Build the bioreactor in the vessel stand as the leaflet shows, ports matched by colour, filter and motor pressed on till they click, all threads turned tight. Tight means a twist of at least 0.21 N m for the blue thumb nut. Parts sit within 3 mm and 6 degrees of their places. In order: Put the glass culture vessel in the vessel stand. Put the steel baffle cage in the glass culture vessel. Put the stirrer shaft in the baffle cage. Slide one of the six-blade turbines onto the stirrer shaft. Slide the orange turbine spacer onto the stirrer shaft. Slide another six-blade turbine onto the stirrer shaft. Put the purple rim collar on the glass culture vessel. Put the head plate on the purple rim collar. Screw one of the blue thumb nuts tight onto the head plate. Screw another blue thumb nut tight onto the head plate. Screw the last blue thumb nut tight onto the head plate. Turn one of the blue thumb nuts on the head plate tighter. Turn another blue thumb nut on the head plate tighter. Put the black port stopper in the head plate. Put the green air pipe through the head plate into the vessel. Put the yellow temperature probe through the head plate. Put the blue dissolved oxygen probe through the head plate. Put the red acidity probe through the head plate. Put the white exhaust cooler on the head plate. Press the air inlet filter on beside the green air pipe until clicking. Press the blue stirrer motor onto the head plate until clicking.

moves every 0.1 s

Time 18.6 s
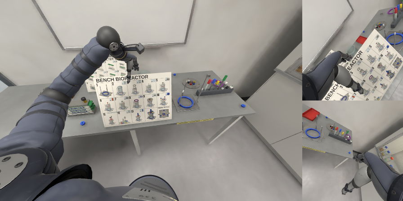C547 R652569296500600500526500597096t515488623i521606624m504606625r487607622l472604602e636565207 L474575368500600500474500403096t515512623i521394624m504394625r487393622l472396602e405571318

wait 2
Ri501500500r500489501l500498501
Ri502500500m501500500r500458494l502476507
Ri502500500m502500500r502437467l506446496
Rm502500500r503449447l507439468
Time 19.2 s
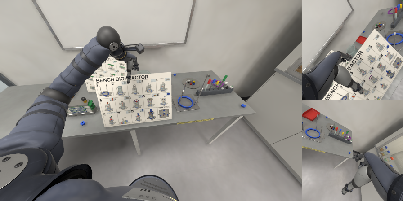C547 R652569296500600500526500597096t515488623i523605624m505606625r488563614l474577609e636565207 L474575368500600500474500403096t515512623i521394624m504394625r487393622l472396602e405571318

Rr502476456l505461455
Rl501489465
Rr500500496l500501484
Rr500500498l500501494
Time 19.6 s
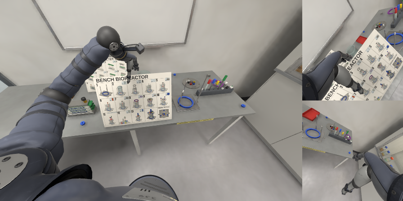C547 R652569296500600500526500597096t515488623i523606624m506606625r490539570l478539563e636565207 L474575368500600500474500403096t515512623i521394624m504394625r487393622l472396602e405571318

Rr500501496l501500497 L493500498501503500500
L481500495503508499500
Rr500500498 L470499492504513498500
Rr500500499 L463499490505516497500
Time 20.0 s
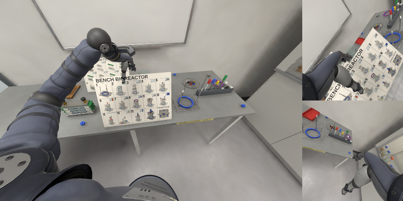C547 R652569296500600500526500597096t515488623i523606624m506606625r490540567l479539560e635564207 L467575366501600504464504407096t515512623i521394624m504394625r487393622l472396602e396571312

L461499489506517497500
L461499490506517497500
L462499490505517496500
L462499490504517496500
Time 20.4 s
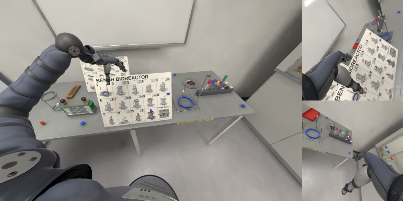C547 R652569296500600500526500597096t515488623i523606624m506606625r490540566l479539560e636564207 L453575363507599511445512418096t515512623i521394624m504394625r487393622l472396602e378568293

L462500490504517496500
L462500490504517495500
L465499491504516495500e484437455
L468497493504513496500
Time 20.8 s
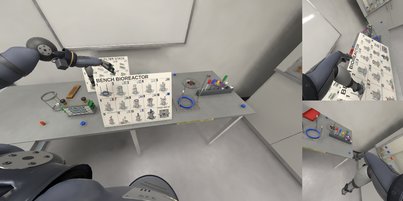C547 R652569296500600500526500597096t515488623i523606624m506606625r490540566l479539560e636565207 L436575358517598514425522437096t515512623i521394624m504394625r487393622l472396602e367546272

L477498496503509497500
L489500498501505498500
L497501500
hold
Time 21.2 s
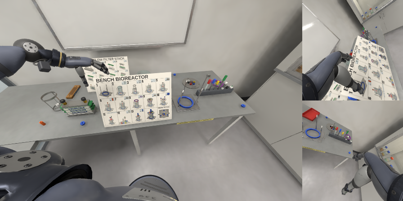C547 R652569296500600500526500597096t515488623i523606624m506606625r490540566l479539560e636565207 L430574357521596515421526445096t515512623i521394624m504394625r487393622l472396602e366540267

hold
hold
hold
hold
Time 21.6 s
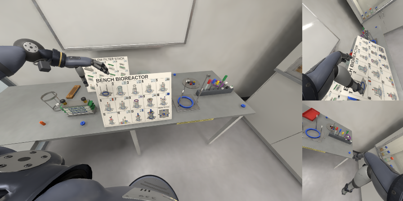C547 R652569296500600500526500597096t515488623i523606624m506606625r490540566l479539560e636565207 L430574357521597515421526445096t515512623i521394624m504394625r487393622l472396602e366541267

B502500504
B506500513
B512500526
R499501503 L499501501 B519501538
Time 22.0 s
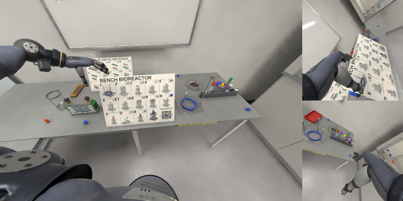C547 R652569296500600500526500597096t515488623i523606624m506606625r490540566l479539560e635565205 L430574357521597515421526445096t515512623i521394624m504394625r487393622l472396602e367541269

B524501550
R499500504 B529502559
L498501501 B533502566
R499499501 B535502572
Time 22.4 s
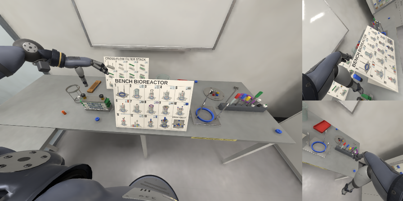C547 R651569296500600500526500597096t515488623i523606624m506606625r490540566l479539560e635564202 L429574357521597515421526445096t515512623i521394624m504394625r487393622l472396602e367540268

B537503576
B538503578
B537503576
B535502572
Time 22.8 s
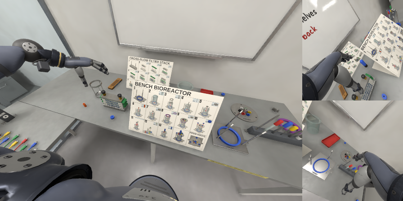C547 R651569296500600500526500597096t515488623i523606624m506606625r490540566l479539560e635563201 L429574357521597515421526445096t515512623i521394624m504394625r487393622l472396602e367540268

B533502567
B530502560
B525501552
B520501539
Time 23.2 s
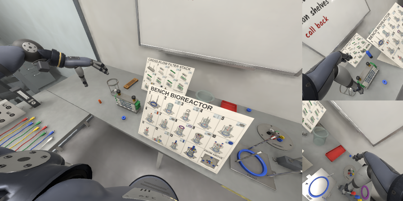C547 R651569296500600500526500597096t515488623i523606624m506606625r490540566l479539560e635563203 L429574356521597515421526445096t515512623i521394624m504394625r487393622l472396602e367540266

R500499497 L501499499 B514501527
B507501516
R501500496 L502499498
hold
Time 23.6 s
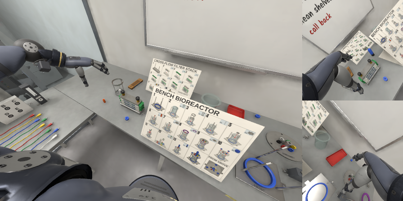C547 R652569296500600500526500597096t515488623i523606624m506606625r490540566l479539560e636564207 L430574357521597515421526445096t515512623i521394624m504394625r487393622l472396602e366541267

hold
hold
hold
hold
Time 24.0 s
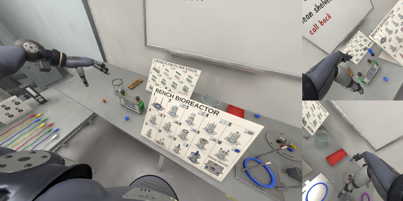C547 R652569296500600500526500597096t515488623i523606624m506606625r490540566l479539560e636565207 L430574357521597515421526445096t515512623i521394624m504394625r487393622l472396602e366541267

hold
hold
hold
hold
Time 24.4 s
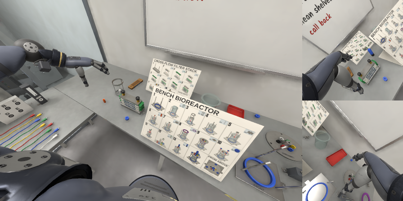C547 R652569296500600500526500597096t515488623i523606624m506606625r490540566l479539560e636565207 L430574357521597515421526445096t515512623i521394624m504394625r487393622l472396602e366541267

R499506511504495499500t500504501i500493501m500496500 B500500500
R498513522508490498500t500512501i500485501m500488500
R497518528510487498500t500511501i501486501m500488500
R496520531511485499500t500513500i501489500m500488500
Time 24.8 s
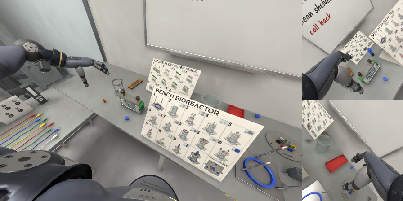C547 R651574304501600509514491599081t515498624i523592626m506596625r490540566l479539560e635570210 L430574357521597515421526445096t515512623i521394624m504394625r487393622l472396602e366541267

R495521532512485499500t500512500i500489500m500488500
R493521532512485500500t500513500i500489500m500488500
R491521531512485501500t500513500i500489500m500488500
R490521531513485501500t500511500i500495500m500488500
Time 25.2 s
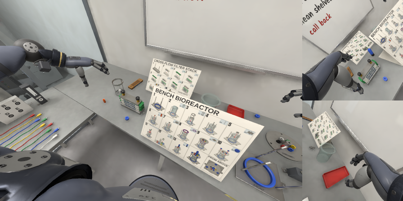C547 R647584320496596528489472595050t515514624i524578626m506580625r490540566l479539560e633580217 L430574357521597515421526445096t515512623i521394624m504394625r487393622l472396602e366541267

R489522530513485501500t500504500i500495500m500495500
R487522529512485502500t500502500i500496500m500495500
R485523528511484503500t500499500i500499500m500499500
R484523528511484504500t500508499i499496499m500495499r500501499l500500499
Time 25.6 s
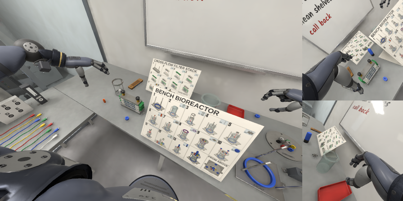C547 R641593333484590542469455584042t515518624i524574626m506574625r490540566l479539560e627592227 L430574357521597515421526445096t515512623i521394624m504394625r487393622l472396602e366541267

R482523527511485505500t500502500i500499500m500499500r500501500
R481523526511486505500t500507499i500495499m500496499r500500499
R475525527508490503500t500499500i500501500m500501500r500500501
R469527530504495501500
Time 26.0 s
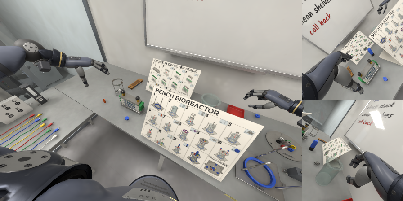C547 R630603345471582549459443571034t515523624i523571625m506572625r490540566l479539559e620599240 L430574357521597515421526445096t515512623i521394624m504394625r487393622l472396602e366541267

R464528530
R461528527
R463526523
R468522518
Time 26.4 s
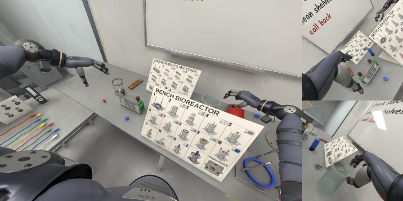C547 R615615356471582549458443571037t515521624i523573625m506573625r490540566l479539559e612606246 L430574357521597515421526445096t515512623i521394624m504394625r487393622l472396602e367541267

R480513511
R492504504
R499500500
hold
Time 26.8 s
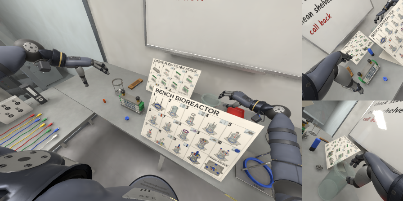C547 R611617358471582549458443571037t515521624i523573625m506573625r490540566l479539559e610608247 L430574357521597515421526445096t515512623i521394624m504394625r487393622l472396602e366541267

hold
hold
R500511504
R499522507500500501500
R499525506
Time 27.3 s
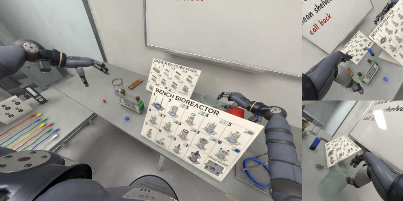C547 R611621359471582549459443571037t515521624i523573625m506573625r490540566l479539559e608609249 L430574357521597515421526445096t515512623i521394624m504394625r487393622l472396602e366541267

R500522502
R499520501
R497525502
R503503502500500500500
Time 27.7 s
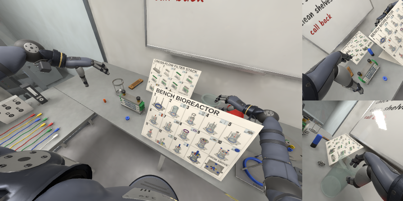C547 R612628361471582550458442570037t515521624i523573625m506573625r490540566l479539559e608611251 L430575357522596515421527445096t515512623i521394624m504394625r487393622l472396602e368541268

hold
R506498502500500501500
hold
hold
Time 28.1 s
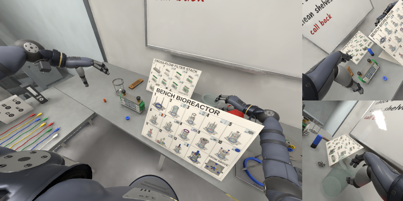C547 R612626360471581550458442570037t515521624i523573625m506573625r490540566l479539559e608611250 L430574357522596515421526445096t515512623i521394624m504394625r487393622l472396602e368541268

R505504502
R503501501
R501498500
R501496499
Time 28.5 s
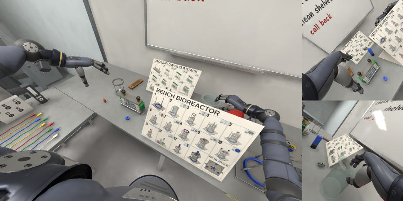C547 R611625360471581550458442570037t515521624i523573625m506573625r490540566l479539559e607611249 L430574357522596515421526445096t515512623i521394624m504394625r487393622l472396602e368541267

R502497499
R503503501
Re508494497
Re516488492
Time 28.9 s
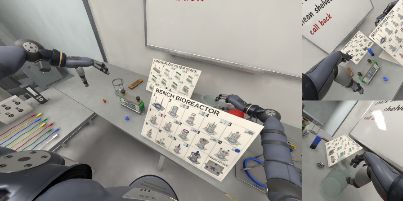C547 R610625360471581550459442570037t515521624i523573625m506573625r490540566l479539559e608610248 L430574357521597515421526445096t515512623i521394624m504394625r487393622l472396602e367541267

Re520484490
Re519484492
Re518483493
Re517482494
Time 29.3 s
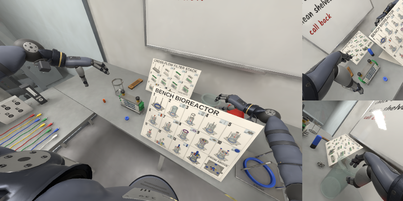C547 R610625359471581550459442570037t515521624i523573625m506573625r490540566l479539559e616603244 L430574357521597515421526445096t515512623i521394624m504394625r487393622l472396602e366541267

Re515482496
Re514483497
Re510487498
hold
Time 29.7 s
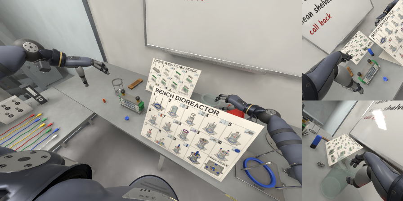C547 R611625359471581550459442570037t515521624i523573625m506573625r490540566l479539559e621596243 L430574357521597515421526445096t515512623i521394624m504394625r487393622l472396602e366541267

hold
hold
hold
R501506501
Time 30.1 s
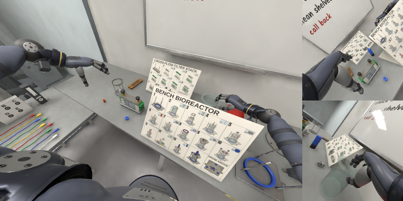C547 R610625359471581550459442570037t515521624i523573625m506573625r490540566l479539559e622596243 L430574357521597515421526445096t515512623i521394624m504394625r487393622l472396602e366541267

R501511501499499500500
R499514502
R499513503
R499509502
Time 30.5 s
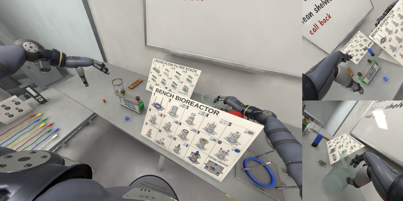C547 R610630360470582549458442570037t515521624i523573625m506573625r490540566l479539559e620598245 L430574357521597515421526445096t515512623i521394624m504394625r487393622l472396602e366541267

R499504501
hold
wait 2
Rt500504500i500496500m500496500
hold
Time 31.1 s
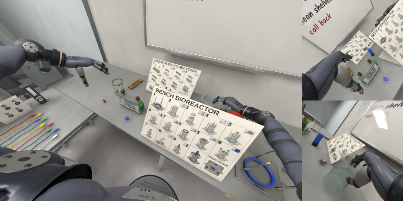C547 R610631361470582549458442570036t515522624i523572625m506572625r490540566l479539559e619598245 L430574357521597515421526445096t515512623i521394624m504394625r487393622l472396602e366541267

Ri500496500m500496500
Rt500503500i500496500m500496500
Rt500503500i500496500m500496500
Ri500496500m500496500
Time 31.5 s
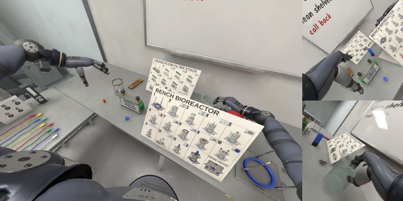C547 R610631361470582549458442570024t515527624i523566625m506565625r490540566l479539559e619598245 L430574357521597515421526445096t515512623i521394624m504394625r487393622l472396602e366541267

Rt500503500i500496500m500496500
Rt500503500i500496500m500496500
Rt500503500i500496500m500496500
Rt500503500i500496500m500496500
Rt499503500i500496500m500496500
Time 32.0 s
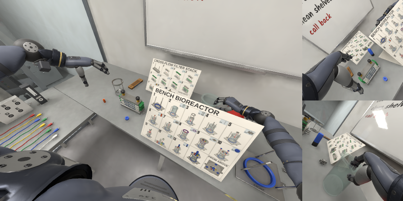C547 R610631361470582549458442570016t516530624i523561625m506561625r490540566l479539559e619598245 L430574357521597515421526445096t515512623i521394624m504394625r487393622l472396602e366541267

Rt499504500i500496500m500496500
Ri500496500m500496500
Rt500504500i500495500m500496500
Rt500504500i500495500m500496500
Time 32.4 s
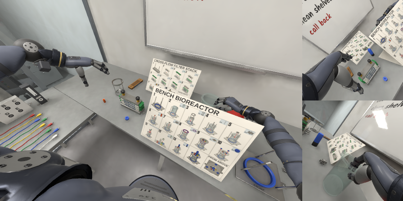C547 R610631361470582549458442570007t515534624i523556626m506556625r490540566l479539559e619598245 L430574357521597515421526445096t515512623i521394624m504394625r487393622l472396602e366541267

Rt500502500i500501500m500496500
Ri500497499m501500500
Rt501509497i499494497m500497498r500500498l500500499
Rt502516494i498490496m500494496r500500497l501500497
Rt502518493i498490496m499492495
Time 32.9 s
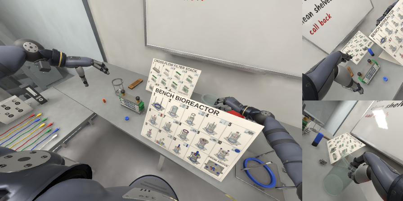C547 R610631361470582549458443570003t515537624i523554625m507553625r490540564l479539557e619598245 L430574357521597515421526445096t515512623i521394624m504394625r487393622l472396602e366541267

R500495500t502519493i498490497m499492496r500500497l501501497
R500486500m499492496r500500497
R500472500t502519493l500500498
R500460499r500500497l500500498e513482494
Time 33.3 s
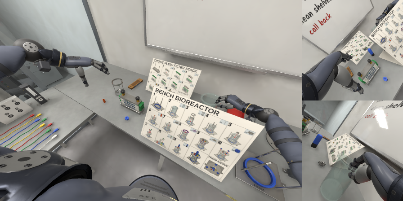C547 R610625360471582548458443571004t513536624i524554625m507555626r490540561l479540555e620596244 L430574357521597515421526445096t515512623i521394624m504394625r487393622l472396602e366541266

R498451497t505520492m499490494l500500498e515478493
R496448495e515477492
R494450493502502501500m499488493r500501497l500501498
R493453492503507502500
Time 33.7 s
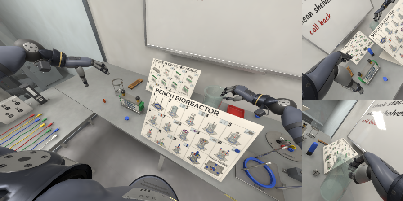C547 R608605359472582550460443571004t513536624i524554625m507555626r490541558l479540552e627587241 L430574357521597515421526445096t515512623i521394624m504394625r487393622l472396602e366541267

R493454491504511502500
R493454490505515502500
R493456491506516503500t507520492r500501499l500501499
R492461491506514503500
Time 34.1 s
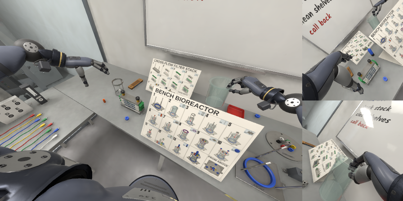C547 R606587356482578560477437574004t513536624i524554625m508554626r490541557l478541551e633575232 L430574357521597515421526445096t515512623i521394624m504394625r487393622l472396602e366541267

R492466492505512502500
R492466493505512502500r499502499e501499493
R492462493506514502500e497512499
R494463493506515501500
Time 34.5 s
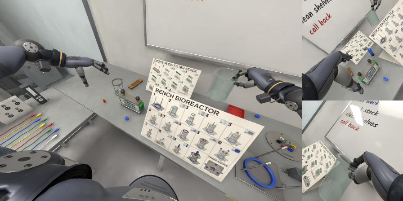C547 R603573353492573567492432573004t514535624i524554625m508554626r490543556l478542551e634573229 L430574357521597515421526445096t515512623i521394624m504394625r487393622l472396602e366541267

R495467494505513501500t507521492m497489493
R497476495504509501500
R498487497
hold
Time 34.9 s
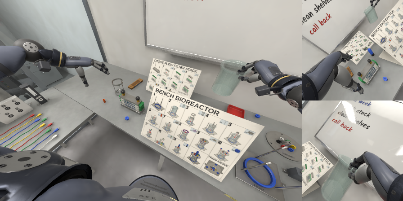C547 R602565352499571570500430571004t514535624i524554625m505554625r490543556l478542551e633576231 L430574357521597515421526445096t515512623i521394624m504394625r487393622l472396602e366541267

hold
R500498499t508521493m501491495
R500497499502501499500
hold
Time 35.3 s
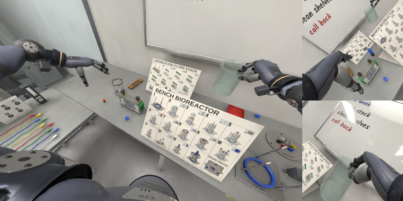C547 R603565352500571571500429571004t514535624i524554626m507554625r490543556l478542551e633576231 L430574357521597515421526445096t515512623i521394624m504394625r487393622l472396602e366541267

Rm499490494
hold
hold
hold
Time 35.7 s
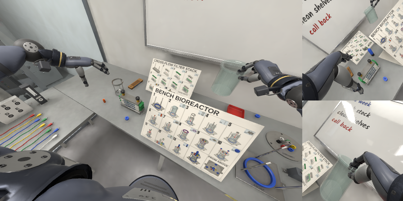C547 R603565352500571571500429571004t515535624i524554626m506554625r490543556l478542551e633577231 L430574357521597515421526445096t515512623i521394624m504394625r487393622l472396602e366541267

R498497498
hold
hold
hold
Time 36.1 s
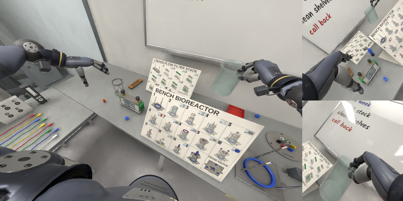C547 R602565352500571571500429571004t515535624i524554626m506554625r490543556l478542551e633577231 L430574357521597515421526445096t515512623i521394624m504394625r487393622l472396602e366541267

B499500497
B497500487
B493500472
R501497497 L501499498 B489500456
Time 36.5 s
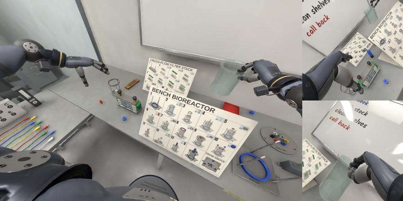C547 R602565351500571570500430571004t515535624i524554626m506554625r490543556l478542551e633577233 L430574357521597515421526445096t515512623i521394624m504394625r487393622l472396602e366541264

R503497496 L502498498 B486501444
B484501435
R501497497 B482501429
L500500499 B481501427
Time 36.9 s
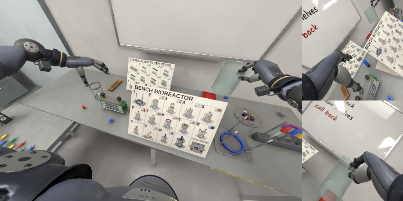C547 R603565351500571571500429571004t515535624i524555626m506554625r490543556l478542551e633576236 L430574357521597515421526445096t515512623i521394624m504394625r487393622l472396602e365541264

B481501426
Rt508521492m499489493 B482501429
B484501436
B486501446
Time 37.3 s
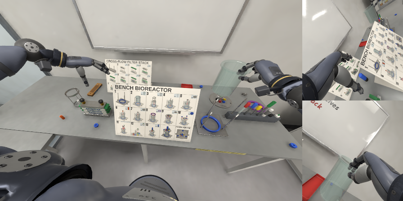C547 R603565351500571571500429571004t515535624i524555626m506553625r490543556l478542551e633576235 L430574357521597515421526445096t515512623i521394624m504394625r487393622l472396602e365541266

L498500500 B489501458
B493500472
R497498500 L497500500 B497500487
R497498502 L497501500
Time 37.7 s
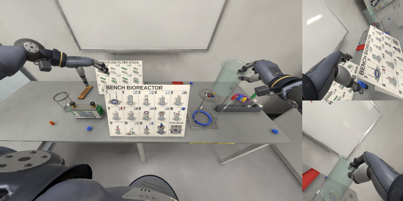C547 R603565351500571571500429571004t515535624i524555626m506553625r490543556l478542551e633576231 L430574357521597515421526445096t515512623i521394624m504394625r487393622l472396602e366541268

hold
hold
hold
R500497497
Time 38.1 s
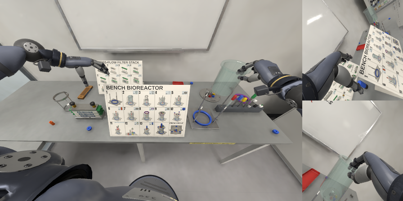C547 R602565352500571571500429571004t516535624i524555626m506553625r490543556l478542551e633577231 L430574357521597515421526445096t515512623i521394624m504394625r487393622l472396602e366541267

hold
hold
hold
R495504494
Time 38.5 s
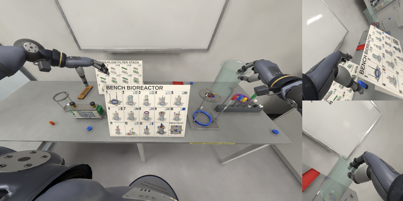C547 R602565351500571571500429571004t516535624i524555626m506553625r490543556l478542551e633577231 L430574357521597515421526445096t515512623i521394624m504394625r487393622l472396602e366541267

R491511489
R488517484
R486519482t505521492m499491494
R487517484
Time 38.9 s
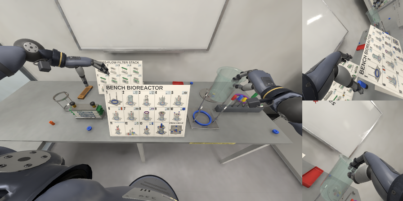C547 R597573345500571571500429571004t516535624i524555626m506553625r490543556l478542551e633579226 L430574357521597515421526445096t515512623i521394624m504394625r487393622l472396602e366541267

R489514487501499500500
R493508492
R496503496
hold
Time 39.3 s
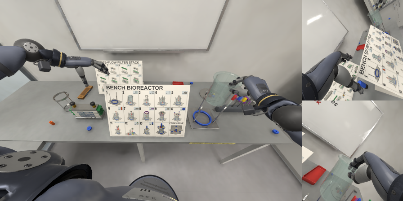C547 R595577343500571571500429571004t515535624i524555626m506553625r490543556l478542551e632581223 L430574357521597515421526445096t515512623i521394624m504394625r487393622l472396602e366541267

hold
hold
R502502499501500503500
R503509499501500506500
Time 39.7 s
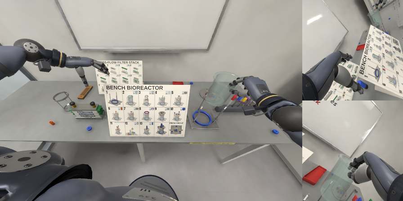C547 R595578343498571571502429571004t515535624i524555626m506553625r490543556l478542551e632581222 L430574357521597515421526445096t515512623i521394624m504394625r487393622l472396602e366541267

R502519499501500505500
R501527499
R500532499
R499532499
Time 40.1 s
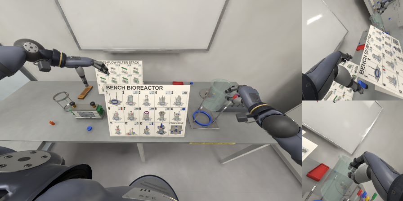C547 R596591343495571570504430571004t515535624i524555626m506553625r490543556l478542551e630587219 L430574357521597515421526445096t515512623i521394624m504394625r487393622l472396602e366541267

R499532499
R499532499
R499532499
R500531499e488519495
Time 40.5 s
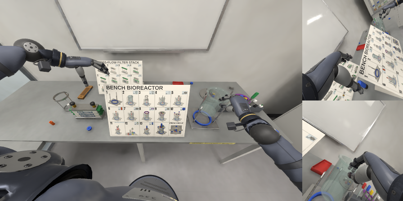C547 R595605343495571570504430571004t515535624i524555626m506553625r490543556l478542551e625596217 L430574357521597515421526445096t515512623i521394624m504394625r487393622l472396602e366541267

R499531499
R499532499
R499531499
R500526499
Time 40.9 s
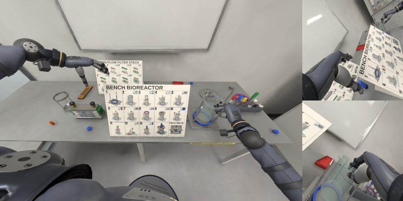C547 R595619343495571570504430571004t515535624i524555626m506553625r490543556l478542551e619604214 L430574357521597515421526445096t515512623i521394624m504394625r487393622l472396602e366541267

R500515499
R499505499
hold
hold
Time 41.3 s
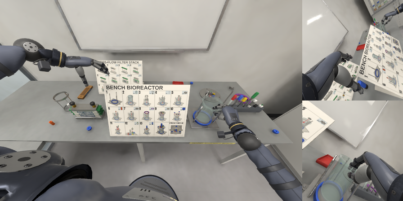C547 R595622343495571571504430571004t515535624i524555626m506553625r490543556l478542551e617607214 L430574357521597515421526445096t515512623i521394624m504394625r487393622l472396602e366541267

R500498499
hold
hold
hold
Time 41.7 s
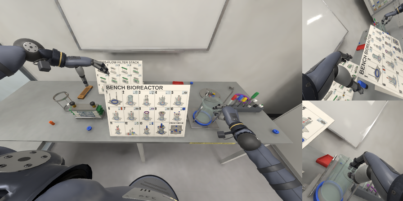C547 R595622343495571570504430571004t515535624i524555626m506553625r490543556l478542551e617607214 L430574357521597515421526445096t515512623i521394624m504394625r487393622l472396602e366541267

R499502499
R499507498502500500500
R499509498
R499507499
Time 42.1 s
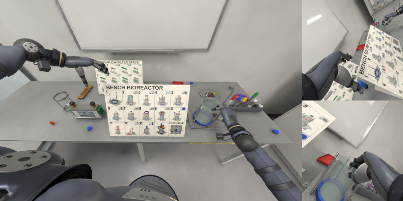C547 R595626342495570571504429571004t515535624i524555626m506553625r490543556l478542551e614609213 L430574357521597515421526445096t515512623i521394624m504394625r487393622l472396602e366541267

R500506500
R500506499
R499504499
R499501499
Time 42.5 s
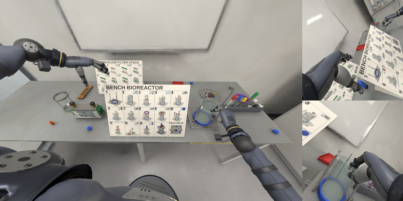C547 R595629343495570571504429570004t515535624i524555626m506553625r490543556l478542551e613611213 L430574357521597515421526445096t515512623i521394624m504394625r487393622l472396602e366541267

R500499499
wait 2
Lm500501500
Li498500500m500515500r500508501l500501501
Li496500500m500547485r500538496l502520507
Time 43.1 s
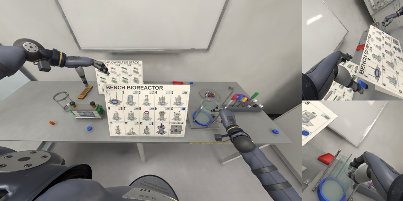C547 R595629343495570571504429570004t515535624i524555626m506553625r490543556l478542551e613611213 L430574357521597515421526445096t515512623i521394624m504398625r488395622l472396602e366541267

Li495500500m501555465r502563471l505552498
Lm502542453r502554450l507562471
Li498500500m502518464r502527451l505541452
Lr501505473
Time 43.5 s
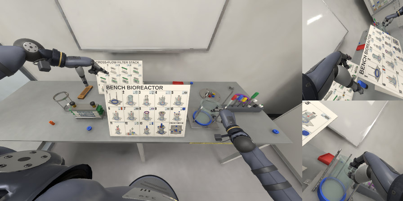C547 R595629343495570571504429570004t515535624i524555626m506553625r490543556l478542551e613611213 L430574357521597515421526445072t515512623i516396624m505454585r489459584l478457589e366541267

Ll500500485
Lr500499497l501500498
R500500500500500500500t503511497i499494498m500495497 Ll501500498
Rt500499500i500499500m500499500
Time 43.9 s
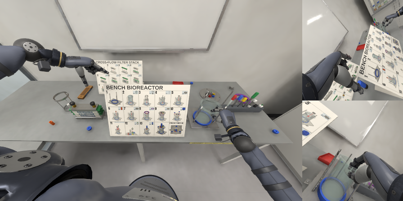C547 R595629343495571571504430571004t515535624i524556626m506553625r490543556l478542551e613611213 L430574357521597515421526445072t515512623i515394624m506457575r490460567l479461562e366541267

Rt500498500i500501500m500501500
Rt500497500i499502500m500503500 Ll500500499
Rt500497500i499503499m500504499 Ll500500499
Rt500492500i500510500m500510499r500499502l500499501
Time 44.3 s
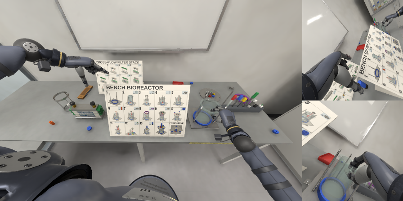C547 R595629343495571571504429571011t515532624i524560626m506557626r490543556l478542551e613611213 L430574357521597515421526445072t515512623i515394624m506457575r490460566l479461560e366541267

Rt500487500i500515499m499517499r501496504l501497503
Rt500491500i500513499m500515500r500499505l501498505
Ri500506499m500508500r500499503
Rm500501501r500501505l500500502
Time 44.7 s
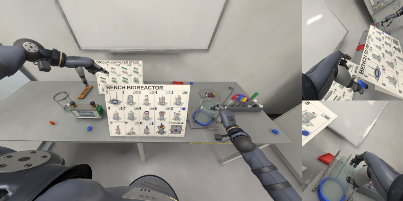C547 R595629343495570571504429570037t515522624i524574625m506574625r490541561l479539555e613611213 L430574357521597515421526445072t515512623i515394624m506457575r490460566l479461560e366541267

R500495499i500499500l500501503
R499485497m500499500
R500471497499499500500r500500502l500500503
R501459498497498500500
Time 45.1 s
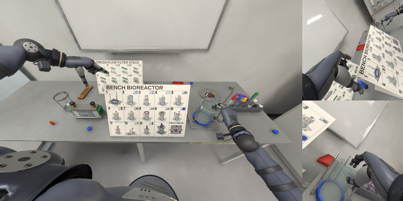C547 R595623342495571571504430571036t515521624i524573625m506572625r490541565l478540558e617607213 L430574357521597515421526445072t515512623i515394624m506457575r490460566l479461560e366541267

R505454494494495500500r500499501
R512455485490491499500r500499501
R517463480489490498500l501500501
R516475480491492498500
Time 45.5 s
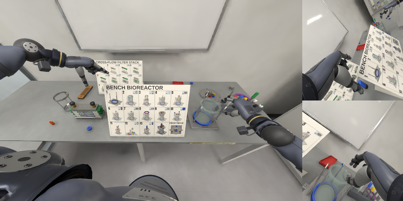C547 R599605336490579561495439579036t515521624i524573625m506572625r490540566l478539559e633577213 L430574357521597515421526445072t515512623i515394624m506457575r490460566l479461560e366541267

R513485483493494499500
R513488485494495499500
R513488485494496499500
R513488485494496498500
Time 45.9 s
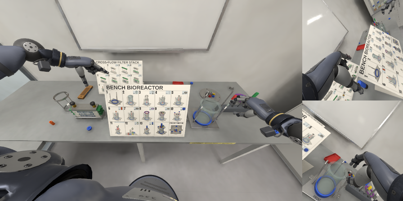C547 R605599329487584552487446584036t515521624i524573625m506572625r490540566l479539560e636560208 L430574357521597515421526445072t515512623i515394624m506457575r490460566l479461560e366541267

R512488484495495498500
R512488484495495499500
R511488485494495499500
R511487485494494498500
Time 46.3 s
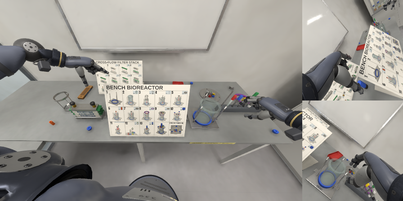C547 R610594323486589544480454586036t515521624i524573625m506572625r490540566l479539560e636553203 L430574357521597515421526445072t515512623i515394624m506457575r490460566l479461560e366541267

R516483479492492497500
R523476470489490495500
R525473467489489494500
R522476469490490495500
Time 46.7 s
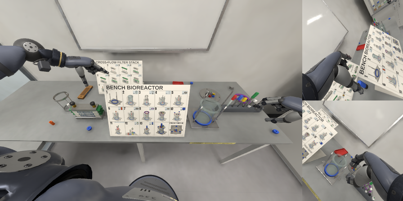C547 R619585311488594530466467588036t515521624i524573625m506572625r490540566l479539560e634546197 L430574357521597515421526445072t515512623i515394624m506457575r490460566l479461560e366541267

R514484480493493497500
R506493492
R502499499
hold
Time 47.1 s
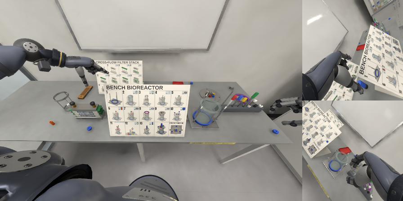C547 R623581305489596524460473588036t515521624i524573625m506572625r490540566l479539560e633545195 L430574357521597515421526445072t515512623i515394624m506457575r490460566l479461560e366541267

hold
hold
hold
R500501500
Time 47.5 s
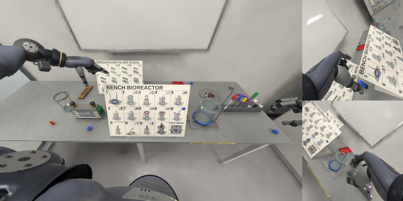C547 R623581305489596524460474588036t515521624i524573625m506572625r490540566l479539560e633545195 L430574357521597515421526445072t515512623i515394624m506457575r490460566l479461560e366541267

R501502500
hold
R500500500
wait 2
B503500500
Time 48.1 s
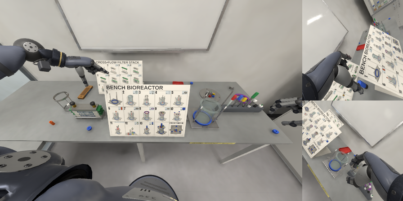C547 R623582305489596524460474588036t515521624i524573625m506572625r490540566l479539560e633545195 L430574357521597515421526445072t515512623i515394624m506457575r490460566l479461560e366541267

B514500500
B529500500
B540500501
B541500501
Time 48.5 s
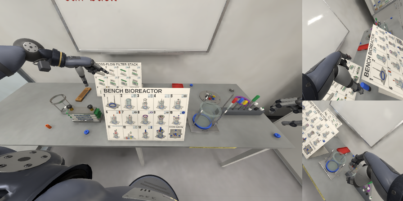C547 R623581306489596524460473588036t515521624i524573625m506572625r490540566l479539560e634545196 L430574357521596516421526445072t515512623i515394624m506457575r490460566l479461560e367541268

B532500501
hold
hold
hold
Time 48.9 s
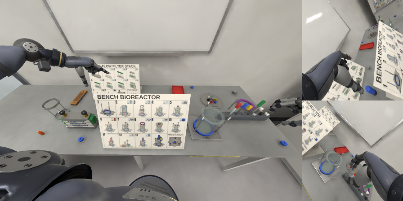C547 R623582305488597523460474588036t515521624i524573625m506572625r490540566l479539560e633545193 L430575356521597514421525444072t515512623i515394624m506457575r490460566l479461560e366541265

hold
hold
hold
hold
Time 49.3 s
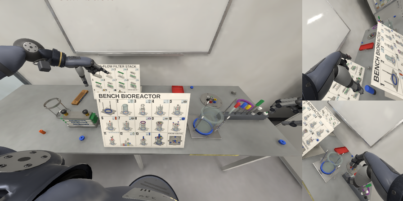C547 R623582305489596524460474588036t515521624i524573625m506572625r490540566l479539560e633545194 L430574357521597515421526445072t515512623i515394624m506457575r490460566l479461560e366541266

hold
hold
hold
hold
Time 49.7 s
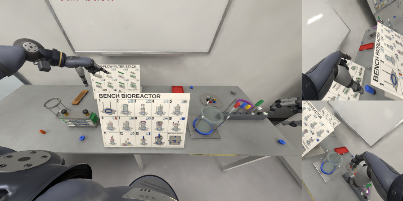C547 R623581305489596524460473588036t515521624i524573625m506572625r490540566l479539560e634545196 L430574357521597515421526445072t515512623i515394624m506457575r490460566l479461560e367541268

L487507503500494502500t500492501i500508501
L472513503501489503500t500488501i500511501
L462516501501485504500t500488501i500512501
L458518501501483505500t500487500i500513500
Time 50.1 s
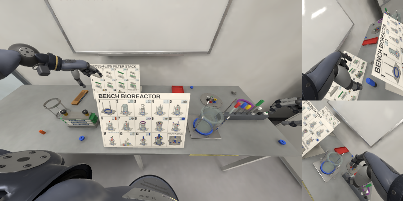C547 R623582305489596524460474588036t515521624i524573625m506572625r490540566l479539560e633545195 L422578358517597518426524437057t515503624i516404625m506457575r490460566l479461560e366534261

L456519504501482505500t500487500i500514500
L456520506500482505500t500487500i500513500
L456520505500482506500t500488500i500513500
L457520504500482506500t500489500i500512500e507478497
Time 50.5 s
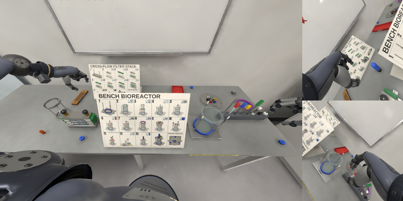C547 R623582305489596524460474588036t515521624i524573625m506572625r490540566l479539560e633545195 L403586359505598521444520419034t515488624i516420625m506457575r490460566l479461560e368527255

L457519504500482505500t500491500i500510500e509477504
L457519504499482505500t500492500i500504500e509480508
L457519505499482505500t500499499i500504499e511479514
L457520505498482505500t501487497i502516496m500500498r500500498l500500498
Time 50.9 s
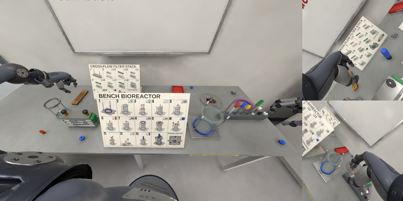C547 R623582305489596524460474588036t515521624i524573625m506572625r490540566l479539560e633545195 L381596361491598519469515406017t515476624i516431625m506457574r490459566l479461560e372518259

L456520505498482506500t500498500i500502500m500499500r501500500l500500499
L456519505498482505500t501486497i501511497m500500498r500500498l500500498
L457519506498483505500t499504501i498491502m500500501r500500501l501500501
L456520506497482505500
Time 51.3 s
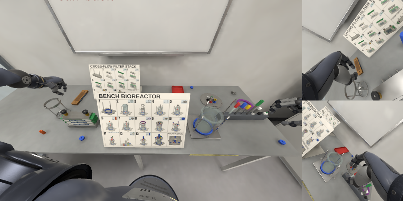C547 R623582305489596524460474588036t515521624i524573625m506572625r490540566l479539560e633545195 L362604363480597511494510401003t516467622i516441623m506457573r490460565l479461558e379510272

L456520506497482505500
L456519506497482504500
L456519506497482504500
L455520505497482504500
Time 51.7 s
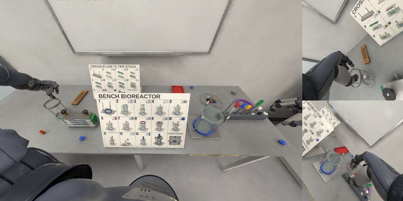C547 R623582305489596524460474588036t515521624i524573625m506572625r490540566l479539560e633545195 L346611365474596501516506401015t515474624i515432625m506457574r490460566l479461560e387512290

L454520505496482504500
L455520506496482503500
L459518505496483502500e498538520
L465516504497486502500e498536515
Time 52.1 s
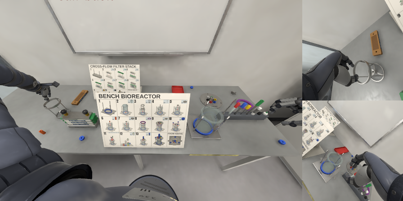C547 R623582305489596524460474588036t515521624i524573625m506572625r490540566l479539560e633545195 L325621367471595487543501410015t515475624i515432625m506457574r490460566l479461560e387527300

L479509502498492502500e498524508
L491503500499496501500e498511502
Le500502500
hold
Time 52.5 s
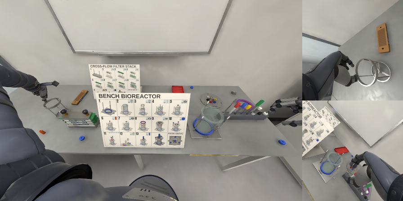C547 R623581305489596524460474588036t515521624i524573625m506572625r490540566l479539560e633545195 L319623367471594483550500414015t515475624i515432625m506457574r490460566l479461560e386533302

hold
hold
L500513497
L500524495
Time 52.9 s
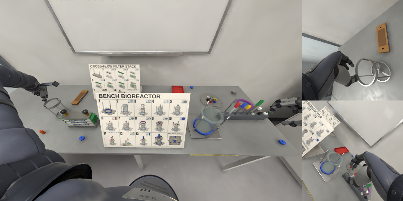C547 R623582305489596524460474588036t515521624i524573625m506572625r490540566l479539560e633545195 L319625367471594483550500414015t515475624i515432625m506457574r490460566l479461560e386534303

L500526495
L500520498
L500514499
L501510500
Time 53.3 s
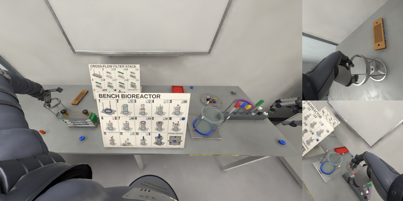C547 R623582305489596524460474588036t515521624i524573625m506572625r490540566l479539560e634545195 L319634365471594483550500414015t515475624i515432625m506457574r490460566l479461560e386540304

L503511499e492508492
L501509500e483512483
Le482511480
L497501500
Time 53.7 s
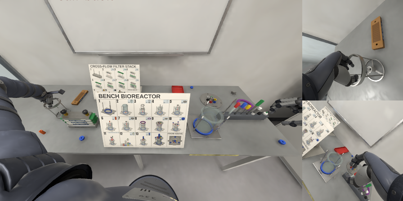C547 R623582305489596524460474588036t515521624i524573625m506572625r490540566l479539560e633545195 L320637366471594482550500414015t515475624i515432625m506457574r490460566l479461560e381544299

hold
hold
L501499500
hold
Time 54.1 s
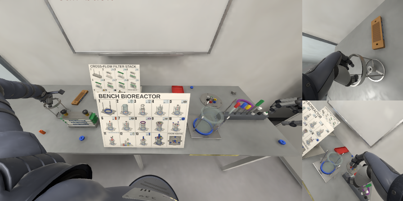C547 R623582305489596524460474588036t515521624i524573625m506572625r490540566l479539560e633545195 L319637365471594483550500414015t515475624i515432625m506457574r490460566l479461560e380545298

R499501499 L500501500
R500505500e500506500 L500506500e500506499
R500510500e500512500 L500511500e499511499
R500511500e500513500 L500511500500500501500e499511499
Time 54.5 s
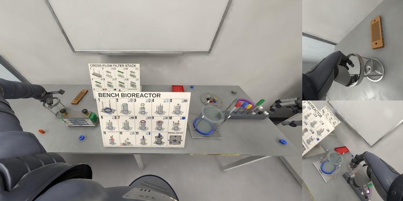C547 R623582305489596524460474588036t515521624i524573625m506572625r490540566l479539560e634545195 L319638366471594483550500414015t515475624i515432625m506457574r490460566l479461560e380545298

R500505500 L500505500e500505500
Le500501499
hold
R500500500
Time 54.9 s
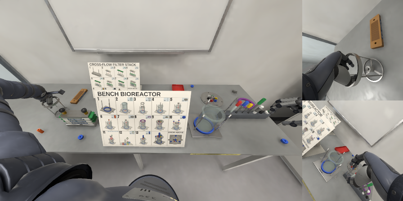C547 R623581305489596524460474588036t515521624i524573625m506572625r490540566l479539560e633546195 L319637366470594483550500414015t515475624i515432625m506457574r490460566l479461560e380545298

hold
Lt499511500i504491500
Lt498520500i505487501
Lt498518500i505487501
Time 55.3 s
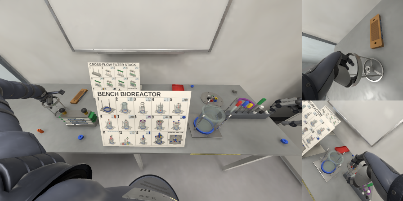C547 R623582305489596524460474588036t515521624i524573625m506572625r490540566l479539560e633546195 L319637366470594483550500414022t514479624i518428626m506457574r490460566l479461560e380545298

Lt497523499i506485501
Lt497521499i507486501
Lt497521498i507487500
Lt496525497i504491499
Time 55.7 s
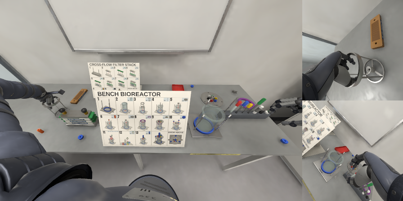C547 R623582305489596524460474588036t515521624i524573625m506572625r490540566l479539560e633546195 L319637366470594484550501414027t514482625i523424628m506457574r490460566l479461560e380545298

Lt496526497i501493498
Lt494528498i496493499
hold
Li498487500
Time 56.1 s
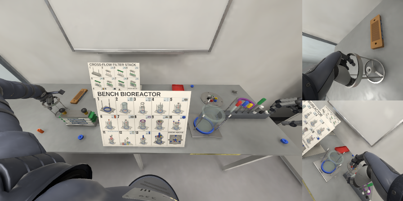C547 R623582305489596524460474588036t515521624i524573625m506572625r490540566l479539560e633546195 L319637366470594484550501414030t512488626i520430626m506457574r490460566l479461560e380545298

Lt496519497i499488500
Lt497516497i500488500
Li502488500
Lt498515497i504488500
L500495500i505488500
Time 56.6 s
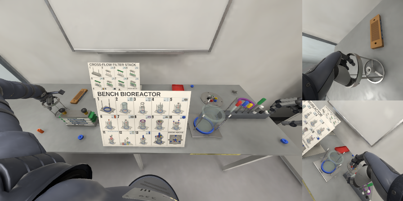C547 R623582305489596524460474588036t515521624i524573625m506572625r490540566l479539560e633546195 L319637366470594483550501414029t512487626i521429626m506457574r490460566l479461560e380545298

L500485500
L500476500500504500500
L501472499500510500500
L502473499500515500500
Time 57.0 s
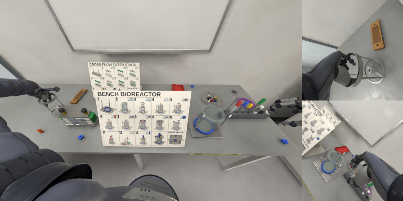C547 R623582305489596524460474588036t515521624i524573625m506572625r490540566l479539560e633546195 L319628365468594486542501409029t512487626i523429626m506457574r490460566l479461560e377540292

L502475499500517499500e483499469
L503477500500519499500e485502471
L505477501500519500500e487504473
L506476502500519500500e490505477
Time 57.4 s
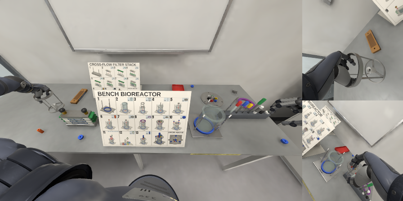C547 R623581305489596524460474588036t515521624i524573625m506572625r490540566l479539560e634546195 L321618366466594495516500401029t512487626i523429626m506457574r490460566l479461560e371540279

L507475502500519500500e493503482
L508476502500520500500e496500486
L509477503500520500500
L510477503500519500500
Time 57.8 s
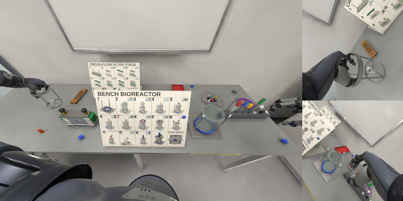C547 R623581305489596524460474588036t515521624i524573625m506572625r490540566l479539560e634546195 L324608367466594505487500401029t512487626i523429626m506457574r490460566l479461560e368541273

L511478504500519500500
L512479504500519500500
L514481504500519500500
L515482505500519500500
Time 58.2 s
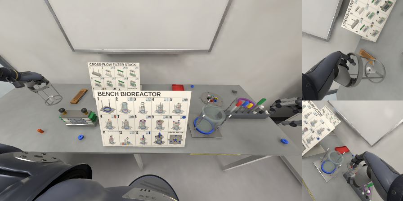C547 R623581305489596524460474588036t515521624i524573625m506572625r490540566l479539560e634546195 L330600370468594514460500408029t512487626i523429626m506457574r490460566l479461560e367543272

L516483505500519500500
L517484506500519499500
L517485506500519499500
L516488505500518500500
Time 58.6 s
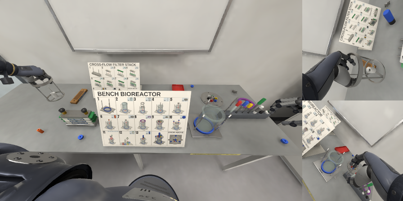C547 R623581305489596524460474588036t515521624i524573625m506572625r490540566l479539560e634546195 L336594372473594522439501421029t512487626i523429626m506457574r490460566l479461560e368554276

L517489505500518500500
L518489506499518500500
L520489507499518500500
L525486508500516500500
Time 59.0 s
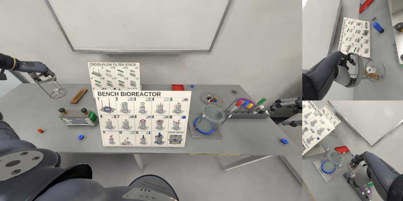C547 R623581305489596524460474588036t515521624i524573625m506572625r490540566l479539560e634546195 L345589376481594529418501443029t512487626i523429626m506457574r490460566l479461560e373562287

L533483510500512500500
L540480510499507500500
L546478509
L549477506
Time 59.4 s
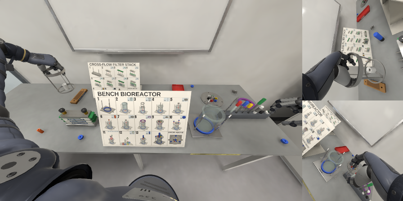C547 R623581305489596524460474588036t515521624i524573625m506572625r490540566l479539560e634546195 L362581380483594530413500450029t512487626i523429626m506457574r490460566l479461560e375562290

L550477502
L551477499
L551478496
L550478493
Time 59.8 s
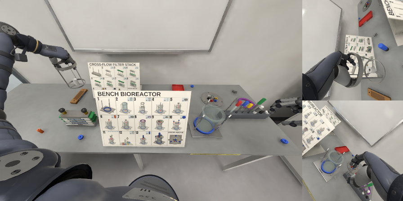C547 R623581305489596524460474588036t515521624i524573625m506572625r490540566l479539560e634546195 L384572380483594530413500450029t512487626i523429626m506457574r490460566l479461560e374562288

L549479489
L549479487
L549480486
L550480486
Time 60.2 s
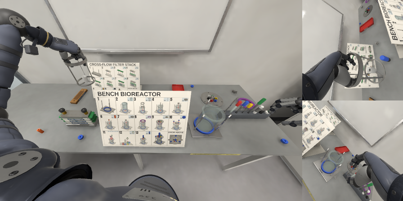C547 R623581305489596524460474588036t515521624i524573625m506572625r490540566l479539560e634546195 L405563375483594530413500450029t512487626i523429626m506457574r490460566l479461560e375562289

L550480486
L549480486
L549480485
L547481486
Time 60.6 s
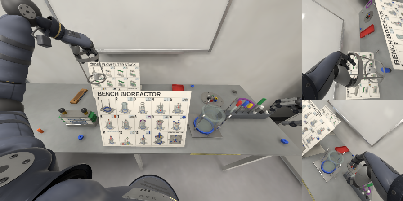C547 R623582305489596524460474588036t515521624i524573625m506572625r490540566l479539560e634546195 L426555368483594530413500450029t512487626i523429626m506457574r490460566l479461560e380563297

L543482487
L532486491
L517493495
L505497498
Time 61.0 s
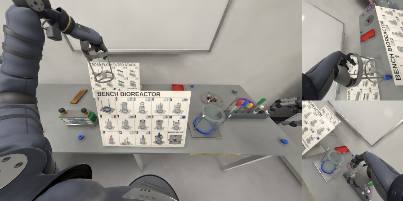C547 R623582305489596524460474588036t515521624i524573625m506572625r490540566l479539560e633546195 L437550365483594530413500450029t512487626i523429626m506457574r490460566l479461560e386563305

hold
hold
hold
hold
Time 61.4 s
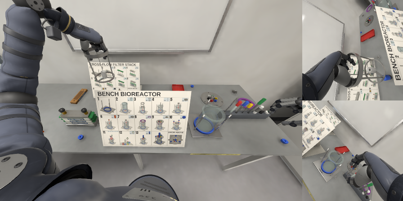C547 R623582305489596524460474588036t515521624i524573625m506572625r490540566l479539560e634546195 L437550365483594530413500450029t512487626i523429626m506457574r490460566l479461560e386563305

B499500496
B496500484
B491500465
R502499497 L502499498 B486501449
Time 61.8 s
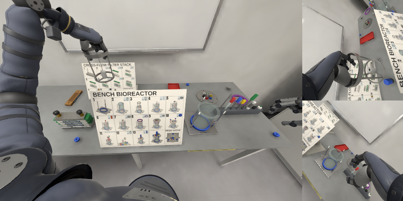C547 R623581305489597523460474588036t515521624i524573625m506572625r490540566l479539560e635546198 L437551365483594529413500450029t512487626i523429626m506457574r490460566l479461560e385563303

B483501439
R502500496 L503498497 B483501439
B485501445
B489501458
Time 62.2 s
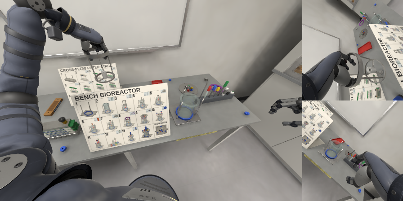C547 R623582305488596524460473588036t515521624i524573625m506572625r490540566l479539560e633546199 L438550366483594530413500450029t512487626i523429626m506457574r490460566l479461560e385563305

B494500476
R498500503 L498500502
L498500501
hold
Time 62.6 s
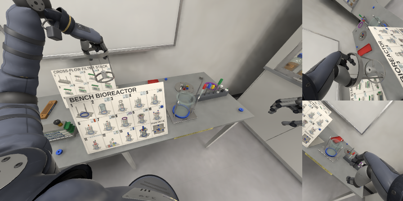C547 R623582305489596524460474588036t515521624i524573625m506572625r490540566l479539560e633546195 L437551365483594530413500450029t512487626i523429626m506457574r490460566l479461560e386563305

hold
hold
hold
hold
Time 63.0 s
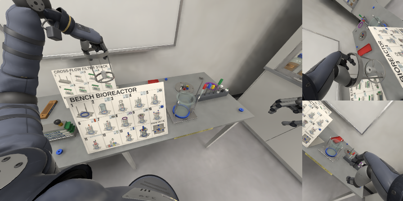C547 R623582305489596524460474588036t515521624i524573625m506572625r490540566l479539560e633546195 L437550366483594530413500450029t512487626i523429626m506457574r490460566l479461560e386563305

hold
L518500501500501500500
L537500501500502500500
L551500502500503500500
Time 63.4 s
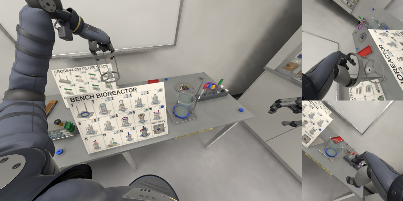C547 R623581305489596524460474588036t515521624i524573625m506572625r490540566l479539560e634546195 L448551366484594530412500452029t512487626i523429626m506457574r490460566l479461560e391563309

L556501503500503500500
L557501503500503500500
L556501502500503500500
L555501502501503500500
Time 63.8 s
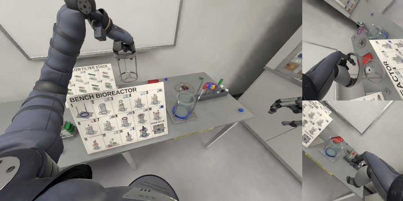C547 R623582305489596524460474588036t515521624i524573625m506572625r490540566l479539560e633546195 L471552368485594530410500456029t512487626i523429626m506457574r490460566l479461560e406563320

L556501502501503499500
L557500502500504499500
L556501502500504500500
L556501502501503500500
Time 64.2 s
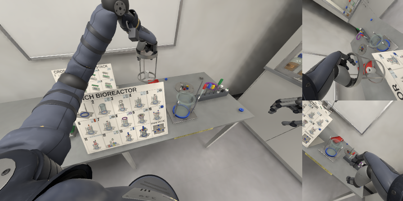C547 R623582305489596524460474588036t515521624i524573625m506572625r490540566l479539560e633546195 L495552369486594531408500460029t512487626i523429626m506457574r490460566l479461560e423561328

L556501502501503500500
L556500502500503499500
L556501503500503499500
L556502503501503500500
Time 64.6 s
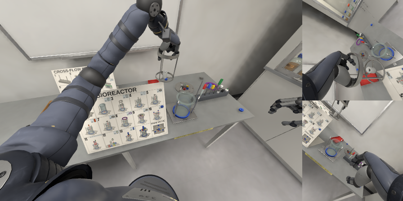C547 R623582305489596524460474588036t515521624i524573625m506572625r490540566l479539560e633546195 L520553371488594532407500464029t512487626i523429626m506457574r490460566l479461560e442557331

L555503502501503500500
L554508502500504499500
L552515502500504499500
L546524503501503499500
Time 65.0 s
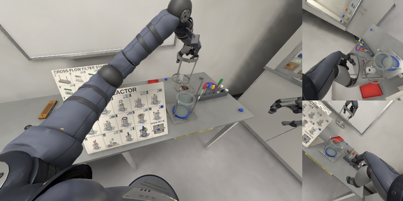C547 R623582305489596524460474588036t515521624i524573625m506572625r490540566l479539560e633546195 L543558372489594532405500469029t512487626i523429626m506457574r490460566l479461560e460555330

L540532502501503499500
L530541502500503499500
L521546502500503500500
L512547501501503500500
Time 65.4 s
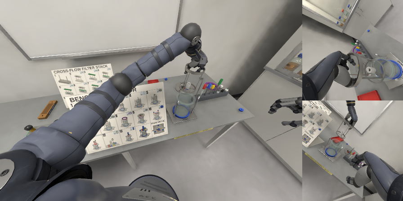C547 R623582305489596524460474588036t515521624i524573625m506572625r490540566l479539560e633546195 L555576373490594533404500473029t512487626i523429626m506457574r490460566l479461560e468562328

L506542500
L501526500500501499500e494514499
L499510500
hold
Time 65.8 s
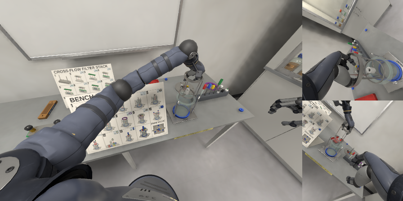C547 R623582305489596524460474588036t515521624i524573625m506572625r490540566l479539560e633546195 L556586373492594533403500474029t512487626i523429626m506457574r490460566l479461560e467569327

hold
hold
L500499500
L500500500
L500507500500501499500
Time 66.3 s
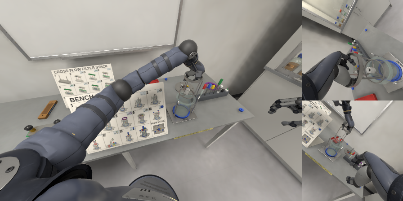C547 R623582305489596524460474588036t515521624i524573625m506572625r490540566l479539560e633546195 L556586373492594533403501474029t512487626i523429626m506457574r490460566l479461560e467569327

L501516500500501498500
L501520501499500498500
L501519501499500497500
L500515501
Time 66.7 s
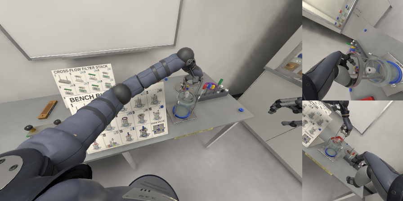C547 R623582305489596524460474588036t515521624i524573625m506572625r490540566l479539560e633546195 L557593373495594533403503475029t512487626i523429626m506457574r490460566l479461560e466574326

L500510500
L500508499
L500507499
L500505500
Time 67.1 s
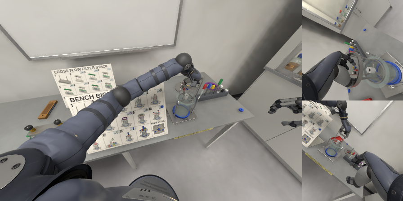C547 R623582305489596524460474588036t515521624i524573625m506572625r490540566l479539560e633546195 L557597373495594533403504475029t512487626i523429626m506457574r490460566l479461560e465577326

hold
L499501499
hold
hold
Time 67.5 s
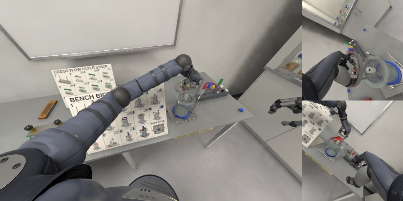C547 R623582305489596524460474588036t515521624i524573625m506572625r490540566l479539560e633546195 L557598373496594533403504475029t512487626i523429626m506457574r490460566l479461560e465578326

L500499500
hold
Le494486506
Le488474510
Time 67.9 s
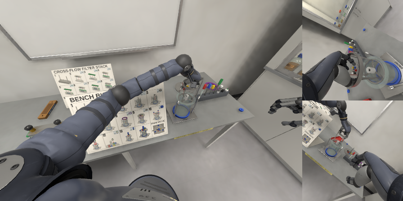C547 R623582305489596524460474588036t515521624i524573625m506572625r490540566l479539560e633546195 L557598373495594533403504475029t512487626i523429626m506457574r490460566l479461560e464575326

L499498500e487469510
Le490468508
Le493465507
Le495466505
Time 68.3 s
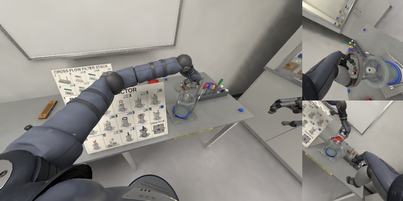C547 R623582305489596524460474588036t515521624i524573625m506572625r490540566l479539560e633546195 L557598373495594533403504475029t512487626i523429626m506457574r490460566l479461560e460562330

Le496466503
Re500500501 Le498466501
Le501466499
Le503466497
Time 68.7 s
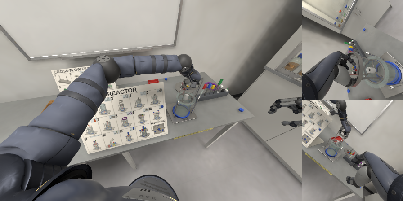C547 R623582305489596524460474588036t515521624i524573625m506572625r490540566l479539560e633546195 L557598373495594533403504475029t512487626i523429626m506457574r490460566l479461560e459548330

Le506466495
Le508467493
Le509470492
Le511470490
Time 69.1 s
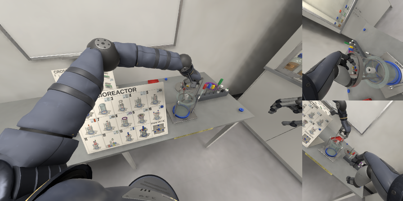C547 R623582305489596524460474588036t515521624i524573625m506572625r490540566l479539560e633546195 L557598373496594533403504475029t512487626i523429626m506457574r490460566l479461560e462534328

Le513472489
Le514475488
L499499500e511482490
hold
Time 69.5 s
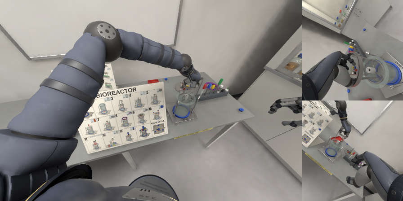C547 R623581305489596524460474588036t515521624i524573625m506572625r490540566l479539560e633546195 L556598373495594533403504475029t512487626i523429626m506457574r490460566l479461560e467523323

hold
hold
hold
L500509499e500507503
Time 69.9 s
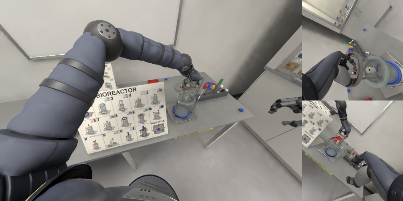C547 R623581305489596524460474588036t515521624i524573625m506572625r490540566l479539560e633546195 L557598373496594533403504475029t512487626i523429626m506457574r490460566l479461560e468523323

L500519499e499515506
L500526500e498523509
L500529501e497527509
L499533500e497531509
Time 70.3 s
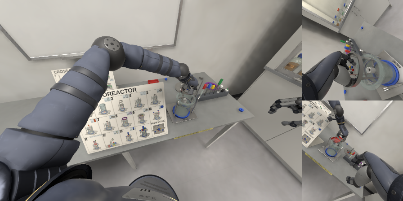C547 R623582305489596524460474588036t515521624i524573625m506572625r490540566l479539560e633546195 L557610373495594533403504475029t512487626i523429626m506457574r490460566l479461560e467532326

L499534499e495534508
L500534499e496537507
L500534500e496538505
L500533500e497536503
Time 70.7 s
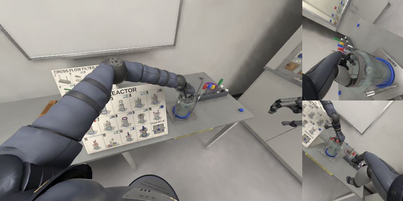C547 R623582305489596524460474588036t515521624i524573625m506572625r490540566l479539560e633546195 L557625373495594533403504475029t512487626i523429626m506457574r490460566l479461560e465547329

L499529500e502527501
L500521499
L500512499
L500506499
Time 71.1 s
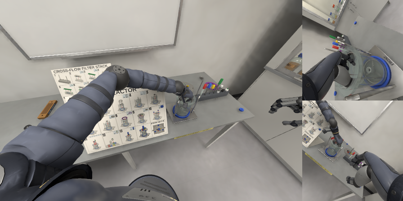C547 R623581305489596524460474588036t515521624i524573625m506572625r490540566l479539560e633546195 L556633373495594533403504475029t512487626i523429626m506457574r490460566l479461560e466555329

L500503499
hold
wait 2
Lt505479496i497504498
Lt506473495i496505498
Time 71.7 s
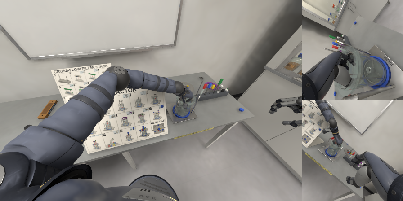C547 R623581305489596524460474588036t515521624i524573625m506572625r490540566l479539560e633546195 L557633373496594533403504475027t512485625i522429626m506457574r490460566l479461560e466556329

Lt507470493i496506497
L500500501t503489497i499502499
Lt499506502i502499501
Lt497514504i502497502
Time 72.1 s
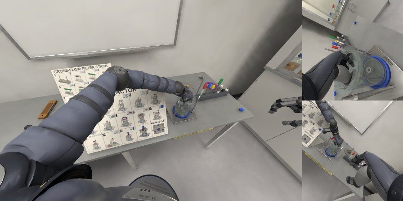C547 R623581305489596524460474588036t515521624i524573625m506572625r490540566l479539560e633546195 L557633373496594533403504475001t517461621i519434624m506457574r490460566l479461560e466556329

Lt497512503
hold
hold
Rt500499501i499501501m500499500
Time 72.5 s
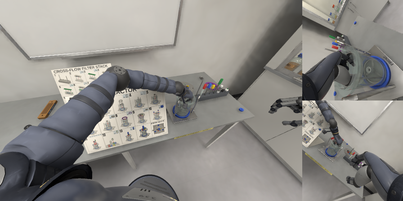C547 R623581305489596524460474588036t515521624i524573625m506572625r490540566l479539560e633546195 L557633373496594533403504475014t515473624i521432625m506457574r490460566l479461560e466556329

Rt500492501i498510502m499492496
Rt500481502i496521502m499479480
Rt500472499i495525499m500473461
Rt500475497i494522496m501481456
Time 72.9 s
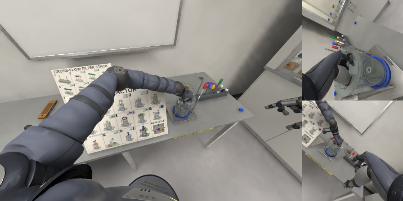C547 R623581305489596524460474588058t515498626i519596627m505546595r490540566l479539560e633546195 L557633373496594533403504475014t515473624i521432625m506457574r490460566l479461560e466556329

Ri495513497m501493472
Rm501499491
Rm500500497
hold
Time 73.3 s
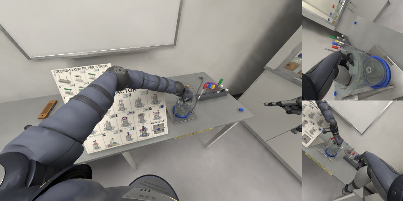C547 R623581305489596524460474588071t515488623i515604624m506543576r490540566l479539560e633546195 L557633373496594533403504475014t515473624i521432625m506457574r490460566l479461560e466556329

L499495500
L499485500
L500471500
L500459500e493475501
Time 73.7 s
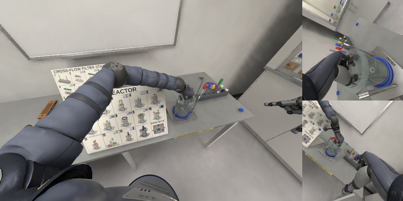C547 R623581305489596524460474588071t515488623i515604624m506543575r490540566l479539560e633546195 L557625373496594533403504475014t515473624i521432625m506457574r490460566l479461560e465552329

L498451500499499499500e491470501
L494447501498498498500e486468500
L487448502497497497500
L480449505497497497500
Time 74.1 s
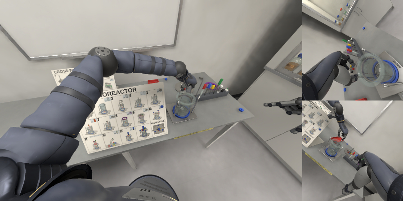C547 R623582305488596524460474588071t515488623i515604624m506543575r490540566l479539560e633546195 L553604374498595530404507472014t515473624i521432625m506457574r490460566l479461560e458540330

L471456507497497497500
L463463508497497497500
L456471510497497497500e457486497
L451478511497497497500
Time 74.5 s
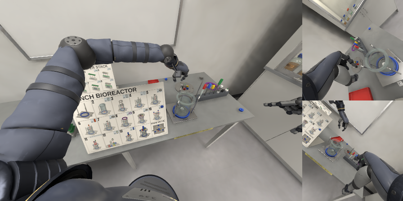C547 R623582305489596524460474588071t515488623i515604624m506543575r490540566l479539560e633546195 L537589378501596527406510467014t515473624i521432625m506457574r490460566l479461560e442533329

L448487511497496497500
L446492511497496497500
L445495509497497497500e452504489
L444495506498497497500e453504486
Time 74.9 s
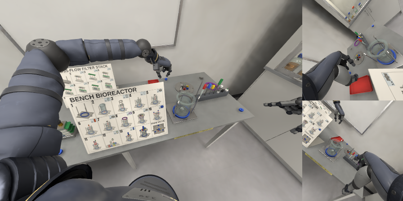C547 R623582305488596524460474588071t515488623i515604624m506543575r490540566l479539560e633546195 L514585381505597523408514462014t515473624i521432625m506457574r490460566l479461560e422534325

L444495501498497497500e452506482
L445495497497497497500e453508479
L445495494497497497500e455508476
L445495492497497496500e456509473
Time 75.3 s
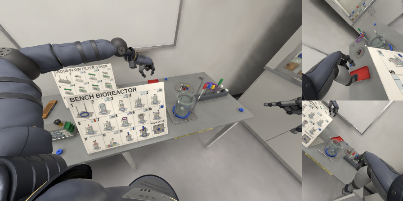C547 R623581305489596524460474588071t515488623i515604624m506543575r490540566l479539560e633546195 L490583380509597521411517457014t515473624i521432625m506457574r490460566l479461560e401536317

L446495489497497496500
L446495487498497497500
L447496485498497497500
L447495483497497497500
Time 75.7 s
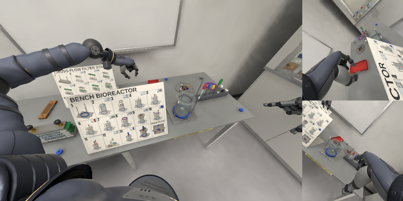C547 R623582305488596524460474588071t515488623i515604624m506543575r490540566l479539560e633546195 L468581373513597519414521453014t515473624i521432625m506457574r490460566l479461560e384542302

L448495481497497497500
L448496480498497497500
L449496479498497496500
L449495478497497496500
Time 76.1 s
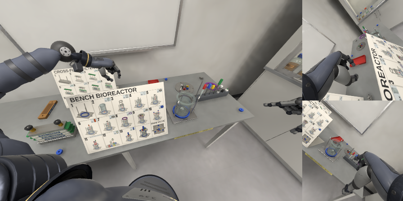C547 R623582305489596524460474588071t515488623i515604624m506543575r490540566l479539560e633546195 L446579364518597517418524448014t515473624i521432625m506457574r490460566l479461560e372549285

L452495479498497497500
L457496480498497497500
L469497485
L484499493499499499500
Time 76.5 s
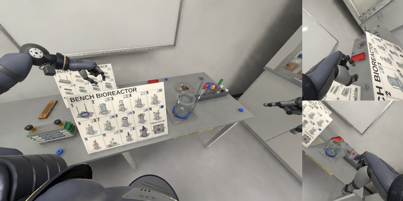C547 R623582305489596524460474588071t515488623i515604624m506543575r490540566l479539560e634546195 L431578357521596516421526445014t515473624i521432625m506457574r490460566l479461560e366554269

L496500499
L500500501
hold
hold
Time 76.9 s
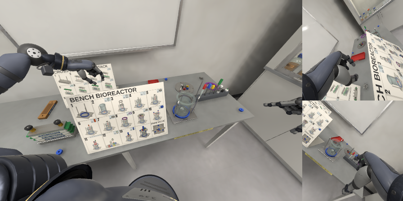C547 R623582305489596524460474588071t515488623i515604624m506543575r490540566l479539560e633546195 L430577357521597515421526445014t515473624i521432625m506457574r490460566l479461560e366554268

hold
hold
hold
hold
B503500500
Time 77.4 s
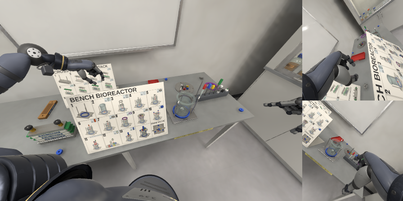C547 R623582305489596524460474588071t515488623i515604624m506543575r490540566l479539560e633546195 L430577357521597515421526445014t515473624i521432625m506457574r490460566l479461560e366554268

B513500500
B527500501
B536500503
B534500504
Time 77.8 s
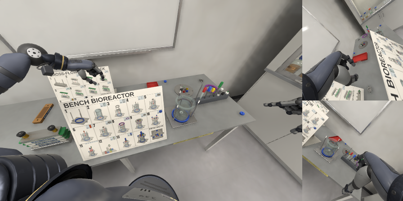C547 R623581305489596524460473588071t515488623i515604624m506543575r490540566l479539560e634546196 L430577357521596516421526445014t515473624i521432625m506457574r490460566l479461560e366554269

B521500503
hold
hold
hold
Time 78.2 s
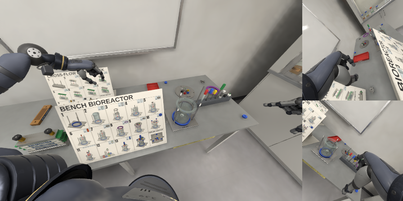C547 R623581305489596524460473588071t515488623i515604624m506543575r490540566l479539560e634546196 L430577357521596515421526445014t515473624i521432625m506457574r490460566l479461560e366554270

hold
hold
hold
hold
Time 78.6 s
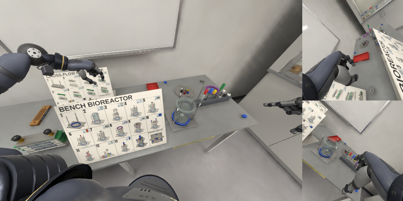C547 R623582305488597523460474588071t515488623i515604624m506543575r490540566l479539560e633546194 L430578357521597515421526445014t515473624i521432625m506457574r490460566l479461560e366554267

hold
hold
hold
hold
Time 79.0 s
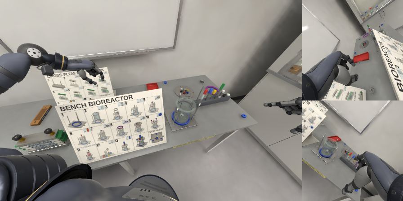C547 R623582305489596524460474588071t515488623i515604624m506543575r490540566l479539560e633546195 L430577357521597515421526445014t515473624i521432625m506457574r490460566l479461560e366554268

hold
hold
hold
hold
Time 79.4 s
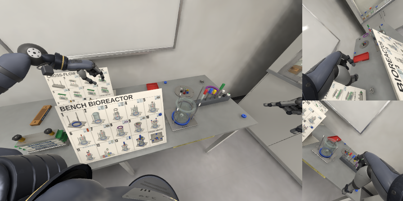C547 R623582305489596524460474588071t515488623i515604624m506543575r490540566l479539560e634546195 L430577357521597515421526445014t515473624i521432625m506457574r490460566l479461560e366554269

hold
hold
hold
hold
hold
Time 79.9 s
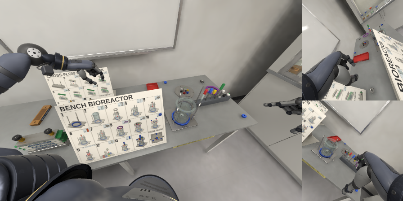C547 R623582305489596524460474588071t515488623i515604624m506543575r490540566l479539560e633546195 L430577357521597515421526445014t515473624i521432625m506457574r490460566l479461560e366554269

hold
hold
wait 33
R496502509500501500500t501512501i500493501
R492505519499503500500t501516500i500488501
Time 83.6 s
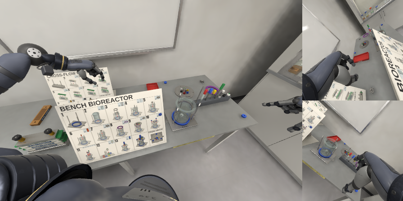C547 R622582308489596524461474588062t515494624i515599626m506543575r490540566l479539560e634547197 L430577357521596515421526445014t515473624i521432625m506457574r490460566l479461560e366554269

R489508528498504499500t500515497i500488500
R487509533498505499500t500512491
R486510534498505499500t501513484i500491488
R486509534498505499500t501510486i501488482
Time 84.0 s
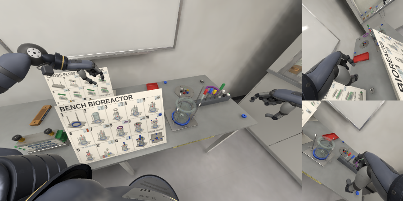C547 R617586321491597521467477592035t517513612i515584620m506543575r490540566l479539560e637556209 L430577357521597515421526445014t515473624i521432625m506457574r490460566l479461560e366554268

R486509534498505499500t501511491i501490484
R486509534499505499500t500510497i501491492
R486509534499506499500t501512499i501490499
R486509533498506499500t501507500i501491500
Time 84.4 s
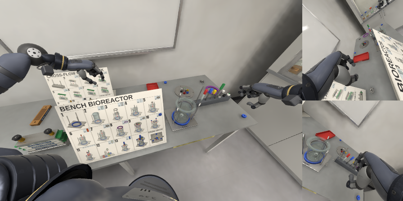C547 R611590336494598519474480595016t517526607i517571608m506543575r490540566l479539560e636565226 L430577357521597515421526445014t515473624i521432625m506457574r490460566l479461560e366554268

R486509533498505499500t500499499i500499499m500500499r500500499l500500499
R486509534498505499500t499494500i500497500r499500500l500499500
R486510534498505499500t500499500i501496500r499500500
R486510534499505499500t500502500i500496500r500500501
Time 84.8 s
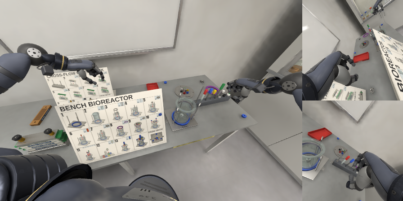C547 R605594350496599516481484597016t517524607i518566608m506543574r490540566l479539560e632571243 L430577357521597515421526445014t515473624i521432625m506457574r490460566l479461560e366554268

R486509533499505499500t500504500i500497500e487504534
R486509533498505499500t500502500i500499500
R486509534498505499500t500504498i501495498m500500499r500500498l500501498
R486510534498505499500t500502500i500499500m500500501r500500499l500501500
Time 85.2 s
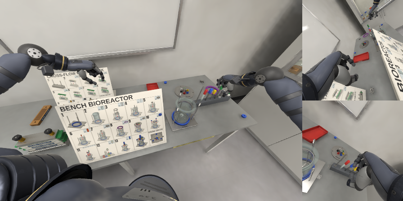C547 R599599364498599513488487598010t517529605i518563607m506543573r490540566l478539559e625573258 L430578357521597515421526445014t515473624i521432625m506457574r490460566l479461560e366554269

R486509534499505499500t500502499i500497499m500501500l500500499
R486509533499505499500t500500501i499502501m500500501r500500501l500500501
R486509533498505500500
R487509533498505500500i500502501
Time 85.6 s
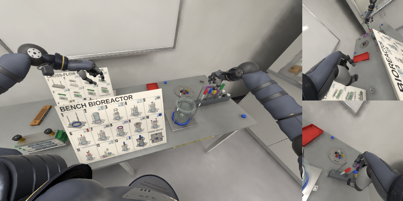C547 R593603379499600510495490599010t517529606i518564608m506543574r490540566l478539560e616574272 L430578357521597515421526445014t515473624i521432625m506457574r490460566l479461560e366554268

R488508529499505500500l501500500
R491507523499504499500
R495503514
R498501506501501500500
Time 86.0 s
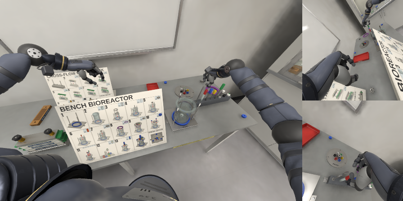C547 R590605387500600508499492600010t517529606i518565608m506543574r490540566l479539560e607572281 L430578357521597515421526445014t515473624i521432625m506457574r490460566l479461560e366554268

hold
hold
hold
hold
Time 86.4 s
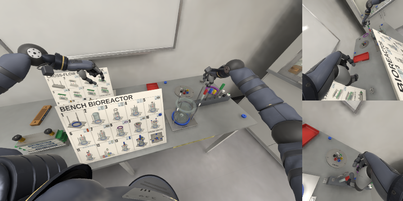C547 R589605387500600509500491600010t517529606i518565608m506543574r490540566l479539560e606573281 L430578357521597515421526445014t515473624i521432625m506457574r490460566l479461560e366554268

R499508499
R499515499499500499500
R500517499
R500514500500500500500
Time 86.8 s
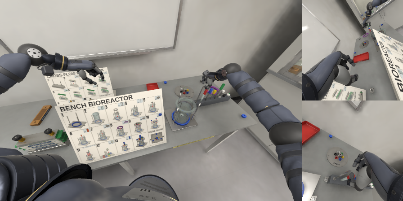C547 R589611387501600508500492600010t517529606i518565608m506543574r490540566l479539560e606575281 L430578357521597515421526445014t515473624i521432625m506457574r490460566l479461560e366554268

R499514499
R499513499
R500509500
hold
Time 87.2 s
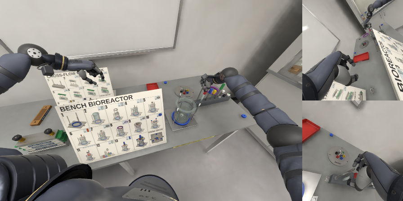C547 R589615387500600508500492600010t517529606i518565608m506543574r490540566l479539560e605577281 L430578357521597515421526445014t515473624i521432625m506457574r490460566l479461560e366554268

R500501500
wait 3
Rt500505500i500495500
hold
Ri500495500
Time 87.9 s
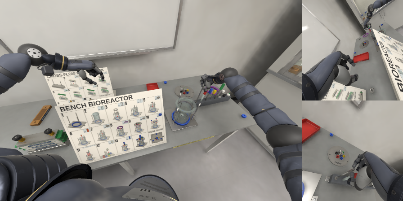C547 R589615387500600508500492600005t517532606i518561608m506543574r490540566l479539560e605577281 L430578357521597515421526445014t515473624i521432625m506457574r490460566l479461560e366554268

Ri501495500
Ri501495500
Rt501501500i501494500
Rt500503500i500495500
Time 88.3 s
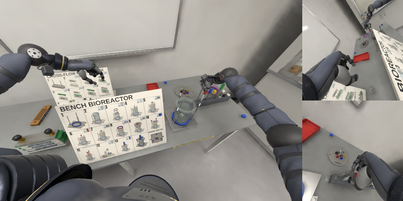C547 R589615387500600508500492600000t517534606i519556608m506543574r490540566l479539560e605577281 L430578357521597515421526445014t515473624i521432625m506457574r490460566l479461560e366554268

Ri500497499
Rt500502499i500497498r500500499
Rt501505497i501494496m500500497r500500497l500500498
Rt502507495i502492494
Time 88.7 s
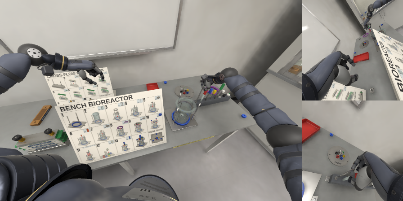C547 R589615387500600508500492600000t517535606i519554608m506543573r490540565l479539559e605577281 L430578357521597515421526445014t515473624i521432625m506457574r490460566l479461560e366554268

Rm500500497r500500497l501500497
R500494500t501508496i502491496m500500497r500500497
R500484500m500500497r500500497l501501497e503490502
R500470499i500492496m500500497r500500497e505484502
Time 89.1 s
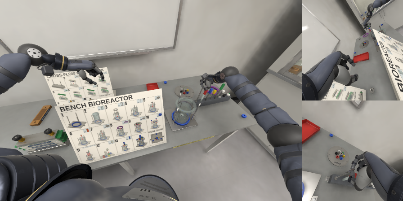C547 R589613387500600508500492600000t517535606i522553608m506543569r490540561l479539556e606576281 L430578357521597515421526445014t515473624i521432625m506457574r490460566l479461560e366554268

R499458499500499500500t501509496m500500497r500500497l500500498e504480503
R497450497500498500500m500500497r500501497l500500498
R492447493500496500500
R486449487500495500500m500500497r500501498l500501498
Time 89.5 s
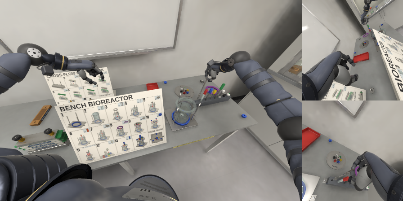C547 R587593385500600509497491600000t517535606i519553608m506543566r490541558l479540553e608567282 L430578357521597515421526445014t515473624i521432625m506457574r490460566l479461560e366554268

R480453481500495500500
R474459476500496500500
R468466472500496500500m500501499r499501499l500501499
R465473469499495500500e506490496
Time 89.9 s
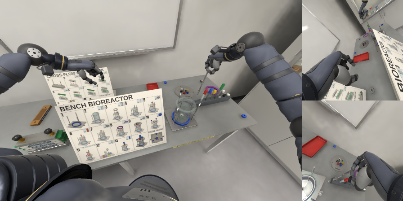C547 R577576376500600509490491599000t517535606i519553608m506543563r490541557l479541552e610562281 L430577357521597515421526445014t515473624i521432625m506457574r490460566l479461560e366554268

R463480467499495501500e506493495
R465491469499496501500m500501500r500502499e505499495
R469503472500496501500
R474518477499496500500
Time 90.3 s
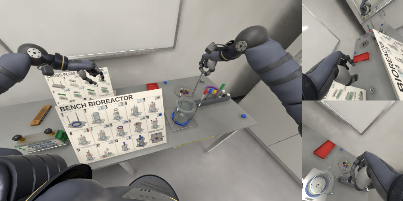C547 R562571363499600509484491598000t517536606i519553608m506545563r490543556l478542551e613561278 L430578357521597515421526445014t515473624i521432625m506457574r490460566l479461560e366554269

R479531482499496500500
R485542487499496501500
R490550491500496501500
R493550494500496500500
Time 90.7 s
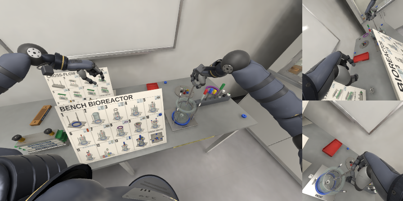C547 R555588357498600509478491597000t517536606i519553608m506545563r490543556l478542551e614571275 L430578357521597515421526445014t515473624i521432625m506457574r490460566l479461560e366554268

R496547496500496500500
R499534498500497500500e503513491
R500517499
R500504500
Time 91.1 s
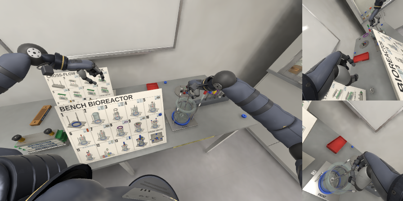C547 R554602356498600509474491596000t517536606i519553608m506545563r490543556l478542551e615577271 L430577357521597515421526445014t515473624i521432625m506457574r490460566l479461560e366554268

hold
hold
R498506500
R498511501
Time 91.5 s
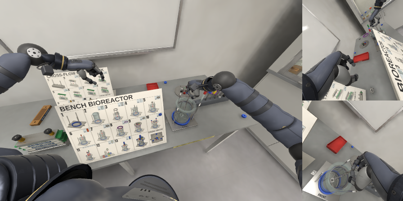C547 R554603356498600509474491596000t517536606i519553608m506545563r490543556l478542551e615577271 L430577357521597515421526445014t515473624i521432625m506457574r490460566l479461560e366554268

R498513501
R499510500
R500506500
R501503500
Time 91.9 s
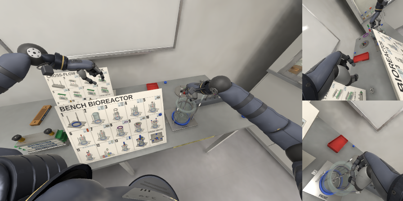C547 R553608356498600508474491596000t517536606i519553608m506545563r490543556l478542551e614580271 L430577357521597515421526445014t515473624i521432625m506457574r490460566l479461560e366554268

hold
hold
hold
R500504500
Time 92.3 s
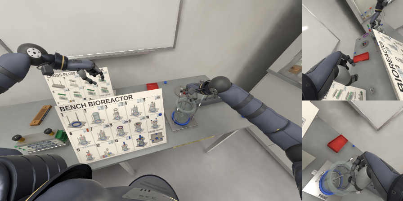C547 R554608356498600509474491596000t517536606i519553608m506545563r490543556l478542551e615580270 L430577357521597515421526445014t515473624i521432625m506457574r490460566l479461560e366554268

R500508500
R500510500
R501509500
R501509500
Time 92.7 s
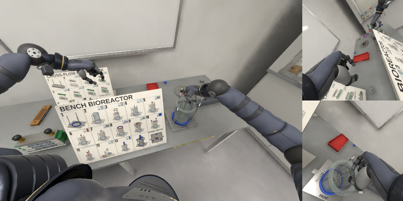C547 R554612356498600509474491596000t517536606i519553608m506545563r490543556l478542551e614582270 L430577357521597515421526445014t515473624i521432625m506457574r490460566l479461560e366554268

R501509500
R501507500
hold
R500501500
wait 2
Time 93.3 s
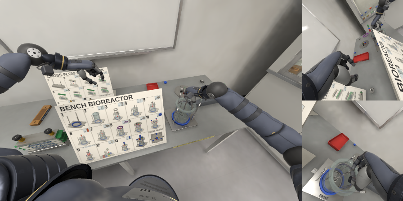C547 R554615356498600509474491596000t517536606i519553608m506545563r490543556l478542551e614583269 L430577357521597515421526445014t515473624i521432625m506457574r490460566l479461560e366554269

Lt500512500i496490500
Lt501520500i496482500
Lt501525501i495476500
Lt501523501i498475499
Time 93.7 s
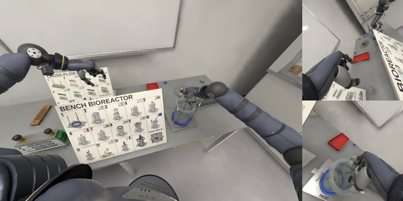C547 R554615356498600509474491596000t517536606i519553608m506545563r490543556l478542551e614583269 L430577357521597515421526445040t515491625i516414626m506457574r490460566l479461560e366554269

Lt500520499i499483499
Lt500513498
Li500496499
Li500497499
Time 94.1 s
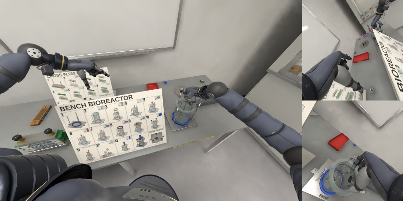C547 R554615356498600509474491596000t517536606i519553608m506545563r490543556l478542551e614583269 L430577357521597515421526445069t515511623i515397625m506457574r490460566l479461560e366554269

hold
Rt501504498i501496497 L500499500t500491501i500509501
Rt500500499i500499500 L500498500499498501500t500489501i500511501
Rt500498500i500501500 L501497500499497501500t500487501i500512501
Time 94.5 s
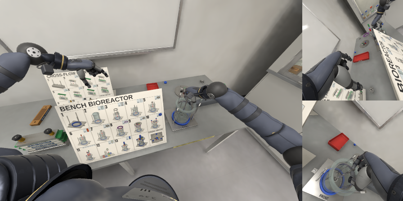C547 R554615356498600509474491596000t517535606i519554608m506545563r490543556l478542551e614583269 L430577357520597515422525443057t515502624i515405625m506457574r490460566l479461560e366554269

Rt500497500i500503500 L501496500499496502500t500488500i500513500
Rt500496502i499504500 L500495501499495502500t500488500i500513500
Rt500493501i499511500m500499503r500499502l500499501 L501494500498495502500t500488500i500512500
Rt500495501i499509500m500499506r500496503l501497503 L501494500498495502500t500488500i500512500
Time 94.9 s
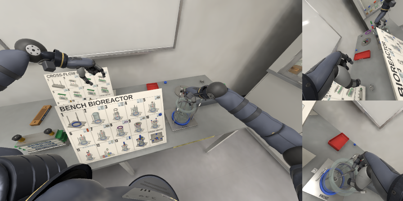C547 R554615356498600508474491596007t517530607i518559608m506545564r490543556l478541551e614583269 L430575357517597514425522438037t515490625i515419625m506457574r490460566l479461560e366553269

Rt500499499r500499505l500498505 L501494500498495502500t500490500i500512500
Rt501501499m500500506r500499504l500499503 L500494500498495503500t500491500i500510500
Rm500500505r500501505l500500502 L501494501498494503500t500491500i500505500
R500495500m500500505r500499505l501500502 L501494501498494502500t500498499i500504499
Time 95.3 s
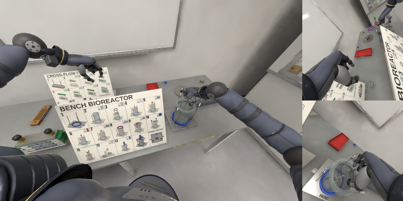C547 R554615356498600508474491596011t518529606i518565608m506544572r490541563l478539556e614583269 L430573357512599512430517431018t515477625i516431625m506457574r490460566l479461560e367553271

R500485500 L501494500498495502500t501486497i502517496m500500498r500500498l500500498
R503478497r500500502 L500494500498495502500t500497499i500503499m500499500r500501500l499500500
R509476493501499500500r500500501l500500502 L500494500498494502500t501486497i501511497m500500498r500500498l500500499
R518478486502498501500 L501494500498494502500t499504501i498491502m500500501r500500501l500500501
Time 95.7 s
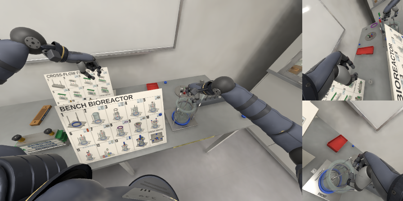C547 R557606354498599510473490596011t518529606i518565608m506544574r490540566l479539558e616580269 L430570357509599510436513425003t516467622i516441623m506456573r490460565l478461559e367552273

R529482478502497501500l500500502 L501494500498495502500
R537485473502497501500 L501494500498495502500t499508502
R540484470503497501500e528484457 L501494500497494502500
R539483469502497501500e526483454 L501494500497494502500
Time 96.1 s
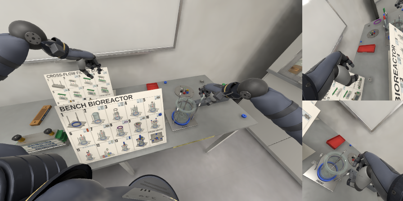C547 R572599343496599514470486594011t518529606i518565608m506544574r490540566l479539559e627575254 L430568357505600507442508419015t515474624i515433625m506457574r490460566l478461559e368550275

R539483470502497501500 L500494500498495502500
R539484470502497501500 L500495500498495502500
R540484470502497501500 L501495500498495501500
R540484470502497501500 L501495500498496501500
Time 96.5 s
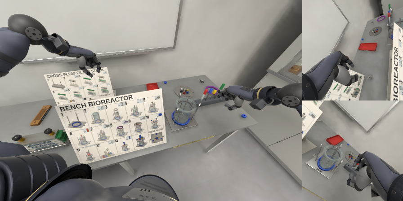C547 R589592330494598517466482592011t518529606i518565608m506544574r490540566l479539559e635568233 L430566357503600504448505415015t515475624i515432625m506457574r490460566l478461560e369549278

R540484470502497501500 L500497500498497501500
R540483470502497502500 L500498501499498501500
R540483470502497502500
R540484470502497501500 L500499500
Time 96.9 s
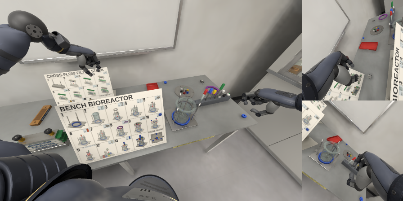C547 R606585318491598520462478590011t518529606i518565608m506544574r490540566l479539559e637558213 L430565357502600503450503414015t515475624i515432625m506457574r490460566l478461560e369548279

R540484470502497501500
R537484471503498501500
R534486474502498501500
R525490482501498501500
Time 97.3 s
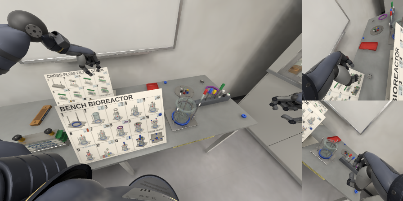C547 R621578307490597524460474588011t518529606i518565608m506544574r490540566l479539559e634547198 L430565357502600503450503414015t515475624i515432625m506457574r490460566l478461560e369548279

R512495491
R503499498 L500501501499499500500
hold
L500500500500500500500
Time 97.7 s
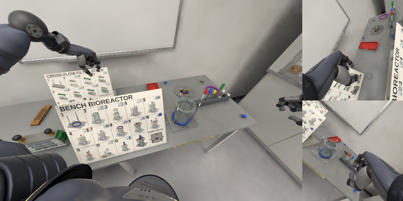C547 R623578305489597524459474587011t518529606i518565608m506544574r490540566l479539559e634546196 L430565357502600502450502413015t515475624i515432625m506457574r490460566l478461560e369548279

hold
hold
hold
hold
R500500500 B500500495
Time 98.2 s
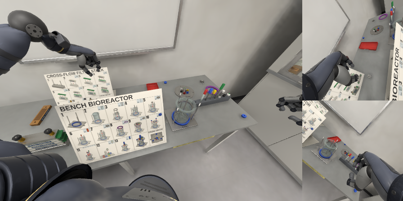C547 R623578305489597523459474588011t518529606i518565608m506544574r490540566l479539559e634546196 L430565357502600502450503413015t515475624i515432625m506457574r490460566l478461560e369548279

B500500486
B500500474
R502500499 B500500463
L502500500 B500500454
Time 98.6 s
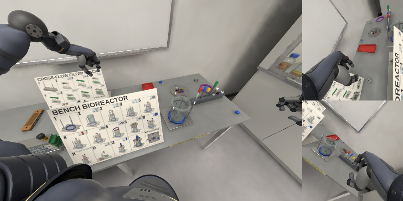C547 R623578305489597523459474588011t518529606i518565608m506544574r490540566l479539559e634546196 L430565357502600502450503413015t515475624i515432625m506457574r490460566l478461560e370548279

R501501498 B500500446
L501500500 B500500438
R500500499 B500500431
L501499500 B500500426
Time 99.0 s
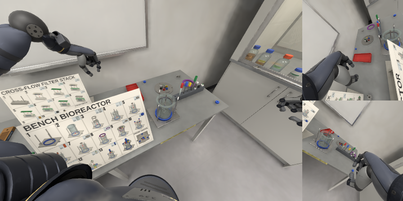C547 R623578305489597523459474588011t518529606i518565608m506544574r490540566l479539559e634546195 L430565357502600502450503413015t515475624i515432625m506457574r490460566l478461560e370548279

B500500423
B500500420
B500500419
R500499499 B500500419
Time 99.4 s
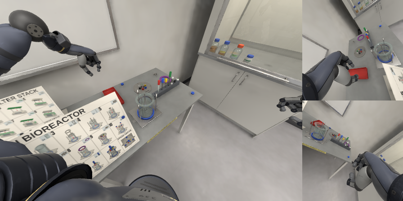C547 R623578305489597523459474588011t518529606i518565608m506544574r490540566l479539559e633546191 L430565358502600502450503413015t515475624i515432625m506457574r490460566l478461560e371548284

B500500421
B500500423
R500500500 B500500428
B500500434
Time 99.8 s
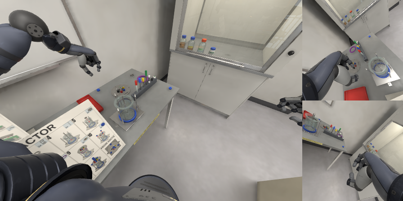C547 R623578305489597524459474587011t518529606i518565608m506544574r490540566l479539559e633546195 L430565358502600502450503413015t515475624i515432625m506457574r490460566l478461560e370548280

B500500441
R499500500 B500500449
B500500458
R499500501 L498500499 B500500468
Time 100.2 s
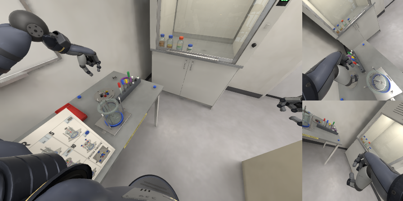C547 R623578305489597524459474587011t518529606i518565608m506544574r490540566l479539559e633546195 L430565358502600502450503413015t515475624i515432625m506457574r490460566l478461560e369548280

B500500478
B500500489
R498500501 L498500500 B497500497
B489500501
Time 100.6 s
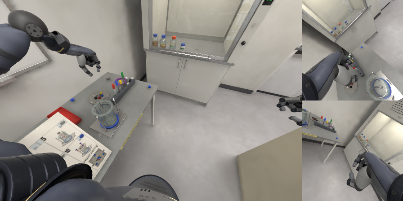C547 R623578305489597523459474588011t518529606i518565608m506544574r490540566l479539559e633546195 L430565357502600502450502413015t515475624i515432625m506457574r490460566l478461560e369548279

R499499499 L499500499 B478500501
B467500500
B457500500
B449500500
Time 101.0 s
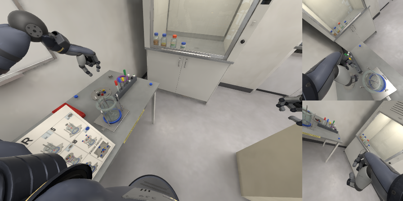C547 R623578305489597523459474588011t518529606i518565608m506544574r490540566l479539559e633546192 L430565357502600502450502413015t515475624i515432625m506457574r490460566l478461560e369548276

B442500500
B437500500
B433500500
B432500501
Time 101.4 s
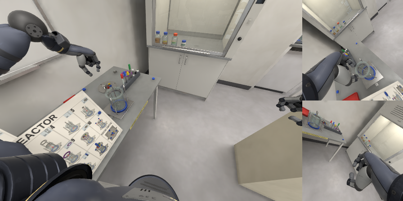C547 R623578305489597523459474588011t518529606i518565608m506544574r490540566l479539559e634546195 L430565357502600502450503413015t515475624i515432625m506457574r490460566l478461560e369548279

B432500501
B435500500
B439500500
B445500500
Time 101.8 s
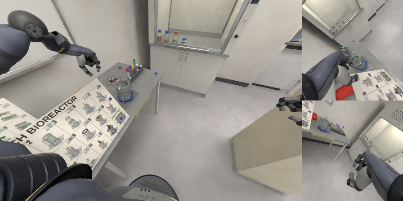C547 R623578305489597524459474587011t518529606i518565608m506544574r490540566l479539559e634546196 L430565357502600502450503413015t515475624i515432625m506457574r490460566l478461560e370548280

B453500500
B463500500
B473500500
B483500500
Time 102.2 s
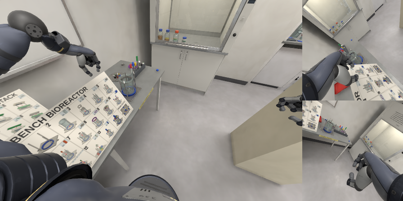C547 R623577305489597524459474587011t518529606i518565608m506544574r490540566l479539559e634546197 L430564358502600503450503413015t515475624i515432625m506457574r490460566l478461560e370549280

B493500502
B500500512
B501500528
R499500503 L499501501 B500500545
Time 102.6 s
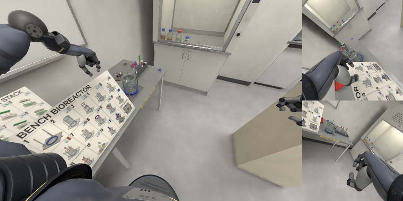C547 R623578305489597524459474588011t518529606i518565608m506544574r490540566l479539559e633546195 L430565357501600502450502413015t515475624i515432625m506457574r490460566l478461560e369548279

L497500498 B500500557
R497498499 L496499497 B500500566
B500500569
R500501501500499500500 B500500568
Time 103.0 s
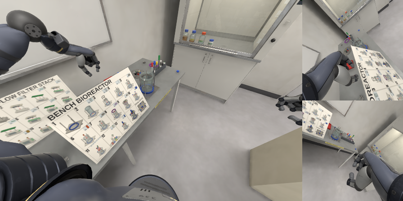C547 R623578306489597524459474587011t518529606i518565608m506544574r490540566l479539559e634546196 L429565357502600502450503413015t515475624i515432625m506457574r490460566l478461560e370549279

B500500562
B500500552
B500500537
R501499498 L501500500 B500500520
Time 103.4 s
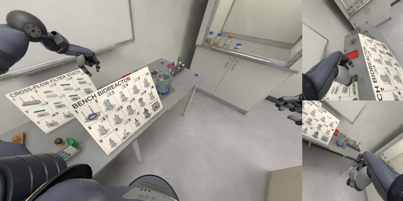C547 R623578306489597523458474587011t518529606i518565608m506544574r490540566l479539559e634547196 L429565357502600502450503413015t515475624i515432625m506457574r490460566l478461560e370549279

hold
R502500498500501500500 L503500501
R502501499
hold
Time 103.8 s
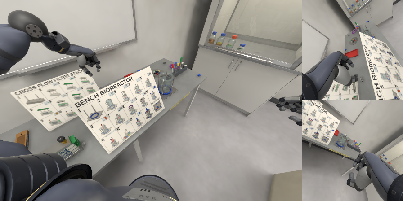C547 R623578305489597523459474588011t518529606i518565608m506544574r490540566l479539559e633546196 L430565357502600502450503413015t515475624i515432625m506457574r490460566l478461560e369548279

hold
hold
hold
R500500500
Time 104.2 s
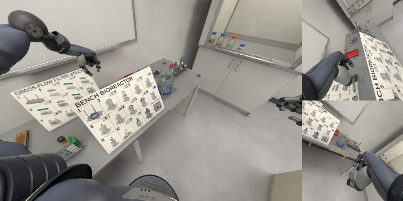C547 R623578305489597523459474588011t518529606i518565608m506544574r490540566l479539559e634546196 L430565357502600502450503413015t515475624i515432625m506457574r490460566l478461560e369548279

hold
hold
L494515508
L488531516
L484542522
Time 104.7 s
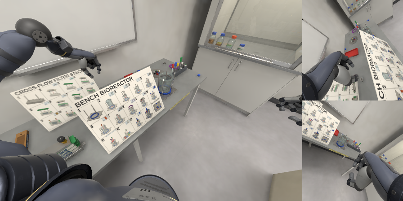C547 R623578305489597523459474587011t518529606i518565608m506544574r490540566l479539559e634546196 L427571361502600502450502413015t515475624i515432625m506457574r490460566l478461560e369549279

L483545525
L482547525
L482547525
L482547525
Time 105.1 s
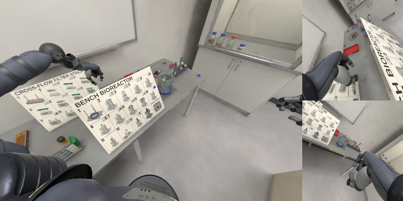C547 R623578305489597523459474587011t518529606i518565608m506544574r490540566l479539559e634546196 L420591371502600501450502413015t515475624i515432625m506457574r490460566l478461560e370551280

L483547525
L483548524
L484549523501501500500
L486550520e509506519
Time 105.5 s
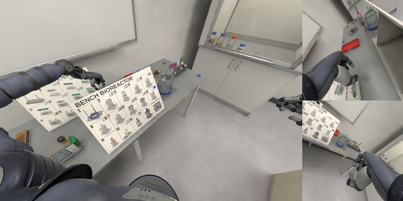C547 R623578305489597523459474587011t518529606i518565608m506544574r490540566l479539559e634546196 L413611381502600502449502414015t515475624i515432625m506457574r490460566l478461560e372553286

L488551518e511506520
L490553514
L493554511
L496550507
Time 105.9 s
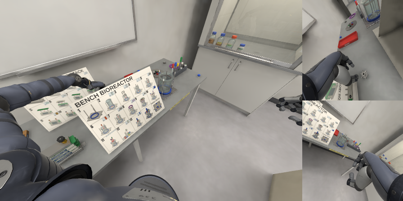C547 R623578305489597523459474588011t518529606i518565608m506544574r490540566l479539559e634546196 L408634387502600502449502414015t515475624i515432625m506457574r490460566l478461560e378558295

L498542503
L499526501
L500510500
L500501500
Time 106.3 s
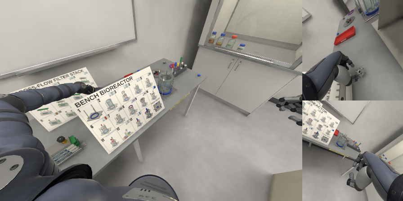C547 R623578305489597523459474588011t518529606i518565608m506544574r490540566l479539559e634546196 L408646388502600502449503414015t515475624i515432625m506457574r490460566l478461560e381563298

hold
hold
hold
hold
Le499503497
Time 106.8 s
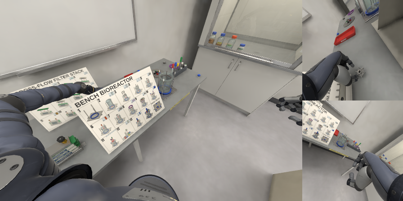C547 R623578305489597523459474588011t518529606i518565608m506544574r490540566l479539559e634546196 L408646388502600502449503414015t515475624i515432625m506457574r490460566l478461560e381563298

Le499509497
Le498511494
Le499511496
Le499511495
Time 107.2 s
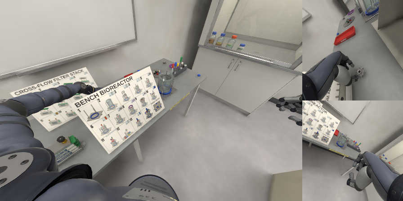C547 R623578305489597523459474587011t518529606i518565608m506544574r490540566l479539559e634546196 L408646388502600502449503414015t515475624i515432625m506457574r490460566l478461560e380567296

Le500512497
Le500512496
Le500512496
Le501513497
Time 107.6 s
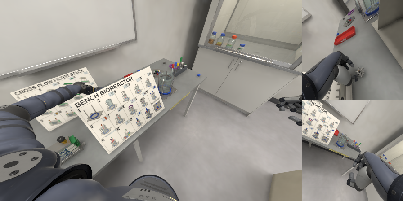C547 R623578305489597523459474588011t518529606i518565608m506544574r490540566l479539559e634546196 L408646388502600502449503414015t515475624i515432625m506457574r490460566l478461560e380572294

Le501514496
L500500500e502514496
Le503516497
Le503515496
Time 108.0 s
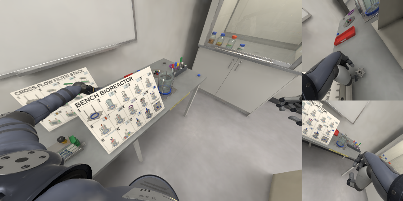C547 R623578305489597523459474587011t518529606i518565608m506544574r490540566l479539559e634546196 L408646388502600502449503414015t515475624i515432625m506457574r490460566l478461560e381578292

Le503514496
hold
hold
hold
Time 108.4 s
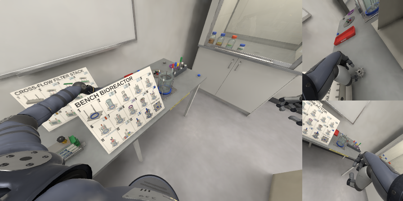C547 R623578305489597523459474588011t518529606i518565608m506544574r490540566l479539559e634546196 L408646388502600502449503414015t515475624i515432625m506457574r490460566l478461560e381582291

L500502501500494500500
L501504501500488500500
L501506501500483501500
L501506501500481501500
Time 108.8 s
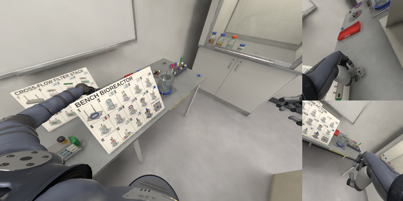C547 R623578305489597523459474588011t518529606i518565608m506544574r490540566l479539559e634546196 L408648389501600502466502406015t515475624i515432625m506457574r490460566l478461560e381581291

L501506501500481500500
L501506501500482500500
L501509501500486500500
L500512501500491500500
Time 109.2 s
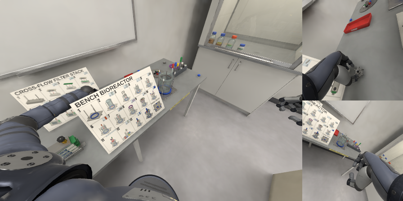C547 R623578305489597523459474588011t518529606i518565608m506544574r490540566l479539559e634546196 L408650389500600502487502401015t515475624i515432625m506457574r490460566l478461560e381582291

L500516501
L500517500
L500513500
hold
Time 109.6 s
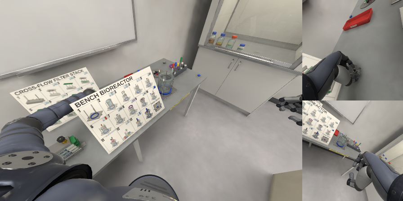C547 R623578305489597523459474588011t518529606i518565608m506544574r490540566l479539559e634546196 L408657390500600502490502400015t515475624i515432625m506457574r490460566l478461560e383585291

L500501500
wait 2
Lt500495500i500504500
hold
Lt500495500i500505500
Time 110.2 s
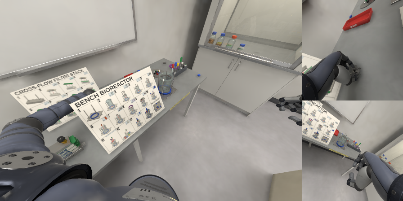C547 R623578305489597523459474588011t518529606i518565608m506544574r490540566l479539559e634546196 L408657390500600502490502400011t515471624i515435625m506457574r490460566l478461560e383586291

Lt500496500i500505500
Lt500496500i501505500
Lt500496500i500501500
Lt500495500
Lt500494500i500499500
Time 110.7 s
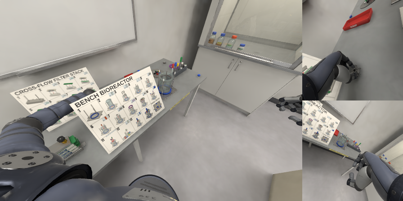C547 R623578305489597523459474587011t518529606i518565608m506544574r490540566l479539559e634546196 L408657390500600502490502400005t515467625i515437626m506457574r490460566l478461560e383586291

L500501500t500497499i501505499
Lt500495498i501510498m500500497r500500498l501500498
L500497500i501511497r500500497
L500488500t500493498m500500497l501500497
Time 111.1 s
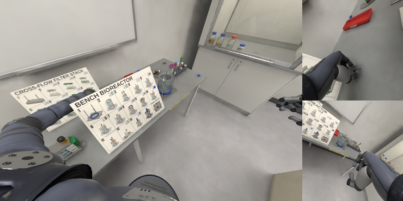C547 R623578305489597523459474588011t518529606i518565608m506544574r490540566l479539559e634546196 L408656389500600502490502400005t515468625i515440626m507456572r490460564l479461558e383585291

L500477500500501500500t501492498i501508498m500500497r500500497
L500468500500503500500i501507498m500500497r500500497l500500498
L500461500500505500500m500500497l500500498
L500456500500506500500m500500497r500499497l500499498
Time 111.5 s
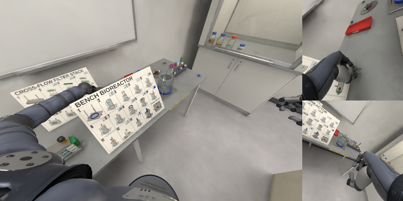C547 R623578305489597523459474588011t518529606i518565608m506544574r490540566l479539559e634546196 L408642390500600503485502401005t515468625i515440626m507456568r490460561l479461555e380580290

L500453500500506500500
L500452500500506499500
L500455500500506499500m500499498r500499499l500499499
L500461500500505500500
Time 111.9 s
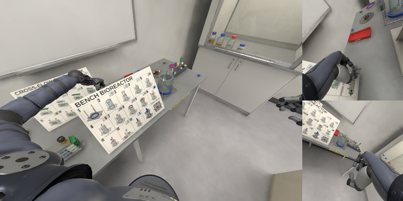C547 R623578305489597523459474588011t518529606i518565608m506544574r490540566l479539559e634546196 L408623390500600503477503403005t515468625i515440626m507456566r490459559l478459554e377573289

L500472500500504500500
L500485500
hold
L500499500
hold
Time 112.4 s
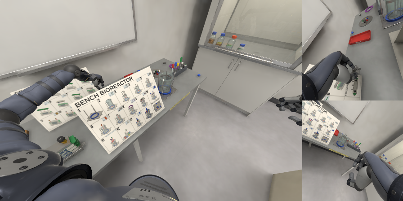C547 R623578305489597523459474588011t518529606i518565608m506544574r490540566l479539559e634546196 L408617390501600503474503403005t515468625i515440626m507455565r490458558l478459553e376570289

hold
B504500500
B516500499
B532500499
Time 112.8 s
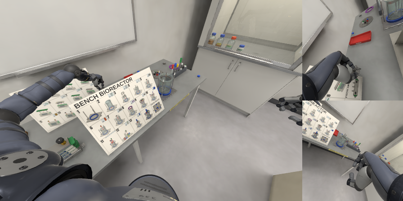C547 R623577306489596524459474587011t518529606i518565608m506544574r490540566l479539559e634546196 L408616390501600503474504403005t515468625i515440626m507455565r490458558l478459553e376571290

B545500498
B550500498
B547500498
B536500498
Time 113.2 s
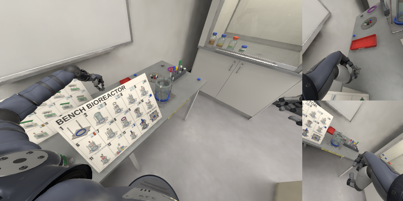C547 R623578305489597523459475588011t518529606i518565608m506544574r490540566l479539559e633546192 L408618389500600502474502403005t515468625i515440626m507455565r490458558l478459553e375570285

B520500499
hold
hold
hold
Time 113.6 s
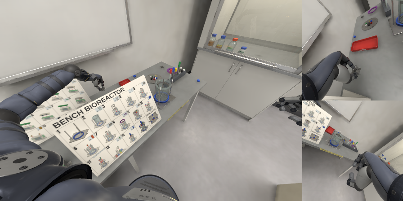C547 R623577305489597524459474587011t518529606i518565608m506544574r490540566l479539559e634546197 L408617390501600503474503403005t515468625i515440626m507455565r490458558l478459553e377571290

hold
hold
hold
hold
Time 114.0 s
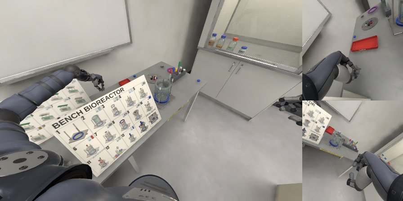C547 R623578305489597523459474588011t518529606i518565608m506544574r490540566l479539559e634546195 L408617389501600503474503403005t515468625i515440626m507455565r490458558l478459553e376570289

hold
hold
Le498491500
Le497485501
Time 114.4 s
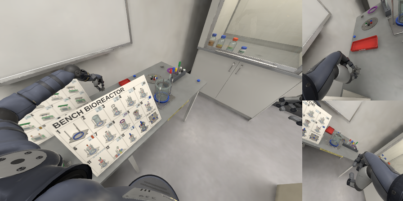C547 R623578305489597523459474588011t518529606i518565608m506544574r490540566l479539559e634546196 L408617389500600503474503403005t515468625i515440626m507455565r490458558l478459553e376569289

Le497485500
Le498488500
Le499488502
hold
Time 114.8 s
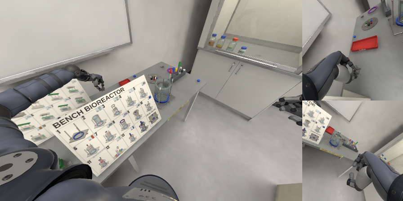C547 R623578305489597523459474587011t518529606i518565608m506544574r490540566l479539559e634546196 L408617390501600503474503403005t515468625i515440626m507455565r490458558l478459553e375563290

Le499490501
hold
Lt502491497i501506498e499491500
hold
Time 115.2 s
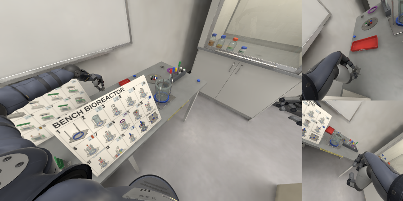C547 R623578305489597523459474588011t518529606i518565608m506544574r490540566l479539559e634546196 L408617390500600503474503403005t515467624i515439626m507455565r490458558l478459553e375560290

hold
hold
hold
L518496503
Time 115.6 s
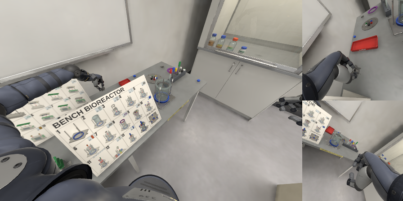C547 R623578305489597523459474588011t518529606i518565608m506544574r490540566l479539559e634546196 L408617390501600503474503403005t516466624i515439626m507455565r490458558l478459553e375559290

L536492505
L550490507e514502521
L554489508e517500524
L556489508t500493498i501508498
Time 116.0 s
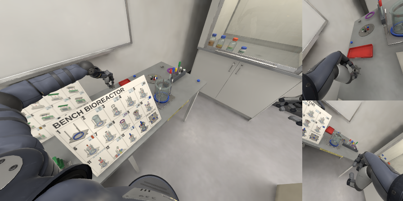C547 R623578305489597523459474588011t518529606i518565608m506544574r490540566l479539559e634546196 L430613393501600503474503403005t516466624i515439626m507455565r490458558l478459553e380560298

L555489508
L555488508
L555488508
L555489508e531500527
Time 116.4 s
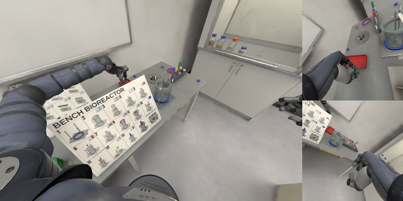C547 R623578305489597523459474588011t518529606i518565608m506544574r490540566l479539559e634546196 L453608396501600503474503403005t516466624i515439626m507455565r490458558l478459553e391562310

L555489508e534497527
L555488508e537497526
L555488508e540496525
L555488508
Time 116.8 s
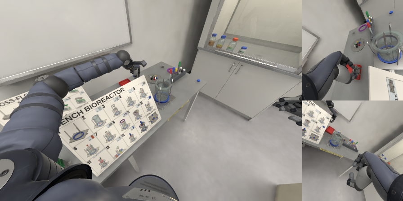C547 R623578305489597523459474588011t518529606i518565608m506544574r490540566l479539559e634546196 L477603400501600503474503403005t516466624i515439626m507455565r490458558l478459553e407560321

L555489508
L555489508
L555489508
L555488508
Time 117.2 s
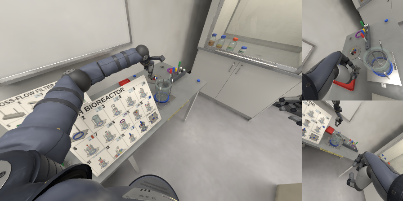C547 R623578305489597523459474588011t518529606i518565608m506544574r490540566l479539559e634546196 L497599404500600502474502403005t516466624i515439626m507455565r490458558l478459553e427559329

L554488508e554490509
L550489507e552489505
L542491505e544491501
L526495503
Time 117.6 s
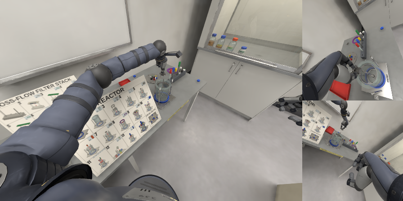C547 R623578305489597523459474588011t518529606i518565608m506544574r490540566l479539559e633546196 L520595407500600502474502403005t516466624i515439626m507455565r490458558l478459553e448555332

L510498502
hold
hold
hold
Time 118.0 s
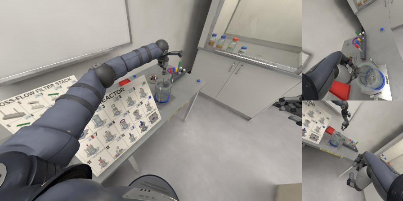C547 R623578305489597523459474588011t518529606i518565608m506544574r490540566l479539559e634546196 L521595407501600503474503403005t516466624i515439626m507455565r490458558l478459553e452555331

hold
L501509499
L501519499
L500522499
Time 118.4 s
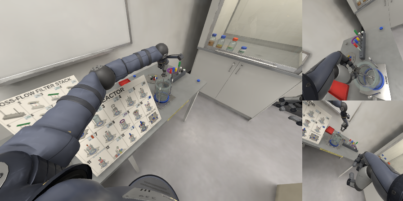C547 R623578305489597523459474587011t518529606i518565608m506544574r490540566l479539559e634546196 L521600407500600503474503403005t516466624i515439626m507455565r490458558l478459553e452557331

L500518499
L501513499
L500510499
L500506500
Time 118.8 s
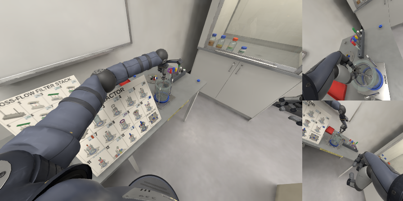C547 R623578305489597523459474587011t518529606i518565608m506544574r490540566l479539559e634546196 L521605407501600503474503403005t516466624i515439626m507455565r490458558l478459553e451560331

L500503500
L500501500
hold
hold
L500507500
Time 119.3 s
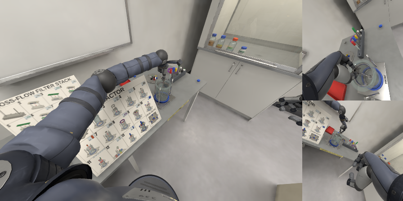C547 R623578305489597523459474588011t518529606i518565608m506544574r490540566l479539559e634546196 L522606407501600503474503403005t516466624i515439626m507455565r490458558l478459553e452561331

L500515500
L500521500
L499522501t500494499i502509498
L499522501
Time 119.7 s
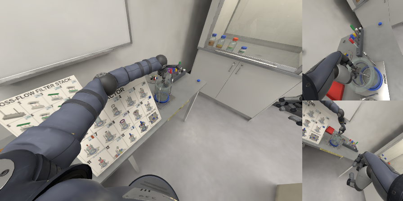C547 R623578305489597523459474588011t518529606i518565608m506544574r490540566l479539559e634546196 L522613407501600503474503403005t515467624i516439626m507455565r490458558l478459553e452564331

L500521500
L500513499
L500506499
hold
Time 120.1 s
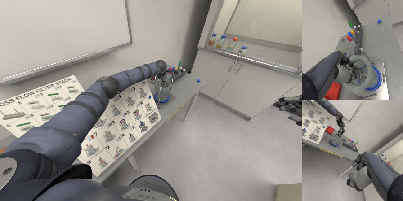C547 R623578305489597523459474588011t518529606i518565608m506544574r490540566l479539559e634546196 L522620407501600503474503403005t515468625i516440626m507455565r490458558l478459553e453568330

hold
hold
R500492500 Lt500496499i500504499
R500484500 Lt500501500i500501500
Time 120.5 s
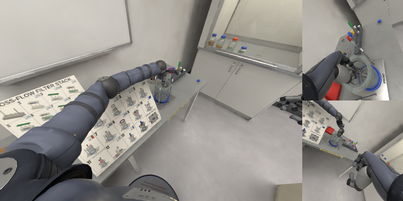C547 R623576305489597523459474588011t518529606i518565608m506544574r490540566l479539559e634546196 L522620407501600503474503403006t515468625i516440626m507455565r490458558l478459553e453568330

R500480499 L499500500t500502500i500499500
R500481499 Lt500503500i500497500
R500486499 Lt500503500i500496500
Lt500506500i499492500m500500502r500500502l500500502
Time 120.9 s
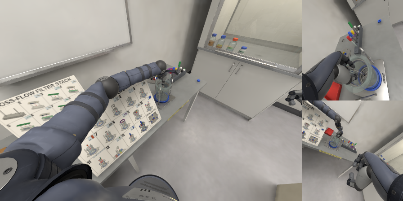C547 R623569305489597523459474588011t518529606i518565608m506544574r490540566l479539559e634547197 L522620407501600503474503403011t515471625i516436626m507455565r490458558l478459553e453568330

R500499499 Li499494499l501502503
Lt500503499m500502505
Lm500501504r500500502l500501504
L500498500
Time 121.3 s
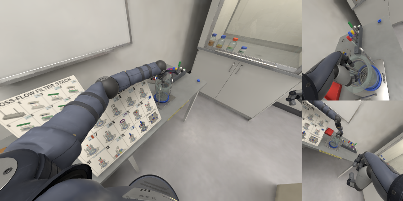C547 R623569305489597523459474587011t518529606i518565608m506544574r490540566l479539559e634547197 L521620407501600503474503403016t515475624i515431625m507457570r490459561l479461557e453568330

L500492500m500500502r500500502e499494501
L500483500i500501500m499500502r500500502l501500502e498489502
L500474500500503500500t500499500m499500502e497486503
L500467500499507500500m500500502r500500502e495484502
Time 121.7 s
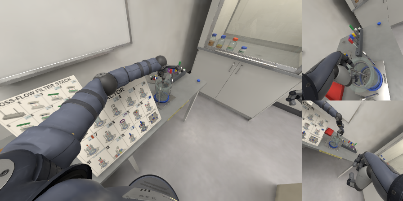C547 R623569305489597523459474588011t518529606i518565608m506544574r490540566l479539559e634547197 L522611407501600503471503404016t515475624i515431625m506457572r490459564l479461560e452564331

R499499500 L500460500498511500500m500500502
L500456500498514500500m500500502
L500459500499514500500r500501501
R500500500 L499466500499511501500
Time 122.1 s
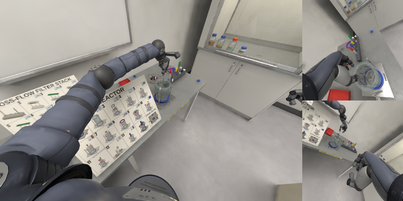C547 R623569305489597523459474588011t518529606i518565608m506544574r490540566l479539559e634547197 L522594407501600501454501411015t515474624i515432625m506457574r490459565l479461560e451556332

L499479500499507501500
L500491500
Lr500500501
hold
hold
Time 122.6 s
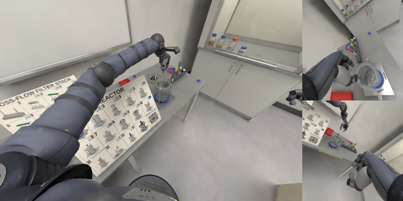C547 R623569305489597523459474588011t518529606i518565608m506544574r490540566l479539559e634547197 L521590407500600500450500413015t515474624i515432625m506457574r490460566l479461560e452554331

B500500502
B500500506
B500500513
B500500521
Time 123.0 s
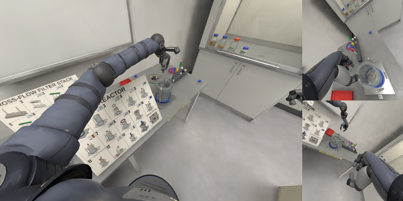C547 R623569305489597523459474587011t518529606i518565608m506544574r490540566l479539559e634547197 L521590407500600500450500413015t515474624i515432625m506457574r490459566l479461560e451554332

B500500528
R498500501 L498500501 B500500534
B499500540
R499500501 L499500500 B499500547
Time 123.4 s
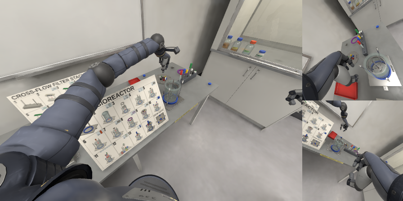C547 R623569305489597523459474588011t518529606i518565608m506544574r490540566l479539559e634547199 L521590407500600500450500413015t515474624i515432625m506457574r490459566l479461560e450554331

B499500553
L498500500 B500500558
B499500562
R499499501 B499500567
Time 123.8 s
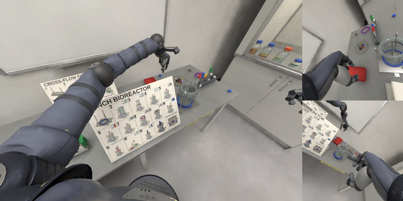C547 R623569305489597523459474588011t518529606i518565608m506544574r490540566l479539559e634547197 L521590407500600500450500413015t515474624i515432625m506457574r490459566l479461560e451554331

R499499500 B499500572
L499499499 B499500576
B499500579
B499500581
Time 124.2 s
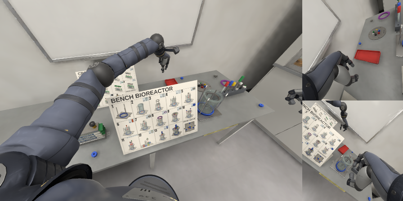C547 R623569305489597523459474588011t518529606i518565608m506544574r490540566l479539559e634547198 L521590407500600500450500413015t515474624i515432625m506457574r490459566l479461560e451554332

L499500500 B499500583
B499500585
B499500586
B499500587
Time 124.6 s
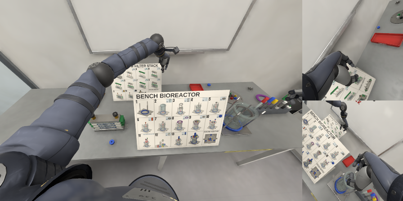C547 R623569305489597523459474588011t518529606i518565608m506544574r490540566l479539559e634547198 L521590407500600500450500413015t515474624i515432625m506457574r490459566l479461560e451554331

R499500500 B499500587
B499500586
B499500584
B499500582
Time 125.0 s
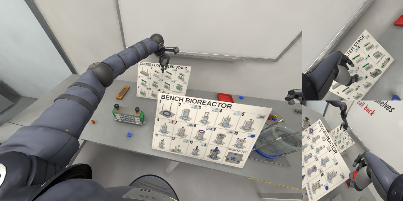C547 R623569305489597523459474588011t518529606i518565608m506544574r490540566l479539559e635547202 L521591407500600500450500413015t515474624i515432625m506457574r490459566l479461560e447554330

B499500580
B499500577
B499500573
R500499499 B499500569
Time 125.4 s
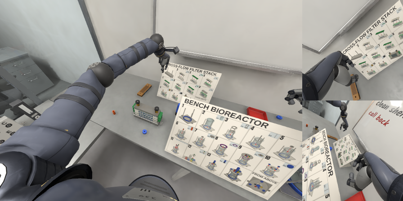C547 R623569305489597523459474588011t518529606i518565608m506544574r490540566l479539559e634547198 L521591407500600500450500413015t515474624i515432625m506457574r490459566l479461560e451554331

B500500565
B500500560
L501500500 B499500554
B499500548
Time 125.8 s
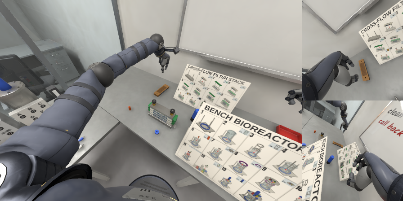C547 R623569305489597523459474588011t518529606i518565608m506544574r490540566l479539559e634547197 L521591407500600500450500413015t515474624i515432625m506457574r490459566l479461560e451554331

B499500542
R501500498 L501499499 B500500536
R501500499 B500500530
B500500523
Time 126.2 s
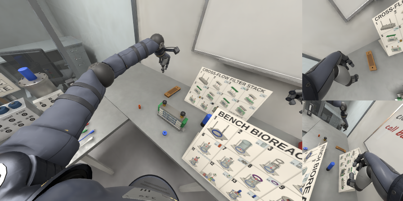C547 R623569305489597523459474588011t518529606i518565608m506544574r490540566l479539559e634547197 L521590407500600500450500413015t515474624i515432625m506457574r490459566l479461560e452554332

B499500516
R501500498 L502499499 B500500508
hold
hold
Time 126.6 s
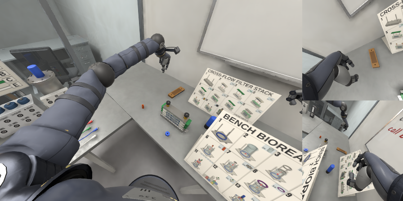C547 R623569305489597523459474588011t518529606i518565608m506544574r490540566l479539559e634547197 L522590407500600500450500413015t515474624i515432625m506457574r490459566l479461560e452554332

hold
hold
hold
L490511493t500501500i500499500
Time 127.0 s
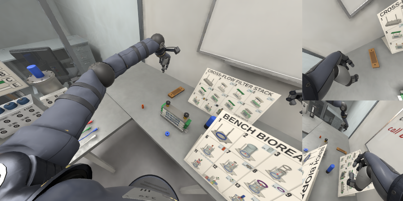C547 R623569305489597523459474588011t518529606i518565608m506544574r490540566l479539559e634547197 L522590407500600500450500413015t515474624i515432625m506457574r490459566l479461560e452554331

L480523487t500496499i500504499m500500499r500500499l500500499
L471533483t500501500i500499500m500500501r499500500
L468536482t500497500i500504500m500500499r500500499
L468538480t500496499i500504499m500500497r500500497l500500497
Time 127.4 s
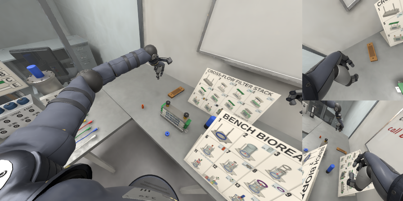C547 R623569305489597523459474587011t518529606i518565608m506544574r490540566l479539559e634547197 L511603401500600500451500413014t515474624i516432625m506457574r490460566l479461559e436562330

L469537480t500495499i500505499
L469536480t500502501i500498501m500499502r500500501l500500501e462516488
L469536480i499496501m500500502l500500502e463513486
L468537480t500504501m500500502e466513485
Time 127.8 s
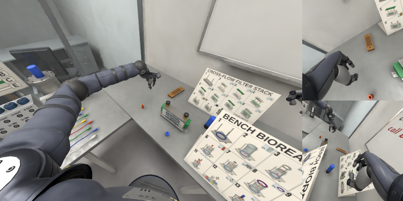C547 R623569305489597523459474587011t518529606i518565608m506544574r490540566l479539559e634547197 L498618392500600500450500413013t515473624i516433625m506457573r490460565l479461559e419569325

L468538480m500500501l500500501
L469537480
L470537481
L476535484500499500500
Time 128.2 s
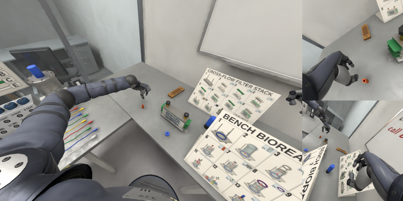C547 R623569305489597523459474587011t518529606i518565608m506544574r490540566l479539559e634547197 L485634383500600500450500413014t515474624i515432625m506457574r490460566l478461560e406575318

L483531489
L492519495
L497508499
L500502500
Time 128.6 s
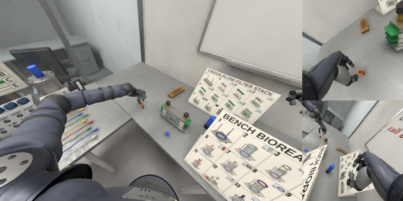C547 R623569305489597523459474588011t518529606i518565608m506544574r490540566l479539559e634547197 L480643380500600500451500413014t515474624i515432625m506457574r490460566l478461560e403579314

hold
hold
L501508500
L503516500
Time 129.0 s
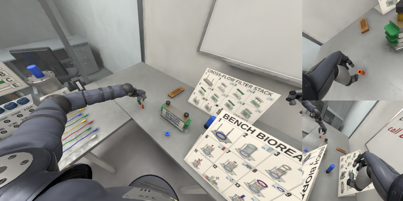C547 R623569305489597523459474587011t518529606i518565608m506544574r490540566l479539559e634547197 L480645381500600500451500413014t515474624i515432625m506457574r490460566l478461560e403579315

L502519500
L501516500e504504501
L500514500
L500513500
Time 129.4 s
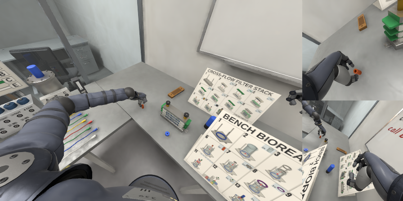C547 R623569305489597523459474588011t518529606i518565608m506544574r490540566l479539559e634547197 L481652381500600500451500413015t515474624i515432625m506457574r490460566l478461560e405582315

L500510500
L500505500
hold
hold
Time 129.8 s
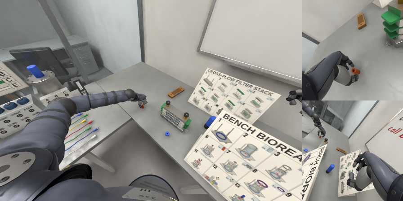C547 R623569305489597523459474588011t518529606i518565608m506544574r490540566l479539559e634547197 L481654381500600500451500413015t515474624i515432625m506457574r490460566l478461560e406583315

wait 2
Lt500496500i500504500
Lt500495500i500505500
hold
Lt500496500i501505500
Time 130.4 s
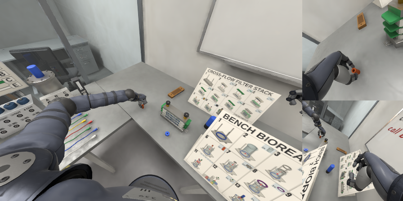C547 R623569305489597523459474588011t518529606i518565608m506544574r490540566l479539559e634547197 L481654381500600500451500413009t515470624i515436625m506457574r490460566l478461560e406583315

Lt500497500i501505500
Lt500496500i501505500
Lt500499499i500502499
Lt500494498i500506498m500500499r500500499l500500499
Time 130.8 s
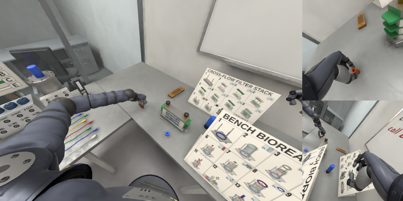C547 R623569305489597523459474587011t518529606i518565608m506544574r490540566l479539559e634547197 L481654381500600500451500413005t515468625i516439626m506457574r490460566l478461560e406583315

Lt501490497i501510497m500500497r500500497l501500497
Lt501489497i502510497
L500499500t501489497i502510497m500500497r500500497l501499497
L500490500t501489497i502511497m500500497r500500497l501499497
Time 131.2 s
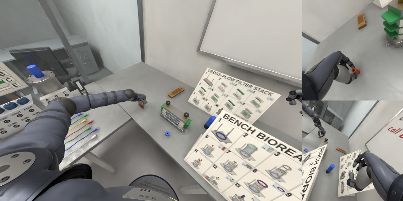C547 R623569305489597523459474588011t518529606i518565608m506544574r490540566l479539559e634547197 L481654381500600500451500413004t515467624i516440625m506456571r490460563l479461557e406583315

L502479500500501500500m500500497
L511469499500503500500i501511496m500500497r500500497l500500498
L521463498500504500500
L531460497500505500500m500500497r500499497l500500498
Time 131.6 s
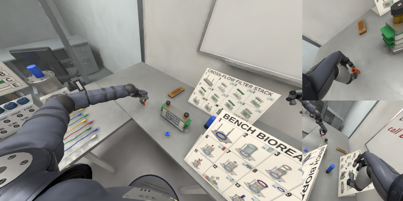C547 R623569305489597523459474588011t518529606i518565608m506544574r490540566l479539559e634547197 L486643380500600500448500414004t515467624i516441625m507456568r491460559l479460554e406579316

L535460497500505500500e518485515
L538460497499506500500e520484515
L537460498499506500500m500500497r499499498l500499499e523484515
L537460497500505500500
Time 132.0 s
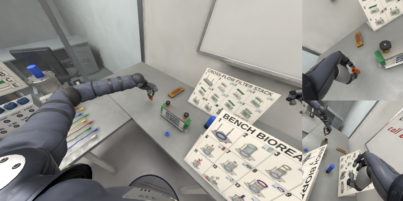C547 R623569305489597523459474588011t518529606i518565608m506544574r490540566l479539559e634547197 L501626379500600500441500419004t516467624i516441625m507456565r490459557l479460552e415573323

L537459497500505500500
L538459497500506500500m500499499r500499499l500499499
L538459498500506500500
L537459497500505500500
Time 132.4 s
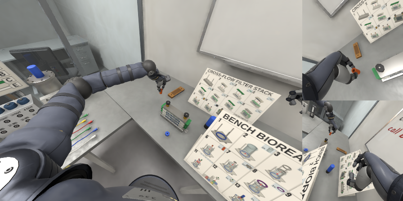C547 R623569305489597523459474588011t518529606i518565608m506544574r490540566l479539559e634547197 L517608378500600500435500424004t516467624i516441625m507455563r490458556l478458551e427566328

L536460497500505500500
L533464497500505500500e531478507
L528469498500504499500
L517481499
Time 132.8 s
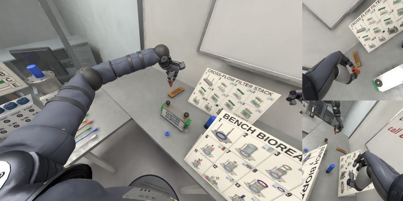C547 R623569305489597523459474588011t518529606i518565608m506544574r490540566l479539559e634547197 L531593377500600500430500429004t516467624i516441625m507455563r490457556l478458551e439557331

L507492499500501500500
hold
hold
hold
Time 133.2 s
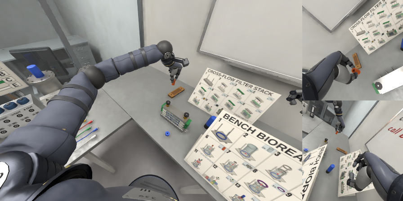C547 R623568305489597523459474588011t518529606i518565608m506544574r490540566l479539559e634547197 L533590377500600500429500429004t516467624i516441625m507455563r490457556l478458551e442556331

hold
B500500501
B500500505
B500500514
B500500525
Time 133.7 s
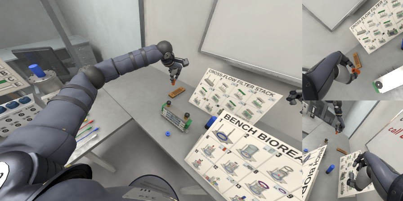C547 R623569305489597523459474587011t518529606i518565608m506544574r490540566l479539559e634547197 L533591377500600500429500429004t516467624i516441625m507455563r490457556l478458551e441556332

R498500501 L498500501 B500500535
B500500544
L498500501 B500500553
R499499501 B500500560
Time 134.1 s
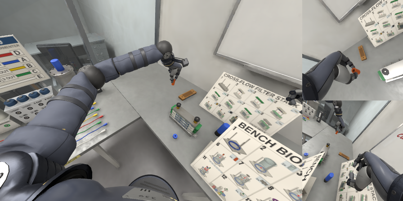C547 R623569305489597523459474587011t518529606i518565608m506544574r490540566l479539559e634547197 L533591377500600500429500429004t516467624i516441625m507455563r490457556l478458551e441556331

L498500500 B500500566
B500500572
B500500577
B500500580
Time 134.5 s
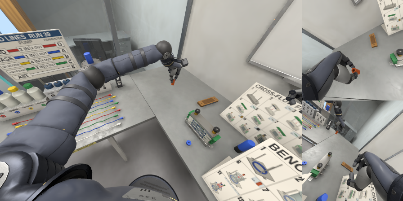C547 R623569305489597523459474587011t518529606i518565608m506544574r490540566l479539559e634547198 L532591377500600500429500429004t516467624i516441625m507455563r490457556l478458551e441556331

R499500500 B500500582
R499500500 B500500583
B500500582
B500500580
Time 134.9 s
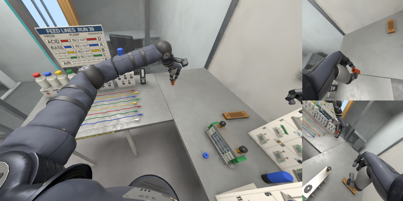C547 R623569305489597523459474588011t518529606i518565608m506544574r490540566l479539559e634547198 L532591377500600500429500429004t516467624i516441625m507455563r490457556l478458551e441557331

B500500577
B500500572
B500500566
B500500559
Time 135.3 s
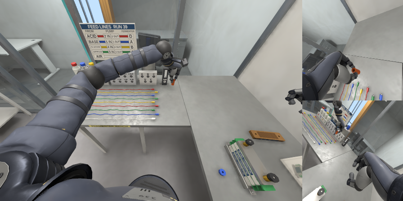C547 R623569305489597523459474588011t518529606i518565608m506544574r490540566l479539559e635547201 L532591377500600500429500429004t516467624i516441625m507455563r490457556l478458551e438557330

B500500552
R501500499 B500500543
L501500499 B500500534
R501499498 B500500524
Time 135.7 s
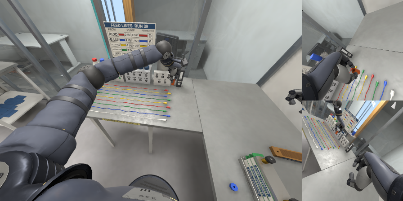C547 R623569305489597523459474588011t518529606i518565608m506544574r490540566l479539559e634547197 L532591377500600500429500429004t516467624i516441625m507455563r490457556l478458551e441557331

L502499499 B500500514
R501500498 L502499499 B499500504
B496500500
B492500499
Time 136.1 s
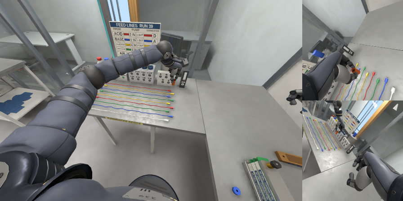C547 R623569305489597523459474588011t518529606i518565608m506544574r490540566l479539559e634547197 L533591377500600499429500429004t516467624i516441625m507455563r490457556l478458551e441556331

B487500499
B481500500
B476500500
B471500500
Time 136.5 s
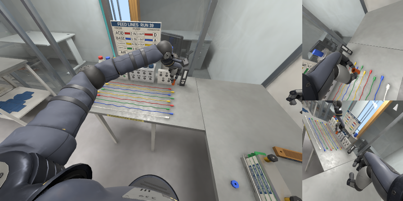C547 R623569305489597523459474588011t518529606i518565608m506544574r490540566l479539559e634547197 L533591377500600499429500429004t516467624i516441625m507455563r490457556l478458551e441556331

L500499499 B466500500
B461500500
B457500500
B453500500
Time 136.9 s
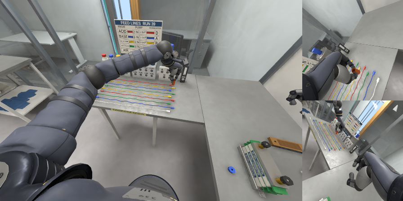C547 R623569305489597523459474588011t518529606i518565608m506544574r490540566l479539559e634547197 L533591377500600499429500429004t516467624i516441625m507455563r490457556l478458551e441556331

B449500500
Lt500488497i502510497 B446500500
B442500500
B439500500
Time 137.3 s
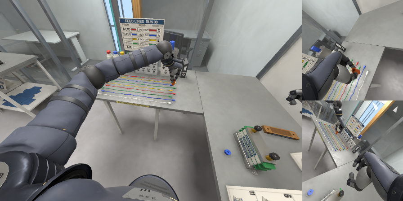C547 R623569305489597523459474588011t518529606i518565608m506544574r490540566l479539559e634547197 L533591377500600500429500429004t515467624i516440625m507455563r490457556l478458551e441556331

B435500500
B433500500
B430500500
B429500500
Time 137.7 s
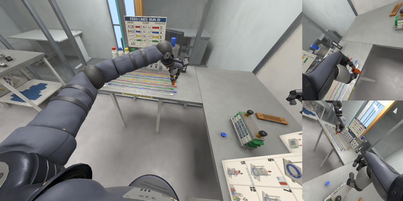C547 R623569305489597523459474588011t518529606i518565608m506544574r490540566l479539559e634547197 L533591377500600500429500429004t515467624i516440626m507455563r490457556l478458551e442556331

B427500500
B426500500
B424500500
B423500500
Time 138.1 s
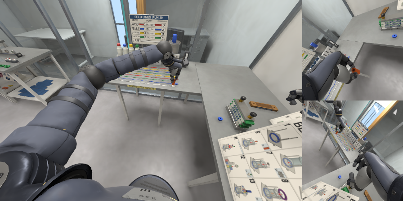C547 R623569305489597523459474588011t518529606i518565608m506544574r490540566l479539559e634547197 L533591377500600500429500429004t515467624i516440626m507455563r490457556l478458551e441556331

B423500500
B424500500
B424500500
R500500501 B425500500
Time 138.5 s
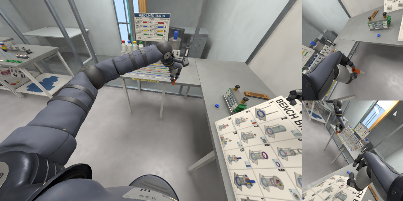C547 R623569305489597523459474587011t518529606i518565608m506544574r490540566l479539559e634547197 L533591377500600500429500429004t515467624i516440626m507455563r490457556l478458551e442556332

B426500500
B427500500
B429500500
B431500500
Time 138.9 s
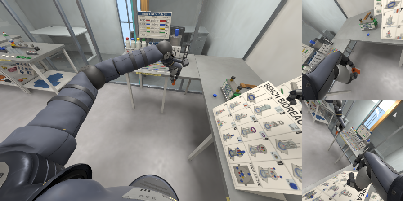C547 R623568305489597523459474587011t518529606i518565608m506544574r490540566l479539559e634547197 L533591377500600500429500429004t515467624i516440626m507455563r490457556l478458551e442557332

B434500500
B436500500
Lt502489496 B439500500
B442500500
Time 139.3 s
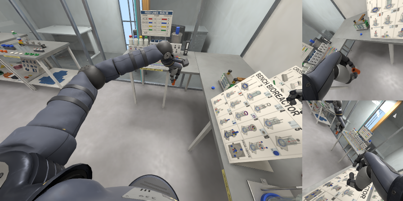C547 R623568305489597523459474587011t518529606i518565608m506544574r490540566l479539559e633547194 L533591377500600500429500429004t515467624i516440626m507455563r490457556l478458551e441557329

B446500500
B450500500
B455500500
B459500500
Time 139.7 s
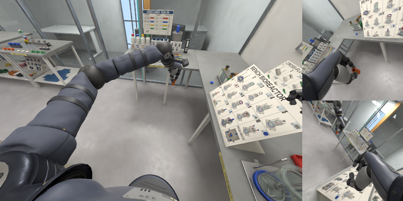C547 R623568305489597524459474587011t518529606i518565608m506544574r490540566l479539559e634547198 L533590377500600500429500429004t516467624i516440626m507455563r490457556l478458551e442557332

B463500500
B467500500
B472500500
B477500500
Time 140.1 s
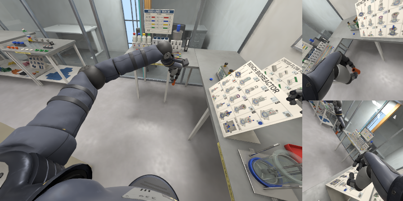C547 R623568305489597524459474587011t518529606i518565608m506544574r490540566l479539559e634547198 L533590377500600500429500429004t516467624i516440626m507455563r490457556l478458551e442557332

B483500500
B488500500
B493500500
B497500499
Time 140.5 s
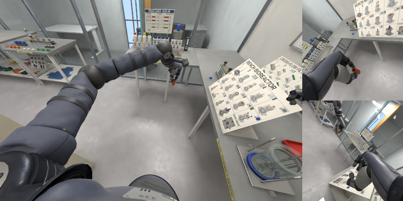C547 R623568305489597524459474587011t518529606i518565608m506544574r490540566l479539559e634547197 L533591377500600500429500429004t516467624i516440626m507455563r490457556l478458551e442557332

B500500494
B500500484
B500500472
R501500498 L502499498 B500500462
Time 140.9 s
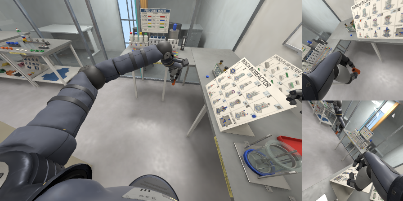C547 R623568305489597523459474588011t518529606i518565608m506544574r490540566l479539559e634547197 L533591377500600499429500429004t516467624i516440626m507455563r490457556l478458551e442556331

R502500497 B500500454
B500500446
L500500500 B500500438
L500500500 B500500431
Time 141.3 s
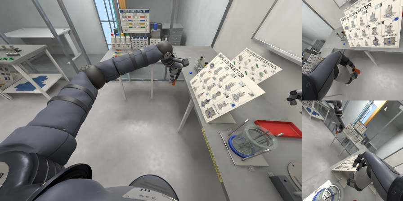C547 R623569304489597523459474587011t518529606i518565608m506544574r490540566l479539559e634547197 L533591377500600500429500429004t516467624i516440626m507455563r490457556l478458551e442556331

L501500499 B500500426
R501499498 Lt500490497i501511496 B500500422
B500500419
B500500418
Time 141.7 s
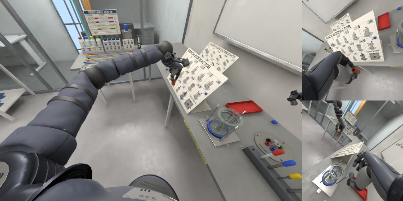C547 R623568304489597523459474588011t518529606i518565608m506544574r490540566l479539559e634547197 L533591377500600500429500429004t516467624i516440625m507455563r490457556l478458551e442556331

B500500418
B500500419
L500499500 B500500422
B500500426
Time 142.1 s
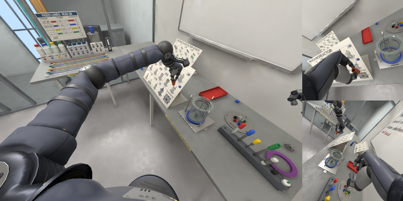C547 R623568304489597523459474587011t518529606i518565608m506544574r490540566l479539559e634547197 L533591377500600500429500429004t516467624i516440625m507455563r490457556l478458551e442556331

B500500431
R499500500 B500500437
L498500500 B500500445
B500500454
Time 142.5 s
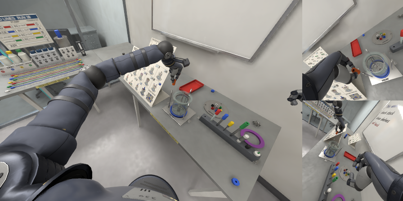C547 R623569304489597524459474587011t518529606i518565608m506544574r490540566l479539559e634547197 L533591377500600500429500429004t516467624i516440625m507455563r490457556l478458551e442556332

R498500501 B500500463
L498500501 B500500473
B500500483
R498499501 L498500501 B500500493
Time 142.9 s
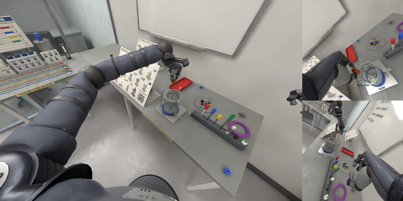C547 R623569305489597524459474587011t518529606i518565608m506544574r490540566l479539559e634547197 L533591377500600500429500429004t516467624i516440625m507455563r490457556l478458551e442556332

hold
R499500501
hold
hold
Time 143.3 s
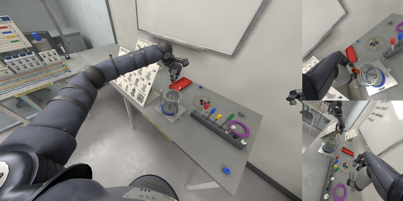C547 R623569305489597523459474588011t518529606i518565608m506544574r490540566l479539559e634547197 L533591377500600500429500429004t516467624i516440625m507455563r490457556l478458551e442557331

hold
L504508498
L507515496500501500500
L506513496
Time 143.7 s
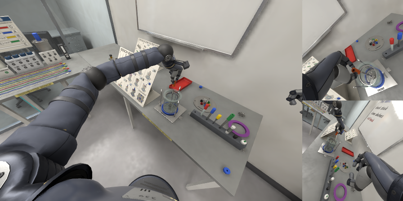C547 R623569305489597523459474588011t518529606i518565608m506544574r490540566l479539559e634547197 L535594376500600500429500430004t516467624i516440625m507455563r490457556l478458551e443558331

L503505498
hold
hold
hold
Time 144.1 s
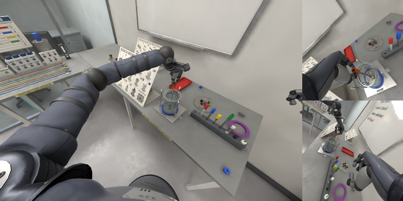C547 R623569305489597523459474587011t518529606i518565608m506544574r490540566l479539559e634547197 L535595376500600500429500430004t516467624i516440625m507455563r490457556l478458551e443559331

hold
L500507502
L500514502
L499515502
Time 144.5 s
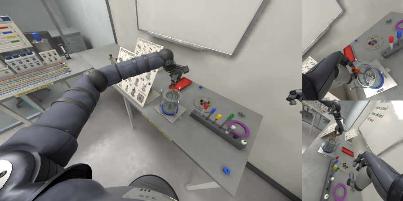C547 R623569305489597523459474588011t518529606i518565608m506544574r490540566l479539559e634547197 L535599376500600500429500430004t516467624i516440625m507455563r490457556l478458551e443560331

L499510501
L499508500
L500507499
L500505500
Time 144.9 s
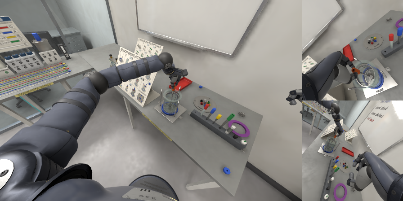C547 R623569305489597523459474588011t518529606i518565608m506544574r490540566l479539559e634547197 L535602377500600500429500430004t516467624i516440625m507455563r490457556l478458551e443563331

L500503500
Lt499490497i502512496
hold
hold
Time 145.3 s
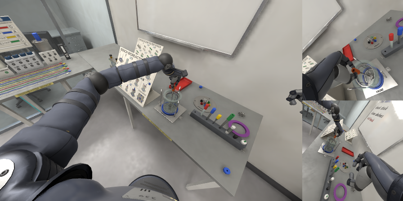C547 R623569305489597523459474588011t518529606i518565608m506544574r490540566l479539559e634547197 L535603377500600500429500430004t515467624i516440625m507455563r490457556l478458551e443563331

L500508500
L499516500
L499521499
L500520500
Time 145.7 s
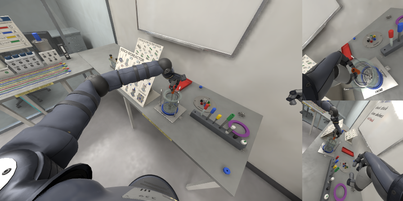C547 R623569305489597523459474588011t518529606i518565608m506544574r490540566l479539559e634547197 L535609376500600500429500430004t515467624i516440625m507455563r490457556l478458551e443566330

L500522500
L500521500e498507498
L500514500
L499506500501500500500
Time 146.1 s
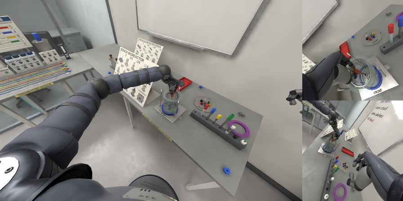C547 R623569305489597523459474588011t518529606i518565608m506544574r490540566l479539559e634547197 L535617377500600500429500430004t515467624i516440625m507455563r490457556l478458551e443569330

hold
hold
hold
Rt500500502i499501502
Rt500494508i498509510
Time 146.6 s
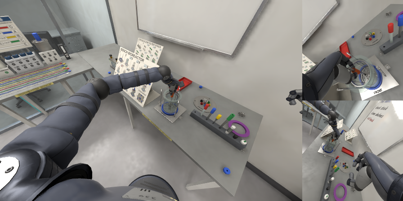C547 R623569305489597523459474588011t518529607i517566610m506544574r490540566l479539559e634547197 L535617376500600500429500430004t515467624i516440625m507455563r490457556l478458551e442569330

Rt500481517i497524517
Rt499468516i498532513
Rt498468509i500526505
Rt498477500i501514499
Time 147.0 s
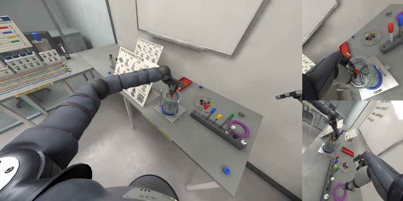C547 R623569305489597523459474588063t516494625i515601625m506544574r490540566l479539559e634547197 L535617376500600500429500430004t515467624i516440625m507455563r490457556l478458551e442569330

Ri501507498
Rt499496499
Lt502490497
L500500500
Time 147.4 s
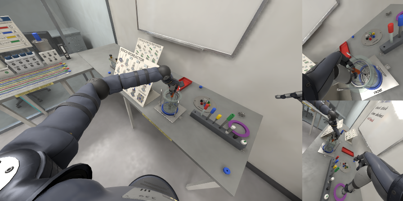C547 R623569305489597523459474588070t515488623i515602625m506544574r490540566l479539559e634547197 L535617376500600500429500430004t515467624i516440625m507455563r490457556l478458551e442569330

hold
hold
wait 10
Lt500494498i501506498
Lt500499500i500501500
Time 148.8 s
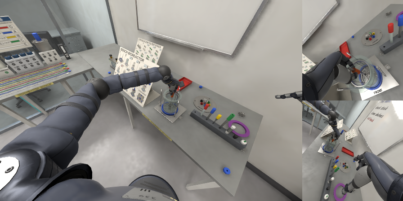C547 R623569305489597523459474588070t515488623i515602625m506544574r490540566l479539559e634547197 L535617376500600500429500430005t516467624i516440625m507455563r490457556l478458551e442569330

Lt500501500i500499500
Lt500503500i500497500
Lt500504500i500496500
Lt500505500i500494500m500500502r500501502l500501501
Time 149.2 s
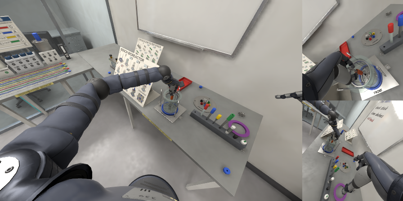C547 R623569305489597523459474588070t515488623i515602625m506544574r490540566l479539559e634547197 L535617376500600500429500430010t515471624i516436625m507455563r490457556l478458551e442569330

Lm500501505r500501504l500502504
Lt500503500m500501504l501503504
Lm500501507r500501506l501501505
Lm499500506
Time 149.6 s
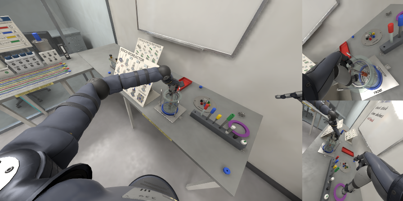C547 R623569305489597523459474588070t515488623i515602625m506544574r490540566l479539559e634547197 L535617376500600500429500430015t515474624i516432625m507457569r490459562l479461556e442569330

L500495500m499500506r500500504l500500503
L500485500m500500502r500500502
L498473500500501499500m500500502r500500502l500500502
L494462501501501498500
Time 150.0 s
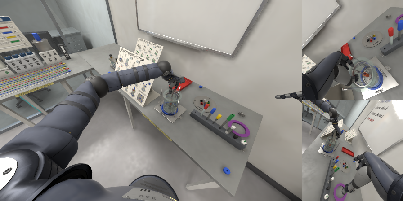C547 R623569305489597523459474588070t515488623i515602625m506544574r490540566l479539559e634547197 L534609377501600501428501431015t515475624i516432625m506457573r490459565l478461559e442567330

L486455503502502498500
L475455505502502498500
L464462507502502498500e469484498
L456472509502502498500e461488494
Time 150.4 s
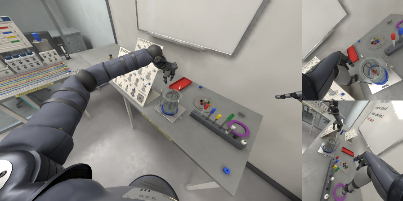C547 R623569305489597523459474587070t515488623i515602625m506544574r490540566l479539559e634547197 L523592379504600504426506433015t515475624i516432625m506457574r490459565l478461559e432560330

L450482511502502498500e459496491
L447488511502502497500e456501487
L446493509501502497500e456502484
L445493505502502498500e456499481
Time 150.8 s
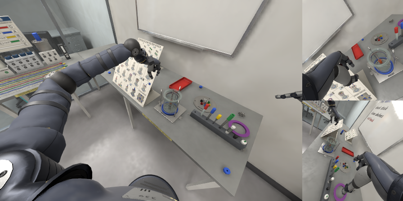C547 R623568305489597523459474588070t515488623i515602625m506544574r490540566l479539559e634547197 L501587383508599507425511435015t515475624i516432625m506457574r490459565l478461559e414559325

L445494500502502498500
L446493495502502497500
L446494490501502498500
L446493487501502498500
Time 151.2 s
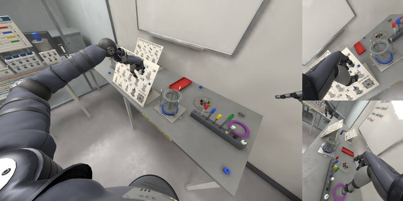C547 R623569305489597523459474587070t515488623i515602625m506544574r490540566l479539559e634547197 L480584381511599510424515437015t515475624i516432625m506457574r490459565l478461559e395559314

L447493484502502497500
L448494481502503497500
L449494478501503498500
L450493476501502498500
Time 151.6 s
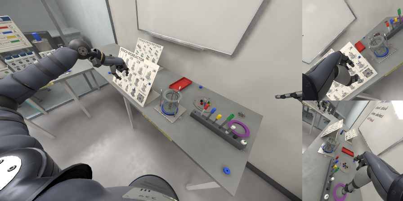C547 R623569305489597523459474587070t515488623i515602625m506544574r490540566l479539559e634547197 L456581372516598513422520441015t515475624i516432625m506457574r490459565l478461559e379558297

L451493475501502497500
L452494474501502497500
L455494474501502498500
L459494476501502498500
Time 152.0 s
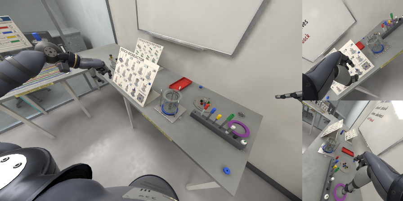C547 R623569305489597523459474587070t515488623i515602625m506544574r490540566l479539559e634547197 L436578361520597515421525444015t515475624i516432625m506457574r490459565l478461559e368552277

L469496481501502498500
L484499490
L495500498
hold
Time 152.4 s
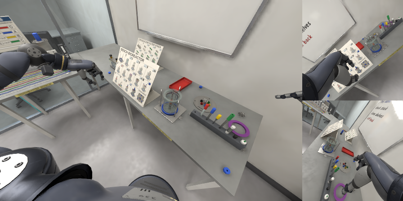C547 R623569305489597523459474587070t515488623i515602625m506544574r490540566l479539559e634547197 L430577357521596516421526445015t515475624i516432625m506457574r490459565l478461559e366549268

hold
hold
hold
hold
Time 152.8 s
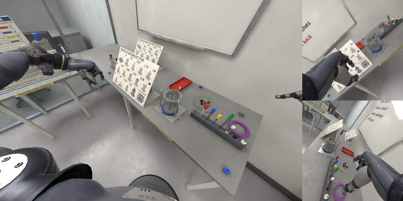C547 R623569305489597523459474587070t515488623i515602625m506544574r490540566l479539559e634547197 L430577357521596515421526445015t515475624i516432625m506457574r490459565l478461559e366549268

hold
hold
B502500500
L500500499 B510500499
B525500498
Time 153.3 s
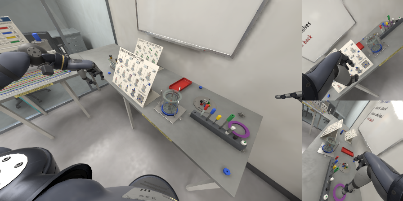C547 R623568305489597524459474587070t515488623i515602625m506544574r490540566l479539559e634547198 L430577357521596516421527445015t515475624i516432625m506457574r490459565l478461559e366549268

B541500497
B551500497
B553500497
B549500496
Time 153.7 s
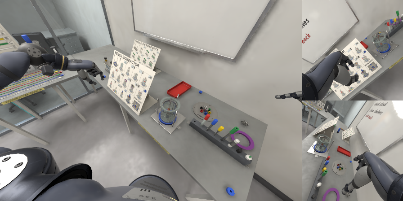C547 R623569304489597523459475588070t515488623i515602625m506544574r490540566l479539559e633547193 L430578357521597515421526445015t515475624i516432625m506457574r490459565l478461559e365549263

B539500497
B523500498
hold
hold
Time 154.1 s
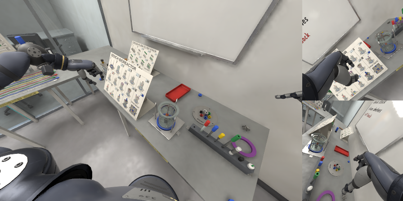C547 R623569305489597523459475588070t515488623i515602625m506544574r490540566l479539559e634547197 L430578357521597515421526445015t515475624i516432625m506457574r490459565l478461559e366549267

hold
hold
hold
hold
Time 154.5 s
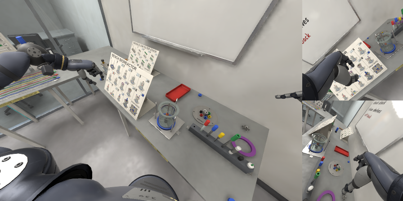C547 R623569305489597523459474588070t515488623i515602625m506544574r490540566l479539559e634547197 L430578357521597515421526445015t515475624i516432625m506457574r490459565l478461559e366549267

hold
hold
hold
hold
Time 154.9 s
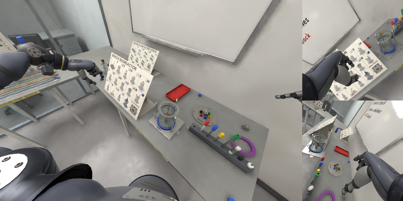C547 R623568305489597523459474587070t515488623i515602625m506544574r490540566l479539559e634547197 L430577357521596515421526445015t515475624i516432625m506457574r490459565l478461559e366549268

hold
hold
hold
hold
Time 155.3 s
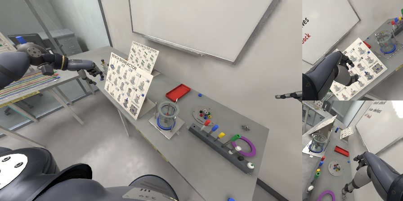C547 R623569305489597523459474588070t515488623i515602625m506544574r490540566l479539559e634547197 L430577357521597515421526445015t515475624i516432625m506457574r490459565l478461559e366549268

hold
hold
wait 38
R505510504499504500500t500512501i500492500
R510520508498507499500t500516501i500489500
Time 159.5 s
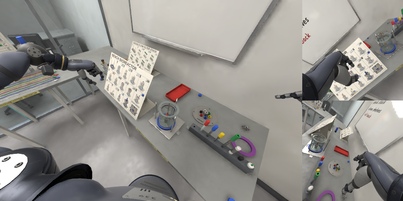C547 R624570305490597523461475588067t515491624i515601625m506544574r490540566l479539559e634547197 L430577357521597515421526445015t515475624i516432625m506457574r490459565l478461559e366549268

R514529512498510499500t500514501i500489500
R516532514498512499500t500512500i500489500
R517534514497512499500t500513500i500487500
R517534514497512499500t500513500i500488500
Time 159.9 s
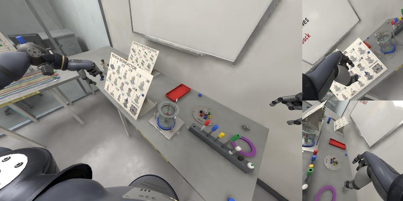C547 R630583311494598520475479595040t515509625i516584626m506544574r490540566l479539559e635549200 L430577357521597515421526445015t515475624i516432625m506457574r490459565l478461559e366549268

R517534515497512499500t500511500i500488500
R517535515497513499500t500509500i500488500
R517535514497513499500t500508500i500495500
R517534514497513499500t500499500i500498500
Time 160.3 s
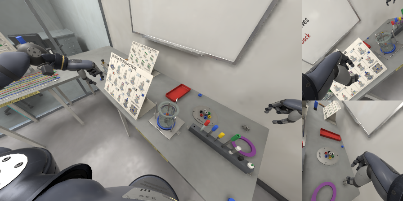C547 R638598317498599517493483598020t515522625i516570626m506544574r490540566l479539559e636555206 L430577357521597515421526445015t515475624i516432625m506457574r490459565l478461559e366549268

R517534514497512500500t500503499i500494499m500500499
R517535515498512500500t500503500i499497500m499500500
R517534515498513499500t500505499i500496499m500500499
R517534514497513499500t501510498i501492498m500500498r500500498l500500498
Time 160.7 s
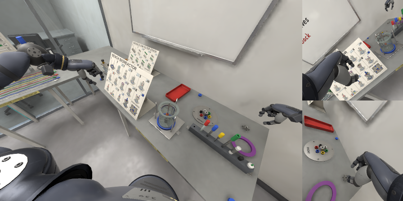C547 R645613323501599513511487599016t515525624i515567625m506544574r490540566l479539559e637563214 L430577357521597515421526445015t515475624i516432625m506457574r490459565l478461559e366549268

R517535514497512500500t500501500i500499500m500500501r499500500l501500500
R517535515497512500500t500504499i500495499m500500499r500500499l500500499
R517534515497513500500t499496501i499505501m500500502r500500501l500500501
R518534515497513501500i499504501m500500501
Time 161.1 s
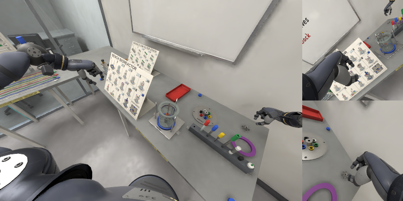C547 R653628329502600507529492595009t515529623i516563624m506544573r490540565l479539559e635572224 L430577357521597515421526445015t515475624i516432625m506457574r490459565l478461559e366549268

R518534514497512501500e493517526
R517533514498512500500
R515529513498511500500i500501500
R512525510498509501500
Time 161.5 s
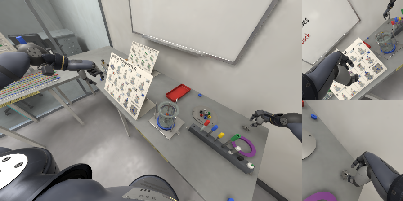C547 R660642335501600503545497589015t515526624i515567626m506544574r490540566l478539559e631580235 L430578357521597515421526445015t515475624i516432625m506457574r490459565l478461559e366549268

R508515506499506500500
R504506503
hold
hold
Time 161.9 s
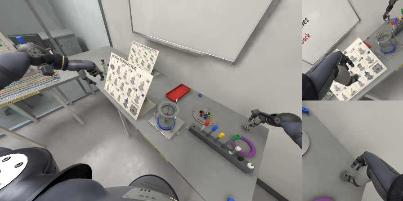C547 R662646337501600502550498587015t515526624i515568625m506544574r490540566l478539559e630582238 L430578357521597515421526445015t515475624i516432625m506457574r490459565l478461559e366549268

hold
hold
R500502499500505500500
R501504498500510500500
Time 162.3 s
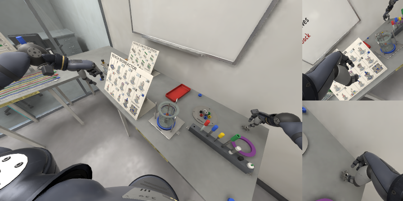C547 R662647336501600502554497584015t515526624i515568625m506544574r490540566l478539559e630582238 L430578357521597515421526445015t515475624i516432625m506457574r490459565l478461559e366549268

R501505497500513500500
R502506496500515500500
R502507497500515500500
R501507498500513500500
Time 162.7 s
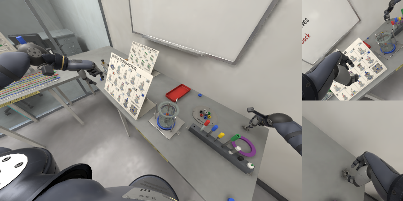C547 R663649335501600502570498571015t515526624i515568625m506544574r490540566l478539559e629585239 L430578357521597515421526445015t515475624i516432625m506457574r490459565l478461559e366549268

R501509498500508500500
R500513498500504500500
R500515499
R500515500
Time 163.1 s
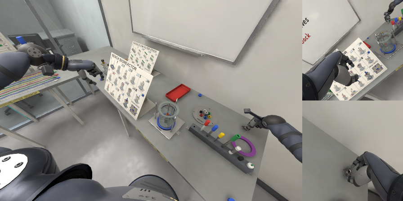C547 R663655335501600502574498567015t515526624i515568625m506544574r490540566l478539559e627587240 L430578357521597515421526445015t515475624i516432625m506457574r490459565l478461559e366549268

R500510500
R500505500
hold
R500500500
hold
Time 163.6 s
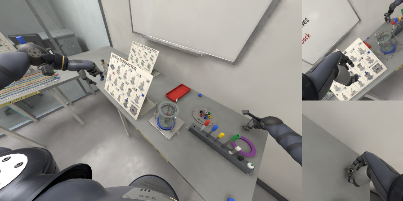C547 R663657335502600502574498567015t515526624i515568625m506544574r490540566l478539559e626588241 L430578357521597515421526445015t515475624i516432625m506457574r490459565l478461559e366549268

hold
Rt500504500i500495500
hold
Rt500504500i500495500
Rt500504500i500494500
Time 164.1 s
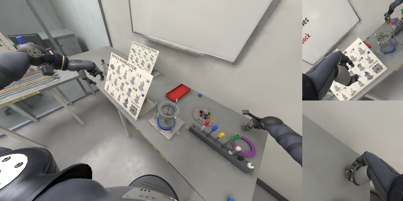C547 R663657335502600502574497567009t515530624i515563626m506544574r490540566l478539559e626588241 L430578357521597515421526445015t515475624i516432625m506457574r490459565l478461559e366549268

hold
Rt500503500
Rt500504500i500499499
Rt500505500
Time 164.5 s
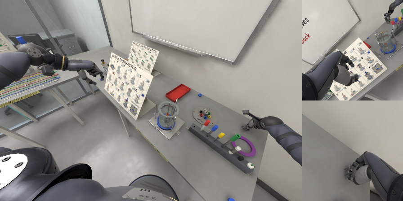C547 R663657335502600502574497567006t515531625i515561626m506544574r490540566l478539559e626588241 L430578357521597515421526445015t515475624i516432625m506457574r490459565l478461559e366549268

Rt500501500i500497500
Rt500504498i501492498m500500499r500500499
Rt501506498i502489497m500500497r500500497l501500497
Rt501508498
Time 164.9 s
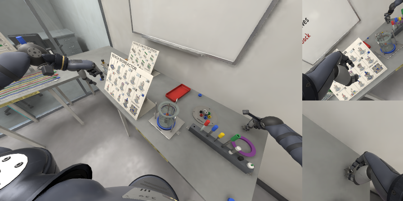C547 R663657335502600502574497567006t515531624i516560626m506544573r490540564l479539558e626588241 L430578357521597515421526445015t515475624i516432625m506457574r490459565l478461559e366549268

R500494500i501492498m500500497r500500497
R500484500500499500500m500500497r500500497l500500498
R497471500500496500500m500500497l500500498
R490460501500493500500e511481489
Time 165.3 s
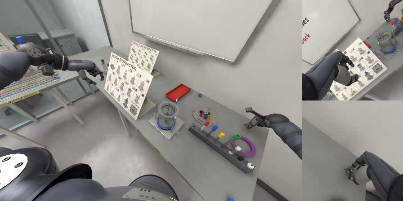C547 R662649335502600502571497570006t515531625i515560626m506544569r490540561l479539555e628586239 L430578357521597515421526445015t515475624i516432625m506457574r490459565l478461559e366549268

R479456501500490500500m500500497r500501498l500501498e512479488
R466460503500489500500
R456469504499489500500
R450477505500489500500i501491497m500500498r500501499l500501499
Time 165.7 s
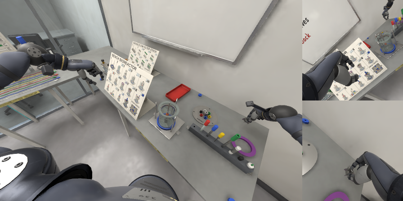C547 R647633336502600502560497580006t515531625i515560626m506544567r490541559l478540553e632579235 L430577357521597515421526445015t515475624i516432625m506457574r490459565l478461559e366549268

R447482505500488501500
R446483504499488501500
R446482505500488501500
R446483505500488500500
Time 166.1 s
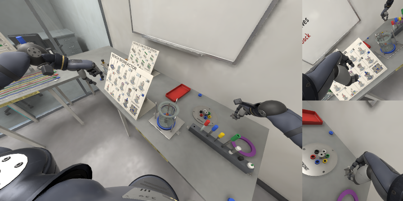C547 R624625338501600503545497589006t515531625i515560626m507544565r490542559l478541553e632579235 L430577357521597515421526445015t515475624i516432625m506457574r490459565l478461559e366549268

R445483505500489500500e497500513
R445483505499489501500
R446483505499488501500
R447483505500488500500
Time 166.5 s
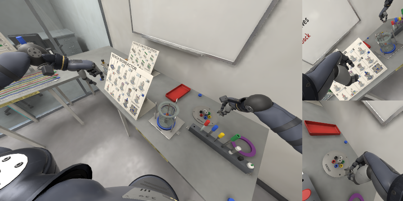C547 R601618340501600502529498596006t515531625i515560626m507544565r490542559l478541553e630580242 L430578357521597515421526445015t515475624i516432625m506457574r490459565l478461559e366549268

R447483505500488500500
R446482505500489501500
R446483505500489501500e488501529
R446483505500488500500
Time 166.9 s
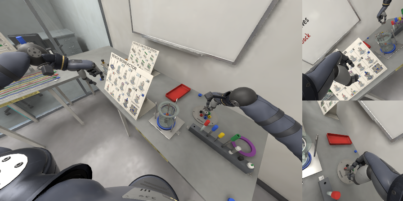C547 R578611342500600503513497599006t515531625i515560626m507544565r490542559l478541553e625581253 L430577357521597515421526445015t515475624i516432625m506457574r490459565l478461559e366549268

R446482505500488500500
R446482505500489500500
R447483504500489500500
R447483504500488500500
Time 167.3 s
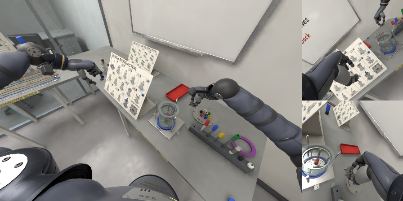C547 R555603343500600503496497600006t515531625i515560626m507544565r490542559l478541553e617581267 L430577357521597515421526445015t515475624i516432625m506457574r490459565l478461559e366549268

R446482505500488501500e474494533
R446483505500489501500e472491533
R449484504500489500500
R454485504500490500500
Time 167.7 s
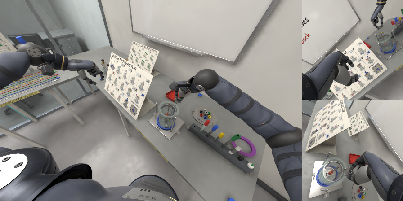C547 R532597345500600503479498598006t515531625i515560626m507544565r490542559l478541553e605578281 L430578357521597515421526445015t515475624i516432625m506457574r490459565l478461559e366549268

R467488503500493500500
R484494501
R496498500500499501500
hold
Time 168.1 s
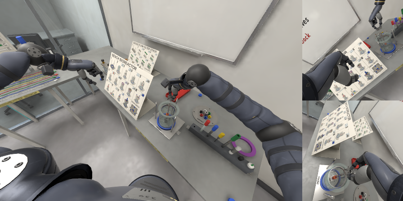C547 R526594346499600502474498597006t515531625i515560626m507544565r490542559l478541553e599577286 L430577357521597515421526445015t515475624i516432625m506457574r490459565l478461559e366549268

hold
R500500500
hold
R499505500
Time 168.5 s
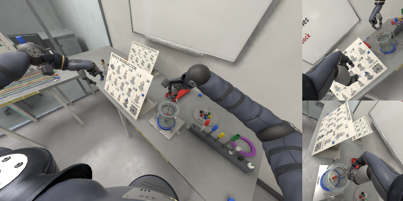C547 R526594346499600502474498597006t515531625i515560626m507544565r490542559l478541553e599577286 L430578357521597515421526445015t515475624i516432625m506457574r490459565l478461559e366549268

R500514501
R500520501
R500519501
R500515500
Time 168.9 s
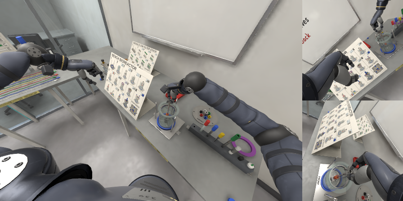C547 R525602346499600502474498597006t515531625i515560626m507544565r490542559l478541553e599581284 L430577357521597515421526445015t515475624i516432625m506457574r490459565l478461559e366549268

R500511500
R500508500
R500505500
hold
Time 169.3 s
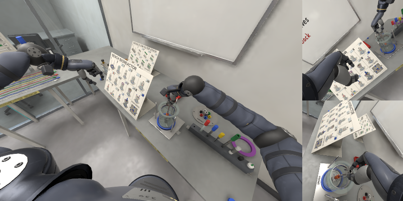C547 R525605347499600502474498597006t515531625i515560626m507544565r490542559l478541553e599583283 L430577357521597515421526445015t515475624i516432625m506457574r490459565l478461559e366549268

hold
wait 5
R501507500
R501515500
R501520500
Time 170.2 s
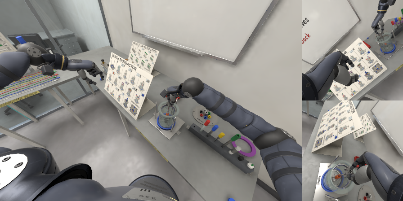C547 R526608347499600502474498597006t515531625i515560626m507544565r490542559l478541553e599584282 L430577357521597515421526445015t515475624i516432625m506457574r490459565l478461559e366549268

R500521500
R500522500
R500522499
R500514500
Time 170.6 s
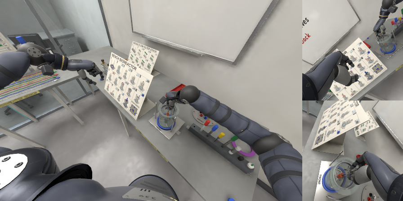C547 R525617347499600502474498597006t515531625i516560626m507544565r490542559l478541553e599589280 L430577357521597515421526445015t515475624i516432625m506457574r490459565l478461559e366549268

R500506500
Rt501509498i501492498
hold
hold
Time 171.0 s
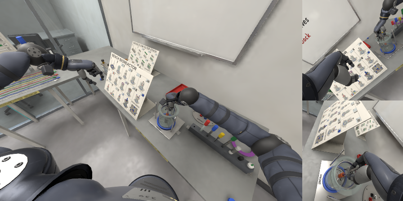C547 R525619347499600502474498597006t516531625i516559626m506544565r490542559l478541553e599590279 L430577357521596515421526445015t515475624i516432625m506457574r490459565l478461559e366549268

Rt500504499i500496499
Rt499500500i500500499
Rt500498500i500502500
Rt500497500i500503500
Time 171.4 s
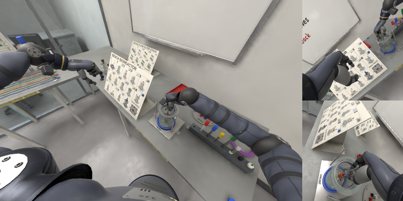C547 R525619347499600502474498597007t516530625i516560626m507544565r490542559l478541553e599590279 L430577357521597515421526445015t515475624i516432625m506457574r490459565l478461559e366549268

Rt500496500i500504500
Rt499493500i499508500m500500502r500500502l500500501
Rt499497500m500498504r500500503l500500503
Rm500498504r500500504l501498505
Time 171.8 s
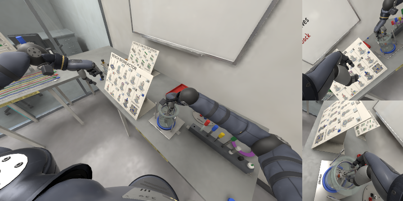C547 R525619347499600502474498597015t515525625i515566626m507544566r490541559l478541553e599590279 L430577357521597515421526445015t515475624i516432625m506457574r490459565l478461559e366549268

Ri500501499m500498504
Rm500500502r500500502l501499503
Rm500500502r500500502l500500502
Rm500500502
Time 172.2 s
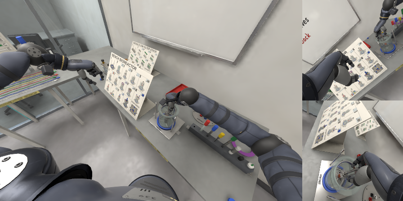C547 R525619347499600502474498597016t515525625i515569625m507542571r490541564l479539558e599590279 L430577357521597515421526445015t515475624i516432625m506457574r490459565l478461559e366549268

R500496500m500500502r500500502e502494502
R500488500m500501502r500499501
R501483500
R500482499r500499501
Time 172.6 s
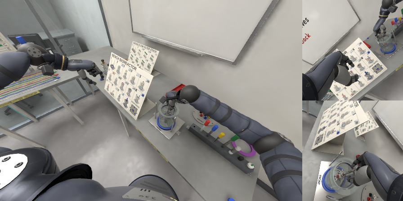C547 R526615347499600502474497597016t515525625i515569625m507542573r490541565l479539559e599587281 L430578357521597515421526445015t515475624i516432625m506457574r490459565l478461559e366549268

R500486499m499501501
R500493500
Rm500501501
hold
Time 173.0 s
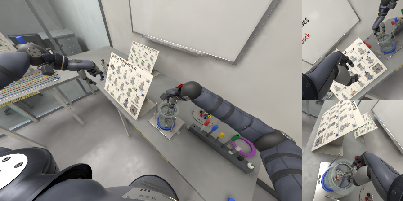C547 R526611347499600502474498597016t515525625i515569625m506543574r490540566l479539559e599585282 L430578357521597515421526445015t515475624i516432625m506457574r490459565l478461559e366549268

hold
Rt500499500i500501501m500500501
Rt500492501i500510502m499501510
Rt500478501i503522502m498512532
Rt500469499i506530499m497541547
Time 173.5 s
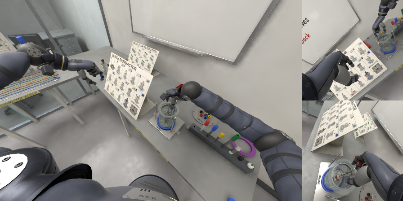C547 R526611347499600502474498597041t515511626i517585628m505548597r490540566l479539559e599585282 L430578357521597515421526445015t515475624i516432625m506457574r490459565l478461559e366549268

Rt500471497i507525497m500560538
Ri506515497m502544518
Rm503525502
Rm501510499
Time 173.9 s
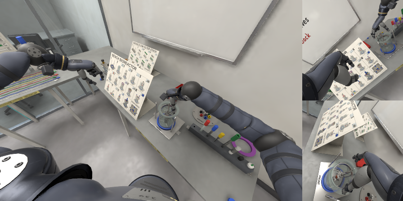C547 R526611347499600502474498597096t515488623i524606624m506602626r490540566l479539559e599585282 L430578357521597515421526445015t515475624i516432625m506457574r490459565l478461559e366549268

hold
R503493499t500508501i500489501m500489500
R508481499t500511501i500486501m500488500
R518478498t500515501i500487500m500488500
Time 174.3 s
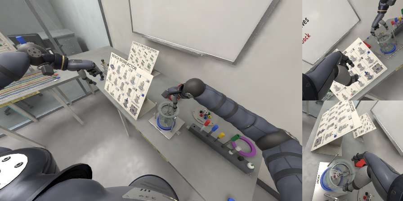C547 R528606347499600503474497597082t515497624i524593626m506595625r490540566l479539559e601584282 L430578357521597515421526445015t515475624i516432625m506457574r490459565l478461559e366549268

R531487497t500513500i500489500m500488500
R544499495t500513500i500488500m500488500
R552505494t500513500i500488500m500488500
R555509494t500512500i500488500m500488500
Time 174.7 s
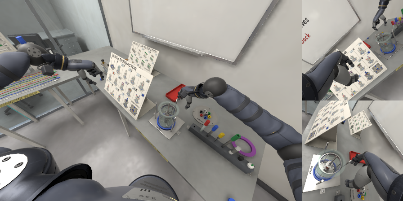C547 R547606345499600503474497597052t515513624i524579625m506581625r490540566l479539559e611582272 L430578357521596515421526445015t515475624i516432625m506457574r490459565l478461559e366549268

R555509494t500511500i500489500m500488500
R555509493499500499500t500509500i500495500m500495500e528493464
R555509492t500502500i500496500m500495500e526491463
R555510490t500503500e523492462
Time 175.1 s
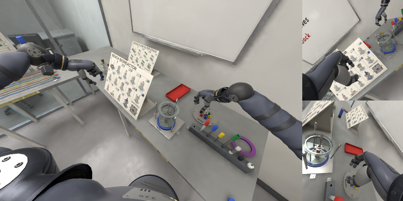C547 R568610342500600502474498597035t515522624i524572625m506572625r490540566l479539559e624580257 L430578357521596515421526445015t515475624i516432625m506457574r490459565l478461559e366549268

R554510487i500497500
R553510483t500506499i500496499m500497499r500500497l500500498
R552509480t500501500i501500500m501500500r499500500l500500501
R550509477i500501500m500501500r500500501l500500501
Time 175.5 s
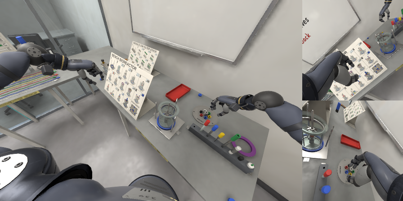C547 R593614334500600502474498597029t515525624i524568625m507569625r490540565l479539559e632576240 L430577357521596515421526445015t515475624i516432625m506457574r490459565l478461559e366549268

R549509474
R547510471
R545510468
R543510465499500500500
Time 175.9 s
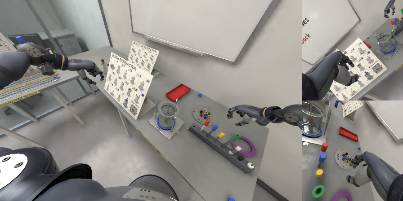C547 R613618322500600502474498597031t515524624i524569625m506570625r490540566l478539560e636569222 L430577357521596515421526445015t515475624i516432625m506457574r490459565l478461559e366549268

R542509463
R541509463
R540510462
R538514463
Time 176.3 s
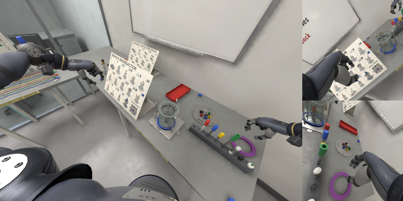C547 R630622306500600501474499597031t515524624i524569625m506570625r490540566l479539560e636558207 L430577357521596515421526445015t515475624i516432625m506457574r490459565l478461559e366549268

R536521465
R530530470
R524538477
R517543484
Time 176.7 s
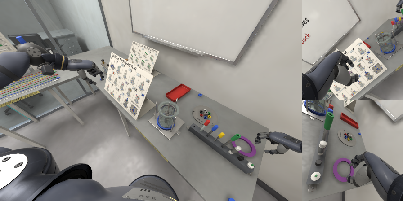C547 R643636294500600501474499597031t515524624i524569625m506570625r490540566l479539560e636553202 L430577357521596515421526445015t515475624i516432625m506457574r490459565l478461559e366549268

R510544491499500499500
R504535495
R501518498
R500504500
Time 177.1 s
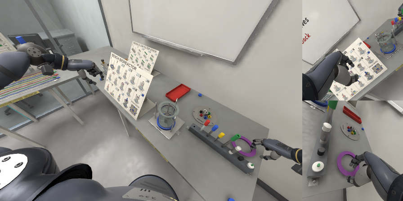C547 R644648292500600500474500597031t515524624i524569625m506570625r490540566l479539560e636558204 L430577357521597515421526445015t515475624i516432625m506457574r490459565l478461559e366549268

R499500500
hold
hold
hold
R500508500500500501500
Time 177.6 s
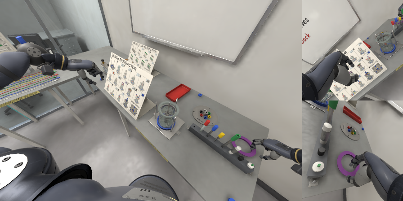C547 R644648292501600500474500597031t515524624i524569625m506570625r490540566l479539560e636558205 L430577357521597515421526445015t515475624i516432625m506457574r490459565l478461559e366549268

R500517500
R499519501
R500516501
R500515500
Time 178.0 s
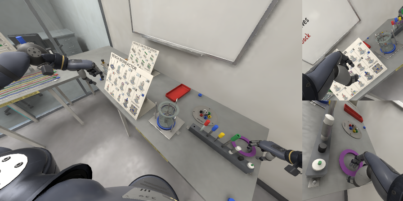C547 R644655293500600500474500597031t515524624i524569625m506570625r490540566l479539560e636563207 L430577357521597515421526445015t515475624i516432625m506457574r490459565l478461559e366549268

R500514500
R500509500
R500504501
hold
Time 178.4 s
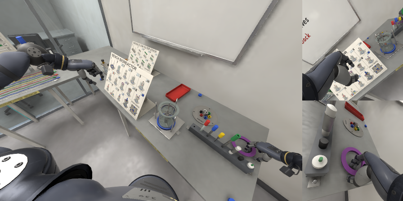C547 R644659293500600500474500597031t515524624i524569625m506570625r490540566l479539560e636566208 L430577357521597515421526445015t515475624i516432625m506457574r490459565l478461559e366549268

R500500500
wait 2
Rt500505500i500495500m500495500
hold
Rt500505500i500495500m500495500
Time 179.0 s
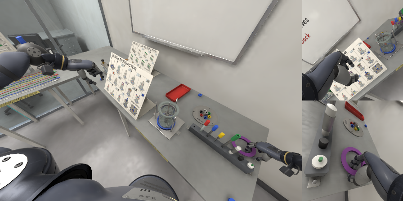C547 R644659293500600500474500597023t515528624i524565625m506566625r490540566l479539560e636566208 L430577357521597515421526445015t515475624i516432625m506457574r490459565l478461559e366549268

Rt500505500i500495500m500495500
Rt500504500i500495500m500495500
Rt500504500i500495500m500495500
Rt500500499i500500499m500495500
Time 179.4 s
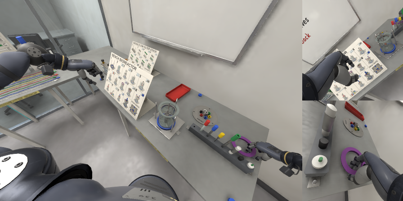C547 R644659293500600500474500597017t515530625i524561626m506561626r490540566l479539560e636566208 L430577357521597515421526445015t515475624i516432625m506457574r490459565l478461559e366549268

Rt500506498i499497499m500498499r500500499
Rt501515496i499494498m500495497r500500497l500500498
Rt502523493i499490497m499493496l501500497
R500495500i499490497m499491496r500500497
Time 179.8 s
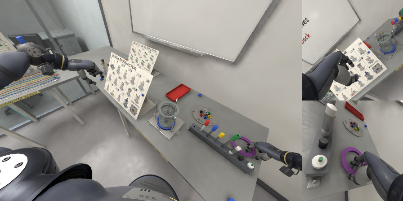C547 R644659293500600500474500597014t515532624i524561625m506561625r491540564l479539558e636566208 L430577357521597515421526445015t515475624i516432625m506457574r490459565l478461559e366549268

R499485500t502521493i498489497m499490496r500500497l501501497
R498472501500499500500i498489496
R497461503500498500500r500500497l500500498
R492455508500498500500r500500497l500500498
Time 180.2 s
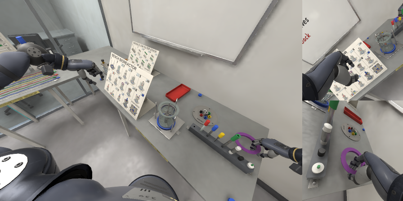C547 R643646294500600500473500596014t515532624i524561625m506561625r491540560l479540555e636560205 L430577357521597515421526445015t515475624i516432625m506457574r490459565l478461559e366549268

R485454513500497500500
R478458519500497501500r499501497l500501498
R472464525500497501500
R467472530
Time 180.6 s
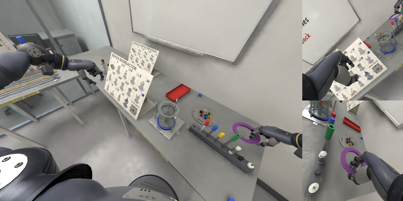C547 R635631301499600500469500595014t515532624i524561625m506561625r490541558l479541553e636556205 L430577357521597515421526445015t515475624i516432625m506457574r490459565l478461559e366549268

R464478533501498500500r500501499l500501498
R462482534501497500500e502517524
R461483533501497501500
R460483532501497501500r500501499
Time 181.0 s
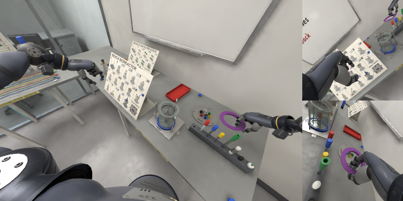C547 R616621317499600501465498594014t515532624i524561625m506561625r490542557l478542551e637563214 L430577357521597515421526445015t515475624i516432625m506457574r490459565l478461559e366549268

R458484530501497500500
R457483527501497500500
R455483524
R454483521501498500500
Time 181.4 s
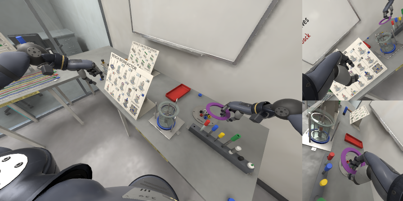C547 R600615327499600502462498593014t515532624i524561625m506561625r490542556l478542551e635571228 L430577357521597515421526445015t515475624i516432625m506457574r490459565l478461559e366549268

R452483518501497500500
R451483515501497500500
R451483512500497501500e491504533
R450483508500497501500
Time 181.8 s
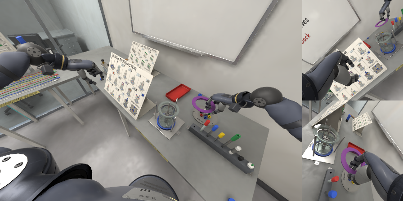C547 R577607334498600502458497591014t515532624i524561625m506561625r490542556l478542551e631574243 L430577357521597515421526445015t515475624i516432625m506457574r490459565l478461559e366549268

R449483505500497500500
R449484502501497500500
R449484501
R449484500501498501500
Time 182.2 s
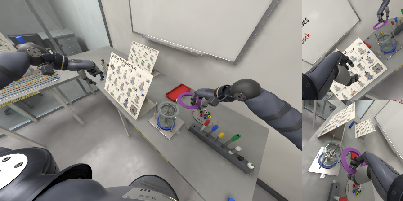C547 R555600335498600503455496589014t515532624i524561625m506561625r490542556l478542551e625576257 L430577357521597515421526445015t515475624i516432625m506457574r490459565l478461559e366549268

R448485500500497500500
R452493500500497500500
R458504500501497500500
R469517499501498501500
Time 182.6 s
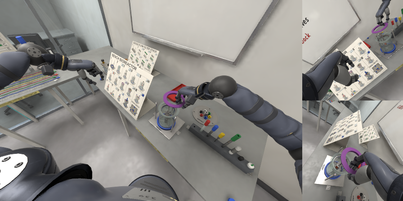C547 R536599334498600504451496587014t515532624i524561625m506561625r490542556l478542551e615577271 L430578357521597515421526445015t515475624i516432625m506457574r490459565l478461559e366549268

R482528499500498501500
R492527500
R498515500
R500504500
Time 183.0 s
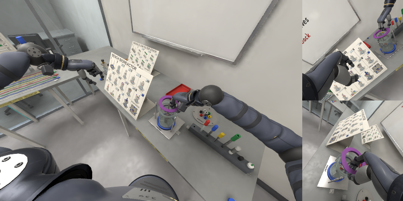C547 R532608335497600503450496587014t515532624i524561625m506561625r490542556l478542551e612583271 L430577357521597515421526445015t515475624i516432625m506457574r490459565l478461559e366549268

hold
hold
hold
hold
R500509500e501501498
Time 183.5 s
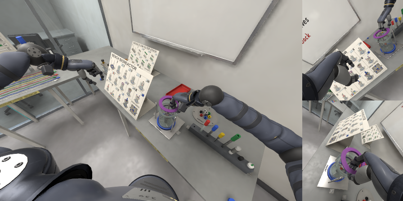C547 R532608334497600504450496587014t515532624i524561625m506561625r490542556l478542551e612583271 L430577357521597515421526445015t515475624i516432625m506457574r490459565l478461559e366549268

R500518500500500499500
R500521500
R500518500
R500514500501500500500
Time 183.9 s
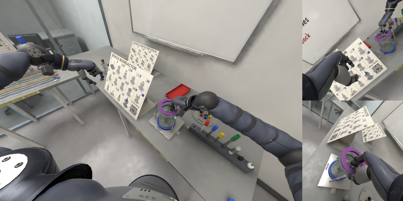C547 R532616334498600503450496587014t515532624i524561625m506561625r490542556l478542551e612586270 L430578357521597515421526445015t515475624i516432625m506457574r490459565l478461559e366549268

R500510500
R500506500
R500503500
R500503500
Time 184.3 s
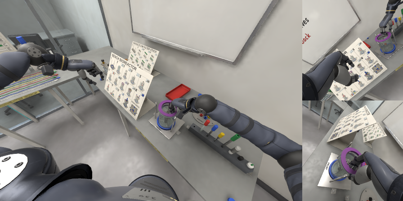C547 R532619335498600504450495586014t514532624i524560625m506561625r490542556l478542551e612587269 L430577357521596515421526445015t515475624i516432625m506457574r490459565l478461559e366549268

hold
hold
Rt502511497i499495499m500495498
Rt501500500i500500501m500499500
Rt500498500i500501500m500501500
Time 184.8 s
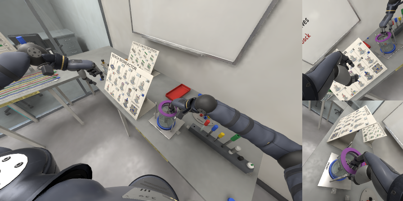C547 R532619335498600504450495586015t515531624i524561626m506561626r490542556l478542551e612587269 L430578357521596515421526445015t515475624i516432625m506457574r490459565l478461559e366549268

Rt500497500i500502499m500503500
Rt500497499i500504499m500504499
Rt500496500i500505500m500506500r500499502l500499501
R500500500i500504500m500504500r500497503l501497503
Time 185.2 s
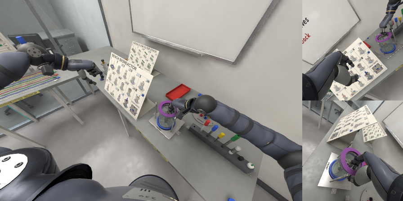C547 R532619335498600504450496587023t515527624i524565625m506565625r490542556l478542551e612587269 L430578357521597515421526445015t515475624i516432625m506457574r490459565l478461559e366549268

Rt500498500i500503500r500499506l500499504
R500495500t501500500r500499504l500499503
R500485499r500500503l500499506
R500475499r500500502
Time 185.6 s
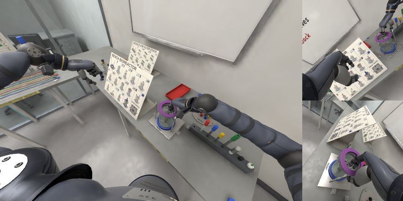C547 R532617334498600504450495586027t515525624i524568625m506568625r490540562l478539556e612586269 L430578357521597515421526445015t515475624i516432625m506457574r490459565l478461559e366549268

R500470500r500500502
R500471500r500500502
R500474499r500500502
R501482499r500500502
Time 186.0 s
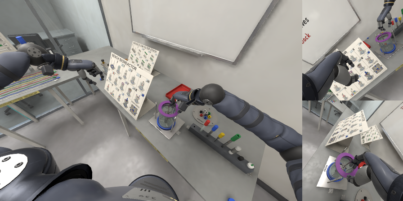C547 R532606334498600504450495587027t515526624i524568625m506568625r490540564l478539559e612581272 L430578357521597515421526445015t515475624i516432625m506457574r490459565l478461559e366549268

R501491500
Rr500500501
R500500500
hold
Rt500499500i500502501
Rt500491502i499511503m499492494
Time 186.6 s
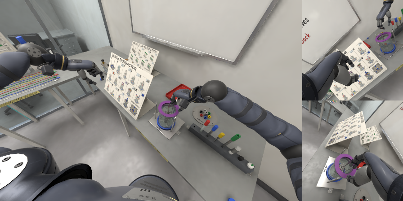C547 R532603334498600504450496587028t515525624i524568625m506568625r490540566l478539559e612580273 L430578357521597515421526445015t515475624i516432625m506457574r490459565l478461559e366549268

R500500500t500478502i497524502m499481478
Rt500470500i495529499m500479463
Rt500471497i495526496m501487461
Ri494515496m501495472
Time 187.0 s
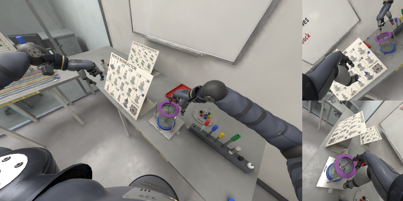C547 R532603334498600504450496587061t515496625i519599626m506545588r490540566l478539559e612580273 L430578357521597515421526445015t515475624i516432625m506457574r490459565l478461559e366549268

Rm501498489
Rm500499495
hold
Rm500500498
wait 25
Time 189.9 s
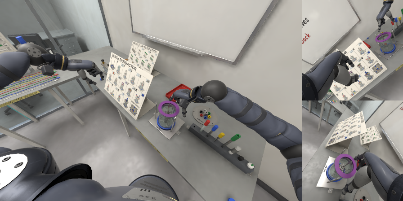C547 R532603334498600504450496587071t515488623i515605624m506543575r490540566l478539559e612580273 L430578357521597515421526445015t515475624i516432625m506457574r490459565l478461559e366549268

R509501504t500511501i500493501
R519502508499501500500t500517501i500488501
R527504510499503500500t500515501i500488501
R531505512500503500500t500513500i500493499
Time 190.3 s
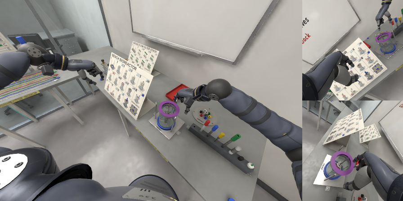C547 R539603337498600503452496587050t515503624i515592626m506543575r490540566l478539559e615579270 L430578357521596515421526445015t515475624i516432625m506457574r490459565l478461559e366549268

R533504513500503500500t500514500i500492499
R533504513499504499500t500513500i500490500e512494488
R533505513t500512500i500488500
R533504514500503500500t500509500i500488500
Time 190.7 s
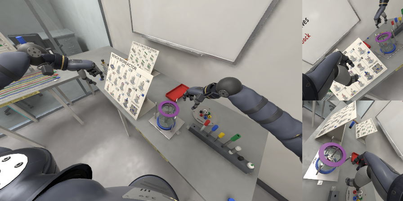C547 R553605343499600503455497589030t515517624i515581626m506543575r490540566l478539559e620578265 L430577357521597515421526445015t515475624i516432625m506457574r490459565l478461559e366549268

R533504514500504500500t500508500i500488500
R533505513500504500500t500499500i500497500
R533505513500503500500t501507498i501491498m500500498r500500499l501501499
R533504513500503500500t500500499i500498500m500500499r500500501l501500500
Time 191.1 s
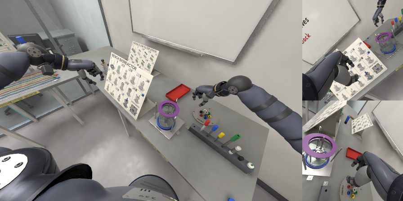C547 R565607348499600502460497592020t515522624i515572626m506543574r490540566l478539559e622577261 L430577357521597515421526445015t515475624i516432625m506457574r490459565l478461559e366549268

R533504513500503500500t500507499i500491499m500500499r500500499l500500499
R533504513499503499500t499499501i499500501m500500501r500500501l500500501
R533504514499503499500t500503500i500496499r500501500l500501500
R532504514500503500500t501511498i502489497m500500498r500501498l500501498
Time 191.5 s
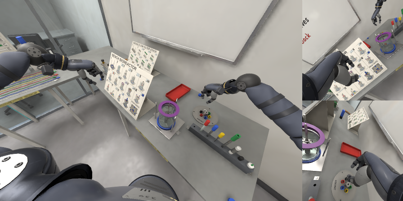C547 R581609355500600501464499593013t515526624i515566625m506543574r490540566l479539559e623576261 L430577357521596515421526445015t515475624i516432625m506457574r490459565l478461559e366549268

R532505513500503500500t500499500i500502500m500500501r499500500l500500501
R532507513500503500500i499505501m500500501r500500501l500499501
R531511512500504499500
R528517511500504499500t500497501
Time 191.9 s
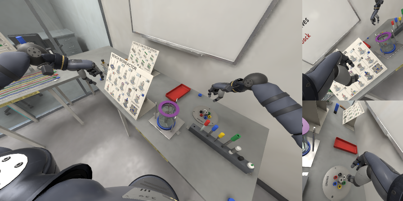C547 R593611360499600501468499595013t515527624i515566625m506543574r490540566l478539560e623576261 L430577357521596515421526445015t515475624i516432625m506457574r490459565l478461559e366549268

R522523509500503500500
R516527506499503500500
R509527504e497506501
R504524502500502499500
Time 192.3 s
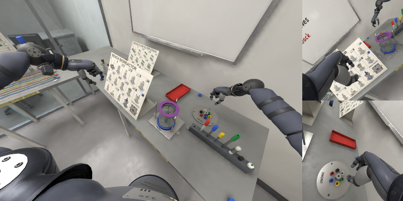C547 R602623363500600500472500596015t515526624i515567625m506543574r490541566l478539560e621579262 L430577357521597515421526445015t515475624i516432625m506457574r490459565l478461559e366549268

R502514500
R500506499
R500501500
hold
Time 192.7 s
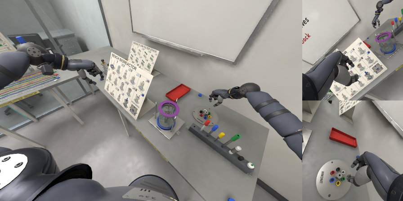C547 R603627363500600500474500596015t515526624i515567625m506543574r490541566l478539560e620580262 L430577357521597515421526445015t515475624i516432625m506457574r490459565l478461559e366549268

hold
hold
Re502494500
Re506484500
Re508476501
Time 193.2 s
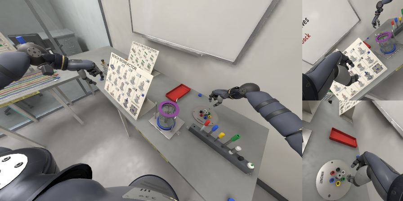C547 R602627364501600500474500596015t515526624i515567625m506543574r490541566l478539560e622578262 L430577357521597515421526445015t515475624i516432625m506457574r490459565l478461559e366549268

Re507475502
Re505476502
Re504476502
Re503474503
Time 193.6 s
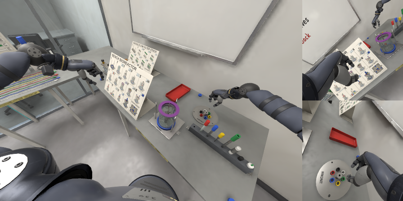C547 R602627364501600500474500596015t515526624i515567625m506543574r490541566l478539560e624567263 L430578357521597515421526445015t515475624i516432625m506457574r490459565l478461559e366549268

Re501477505
Re500477504
Re498476507
Re498475506
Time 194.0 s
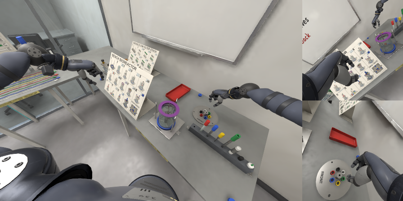C547 R603628363500600500474500596015t515526624i515567625m506543574r490541566l478539560e624557265 L430578357521597515421526445015t515475624i516432625m506457574r490459565l478461559e366549268

Re496477507 Le499505501
Re495479506
Re493478509
Re492478508
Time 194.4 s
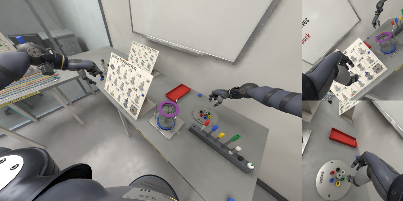C547 R602627363500600500474500596015t515526624i515567625m506543574r490541566l478539560e622547269 L430577357521596515421526445015t515475624i516432625m506457574r490459565l478461559e366549268

Re492481507
Re491482508
Re491485508
Re490484508
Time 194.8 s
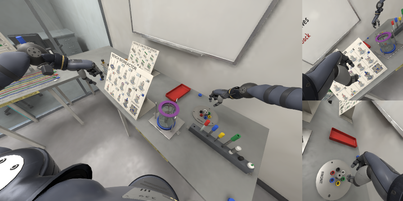C547 R602627363500600500474500596015t515526624i515567625m506543574r490541566l478539560e618540272 L430577357521597515421526445015t515475624i516432625m506457574r490459565l478461559e366549268

Re491487507
hold
hold
hold
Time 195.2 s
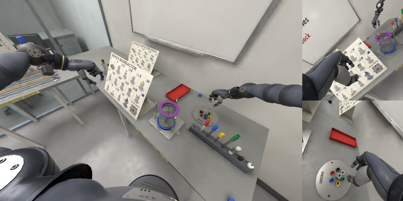C547 R603627364500600500474500596015t515526624i515567625m506543574r490541566l478539560e616537274 L430578357521596515421526445015t515475624i516432625m506457574r490459565l478461559e366549268

R500514499
R500528499e503523501
R500535500e504533502
R501532501e504533500
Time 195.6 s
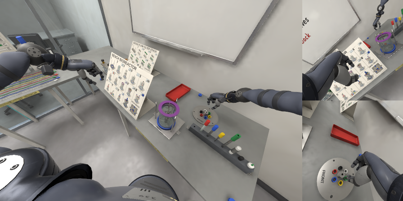C547 R603636363500600500474500596015t515526624i515567625m506543574r490541566l478539560e617545274 L430577357521597515421526445015t515475624i516432625m506457574r490459565l478461559e366549268

R500521500
R500509499
hold
hold
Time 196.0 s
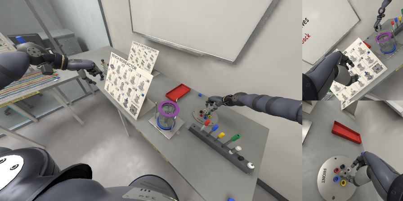C547 R602642363500600500474500596015t515526624i515567625m506543574r490541566l478539560e617550275 L430577357521597515421526445015t515475624i516432625m506457574r490459565l478461559e366549268

hold
hold
R501510499500501501500e501512499 Le499500500
R500520499e501522499
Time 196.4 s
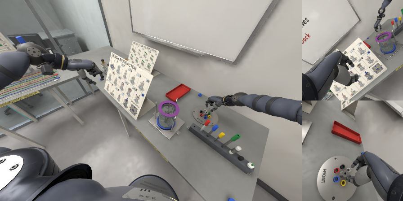C547 R603643364500600500474500597015t515526624i515567625m506543574r490541566l478539560e617552274 L430577357521597515421526445015t515475624i516432625m506457574r490459565l478461559e366550268

R500523499
R501518500
R500516500
R500516500
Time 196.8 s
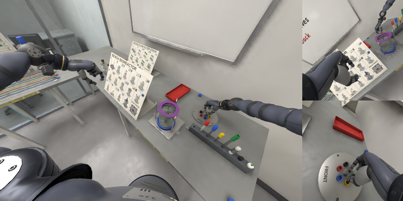C547 R603652363500600500475500597015t515526624i515567625m506543574r490541566l478539560e617560274 L430578357521597515421526445015t515475624i516432625m506457574r490459565l478461559e366550268

R499516499
R500515500
R500510500
R500505500
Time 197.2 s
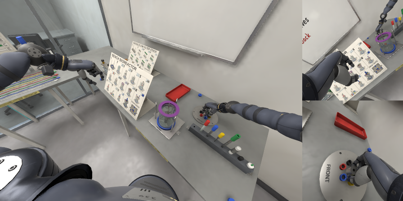C547 R602658363499600500474500597015t516526624i515567625m506543574r490541566l478539560e615565275 L430578357521597515421526445015t515475624i516432625m506457574r490459565l478461559e366550268

Rt499500500
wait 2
Ri500497500
Ri500496500
hold
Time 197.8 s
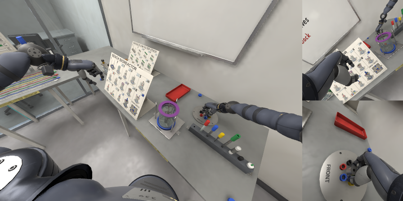C547 R602658363500600500475500597014t516525624i515566625m506543574r490541566l478539560e615565275 L430578357521596515421526445015t515475624i516432625m506457574r490459565l478461559e366550268

Ri500496500
Ri500496500
Rt499502500i500499500
R501502499t501516496i502487496m500500498r500500498l501500499
Rt503530490i505474489m500500497r500500497l501500497
R501501499t504538483i507466482m500500497
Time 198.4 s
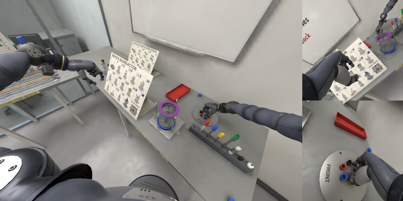C547 R602658363500600500474500597011t515528624i515563625m507543572r490541564l479539558e615566275 L430578357521596515421526445015t515475624i516432625m506457574r490459565l478461559e366550268

R501496499t504536484m500500497r500500497l501500497
R501490500500501500500t504536484i507465482m500500497r500500497l501500497
R501484500m500500497
R500480501m500500497r499500497l500500498
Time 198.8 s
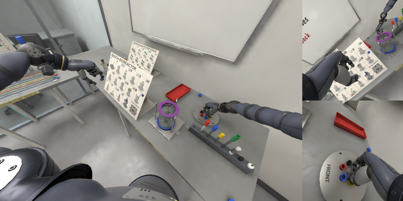C547 R602656362499600499475500597010t515528624i516562625m507544569r491540561l480539555e616563274 L430578357521597515421526445015t515475624i516432625m506457574r490459565l478461559e365550267

R499481501t505537484m500500497l500500498
R498482501m500500497r500501497
hold
Rm500500497r500501498l500501499
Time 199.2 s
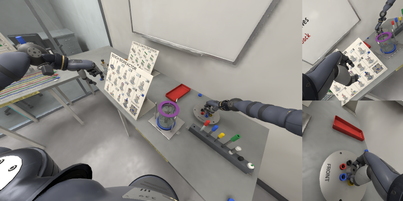C547 R602652363500600500475500597010t516528624i516562625m507544566r490541558l479539553e617560274 L430578357521597515421526445015t515475624i516432625m506457574r490459565l478461559e366550267

hold
hold
Rm500501499r500501499l500501499
hold
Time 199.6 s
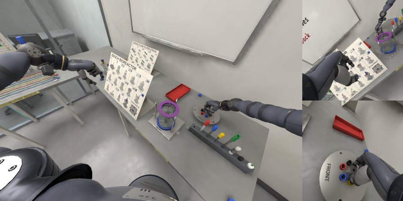C547 R602652363499600500475500597010t516528624i516562625m507544563r490542557l478540552e616560274 L430578357521597515421526445015t515475624i516432625m506457574r490459565l478461559e365550267

R499494499
R498493499r499501499l500501499
hold
R499494499
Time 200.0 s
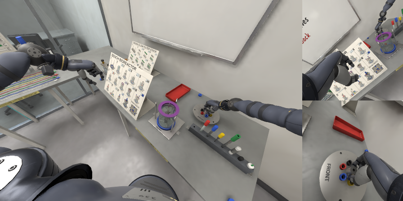C547 R602652363499600500475500597010t516528624i516562625m507545563r490543556l478542551e617559274 L430578357521597515421526445015t515475624i516432625m506457574r490459565l478461559e365550267

hold
hold
R500488499
R499481499
R498472499e507487493
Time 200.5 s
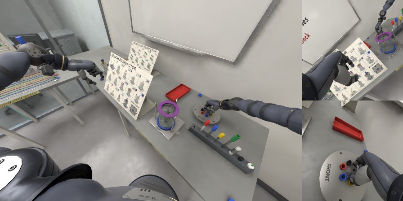C547 R602649363499600500475500597010t516528624i516563625m507545563r490543556l478542551e617557273 L430578357521597515421526445015t515475624i516432625m506457574r490459565l478461559e365550267

R497468498500499500500e509487490 Le501498499
R495463498
R493460498
R489461497e506481491
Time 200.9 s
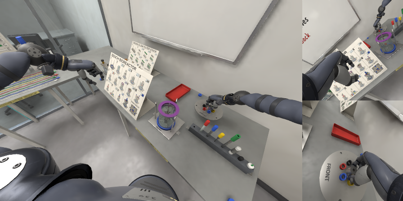C547 R600637362499600500474500597010t516528624i516563625m507545563r490543556l478542551e620550270 L429578357521597515421526445015t515475624i516432625m506457574r490459565l478461559e365549267

R487463496
R485465496
R484466496501499500500e504487493
R481468495
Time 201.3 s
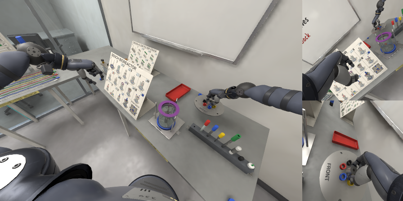C547 R595623361500600501474499597010t516528624i516563625m507545563r490543556l478542551e622544267 L430577357521597515421526445015t515475624i516432625m506457574r490459565l478461559e366549267

R478469494
R474470494
R472472493
R471474493
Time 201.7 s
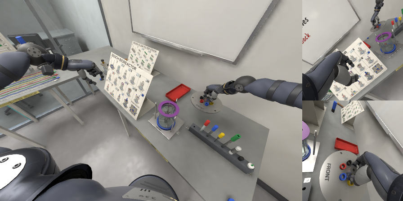C547 R585613359500600501474499596010t516528624i516563625m507545563r490543556l478542551e621538266 L430578357521597515421526445015t515475624i516432625m506457574r490459565l478461559e365549267

R470476492500499501500e495483501
R466477491e492482504
R462477490e490482506
R459477490501500500500e488481507
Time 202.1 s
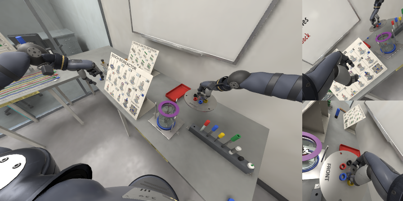C547 R571606356499600501473499596010t516528624i516562625m507545563r490543556l478542551e618531267 L430578357521597515421526445015t515475624i516432625m506457574r490459565l478461559e365549267

R458477490e487483508
R458477490500499500500e486484509
R459477490500499500500e484484510
R459477490e483484510
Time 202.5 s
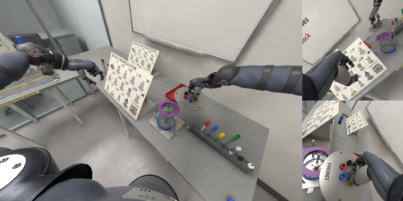C547 R553598352499600502472498596010t516528624i516563625m507545563r490543556l478542551e613524271 L430578357521597515421526445015t515475624i516432625m506457574r490459565l478461559e366549267

R460478489e482485510
R462479490501499500500e481485510
R465481491e482486509
R470486492e483490509
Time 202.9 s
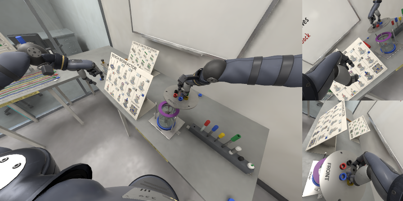C547 R537591348499600503471497596010t516528624i516562625m507545563r490543556l478542551e605518275 L430578357521597515421526445015t515475624i516432625m506457574r490459565l478461559e366549267

R475492493e485493508
R480499494e487497508
R483503495e489500509
R487509496e492504509
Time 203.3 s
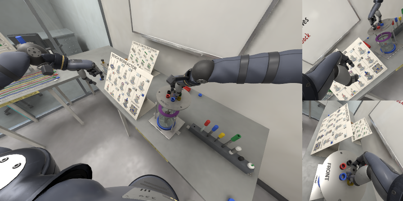C547 R528592346499600503471497596010t516528624i516562625m507545563r490543556l478542551e600517279 L430578357521597515421526445015t515475624i516432625m506457574r490459565l478461559e366549267

R491513496e494507508
R495514497e496508507
R498512498501499501500e498508505
R499506498e499505503
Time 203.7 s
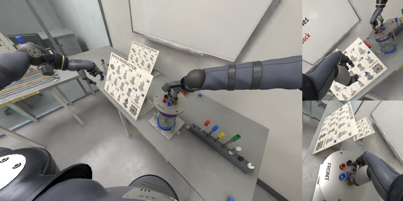C547 R525599346499600503471497596010t517528624i516562625m507545563r490543556l478542551e598521283 L430578357521597515421526445015t515475624i516432625m506457574r490459565l478461559e366549267

R500501498e499502501
Re499499500
hold
hold
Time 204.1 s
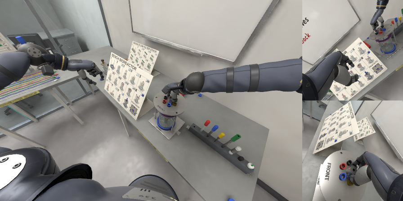C547 R525601346498600503471496596010t516528624i516562625m507545563r490543556l478542551e598522283 L430578357521597515421526445015t515475624i516432625m506457574r490459565l478461559e366549267

hold
hold
hold
R501495498
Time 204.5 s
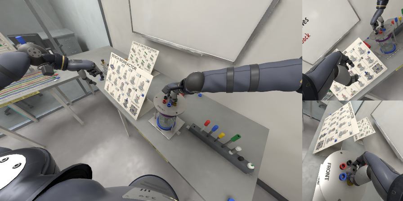C547 R525601346498600503471496596010t516528624i516562625m507545563r490543556l478542551e598522283 L430578357521597515421526445015t515475624i516432625m506457574r490459565l478461559e366549267

hold
hold
R500496498
hold
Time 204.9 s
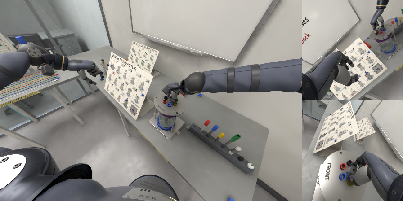C547 R526601346498600503471496596010t516528624i516562625m507545563r490543556l478542551e598522283 L430578357521597515421526445015t515475624i516432625m506457574r490459565l478461559e366549267

hold
R500499499500499499500
R500504499499498499500
R500509499499498500500
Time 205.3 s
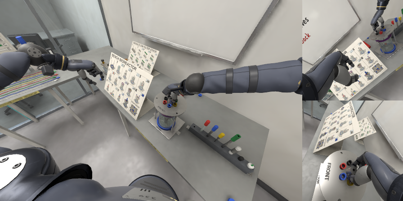C547 R526603346499600502469497595010t516528624i516562625m507545563r490543556l478542551e598523284 L430578357521597515421526445015t515475624i516432625m506457574r490459565l478461559e366549267

R500509499
R500505498e499504502
R500499498e498500501
R499496498e498499500
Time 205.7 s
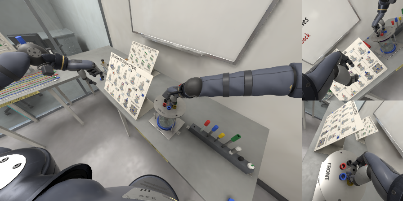C547 R526607346499600502469498595010t517528624i516562625m507545563r490543556l478542551e598525284 L430578357521597515421526445015t515475624i516432625m506457574r490459565l478461559e366549267

Re499499500
hold
hold
hold
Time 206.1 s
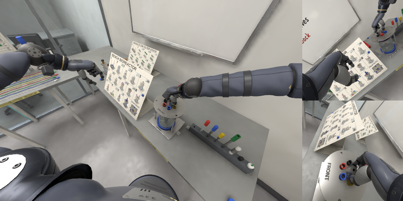C547 R526607346499600502468498595010t516528624i516562625m507545563r490543556l478542551e598526285 L430578357521597515421526445015t515475624i516432625m506457574r490459565l478461559e366549267

R500498499
R500500499501499500500
R501502499
R501501499e499502501
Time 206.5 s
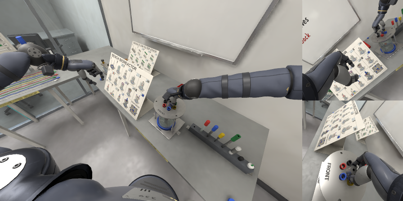C547 R526609346499600503468497595010t517528624i516563625m507545563r490543556l478542551e599527285 L430578357521597515421526445015t515475624i516432625m506457574r490459565l478461559e366549267

R500500499e499499500
R500498498e499500500
Rt502536483e499499500
hold
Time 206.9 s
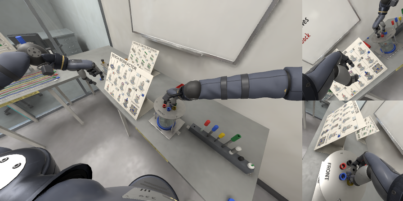C547 R526610346499600503468497595010t517528624i516562625m507545563r490543556l478542551e598528285 L430578357521597515421526445015t515475624i516432625m506457574r490459565l478461559e366549267

hold
R500499498
R500503499
R500506499e498505503
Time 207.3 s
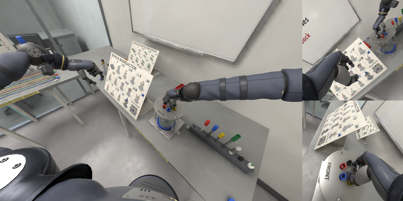C547 R526612346499600503468497595010t516529624i515563625m507545563r490543556l478542551e598529286 L430578357521597515421526445015t515475624i516432625m506457574r490459565l478461559e366549267

R500505499e497504503
R500502498e498504502
Re500501500
R500497498
hold
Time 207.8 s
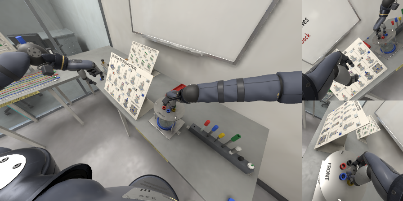C547 R526615346499600503468497595010t516529624i515563625m507545563r490543556l478542551e598531287 L430578357521597515421526445015t515475624i516432625m506457574r490459565l478461559e366549267

hold
R500501499t501519494i503481493
Rt500499500i500499500
Rt500499500i500502500
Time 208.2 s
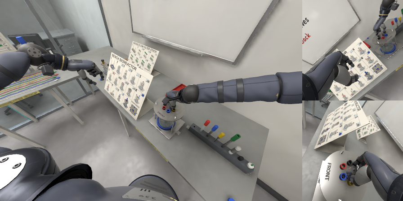C547 R526615346499600503468496595012t516527624i515564626m507545563r490543556l478542551e598532287 L430578357521596515421526445015t515475624i516432625m506457574r490459565l478461559e366549268

Rt500498500i500502500
Rt500497500i500503500
hold
Rt499496500i500503500
hold
R501495499t499495500i501503500e499493498
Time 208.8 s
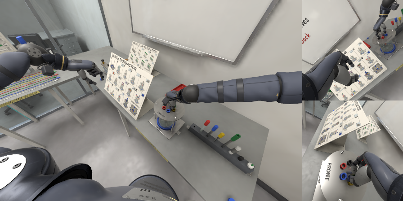C547 R526615346499600503468497595014t517527624i515566625m507545563r490543556l478542551e598531287 L430578357521597515421526445015t515475624i516432625m506457574r490459565l478461559e366549268

R501486499t498494500e499487496
R502474499e502481492
R504463498501500501500t499498500i500499500m500500502r500499501l500499501e505477487
R512462494502499501500t499502500i499499500m500499505r500499504l500499504e513477480
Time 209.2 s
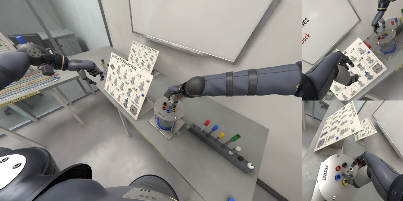C547 R527603345498600504468495595021t516521624i516569625m507545564r490542556l478541551e599524284 L430578357521597515421526445015t515475624i516432625m506457574r490459565l478461559e366549268

R524468489502498501500t500503500m500498507l501497504e523482472
R536476485503499501500t499503500m500499507r500499507l501499505e531488465
R544482481503499501500m499500506r500500504
R547485480502498501500r500501503l501500503
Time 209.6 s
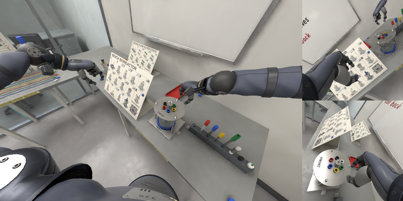C547 R540594340497600508466491594017t515524624i515568625m507543572r490541563l478539556e612518269 L430577357521596515421526445015t515475624i516432625m506457574r490459565l478461559e366549268

R547486479502498501500t500501500r500500502
R546485480503498501500m500500501l500500502e536514450
R546486480l500500502e534520448
R547486479502499500500r500499501e528524448
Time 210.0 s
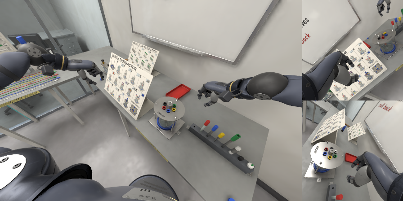C547 R563587331495599512464487592016t515525624i515568625m506543573r490541565l478539559e627524248 L430578357521596515421526445015t515475624i516432625m506457574r490459565l478461559e366549268

R548486479503499501500m500501501e523528447
R547485480503498501500r500499501
R547486480502498501500
R547486480502498500500
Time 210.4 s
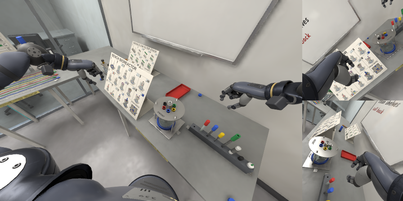C547 R583581322493598516462482591016t515525624i515568625m506544574r490540566l478539560e636536226 L430577357521596515421526445015t515475624i516432625m506457574r490459565l478461559e366549268

R547486480502498500500
R547486480502499501500
R547486480502499501500
R547485480503498501500
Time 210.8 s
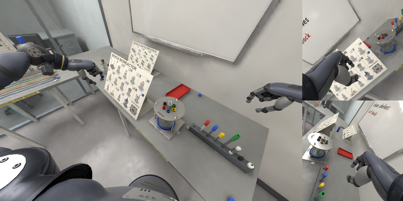C547 R603575314491598520461478589016t515525624i515568625m506544574r490540566l478539560e637547209 L430577357521596515421526445015t515475624i516432625m506457574r490459565l478461559e366549268

R547485480503498501500
R544487481502499501500
R540488483502499500500
R529491488501499500500
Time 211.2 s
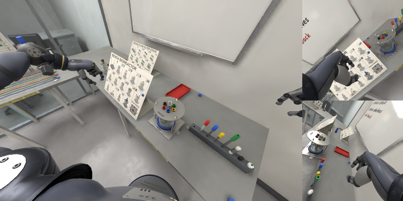C547 R621569306489596524459474587016t515525624i515568625m506544574r490540566l478539560e635554200 L430577357521596515421526445015t515475624i516432625m506457574r490459565l478461559e366549268

R515496494
R504499499
hold
hold
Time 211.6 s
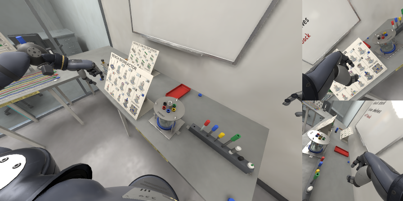C547 R623568305489597524459474587016t515525624i515568625m506544574r490540566l478539560e635554200 L430577357521597515421526445015t515475624i516432625m506457574r490459565l478461559e366549268

R500500500
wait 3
R500501501
hold
R500501501
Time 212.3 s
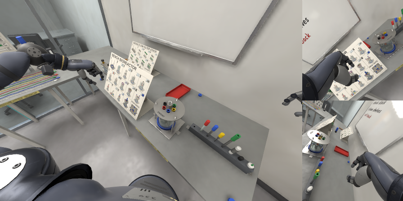C547 R623569306489597523459474587016t515525624i515568625m506544574r490540566l478539560e635554200 L430577357521597515421526445015t515475624i516432625m506457574r490459565l478461559e366549268

hold
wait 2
B500500505
B500500513
B500500524
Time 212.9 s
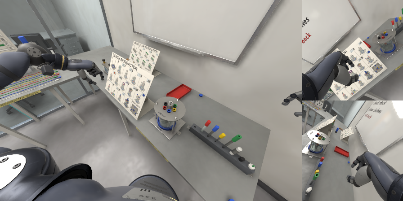C547 R623569306489597523459474587016t515525624i515568625m506544574r490540566l478539560e635554200 L430577357521597515421526445015t515475624i516432625m506457574r490459565l478461559e366549268

R498499501 L498500500 B500500534
B500500543
B500500551
L499500499 B500500559
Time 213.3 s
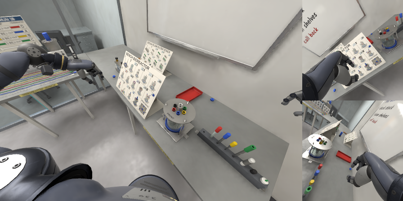C547 R623569306489597523459474587016t515525624i515568625m506544574r490540566l478539560e635554200 L429577357521597515421526445015t515475624i516432625m506457574r490459565l478461559e366549268

R500500500 B500500566
B500500571
R499500501500499500500 B500500575
L499500500 B500500579
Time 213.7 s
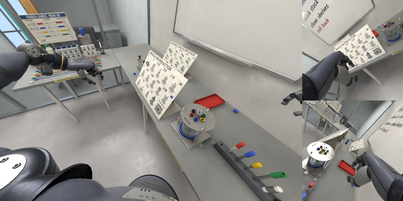C547 R623569306489597523459474587016t515525624i515568625m506544574r490540566l478539560e635553200 L429577357521597515421526445015t515475624i516432625m506457574r490459565l478461559e366549267

B500500581
B500500582
B500500582
B500500582
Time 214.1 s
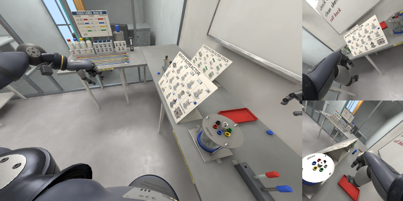C547 R623569306489597523458474587016t515525624i515568625m506544574r490540566l478539560e635553201 L429577357521597515421526445015t515475624i516432625m506457574r490459565l478461559e366549267

B500500579
B500500575
B500500569
B500500564
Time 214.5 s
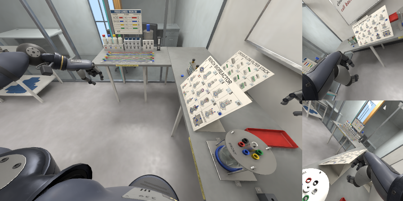C547 R623569306489597523458474587016t515525624i515568625m506544574r490540566l478539560e636553204 L429577357521596515421526445015t515475624i516432625m506457574r490459565l478461559e365549264

B500500557
R501500499 B500500549
L501500500 B500500540
R501500499 B500500531
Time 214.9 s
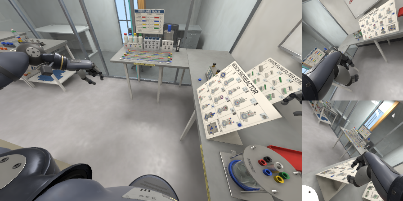C547 R623569306489597523458474587016t515525624i515568625m506544574r490540566l478539560e635553200 L429577357521596515421526445015t515475624i516432625m506457574r490459565l478461559e366549267

R501500499 L502500500 B500500521
B500500511
R501500498500501500500 L502499500 B502500502
B508500495
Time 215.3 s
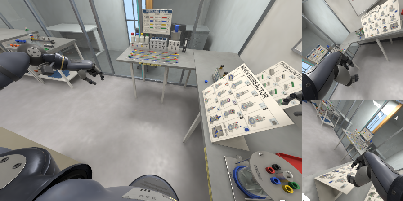C547 R623569306489597523459474587016t515525624i515568625m506544574r490540566l478539560e635554200 L430577357521596515421526445015t515475624i516432625m506457574r490459565l478461559e366549268

B517500489
B526500483
B535499477
L501502504 B544499472
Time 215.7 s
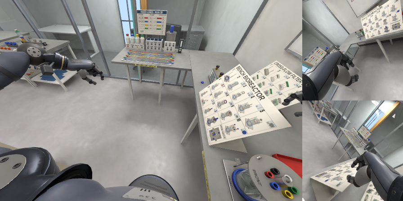C547 R623568306489597524459474587016t515525624i515568625m506544574r490540566l478539560e635554200 L430577357521596516421526445015t515475624i516432625m506457574r490459565l478461559e366549268

R502501501 B551499470
B557499467
B562498462
L502500501 B566498460
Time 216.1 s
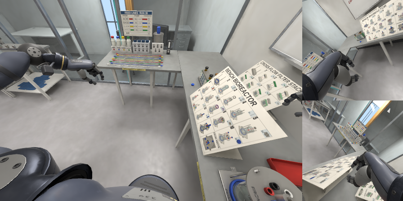C547 R623568305489597523459474587016t515525624i515568625m506544574r490540566l478539560e635554200 L430577357521596515421526445015t515475624i516432625m506457574r490459565l478461559e366549268

B569497459
B571497458
B571497458
B570497461
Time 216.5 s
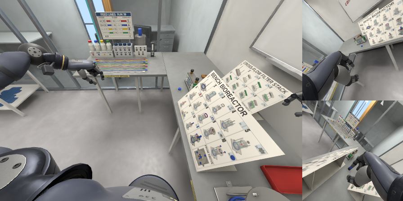C547 R623569305489597523459474588016t515525624i515568625m506544574r490540566l478539560e635554200 L430577357521597515421526445015t515475624i516432625m506457574r490459565l478461559e366549268

B568497461
B564498463
B559498466
B554498469
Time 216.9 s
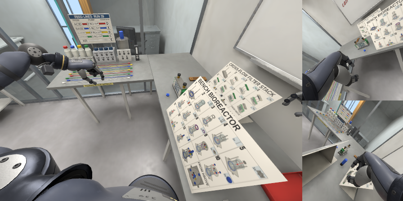C547 R623569305489597523459474588016t515525624i515568625m506544574r490540566l478539560e635554199 L430577357521597515421526445015t515475624i516432625m506457574r490459565l478461559e366549267

L499499498 B547498472
B539499478
R499499498 B531499483
R498498498 L498499497 B522499488
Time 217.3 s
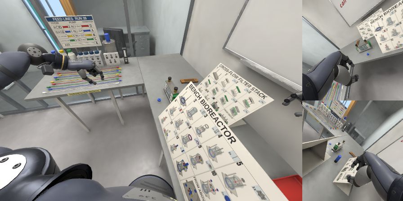C547 R623569305489597523459474588016t515525624i515568625m506544574r490540566l478539560e635554199 L430577357521597515421526445015t515475624i516432625m506457574r490459565l478461559e366549267

B513500493
R499499498
hold
hold
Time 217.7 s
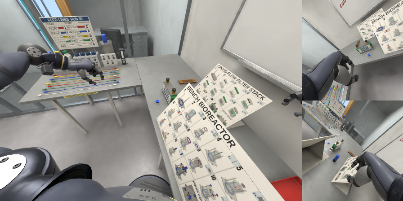C547 R623569306489597523459474588016t515525624i515568625m506544574r490540566l478539560e635554200 L430577357521597515421526445015t515475624i516432625m506457574r490459565l478461559e366549268

hold
hold
hold
hold
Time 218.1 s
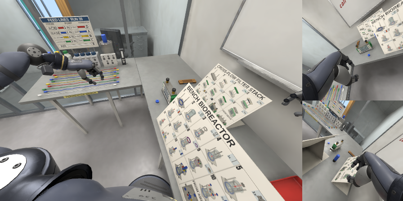C547 R623569306489597523459474588016t515525624i515568625m506544574r490540566l478539560e635554200 L430577357521597515421526445015t515475624i516432625m506457574r490459565l478461559e366549268

hold
hold
hold
L513511506499498501500t500503500i500497500
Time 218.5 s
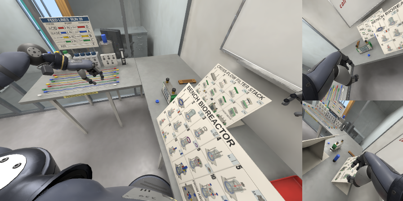C547 R623569306489597523459474588016t515525624i515568625m506544574r490540566l478539560e635554200 L430577357521597515421526445015t515475624i516432625m506457574r490459565l478461559e366549268

L527522512499496502500t500507500i500493500
L536530517498495503500
L539532519498494503500i499496500
L541533519498494503500
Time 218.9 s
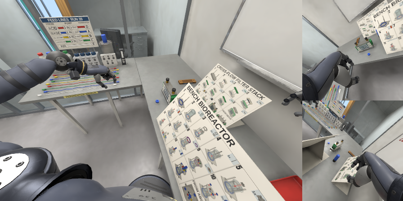C547 R623569306489597523459474588016t515525624i515568625m506544574r490540566l478539560e635554200 L443589363517598514424522439025t515481624i516425626m506457574r490459565l478461559e369554280

L541534519498494503500
L541534519498493502500
L541534519498493502500
L541534519498494503500
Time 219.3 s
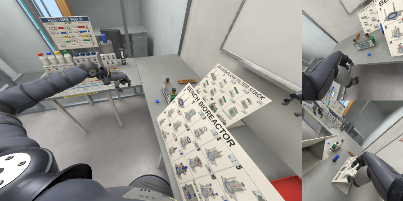C547 R623569306489597523459474588016t515525624i515568625m506544574r490540566l478539560e635554200 L460603372512599511429517431026t515481624i515425626m506457574r490459565l478461559e379563296

L541534519498494503500
L541534519498493503500e535518533
L540534519498493503500
L540533520498494503500
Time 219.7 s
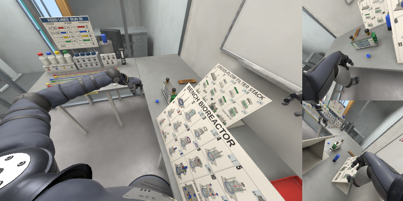C547 R623569306489597523459474588016t515525624i515568625m506544574r490540566l478539560e635554200 L477618380507599508435511425026t515481624i515425626m506457574r490459565l478461559e394571310

L540534520498494503500
L540534520498494502500
L540535519497493502500
L540534519497493502500
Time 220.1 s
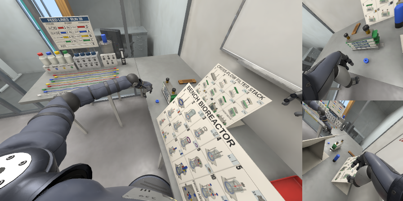C547 R623569306489597523459474588016t515525624i515568625m506544574r490540566l478539560e635554200 L495632388504600504442505419026t515481624i515425626m506457574r490459565l478461559e413580320

L539533519498494503500
L536531518498494502500
L531527515498495502500
L518517509
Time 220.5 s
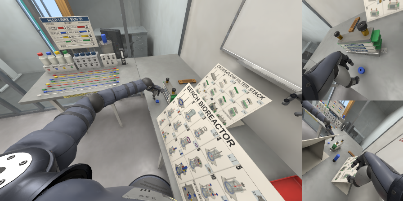C547 R623569306489597523459474588016t515525624i515568625m506544574r490540566l478539560e635554200 L510645395500600499448500414026t515481624i515425626m506457574r490459565l478461559e435585324

L506506504
L499501502501499500500
hold
hold
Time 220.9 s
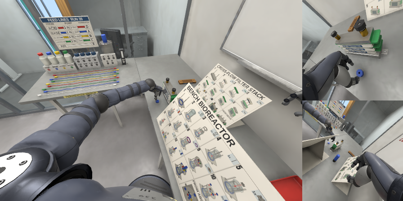C547 R623569306489597523459474588016t515525624i515568625m506544574r490540566l478539560e635554200 L512647396500600500449500414026t515481624i515425626m506457574r490459565l478461559e439586324

hold
L500502500500495500500
L499504500500489500500e503500500
L499506499500486500500
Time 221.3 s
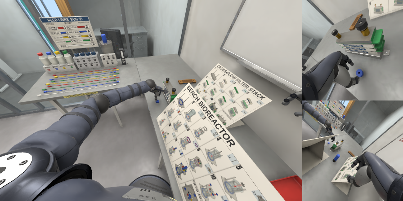C547 R623569306489597523459474588016t515525624i515568625m506544574r490540566l478539560e635554200 L512648396500600500456500410026t515481624i515425626m506457574r490459565l478461559e439586324

L499506500500484500500
L500507500500484500500
L500507500500486500500
L500510500500491500500
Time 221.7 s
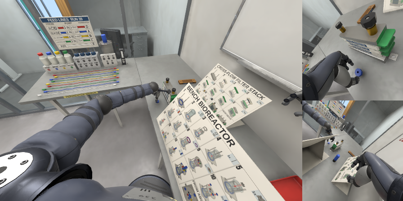C547 R623569306489597523459474588016t515525624i515568625m506544574r490540566l478539560e635554200 L511651396500600500477500403026t515481624i515425626m506457574r490459565l478461559e442588324

L499512500500495500500
L499515500
L500516500
L501511499
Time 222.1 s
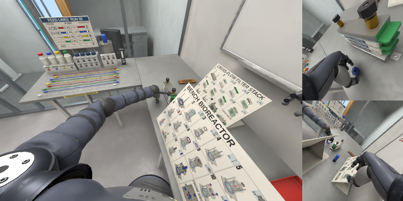C547 R623569306489597523459474588016t515525624i515568625m506544574r490540566l478539560e635554200 L511657396500600500481500402026t515481624i515425626m506457574r490459565l478461559e445591322

L500504500
L499501500
hold
hold
hold
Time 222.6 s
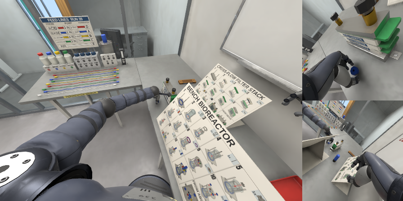C547 R623569306489597523459474588016t515525624i515568625m506544574r490540566l478539560e635554200 L511658396500600500481500402026t515481624i515425626m506457574r490459565l478461559e445591322

Lt500496500i500505500
Lt500495500
Li500506500
Lt500496500i500506500
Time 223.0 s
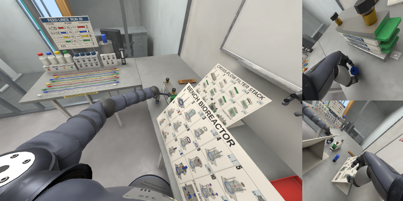C547 R623569306489597523459474588016t515525624i515568625m506544574r490540566l478539560e635554200 L511658396500600500481500402018t515477624i515430626m506457574r490459565l478461559e445591322

Lt500497500i500506500
Lt500497500i500506500
Lt499496500i500506500
Lt500497499i501505498
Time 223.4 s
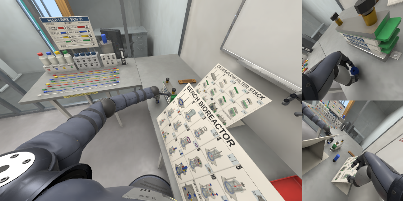C547 R623569306489597523459474588016t515525624i515568625m506544574r490540566l478539560e635554200 L511658396500600500481500402015t515475625i515435626m506457574r490459565l478461559e445591322

Lt501490498i502511497m500500498r500500498l501500498
Lt502483495i503516494m500500497r500500497
L500498500t502482495m500500497l501500497
L500490500t502482495i502516495m500500497r500500497
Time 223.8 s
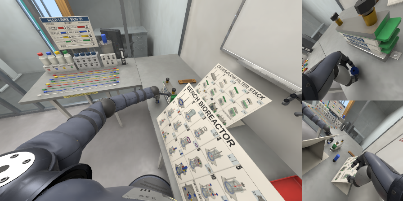C547 R623569306489597523459474588016t515525624i515568625m506544574r490540566l478539560e635554200 L511658396500600500481500402013t515474624i516436625m506456571r490459563l479461557e445591322

L500480498500501500500m500500497r500500497l500500498
L501470492500504500500m500500497l500500498e484487505
L502463484500506500500m500500497r500500497l500500498e478485506
L502459476500507500500e475486504
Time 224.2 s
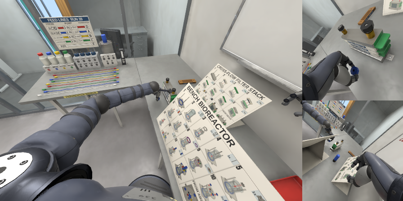C547 R623569306489597523459474588016t515525624i515568625m506544574r490540566l478539560e635553200 L512644392500600500475500403013t515474624i516436625m506456567r490459559l479460554e439587324

L503458471500508500500m500500497r500499497l500499498e476486503
L503457469499509500500
L503457469499509500500m500500497l500499498
L503457469499508500500m500499498r499499499
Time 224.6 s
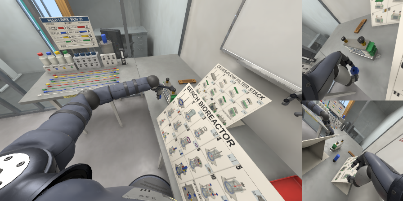C547 R623569306489597523459474587016t515525624i515568625m506544574r490540566l478539560e635554200 L513626379500600501464501407013t515474624i516436625m506456564r490459557l478459552e429581325

L503457470499508500500
L503457469499509500500
L504456469500509500500m500499499r500499499l500499499e493480504
L504457469500508501500
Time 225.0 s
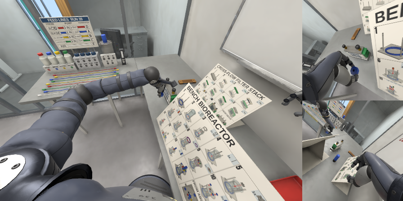C547 R623569306489597523459474588016t515525624i515568625m506544574r490540566l478539560e635554200 L515608366500600501453501412013t515474624i516436625m506455563r490458556l478459551e425574326

L504457469499508501500
L503457470499509500500
L503457470499509500500
L503456469499508500500
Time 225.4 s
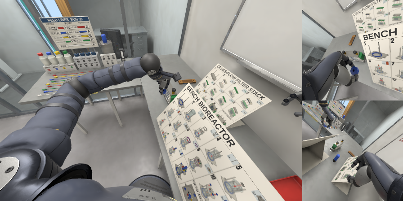C547 R623569306489597523459474588016t515525624i515568625m506544574r490540566l478539560e635554200 L516590353500600501442501419014t515474624i516436625m506455563r490457556l478458551e424567327

L504456469499508500500e505476505
L504457470499508500500
L504458470500508500500
L503461472500508500500
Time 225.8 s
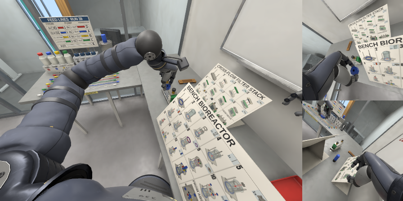C547 R623568306489597523459474588016t515525624i515568625m506544574r490540566l478539560e635554200 L518571340501600501433501426014t515474624i516436625m506455563r490457556l478458551e426557329

L502467477499507500500
L501480486499504500500
L501492494
hold
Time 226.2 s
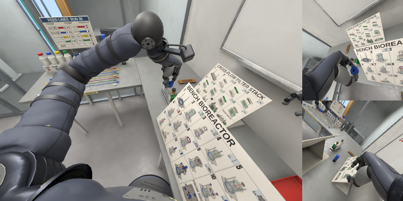C547 R623568306489597523459474588016t515525624i515568625m506544574r490540566l478539560e635554200 L518564335500600500429501429014t515474624i516436625m506455563r490457556l478458551e429551330

hold
hold
hold
B499500498
Lt503483496 B497500492
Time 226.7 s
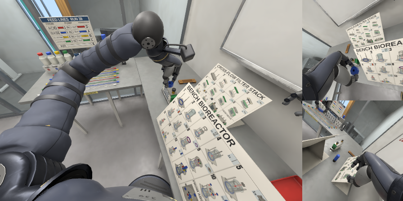C547 R623568306489597523459474588016t515525624i515568625m506544574r490540566l478539560e635554200 L518564335500600500429500429014t515474624i516436625m506455563r490457556l478458551e429551330

B494500482
B490500472
R501499497 B486500463
B483501455
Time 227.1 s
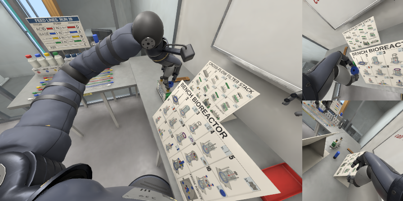C547 R623568306489597523459475588016t515525624i515568625m506544574r490540566l478539560e635553200 L518564335500600500429500429014t517473624i516435626m506455563r490457556l478458551e429551329

L501499498 B481501447
R500500498 B478501441
B475501435
B473502429
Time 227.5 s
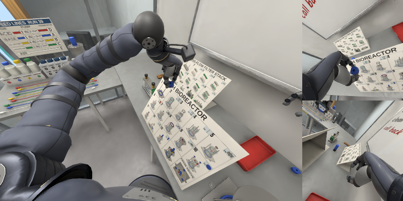C547 R623569305489597523459474588016t515525624i515568625m506544574r490540566l478539560e635554199 L518564335500600500429500429013t517473624i516435626m506455563r490457556l478458551e429551329

B472502424
R500499498 L500499498 B471502421
L500499499500501500500 B470502420
L499500500 B469502417
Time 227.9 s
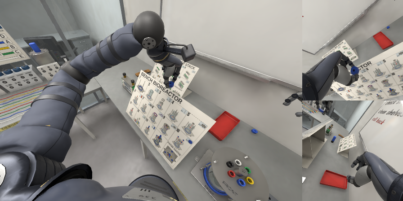C547 R623569305489597523459474588016t515525624i515568625m506544574r490540566l478539560e635554200 L519564335500600500429500430013t517473624i516435626m506455563r490457556l478458551e429551330

B469502417
B470503418
B471502420
Lt500484495i502518494 B471502425
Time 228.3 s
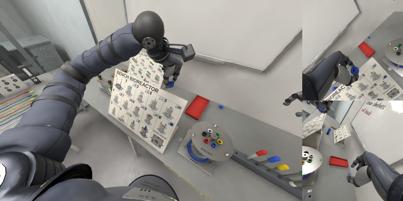C547 R623568305489597523459474587016t515525624i515568625m506544574r490540566l478539560e635554200 L519564335500600500429500430013t517473624i516435626m506455563r490457556l478458551e429552330

B473502429
B475502432
B478502439
L499500501 B480501447
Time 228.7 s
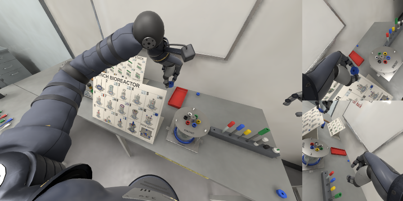C547 R623568305489597524459474587016t515525624i515568625m506544574r490540566l478539560e635554200 L519564335500600500429500430014t516474624i515436625m506455562r490457556l478458551e429552330

R499500502 B483501455
B486501463
B489501471
R499500502 L499500501 B493501480
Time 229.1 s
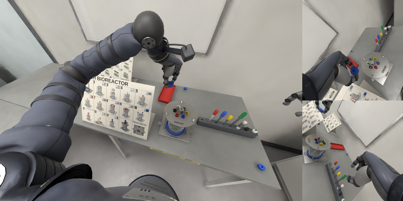C547 R623568305489597524459474587016t515525624i515568625m506544574r490540566l478539560e635554200 L518564335500600500429500430014t516474624i515436625m506455562r490457556l478458551e429552330

L499500501500499500500 B497501490
hold
hold
R499500501
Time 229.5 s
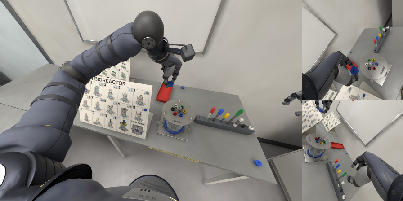C547 R623568306489597523459474588016t515525624i515568625m506544574r490540566l478539560e635554200 L518564335500600500429500429014t516474624i515436625m506455562r490457556l478458551e429551330

hold
hold
hold
hold
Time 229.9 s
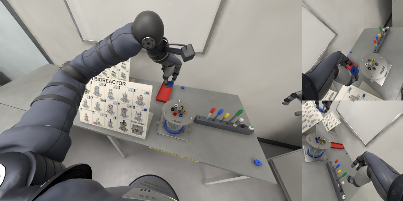C547 R623568306489597523459474588016t515525624i515568625m506544574r490540566l478539560e635554200 L518564335500600500429500429014t516474624i515436625m506455562r490457556l478458551e429551330

L500503501 B500500500
L500518500
L500535500
L500547501
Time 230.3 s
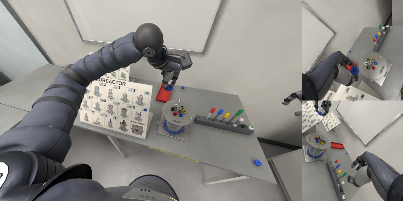C547 R623568306489597523459474588016t515525624i515568625m506544574r490540566l478539560e635554200 L518571335500600500429500429014t516474624i515436625m506455562r490457556l478458551e428556330

L500553501
L500556501
L500555500
L500550499
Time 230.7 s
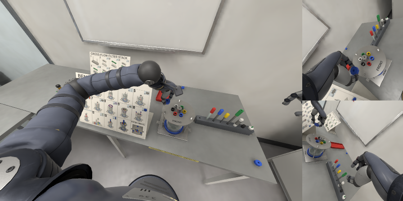C547 R623568306489597523459474588016t515525624i515568625m506544574r490540566l478539560e635554200 L519595335500600500429500429014t516474624i515436625m506455562r490457556l478458551e424569327

L500543499e492520493
L500526500
L499510501500500500500
hold
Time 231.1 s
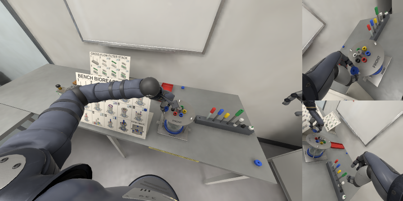C547 R623568306489597523459474588016t515525624i515568625m506544574r490540566l478539560e635554200 L519607335500600500429500429014t516474624i515436625m506455562r490457556l478458551e422575325

Lt500484496
hold
hold
L500503500
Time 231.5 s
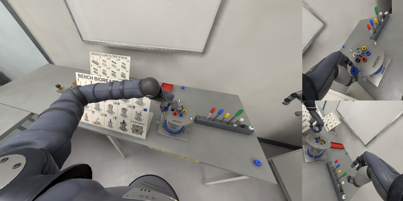C547 R623568306489597523459474588016t515525624i515568625m506544574r490540566l478539560e635554200 L518607335500600500429500429014t515474624i515436625m506455562r490457556l478458551e422575325

L500507501
L499508501
L499507500
L500505499
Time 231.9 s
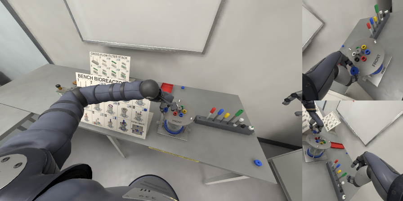C547 R623568306489597523459474588016t515525624i515568625m506544574r490540566l478539560e635554200 L518610336500600500429500429014t515474624i515436625m506455562r490457556l478458551e421576324

L500503500
hold
hold
hold
L500504500
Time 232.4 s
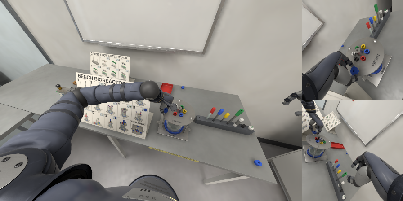C547 R623568306489597523459474588016t515525624i515568625m506544574r490540566l478539560e635554200 L518610336500600500429500429014t515474624i515436625m506455562r490457556l478458551e421577324

L500507499500502500500
L500505499500508500500
L499501500500516500500
L499501500500529500500e487486499
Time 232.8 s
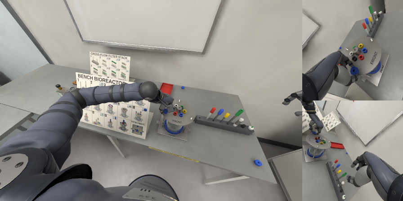C547 R623568306489597523459474588016t515525624i515568625m506544574r490540566l478539560e635554200 L518612335500600500421500438014t515474624i515436625m506455562r490457556l478458551e419577323

L499501500500540500500
L499501500500545500500
L499501500499547500500
L499501500499547500500
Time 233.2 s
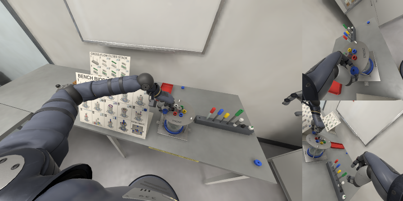C547 R623568306489597523459474588016t515525624i515568625m506544574r490540566l478539560e635554200 L518612335499600500400499496013t516473624i515436625m506455562r490457556l478458551e417572324

L499501500499549499500
L499501501500553500500
L499501501500556500500
L500500501500559500500e551495511
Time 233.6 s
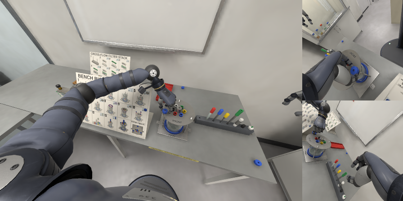C547 R623568306489597523459474588016t515525624i515568625m506544574r490540566l478539560e635554200 L518612335500600501424499565013t516473624i515435625m506455562r490457556l478458551e429573327

L500501501499560500500e555487510
L500500501500561501500
L500500500500561501500e554475504
L500500500500561501500e548457502
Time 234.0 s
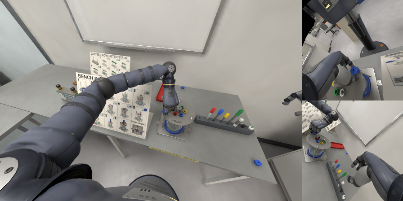C547 R623568306489597523459474588016t515525624i515568625m506544574r490540566l478539560e635554200 L518613335501600500502500600013t516473624i515435625m506455562r490457556l478458551e451567330

Re499500500 L500500501500561501500e545448499
L500500501501560501500e540460495
L500500501501545501500t498485496
L500500501500522501500
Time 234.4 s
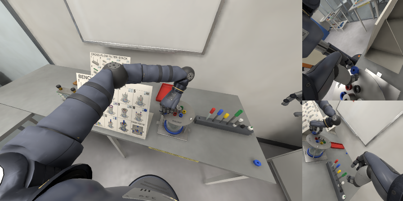C547 R623569306489597523459474587016t515525624i515568625m506544574r490540566l478539560e635554200 L518614335500600500573500568013t516473624i515435626m506455562r490457556l478458551e466552330

hold
hold
Li503518494
L501500500501496500500t500493498i501509498
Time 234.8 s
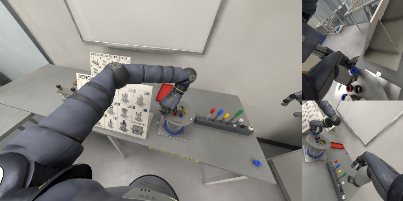C547 R623569306489597523459474588016t515525624i515568625m506544574r490540566l478539560e635554200 L518614335500600500577500564013t515473624i515435626m506455562r490457556l478458551e467552329

Re500500500 L501500500500489500500t501500500i500499500e498494500
L501500501500471500500t500502500i500499500e491494502
L501499501501453500500t500503500i500497500
L500500500500444500500t500504500i500498500e464504507
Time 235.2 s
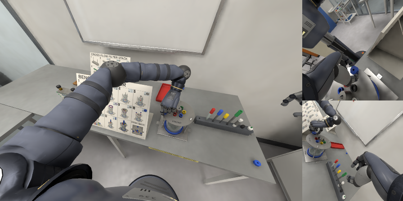C547 R623570306489597523459474587016t515525624i515568625m506544574r490540566l478539560e635554200 L518614335500600501546500589017t515475624i515431626m506455562r490457556l478458551e462552330

L499500500500442499500t500506500i500494499m500501503r500501502l500501502
L499500500500442500500m500502507r500501504l500501503
L499500500500442500500i500497500m500502507r500503505l501502506
L499499500500442499500m500501507r500501506l501501504e444498497
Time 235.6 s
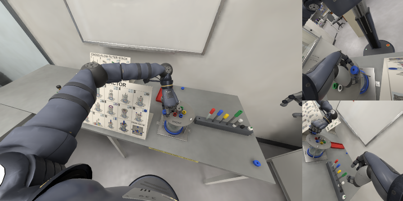C547 R623570306489597523459474588016t515525624i515568625m506544574r490540566l478539560e635554200 L518615335499600501463499593024t514480624i515425625m506457568r490459560l478460554e442554331

L499499500500443499500m500500505r500500504
L499499499500446499500r500500504l500500502e454485491
L500499499500450499500r500500502e466477491
L500499499500457499500m500500501r500500502l500500502
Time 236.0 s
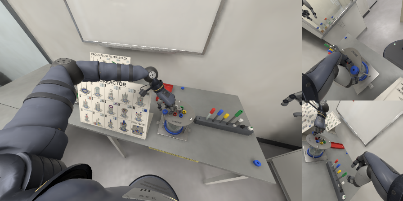C547 R623570306489597523459474588016t515525624i515568625m506544574r490540566l478539560e635554200 L518614336499600500408499539024t515480624i515426626m506457573r490460565l478460558e424547328

L500499499500466499500e488472493
L500500499501472499500r500500501
L500500500501474500500
L500500499500474500500l501501501e504475496
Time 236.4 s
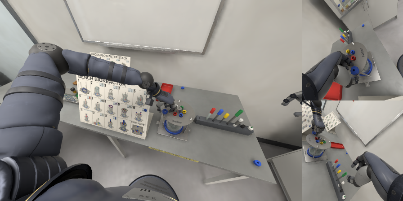C547 R623569306489597523459474588016t515525624i515568625m506544574r490540566l478539560e635554200 L518613336500600500400500494024t515480624i515426626m506457574r490460566l478460559e421534326

L499500499499474500500e502489498
L499500499500473500500
L500499501500472500500
L501499501500470500500
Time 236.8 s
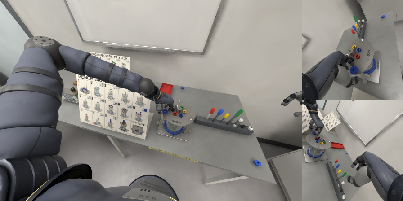C547 R623569306489597523459474588016t515525624i515568625m506544574r490540566l478539560e635554200 L518613335500600500410499457024t515480624i515426626m506457574r490460566l479461560e422532326

L501500500500463500500
L500500500501455500500e525509508
L500500500501448500500
L501500500500444500500e548506509
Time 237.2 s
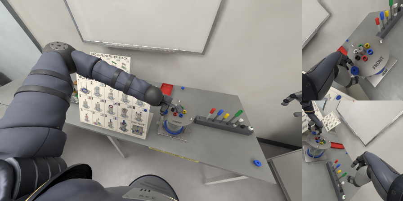C547 R623569306489597523459474588016t515525624i515568625m506544574r490540566l478539560e635554200 L518613335500600500444500417024t515480624i515426626m506457574r490460566l479461560e431537329

L501500500500442500500
L500500500500442501500e554508503
L500501499500452501500
L500501498500467501500
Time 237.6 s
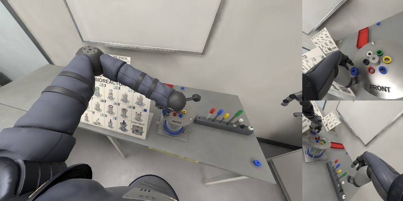C547 R623570306489597523459474588016t515525624i515568625m506544574r490540566l478539560e635554200 L518613336501600500529500404024t515480624i515426626m506457574r490460566l479461560e451540331

L499500499499482501500
hold
L499500500500499501500
hold
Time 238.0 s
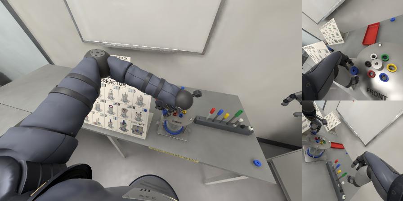C547 R623569306489597523459474588016t515525624i515568625m506544574r490540566l478539560e635554200 L518613335500600500544500410024t515480624i515426626m506457574r490460566l479461560e455542331

Lt500499501i500503500
Lt500496501i500506500
L499500500500501500500t500495500i500506499
Lt500494500i500507500
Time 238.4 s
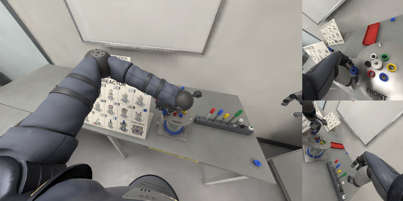C547 R623569306489597523459474588016t515525624i515568625m506544574r490540566l478539560e635554200 L518613335500600500544500410019t515477625i515431626m506457574r490460566l479461560e455542331

L499500500500501500500t500494500i500506500
L500500500500502500500t500499500i500501500
L500500500500505500500t501493498i501506498m500499499r500500499l500500499
L500500500500521500500t501487496i502513496m500500497r500500497l500500497e485491500
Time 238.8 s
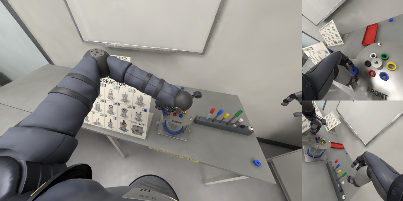C547 R623569306489597523459474588016t515525624i515568625m506544574r490540566l478539560e635554200 L518613335500600500540500409016t515475625i515432626m506457574r490460566l479461559e454542331

L500500500499542500500t502483495i503517495
L499499500499556500500m500500497r500500497l501500497e451488498
L498499500500560499500t500483496i502516495m500500497r500500497l501499497
L499499500500558499500i502516495m500500497e447494492
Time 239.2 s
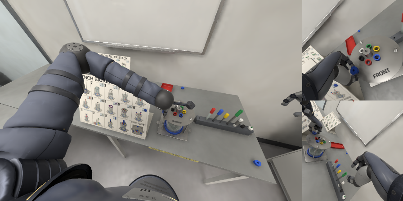C547 R623569306489597523459474587016t515525624i515568625m506544574r490540566l478539560e635554200 L518613335499600500469499405013t517473624i516434625m507456570r490460562l479461556e436537330

L499499500500555499500m500500497r500500497l500500498
L499499500500548499500m500500497r500500497l500500498
L499500500499538499500e483488493
L499500500499530499500m500500497r500499498l500499498e497480494
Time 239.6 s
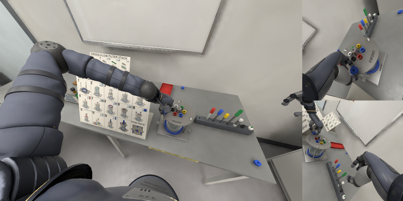C547 R623569306489597523459474588016t515525624i515568625m506544574r490540566l478539560e635554200 L518613335499600500415499447012t517473624i515434625m507457566r490460559l479460553e423534326

L500499500500526500500
L500499500500525500500
L500499501499525500500t498485496i503518495m500499498r499499499l500499499e496507501
L500499501500525499500e489529504
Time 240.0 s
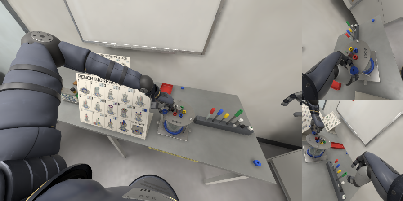C547 R623569306489597523459474588016t515525624i515568625m506544574r490540566l478539560e635554200 L518614335499600500402499482013t516473624i515434625m507456564r490459557l479459551e423530325

L500499501500526499500e486541505
L500499501500526500500t498484495i502517495m500499500r500499499l500499500e492544505
L500499500500529500500e500546505
L500500501500538500500e510550505
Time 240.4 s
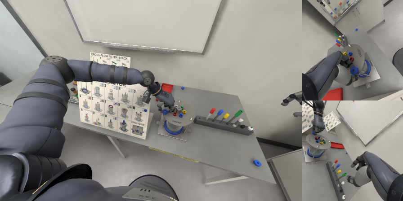C547 R623570306489597523459474588016t515525624i515568625m506544574r490540566l478539560e635554200 L518614335500600500402500521014t516473624i515434625m507455563r490458556l478458551e420549327

L499500501500547500500e526542507
L500499501500555500500
L500500501500559500500
L501500501500560500500e558502507
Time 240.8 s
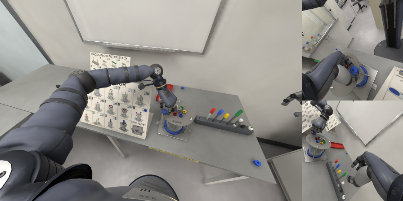C547 R623569306489597523459474588016t515525624i515568625m506544574r490540566l478539560e635554200 L518613335501600500444501583013t516472624i515434626m507455563r490458556l478458551e434561330

L501499500501561501500e560491504
L501499500501561501500e558487500
L501499500501561501500
L501499500502561501500e547481495
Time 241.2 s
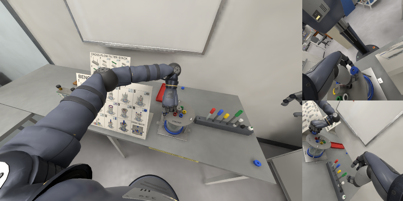C547 R623569306489597523459474588016t515525624i515568625m506544574r490540566l478539560e635554200 L518614335501600499528501596013t516473624i515434626m507455563r490458556l478458551e456558331

L501499500502559501500e539468493
L500499500501541502500
L500499500501518502500
L500499500
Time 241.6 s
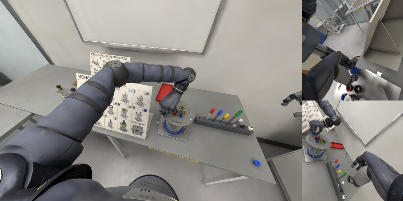C547 R623570306489597523459474588016t515525624i515568625m506544574r490540566l478539560e635554200 L518614335500600499576500565013t516473624i515434626m507455563r490458556l478458551e466551329

hold
Lt498487496i503515495
L500499500501497500500t499495499i501506499
L500499500501492500500t501500500i500499500
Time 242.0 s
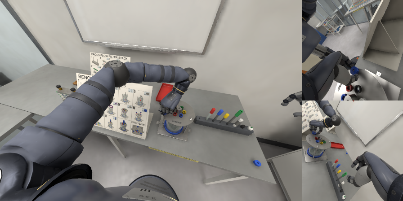C547 R623569306489597523459474588016t515525624i515568625m506544574r490540566l478539560e635554200 L518614335500600500576500566014t515473624i515434626m507455563r490458556l478458551e467551329

L500500500500475500500t500502500i499498500e490501502
L500500500500456500500t501503500i500497500
L499500501500445500500t500504500i500497500e465506507
L499500501500442500500t500505500i500495500m500501504r500501502l501502502
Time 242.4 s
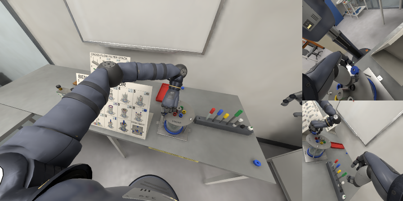C547 R623570306489597523459474587016t515525624i515568625m506544574r490540566l478539560e635554200 L518614335499600500530500595019t516477624i515430626m507455563r490458556l478458551e458552331

L499500500500442499500m500502507r500502506l500501503e449501505
L499500499500442499500m500502507l501502505
Re500501500 L499499500500441500500m500500506l500501504e444493497
L499500500500442500500m500500505r500500502
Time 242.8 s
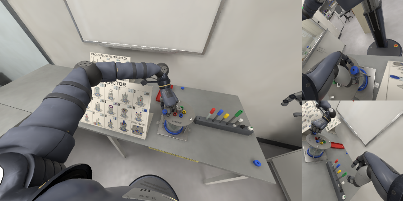C547 R623570306489597523459474588016t515525624i515568625m506544574r490540566l478539560e635554200 L518614335499600500447499585024t515480624i515426626m507457571r490460562l479460556e437552331

L499500500500445499500r500500502l500500502e453484491
L499500499501449499500r500500502
L500499499501456499500r500500502l500500502e477471491
L500499499500466498500r500500502
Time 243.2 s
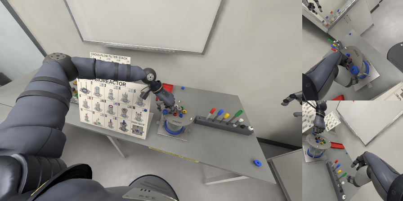C547 R623569306489597523459474588016t515525624i515568625m506544574r490540566l478539560e635554200 L518614335499600500406499534024t515480624i515426626m507457574r490460564l478460558e423542327

L500499499500474499500e498470494
L500500500500477500500l501500501e509462494
L500500500500477500500
L500500500500478500500l501501501
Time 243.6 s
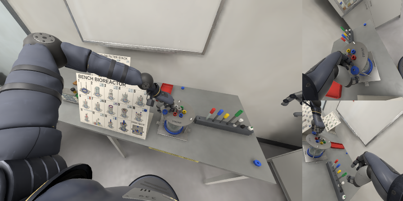C547 R623569306489597523459474588016t515525624i515568625m506544574r490540566l478539560e635554200 L518614335500600500400500490024t515480624i515426626m507457574r490460566l479460559e425527325

L500500499500479500500e514475494
L500500499500480500500e499500500
L499500500500480500500e489520505
L499500501500480500500e487529507
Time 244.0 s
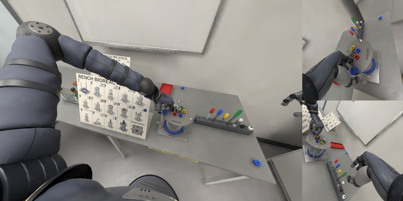C547 R623569306489597523459474587016t515525624i515568625m506544574r490540566l478539560e635554200 L518614335500600500408500462024t515480624i515426626m507457574r490460566l479461560e426525324

L499500501500480500500e490528506
L500500500500474500500e499524506
L501500500500463500500
L501500499500453500500
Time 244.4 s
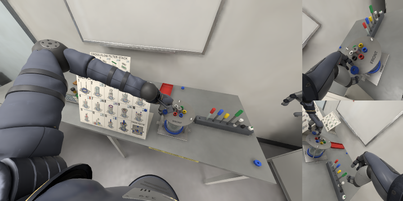C547 R623569306489597523459474588016t515525624i515568625m506544574r490540566l478539560e635554200 L518613335500600499430500429024t515480624i515426626m507457574r490460566l479461560e426535327

L501500500500446500500e545505509
L501500500500443501500
L501500500500442501500e557503504
L500500499500445501500e553502500
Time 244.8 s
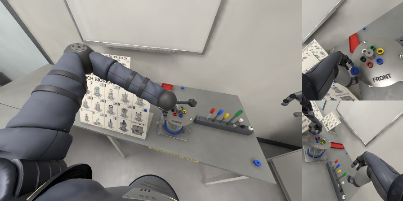C547 R623569306489597523459474588016t515525624i515568625m506544574r490540566l478539560e635554200 L518614335501600499504499400024t515480624i515426626m507457574r490460566l479461560e445538330

L500500499501458502500
L500500498500473501500
L499500499499487501500
hold
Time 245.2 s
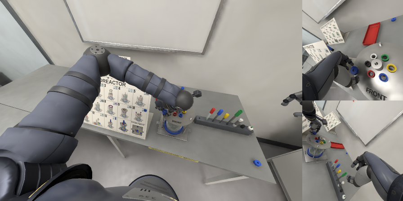C547 R623569306489597523459474588016t515525624i515568625m506544574r490540566l478539560e635554200 L518613335500600500546500411024t515480624i515426626m507457574r490460566l479461560e456539330

hold
hold
Lt500495500i500507500
L500500500500501500500
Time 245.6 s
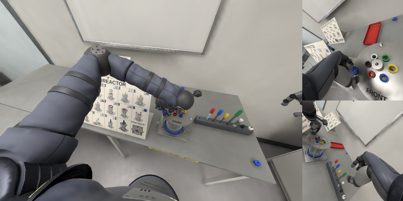C547 R623569306489597523459474588016t515525624i515568625m506544574r490540566l478539560e635554200 L518613335500600500547500411023t515480624i515427626m507457574r490460566l479461560e456539330

L499500500i500507499
L499500500500502500500t500496500i501507499
L499500500500503500500t500496500i501506500
L499500500500507500500i499500500
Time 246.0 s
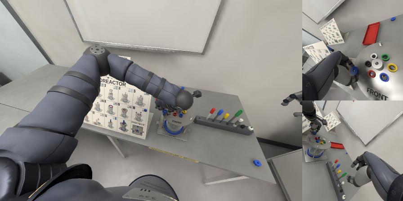C547 R623569306489597523459474588016t515525624i515568625m506544574r490540566l478539560e635554200 L518613335500600500544500410015t515475625i515434626m507457574r490460566l479461560e455539330

L500500500500525500500t500495499i501505499l500500499e483492500
L500501500500544500500t500489497i502512496m500500497r500500497l500500498
L499500500500553499500t500484495i503518494l501500497e455490498
L499500500500555499500m500500497r500500497
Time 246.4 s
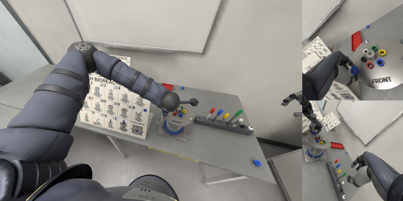C547 R623569306489597523459474587016t515525624i515568625m506544574r490540566l478539560e635554200 L518614335499600500501500400013t516474624i515434625m507457572r490460564l479461558e443536330

L499500500500555500500t500483496i502518495m500500497r500500497l501499497e448495494
L499499500500554500500m500500497r500500497
L499499500500548499500m500500497r500500497l500500498e466493491
L498500500499542499500i503518494m500500497r500500497l500500498e482485491
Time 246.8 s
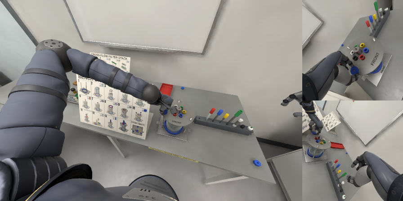C547 R623570306489597523459474588016t515525624i515568625m506544574r490540566l478539560e635554200 L518614335499600500424500435012t516473624i515434626m507457568r490460560l479460555e425534327

L498500500499537500500e496476492
L499500500499531500500t500485496m500500497r500499497l500499498
L499500501500525499500
L499500501500522499500e493513502
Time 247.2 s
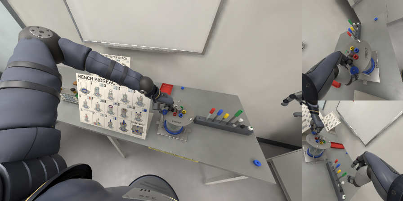C547 R623570306489597523459474588016t515525624i515568625m506544574r490540566l478539560e635554200 L518614335500600500403500476012t516472624i515434625m507457565r490459557l479460552e425526324

L499500501500522500500m500499498r499499499l500499499e487534506
L500500501499525500500e486547507
L500500501499532500500e492555507
L499499501500537500500r500498499l500499499e500555506
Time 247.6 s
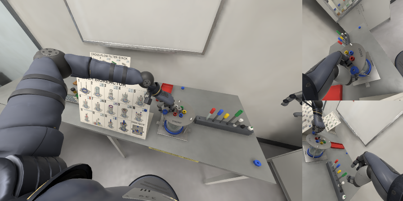C547 R623569306489597523459474588016t515525624i515568625m506544574r490540566l478539560e635554200 L518614335499600500401499514013t516472624i515434625m507456563r490458557l478459552e420543327

L499500501500543500500
L499500501500549500500
L499500501500554500500
L500500500500556500500e550508508
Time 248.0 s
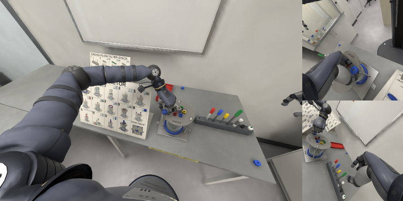C547 R623569306489597523459474588016t515525624i515568625m506544574r490540566l478539560e635554200 L518614335500600501433500574013t516472624i515434625m507456563r490457556l478458551e430557330

L500499500500556501500
L500499500500555501500e556494503
L500500500500555501500
L500499500501556501500e547492496
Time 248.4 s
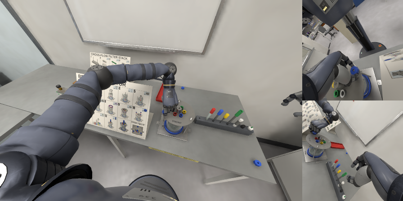C547 R623569306489597523459474588016t515525624i515568625m506544574r490540566l478539560e635554200 L518614335501600500507500600013t516472624i515434625m507456563r490457556l478458551e452556331

L499499500501556501500
Re500500499 L500499500501556501500e536482493
L500499500501543502500e526480494
L500499500501521501500
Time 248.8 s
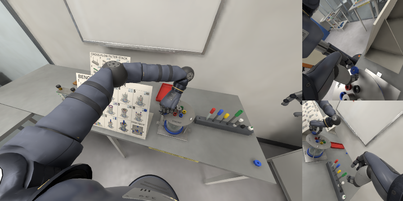C547 R623569306489597523459474588016t515525624i515568625m506544574r490540566l478539560e635554200 L518614335500600500573500568013t516473624i515434625m507456563r490457556l478458551e466551329

L500499500500506501500
hold
Lt499484495
L500499500501498500500t500492498i502510498
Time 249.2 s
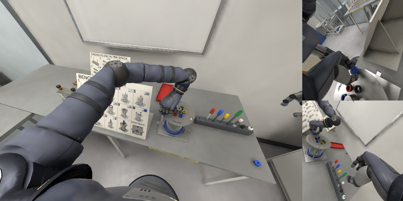C547 R623570306489597523459474588016t515525624i515568625m506544574r490540566l478539560e635554200 L518614335500600500577500564013t515473624i515434625m507456563r490457556l478458551e467551329

L500499500500494500500t501500500i500501500
L499500500500481500500t501502500i500499500
Re500501500 L499500500500461500500t501503500i500498500e481504505
L499501501500447499500t501503500i500496500
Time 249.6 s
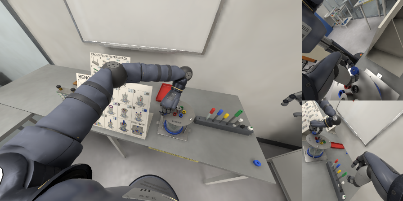C547 R623570306489597523459474587016t515525624i515568625m506544574r490540566l478539560e635554200 L518614335499600500554500584016t515475625i515432626m507456563r490457556l478458551e463552330

L499500501500442499500t500506500i500493500m500501503r500501502l500501501e458504507
L499500500500441500500i500494499m500501506r500503504l501503503
L499499500500441500500t499503500i500497500m499502507r500501505l500501504e447498502
L500500500500441499500m499500506r500501503l500501503
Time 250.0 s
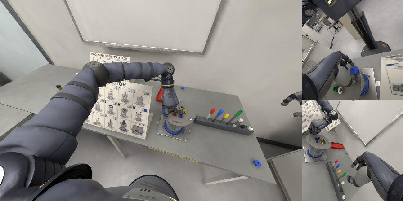C547 R623570306489597523459474588016t515525624i515568625m506544574r490540566l478539560e635554200 L518614335499600501473499596024t515481625i515425625m507457568r490459559l478460553e444553332

L500500500500441499500m499499505r500499504l501501505e445491494
L499500499500443499500i500501500m500499504
L499499500500447499500r500499503l501500504e460478490
L500499499500452498500r500500502l500500502
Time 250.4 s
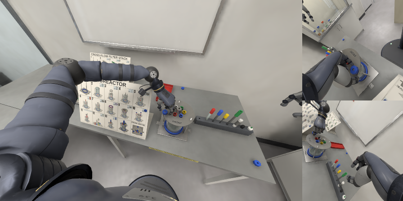C547 R623570306489597523459474588016t515525624i515568625m506544574r490540566l478539560e635554200 L518614336499600500411499545024t515481625i515426626m506457574r490458564l479461558e425547329

L501499499500463498500
L501499498500474499500r500501501e495470494
L500500500500478500500e508464495
L500500500500478500500r500501501
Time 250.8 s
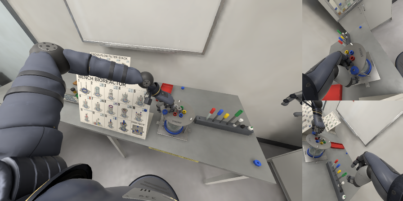C547 R623569306489597523459474588016t515525624i515568625m506544574r490540566l478539560e635554200 L518614335500600500400500501024t515481625i515426626m506457574r490459565l478461559e422534326

L499500500500478500500
L499500499500479500500e511477495
L500500499500479501500e500500500
L500500499500478500500e491519504
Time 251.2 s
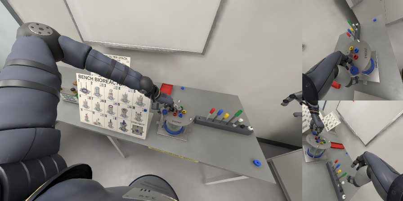C547 R623570306489597523459474587016t515525624i515568625m506544574r490540566l478539560e635554200 L518614335499600500404499471024t515481625i515426626m506457574r490459566l478461559e426525324

L500500501500477500500e489528506
L499500502500477500500
L500500501500472500500
L501499500501461500500
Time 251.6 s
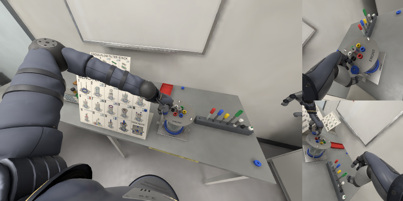C547 R623569306489597523459474588016t515525624i515568625m506544574r490540566l478539560e635554200 L518614335500600499417499444024t515481625i515426626m506457574r490459566l478461559e424534326

L501499499500452500500e530508509
L501500499500446500500e544504509
L501501500500443501500
L500500500500442501500e555508504
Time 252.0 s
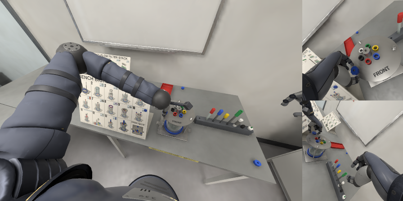C547 R623569306489597523459474588016t515525624i515568625m506544574r490540566l478539560e635554200 L518614336501600499485500401024t515481625i515426626m506457574r490459566l478461559e440538330

L500500499500445501500
L500500498500458501500e538507499
L500501498500473501500
L499500499500487501500
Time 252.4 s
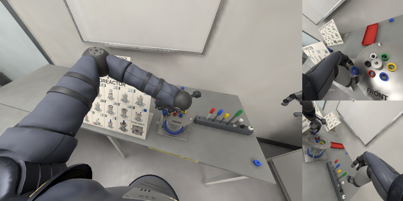C547 R623569306489597523459474588016t515525624i515568625m506544574r490540566l478539560e635554200 L518614335501600500546500411024t515481625i515426626m506457574r490459566l478461559e455541330

hold
hold
hold
Lt500494500i500506500
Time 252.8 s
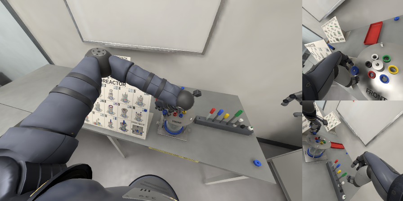C547 R623569306489597523459474588016t515525624i515568625m506544574r490540566l478539560e635554200 L518614335500600500549500413024t515480625i515426626m506457574r490459566l478461559e456541330

hold
L500500500500501500500i500506500
L500500500500502500500t500495500i500506500
L499500500500503500500t500500499i500506500
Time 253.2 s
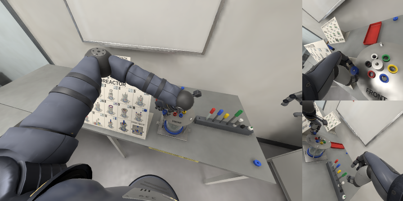C547 R623569306489597523459474588016t515525624i515568625m506544574r490540566l478539560e635554200 L518614335500600500547500412016t515475625i515432626m506457574r490459566l478461559e456541330

L499500500500507500500t501494498i501507498
L500500500500525500500t501487497i502512496m500500497r500500497l501499498
L500500500500544500500t501481495i503517494e466488500
L500499500500554500500m500500497r500500497l501500497
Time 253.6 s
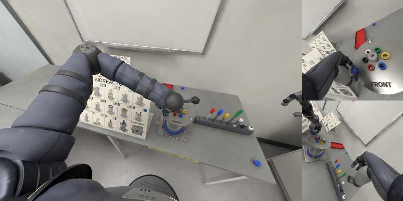C547 R623570306489597523459474588016t515525624i515568625m506544574r490540566l478539560e635554200 L518614335500600500514500401014t516474624i515434625m506456572r490459564l479460558e448538330

L499499500500555500500m500500497r500500497l500500498e450492496
L500500500499555499500m500500497l500500498
L500500500499554499500t499484496i502517495m500500497r500500497l500500498e453495491
L500499499500549499500
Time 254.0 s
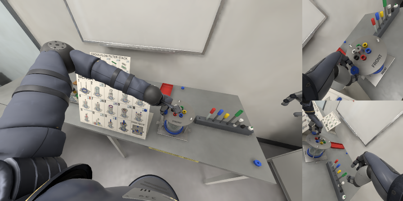C547 R623569306489597523459474588016t515525624i515568625m506544574r490540566l478539560e635554200 L518614335499600500431499427013t517473624i515433625m506456568r490460560l479460555e428535328

L500500499500543500500m500500497r500499497l501499498e481485492
L499500499499538500500e494476492
L499499500499532499500m500500497r500499497l500499498
L500499500499527499500
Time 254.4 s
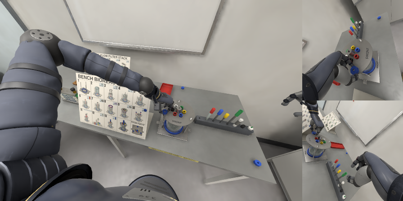C547 R623569306489597523459474588016t515525624i515568625m506544574r490540566l478539560e635554200 L518614335499600500405499467013t516473624i515433625m506456565r490459558l479459553e424528325

L500500500500524500500t500486496m500499498r499499498l500499498e496510502
L500500500500524500500t499490498i502513497m500499498e488533506
L500499500500529500500r500499499l500499499e485549507
L499500500500535500500r500499499e491556506
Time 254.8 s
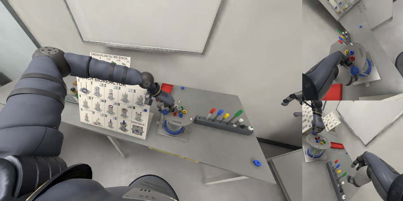C547 R623569306489597523459474588016t515525624i515568625m506544574r490540566l478539560e635554200 L518614335499600500401499511014t516473624i515433626m507455563r490458556l478458551e421539326

L499500500500538500500t499489497e502555506
L499500500500544500500t499488497i502515496
L500500500500551500500t499489497
L500500500500555500500t499495499i502510498
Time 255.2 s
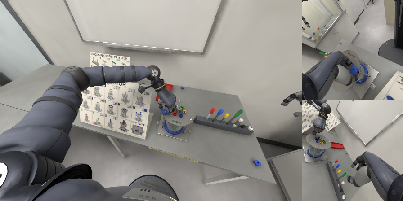C547 R623569306489597523459474588016t515525624i515568625m506544574r490540566l478539560e635554200 L518614335500600500429500571014t516473624i515433626m507455562r490457555l478458551e427556329

L500500500500556500500t498494498i502510497e550506507
L499500500500556500500t498492498i502512497
L499500500500556501500t499489497i502513496e553493501
L499499500501556501500t499487497i502515496e552488499
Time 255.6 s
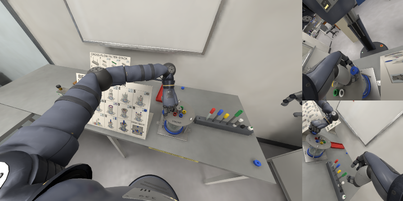C547 R623570306489597523459474588016t515525624i515568625m506544574r490540566l478539560e635554200 L518614335501600499503501600014t515474624i515434625m507455562r490457555l478458551e448558331

L500499500501555501500t500485496i502516495
L500499500501555501500t501484496i503517495e540488494
L500499500501554501500e533479493
L499499500501538501500t500484496
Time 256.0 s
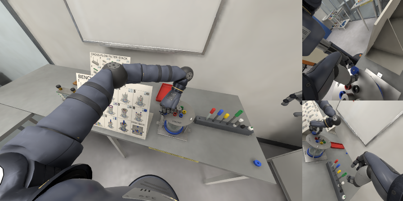C547 R623569306489597523459474588016t515525624i515568625m506544574r490540566l478539560e635554200 L518614335500600499572501569014t516473624i516434625m507455562r490457555l478458551e465552329

L499499500501516501500
L499499501501504500500
hold
hold
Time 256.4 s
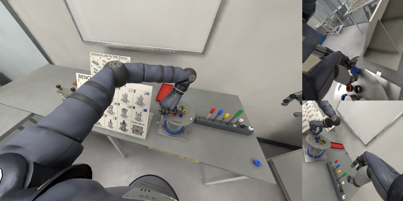C547 R623569306489597523459474588016t515525624i515568625m506544574r490540566l478539560e635554200 L518614335500600500577500564014t515473624i516434625m507455562r490457555l478458551e467551329

L500499500501496500500t500486496i502514496
L500500500501489500500t500494499i501506499
Re500500500 L499500501500471500500t500501500i500499500e487503503
L499500501500453500500t501502500i500499500
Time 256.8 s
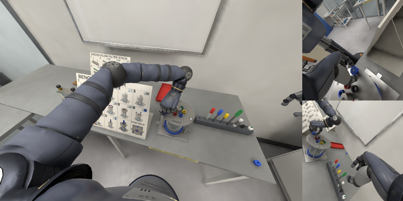C547 R623569306489597523459474588016t515525624i515568625m506544574r490540566l478539560e635554200 L518614335500600501555500584016t514475624i516432626m507455562r490457555l478458551e464552330

L499500501500444500500t501503500i500497500e465505507
L500500500500443499500t501504500i500497500
L500500500500443499500t500505500i499495500m500501504r500501504l501502502e449501503
L499500499499442499500m500501506l500501503
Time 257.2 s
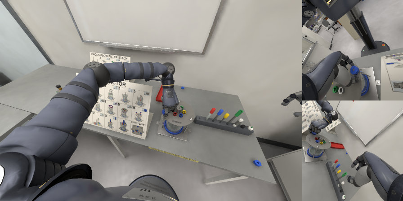C547 R623569306489597523459474588016t515525624i515568625m506544574r490540566l478539560e635554200 L518614335499600501475499597022t515479624i516427626m507456565r490458557l478459552e447554332

L499500499499442499500m500499507r500502507l501502506e445495497
L499500500500443499500m500500506r500501504l500501504
L499499500500446499500m500500505e455483491
L500500499500449499500m500501504r500500502l500500502
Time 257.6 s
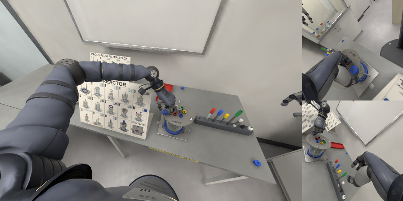C547 R623569306489597523459474588016t515525624i515568625m506544574r490540566l478539560e635554200 L518614336499600500412499548024t515480624i515426626m507456572r490459562l478461557e427549329

L500500499500457499500r500500502
L500499499500466499500r500500502e488471493
L500500499500472499500r500500502l500500501e500464494
L501500500501474500500
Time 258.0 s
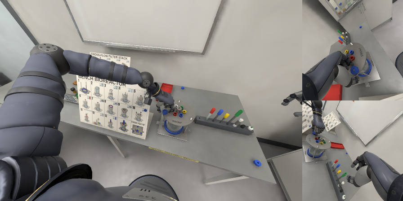C547 R623569306489597523459474588016t515525624i515568625m506544574r490540566l478539560e635554200 L518614335500600500400500500024t515480624i515426626m507457574r490459565l478461559e421537326

L500500499500475500500l501500501
L500499498500476500500e507479496
L499500499499476500500e497505501
L499500501500476500500e493519504
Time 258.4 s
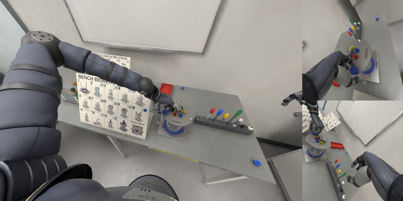C547 R623570306489597523459474588016t515525624i515568625m506544574r490540566l478539560e635554200 L518614335500600499406500466024t515480624i515426626m507457574r490459566l479461559e423529325

L499500502500476500500
L500500501500471500500
L501500500500461500500
L501499499501453500500e528508508
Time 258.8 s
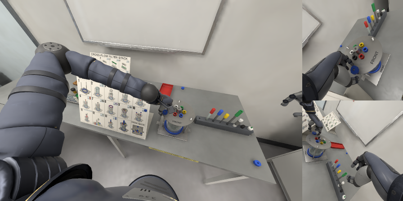C547 R623570306489597523459474588016t515525624i515568625m506544574r490540566l478539560e635554200 L518614335500600499433500425024t515480624i515426626m507457574r490459566l479461559e425536327

L501499500501447500500
L501500500500444501500e552504508
L500501500500443501500
L500500499500446501500e552509502
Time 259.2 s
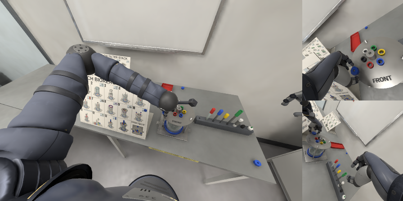C547 R623569306489597523459474588016t515525624i515568625m506544574r490540566l478539560e635554200 L518614335501600500508500400024t515480624i515426626m507457574r490459566l479461559e443538330

L500500499500458501500
L500500499500473501500
L499501499500487501500
hold
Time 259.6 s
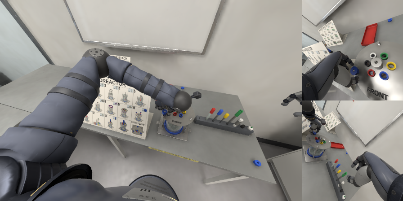C547 R623569306489597523459474588016t515525624i515568625m506544574r490540566l478539560e635554200 L518614335501600501541500409024t515480624i515426626m507457574r490459566l479461559e454541331

hold
hold
Lt500495500i500507499
hold
L500499500500501500500t500495500i500506500
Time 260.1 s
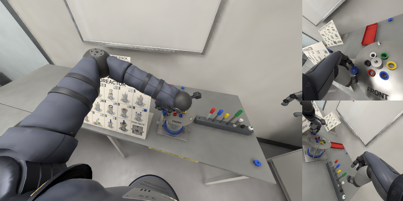C547 R623569306489597523459474588016t515525624i515568625m506544574r490540566l478539560e635554200 L518614335500600500541500409018t515477624i515431625m507457574r490459566l479461559e454541331

L500499500500502500500t500496500i500504500
L500500500500503500500t500496500i500504500
L500500500500508500500t500498499i500503499
L499500500499527500500t500492498i501509498m500500499r500500499l500500499e479491500
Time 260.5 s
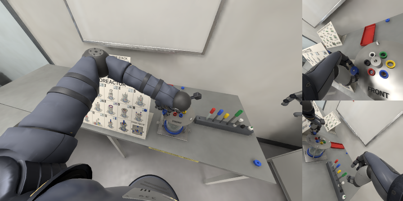C547 R623569306489597523459474588016t515525624i515568625m506544574r490540566l478539560e635554200 L518614335500600500535500406015t515475625i515432626m507457574r490459566l479461559e453541331

L499500500499547500500t501486496i503515495m500500497r500500497l500500497
L499500500500557499500t501484496i503517495e448490497
L499500499500559499500t501483496i502517495m500500497r500500497
L500499499500557500500m500500497r500500497l501499498e449494492
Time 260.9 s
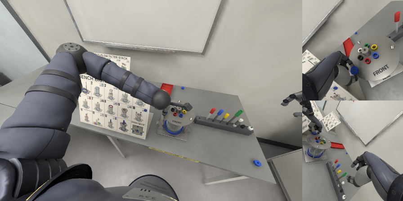C547 R623569306489597523459474588016t515525624i515568625m506544574r490540566l478539560e635554200 L518614335500600500461500408013t516473624i516434625m507457571r490459563l479460556e434537329

L500500499500554500500m500500497l501499498
L499500500500545499500t500485496m500500497r500500497l500499498e474489491
L499500500499533499500
L499500500499526499500m500500497r500499497l500500498e499481494
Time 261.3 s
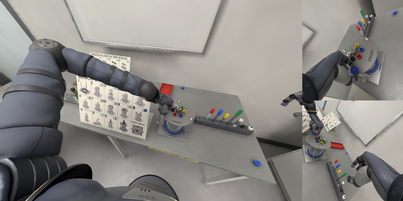C547 R623569306489597523459474588016t515525624i515568625m506544574r490540566l478539560e635554200 L518614335499600500413499451013t515473624i515433625m507456567r490459559l479459554e423533326

L499500500499524500500
L499499500500524500500i503518495m500500497r500499498l500499498e501492498
L500500500500524500500e493515503
L499500501499525500500m500499498r499499499l500499499
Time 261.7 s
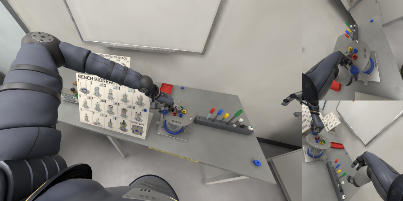C547 R623569306489597523459474588016t515525624i515568625m506544574r490540566l478539560e635554200 L518614335499600501402499480013t515473624i515434625m507456564r490458557l478459552e422531325

L499500501499526500500
L499500500500527499500
L499500500500529500500
L499500500500538500500e514528507
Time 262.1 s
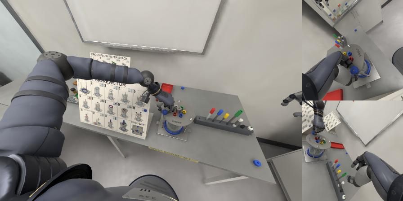C547 R623570306489597523459474588016t515525624i515568625m506544574r490540566l478539560e635554200 L518614335500600500403500524013t515473624i515434625m507455563r490458557l478458552e421544327

L499500500500546500500
L499500500500553500500e537518509
L500500500500557500500
L500500500500559500500e555508506
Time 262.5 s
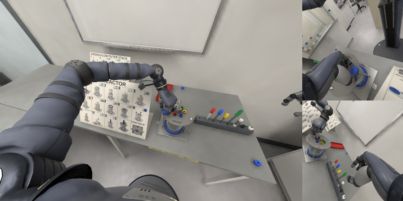C547 R623569306489597523459474588016t515525624i515568625m506544574r490540566l478539560e635554200 L518614335500600500445500583013t515473624i515434625m507455563r490458557l478458552e435552331

L500500500500560500500
L500500500501560501500e556499498
L500499500501560501500
L500499500501560501500e543493493
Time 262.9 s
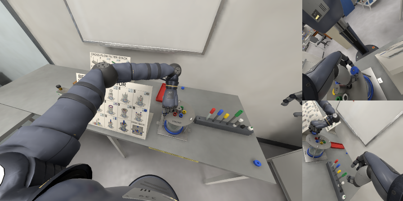C547 R623570306489597523459474588016t515525624i515568625m506544574r490540566l478539560e635554200 L518614335501600499529500596013t515473624i515434625m507455563r490458557l478458552e457553331

L500500500501559501500
L499499500501541501500
L500499500501517501500
hold
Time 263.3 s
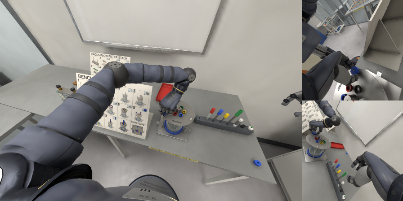C547 R623569306489597523459474588016t515525624i515568625m506544574r490540566l478539560e635554200 L518614335500600499576501565014t516474624i515434625m507455563r490458557l478458552e466552329

L499499500501501500500
Le500496500
L500499500501500500500
hold
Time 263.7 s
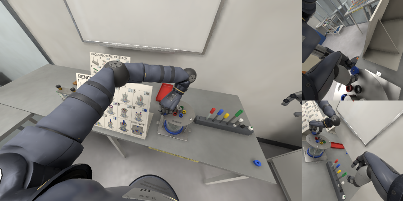C547 R623569306489597523459474588016t515525624i515568625m506544574r490540566l478539560e635554200 L518614335500600500577500564014t515474624i515434625m507455563r490458557l478458552e467551329

Lt500486496i502514495r500499499l500500499
L500499500500497500500t500494499i501506499
L500500500500492500500t500501500i500499500r500501500l500500501
L500500500500474500500t500502500i500498500r500501501l500500501
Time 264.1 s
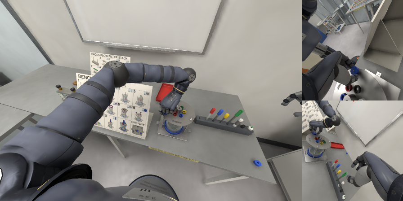C547 R623569306489597523459474588016t515525624i515568625m506544574r490540566l478539560e635554200 L518614335500600500573500568015t514474624i515433626m507455563r490457556l478458551e466551329

L500500500500454500500t501503500i500497500e476505506
L499500501500443499500t501504500i500496500
Re500500500 L498501501500441499500t500505500i500494500m500501504r500500502l501502502e455503506
L498501500500441500500m500502507l500501503
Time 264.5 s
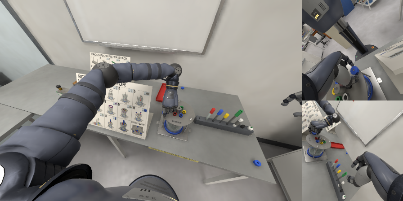C547 R623570306489597523459474588016t515525624i515568625m506544574r490540566l478539560e635554200 L518614335500600501518499598020t515478624i515429626m507455563r490458557l478458552e453553331

L499499500500440500500t500502500m500502507r500501506l501502505e445497501
L500499499500440499500m499500506r500501504
L500499500500440499500m499499505l500500503e446491493
L499500500500445498500r500500502l500500502e455483491
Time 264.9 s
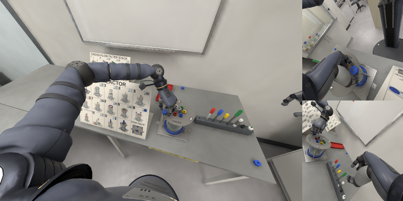C547 R623569306489597523459474588016t515525624i515568625m506544574r490540566l478539560e635554200 L518614335498600500436499577024t515480624i515426626m506457571r490459562l478461557e431551330

L499500500500450498500i500501500r500500502
L500500499500456499500i500501500r500500502l501500501
L501499498500465499500r500500502l501500501e491466493
L500499499500472499500
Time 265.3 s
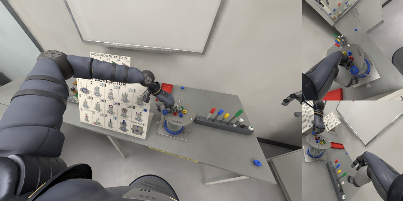C547 R623569306489597523459474588016t515525624i515568625m506544574r490540566l478539560e635554200 L518614335500600500401500512024t515480624i515426626m506457574r490459565l478460559e421540327

L500500500500476500500e509461494
L499500499500477500500e512466494
L499500499500476500500e505485497
L500500499500474500500e496510502
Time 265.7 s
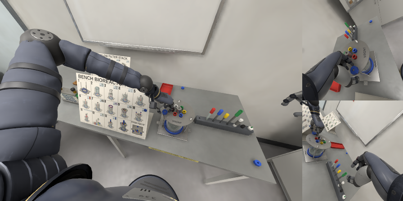C547 R623569306489597523459474588016t515525624i515568625m506544574r490540566l478539560e635554200 L518614335500600500403500477024t515480624i515426626m506457574r490459565l479460559e424528325

L500500501500471500500
L499500502500470500500
L500499501500468500500
L501499500500459500500e519510507
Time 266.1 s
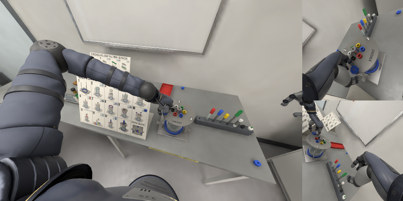C547 R623570306489597523459474588016t515525624i515568625m506544574r490540566l478539560e635554200 L518615335500600499418499443024t515480624i515426626m506457574r490459566l479460559e424535326

L501500499500450500500
L501500500501445500500e547506509
L501500500501442501500
L501500500500440501500e557507504
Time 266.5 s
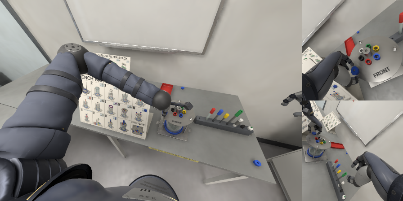C547 R623569306489597523459474588016t515525624i515568625m506544574r490540566l478539560e635554200 L518614336501600500477500403024t515480624i515426626m506457574r490459566l479460559e441538330

L500501499499442501500
L500500498500454501500
L499500498500470501500
L499501499500485501500
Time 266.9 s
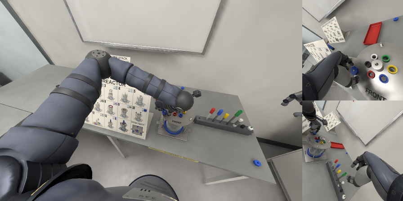C547 R623570306489597523459474588016t515525624i515568625m506544574r490540566l478539560e635554200 L518614335501600501551500414024t515480624i515426626m506457574r490459566l479460559e456543331

L499501500499494501500
hold
hold
L500500500500501500500t500497500i500504500
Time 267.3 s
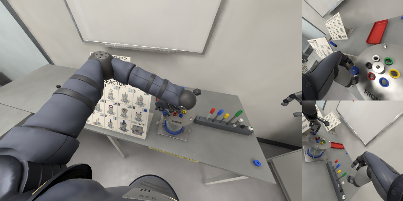C547 R623569306489597523459474588016t515525624i515568625m506544574r490540566l478539560e635554200 L518614335500600500556500417024t515480624i515426626m506457574r490459566l479460559e457544330

Lt500495500i500505500
L500500500500501500500i500506500e499496500
L500500500500502500500t500496500i500506500
L500500500500503500500t500496500i500506500
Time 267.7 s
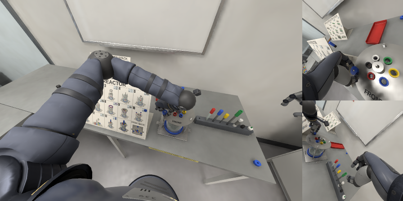C547 R623570306489597523459474588016t515525624i515568625m506544574r490540566l478539560e635554200 L518615335500600500554500416017t515476624i515431626m506457574r490459566l479460559e457543330

L500500500500508500500t500496500i500501500
L500500500500526500500t500495499i500507498
L500500500500545500500t501489497i502513496m500500497r500500497l500500498e466487501
L498500500500555500500t501484495i503519494
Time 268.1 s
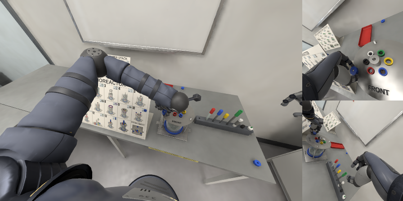C547 R623570306489597523459474588016t515525624i515568625m506544574r490540566l478539560e635554200 L518615335500600500521500402014t516474624i515434625m506457573r490459565l479460559e450540331

L498499500500557499500i502516495m500500497r500500497l501500497e449490496
L499499500500557499500t499484496i502517495m500500497r500500497
L499499500500556500500m500500497l501499498e452493491
L499499499500551500500m500500497r500500497l500500498
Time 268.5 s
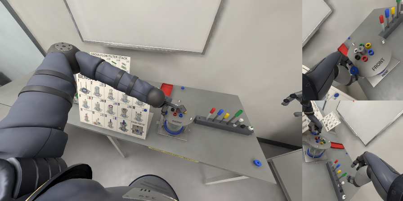C547 R623569306489597523459474588016t515525624i515568625m506544574r490540566l478539560e635554200 L518614335499600500442499418012t517473624i515434625m506456569r490459561l479460556e430536328

L499499499500546499500m500500497l500500498e476485491
L499499500499541499500t498485496m500500497r500499497l500500498
L499499500499533499500e499478494
L499499501500526499500t498486496m500500497r500499498l500499498
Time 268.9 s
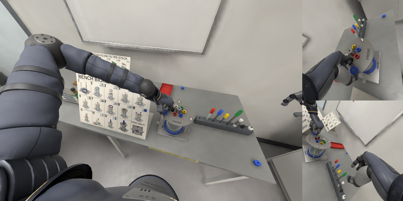C547 R623569306489597523459474588016t515525624i515568625m506544574r490540566l478539560e635554200 L518615335499600500406499465012t516472624i515434625m506456565r490459558l479460553e424529325

L499499501500523499500e499503500
L499499501500523500500m500499498r500499498l500499498e490522503
L499499502500526500500
L499499502499530500500
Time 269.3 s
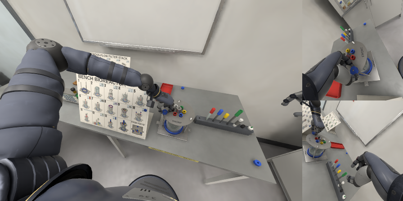C547 R623569306489597523459474588016t515525624i515568625m506544574r490540566l478539560e635554200 L518614335499600501400499499013t516472624i515434625m506456563r490458556l478459551e422535326

L500499501499533500500
L500499501500536499500e508528506
L500499501500544500500
L500499501499552500500
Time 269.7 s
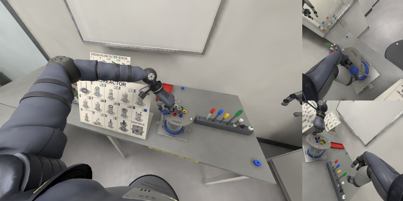C547 R623569306489597523459474587016t515525624i515568625m506544574r490540566l478539560e635554200 L518614335500600501414499552013t516472624i515434625m506456563r490458556l478459551e426548329

L500499501499556500500e545517509
L501499501500557500500
L501499500500557501500e555501503
L501499500500557501500
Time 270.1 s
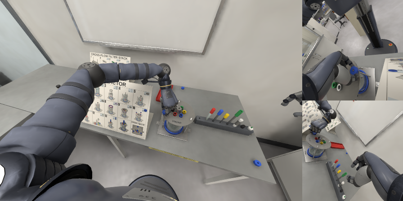C547 R623569306489597523459474588016t515525624i515568625m506544574r490540566l478539560e635554200 L518615335501600500479500598013t516472624i515434625m506456563r490458556l478459551e445553332

L501499500500558501500e551496496
L501499500500554501500
L501498500500540501500
L501498499500525501500
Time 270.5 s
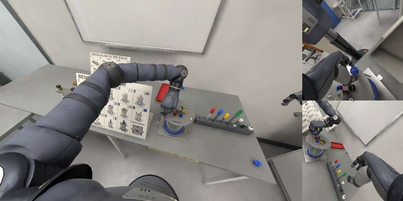C547 R623569306489597523459474588016t515525624i515568625m506544574r490540566l478539560e635554200 L518614335501600499550500586013t516472624i515434625m506456563r490458556l478459551e462553330

L500499499501512501500t497485495r499499500
L500498499501504501500
L501498499
hold
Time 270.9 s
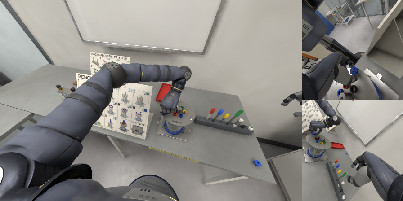C547 R623569306489597523459474588016t515525624i515568625m506544574r490540566l478539560e635554200 L518614335500600500559500580013t515473624i515434625m506456563r490457556l478459551e464552330

Lt499489497i502512496
Lt500497499i501504499
Lt500501500i500499500
Lt500502500i500498500
Lt500503500i500497500
Lt500505500i500496500m500500501
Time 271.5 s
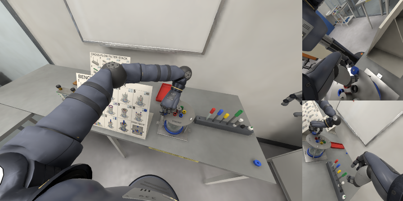C547 R623569306489597523459474588016t515525624i515568625m506544574r490540566l478539560e635554200 L518614335500600500559500580017t515475624i515431625m506456563r490457556l478459551e464552330

Lt500505500i500494500m500501505r500500503l501502503
Li500496500m500500506r500501504l501502505
Lm500500506r501504505l500501504
Lm500500506r500502505l500500502
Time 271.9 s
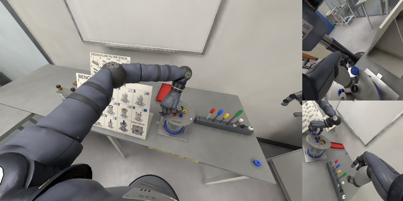C547 R623569306489597523459474588016t515525624i515568625m506544574r490540566l478539560e635554200 L518614335500600500559500580024t515480624i515426625m506456569r490459560l478461555e464552330

L499498500m500501505r500500504l500500502
L499490500500499500500m500500502r500499503
L498483500500495500500m500500502r500500502e495490501
L493481499499489500500r500500502l501500502e486487502
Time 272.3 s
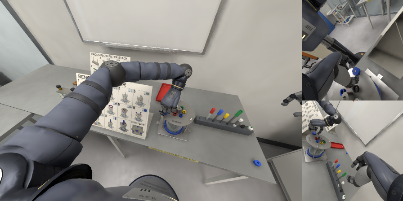C547 R623569306489597523459474588016t515525624i515568625m506544574r490540566l478539560e635554200 L518610335500600500557500582024t515480624i515426625m506457573r490459564l478461557e463550330

L487483498498485501500r500500502
L482487497498482501500r500500501
L478492496498481501500l500500501
L476494495498481500500
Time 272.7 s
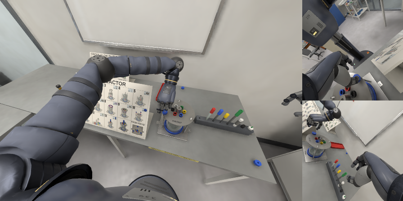C547 R623569306489597523459474588016t515525624i515568625m506544574r490540566l478539560e635554200 L511604334499600498535503594024t515480624i515426625m506457574r490459566l479461559e452547331

L477493495498481500500
L477493495498481500500e463497499
L477493496498481500500e463496497
L477493496498481500500e463496495
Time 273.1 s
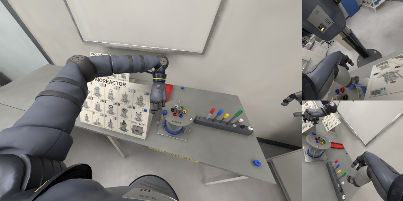C547 R623570306489597523459474587016t515525624i515568625m506544574r490540566l478539560e635554200 L501602331500600495507505600024t515480624i515426625m506457574r490459566l478461559e435547331

L476493495498481500500e460497492
L476493496498481500500
L476494496498481500500
L477493497498481500500
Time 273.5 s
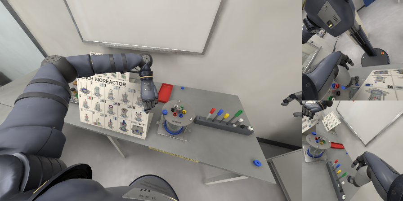C547 R623569306489597523459474588016t515525624i515568625m506544574r490540566l478539560e635554200 L491599329501600493479507598024t515480624i515426625m506457574r490459566l478461559e418546327

L477492499498481499500
L476492501498481499500
L476493502498481499500e466497481
L477493503498481499500
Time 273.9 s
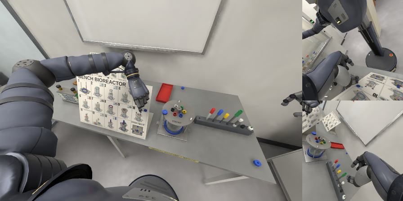C547 R623569306489597523459474588016t515525624i515568625m506544574r490540566l478539560e635554200 L481596329505599491453510588024t515480624i515426625m506457574r490459566l478461559e403545319

L477493504498481499500
L477492505499481499500
L477492506499481499500
L477493507499482499500
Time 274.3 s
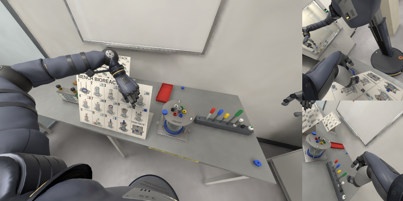C547 R623569306489597523459474588016t515525624i515568625m506544574r490540566l478539560e635554200 L472592331509599491430513571024t515480624i515426625m506457574r490459566l478461559e390546309

L477493508498482499500
L478493509499481498500
L479492509499481498500
L479492509499481499500
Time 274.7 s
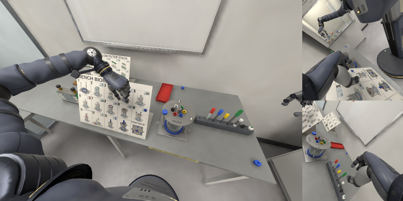C547 R623569306489597523459474588016t515525624i515568625m506544574r490540566l478539560e635554200 L462589335514599492414516548024t515480624i515426625m506457574r490459566l478461559e381547299

L479493510499481499500e483500476
L479493511500481498500
L479493511500481498500
L480493511500481499500
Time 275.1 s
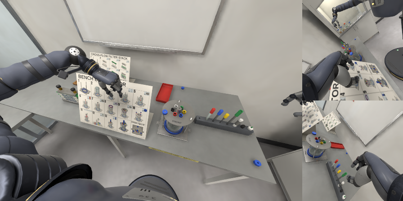C547 R623569306489597523459474588016t515525624i515568625m506544574r490540566l478539560e635554200 L454586340518598496404519522024t515480624i515426625m506457574r490459566l478461559e374549289

L480493512500481499500
L480493513500481498500
L481493513500481498500
L481493512500481498500
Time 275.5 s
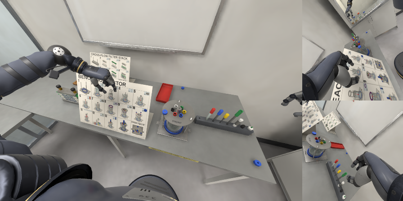C547 R623569306489597523459474588016t515525624i515568625m506544574r490540566l478539560e635554200 L445583345521598501402521494024t515480624i515426625m506457574r490459566l478461559e370550281

L481493512500482498500
L481493513501481499500
L482493514501481499500
L482493514501481498500
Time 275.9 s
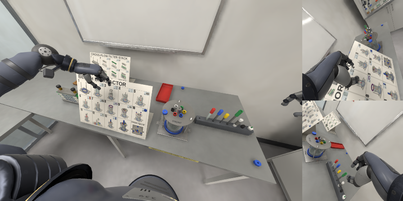C547 R623569306489597523459474588016t515525624i515568625m506544574r490540566l478539560e635554200 L438581350522597507407523471024t515480624i515426625m506457574r490459566l478461559e367552274

L482493513501482498500
L484494512501483499500
L487495510501486499500
L493497506500492500500
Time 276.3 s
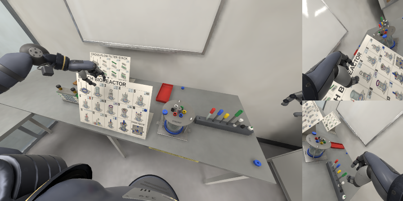C547 R623569306489597523459474588016t515525624i515568625m506544574r490540566l478539560e635554200 L430578356522597514419526447024t515480624i515426625m506457574r490459566l478461559e366553269

L497499502500497500500
hold
hold
hold
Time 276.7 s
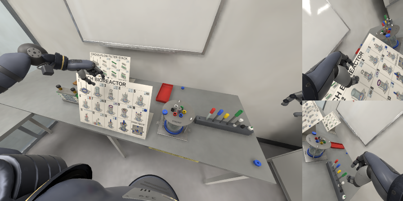C547 R623569306489597523459474588016t515525624i515568625m506544574r490540566l478539560e635554200 L430578357521597515421526445024t515480624i515426625m506457574r490459566l478461559e366553269

B502500504
B508500515
B517500530
R499501504 B525501545
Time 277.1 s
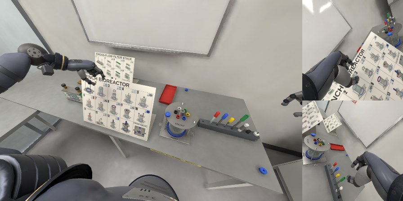C547 R623569306489596524459474587016t515525624i515568625m506544574r490540566l478539560e634554198 L430577357521597515421526445024t515480624i515426625m506457574r490459566l478461559e366553271

L499502504 B531502557
L498502503 B536502566
R498499502 B540503570
B541503573
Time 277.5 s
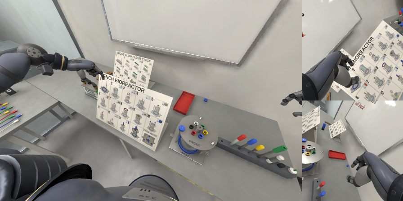C547 R623569306489597523459474587016t515525624i515568625m506544574r490540566l478539560e635554200 L429578357521597515421526445024t515480624i515426625m506457574r490459566l478461559e366553269

L499500500 B541503573
R500500500 B539503568
B535502562
B529502551
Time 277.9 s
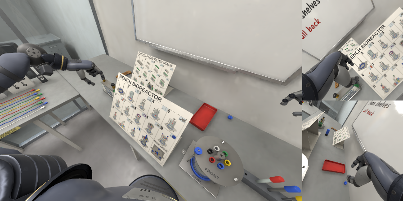C547 R623569306489597523459475588016t515525624i515568625m506544574r490540566l478539560e634553195 L429578357521597515421526445024t515480624i515426625m506457574r490459566l478461559e366553268

L500499498 B522501539
R500499496 B514501525
L502499498
R501499496
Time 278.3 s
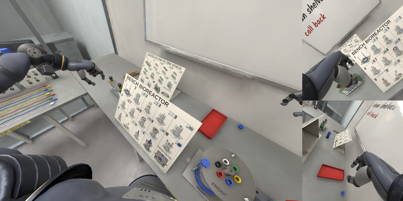C547 R623569306489597523459475588016t515525624i515568625m506544574r490540566l478539560e635554200 L430578357522597515421526445024t515480624i515426625m506457574r490459566l478461559e366553268

R501499496
hold
hold
hold
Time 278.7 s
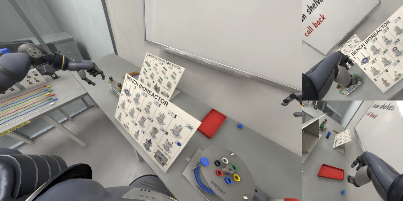C547 R623569306489597523459474588016t515525624i515568625m506544574r490540566l478539560e635554200 L430578357521597515421526445024t515480624i515426625m506457574r490459566l478461559e366553269

R503507503499506500500t500494500i500506500
R507515506498512501500
R509520508498517502500
R509522510498519501500
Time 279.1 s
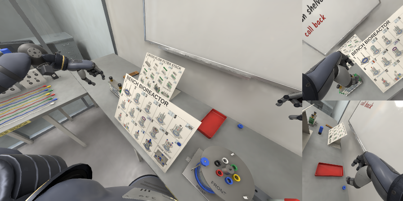C547 R626576309492597522477476594025t515519624i515574625m506544574r490540566l478539560e635555199 L430578357521597515421526445024t515480624i515426625m506457574r490459566l478461559e366553269

R509523510497519501500
R509524510497519502500
R510523510498519502500
R510523510498519502500
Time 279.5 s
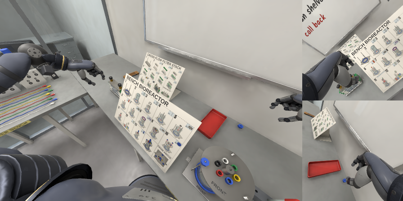C547 R630586313495598520504480598025t515519624i515574625m506544574r490540566l478539560e635554200 L430578357521597515421526445024t515480624i515426625m506457574r490459566l478461559e366553269

R510523509498520502500 L501500500
R510523510499520502500
R510523510499520502500
R510523510499519503500
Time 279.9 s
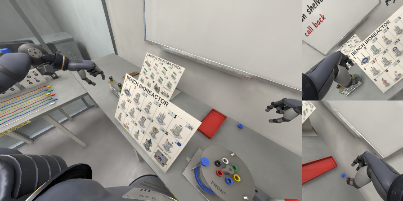C547 R635596317497598519533483593025t515519624i515574625m506544574r490540566l478539560e636552204 L430578357521597515421526445024t515480624i515426625m506457574r490459566l478461559e366553269

R510523510499519503500
R510523510499520503500
R510523510499520503500
R510523510500520503500e501491525
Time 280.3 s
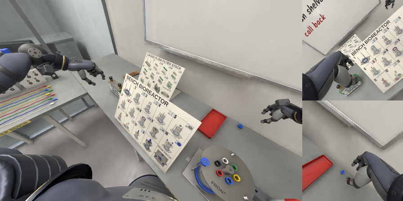C547 R639606321498598518559487580025t515519624i515574625m506544574r490540566l478539560e637550212 L430578357521597515421526445024t515480624i515426625m506457574r490459566l478461559e366553269

R510523510500519503500e501490527 L499500500
R510522510500519503500e501497527
R510524510500520503500e500502528
R510524510500520503500e499503529
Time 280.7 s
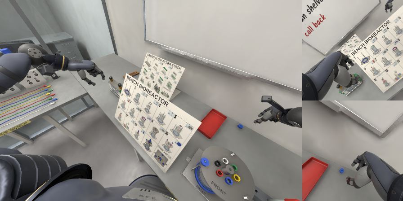C547 R643616326498598519579490560025t515519624i515574625m506544574r490540566l478539560e637548223 L430578357521597515421526445024t515480624i515426625m506457574r490459566l478461559e366553269

R510522510501519503500
R509522510501519503500
R510523510501519502500
R510523509501519502500
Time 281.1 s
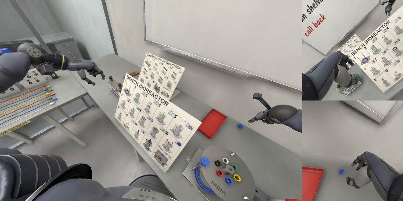C547 R648625330500598520593493535025t515519624i515574625m506544574r490540566l478539560e636549236 L430577357521597515421526445024t515480624i515426625m506457574r490459566l478461559e366553269

R510523509501520503500
R510523510502520503500
R509523510502519502500
R509523509502519502500
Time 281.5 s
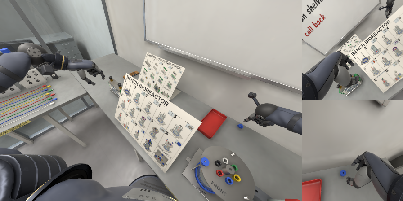C547 R652635334502597522600497507025t515519624i515574625m506544574r490540566l478539560e633554247 L430577357521597515421526445024t515480624i515426625m506457574r490459566l478461559e366553269

R509523509502519502500e488511529
R509523509502519502500
R506522506502517501500
R504520502502515501500 L501500500
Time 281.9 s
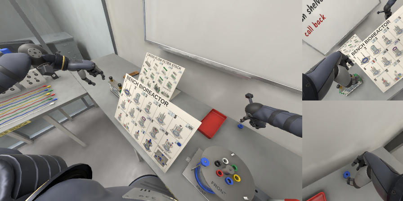C547 R655646337505597525598500481025t515519624i515574625m506544574r490540566l478539560e628560259 L430578357521597515421526445024t515480624i515426625m506457574r490459566l478461559e366553269

R502512501501509501500
R500504501 L500499499
hold
hold
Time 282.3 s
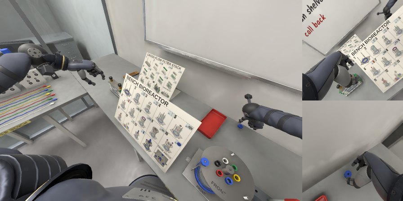C547 R655648338506597525597500475025t515519624i515574625m506544574r490540566l478539560e626562262 L430578357521597515421526445024t515480624i515426625m506457574r490459566l478461559e366553269

hold
R501500500
R501501500501501500500
R500507499501504499500
R499514498500507499500
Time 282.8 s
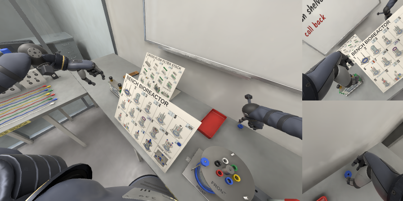C547 R655649338507596525596500473025t515519624i515574625m506544574r490540566l478539560e625563262 L430578357521597515421526445024t515480624i515426625m506457574r490459566l478461559e366553269

R499517498500506500500
R500517499
R501516500
R500515500
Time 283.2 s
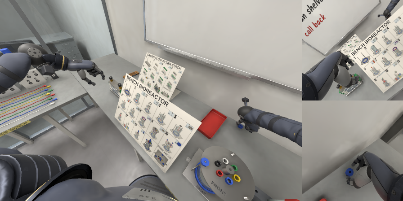C547 R655656337508596525595500468025t515519624i515574625m506544574r490540566l478539560e623568265 L430578357521597515421526445024t515480624i515426625m506457574r490459566l478461559e366553269

R500510500
R499505500
R499501501
hold
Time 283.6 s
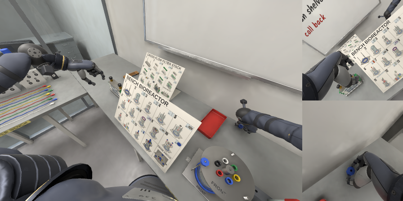C547 R655659337508596525595500468025t515519624i515574625m506544574r490540566l478539560e622570265 L430578357521597515421526445024t515480624i515426625m506457574r490459566l478461559e366553269

hold
hold
Rt500505501i500495500
hold
hold
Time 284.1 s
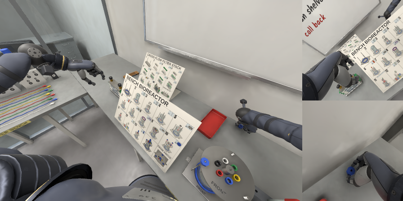C547 R655659337508596525595500468019t515523625i515570625m506544574r490540566l478539560e622570266 L430578357521597515421526445024t515480624i515426625m506457574r490459566l478461559e366553269

Rt500505500i500495500
Rt500505500i500495500
Rt500505500i500495500
R500500499t500502499i500499499
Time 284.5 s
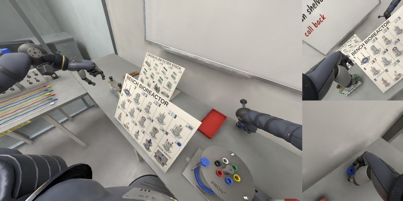C547 R655659337508596525595500468014t515526625i515567626m506544574r490540566l478539560e622570266 L430578357521597515421526445024t515480624i515426625m506457574r490459566l478461559e366553269

Rt501508498i501493498m500500499r500500499l500500499e500497502
Rt501514496i502486496m500500497r500500497l501500497
Rt501517495i502483495
R500495500500499500500m500500497r500500497l501501497
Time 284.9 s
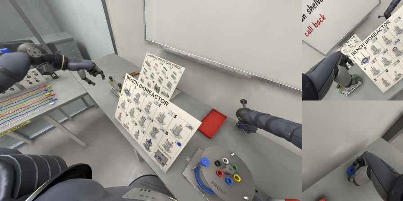C547 R655659337508596525595500468012t515528624i515566625m506544572r490540563l479539557e622569266 L430577357521597515421526445024t515480624i515426625m506457574r490459566l478461559e366553269

R500486499500498500500t502517495m500500497r500500497l501501497
R500479497500493500500m500500497
R497476494500487500500m500500497r500500497l500500498
R494478489500483500500
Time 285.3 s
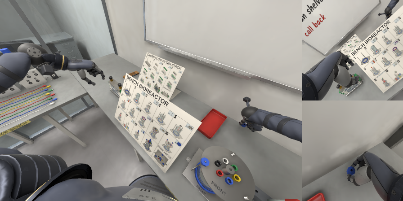C547 R655651336506596526598500478012t515528624i515566625m506544568r490540560l479540554e626563260 L430577357521597515421526445024t515480624i515426625m506457574r490459566l478461559e366553269

R491480486500481500500m500500497r500501497l500500498
R490482484500480500500e516483466
R490482484500480500500m500500497r500501498l500501498e514485464
R490482484500480500500e512487464
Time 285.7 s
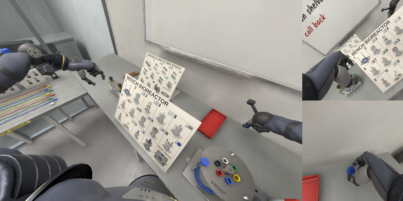C547 R650642329498597526599499510012t515528624i515566625m506544565r490541557l478541552e633557246 L430578357521597515421526445024t515480624i515426625m506457574r490459566l478461559e366553269

R490482484500480501500t501516495m500501498r500501499
R490481484500480501500
R489481485500480500500
R487480489500480500500m500500499r499501499l500501499
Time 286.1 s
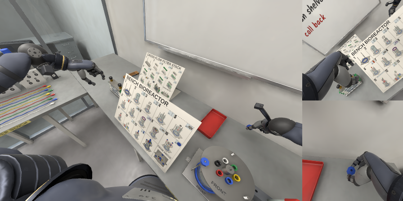C547 R645634322490597524592499539013t515528624i515566625m506545563r490542557l478541552e637553230 L430578357521597515421526445024t515480624i515426625m506457574r490459566l478461559e366553269

R486479494500480500500
R486478497500480501500
R486478499500481501500
R486478501500481500500
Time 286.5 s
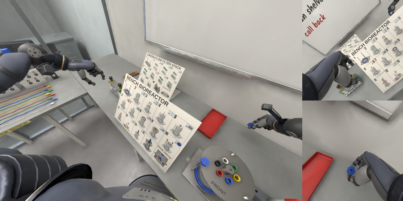C547 R639625321484597520577500563013t515528624i515566625m506545563r489542556l478542551e638552220 L430578357521597515421526445024t515480624i515426625m506457574r490459566l478461559e366553269

R486478504500480500500
R485479506500480500500
R485479508500480500500
R485479509500480500500
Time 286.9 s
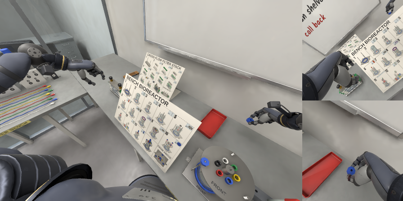C547 R632616323479597515556499583013t515528624i515566625m506545563r489542556l478542551e637551218 L430578357521597515421526445024t515480624i515426625m506457574r490459566l478461559e366553269

R486479510500480500500e499491507
R486480511500480500500
R486480513500480500500
R485482513500480500500
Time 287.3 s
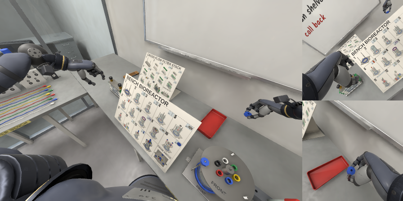C547 R626607328476597508529500596013t515528624i515566625m506545563r489542556l478542551e637547221 L430578357521597515421526445024t515480624i515426625m506457574r490459566l478461559e366553269

R485481514500480500500
R486483513500481500500
R488484512500483500500
R492489509500487500500
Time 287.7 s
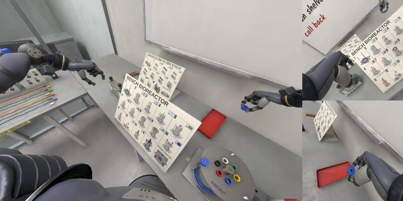C547 R620600333475597501503499600013t515528624i515566625m506545563r489542556l478542551e637545228 L430578357521597515421526445024t515480624i515426625m506457574r490459566l478461559e366553269

R496494505
hold
hold
hold
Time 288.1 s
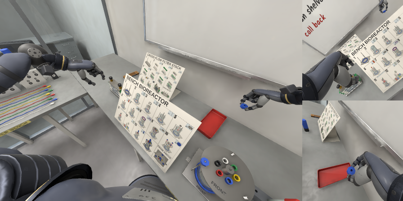C547 R620599334474597500500500600013t515528624i515566625m506545563r489542556l478542551e637545231 L430578357521597515421526445024t515480624i515426625m506457574r490459566l478461559e366553269

B500500495
B500500481
R501500499 L501500500 B500500462
B500500447
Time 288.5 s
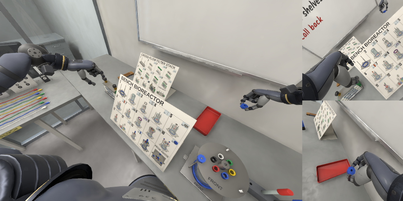C547 R620599334475597500500500600013t515528624i515566625m506545563r489542556l478542551e637545233 L430578357522596515421526445024t515480624i515426625m506457574r490459566l478461559e366553266

L503499500 B500500442
B501500446
B501500459
B501500477
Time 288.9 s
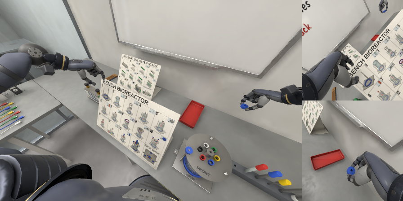C547 R620600334474597501500500600013t515528624i515566625m506545563r489542556l478542551e636545231 L430578357521597515421526445024t515480624i515426625m506457574r490459566l478461559e365553268

B497500493
R497499501500499500500 L497500499 B487500500
B474500501
B462500504
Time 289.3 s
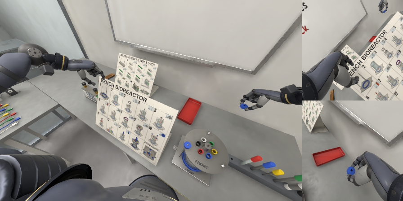C547 R619600333474597500499500600013t515528624i515566625m506545563r489542556l478542551e636545229 L430578357521597514421526445024t515480624i515426625m506457574r490459566l478461559e366553267

R500497494 B451499506
B443499504
B438499502
B436499500
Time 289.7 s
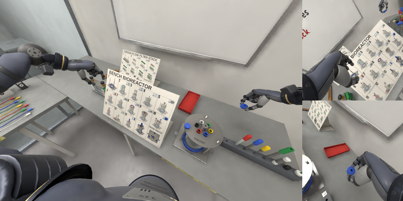C547 R620599334474597500500500600013t515528624i515566625m506545563r489542556l478542551e638545234 L430578357521597515421526445024t515480624i515426625m506457574r490459566l478461559e367553272

B436499499
B440498498
B447498498
B456498497
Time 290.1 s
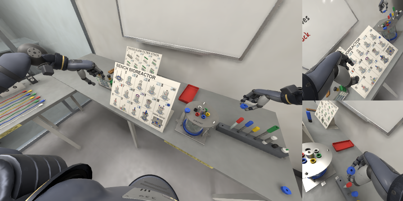C547 R620599334474597501500499600013t515528624i515566625m506545563r489542556l478542551e637545234 L430577357521596515421526445024t515480624i515426625m506457574r490459566l478461559e367553272

B467499495
B480499496
hold
hold
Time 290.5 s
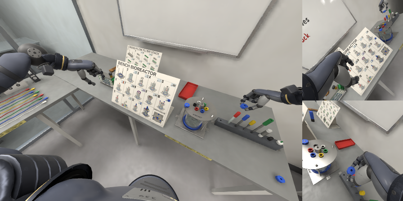C547 R620599334474597501500499600013t515528624i515566625m506545563r489542556l478542551e637545231 L430577357521596515421526445024t515480624i515426625m506457574r490459566l478461559e366553269

hold
L500501501
hold
hold
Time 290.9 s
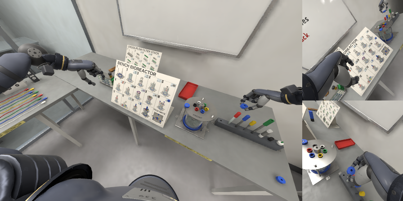C547 R620599334474597500500499600013t515528624i515566625m506545563r489542556l478542551e637545231 L430578357521597515421526445024t515480624i515426625m506457574r490459566l478461559e366553269

hold
hold
hold
hold
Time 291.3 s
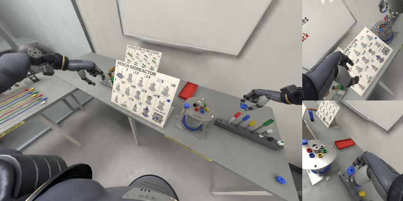C547 R620600334474597500500500600013t515528624i515566625m506545563r489542556l478542551e637545230 L430578357521597515421526445024t515480624i515426625m506457574r490459566l478461559e366553268

R494501499500494500500 B500500500
R489502499500488500500
R485504499500484500500
R483504499500483500500
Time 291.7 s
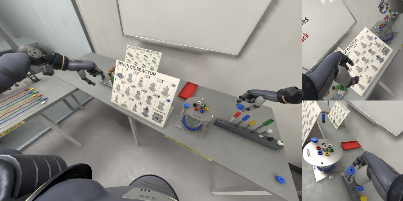C547 R615601333475597496482499598013t515528624i515566625m506545563r489542556l478542551e636546233 L430578357521597515421526445024t515480624i515426625m506457574r490459566l478461559e366553269

R482504499500482500500
R481503499500481500500
R481504498500481501500
R482504499500482501500
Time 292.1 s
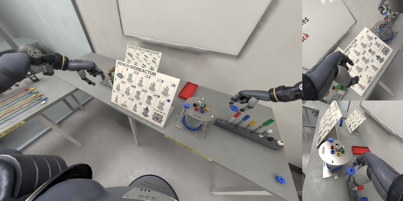C547 R607602333476597489456499590013t515528624i515566625m506545563r489542556l478542551e635548238 L430578357521597515421526445024t515480624i515426625m506457574r490459566l478461559e366553269

R482504499500482500500e496500517
R482504499500481500500
R482504499500481500500
R482504499499482500500
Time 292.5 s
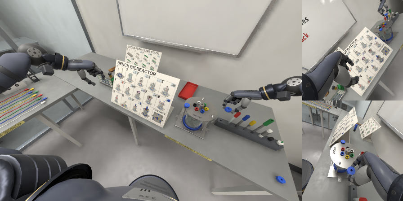C547 R599604332480597483433499574013t515528624i515566625m506545563r489542556l478542551e634548245 L430578357521597515421526445024t515480624i515426625m506457574r490459566l478461559e366553269

R482504498499482500500
R482503499500482500500
R481504499500482500500
R481504499500481500500e491499520
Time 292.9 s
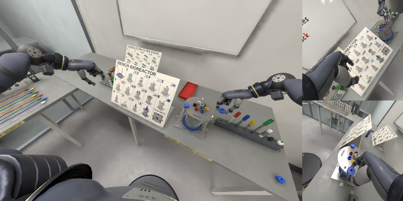C547 R592606331486597478416500554013t515528624i515566625m506545563r489542556l478542551e631550253 L430578357521597515421526445024t515480624i515426625m506457574r490459566l478461559e366553269

R481504498500481500500
R482504498500482500500
R484504498500484500500
R487503499500487500500
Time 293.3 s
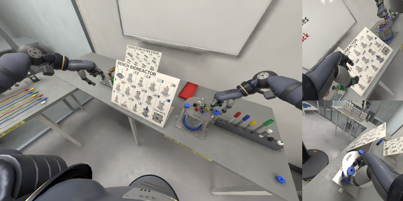C547 R585607330492597476405500531013t515528624i515566625m506545563r489542556l478542551e627550261 L430578357521597515421526445024t515480624i515426625m506457574r490459566l478461559e366553269

R492501499499492500500
hold
R500500500500499500500
hold
R500500500
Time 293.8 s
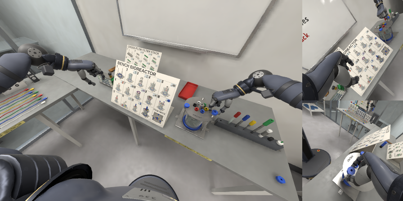C547 R583608330493596475403500525013t515528624i515566625m506545563r489542556l478542551e625551264 L430578357521597515421526445024t515480624i515426625m506457574r490459566l478461559e366553269

hold
hold
Re501506499
Re501515498 Le500500500
Re501519497
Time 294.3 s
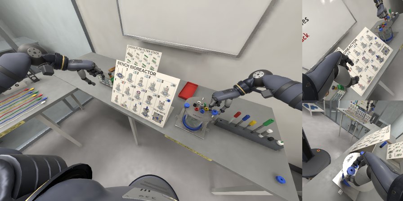C547 R583608330493597475403500525013t515528624i515566625m506545563r489542556l478542551e626554263 L430578357521597515421526445024t515480624i515426625m506457574r490459566l478461559e366553269

Re500521498
Re499522498
Rt500516496i503483495r500501500e498521499
Re497520500
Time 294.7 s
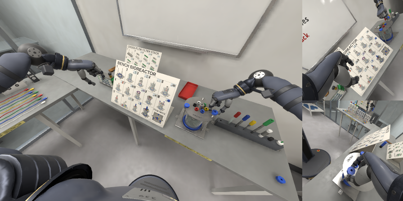C547 R583608330493597475403500525013t514528624i515566625m506545563r490542556l478542551e625562263 L430578357521597515421526445024t515480624i515426625m506457574r490459566l478461559e366553269

Re496521500
Re495521500
Re494520501
Rt503517495
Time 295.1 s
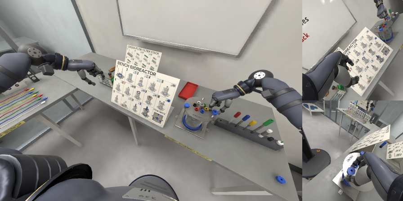C547 R583608330493597475403500526013t513528624i516566625m506545563r490543556l478542551e623571263 L430578357521597515421526445024t515480624i515426625m506457574r490459566l478461559e366553269

hold
hold
R502503499
R503507499
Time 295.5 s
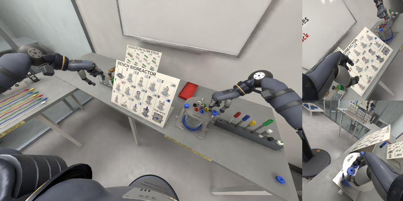C547 R584608330493597475403500525013t513528624i516566625m506545563r490543556l478542551e623572263 L430578357521597515421526445024t515480624i515426625m506457574r490459566l478461559e366553269

R503508499
R501507499t504517495i502484495
R500505499
R499503500
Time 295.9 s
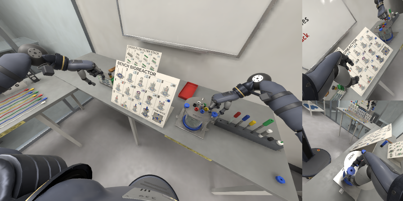C547 R584611330493596475403500525013t514528624i516566625m506545563r490543556l478542551e623574262 L430578357521597515421526445024t515480624i515426625m506457574r490459566l478461559e366553269

R500501500
hold
hold
hold
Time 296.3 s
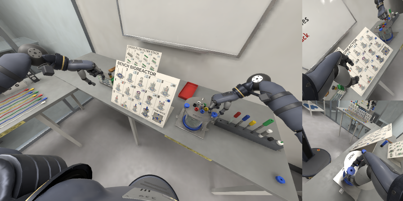C547 R584612330493596475403500525013t515528624i516566625m506545563r490543556l478542551e623574262 L430578357521597515421526445024t515480624i515426625m506457574r490459566l478461559e366553269

R500503500
R500507500
hold
hold
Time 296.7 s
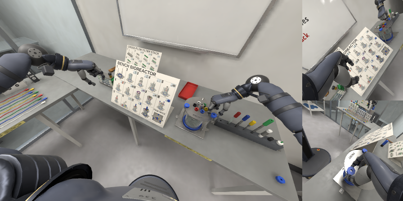C547 R584614330493596475403500525013t515528624i516566625m506545563r490543556l478542551e623574262 L430578357521597515421526445024t515480624i515426625m506457574r490459566l478461559e366553269

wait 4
Rt502509498i501492498
Rt499500500i500499500
Rt500498500i500501500
Rt500497500i500503500
Rt500497500i500504500
Rt501493500i500507500m500499503r500499502l500499501
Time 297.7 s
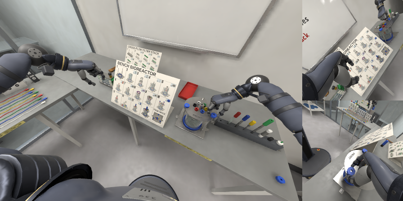C547 R584614330493596475403500525018t514524624i516569625m506545563r490543556l478542551e623574262 L430578357521597515421526445024t515480624i515426625m506457574r490459566l478461559e366553269

Rt501494500i500505500m500499507r501497503l501497503
R500501500t501496500m500498507r500498506l500499504
Rm500499507r500499504l501499503
Ri499501500m500500505l501499506
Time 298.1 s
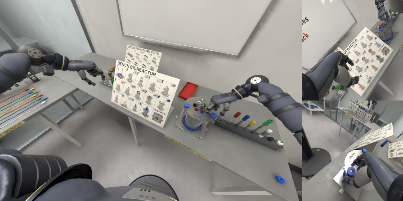C547 R584614330493596475403500525025t515519624i516574625m506543570r490540561l478540555e623575262 L430578357521597515421526445024t515480624i515426625m506457574r490459566l478461559e366553269

R500495500r500500502
R500487500r500500502
R500482499504500499500m500500501r500500502
R499483498509500497500r500500502
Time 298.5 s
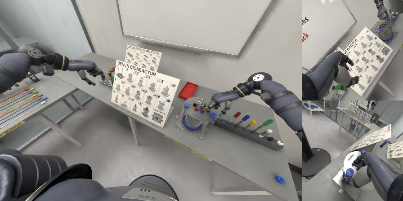C547 R584609330494597477403500525026t515518624i515575625m506543574r490540564l479539559e623573261 L430578357521597515421526445024t515480624i515426625m506457574r490459566l478461559e366553268

R499488497512500497500r500500502
R500494497514500497500r500500502
R500503498513500497500
R499511499509500497500
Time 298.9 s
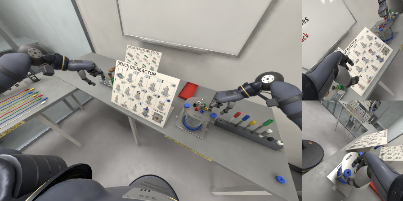C547 R584607330499600495403500525026t515518624i515575625m506543574r490540566l479539559e627573254 L430578357521597515421526445024t515480624i515426625m506457574r490459566l478461559e366553269

R499515499505500499500
R500515500
R501511500501500500500
R500506500
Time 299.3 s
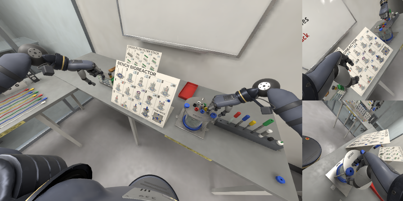C547 R584612330500600500403500525026t515518624i515575625m506543574r490540566l479539559e628575252 L430578357521597515421526445024t515480624i515426625m506457574r490459566l478461559e366553269

R500503500
hold
hold
hold
Rt500505500i500495500
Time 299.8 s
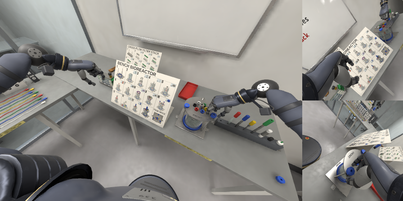C547 R584614330500600500403500525025t515519624i515575625m506543574r490540566l479539559e628575252 L430578357521597515421526445024t515480624i515426625m506457574r490459566l478461559e366553269

R500499499500501500500
Rt500505500i500495500
R500500499500502500500t500504500i500495500
R500500500500503500500t500504500i500495500
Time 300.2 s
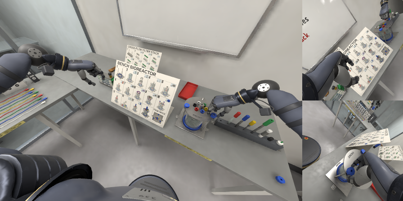C547 R584613329500600500404500528016t515525624i515568625m507543574r490540566l479539559e628575251 L430578357521597515421526445024t515480624i515426625m506457574r490459566l478461559e366553269

R500500500500507500500t500504500i500495500
R500500500500524500500t499502500i500495500
R500500500500543500500t500504499i500496499
R500500499500549500500t502511497i502490497m500500498r500500498l500501498
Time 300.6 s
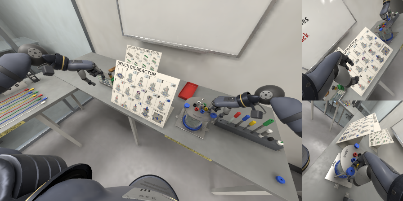C547 R584613330500600500424501565014t514526625i515566626m507543574r490540566l479539559e631574244 L430578357521597515421526445024t515480624i515426625m506457574r490459566l478461559e366553269

R500500499500547500500t503517495i503485495m500500497r500500497l501500497
R500500499500546500500t503517495i503483494m500500497l501500497
R499500499501546500500i502482495m500500497r500500497l501500497
R499500499501548500500t503516496m500500497r500500497
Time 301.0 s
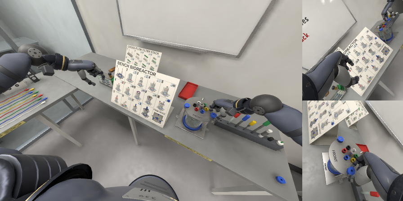C547 R584614329500600500482500598012t514528624i516566625m507543570r490540562l479539556e633573238 L430578357521597515421526445024t515480624i515426625m506457574r490459566l478461559e366553268

R499500499500551500500i502483495m500500497l500500498
R499500500499554500500t504516496m500500497r500500497l500500498
R499500500499555499500
R499499500500553499500m500500497r500501497l500501498
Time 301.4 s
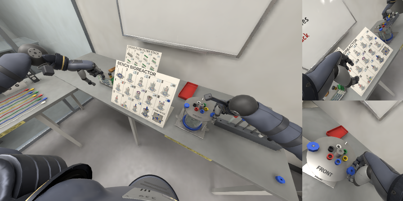C547 R584614329499600500556500583012t515528624i515566626m507543567r490540559l479539553e627579249 L430578357521597515421526445024t515480624i515426625m506457574r490459566l478461559e366553269

R499500500499550499500e474514543
R498500500499546499500e479492543
R497500500499541499500m500501498r500501499l500501499e490460540
R498500500499538499500e493444536
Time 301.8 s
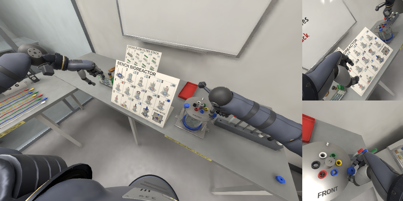C547 R584613330500600501594500533012t514528624i515567626m507544564r490541557l478541552e620575266 L430578357521597515421526445024t515480624i515426625m506457574r490459566l478461559e366553269

R500499500498537500500e489445532
R500499500498542500500t504515496m500501499r499501499l500501499e482451531
R499499500499547500500e478459529
R499499500499535500500e483474520
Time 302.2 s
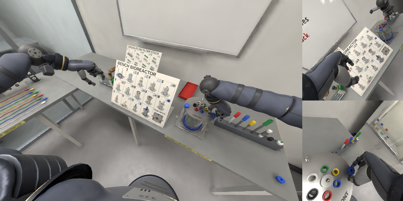C547 R584614329500600501596500473013t516528624i515567626m507545563r490542556l478542551e614555278 L430578357521597515421526445024t515480624i515426625m506457574r490459566l478461559e366553269

R500499500499516500500
R500499500
hold
hold
hold
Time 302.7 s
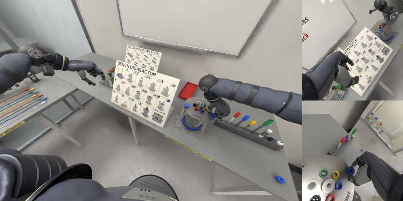C547 R584614329500600500594500466013t516528624i515566626m507545563r490542556l478542551e612553280 L430578357521597515421526445024t515480624i515426625m506457574r490459566l478461559e366553269

hold
R499499501
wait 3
R500499501500496500500t501509498i501489497e501495499
R500499501500489500500t500502500i500498500e502487497
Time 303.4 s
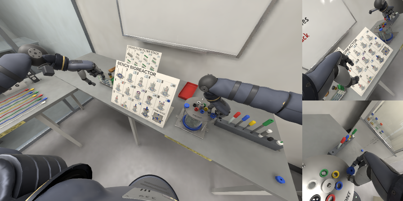C547 R584614329500600500595500468013t516528624i515567626m507545563r490542556l478542551e612552280 L430578357521597515421526445024t515480624i515426625m506457574r490459566l478461559e366553269

R500499501500471500500t500499500i500501500e507472491 Le500503500
R500499500500453500500t500498500i501502500e516471480
R500499499500443500500t500496500i501503500
R500501498500442501500t500493500i501505500m500499502r500499501l500499501
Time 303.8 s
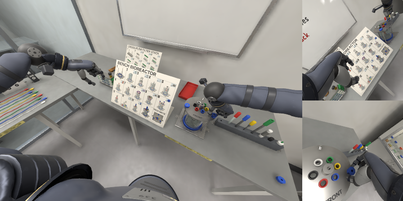C547 R584613330500600500596500527017t516525624i515570626m507545563r490542556l478542551e618542272 L430578357522597515421526445024t515480624i515426625m506457574r490459566l478461559e366553269

R501500499500442501500t499494500m500499505r500497503
R501500500500442500500m500498507r500499506l501498505
R500500500501443500500i499500500m500499507r500499505l501499503e526502450
R500499500501445500500m499500506l501499503
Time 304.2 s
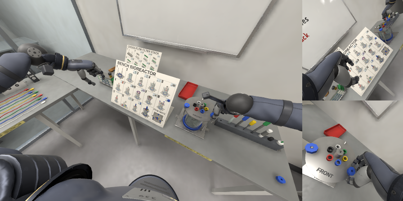C547 R584613330500600499543501590024t515520624i516574626m507543570r490540561l478540555e630543254 L430578357521597515421526445024t515480624i515426625m506457574r490459566l478461559e366553269

R501499500501451501500r500500502l500499504
R501499500500459501500r500500502
R501500500500463501500m500500501r500500502l500500503e503496487
R501500501500465501500m500500501r500500502l501500502
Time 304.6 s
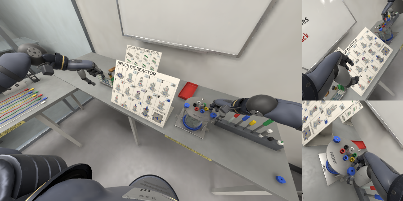C547 R584613329501600499480501598024t515520624i515574626m506543573r490540564l478539558e634542243 L430578357521597515421526445024t515480624i515426625m506457574r490459566l478461559e366553269

R501500501501467501500r500500502
R501500501501468501500
R501500500500467500500
R501500500500464500500
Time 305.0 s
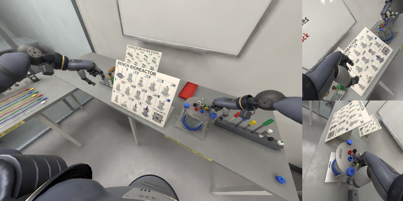C547 R584613330501600500437500578024t515520624i515574626m506543574r490540566l479539560e634544243 L430577357521597515421526445024t515480624i515426625m506457574r490459566l478461559e366553269

R500500500500462500500
R499500500500459500500
R499500500500452500500
R500500500500445500500e482509541
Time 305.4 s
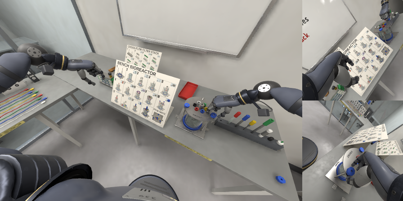C547 R584613330501600500404501527024t515520624i515574626m506543574r490540566l479539560e631550253 L430577357521597515421526445024t515480624i515426625m506457574r490459566l478461559e366553269

R500500501500442500500
R500500501500441500500e471503548
R499501500499441500500
R500500500499445499500e468498539
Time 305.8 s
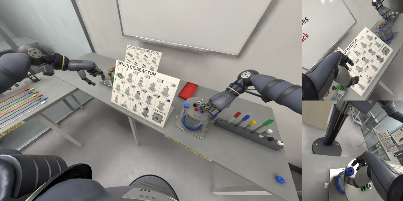C547 R584613330499600501417499445024t515520624i515574626m506543574r490540566l479539560e619553271 L430578357521597515421526445024t515480624i515426625m506457574r490459566l478461559e366553269

R500500500500458499500
R501499500500473498500
R502500499500487498500
hold
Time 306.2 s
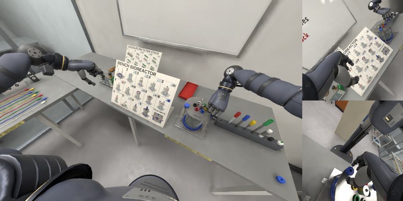C547 R584613330499600500448500415024t515520624i515574626m506543574r490540566l479539560e613552279 L430578357521597515421526445024t515480624i515426625m506457574r490459566l478461559e366553269

R501500500
hold
Rt500505500i500493499
hold
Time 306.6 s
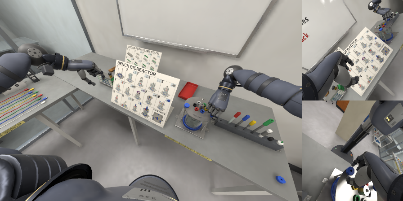C547 R584613330500600500448500414023t515520624i515573626m506543574r490540566l479539560e612552279 L430578357521597515421526445024t515480624i515426625m506457574r490459566l478461559e366553269

Rt500505500i500493500
R500500500500501500500t500504500i500495500
R501500500500502500500t500504500i500501500
R501500500500503500500t500503499i501495499
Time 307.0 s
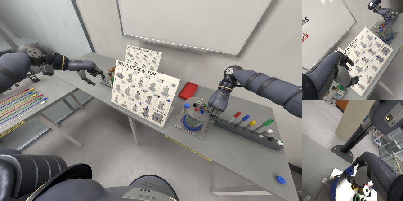C547 R584613330500600500447500415016t515525625i515568626m506543574r490540566l479539560e613552279 L430578357521597515421526445024t515480624i515426625m506457574r490459566l478461559e366553269

R500500500500509500500t501509498i502488497m500500498r500500498l500501498
R500500499500527500500t501514496i502482495m500500497r500500497l501500497e515500485
R501500499500545500500t502516496i502482495m500500497l501500497
R502500499500554500500t503517495i502483495m500500497r500500497l501500497e530499462 Le500500500
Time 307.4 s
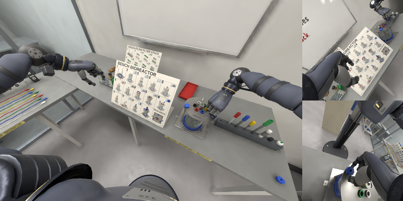C547 R584614330501600500420500440013t514526624i515565625m506543571r490540563l479539557e618553273 L430579357522597515421526445024t515480624i515426625m506457574r490459566l478461559e366553268

R502500499501556501500m500500497r500500497
R501500499501556501500m500500497l500500498e528495454 Le500502500
R501500498500555500500m500500497r500501497l500500498
R501500498500555500500
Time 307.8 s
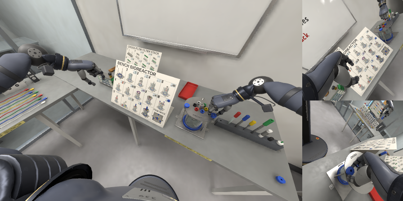C547 R584613330501600500401501516013t514527624i515566625m506544567r490540560l479539555e629550255 L430578357521597515421526445024t515480624i515426625m506457574r490459566l478461559e366553269

R500500498501553500500t504516496m500500497r500501497l500501498e514484462
R500500498501545501500
R499500498500537501500
R499500498500533500500t505516496m500501498r500501499l500501499
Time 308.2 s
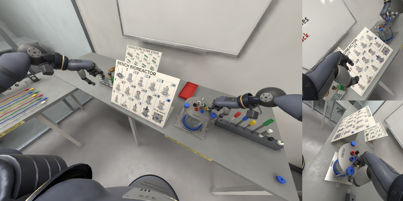C547 R584613330500600500433500574013t514527624i515566625m506544565r490541557l478540553e634544244 L430577357521597515421526445024t515480624i515426625m506457574r490459566l478461559e366553269

R499500498500532500500
R498500498500532500500e501500496
R498500498500532500500m500501499r500501499l500501499e502510498
R498500498500533500500
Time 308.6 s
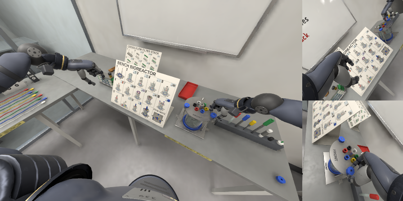C547 R584613330500600500473500596014t514527624i515566625m506545563r490542557l478541552e634544242 L430578357521597515421526445024t515480624i515426625m506457574r490459566l478461559e366553269

R498500499500537499500
R498500499500542499500
R498500499500547499500e489499531
R498500500500552500500
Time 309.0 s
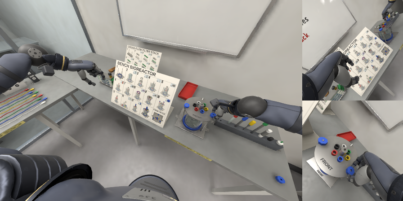C547 R585613330500600500533501595014t515527624i515566625m506545562r490542556l478542551e632545249 L430578357521597515421526445024t515480624i515426625m506457574r490459566l478461559e366553269

R498499500500555499500e478498548
R498499501500556499500
R498500501500556499500e469502548
R498500501499555499500
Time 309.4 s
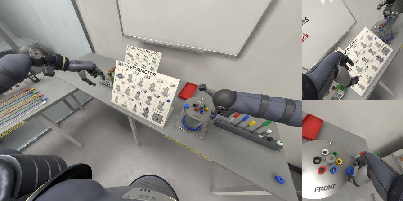C547 R584614329499600500591501542014t514526624i515565625m506545562r490542556l478542551e622546268 L430578357521597515421526445024t515480624i515426625m506457574r490459566l478461559e366553269

R498499501499555499500e467491538
R498500502499555500500e465476534
R499499502500542499500e472477524
R499499502500520499500
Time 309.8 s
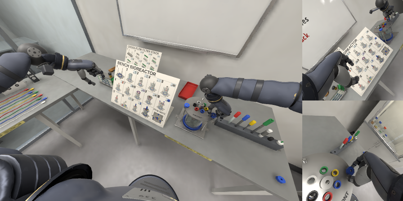C547 R584613329500600500595500470014t514527624i515566625m506545562r490542556l478542551e610540281 L430578357521597515421526445024t515480624i515426625m506457574r490459566l478461559e366553269

hold
hold
Rt505516496i502484495r499501500
R500499502500497500500t502508498i501492498
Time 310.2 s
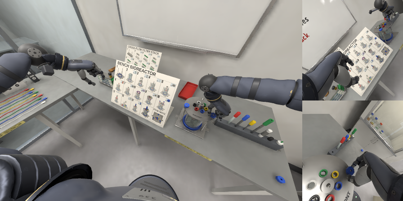C547 R584613329500600500594500466014t514527624i515566625m506545562r490543556l478542551e609540282 L430578357521597515421526445024t515480624i515426625m506457574r490459566l478461559e366553269

R500500502500489500500t500499500i500501500r500499500
R500500502500471500500t500498500i500501500r501499500e510492489
R501500501500453500500t500497500i500502500
R501500500500443500500t500496500i500502500e524489471
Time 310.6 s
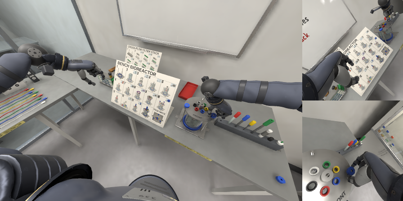C547 R584614330500600500600500505017t514525624i514569626m506545562r491542556l478542551e613537277 L430578357521597515421526445024t515480624i515426625m506457574r490459566l478461559e366553269

R500500500500441500500t500495500i500505500m500499503r500499502l500499502
R500499499500442500500m500498507r499499504l500499503e530496458
R500500499500442500500m500498507l501498506e530499453
R500500500501443501500t501499500m500499507r500499506l501499504
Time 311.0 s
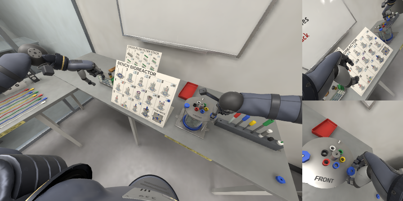C547 R584614330501600499570500572023t514521624i514573626m506544567r490541559l478541553e625535260 L430578357521597515421526445024t515480624i515426625m506457574r490459566l478461559e366553269

R501500500501445501500m500500505l500500503e522502454
R501499499501453501500m500500502r500500504l500500502
R500499500500461501500m500501502r500500502e506494480
R500500500500466500500r500500502
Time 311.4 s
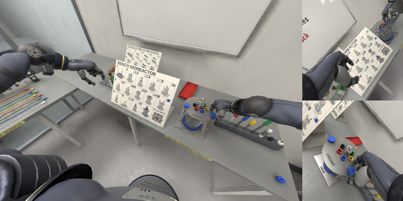C547 R584614329500600499496501600024t515520624i515574626m506543573r490540565l478540558e631535247 L430577357521597515421526445024t515480624i515426625m506457574r490459566l478461559e366553269

R501500501500468500500l500500501
R502500501500470501500m500500501e502502495
R501500501501472501500e505515495
R501500500501472500500l501499501e507527495
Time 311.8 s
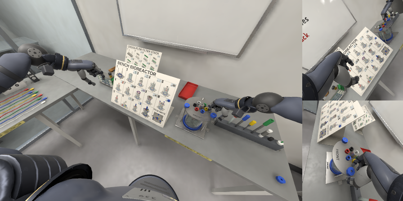C547 R584613330500600500453500588024t515520624i515574626m506543574r490540566l478540559e632536244 L430578357521597515421526445024t515480624i515426625m506457574r490459566l478461559e366553269

R501500500500471500500e505529500
R500500500500467500500
R499500500500464500500
R499500500500460500500
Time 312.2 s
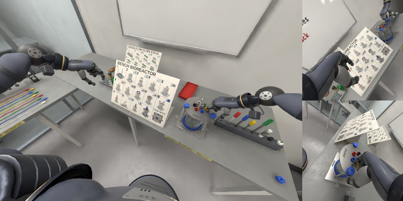C547 R584614330501600500418501558024t515520624i515574626m506543574r490540566l479539560e633546247 L430578357521597515421526445024t515480624i515426625m506457574r490459566l478461559e366553269

R500500500500453500500
R500500500500446500500e482507541
R500500500500442500500
R499500501500441500500
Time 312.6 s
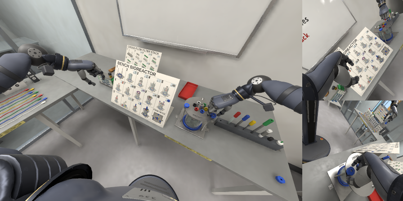C547 R584613330500600501401500486024t515520624i515574626m506543574r490540566l479539560e626550262 L430578357521597515421526445024t515480624i515426625m506457574r490459566l478461559e366553269

R499501500499441500500e467502547
R500500500500445499500
R500500500500458499500
R501500500500473498500
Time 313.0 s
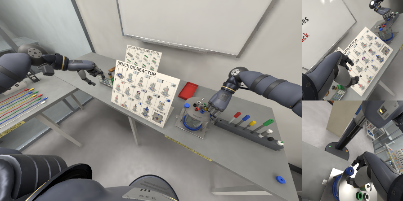C547 R584614329498600500438499422024t515520624i515574626m506543574r490540566l479539560e615551277 L430578357521597515421526445024t515480624i515426625m506457574r490459566l478461559e366553268

R501500499500487498500
hold
R501500500
hold
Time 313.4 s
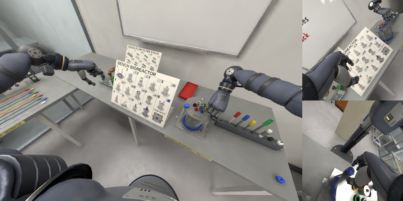C547 R584614330500600500447500415024t515520624i515574626m506543574r490540566l479539560e613551279 L430578357521597515421526445024t515480624i515426625m506457574r490459566l478461559e366553269

Rt500504501i501494500
hold
R500500499500501500500t500504500i500493500
Rt500506500i500494500
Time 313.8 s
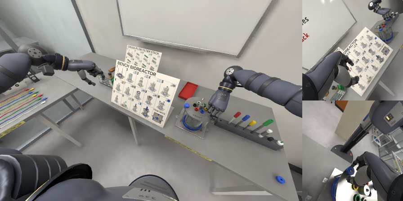C547 R584614330500600500447500415017t515524625i515569626m506543574r490540566l479539560e613551279 L430578357521597515421526445024t515480624i515426625m506457574r490459566l478461559e366553269

R500500500500502500500t500506500i500494500
R500500500500503500500t500502500
R500500500500509500500t500506498i501492498m500500499r500500499l500500499e504498496 Le500501500
R501501500500527500500t501512496i502486495m500500497r500500497l500500498
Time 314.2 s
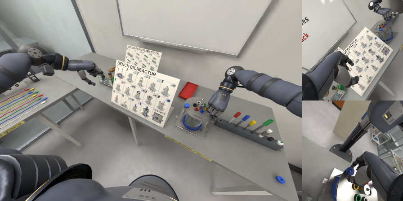C547 R584613329500600500443500418014t515525625i515566626m506543574r490540566l479539560e614551278 L430578357521597515421526445024t515480624i515426625m506457574r490459566l478461559e366553269

R501500500500545500500t502518495i503482494l501500497e524499472
R501500500500553500500m500500497r500500497
R501500500500555501500i502482494m500500497r500500497l501501497e529496458
R501500500501556501500t503517495m500500497
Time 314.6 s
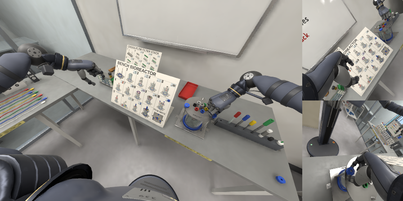C547 R584614330500600500403500477012t514527624i516565626m506544570r491540562l479539556e624550265 L430578357521597515421526445024t515480624i515426625m506457574r490459566l478461559e366553269

R501500499501556500500m500500497r500500497l500500498
R501499499501555500500m500500497r500500497l500500498e519490457
R501499500501552500500e513483464
R501499499501544500500t504517495m500500497r499501498l500501498e507481475
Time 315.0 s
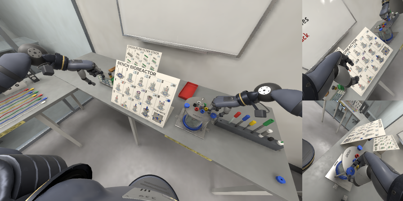C547 R584614330501600500411501546012t514527624i515565625m507544567r491540559l479540554e632546248 L430578357521597515421526445024t515480624i515426625m506457574r490459566l478461559e366553269

R500499499501536501500
R500500499500531500500
R500500499500530500500m500501498r500501498l500501499e500491495
R499500498500530500500e501501496
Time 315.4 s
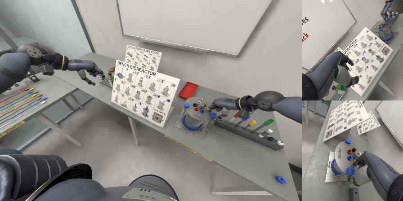C547 R584614330500600499451501587012t515527624i515565625m507544564r490541557l479541552e633540243 L430578357521597515421526445024t515480624i515426625m506457574r490459566l478461559e366553269

R499500498500531500500e503512496
R500499499500531500500r500502499l500501499
R500499499500535499500
R499499499500541499500
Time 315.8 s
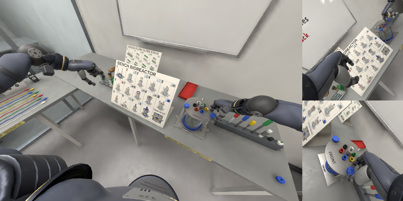C547 R584614329500600499495501600013t515527624i515565625m507545563r490543556l478542551e633544244 L430578357521597515421526445024t515480624i515426625m506457574r490459566l478461559e366553269

R499499499500546499500
R499499499500550499500
R499499499500554499500
R499499500500555499500e473498549
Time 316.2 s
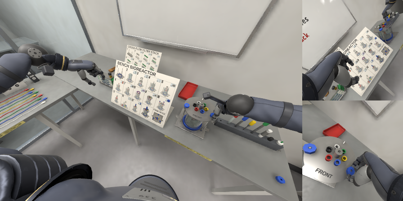C547 R584614329499600500562501578013t516527624i515565625m507545563r490543556l478542551e628545257 L430578357521597515421526445024t515480624i515426625m506457574r490459566l478461559e366553269

R498499500500556499500
R499499500499556499500
R499499500499555499500e469496538
R498499500499555499500e466480535
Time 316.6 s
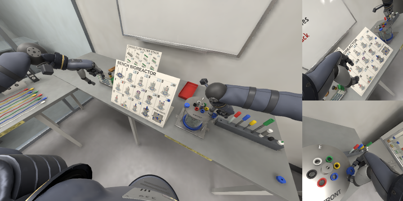C547 R584613329499600500600501509013t515527624i515565625m507545563r490543556l478542551e616544275 L430577357521597515421526445024t515480624i515426625m506457574r490459566l478461559e366553269

R498499500499547499500e469475527
R499499500499527499500
hold
R499499500500501500500
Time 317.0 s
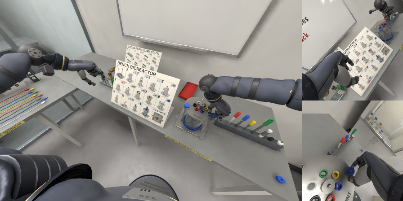C547 R584614329500600499594500466013t516527624i515565625m507545563r490543556l478542551e609539281 L430578357521597515421526445024t515480624i515426625m506457574r490459566l478461559e366553269

hold
hold
R499499501500496500500t501510498i502489497
R499499501500489500500t500502500i500498500
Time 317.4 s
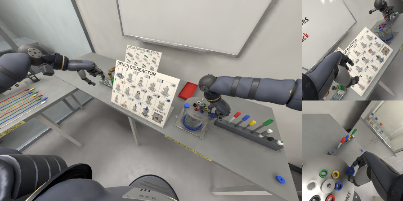C547 R584614329500600500594500466013t516527624i515565625m507545563r490543556l478542551e608539281 L430578357521597515421526445024t515480624i515426625m506457574r490459566l478461559e366553269

R500499500500471500500t500499500i500501500e509490489
R501500500500453500500t500497500i500502500
R500500500500444500500t500496500i501502500e526490470
R500500499500442501500t499494500i500506500m500500502r500499501l500499501e528492464
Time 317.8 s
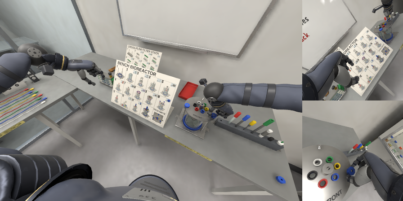C547 R584614330500600499597500526018t516524624i515569626m507545563r490543556l478542551e615535274 L430578357522597515421526445024t515480624i515426625m506457574r490459566l478461559e366553269

R501500499500442501500t499494500i500505499m500499506r500499502l501497503
R501500499501442500500t499497500r500498506l500499504e530500453
R500500499501443500500i500501500m500500506r500499504l501498504
R500500499500445501500m500500506l501499505
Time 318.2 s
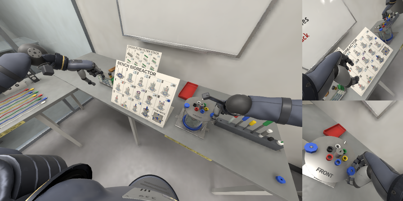C547 R584614329501600499544500590024t515520624i515574625m507544569r490541560l478540555e627535256 L430578357521597515421526445024t515480624i515426625m506457574r490459566l478461559e366553269

R501500500500453501500r500498503e513500468
R501500501501462501500r500498503l500500504e506491479
R501500501501466501500r500499503l500500502
R501500500500468501500r500500502
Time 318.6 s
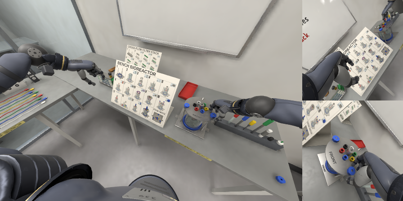C547 R584614329500600500484501599024t515520624i515574626m507544573r490539564l479539559e631533246 L430578357521597515421526445024t515480624i515426625m506457574r490459566l478461559e366553269

R501499501500471500500e502502496
R501499501501473500500m500500501r500501501e505516496
R501500500500473500500r500501501e507527496
R501500499500472500500e505529500
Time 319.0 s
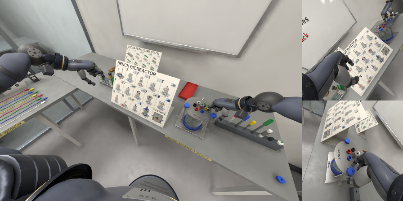C547 R584613330501600500446500584024t515520624i515574626m507543574r490540565l479539559e633538244 L430578357521597515421526445024t515480624i515426625m506457574r490459566l478461559e366553269

R500500500500468500500
R500500500500464500500
R499500500500461500500
R499501500500454500500
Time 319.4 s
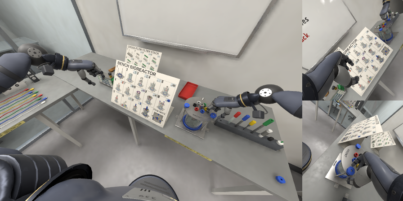C547 R584614330501600500412501547024t515520624i515574626m507543574r490540566l479539559e632547249 L430578357521597515421526445024t515480624i515426625m506457574r490459566l478461559e366553269

R500501500500446500500e483510540
R500500500500442501500
R499499501500442500500e472504548
R499500501500442499500
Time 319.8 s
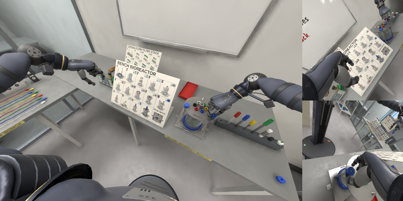C547 R584613329499600501405500468024t515520624i515574626m507543574r490540566l479539559e623550266 L430578357521597515421526445024t515480624i515426625m506457574r490459566l478461559e366553269

R500500500500444499500e468500542
R500500499499456499500
R501500500499472499500
R501501500500486498500
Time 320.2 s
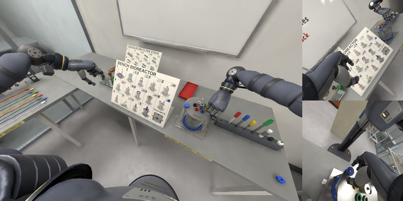C547 R584614329499600500443499418024t515520624i515574626m507543574r490540566l479539559e614551278 L430578357521597515421526445024t515480624i515426625m506457574r490459566l478461559e366553269

hold
hold
R501500500500500500500
hold
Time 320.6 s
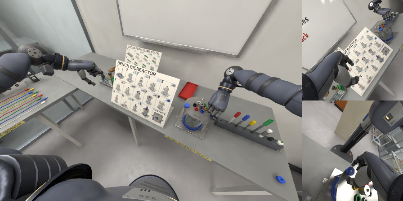C547 R584614330500600500446500416024t515520624i515574626m507543574r490540566l479539559e613551279 L430578357521597515421526445024t515480624i515426625m506457574r490459566l478461559e366553269

hold
hold
hold
R500500499
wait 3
R500500500500501500500t500505500i500494500
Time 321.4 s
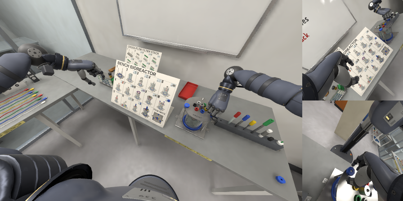C547 R584614329500600500446500416024t515520624i515574626m507543574r490540566l479539559e613551279 L430578357521597515421526445024t515480624i515426625m506457574r490459566l478461559e366553269

hold
R500500500500501500500i500493500
R500500500500501500500t500504500i500493500
R500500499500503500500t500499500i500493500
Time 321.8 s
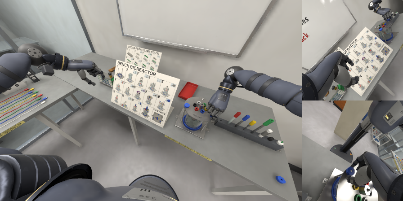C547 R584614329500600500445500416017t515524624i515568626m507543574r490540566l479539559e613551279 L430578357521597515421526445024t515480624i515426625m506457574r490459566l478461559e366553269

R500500499500508500500t501503499i501494498e504498496
R501500500500525500500t501511497i502489496m500500497r500500498l500501498
R501500501500543500500t502519495i503485494r500500497l501500497e523499473
R501500500500553500500i502484495m500500497l501500497
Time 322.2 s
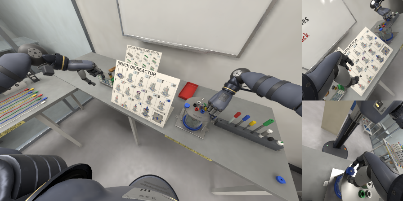C547 R584614329500600500420500440014t514525624i516565625m507544572r490540564l479539558e618551273 L430578357522597515421526445024t515480624i515426625m506457574r490459566l478461559e366553268

R501500499501555500500m500500497r500500497l501500498e530496457 Le500499500
R501499499501556500500t504516496m500500497r500500497l500500498
R501499499500555501500m500500497l500500498e524492453
R501499499500553501500m500500497r500500497l500500498
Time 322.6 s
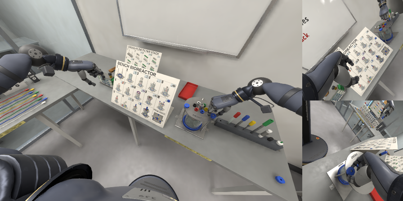C547 R584614330501600500401501516014t513526624i515565625m507544569r491540561l479539555e629549256 L430578357521597515421526445024t515480624i515426625m506457574r490459566l478461559e366553269

R501499499501550500500
R500499499501543500500m500500497r499501497l500501498e508483474
R500500498501535500500
R500500498500531500500m500500497l500501498e500480491
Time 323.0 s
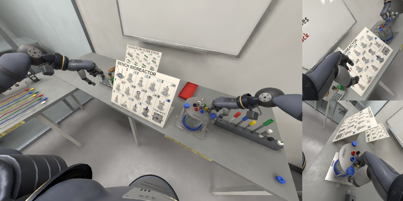C547 R584614330501600500430501572014t514526624i515566625m507544565r490541558l479540553e633543245 L430578357521597515421526445024t515480624i515426625m506457574r490459566l478461559e366553269

R500500498500530500500e500485493
R499500498500530500500m500501498r500501499l500501499e501498495
R499500498500530500500e503509495
R499500498500531500500e503516498
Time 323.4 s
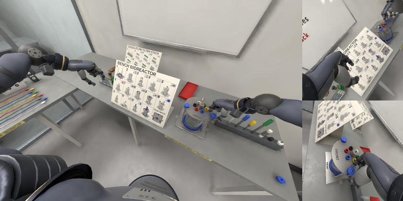C547 R584614329500600500462500593014t513526624i515566625m507544563r490541557l478541551e634541242 L430578357521597515421526445024t515480624i515426625m506457574r490459566l478461559e366553268

R499500498500534499500t506515496r500502499e501518504
R499499499500541499500
R499499499500547500500
R499499499500551500500
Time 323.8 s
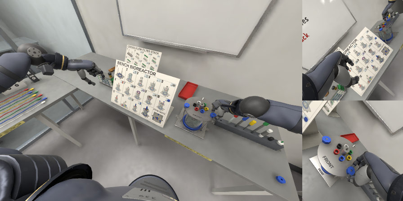C547 R584614329499600499524501597014t515527624i515566625m507545563r490543556l478541551e632546248 L430577357521597515421526445024t515480624i515426625m506457574r490459566l478461559e366553269

R498499499500554499500
R498499500500555499500t502515496e474499550
R498499500500555499500
R498499500499556499500
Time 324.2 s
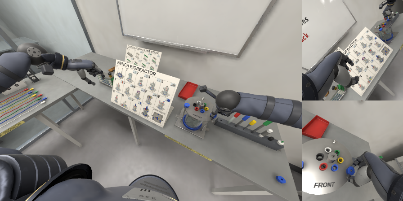C547 R584613329499600500586501551014t515526624i515566625m507545563r490543556l478541551e623546266 L430577357521597515421526445024t515480624i515426625m506457574r490459566l478461559e366553269

R498500500499556499500e469494540
R499500500499555499500e466477536
R499499500499550499500e467471529
R499498500499531499500
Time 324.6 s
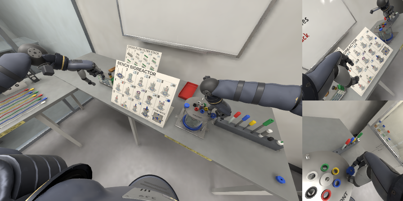C547 R584614329500600500597500475014t515526624i515566625m507545563r490543556l478541551e610541280 L430578357521597515421526445024t515480624i515426625m506457574r490459566l478461559e366553269

hold
R500499500500502500500
hold
hold
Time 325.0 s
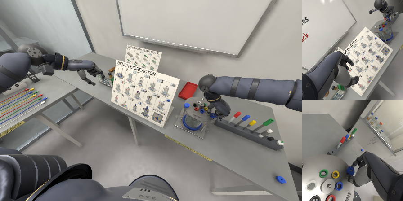C547 R584614329500600500594500466014t515526624i515566625m507545563r490543556l478541551e608540282 L430578357521597515421526445024t515480624i515426625m506457574r490459566l478461559e366553269

hold
R500499500500499500500t502514496
R500499500500496500500t501507498i501492498
R500499500500489500500t500499500i500501500e502494497
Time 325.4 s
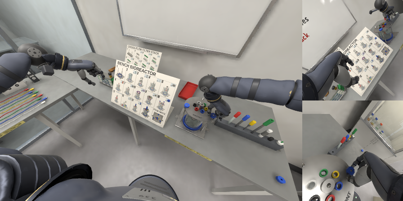C547 R584614329500600500595500468015t515526624i515566625m507545563r490543556l478541551e609540281 L430578357521597515421526445024t515480624i515426625m506457574r490459566l478461559e366553269

R500500500500471501500t500499500i500502500
R500500500500453501500t500497500i500502500e518488479
R500500500500445500500t500496500i500503500
R500500499501443500500i501505500m500499503r500498502l500499501e527492465
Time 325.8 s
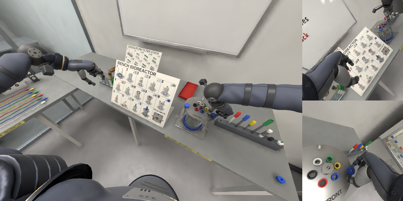C547 R584614329500600499597500526019t516523624i515570625m507545563r490543556l478541551e615535274 L430578357521597515421526445024t515480624i515426625m506457574r490459566l478461559e366553269

R501500499500443500500i500504500m500499507r500499504l501497503
R501500499500442500500t499498501m499499509r500498507l501498505e530500453
R500500499500442501500l501499503
R500500499500444501500t500499500m499500504r500500504l500500502e522503455
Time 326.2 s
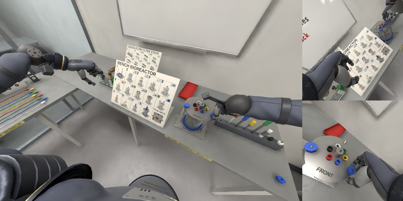C547 R584614329501600499544501590024t515520625i515574625m506543571r490541562l479539556e628535255 L430578357521597515421526445024t515480624i515426625m506457574r490459566l478461559e366553269

R501499500501453501500m500500502r500500502l500500502
R501500501501461501500m500500502r500500502e506495480
R501501501500465501500r500500502
R501500501500468501500r500500502l500500502
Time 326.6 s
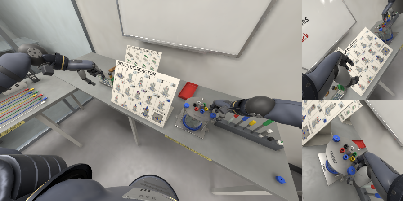C547 R584614329501600499483501598024t515520624i515574626m506543574r490541565l478539557e631533246 L430578357521597515421526445024t515480624i515426625m506457574r490459566l478461559e366553269

R501500500500471501500r500499501e503503494
R501499500501473500500r500499501e505516495
R501500500501473500500e507527495
R501500500500470500500e506534499
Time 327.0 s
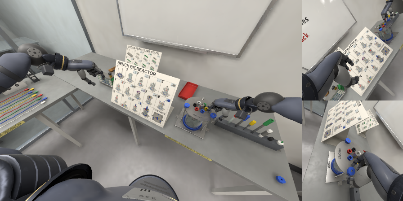C547 R584614329500600500445500583024t515520624i515574626m506543574r490540566l478539559e633539244 L430578357521597515421526445024t515480624i515426625m506457574r490459566l478461559e366553269

R500500500500465500500
R500501500500461500500
R499500501500456500500
R499500500500449500500
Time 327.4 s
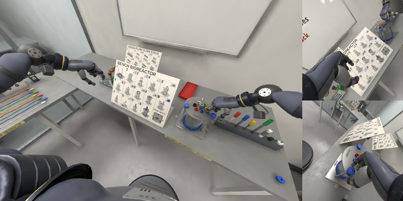C547 R584614329501600500409501541024t515520624i515574626m506543574r490540566l478539559e632549250 L430578357521597515421526445024t515480624i515426625m506457574r490459566l478461559e366553269

R499500500500444500500e481510542
R500500500500442500500
R500500501500442500500e470502549
R500501500499442499500
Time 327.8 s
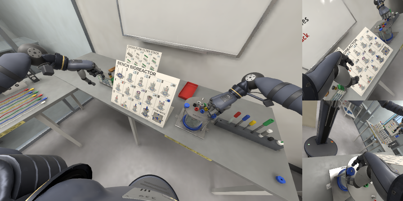C547 R584614329499600501408499461024t515520624i515574626m506543574r490540566l478539559e622552268 L430578357521597515421526445024t515480624i515426625m506457574r490459566l478461559e366553269

R500499500500450499500
R500500500500464499500e479497524
R501500500500479499500
hold
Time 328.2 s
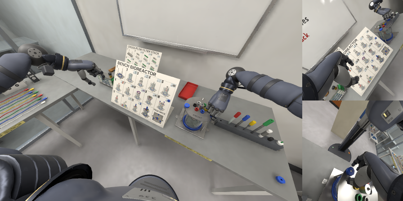C547 R584614329499600500442500418024t515520624i515574626m506543574r490540566l478539559e614552278 L430578357521597515421526445024t515480624i515426625m506457574r490459566l478461559e366553269

hold
R500500500500500499500
hold
R500500500t500504500i500494500
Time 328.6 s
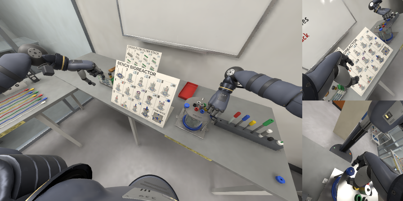C547 R584614329499600500444500417024t515520624i515574626m506543574r490540566l478539559e613551279 L430578357521597515421526445024t515480624i515426625m506457574r490459566l478461559e366553269

R501500500500501500500
Rt500504500i500494500
R501500500500501500500t500504500i500494500
R500500500500502500500i500494500
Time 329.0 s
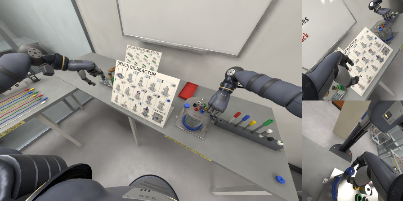C547 R584614329500600500443500418016t515524624i515568626m506543574r490540566l478539559e613552278 L430578357521597515421526445024t515480624i515426625m506457574r490459566l478461559e366553269

R500500500500504500500t499503500i500496500
R500500500500517500500t499501500i500499499
R500500500500538500500t500505499i501491498r500500499
R501500500500554500500t502512497i502485496m500500497r500500497l501501498e530499463 Le500501500
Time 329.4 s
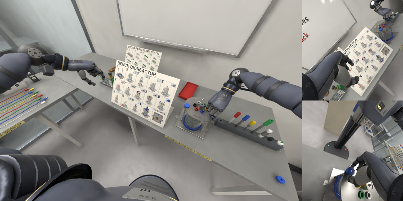C547 R584614329500600500429500430015t514525624i515567626m506543574r490540566l478539559e618553274 L430578357521597515421526445024t515480624i515426625m506457574r490459566l478461559e366553269

R501500499500560500500t503517495i503480494
R501500499500560500500m500500497r500500497l501501497e530495450
R501500499501560500500m500500497r500500497
R501499499501556500500m500500497r500500497l500500498e519489457
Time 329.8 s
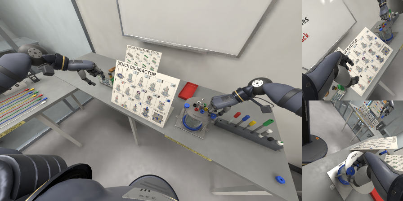C547 R584615330501600500402501519013t514527624i515565626m506543570r490540562l479540556e630551255 L430578357521597515421526445024t515480624i515426625m506457574r490459566l478461559e366553269

R501499499501548501500m500500497r500500497l500500498
R501499499501541501500t503515496m500500497r500500497l500500498e507483476
R501499499501537500500
R501500498500534500500m500500497r500501498l500501498
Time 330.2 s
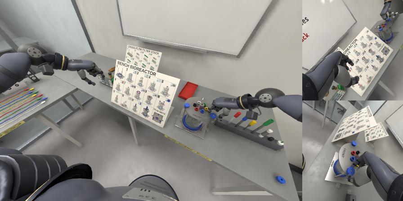C547 R584614330500600500432500574013t515527624i515565626m506543566r490540559l479540554e633544244 L430578357521597515421526445024t515480624i515426625m506457574r490459566l478461559e366553269

R500500498500532500500e501491493
R500500498500531499500e502503495
R500500498500533499500m500501498r499501498l500501498e503514496
R500500498500537499500
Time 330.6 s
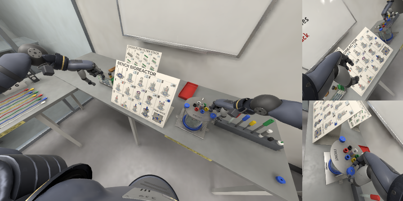C547 R584614329500600500473500596013t515527624i515565626m506544564r490541557l478541552e634545242 L430578357521597515421526445024t515480624i515426625m506457574r490459566l478461559e366553268

R500499498500539499500
R499499498500544499500t503515496m500501499r500502499
R499500498500551499500
R499499499500556499500
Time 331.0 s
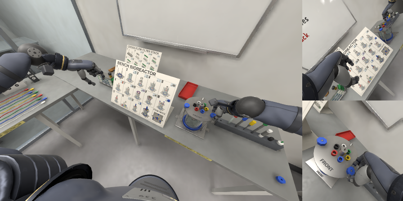C547 R584614329500600500537500593013t516527624i515565626m506545562r490543556l478542551e631547250 L430578357521597515421526445024t515480624i515426625m506457574r490459566l478461559e366553269

R499499499500559499500e475502551
R499499499500560499500
R499499499499560499500e470504546
R498500500498560499500e467492543
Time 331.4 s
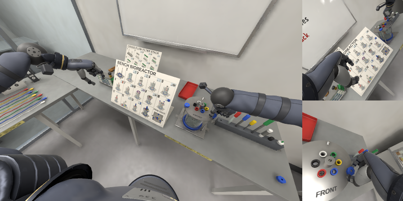C547 R585614329499600501595501532014t516527624i515565626m506545562r490543556l478542551e621548270 L430577357521597515421526445024t515480624i515426625m506457574r490459566l478461559e366553269

R498500500498560499500e462475540
R499499500499550499500e468473529
R499498500500527499500
hold
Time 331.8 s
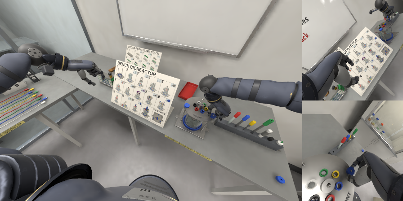C547 R585615329500600500594500466013t516527624i515565626m506545562r490543556l478542551e610541281 L430578357521597515421526445024t515480624i515426625m506457574r490459566l478461559e366553268

hold
hold
hold
hold
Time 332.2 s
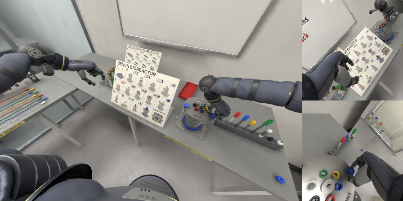C547 R584615329500600500594500466014t516527624i515565626m506545562r490543556l478542551e609541281 L430578357521597515421526445024t515480624i515426625m506457574r490459566l478461559e366553269

R499498501
hold
hold
hold
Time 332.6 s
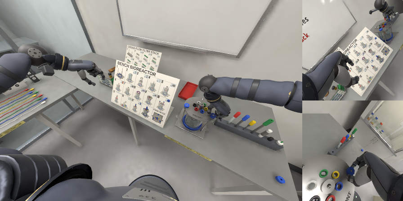C547 R584614329500600500594500466014t516527624i515565626m506545562r490543556l478542551e609541281 L430578357521597515421526445024t515480624i515426625m506457574r490459566l478461559e366553269

R499498501500496500500t500509498i501490497
R499498501500489500500t500501500i500499500e501492497
R499499501500471500500t500498500i500501500
R499499501500453500500t500497500i500502500
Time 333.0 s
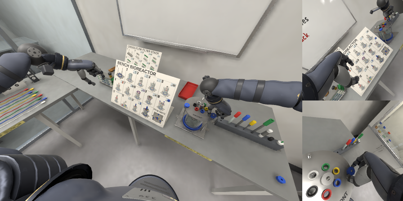C547 R584614330500600499600500495016t516526624i514568626m506545562r490543556l478542551e611538279 L430578357521597515421526445024t515480624i515426625m506457574r490459566l478461559e366553269

R500499499500444500500t500496500i500502500e525490471
R501499499500442500500t500494500i501506499m500499502r500499502l500499501
R500500499500442501500t500496500i501506499m500498507r500498504l500499503e530496458
R500501499500443501500t499498500i500504499m500498507l501498506
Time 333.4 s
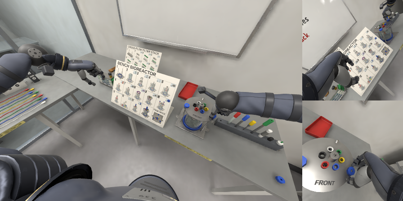C547 R584614330500600499570501572024t516520624i515574625m506543567r490541558l478541553e622536265 L430578357521597515421526445024t515480624i515426625m506457574r490459566l478461559e366553269

R500500500501443500500t499499500i500501500m500499507r500499506l500499504e527503452
R501500499501445500500m500500505r500499505
R501500500501453501500m500501504r500500504l500500502e514498465
R501500500500461501500r500500502
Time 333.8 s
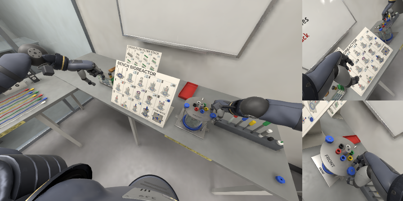C547 R584614330501600500502500600024t515520624i515574625m506543573r490541564l478540557e631536248 L430578357521597515421526445024t515480624i515426625m506457574r490459566l478461559e366553269

R500500500500465501500r500500502e501490489
R501500501500468501500i500499500m500500501l500500502
R501500501500471500500e502503496
R501500501500472500500r500500501l501500501e506520495
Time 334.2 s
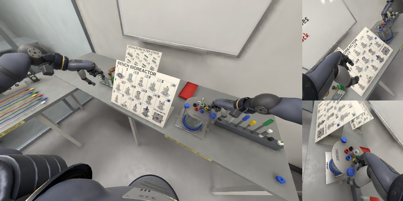C547 R584614329501600500458501591024t515520624i515574625m506544574r490540566l478540559e632534245 L430578357521597515421526445024t515480624i515426625m506457574r490459566l478461559e366553269

R501500500500472500500e507528496
R501500500500471501500l501499501
R501500499500467501500
R500500500501463500500
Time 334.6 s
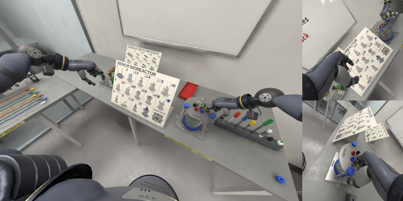C547 R584614330500600500422500563024t515520624i515574625m506544574r490540566l479539560e633544245 L430578357521597515421526445024t515480624i515426625m506457574r490459566l478461559e366553269

R499500500501460500500
R499500500500452500500
R500500501500445500500
R499501501500442500500e475505548
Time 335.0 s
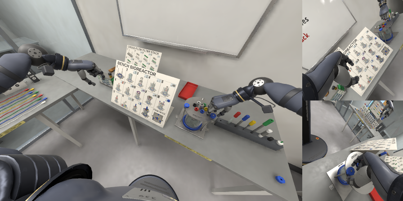C547 R584614330500600501400500496024t515520624i515574625m506544574r490540566l479539560e628550257 L430578357521597515421526445024t515480624i515426625m506457574r490459566l478461559e366553269

R499501500500442500500
R500499500500442499500
R500500500499446499500e468500540
R500500500499459499500
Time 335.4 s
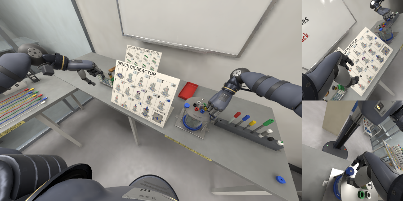C547 R584614329498600500433499425024t515520624i515574625m506544574r490540566l479539560e616552275 L430578357521597515421526445024t515480624i515426625m506457574r490459566l478461559e366554269

R501500500500474498500
R501500499500488498500
hold
R501500500
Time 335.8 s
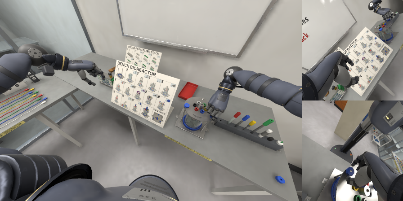C547 R584614329500600500446500416024t515520624i515574625m506544574r490540566l479539560e613551279 L430578357521597515421526445024t515480624i515426625m506457574r490459566l478461559e366553269

hold
Rt500504500i500495500
hold
R500500500500501500500t500504500i500495500
Rt500503500i500495500
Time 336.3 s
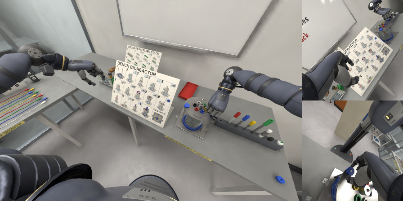C547 R584614330500600500446500416018t515523624i515569625m506544574r490540566l479539560e613551279 L430578357521597515421526445024t515480624i515426625m506457574r490459566l478461559e366553269

R500500500500502500500t500503500i500495500
R500500500500503500500t500503500i499500500
R500500500500511500500t500504499i500495498r500500499
R500500500501530500500t501510498i502489497m500500497r500500497l500500498e517500481
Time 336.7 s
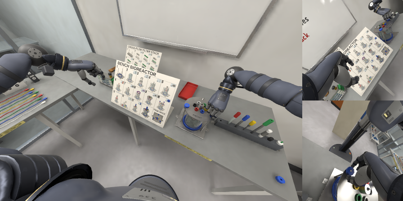C547 R584614330500600500439500420016t515525624i515567625m506544574r490540566l479539560e614552278 L430578357521597515421526445024t515480624i515426625m506457574r490459566l478461559e366553269

R501500499501548500500t502516496i503483495
R502500498500556500500i502485496m500500497r500500497l501500497e531497460 Le500500500
R502500498500557501500t503516496i502485496m500500497r500500497l501501497
R501500499500557501500t505516496m500500497r500500497e527494453
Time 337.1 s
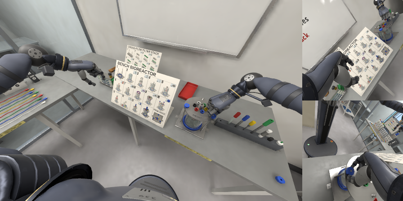C547 R584615330501600500401501483013t512526624i516565625m507544570r490540562l479539556e625551263 L430578357521597515421526445024t515480624i515426625m506457574r490459566l478461559e366553269

R501499499500556501500m500500497r500500497l500500498
R500499498501551500500t506516496m500500497r500500497l500500498e517487459
R500500498501547500500
R500500498500541500500i501485495m500500497r500501497l500501498e506481478
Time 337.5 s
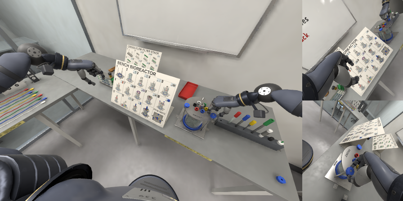C547 R584614330501600500417501556013t513526624i516565625m507544567r490540559l479540554e632545247 L430577357521597515421526445024t515480624i515426625m506457574r490459566l478461559e366553269

R499500498500535500500
R499500498500531500500t506516496m500500497l500501498
R499500498500530500500e501492493
R498500497500530500500m500501498r499501499l500501499e502502494
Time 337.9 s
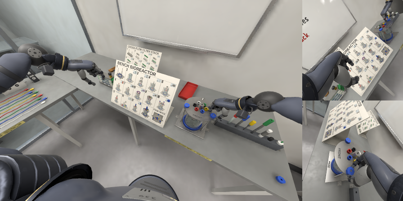C547 R584614330500600499452501588013t513526624i515565625m507544563r490541557l478541552e633540243 L430578357521597515421526445024t515480624i515426625m506457574r490459566l478461559e366553269

R498500498500532500500e504513495
R498500498500533500500
R498500498500535499500t506515496r500502499
R498499499500541499500
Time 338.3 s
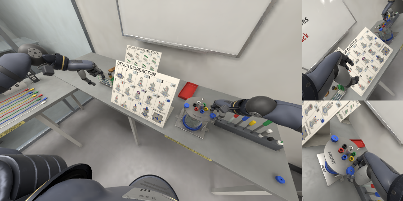C547 R584614329500600499498501600013t514527624i515566625m507545562r490542556l478542551e633544244 L430578357521597515421526445024t515480624i515426625m506457574r490459566l478461559e366553269

R497500499500548499500
R497500500500553499500
R497499500500556499500e478500548
R498499500500557499500
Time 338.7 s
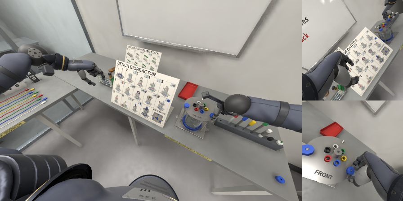C547 R584615329499600500567501574013t515527624i515566625m507545562r490543556l478542551e627545259 L430578357521597515421526445024t515480624i515426625m506457574r490459566l478461559e366553269

R498499501500557499500e471503546
R498499501499557499500e469502542
R498500500499555499500e468492537
R498499501499542499500e474485526
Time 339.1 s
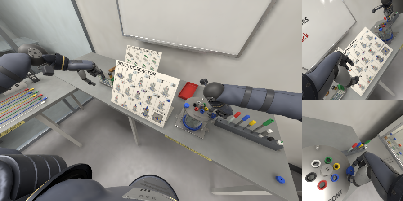C547 R584614329499600500600501502013t516527624i515566625m507545562r490543556l478542551e615545276 L430578357521597515421526445024t515480624i515426625m506457574r490459566l478461559e366553269

R499499501500526499500e482486516
R499499501500513499500
hold
hold
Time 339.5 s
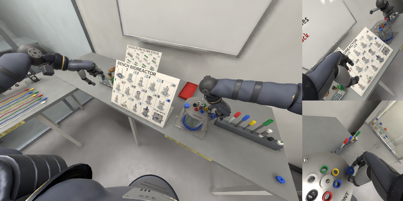C547 R584614329500600500597500477013t516527624i515566625m507545562r490543556l478542551e611542280 L430578357521597515421526445024t515480624i515426625m506457574r490459566l478461559e366553269

hold
Rt502511497i502488497
Rt501504499i501496499
Rt500499500i500501500
Rt500498500i500502500
Rt500496500i500502500
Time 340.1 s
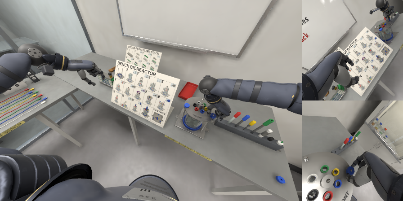C547 R584614329500600500597500477016t516526624i515569625m507545562r490543556l478542551e610542280 L430578357521597515421526445024t515480624i515426625m506457574r490459566l478461559e366553269

Rt500495500i500503500
Rt500494500i500506500m500499505r500498504l500499501
Rm500499506r500499503l501498505
Rt499497500i500503500m500501507r500498507l500499504
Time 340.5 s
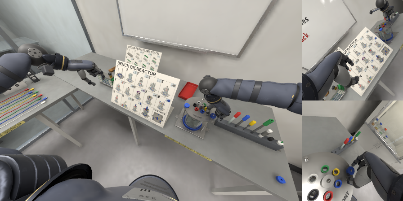C547 R584614329500600500597500477024t516520624i515575625m507544567r490542559l478540554e610541280 L430578357521597515421526445024t515480624i515426625m506457574r490459566l478461559e366553269

Rm500500506r500499504l500499503
R500498500m500500505l500500502
R500490500500499500500m500499504r500500502
R501481500500496500500r500500502l501500502e501482495
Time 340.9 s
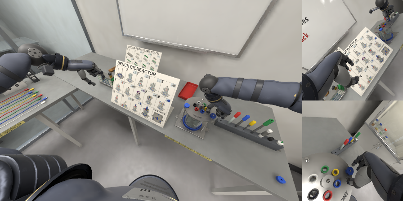C547 R584611329500600500598500479025t515519624i515575625m507544574r490541563l478540557e610541280 L430578357521597515421526445024t515480624i515426625m506457574r490459566l478461559e366553269

R504475498500490500500r500500502e503473490
R507473497500484500500r500500502l500500502e509474483
R515477494500482500500e516482476
R523485492500481500500r500499501
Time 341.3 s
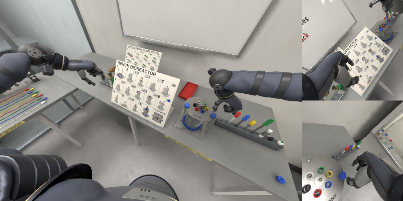C547 R587602328500600500600500498025t515519624i515575625m507543574r490541565l478540559e615531273 L430578357522597515421526445024t515480624i515426625m506457574r490459566l478461559e366553269

R528496492500481500500
R530506492500481500500l501499501
R530512491500480500500
R528513491500480500500
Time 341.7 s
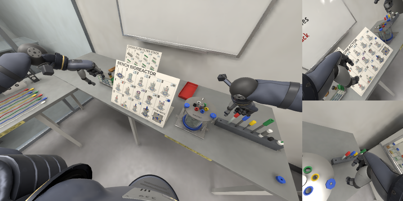C547 R599603325500600500596500527025t515519624i515575625m507543574r490540566l479539560e625532259 L430578357521597515421526445024t515480624i515426625m506457574r490459566l478461559e366553269

R528513491500481500500
R528513491500481500500
R528514490500481500500
R527514489500481500500
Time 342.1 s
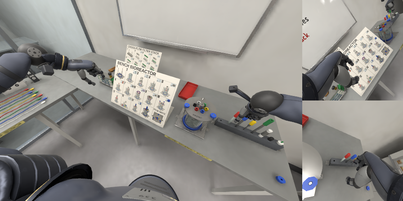C547 R613609321500600499583500556025t515519624i515575625m507543574r490540566l479539560e633538243 L430578357521597515421526445024t515480624i515426625m506457574r490459566l478461559e366553269

R527514488501481500500
R526514487501481500500
R525515484500481500500e507523456
R524515483500480500500
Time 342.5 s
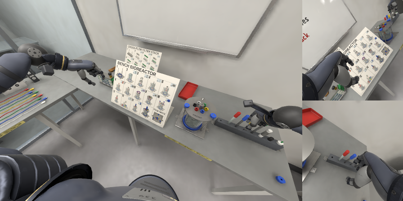C547 R624616315500600499564500577025t515519624i515575625m507543574r490540566l479539560e637546225 L430578357521597515421526445024t515480624i515426625m506457574r490459566l478461559e366554269

R523515481500480500500
R522514481501481500500
R521514480501481500500
R520514479500481500500
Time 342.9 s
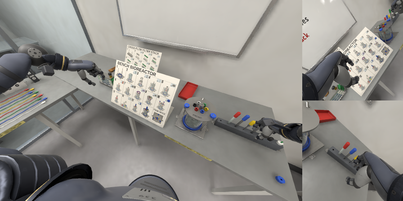C547 R633622307500600500539500592025t515519624i515575625m507543574r490540566l479539560e637552209 L430578357521597515421526445024t515480624i515426625m506457574r490459566l478461559e366553269

R520515478500481500500
R519515478500480500500
R518515478500480500500
R518514477500480500500
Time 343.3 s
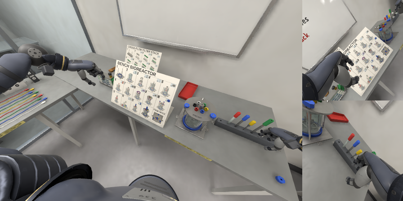C547 R641629297500600500512500599025t515519624i515575625m507543574r490540566l479539560e635555198 L430578357521597515421526445024t515480624i515426625m506457574r490459566l478461559e366553269

R518514476500480500500
R517514476500480500500
R516515476500480500500
R515514475500480500500
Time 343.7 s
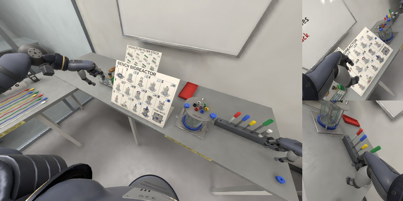C547 R648635287500600500483500599025t515519624i515575625m507543574r490540566l479539560e633557194 L430578357521597515421526445024t515480624i515426625m506457574r490459566l478461559e366553269

R515514475500480500500
R514514475500480500500
R514514475500480500500
R514513475500480500500
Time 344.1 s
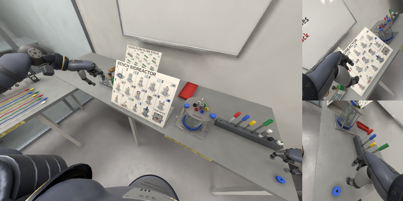C547 R655641276500600500456500590025t515519624i515575625m507543574r490540566l479539560e634557195 L430578357521597515421526445024t515480624i515426625m506457574r490459566l478461559e366553269

R514513475500480500500
R513513475500481500500
R512513476500483499500
R510511480500485499500
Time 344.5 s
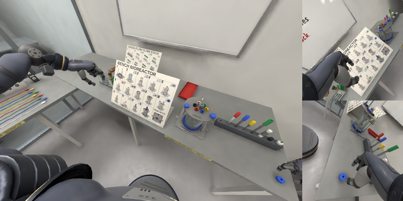C547 R660646266500600500434500575025t515519624i515575625m507543574r490540566l479539560e635556200 L430578357521597515421526445024t515480624i515426625m506457574r490459566l478461559e366553269

R506507488500490500500
R502503495
hold
hold
hold
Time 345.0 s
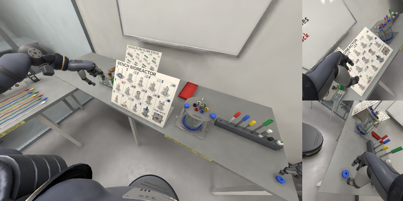C547 R661647264500600501429500571025t515519624i515575625m507543574r490540566l479539560e636556203 L430578357521597515421526445024t515480624i515426625m506457574r490459566l478461559e366553269

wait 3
R500500500
hold
hold
R501508500499495500500
R502515501499492500500
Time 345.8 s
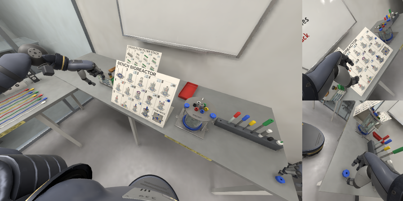C547 R661649264500600500427500569025t515519624i515575625m507543574r490540566l479539560e636555205 L430578357521597515421526445024t515480624i515426625m506457574r490459566l478461559e366553269

R502518502499493500500
R501517501500496500500e501508517
R500517500e499509510
R499516499e500509509
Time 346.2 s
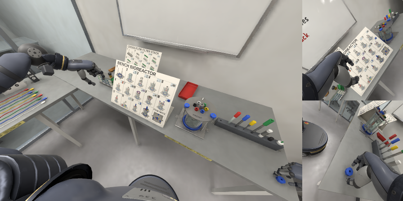C547 R662657264500600500423500564025t515519624i515575625m507543574r490540566l479539560e637558214 L430578357521597515421526445024t515480624i515426625m506457574r490459566l478461559e366554269

R500511499e500507506
R500505500
R500501500
hold
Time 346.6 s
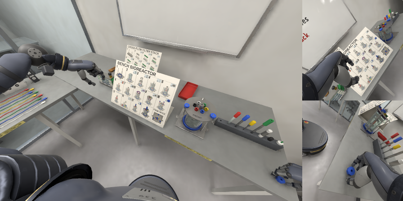C547 R662659264500600500423500564025t515519624i515575625m507543574r490540566l479539560e637560215 L430578357521597515421526445024t515480624i515426625m506457574r490459566l478461559e366553269

hold
hold
Rt500503501i500496500
Rt500504501i500495500
Rt500504500i500495500
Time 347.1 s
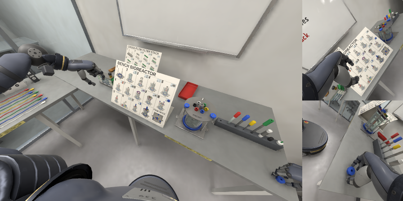C547 R662659264500600500423500564022t515521625i515572625m507543574r490540566l479539560e637560215 L430578357521597515421526445024t515480624i515426625m506457574r490459566l478461559e366553269

Rt500505500i500495500
Rt500505500i500495500
Ri500495500
Rt500505500i501494500
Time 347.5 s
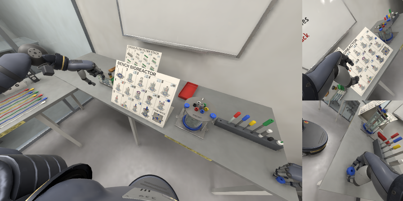C547 R662659264500600500423500564015t515526625i515567626m507543574r490540566l479539560e637560215 L430578357521597515421526445024t515480624i515426625m506457574r490459566l478461559e366553269

Rt500504499i501495499
Rt501511497i502489497m500500497r500501498l500501498
Rt501517495i502484495r500500497l501500497
R500499500t501518495i502484495m500500497r500500497l501500497
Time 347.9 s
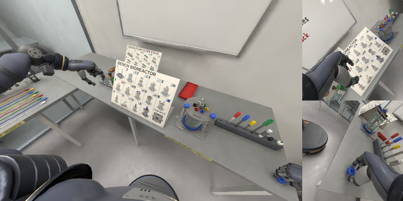C547 R662659264500600500423500564013t515527624i516565626m507544572r490540564l479539558e637560215 L430578357521597515421526445024t515480624i515426625m506457574r490459566l478461559e366553269

R500490500t501518495i502482494m500500497r500500497l501500497
R499479502m500500497r500500497
R494469507t502518495m500500497r500500497l500500498
R488464515m500500497r500500497l500500498
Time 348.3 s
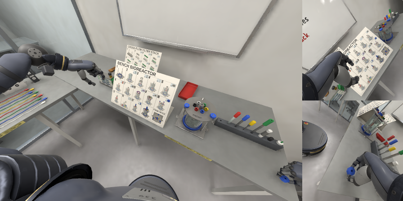C547 R661651265500600500423500564012t515527624i515565625m507544568r490540561l479539555e637557209 L430578357521597515421526445024t515480624i515426625m506457574r490459566l478461559e366553269

R480468526500501500500
R473475536m500500497r500501497l500501498
R469479540500501500500
R468480542500501500500m500500497l500501498
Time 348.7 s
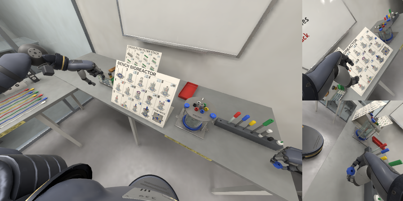C547 R650640279501600500424501565012t515527624i515565625m507544565r491541557l479540552e636555206 L430578357521597515421526445024t515480624i515426625m506457574r490459566l478461559e366553269

R467480541500501501500
R467480541500501501500m500501498r499501499l500501499
R468481541500501500500
R468481541500501500500
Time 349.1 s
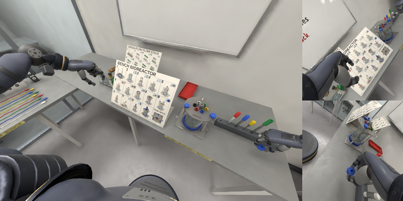C547 R636631296500600499425501566013t515527624i515565625m507545563r490541556l478541551e637554213 L430578357521597515421526445024t515480624i515426625m506457574r490459566l478461559e366553269

R468481541501501500500r500502499
R468480541501501500500
R468480541
R468480541500501500500
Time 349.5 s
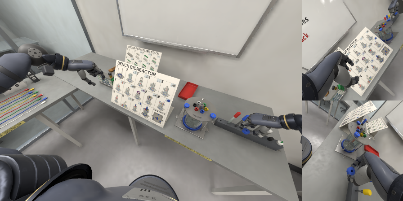C547 R622623314500600500426500567013t515527624i515565625m507545562r490543556l478541551e637552225 L430578357521597515421526445024t515480624i515426625m506457574r490459566l478461559e366553269

R468481541500502500500
R468481541
R468481540
R469480540501501500500
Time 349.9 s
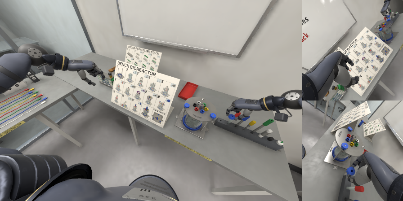C547 R609615331500600499427501568013t515527624i515565625m507545562r490543556l478541551e635550241 L430578357521597515421526445024t515480624i515426625m506457574r490459566l478461559e366553269

R469480541
R468480541500501500500
R468480541500501500500
R468482540e479491539
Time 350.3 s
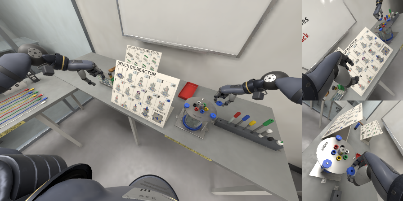C547 R595607349500600499428501569013t515527624i515565625m507545562r490543556l478541551e628547258 L430578357521597515421526445024t515480624i515426625m506457574r490459566l478461559e366553269

R470486538501501500500e478491535
R474492533501501500500e478495533
R482506523
R490518513501501500500
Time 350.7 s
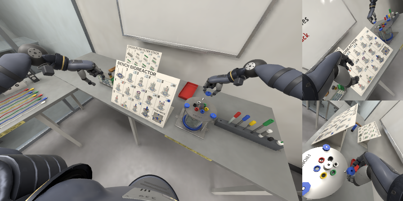C547 R584604362500600499428500570013t515527624i515565625m507545562r490543556l478541551e620545271 L430578357521597515421526445024t515480624i515426625m506457574r490459566l478461559e366553269

R497516505
R500507501
hold
hold
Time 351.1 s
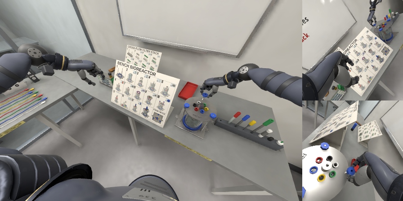C547 R583608364500600500429500570013t515527624i515565625m507545562r490543556l478541551e618547273 L430578357521597515421526445024t515480624i515426625m506457574r490459566l478461559e366553269

hold
hold
R500504500
R499508499
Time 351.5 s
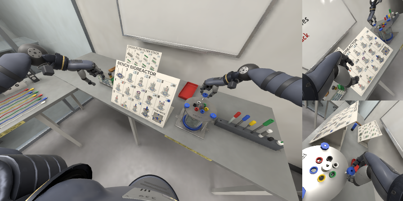C547 R583609364500600500429500570013t515527624i515565625m507545562r490543556l478541551e618547273 L430578357521597515421526445024t515480624i515426625m506457574r490459566l478461559e366553269

R499509499
R499507500
R500504500
R500502500
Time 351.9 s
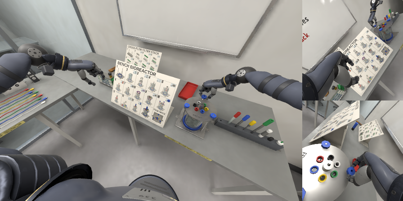C547 R582612364500600500429500570013t515527624i515565625m507545562r490543556l478541551e618549273 L430578357521597515421526445024t515480624i515426625m506457574r490459566l478461559e366553269

R500501500
hold
hold
R500504500
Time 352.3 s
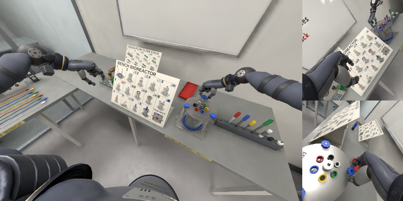C547 R582612364500600500429500570013t515527624i515565625m507545562r490543556l478541551e618549273 L430578357521597515421526445024t515480624i515426625m506457574r490459566l478461559e366553269

R500507499500501500500
R500506499500508500500
R500502500500516500500e502485497
R500501499500522500500
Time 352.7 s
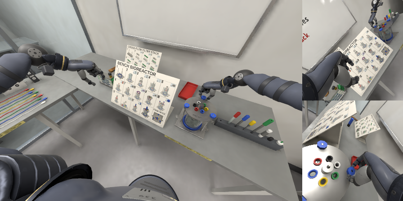C547 R582614364500600500441500581013t515527624i515565625m507545562r490543556l478541551e619547272 L430578357521597515421526445024t515480624i515426625m506457574r490459566l478461559e366553269

R500501499500527500500
R500501499499529500500
R500501499499529500500
R500501499500529500500e489476505
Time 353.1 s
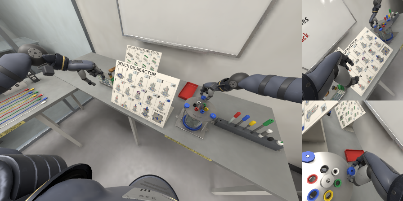C547 R583614364500600500478500598013t514527624i515565625m507545562r490543556l478541551e617535272 L430578357521597515421526445024t515480624i515426625m506457574r490459566l478461559e366553269

R500501499500528500500e494491504
R500501499500528499500e498505504
R500501499500530499500e500514505
R500502499499540500500e493514512
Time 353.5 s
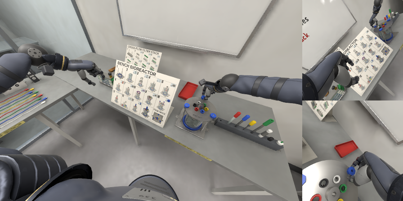C547 R583614364500600500522500598013t514528624i515565625m507545562r490543556l478541551e615535274 L430578357521597515421526445024t515480624i515426625m506457574r490459566l478461559e366553269

R500501499499551500500
R500501500499557499500
R499501500500559499500e461503534
R500501499500559499500
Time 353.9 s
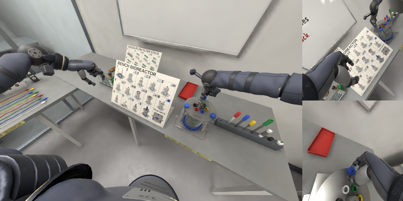C547 R583614364499600501587500550013t514527624i515565625m507545562r490543556l478541551e605538285 L430578357521597515421526445024t515480624i515426625m506457574r490459566l478461559e366553269

R500501499499559499500
R500501499499558500500e454519530
R499501500499555500500t504518495i503483495
R499501499499538500500
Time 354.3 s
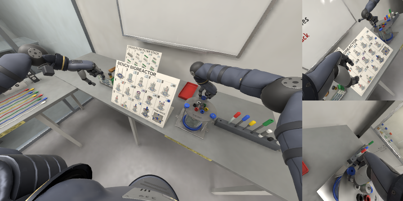C547 R583614364500600501596500473013t514528624i515566625m507545562r490543556l478541551e586545296 L430578357521597515421526445024t515480624i515426625m506457574r490459566l478461559e366553269

hold
R499501499499504501500
hold
R499501500500500500500
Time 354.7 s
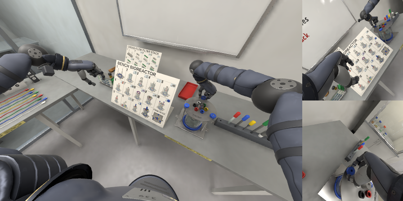C547 R583614364500600500594500466013t516527624i516565625m507545562r490543556l478541551e582547298 L430578357521597515421526445024t515480624i515426625m506457574r490459566l478461559e366553269

hold
hold
R500500500500496500500t502515496i502485495
R500500500500489500500t501506499i501493499
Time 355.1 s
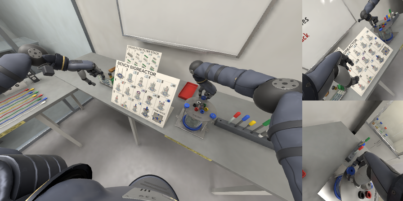C547 R583614364500600500595500470013t516528624i515566625m507545562r490543556l478541551e583547298 L430578357521597515421526445024t515480624i515426625m506457574r490459566l478461559e366553269

R500500500500470500500t500499500i500501500e524485489
R500499501500452500500t499498500i500502500
R501499500499443501500t499497500i500502500e543480474
R501500500499441501500t500496500i501503500
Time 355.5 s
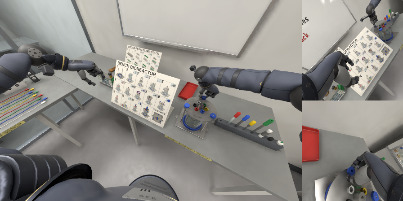C547 R583614364500600499592500538017t516525625i515569626m507545562r490543556l478541551e597540290 L430578357521597515421526445024t515480624i515426625m506457574r490459566l478461559e366553269

R500500499500441501500t499493500i500505500m500499504r500498504l500500502e542490468
R500499499501442501500t499495500m500499506l500499503
R501499499501446500500m499501507r500498507l501498506e533499469
R501499500501451500500m499500506e524499475
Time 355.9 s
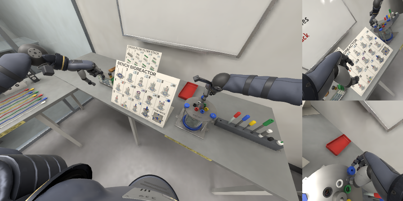C547 R582614363501600499535500594025t515520625i515574626m506544569r490541561l479540556e613537277 L430578357521597515421526445024t515480624i515426625m506457574r490459566l478461559e366553269

R501499501500456501500m499500505r500499504l500500503e516499482
R501500501500463501500m500500502r500500502l500500502
R501499502501468501500m500500502r500500502l500500502
R501500501501470501500m500500502r500500502
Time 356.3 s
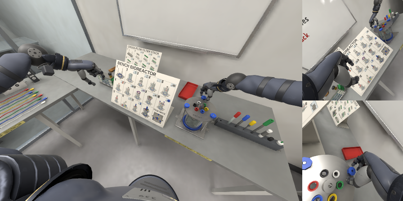C547 R582614364500600500482500598025t515519625i515575626m506544573r490540565l479539559e618539271 L430578357521597515421526445024t515480624i515426625m506457574r490459566l478461559e366553269

R501500501500469500500e508525494
R501500500500467500500e506538498
R501500500500466500500e501543502 Le500499501
R502501500500464500500e493542508
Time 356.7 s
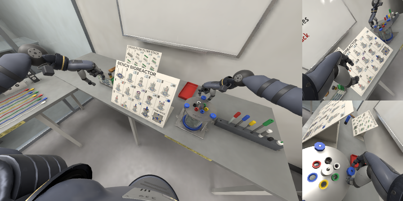C547 R582614364500600500438501579025t515519625i515575626m506544574r490540566l479539559e620553270 L430578357521597515421526445024t515480624i515426625m506457574r490459566l478461559e366553269

R500500501500458500500e481540518
R500500500500454500500e470533528
R499501500500460500500
R499500500500471500500
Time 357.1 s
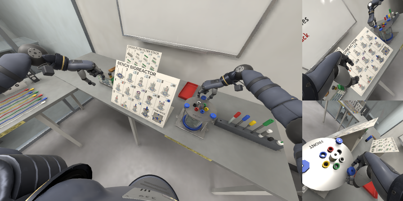C547 R583614363500600500405500531025t515519625i515575626m506544574r490540566l479539559e610566280 L430578357521597515421526445024t515480624i515426625m506457574r490459566l478461559e366553268

R500498500500483500500
hold
hold
R500500500
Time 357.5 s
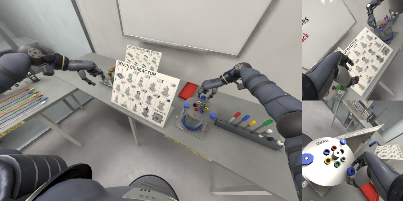C547 R583614364500600500402500522025t515519625i515575626m506544574r490540566l479539559e606565284 L430578357521597515421526445024t515480624i515426625m506457574r490459566l478461559e366553269

Rt500503500i500495500
Rt500505500i500493500
R500500500500501499500t500505500i500493500
Rt500505500i500493500
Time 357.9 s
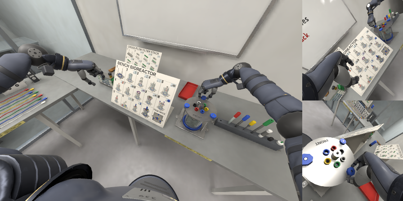C547 R582614364501600500403501522017t515524625i515568626m506544574r490540566l479539559e606565284 L430578357521597515421526445024t515480624i515426625m506457574r490459566l478461559e366553269

R501500500500502500500t500504500i500493500
R501500500500503501500t500505500i501492500
R501500500500505500500t500504499i501493498
R501501500500520500500t501511497i502487495m500500497r500500498l500500498
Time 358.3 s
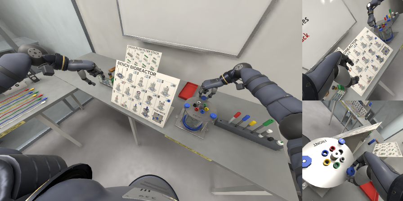C547 R582614364500600499404501529014t515525625i516565626m506544574r490540566l479539559e607565283 L430578357521597515421526445024t515480624i515426625m506457574r490459566l478461559e366553269

R501501500500539499500t501517495i502481493r500500497
R502500499501546500500t502518495m500500497l501500497
R502499499501544501500m500500497r500500497e526491471
R501499499501542501500m500500497r500500497l501501498
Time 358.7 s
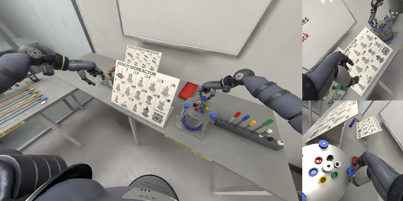C547 R583614364500600499440501580013t515527624i515565626m506544570r490540562l479540556e619565271 L430578357521597515421526445024t515480624i515426625m506457574r490459566l478461559e366553269

R500500499500541500500i503481494m500500497l500501498
R500499499500540500500m500500497r500500497l500500498e506495492
R501499499500540500500m500500497l500500498
R500500499500542500500m500500497r500501497l500501498
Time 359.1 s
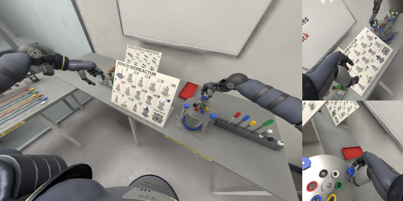C547 R583614364499600499495501600013t515527624i515565626m506544566r490540559l479540553e622562267 L430578357521597515421526445024t515480624i515426625m506457574r490459566l478461559e366553268

R500499499500545499500
R500499499500549499500t502515496m500500497l500501498
R500500499500553499500m500501498r499501499e477500527
R500499499500555499500
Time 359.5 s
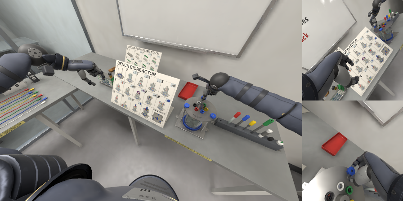C547 R583614364499600500563500578013t515527624i515565626m506545563r490541557l478541551e616562275 L430578357521597515421526445024t515480624i515426625m506457574r490459566l478461559e366553269

R500499499499556499500
R499499499499556499500r500501499e457503536
R499499499499555499500
R499499500499555499500
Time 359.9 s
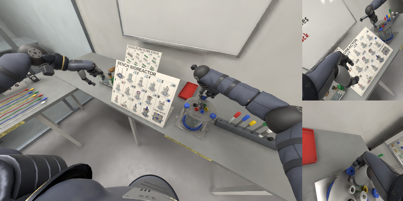C547 R583614364499600500600501509013t515526624i515565626m506545563r490542556l478541551e599564289 L430578357521597515421526445024t515480624i515426625m506457574r490459566l478461559e366553269

R499500499499554500500e449497529
R498499499499537500500
R498499499500516499500
hold
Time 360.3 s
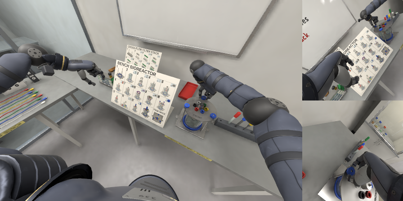C547 R583614363500600500594500466013t515526624i515565626m506545563r490542556l478541551e585563296 L430578357521597515421526445024t515480624i515426625m506457574r490459566l478461559e366553268

hold
R499499500499496500500t501514496i502484495e503495498
R499499500499489500500t500506499i501493499e510491497
R499499500500470500500t499500500i500501500e529489488
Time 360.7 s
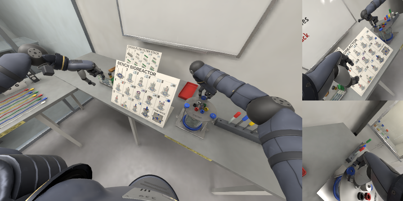C547 R583614363500600500596500473014t516527624i515565626m506545563r490542556l478541551e587561296 L430578357521597515421526445024t515480624i515426625m506457574r490459566l478461559e366553269

R500500500500451501500t499498500i500501500
R501500499500442501500t499496500i500502499e549491472
R501500499500441501500t500495500i501502499
R500500500500441500500t500492500i501507499m500498503r500500503l500500502
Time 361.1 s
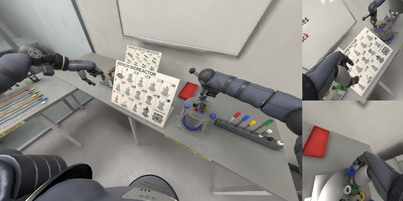C547 R583614364500600499582501558020t515522624i515569625m506545563r490542556l478541551e606558285 L430578357521597515421526445024t515480624i515426625m506457574r490459566l478461559e366553269

R499500500500441500500t500496500m500500506r500499504l500499503
R500499500500443501500i500504500m500500506r500497504l501498506
R501499500501447501500t500501500m500500506r500499505
R501499500501452501500i500499500m500499505r500499504l500500503
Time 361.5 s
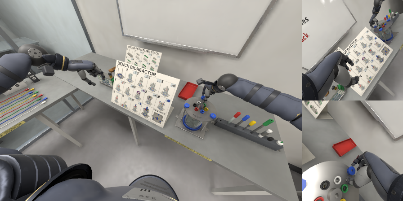C547 R582614363501600499514501599025t515519624i515575625m506544571r490540562l479539557e619558271 L430578357521597515421526445024t515480624i515426625m506457574r490459566l478461559e366553269

R501500501501458501500m500499504r500501503l500500502e510499487
R501500502500461501500r500500502l500500502
R502499501500462501500r500500502
R501499501500462501500m500500501
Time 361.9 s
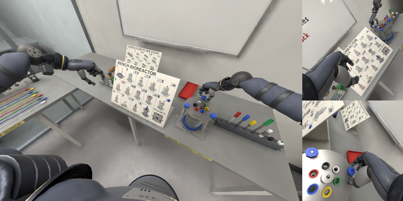C547 R583613363501600500458501591024t515520624i515574625m506543574r490540565l478540559e622559268 L430577357521597515421526445024t515480624i515426625m506457574r490459566l478461559e366553269

R501500501500462501500r500500501
R500500501500459500500e483518518
R500500501500454500500
R500501500500454500500
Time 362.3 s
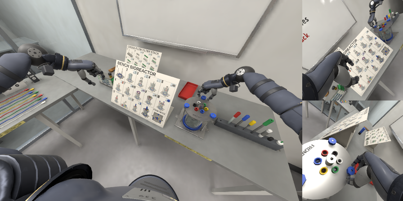C547 R583614364501600500417501556024t515520624i515574625m506543574r490540566l479540559e615565275 L430578357521597515421526445024t515480624i515426625m506457574r490459566l478461559e366553269

R499500500500463500500
R499500499500474500500
R500499499500487500500
hold
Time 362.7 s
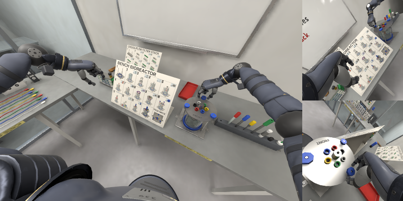C547 R582614363500600500402500519024t515520624i515574625m506543574r490540566l479540559e605565284 L430578357521597515421526445024t515480624i515426625m506457574r490459566l478461559e366553268

hold
hold
hold
hold
Rt500505500i500496500
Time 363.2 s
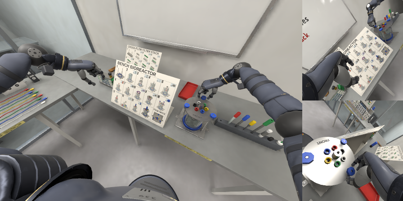C547 R583614364500600500402500519024t515520624i515574625m506543574r490540566l479540559e605565285 L430578357521597515421526445024t515480624i515426625m506457574r490459566l478461559e366553269

R501500500
R501500500500501500500i500496500
R501500500500502500500t500504500i500496500
R500500500500503500500t500504500i500496500
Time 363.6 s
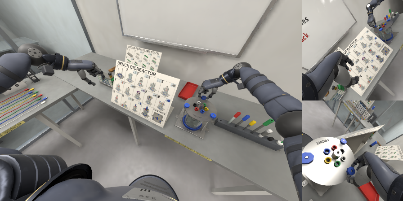C547 R583614364500600500402500521017t515525624i516569625m506543574r490540566l479540559e605565284 L430578357521597515421526445024t515480624i515426625m506457574r490459566l478461559e366553269

R500500500500507500500t500504500i500496500
R500500500500524500500t499500500i499500500
R501500500500542499500t500506498i500494498m500500499r500500499
R501500499501547500500t502513497i501488497m500500497r500500497l500500498
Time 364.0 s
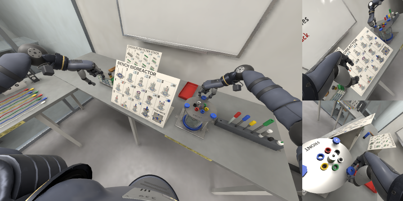C547 R583614364501600499414501552015t514526624i515568625m506543574r490540566l479540559e614566276 L430578357521597515421526445024t515480624i515426625m506457574r490459566l478461559e366553268

R500500498501545501500t504517495i503484495l501500497
R499499499501543501500m500500497r500500497
R498499499500542500500t504516496i502483495m500500497r500500497l501501498
R497499499500541500500m500500497l500500498
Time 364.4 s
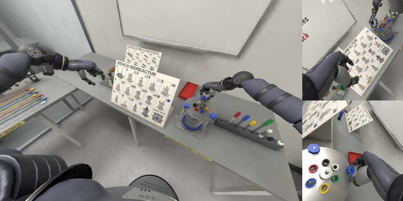C547 R583614364500600499462501593012t513528624i516567625m506543570r490540562l479540556e621564268 L430578357521597515421526445024t515480624i515426625m506457574r490459566l478461559e366553269

R498499499500542500500m500500497r500500497l500500498
R498499500500544500500t505516496m500500497l500500498
R498499500500547499500m500500497r500501497l500501498
R498499501500551499500
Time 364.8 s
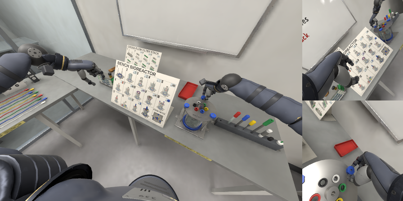C547 R583614363499600499525501597012t514528624i515567625m507543566r490540559l479540553e619563271 L430578357521597515421526445024t515480624i515426625m506457574r490459566l478461559e366553269

R498499501500554499500i503484496m500500497r500501498l500501498
R498499501500556499500e467502533
R498499502500556499500
R498499502500556499500m500501499r499501499l500501499
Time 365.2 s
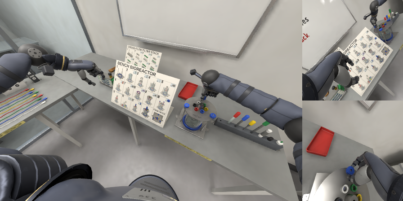C547 R583614363499600500587501550012t513527624i516566625m507543564r490541557l478541552e607565283 L430578357521597515421526445024t515480624i515426625m506457574r490459566l478461559e366553269

R499499502500556499500e452504533
R499500502499556499500e449496531
R499500502499549499500e453488526
R500499502500529499500
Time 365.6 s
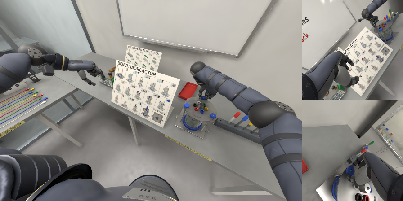C547 R583614363499600500597501474013t513527624i516566625m507544563r490542556l478542551e588564295 L430578357521597515421526445024t515480624i515426625m506457574r490459566l478461559e366553269

Rt507517495i502485495m500501500r500501499
hold
hold
R501499502500496500500t504511497i501490497
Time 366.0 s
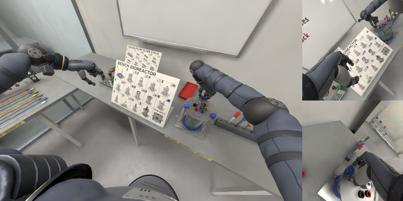C547 R582614363499600500594501466013t514528624i515566625m507545563r490543556l478542551e585563297 L430578357521597515421526445024t515480624i515426625m506457574r490459566l478461559e366553269

R501499502500489500500t500503500i500498500e510492498
R502499503500471500500t499499500i500501500e527487489
R502500502500452500500t499497500i501501500
R501500500500442500500t500496500i501502500e550491470
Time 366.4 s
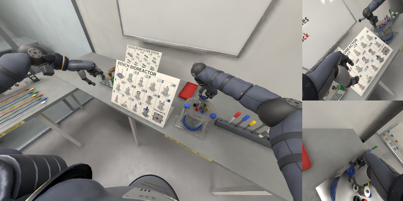C547 R583614364500600500600500506016t513526624i515569625m507545563r490543555l478542551e596560291 L430578357522597515421526445024t515480624i515426625m506457574r490459566l478461559e366553269

R501500499500440500500t501494500i501505500m500499501r500499501l500499501
R500499499500440500500i500505500m500499505r500497503l501498503
R500499499500440500500t502497500m500498507r500500505l501498506
R500499500500443500500m500499507r500499504l500499503
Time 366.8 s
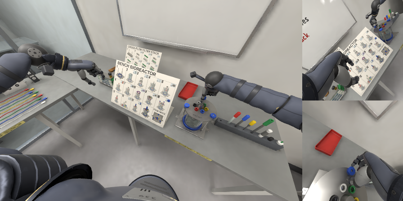C547 R583614364500600499560501580023t514520624i516573625m507544567r490541559l478540554e614558277 L430578357522597515421526445024t515480624i515426625m506457574r490459566l478461559e366553269

R501500500500446500500m500500506r500500506l501498503
R501500500501451501500l501499503e517498479
R501499500501457501500m500500503r500500504l501499503
R501498501501460501500
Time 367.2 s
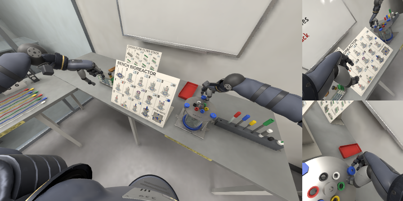C547 R582614363500600499492501600024t514520624i515574625m507544573r490540565l479539558e622558268 L430577357521597515421526445024t515480624i515426625m506457574r490459566l478461559e366553269

R501499501500461500500l500500501
R501500501500462500500r500500501l500500501
R500500501500462501500
R500499501500459501500e483517518
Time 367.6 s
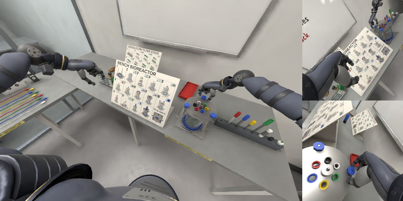C547 R583614364500600499440501580023t514520624i515574625m507543574r490540566l479539559e620562270 L430577357521597515421526445024t515480624i515426625m506457574r490459566l478461559e366553269

R500500500500454500500e474518526
R500501500501454500500
R499501500501463500500
R499499500500474500500
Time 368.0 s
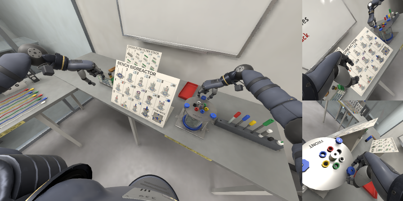C547 R583614364500600500405500531024t514520624i515574625m507543574r490540566l479539560e608566281 L430578357521597515421526445024t515480624i515426625m506457574r490459566l478461559e366553268

R500499499500487500500
R501499499500496499500
hold
hold
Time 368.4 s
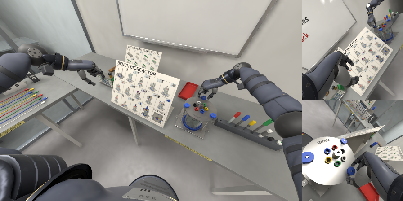C547 R583614364500600500402500519024t514520624i515574625m507543574r490540566l479539560e605566285 L430578357521597515421526445024t515480624i515426625m506457574r490459566l478461559e366553269

Rt501505500i500495500
R500500501500501500500
R500500500t500505500
R500500499500502500500t500504500i500495500
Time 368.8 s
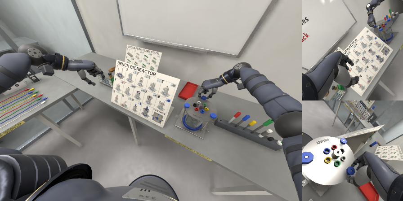C547 R583614364500600500402500520017t515524624i515570625m507543574r490540566l479539560e605566284 L430578357521597515421526445024t515480624i515426625m506457574r490459566l478461559e366553269

R500500499500503500500t500504500
R501500500500507500500t501501500i500499500
R501500500500524500500t501507498i501493498m500500499r500500499l500500499
R501500500500541500500t502513496i502487496m500500497r500500497l501500497e534502467
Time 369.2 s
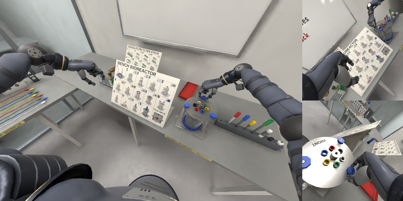C547 R583614364501600500404501529015t515525625i515569626m507543574r490540566l479539560e610567280 L430578357521597515421526445024t515480624i515426625m506457574r490459566l478461559e366553269

R500500499500547500500t502517495i502484495
R500499499501545501500t502515496m500500497r500500497l501501497
R500499499501543501500m500500497r500500497l501501497
R499499499501542500500m500500497
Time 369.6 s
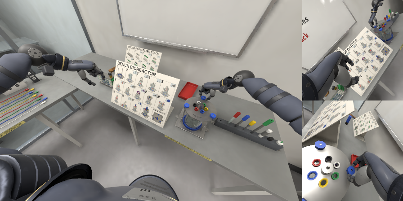C547 R583614364500600499448501586012t514528624i516567625m507543570r490540562l479540556e620565269 L430578357521597515421526445024t515480624i515426625m506457574r490459566l478461559e366553269

R499499500500542500500i502484496m500500497r500500497l500500498
R500499500500543500500m500500497l500500498
R500499500500544500500t504515496m500500497r500501497l500500498
R500499500500547499500
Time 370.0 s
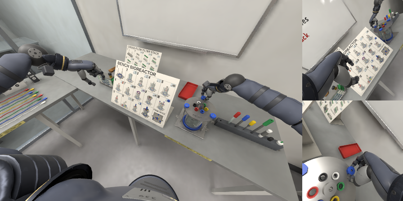C547 R583614364499600499508501600012t514528624i516566625m507543566r490540559l479540553e621563269 L430578357521597515421526445024t515480624i515426625m506457574r490459566l478461559e366553269

R500500500500551499500m500500497r500501498l500501499
R499500500500554499500
R500499500500555499500
R500499501499556499500m500501499r499501499l500501499e461502535
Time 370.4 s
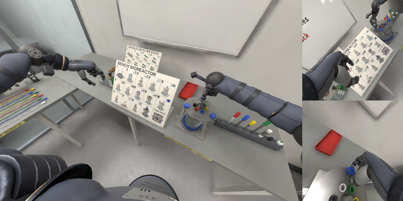C547 R583614364499600500568500573012t514528624i516566625m507543564r490541557l479541552e611565280 L430578357521597515421526445024t515480624i515426625m506457574r490459566l478461559e366553269

R500499501499556499500
R500499500499556499500
R499500500499556500500t505517495i501487495m500501500r500501499e450497530
R499500500499549500500e454487526
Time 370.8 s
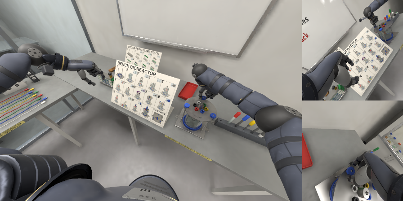C547 R583614364499600500600501491013t513527624i516565625m507545563r490542556l478541551e592566293 L430578357521597515421526445024t515480624i515426625m506457574r490459566l478461559e366553269

R500499500499529499500
hold
hold
hold
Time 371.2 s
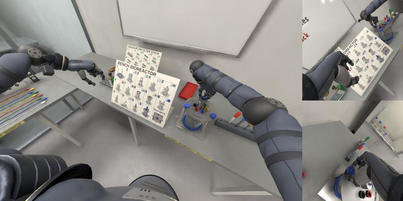C547 R583614363500600500594500466013t514528624i515566625m507545563r490543556l478541551e585563296 L430578357521597515421526445024t515480624i515426625m506457574r490459566l478461559e366553269

R501499500500496500500t503510498i501491498
R501499500500489500500t500503500i500498500e512494496
R501499500500470500500t500499500i500501500e529488489
R501499500500451500500t499498500i500502500
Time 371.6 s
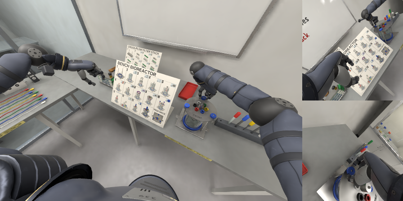C547 R583614364500600500599500486015t514526624i515568625m507545563r490543556l478541551e591561294 L430578357522597515421526445024t515480624i515426625m506457574r490459566l478461559e366553269

R501500499499442501500t500497500i500503500
R501501499499440501500t499497500i500503500
R500501499500439500500
R499500499500440500500t500497500m500499502r500499502l500499501
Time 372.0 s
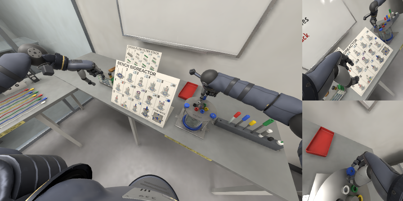C547 R583614364500600500575500566020t514523624i515571625m507545563r490543556l478541551e611559281 L430578357521597515421526445024t515480624i515426625m506457574r490459566l478461559e366553269

R500500499500443501500i500501500m500499505r500497503l501498503e532497466
R501500500500446501500t501498500i501502500m500498507r500498506l501498505
R501499500501451501500m500499507r500499504
R500500500501457501500m499500506
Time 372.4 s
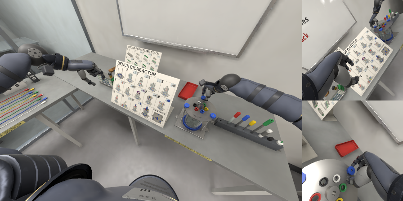C547 R583614363501600499506501600022t515521624i515573625m507543570r490540561l479539555e621559269 L430578357521597515421526445024t515480624i515426625m506457574r490459566l478461559e366553269

R500500501500460501500r500500502l500500502
R501500501500461501500r500500502
R500499501501461501500i499500500m500500501r500500502l500500502
R500500500500461500500r500500502
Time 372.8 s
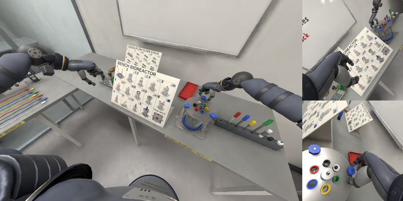C547 R583614363500600500450501587023t515520624i515574625m506543573r490540563l478539557e621562269 L430578357521597515421526445024t515480624i515426625m506457574r490459566l478461559e366553269

R500499501500459500500r500500502l500500502
R500500501500454500500r500500502e473515527
R500501500500453500500
R499501499500462501500
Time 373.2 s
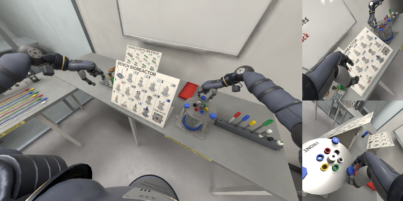C547 R583614364500600500408500540023t515520624i515574625m506543574r490540566l478539559e611567279 L430578357521597515421526445024t515480624i515426625m506457574r490459566l478461559e366553269

R499499500500475500500
R500499499500487499500l501500500
hold
R501500500
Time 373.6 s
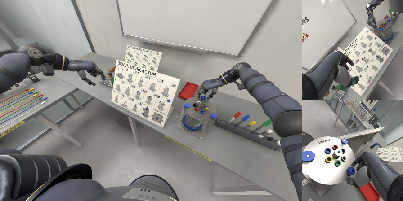C547 R583614363500600500401500517023t515520624i515574625m506543574r490540566l479539559e604566285 L430578357521597515421526445024t515480624i515426625m506457574r490459566l478461559e366553269

hold
hold
R500500500500501500500t500505500i500496500
hold
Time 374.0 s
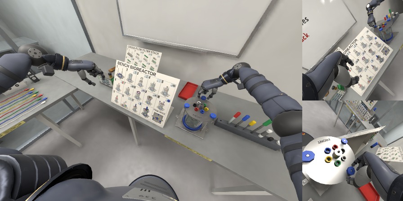C547 R583614364500600500402500517022t515521624i515573625m506543574r490540566l479539559e604566285 L430578357521597515421526445024t515480624i515426625m506457574r490459566l478461559e366553269

R501500500500501500500i500496500
R500500500500502500500t500504500i500496500
R500500500500503500500i500496500
R500500500500507500500t500504500i500496500
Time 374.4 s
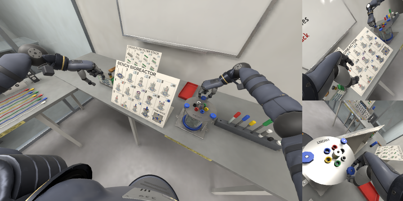C547 R583614364500600500402500520015t515526624i515569625m506543574r490540566l479539559e605566285 L430578357521597515421526445024t515480624i515426625m506457574r490459566l478461559e366553269

R500500500500523500500t500499500i500495500
R501500500500540500500t500504499i500496499
R501500499500546500500t501511497i501491497m500500498r500500498l500500498e534499464
R501500499501545500500t502518495i502486495m500500497r500500497
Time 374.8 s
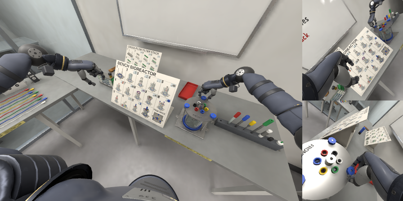C547 R583614364501600499422501563013t514527624i515567625m506543573r490540566l479539559e616567274 L430578357521597515421526445024t515480624i515426625m506457574r490459566l478461559e366553269

R500499499501543500500i503484495m500500497l501500497
R499499500501542501500t503516496i502484496m500500497r500500497
R499499500501541501500m500500497r500500497l501501498
R500499500500541500500m500500497l500500498
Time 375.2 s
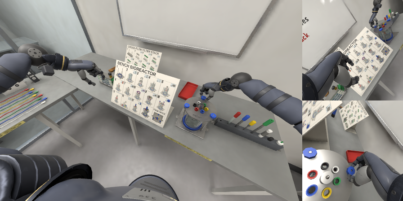C547 R583614364500600500473500596012t514528624i515567625m506543569r490540562l479539556e622564267 L430578357521597515421526445024t515480624i515426625m506457574r490459566l478461559e366553269

R500499500500542500500m500500497r500500497l500500498
R499500500500544500500
R499500500500549500500m500500497r500501497l500501498
R500499501499554499500
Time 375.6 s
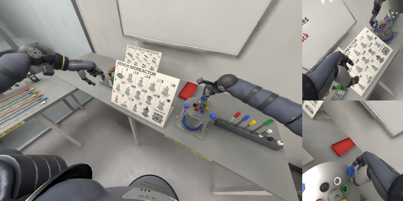C547 R583614364499600500537500593012t514528624i515567625m506543566r490540559l479540554e618564272 L430578357521597515421526445024t515480624i515426625m506457574r490459566l478461559e366553269

R500499501499556499500
R500499501500556499500m500501498r500501498l500501498e463504534
R500499501500556499500
R500499501499556499500e453501534
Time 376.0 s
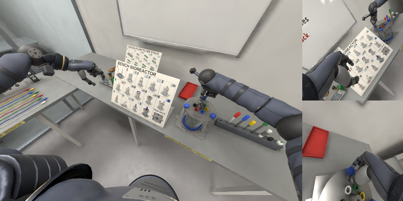C547 R583615364499600501593500537013t513527624i515566625m506544563r490542557l478541551e604566285 L430578357521597515421526445024t515480624i515426625m506457574r490459566l478461559e366553269

R500500500499556500500t505517495i502486496m500501499r499502499
R499500500499554500500e451489528
R500499500499536500500
R500499500499515499500
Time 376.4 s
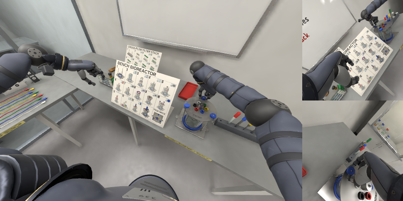C547 R583614364500600501595501469013t514528624i515566625m506545562r490543556l478541551e586564296 L430578357521597515421526445024t515480624i515426625m506457574r490459566l478461559e366553269

hold
hold
R501499500500496501500t503513496i502488496
R501499501500489501500t501505499i501495499e512491497
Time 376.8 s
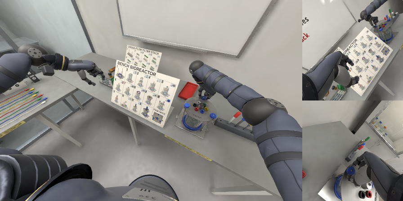C547 R583614364500600501595500468013t515528624i515567625m506545562r490543556l478541551e586564296 L430578357521597515421526445024t515480624i515426625m506457574r490459566l478461559e366553269

R501499501499470500500t500499500i500501500
R502499501499451500500t500498500i500502500e543488479
R501500499499442501500t500497500i500503500
R501500498499440501500t499496500i500504500
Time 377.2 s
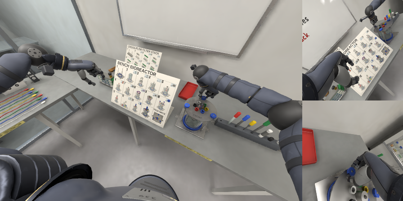C547 R583614364500600500596500528018t516525624i515569625m506545562r490543556l478541551e601559288 L430578357521597515421526445024t515480624i515426625m506457574r490459566l478461559e366553269

R501500498500440500500t499494500i500505500m500499505r500499502l501498502
R500500499500440500500m500499506r500498506l500498505
R500501499500443501500t500497500m500500506r500499504l500499504
R500501500500446501500m500500506r500497504l500500503e525499470
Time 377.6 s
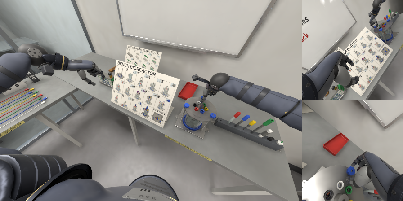C547 R583614364500600499541500591025t515519624i515574625m506544568r490541560l478539555e617559274 L430578357521597515421526445024t515480624i515426625m506457574r490459566l478461559e366553269

R501500500500451501500m500500505r500498504l500501503
R501499501500457501500m500499504
R501499501500460501500m500500502l501500502
R501500501501461501500r500500502
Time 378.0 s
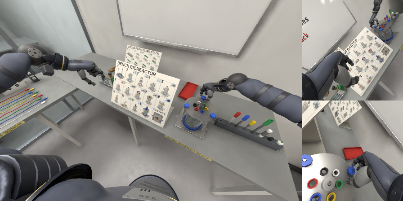C547 R583614364501600499476501597025t515519624i515574625m506544573r490539564l478540558e622560268 L430578357521597515421526445024t515480624i515426625m506457574r490459566l478461559e366553269

R501500501501462501500m500500501r500501502l501500501
R500500500500462501500l500500501
R500499501500458500500
R500500501500454500500l500499501e472517528
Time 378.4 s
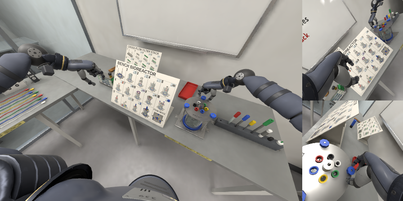C547 R583614364500600500427501568025t515519624i515574625m506544574r490540566l478540559e618564273 L430578357521597515421526445024t515480624i515426625m506457574r490459566l478461559e366553269

R499500500500454500500
R499502499500462500500
R500500500500474500500
R500499499500487500500
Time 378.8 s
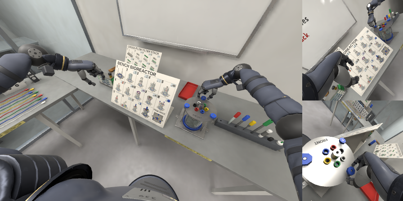C547 R583615364500600500403500524025t515519624i515574625m506543574r490540566l478539560e605567284 L430578357521597515421526445024t515480624i515426625m506457574r490459566l478461559e366553268

hold
hold
hold
Rt500505500i500495500
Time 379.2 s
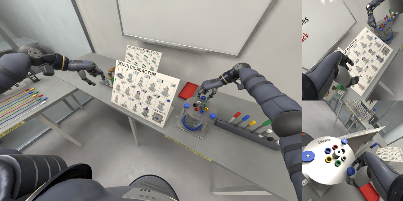C547 R583614364499600500401499517025t515519624i515574625m506543574r490540566l478539560e604566285 L430578357521597515421526445024t515480624i515426625m506457574r490459566l478461559e366553269

R500500501500501499500
Rt500505500i500495500
R500500500500502500500t500504500i500495500
R500500499500503500500t500504500i500495500
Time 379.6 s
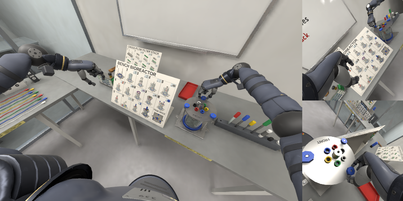C547 R583614364500600500402500519016t515525624i515569625m506543574r490540566l478539560e604566285 L430578357521597515421526445024t515480624i515426625m506457574r490459566l478461559e366553269

R500500499500507500500t500504500i500495500
R501500500500523500500t501500500i500499500
R501500500500540500500t501507498i501493498m500500499r500500499l501500499e535503466
R501500499500546500500t502513496i502487496m500500497r500500497l501500497
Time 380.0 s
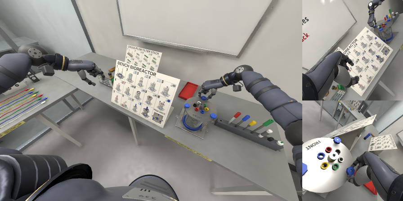C547 R583615364501600499413501549014t514526624i515567626m506544574r490540566l478539560e613568277 L430578357522597515421526445024t515480624i515426625m506457574r490459566l478461559e366553268

R501500498501545501500t502517495i502483494
R500500499501544501500m500500497r500500497l501500497
R499500499500542500500i503482495m500500497r500500497l501501497
R499499499500541500500t503515496m500500497
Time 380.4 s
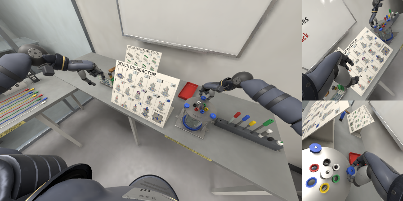C547 R583615364500600499459501591012t514528624i515566625m507544570r490540562l479539556e621565268 L430578357521597515421526445024t515480624i515426625m506457574r490459566l478461559e366553269

R500499499500543500500m500500497r500500497l500500498
R499500500500545500500m500500497r500501497l500500498
R499500500500547499500
R499499500500551499500m500500497r500501497l500501498
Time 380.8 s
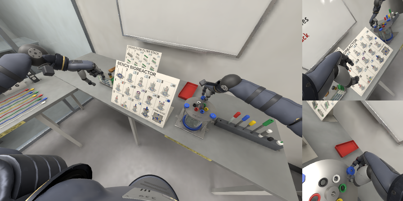C547 R583615364499600500514501599012t514528624i516566625m507544567r490540559l479540553e619564270 L430578357521597515421526445024t515480624i515426625m506457574r490459566l478461559e366553269

R499500500500554499500
R499500500500556499500e467502534
R499499500499556499500t504516496m500501498r500501499l500501499
R499499501499556499500
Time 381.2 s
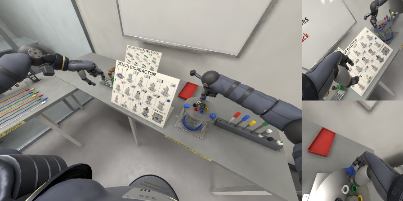C547 R583615364499600501580500560013t514527624i516566625m507544564r490541557l478541552e607566283 L430578357521597515421526445024t515480624i515426625m506457574r490459566l478461559e366553269

R499499501499556499500
R499500501499556499500t504517495i502484495r499501499e449498531
R499500500499551499500e453488526
R499499500499532499500
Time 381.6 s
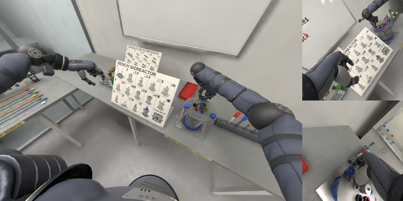C547 R583615364500600500597500476013t514527624i516565625m507545563r490542556l478542551e588565295 L430578357521597515421526445024t515480624i515426625m506457574r490459566l478461559e366553269

hold
R500499500500502500500
hold
hold
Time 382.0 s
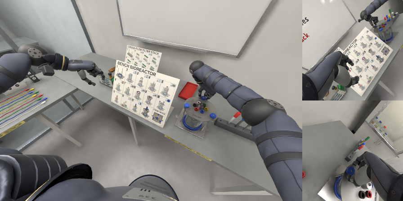C547 R583615363500600500594500466013t514527624i515566625m507545563r490542556l478542551e585564296 L430578357521597515421526445024t515480624i515426625m506457574r490459566l478461559e366553269

R500499501500496500500t503511498i501488497e504494500
R500499501500489500500t501503499i500496499e512491496
R500499501500470500500t500499500i500501500e528489489
R501500501500451500500t500498500i501502500
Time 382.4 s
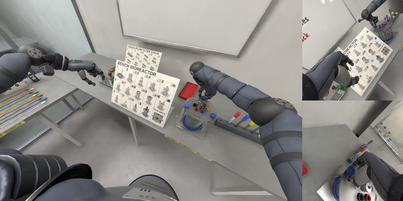C547 R583614364500600501599500486014t515527624i515567626m507545563r490542556l478542551e591561294 L430578357521597515421526445024t515480624i515426625m506457574r490459566l478461559e366553269

R501500500499442501500t499496500i501503500
R500500499499440501500t499495500i500504500m500500501r500500501
R500500499500440500500t499494500i500505500m500499505r500498503l500499501
R500500499500440500500t500497500m500499506r500498506l501498505
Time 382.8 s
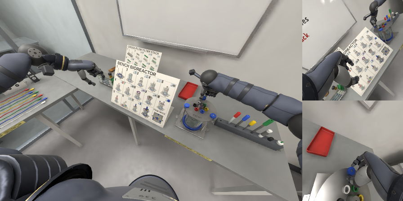C547 R583615364500600500575500566022t514521624i515572626m507544564r490542557l478541551e610560281 L430578357521597515421526445024t515480624i515426625m506457574r490459566l478461559e366553269

R501500500500443500500m500500506r500499504l500499504e532497466
R501499500500446501500t501500500m500500506r500500503l500499503
R501499500501451501500m500500505r500500502l501498503
R501499501501457501500l501499503
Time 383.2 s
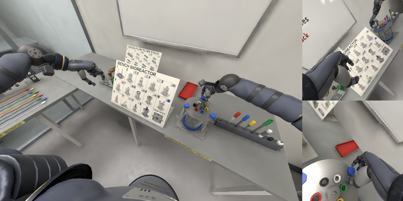C547 R582615363501600499505501600024t515520624i515574626m507544572r490540562l478539556e621560269 L430578357521597515421526445024t515480624i515426625m506457574r490459566l478461559e366553269

R501500501501460501500r500500502
R501500501500461501500r500500502l500500502
R501500501500462500500m500500501r500500502
R500499501500462500500r500500502l500500501
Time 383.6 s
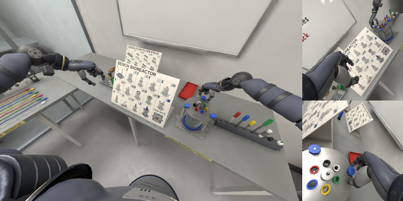C547 R583615364500600499456501590024t515520624i515574626m507544574r490540564l478539559e621562269 L430578357521597515421526445024t515480624i515426625m506457574r490459566l478461559e366553269

R501500500500459500500
R500500500500454500500e474515526
R500501500500453501500
R499501500500462501500
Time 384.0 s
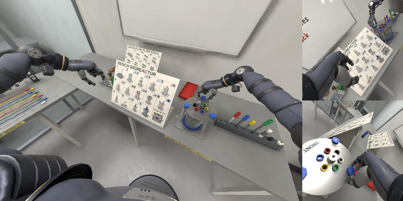C547 R583615364500600500408500540024t515520624i515574626m507544574r490540566l478539559e611567279 L430578357521597515421526445024t515480624i515426625m506457574r490459566l478461559e366553269

R499499500500474500500
R500499499500487499500
hold
hold
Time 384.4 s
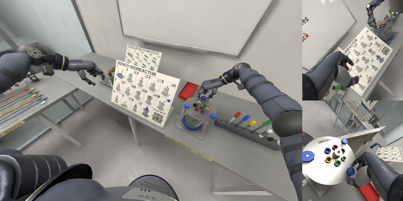C547 R583614364500600500401500517024t515520624i515574626m507544574r490540566l478539559e604566285 L430578357521597515421526445024t515480624i515426625m506457574r490459566l478461559e366553269

hold
Rt500504500i500494499
R500500501500501500500
R500500500t500504500i500495500
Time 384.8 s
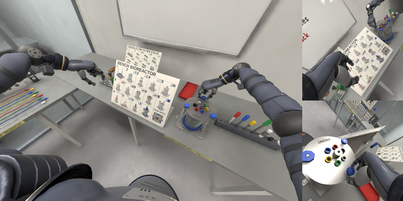C547 R583614364500600500402500518019t515523624i515570625m507544574r490540566l478539559e604566285 L430578357521597515421526445024t515480624i515426625m506457574r490459566l478461559e366553269

R500500499500502500500t500503500i500497500
R500500499500503500500t500503500i500497500
R500500500500507500500t500503500i500496500
R501500500500523500500t500504500i500496500
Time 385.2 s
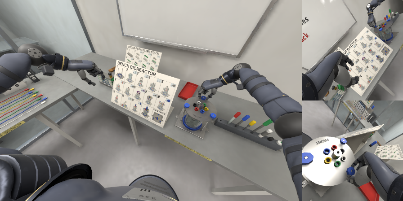C547 R583614364500600500403500523015t515525624i515567625m507544574r490540566l478539559e606566284 L430578357521597515421526445024t515480624i515426625m506457574r490459566l478461559e366553269

R501500500500540499500t500503499i500497499
R501500499500546500500t501509498i501491497m500500497r500500498l501501498e534498464
R501500499501545501500t502515496i502485495r500500497
R501500499501544501500t502515496i502484495m500500497l501501497
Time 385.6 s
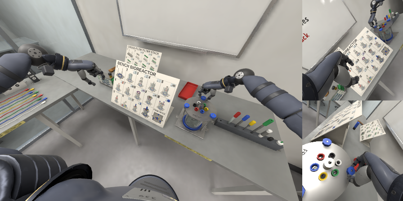C547 R583615364500600499433501575013t514527624i516566625m507544572r490540564l479539558e618566271 L430578357521597515421526445024t515480624i515426625m506457574r490459566l478461559e366553269

R500500500500542500500t502515496i502483495m500500497r500500497
R500500500500541500500m500500497r500500497l501500498e505497494
R500499499500543500500t503515496m500500497l500500498
R500500499500545500500m500500497r500500497l500500498
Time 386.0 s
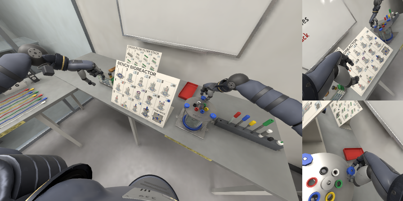C547 R583615364500600499489501599012t514528624i515566625m507544569r490540561l479540555e621565267 L430578357521597515421526445024t515480624i515426625m506457574r490459566l478461559e366553269

R500500500500547499500
R500499500500551499500m500500497r500501497l500501498
R499500500500554499500e474501530
R500500500500556499500m500500497r500501498l500501498
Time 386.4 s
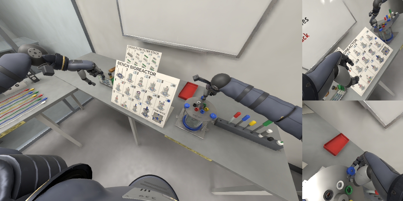C547 R583615364499600500558500582013t515528624i515566625m507544565r490541558l478541553e615566276 L430578357521597515421526445024t515480624i515426625m506457574r490459566l478461559e366553269

R500499500499556499500
R500499500499556500500
R499499500499556500500m500501499r500501499l500501499e453501533
R499500500499556499500
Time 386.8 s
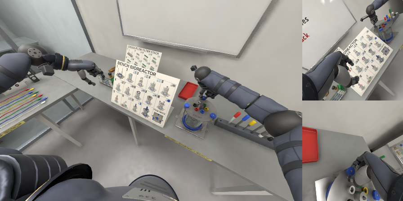C547 R583615364499600501599501514013t514527624i515565625m507544563r490542557l478541551e598567289 L430578357521597515421526445024t515480624i515426625m506457574r490459566l478461559e366553269

R499500500499551499500e452489527
R499499499499532499500
hold
hold
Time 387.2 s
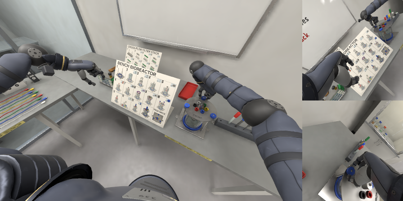C547 R583615363500600501594500466013t514527624i515566625m507545563r490542556l478542551e585565296 L430578357521597515421526445024t515480624i515426625m506457574r490459566l478461559e366553268

R500499500t503515496i502485495r500501500
R500499500499496500500t501507498i501493498e503495499
R500499500500489500500t499500500i500501500r500499500e512491497
R500499501500470501500t499498500i500502500r500499500
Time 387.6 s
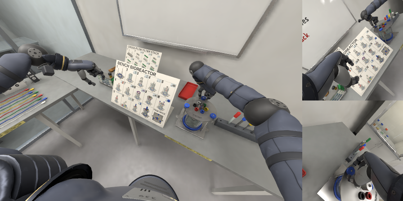C547 R583615363500600500596500473014t515527624i515567625m507545563r490543556l478542551e587563295 L430578357521597515421526445024t515480624i515426625m506457574r490459566l478461559e366553269

R501500500500452501500t499497500i500502500e545491477
R501501499500442500500t500496500i500502500
R500501498500440500500t500495500i500505500m500499503r500499502l500499502
R500500499500440500500t501495500m500499506r500499504l500499503
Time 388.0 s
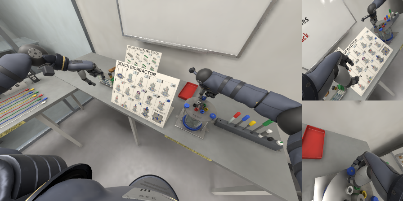C547 R583615364500600500587500549020t514523624i515571625m507545563r490542557l478542551e606560285 L430578357521597515421526445024t515480624i515426625m506457574r490459566l478461559e366553269

R500500500500441500500t501497500l501498506
R500499500500443501500m499500506r500499506l501499504
R501499500500446501500m499500506l500500503
R501500500501452501500r500500504l500500502e516499480
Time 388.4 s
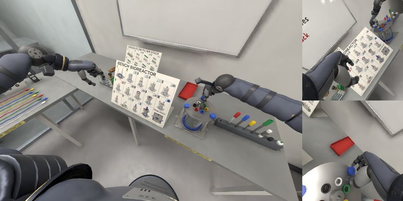C547 R582615363501600499522501598024t515520624i515574625m506544571r490540563l478540557e619561271 L430578357521597515421526445024t515480624i515426625m506457574r490459566l478461559e366553269

R501500501501457501500r500500502
R501499501500460501500r500500502
R501499501500462501500m500500501l500500501
R501500501500462501500
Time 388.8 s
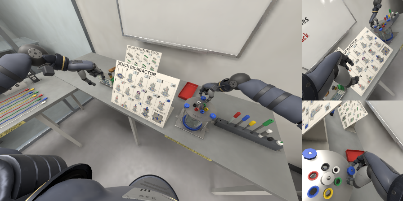C547 R583615363501600499463501593024t515520624i515574625m506544574r490540566l478540558e622561268 L430578357521597515421526445024t515480624i515426625m506457574r490459566l478461559e366553269

R501500501500461501500
R501500501500459500500l501499501
R500500501501456500500e475515527
R499500500500455500500
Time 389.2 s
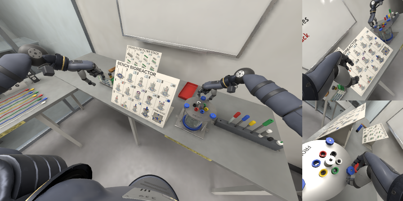C547 R583615364500600500417500556024t515520624i515574625m506543574r490540566l479539559e615566275 L430578357521597515421526445024t515480624i515426625m506457574r490459566l478461559e366553269

R499501500500462500500
R499499500500473500500
R500500499500486500500
hold
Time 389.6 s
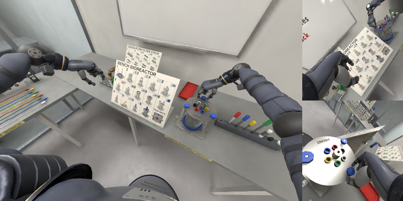C547 R583615364500600500402500517024t515520624i515574625m506543574r490540566l479539559e604566285 L430578357521597515421526445024t515480624i515426625m506457574r490459566l478461559e366553268

hold
hold
Rt500503500i500496500
R500500501500501499500t500504500i500495500
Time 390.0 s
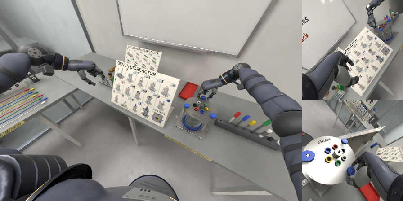C547 R583615364500600500401500517024t515520624i515574625m506543574r490540566l479539559e604566285 L430578357521597515421526445024t515480624i515426625m506457574r490459566l478461559e366553269

hold
R500500499500502500500t500503500i500495500
R500500499500503500500t500503500i500495500
R501500500500507500500i500495500
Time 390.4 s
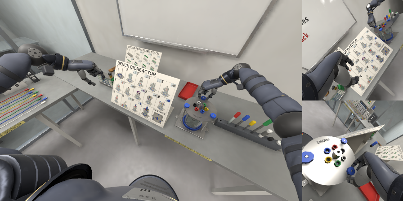C547 R583615364500600500402500520016t515524624i515568625m506543574r490540566l479539559e605566285 L430578357521597515421526445024t515480624i515426625m506457574r490459566l478461559e366553269

R501500500500523500500t500503500i500495500
R501500500500540500500t500503501i500499500
R501500499500546500500t500501500i500496499
R501500499501545501500t501507498i501490497m500500498r500500498l500500499e527494470
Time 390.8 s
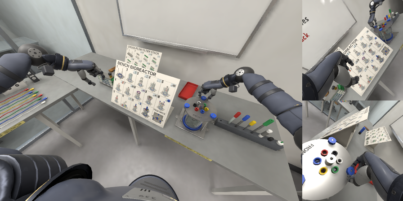C547 R583615364501600499422501563015t514526625i515567626m506543574r490540566l479539559e616568274 L430578357521597515421526445024t515480624i515426625m506457574r490459566l478461559e366553269

R500500499501544501500t502513496i502483495m500500497r500500497l500500497
R500500499500542500500t502515496i503481494m500500497l501500497e512494486
R500500499500541500500t502515496m500500497r500500497
R500500499501543500500m500500497r500500497l501501498
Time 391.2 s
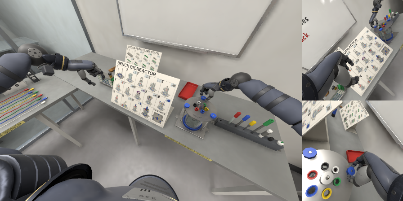C547 R583615364500600499473501596013t514527624i515565625m506544571r491540563l479539557e621565267 L430578357521597515421526445024t515480624i515426625m506457574r490459566l478461559e366553268

R500499499500545500500t503516496m500500497l500500498
R500499499500547499500m500500497r500500497l500500498
R499500500500551499500t503515496m500500497l500500498
R499500500500554499500m500500497r499500497l500501498
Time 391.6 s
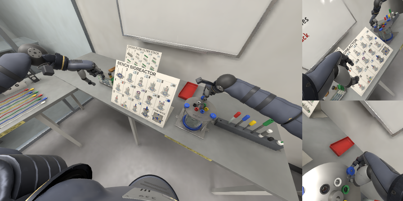C547 R583615364499600500541500591013t514527624i516565625m506544567r491540560l479539554e617566272 L430578357521597515421526445024t515480624i515426625m506457574r490459566l478461559e366553269

R499499500500556500500e467501534
R499499500499556499500m500500497r500501498l500501498
R499499500499556499500
R499499500499556499500
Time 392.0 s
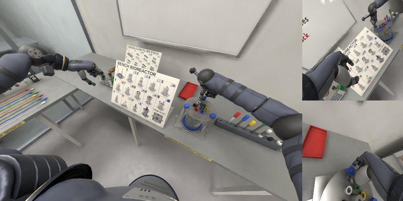C547 R583615364499600500590501543013t514527624i516565625m506544564r490540557l479541552e602568286 L430578357521597515421526445024t515480624i515426625m506457574r490459566l478461559e366553269

R499500500499556499500t504516496m500501499r499501499l500501499e449497532
R499500500499551499500e452486528
R499499500499532499500
Rr500502499
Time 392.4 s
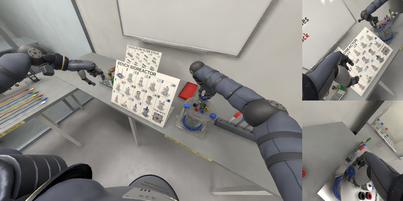C547 R583615364500600500595500467013t514527624i515565625m506545563r490541556l478542551e585565296 L430578357521597515421526445024t515480624i515426625m506457574r490459566l478461559e366553269

hold
hold
R500499501500496500500t503511498i502488497
R500499501500489500500t500503499i500496499r500499500e512493496
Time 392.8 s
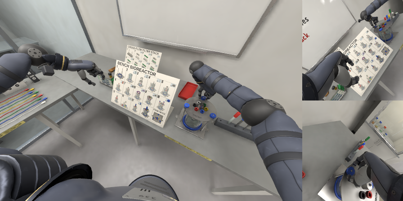C547 R583615364500600500595500468013t515527624i515565625m506545563r490543556l478542551e585565296 L430578357521597515421526445024t515480624i515426625m506457574r490459566l478461559e366553269

R500499501500472500500t500499500i500501500
R500500501500456500500t499498500i500502500e540490481
R500500500499448501500t500496500i501503500
R500500498499446501500t499495500i500504500m500500501r500500501l500500501
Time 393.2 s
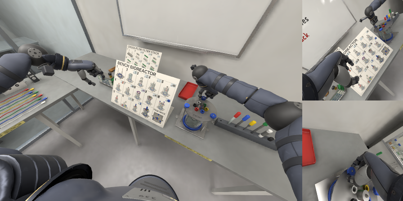C547 R583615364500600500597500523018t515524624i515569626m506545563r490542556l478542551e600561289 L430578357521597515421526445024t515480624i515426625m506457574r490459566l478461559e366553269

R500500499500446500500t500494500i500505500m500499505r500500503l500499501
R501500499500446500500t501497500m500498507r500499503l500498505
R501500500500446500500t501499500m500498508r500499507l500499503
R501499500500447501500m500500506r500500505l501499506
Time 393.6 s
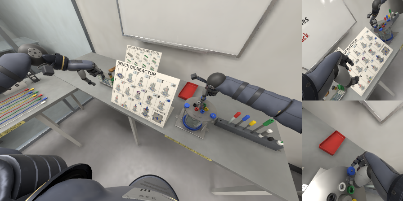C547 R583615364501600499552500586024t515520624i515574626m506543570r490541560l478540554e616561276 L430578357522597515421526445024t515480624i515426625m506457574r490459566l478461559e366553269

R501500500500450501500m500501504r500500503e520498476
R501500500501454501500r500500502l501499504
R501499501501458501500m500500502r500499503
R501499501500460501500m500500501r500500502
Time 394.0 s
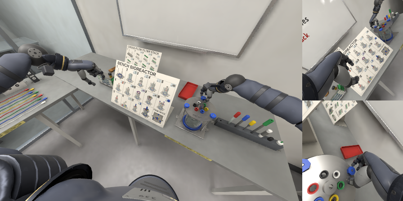C547 R583615364501600500485500599024t515520624i515574626m506543574r490540564l479539559e622561268 L430578357521597515421526445024t515480624i515426625m506457574r490459566l478461559e366553269

R501500501500461501500r500500502
R500500501500461501500
R501500501500460500500
R500500501500458500500
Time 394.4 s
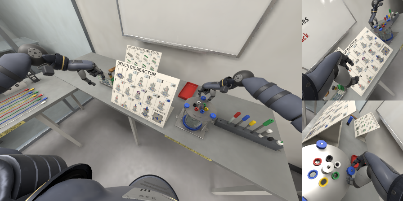C547 R583615364501600499434501575024t515520624i515574626m506543574r490540566l479539559e619564271 L430578357521597515421526445024t515480624i515426625m506457574r490459566l478461559e366553269

R500501500500454500500
R500500500500453500500
R499500500500461500500
R499499500500472500500
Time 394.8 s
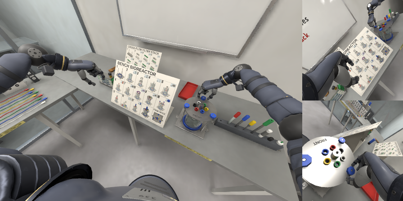C547 R583615364500600500402500522024t515520624i515574626m506543574r490540566l479539559e605566284 L430578357521597515421526445024t515480624i515426625m506457574r490459566l478461559e366553268

R500499499500485500500
hold
hold
hold
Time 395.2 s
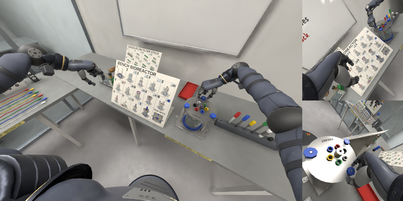C547 R583615364500600500400500508024t515520624i515574626m506543574r490540566l479539559e600564288 L430578357521597515421526445024t515480624i515426625m506457574r490459566l478461559e366553269

hold
hold
Rt500504501i500494500
R500500500
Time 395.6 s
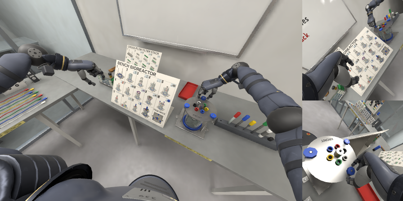C547 R583615364500600500400500509023t515521624i515573626m506543574r490540566l479539559e601564288 L430578357521597515421526445024t515480624i515426625m506457574r490459566l478461559e366553269

Rt500504500i500494500
Rt500506500i500494500
Rt500506500i500494500
Rt500505500i500498500
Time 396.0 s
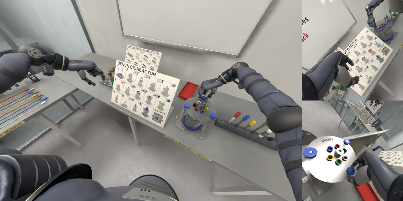C547 R583615364500600500400500509014t515526625i515567626m506543574r490540566l479539559e600564288 L430578357521597515421526445024t515480624i515426625m506457574r490459566l478461559e366553269

Rt500505498i501493498r500500499
Rt501515495i502483494m500500498r500500497l500501498
Rt502524491i504474490m500500497
Rt503527491i505472489m500500497r500500497l501500497
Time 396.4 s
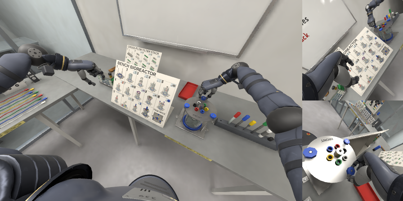C547 R583615364500600500400500509012t515527624i515565625m506544572r490540564l479540558e600564288 L430578357521597515421526445024t515480624i515426625m506457574r490459566l478461559e366553269

R501500500500508500500m500500497r500500497l501500498
R502500502500525500500t502526491m500500497l501500498
R503500502500539500500i505474490m500500497r500500497l500500498e540503465
R503500501501544500500m500500497r500500497l500500498
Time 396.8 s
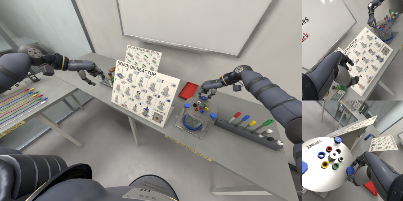C547 R583615365500600500412501547011t514528624i522565626m507544568r490540560l479540555e610566280 L430578357522597515421526445024t515480624i515426625m506457574r490459566l478461559e366553269

R503500500501545500500
R502500499500545500500t506525491i496473489m500500497r500501497l500501498
R501499499500542500500t509525491i493474488m500500497l500501498
R502499499501540500500t511525491m500500497
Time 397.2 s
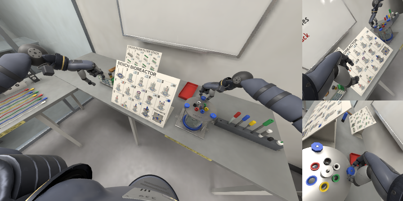C547 R583615364500600499456501590012t515528624i517565626m507544565r491541557l479541552e621563269 L430578357522597515421526445024t515480624i515426625m506457574r490459566l478461559e366553269

R503500500501538500500i505474490m500501498r499501499l500501499e505498494
R502500499500534500500
R501499499500527500500i499473489m500501499r499501499l500501499
R500499500500515499500
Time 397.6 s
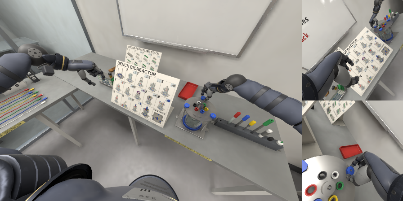C547 R583615364500600500498500600012t518528624i515565626m507545563r490542556l478542551e622563268 L430578357521597515421526445024t515480624i515426625m506457574r490459566l478461559e366553269

hold
R502499500500501500500i505474490r500501499
hold
Rt499527490
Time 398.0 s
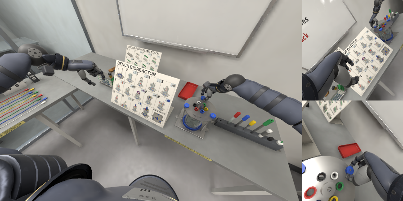C547 R584615364500600500500500600012t520527624i522565626m507545563r490543556l478542551e621563268 L430578357521597515421526445024t515480624i515426625m506457574r490459566l478461559e366553269

R498500499500506500500i499473488e498505502
R498500498500526500500e493511507
R499500498500544500500t504526491
R500500498500552500500
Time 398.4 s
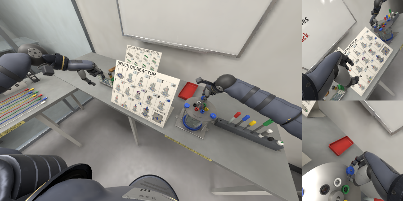C547 R583615363500600500543500590012t515528624i520565626m507545563r490543556l478542551e619566271 L430578357521597515421526445024t515480624i515426625m506457574r490459566l478461559e366553269

R500500499500547500500t508526491
R500500499500528499500
hold
hold
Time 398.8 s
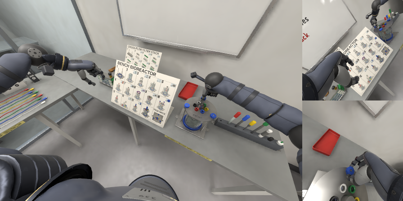C547 R584615363500600500571500570012t517527624i520564626m507545563r490543556l478542551e612567278 L430578357521597515421526445024t515480624i515426625m506457574r490459566l478461559e366553269

R500500499499522501500
R499500500499544501500e468502527
R498500500500553500500
R498500500500549499500
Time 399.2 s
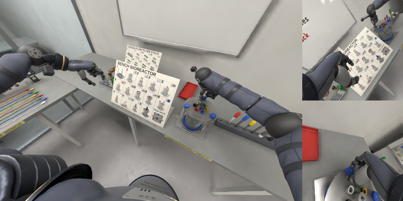C547 R583615363499600500598501518012t516527624i520564626m507545563r490543556l478542551e602569286 L430578357521597515421526445024t515480624i515426625m506457574r490459566l478461559e366553269

R498500500500531499500
R499500500499512499500t508527490i500474489
hold
R500500499500500500500
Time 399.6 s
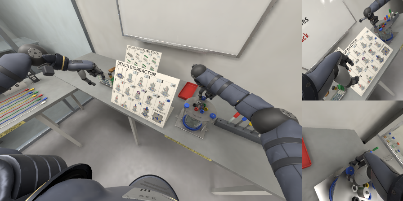C547 R583615363500600500600500500012t516527624i520564626m507545563r490543556l478542551e593569291 L430578357521597515421526445024t515480624i515426625m506457574r490459566l478461559e366553269

hold
hold
R500500501500521500500e481494511
R499500501500541500500t508527490e463484520
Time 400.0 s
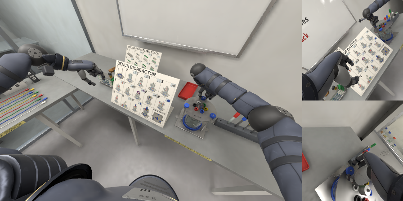C547 R583615363500600500598500480012t516527624i520564626m507545563r490543556l478542551e591568293 L430578357521597515421526445024t515480624i515426625m506457574r490459566l478461559e366553269

R498500501500536500500e467481518
R499499501500517500500
Rt511527490i500473489
hold
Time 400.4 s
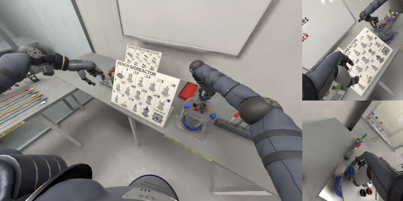C547 R582615363500600500591500458012t515528624i519565626m507545563r490543556l478542551e582563297 L430578357521597515421526445024t515480624i515426625m506457574r490459566l478461559e366553269

Rt511525491
R500500500500497500500t505512497i500489497
R500500501500493500500t499500500i501500500
R501499501500479500500t499498500i501502500e520491494
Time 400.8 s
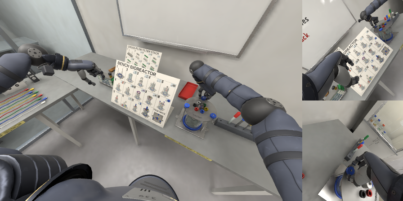C547 R583615363500600500594500466014t515527624i519567626m507545563r490543556l478542551e584564297 L430578357521597515421526445024t515480624i515426625m506457574r490459566l478461559e366553269

R501500502500462500500t499497500i501502500
R502500501500451500500t500496500i501502500
R501500500500448500500t500493500i500506500m500499504r500499502l500499501e545494473
R500500499500448501500i497505500m500498507r500498506l500499503
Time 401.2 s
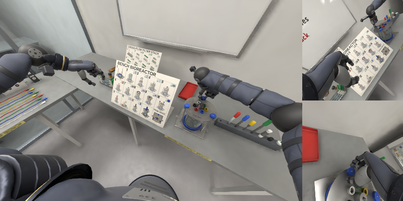C547 R583615364500600500594500535022t515521624i519572626m507544565r490542557l478541552e601560288 L430578357521597515421526445024t515480624i515426625m506457574r490459566l478461559e366553269

R500500499500448501500i496504499m500498507r500499504l500499504
R500500499500448500500t500499500i497501499m500500506r500498504l501497504
R501500500500448500500t500501500m500501505r500499505l501499505
R501500500500449501500i499500500l501499504
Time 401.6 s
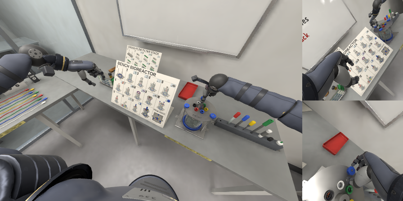C547 R583616364501600499543501590025t515519624i516574625m507543573r490540563l479539557e616560276 L430578357521597515421526445024t515480624i515426625m506457574r490459566l478461559e366553269

R501499501501451501500r500501503
R500499501501454501500r500500502l500500502e514498482
R501500501500458501500r500500501l500500501
R501499501500461501500
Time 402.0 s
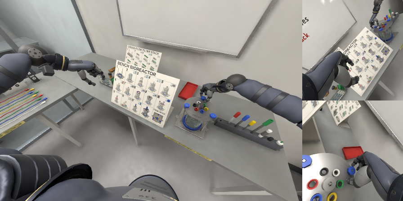C547 R583615364501600499479501598024t515520624i515574625m507544574r490540566l479539560e622559268 L430578357521597515421526445024t515480624i515426625m506457574r490459566l478461559e366553269

R501499501501467501500
R501499501501475501500
R500500500500485501500
hold
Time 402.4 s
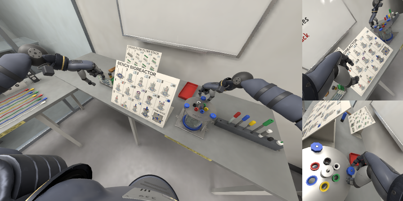C547 R583615364500600500450500587024t515520624i515574625m507544574r490540566l479539560e621562269 L430578357521597515421526445024t515480624i515426625m506457574r490459566l478461559e366553269

R500500500
R500500500500500500500
hold
Rt500502500i500498500
Rt500505500i500495500
hold
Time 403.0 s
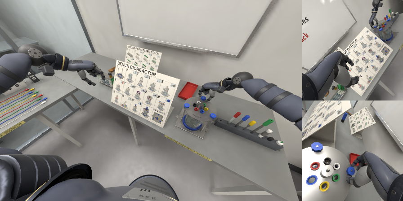C547 R583615364500600500449500586020t515523624i515571625m507544574r490540566l479539560e621562269 L430578357521597515421526445024t515480624i515426625m506457574r490459566l478461559e366553269

Rt500504500i500495500
Rt500504500i500495500
Rt500504500i500495500
Rt500504500i500497500
Rt501507498i501492498l500500499
Rt502517495i503482494m500500497r500500497l501500497
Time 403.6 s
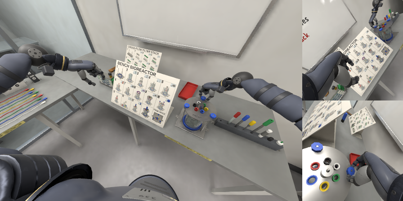C547 R583615364500600500449500586013t515527624i515566626m507544574r490540566l478539559e621562269 L430578357521597515421526445024t515480624i515426625m506457574r490459566l478461559e366553269

Rt502526491i504473490
R500500500500501500500t502525491m500500497r500500497
R502500500500513500500t502526491i505474490m500500497r500500497l501500497
R503500500500528500500m500500497
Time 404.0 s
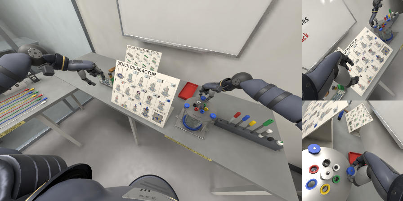C547 R583615364500600500461500592012t514528624i518565626m507544570r490540562l479539555e621562268 L430578357521597515421526445024t515480624i515426625m506457574r490459566l478461559e366553269

R503500500500534500500m500500497r500500497e502498498
R501500499500532500500t504525491i499474489m500500497r500500497l500500498
R501500500500522500500
R502500500500510499500t511525491m500500497r500501497l500501498
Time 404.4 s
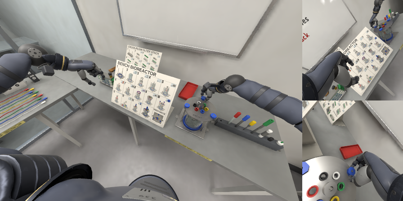C547 R583615364500600500498500600012t508528623i516564625m507544566r490540559l479539553e622561268 L430578357522597515421526445024t515480624i515426625m506457574r490459566l478461559e367553269

hold
Rt514527491i504476491m500500497l500501499
Rt513526491i503477491r500501499
R504499500t505512497i500488496m500501500
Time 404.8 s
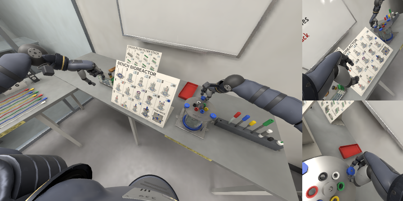C547 R583615364500600500498500600012t511528624i517565625m507544563r490541557l479540552e622561268 L430578357521597515421526445024t515480624i515426625m506457574r490459566l478461559e366553269

Rt498500500i499500500m500500502r500500501
Rt498498500i500501500r500499501
Rt499498500i500503500
R503500499t499497500i499503500
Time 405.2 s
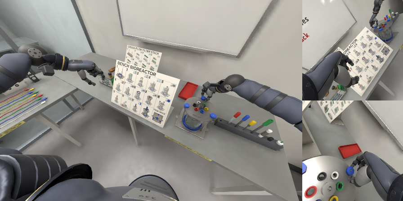C547 R584615364500600500499500600016t509525624i516568625m507544565r491540558l479540552e621561268 L430578357521597515421526445024t515480624i515426625m506457574r490459566l478461559e366553269

Rt501492500i499507500m500500502r500500502l500500502
Rt503494500i499508500m500499505r500500504l500499503
Rt504496500i499505500m500500506r500499504
Rt504499501m499500506r499501504l500499505
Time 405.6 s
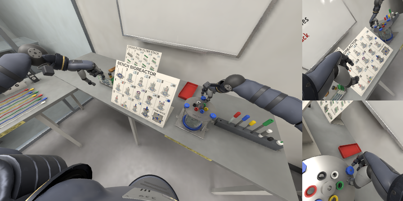C547 R584615364500600500499500600026t512519624i515575625m507543570r491540562l478539555e622561268 L430578357521597515421526445024t515480624i515426625m506457574r490459566l478461559e366553269

Rr499501503
R500494500500501500500t502500500m500500503r500501503
R500485499r500500502l501500502
R500481494500503500500m500500501
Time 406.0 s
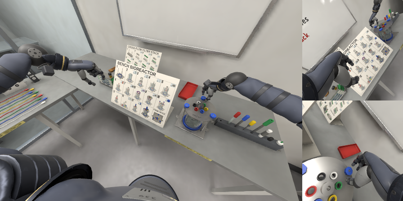C547 R584611363500600500500500600026t515519624i515575626m506544574r490541565l479539559e622560268 L430578357521597515421526445024t515480624i515426625m506457574r490459566l478461559e366553269

R500483485500506500500r500500501
R500488472500509501500
R501494459500511501500
R501497451500513500500
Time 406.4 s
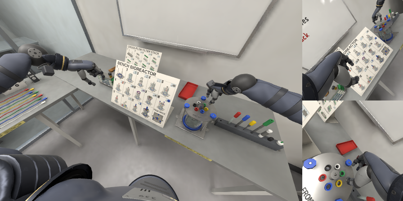C547 R584607350500600500514500599026t515519624i515575626m506543574r490541566l479539559e627558261 L430578357521597515421526445024t515480624i515426625m506457574r490459566l478461559e366553269

R501497448499513500500
R500499453499512500500e513496472
R500502461499511500500e508496480
R500509474499508500500
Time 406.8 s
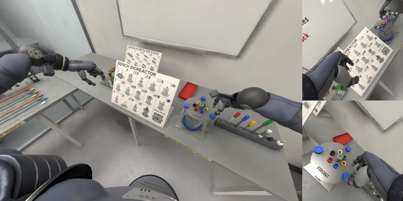C547 R584607332500600501531499595026t515519624i515575626m506543574r490541566l479539559e632557249 L430578357521597515421526445024t515480624i515426625m506457574r490459566l478461559e366553269

R500517487499505500500
R501519496499503500500
R500516499
R500511500
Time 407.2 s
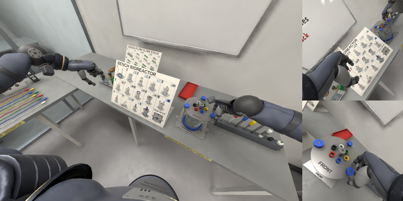C547 R584614329500600500535500594026t515519624i515575626m506543574r490541566l479539559e632559248 L430578357521597515421526445024t515480624i515426625m506457574r490459566l478461559e366553269

R500506500
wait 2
R500500500i500499500
Rt500504500i500495500
hold
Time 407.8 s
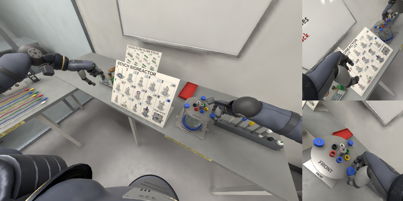C547 R584615330500600500535500594025t515519624i515574626m506543574r490541566l479539559e632560248 L430578357521597515421526445024t515480624i515426625m506457574r490459566l478461559e366553269

Rt500504500i500494500
Rt500504500i500494500
Ri500494500
Rt500503500i500494500
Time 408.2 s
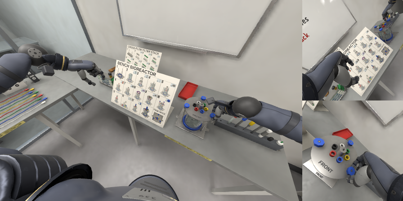C547 R584615330500600500535500594016t515524624i515567626m506543574r490541566l479539559e632560248 L430578357521597515421526445024t515480624i515426625m506457574r490459566l478461559e366553269

Rt500504500i500499499
Ri500499499
Rt500505499i501491498
Rt501514496i502481495m500500497r500500498l500500498
Rt502524492i504472490r500500497
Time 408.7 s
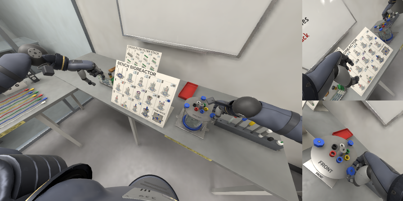C547 R584615330500600500535500594013t515526624i515565625m506544572r490541565l479539558e632560248 L430578357521597515421526445024t515480624i515426625m506457574r490459566l478461559e366553269

Rt502525491i505472489m500500497l501500497
R500500498500510500500t502526491i505472489m500500497r500500497
R501500497500527500500m500500497r500500497l501501497
R501500497500538500500m500500497e487503530
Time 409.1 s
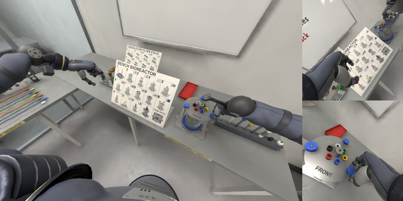C547 R585615329499600500557500582011t513528624i519565626m506544569r490541561l479540555e631561251 L430578357521597515421526445024t515480624i515426625m506457574r490459566l478461559e366553269

R500500498500542500500t504524492m500500497r500500497l500500498
R500500498499539500500t506524492m500500497l500500498
R500500497499534500500t508525491m500500497r500501497l500500498
R500500497499523499500
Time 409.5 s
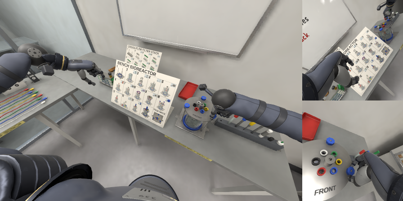C547 R585615329499600501590500543012t513527624i519564626m506544565r490541558l479540553e624563264 L430578357521597515421526445024t515480624i515426625m506457574r490459566l478461559e366553268

Rt508525491m500501498l500501499
R499500498t508525491m500501498r499501498l500501499
hold
R500500498500501500500
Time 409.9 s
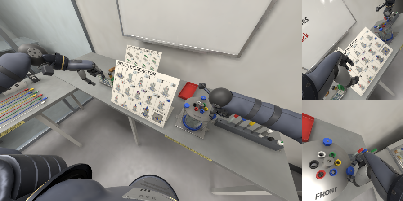C547 R585615329500600500592500539012t514527624i519564626m506545563r490542556l479541552e622564266 L430578357521597515421526445024t515480624i515426625m506457574r490459566l478461559e366553269

R499500498500514501500t508525491r500501499l500501499e494491510
R498500498499533501500e484479525
R498500499499533500500e482478526
R498500499500518500500
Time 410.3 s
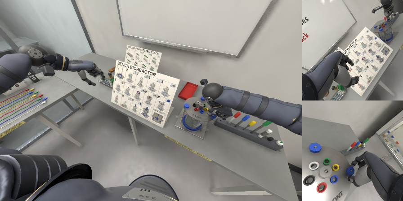C547 R584615329500600500600500504012t515527624i519564626m506545563r490543556l478542551e618559273 L430579357521597515421526445024t515480624i515426625m506457574r490459566l478461559e366553268

R499500499500505500500
hold
Rt509525491
R499500499500508501500e496494505
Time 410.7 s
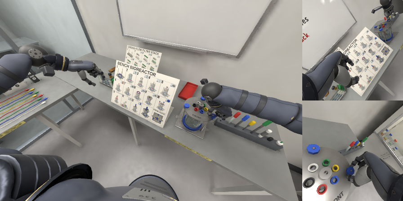C547 R584615329500600500600500501012t516527624i519564626m506545563r490543556l478542551e617558274 L430578357521597515421526445024t515480624i515426625m506457574r490459566l478461559e366553269

R498500499500520501500e490484512 Le500502500
R498500500500528500500e485479516 Le500502500
R498500500499531500500e484478516 Le501501500
R498500500500524501500e488483511
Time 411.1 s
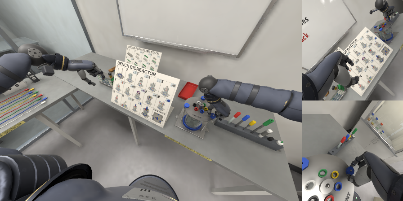C547 R584615329500600500593500463012t516527624i519564626m506545563r490543556l478542551e612550280 L430578357521597515421526445024t515480624i515426625m506457574r490459566l478461559e366553269

R499500500500511501500
hold
R499500500t509526491
Rt509525491
R499500500500498500500t504512497i499486495
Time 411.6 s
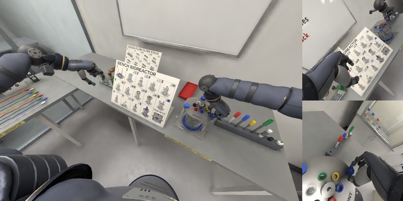C547 R584615329500600500591500458012t516527624i519564626m506545563r490543556l478542551e610548281 L430578357521597515421526445024t515480624i515426625m506457574r490459566l478461559e366553269

R499500501500494500500t500499500i500500501e500493499
R500500502500481500500t500498500i500501500
R500500502500463501500t500497500i501502500
R501500501500451501500t500496500i501502499e519488479
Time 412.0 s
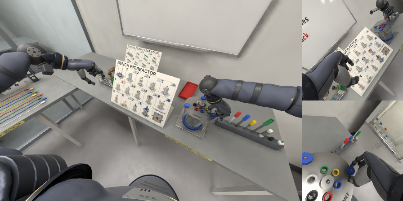C547 R584614329500600500599500486016t516525624i519568627m506545563r490543556l478542551e613544278 L430577357521597515421526445024t515480624i515426625m506457574r490459566l478461559e366553269

R501500500501448500500t500493500i500507499m500499503r500499502l500499502
R500500500501448500500t500495500i498507499m500499507r500499504l500499503
R500500500500448500500t500497500i497505499m500499508r500497505l501498506e526495463
R501499500500448500500i497501500m500500506r500499506l500499504
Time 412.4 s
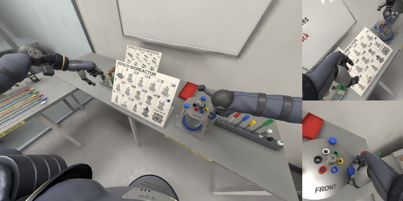C547 R584615330500600499581500559025t515519624i518575625m506543569r490541559l478540554e623542266 L430578357521597515421526445024t515480624i515426625m506457574r490459566l478461559e366553269

R501499500500448501500i498499500m500500505l500500502e524499456
R501500499501456501500t500501500r500500504l500500502
R501499500501468500500i499499500r500500502
R500500500501482500500r500500502
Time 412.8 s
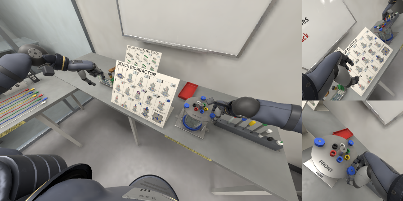C547 R584615330500600499530500595024t515520624i515574625m506543574r490540565l478540557e631542251 L430578357521597515421526445024t515480624i515426625m506457574r490459566l478461559e366554269

R500500501500493501500l501500502
Rr500500501
hold
Rl500499501
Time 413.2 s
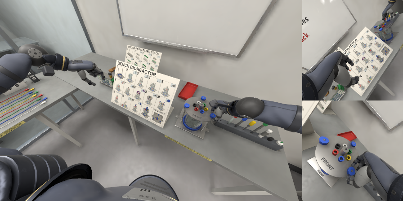C547 R584615329500600499524501597024t515520624i515574626m506543574r490540566l479540559e632542249 L430578357521597515421526445024t515480624i515426625m506457574r490459566l478461559e366553269

hold
Rt500504501i500495500
hold
Rt500504500i500494500
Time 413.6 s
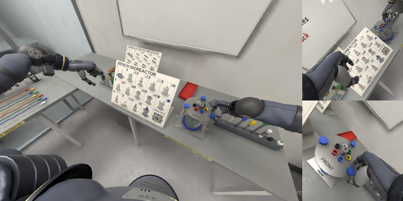C547 R584615330500600499524501597019t516523625i515571626m506543574r490540566l478539560e632542249 L430578357521597515421526445024t515480624i515426625m506457574r490459566l478461559e366553269

Rt500505500i500494500
Rt500505500i500494500
Rt499505500i500497500
Rt500505498i501493498
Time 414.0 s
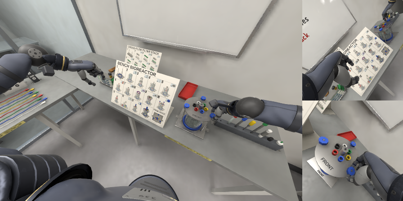C547 R584615330500600499524501597014t515526625i515567626m506543574r490540566l478539560e632542249 L430578357521597515421526445024t515480624i515426625m506457574r490459566l478461559e366553269

Rt501515495i502483494m500500498r500500498l501501498
Rt502525491i504474490m500500497r500500497
Rt502526491i504473490m500500497l501500497
R500499499500504500500m500500497r500500497l501500497
R502500498500519500500m500500497r500500497
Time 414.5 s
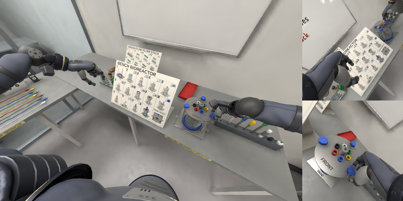C547 R584615330499600499526501597012t515528624i515565625m506543571r490540563l479539557e631542249 L430578357521597515421526445024t515480624i515426625m506457574r490459566l478461559e366553269

R503500498500533500500t503526491i505474490m500500497r500500497l500500498e490498523
R503500498500535499500m500500497r500500497l500500498
R503500497500530499500
R502500497500517500500t508526491m500500497r500501497l500501498
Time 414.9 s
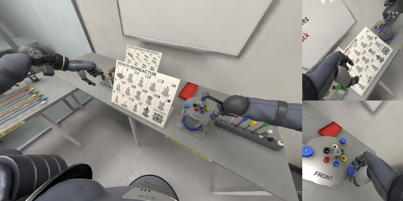C547 R585615329499600501565500576011t510528624i520564626m506544567r490540559l479539554e628542259 L430578357521597515421526445024t515480624i515426625m506457574r490459566l478461559e366553268

R502500498499506500500
Rt512526491m500500497l500501498
hold
R502500498500504499500t512526491m500501498r499501499l500501499
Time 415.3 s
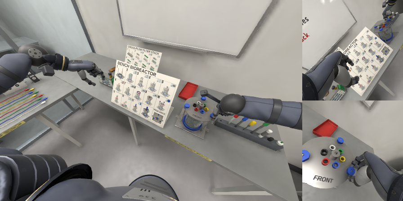C547 R585615329499600500569500573011t511528624i520564626m507544564r490541557l479541552e627542260 L430578357521597515421526445024t515480624i515426625m506457574r490459566l478461559e366553268

R501500498500517500500e490496515
R501500497499527500500t512527490m500501499l500501499
R501500497499520500500t514527490i499474489r500501499
R501500497499509500500
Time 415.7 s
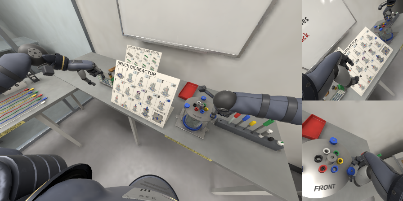C547 R585615329500600501585500553011t507528623i520564626m506545562r490542556l478542551e623541266 L430578357521597515421526445024t515480624i515426625m506457574r490459566l478461559e366553268

Rt520527490r500501499
Ri503476490
R498499501500504500500
R497500504500517500500t511526490i503477491
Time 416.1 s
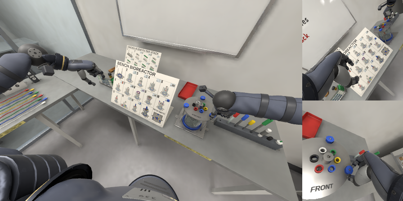C547 R585615329500600500587500549010t516529624i516563625m506545562r490543556l478542551e622542268 L430578357521597515421526445024t515480624i515426625m506457574r490459566l478461559e365554269

R496500504500526500500 L497502502
R496499503500519500500
hold
hold
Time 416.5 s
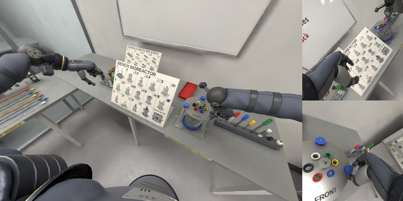C547 R585615328500600499596500527007t514532623i515562625m507545562r490543556l478542551e619543273 L429578357521597515421526445024t515480624i515426625m506457574r490459566l478461559e366554269

hold
R497499508501497500500t509516495i502485495
R498499508501490501500t503505499i501496499 L500501503
R498499509501473501500t500499500i500501500e511494484
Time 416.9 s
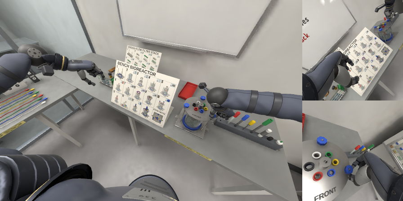C547 R585615328500600499595500532008t514531623i515563625m507545562r490543556l478542551e620543271 L429578357521597515421526445024t515480624i515426625m506457574r490459566l478461559e366554270

R498499509501457501500t500498500i500501500e519493471
R497499508501448501500t501497500i500501500e523496462 L500501502
R498500503500446501500t503498500i501502500r500500501e524499456
R499500500501447501500t504494500i500507499m500499505r500499502l500499501 L500500499
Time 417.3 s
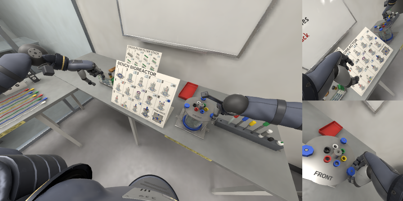C547 R584615330500600499552501585016t512525624i515567625m507545562r490543556l478542551e628541256 L430578357521597515421526445024t515480624i515426625m506457574r490459566l478461559e366553269

R500499499501449500500t504493500i501508499m500499508r500498506l501498505
R501499499501455500500i500505500m500499509r500499504l500498504e510496471 L501500500
R501500500500461501500t500498501m500500506r500499506l501499506
R500500500500465501500m500500504r500499505
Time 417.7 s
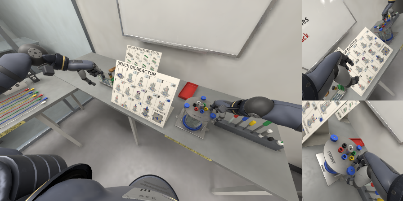C547 R584615329500600499488501599025t516519624i515574625m507543572r490541561l478540556e633540245 L430578357521597515421526445024t515480624i515426625m506457574r490459566l478461559e366553269

R500499501501471501500l501499504
R500499501501478501500r500500502l500500502e503509495 L499500500
R500500500500487500500t500501500m500500501r500500501l500500501
R500501499500495500500
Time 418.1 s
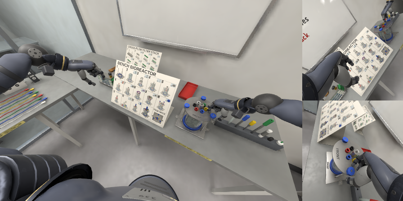C547 R584615330500600500456500590024t515519625i515574625m507543574r490540566l479539559e634542243 L430578357521597515421526445024t515480624i515426625m506457574r490459566l478461559e366553269

hold
hold
hold
hold
hold
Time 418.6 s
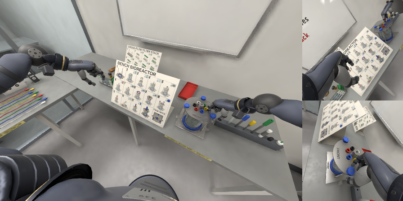C547 R584615330500600500456500590024t515520625i515574625m507543574r490540566l479539559e634542243 L430578357521597515421526445024t515480624i515426625m506457574r490459566l478461559e366553269

R501501499
hold
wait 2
Rt500506500i500496500
hold
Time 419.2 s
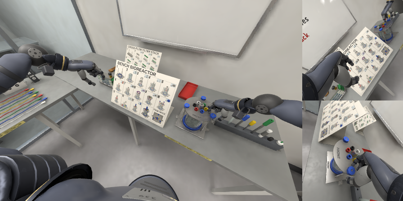C547 R584615329500600500456500590023t515521625i515573625m507543574r490540566l479539559e634543242 L430578357521597515421526445024t515480624i515426625m506457574r490459566l478461559e366553269

Rt500506500i500496500
Rt500505500i500496500
Rt500505500i500496500
Rt500502500i500496500
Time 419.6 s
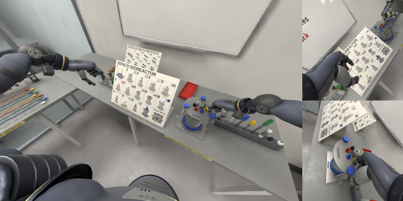C547 R584615329500600500456500590013t515528625i515568625m507543574r490540566l479539559e634543242 L430578357521597515421526445024t515480624i515426625m506457574r490459566l478461559e366553269

Rt500505498i500496499
Rt501516495i502486496m500500497r500501498l500500498
Rt502525491i503477492r500500497l501500497
Rt502527490i504475491m500500497
R500500500500507500500m500500497r500500497l501501497e501503498
R501500500499520500500i504475491m500500497r500500497e503512496
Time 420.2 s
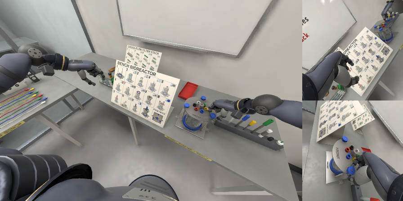C547 R585615329500600500463500593011t515529624i517567625m507543570r490540562l479540556e634543242 L430578357521597515421526445024t515480624i515426625m506457574r490459566l478461559e366553269

R502500499499530500500m500500497l500500498
R503500500500532499500t504525491m500500497r500500497l500500498
R503499500500528499500
R504499500500518500500t510525491m500500497r500501497l500501498
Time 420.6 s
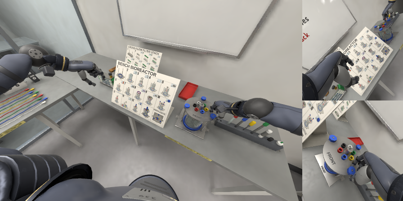C547 R585616329499600499503501600010t508530623i518566625m507544566r490540559l479540553e635547243 L430579357522597515421526445024t515480624i515426625m506457574r490459566l478461559e367553269

hold
R504499499500502499500t514526491m500500497l500501498 L502498499
Rt515526491m500501498r500501499
hold
Rt512520494i500481493
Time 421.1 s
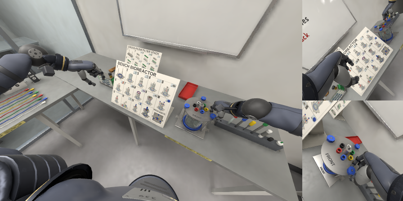C547 R584616329500600500505500600010t509530623i519566625m507544563r490541557l478541551e634547244 L430579357521597515421526445024t515480624i515426625m506457574r490459566l478461559e366553268

Rt504507499i499494499
Rt500499500i500501500m500499501r500499500
R504500499t500498500i500502500
Rt500497500i501503500
Rt499496500i500503500
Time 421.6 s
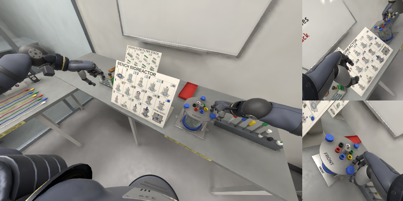C547 R585616329500600500506500600015t509527624i519570626m507543564r490541557l478541551e634547244 L430578357521597515421526445024t515480624i515426625m506457574r490459566l478461559e366553269

Rt503491500i499507500m500500505r500499502l501498502
Rt504492501i497507500m500500506r500499506l500498505
Rt505495501i497503500m500500506r500500505l500499504
Ri498499500m500500505r500500504l500500503
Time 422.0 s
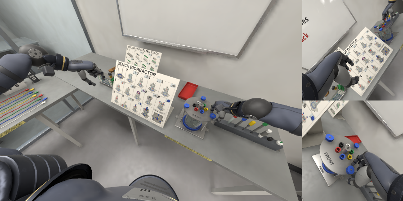C547 R585616329500600500506500600026t513519625i516576626m507543570r491540562l478539555e634547244 L430578357521597515421526445024t515480624i515426625m506457574r490459566l478461559e366553269

R500498500t503500500m500500504
R500491500500499500500r500500502l500500502
R500483500500496500500i499500500r500500502
R499479500500490500500l500500502
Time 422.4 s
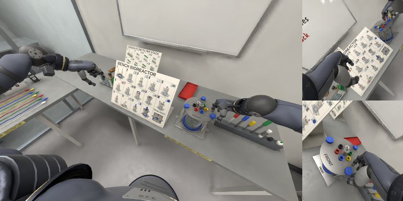C547 R585611329500600500502500600025t515519625i515575626m507543573r491540564l478539557e634546243 L430578357521597515421526445024t515480624i515426625m506457574r490459566l478461559e366553269

R498479501500485500500m500500501r499500502
R496480503500483500500l501500502
R493482505500482500500
R488484507500481501500
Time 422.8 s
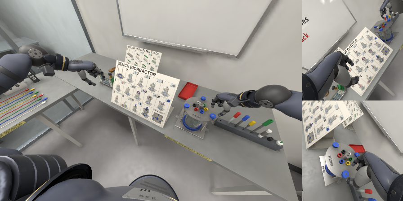C547 R583603331500600500476500597025t515519625i515575626m507543574r490540566l479539559e634543242 L430578357521597515421526445024t515480624i515426625m506457574r490459566l478461559e366553269

R485487509500481501500
R483492510500481500500
R482498510500481500500
R482501510500481500500
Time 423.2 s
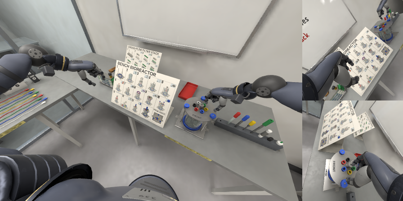C547 R575600335500600499450501587025t515519625i515575626m507543574r490540566l479539559e632543247 L430578357521597515421526445024t515480624i515426625m506457574r490459566l478461559e366553269

R482503511500481500500
R481504511500481500500
R481505510500481500500e491505521
R482505510501482501500e490505521
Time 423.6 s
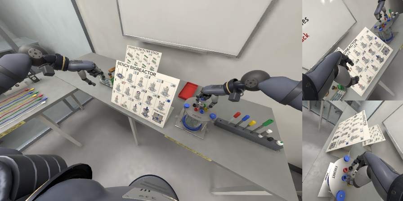C547 R567602339500600499428501569025t515519625i515575626m507543574r490540566l479539559e629544257 L430578357521597515421526445024t515480624i515426625m506457574r490459566l478461559e366553269

R482505510501482501500e488506523
R483506510500481500500
R483506510500481499500
R482505511500481500500
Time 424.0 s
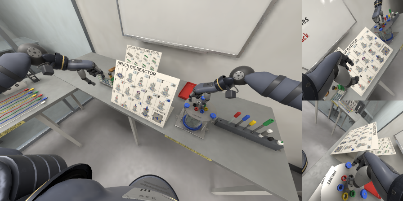C547 R560604344501600500412501547025t515519625i515575626m507543574r490540566l479539559e623547266 L430578357521597515421526445024t515480624i515426625m506457574r490459566l478461559e366553269

R482505510500481500500
R483508509500482500500
R485512508500482500500
R491515505500486500500
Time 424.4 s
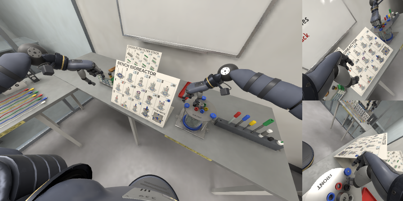C547 R553608347501600499402501522025t515519625i515575626m507543574r490540566l479539559e616552276 L430578357521597515421526445024t515480624i515426625m506457574r490459566l478461559e366553269

R497517502500490500500e492507508
R500516500
R500514500
R501510499500500500500
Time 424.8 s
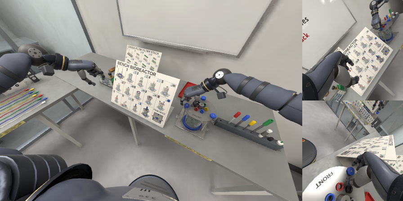C547 R552614348500600499401500516025t515519625i515575626m507543574r490540566l479539559e613555279 L430578357521597515421526445024t515480624i515426625m506457574r490459566l478461559e366553269

R501505500
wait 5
R500499500
hold
hold
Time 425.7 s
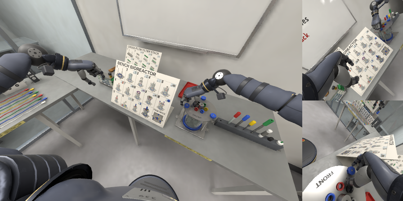C547 R553615348500600499401500516025t515519625i515575626m507543574r490540566l479539559e613556279 L430578357521597515421526445024t515480624i515426625m506457574r490459566l478461559e366553269

hold
Rt500505500i500494500
hold
Rt500505500i500494500
Rt500505500i500493500
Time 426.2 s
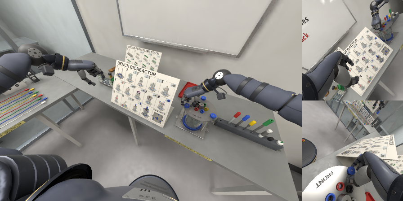C547 R553615348500600499401500516017t515524625i515569626m507543574r490540566l479539559e613556279 L430578357521597515421526445024t515480624i515426625m506457574r490459566l478461559e366553269

Rt500504500i500493500
Rt500505500i500498500
Rt500501500i501496499
Rt500510497i502486496m499500499r500500499l500500499
Rt502520494i504476492m500500497r500500497l500500497
Rt502527490i505470488
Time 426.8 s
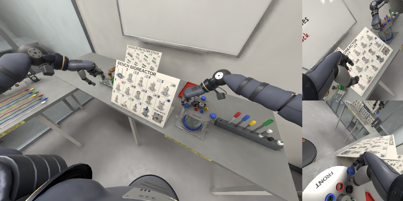C547 R553615348500600499401500516012t515528624i515566626m506543573r490540565l479539558e613556279 L430578357521597515421526445024t515480624i515426625m506457574r490459566l478461559e366553269

R501500501500510500500m500500497r500500497
R502500502500528500500m500500497r500500497l501501498
R502499502501539500500t503526491m500500497l501501498e514476484 Le500500499
R502500501501539500500m500500497r500500497l501501498
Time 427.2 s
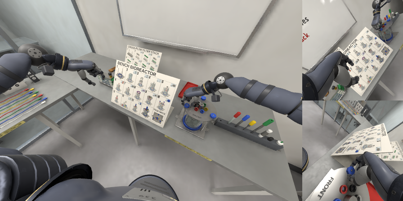C547 R553615348500600499412501547011t514528624i518565626m507543569r490540561l479540555e617552275 L430578357521597515421526445024t515480624i515426625m506457574r490459566l478461559e366553269

R502500501500535500500m500500497r500501497l500500498
R502500501500532500500e499470497
R502500500500530500500t505526490m500500497r500501497l500500498
R502499500500521500500
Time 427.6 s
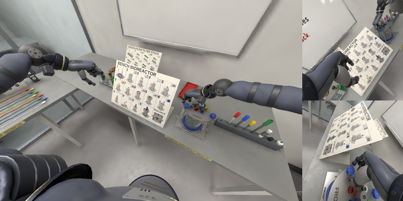C547 R553615348500600499444501583011t515528624i518565626m507543566r490541558l478540553e618540273 L430578357521597515421526445024t515480624i515426625m506457574r490459566l478461559e366553269

hold
Rm500501498r500501499l500501499
hold
R501499500500501499500
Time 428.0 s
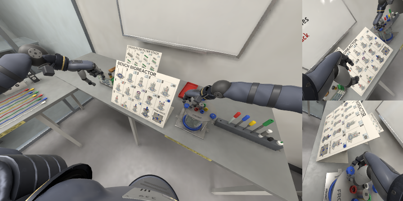C547 R553615348499600499450500587012t516528624i518565626m506544563r490541557l478541552e617539273 L430578357521597515421526445024t515480624i515426625m506457574r490459566l478461559e366553269

R501500500500510499500t505526491m500501499r500501499e500502500
R501500499500523500500e503516500
R501500499500532500500e503527502
R502500499500540500500
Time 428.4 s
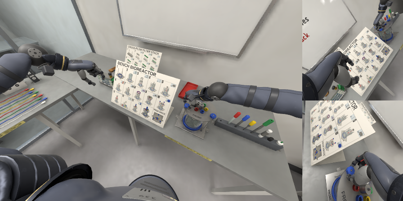C547 R553615348500600499477501597012t516528624i518565626m506545562r490542556l478542551e618545273 L430578357521597515421526445024t515480624i515426625m506457574r490459566l478461559e366553269

R501500499500547500500
R501499499500539499500
R501499499500519499500
R501499499500505500500
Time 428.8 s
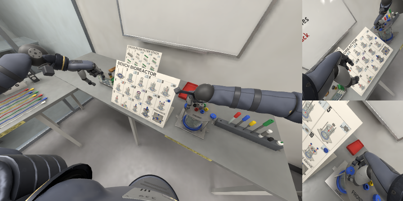C547 R553615348500600500525500597012t516528624i518565626m506545562r490542556l478542551e613548279 L430578357521597515421526445024t515480624i515426625m506457574r490459566l478461559e366553268

Rt507527490r499501500
hold
R501500499500513500500
R500500499499535500500
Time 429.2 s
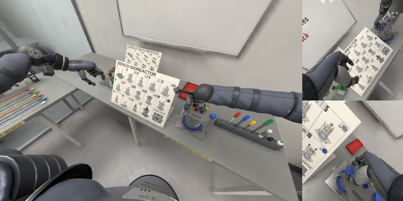C547 R553615348499600500533500594013t518528624i519565626m506545562r489543556l478542551e611548280 L430578357521597515421526445024t515480624i515426625m506457574r490459566l478461559e366553269

R500500498499549500500e465505529
R499500498500553499500
R499499498500540499500
R500499498500519499500
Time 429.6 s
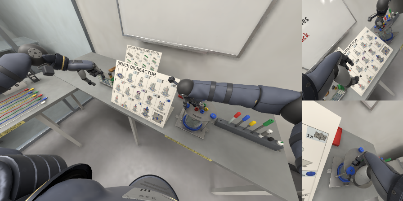C547 R553615347500600500585500553012t513528624i519565626m506545562r489543556l478542551e599551290 L430578357521597515421526445024t515480624i515426625m506457574r490459566l478461559e366553268

Rt511527490
R501499498499501500500
hold
hold
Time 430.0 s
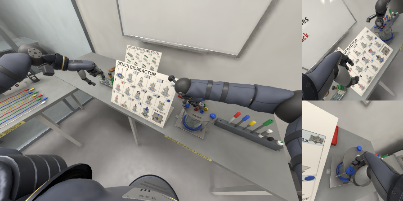C547 R553615347500600500587500549012t514528624i519565626m506545562r489543556l478542551e597551291 L430578357521597515421526445024t515480624i515426625m506457574r490459566l478461559e366553268

R501500498500515500500t512527490e489497506
R500500498500538501500e471487515
R499500498500540500500e469488515
R499499499500521499500
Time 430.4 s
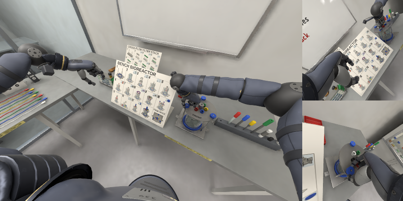C547 R553615347500600500599500513012t514528624i520565626m506545562r489543556l478542551e588548295 L430578357521597515421526445024t515480624i515426625m506457574r490459566l478461559e366553269

Rt514528489
R500499498500501501500
hold
Rt512527490
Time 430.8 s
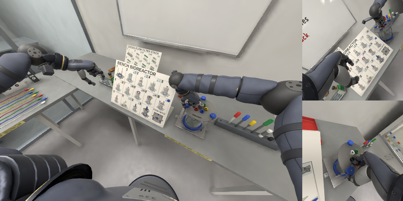C547 R552615347500600501600500508012t514528624i520565626m506545562r489543556l478542551e587547296 L430578357521597515421526445024t515480624i515426625m506457574r490459566l478461559e366553269

R500500499500498500500t507513497i499485496
R500500500500494500500t500499500i500501500
R500499501500481500500t500498500i500502500
R500500501500463500500t501497500i501503500e522487488
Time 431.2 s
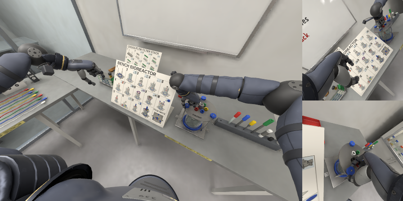C547 R553615347500600500598500521015t513526624i520567626m506545562r489543556l478542551e590547295 L430578357521597515421526445024t515480624i515426625m506457574r490459566l478461559e366553269

R501500501500451501500t501497500i501503500
R501500500499448501500t500493500i499506500m500499503r500499502l500499501
R500500500500448500500t501494500i497505499m500498507r501497504l501497503e537492474
R500499500501447500500t501496500i496503499m500498508r501497505l501498505
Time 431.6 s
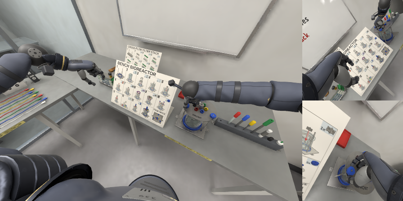C547 R553615348500600499566501575022t514522624i520572626m506545564r490542557l478541552e603542286 L430578357521597515421526445024t515480624i515426625m506457574r490459566l478461559e366553269

R500499500500447501500t501499500m500499507r500499506l501499503e534496470
R500500499500447501500i498500500m500500505r500500504l500500502
R500499500501452501500r500501503l500500502e521494477
R501499500501459501500r500500502l501499502
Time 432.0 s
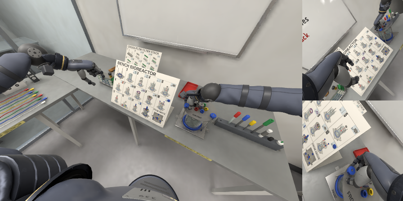C547 R552615348500600499488501599024t515519624i516574625m506543573r490540564l478539556e615540276 L430578357521597515421526445024t515480624i515426625m506457574r490459566l478461559e366553269

R500499501500464501500r500500502l501500502e506491491
R500500501500467501500l500500502
R500499502501469501500m500500501
R501499501501470501500e507524497
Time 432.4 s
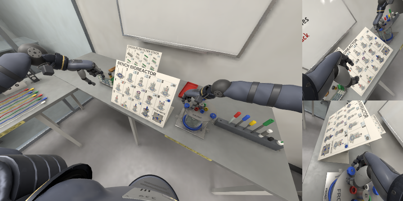C547 R552615348500600499442501581024t515519624i516574625m506543574r490540566l478539559e617539273 L430578357521597515421526445024t515480624i515426625m506457574r490459566l478461559e366553269

R501499500501471500500e506536499
R501500499500473500500
R500501500500478500500
R499500500500487500500
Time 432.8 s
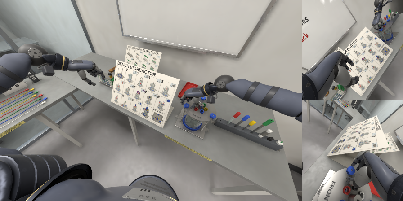C547 R552615348500600500416500554024t515519624i516574625m506543574r490540566l478539559e618551273 L430578357521597515421526445024t515480624i515426625m506457574r490459566l478461559e366553269

R499500500500495500500
hold
hold
R501500500500489500500
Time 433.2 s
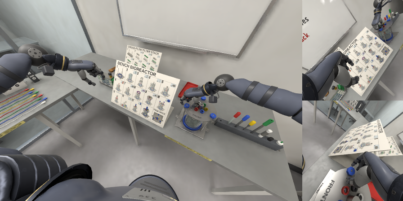C547 R552615348500600500413500550024t515519624i516574625m506543574r490540566l478539559e618552274 L430578357521597515421526445024t515480624i515426625m506457574r490459566l478461559e366553269

R500500500500480500500
R499500500500485500500
hold
R500500500500499500500
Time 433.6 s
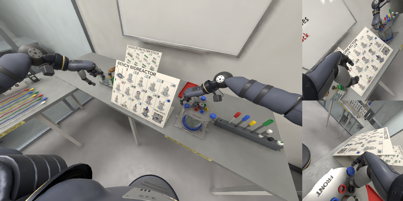C547 R552615348500600500406500533024t515519624i516574625m506543574r490540566l478539559e616555276 L430578357521597515421526445024t515480624i515426625m506457574r490459566l478461559e366553268

hold
hold
Rt500504500i499496500
Rt500505500i499495500
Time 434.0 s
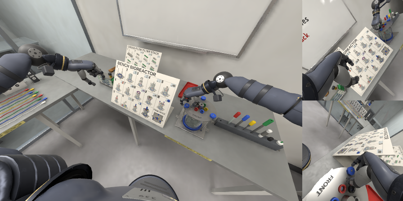C547 R552615348500600500405500532023t515520624i515573625m506543574r490540566l478539559e616556276 L430578357521597515421526445024t515480624i515426625m506457574r490459566l478461559e366553269

Ri500495500
Rt500504500i500494500
Rt500504500i500494500
Rt500504500i500494500
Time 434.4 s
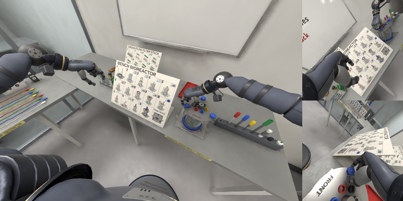C547 R552615348500600500405500532015t515525624i515567626m507543574r490540566l478539559e616556276 L430578357521597515421526445024t515480624i515426625m506457574r490459566l478461559e366553269

Rt500500499i500497499
Rt501510498i502488497m500500498r500500499l501500499
Rt502520494i504479493m500500497r500500497l501501498
Rt503527491i505473489m500500497l501501497
R501500499500503500500t502526491m500500497r500500497
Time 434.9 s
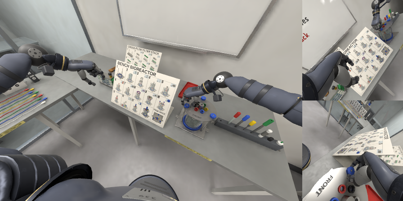C547 R552615348500600500405500533012t516527624i517565626m507543572r490540563l479540557e616556276 L430578357521597515421526445024t515480624i515426625m506457574r490459566l478461559e366553269

R501500500500518500500t502526491i503473489m500500497r500500497l500500498e507489493
R502500500500532500500m500500497r500500497l500500498
R502500499500535500500m500500497r500500497l500500498
R501500499500529500500e503475494
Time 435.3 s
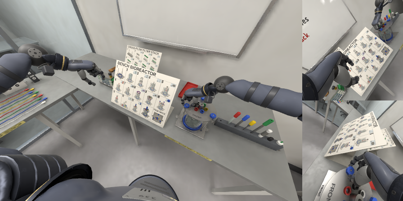C547 R553615349500600500427500568010t511529623i525564626m507543568r490540560l479540554e619549273 L430578357521597515421526445024t515480624i515426625m506457574r490459566l478461559e366553269

R501499499500517500500t508525491i496473488m500500497r500501497l500501498
R501499500500507500500t511525492m500500497l500501498
Rt514525491m500500497l500501498
Rt517527491i504475490m500501498r499501498
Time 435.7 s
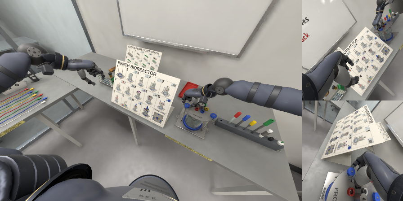C547 R553615348500600499434500575012t508527623i515564625m507543564r490541557l478541552e619544272 L430578357522596515421526445024t515480624i515426625m506457574r490459566l478461559e367553269

Rt513521494i503481494r500501499
Rt504507499i501493498m500500501
Rt499499500i500501500r500499501l500500501
Rt499498500i500501500r500499501
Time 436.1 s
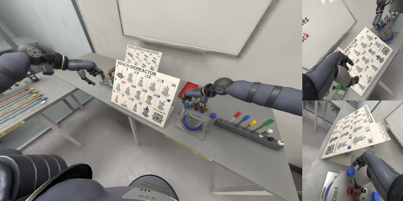C547 R553614348500600499434500575014t508526624i515567626m507544565r490541557l478541552e619544273 L430577357522597515421526445024t515480624i515426625m506457574r490459566l478461559e366553269

Rt499496500i499502500
Rt500495500i500502500
Rt504493500i500507499m500500504r500500502l500500502
Rt506496500i500507499m500500506r500501504l500500503
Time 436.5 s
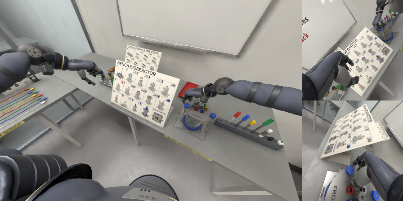C547 R553614348500600500435500576022t509520624i515571625m507543567r490541559l478541553e618544272 L430577357521597515421526445024t515480624i515426625m506457574r490459566l478461559e366553269

Rt506498501i500504500m500500506r500499506l501498505
Rm500500505r500499504
R500499500m500500504r500499503l500500502
R500493500t501501500r500500502l500500502
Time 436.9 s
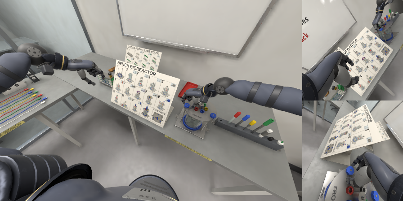C547 R553614348500600500435500576024t514519625i515574625m507543573r490540564l478540558e618544272 L430577357521597515421526445024t515480624i515426625m506457574r490459566l478461559e366553269

R500488500
R500490499r500500502
hold
R500500500
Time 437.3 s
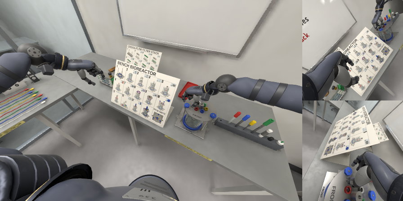C547 R553611348500600500435500576024t514520624i515574625m507543574r490540566l479539559e619543272 L430577357521597515421526445024t515480624i515426625m506457574r490459566l478461559e366553269

hold
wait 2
Rt501499500i500502500
Rt500492501i499509501
Rt500481501i499521501
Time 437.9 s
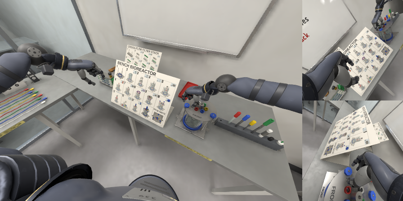C547 R553611349500600500435500576027t515518625i515577626m507543574r490540566l479539559e619543272 L430577357521597515421526445024t515480624i515426625m506457574r490459566l478461559e366553269

Rt500474500i500524500
Rt501476498i501522497
hold
hold
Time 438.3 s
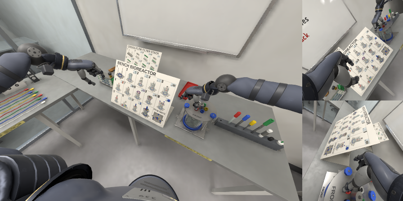C547 R553611348500600500435500576068t515490624i515603625m507543574r490540566l479539559e619543272 L430577357521597515421526445024t515480624i515426625m506457574r490459566l478461559e366553269

hold
hold
Rt500499500
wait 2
R505487498500502500500t500508501i500492501
R512475496500505500500t500514501i500488501
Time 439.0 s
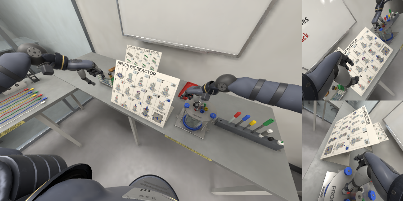C547 R554609348500600499435500576069t515489623i515603625m507543574r490540566l479539559e619542271 L430578357521597515421526445024t515480624i515426625m506457574r490459566l478461559e366553269

R524477492500507500500t500515501i500488500
R536488488500508500500t500510501e518494472
R546497485500509500500i500491488e520498467
R551501485500510500500t500500497i501488482e520502464
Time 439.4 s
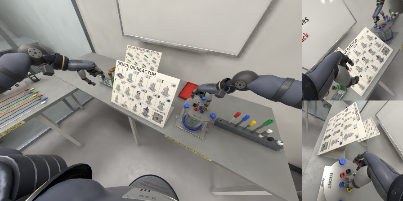C547 R565603345500600500443500582047t515504626i515590625m507543574r490540566l479539559e626540260 L430578357522597515421526445024t515480624i515426625m506457574r490459566l478461559e366553269

R553503484499510500500t500504493i501489484e518507464
R552502484500510500500t500510486i501490493e516507463
R552502483500510500500t500511484i501490499e513507465
R552502483500509499500t501511488i501495500e511506465
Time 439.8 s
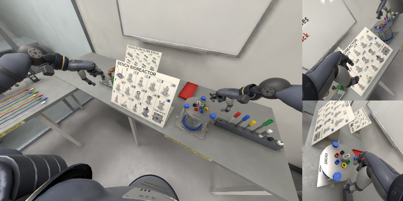C547 R587604338499600500456500590032t516512615i516574608m507543574r490540566l479539559e633543244 L430578357521597515421526445024t515480624i515426625m506457574r490459566l478461559e366553269

R553503484499510499500t501510494i501495500e508505469
R553503484499510500500t501510498
R552502484500510500500t500500499i501495498r500500499
R552502483500510500500t500498500i500499500r499500500
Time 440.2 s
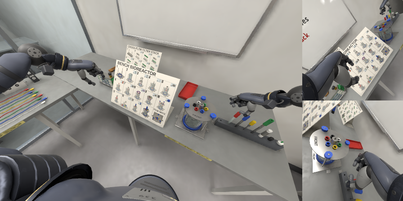C547 R613605330500600500471500596016t517524607i518567608m507543574r490540566l479539559e637546231 L430578357521597515421526445024t515480624i515426625m506457574r490459566l478461559e366553269

R552502484500510500500t500501500
R552502484500510500500i499502501
R553503484500510499500i499500500
R552503484500509499500t501502500i500501500e500502486
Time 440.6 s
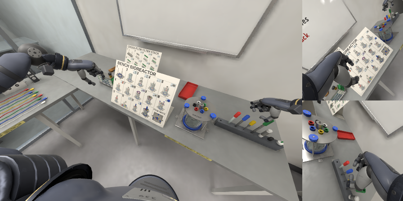C547 R632606324499600500484500599016t517525607i517567608m507543574r490540566l478539559e637549221 L430578357521597515421526445024t515480624i515426625m506457574r490459566l478461559e366553269

R552503484500509500500e500500489
R552504484500510500500t500501500
R550511484499510500500
R548517485500510500500
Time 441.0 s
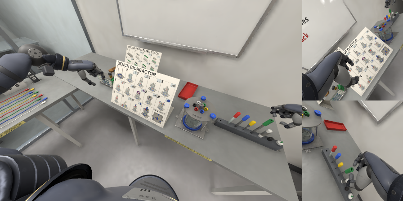C547 R657609317499600500500500600015t517526607i517568608m507543574r490540566l478539559e638550218 L430578357521597515421526445024t515480624i515426625m506457574r490459566l478461559e366553269

R543526487500510499500
R538534488500510499500 L500500500
R529541491500510499500
R521546494500509499500
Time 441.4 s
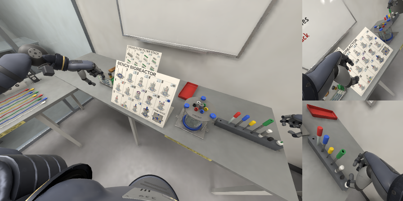C547 R673623312499600500515500599015t517526607i517568608m507543574r490540566l478539559e638553220 L430578357521597515421526445024t515480624i515426625m506457574r490459566l478461559e366553269

R512546497500509500500e500508515
R506541498500508500500
R502525499
R500510499500502499500
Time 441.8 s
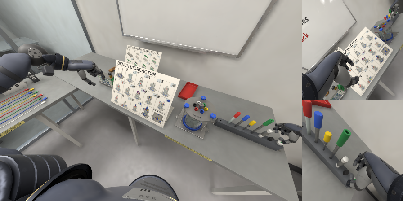C547 R677639311499600499525501597015t517526607i517568608m507543574r490540566l478539559e637556225 L430578357521597515421526445024t515480624i515426625m506457574r490459566l478461559e366553268

R500501500
hold
hold
hold
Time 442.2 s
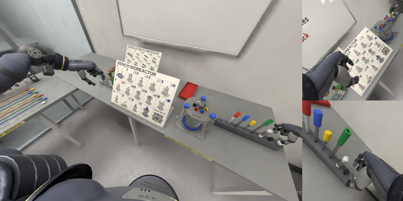C547 R677640311500600500526500597015t517526607i517568608m507543574r490540566l478539559e637556226 L430578357521597515421526445024t515480624i515426625m506457574r490459566l478461559e366553269

R499509500
R499517500
R499518500
R500516500
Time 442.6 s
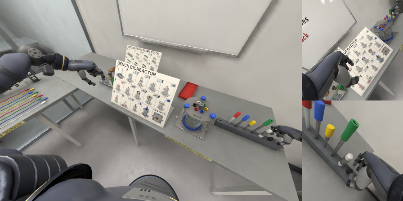C547 R677646311500600499526501597015t517526607i517568608m507543574r490540566l478539559e637559227 L430578357521597515421526445024t515480624i515426625m506457574r490459566l478461559e366553269

R500515500
R499514500
R500509500
R501504500
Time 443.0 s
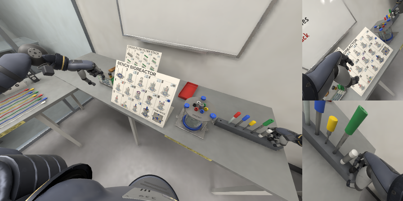C547 R677651311500600500526500597015t517526607i517568608m507543574r490540566l478539559e636562230 L430578357521597515421526445024t515480624i515426625m506457574r490459566l478461559e366553269

R500501500
hold
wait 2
Rt500505500i500495500
hold
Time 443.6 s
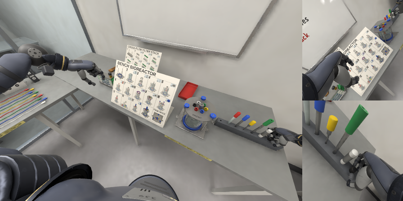C547 R677651311500600500526500597011t517528607i517566608m507543574r490540566l478539559e636562230 L430578357521597515421526445024t515480624i515426625m506457574r490459566l478461559e366553269

Ri500495500
Ri501495500
Ri501495500
Rt500497499i500499499
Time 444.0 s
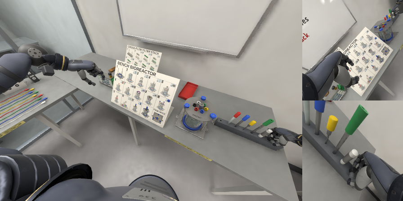C547 R677651311500600500526500597007t517530607i518561609m507543574r490540566l478539559e636562230 L430578357521597515421526445024t515480624i515426625m506457574r490459566l478461559e366553269

Rt500501498i500498498m500500499r500500499
Rt501505497i501496497m500500497r501500497l501500497
Rt501507498i501494497
Ri501494497m500500497r500500497
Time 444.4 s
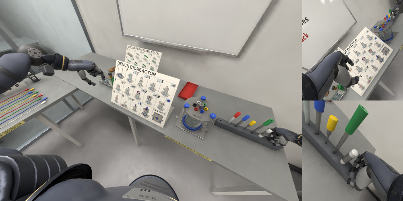C547 R677651311500600500526500597006t518531606i518561607m507543571r491540563l479539557e636562230 L430578357521597515421526445024t515480624i515426625m506457574r490459566l478461559e366553269

R500494500t500506498i501491497m500500497r500500497l501500498
R500484500m500500497r500500497l500500498
R499471500500499500500i502491496m500500497r500500497l500500498
R498459500500498500500m500500497r500500497l500500498e503481486
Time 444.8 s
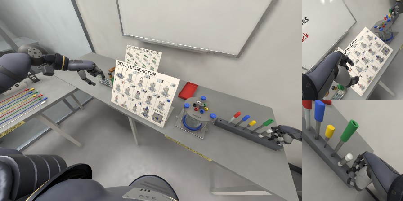C547 R676644311500600500525500597006t518532606i518560608m507543568r491540560l479539555e637559227 L430578357521597515421526445024t515480624i515426625m506457574r490459566l478461559e366553269

R496451501500498500500e502480482
R493447502500497500500m500500497r500501498l500501498e501485481
R489448504500497500500e499489483
R484448506500497500500e499490486
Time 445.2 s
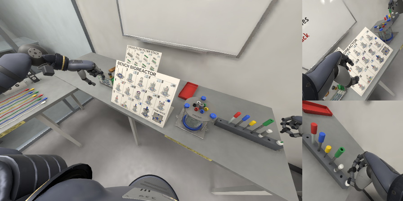C547 R673620312500600500521500598005t518532606i519561608m507544564r491540558l479540552e638552219 L430578357521597515421526445024t515480624i515426625m506457574r490459566l478461559e366553269

R478451509m500501498r499501499l500501499e499491489
R471455511500498501500e499492493
R466461513500497501500
R462467514500497500500i501491495r500501499l500501499
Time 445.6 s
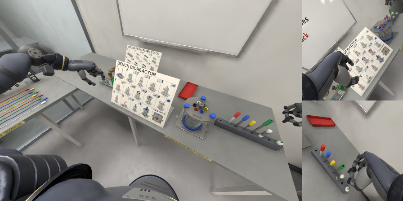C547 R660602317500600500518499598006t518532606i519561608m507545563r490541557l478541551e637549216 L430578357521597515421526445024t515480624i515426625m506457574r490459566l478461559e366553269

R457473516500497500500
R453479517499497500500
R451485518500497500500r500502499
R449491519500497501500e499489516
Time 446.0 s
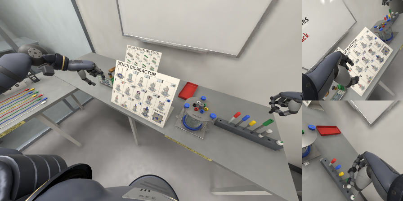C547 R640594324501600501514499599006t518532606i518561608m507545563r490543556l478542551e637546219 L430578357521597515421526445024t515480624i515426625m506457574r490459566l478461559e366553269

R448495519500497501500
R448497519500497500500
R448500519
R448501519500497501500
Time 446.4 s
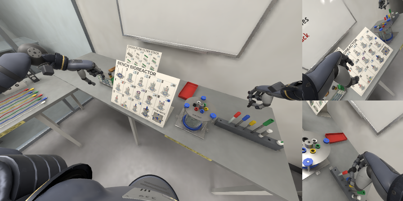C547 R621593331501600500511500599006t518532606i518561608m507545563r490543555l478542551e636542228 L430578357521597515421526445024t515480624i515426625m506457574r490459566l478461559e366553269

R448501519500497501500
R448501519500497500500e492489534
R448500519500497500500e489486536
R448500519500497500500e487488537
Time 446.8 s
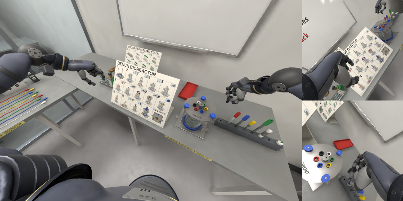C547 R598593339500600500506500600006t518532606i518561608m507545563r490543555l478542551e633537243 L430578357521597515421526445024t515480624i515426625m506457574r490459566l478461559e366553269

R448501519501497500500e484489538
R448502519
R451508518500498501500
R456518516500497501500
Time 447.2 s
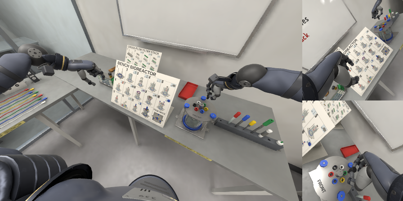C547 R574596348500600500502500600006t518532606i518561608m507545563r490543555l478542551e625534259 L430578357521597515421526445024t515480624i515426625m506457574r490459566l478461559e366553269

R466528512500497500500
R480535507501498500500e489512521
R491530503
R498516500501499500500
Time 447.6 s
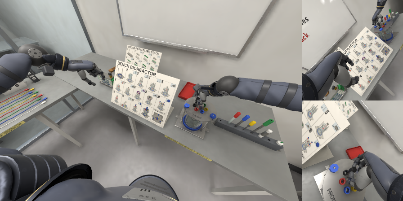C547 R566608350500600500500500600006t518532606i518561608m507545563r490543555l478542551e620538269 L430578357521597515421526445024t515480624i515426625m506457574r490459566l478461559e366553268

R500505499
hold
hold
hold
hold
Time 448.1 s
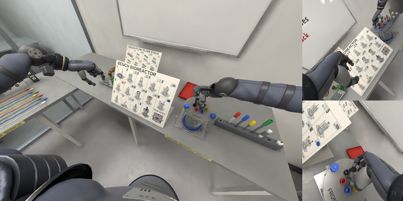C547 R566609350500600501499499600006t518532606i518561608m507545563r490543555l478542551e620539269 L430578357521597515421526445024t515480624i515426625m506457574r490459566l478461559e366553269

R500505500
R499510500
R499512500
R500511500
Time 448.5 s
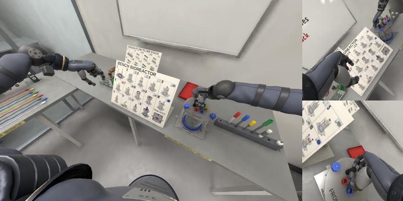C547 R566613351500600501499499600006t518532606i518561608m507545563r490543555l478542551e620541270 L430578357521597515421526445024t515480624i515426625m506457574r490459566l478461559e366553269

R501510500
R501509500
R501507500
hold
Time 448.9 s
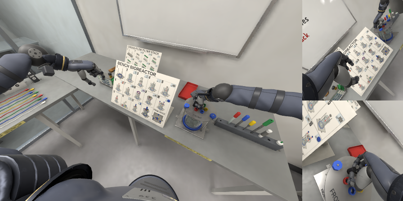C547 R566616351500600501499499600006t518532606i518561608m507545563r490543555l478542551e620543270 L430578357521597515421526445024t515480624i515426625m506457574r490459566l478461559e366553269

R500501500
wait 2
Rt500503499i501495498
Rt500501500i500499500
Rt500498500i500502500
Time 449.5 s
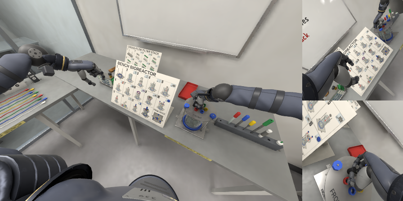C547 R566616351500600501499499600006t518532607i518561609m507545563r490543555l478542551e620543270 L430578357521597515421526445024t515480624i515426625m506457574r490459566l478461559e366553269

Rt500496501i500503500
Rt500495500i500504499
Rt499495500i499506500m500499503r500499502l500499501
Rt500498499m500499506r500496504l501497503
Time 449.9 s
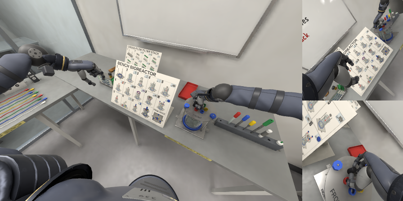C547 R566617351500600501499499600014t517526607i518566608m507544563r490543556l478542551e620543270 L430578357521597515421526445024t515480624i515426625m506457574r490459566l478461559e366553269

Ri500502500r500499505l500499504
R500494500m499500506r500499503l500499503
R501484500m499500506r500500506l501499506
R505475498500501500500e502484493
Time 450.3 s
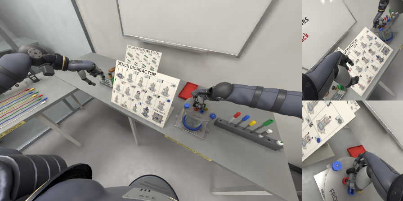C547 R566614351500600501499499600015t517526606i518568608m506543571r490541561l478539556e620542270 L430578357521597515421526445024t515480624i515426625m506457574r490459566l478461559e366553269

R512471495499502500500r500499505
R524476492499503500500r500500502
R538487488500504500500
R549498485500504500500
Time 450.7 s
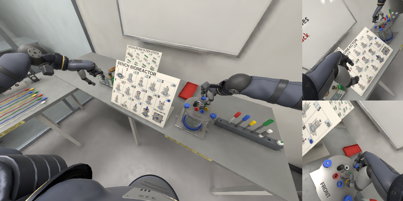C547 R576604348500600501503499600015t517526606i518568608m506543574r490540566l479539559e625537261 L430578357522597515421526445024t515480624i515426625m506457574r490459566l478461559e366553269

R553503483500504500500e519505464
R554504482499504500500e517505463
R553503482500504500500e515507463
R554503483500504500500e513508463
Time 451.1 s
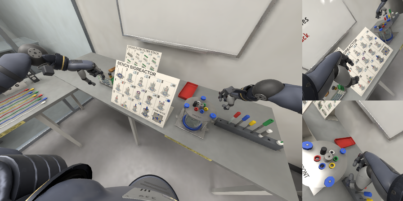C547 R598605340500600500509500600015t517526606i518568608m506543574r490540566l479539559e633540245 L430578357521597515421526445024t515480624i515426625m506457574r490459566l478461559e366553269

R554503483500504500500e510508466
R554503483499504500500e508509468
R554503483499504500500e506508471
R554503483500505500500e504506475
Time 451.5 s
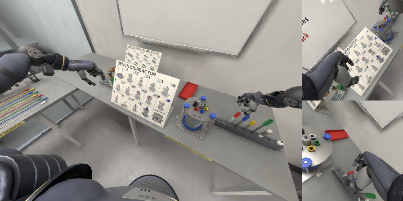C547 R622607333500600500515500599015t517526606i518568608m506543574r490540566l479539559e636544232 L430578357521597515421526445024t515480624i515426625m506457574r490459566l478461559e366553269

R554503482500505500500
R553503482500504500500
R553503483500504500500
R550504485500504499500
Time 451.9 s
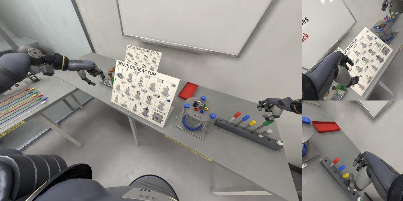C547 R645608326499600500521500598015t517526606i518568608m506543574r490540566l479539559e637547223 L430578357521597515421526445024t515480624i515426625m506457574r490459566l478461559e366553269

R542508486499504499500
R529513490
R514519496500502500500
R504522499
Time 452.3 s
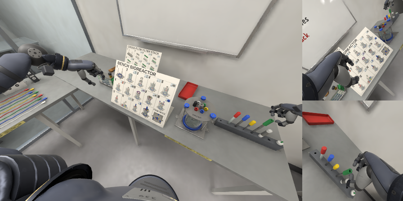C547 R658613322500600499525501597015t517526606i518568608m506543574r490540566l479539559e637549222 L430578357521597515421526445024t515480624i515426625m506457574r490459566l478461559e366553269

R500519500
R500513500
R500506500
R500502500
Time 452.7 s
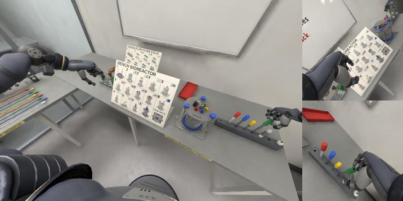C547 R658619322500600499526501597015t517526606i518568608m506543574r490540566l479539559e637550223 L430578357521597515421526445024t515480624i515426625m506457574r490459566l478461559e366553269

hold
hold
Rt500505500i500495499
hold
Ri500495500
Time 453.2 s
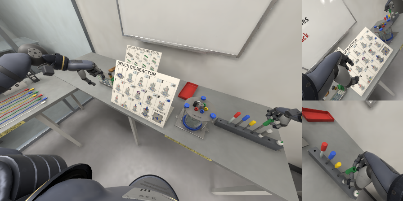C547 R658619322500600499526501597009t517530606i518564608m506543574r490540566l479539559e637550223 L430578357521597515421526445024t515480624i515426625m506457574r490459566l478461559e366553269

Rt500502500i500495500
Ri501495500
Rt500502500i501495500
Rt500500499i500498499
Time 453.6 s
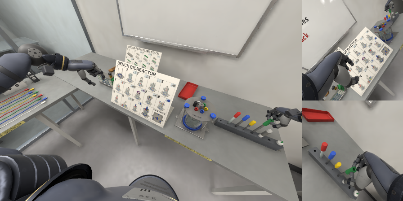C547 R658619322500600500526501597006t517531607i518560609m506543574r490540566l479539559e637550223 L430578357521597515421526445024t515480624i515426625m506457574r490459566l478461559e366553269

Rt500504497i500496497m500500498r500500497l500501498
Rt501506496i501494495m500500497l501500497
Rt501506497i501494496r500500497
R499495500t501507498i502491497m500500497r500500497l501500497e499495499
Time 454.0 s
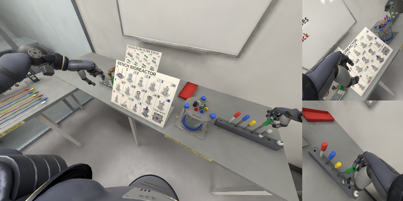C547 R658619322500600499526501597005t518532605i518561607m506543571r490540563l479539557e637550223 L430578357521597515421526445024t515480624i515426625m506457574r490459566l478461559e366553269

R499485499t500506498m500500497r500500497
R499471500m500500497r500500497l500500498
R500460500500499500500t500507497m500500497r500500497l500500498
R499452500
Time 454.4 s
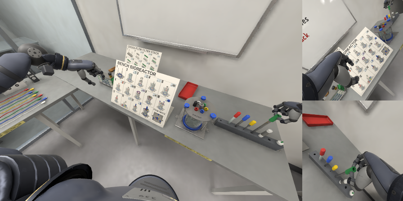C547 R658606322500600500525500597005t518532606i519560609m506543567r491540559l479539554e637548221 L430578357521597515421526445024t515480624i515426625m506457574r490459566l478461559e366553269

R497448499500498500500i501492495m501500497r500501497l500501498
R494446499500496500500
R491447499499496500500
R485449498499497500500m500501498r499501499l500501499e499487502
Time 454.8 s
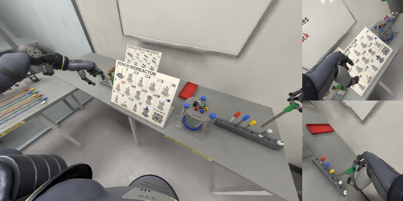C547 R655584321500600500521500598005t518532606i519560609m507543564r491541557l479540552e637545220 L430578357521597515421526445024t515480624i515426625m506457574r490459566l478461559e366553269

R479452497500497500500e499487501
R471458496500496500500e499490500
R464468495500496500500m500501499r500502499l500501499e499494498
R458479495500497500500e499495496
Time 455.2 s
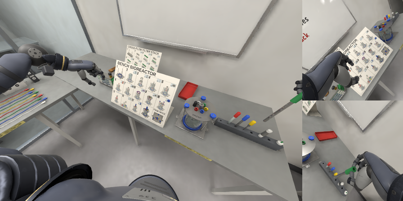C547 R642568319501600500516500599005t518532606i519560609m507545563r490543556l478542551e637541219 L430578357521597515421526445024t515480624i515426625m506457574r490459566l478461559e366553269

R454491495500497501500
R450497497500497501500
R448500501499497501500
R447501508499497500500
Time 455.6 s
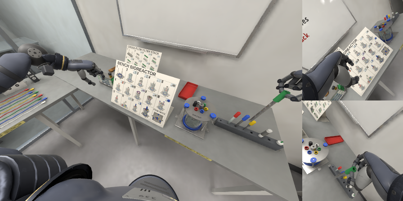C547 R620566319500600500512500599006t518532606i519560609m507545562r490543556l478542551e636540219 L430578357521597515421526445024t515480624i515426625m506457574r490459566l478461559e366553269

R448502515500496500500
R451501522500496500500e495482529
R455501529500496501500e492479536
R459501534500497501500e489479541
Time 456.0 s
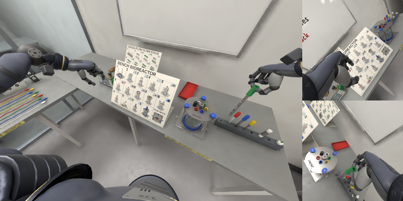C547 R600567329500600500506500600006t518532606i519560609m507545562r490543556l478542551e634532231 L430578357521597515421526445024t515480624i515426625m506457574r490459566l478461559e366553269

R462502538500497501500e486482544
R464501540501497500500e483484544
R466500540501497500500
R471504533501497500500
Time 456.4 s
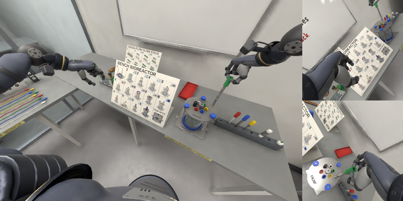C547 R585568346500600500502500600006t518532606i519560609m507545562r490543556l478542551e627525250 L430578357521597515421526445024t515480624i515426625m506457574r490459566l478461559e366553269

R480510523501497500500
R490511512
R497507504
hold
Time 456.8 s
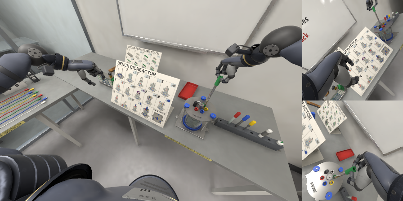C547 R580571350500600500500500600006t518532606i519560609m507545562r490543556l478542551e624526257 L430578357521597515421526445024t515480624i515426625m506457574r490459566l478461559e366553269

hold
hold
hold
R501504504
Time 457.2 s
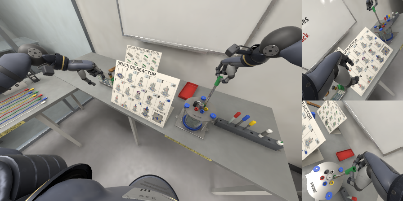C547 R580572350500600501500499600006t518532606i519560609m507545562r490543556l478542551e624526257 L430578357521597515421526445024t515480624i515426625m506457574r490459566l478461559e366553269

R502509506
R501511505
R500509502
R500505500
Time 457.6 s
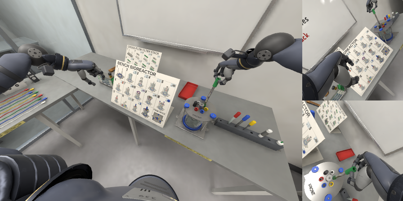C547 R581576352500600500500500600006t518532606i519560609m507545562r490543556l478542551e623527259 L430578357521597515421526445024t515480624i515426625m506457574r490459566l478461559e366553269

R500503499
hold
hold
hold
R500508498
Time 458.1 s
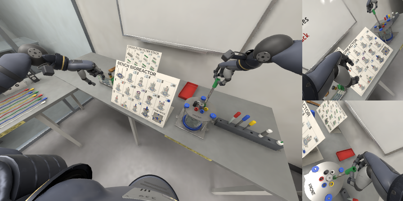C547 R581576352500600500500500600006t518532606i519560609m507545562r490543556l478542551e624528259 L430578357521597515421526445024t515480624i515426625m506457574r490459566l478461559e366553269

R499518495e502503498
R500525495
R500527497
R500531499
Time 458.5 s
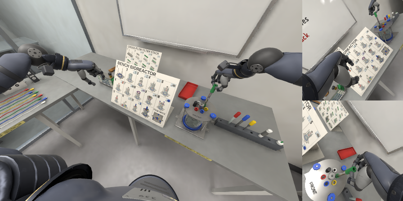C547 R581586351500600501500499600006t518532606i519560608m507545562r490543556l478542551e625531258 L430578357521597515421526445024t515480624i515426625m506457574r490459566l478461559e366553269

R500533500
R500534500
R500533499e500511505
R500531499e500509504
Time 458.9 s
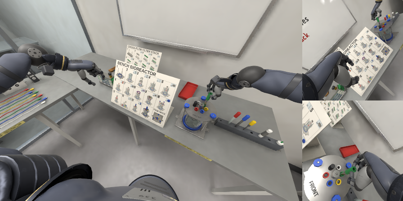C547 R581600351500600500500500600006t518532606i519560608m507545562r490543556l478542551e625536260 L430578357521597515421526445024t515480624i515426625m506457574r490459566l478461559e366553269

R500527500
R500520500
R500512500
R500506499
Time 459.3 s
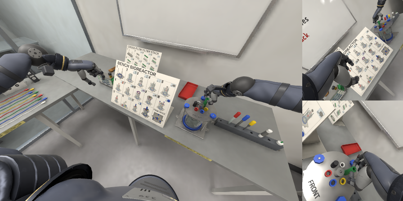C547 R581609351500600500500500600006t518532606i519560608m507545562r490543556l478542551e625540262 L430578357521597515421526445024t515480624i515426625m506457574r490459566l478461559e366553269

R500503499
hold
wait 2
R500501500t500503499i500495498
Rt500500501i500499500
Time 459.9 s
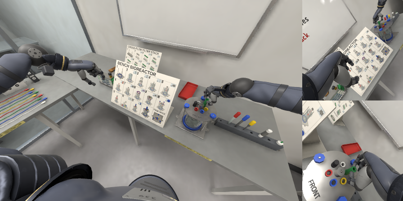C547 R581610351500600501500499600006t518532607i518560608m507545562r490543556l478542551e625541262 L430578357521597515421526445024t515480624i515426625m506457574r490459566l478461559e366553269

Rt500498500i500502500
Rt500497501i500503500
Rt500496500i500504500
Rt499495500i499506500m500499503r500499502l500499501
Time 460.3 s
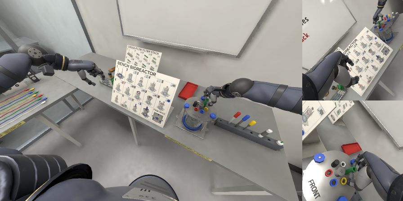C547 R581610351500600500500500600011t518528607i518564609m507545562r490543556l478542551e625541262 L430578357521597515421526445024t515480624i515426625m506457574r490459566l478461559e366553269

Rt499497499i499505499m500499506r500496504l501498505
Ri499503499r500499505l500499504
Rm500500506r500499503l501498504
Rm499500506r500501504l500499504
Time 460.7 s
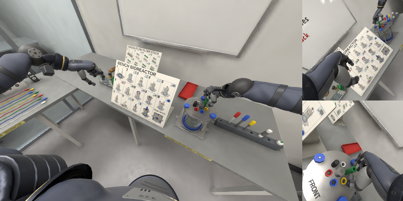C547 R581610351500600500500500600015t517526606i517568608m507544570r490541561l479539555e625541262 L430578357521597515421526445024t515480624i515426625m506457574r490459566l478461559e366553269

R500494500l501499504
R500483500m500500503r500501503l500500503
R505480498500501500500r500500502
R514486494500502500500i500499500l500500501
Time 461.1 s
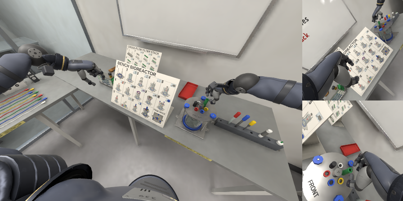C547 R582604350500600500501500600015t517526606i517568608m506544574r490541564l478539559e626539260 L430578357521597515421526445024t515480624i515426625m506457574r490459566l478461559e366553269

R527495490500503500500r500499501e509499482
R540504486500504500500r500499501e513501473
R549510483499505500500
R552511481500505500500
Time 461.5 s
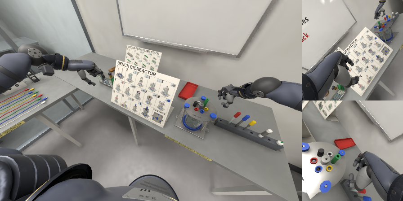C547 R599606344500600500507500600015t517526606i517567608m507544574r490540566l479539560e631539250 L430578357521597515421526445024t515480624i515426625m506457574r490459566l478461559e366553269

R553511481500505500500
R553511481500505500500
R553512481500505500500e508508471
R553512481500505500500e506507474
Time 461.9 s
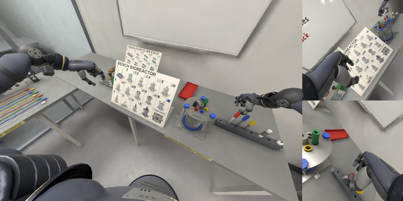C547 R622611336500600500514500599015t517526606i517567608m507544574r490540566l479539560e636545237 L430578357521597515421526445024t515480624i515426625m506457574r490459566l478461559e366554269

R553511481500506500500e504505478
R553512481499506500500e503507480
R547515484500505500500
R538525486500505500500
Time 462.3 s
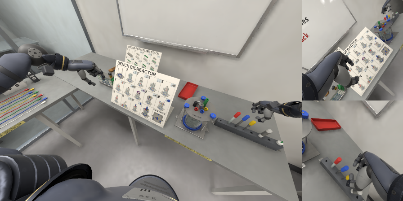C547 R643617329499600500522500598015t517526606i517567608m507544574r490540566l479539560e637548228 L430578357521597515421526445024t515480624i515426625m506457574r490459566l478461559e366553269

R526530491500504500500
R513531496
R503527499500501499500
R499521500500501499500
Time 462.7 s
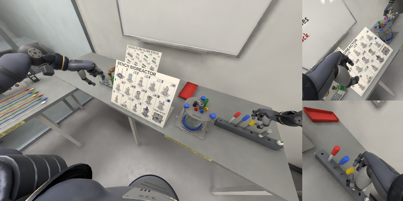C547 R648630327500600500525500597015t517526606i517567608m507544574r490540566l479539560e637551229 L430578357521597515421526445024t515480624i515426625m506457574r490459566l478461559e366553269

R499513500
R500506500
R500502500
R500501500
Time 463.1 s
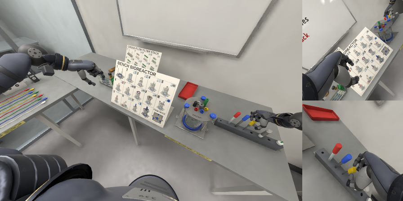C547 R648632327500600500525500597015t517526606i517567608m507544574r490540566l479539560e637552231 L430578357521597515421526445024t515480624i515426625m506457574r490459566l478461559e366553269

hold
hold
Rt500504500i500496500
Rt500505500i500495500
hold
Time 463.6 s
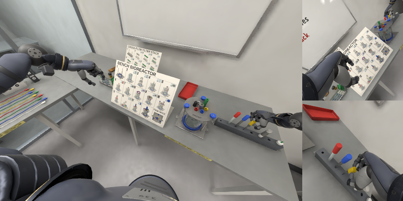C547 R648632327500600500525500597010t517529606i518564608m507544574r490540566l479539560e637552231 L430578357521597515421526445024t515480624i515426625m506457574r490459566l478461559e366553269

Rt500503500i500495500
Ri500495500
Rt500498500i500499500
Rt500501498i500498498m500500499l500500499
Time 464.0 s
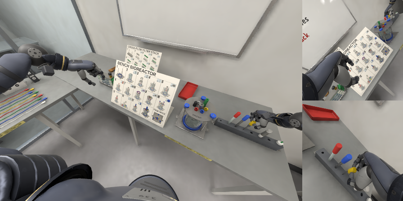C547 R648632327500600500525500597008t517530607i518561608m507544574r490540566l479539560e637552231 L430578357521597515421526445024t515480624i515426625m506457574r490459566l478461559e366553269

Rt501505497i501496497m500500497r500500497l501500497
R500498500t501507497i501494497
R500490500i501494497m500500497r500500497l501501497
R500478500t500507498i501492497m500500497r500500497l501501497
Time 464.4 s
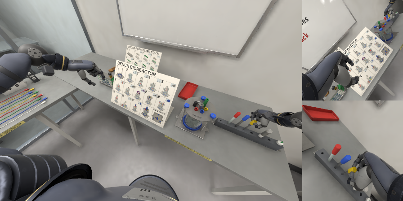C547 R648630327500600500525500597006t518532606i518561608m507544570r490540562l479540556e637552230 L430578357521597515421526445024t515480624i515426625m506457574r490459566l478461559e366553269

R500466500m500500497e500489491
R499456500m500500497r500500497l500500498
R498450499m500500497r500500497l500500498
R497447498
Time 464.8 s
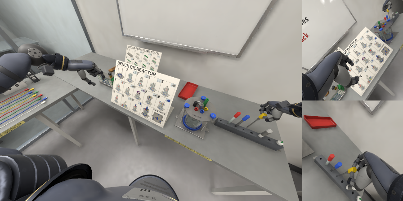C547 R648611327500600500525500597006t518532606i518561608m507544566r491540559l479540553e637548225 L430578357521597515421526445024t515480624i515426625m506457574r490459566l478461559e366553269

R494446498t501507497m500500497r499501498l500501498
R490447497
R484451495
R479455492500501500500i502491496m500501498r500501499l500501499e499490493
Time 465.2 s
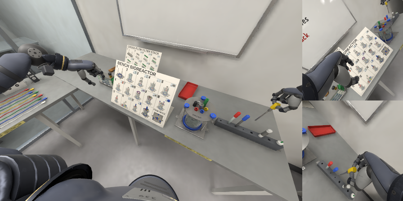C547 R642589325500600500526500597006t518532606i518561608m507544564r490541557l479541552e637545222 L430578357521597515421526445024t515480624i515426625m506457574r490459566l478461559e366553269

R471463489500505500500
R463472486500510500500
R455485485499514501500r500501499
R450495486499516501500
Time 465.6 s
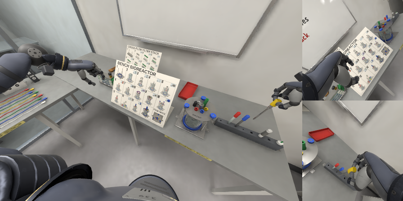C547 R626579319500600500541500591006t518532607i519561609m507545562r490542556l478542551e637542219 L430578357521597515421526445024t515480624i515426625m506457574r490459566l478461559e366553269

R447501493499517500500
R447502502500517500500e496480530
R448503512499517500500e491472546
R451502521499517500500e485470557
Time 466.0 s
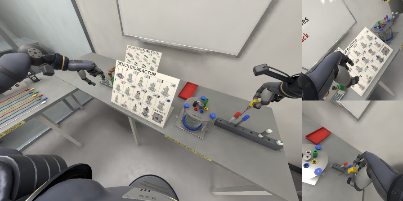C547 R604580321501600500562500578006t518532607i519561609m507545562r490542556l478542551e635535231 L430578357521597515421526445024t515480624i515426625m506457574r490459566l478461559e366554269

R454502530500517501500e478473563
R458502535500517501500e471477565
R461501537500517500500e466482563
R464502535500516500500e464488556
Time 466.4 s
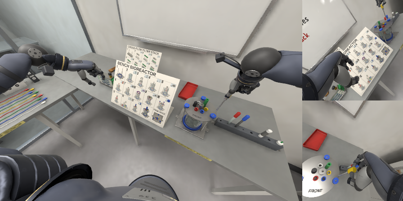C547 R586580335500600500580500560006t518532607i519560609m507545562r490542556l478542551e623525257 L430578357521597515421526445024t515480624i515426625m506457574r490459566l478461559e366553269

R473507526500513500500e471495541
R484511516500509500500
R493510507500505500500
R499505502
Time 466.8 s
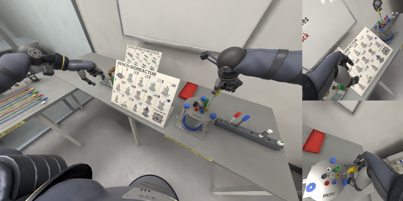C547 R580584342500600500586500551006t518532607i519560609m507545562r490542556l478542551e614524271 L430578357521597515421526445024t515480624i515426625m506457574r490459566l478461559e366553269

hold
hold
hold
R501505501
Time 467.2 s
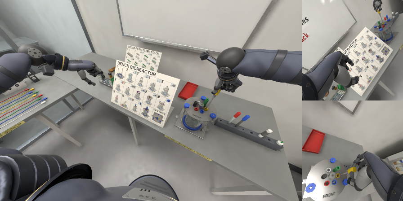C547 R580584342500600500586500551006t518532607i519560609m507545562r490542556l478542551e614524271 L430578357521597515421526445024t515480624i515426625m506457574r490459566l478461559e366553269

R502509502
R502511501
R501509501
R500506500
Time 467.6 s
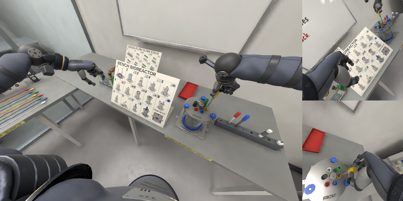C547 R581589342500600500586500551006t518532607i519560609m507545562r490542556l478542551e614526272 L430578357521597515421526445024t515480624i515426625m506457574r490459566l478461559e366553269

R499503500
hold
hold
hold
R500508498
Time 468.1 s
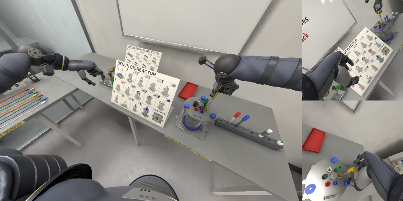C547 R580589342500600500586500551006t518532607i519560609m507545562r490542556l478542551e614527272 L430578357521597515421526445024t515480624i515426625m506457574r490459566l478461559e366553269

R500517497
R500524498
R500527499e500511505
R500529499e499510505
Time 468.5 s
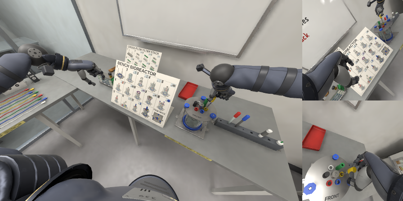C547 R580598342500600500586500551006t518532607i519560609m507545562r490542556l478542551e614531273 L430578357521597515421526445024t515480624i515426625m506457574r490459566l478461559e366553269

R499531499e499512506
R499529500e499514506
R500525500e499513505
R501519500e500510503
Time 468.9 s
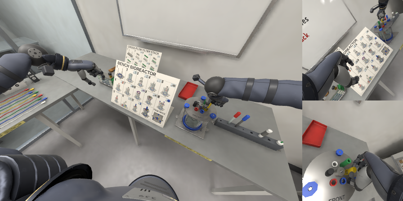C547 R580611342500600500586500551006t518532607i519560609m507545562r490542556l478542551e614536276 L430578357521597515421526445024t515480624i515426625m506457574r490459566l478461559e366553269

R500511500e500506502
R500506499e500503501
R500503499e499501501
hold
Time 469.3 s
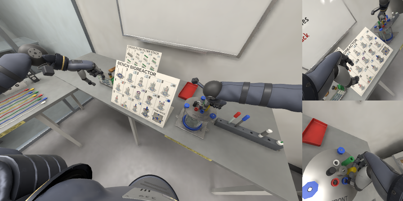C547 R580614342500600500586500551006t518532607i519560609m507545562r490542556l478542551e614538277 L430578357521597515421526445024t515480624i515426625m506457574r490459566l478461559e366553269

hold
hold
Rt500503499i500495498
Rt500501500i500499500
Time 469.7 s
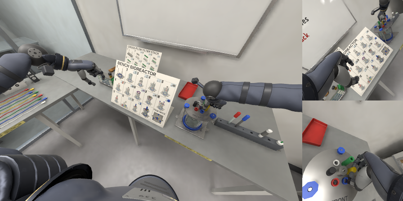C547 R580614342500600500586500551006t518532607i518561609m507545562r490542556l478542551e613538277 L430578357521597515421526445024t515480624i515426625m506457574r490459566l478461559e366553269

Rt500498500i500501500
Rt500496501i500503500
Rt500496500i500504499
Rt499495499i499507499m500499503r500499502l500499501
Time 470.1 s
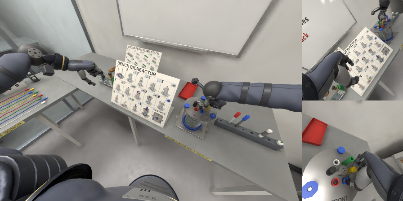C547 R580614342500600500586500551010t518529607i518563609m507545562r490542556l478542551e613538277 L430578357521597515421526445024t515480624i515426625m506457574r490459566l478461559e366553269

Rt499498499i499505499m500499506r500497503l501497503
Ri499502500m500500507r500499506l500498505
R500494500m500500506r500499504
R500484500m500500505r500500503l500500502
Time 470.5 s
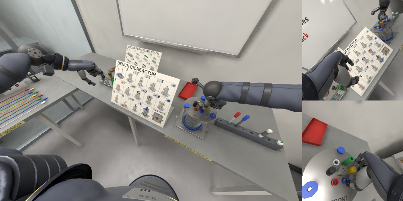C547 R580613342500600500586500551015t517526606i517568608m507544570r490540561l478539555e614538276 L430578357521597515421526445024t515480624i515426625m506457574r490459566l478461559e366553269

R503472500500496500500m499499504r500500502l501500502
R508462499500489500500r500500502
R519464497500484501500r500500502e521484468
R533475494500482501500m500500501r500500502l500500502e527492459
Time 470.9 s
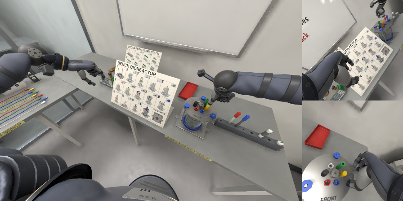C547 R584600341500600500578500562014t517526606i517568608m506543574r490540564l479539557e619532268 L430578357522597515421526445024t515480624i515426625m506457574r490459566l478461559e366553269

R543488492500481500500r500500502e529501454
R548500492500480500500r500500502l500500502e528511453
R550506492500480500500e525515453
R551508492501481500500e520516455
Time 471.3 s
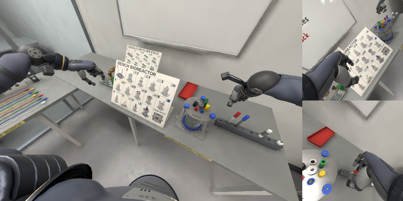C547 R603598338500600499557501582014t517526606i517568608m506543574r490540566l479539559e630535249 L430578357521597515421526445024t515480624i515426625m506457574r490459566l478461559e366553269

R550508492501481500500e515515460
R550509492500480500500
R549512492500480500500
R547517492500480500500
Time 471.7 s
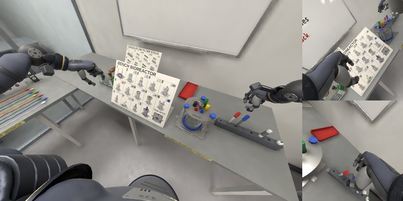C547 R625602335499600500532500595014t517526606i517568608m506543574r490540566l479539560e636541234 L430578357521597515421526445024t515480624i515426625m506457574r490459566l478461559e366553269

R540525493500480500500
R530536495501480500500
R518540497501484499500
R508536499500489499500e499508508
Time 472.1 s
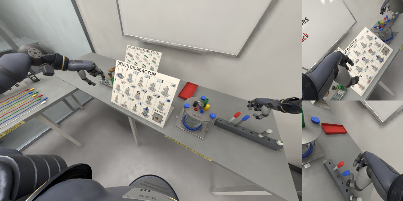C547 R638616333499600500505500600014t517526606i517568608m506543574r490540566l479539560e637548232 L430578357521597515421526445024t515480624i515426625m506457574r490459566l478461559e366553269

R502527500500494500500
R500519500
R499513499
R500507500
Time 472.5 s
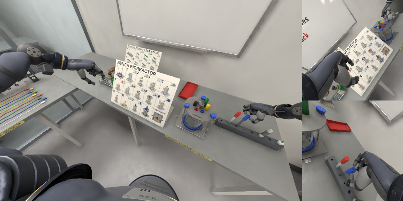C547 R639624333499600500500500600014t517526606i517568608m506543574r490540566l479539560e636549234 L430577357521597515421526445024t515480624i515426625m506457574r490459566l478461559e366553269

R500503500
hold
hold
hold
Rt500505500i500495500
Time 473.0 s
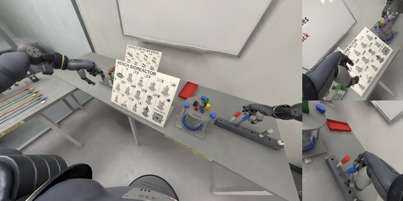C547 R638625333499600500500500600014t517526606i517568608m506543574r490540566l479539560e636549234 L430577357521597515421526445024t515480624i515426625m506457574r490459566l478461559e366553269

hold
Ri501495500
Ri501494500
Rt500501500
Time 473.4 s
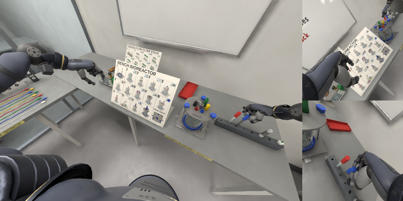C547 R638625333499600500500500600007t517531606i518562608m506543574r490540566l479539560e636549234 L430577357521597515421526445024t515480624i515426625m506457574r490459566l478461559e366553269

Rt500498500i500498499
Rt500502498i500497497m500500498r500500498l500500498
Rt501506497i501495496m500500497r500500497
R500494500t501507497m500500497l501500497
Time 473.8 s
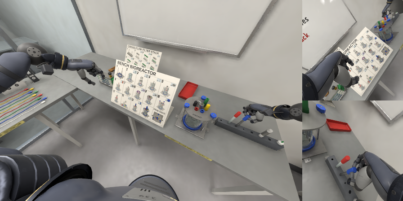C547 R638625333499600500500500600006t518531606i518561607m506543572r490540564l479539558e636549234 L430577357521597515421526445024t515480624i515426625m506457574r490459566l478461559e366553269

R500484500t501508497i501492497m500500497r500500497
R500472500500499500500m500500497r500500497l501501497
R499461499500497500500t500506497i501493497m500500497r500500497
R493454496500493500500i501492496m500500497r500500497l500500498
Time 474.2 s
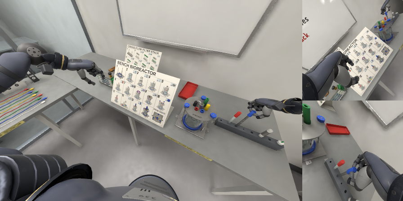C547 R638612332499600500497500600006t518532606i518561608m506543568r490540561l479540555e637547231 L430577357521597515421526445024t515480624i515426625m506457574r490459566l478461559e366553269

R484454491500489500500t500507497m500500497r500500497l500500498e501489487
R473460486500485500500i502491496m500500497l500500498
R465468481500484500500m500500497r500501498l500501498
R460474478499483500500
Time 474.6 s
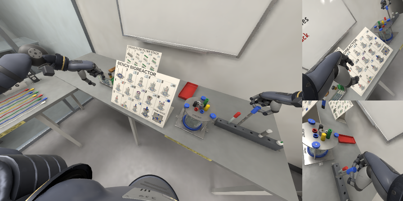C547 R628599327500600500479500598005t518532606i518561609m506543565r491540558l479540553e637545225 L430578357521597515421526445024t515480624i515426625m506457574r490459566l478461559e366553269

R457474478499483500500m500501498r499501499l500501499
R456473482500483500500
R455473488500483500500m500501499r499501499l500501499
R454472496499483501500
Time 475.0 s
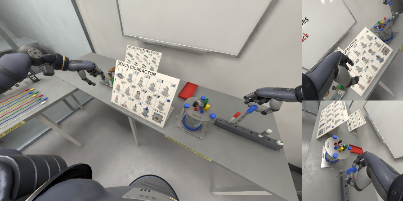C547 R608586319501600501453500588006t518532607i519561609m506545563r490541557l478542551e637544221 L430578357521597515421526445024t515480624i515426625m506457574r490459566l478461559e366553269

R454472504499483501500e497483522
R456472513499484501500r500502499
R458473521500484500500
R460475526500484500500
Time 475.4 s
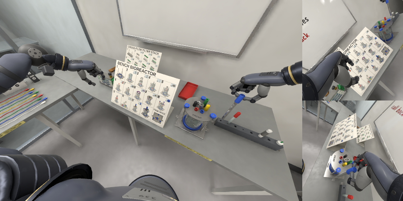C547 R589574325501600500433500574006t518532607i519561609m506545563r490543556l478542551e635537233 L430578357521597515421526445024t515480624i515426625m506457574r490459566l478461559e366553269

R462476529500484500500e485481545
R465484528500485501500e483484543
R470497525500486501500
R478513518500488500500
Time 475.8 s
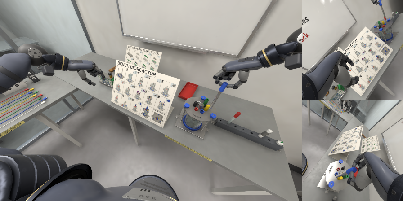C547 R575570336500600499418501558006t518532607i519561609m506545563r490543556l478542551e628531251 L430578357521597515421526445024t515480624i515426625m506457574r490459566l478461559e366553269

R488525510501489500500
R495524504501492500500
R499514501
R500504500500499500500
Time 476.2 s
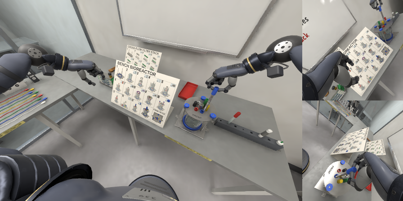C547 R573578338501600500413500550006t518532607i519561609m506545563r490543556l478542551e626535257 L430578357521597515421526445024t515480624i515426625m506457574r490459566l478461559e366553269

hold
hold
R500500500
hold
hold
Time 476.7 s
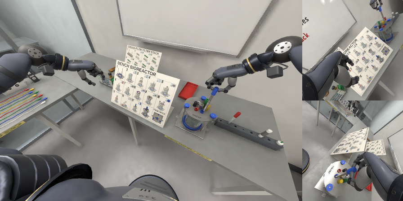C547 R573578338501600500413501550006t518532607i519561609m506545563r490543556l478542551e627535257 L430578357521597515421526445024t515480624i515426625m506457574r490459566l478461559e366553269

R498504501
R496509502
R497510501
R499509500
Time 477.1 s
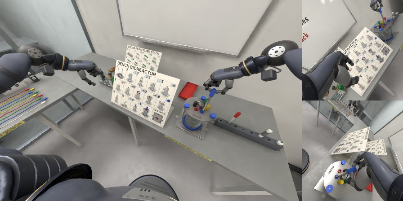C547 R572581339501600500413501550006t518532607i519561609m506545563r490543556l478542551e627536258 L430578357521597515421526445024t515480624i515426625m506457574r490459566l478461559e366553269

R500506500
R500503500
R500501500
hold
hold
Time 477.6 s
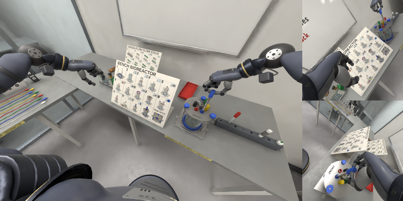C547 R572583339501600500413501550006t518532607i519561609m506545563r490543556l478542551e627537258 L430578357521597515421526445024t515480624i515426625m506457574r490459566l478461559e366553269

hold
hold
R502509499e501500498
R503519499e502505498
R503526499e502510500
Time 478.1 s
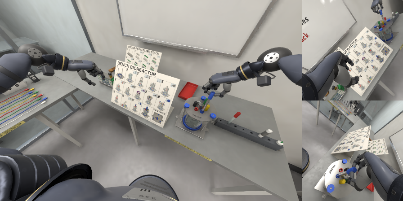C547 R572587339501600500413500550006t518532607i519561609m506545563r490543556l478542551e627537258 L430578357521597515421526445024t515480624i515426625m506457574r490459566l478461559e366553269

R502530499e502511500
R501533500e502512500
R500535500e501514502
R500534499e501515502
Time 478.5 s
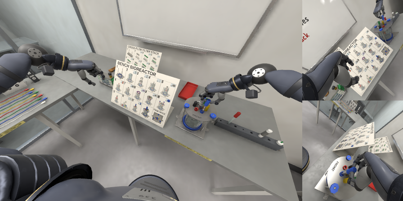C547 R573601339500600500413500550006t518532607i519561609m506545563r490543556l478542551e628543258 L430578357521597515421526445024t515480624i515426625m506457574r490459566l478461559e366553269

R500531499e500513503
R500522500e500507501
R500514500
R500506500
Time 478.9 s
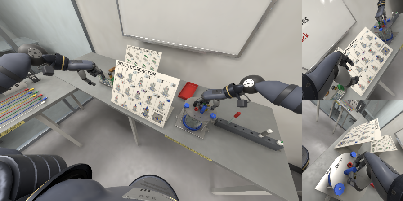C547 R573611339500600500413500550006t518532607i519561609m506545563r490543556l478542551e627547259 L430578357521597515421526445024t515480624i515426625m506457574r490459566l478461559e366553269

R500503500
hold
Rt502506497i501491495
hold
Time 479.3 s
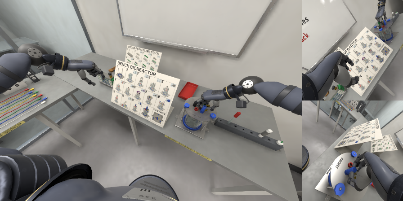C547 R573611339501600500413500550006t518532607i518561609m506545563r490543556l478542551e627547260 L430578357521597515421526445024t515480624i515426625m506457574r490459566l478461559e366553269

hold
Rt500503498i501496498
Rt499500500i501500500
Rt498498500i500502500
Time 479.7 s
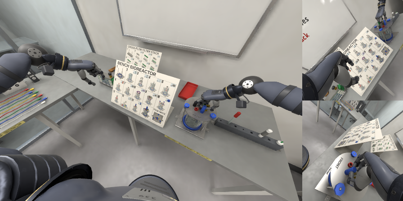C547 R573611339501600500413500550006t519532606i518561608m506545563r490543556l478542551e627547259 L430578357521597515421526445024t515480624i515426625m506457574r490459566l478461559e366553269

Rt499497500i500503500
Rt499495501i499504500
Rt499495501i499506500m500499503r500499502l500499501
Rt499498500m500500506r500497503l501497503
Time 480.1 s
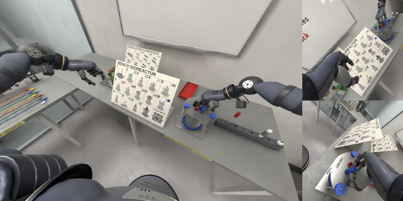C547 R573612339501600500413501550014t518526607i518566609m506544563r490543556l478542551e627547259 L430578357521597515421526445024t515480624i515426625m506457574r490459566l478461559e366553269

Ri500502499m500500506r500499505l500499504
R500494500i500500499m500500506r500499503l500499503
R500484500500501500500m500500505r500500502l500501504
R503472499500506500500m500499504r500499505l501499504
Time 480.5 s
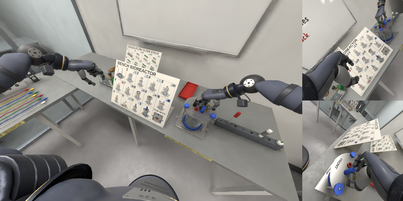C547 R573609339501600500413500550015t517526607i517568608m506544571r490541561l478540555e627546259 L430578357521597515421526445024t515480624i515426625m506457574r490459566l478461559e366553269

R509464499500512500500m500500503l501499504
R520467499500516500500r500500504e507482480
R533478499500518500500m500500501r500500502e508488478
R542491499500519501500e509496476
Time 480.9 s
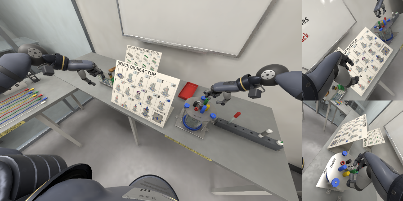C547 R581596339501600500426500567014t517526607i517568608m506544574r490540566l479539559e631540252 L430578357522597515421526445024t515480624i515426625m506457574r490459566l478461559e366553269

R548502500500519500500e509502476
R549509500500519500500e507502480
R548510499500519500500
R548509499500520500500
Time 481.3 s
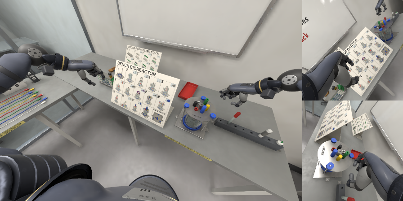C547 R601598339500600500448500585014t517526607i517568608m506543574r490540566l479539559e633541243 L430578357521597515421526445024t515480624i515426625m506457574r490459566l478461559e366553269

R548510499500520500500
R547514500500519499500
R544520499500519499500
R537528499500519500500e501503496
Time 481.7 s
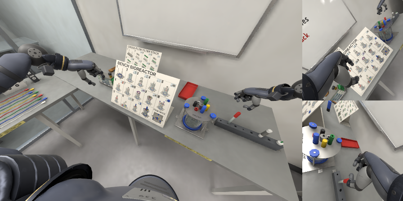C547 R621604339500600500475500597014t517526607i517568608m506543574r490540566l479539559e635544238 L430578357521597515421526445024t515480624i515426625m506457574r490459566l478461559e366553269

R527537499500519500500e500503501
R516538500501516499500e500506504
R506535500501511499500
R501528500500506499500
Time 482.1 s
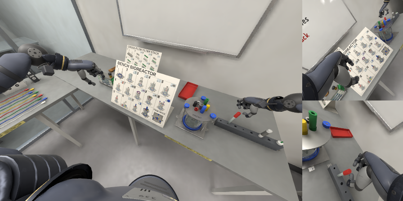C547 R629620338500600500498500600014t517526607i517568608m506543574r490540566l479539559e635546239 L430578357521597515421526445024t515480624i515426625m506457574r490459566l478461559e366553269

R500520500
R500512500
R500506500
R500502500
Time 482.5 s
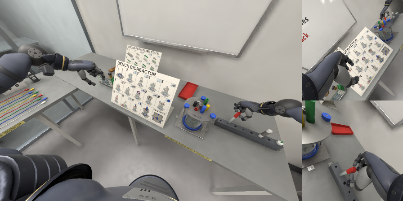C547 R629626338500600500500500600014t517526607i517568608m506543574r490540566l479539559e635548240 L430578357521597515421526445024t515480624i515426625m506457574r490459566l478461559e366553269

hold
hold
Rt500505500i500495500
hold
R500500500i501495500
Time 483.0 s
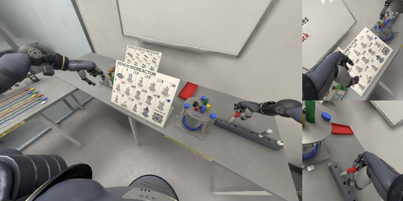C547 R629626338501600500499500600008t517530607i518564608m506543574r490540566l479539559e635548240 L430578357521597515421526445024t515480624i515426625m506457574r490459566l478461559e366553269

Ri501495500
Ri501495500
Rt501499499i500498499r500500499
Rt501503497i500497497m500500497r500500497l500501498
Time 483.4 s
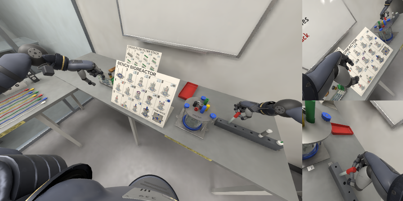C547 R629626338501600500499500600008t517530607i518561608m506543574r490540566l479539559e635548240 L430578357521597515421526445024t515480624i515426625m506457574r490459566l478461559e366553269

Rt501506496i501495496l501500497
R500494500m500500497r500500497l501500497
R499484500t500507498i501492498m500500497r500500497l501501497
R499472500t500506498m500500497r500500497l501501498
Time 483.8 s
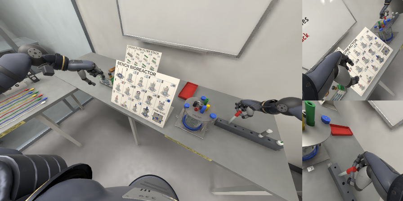C547 R629622338501600500499500600006t518532606i518561608m506544570r490540562l479540555e635547239 L430578357521597515421526445024t515480624i515426625m506457574r490459566l478461559e366553269

R499462500500501500500i501492497m500500497r500500497l500500498
R493458505500503500500t500507497m500500497r500500497l500500498e499485498
R484461513500505501500e496482509
R475465521500506500500m500500497r500501498l500501498
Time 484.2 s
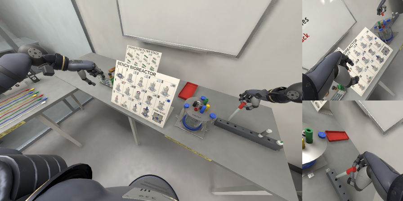C547 R625605342500600501505499600005t518532606i518561608m506544566r490540559l479540553e635542239 L430578357521597515421526445024t515480624i515426625m506457574r490459566l478461559e366553269

R469466525499507500500
R466465527500507500500
R466464526500507500500m500501498r500501498l500501499
R465463522500507500500e483477527
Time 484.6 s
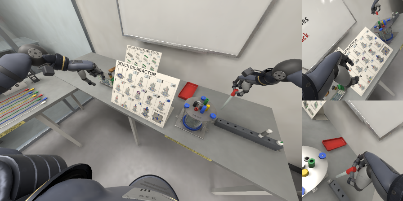C547 R610591353500600500515500599006t518532606i518561608m506544564r490541557l478541552e630534250 L430578357521597515421526445024t515480624i515426625m506457574r490459566l478461559e366553269

R463462517500507500500e482475523
R462461511500508500500m500501499r499502499e482475519
R461461504500508500500e482474514
R461461497500507500500e483473509
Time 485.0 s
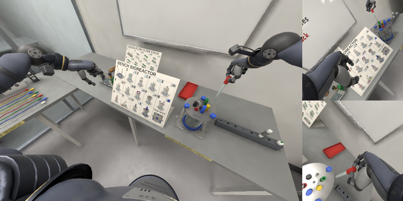C547 R594574356500600500526500596006t518532606i518561608m506545563r490543556l478542551e622523258 L430578357521597515421526445024t515480624i515426625m506457574r490459566l478461559e366553269

R462462490500507500500
R462464484500507500500
R462467479500507500500
R463477478500507500500
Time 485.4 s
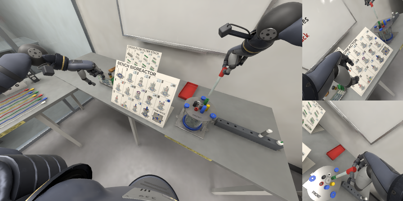C547 R578559349500600501536499593006t518532606i518561608m506545563r490543556l478542551e616513259 L430578357521597515421526445024t515480624i515426625m506457574r490459566l478461559e366553269

R466493479499506500500e488483501
R473512483499506500500e490490504
R481529488499506500500e494499508
R488540493500506501500e497507511
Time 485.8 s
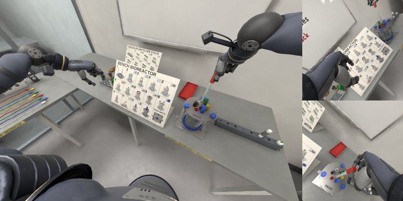C547 R567566343500600500545499589006t518532606i518561608m506545563r490543556l478542551e612509261 L430578357521597515421526445024t515480624i515426625m506457574r490459566l478461559e366553269

R494544496500505501500e498510513
R498534498499504500500
R499517499
R499505499500501500500
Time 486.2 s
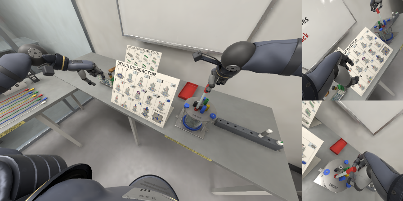C547 R566578342500600500549500587006t518532606i518561608m506545563r490543556l478542551e611512265 L430578357521597515421526445024t515480624i515426625m506457574r490459566l478461559e366553268

Rt500506497i502492495
hold
hold
R502505503
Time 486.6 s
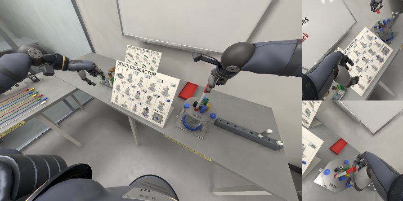C547 R566578342500600500549500587006t518532606i519561608m506545563r490543556l478542551e611512265 L430578357521597515421526445024t515480624i515426625m506457574r490459566l478461559e366553269

R503509504
R502511503
R501509501
R500506500
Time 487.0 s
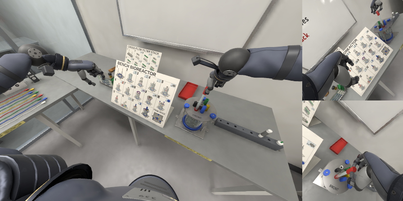C547 R567583343500600500549500587006t518532606i519561608m506545563r490543556l478542551e611514266 L430578357521597515421526445024t515480624i515426625m506457574r490459566l478461559e366553269

hold
hold
R500500500
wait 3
R499510498
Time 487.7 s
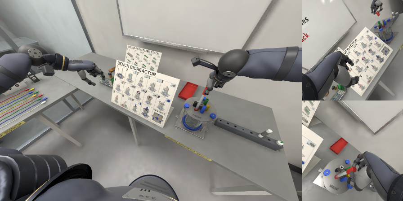C547 R567583343500600500549500587006t518532606i519561608m506545563r490543556l478542551e611514267 L430578357521597515421526445024t515480624i515426625m506457574r490459566l478461559e366553269

R498520496
R498527497e499508507
R499529499e499509508
R500533499e499514510
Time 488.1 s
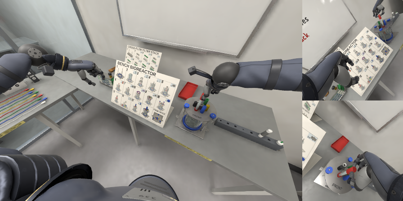C547 R566592342500600500549500587006t518532606i519561608m506545563r490543556l478542551e611518270 L430578357521597515421526445024t515480624i515426625m506457574r490459566l478461559e366553269

R500535499e500516510
R500535499e499516511
R500531500
R500522500
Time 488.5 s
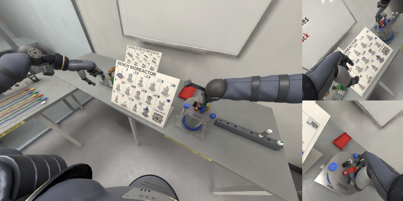C547 R566608342500600500549500587006t518532606i519561608m506545563r490543556l478542551e611525274 L430578357521597515421526445024t515480624i515426625m506457574r490459566l478461559e366553269

R500513499
R500506499
R500503499
R500501500
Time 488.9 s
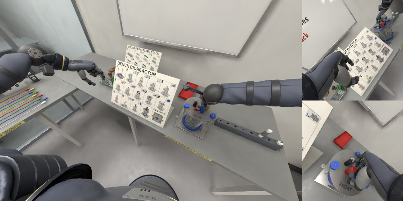C547 R566612342500600500549500587006t518532606i519561608m506545563r490543556l478542551e611527275 L430578357521597515421526445024t515480624i515426625m506457574r490459566l478461559e366553269

hold
hold
Rt500503499i501495498
Rt500500501i500499500
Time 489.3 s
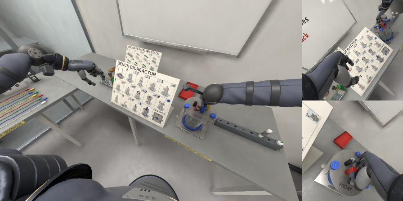C547 R566612342500600500549500587007t518532606i519561608m506545563r490543556l478542551e611527275 L430578357521597515421526445024t515480624i515426625m506457574r490459566l478461559e366553269

Rt500498500i500501500
Rt500497500i500503500
Rt500496501i500504500
Rt499495500i499505500m500499503r500499502l500499502
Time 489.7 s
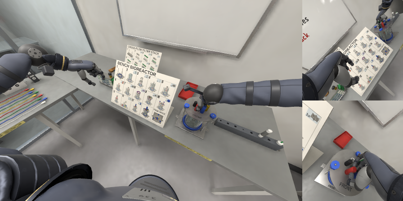C547 R566612342500600500549500587012t518528607i519565608m506545563r490543556l478542551e611527275 L430578357521597515421526445024t515480624i515426625m506457574r490459566l478461559e366553269

Rt500498500m500499506r501497503l500499504
Rt500499499r500499505l500499503
R500494500m500500506r500499503l501499505
R500484500m500500505r500501505
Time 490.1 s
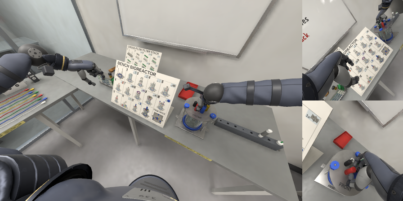C547 R566610342500600500549500587015t518526606i518568608m506544570r490541561l478540556e611527275 L430578357521597515421526445024t515480624i515426625m506457574r490459566l478461559e366553269

R505476498500499500500m500499505r500499505l501499504
R512473496500498500500e509486482
R524480494500498500500r500500502
R537494490500497500500r500500501e529512468
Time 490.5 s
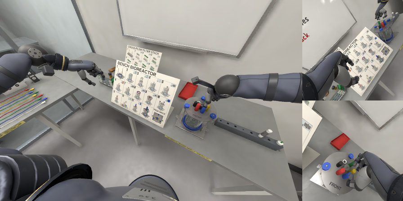C547 R574601340500600500547500588014t518526606i518568608m506543574r490541565l479539559e615522268 L430578357522597515421526445024t515480624i515426625m506457574r490459566l478461559e366553269

R547506487500497500500e535523462
R553511486500497500500e534529458
R554512486500496500500
R553512486500496500500
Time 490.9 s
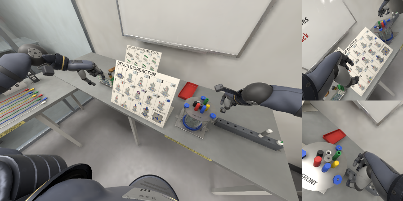C547 R595605334500600500542500591014t518526606i518568608m506543574r490540566l479539559e629533251 L430578357521597515421526445024t515480624i515426625m506457574r490459566l478461559e366553269

R552511486500497500500e519523457
R553511486500497500500
R554512486500496500500
R554512486500496500500
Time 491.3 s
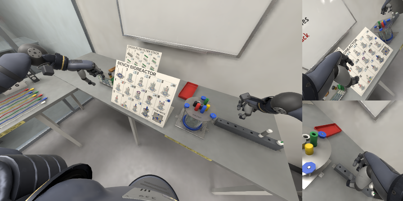C547 R618610329500600500537500593014t518526606i518568608m506543574r490540566l479539559e636542234 L430578357521597515421526445024t515480624i515426625m506457574r490459566l478461559e366553269

R554512486500497500500
R554512485500497500500
R553512486501496500500
R553512486501496500500
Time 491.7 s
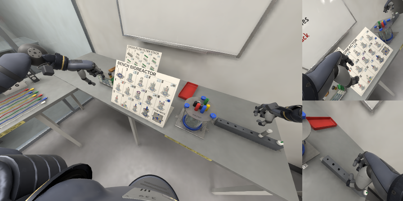C547 R641615323499600500532500595014t518526606i518568608m506543574r490540566l479539559e637547222 L430578357521597515421526445024t515480624i515426625m506457574r490459566l478461559e366553269

R554512486500497499500
R554512486500497499500
R548516487500496500500
R538524490500496500500
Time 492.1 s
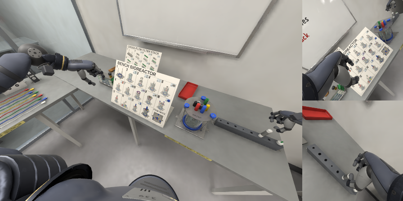C547 R662622317499600500528500596014t518526606i518568608m506543574r490540566l479539559e637550220 L430578357521597515421526445024t515480624i515426625m506457574r490459566l478461559e366553269

R525530493500497499500
R512532497
R503527499
R500520500
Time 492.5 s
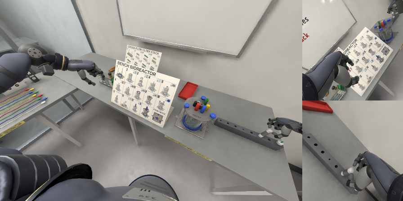C547 R667634316500600500526500597014t518526606i518568608m506543574r490540566l479539559e637553224 L430578357521597515421526445024t515480624i515426625m506457574r490459566l478461559e366553269

R500512500
R500507500
hold
hold
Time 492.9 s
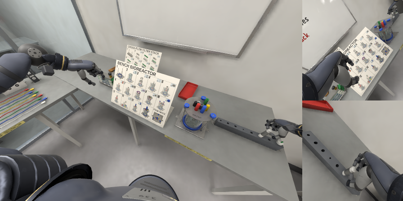C547 R667637316500600500526500597014t518526606i518568608m506543574r490540566l479539559e637554225 L430578357521597515421526445024t515480624i515426625m506457574r490459566l478461559e366553269

hold
Rt500505500i500495500
hold
Ri500495500
Rt500502500i501495500
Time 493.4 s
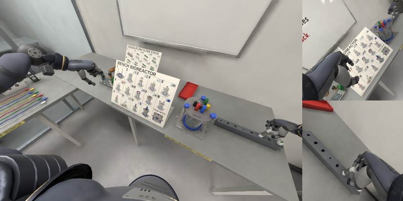C547 R667637316500600500526500597008t518530606i518563608m506543574r490540566l479539559e637554225 L430578357521597515421526445024t515480624i515426625m506457574r490459566l478461559e366553269

Ri501495500
Rt500498500i500499499
Rt500502498i500497497m500500499r500500499l500500499
Rt501506497i501495496m500500497r500500497l500500497
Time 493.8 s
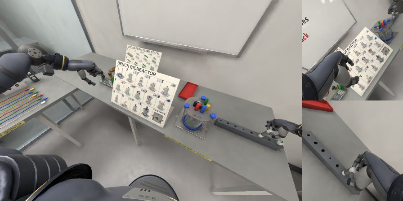C547 R667637316500600500526500597008t518530606i518561608m506543574r490540565l479539559e637554225 L430578357521597515421526445024t515480624i515426625m506457574r490459566l478461559e366553269

R500495500i501494497l501500497
R500484500t500507497i501492497m500500497r500500497
R496473501500499500500m500500497r500500497l501501498e500491492 Le501500500
R491467503500498500500t500507497m500500497l501501498e500490491
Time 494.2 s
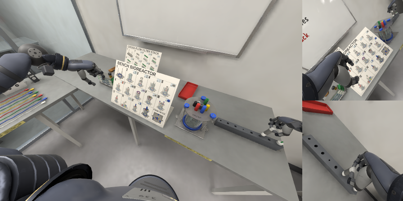C547 R667631316500600500525500597005t518532606i518561608m506543570r490540562l479539556e637552223 L430578357521597515421526445024t515480624i515426625m506457574r490459566l478461559e366553269

R481465508500498500500m500500497r500500497l500500498e500491493
R469466513500498500500m500500497l500500498e500492496
R461467517500497500500m500500497r500501497l500500498e500492501
R458468518500497500500e499490504
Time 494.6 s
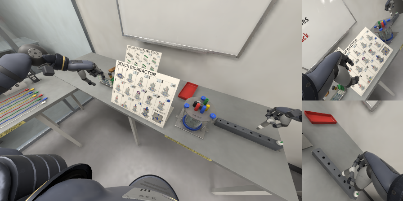C547 R653615322500600500521500598005t518532606i518561608m506543565r490541558l479540553e637549221 L430578357521597515421526445024t515480624i515426625m506457574r490459566l478461559e366554269

R457467518500497501500m500501498l500501498e499489506
R458467517500497501500m500501498r499501498e499490510
R458467517499497500500
R458467518499497500500
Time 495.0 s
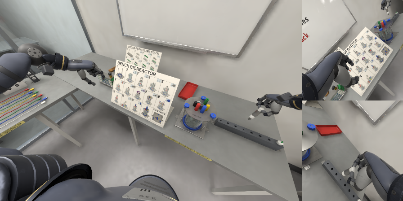C547 R635601329500600500517500598006t518532606i518561608m506544563r490542556l478541551e637544225 L430578357521597515421526445024t515480624i515426625m506457574r490459566l478461559e366554269

R458467518500497500500m500501499r500502499l500501499
R458467518500496500500
R457467518500496501500
R457467517500497501500e492480525
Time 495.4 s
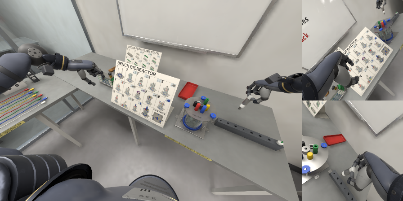C547 R617587337500600500512500599006t518532606i518561608m506545563r490543555l478542550e635538233 L430578357521597515421526445024t515480624i515426625m506457574r490459566l478461559e366554269

R458467517500497500500e490478526
R459467518500497500500e489478525
R457469518500497501500e487479526
R456471518500497500500
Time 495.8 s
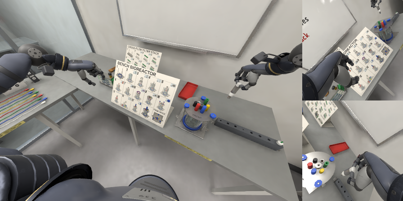C547 R599574344500600500508500600006t518532606i518561608m506545563r490543555l478542550e630529244 L430578357521597515421526445024t515480624i515426625m506457574r490459566l478461559e366554269

R456478518500497500500
R457487518500497500500
R461500516
R467514514500498500500e486495523
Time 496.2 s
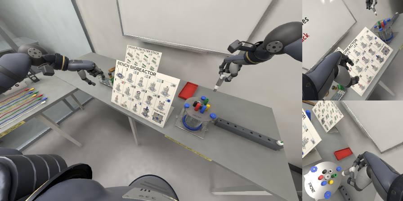C547 R581570351500600500505500600006t518532606i518561608m506545562r490543555l478542550e623523257 L430578357521597515421526445024t515480624i515426625m506457574r490459566l478461559e366554269

R474528511501497500500e490502519
R481540508501497501500e494511517
R488547505500497501500e498516513
R494546502
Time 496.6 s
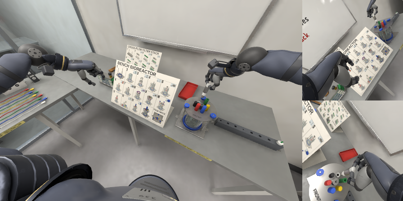C547 R574587355500600500500500600006t518532606i518561608m506545562r490543555l478542550e620527264 L430578357521597515421526445024t515480624i515426625m506457574r490459566l478461559e366554269

R497534501501498500500
R499517500
R500504499
R500500499
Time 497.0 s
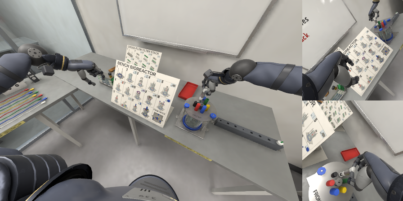C547 R573594355500600500499500600006t518532606i518561608m506545562r490543555l478542550e620531266 L430578357521597515421526445024t515480624i515426625m506457574r490459566l478461559e366554269

hold
hold
R500504501
R500509501
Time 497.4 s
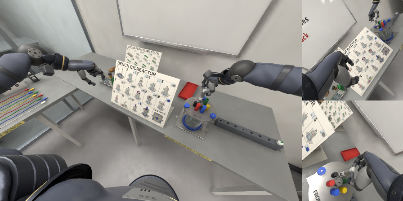C547 R573596355500600500499500600006t518532606i518561608m506545562r490543555l478542550e620531266 L430578357521597515421526445024t515480624i515426625m506457574r490459566l478461559e366554269

R500510500
R500508500
R500508499
R500508499
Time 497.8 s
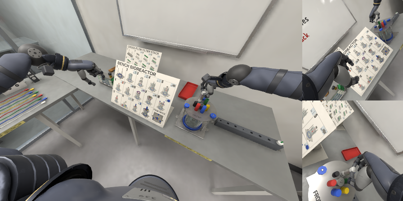C547 R573600355500600500499500600006t518532606i518561608m506545562r490543555l478542550e620533266 L430578357521597515421526445024t515480624i515426625m506457574r490459566l478461559e366554269

R501507499
R501507499
R500506499
hold
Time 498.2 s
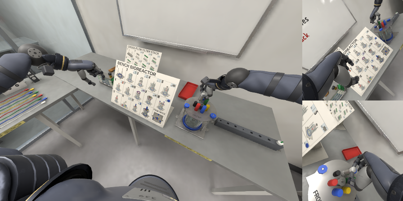C547 R573602355500600501499499600006t518532606i518561608m506545562r490543555l478542550e621535267 L430578357521597515421526445024t515480624i515426625m506457574r490459566l478461559e366554269

R500501500
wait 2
Rt500505498i501493497
Rt500502499i500498499
Rt500499500i500501500
Rt500497500i500502500
Rt500496502i500503500
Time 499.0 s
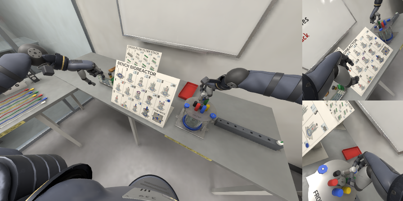C547 R573602355500600500499500600009t518530606i518563608m506545562r490543555l478542550e621535267 L430578357521597515421526445024t515480624i515426625m506457574r490459566l478461559e366554269

Rt500495501i500504500
Rt499491500i499509500m500499505r500498504l500498504
Rt499494499m500498507l500499503
Rm500499508r500498507l501498506
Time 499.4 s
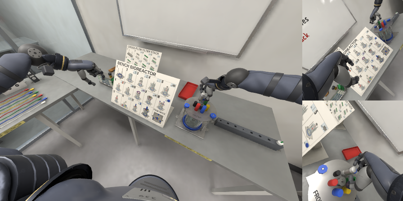C547 R573602355500600500499500600021t517522607i517571608m506544568r490541559l478540553e621535267 L430578357521597515421526445024t515480624i515426625m506457574r490459566l478461559e366554269

Rm500500506l501499503
R500498500m500500505r500500502l500500502
R501490499r500500502l500500502
R502482499499501500500r500500502e499489497
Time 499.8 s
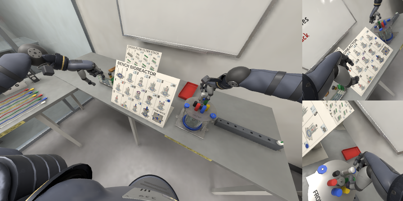C547 R574600355500600500499500600021t517522606i517572608m506543574r490541563l478540557e621534266 L430578357521597515421526445024t515480624i515426625m506457574r490459566l478461559e366554269

R508483496499502500500
R516491493500503500500r500500502l501500502
R529503487500504500500
R541512482500505500500r500499501
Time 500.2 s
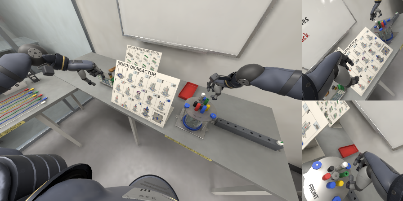C547 R583598351500600500504500600021t517522606i517572608m506543574r490541566l479539559e624533261 L430578357522597515421526445024t515480624i515426625m506457574r490459566l478461559e366554269

R547517478500506500500e519510468
R548517478500506500500e517510467
R548517478500506500500e515512468
R548518478500506500500e513513469
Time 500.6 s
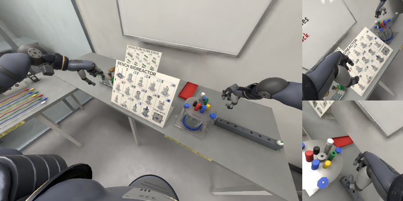C547 R603605342500600500513500599021t517522606i517572608m506543574r490540566l479539559e632538247 L430578357521597515421526445024t515480624i515426625m506457574r490459566l478461559e366554269

R548518478500506500500
R549518478500506499500
R549518478500506500500
R548517478500506500500
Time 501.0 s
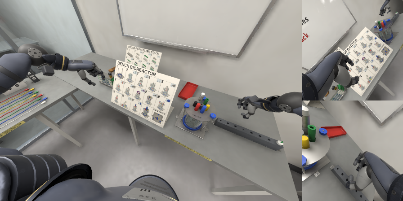C547 R624613332499600500522500598021t517522606i517572608m506543574r490540566l479539559e636544234 L430578357521597515421526445024t515480624i515426625m506457574r490459566l478461559e366554269

R548517479500506500500
R548517479499506500500
R549517478499507499500
R549518478500507499500
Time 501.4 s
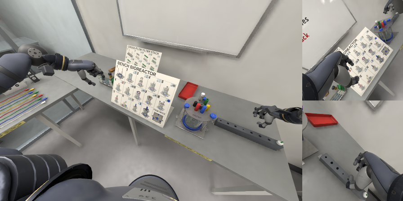C547 R645620323500600499531501595021t517522606i517572608m506543574r490540566l479539559e637548224 L430578357521597515421526445024t515480624i515426625m506457574r490459566l478461559e366554269

R548518478500506500500
R548517478500506500500
R548517478500506500500
R548517479500506500500
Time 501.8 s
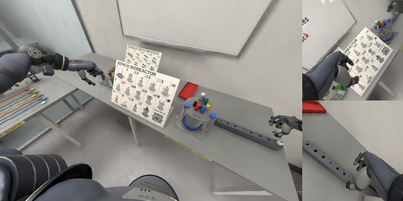C547 R665628314499600499539501592021t517522606i517572608m506543574r490540566l479539559e638552220 L430578357521597515421526445024t515480624i515426625m506457574r490459566l478461559e366554269

R549518479500506499500
R547519479500507499500
R539526482500506499500
R529532487500505500500e500508518
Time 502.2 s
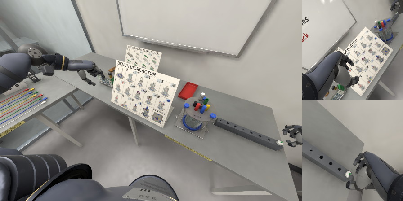C547 R683638306500600499547501588021t517522606i517572608m506543574r490540566l479539559e637555222 L430578357521597515421526445024t515480624i515426625m506457574r490459566l478461559e366554269

R517533493500504500500
R507530498500503499500
R501524499
R500516500
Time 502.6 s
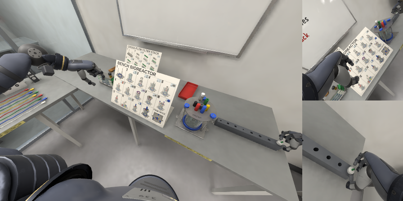C547 R686650305500600499550501587021t517522606i517572608m506543574r490540566l479539559e637559228 L430578357521597515421526445024t515480624i515426625m506457574r490459566l478461559e366554269

R500509500
R499504500
hold
R500500500
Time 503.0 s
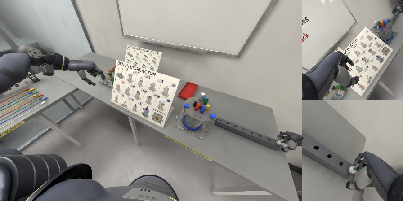C547 R686651305500600499550501587021t517522606i517572608m506543574r490540566l479539559e637560229 L430578357521597515421526445024t515480624i515426625m506457574r490459566l478461559e366554269

hold
hold
Rt500504500i500495500
Rt500505500
Ri500494500
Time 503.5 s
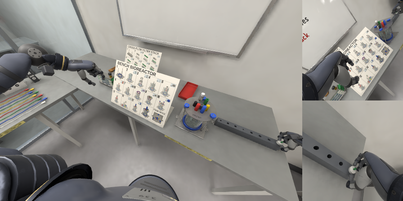C547 R686651305500600499550501587016t517525606i517568608m506543574r490540566l479539559e637560229 L430578357521597515421526445024t515480624i515426625m506457574r490459566l478461559e366554269

Ri501494500
Ri501494500
Rt500502500i500497500
Rt500505498i501493496m500500499r500500499l500500499
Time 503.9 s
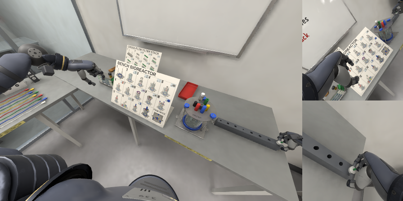C547 R686651305500600499550501587012t517526607i518564609m506543574r490540566l479539559e637560229 L430578357521597515421526445024t515480624i515426625m506457574r490459566l478461559e366554269

Rt502513494i503487492m500500497r500500497l500500497
R500499499t502519491i504481488
R500490499m500500497r500500497
R498479500t502520491i503479488m500500497r500500497l501501498
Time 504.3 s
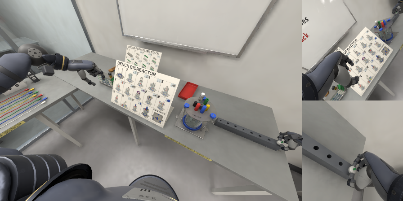C547 R686650305500600499550501587010t517529606i519563608m506543571r490540563l479539557e637560228 L430578357521597515421526445024t515480624i515426625m506457574r490459566l478461559e366554269

R493468503500498500500m500500497l501501498
R486463506500495500500m500500497r500500497l501501498
R473467512500494500500t503520490m500500497r500500497l500500498
R462474517500494500500
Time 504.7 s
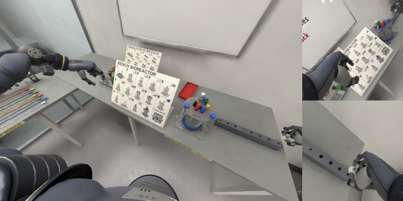C547 R680636308500600499545500589010t516529607i519563609m506544567r490540559l479540554e638554222 L430578357521597515421526445024t515480624i515426625m506457574r490459566l478461559e366554269

R455479520500494501500m500500497r500501498l500500498
R453481520500494501500
R452481520500493500500
R453481521500493500500i503479486m500501498r500501499l500501499
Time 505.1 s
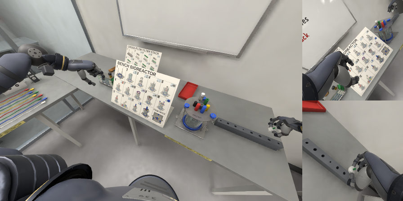C547 R661627316500600500537500593010t516529607i519563609m507544564r490541558l479540552e638552219 L430578357521597515421526445024t515480624i515426625m506457574r490459566l478461559e366554269

R453481521500494501500
R453481521500494501500
R452482521500493500500t504520489r499501499l500501499
R452482521500493500500e499492517
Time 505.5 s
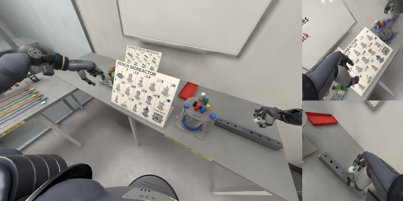C547 R640619325500600500528500596010t517529607i518563609m506545563r490542557l478542551e637550224 L430578357521597515421526445024t515480624i515426625m506457574r490459566l478461559e366554269

R452482520500494501500e498489520
R453481520500494501500
R453481520500493500500
R453481521500493500500
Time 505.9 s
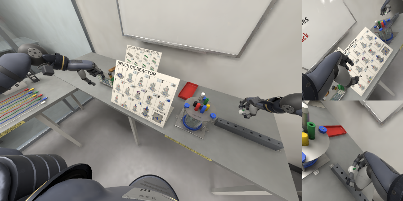C547 R620611333500600500519500598010t519529607i518563609m506545563r490542556l478542551e636546233 L430578357521597515421526445024t515480624i515426625m506457574r490459566l478461559e366554269

R453482521500494501500
R452482521500494501500e491487531
R453481520500493500500e489485532
R453481520500493500500e487487533
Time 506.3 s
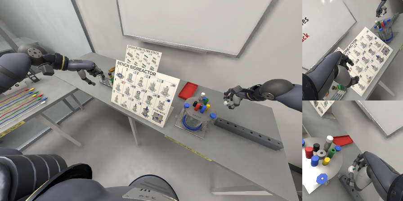C547 R602605341500600500511500599010t519529607i518563609m506545563r490542556l478542551e632541246 L430578357521597515421526445024t515480624i515426625m506457574r490459566l478461559e366553269

R454482520500494500500e486489532
R458484518500494500500e485490530
R469494513500496500500e488493522
R481503508501497501500
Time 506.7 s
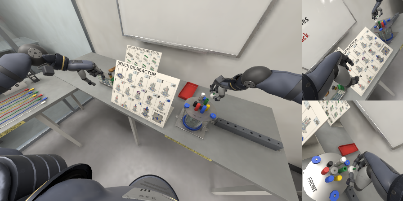C547 R583598349500600499501501600010t519529607i518563609m506545563r490542556l478542551e627537258 L430578357521597515421526445024t515480624i515426625m506457574r490459566l478461559e366554269

R492506504
R498503501
R501502500500500500500
hold
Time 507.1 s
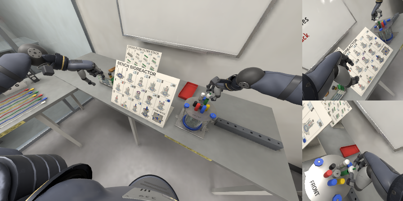C547 R580599350500600500500500600010t519529607i518563609m506545563r490542556l478542551e626538260 L430578357521597515421526445024t515480624i515426625m506457574r490459566l478461559e366554269

hold
hold
R501505500
R502509500
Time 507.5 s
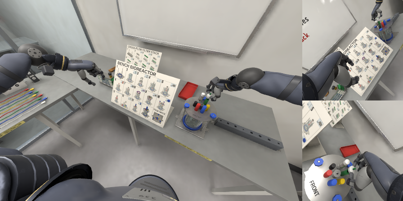C547 R580600350500600500500500600010t519529607i518563609m506545563r490542556l478542551e626538260 L430578357521597515421526445024t515480624i515426625m506457574r490459566l478461559e366554269

R501511500
R500509500
R500506500
R500503500t501519490r500501500
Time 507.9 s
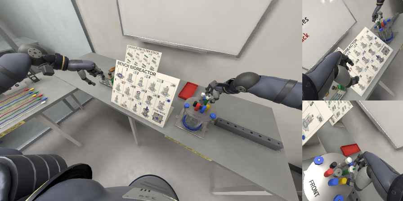C547 R581604350500600500500500600010t519529607i518563609m506545563r490542556l478542551e626540260 L430578357521597515421526445024t515480624i515426625m506457574r490459566l478461559e366554269

R500501500
hold
hold
R500503500
R500505500
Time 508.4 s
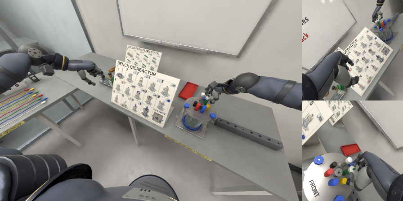C547 R581605351500600500500500600010t519529607i518563609m506545563r490543556l478542551e626540261 L430578357521597515421526445024t515480624i515426625m506457574r490459566l478461559e366554269

R500507499
R500509500
R500512500
R501513499
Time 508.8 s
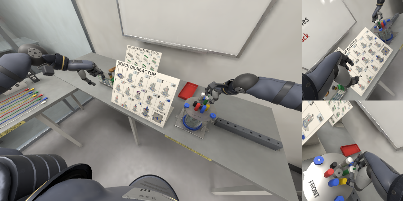C547 R581605351500600501500499600010t519529606i518564608m506545563r490543556l478542551e626541261 L430578357521597515421526445024t515480624i515426625m506457574r490459566l478461559e366554269

R501513499
hold
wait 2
R500507500
R500502500
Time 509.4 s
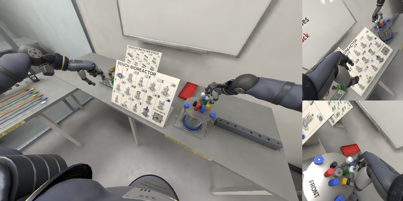C547 R581605351499600501500499600010t518529606i518564608m506545563r490543556l478542551e626541261 L430578357521597515421526445024t515480624i515426625m506457574r490459566l478461559e366554269

R500497500
R500491499
R500486499
R500486499e499491499
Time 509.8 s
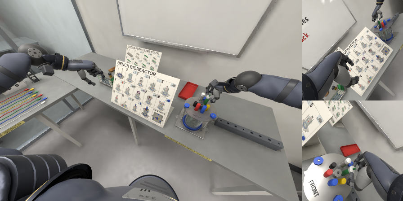C547 R581602350500600500500500600010t519529606i518563608m506545563r490543556l478542551e626540260 L430578357521597515421526445024t515480624i515426625m506457574r490459566l478461559e366554269

R500491500
R500495501
hold
hold
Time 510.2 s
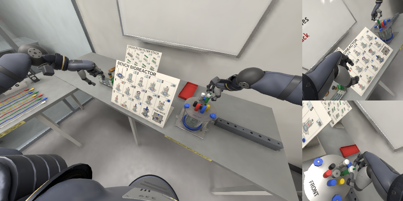C547 R581600351500600500500500600010t519529607i518563608m506545563r490543556l478542551e626538260 L430578357521597515421526445024t515480624i515426625m506457574r490459566l478461559e366554269

hold
R500505499
R500511499
R500514500
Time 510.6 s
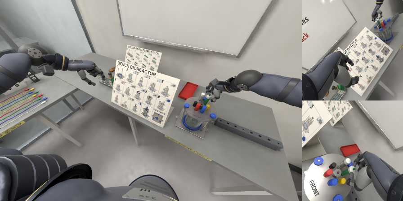C547 R581603350500600500500500600010t519529607i518563608m506545563r490543556l478542551e626539260 L430578357521597515421526445024t515480624i515426625m506457574r490459566l478461559e366554269

R500512500
R500507500
R500502499
hold
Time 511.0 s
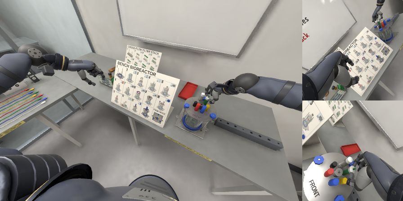C547 R581605351500600500500500600010t519529607i518563608m506545563r490543556l478542551e626540261 L430578357521597515421526445024t515480624i515426625m506457574r490459566l478461559e366554269

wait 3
Lt500501500i500499500
Lt500508502i499491502
Lt500519502i500479501
Lt500525500i500476499
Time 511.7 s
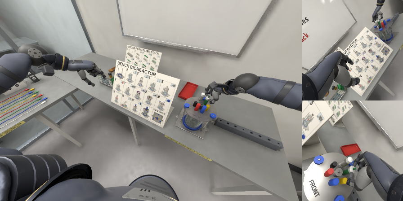C547 R581605350500600500500500600010t518529607i518563608m506545563r490543556l478542551e626540260 L430578357521597515421526445038t515489626i515416627m506457574r490459566l478461559e366554269

Lt500524497i500479496
Li500488497
Lt500507498
hold
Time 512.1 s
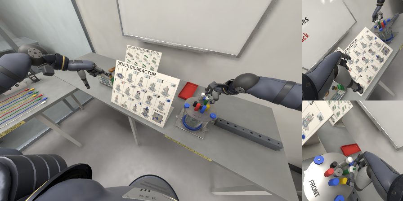C547 R581605350500600500500500600010t518529607i518563608m506545563r490543556l478542551e626540260 L430578357521597515421526445071t515512623i515395624m506457574r490459566l478461559e366554269

hold
hold
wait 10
Rt501512495i502487494 L489506501499500501500t500488502i500512502
Rt500501500i500498500 L478513502498501503500t500484500i500516500
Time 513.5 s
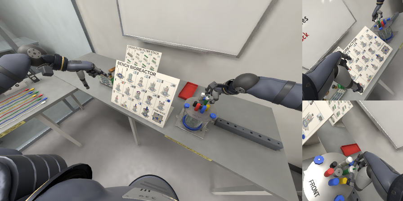C547 R581605350500600500500500600010t519529607i518564609m506545563r490543556l478542551e626540260 L426580357520597514420525445062t515506624i515402625m506457574r490459566l478461559e366554268

Rt500498500i500501500 L469518502497501504500t500485498i500515497
Rt500497500i500503500 L465520502497501504500t500490493i500512488
Rt500496500i500503499 L463522502497501505500t501489487i501511484
Rt499493500i499508499m500499502r500499502l500499501 L463522503497501505500t501490488i500506492
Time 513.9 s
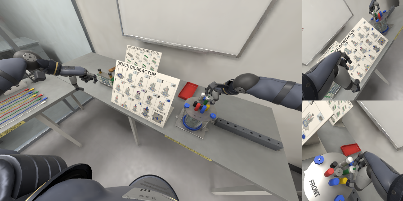C547 R581605350500600500500500600016t518525607i518567608m506545563r490543556l478542551e626540260 L412589358514599509418517445035t516488615i516421611m506457574r490459566l478461559e366554267

Rt499495500m500499506l500499502 L463521503497501505500t500496498i500503499m500500499r500500499
Ri499504500m500498507r500498506l501498505 L463521503497501505500t500499496i501501497m500499500r500501500
Rt499500500m500499507r500499504l501499503 L463522503497501505500t499498497i500502498m500500499
R500498500m500500506l501498504 L463522503497501505500t500493496i501505498m500500497r500500498l501500498
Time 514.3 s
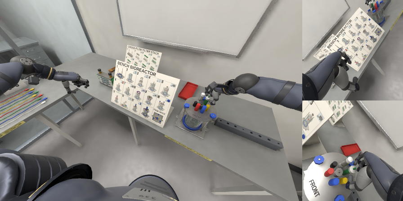C547 R581605350500600500500500600021t517521607i517572608m506542571r490541561l478540555e626540260 L395598359508600505416509446030t516484609i516423609m506456574r490460566l478461559e366554268

R500491500500499500500r500500502l501498503 L464521503497501505500t500490497i501508499r500500497
R502482498501498500500 L465521503497501505500i501508498m500500497r500500497l501500497
R508478492502497500500r500500502l500500502 L468519502498501505500t500504498i499496498m500500503r500500502l500500502
R514478484503495500500r500500502 L473515501498501504500i499493499r500500502l500500502
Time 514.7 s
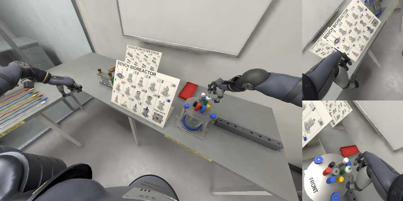C547 R583598348500600502496498600021t517521607i517572608m506543574r490541564l479539558e628539257 L381607360502600501415502447023t516479607i516427608m506456572r490460564l479461558e367553271

R523478475504493500500r500500502 L484508500
R529479468505492500500r500500502l500500501e518502451 L495503500r500500501l500500501
R532479465505491501500e516504446 Li500499500
R531479465505491501500 L500500499500500501500
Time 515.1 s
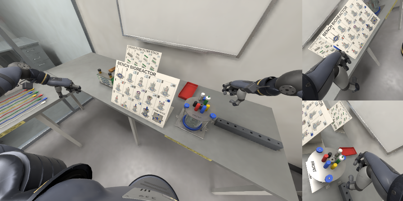C547 R595589336499600510484490598021t517522607i517572608m506543574r490541566l478539559e634540238 L378608360500600500415500447029t516484607i516422608m506456574r490460566l479461559e367553273

R531479465505491501500
R531479466504491501500
R531479466504491501500
R531478466505491502500 L500499500
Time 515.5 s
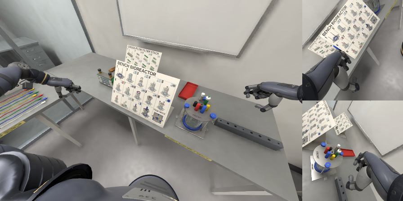C547 R608580321495598517472483594021t517522607i517572608m506543574r490541566l478539559e637546217 L378608360500600500415500447030t516484607i516422608m506456574r490460566l479461560e367553273

R532478466505491502500
R532479466504491502500
R529481469503492502500
R524484475503493501500
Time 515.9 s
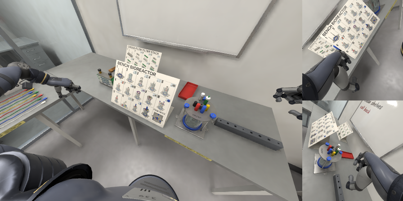C547 R620571308490597523461475589021t517522607i517572608m506543574r490541566l478539559e635552202 L378608360500600500415500447030t516484607i516422608m506456574r490460566l479461560e367553273

R514490485502496501500
R506497495
R501500500499499500500
R500500501
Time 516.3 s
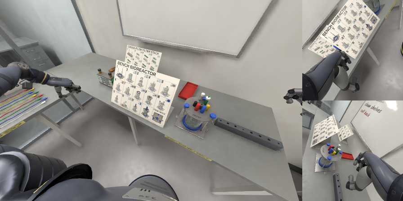C547 R623569305489597523459474587021t517522607i517572608m506543574r490541566l478539559e635553199 L378608360500600500415500447030t516484607i516422608m506456574r490460566l479461560e367553273

hold
hold
hold
B500500505
R500500500 B500500513
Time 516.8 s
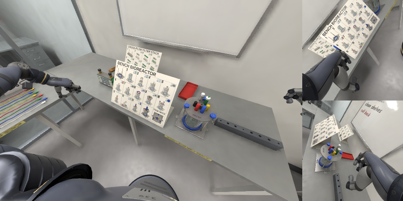C547 R623569305489597523459474587021t517522607i517572608m506543574r490541566l478539559e635553199 L378608360500600500415500447030t516484607i516422608m506456574r490460566l479461560e367553273

B500500523
B500500532
B500500541
R499500501 L498500499 B500500549
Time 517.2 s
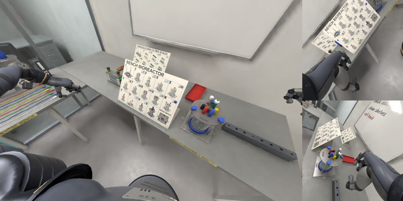C547 R623569305489597523459474587021t517522607i517572608m506543574r490541566l478539559e635553199 L378608360500600500415500447030t516484607i516422608m506456574r490460566l479461560e367553273

R499500501 B500500556
B500500562
B500500568
B500500573
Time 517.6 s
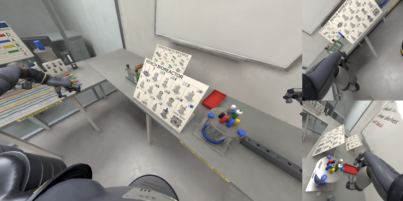C547 R623569305489597523459475587021t517522607i517572608m506543574r490541566l478539559e635553199 L377608360500600500415500447030t516484607i516422608m506456574r490460566l479461560e367553273

R499500500 L499500499 B500500578
B500500581
B500500583
R500499500 B500500583
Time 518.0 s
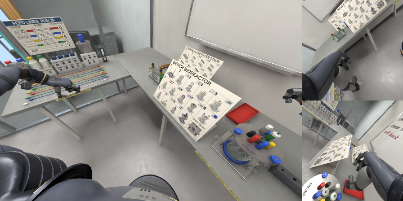C547 R623569306489597523459475587021t517522607i517572608m506543574r490541566l478539559e635553199 L377608359500600500415500447030t516484607i516422608m506456574r490460566l479461560e367553273

B500500583
B500500582
B500500580
B499500577
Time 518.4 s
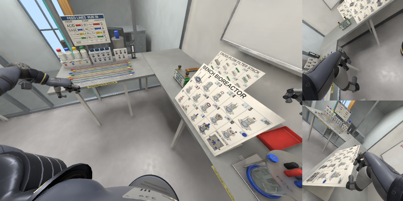C547 R623569306489597523459475587021t517522607i517572608m506543574r490541566l478539559e635553200 L377608359500600500415500447030t516484607i516422608m506456574r490460566l479461560e367553273

B499500572
B500500566
B500500560
L501500501 B500500553
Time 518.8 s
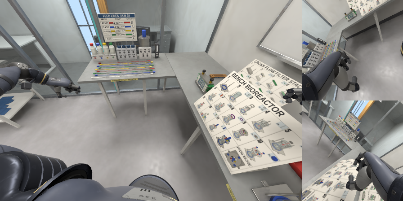C547 R623569306489597523459475587021t517522607i517572608m506543574r490541566l478539559e635553200 L377608360500600500415500447030t516484607i516422608m506456574r490460566l479461560e367553273

B500500546
R501500499 L501500500 B500500537
L501500500 B500500528
R501500498 B500500519
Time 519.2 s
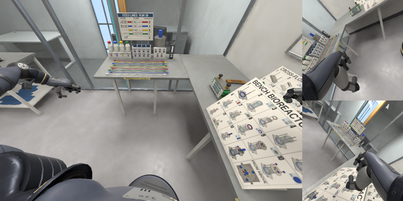C547 R623569306489597523459475587021t517522607i517572608m506543574r490541566l478539559e635553200 L377608360500600500415500447030t516484607i516422608m506456574r490460566l479461560e367553273

B500500510
R501500499 L502499501 B503500503
B511500500
B521500499
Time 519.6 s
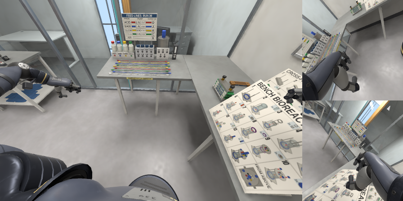C547 R623569305489597523459474587021t517522607i517572608m506543574r490541566l478539559e635553200 L378608360500600500415500447030t516484607i516422608m506456574r490460566l479461560e367553274

R501502504 B532500499
B542500499
B551500499
B558500499
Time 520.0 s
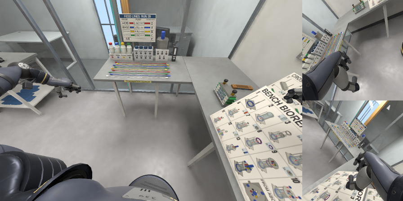C547 R623569305489597523459474587021t517522607i517572608m506543574r490541566l478539559e636553202 L378608360500600500415500447030t516484607i516422608m506456574r490460566l479461560e368553277

B563500499
B566500499
B568500499
B568500500
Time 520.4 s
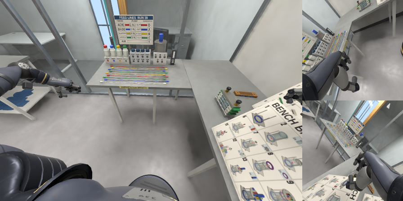C547 R623569305489597523459474587021t517522607i517572608m506543574r490541566l478539559e635553199 L378608360500600500415500447030t516484607i516422608m506456574r490460566l479461560e367553273

B567500500
B563500500
B557500500
B550500500
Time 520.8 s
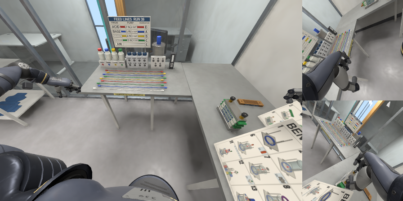C547 R623569305489597523459475587021t517522607i517572608m506543574r490541566l478539559e635553198 L378608360500600500415500447030t516484607i516422608m506456574r490460566l479461560e367553272

B542500500
B532500500
B521500500
L499499497 B511500500
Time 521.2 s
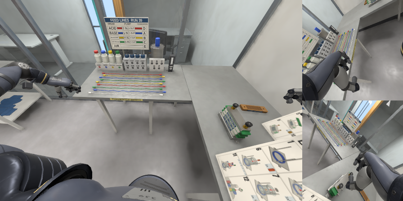C547 R623570305489597523459475588021t517522607i517572608m506543574r490541566l478539559e635553198 L378608360500600500415500447030t516484607i516422608m506456574r490460566l479461560e367553272

B503500498
B500500494
B499500488
B499500482
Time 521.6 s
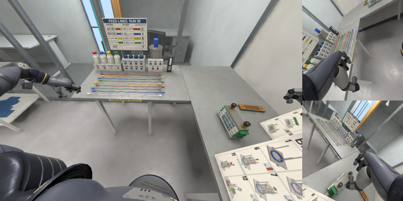C547 R623569305489597523459474587021t517522607i517572608m506543574r490541566l478539559e635553200 L378608360500600500415500447030t516484607i516422608m506456574r490460566l479461560e367553274

B500500476
R501500499 L502500501 B500500470
B500500464
B500500458
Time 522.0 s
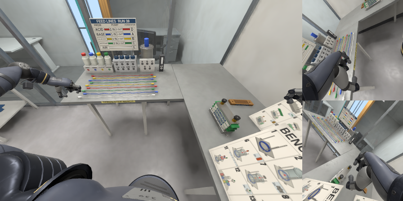C547 R623569305489597523459475587021t517522607i517572608m506543574r490541566l478539559e635553199 L378608360500600500415500447030t516484607i516422608m506456574r490460566l479461560e367553273

B500500453
B500500448
R501500500 B500500444
L501499500 B500500439
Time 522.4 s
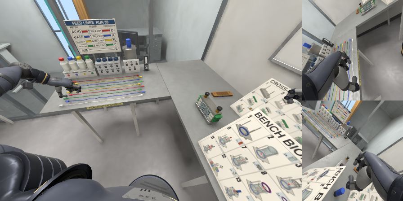C547 R623569305489597523459475587021t517522607i517572608m506543574r490541566l478539559e635553199 L378608360500600500415500447030t516484607i516422608m506456574r490460566l479461560e367553273

L501499500 B500500435
B500500431
R500500499500501500500 B500500427
B500500424
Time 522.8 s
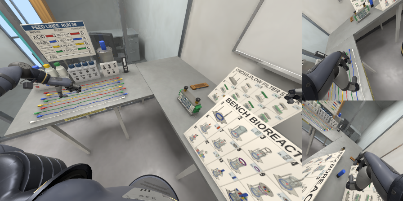C547 R623569305489597523459475588021t517522607i517572608m506543574r490541566l478539559e635553199 L378608360500600500415500447030t516484607i516422608m506456574r490460566l479461560e367553273

L500500500 B500500421
B500500419
L501500500 B500500417
B500500415
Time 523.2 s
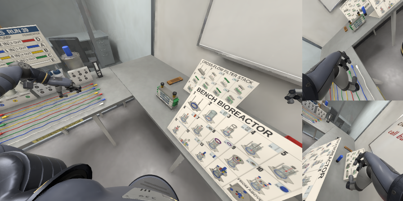C547 R623569305489597523459475588021t517522607i517572608m506543574r490541566l478539559e635553199 L378608360500600500415500447030t516484607i516422608m506456574r490460566l479461560e367553273

R501500499 B500500413
B500500412
B500500412
B500500413
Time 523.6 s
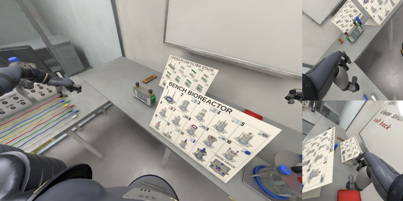C547 R623569304489597523459474588021t517522607i517572608m506543574r490541566l478539559e635553199 L378608360500600500415500447030t516484607i516422608m506456574r490460566l479461560e367553273

B500500413
B500500413
B500500414
B500500416
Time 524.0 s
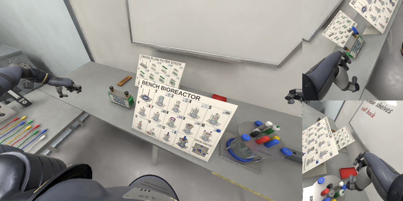C547 R623569304489597523459474588021t517522607i517572608m506543574r490541566l478539559e635553198 L378608360500600500415500447030t516484607i516422608m506456574r490460566l479461560e367553273

B500500418
R499500500 B500500421
B500500424
B500500427
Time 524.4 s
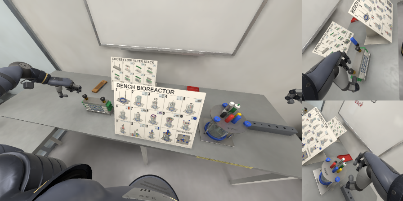C547 R623569305489597523459474588021t517522607i517572608m506543574r490541566l478539559e635553199 L378608360500600500415500447030t516484607i516422608m506456574r490460566l479461560e367553274

B500500430
B500500434
L499500500 B500500438
B500500443
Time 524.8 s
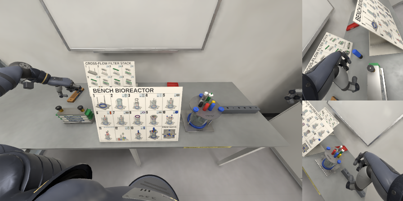C547 R623569305489597523459474588021t517522607i517572608m506543574r490541566l478539559e635553199 L378608360500600500415500447030t516484607i516422608m506456574r490460566l479461560e367553274

L499500499 B500500448
R499500501 B500500453
B500500458
B500500463
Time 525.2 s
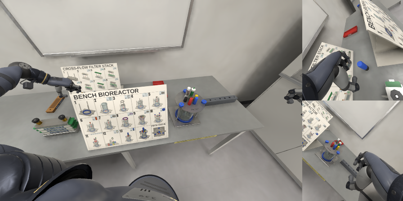C547 R623569305489597523459474588021t517522607i517572608m506543574r490541566l478539559e635553199 L378608360500600500415500447030t516484607i516422608m506456574r490460566l479461560e367553273

B500500469
B500500475
L499500499 B500500481
B500500486
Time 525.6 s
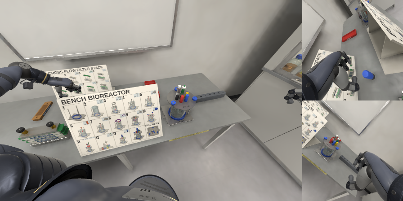C547 R623569305489597523459474588021t517522607i517572608m506543574r490541566l478539559e635553199 L378608360500600500415500447030t516484607i516422608m506456574r490460566l479461560e367553273

R499499501500499500500 L498500499 B500500492
hold
hold
hold
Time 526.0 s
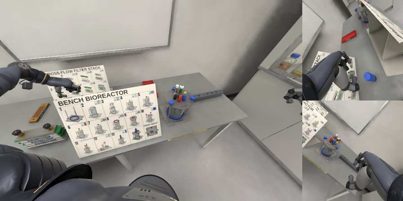C547 R623569305489597523459474587021t517522607i517572608m506543574r490541566l478539559e635553199 L377608360500600500415500447030t516484607i516422608m506456574r490460566l479461560e367553273

L498511498
L496523496
L495533496500499500500
L496536498
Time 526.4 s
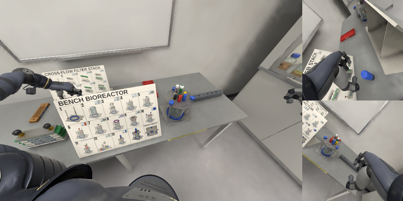C547 R623569305489597523459474587021t517522607i517572608m506543574r490541566l478539559e635553199 L376616359500600500415500447030t516484607i516422608m506456574r490460566l479461560e367554273

L497535498500499500500
L499529499
L500517500
L500507500
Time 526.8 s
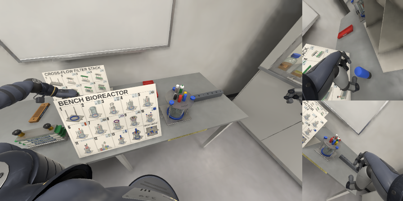C547 R623569305489597523459474587021t517522607i517572608m506543574r490541566l478539559e635553199 L376628358500600500416500446030t516484607i516422608m506456574r490460566l479461560e368554276

hold
L501500500
hold
hold
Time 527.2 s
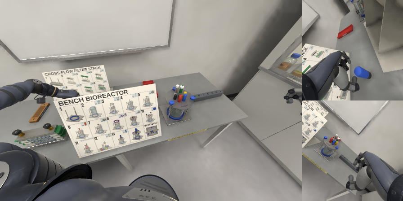C547 R623569305489597523459474587021t517522607i517572608m506543574r490541566l478539559e635553199 L376629359500600500416500446030t516484607i516422608m506456574r490460566l479461560e368555276

L500508500
L501516499
L501519499
L500516500
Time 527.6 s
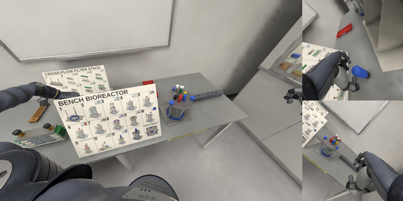C547 R623569305489597523459474587021t517522607i517572608m506543574r490541566l478539559e635553199 L376634358500600500416500446030t516484607i516422608m506456574r490460566l479461560e369555278

L500515500
L500514500
L500509500
L500504500
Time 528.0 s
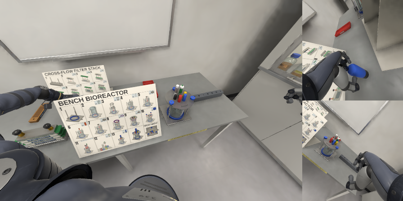C547 R623569305489597523459474587021t517522607i517572608m506543574r490541566l478539559e635553199 L376639358500600500416500446030t516484607i516422608m506456574r490460566l479461560e370556280

hold
hold
hold
Lt501495500i501505500
hold
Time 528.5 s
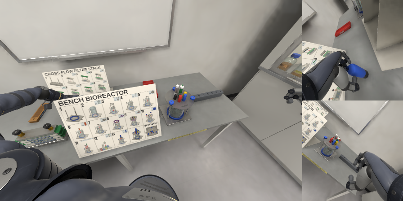C547 R623569305489597523459474587021t517522607i517572608m506543574r490541566l478539559e635553199 L376640358500600500416500446028t516483607i516423608m506456574r490460566l479461560e370556280

Li501505500
Lt500497500i500505500
Lt500502500i500505500
Li500501500
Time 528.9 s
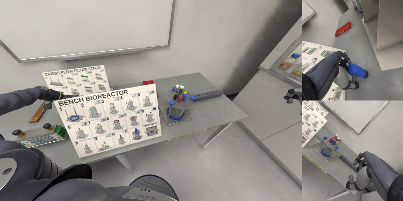C547 R623569305489597523459474587021t517522607i517572608m506543574r490541566l478539559e635553199 L376640358500600500416500446022t516480607i517429608m506456574r490460566l479461560e370556280

Lt500494498i501507497m500500498r500499499l500500499
Lt501484495i502513494m500500497r500500497l500500497
Lt502479493i504518491m500500497l501500497
Lm500500497r500500497
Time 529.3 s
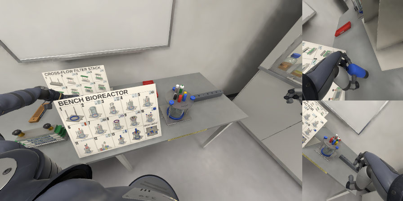C547 R623569305489597523459474587021t517522607i517572608m506543574r490541566l478539559e635553199 L376640358500600500416500446020t516479606i517430607m506456572r490460564l479461557e370556280

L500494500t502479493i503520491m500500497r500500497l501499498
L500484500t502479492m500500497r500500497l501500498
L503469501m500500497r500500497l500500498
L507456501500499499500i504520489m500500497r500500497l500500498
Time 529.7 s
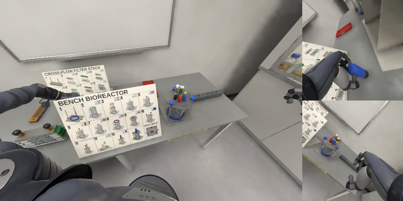C547 R623569305489597523459475587021t517522607i517572608m506543574r490541566l478539559e635553199 L376634358500600500416500446020t517478607i517430608m506456568r490460560l479460555e369555277

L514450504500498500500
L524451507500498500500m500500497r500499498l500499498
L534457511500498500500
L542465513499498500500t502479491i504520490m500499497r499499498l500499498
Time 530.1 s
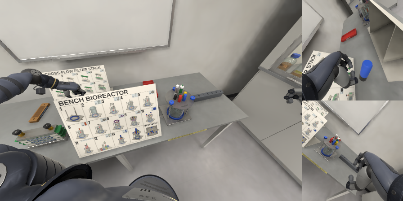C547 R623569305489597523459474587021t517522607i517572608m506543574r490541566l478539559e635553199 L386614362500600500417500444000t518462601i520447599m506456564r491459558l479460552e367553273

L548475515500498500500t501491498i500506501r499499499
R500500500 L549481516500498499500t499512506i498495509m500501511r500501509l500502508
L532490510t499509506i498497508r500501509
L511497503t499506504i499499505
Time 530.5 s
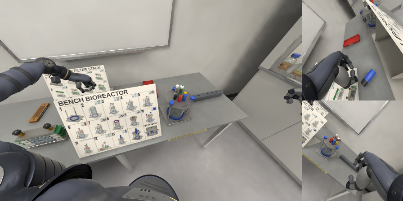C547 R623569305489597523459474587021t517522607i517572608m506543574r490541566l478539559e635553199 L403605367500600500419500442001t518467605i519445607m506457572r490460564l479461558e369553278

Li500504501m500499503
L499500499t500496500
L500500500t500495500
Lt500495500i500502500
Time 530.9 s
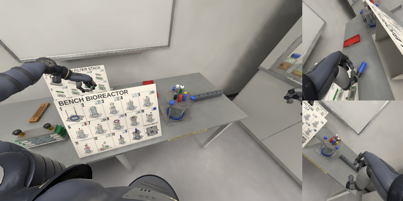C547 R623569305489597523459474587021t517522607i517572608m506543574r490541566l478539559e635553199 L404605367501600500419500441000t517465607i519448608m506457574r490460566l478461560e369553279

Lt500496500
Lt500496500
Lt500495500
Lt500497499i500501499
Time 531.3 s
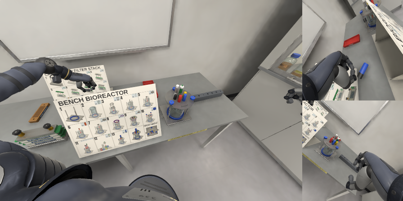C547 R623569305489597523459474587021t517522607i517572608m506543574r490541566l478539559e635553199 L404605367501600500419500442000t517461607i519448609m506457574r490460566l478461560e369553278

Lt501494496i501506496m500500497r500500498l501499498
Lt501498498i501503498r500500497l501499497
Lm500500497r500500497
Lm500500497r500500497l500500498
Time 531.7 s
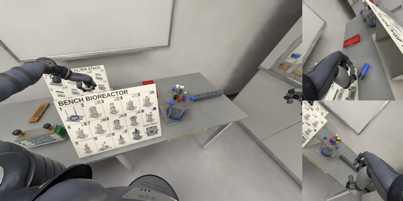C547 R623569305489597523459474587021t517522607i517572608m506543574r490541566l478539559e635553199 L404605367501600500419500442000t517460606i519449608m507457572r490460563l479460557e369553278

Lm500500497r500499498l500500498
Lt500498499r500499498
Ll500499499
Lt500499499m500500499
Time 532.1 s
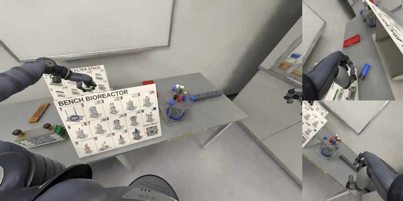C547 R623569305489597523459474587021t517522607i517572608m506543574r490541566l478539559e635553199 L404605367501600500419500442000t517460606i520449608m507457569r490459561l479460555e369553278

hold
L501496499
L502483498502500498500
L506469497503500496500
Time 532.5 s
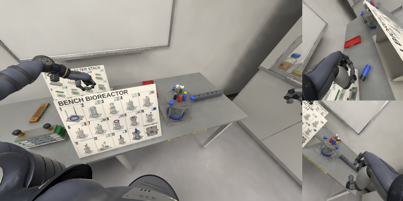C547 R623569305489597523459475587021t517522607i517572608m506543574r490541566l478539559e635553199 L404601367502600502419503441000t517461606i520449608m507457568r490459561l478460555e369553277

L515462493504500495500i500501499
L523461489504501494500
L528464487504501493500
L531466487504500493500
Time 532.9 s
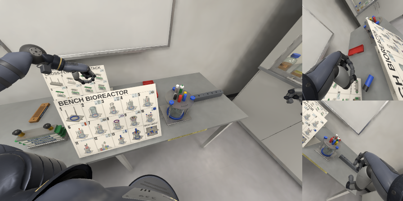C547 R623569305489597523459474587021t517522607i517572608m506543574r490541566l478539559e635553199 L415585363511599508419514443000t517461606i519449608m507457568r490459561l478460555e367552273

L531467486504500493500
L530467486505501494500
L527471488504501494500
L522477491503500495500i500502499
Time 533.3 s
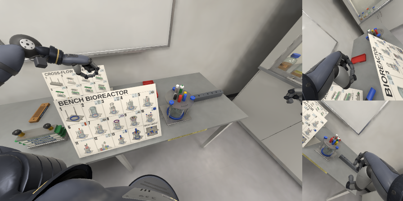C547 R623569305489597523459474587021t517522607i517572608m506543574r490541566l478539559e635553199 L427572358520597514421524444000t517461606i519449608m507457568r490459561l478460555e366552271

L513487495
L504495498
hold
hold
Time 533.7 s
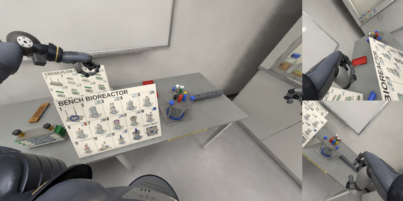C547 R623569305489597523459474587021t517522607i517572608m506543574r490541566l478539559e635553199 L430569357521597515421526444000t517461606i519449608m507457568r490459561l478460555e366552270

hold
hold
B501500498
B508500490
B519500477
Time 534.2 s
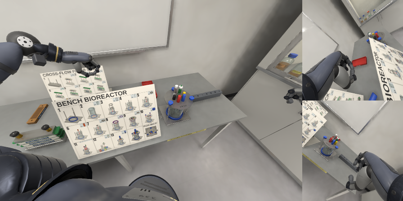C547 R623569305489597523459474587021t517522607i517572608m506543574r490541566l478539559e635553201 L430569357521597515421526444000t517461606i519449608m507457568r490459561l478460555e366552270

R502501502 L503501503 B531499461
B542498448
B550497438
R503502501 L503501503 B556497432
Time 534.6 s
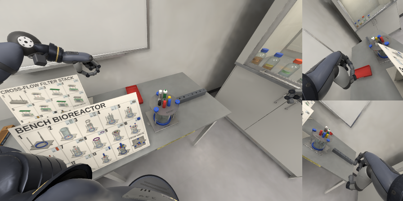C547 R623569305489597523459475587021t517522607i517572608m506543574r490541566l478539559e635553199 L430569357521597515421526444000t517461606i519449608m507457568r490459561l478460555e365552264

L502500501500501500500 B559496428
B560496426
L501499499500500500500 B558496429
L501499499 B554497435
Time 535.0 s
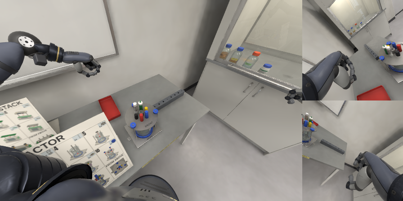C547 R623569304489597523459475587021t517522607i517572608m506543574r490541566l478539559e635553199 L430569357521597514421526445000t517461606i519449608m507457568r490459561l478460555e365552264

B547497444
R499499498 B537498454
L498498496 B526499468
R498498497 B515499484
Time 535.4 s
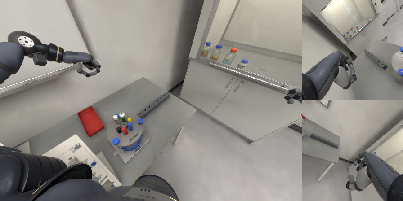C547 R623569305489597523459475587021t517522607i517572608m506543574r490541566l478539559e634553198 L430569357521597514421525445000t517461606i519449608m507457568r490459561l478460555e365552268

R497498498 L496499496 B505499496
B500499506
B499499512
B499499518
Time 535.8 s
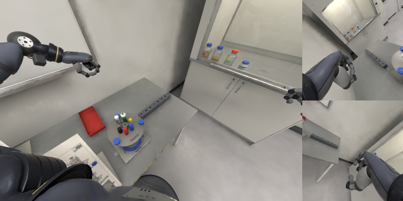C547 R623569305489597523459474587021t517522607i517572608m506543574r490541566l478539559e635553199 L430569357521597515421526445000t517461606i519449608m507457568r490459561l478460555e367552272

L501500501 B500499524
L500500500 B500499531
R499500501 B500499538
L498500499 B500499543
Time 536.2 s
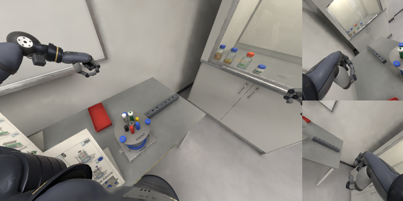C547 R623569305489597523459474587021t517522607i517572608m506543574r490541566l478539559e634553197 L429569357521597515421526445000t517461606i519449608m507457568r490459561l478460555e367552272

B500499548
L499500500500499500500 B500499554
B500499559
B500499563
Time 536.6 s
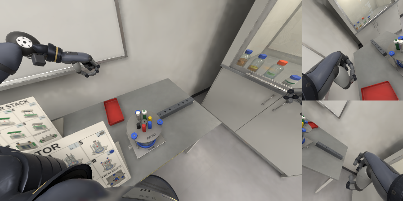C547 R623569305489597523459474587021t517522607i517572608m506543574r490541566l478539559e634553196 L429569357521597515421526444000t517461606i519449608m507457568r490459561l478460555e367552273

R499499500 B500499567
B501499571
B501499575
R500500501 L500500500 B500499579
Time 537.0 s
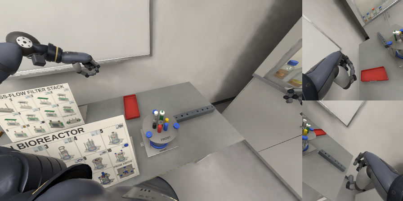C547 R623569305489597523459474587021t517522607i517572608m506543574r490541566l478539559e634553195 L429569357521597515421526444000t517461606i519449608m507457568r490459561l478460555e368552274

B500499581
B501499582
L499500499 B501499584
B501499587
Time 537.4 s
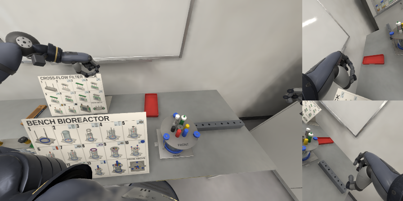C547 R623569306489597523459474587021t517522607i517572608m506543574r490541566l478539559e634553195 L429569357521597515421526444000t517461606i519449608m507457568r490459561l478460555e368552274

B501499588
B501499587
B501499587
B501499586
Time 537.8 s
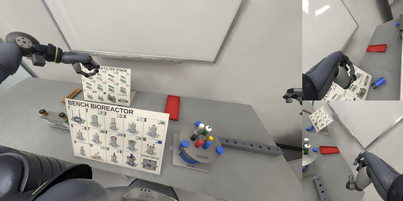C547 R623569306489597523459475587021t517522607i517572608m506543574r490541566l478539559e634553195 L429569357521597515421526444000t517461606i519449608m507457568r490459561l478460555e368552274

B501499586
B501499584
B501499582
B501499579
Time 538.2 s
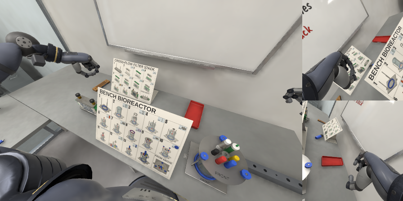C547 R623569306489597523459475587021t517522607i517572608m506543574r490541566l478539559e634553195 L429569357521597515421526444000t517461606i519449608m507457568r490459561l478460555e368552273

B501499576
B501499573
B501499569
B501499565
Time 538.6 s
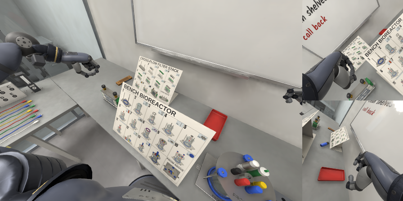C547 R623569306489597523459475587021t517522607i517572608m506543574r490541566l478539559e635553196 L429569357521597515421526444000t517461606i519449608m507457568r490459561l478460555e368552273

R500500499 L501499500 B501499560
Li501501499 B501498555
B501498550
B501498545
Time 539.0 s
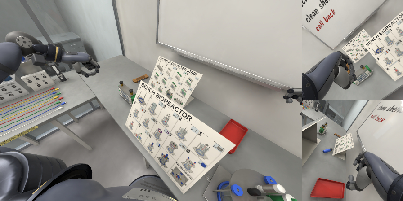C547 R623569305489597523459475587021t517522607i517572608m506543574r490541566l478539559e635553197 L429569357521597515421526444000t517461606i520449607m507457568r490459561l478460555e367552272

B501498539
L501500500 B500498533
R501500499 Li500502499 B500498527
B500498521
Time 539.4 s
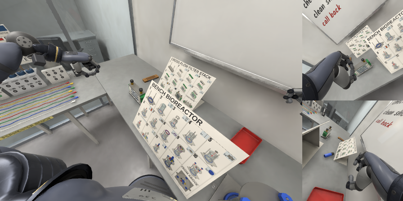C547 R623569305489597523459475587021t517522607i517572608m506543574r490541566l478539559e635553198 L429569357521597515421526444000t517461606i520449607m507457568r490459561l478460555e367552271

L501500500 B501498514
R501500499 B500498508
L501500501500501500500
hold
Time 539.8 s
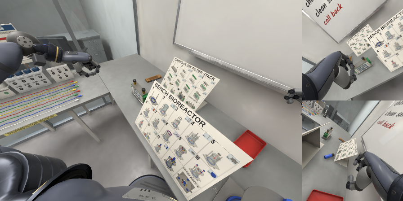C547 R623569305489597523459475587021t517522607i517572608m506543574r490541566l478539559e635553199 L430569357521597515421526445000t517461606i520449607m507457568r490459561l478460555e366552270

hold
R500500500
hold
hold
hold
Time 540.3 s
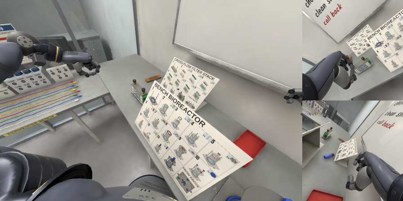C547 R623569305489597523459474587021t517522607i517572608m506543574r490541566l478539559e635553199 L430569357521597515421526445000t517461606i520449607m507457568r490459561l478460555e366552270

B500500500
Rt500499503i499503504
Rt501491512i498512513
Rt502479517i498524516
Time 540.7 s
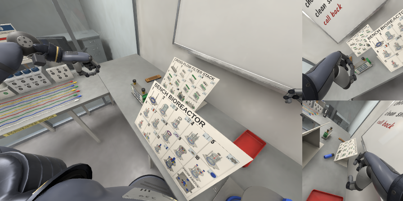C547 R623569305489597523459474587026t517519611i516577614m506543574r490541566l478539559e635553199 L430569357521597515421526445000t517461606i520449607m507457568r490459561l478460555e366552270

Rt499471512i500527510
Rt498477505i501516503
Ri501509499
Rt498494499
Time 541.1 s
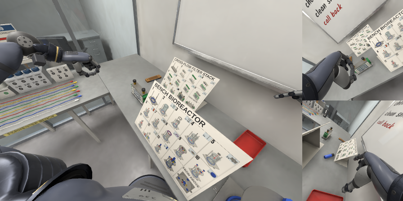C547 R623569305489597523459474587067t516491624i515603624m506543574r490541566l478539559e635553199 L430569357521597515421526445000t517461606i520449607m507457568r490459561l478460555e366552270

Rt499498499
Li500502499
R499501501t500502501i500497501
R491510508500496497500t500511502i500488502
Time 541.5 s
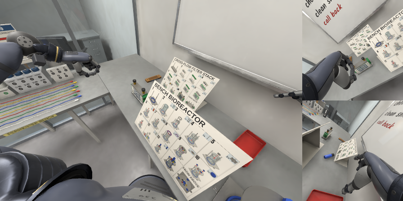C547 R623569305489597523459474587071t515488623i515605624m506543574r490541566l478539559e635553199 L430569357521597515421526445000t517461606i520449607m507457568r490459561l478460555e366552270

R481521516499491494500t500517501
R474530523499487492500i500487500
R470533527499486492500t500510500i500489500
R469535527500486491500t500506500i500489500
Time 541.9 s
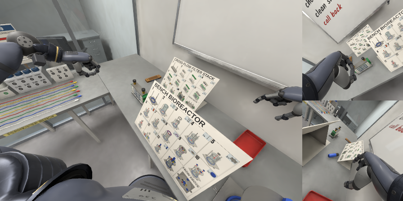C547 R615579312495598521445480581047t515505624i515591625m506543574r490541566l478539559e637550209 L430569357521597515421526445000t517461606i520449607m507457568r490459561l478460555e366552270

R469536527501485491500t500508500i500495500
R469536526501485491500t500505500i500495500
R469535526502485491500t500504500i500496500
R469535527503485491500e497497542
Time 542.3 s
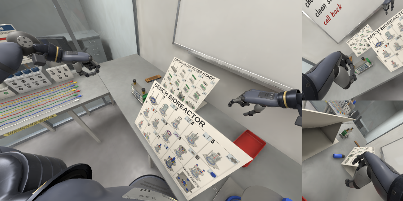C547 R600596325504598521424489564035t515512624i516581626m506543574r490541566l478539559e637548225 L430569357521597515421526445000t517461606i520449607m507457568r490459561l478460555e366552270

R469536527503485491500t501514498i501486498m500500498r500500498l501501499e495496542
R469535526503486491500t500501500i500498500m500501500r500499500l501500500
R469535526504486492500i499503500
R470536526504485492500i499507501l500500501
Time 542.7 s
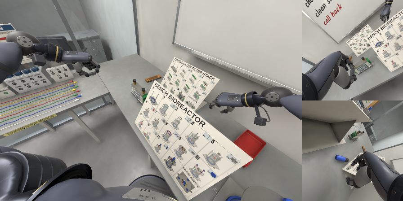C547 R587611337511596527411497546028t515517624i516576625m506544573r490540566l479539559e634548244 L430569357521597515421526445000t517461606i520449607m507457568r490459561l478460555e366552270

R470536525505485492500m500500501
R469535525506485492500
R469535526506485493500e480515539
R470536526506486493500e477515539
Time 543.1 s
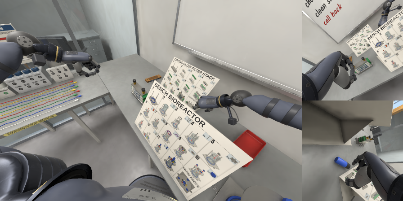C547 R574627348515592537403505525032t515514624i515579626m506544574r490540566l479539560e626555261 L430569357521597515421526445000t517461606i520449607m507457568r490459561l478460555e366552270

R471536525506486493500
R473533522506487494500
R476527520506488495500
R485518512504492497500
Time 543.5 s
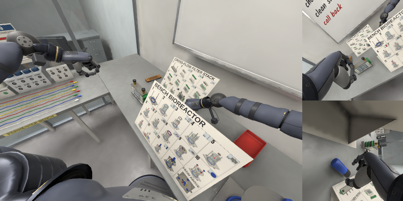C547 R562640358515587547401513507032t515514624i515579626m506544574r490540566l479539560e616563274 L430569357521597515421526445000t517461606i520449607m507457568r490459561l478460555e366552270

R494507505
R500500501501500500500
hold
hold
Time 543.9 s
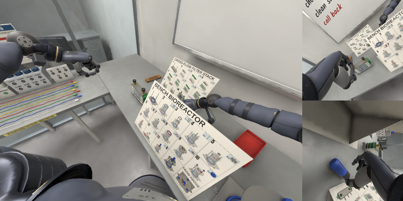C547 R561642360514586549401514504032t515514624i515579626m506544574r490540566l479539560e615565276 L430569357521597515421526445000t517461606i520449607m507457568r490459561l478460555e366552270

hold
R500511500
R500520500500501500500
R500522500
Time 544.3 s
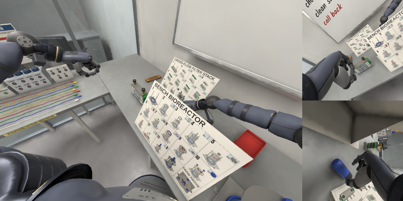C547 R561646360514586549401514505032t515514624i515579626m506544574r490540566l479539560e614568276 L430569357521597515421526445000t517461606i520449607m507457568r490459561l478460555e366552270

R500517501
R499515500e496504502
R500514500e496505502
R500513500e496508501
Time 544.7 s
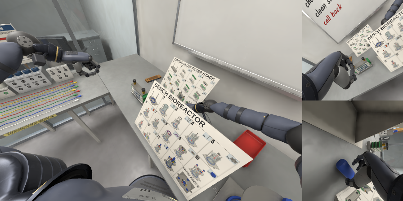C547 R561653360515586549401514505032t515514624i515579626m506544574r490540566l479539560e612571277 L430569357521597515421526445000t517461606i520449607m507457568r490459561l478460555e366552270

R500513500
R500509500
R500505500
hold
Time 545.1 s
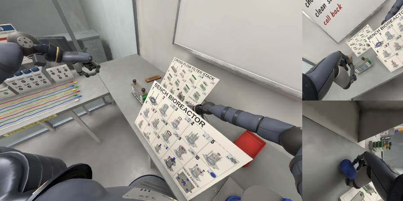C547 R560658360515586549401514505032t515514624i515579626m506544574r490540566l479539560e611574277 L430569357521597515421526445000t517461606i520449607m507457568r490459561l478460555e366552270

hold
hold
Rt500506500i500495500 Li500501499
hold
Rt500506500i500494500
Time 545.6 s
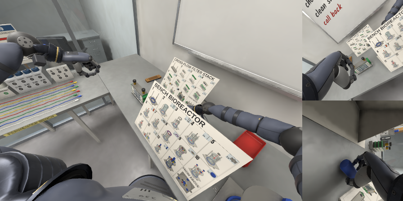C547 R560658360515586549401514505027t515518625i515576626m506544574r490540566l479539560e611575277 L430569357521597515421526445000t517461606i519449607m507457568r490459561l478460555e366552270

Rt500505500i500494500
Rt500504500i500494500
Rt500504500i500499500
Rt500505499i501493499
Rt501513497i502485496m500500497r500501498l500500498 Li500502499
Rt502521494i503477493r500500497l501500497
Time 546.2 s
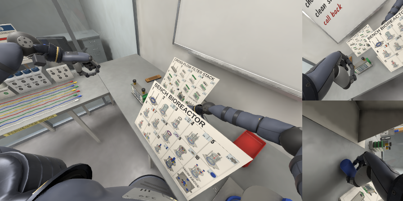C547 R560658360515586549401514505021t515522625i515572626m507544574r490540565l479539559e611574277 L430569357521597515421526445000t517461606i519449607m507457568r490459561l478460555e366552270

Rt502522494i503476493m500500497
R500494499t502523494m500500497r500500497l501501497
R500484499m500500497r500500497
R501472500500502500500m500500497l500500498
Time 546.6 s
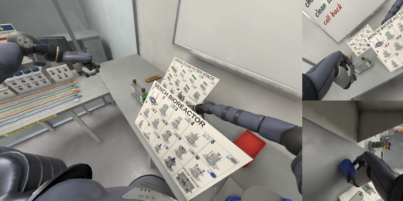C547 R560655360515586549401514505020t516523624i516570625m507544569r490540561l479540556e612573276 L430569357521597515421526445000t517461606i519449607m507457568r490459561l478460555e366552270

R500464500497504500500m500500497r500500497l500500498
R503465498494508501500
R507472495491512502500m500500497r500501497l500501498e504472502
R511480492489515503500
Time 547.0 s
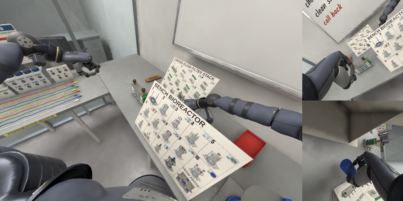C547 R562642359518590540402513515020t516523624i516570625m507544566r490540559l479540553e614562277 L430569357521597515421526445000t517461606i519449607m507457568r490459561l478460555e366552270

R513483490489516503500m500500497l500501498
R515484488489516504500
R516484488489515505500m500501498r500501499
R516485488490515505500
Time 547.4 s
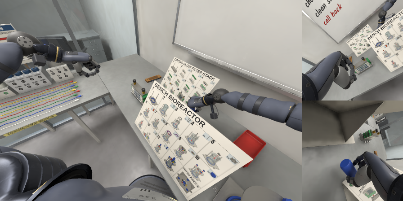C547 R568636353520596520407512535020t516523624i516570625m507544563r490541557l478541552e617555274 L430569357521597515421526445000t517461606i519449607m507457568r490459561l478460555e366552270

R516485488490515505500
R516485488490515506500r499501499l500501499
R516484489491516507500
R516485488491516507500e509490487
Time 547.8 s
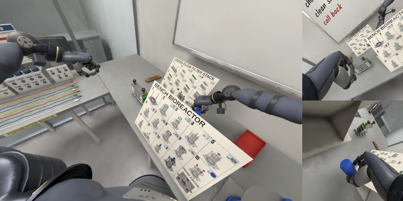C547 R575630348514599503417510554020t516523624i516570625m507545563r490542556l478542551e622552269 L430569357521597515421526445000t517461606i519449607m507457568r490459561l478460555e366552270

R517485488491515508500e509493487
R517485488492515508500e510493484
R517486487492516509500
R517485487493516509500
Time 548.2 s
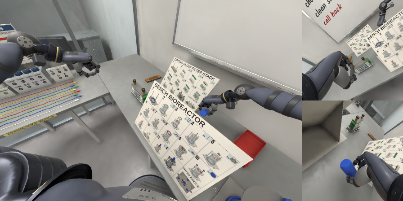C547 R581625343503599490428509569020t516523624i516570625m507545563r490542556l478542551e626549262 L430569357521597515421526445000t517461606i519449607m507457568r490459561l478460555e366552270

R517486487493515509500
R517486487494515510500
R517485487494515511500
R518485487495515510500
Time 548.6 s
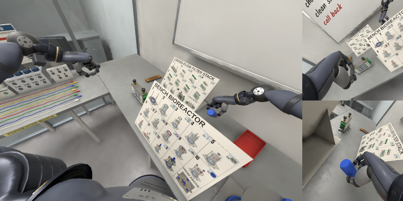C547 R588618336482597481447507584020t515523624i515570625m507545563r490542556l478542551e631549253 L430569357521597515421526445000t517461606i519449607m507457568r490459561l478460555e366552270

R518486487495515510500
R518486486496515511500
R517486486497516511500
R517486485497516511500e507499472
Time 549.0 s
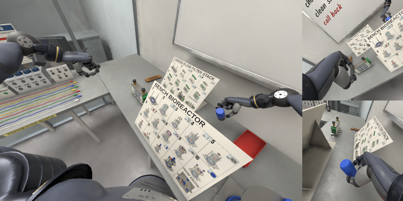C547 R595612331463591482466505594020t515523624i515570625m507545563r490542556l478542551e635549241 L430569357521597515421526445000t517461606i519449607m507457568r490459561l478460555e366552270

R517486485498515512500e506499471
R518487485499515512500
R518487485499515512500
R517487485499515512500
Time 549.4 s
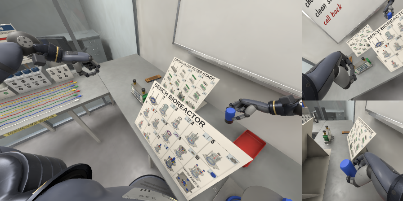C547 R602606325445583490488503599020t515523624i515570625m507545563r490542556l478542551e637550228 L430569357521597515421526445000t517461606i519449607m507457568r490459561l478460555e366552270

R517487485500515511500
R516487484501516511500 Lt501498499
R516486484502516512500
R516486484503515512500
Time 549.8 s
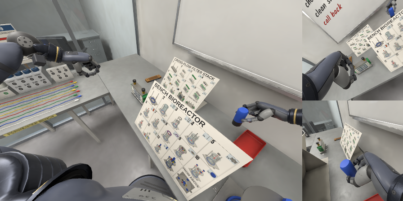C547 R609600319431572506511502599020t515523624i515570625m507545563r490542556l478542551e637552214 L430569357521597515421526445000t517461606i519449607m507457568r490459561l478460555e366552270

R517487484503515511500
R516487484503515511500 Lt500498499
R515487484504515511500
R514488485505515510500
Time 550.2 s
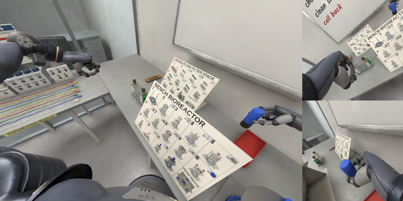C547 R615595313424559526532501595020t515523624i515570625m507545563r490542556l478542551e635554200 L430569357521597515421526445000t517460606i519449607m507457568r490459561l478460555e366552270

R513489486504513509500
R510492490503509506500
R505496495502504503500
hold
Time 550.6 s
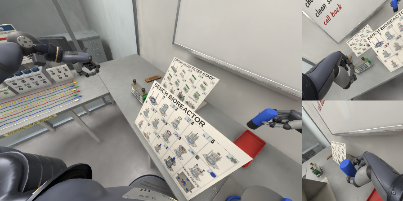C547 R620591310423550539545500589020t514523624i515570625m507545563r490542556l478542551e632555192 L430569357521597515421526445000t517460606i519449607m507457568r490459561l478460555e366552270

hold
R500499500500500500500t504523493r500501500
hold
hold
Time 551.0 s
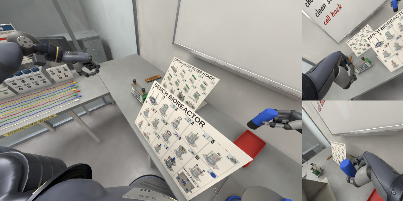C547 R620591309423550539545500589020t515523624i515571625m507545563r490543556l478542551e632555191 L430569357521597515421526445000t517460606i519449607m507457568r490459561l478460555e366552270

B497500497
B489500487
B478501471
R500498495 L500498496 B467501456
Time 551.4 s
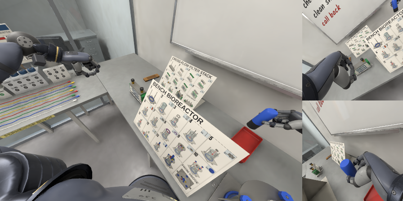C547 R620591309423550539545500589020t515523624i515571625m507545563r490543556l478542551e631555186 L430570357521597514421526445000t517460606i519449607m507457568r490459561l478460555e367552269

R501497493501501500500 B457502444
L501498496 B449503435
R500498497 B444504427
R499498498 B442504426
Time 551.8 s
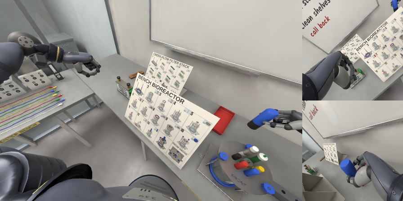C547 R620591309423550540546500589020t515523624i515571625m507545563r490543556l478542551e632555191 L430569357521597515421526445000t517460606i519449607m507457568r490459561l478460555e366552271

B442504427
B444504430
B448503436
B456503446
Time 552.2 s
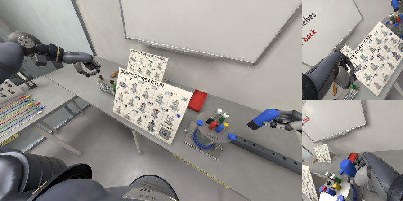C547 R620591309423550540546499589020t515523624i515571625m507545563r490543556l478542551e632555191 L430569357521597515421526445000t517460606i519449607m507457568r490459561l478460555e366552271

R498500502 B465502457
L499501503 B476501471
R499501505 L498501503 B488501488
R499500505
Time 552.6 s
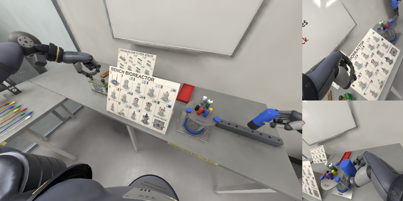C547 R620591310423550540546499589020t515523624i515571625m507545563r490543556l478542551e632555192 L430569357521597515421526445000t517460606i519449607m507457568r490459561l478460555e366552272

L499502503t500499499
hold
hold
hold
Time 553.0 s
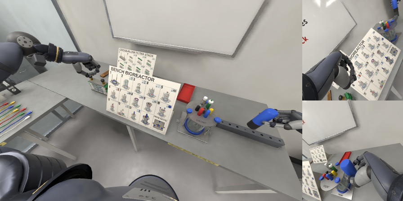C547 R620591309423550540546500589020t515523624i515571625m507545563r490543556l478542551e632555191 L430569357521597515421526445000t517461606i519449607m507457568r490459561l478460555e366552270

hold
hold
B500500500
R500501500 L500502500
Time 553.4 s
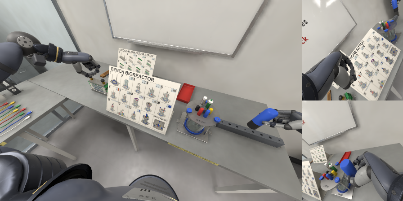C547 R620591309423550540546500589020t515523624i515571625m507545563r490543556l478542551e632555191 L430569357521597515421526445000t517461606i519449607m507457568r490459561l478460555e366552270

R500505499e500506500 L500506499e500506500
R500511499e500513500 L499512499e500513500
R500517500e500519500 L499518500e500519500
R500522500e500521500 L500522501t501498499e500521500
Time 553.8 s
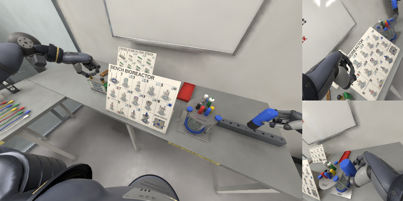C547 R620591309423550540546500589020t515523624i515571625m507545563r490543556l478542551e632555191 L430570357521597515421526445000t517461606i519449607m507457568r490459561l478460555e366552270

R500527500e500522501 L500527500e500522499
R500524500e500522501 L500525499e500522499
R500522500e500521500 L500522499e500521499
R500519499e500520500 L500519500e500520500
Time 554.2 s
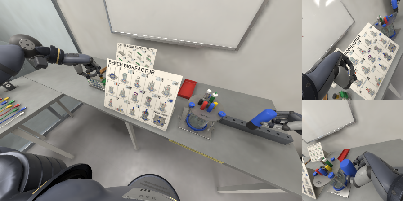C547 R620593310423550540546500589020t515523624i515571625m507545563r490543556l478542551e632555192 L430571357521597515421526445000t518461606i519449607m507457568r490459561l478460555e366552270

R500518499e500520499 L499519500e500520500
R500518500e500521499 L500519500e500521500
R499521500e500521500 L500521500e500521500
R500521500e500521500 L500522500e500521500
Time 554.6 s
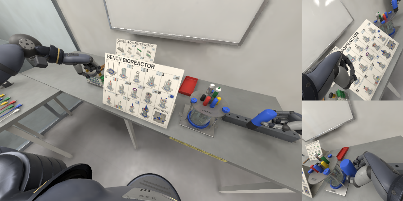C547 R620593310423550540546500589020t515523624i515571625m507545563r490543556l478542551e632555191 L430571357521597515421526445000t518461606i519449607m507457568r490459561l478460555e366552270

R500521499e500521500 L500522500e500521500
R500520499e500521500 L499521499e500521500
R500519500e500521500 L499520499e500521500
R500520500t504522494i503476493e500521500 L500520499e500521500
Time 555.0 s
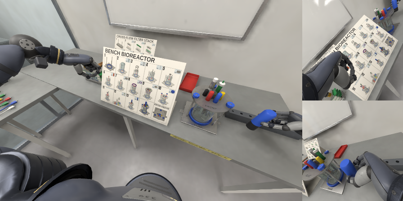C547 R620593309423550540546500589020t515523624i515571625m507545563r490543556l478542551e632555191 L430571357521597515421526445000t518461606i519449607m507457568r490459561l478460555e366552270

R500520500e500521500 L500520500e500521500
R500520499e500521499 L500520500e500521500
R500520500e500521499 L500521500e500521500
R500518500e500521499 L500519500e500521501
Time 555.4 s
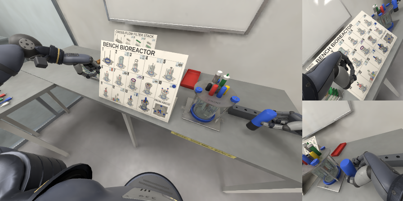C547 R620593309423550540546500589020t516523624i515571625m507545563r490543556l478542551e632555191 L430571357521597515421526445000t518461606i519449607m507457568r490459561l478460555e366552270

R500513500e499520499 L500514500e501521502
R500507499e499513499 L499507500e500513501
hold
hold
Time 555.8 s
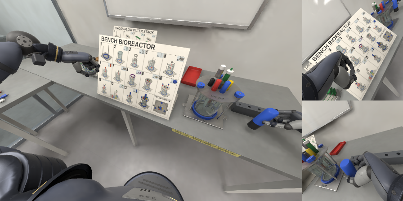C547 R620591309423550540546500589020t516523624i515571625m507545563r490543556l478542551e632555191 L430569357521597515421526445000t518461606i519449607m507457568r490459561l478460555e366551270

hold
hold
hold
R499507500500502499500
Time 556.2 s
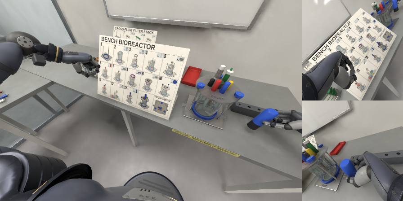C547 R620591309423550540546499589020t516523624i515571625m507545563r490543556l478542551e632555191 L430569357521597515421526445000t518461606i519449607m507457568r490459561l478460555e366552270

R498515500499505499500
R498518499499505499500
R499515499499504499500
R500512500t502522494
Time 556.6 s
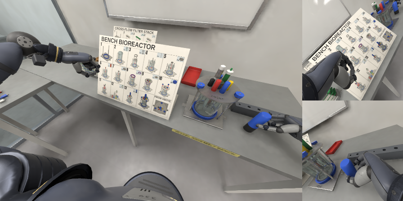C547 R619598309427552544552500586020t516523624i515571625m507545563r490543556l478542551e632555191 L430569357521597515421526445000t518461606i519449607m507457568r490459561l478460555e366552270

R500509500
R500505500
R500503500
hold
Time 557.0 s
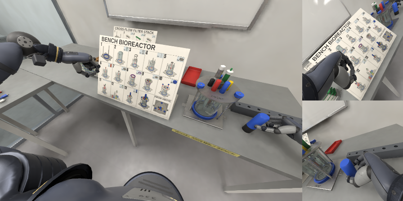C547 R620600310427552544552500586020t517523624i515570625m507545563r490543556l478542551e632555191 L430569357521597515421526445000t518461606i519449607m507457568r490459561l478460555e366552270

hold
Rt500523494
hold
Rt500517496i502482495
Rt500506499i500494499
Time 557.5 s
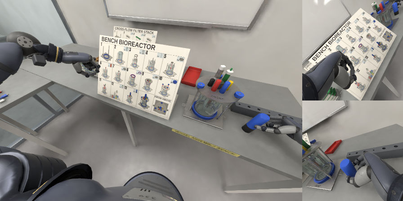C547 R620600310427552544552500586021t516522624i515570625m507545563r490543556l478542551e632555191 L430569357521597515421526445000t518461606i519449607m507457568r490459561l478460555e366552270

Rt501500500i500501500 Lt500497499i500503499
Rt501499500i500503500
Rt501498500i501504500 Lt500498499i500502499
Rt500497500i500504500
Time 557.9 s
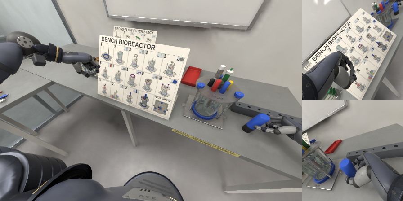C547 R620601310427552544552500586025t517519624i515574625m507545563r490543556l478542551e632555191 L430569357521597515421526445000t517461606i519449607m507457568r490459561l478460555e366552270

Rt499493500i500507500m500499505r500498504l500498504
Rt499495500i500505500m500499506r500499503l500499503
Rt499497500i500503500m500500506r500498507l501498506
Rm500500506l500500503
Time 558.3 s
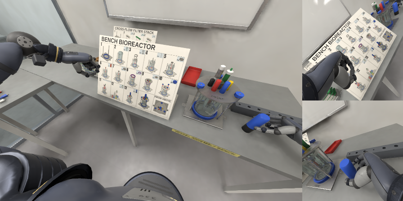C547 R620601310427552544552500586033t516514624i515579625m507544569r490541561l478540556e632555191 L430569357521597515421526445000t517461606i519449607m507457568r490459561l478460555e366552270

R500498500t499500500m500500505r500500504l500500503
R501489499m500499504r500500502l500500502
R501478498r500500502
R502469498
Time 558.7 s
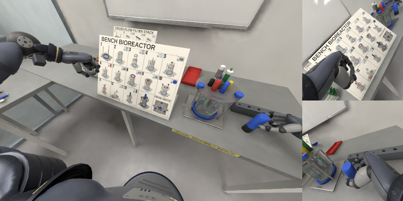C547 R620594309427552544552500586032t515514624i515579625m507543574r490541565l478540558e632555190 L430569357521597515421526445000t517461606i519449607m507457568r490459561l478460555e366552270

R502466498r500500502l501500501 Li500501499
R503469498
R502474499
R501485500l500499501 Lt500499499
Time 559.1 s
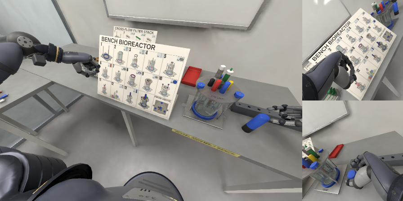C547 R621583309427552544552500586032t515514624i515579625m507543574r490541566l479540559e631554188 L430569357521597515421526445000t517460606i519449607m507457568r490459561l478460555e366552270

R500494500
hold
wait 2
Rt500497501i500504501
Rt500489501i500513501
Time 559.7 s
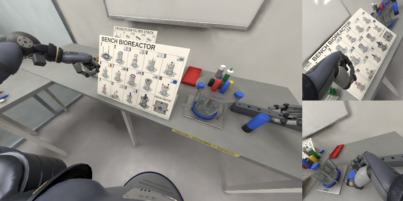C547 R621582309427552544552500586033t515514625i515580626m507543574r490541566l478539560e631554188 L430569357521597515421526445000t517461605i519449607m507457568r490459561l478460555e366552270

Rt500481500i500520500
Rt500478498i500520498 Lt501498500
Rt500484497i500513497
hold
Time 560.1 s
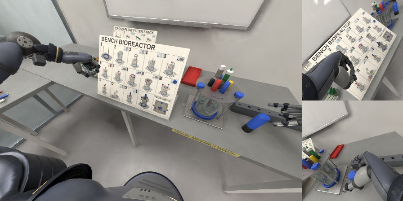C547 R621582309427552544552500586068t515491624i515603625m507543574r490541566l478539560e631554188 L430569357521597515421526445000t517461606i519449607m507457568r490459561l478460555e366552270

Rt500497499 Lt500498499
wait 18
Lt500499499
hold
hold
hold
hold
hold
hold
hold
hold
hold
R500500501498497496500t500513502i500488502
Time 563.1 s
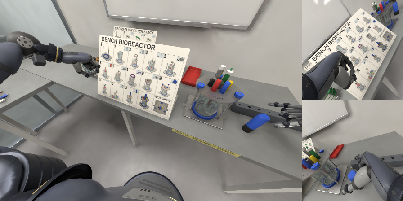C547 R621582309427552544552500586072t515488623i515605624m507543574r490541566l478539560e631554188 L430569357521597515421526445000t517461606i519449607m507457568r490459561l478460555e366552270

R499499502496494492500t500517500i500483499
R498499503494491489500t500516498i500485497
R498499502493490488500t500511492i500488488
R499499502494490487500t501512484i501489484
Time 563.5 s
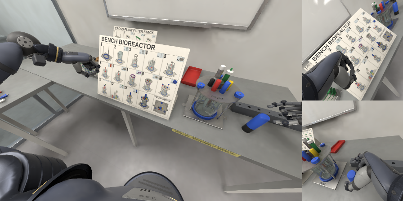C547 R620582309431565531541500591043t515507621i515585620m507543574r490541566l478539560e633553192 L430569357521597515421526445000t517461606i519449607m507457568r490459561l478460555e366552270

R499499502495490487500t501510489i501494493 Li501502499
R498498503495489486500t499506499i500495499m500500499r500500498l501500499
R498498503495489486500t499501496i500499497m500500501r500500499l501500500 Lt501498499
R498499502496489486500t499502498i500497497m499500500l500500499
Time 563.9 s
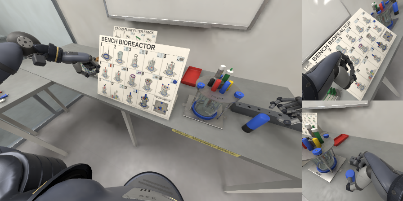C547 R620582309442580516527500596029t516516612i516577612m507543573r490540565l479539559e635552199 L430569357521597515421526445000t517461606i520449607m507457568r490459561l478460555e366552270

R497499502497489486500t500499495i500502496m500500501r500500501l500500501 Li500502499
R497499502497490485500t500501500i500499500m500501500r500499500l500501500
R497499502498490485500t501507499i501493498m500500497r500500497l500501498
R497500502498489486500t500501500i500499500m500501500r500500499l501500500 Lt500498500
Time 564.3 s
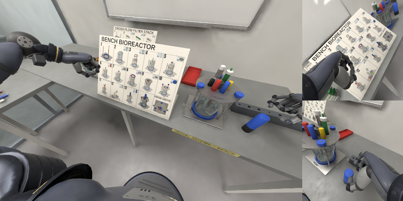C547 R620582310459591505512500599026t516518609i516575608m506544573r490540565l479540559e636552205 L430569357521597515421526445000t518461606i520449607m507457568r490459561l478460555e366552270

R497500501499489486500t501498498i500503499m500500501r500500501l500499501
R497500501500490485500t500495499
R497500501500490485500t500497499
R497500501500489486500
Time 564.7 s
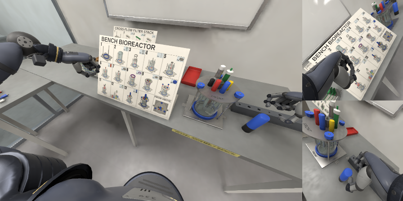C547 R619582310477597500498500600029t516516607i516577607m506544574r490540566l478539560e637551208 L430569357521597515421526445000t517461606i520449607m507457568r490459561l478460555e366552270

R496500501501489486500
R497500501502491487500
R498500500502493490500
R499500500501496494500
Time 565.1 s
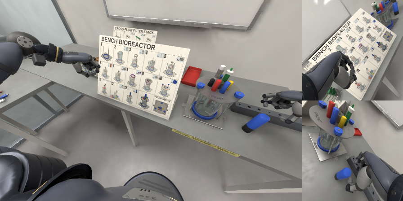C547 R619583311496600500483500599030t516516607i516578607m506544574r490540566l478539560e637551210 L430569357521597515421526445000t517461606i520449607m507457568r490459561l478460555e366552270

R499500500500498497500
hold
hold
hold
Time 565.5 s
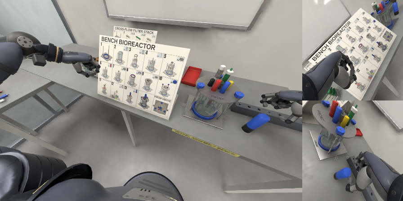C547 R619583311500600500481500598030t516516607i516578607m506544574r490540566l478539560e637551211 L430569357521597515421526445000t517461606i520449607m507457568r490459561l478460555e366552270

R500509499 Li500501499
R500517499
R500519499
R500516499
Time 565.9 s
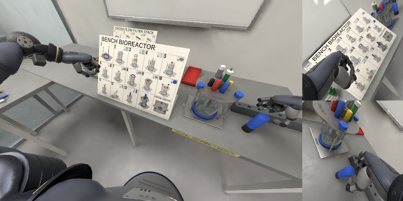C547 R619589310500600500481500598030t516516607i516578607m506544574r490540566l478539560e637552209 L430569357521597515421526445000t517460606i520449607m507457568r490459561l478460555e366552270

R500515499
R500514500
R500509500
R500505500
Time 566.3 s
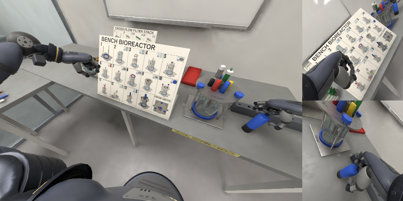C547 R619594310500600500481500598030t516516607i516578607m506544574r490540566l478539560e637552209 L430569357521597515421526445000t517460606i520449607m507457568r490459561l478460555e366552270

hold
hold
Rt500503499i500496500
Rt500505499i500495500
hold
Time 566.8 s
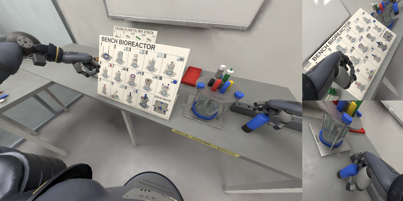C547 R619594310500600500481500598025t516519606i516574607m506544574r490540566l478539560e637552209 L430569357521597515421526445000t517460606i520449607m507457568r490459561l478460555e366552270

Rt501504500i501495500
Rt501503500i501495500
Ri500501500
Ri500496498
Rt501509497i502489495m500500497r500500498l501501498
Rt501517495i503481492r500500497
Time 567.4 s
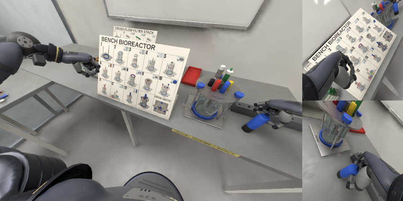C547 R619594310500600500481500598020t517522606i517571607m506544573r490540565l479539559e637552209 L430569357521597515421526445000t517460606i520449607m507457568r490459561l478460555e366552270

Rt501519494i503481492m500500497l501500497
R500498500t502521492i504480491m500500497r500500497l501500497
R500490500m500500497r500500497
R500479500m500500497r500500497l500500498
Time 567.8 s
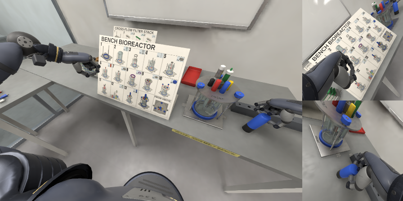C547 R619591310500600500481500598020t517522607i518570608m506544569r490540561l479540555e637552209 L430569357521597515421526445000t517460606i520449607m507457568r490459561l478460555e366552270

R498465501501501500500m500500497r500500497l500500498
R496456502
R494450504500501500500i502480490m500500497r500501497l500501498e501490515
R492448506500502500500e500486520
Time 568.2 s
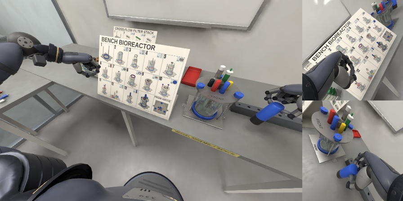C547 R617574311500600500482500598020t517522607i518570608m506544565r490540558l479540553e637550212 L430570357521597515421526445000t517460606i520449607m507457568r490459561l478460555e366552270

R487448509500502500500m500500497l500501498
R483450511
R478453514500501501500m500501498r500501499l500501499
R476455517500502500500
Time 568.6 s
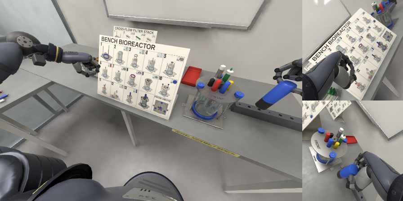C547 R609552316499600500485499599020t517522607i517570608m506544563r490541557l478541552e637543224 L430569357521597515421526445000t517460606i520449607m507457568r490459561l478460555e366552270

R472458519500502500500
R469462521r499501499
R466466523500502500500e487475536
R464469525e483472537
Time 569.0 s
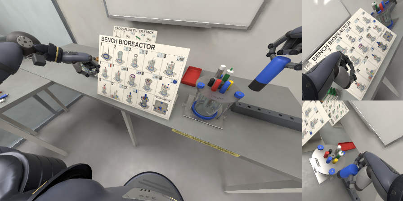C547 R596537326499600500487500599020t517522607i517570608m506545562r490542556l478542551e632533240 L430569357521597515421526445000t517460606i520449607m507457568r490459561l478460555e366552270

R462472526500502500500e481474535
R462475526
R464479524500501500500
R469482520501501500500
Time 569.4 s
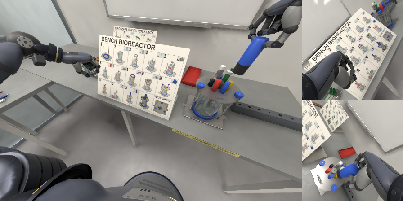C547 R580527336499600500489500599020t517522607i517570608m506545562r490542556l478542551e623523255 L430569357521597515421526445000t517460606i520449607m507457568r490459561l478460555e366552270

R482489512501501500500
R493495505
hold
hold
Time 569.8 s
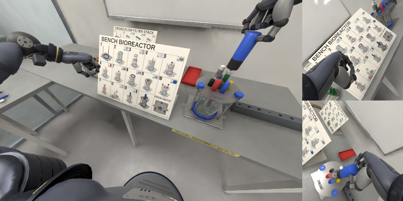C547 R577525339499600500490500599020t517522607i517570608m506545562r490542556l478542551e620520260 L430569357521597515421526445000t517460606i520449607m507457568r490459561l478460555e366552270

hold
hold
R496501499
R492506498
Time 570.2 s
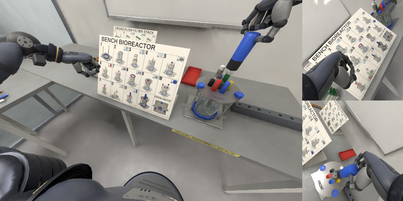C547 R576526339499600501490499599020t517522607i517570608m506545562r490542556l478542551e620520260 L430569357521597515421526445000t517460606i520449607m507457568r490459561l478460555e366552270

R493514498
R497521499
R499524500
R500523500e506509496
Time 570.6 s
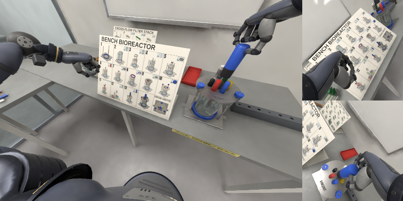C547 R574535338500600500490500599020t517522607i517570608m506545562r490542556l478542551e622524259 L430569357521597515421526445000t517460606i520449607m507457568r490459561l478460555e366552270

R500515500e504504496
R500506499
hold
hold
hold
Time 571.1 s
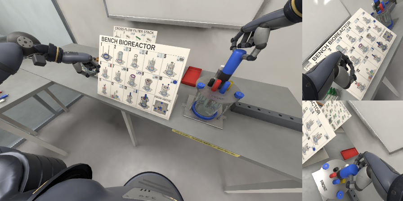C547 R575538338499600501490499599020t517522607i517570608m506545562r490542556l478542551e623526258 L430569357521597515421526445000t517460606i520449607m507457568r490459561l478460555e366552270

R500505500t500521491i504480491r500501500
R500511501
R501513501
R501510500
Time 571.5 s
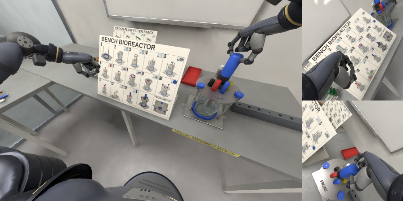C547 R575542339499600500490500599020t516522607i519570608m506545562r490543556l478542551e624528258 L430569357521597515421526445000t517460606i520449607m507457568r490459561l478460555e366552270

R500506500
hold
R500500499
hold
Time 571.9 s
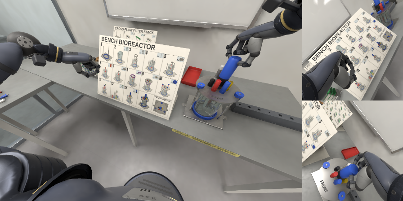C547 R575544339499600501490499599020t515523607i519570608m506545562r490543556l478542551e625529257 L430569357521597515421526445000t517460606i520449607m507457568r490459561l478460555e366552270

hold
hold
R500502500
R500506500t503521491
R500506500
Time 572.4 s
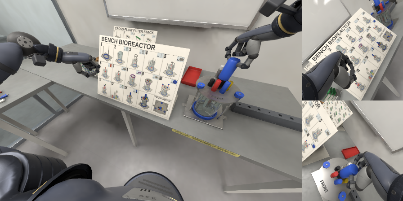C547 R575546339499600500490499599020t516523607i519570608m506545562r490543556l478542551e625529257 L430569357521597515421526445000t517460606i520449607m507457568r490459561l478460555e366552270

hold
R499500500
hold
hold
hold
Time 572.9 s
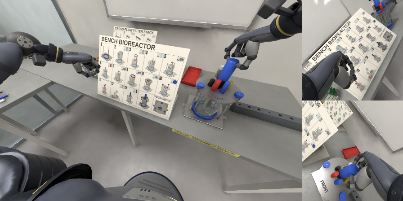C547 R575547339499600500490499599020t516523607i519570608m506545562r490543556l478542551e625530257 L430569357521597515421526445000t517460606i520449607m507457568r490459561l478460555e366552270

R500502500
R500504500
R500506500
R500509500
R501511500
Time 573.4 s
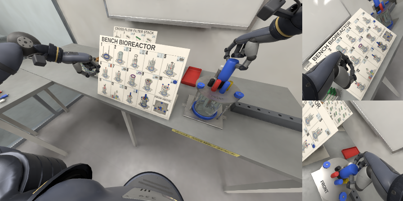C547 R575547339499600502490498599020t516522606i519571608m506545562r490543556l478542551e625530258 L430569357521597515421526445000t517460606i520449607m507457568r490459561l478460555e367552271

R501512500t504521492
R501512501
hold
Rt502520494i502479490 L501500501
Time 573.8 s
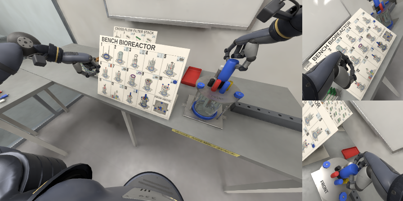C547 R575548340499600502490498599021t516522605i519571608m506545562r490543556l478542551e626531257 L430569357521597515421526445000t517460606i520449607m507457568r490459561l478460555e366552271

hold
R500507500
R501503500
R501499500
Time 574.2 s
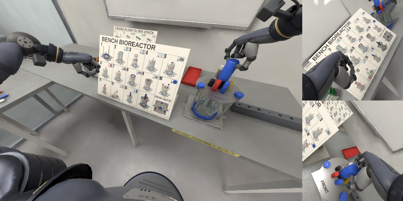C547 R575547339499600501489499599021t515522606i517571608m506545562r490543556l478542551e625530257 L430569357521597515421526445000t517460606i520449607m507457568r490459561l478460555e367552270

R501496500
R501495500t504521492i504479489
R501494500
hold
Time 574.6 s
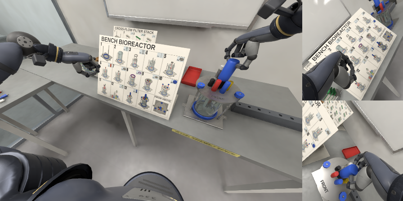C547 R575547339499600500490500599020t516522607i519570608m506545562r490543556l478542551e625530258 L430569357521597515421526445000t517460606i520449607m507457568r490459561l478460555e366552270

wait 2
R499496499t501512496i501489495
Rt500500499i500499500
Rt500498500i500501500
Rt500497500i500503500
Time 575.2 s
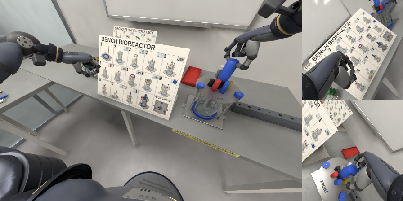C547 R575546339499600501490499599022t516521608i519571609m506545562r490543556l478542551e625530258 L430569357521597515421526445000t517460606i520449607m507457568r490459561l478460555e366552270

Rt499496500i500504499
Rt499494501i499507499m500499503r500499502l500499501
Rt499497500i498506499m500499507r500499504l500499504
Rt500499499i497503499m500498507l500499503
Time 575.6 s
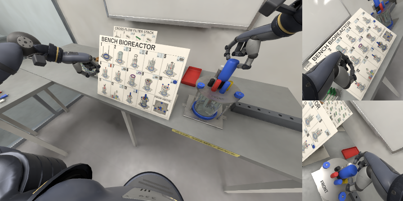C547 R575546339499600501490499599031t516515608i518578608m506544565r490542558l478541553e625530258 L430569357521597515421526445000t517460606i520449607m507457568r490459561l478460555e366552270

Rm500499507r500499506l501498504
Rm500500505r500499505l501499504
R501495499m500501504r500499505l501499504
R501486499r500500502l500500502
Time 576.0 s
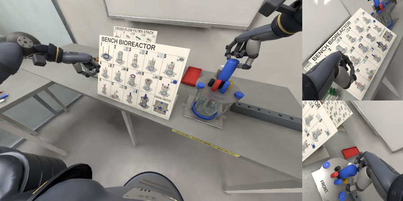C547 R575545339499600500490500599030t516516607i516578607m506543573r490540564l479539558e625529258 L430569357521597515421526445000t517460606i520449607m507457568r490459561l478460555e366552270

R505481496501499500500r500500502l500500502
R512482491502498500500r500500501e504495488
R523485483502497500500e510500479
R534488476502496501500e515507471
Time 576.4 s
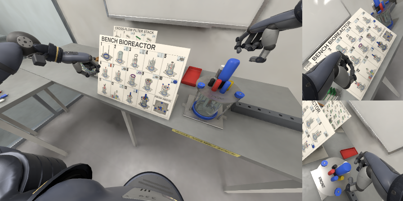C547 R580538335500600502487498599030t516516607i516578607m506544574r490540566l478539560e627528253 L430569357521597515421526445000t517460606i520449607m507457568r490459561l478460555e367552270

R540489472503496501500e517511465
R542490470503496501500e516513463
R539490472503496501500e513513466
R535491475503496501500e509510472
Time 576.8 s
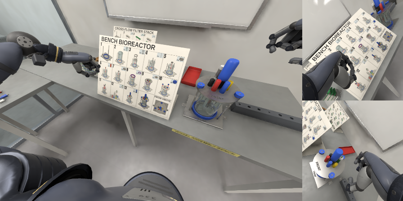C547 R597534324498600507481492598030t516516607i516578607m506544574r490540566l478539560e633533239 L430569357521597515421526445000t517460606i520449607m507457568r490459561l478460555e366552270

R525494482502497500500
R513497491
hold
hold
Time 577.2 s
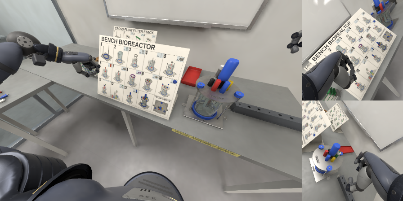C547 R604532319497600509479490597030t516516607i516578607m506544574r490540566l478539560e634535233 L430569357521597515421526445000t517460606i520449607m507457568r490459561l478460555e366552270

hold
hold
hold
Lt500501500i500499500m500500501
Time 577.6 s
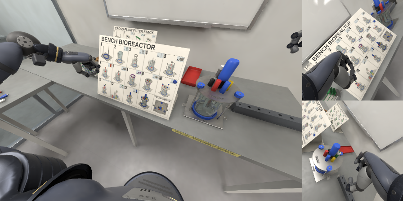C547 R604532319497600509479491597030t516516607i516578607m506544574r490540566l478539560e634535233 L430569357521597515421526445000t517460606i520449607m507457568r490459561l478460555e366552270

R500500500 Lt499510502i498488501m500500502r500500502l500500501
Lt497520502i497480501m500500505r500501505l501502503
Lt498520501i497476500m500500505l500501504
Lt499514500l501501503
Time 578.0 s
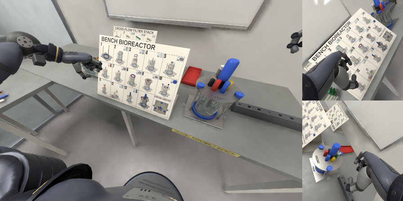C547 R604532319497600509479491597030t516516607i516578607m506544574r490540566l478539560e635535233 L430569357521597515421526445019t515477608i517430608m507457572r490460565l479461558e366552270

Lt500507499i499492499l500500502
Lt501503499
hold
hold
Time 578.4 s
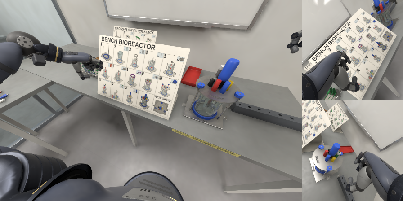C547 R604532319497600509479491597030t516516607i516578607m506544574r490540566l478539560e635535233 L430569357521597515421526445030t516484607i516422607m507457574r490460566l479461560e366552270

hold
hold
hold
hold
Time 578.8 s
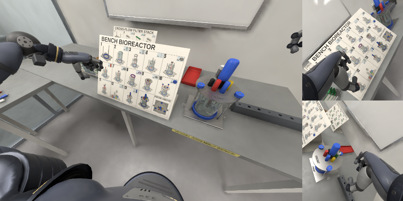C547 R604532319497600509479491597030t516516607i516578607m506544574r490540566l478539560e635535233 L430569357521597515421526445030t516484607i516422607m507457574r490460566l479461560e366552270

hold
hold
hold
hold
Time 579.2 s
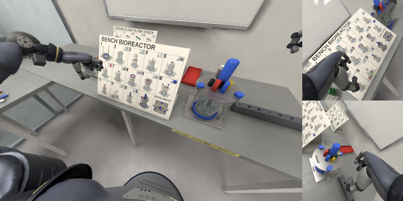C547 R604532319497600509479491597030t516516607i516578607m506544574r490540566l478539560e635535233 L430569357521597515421526445030t516484607i516422607m507457574r490460566l479461560e366552270

done
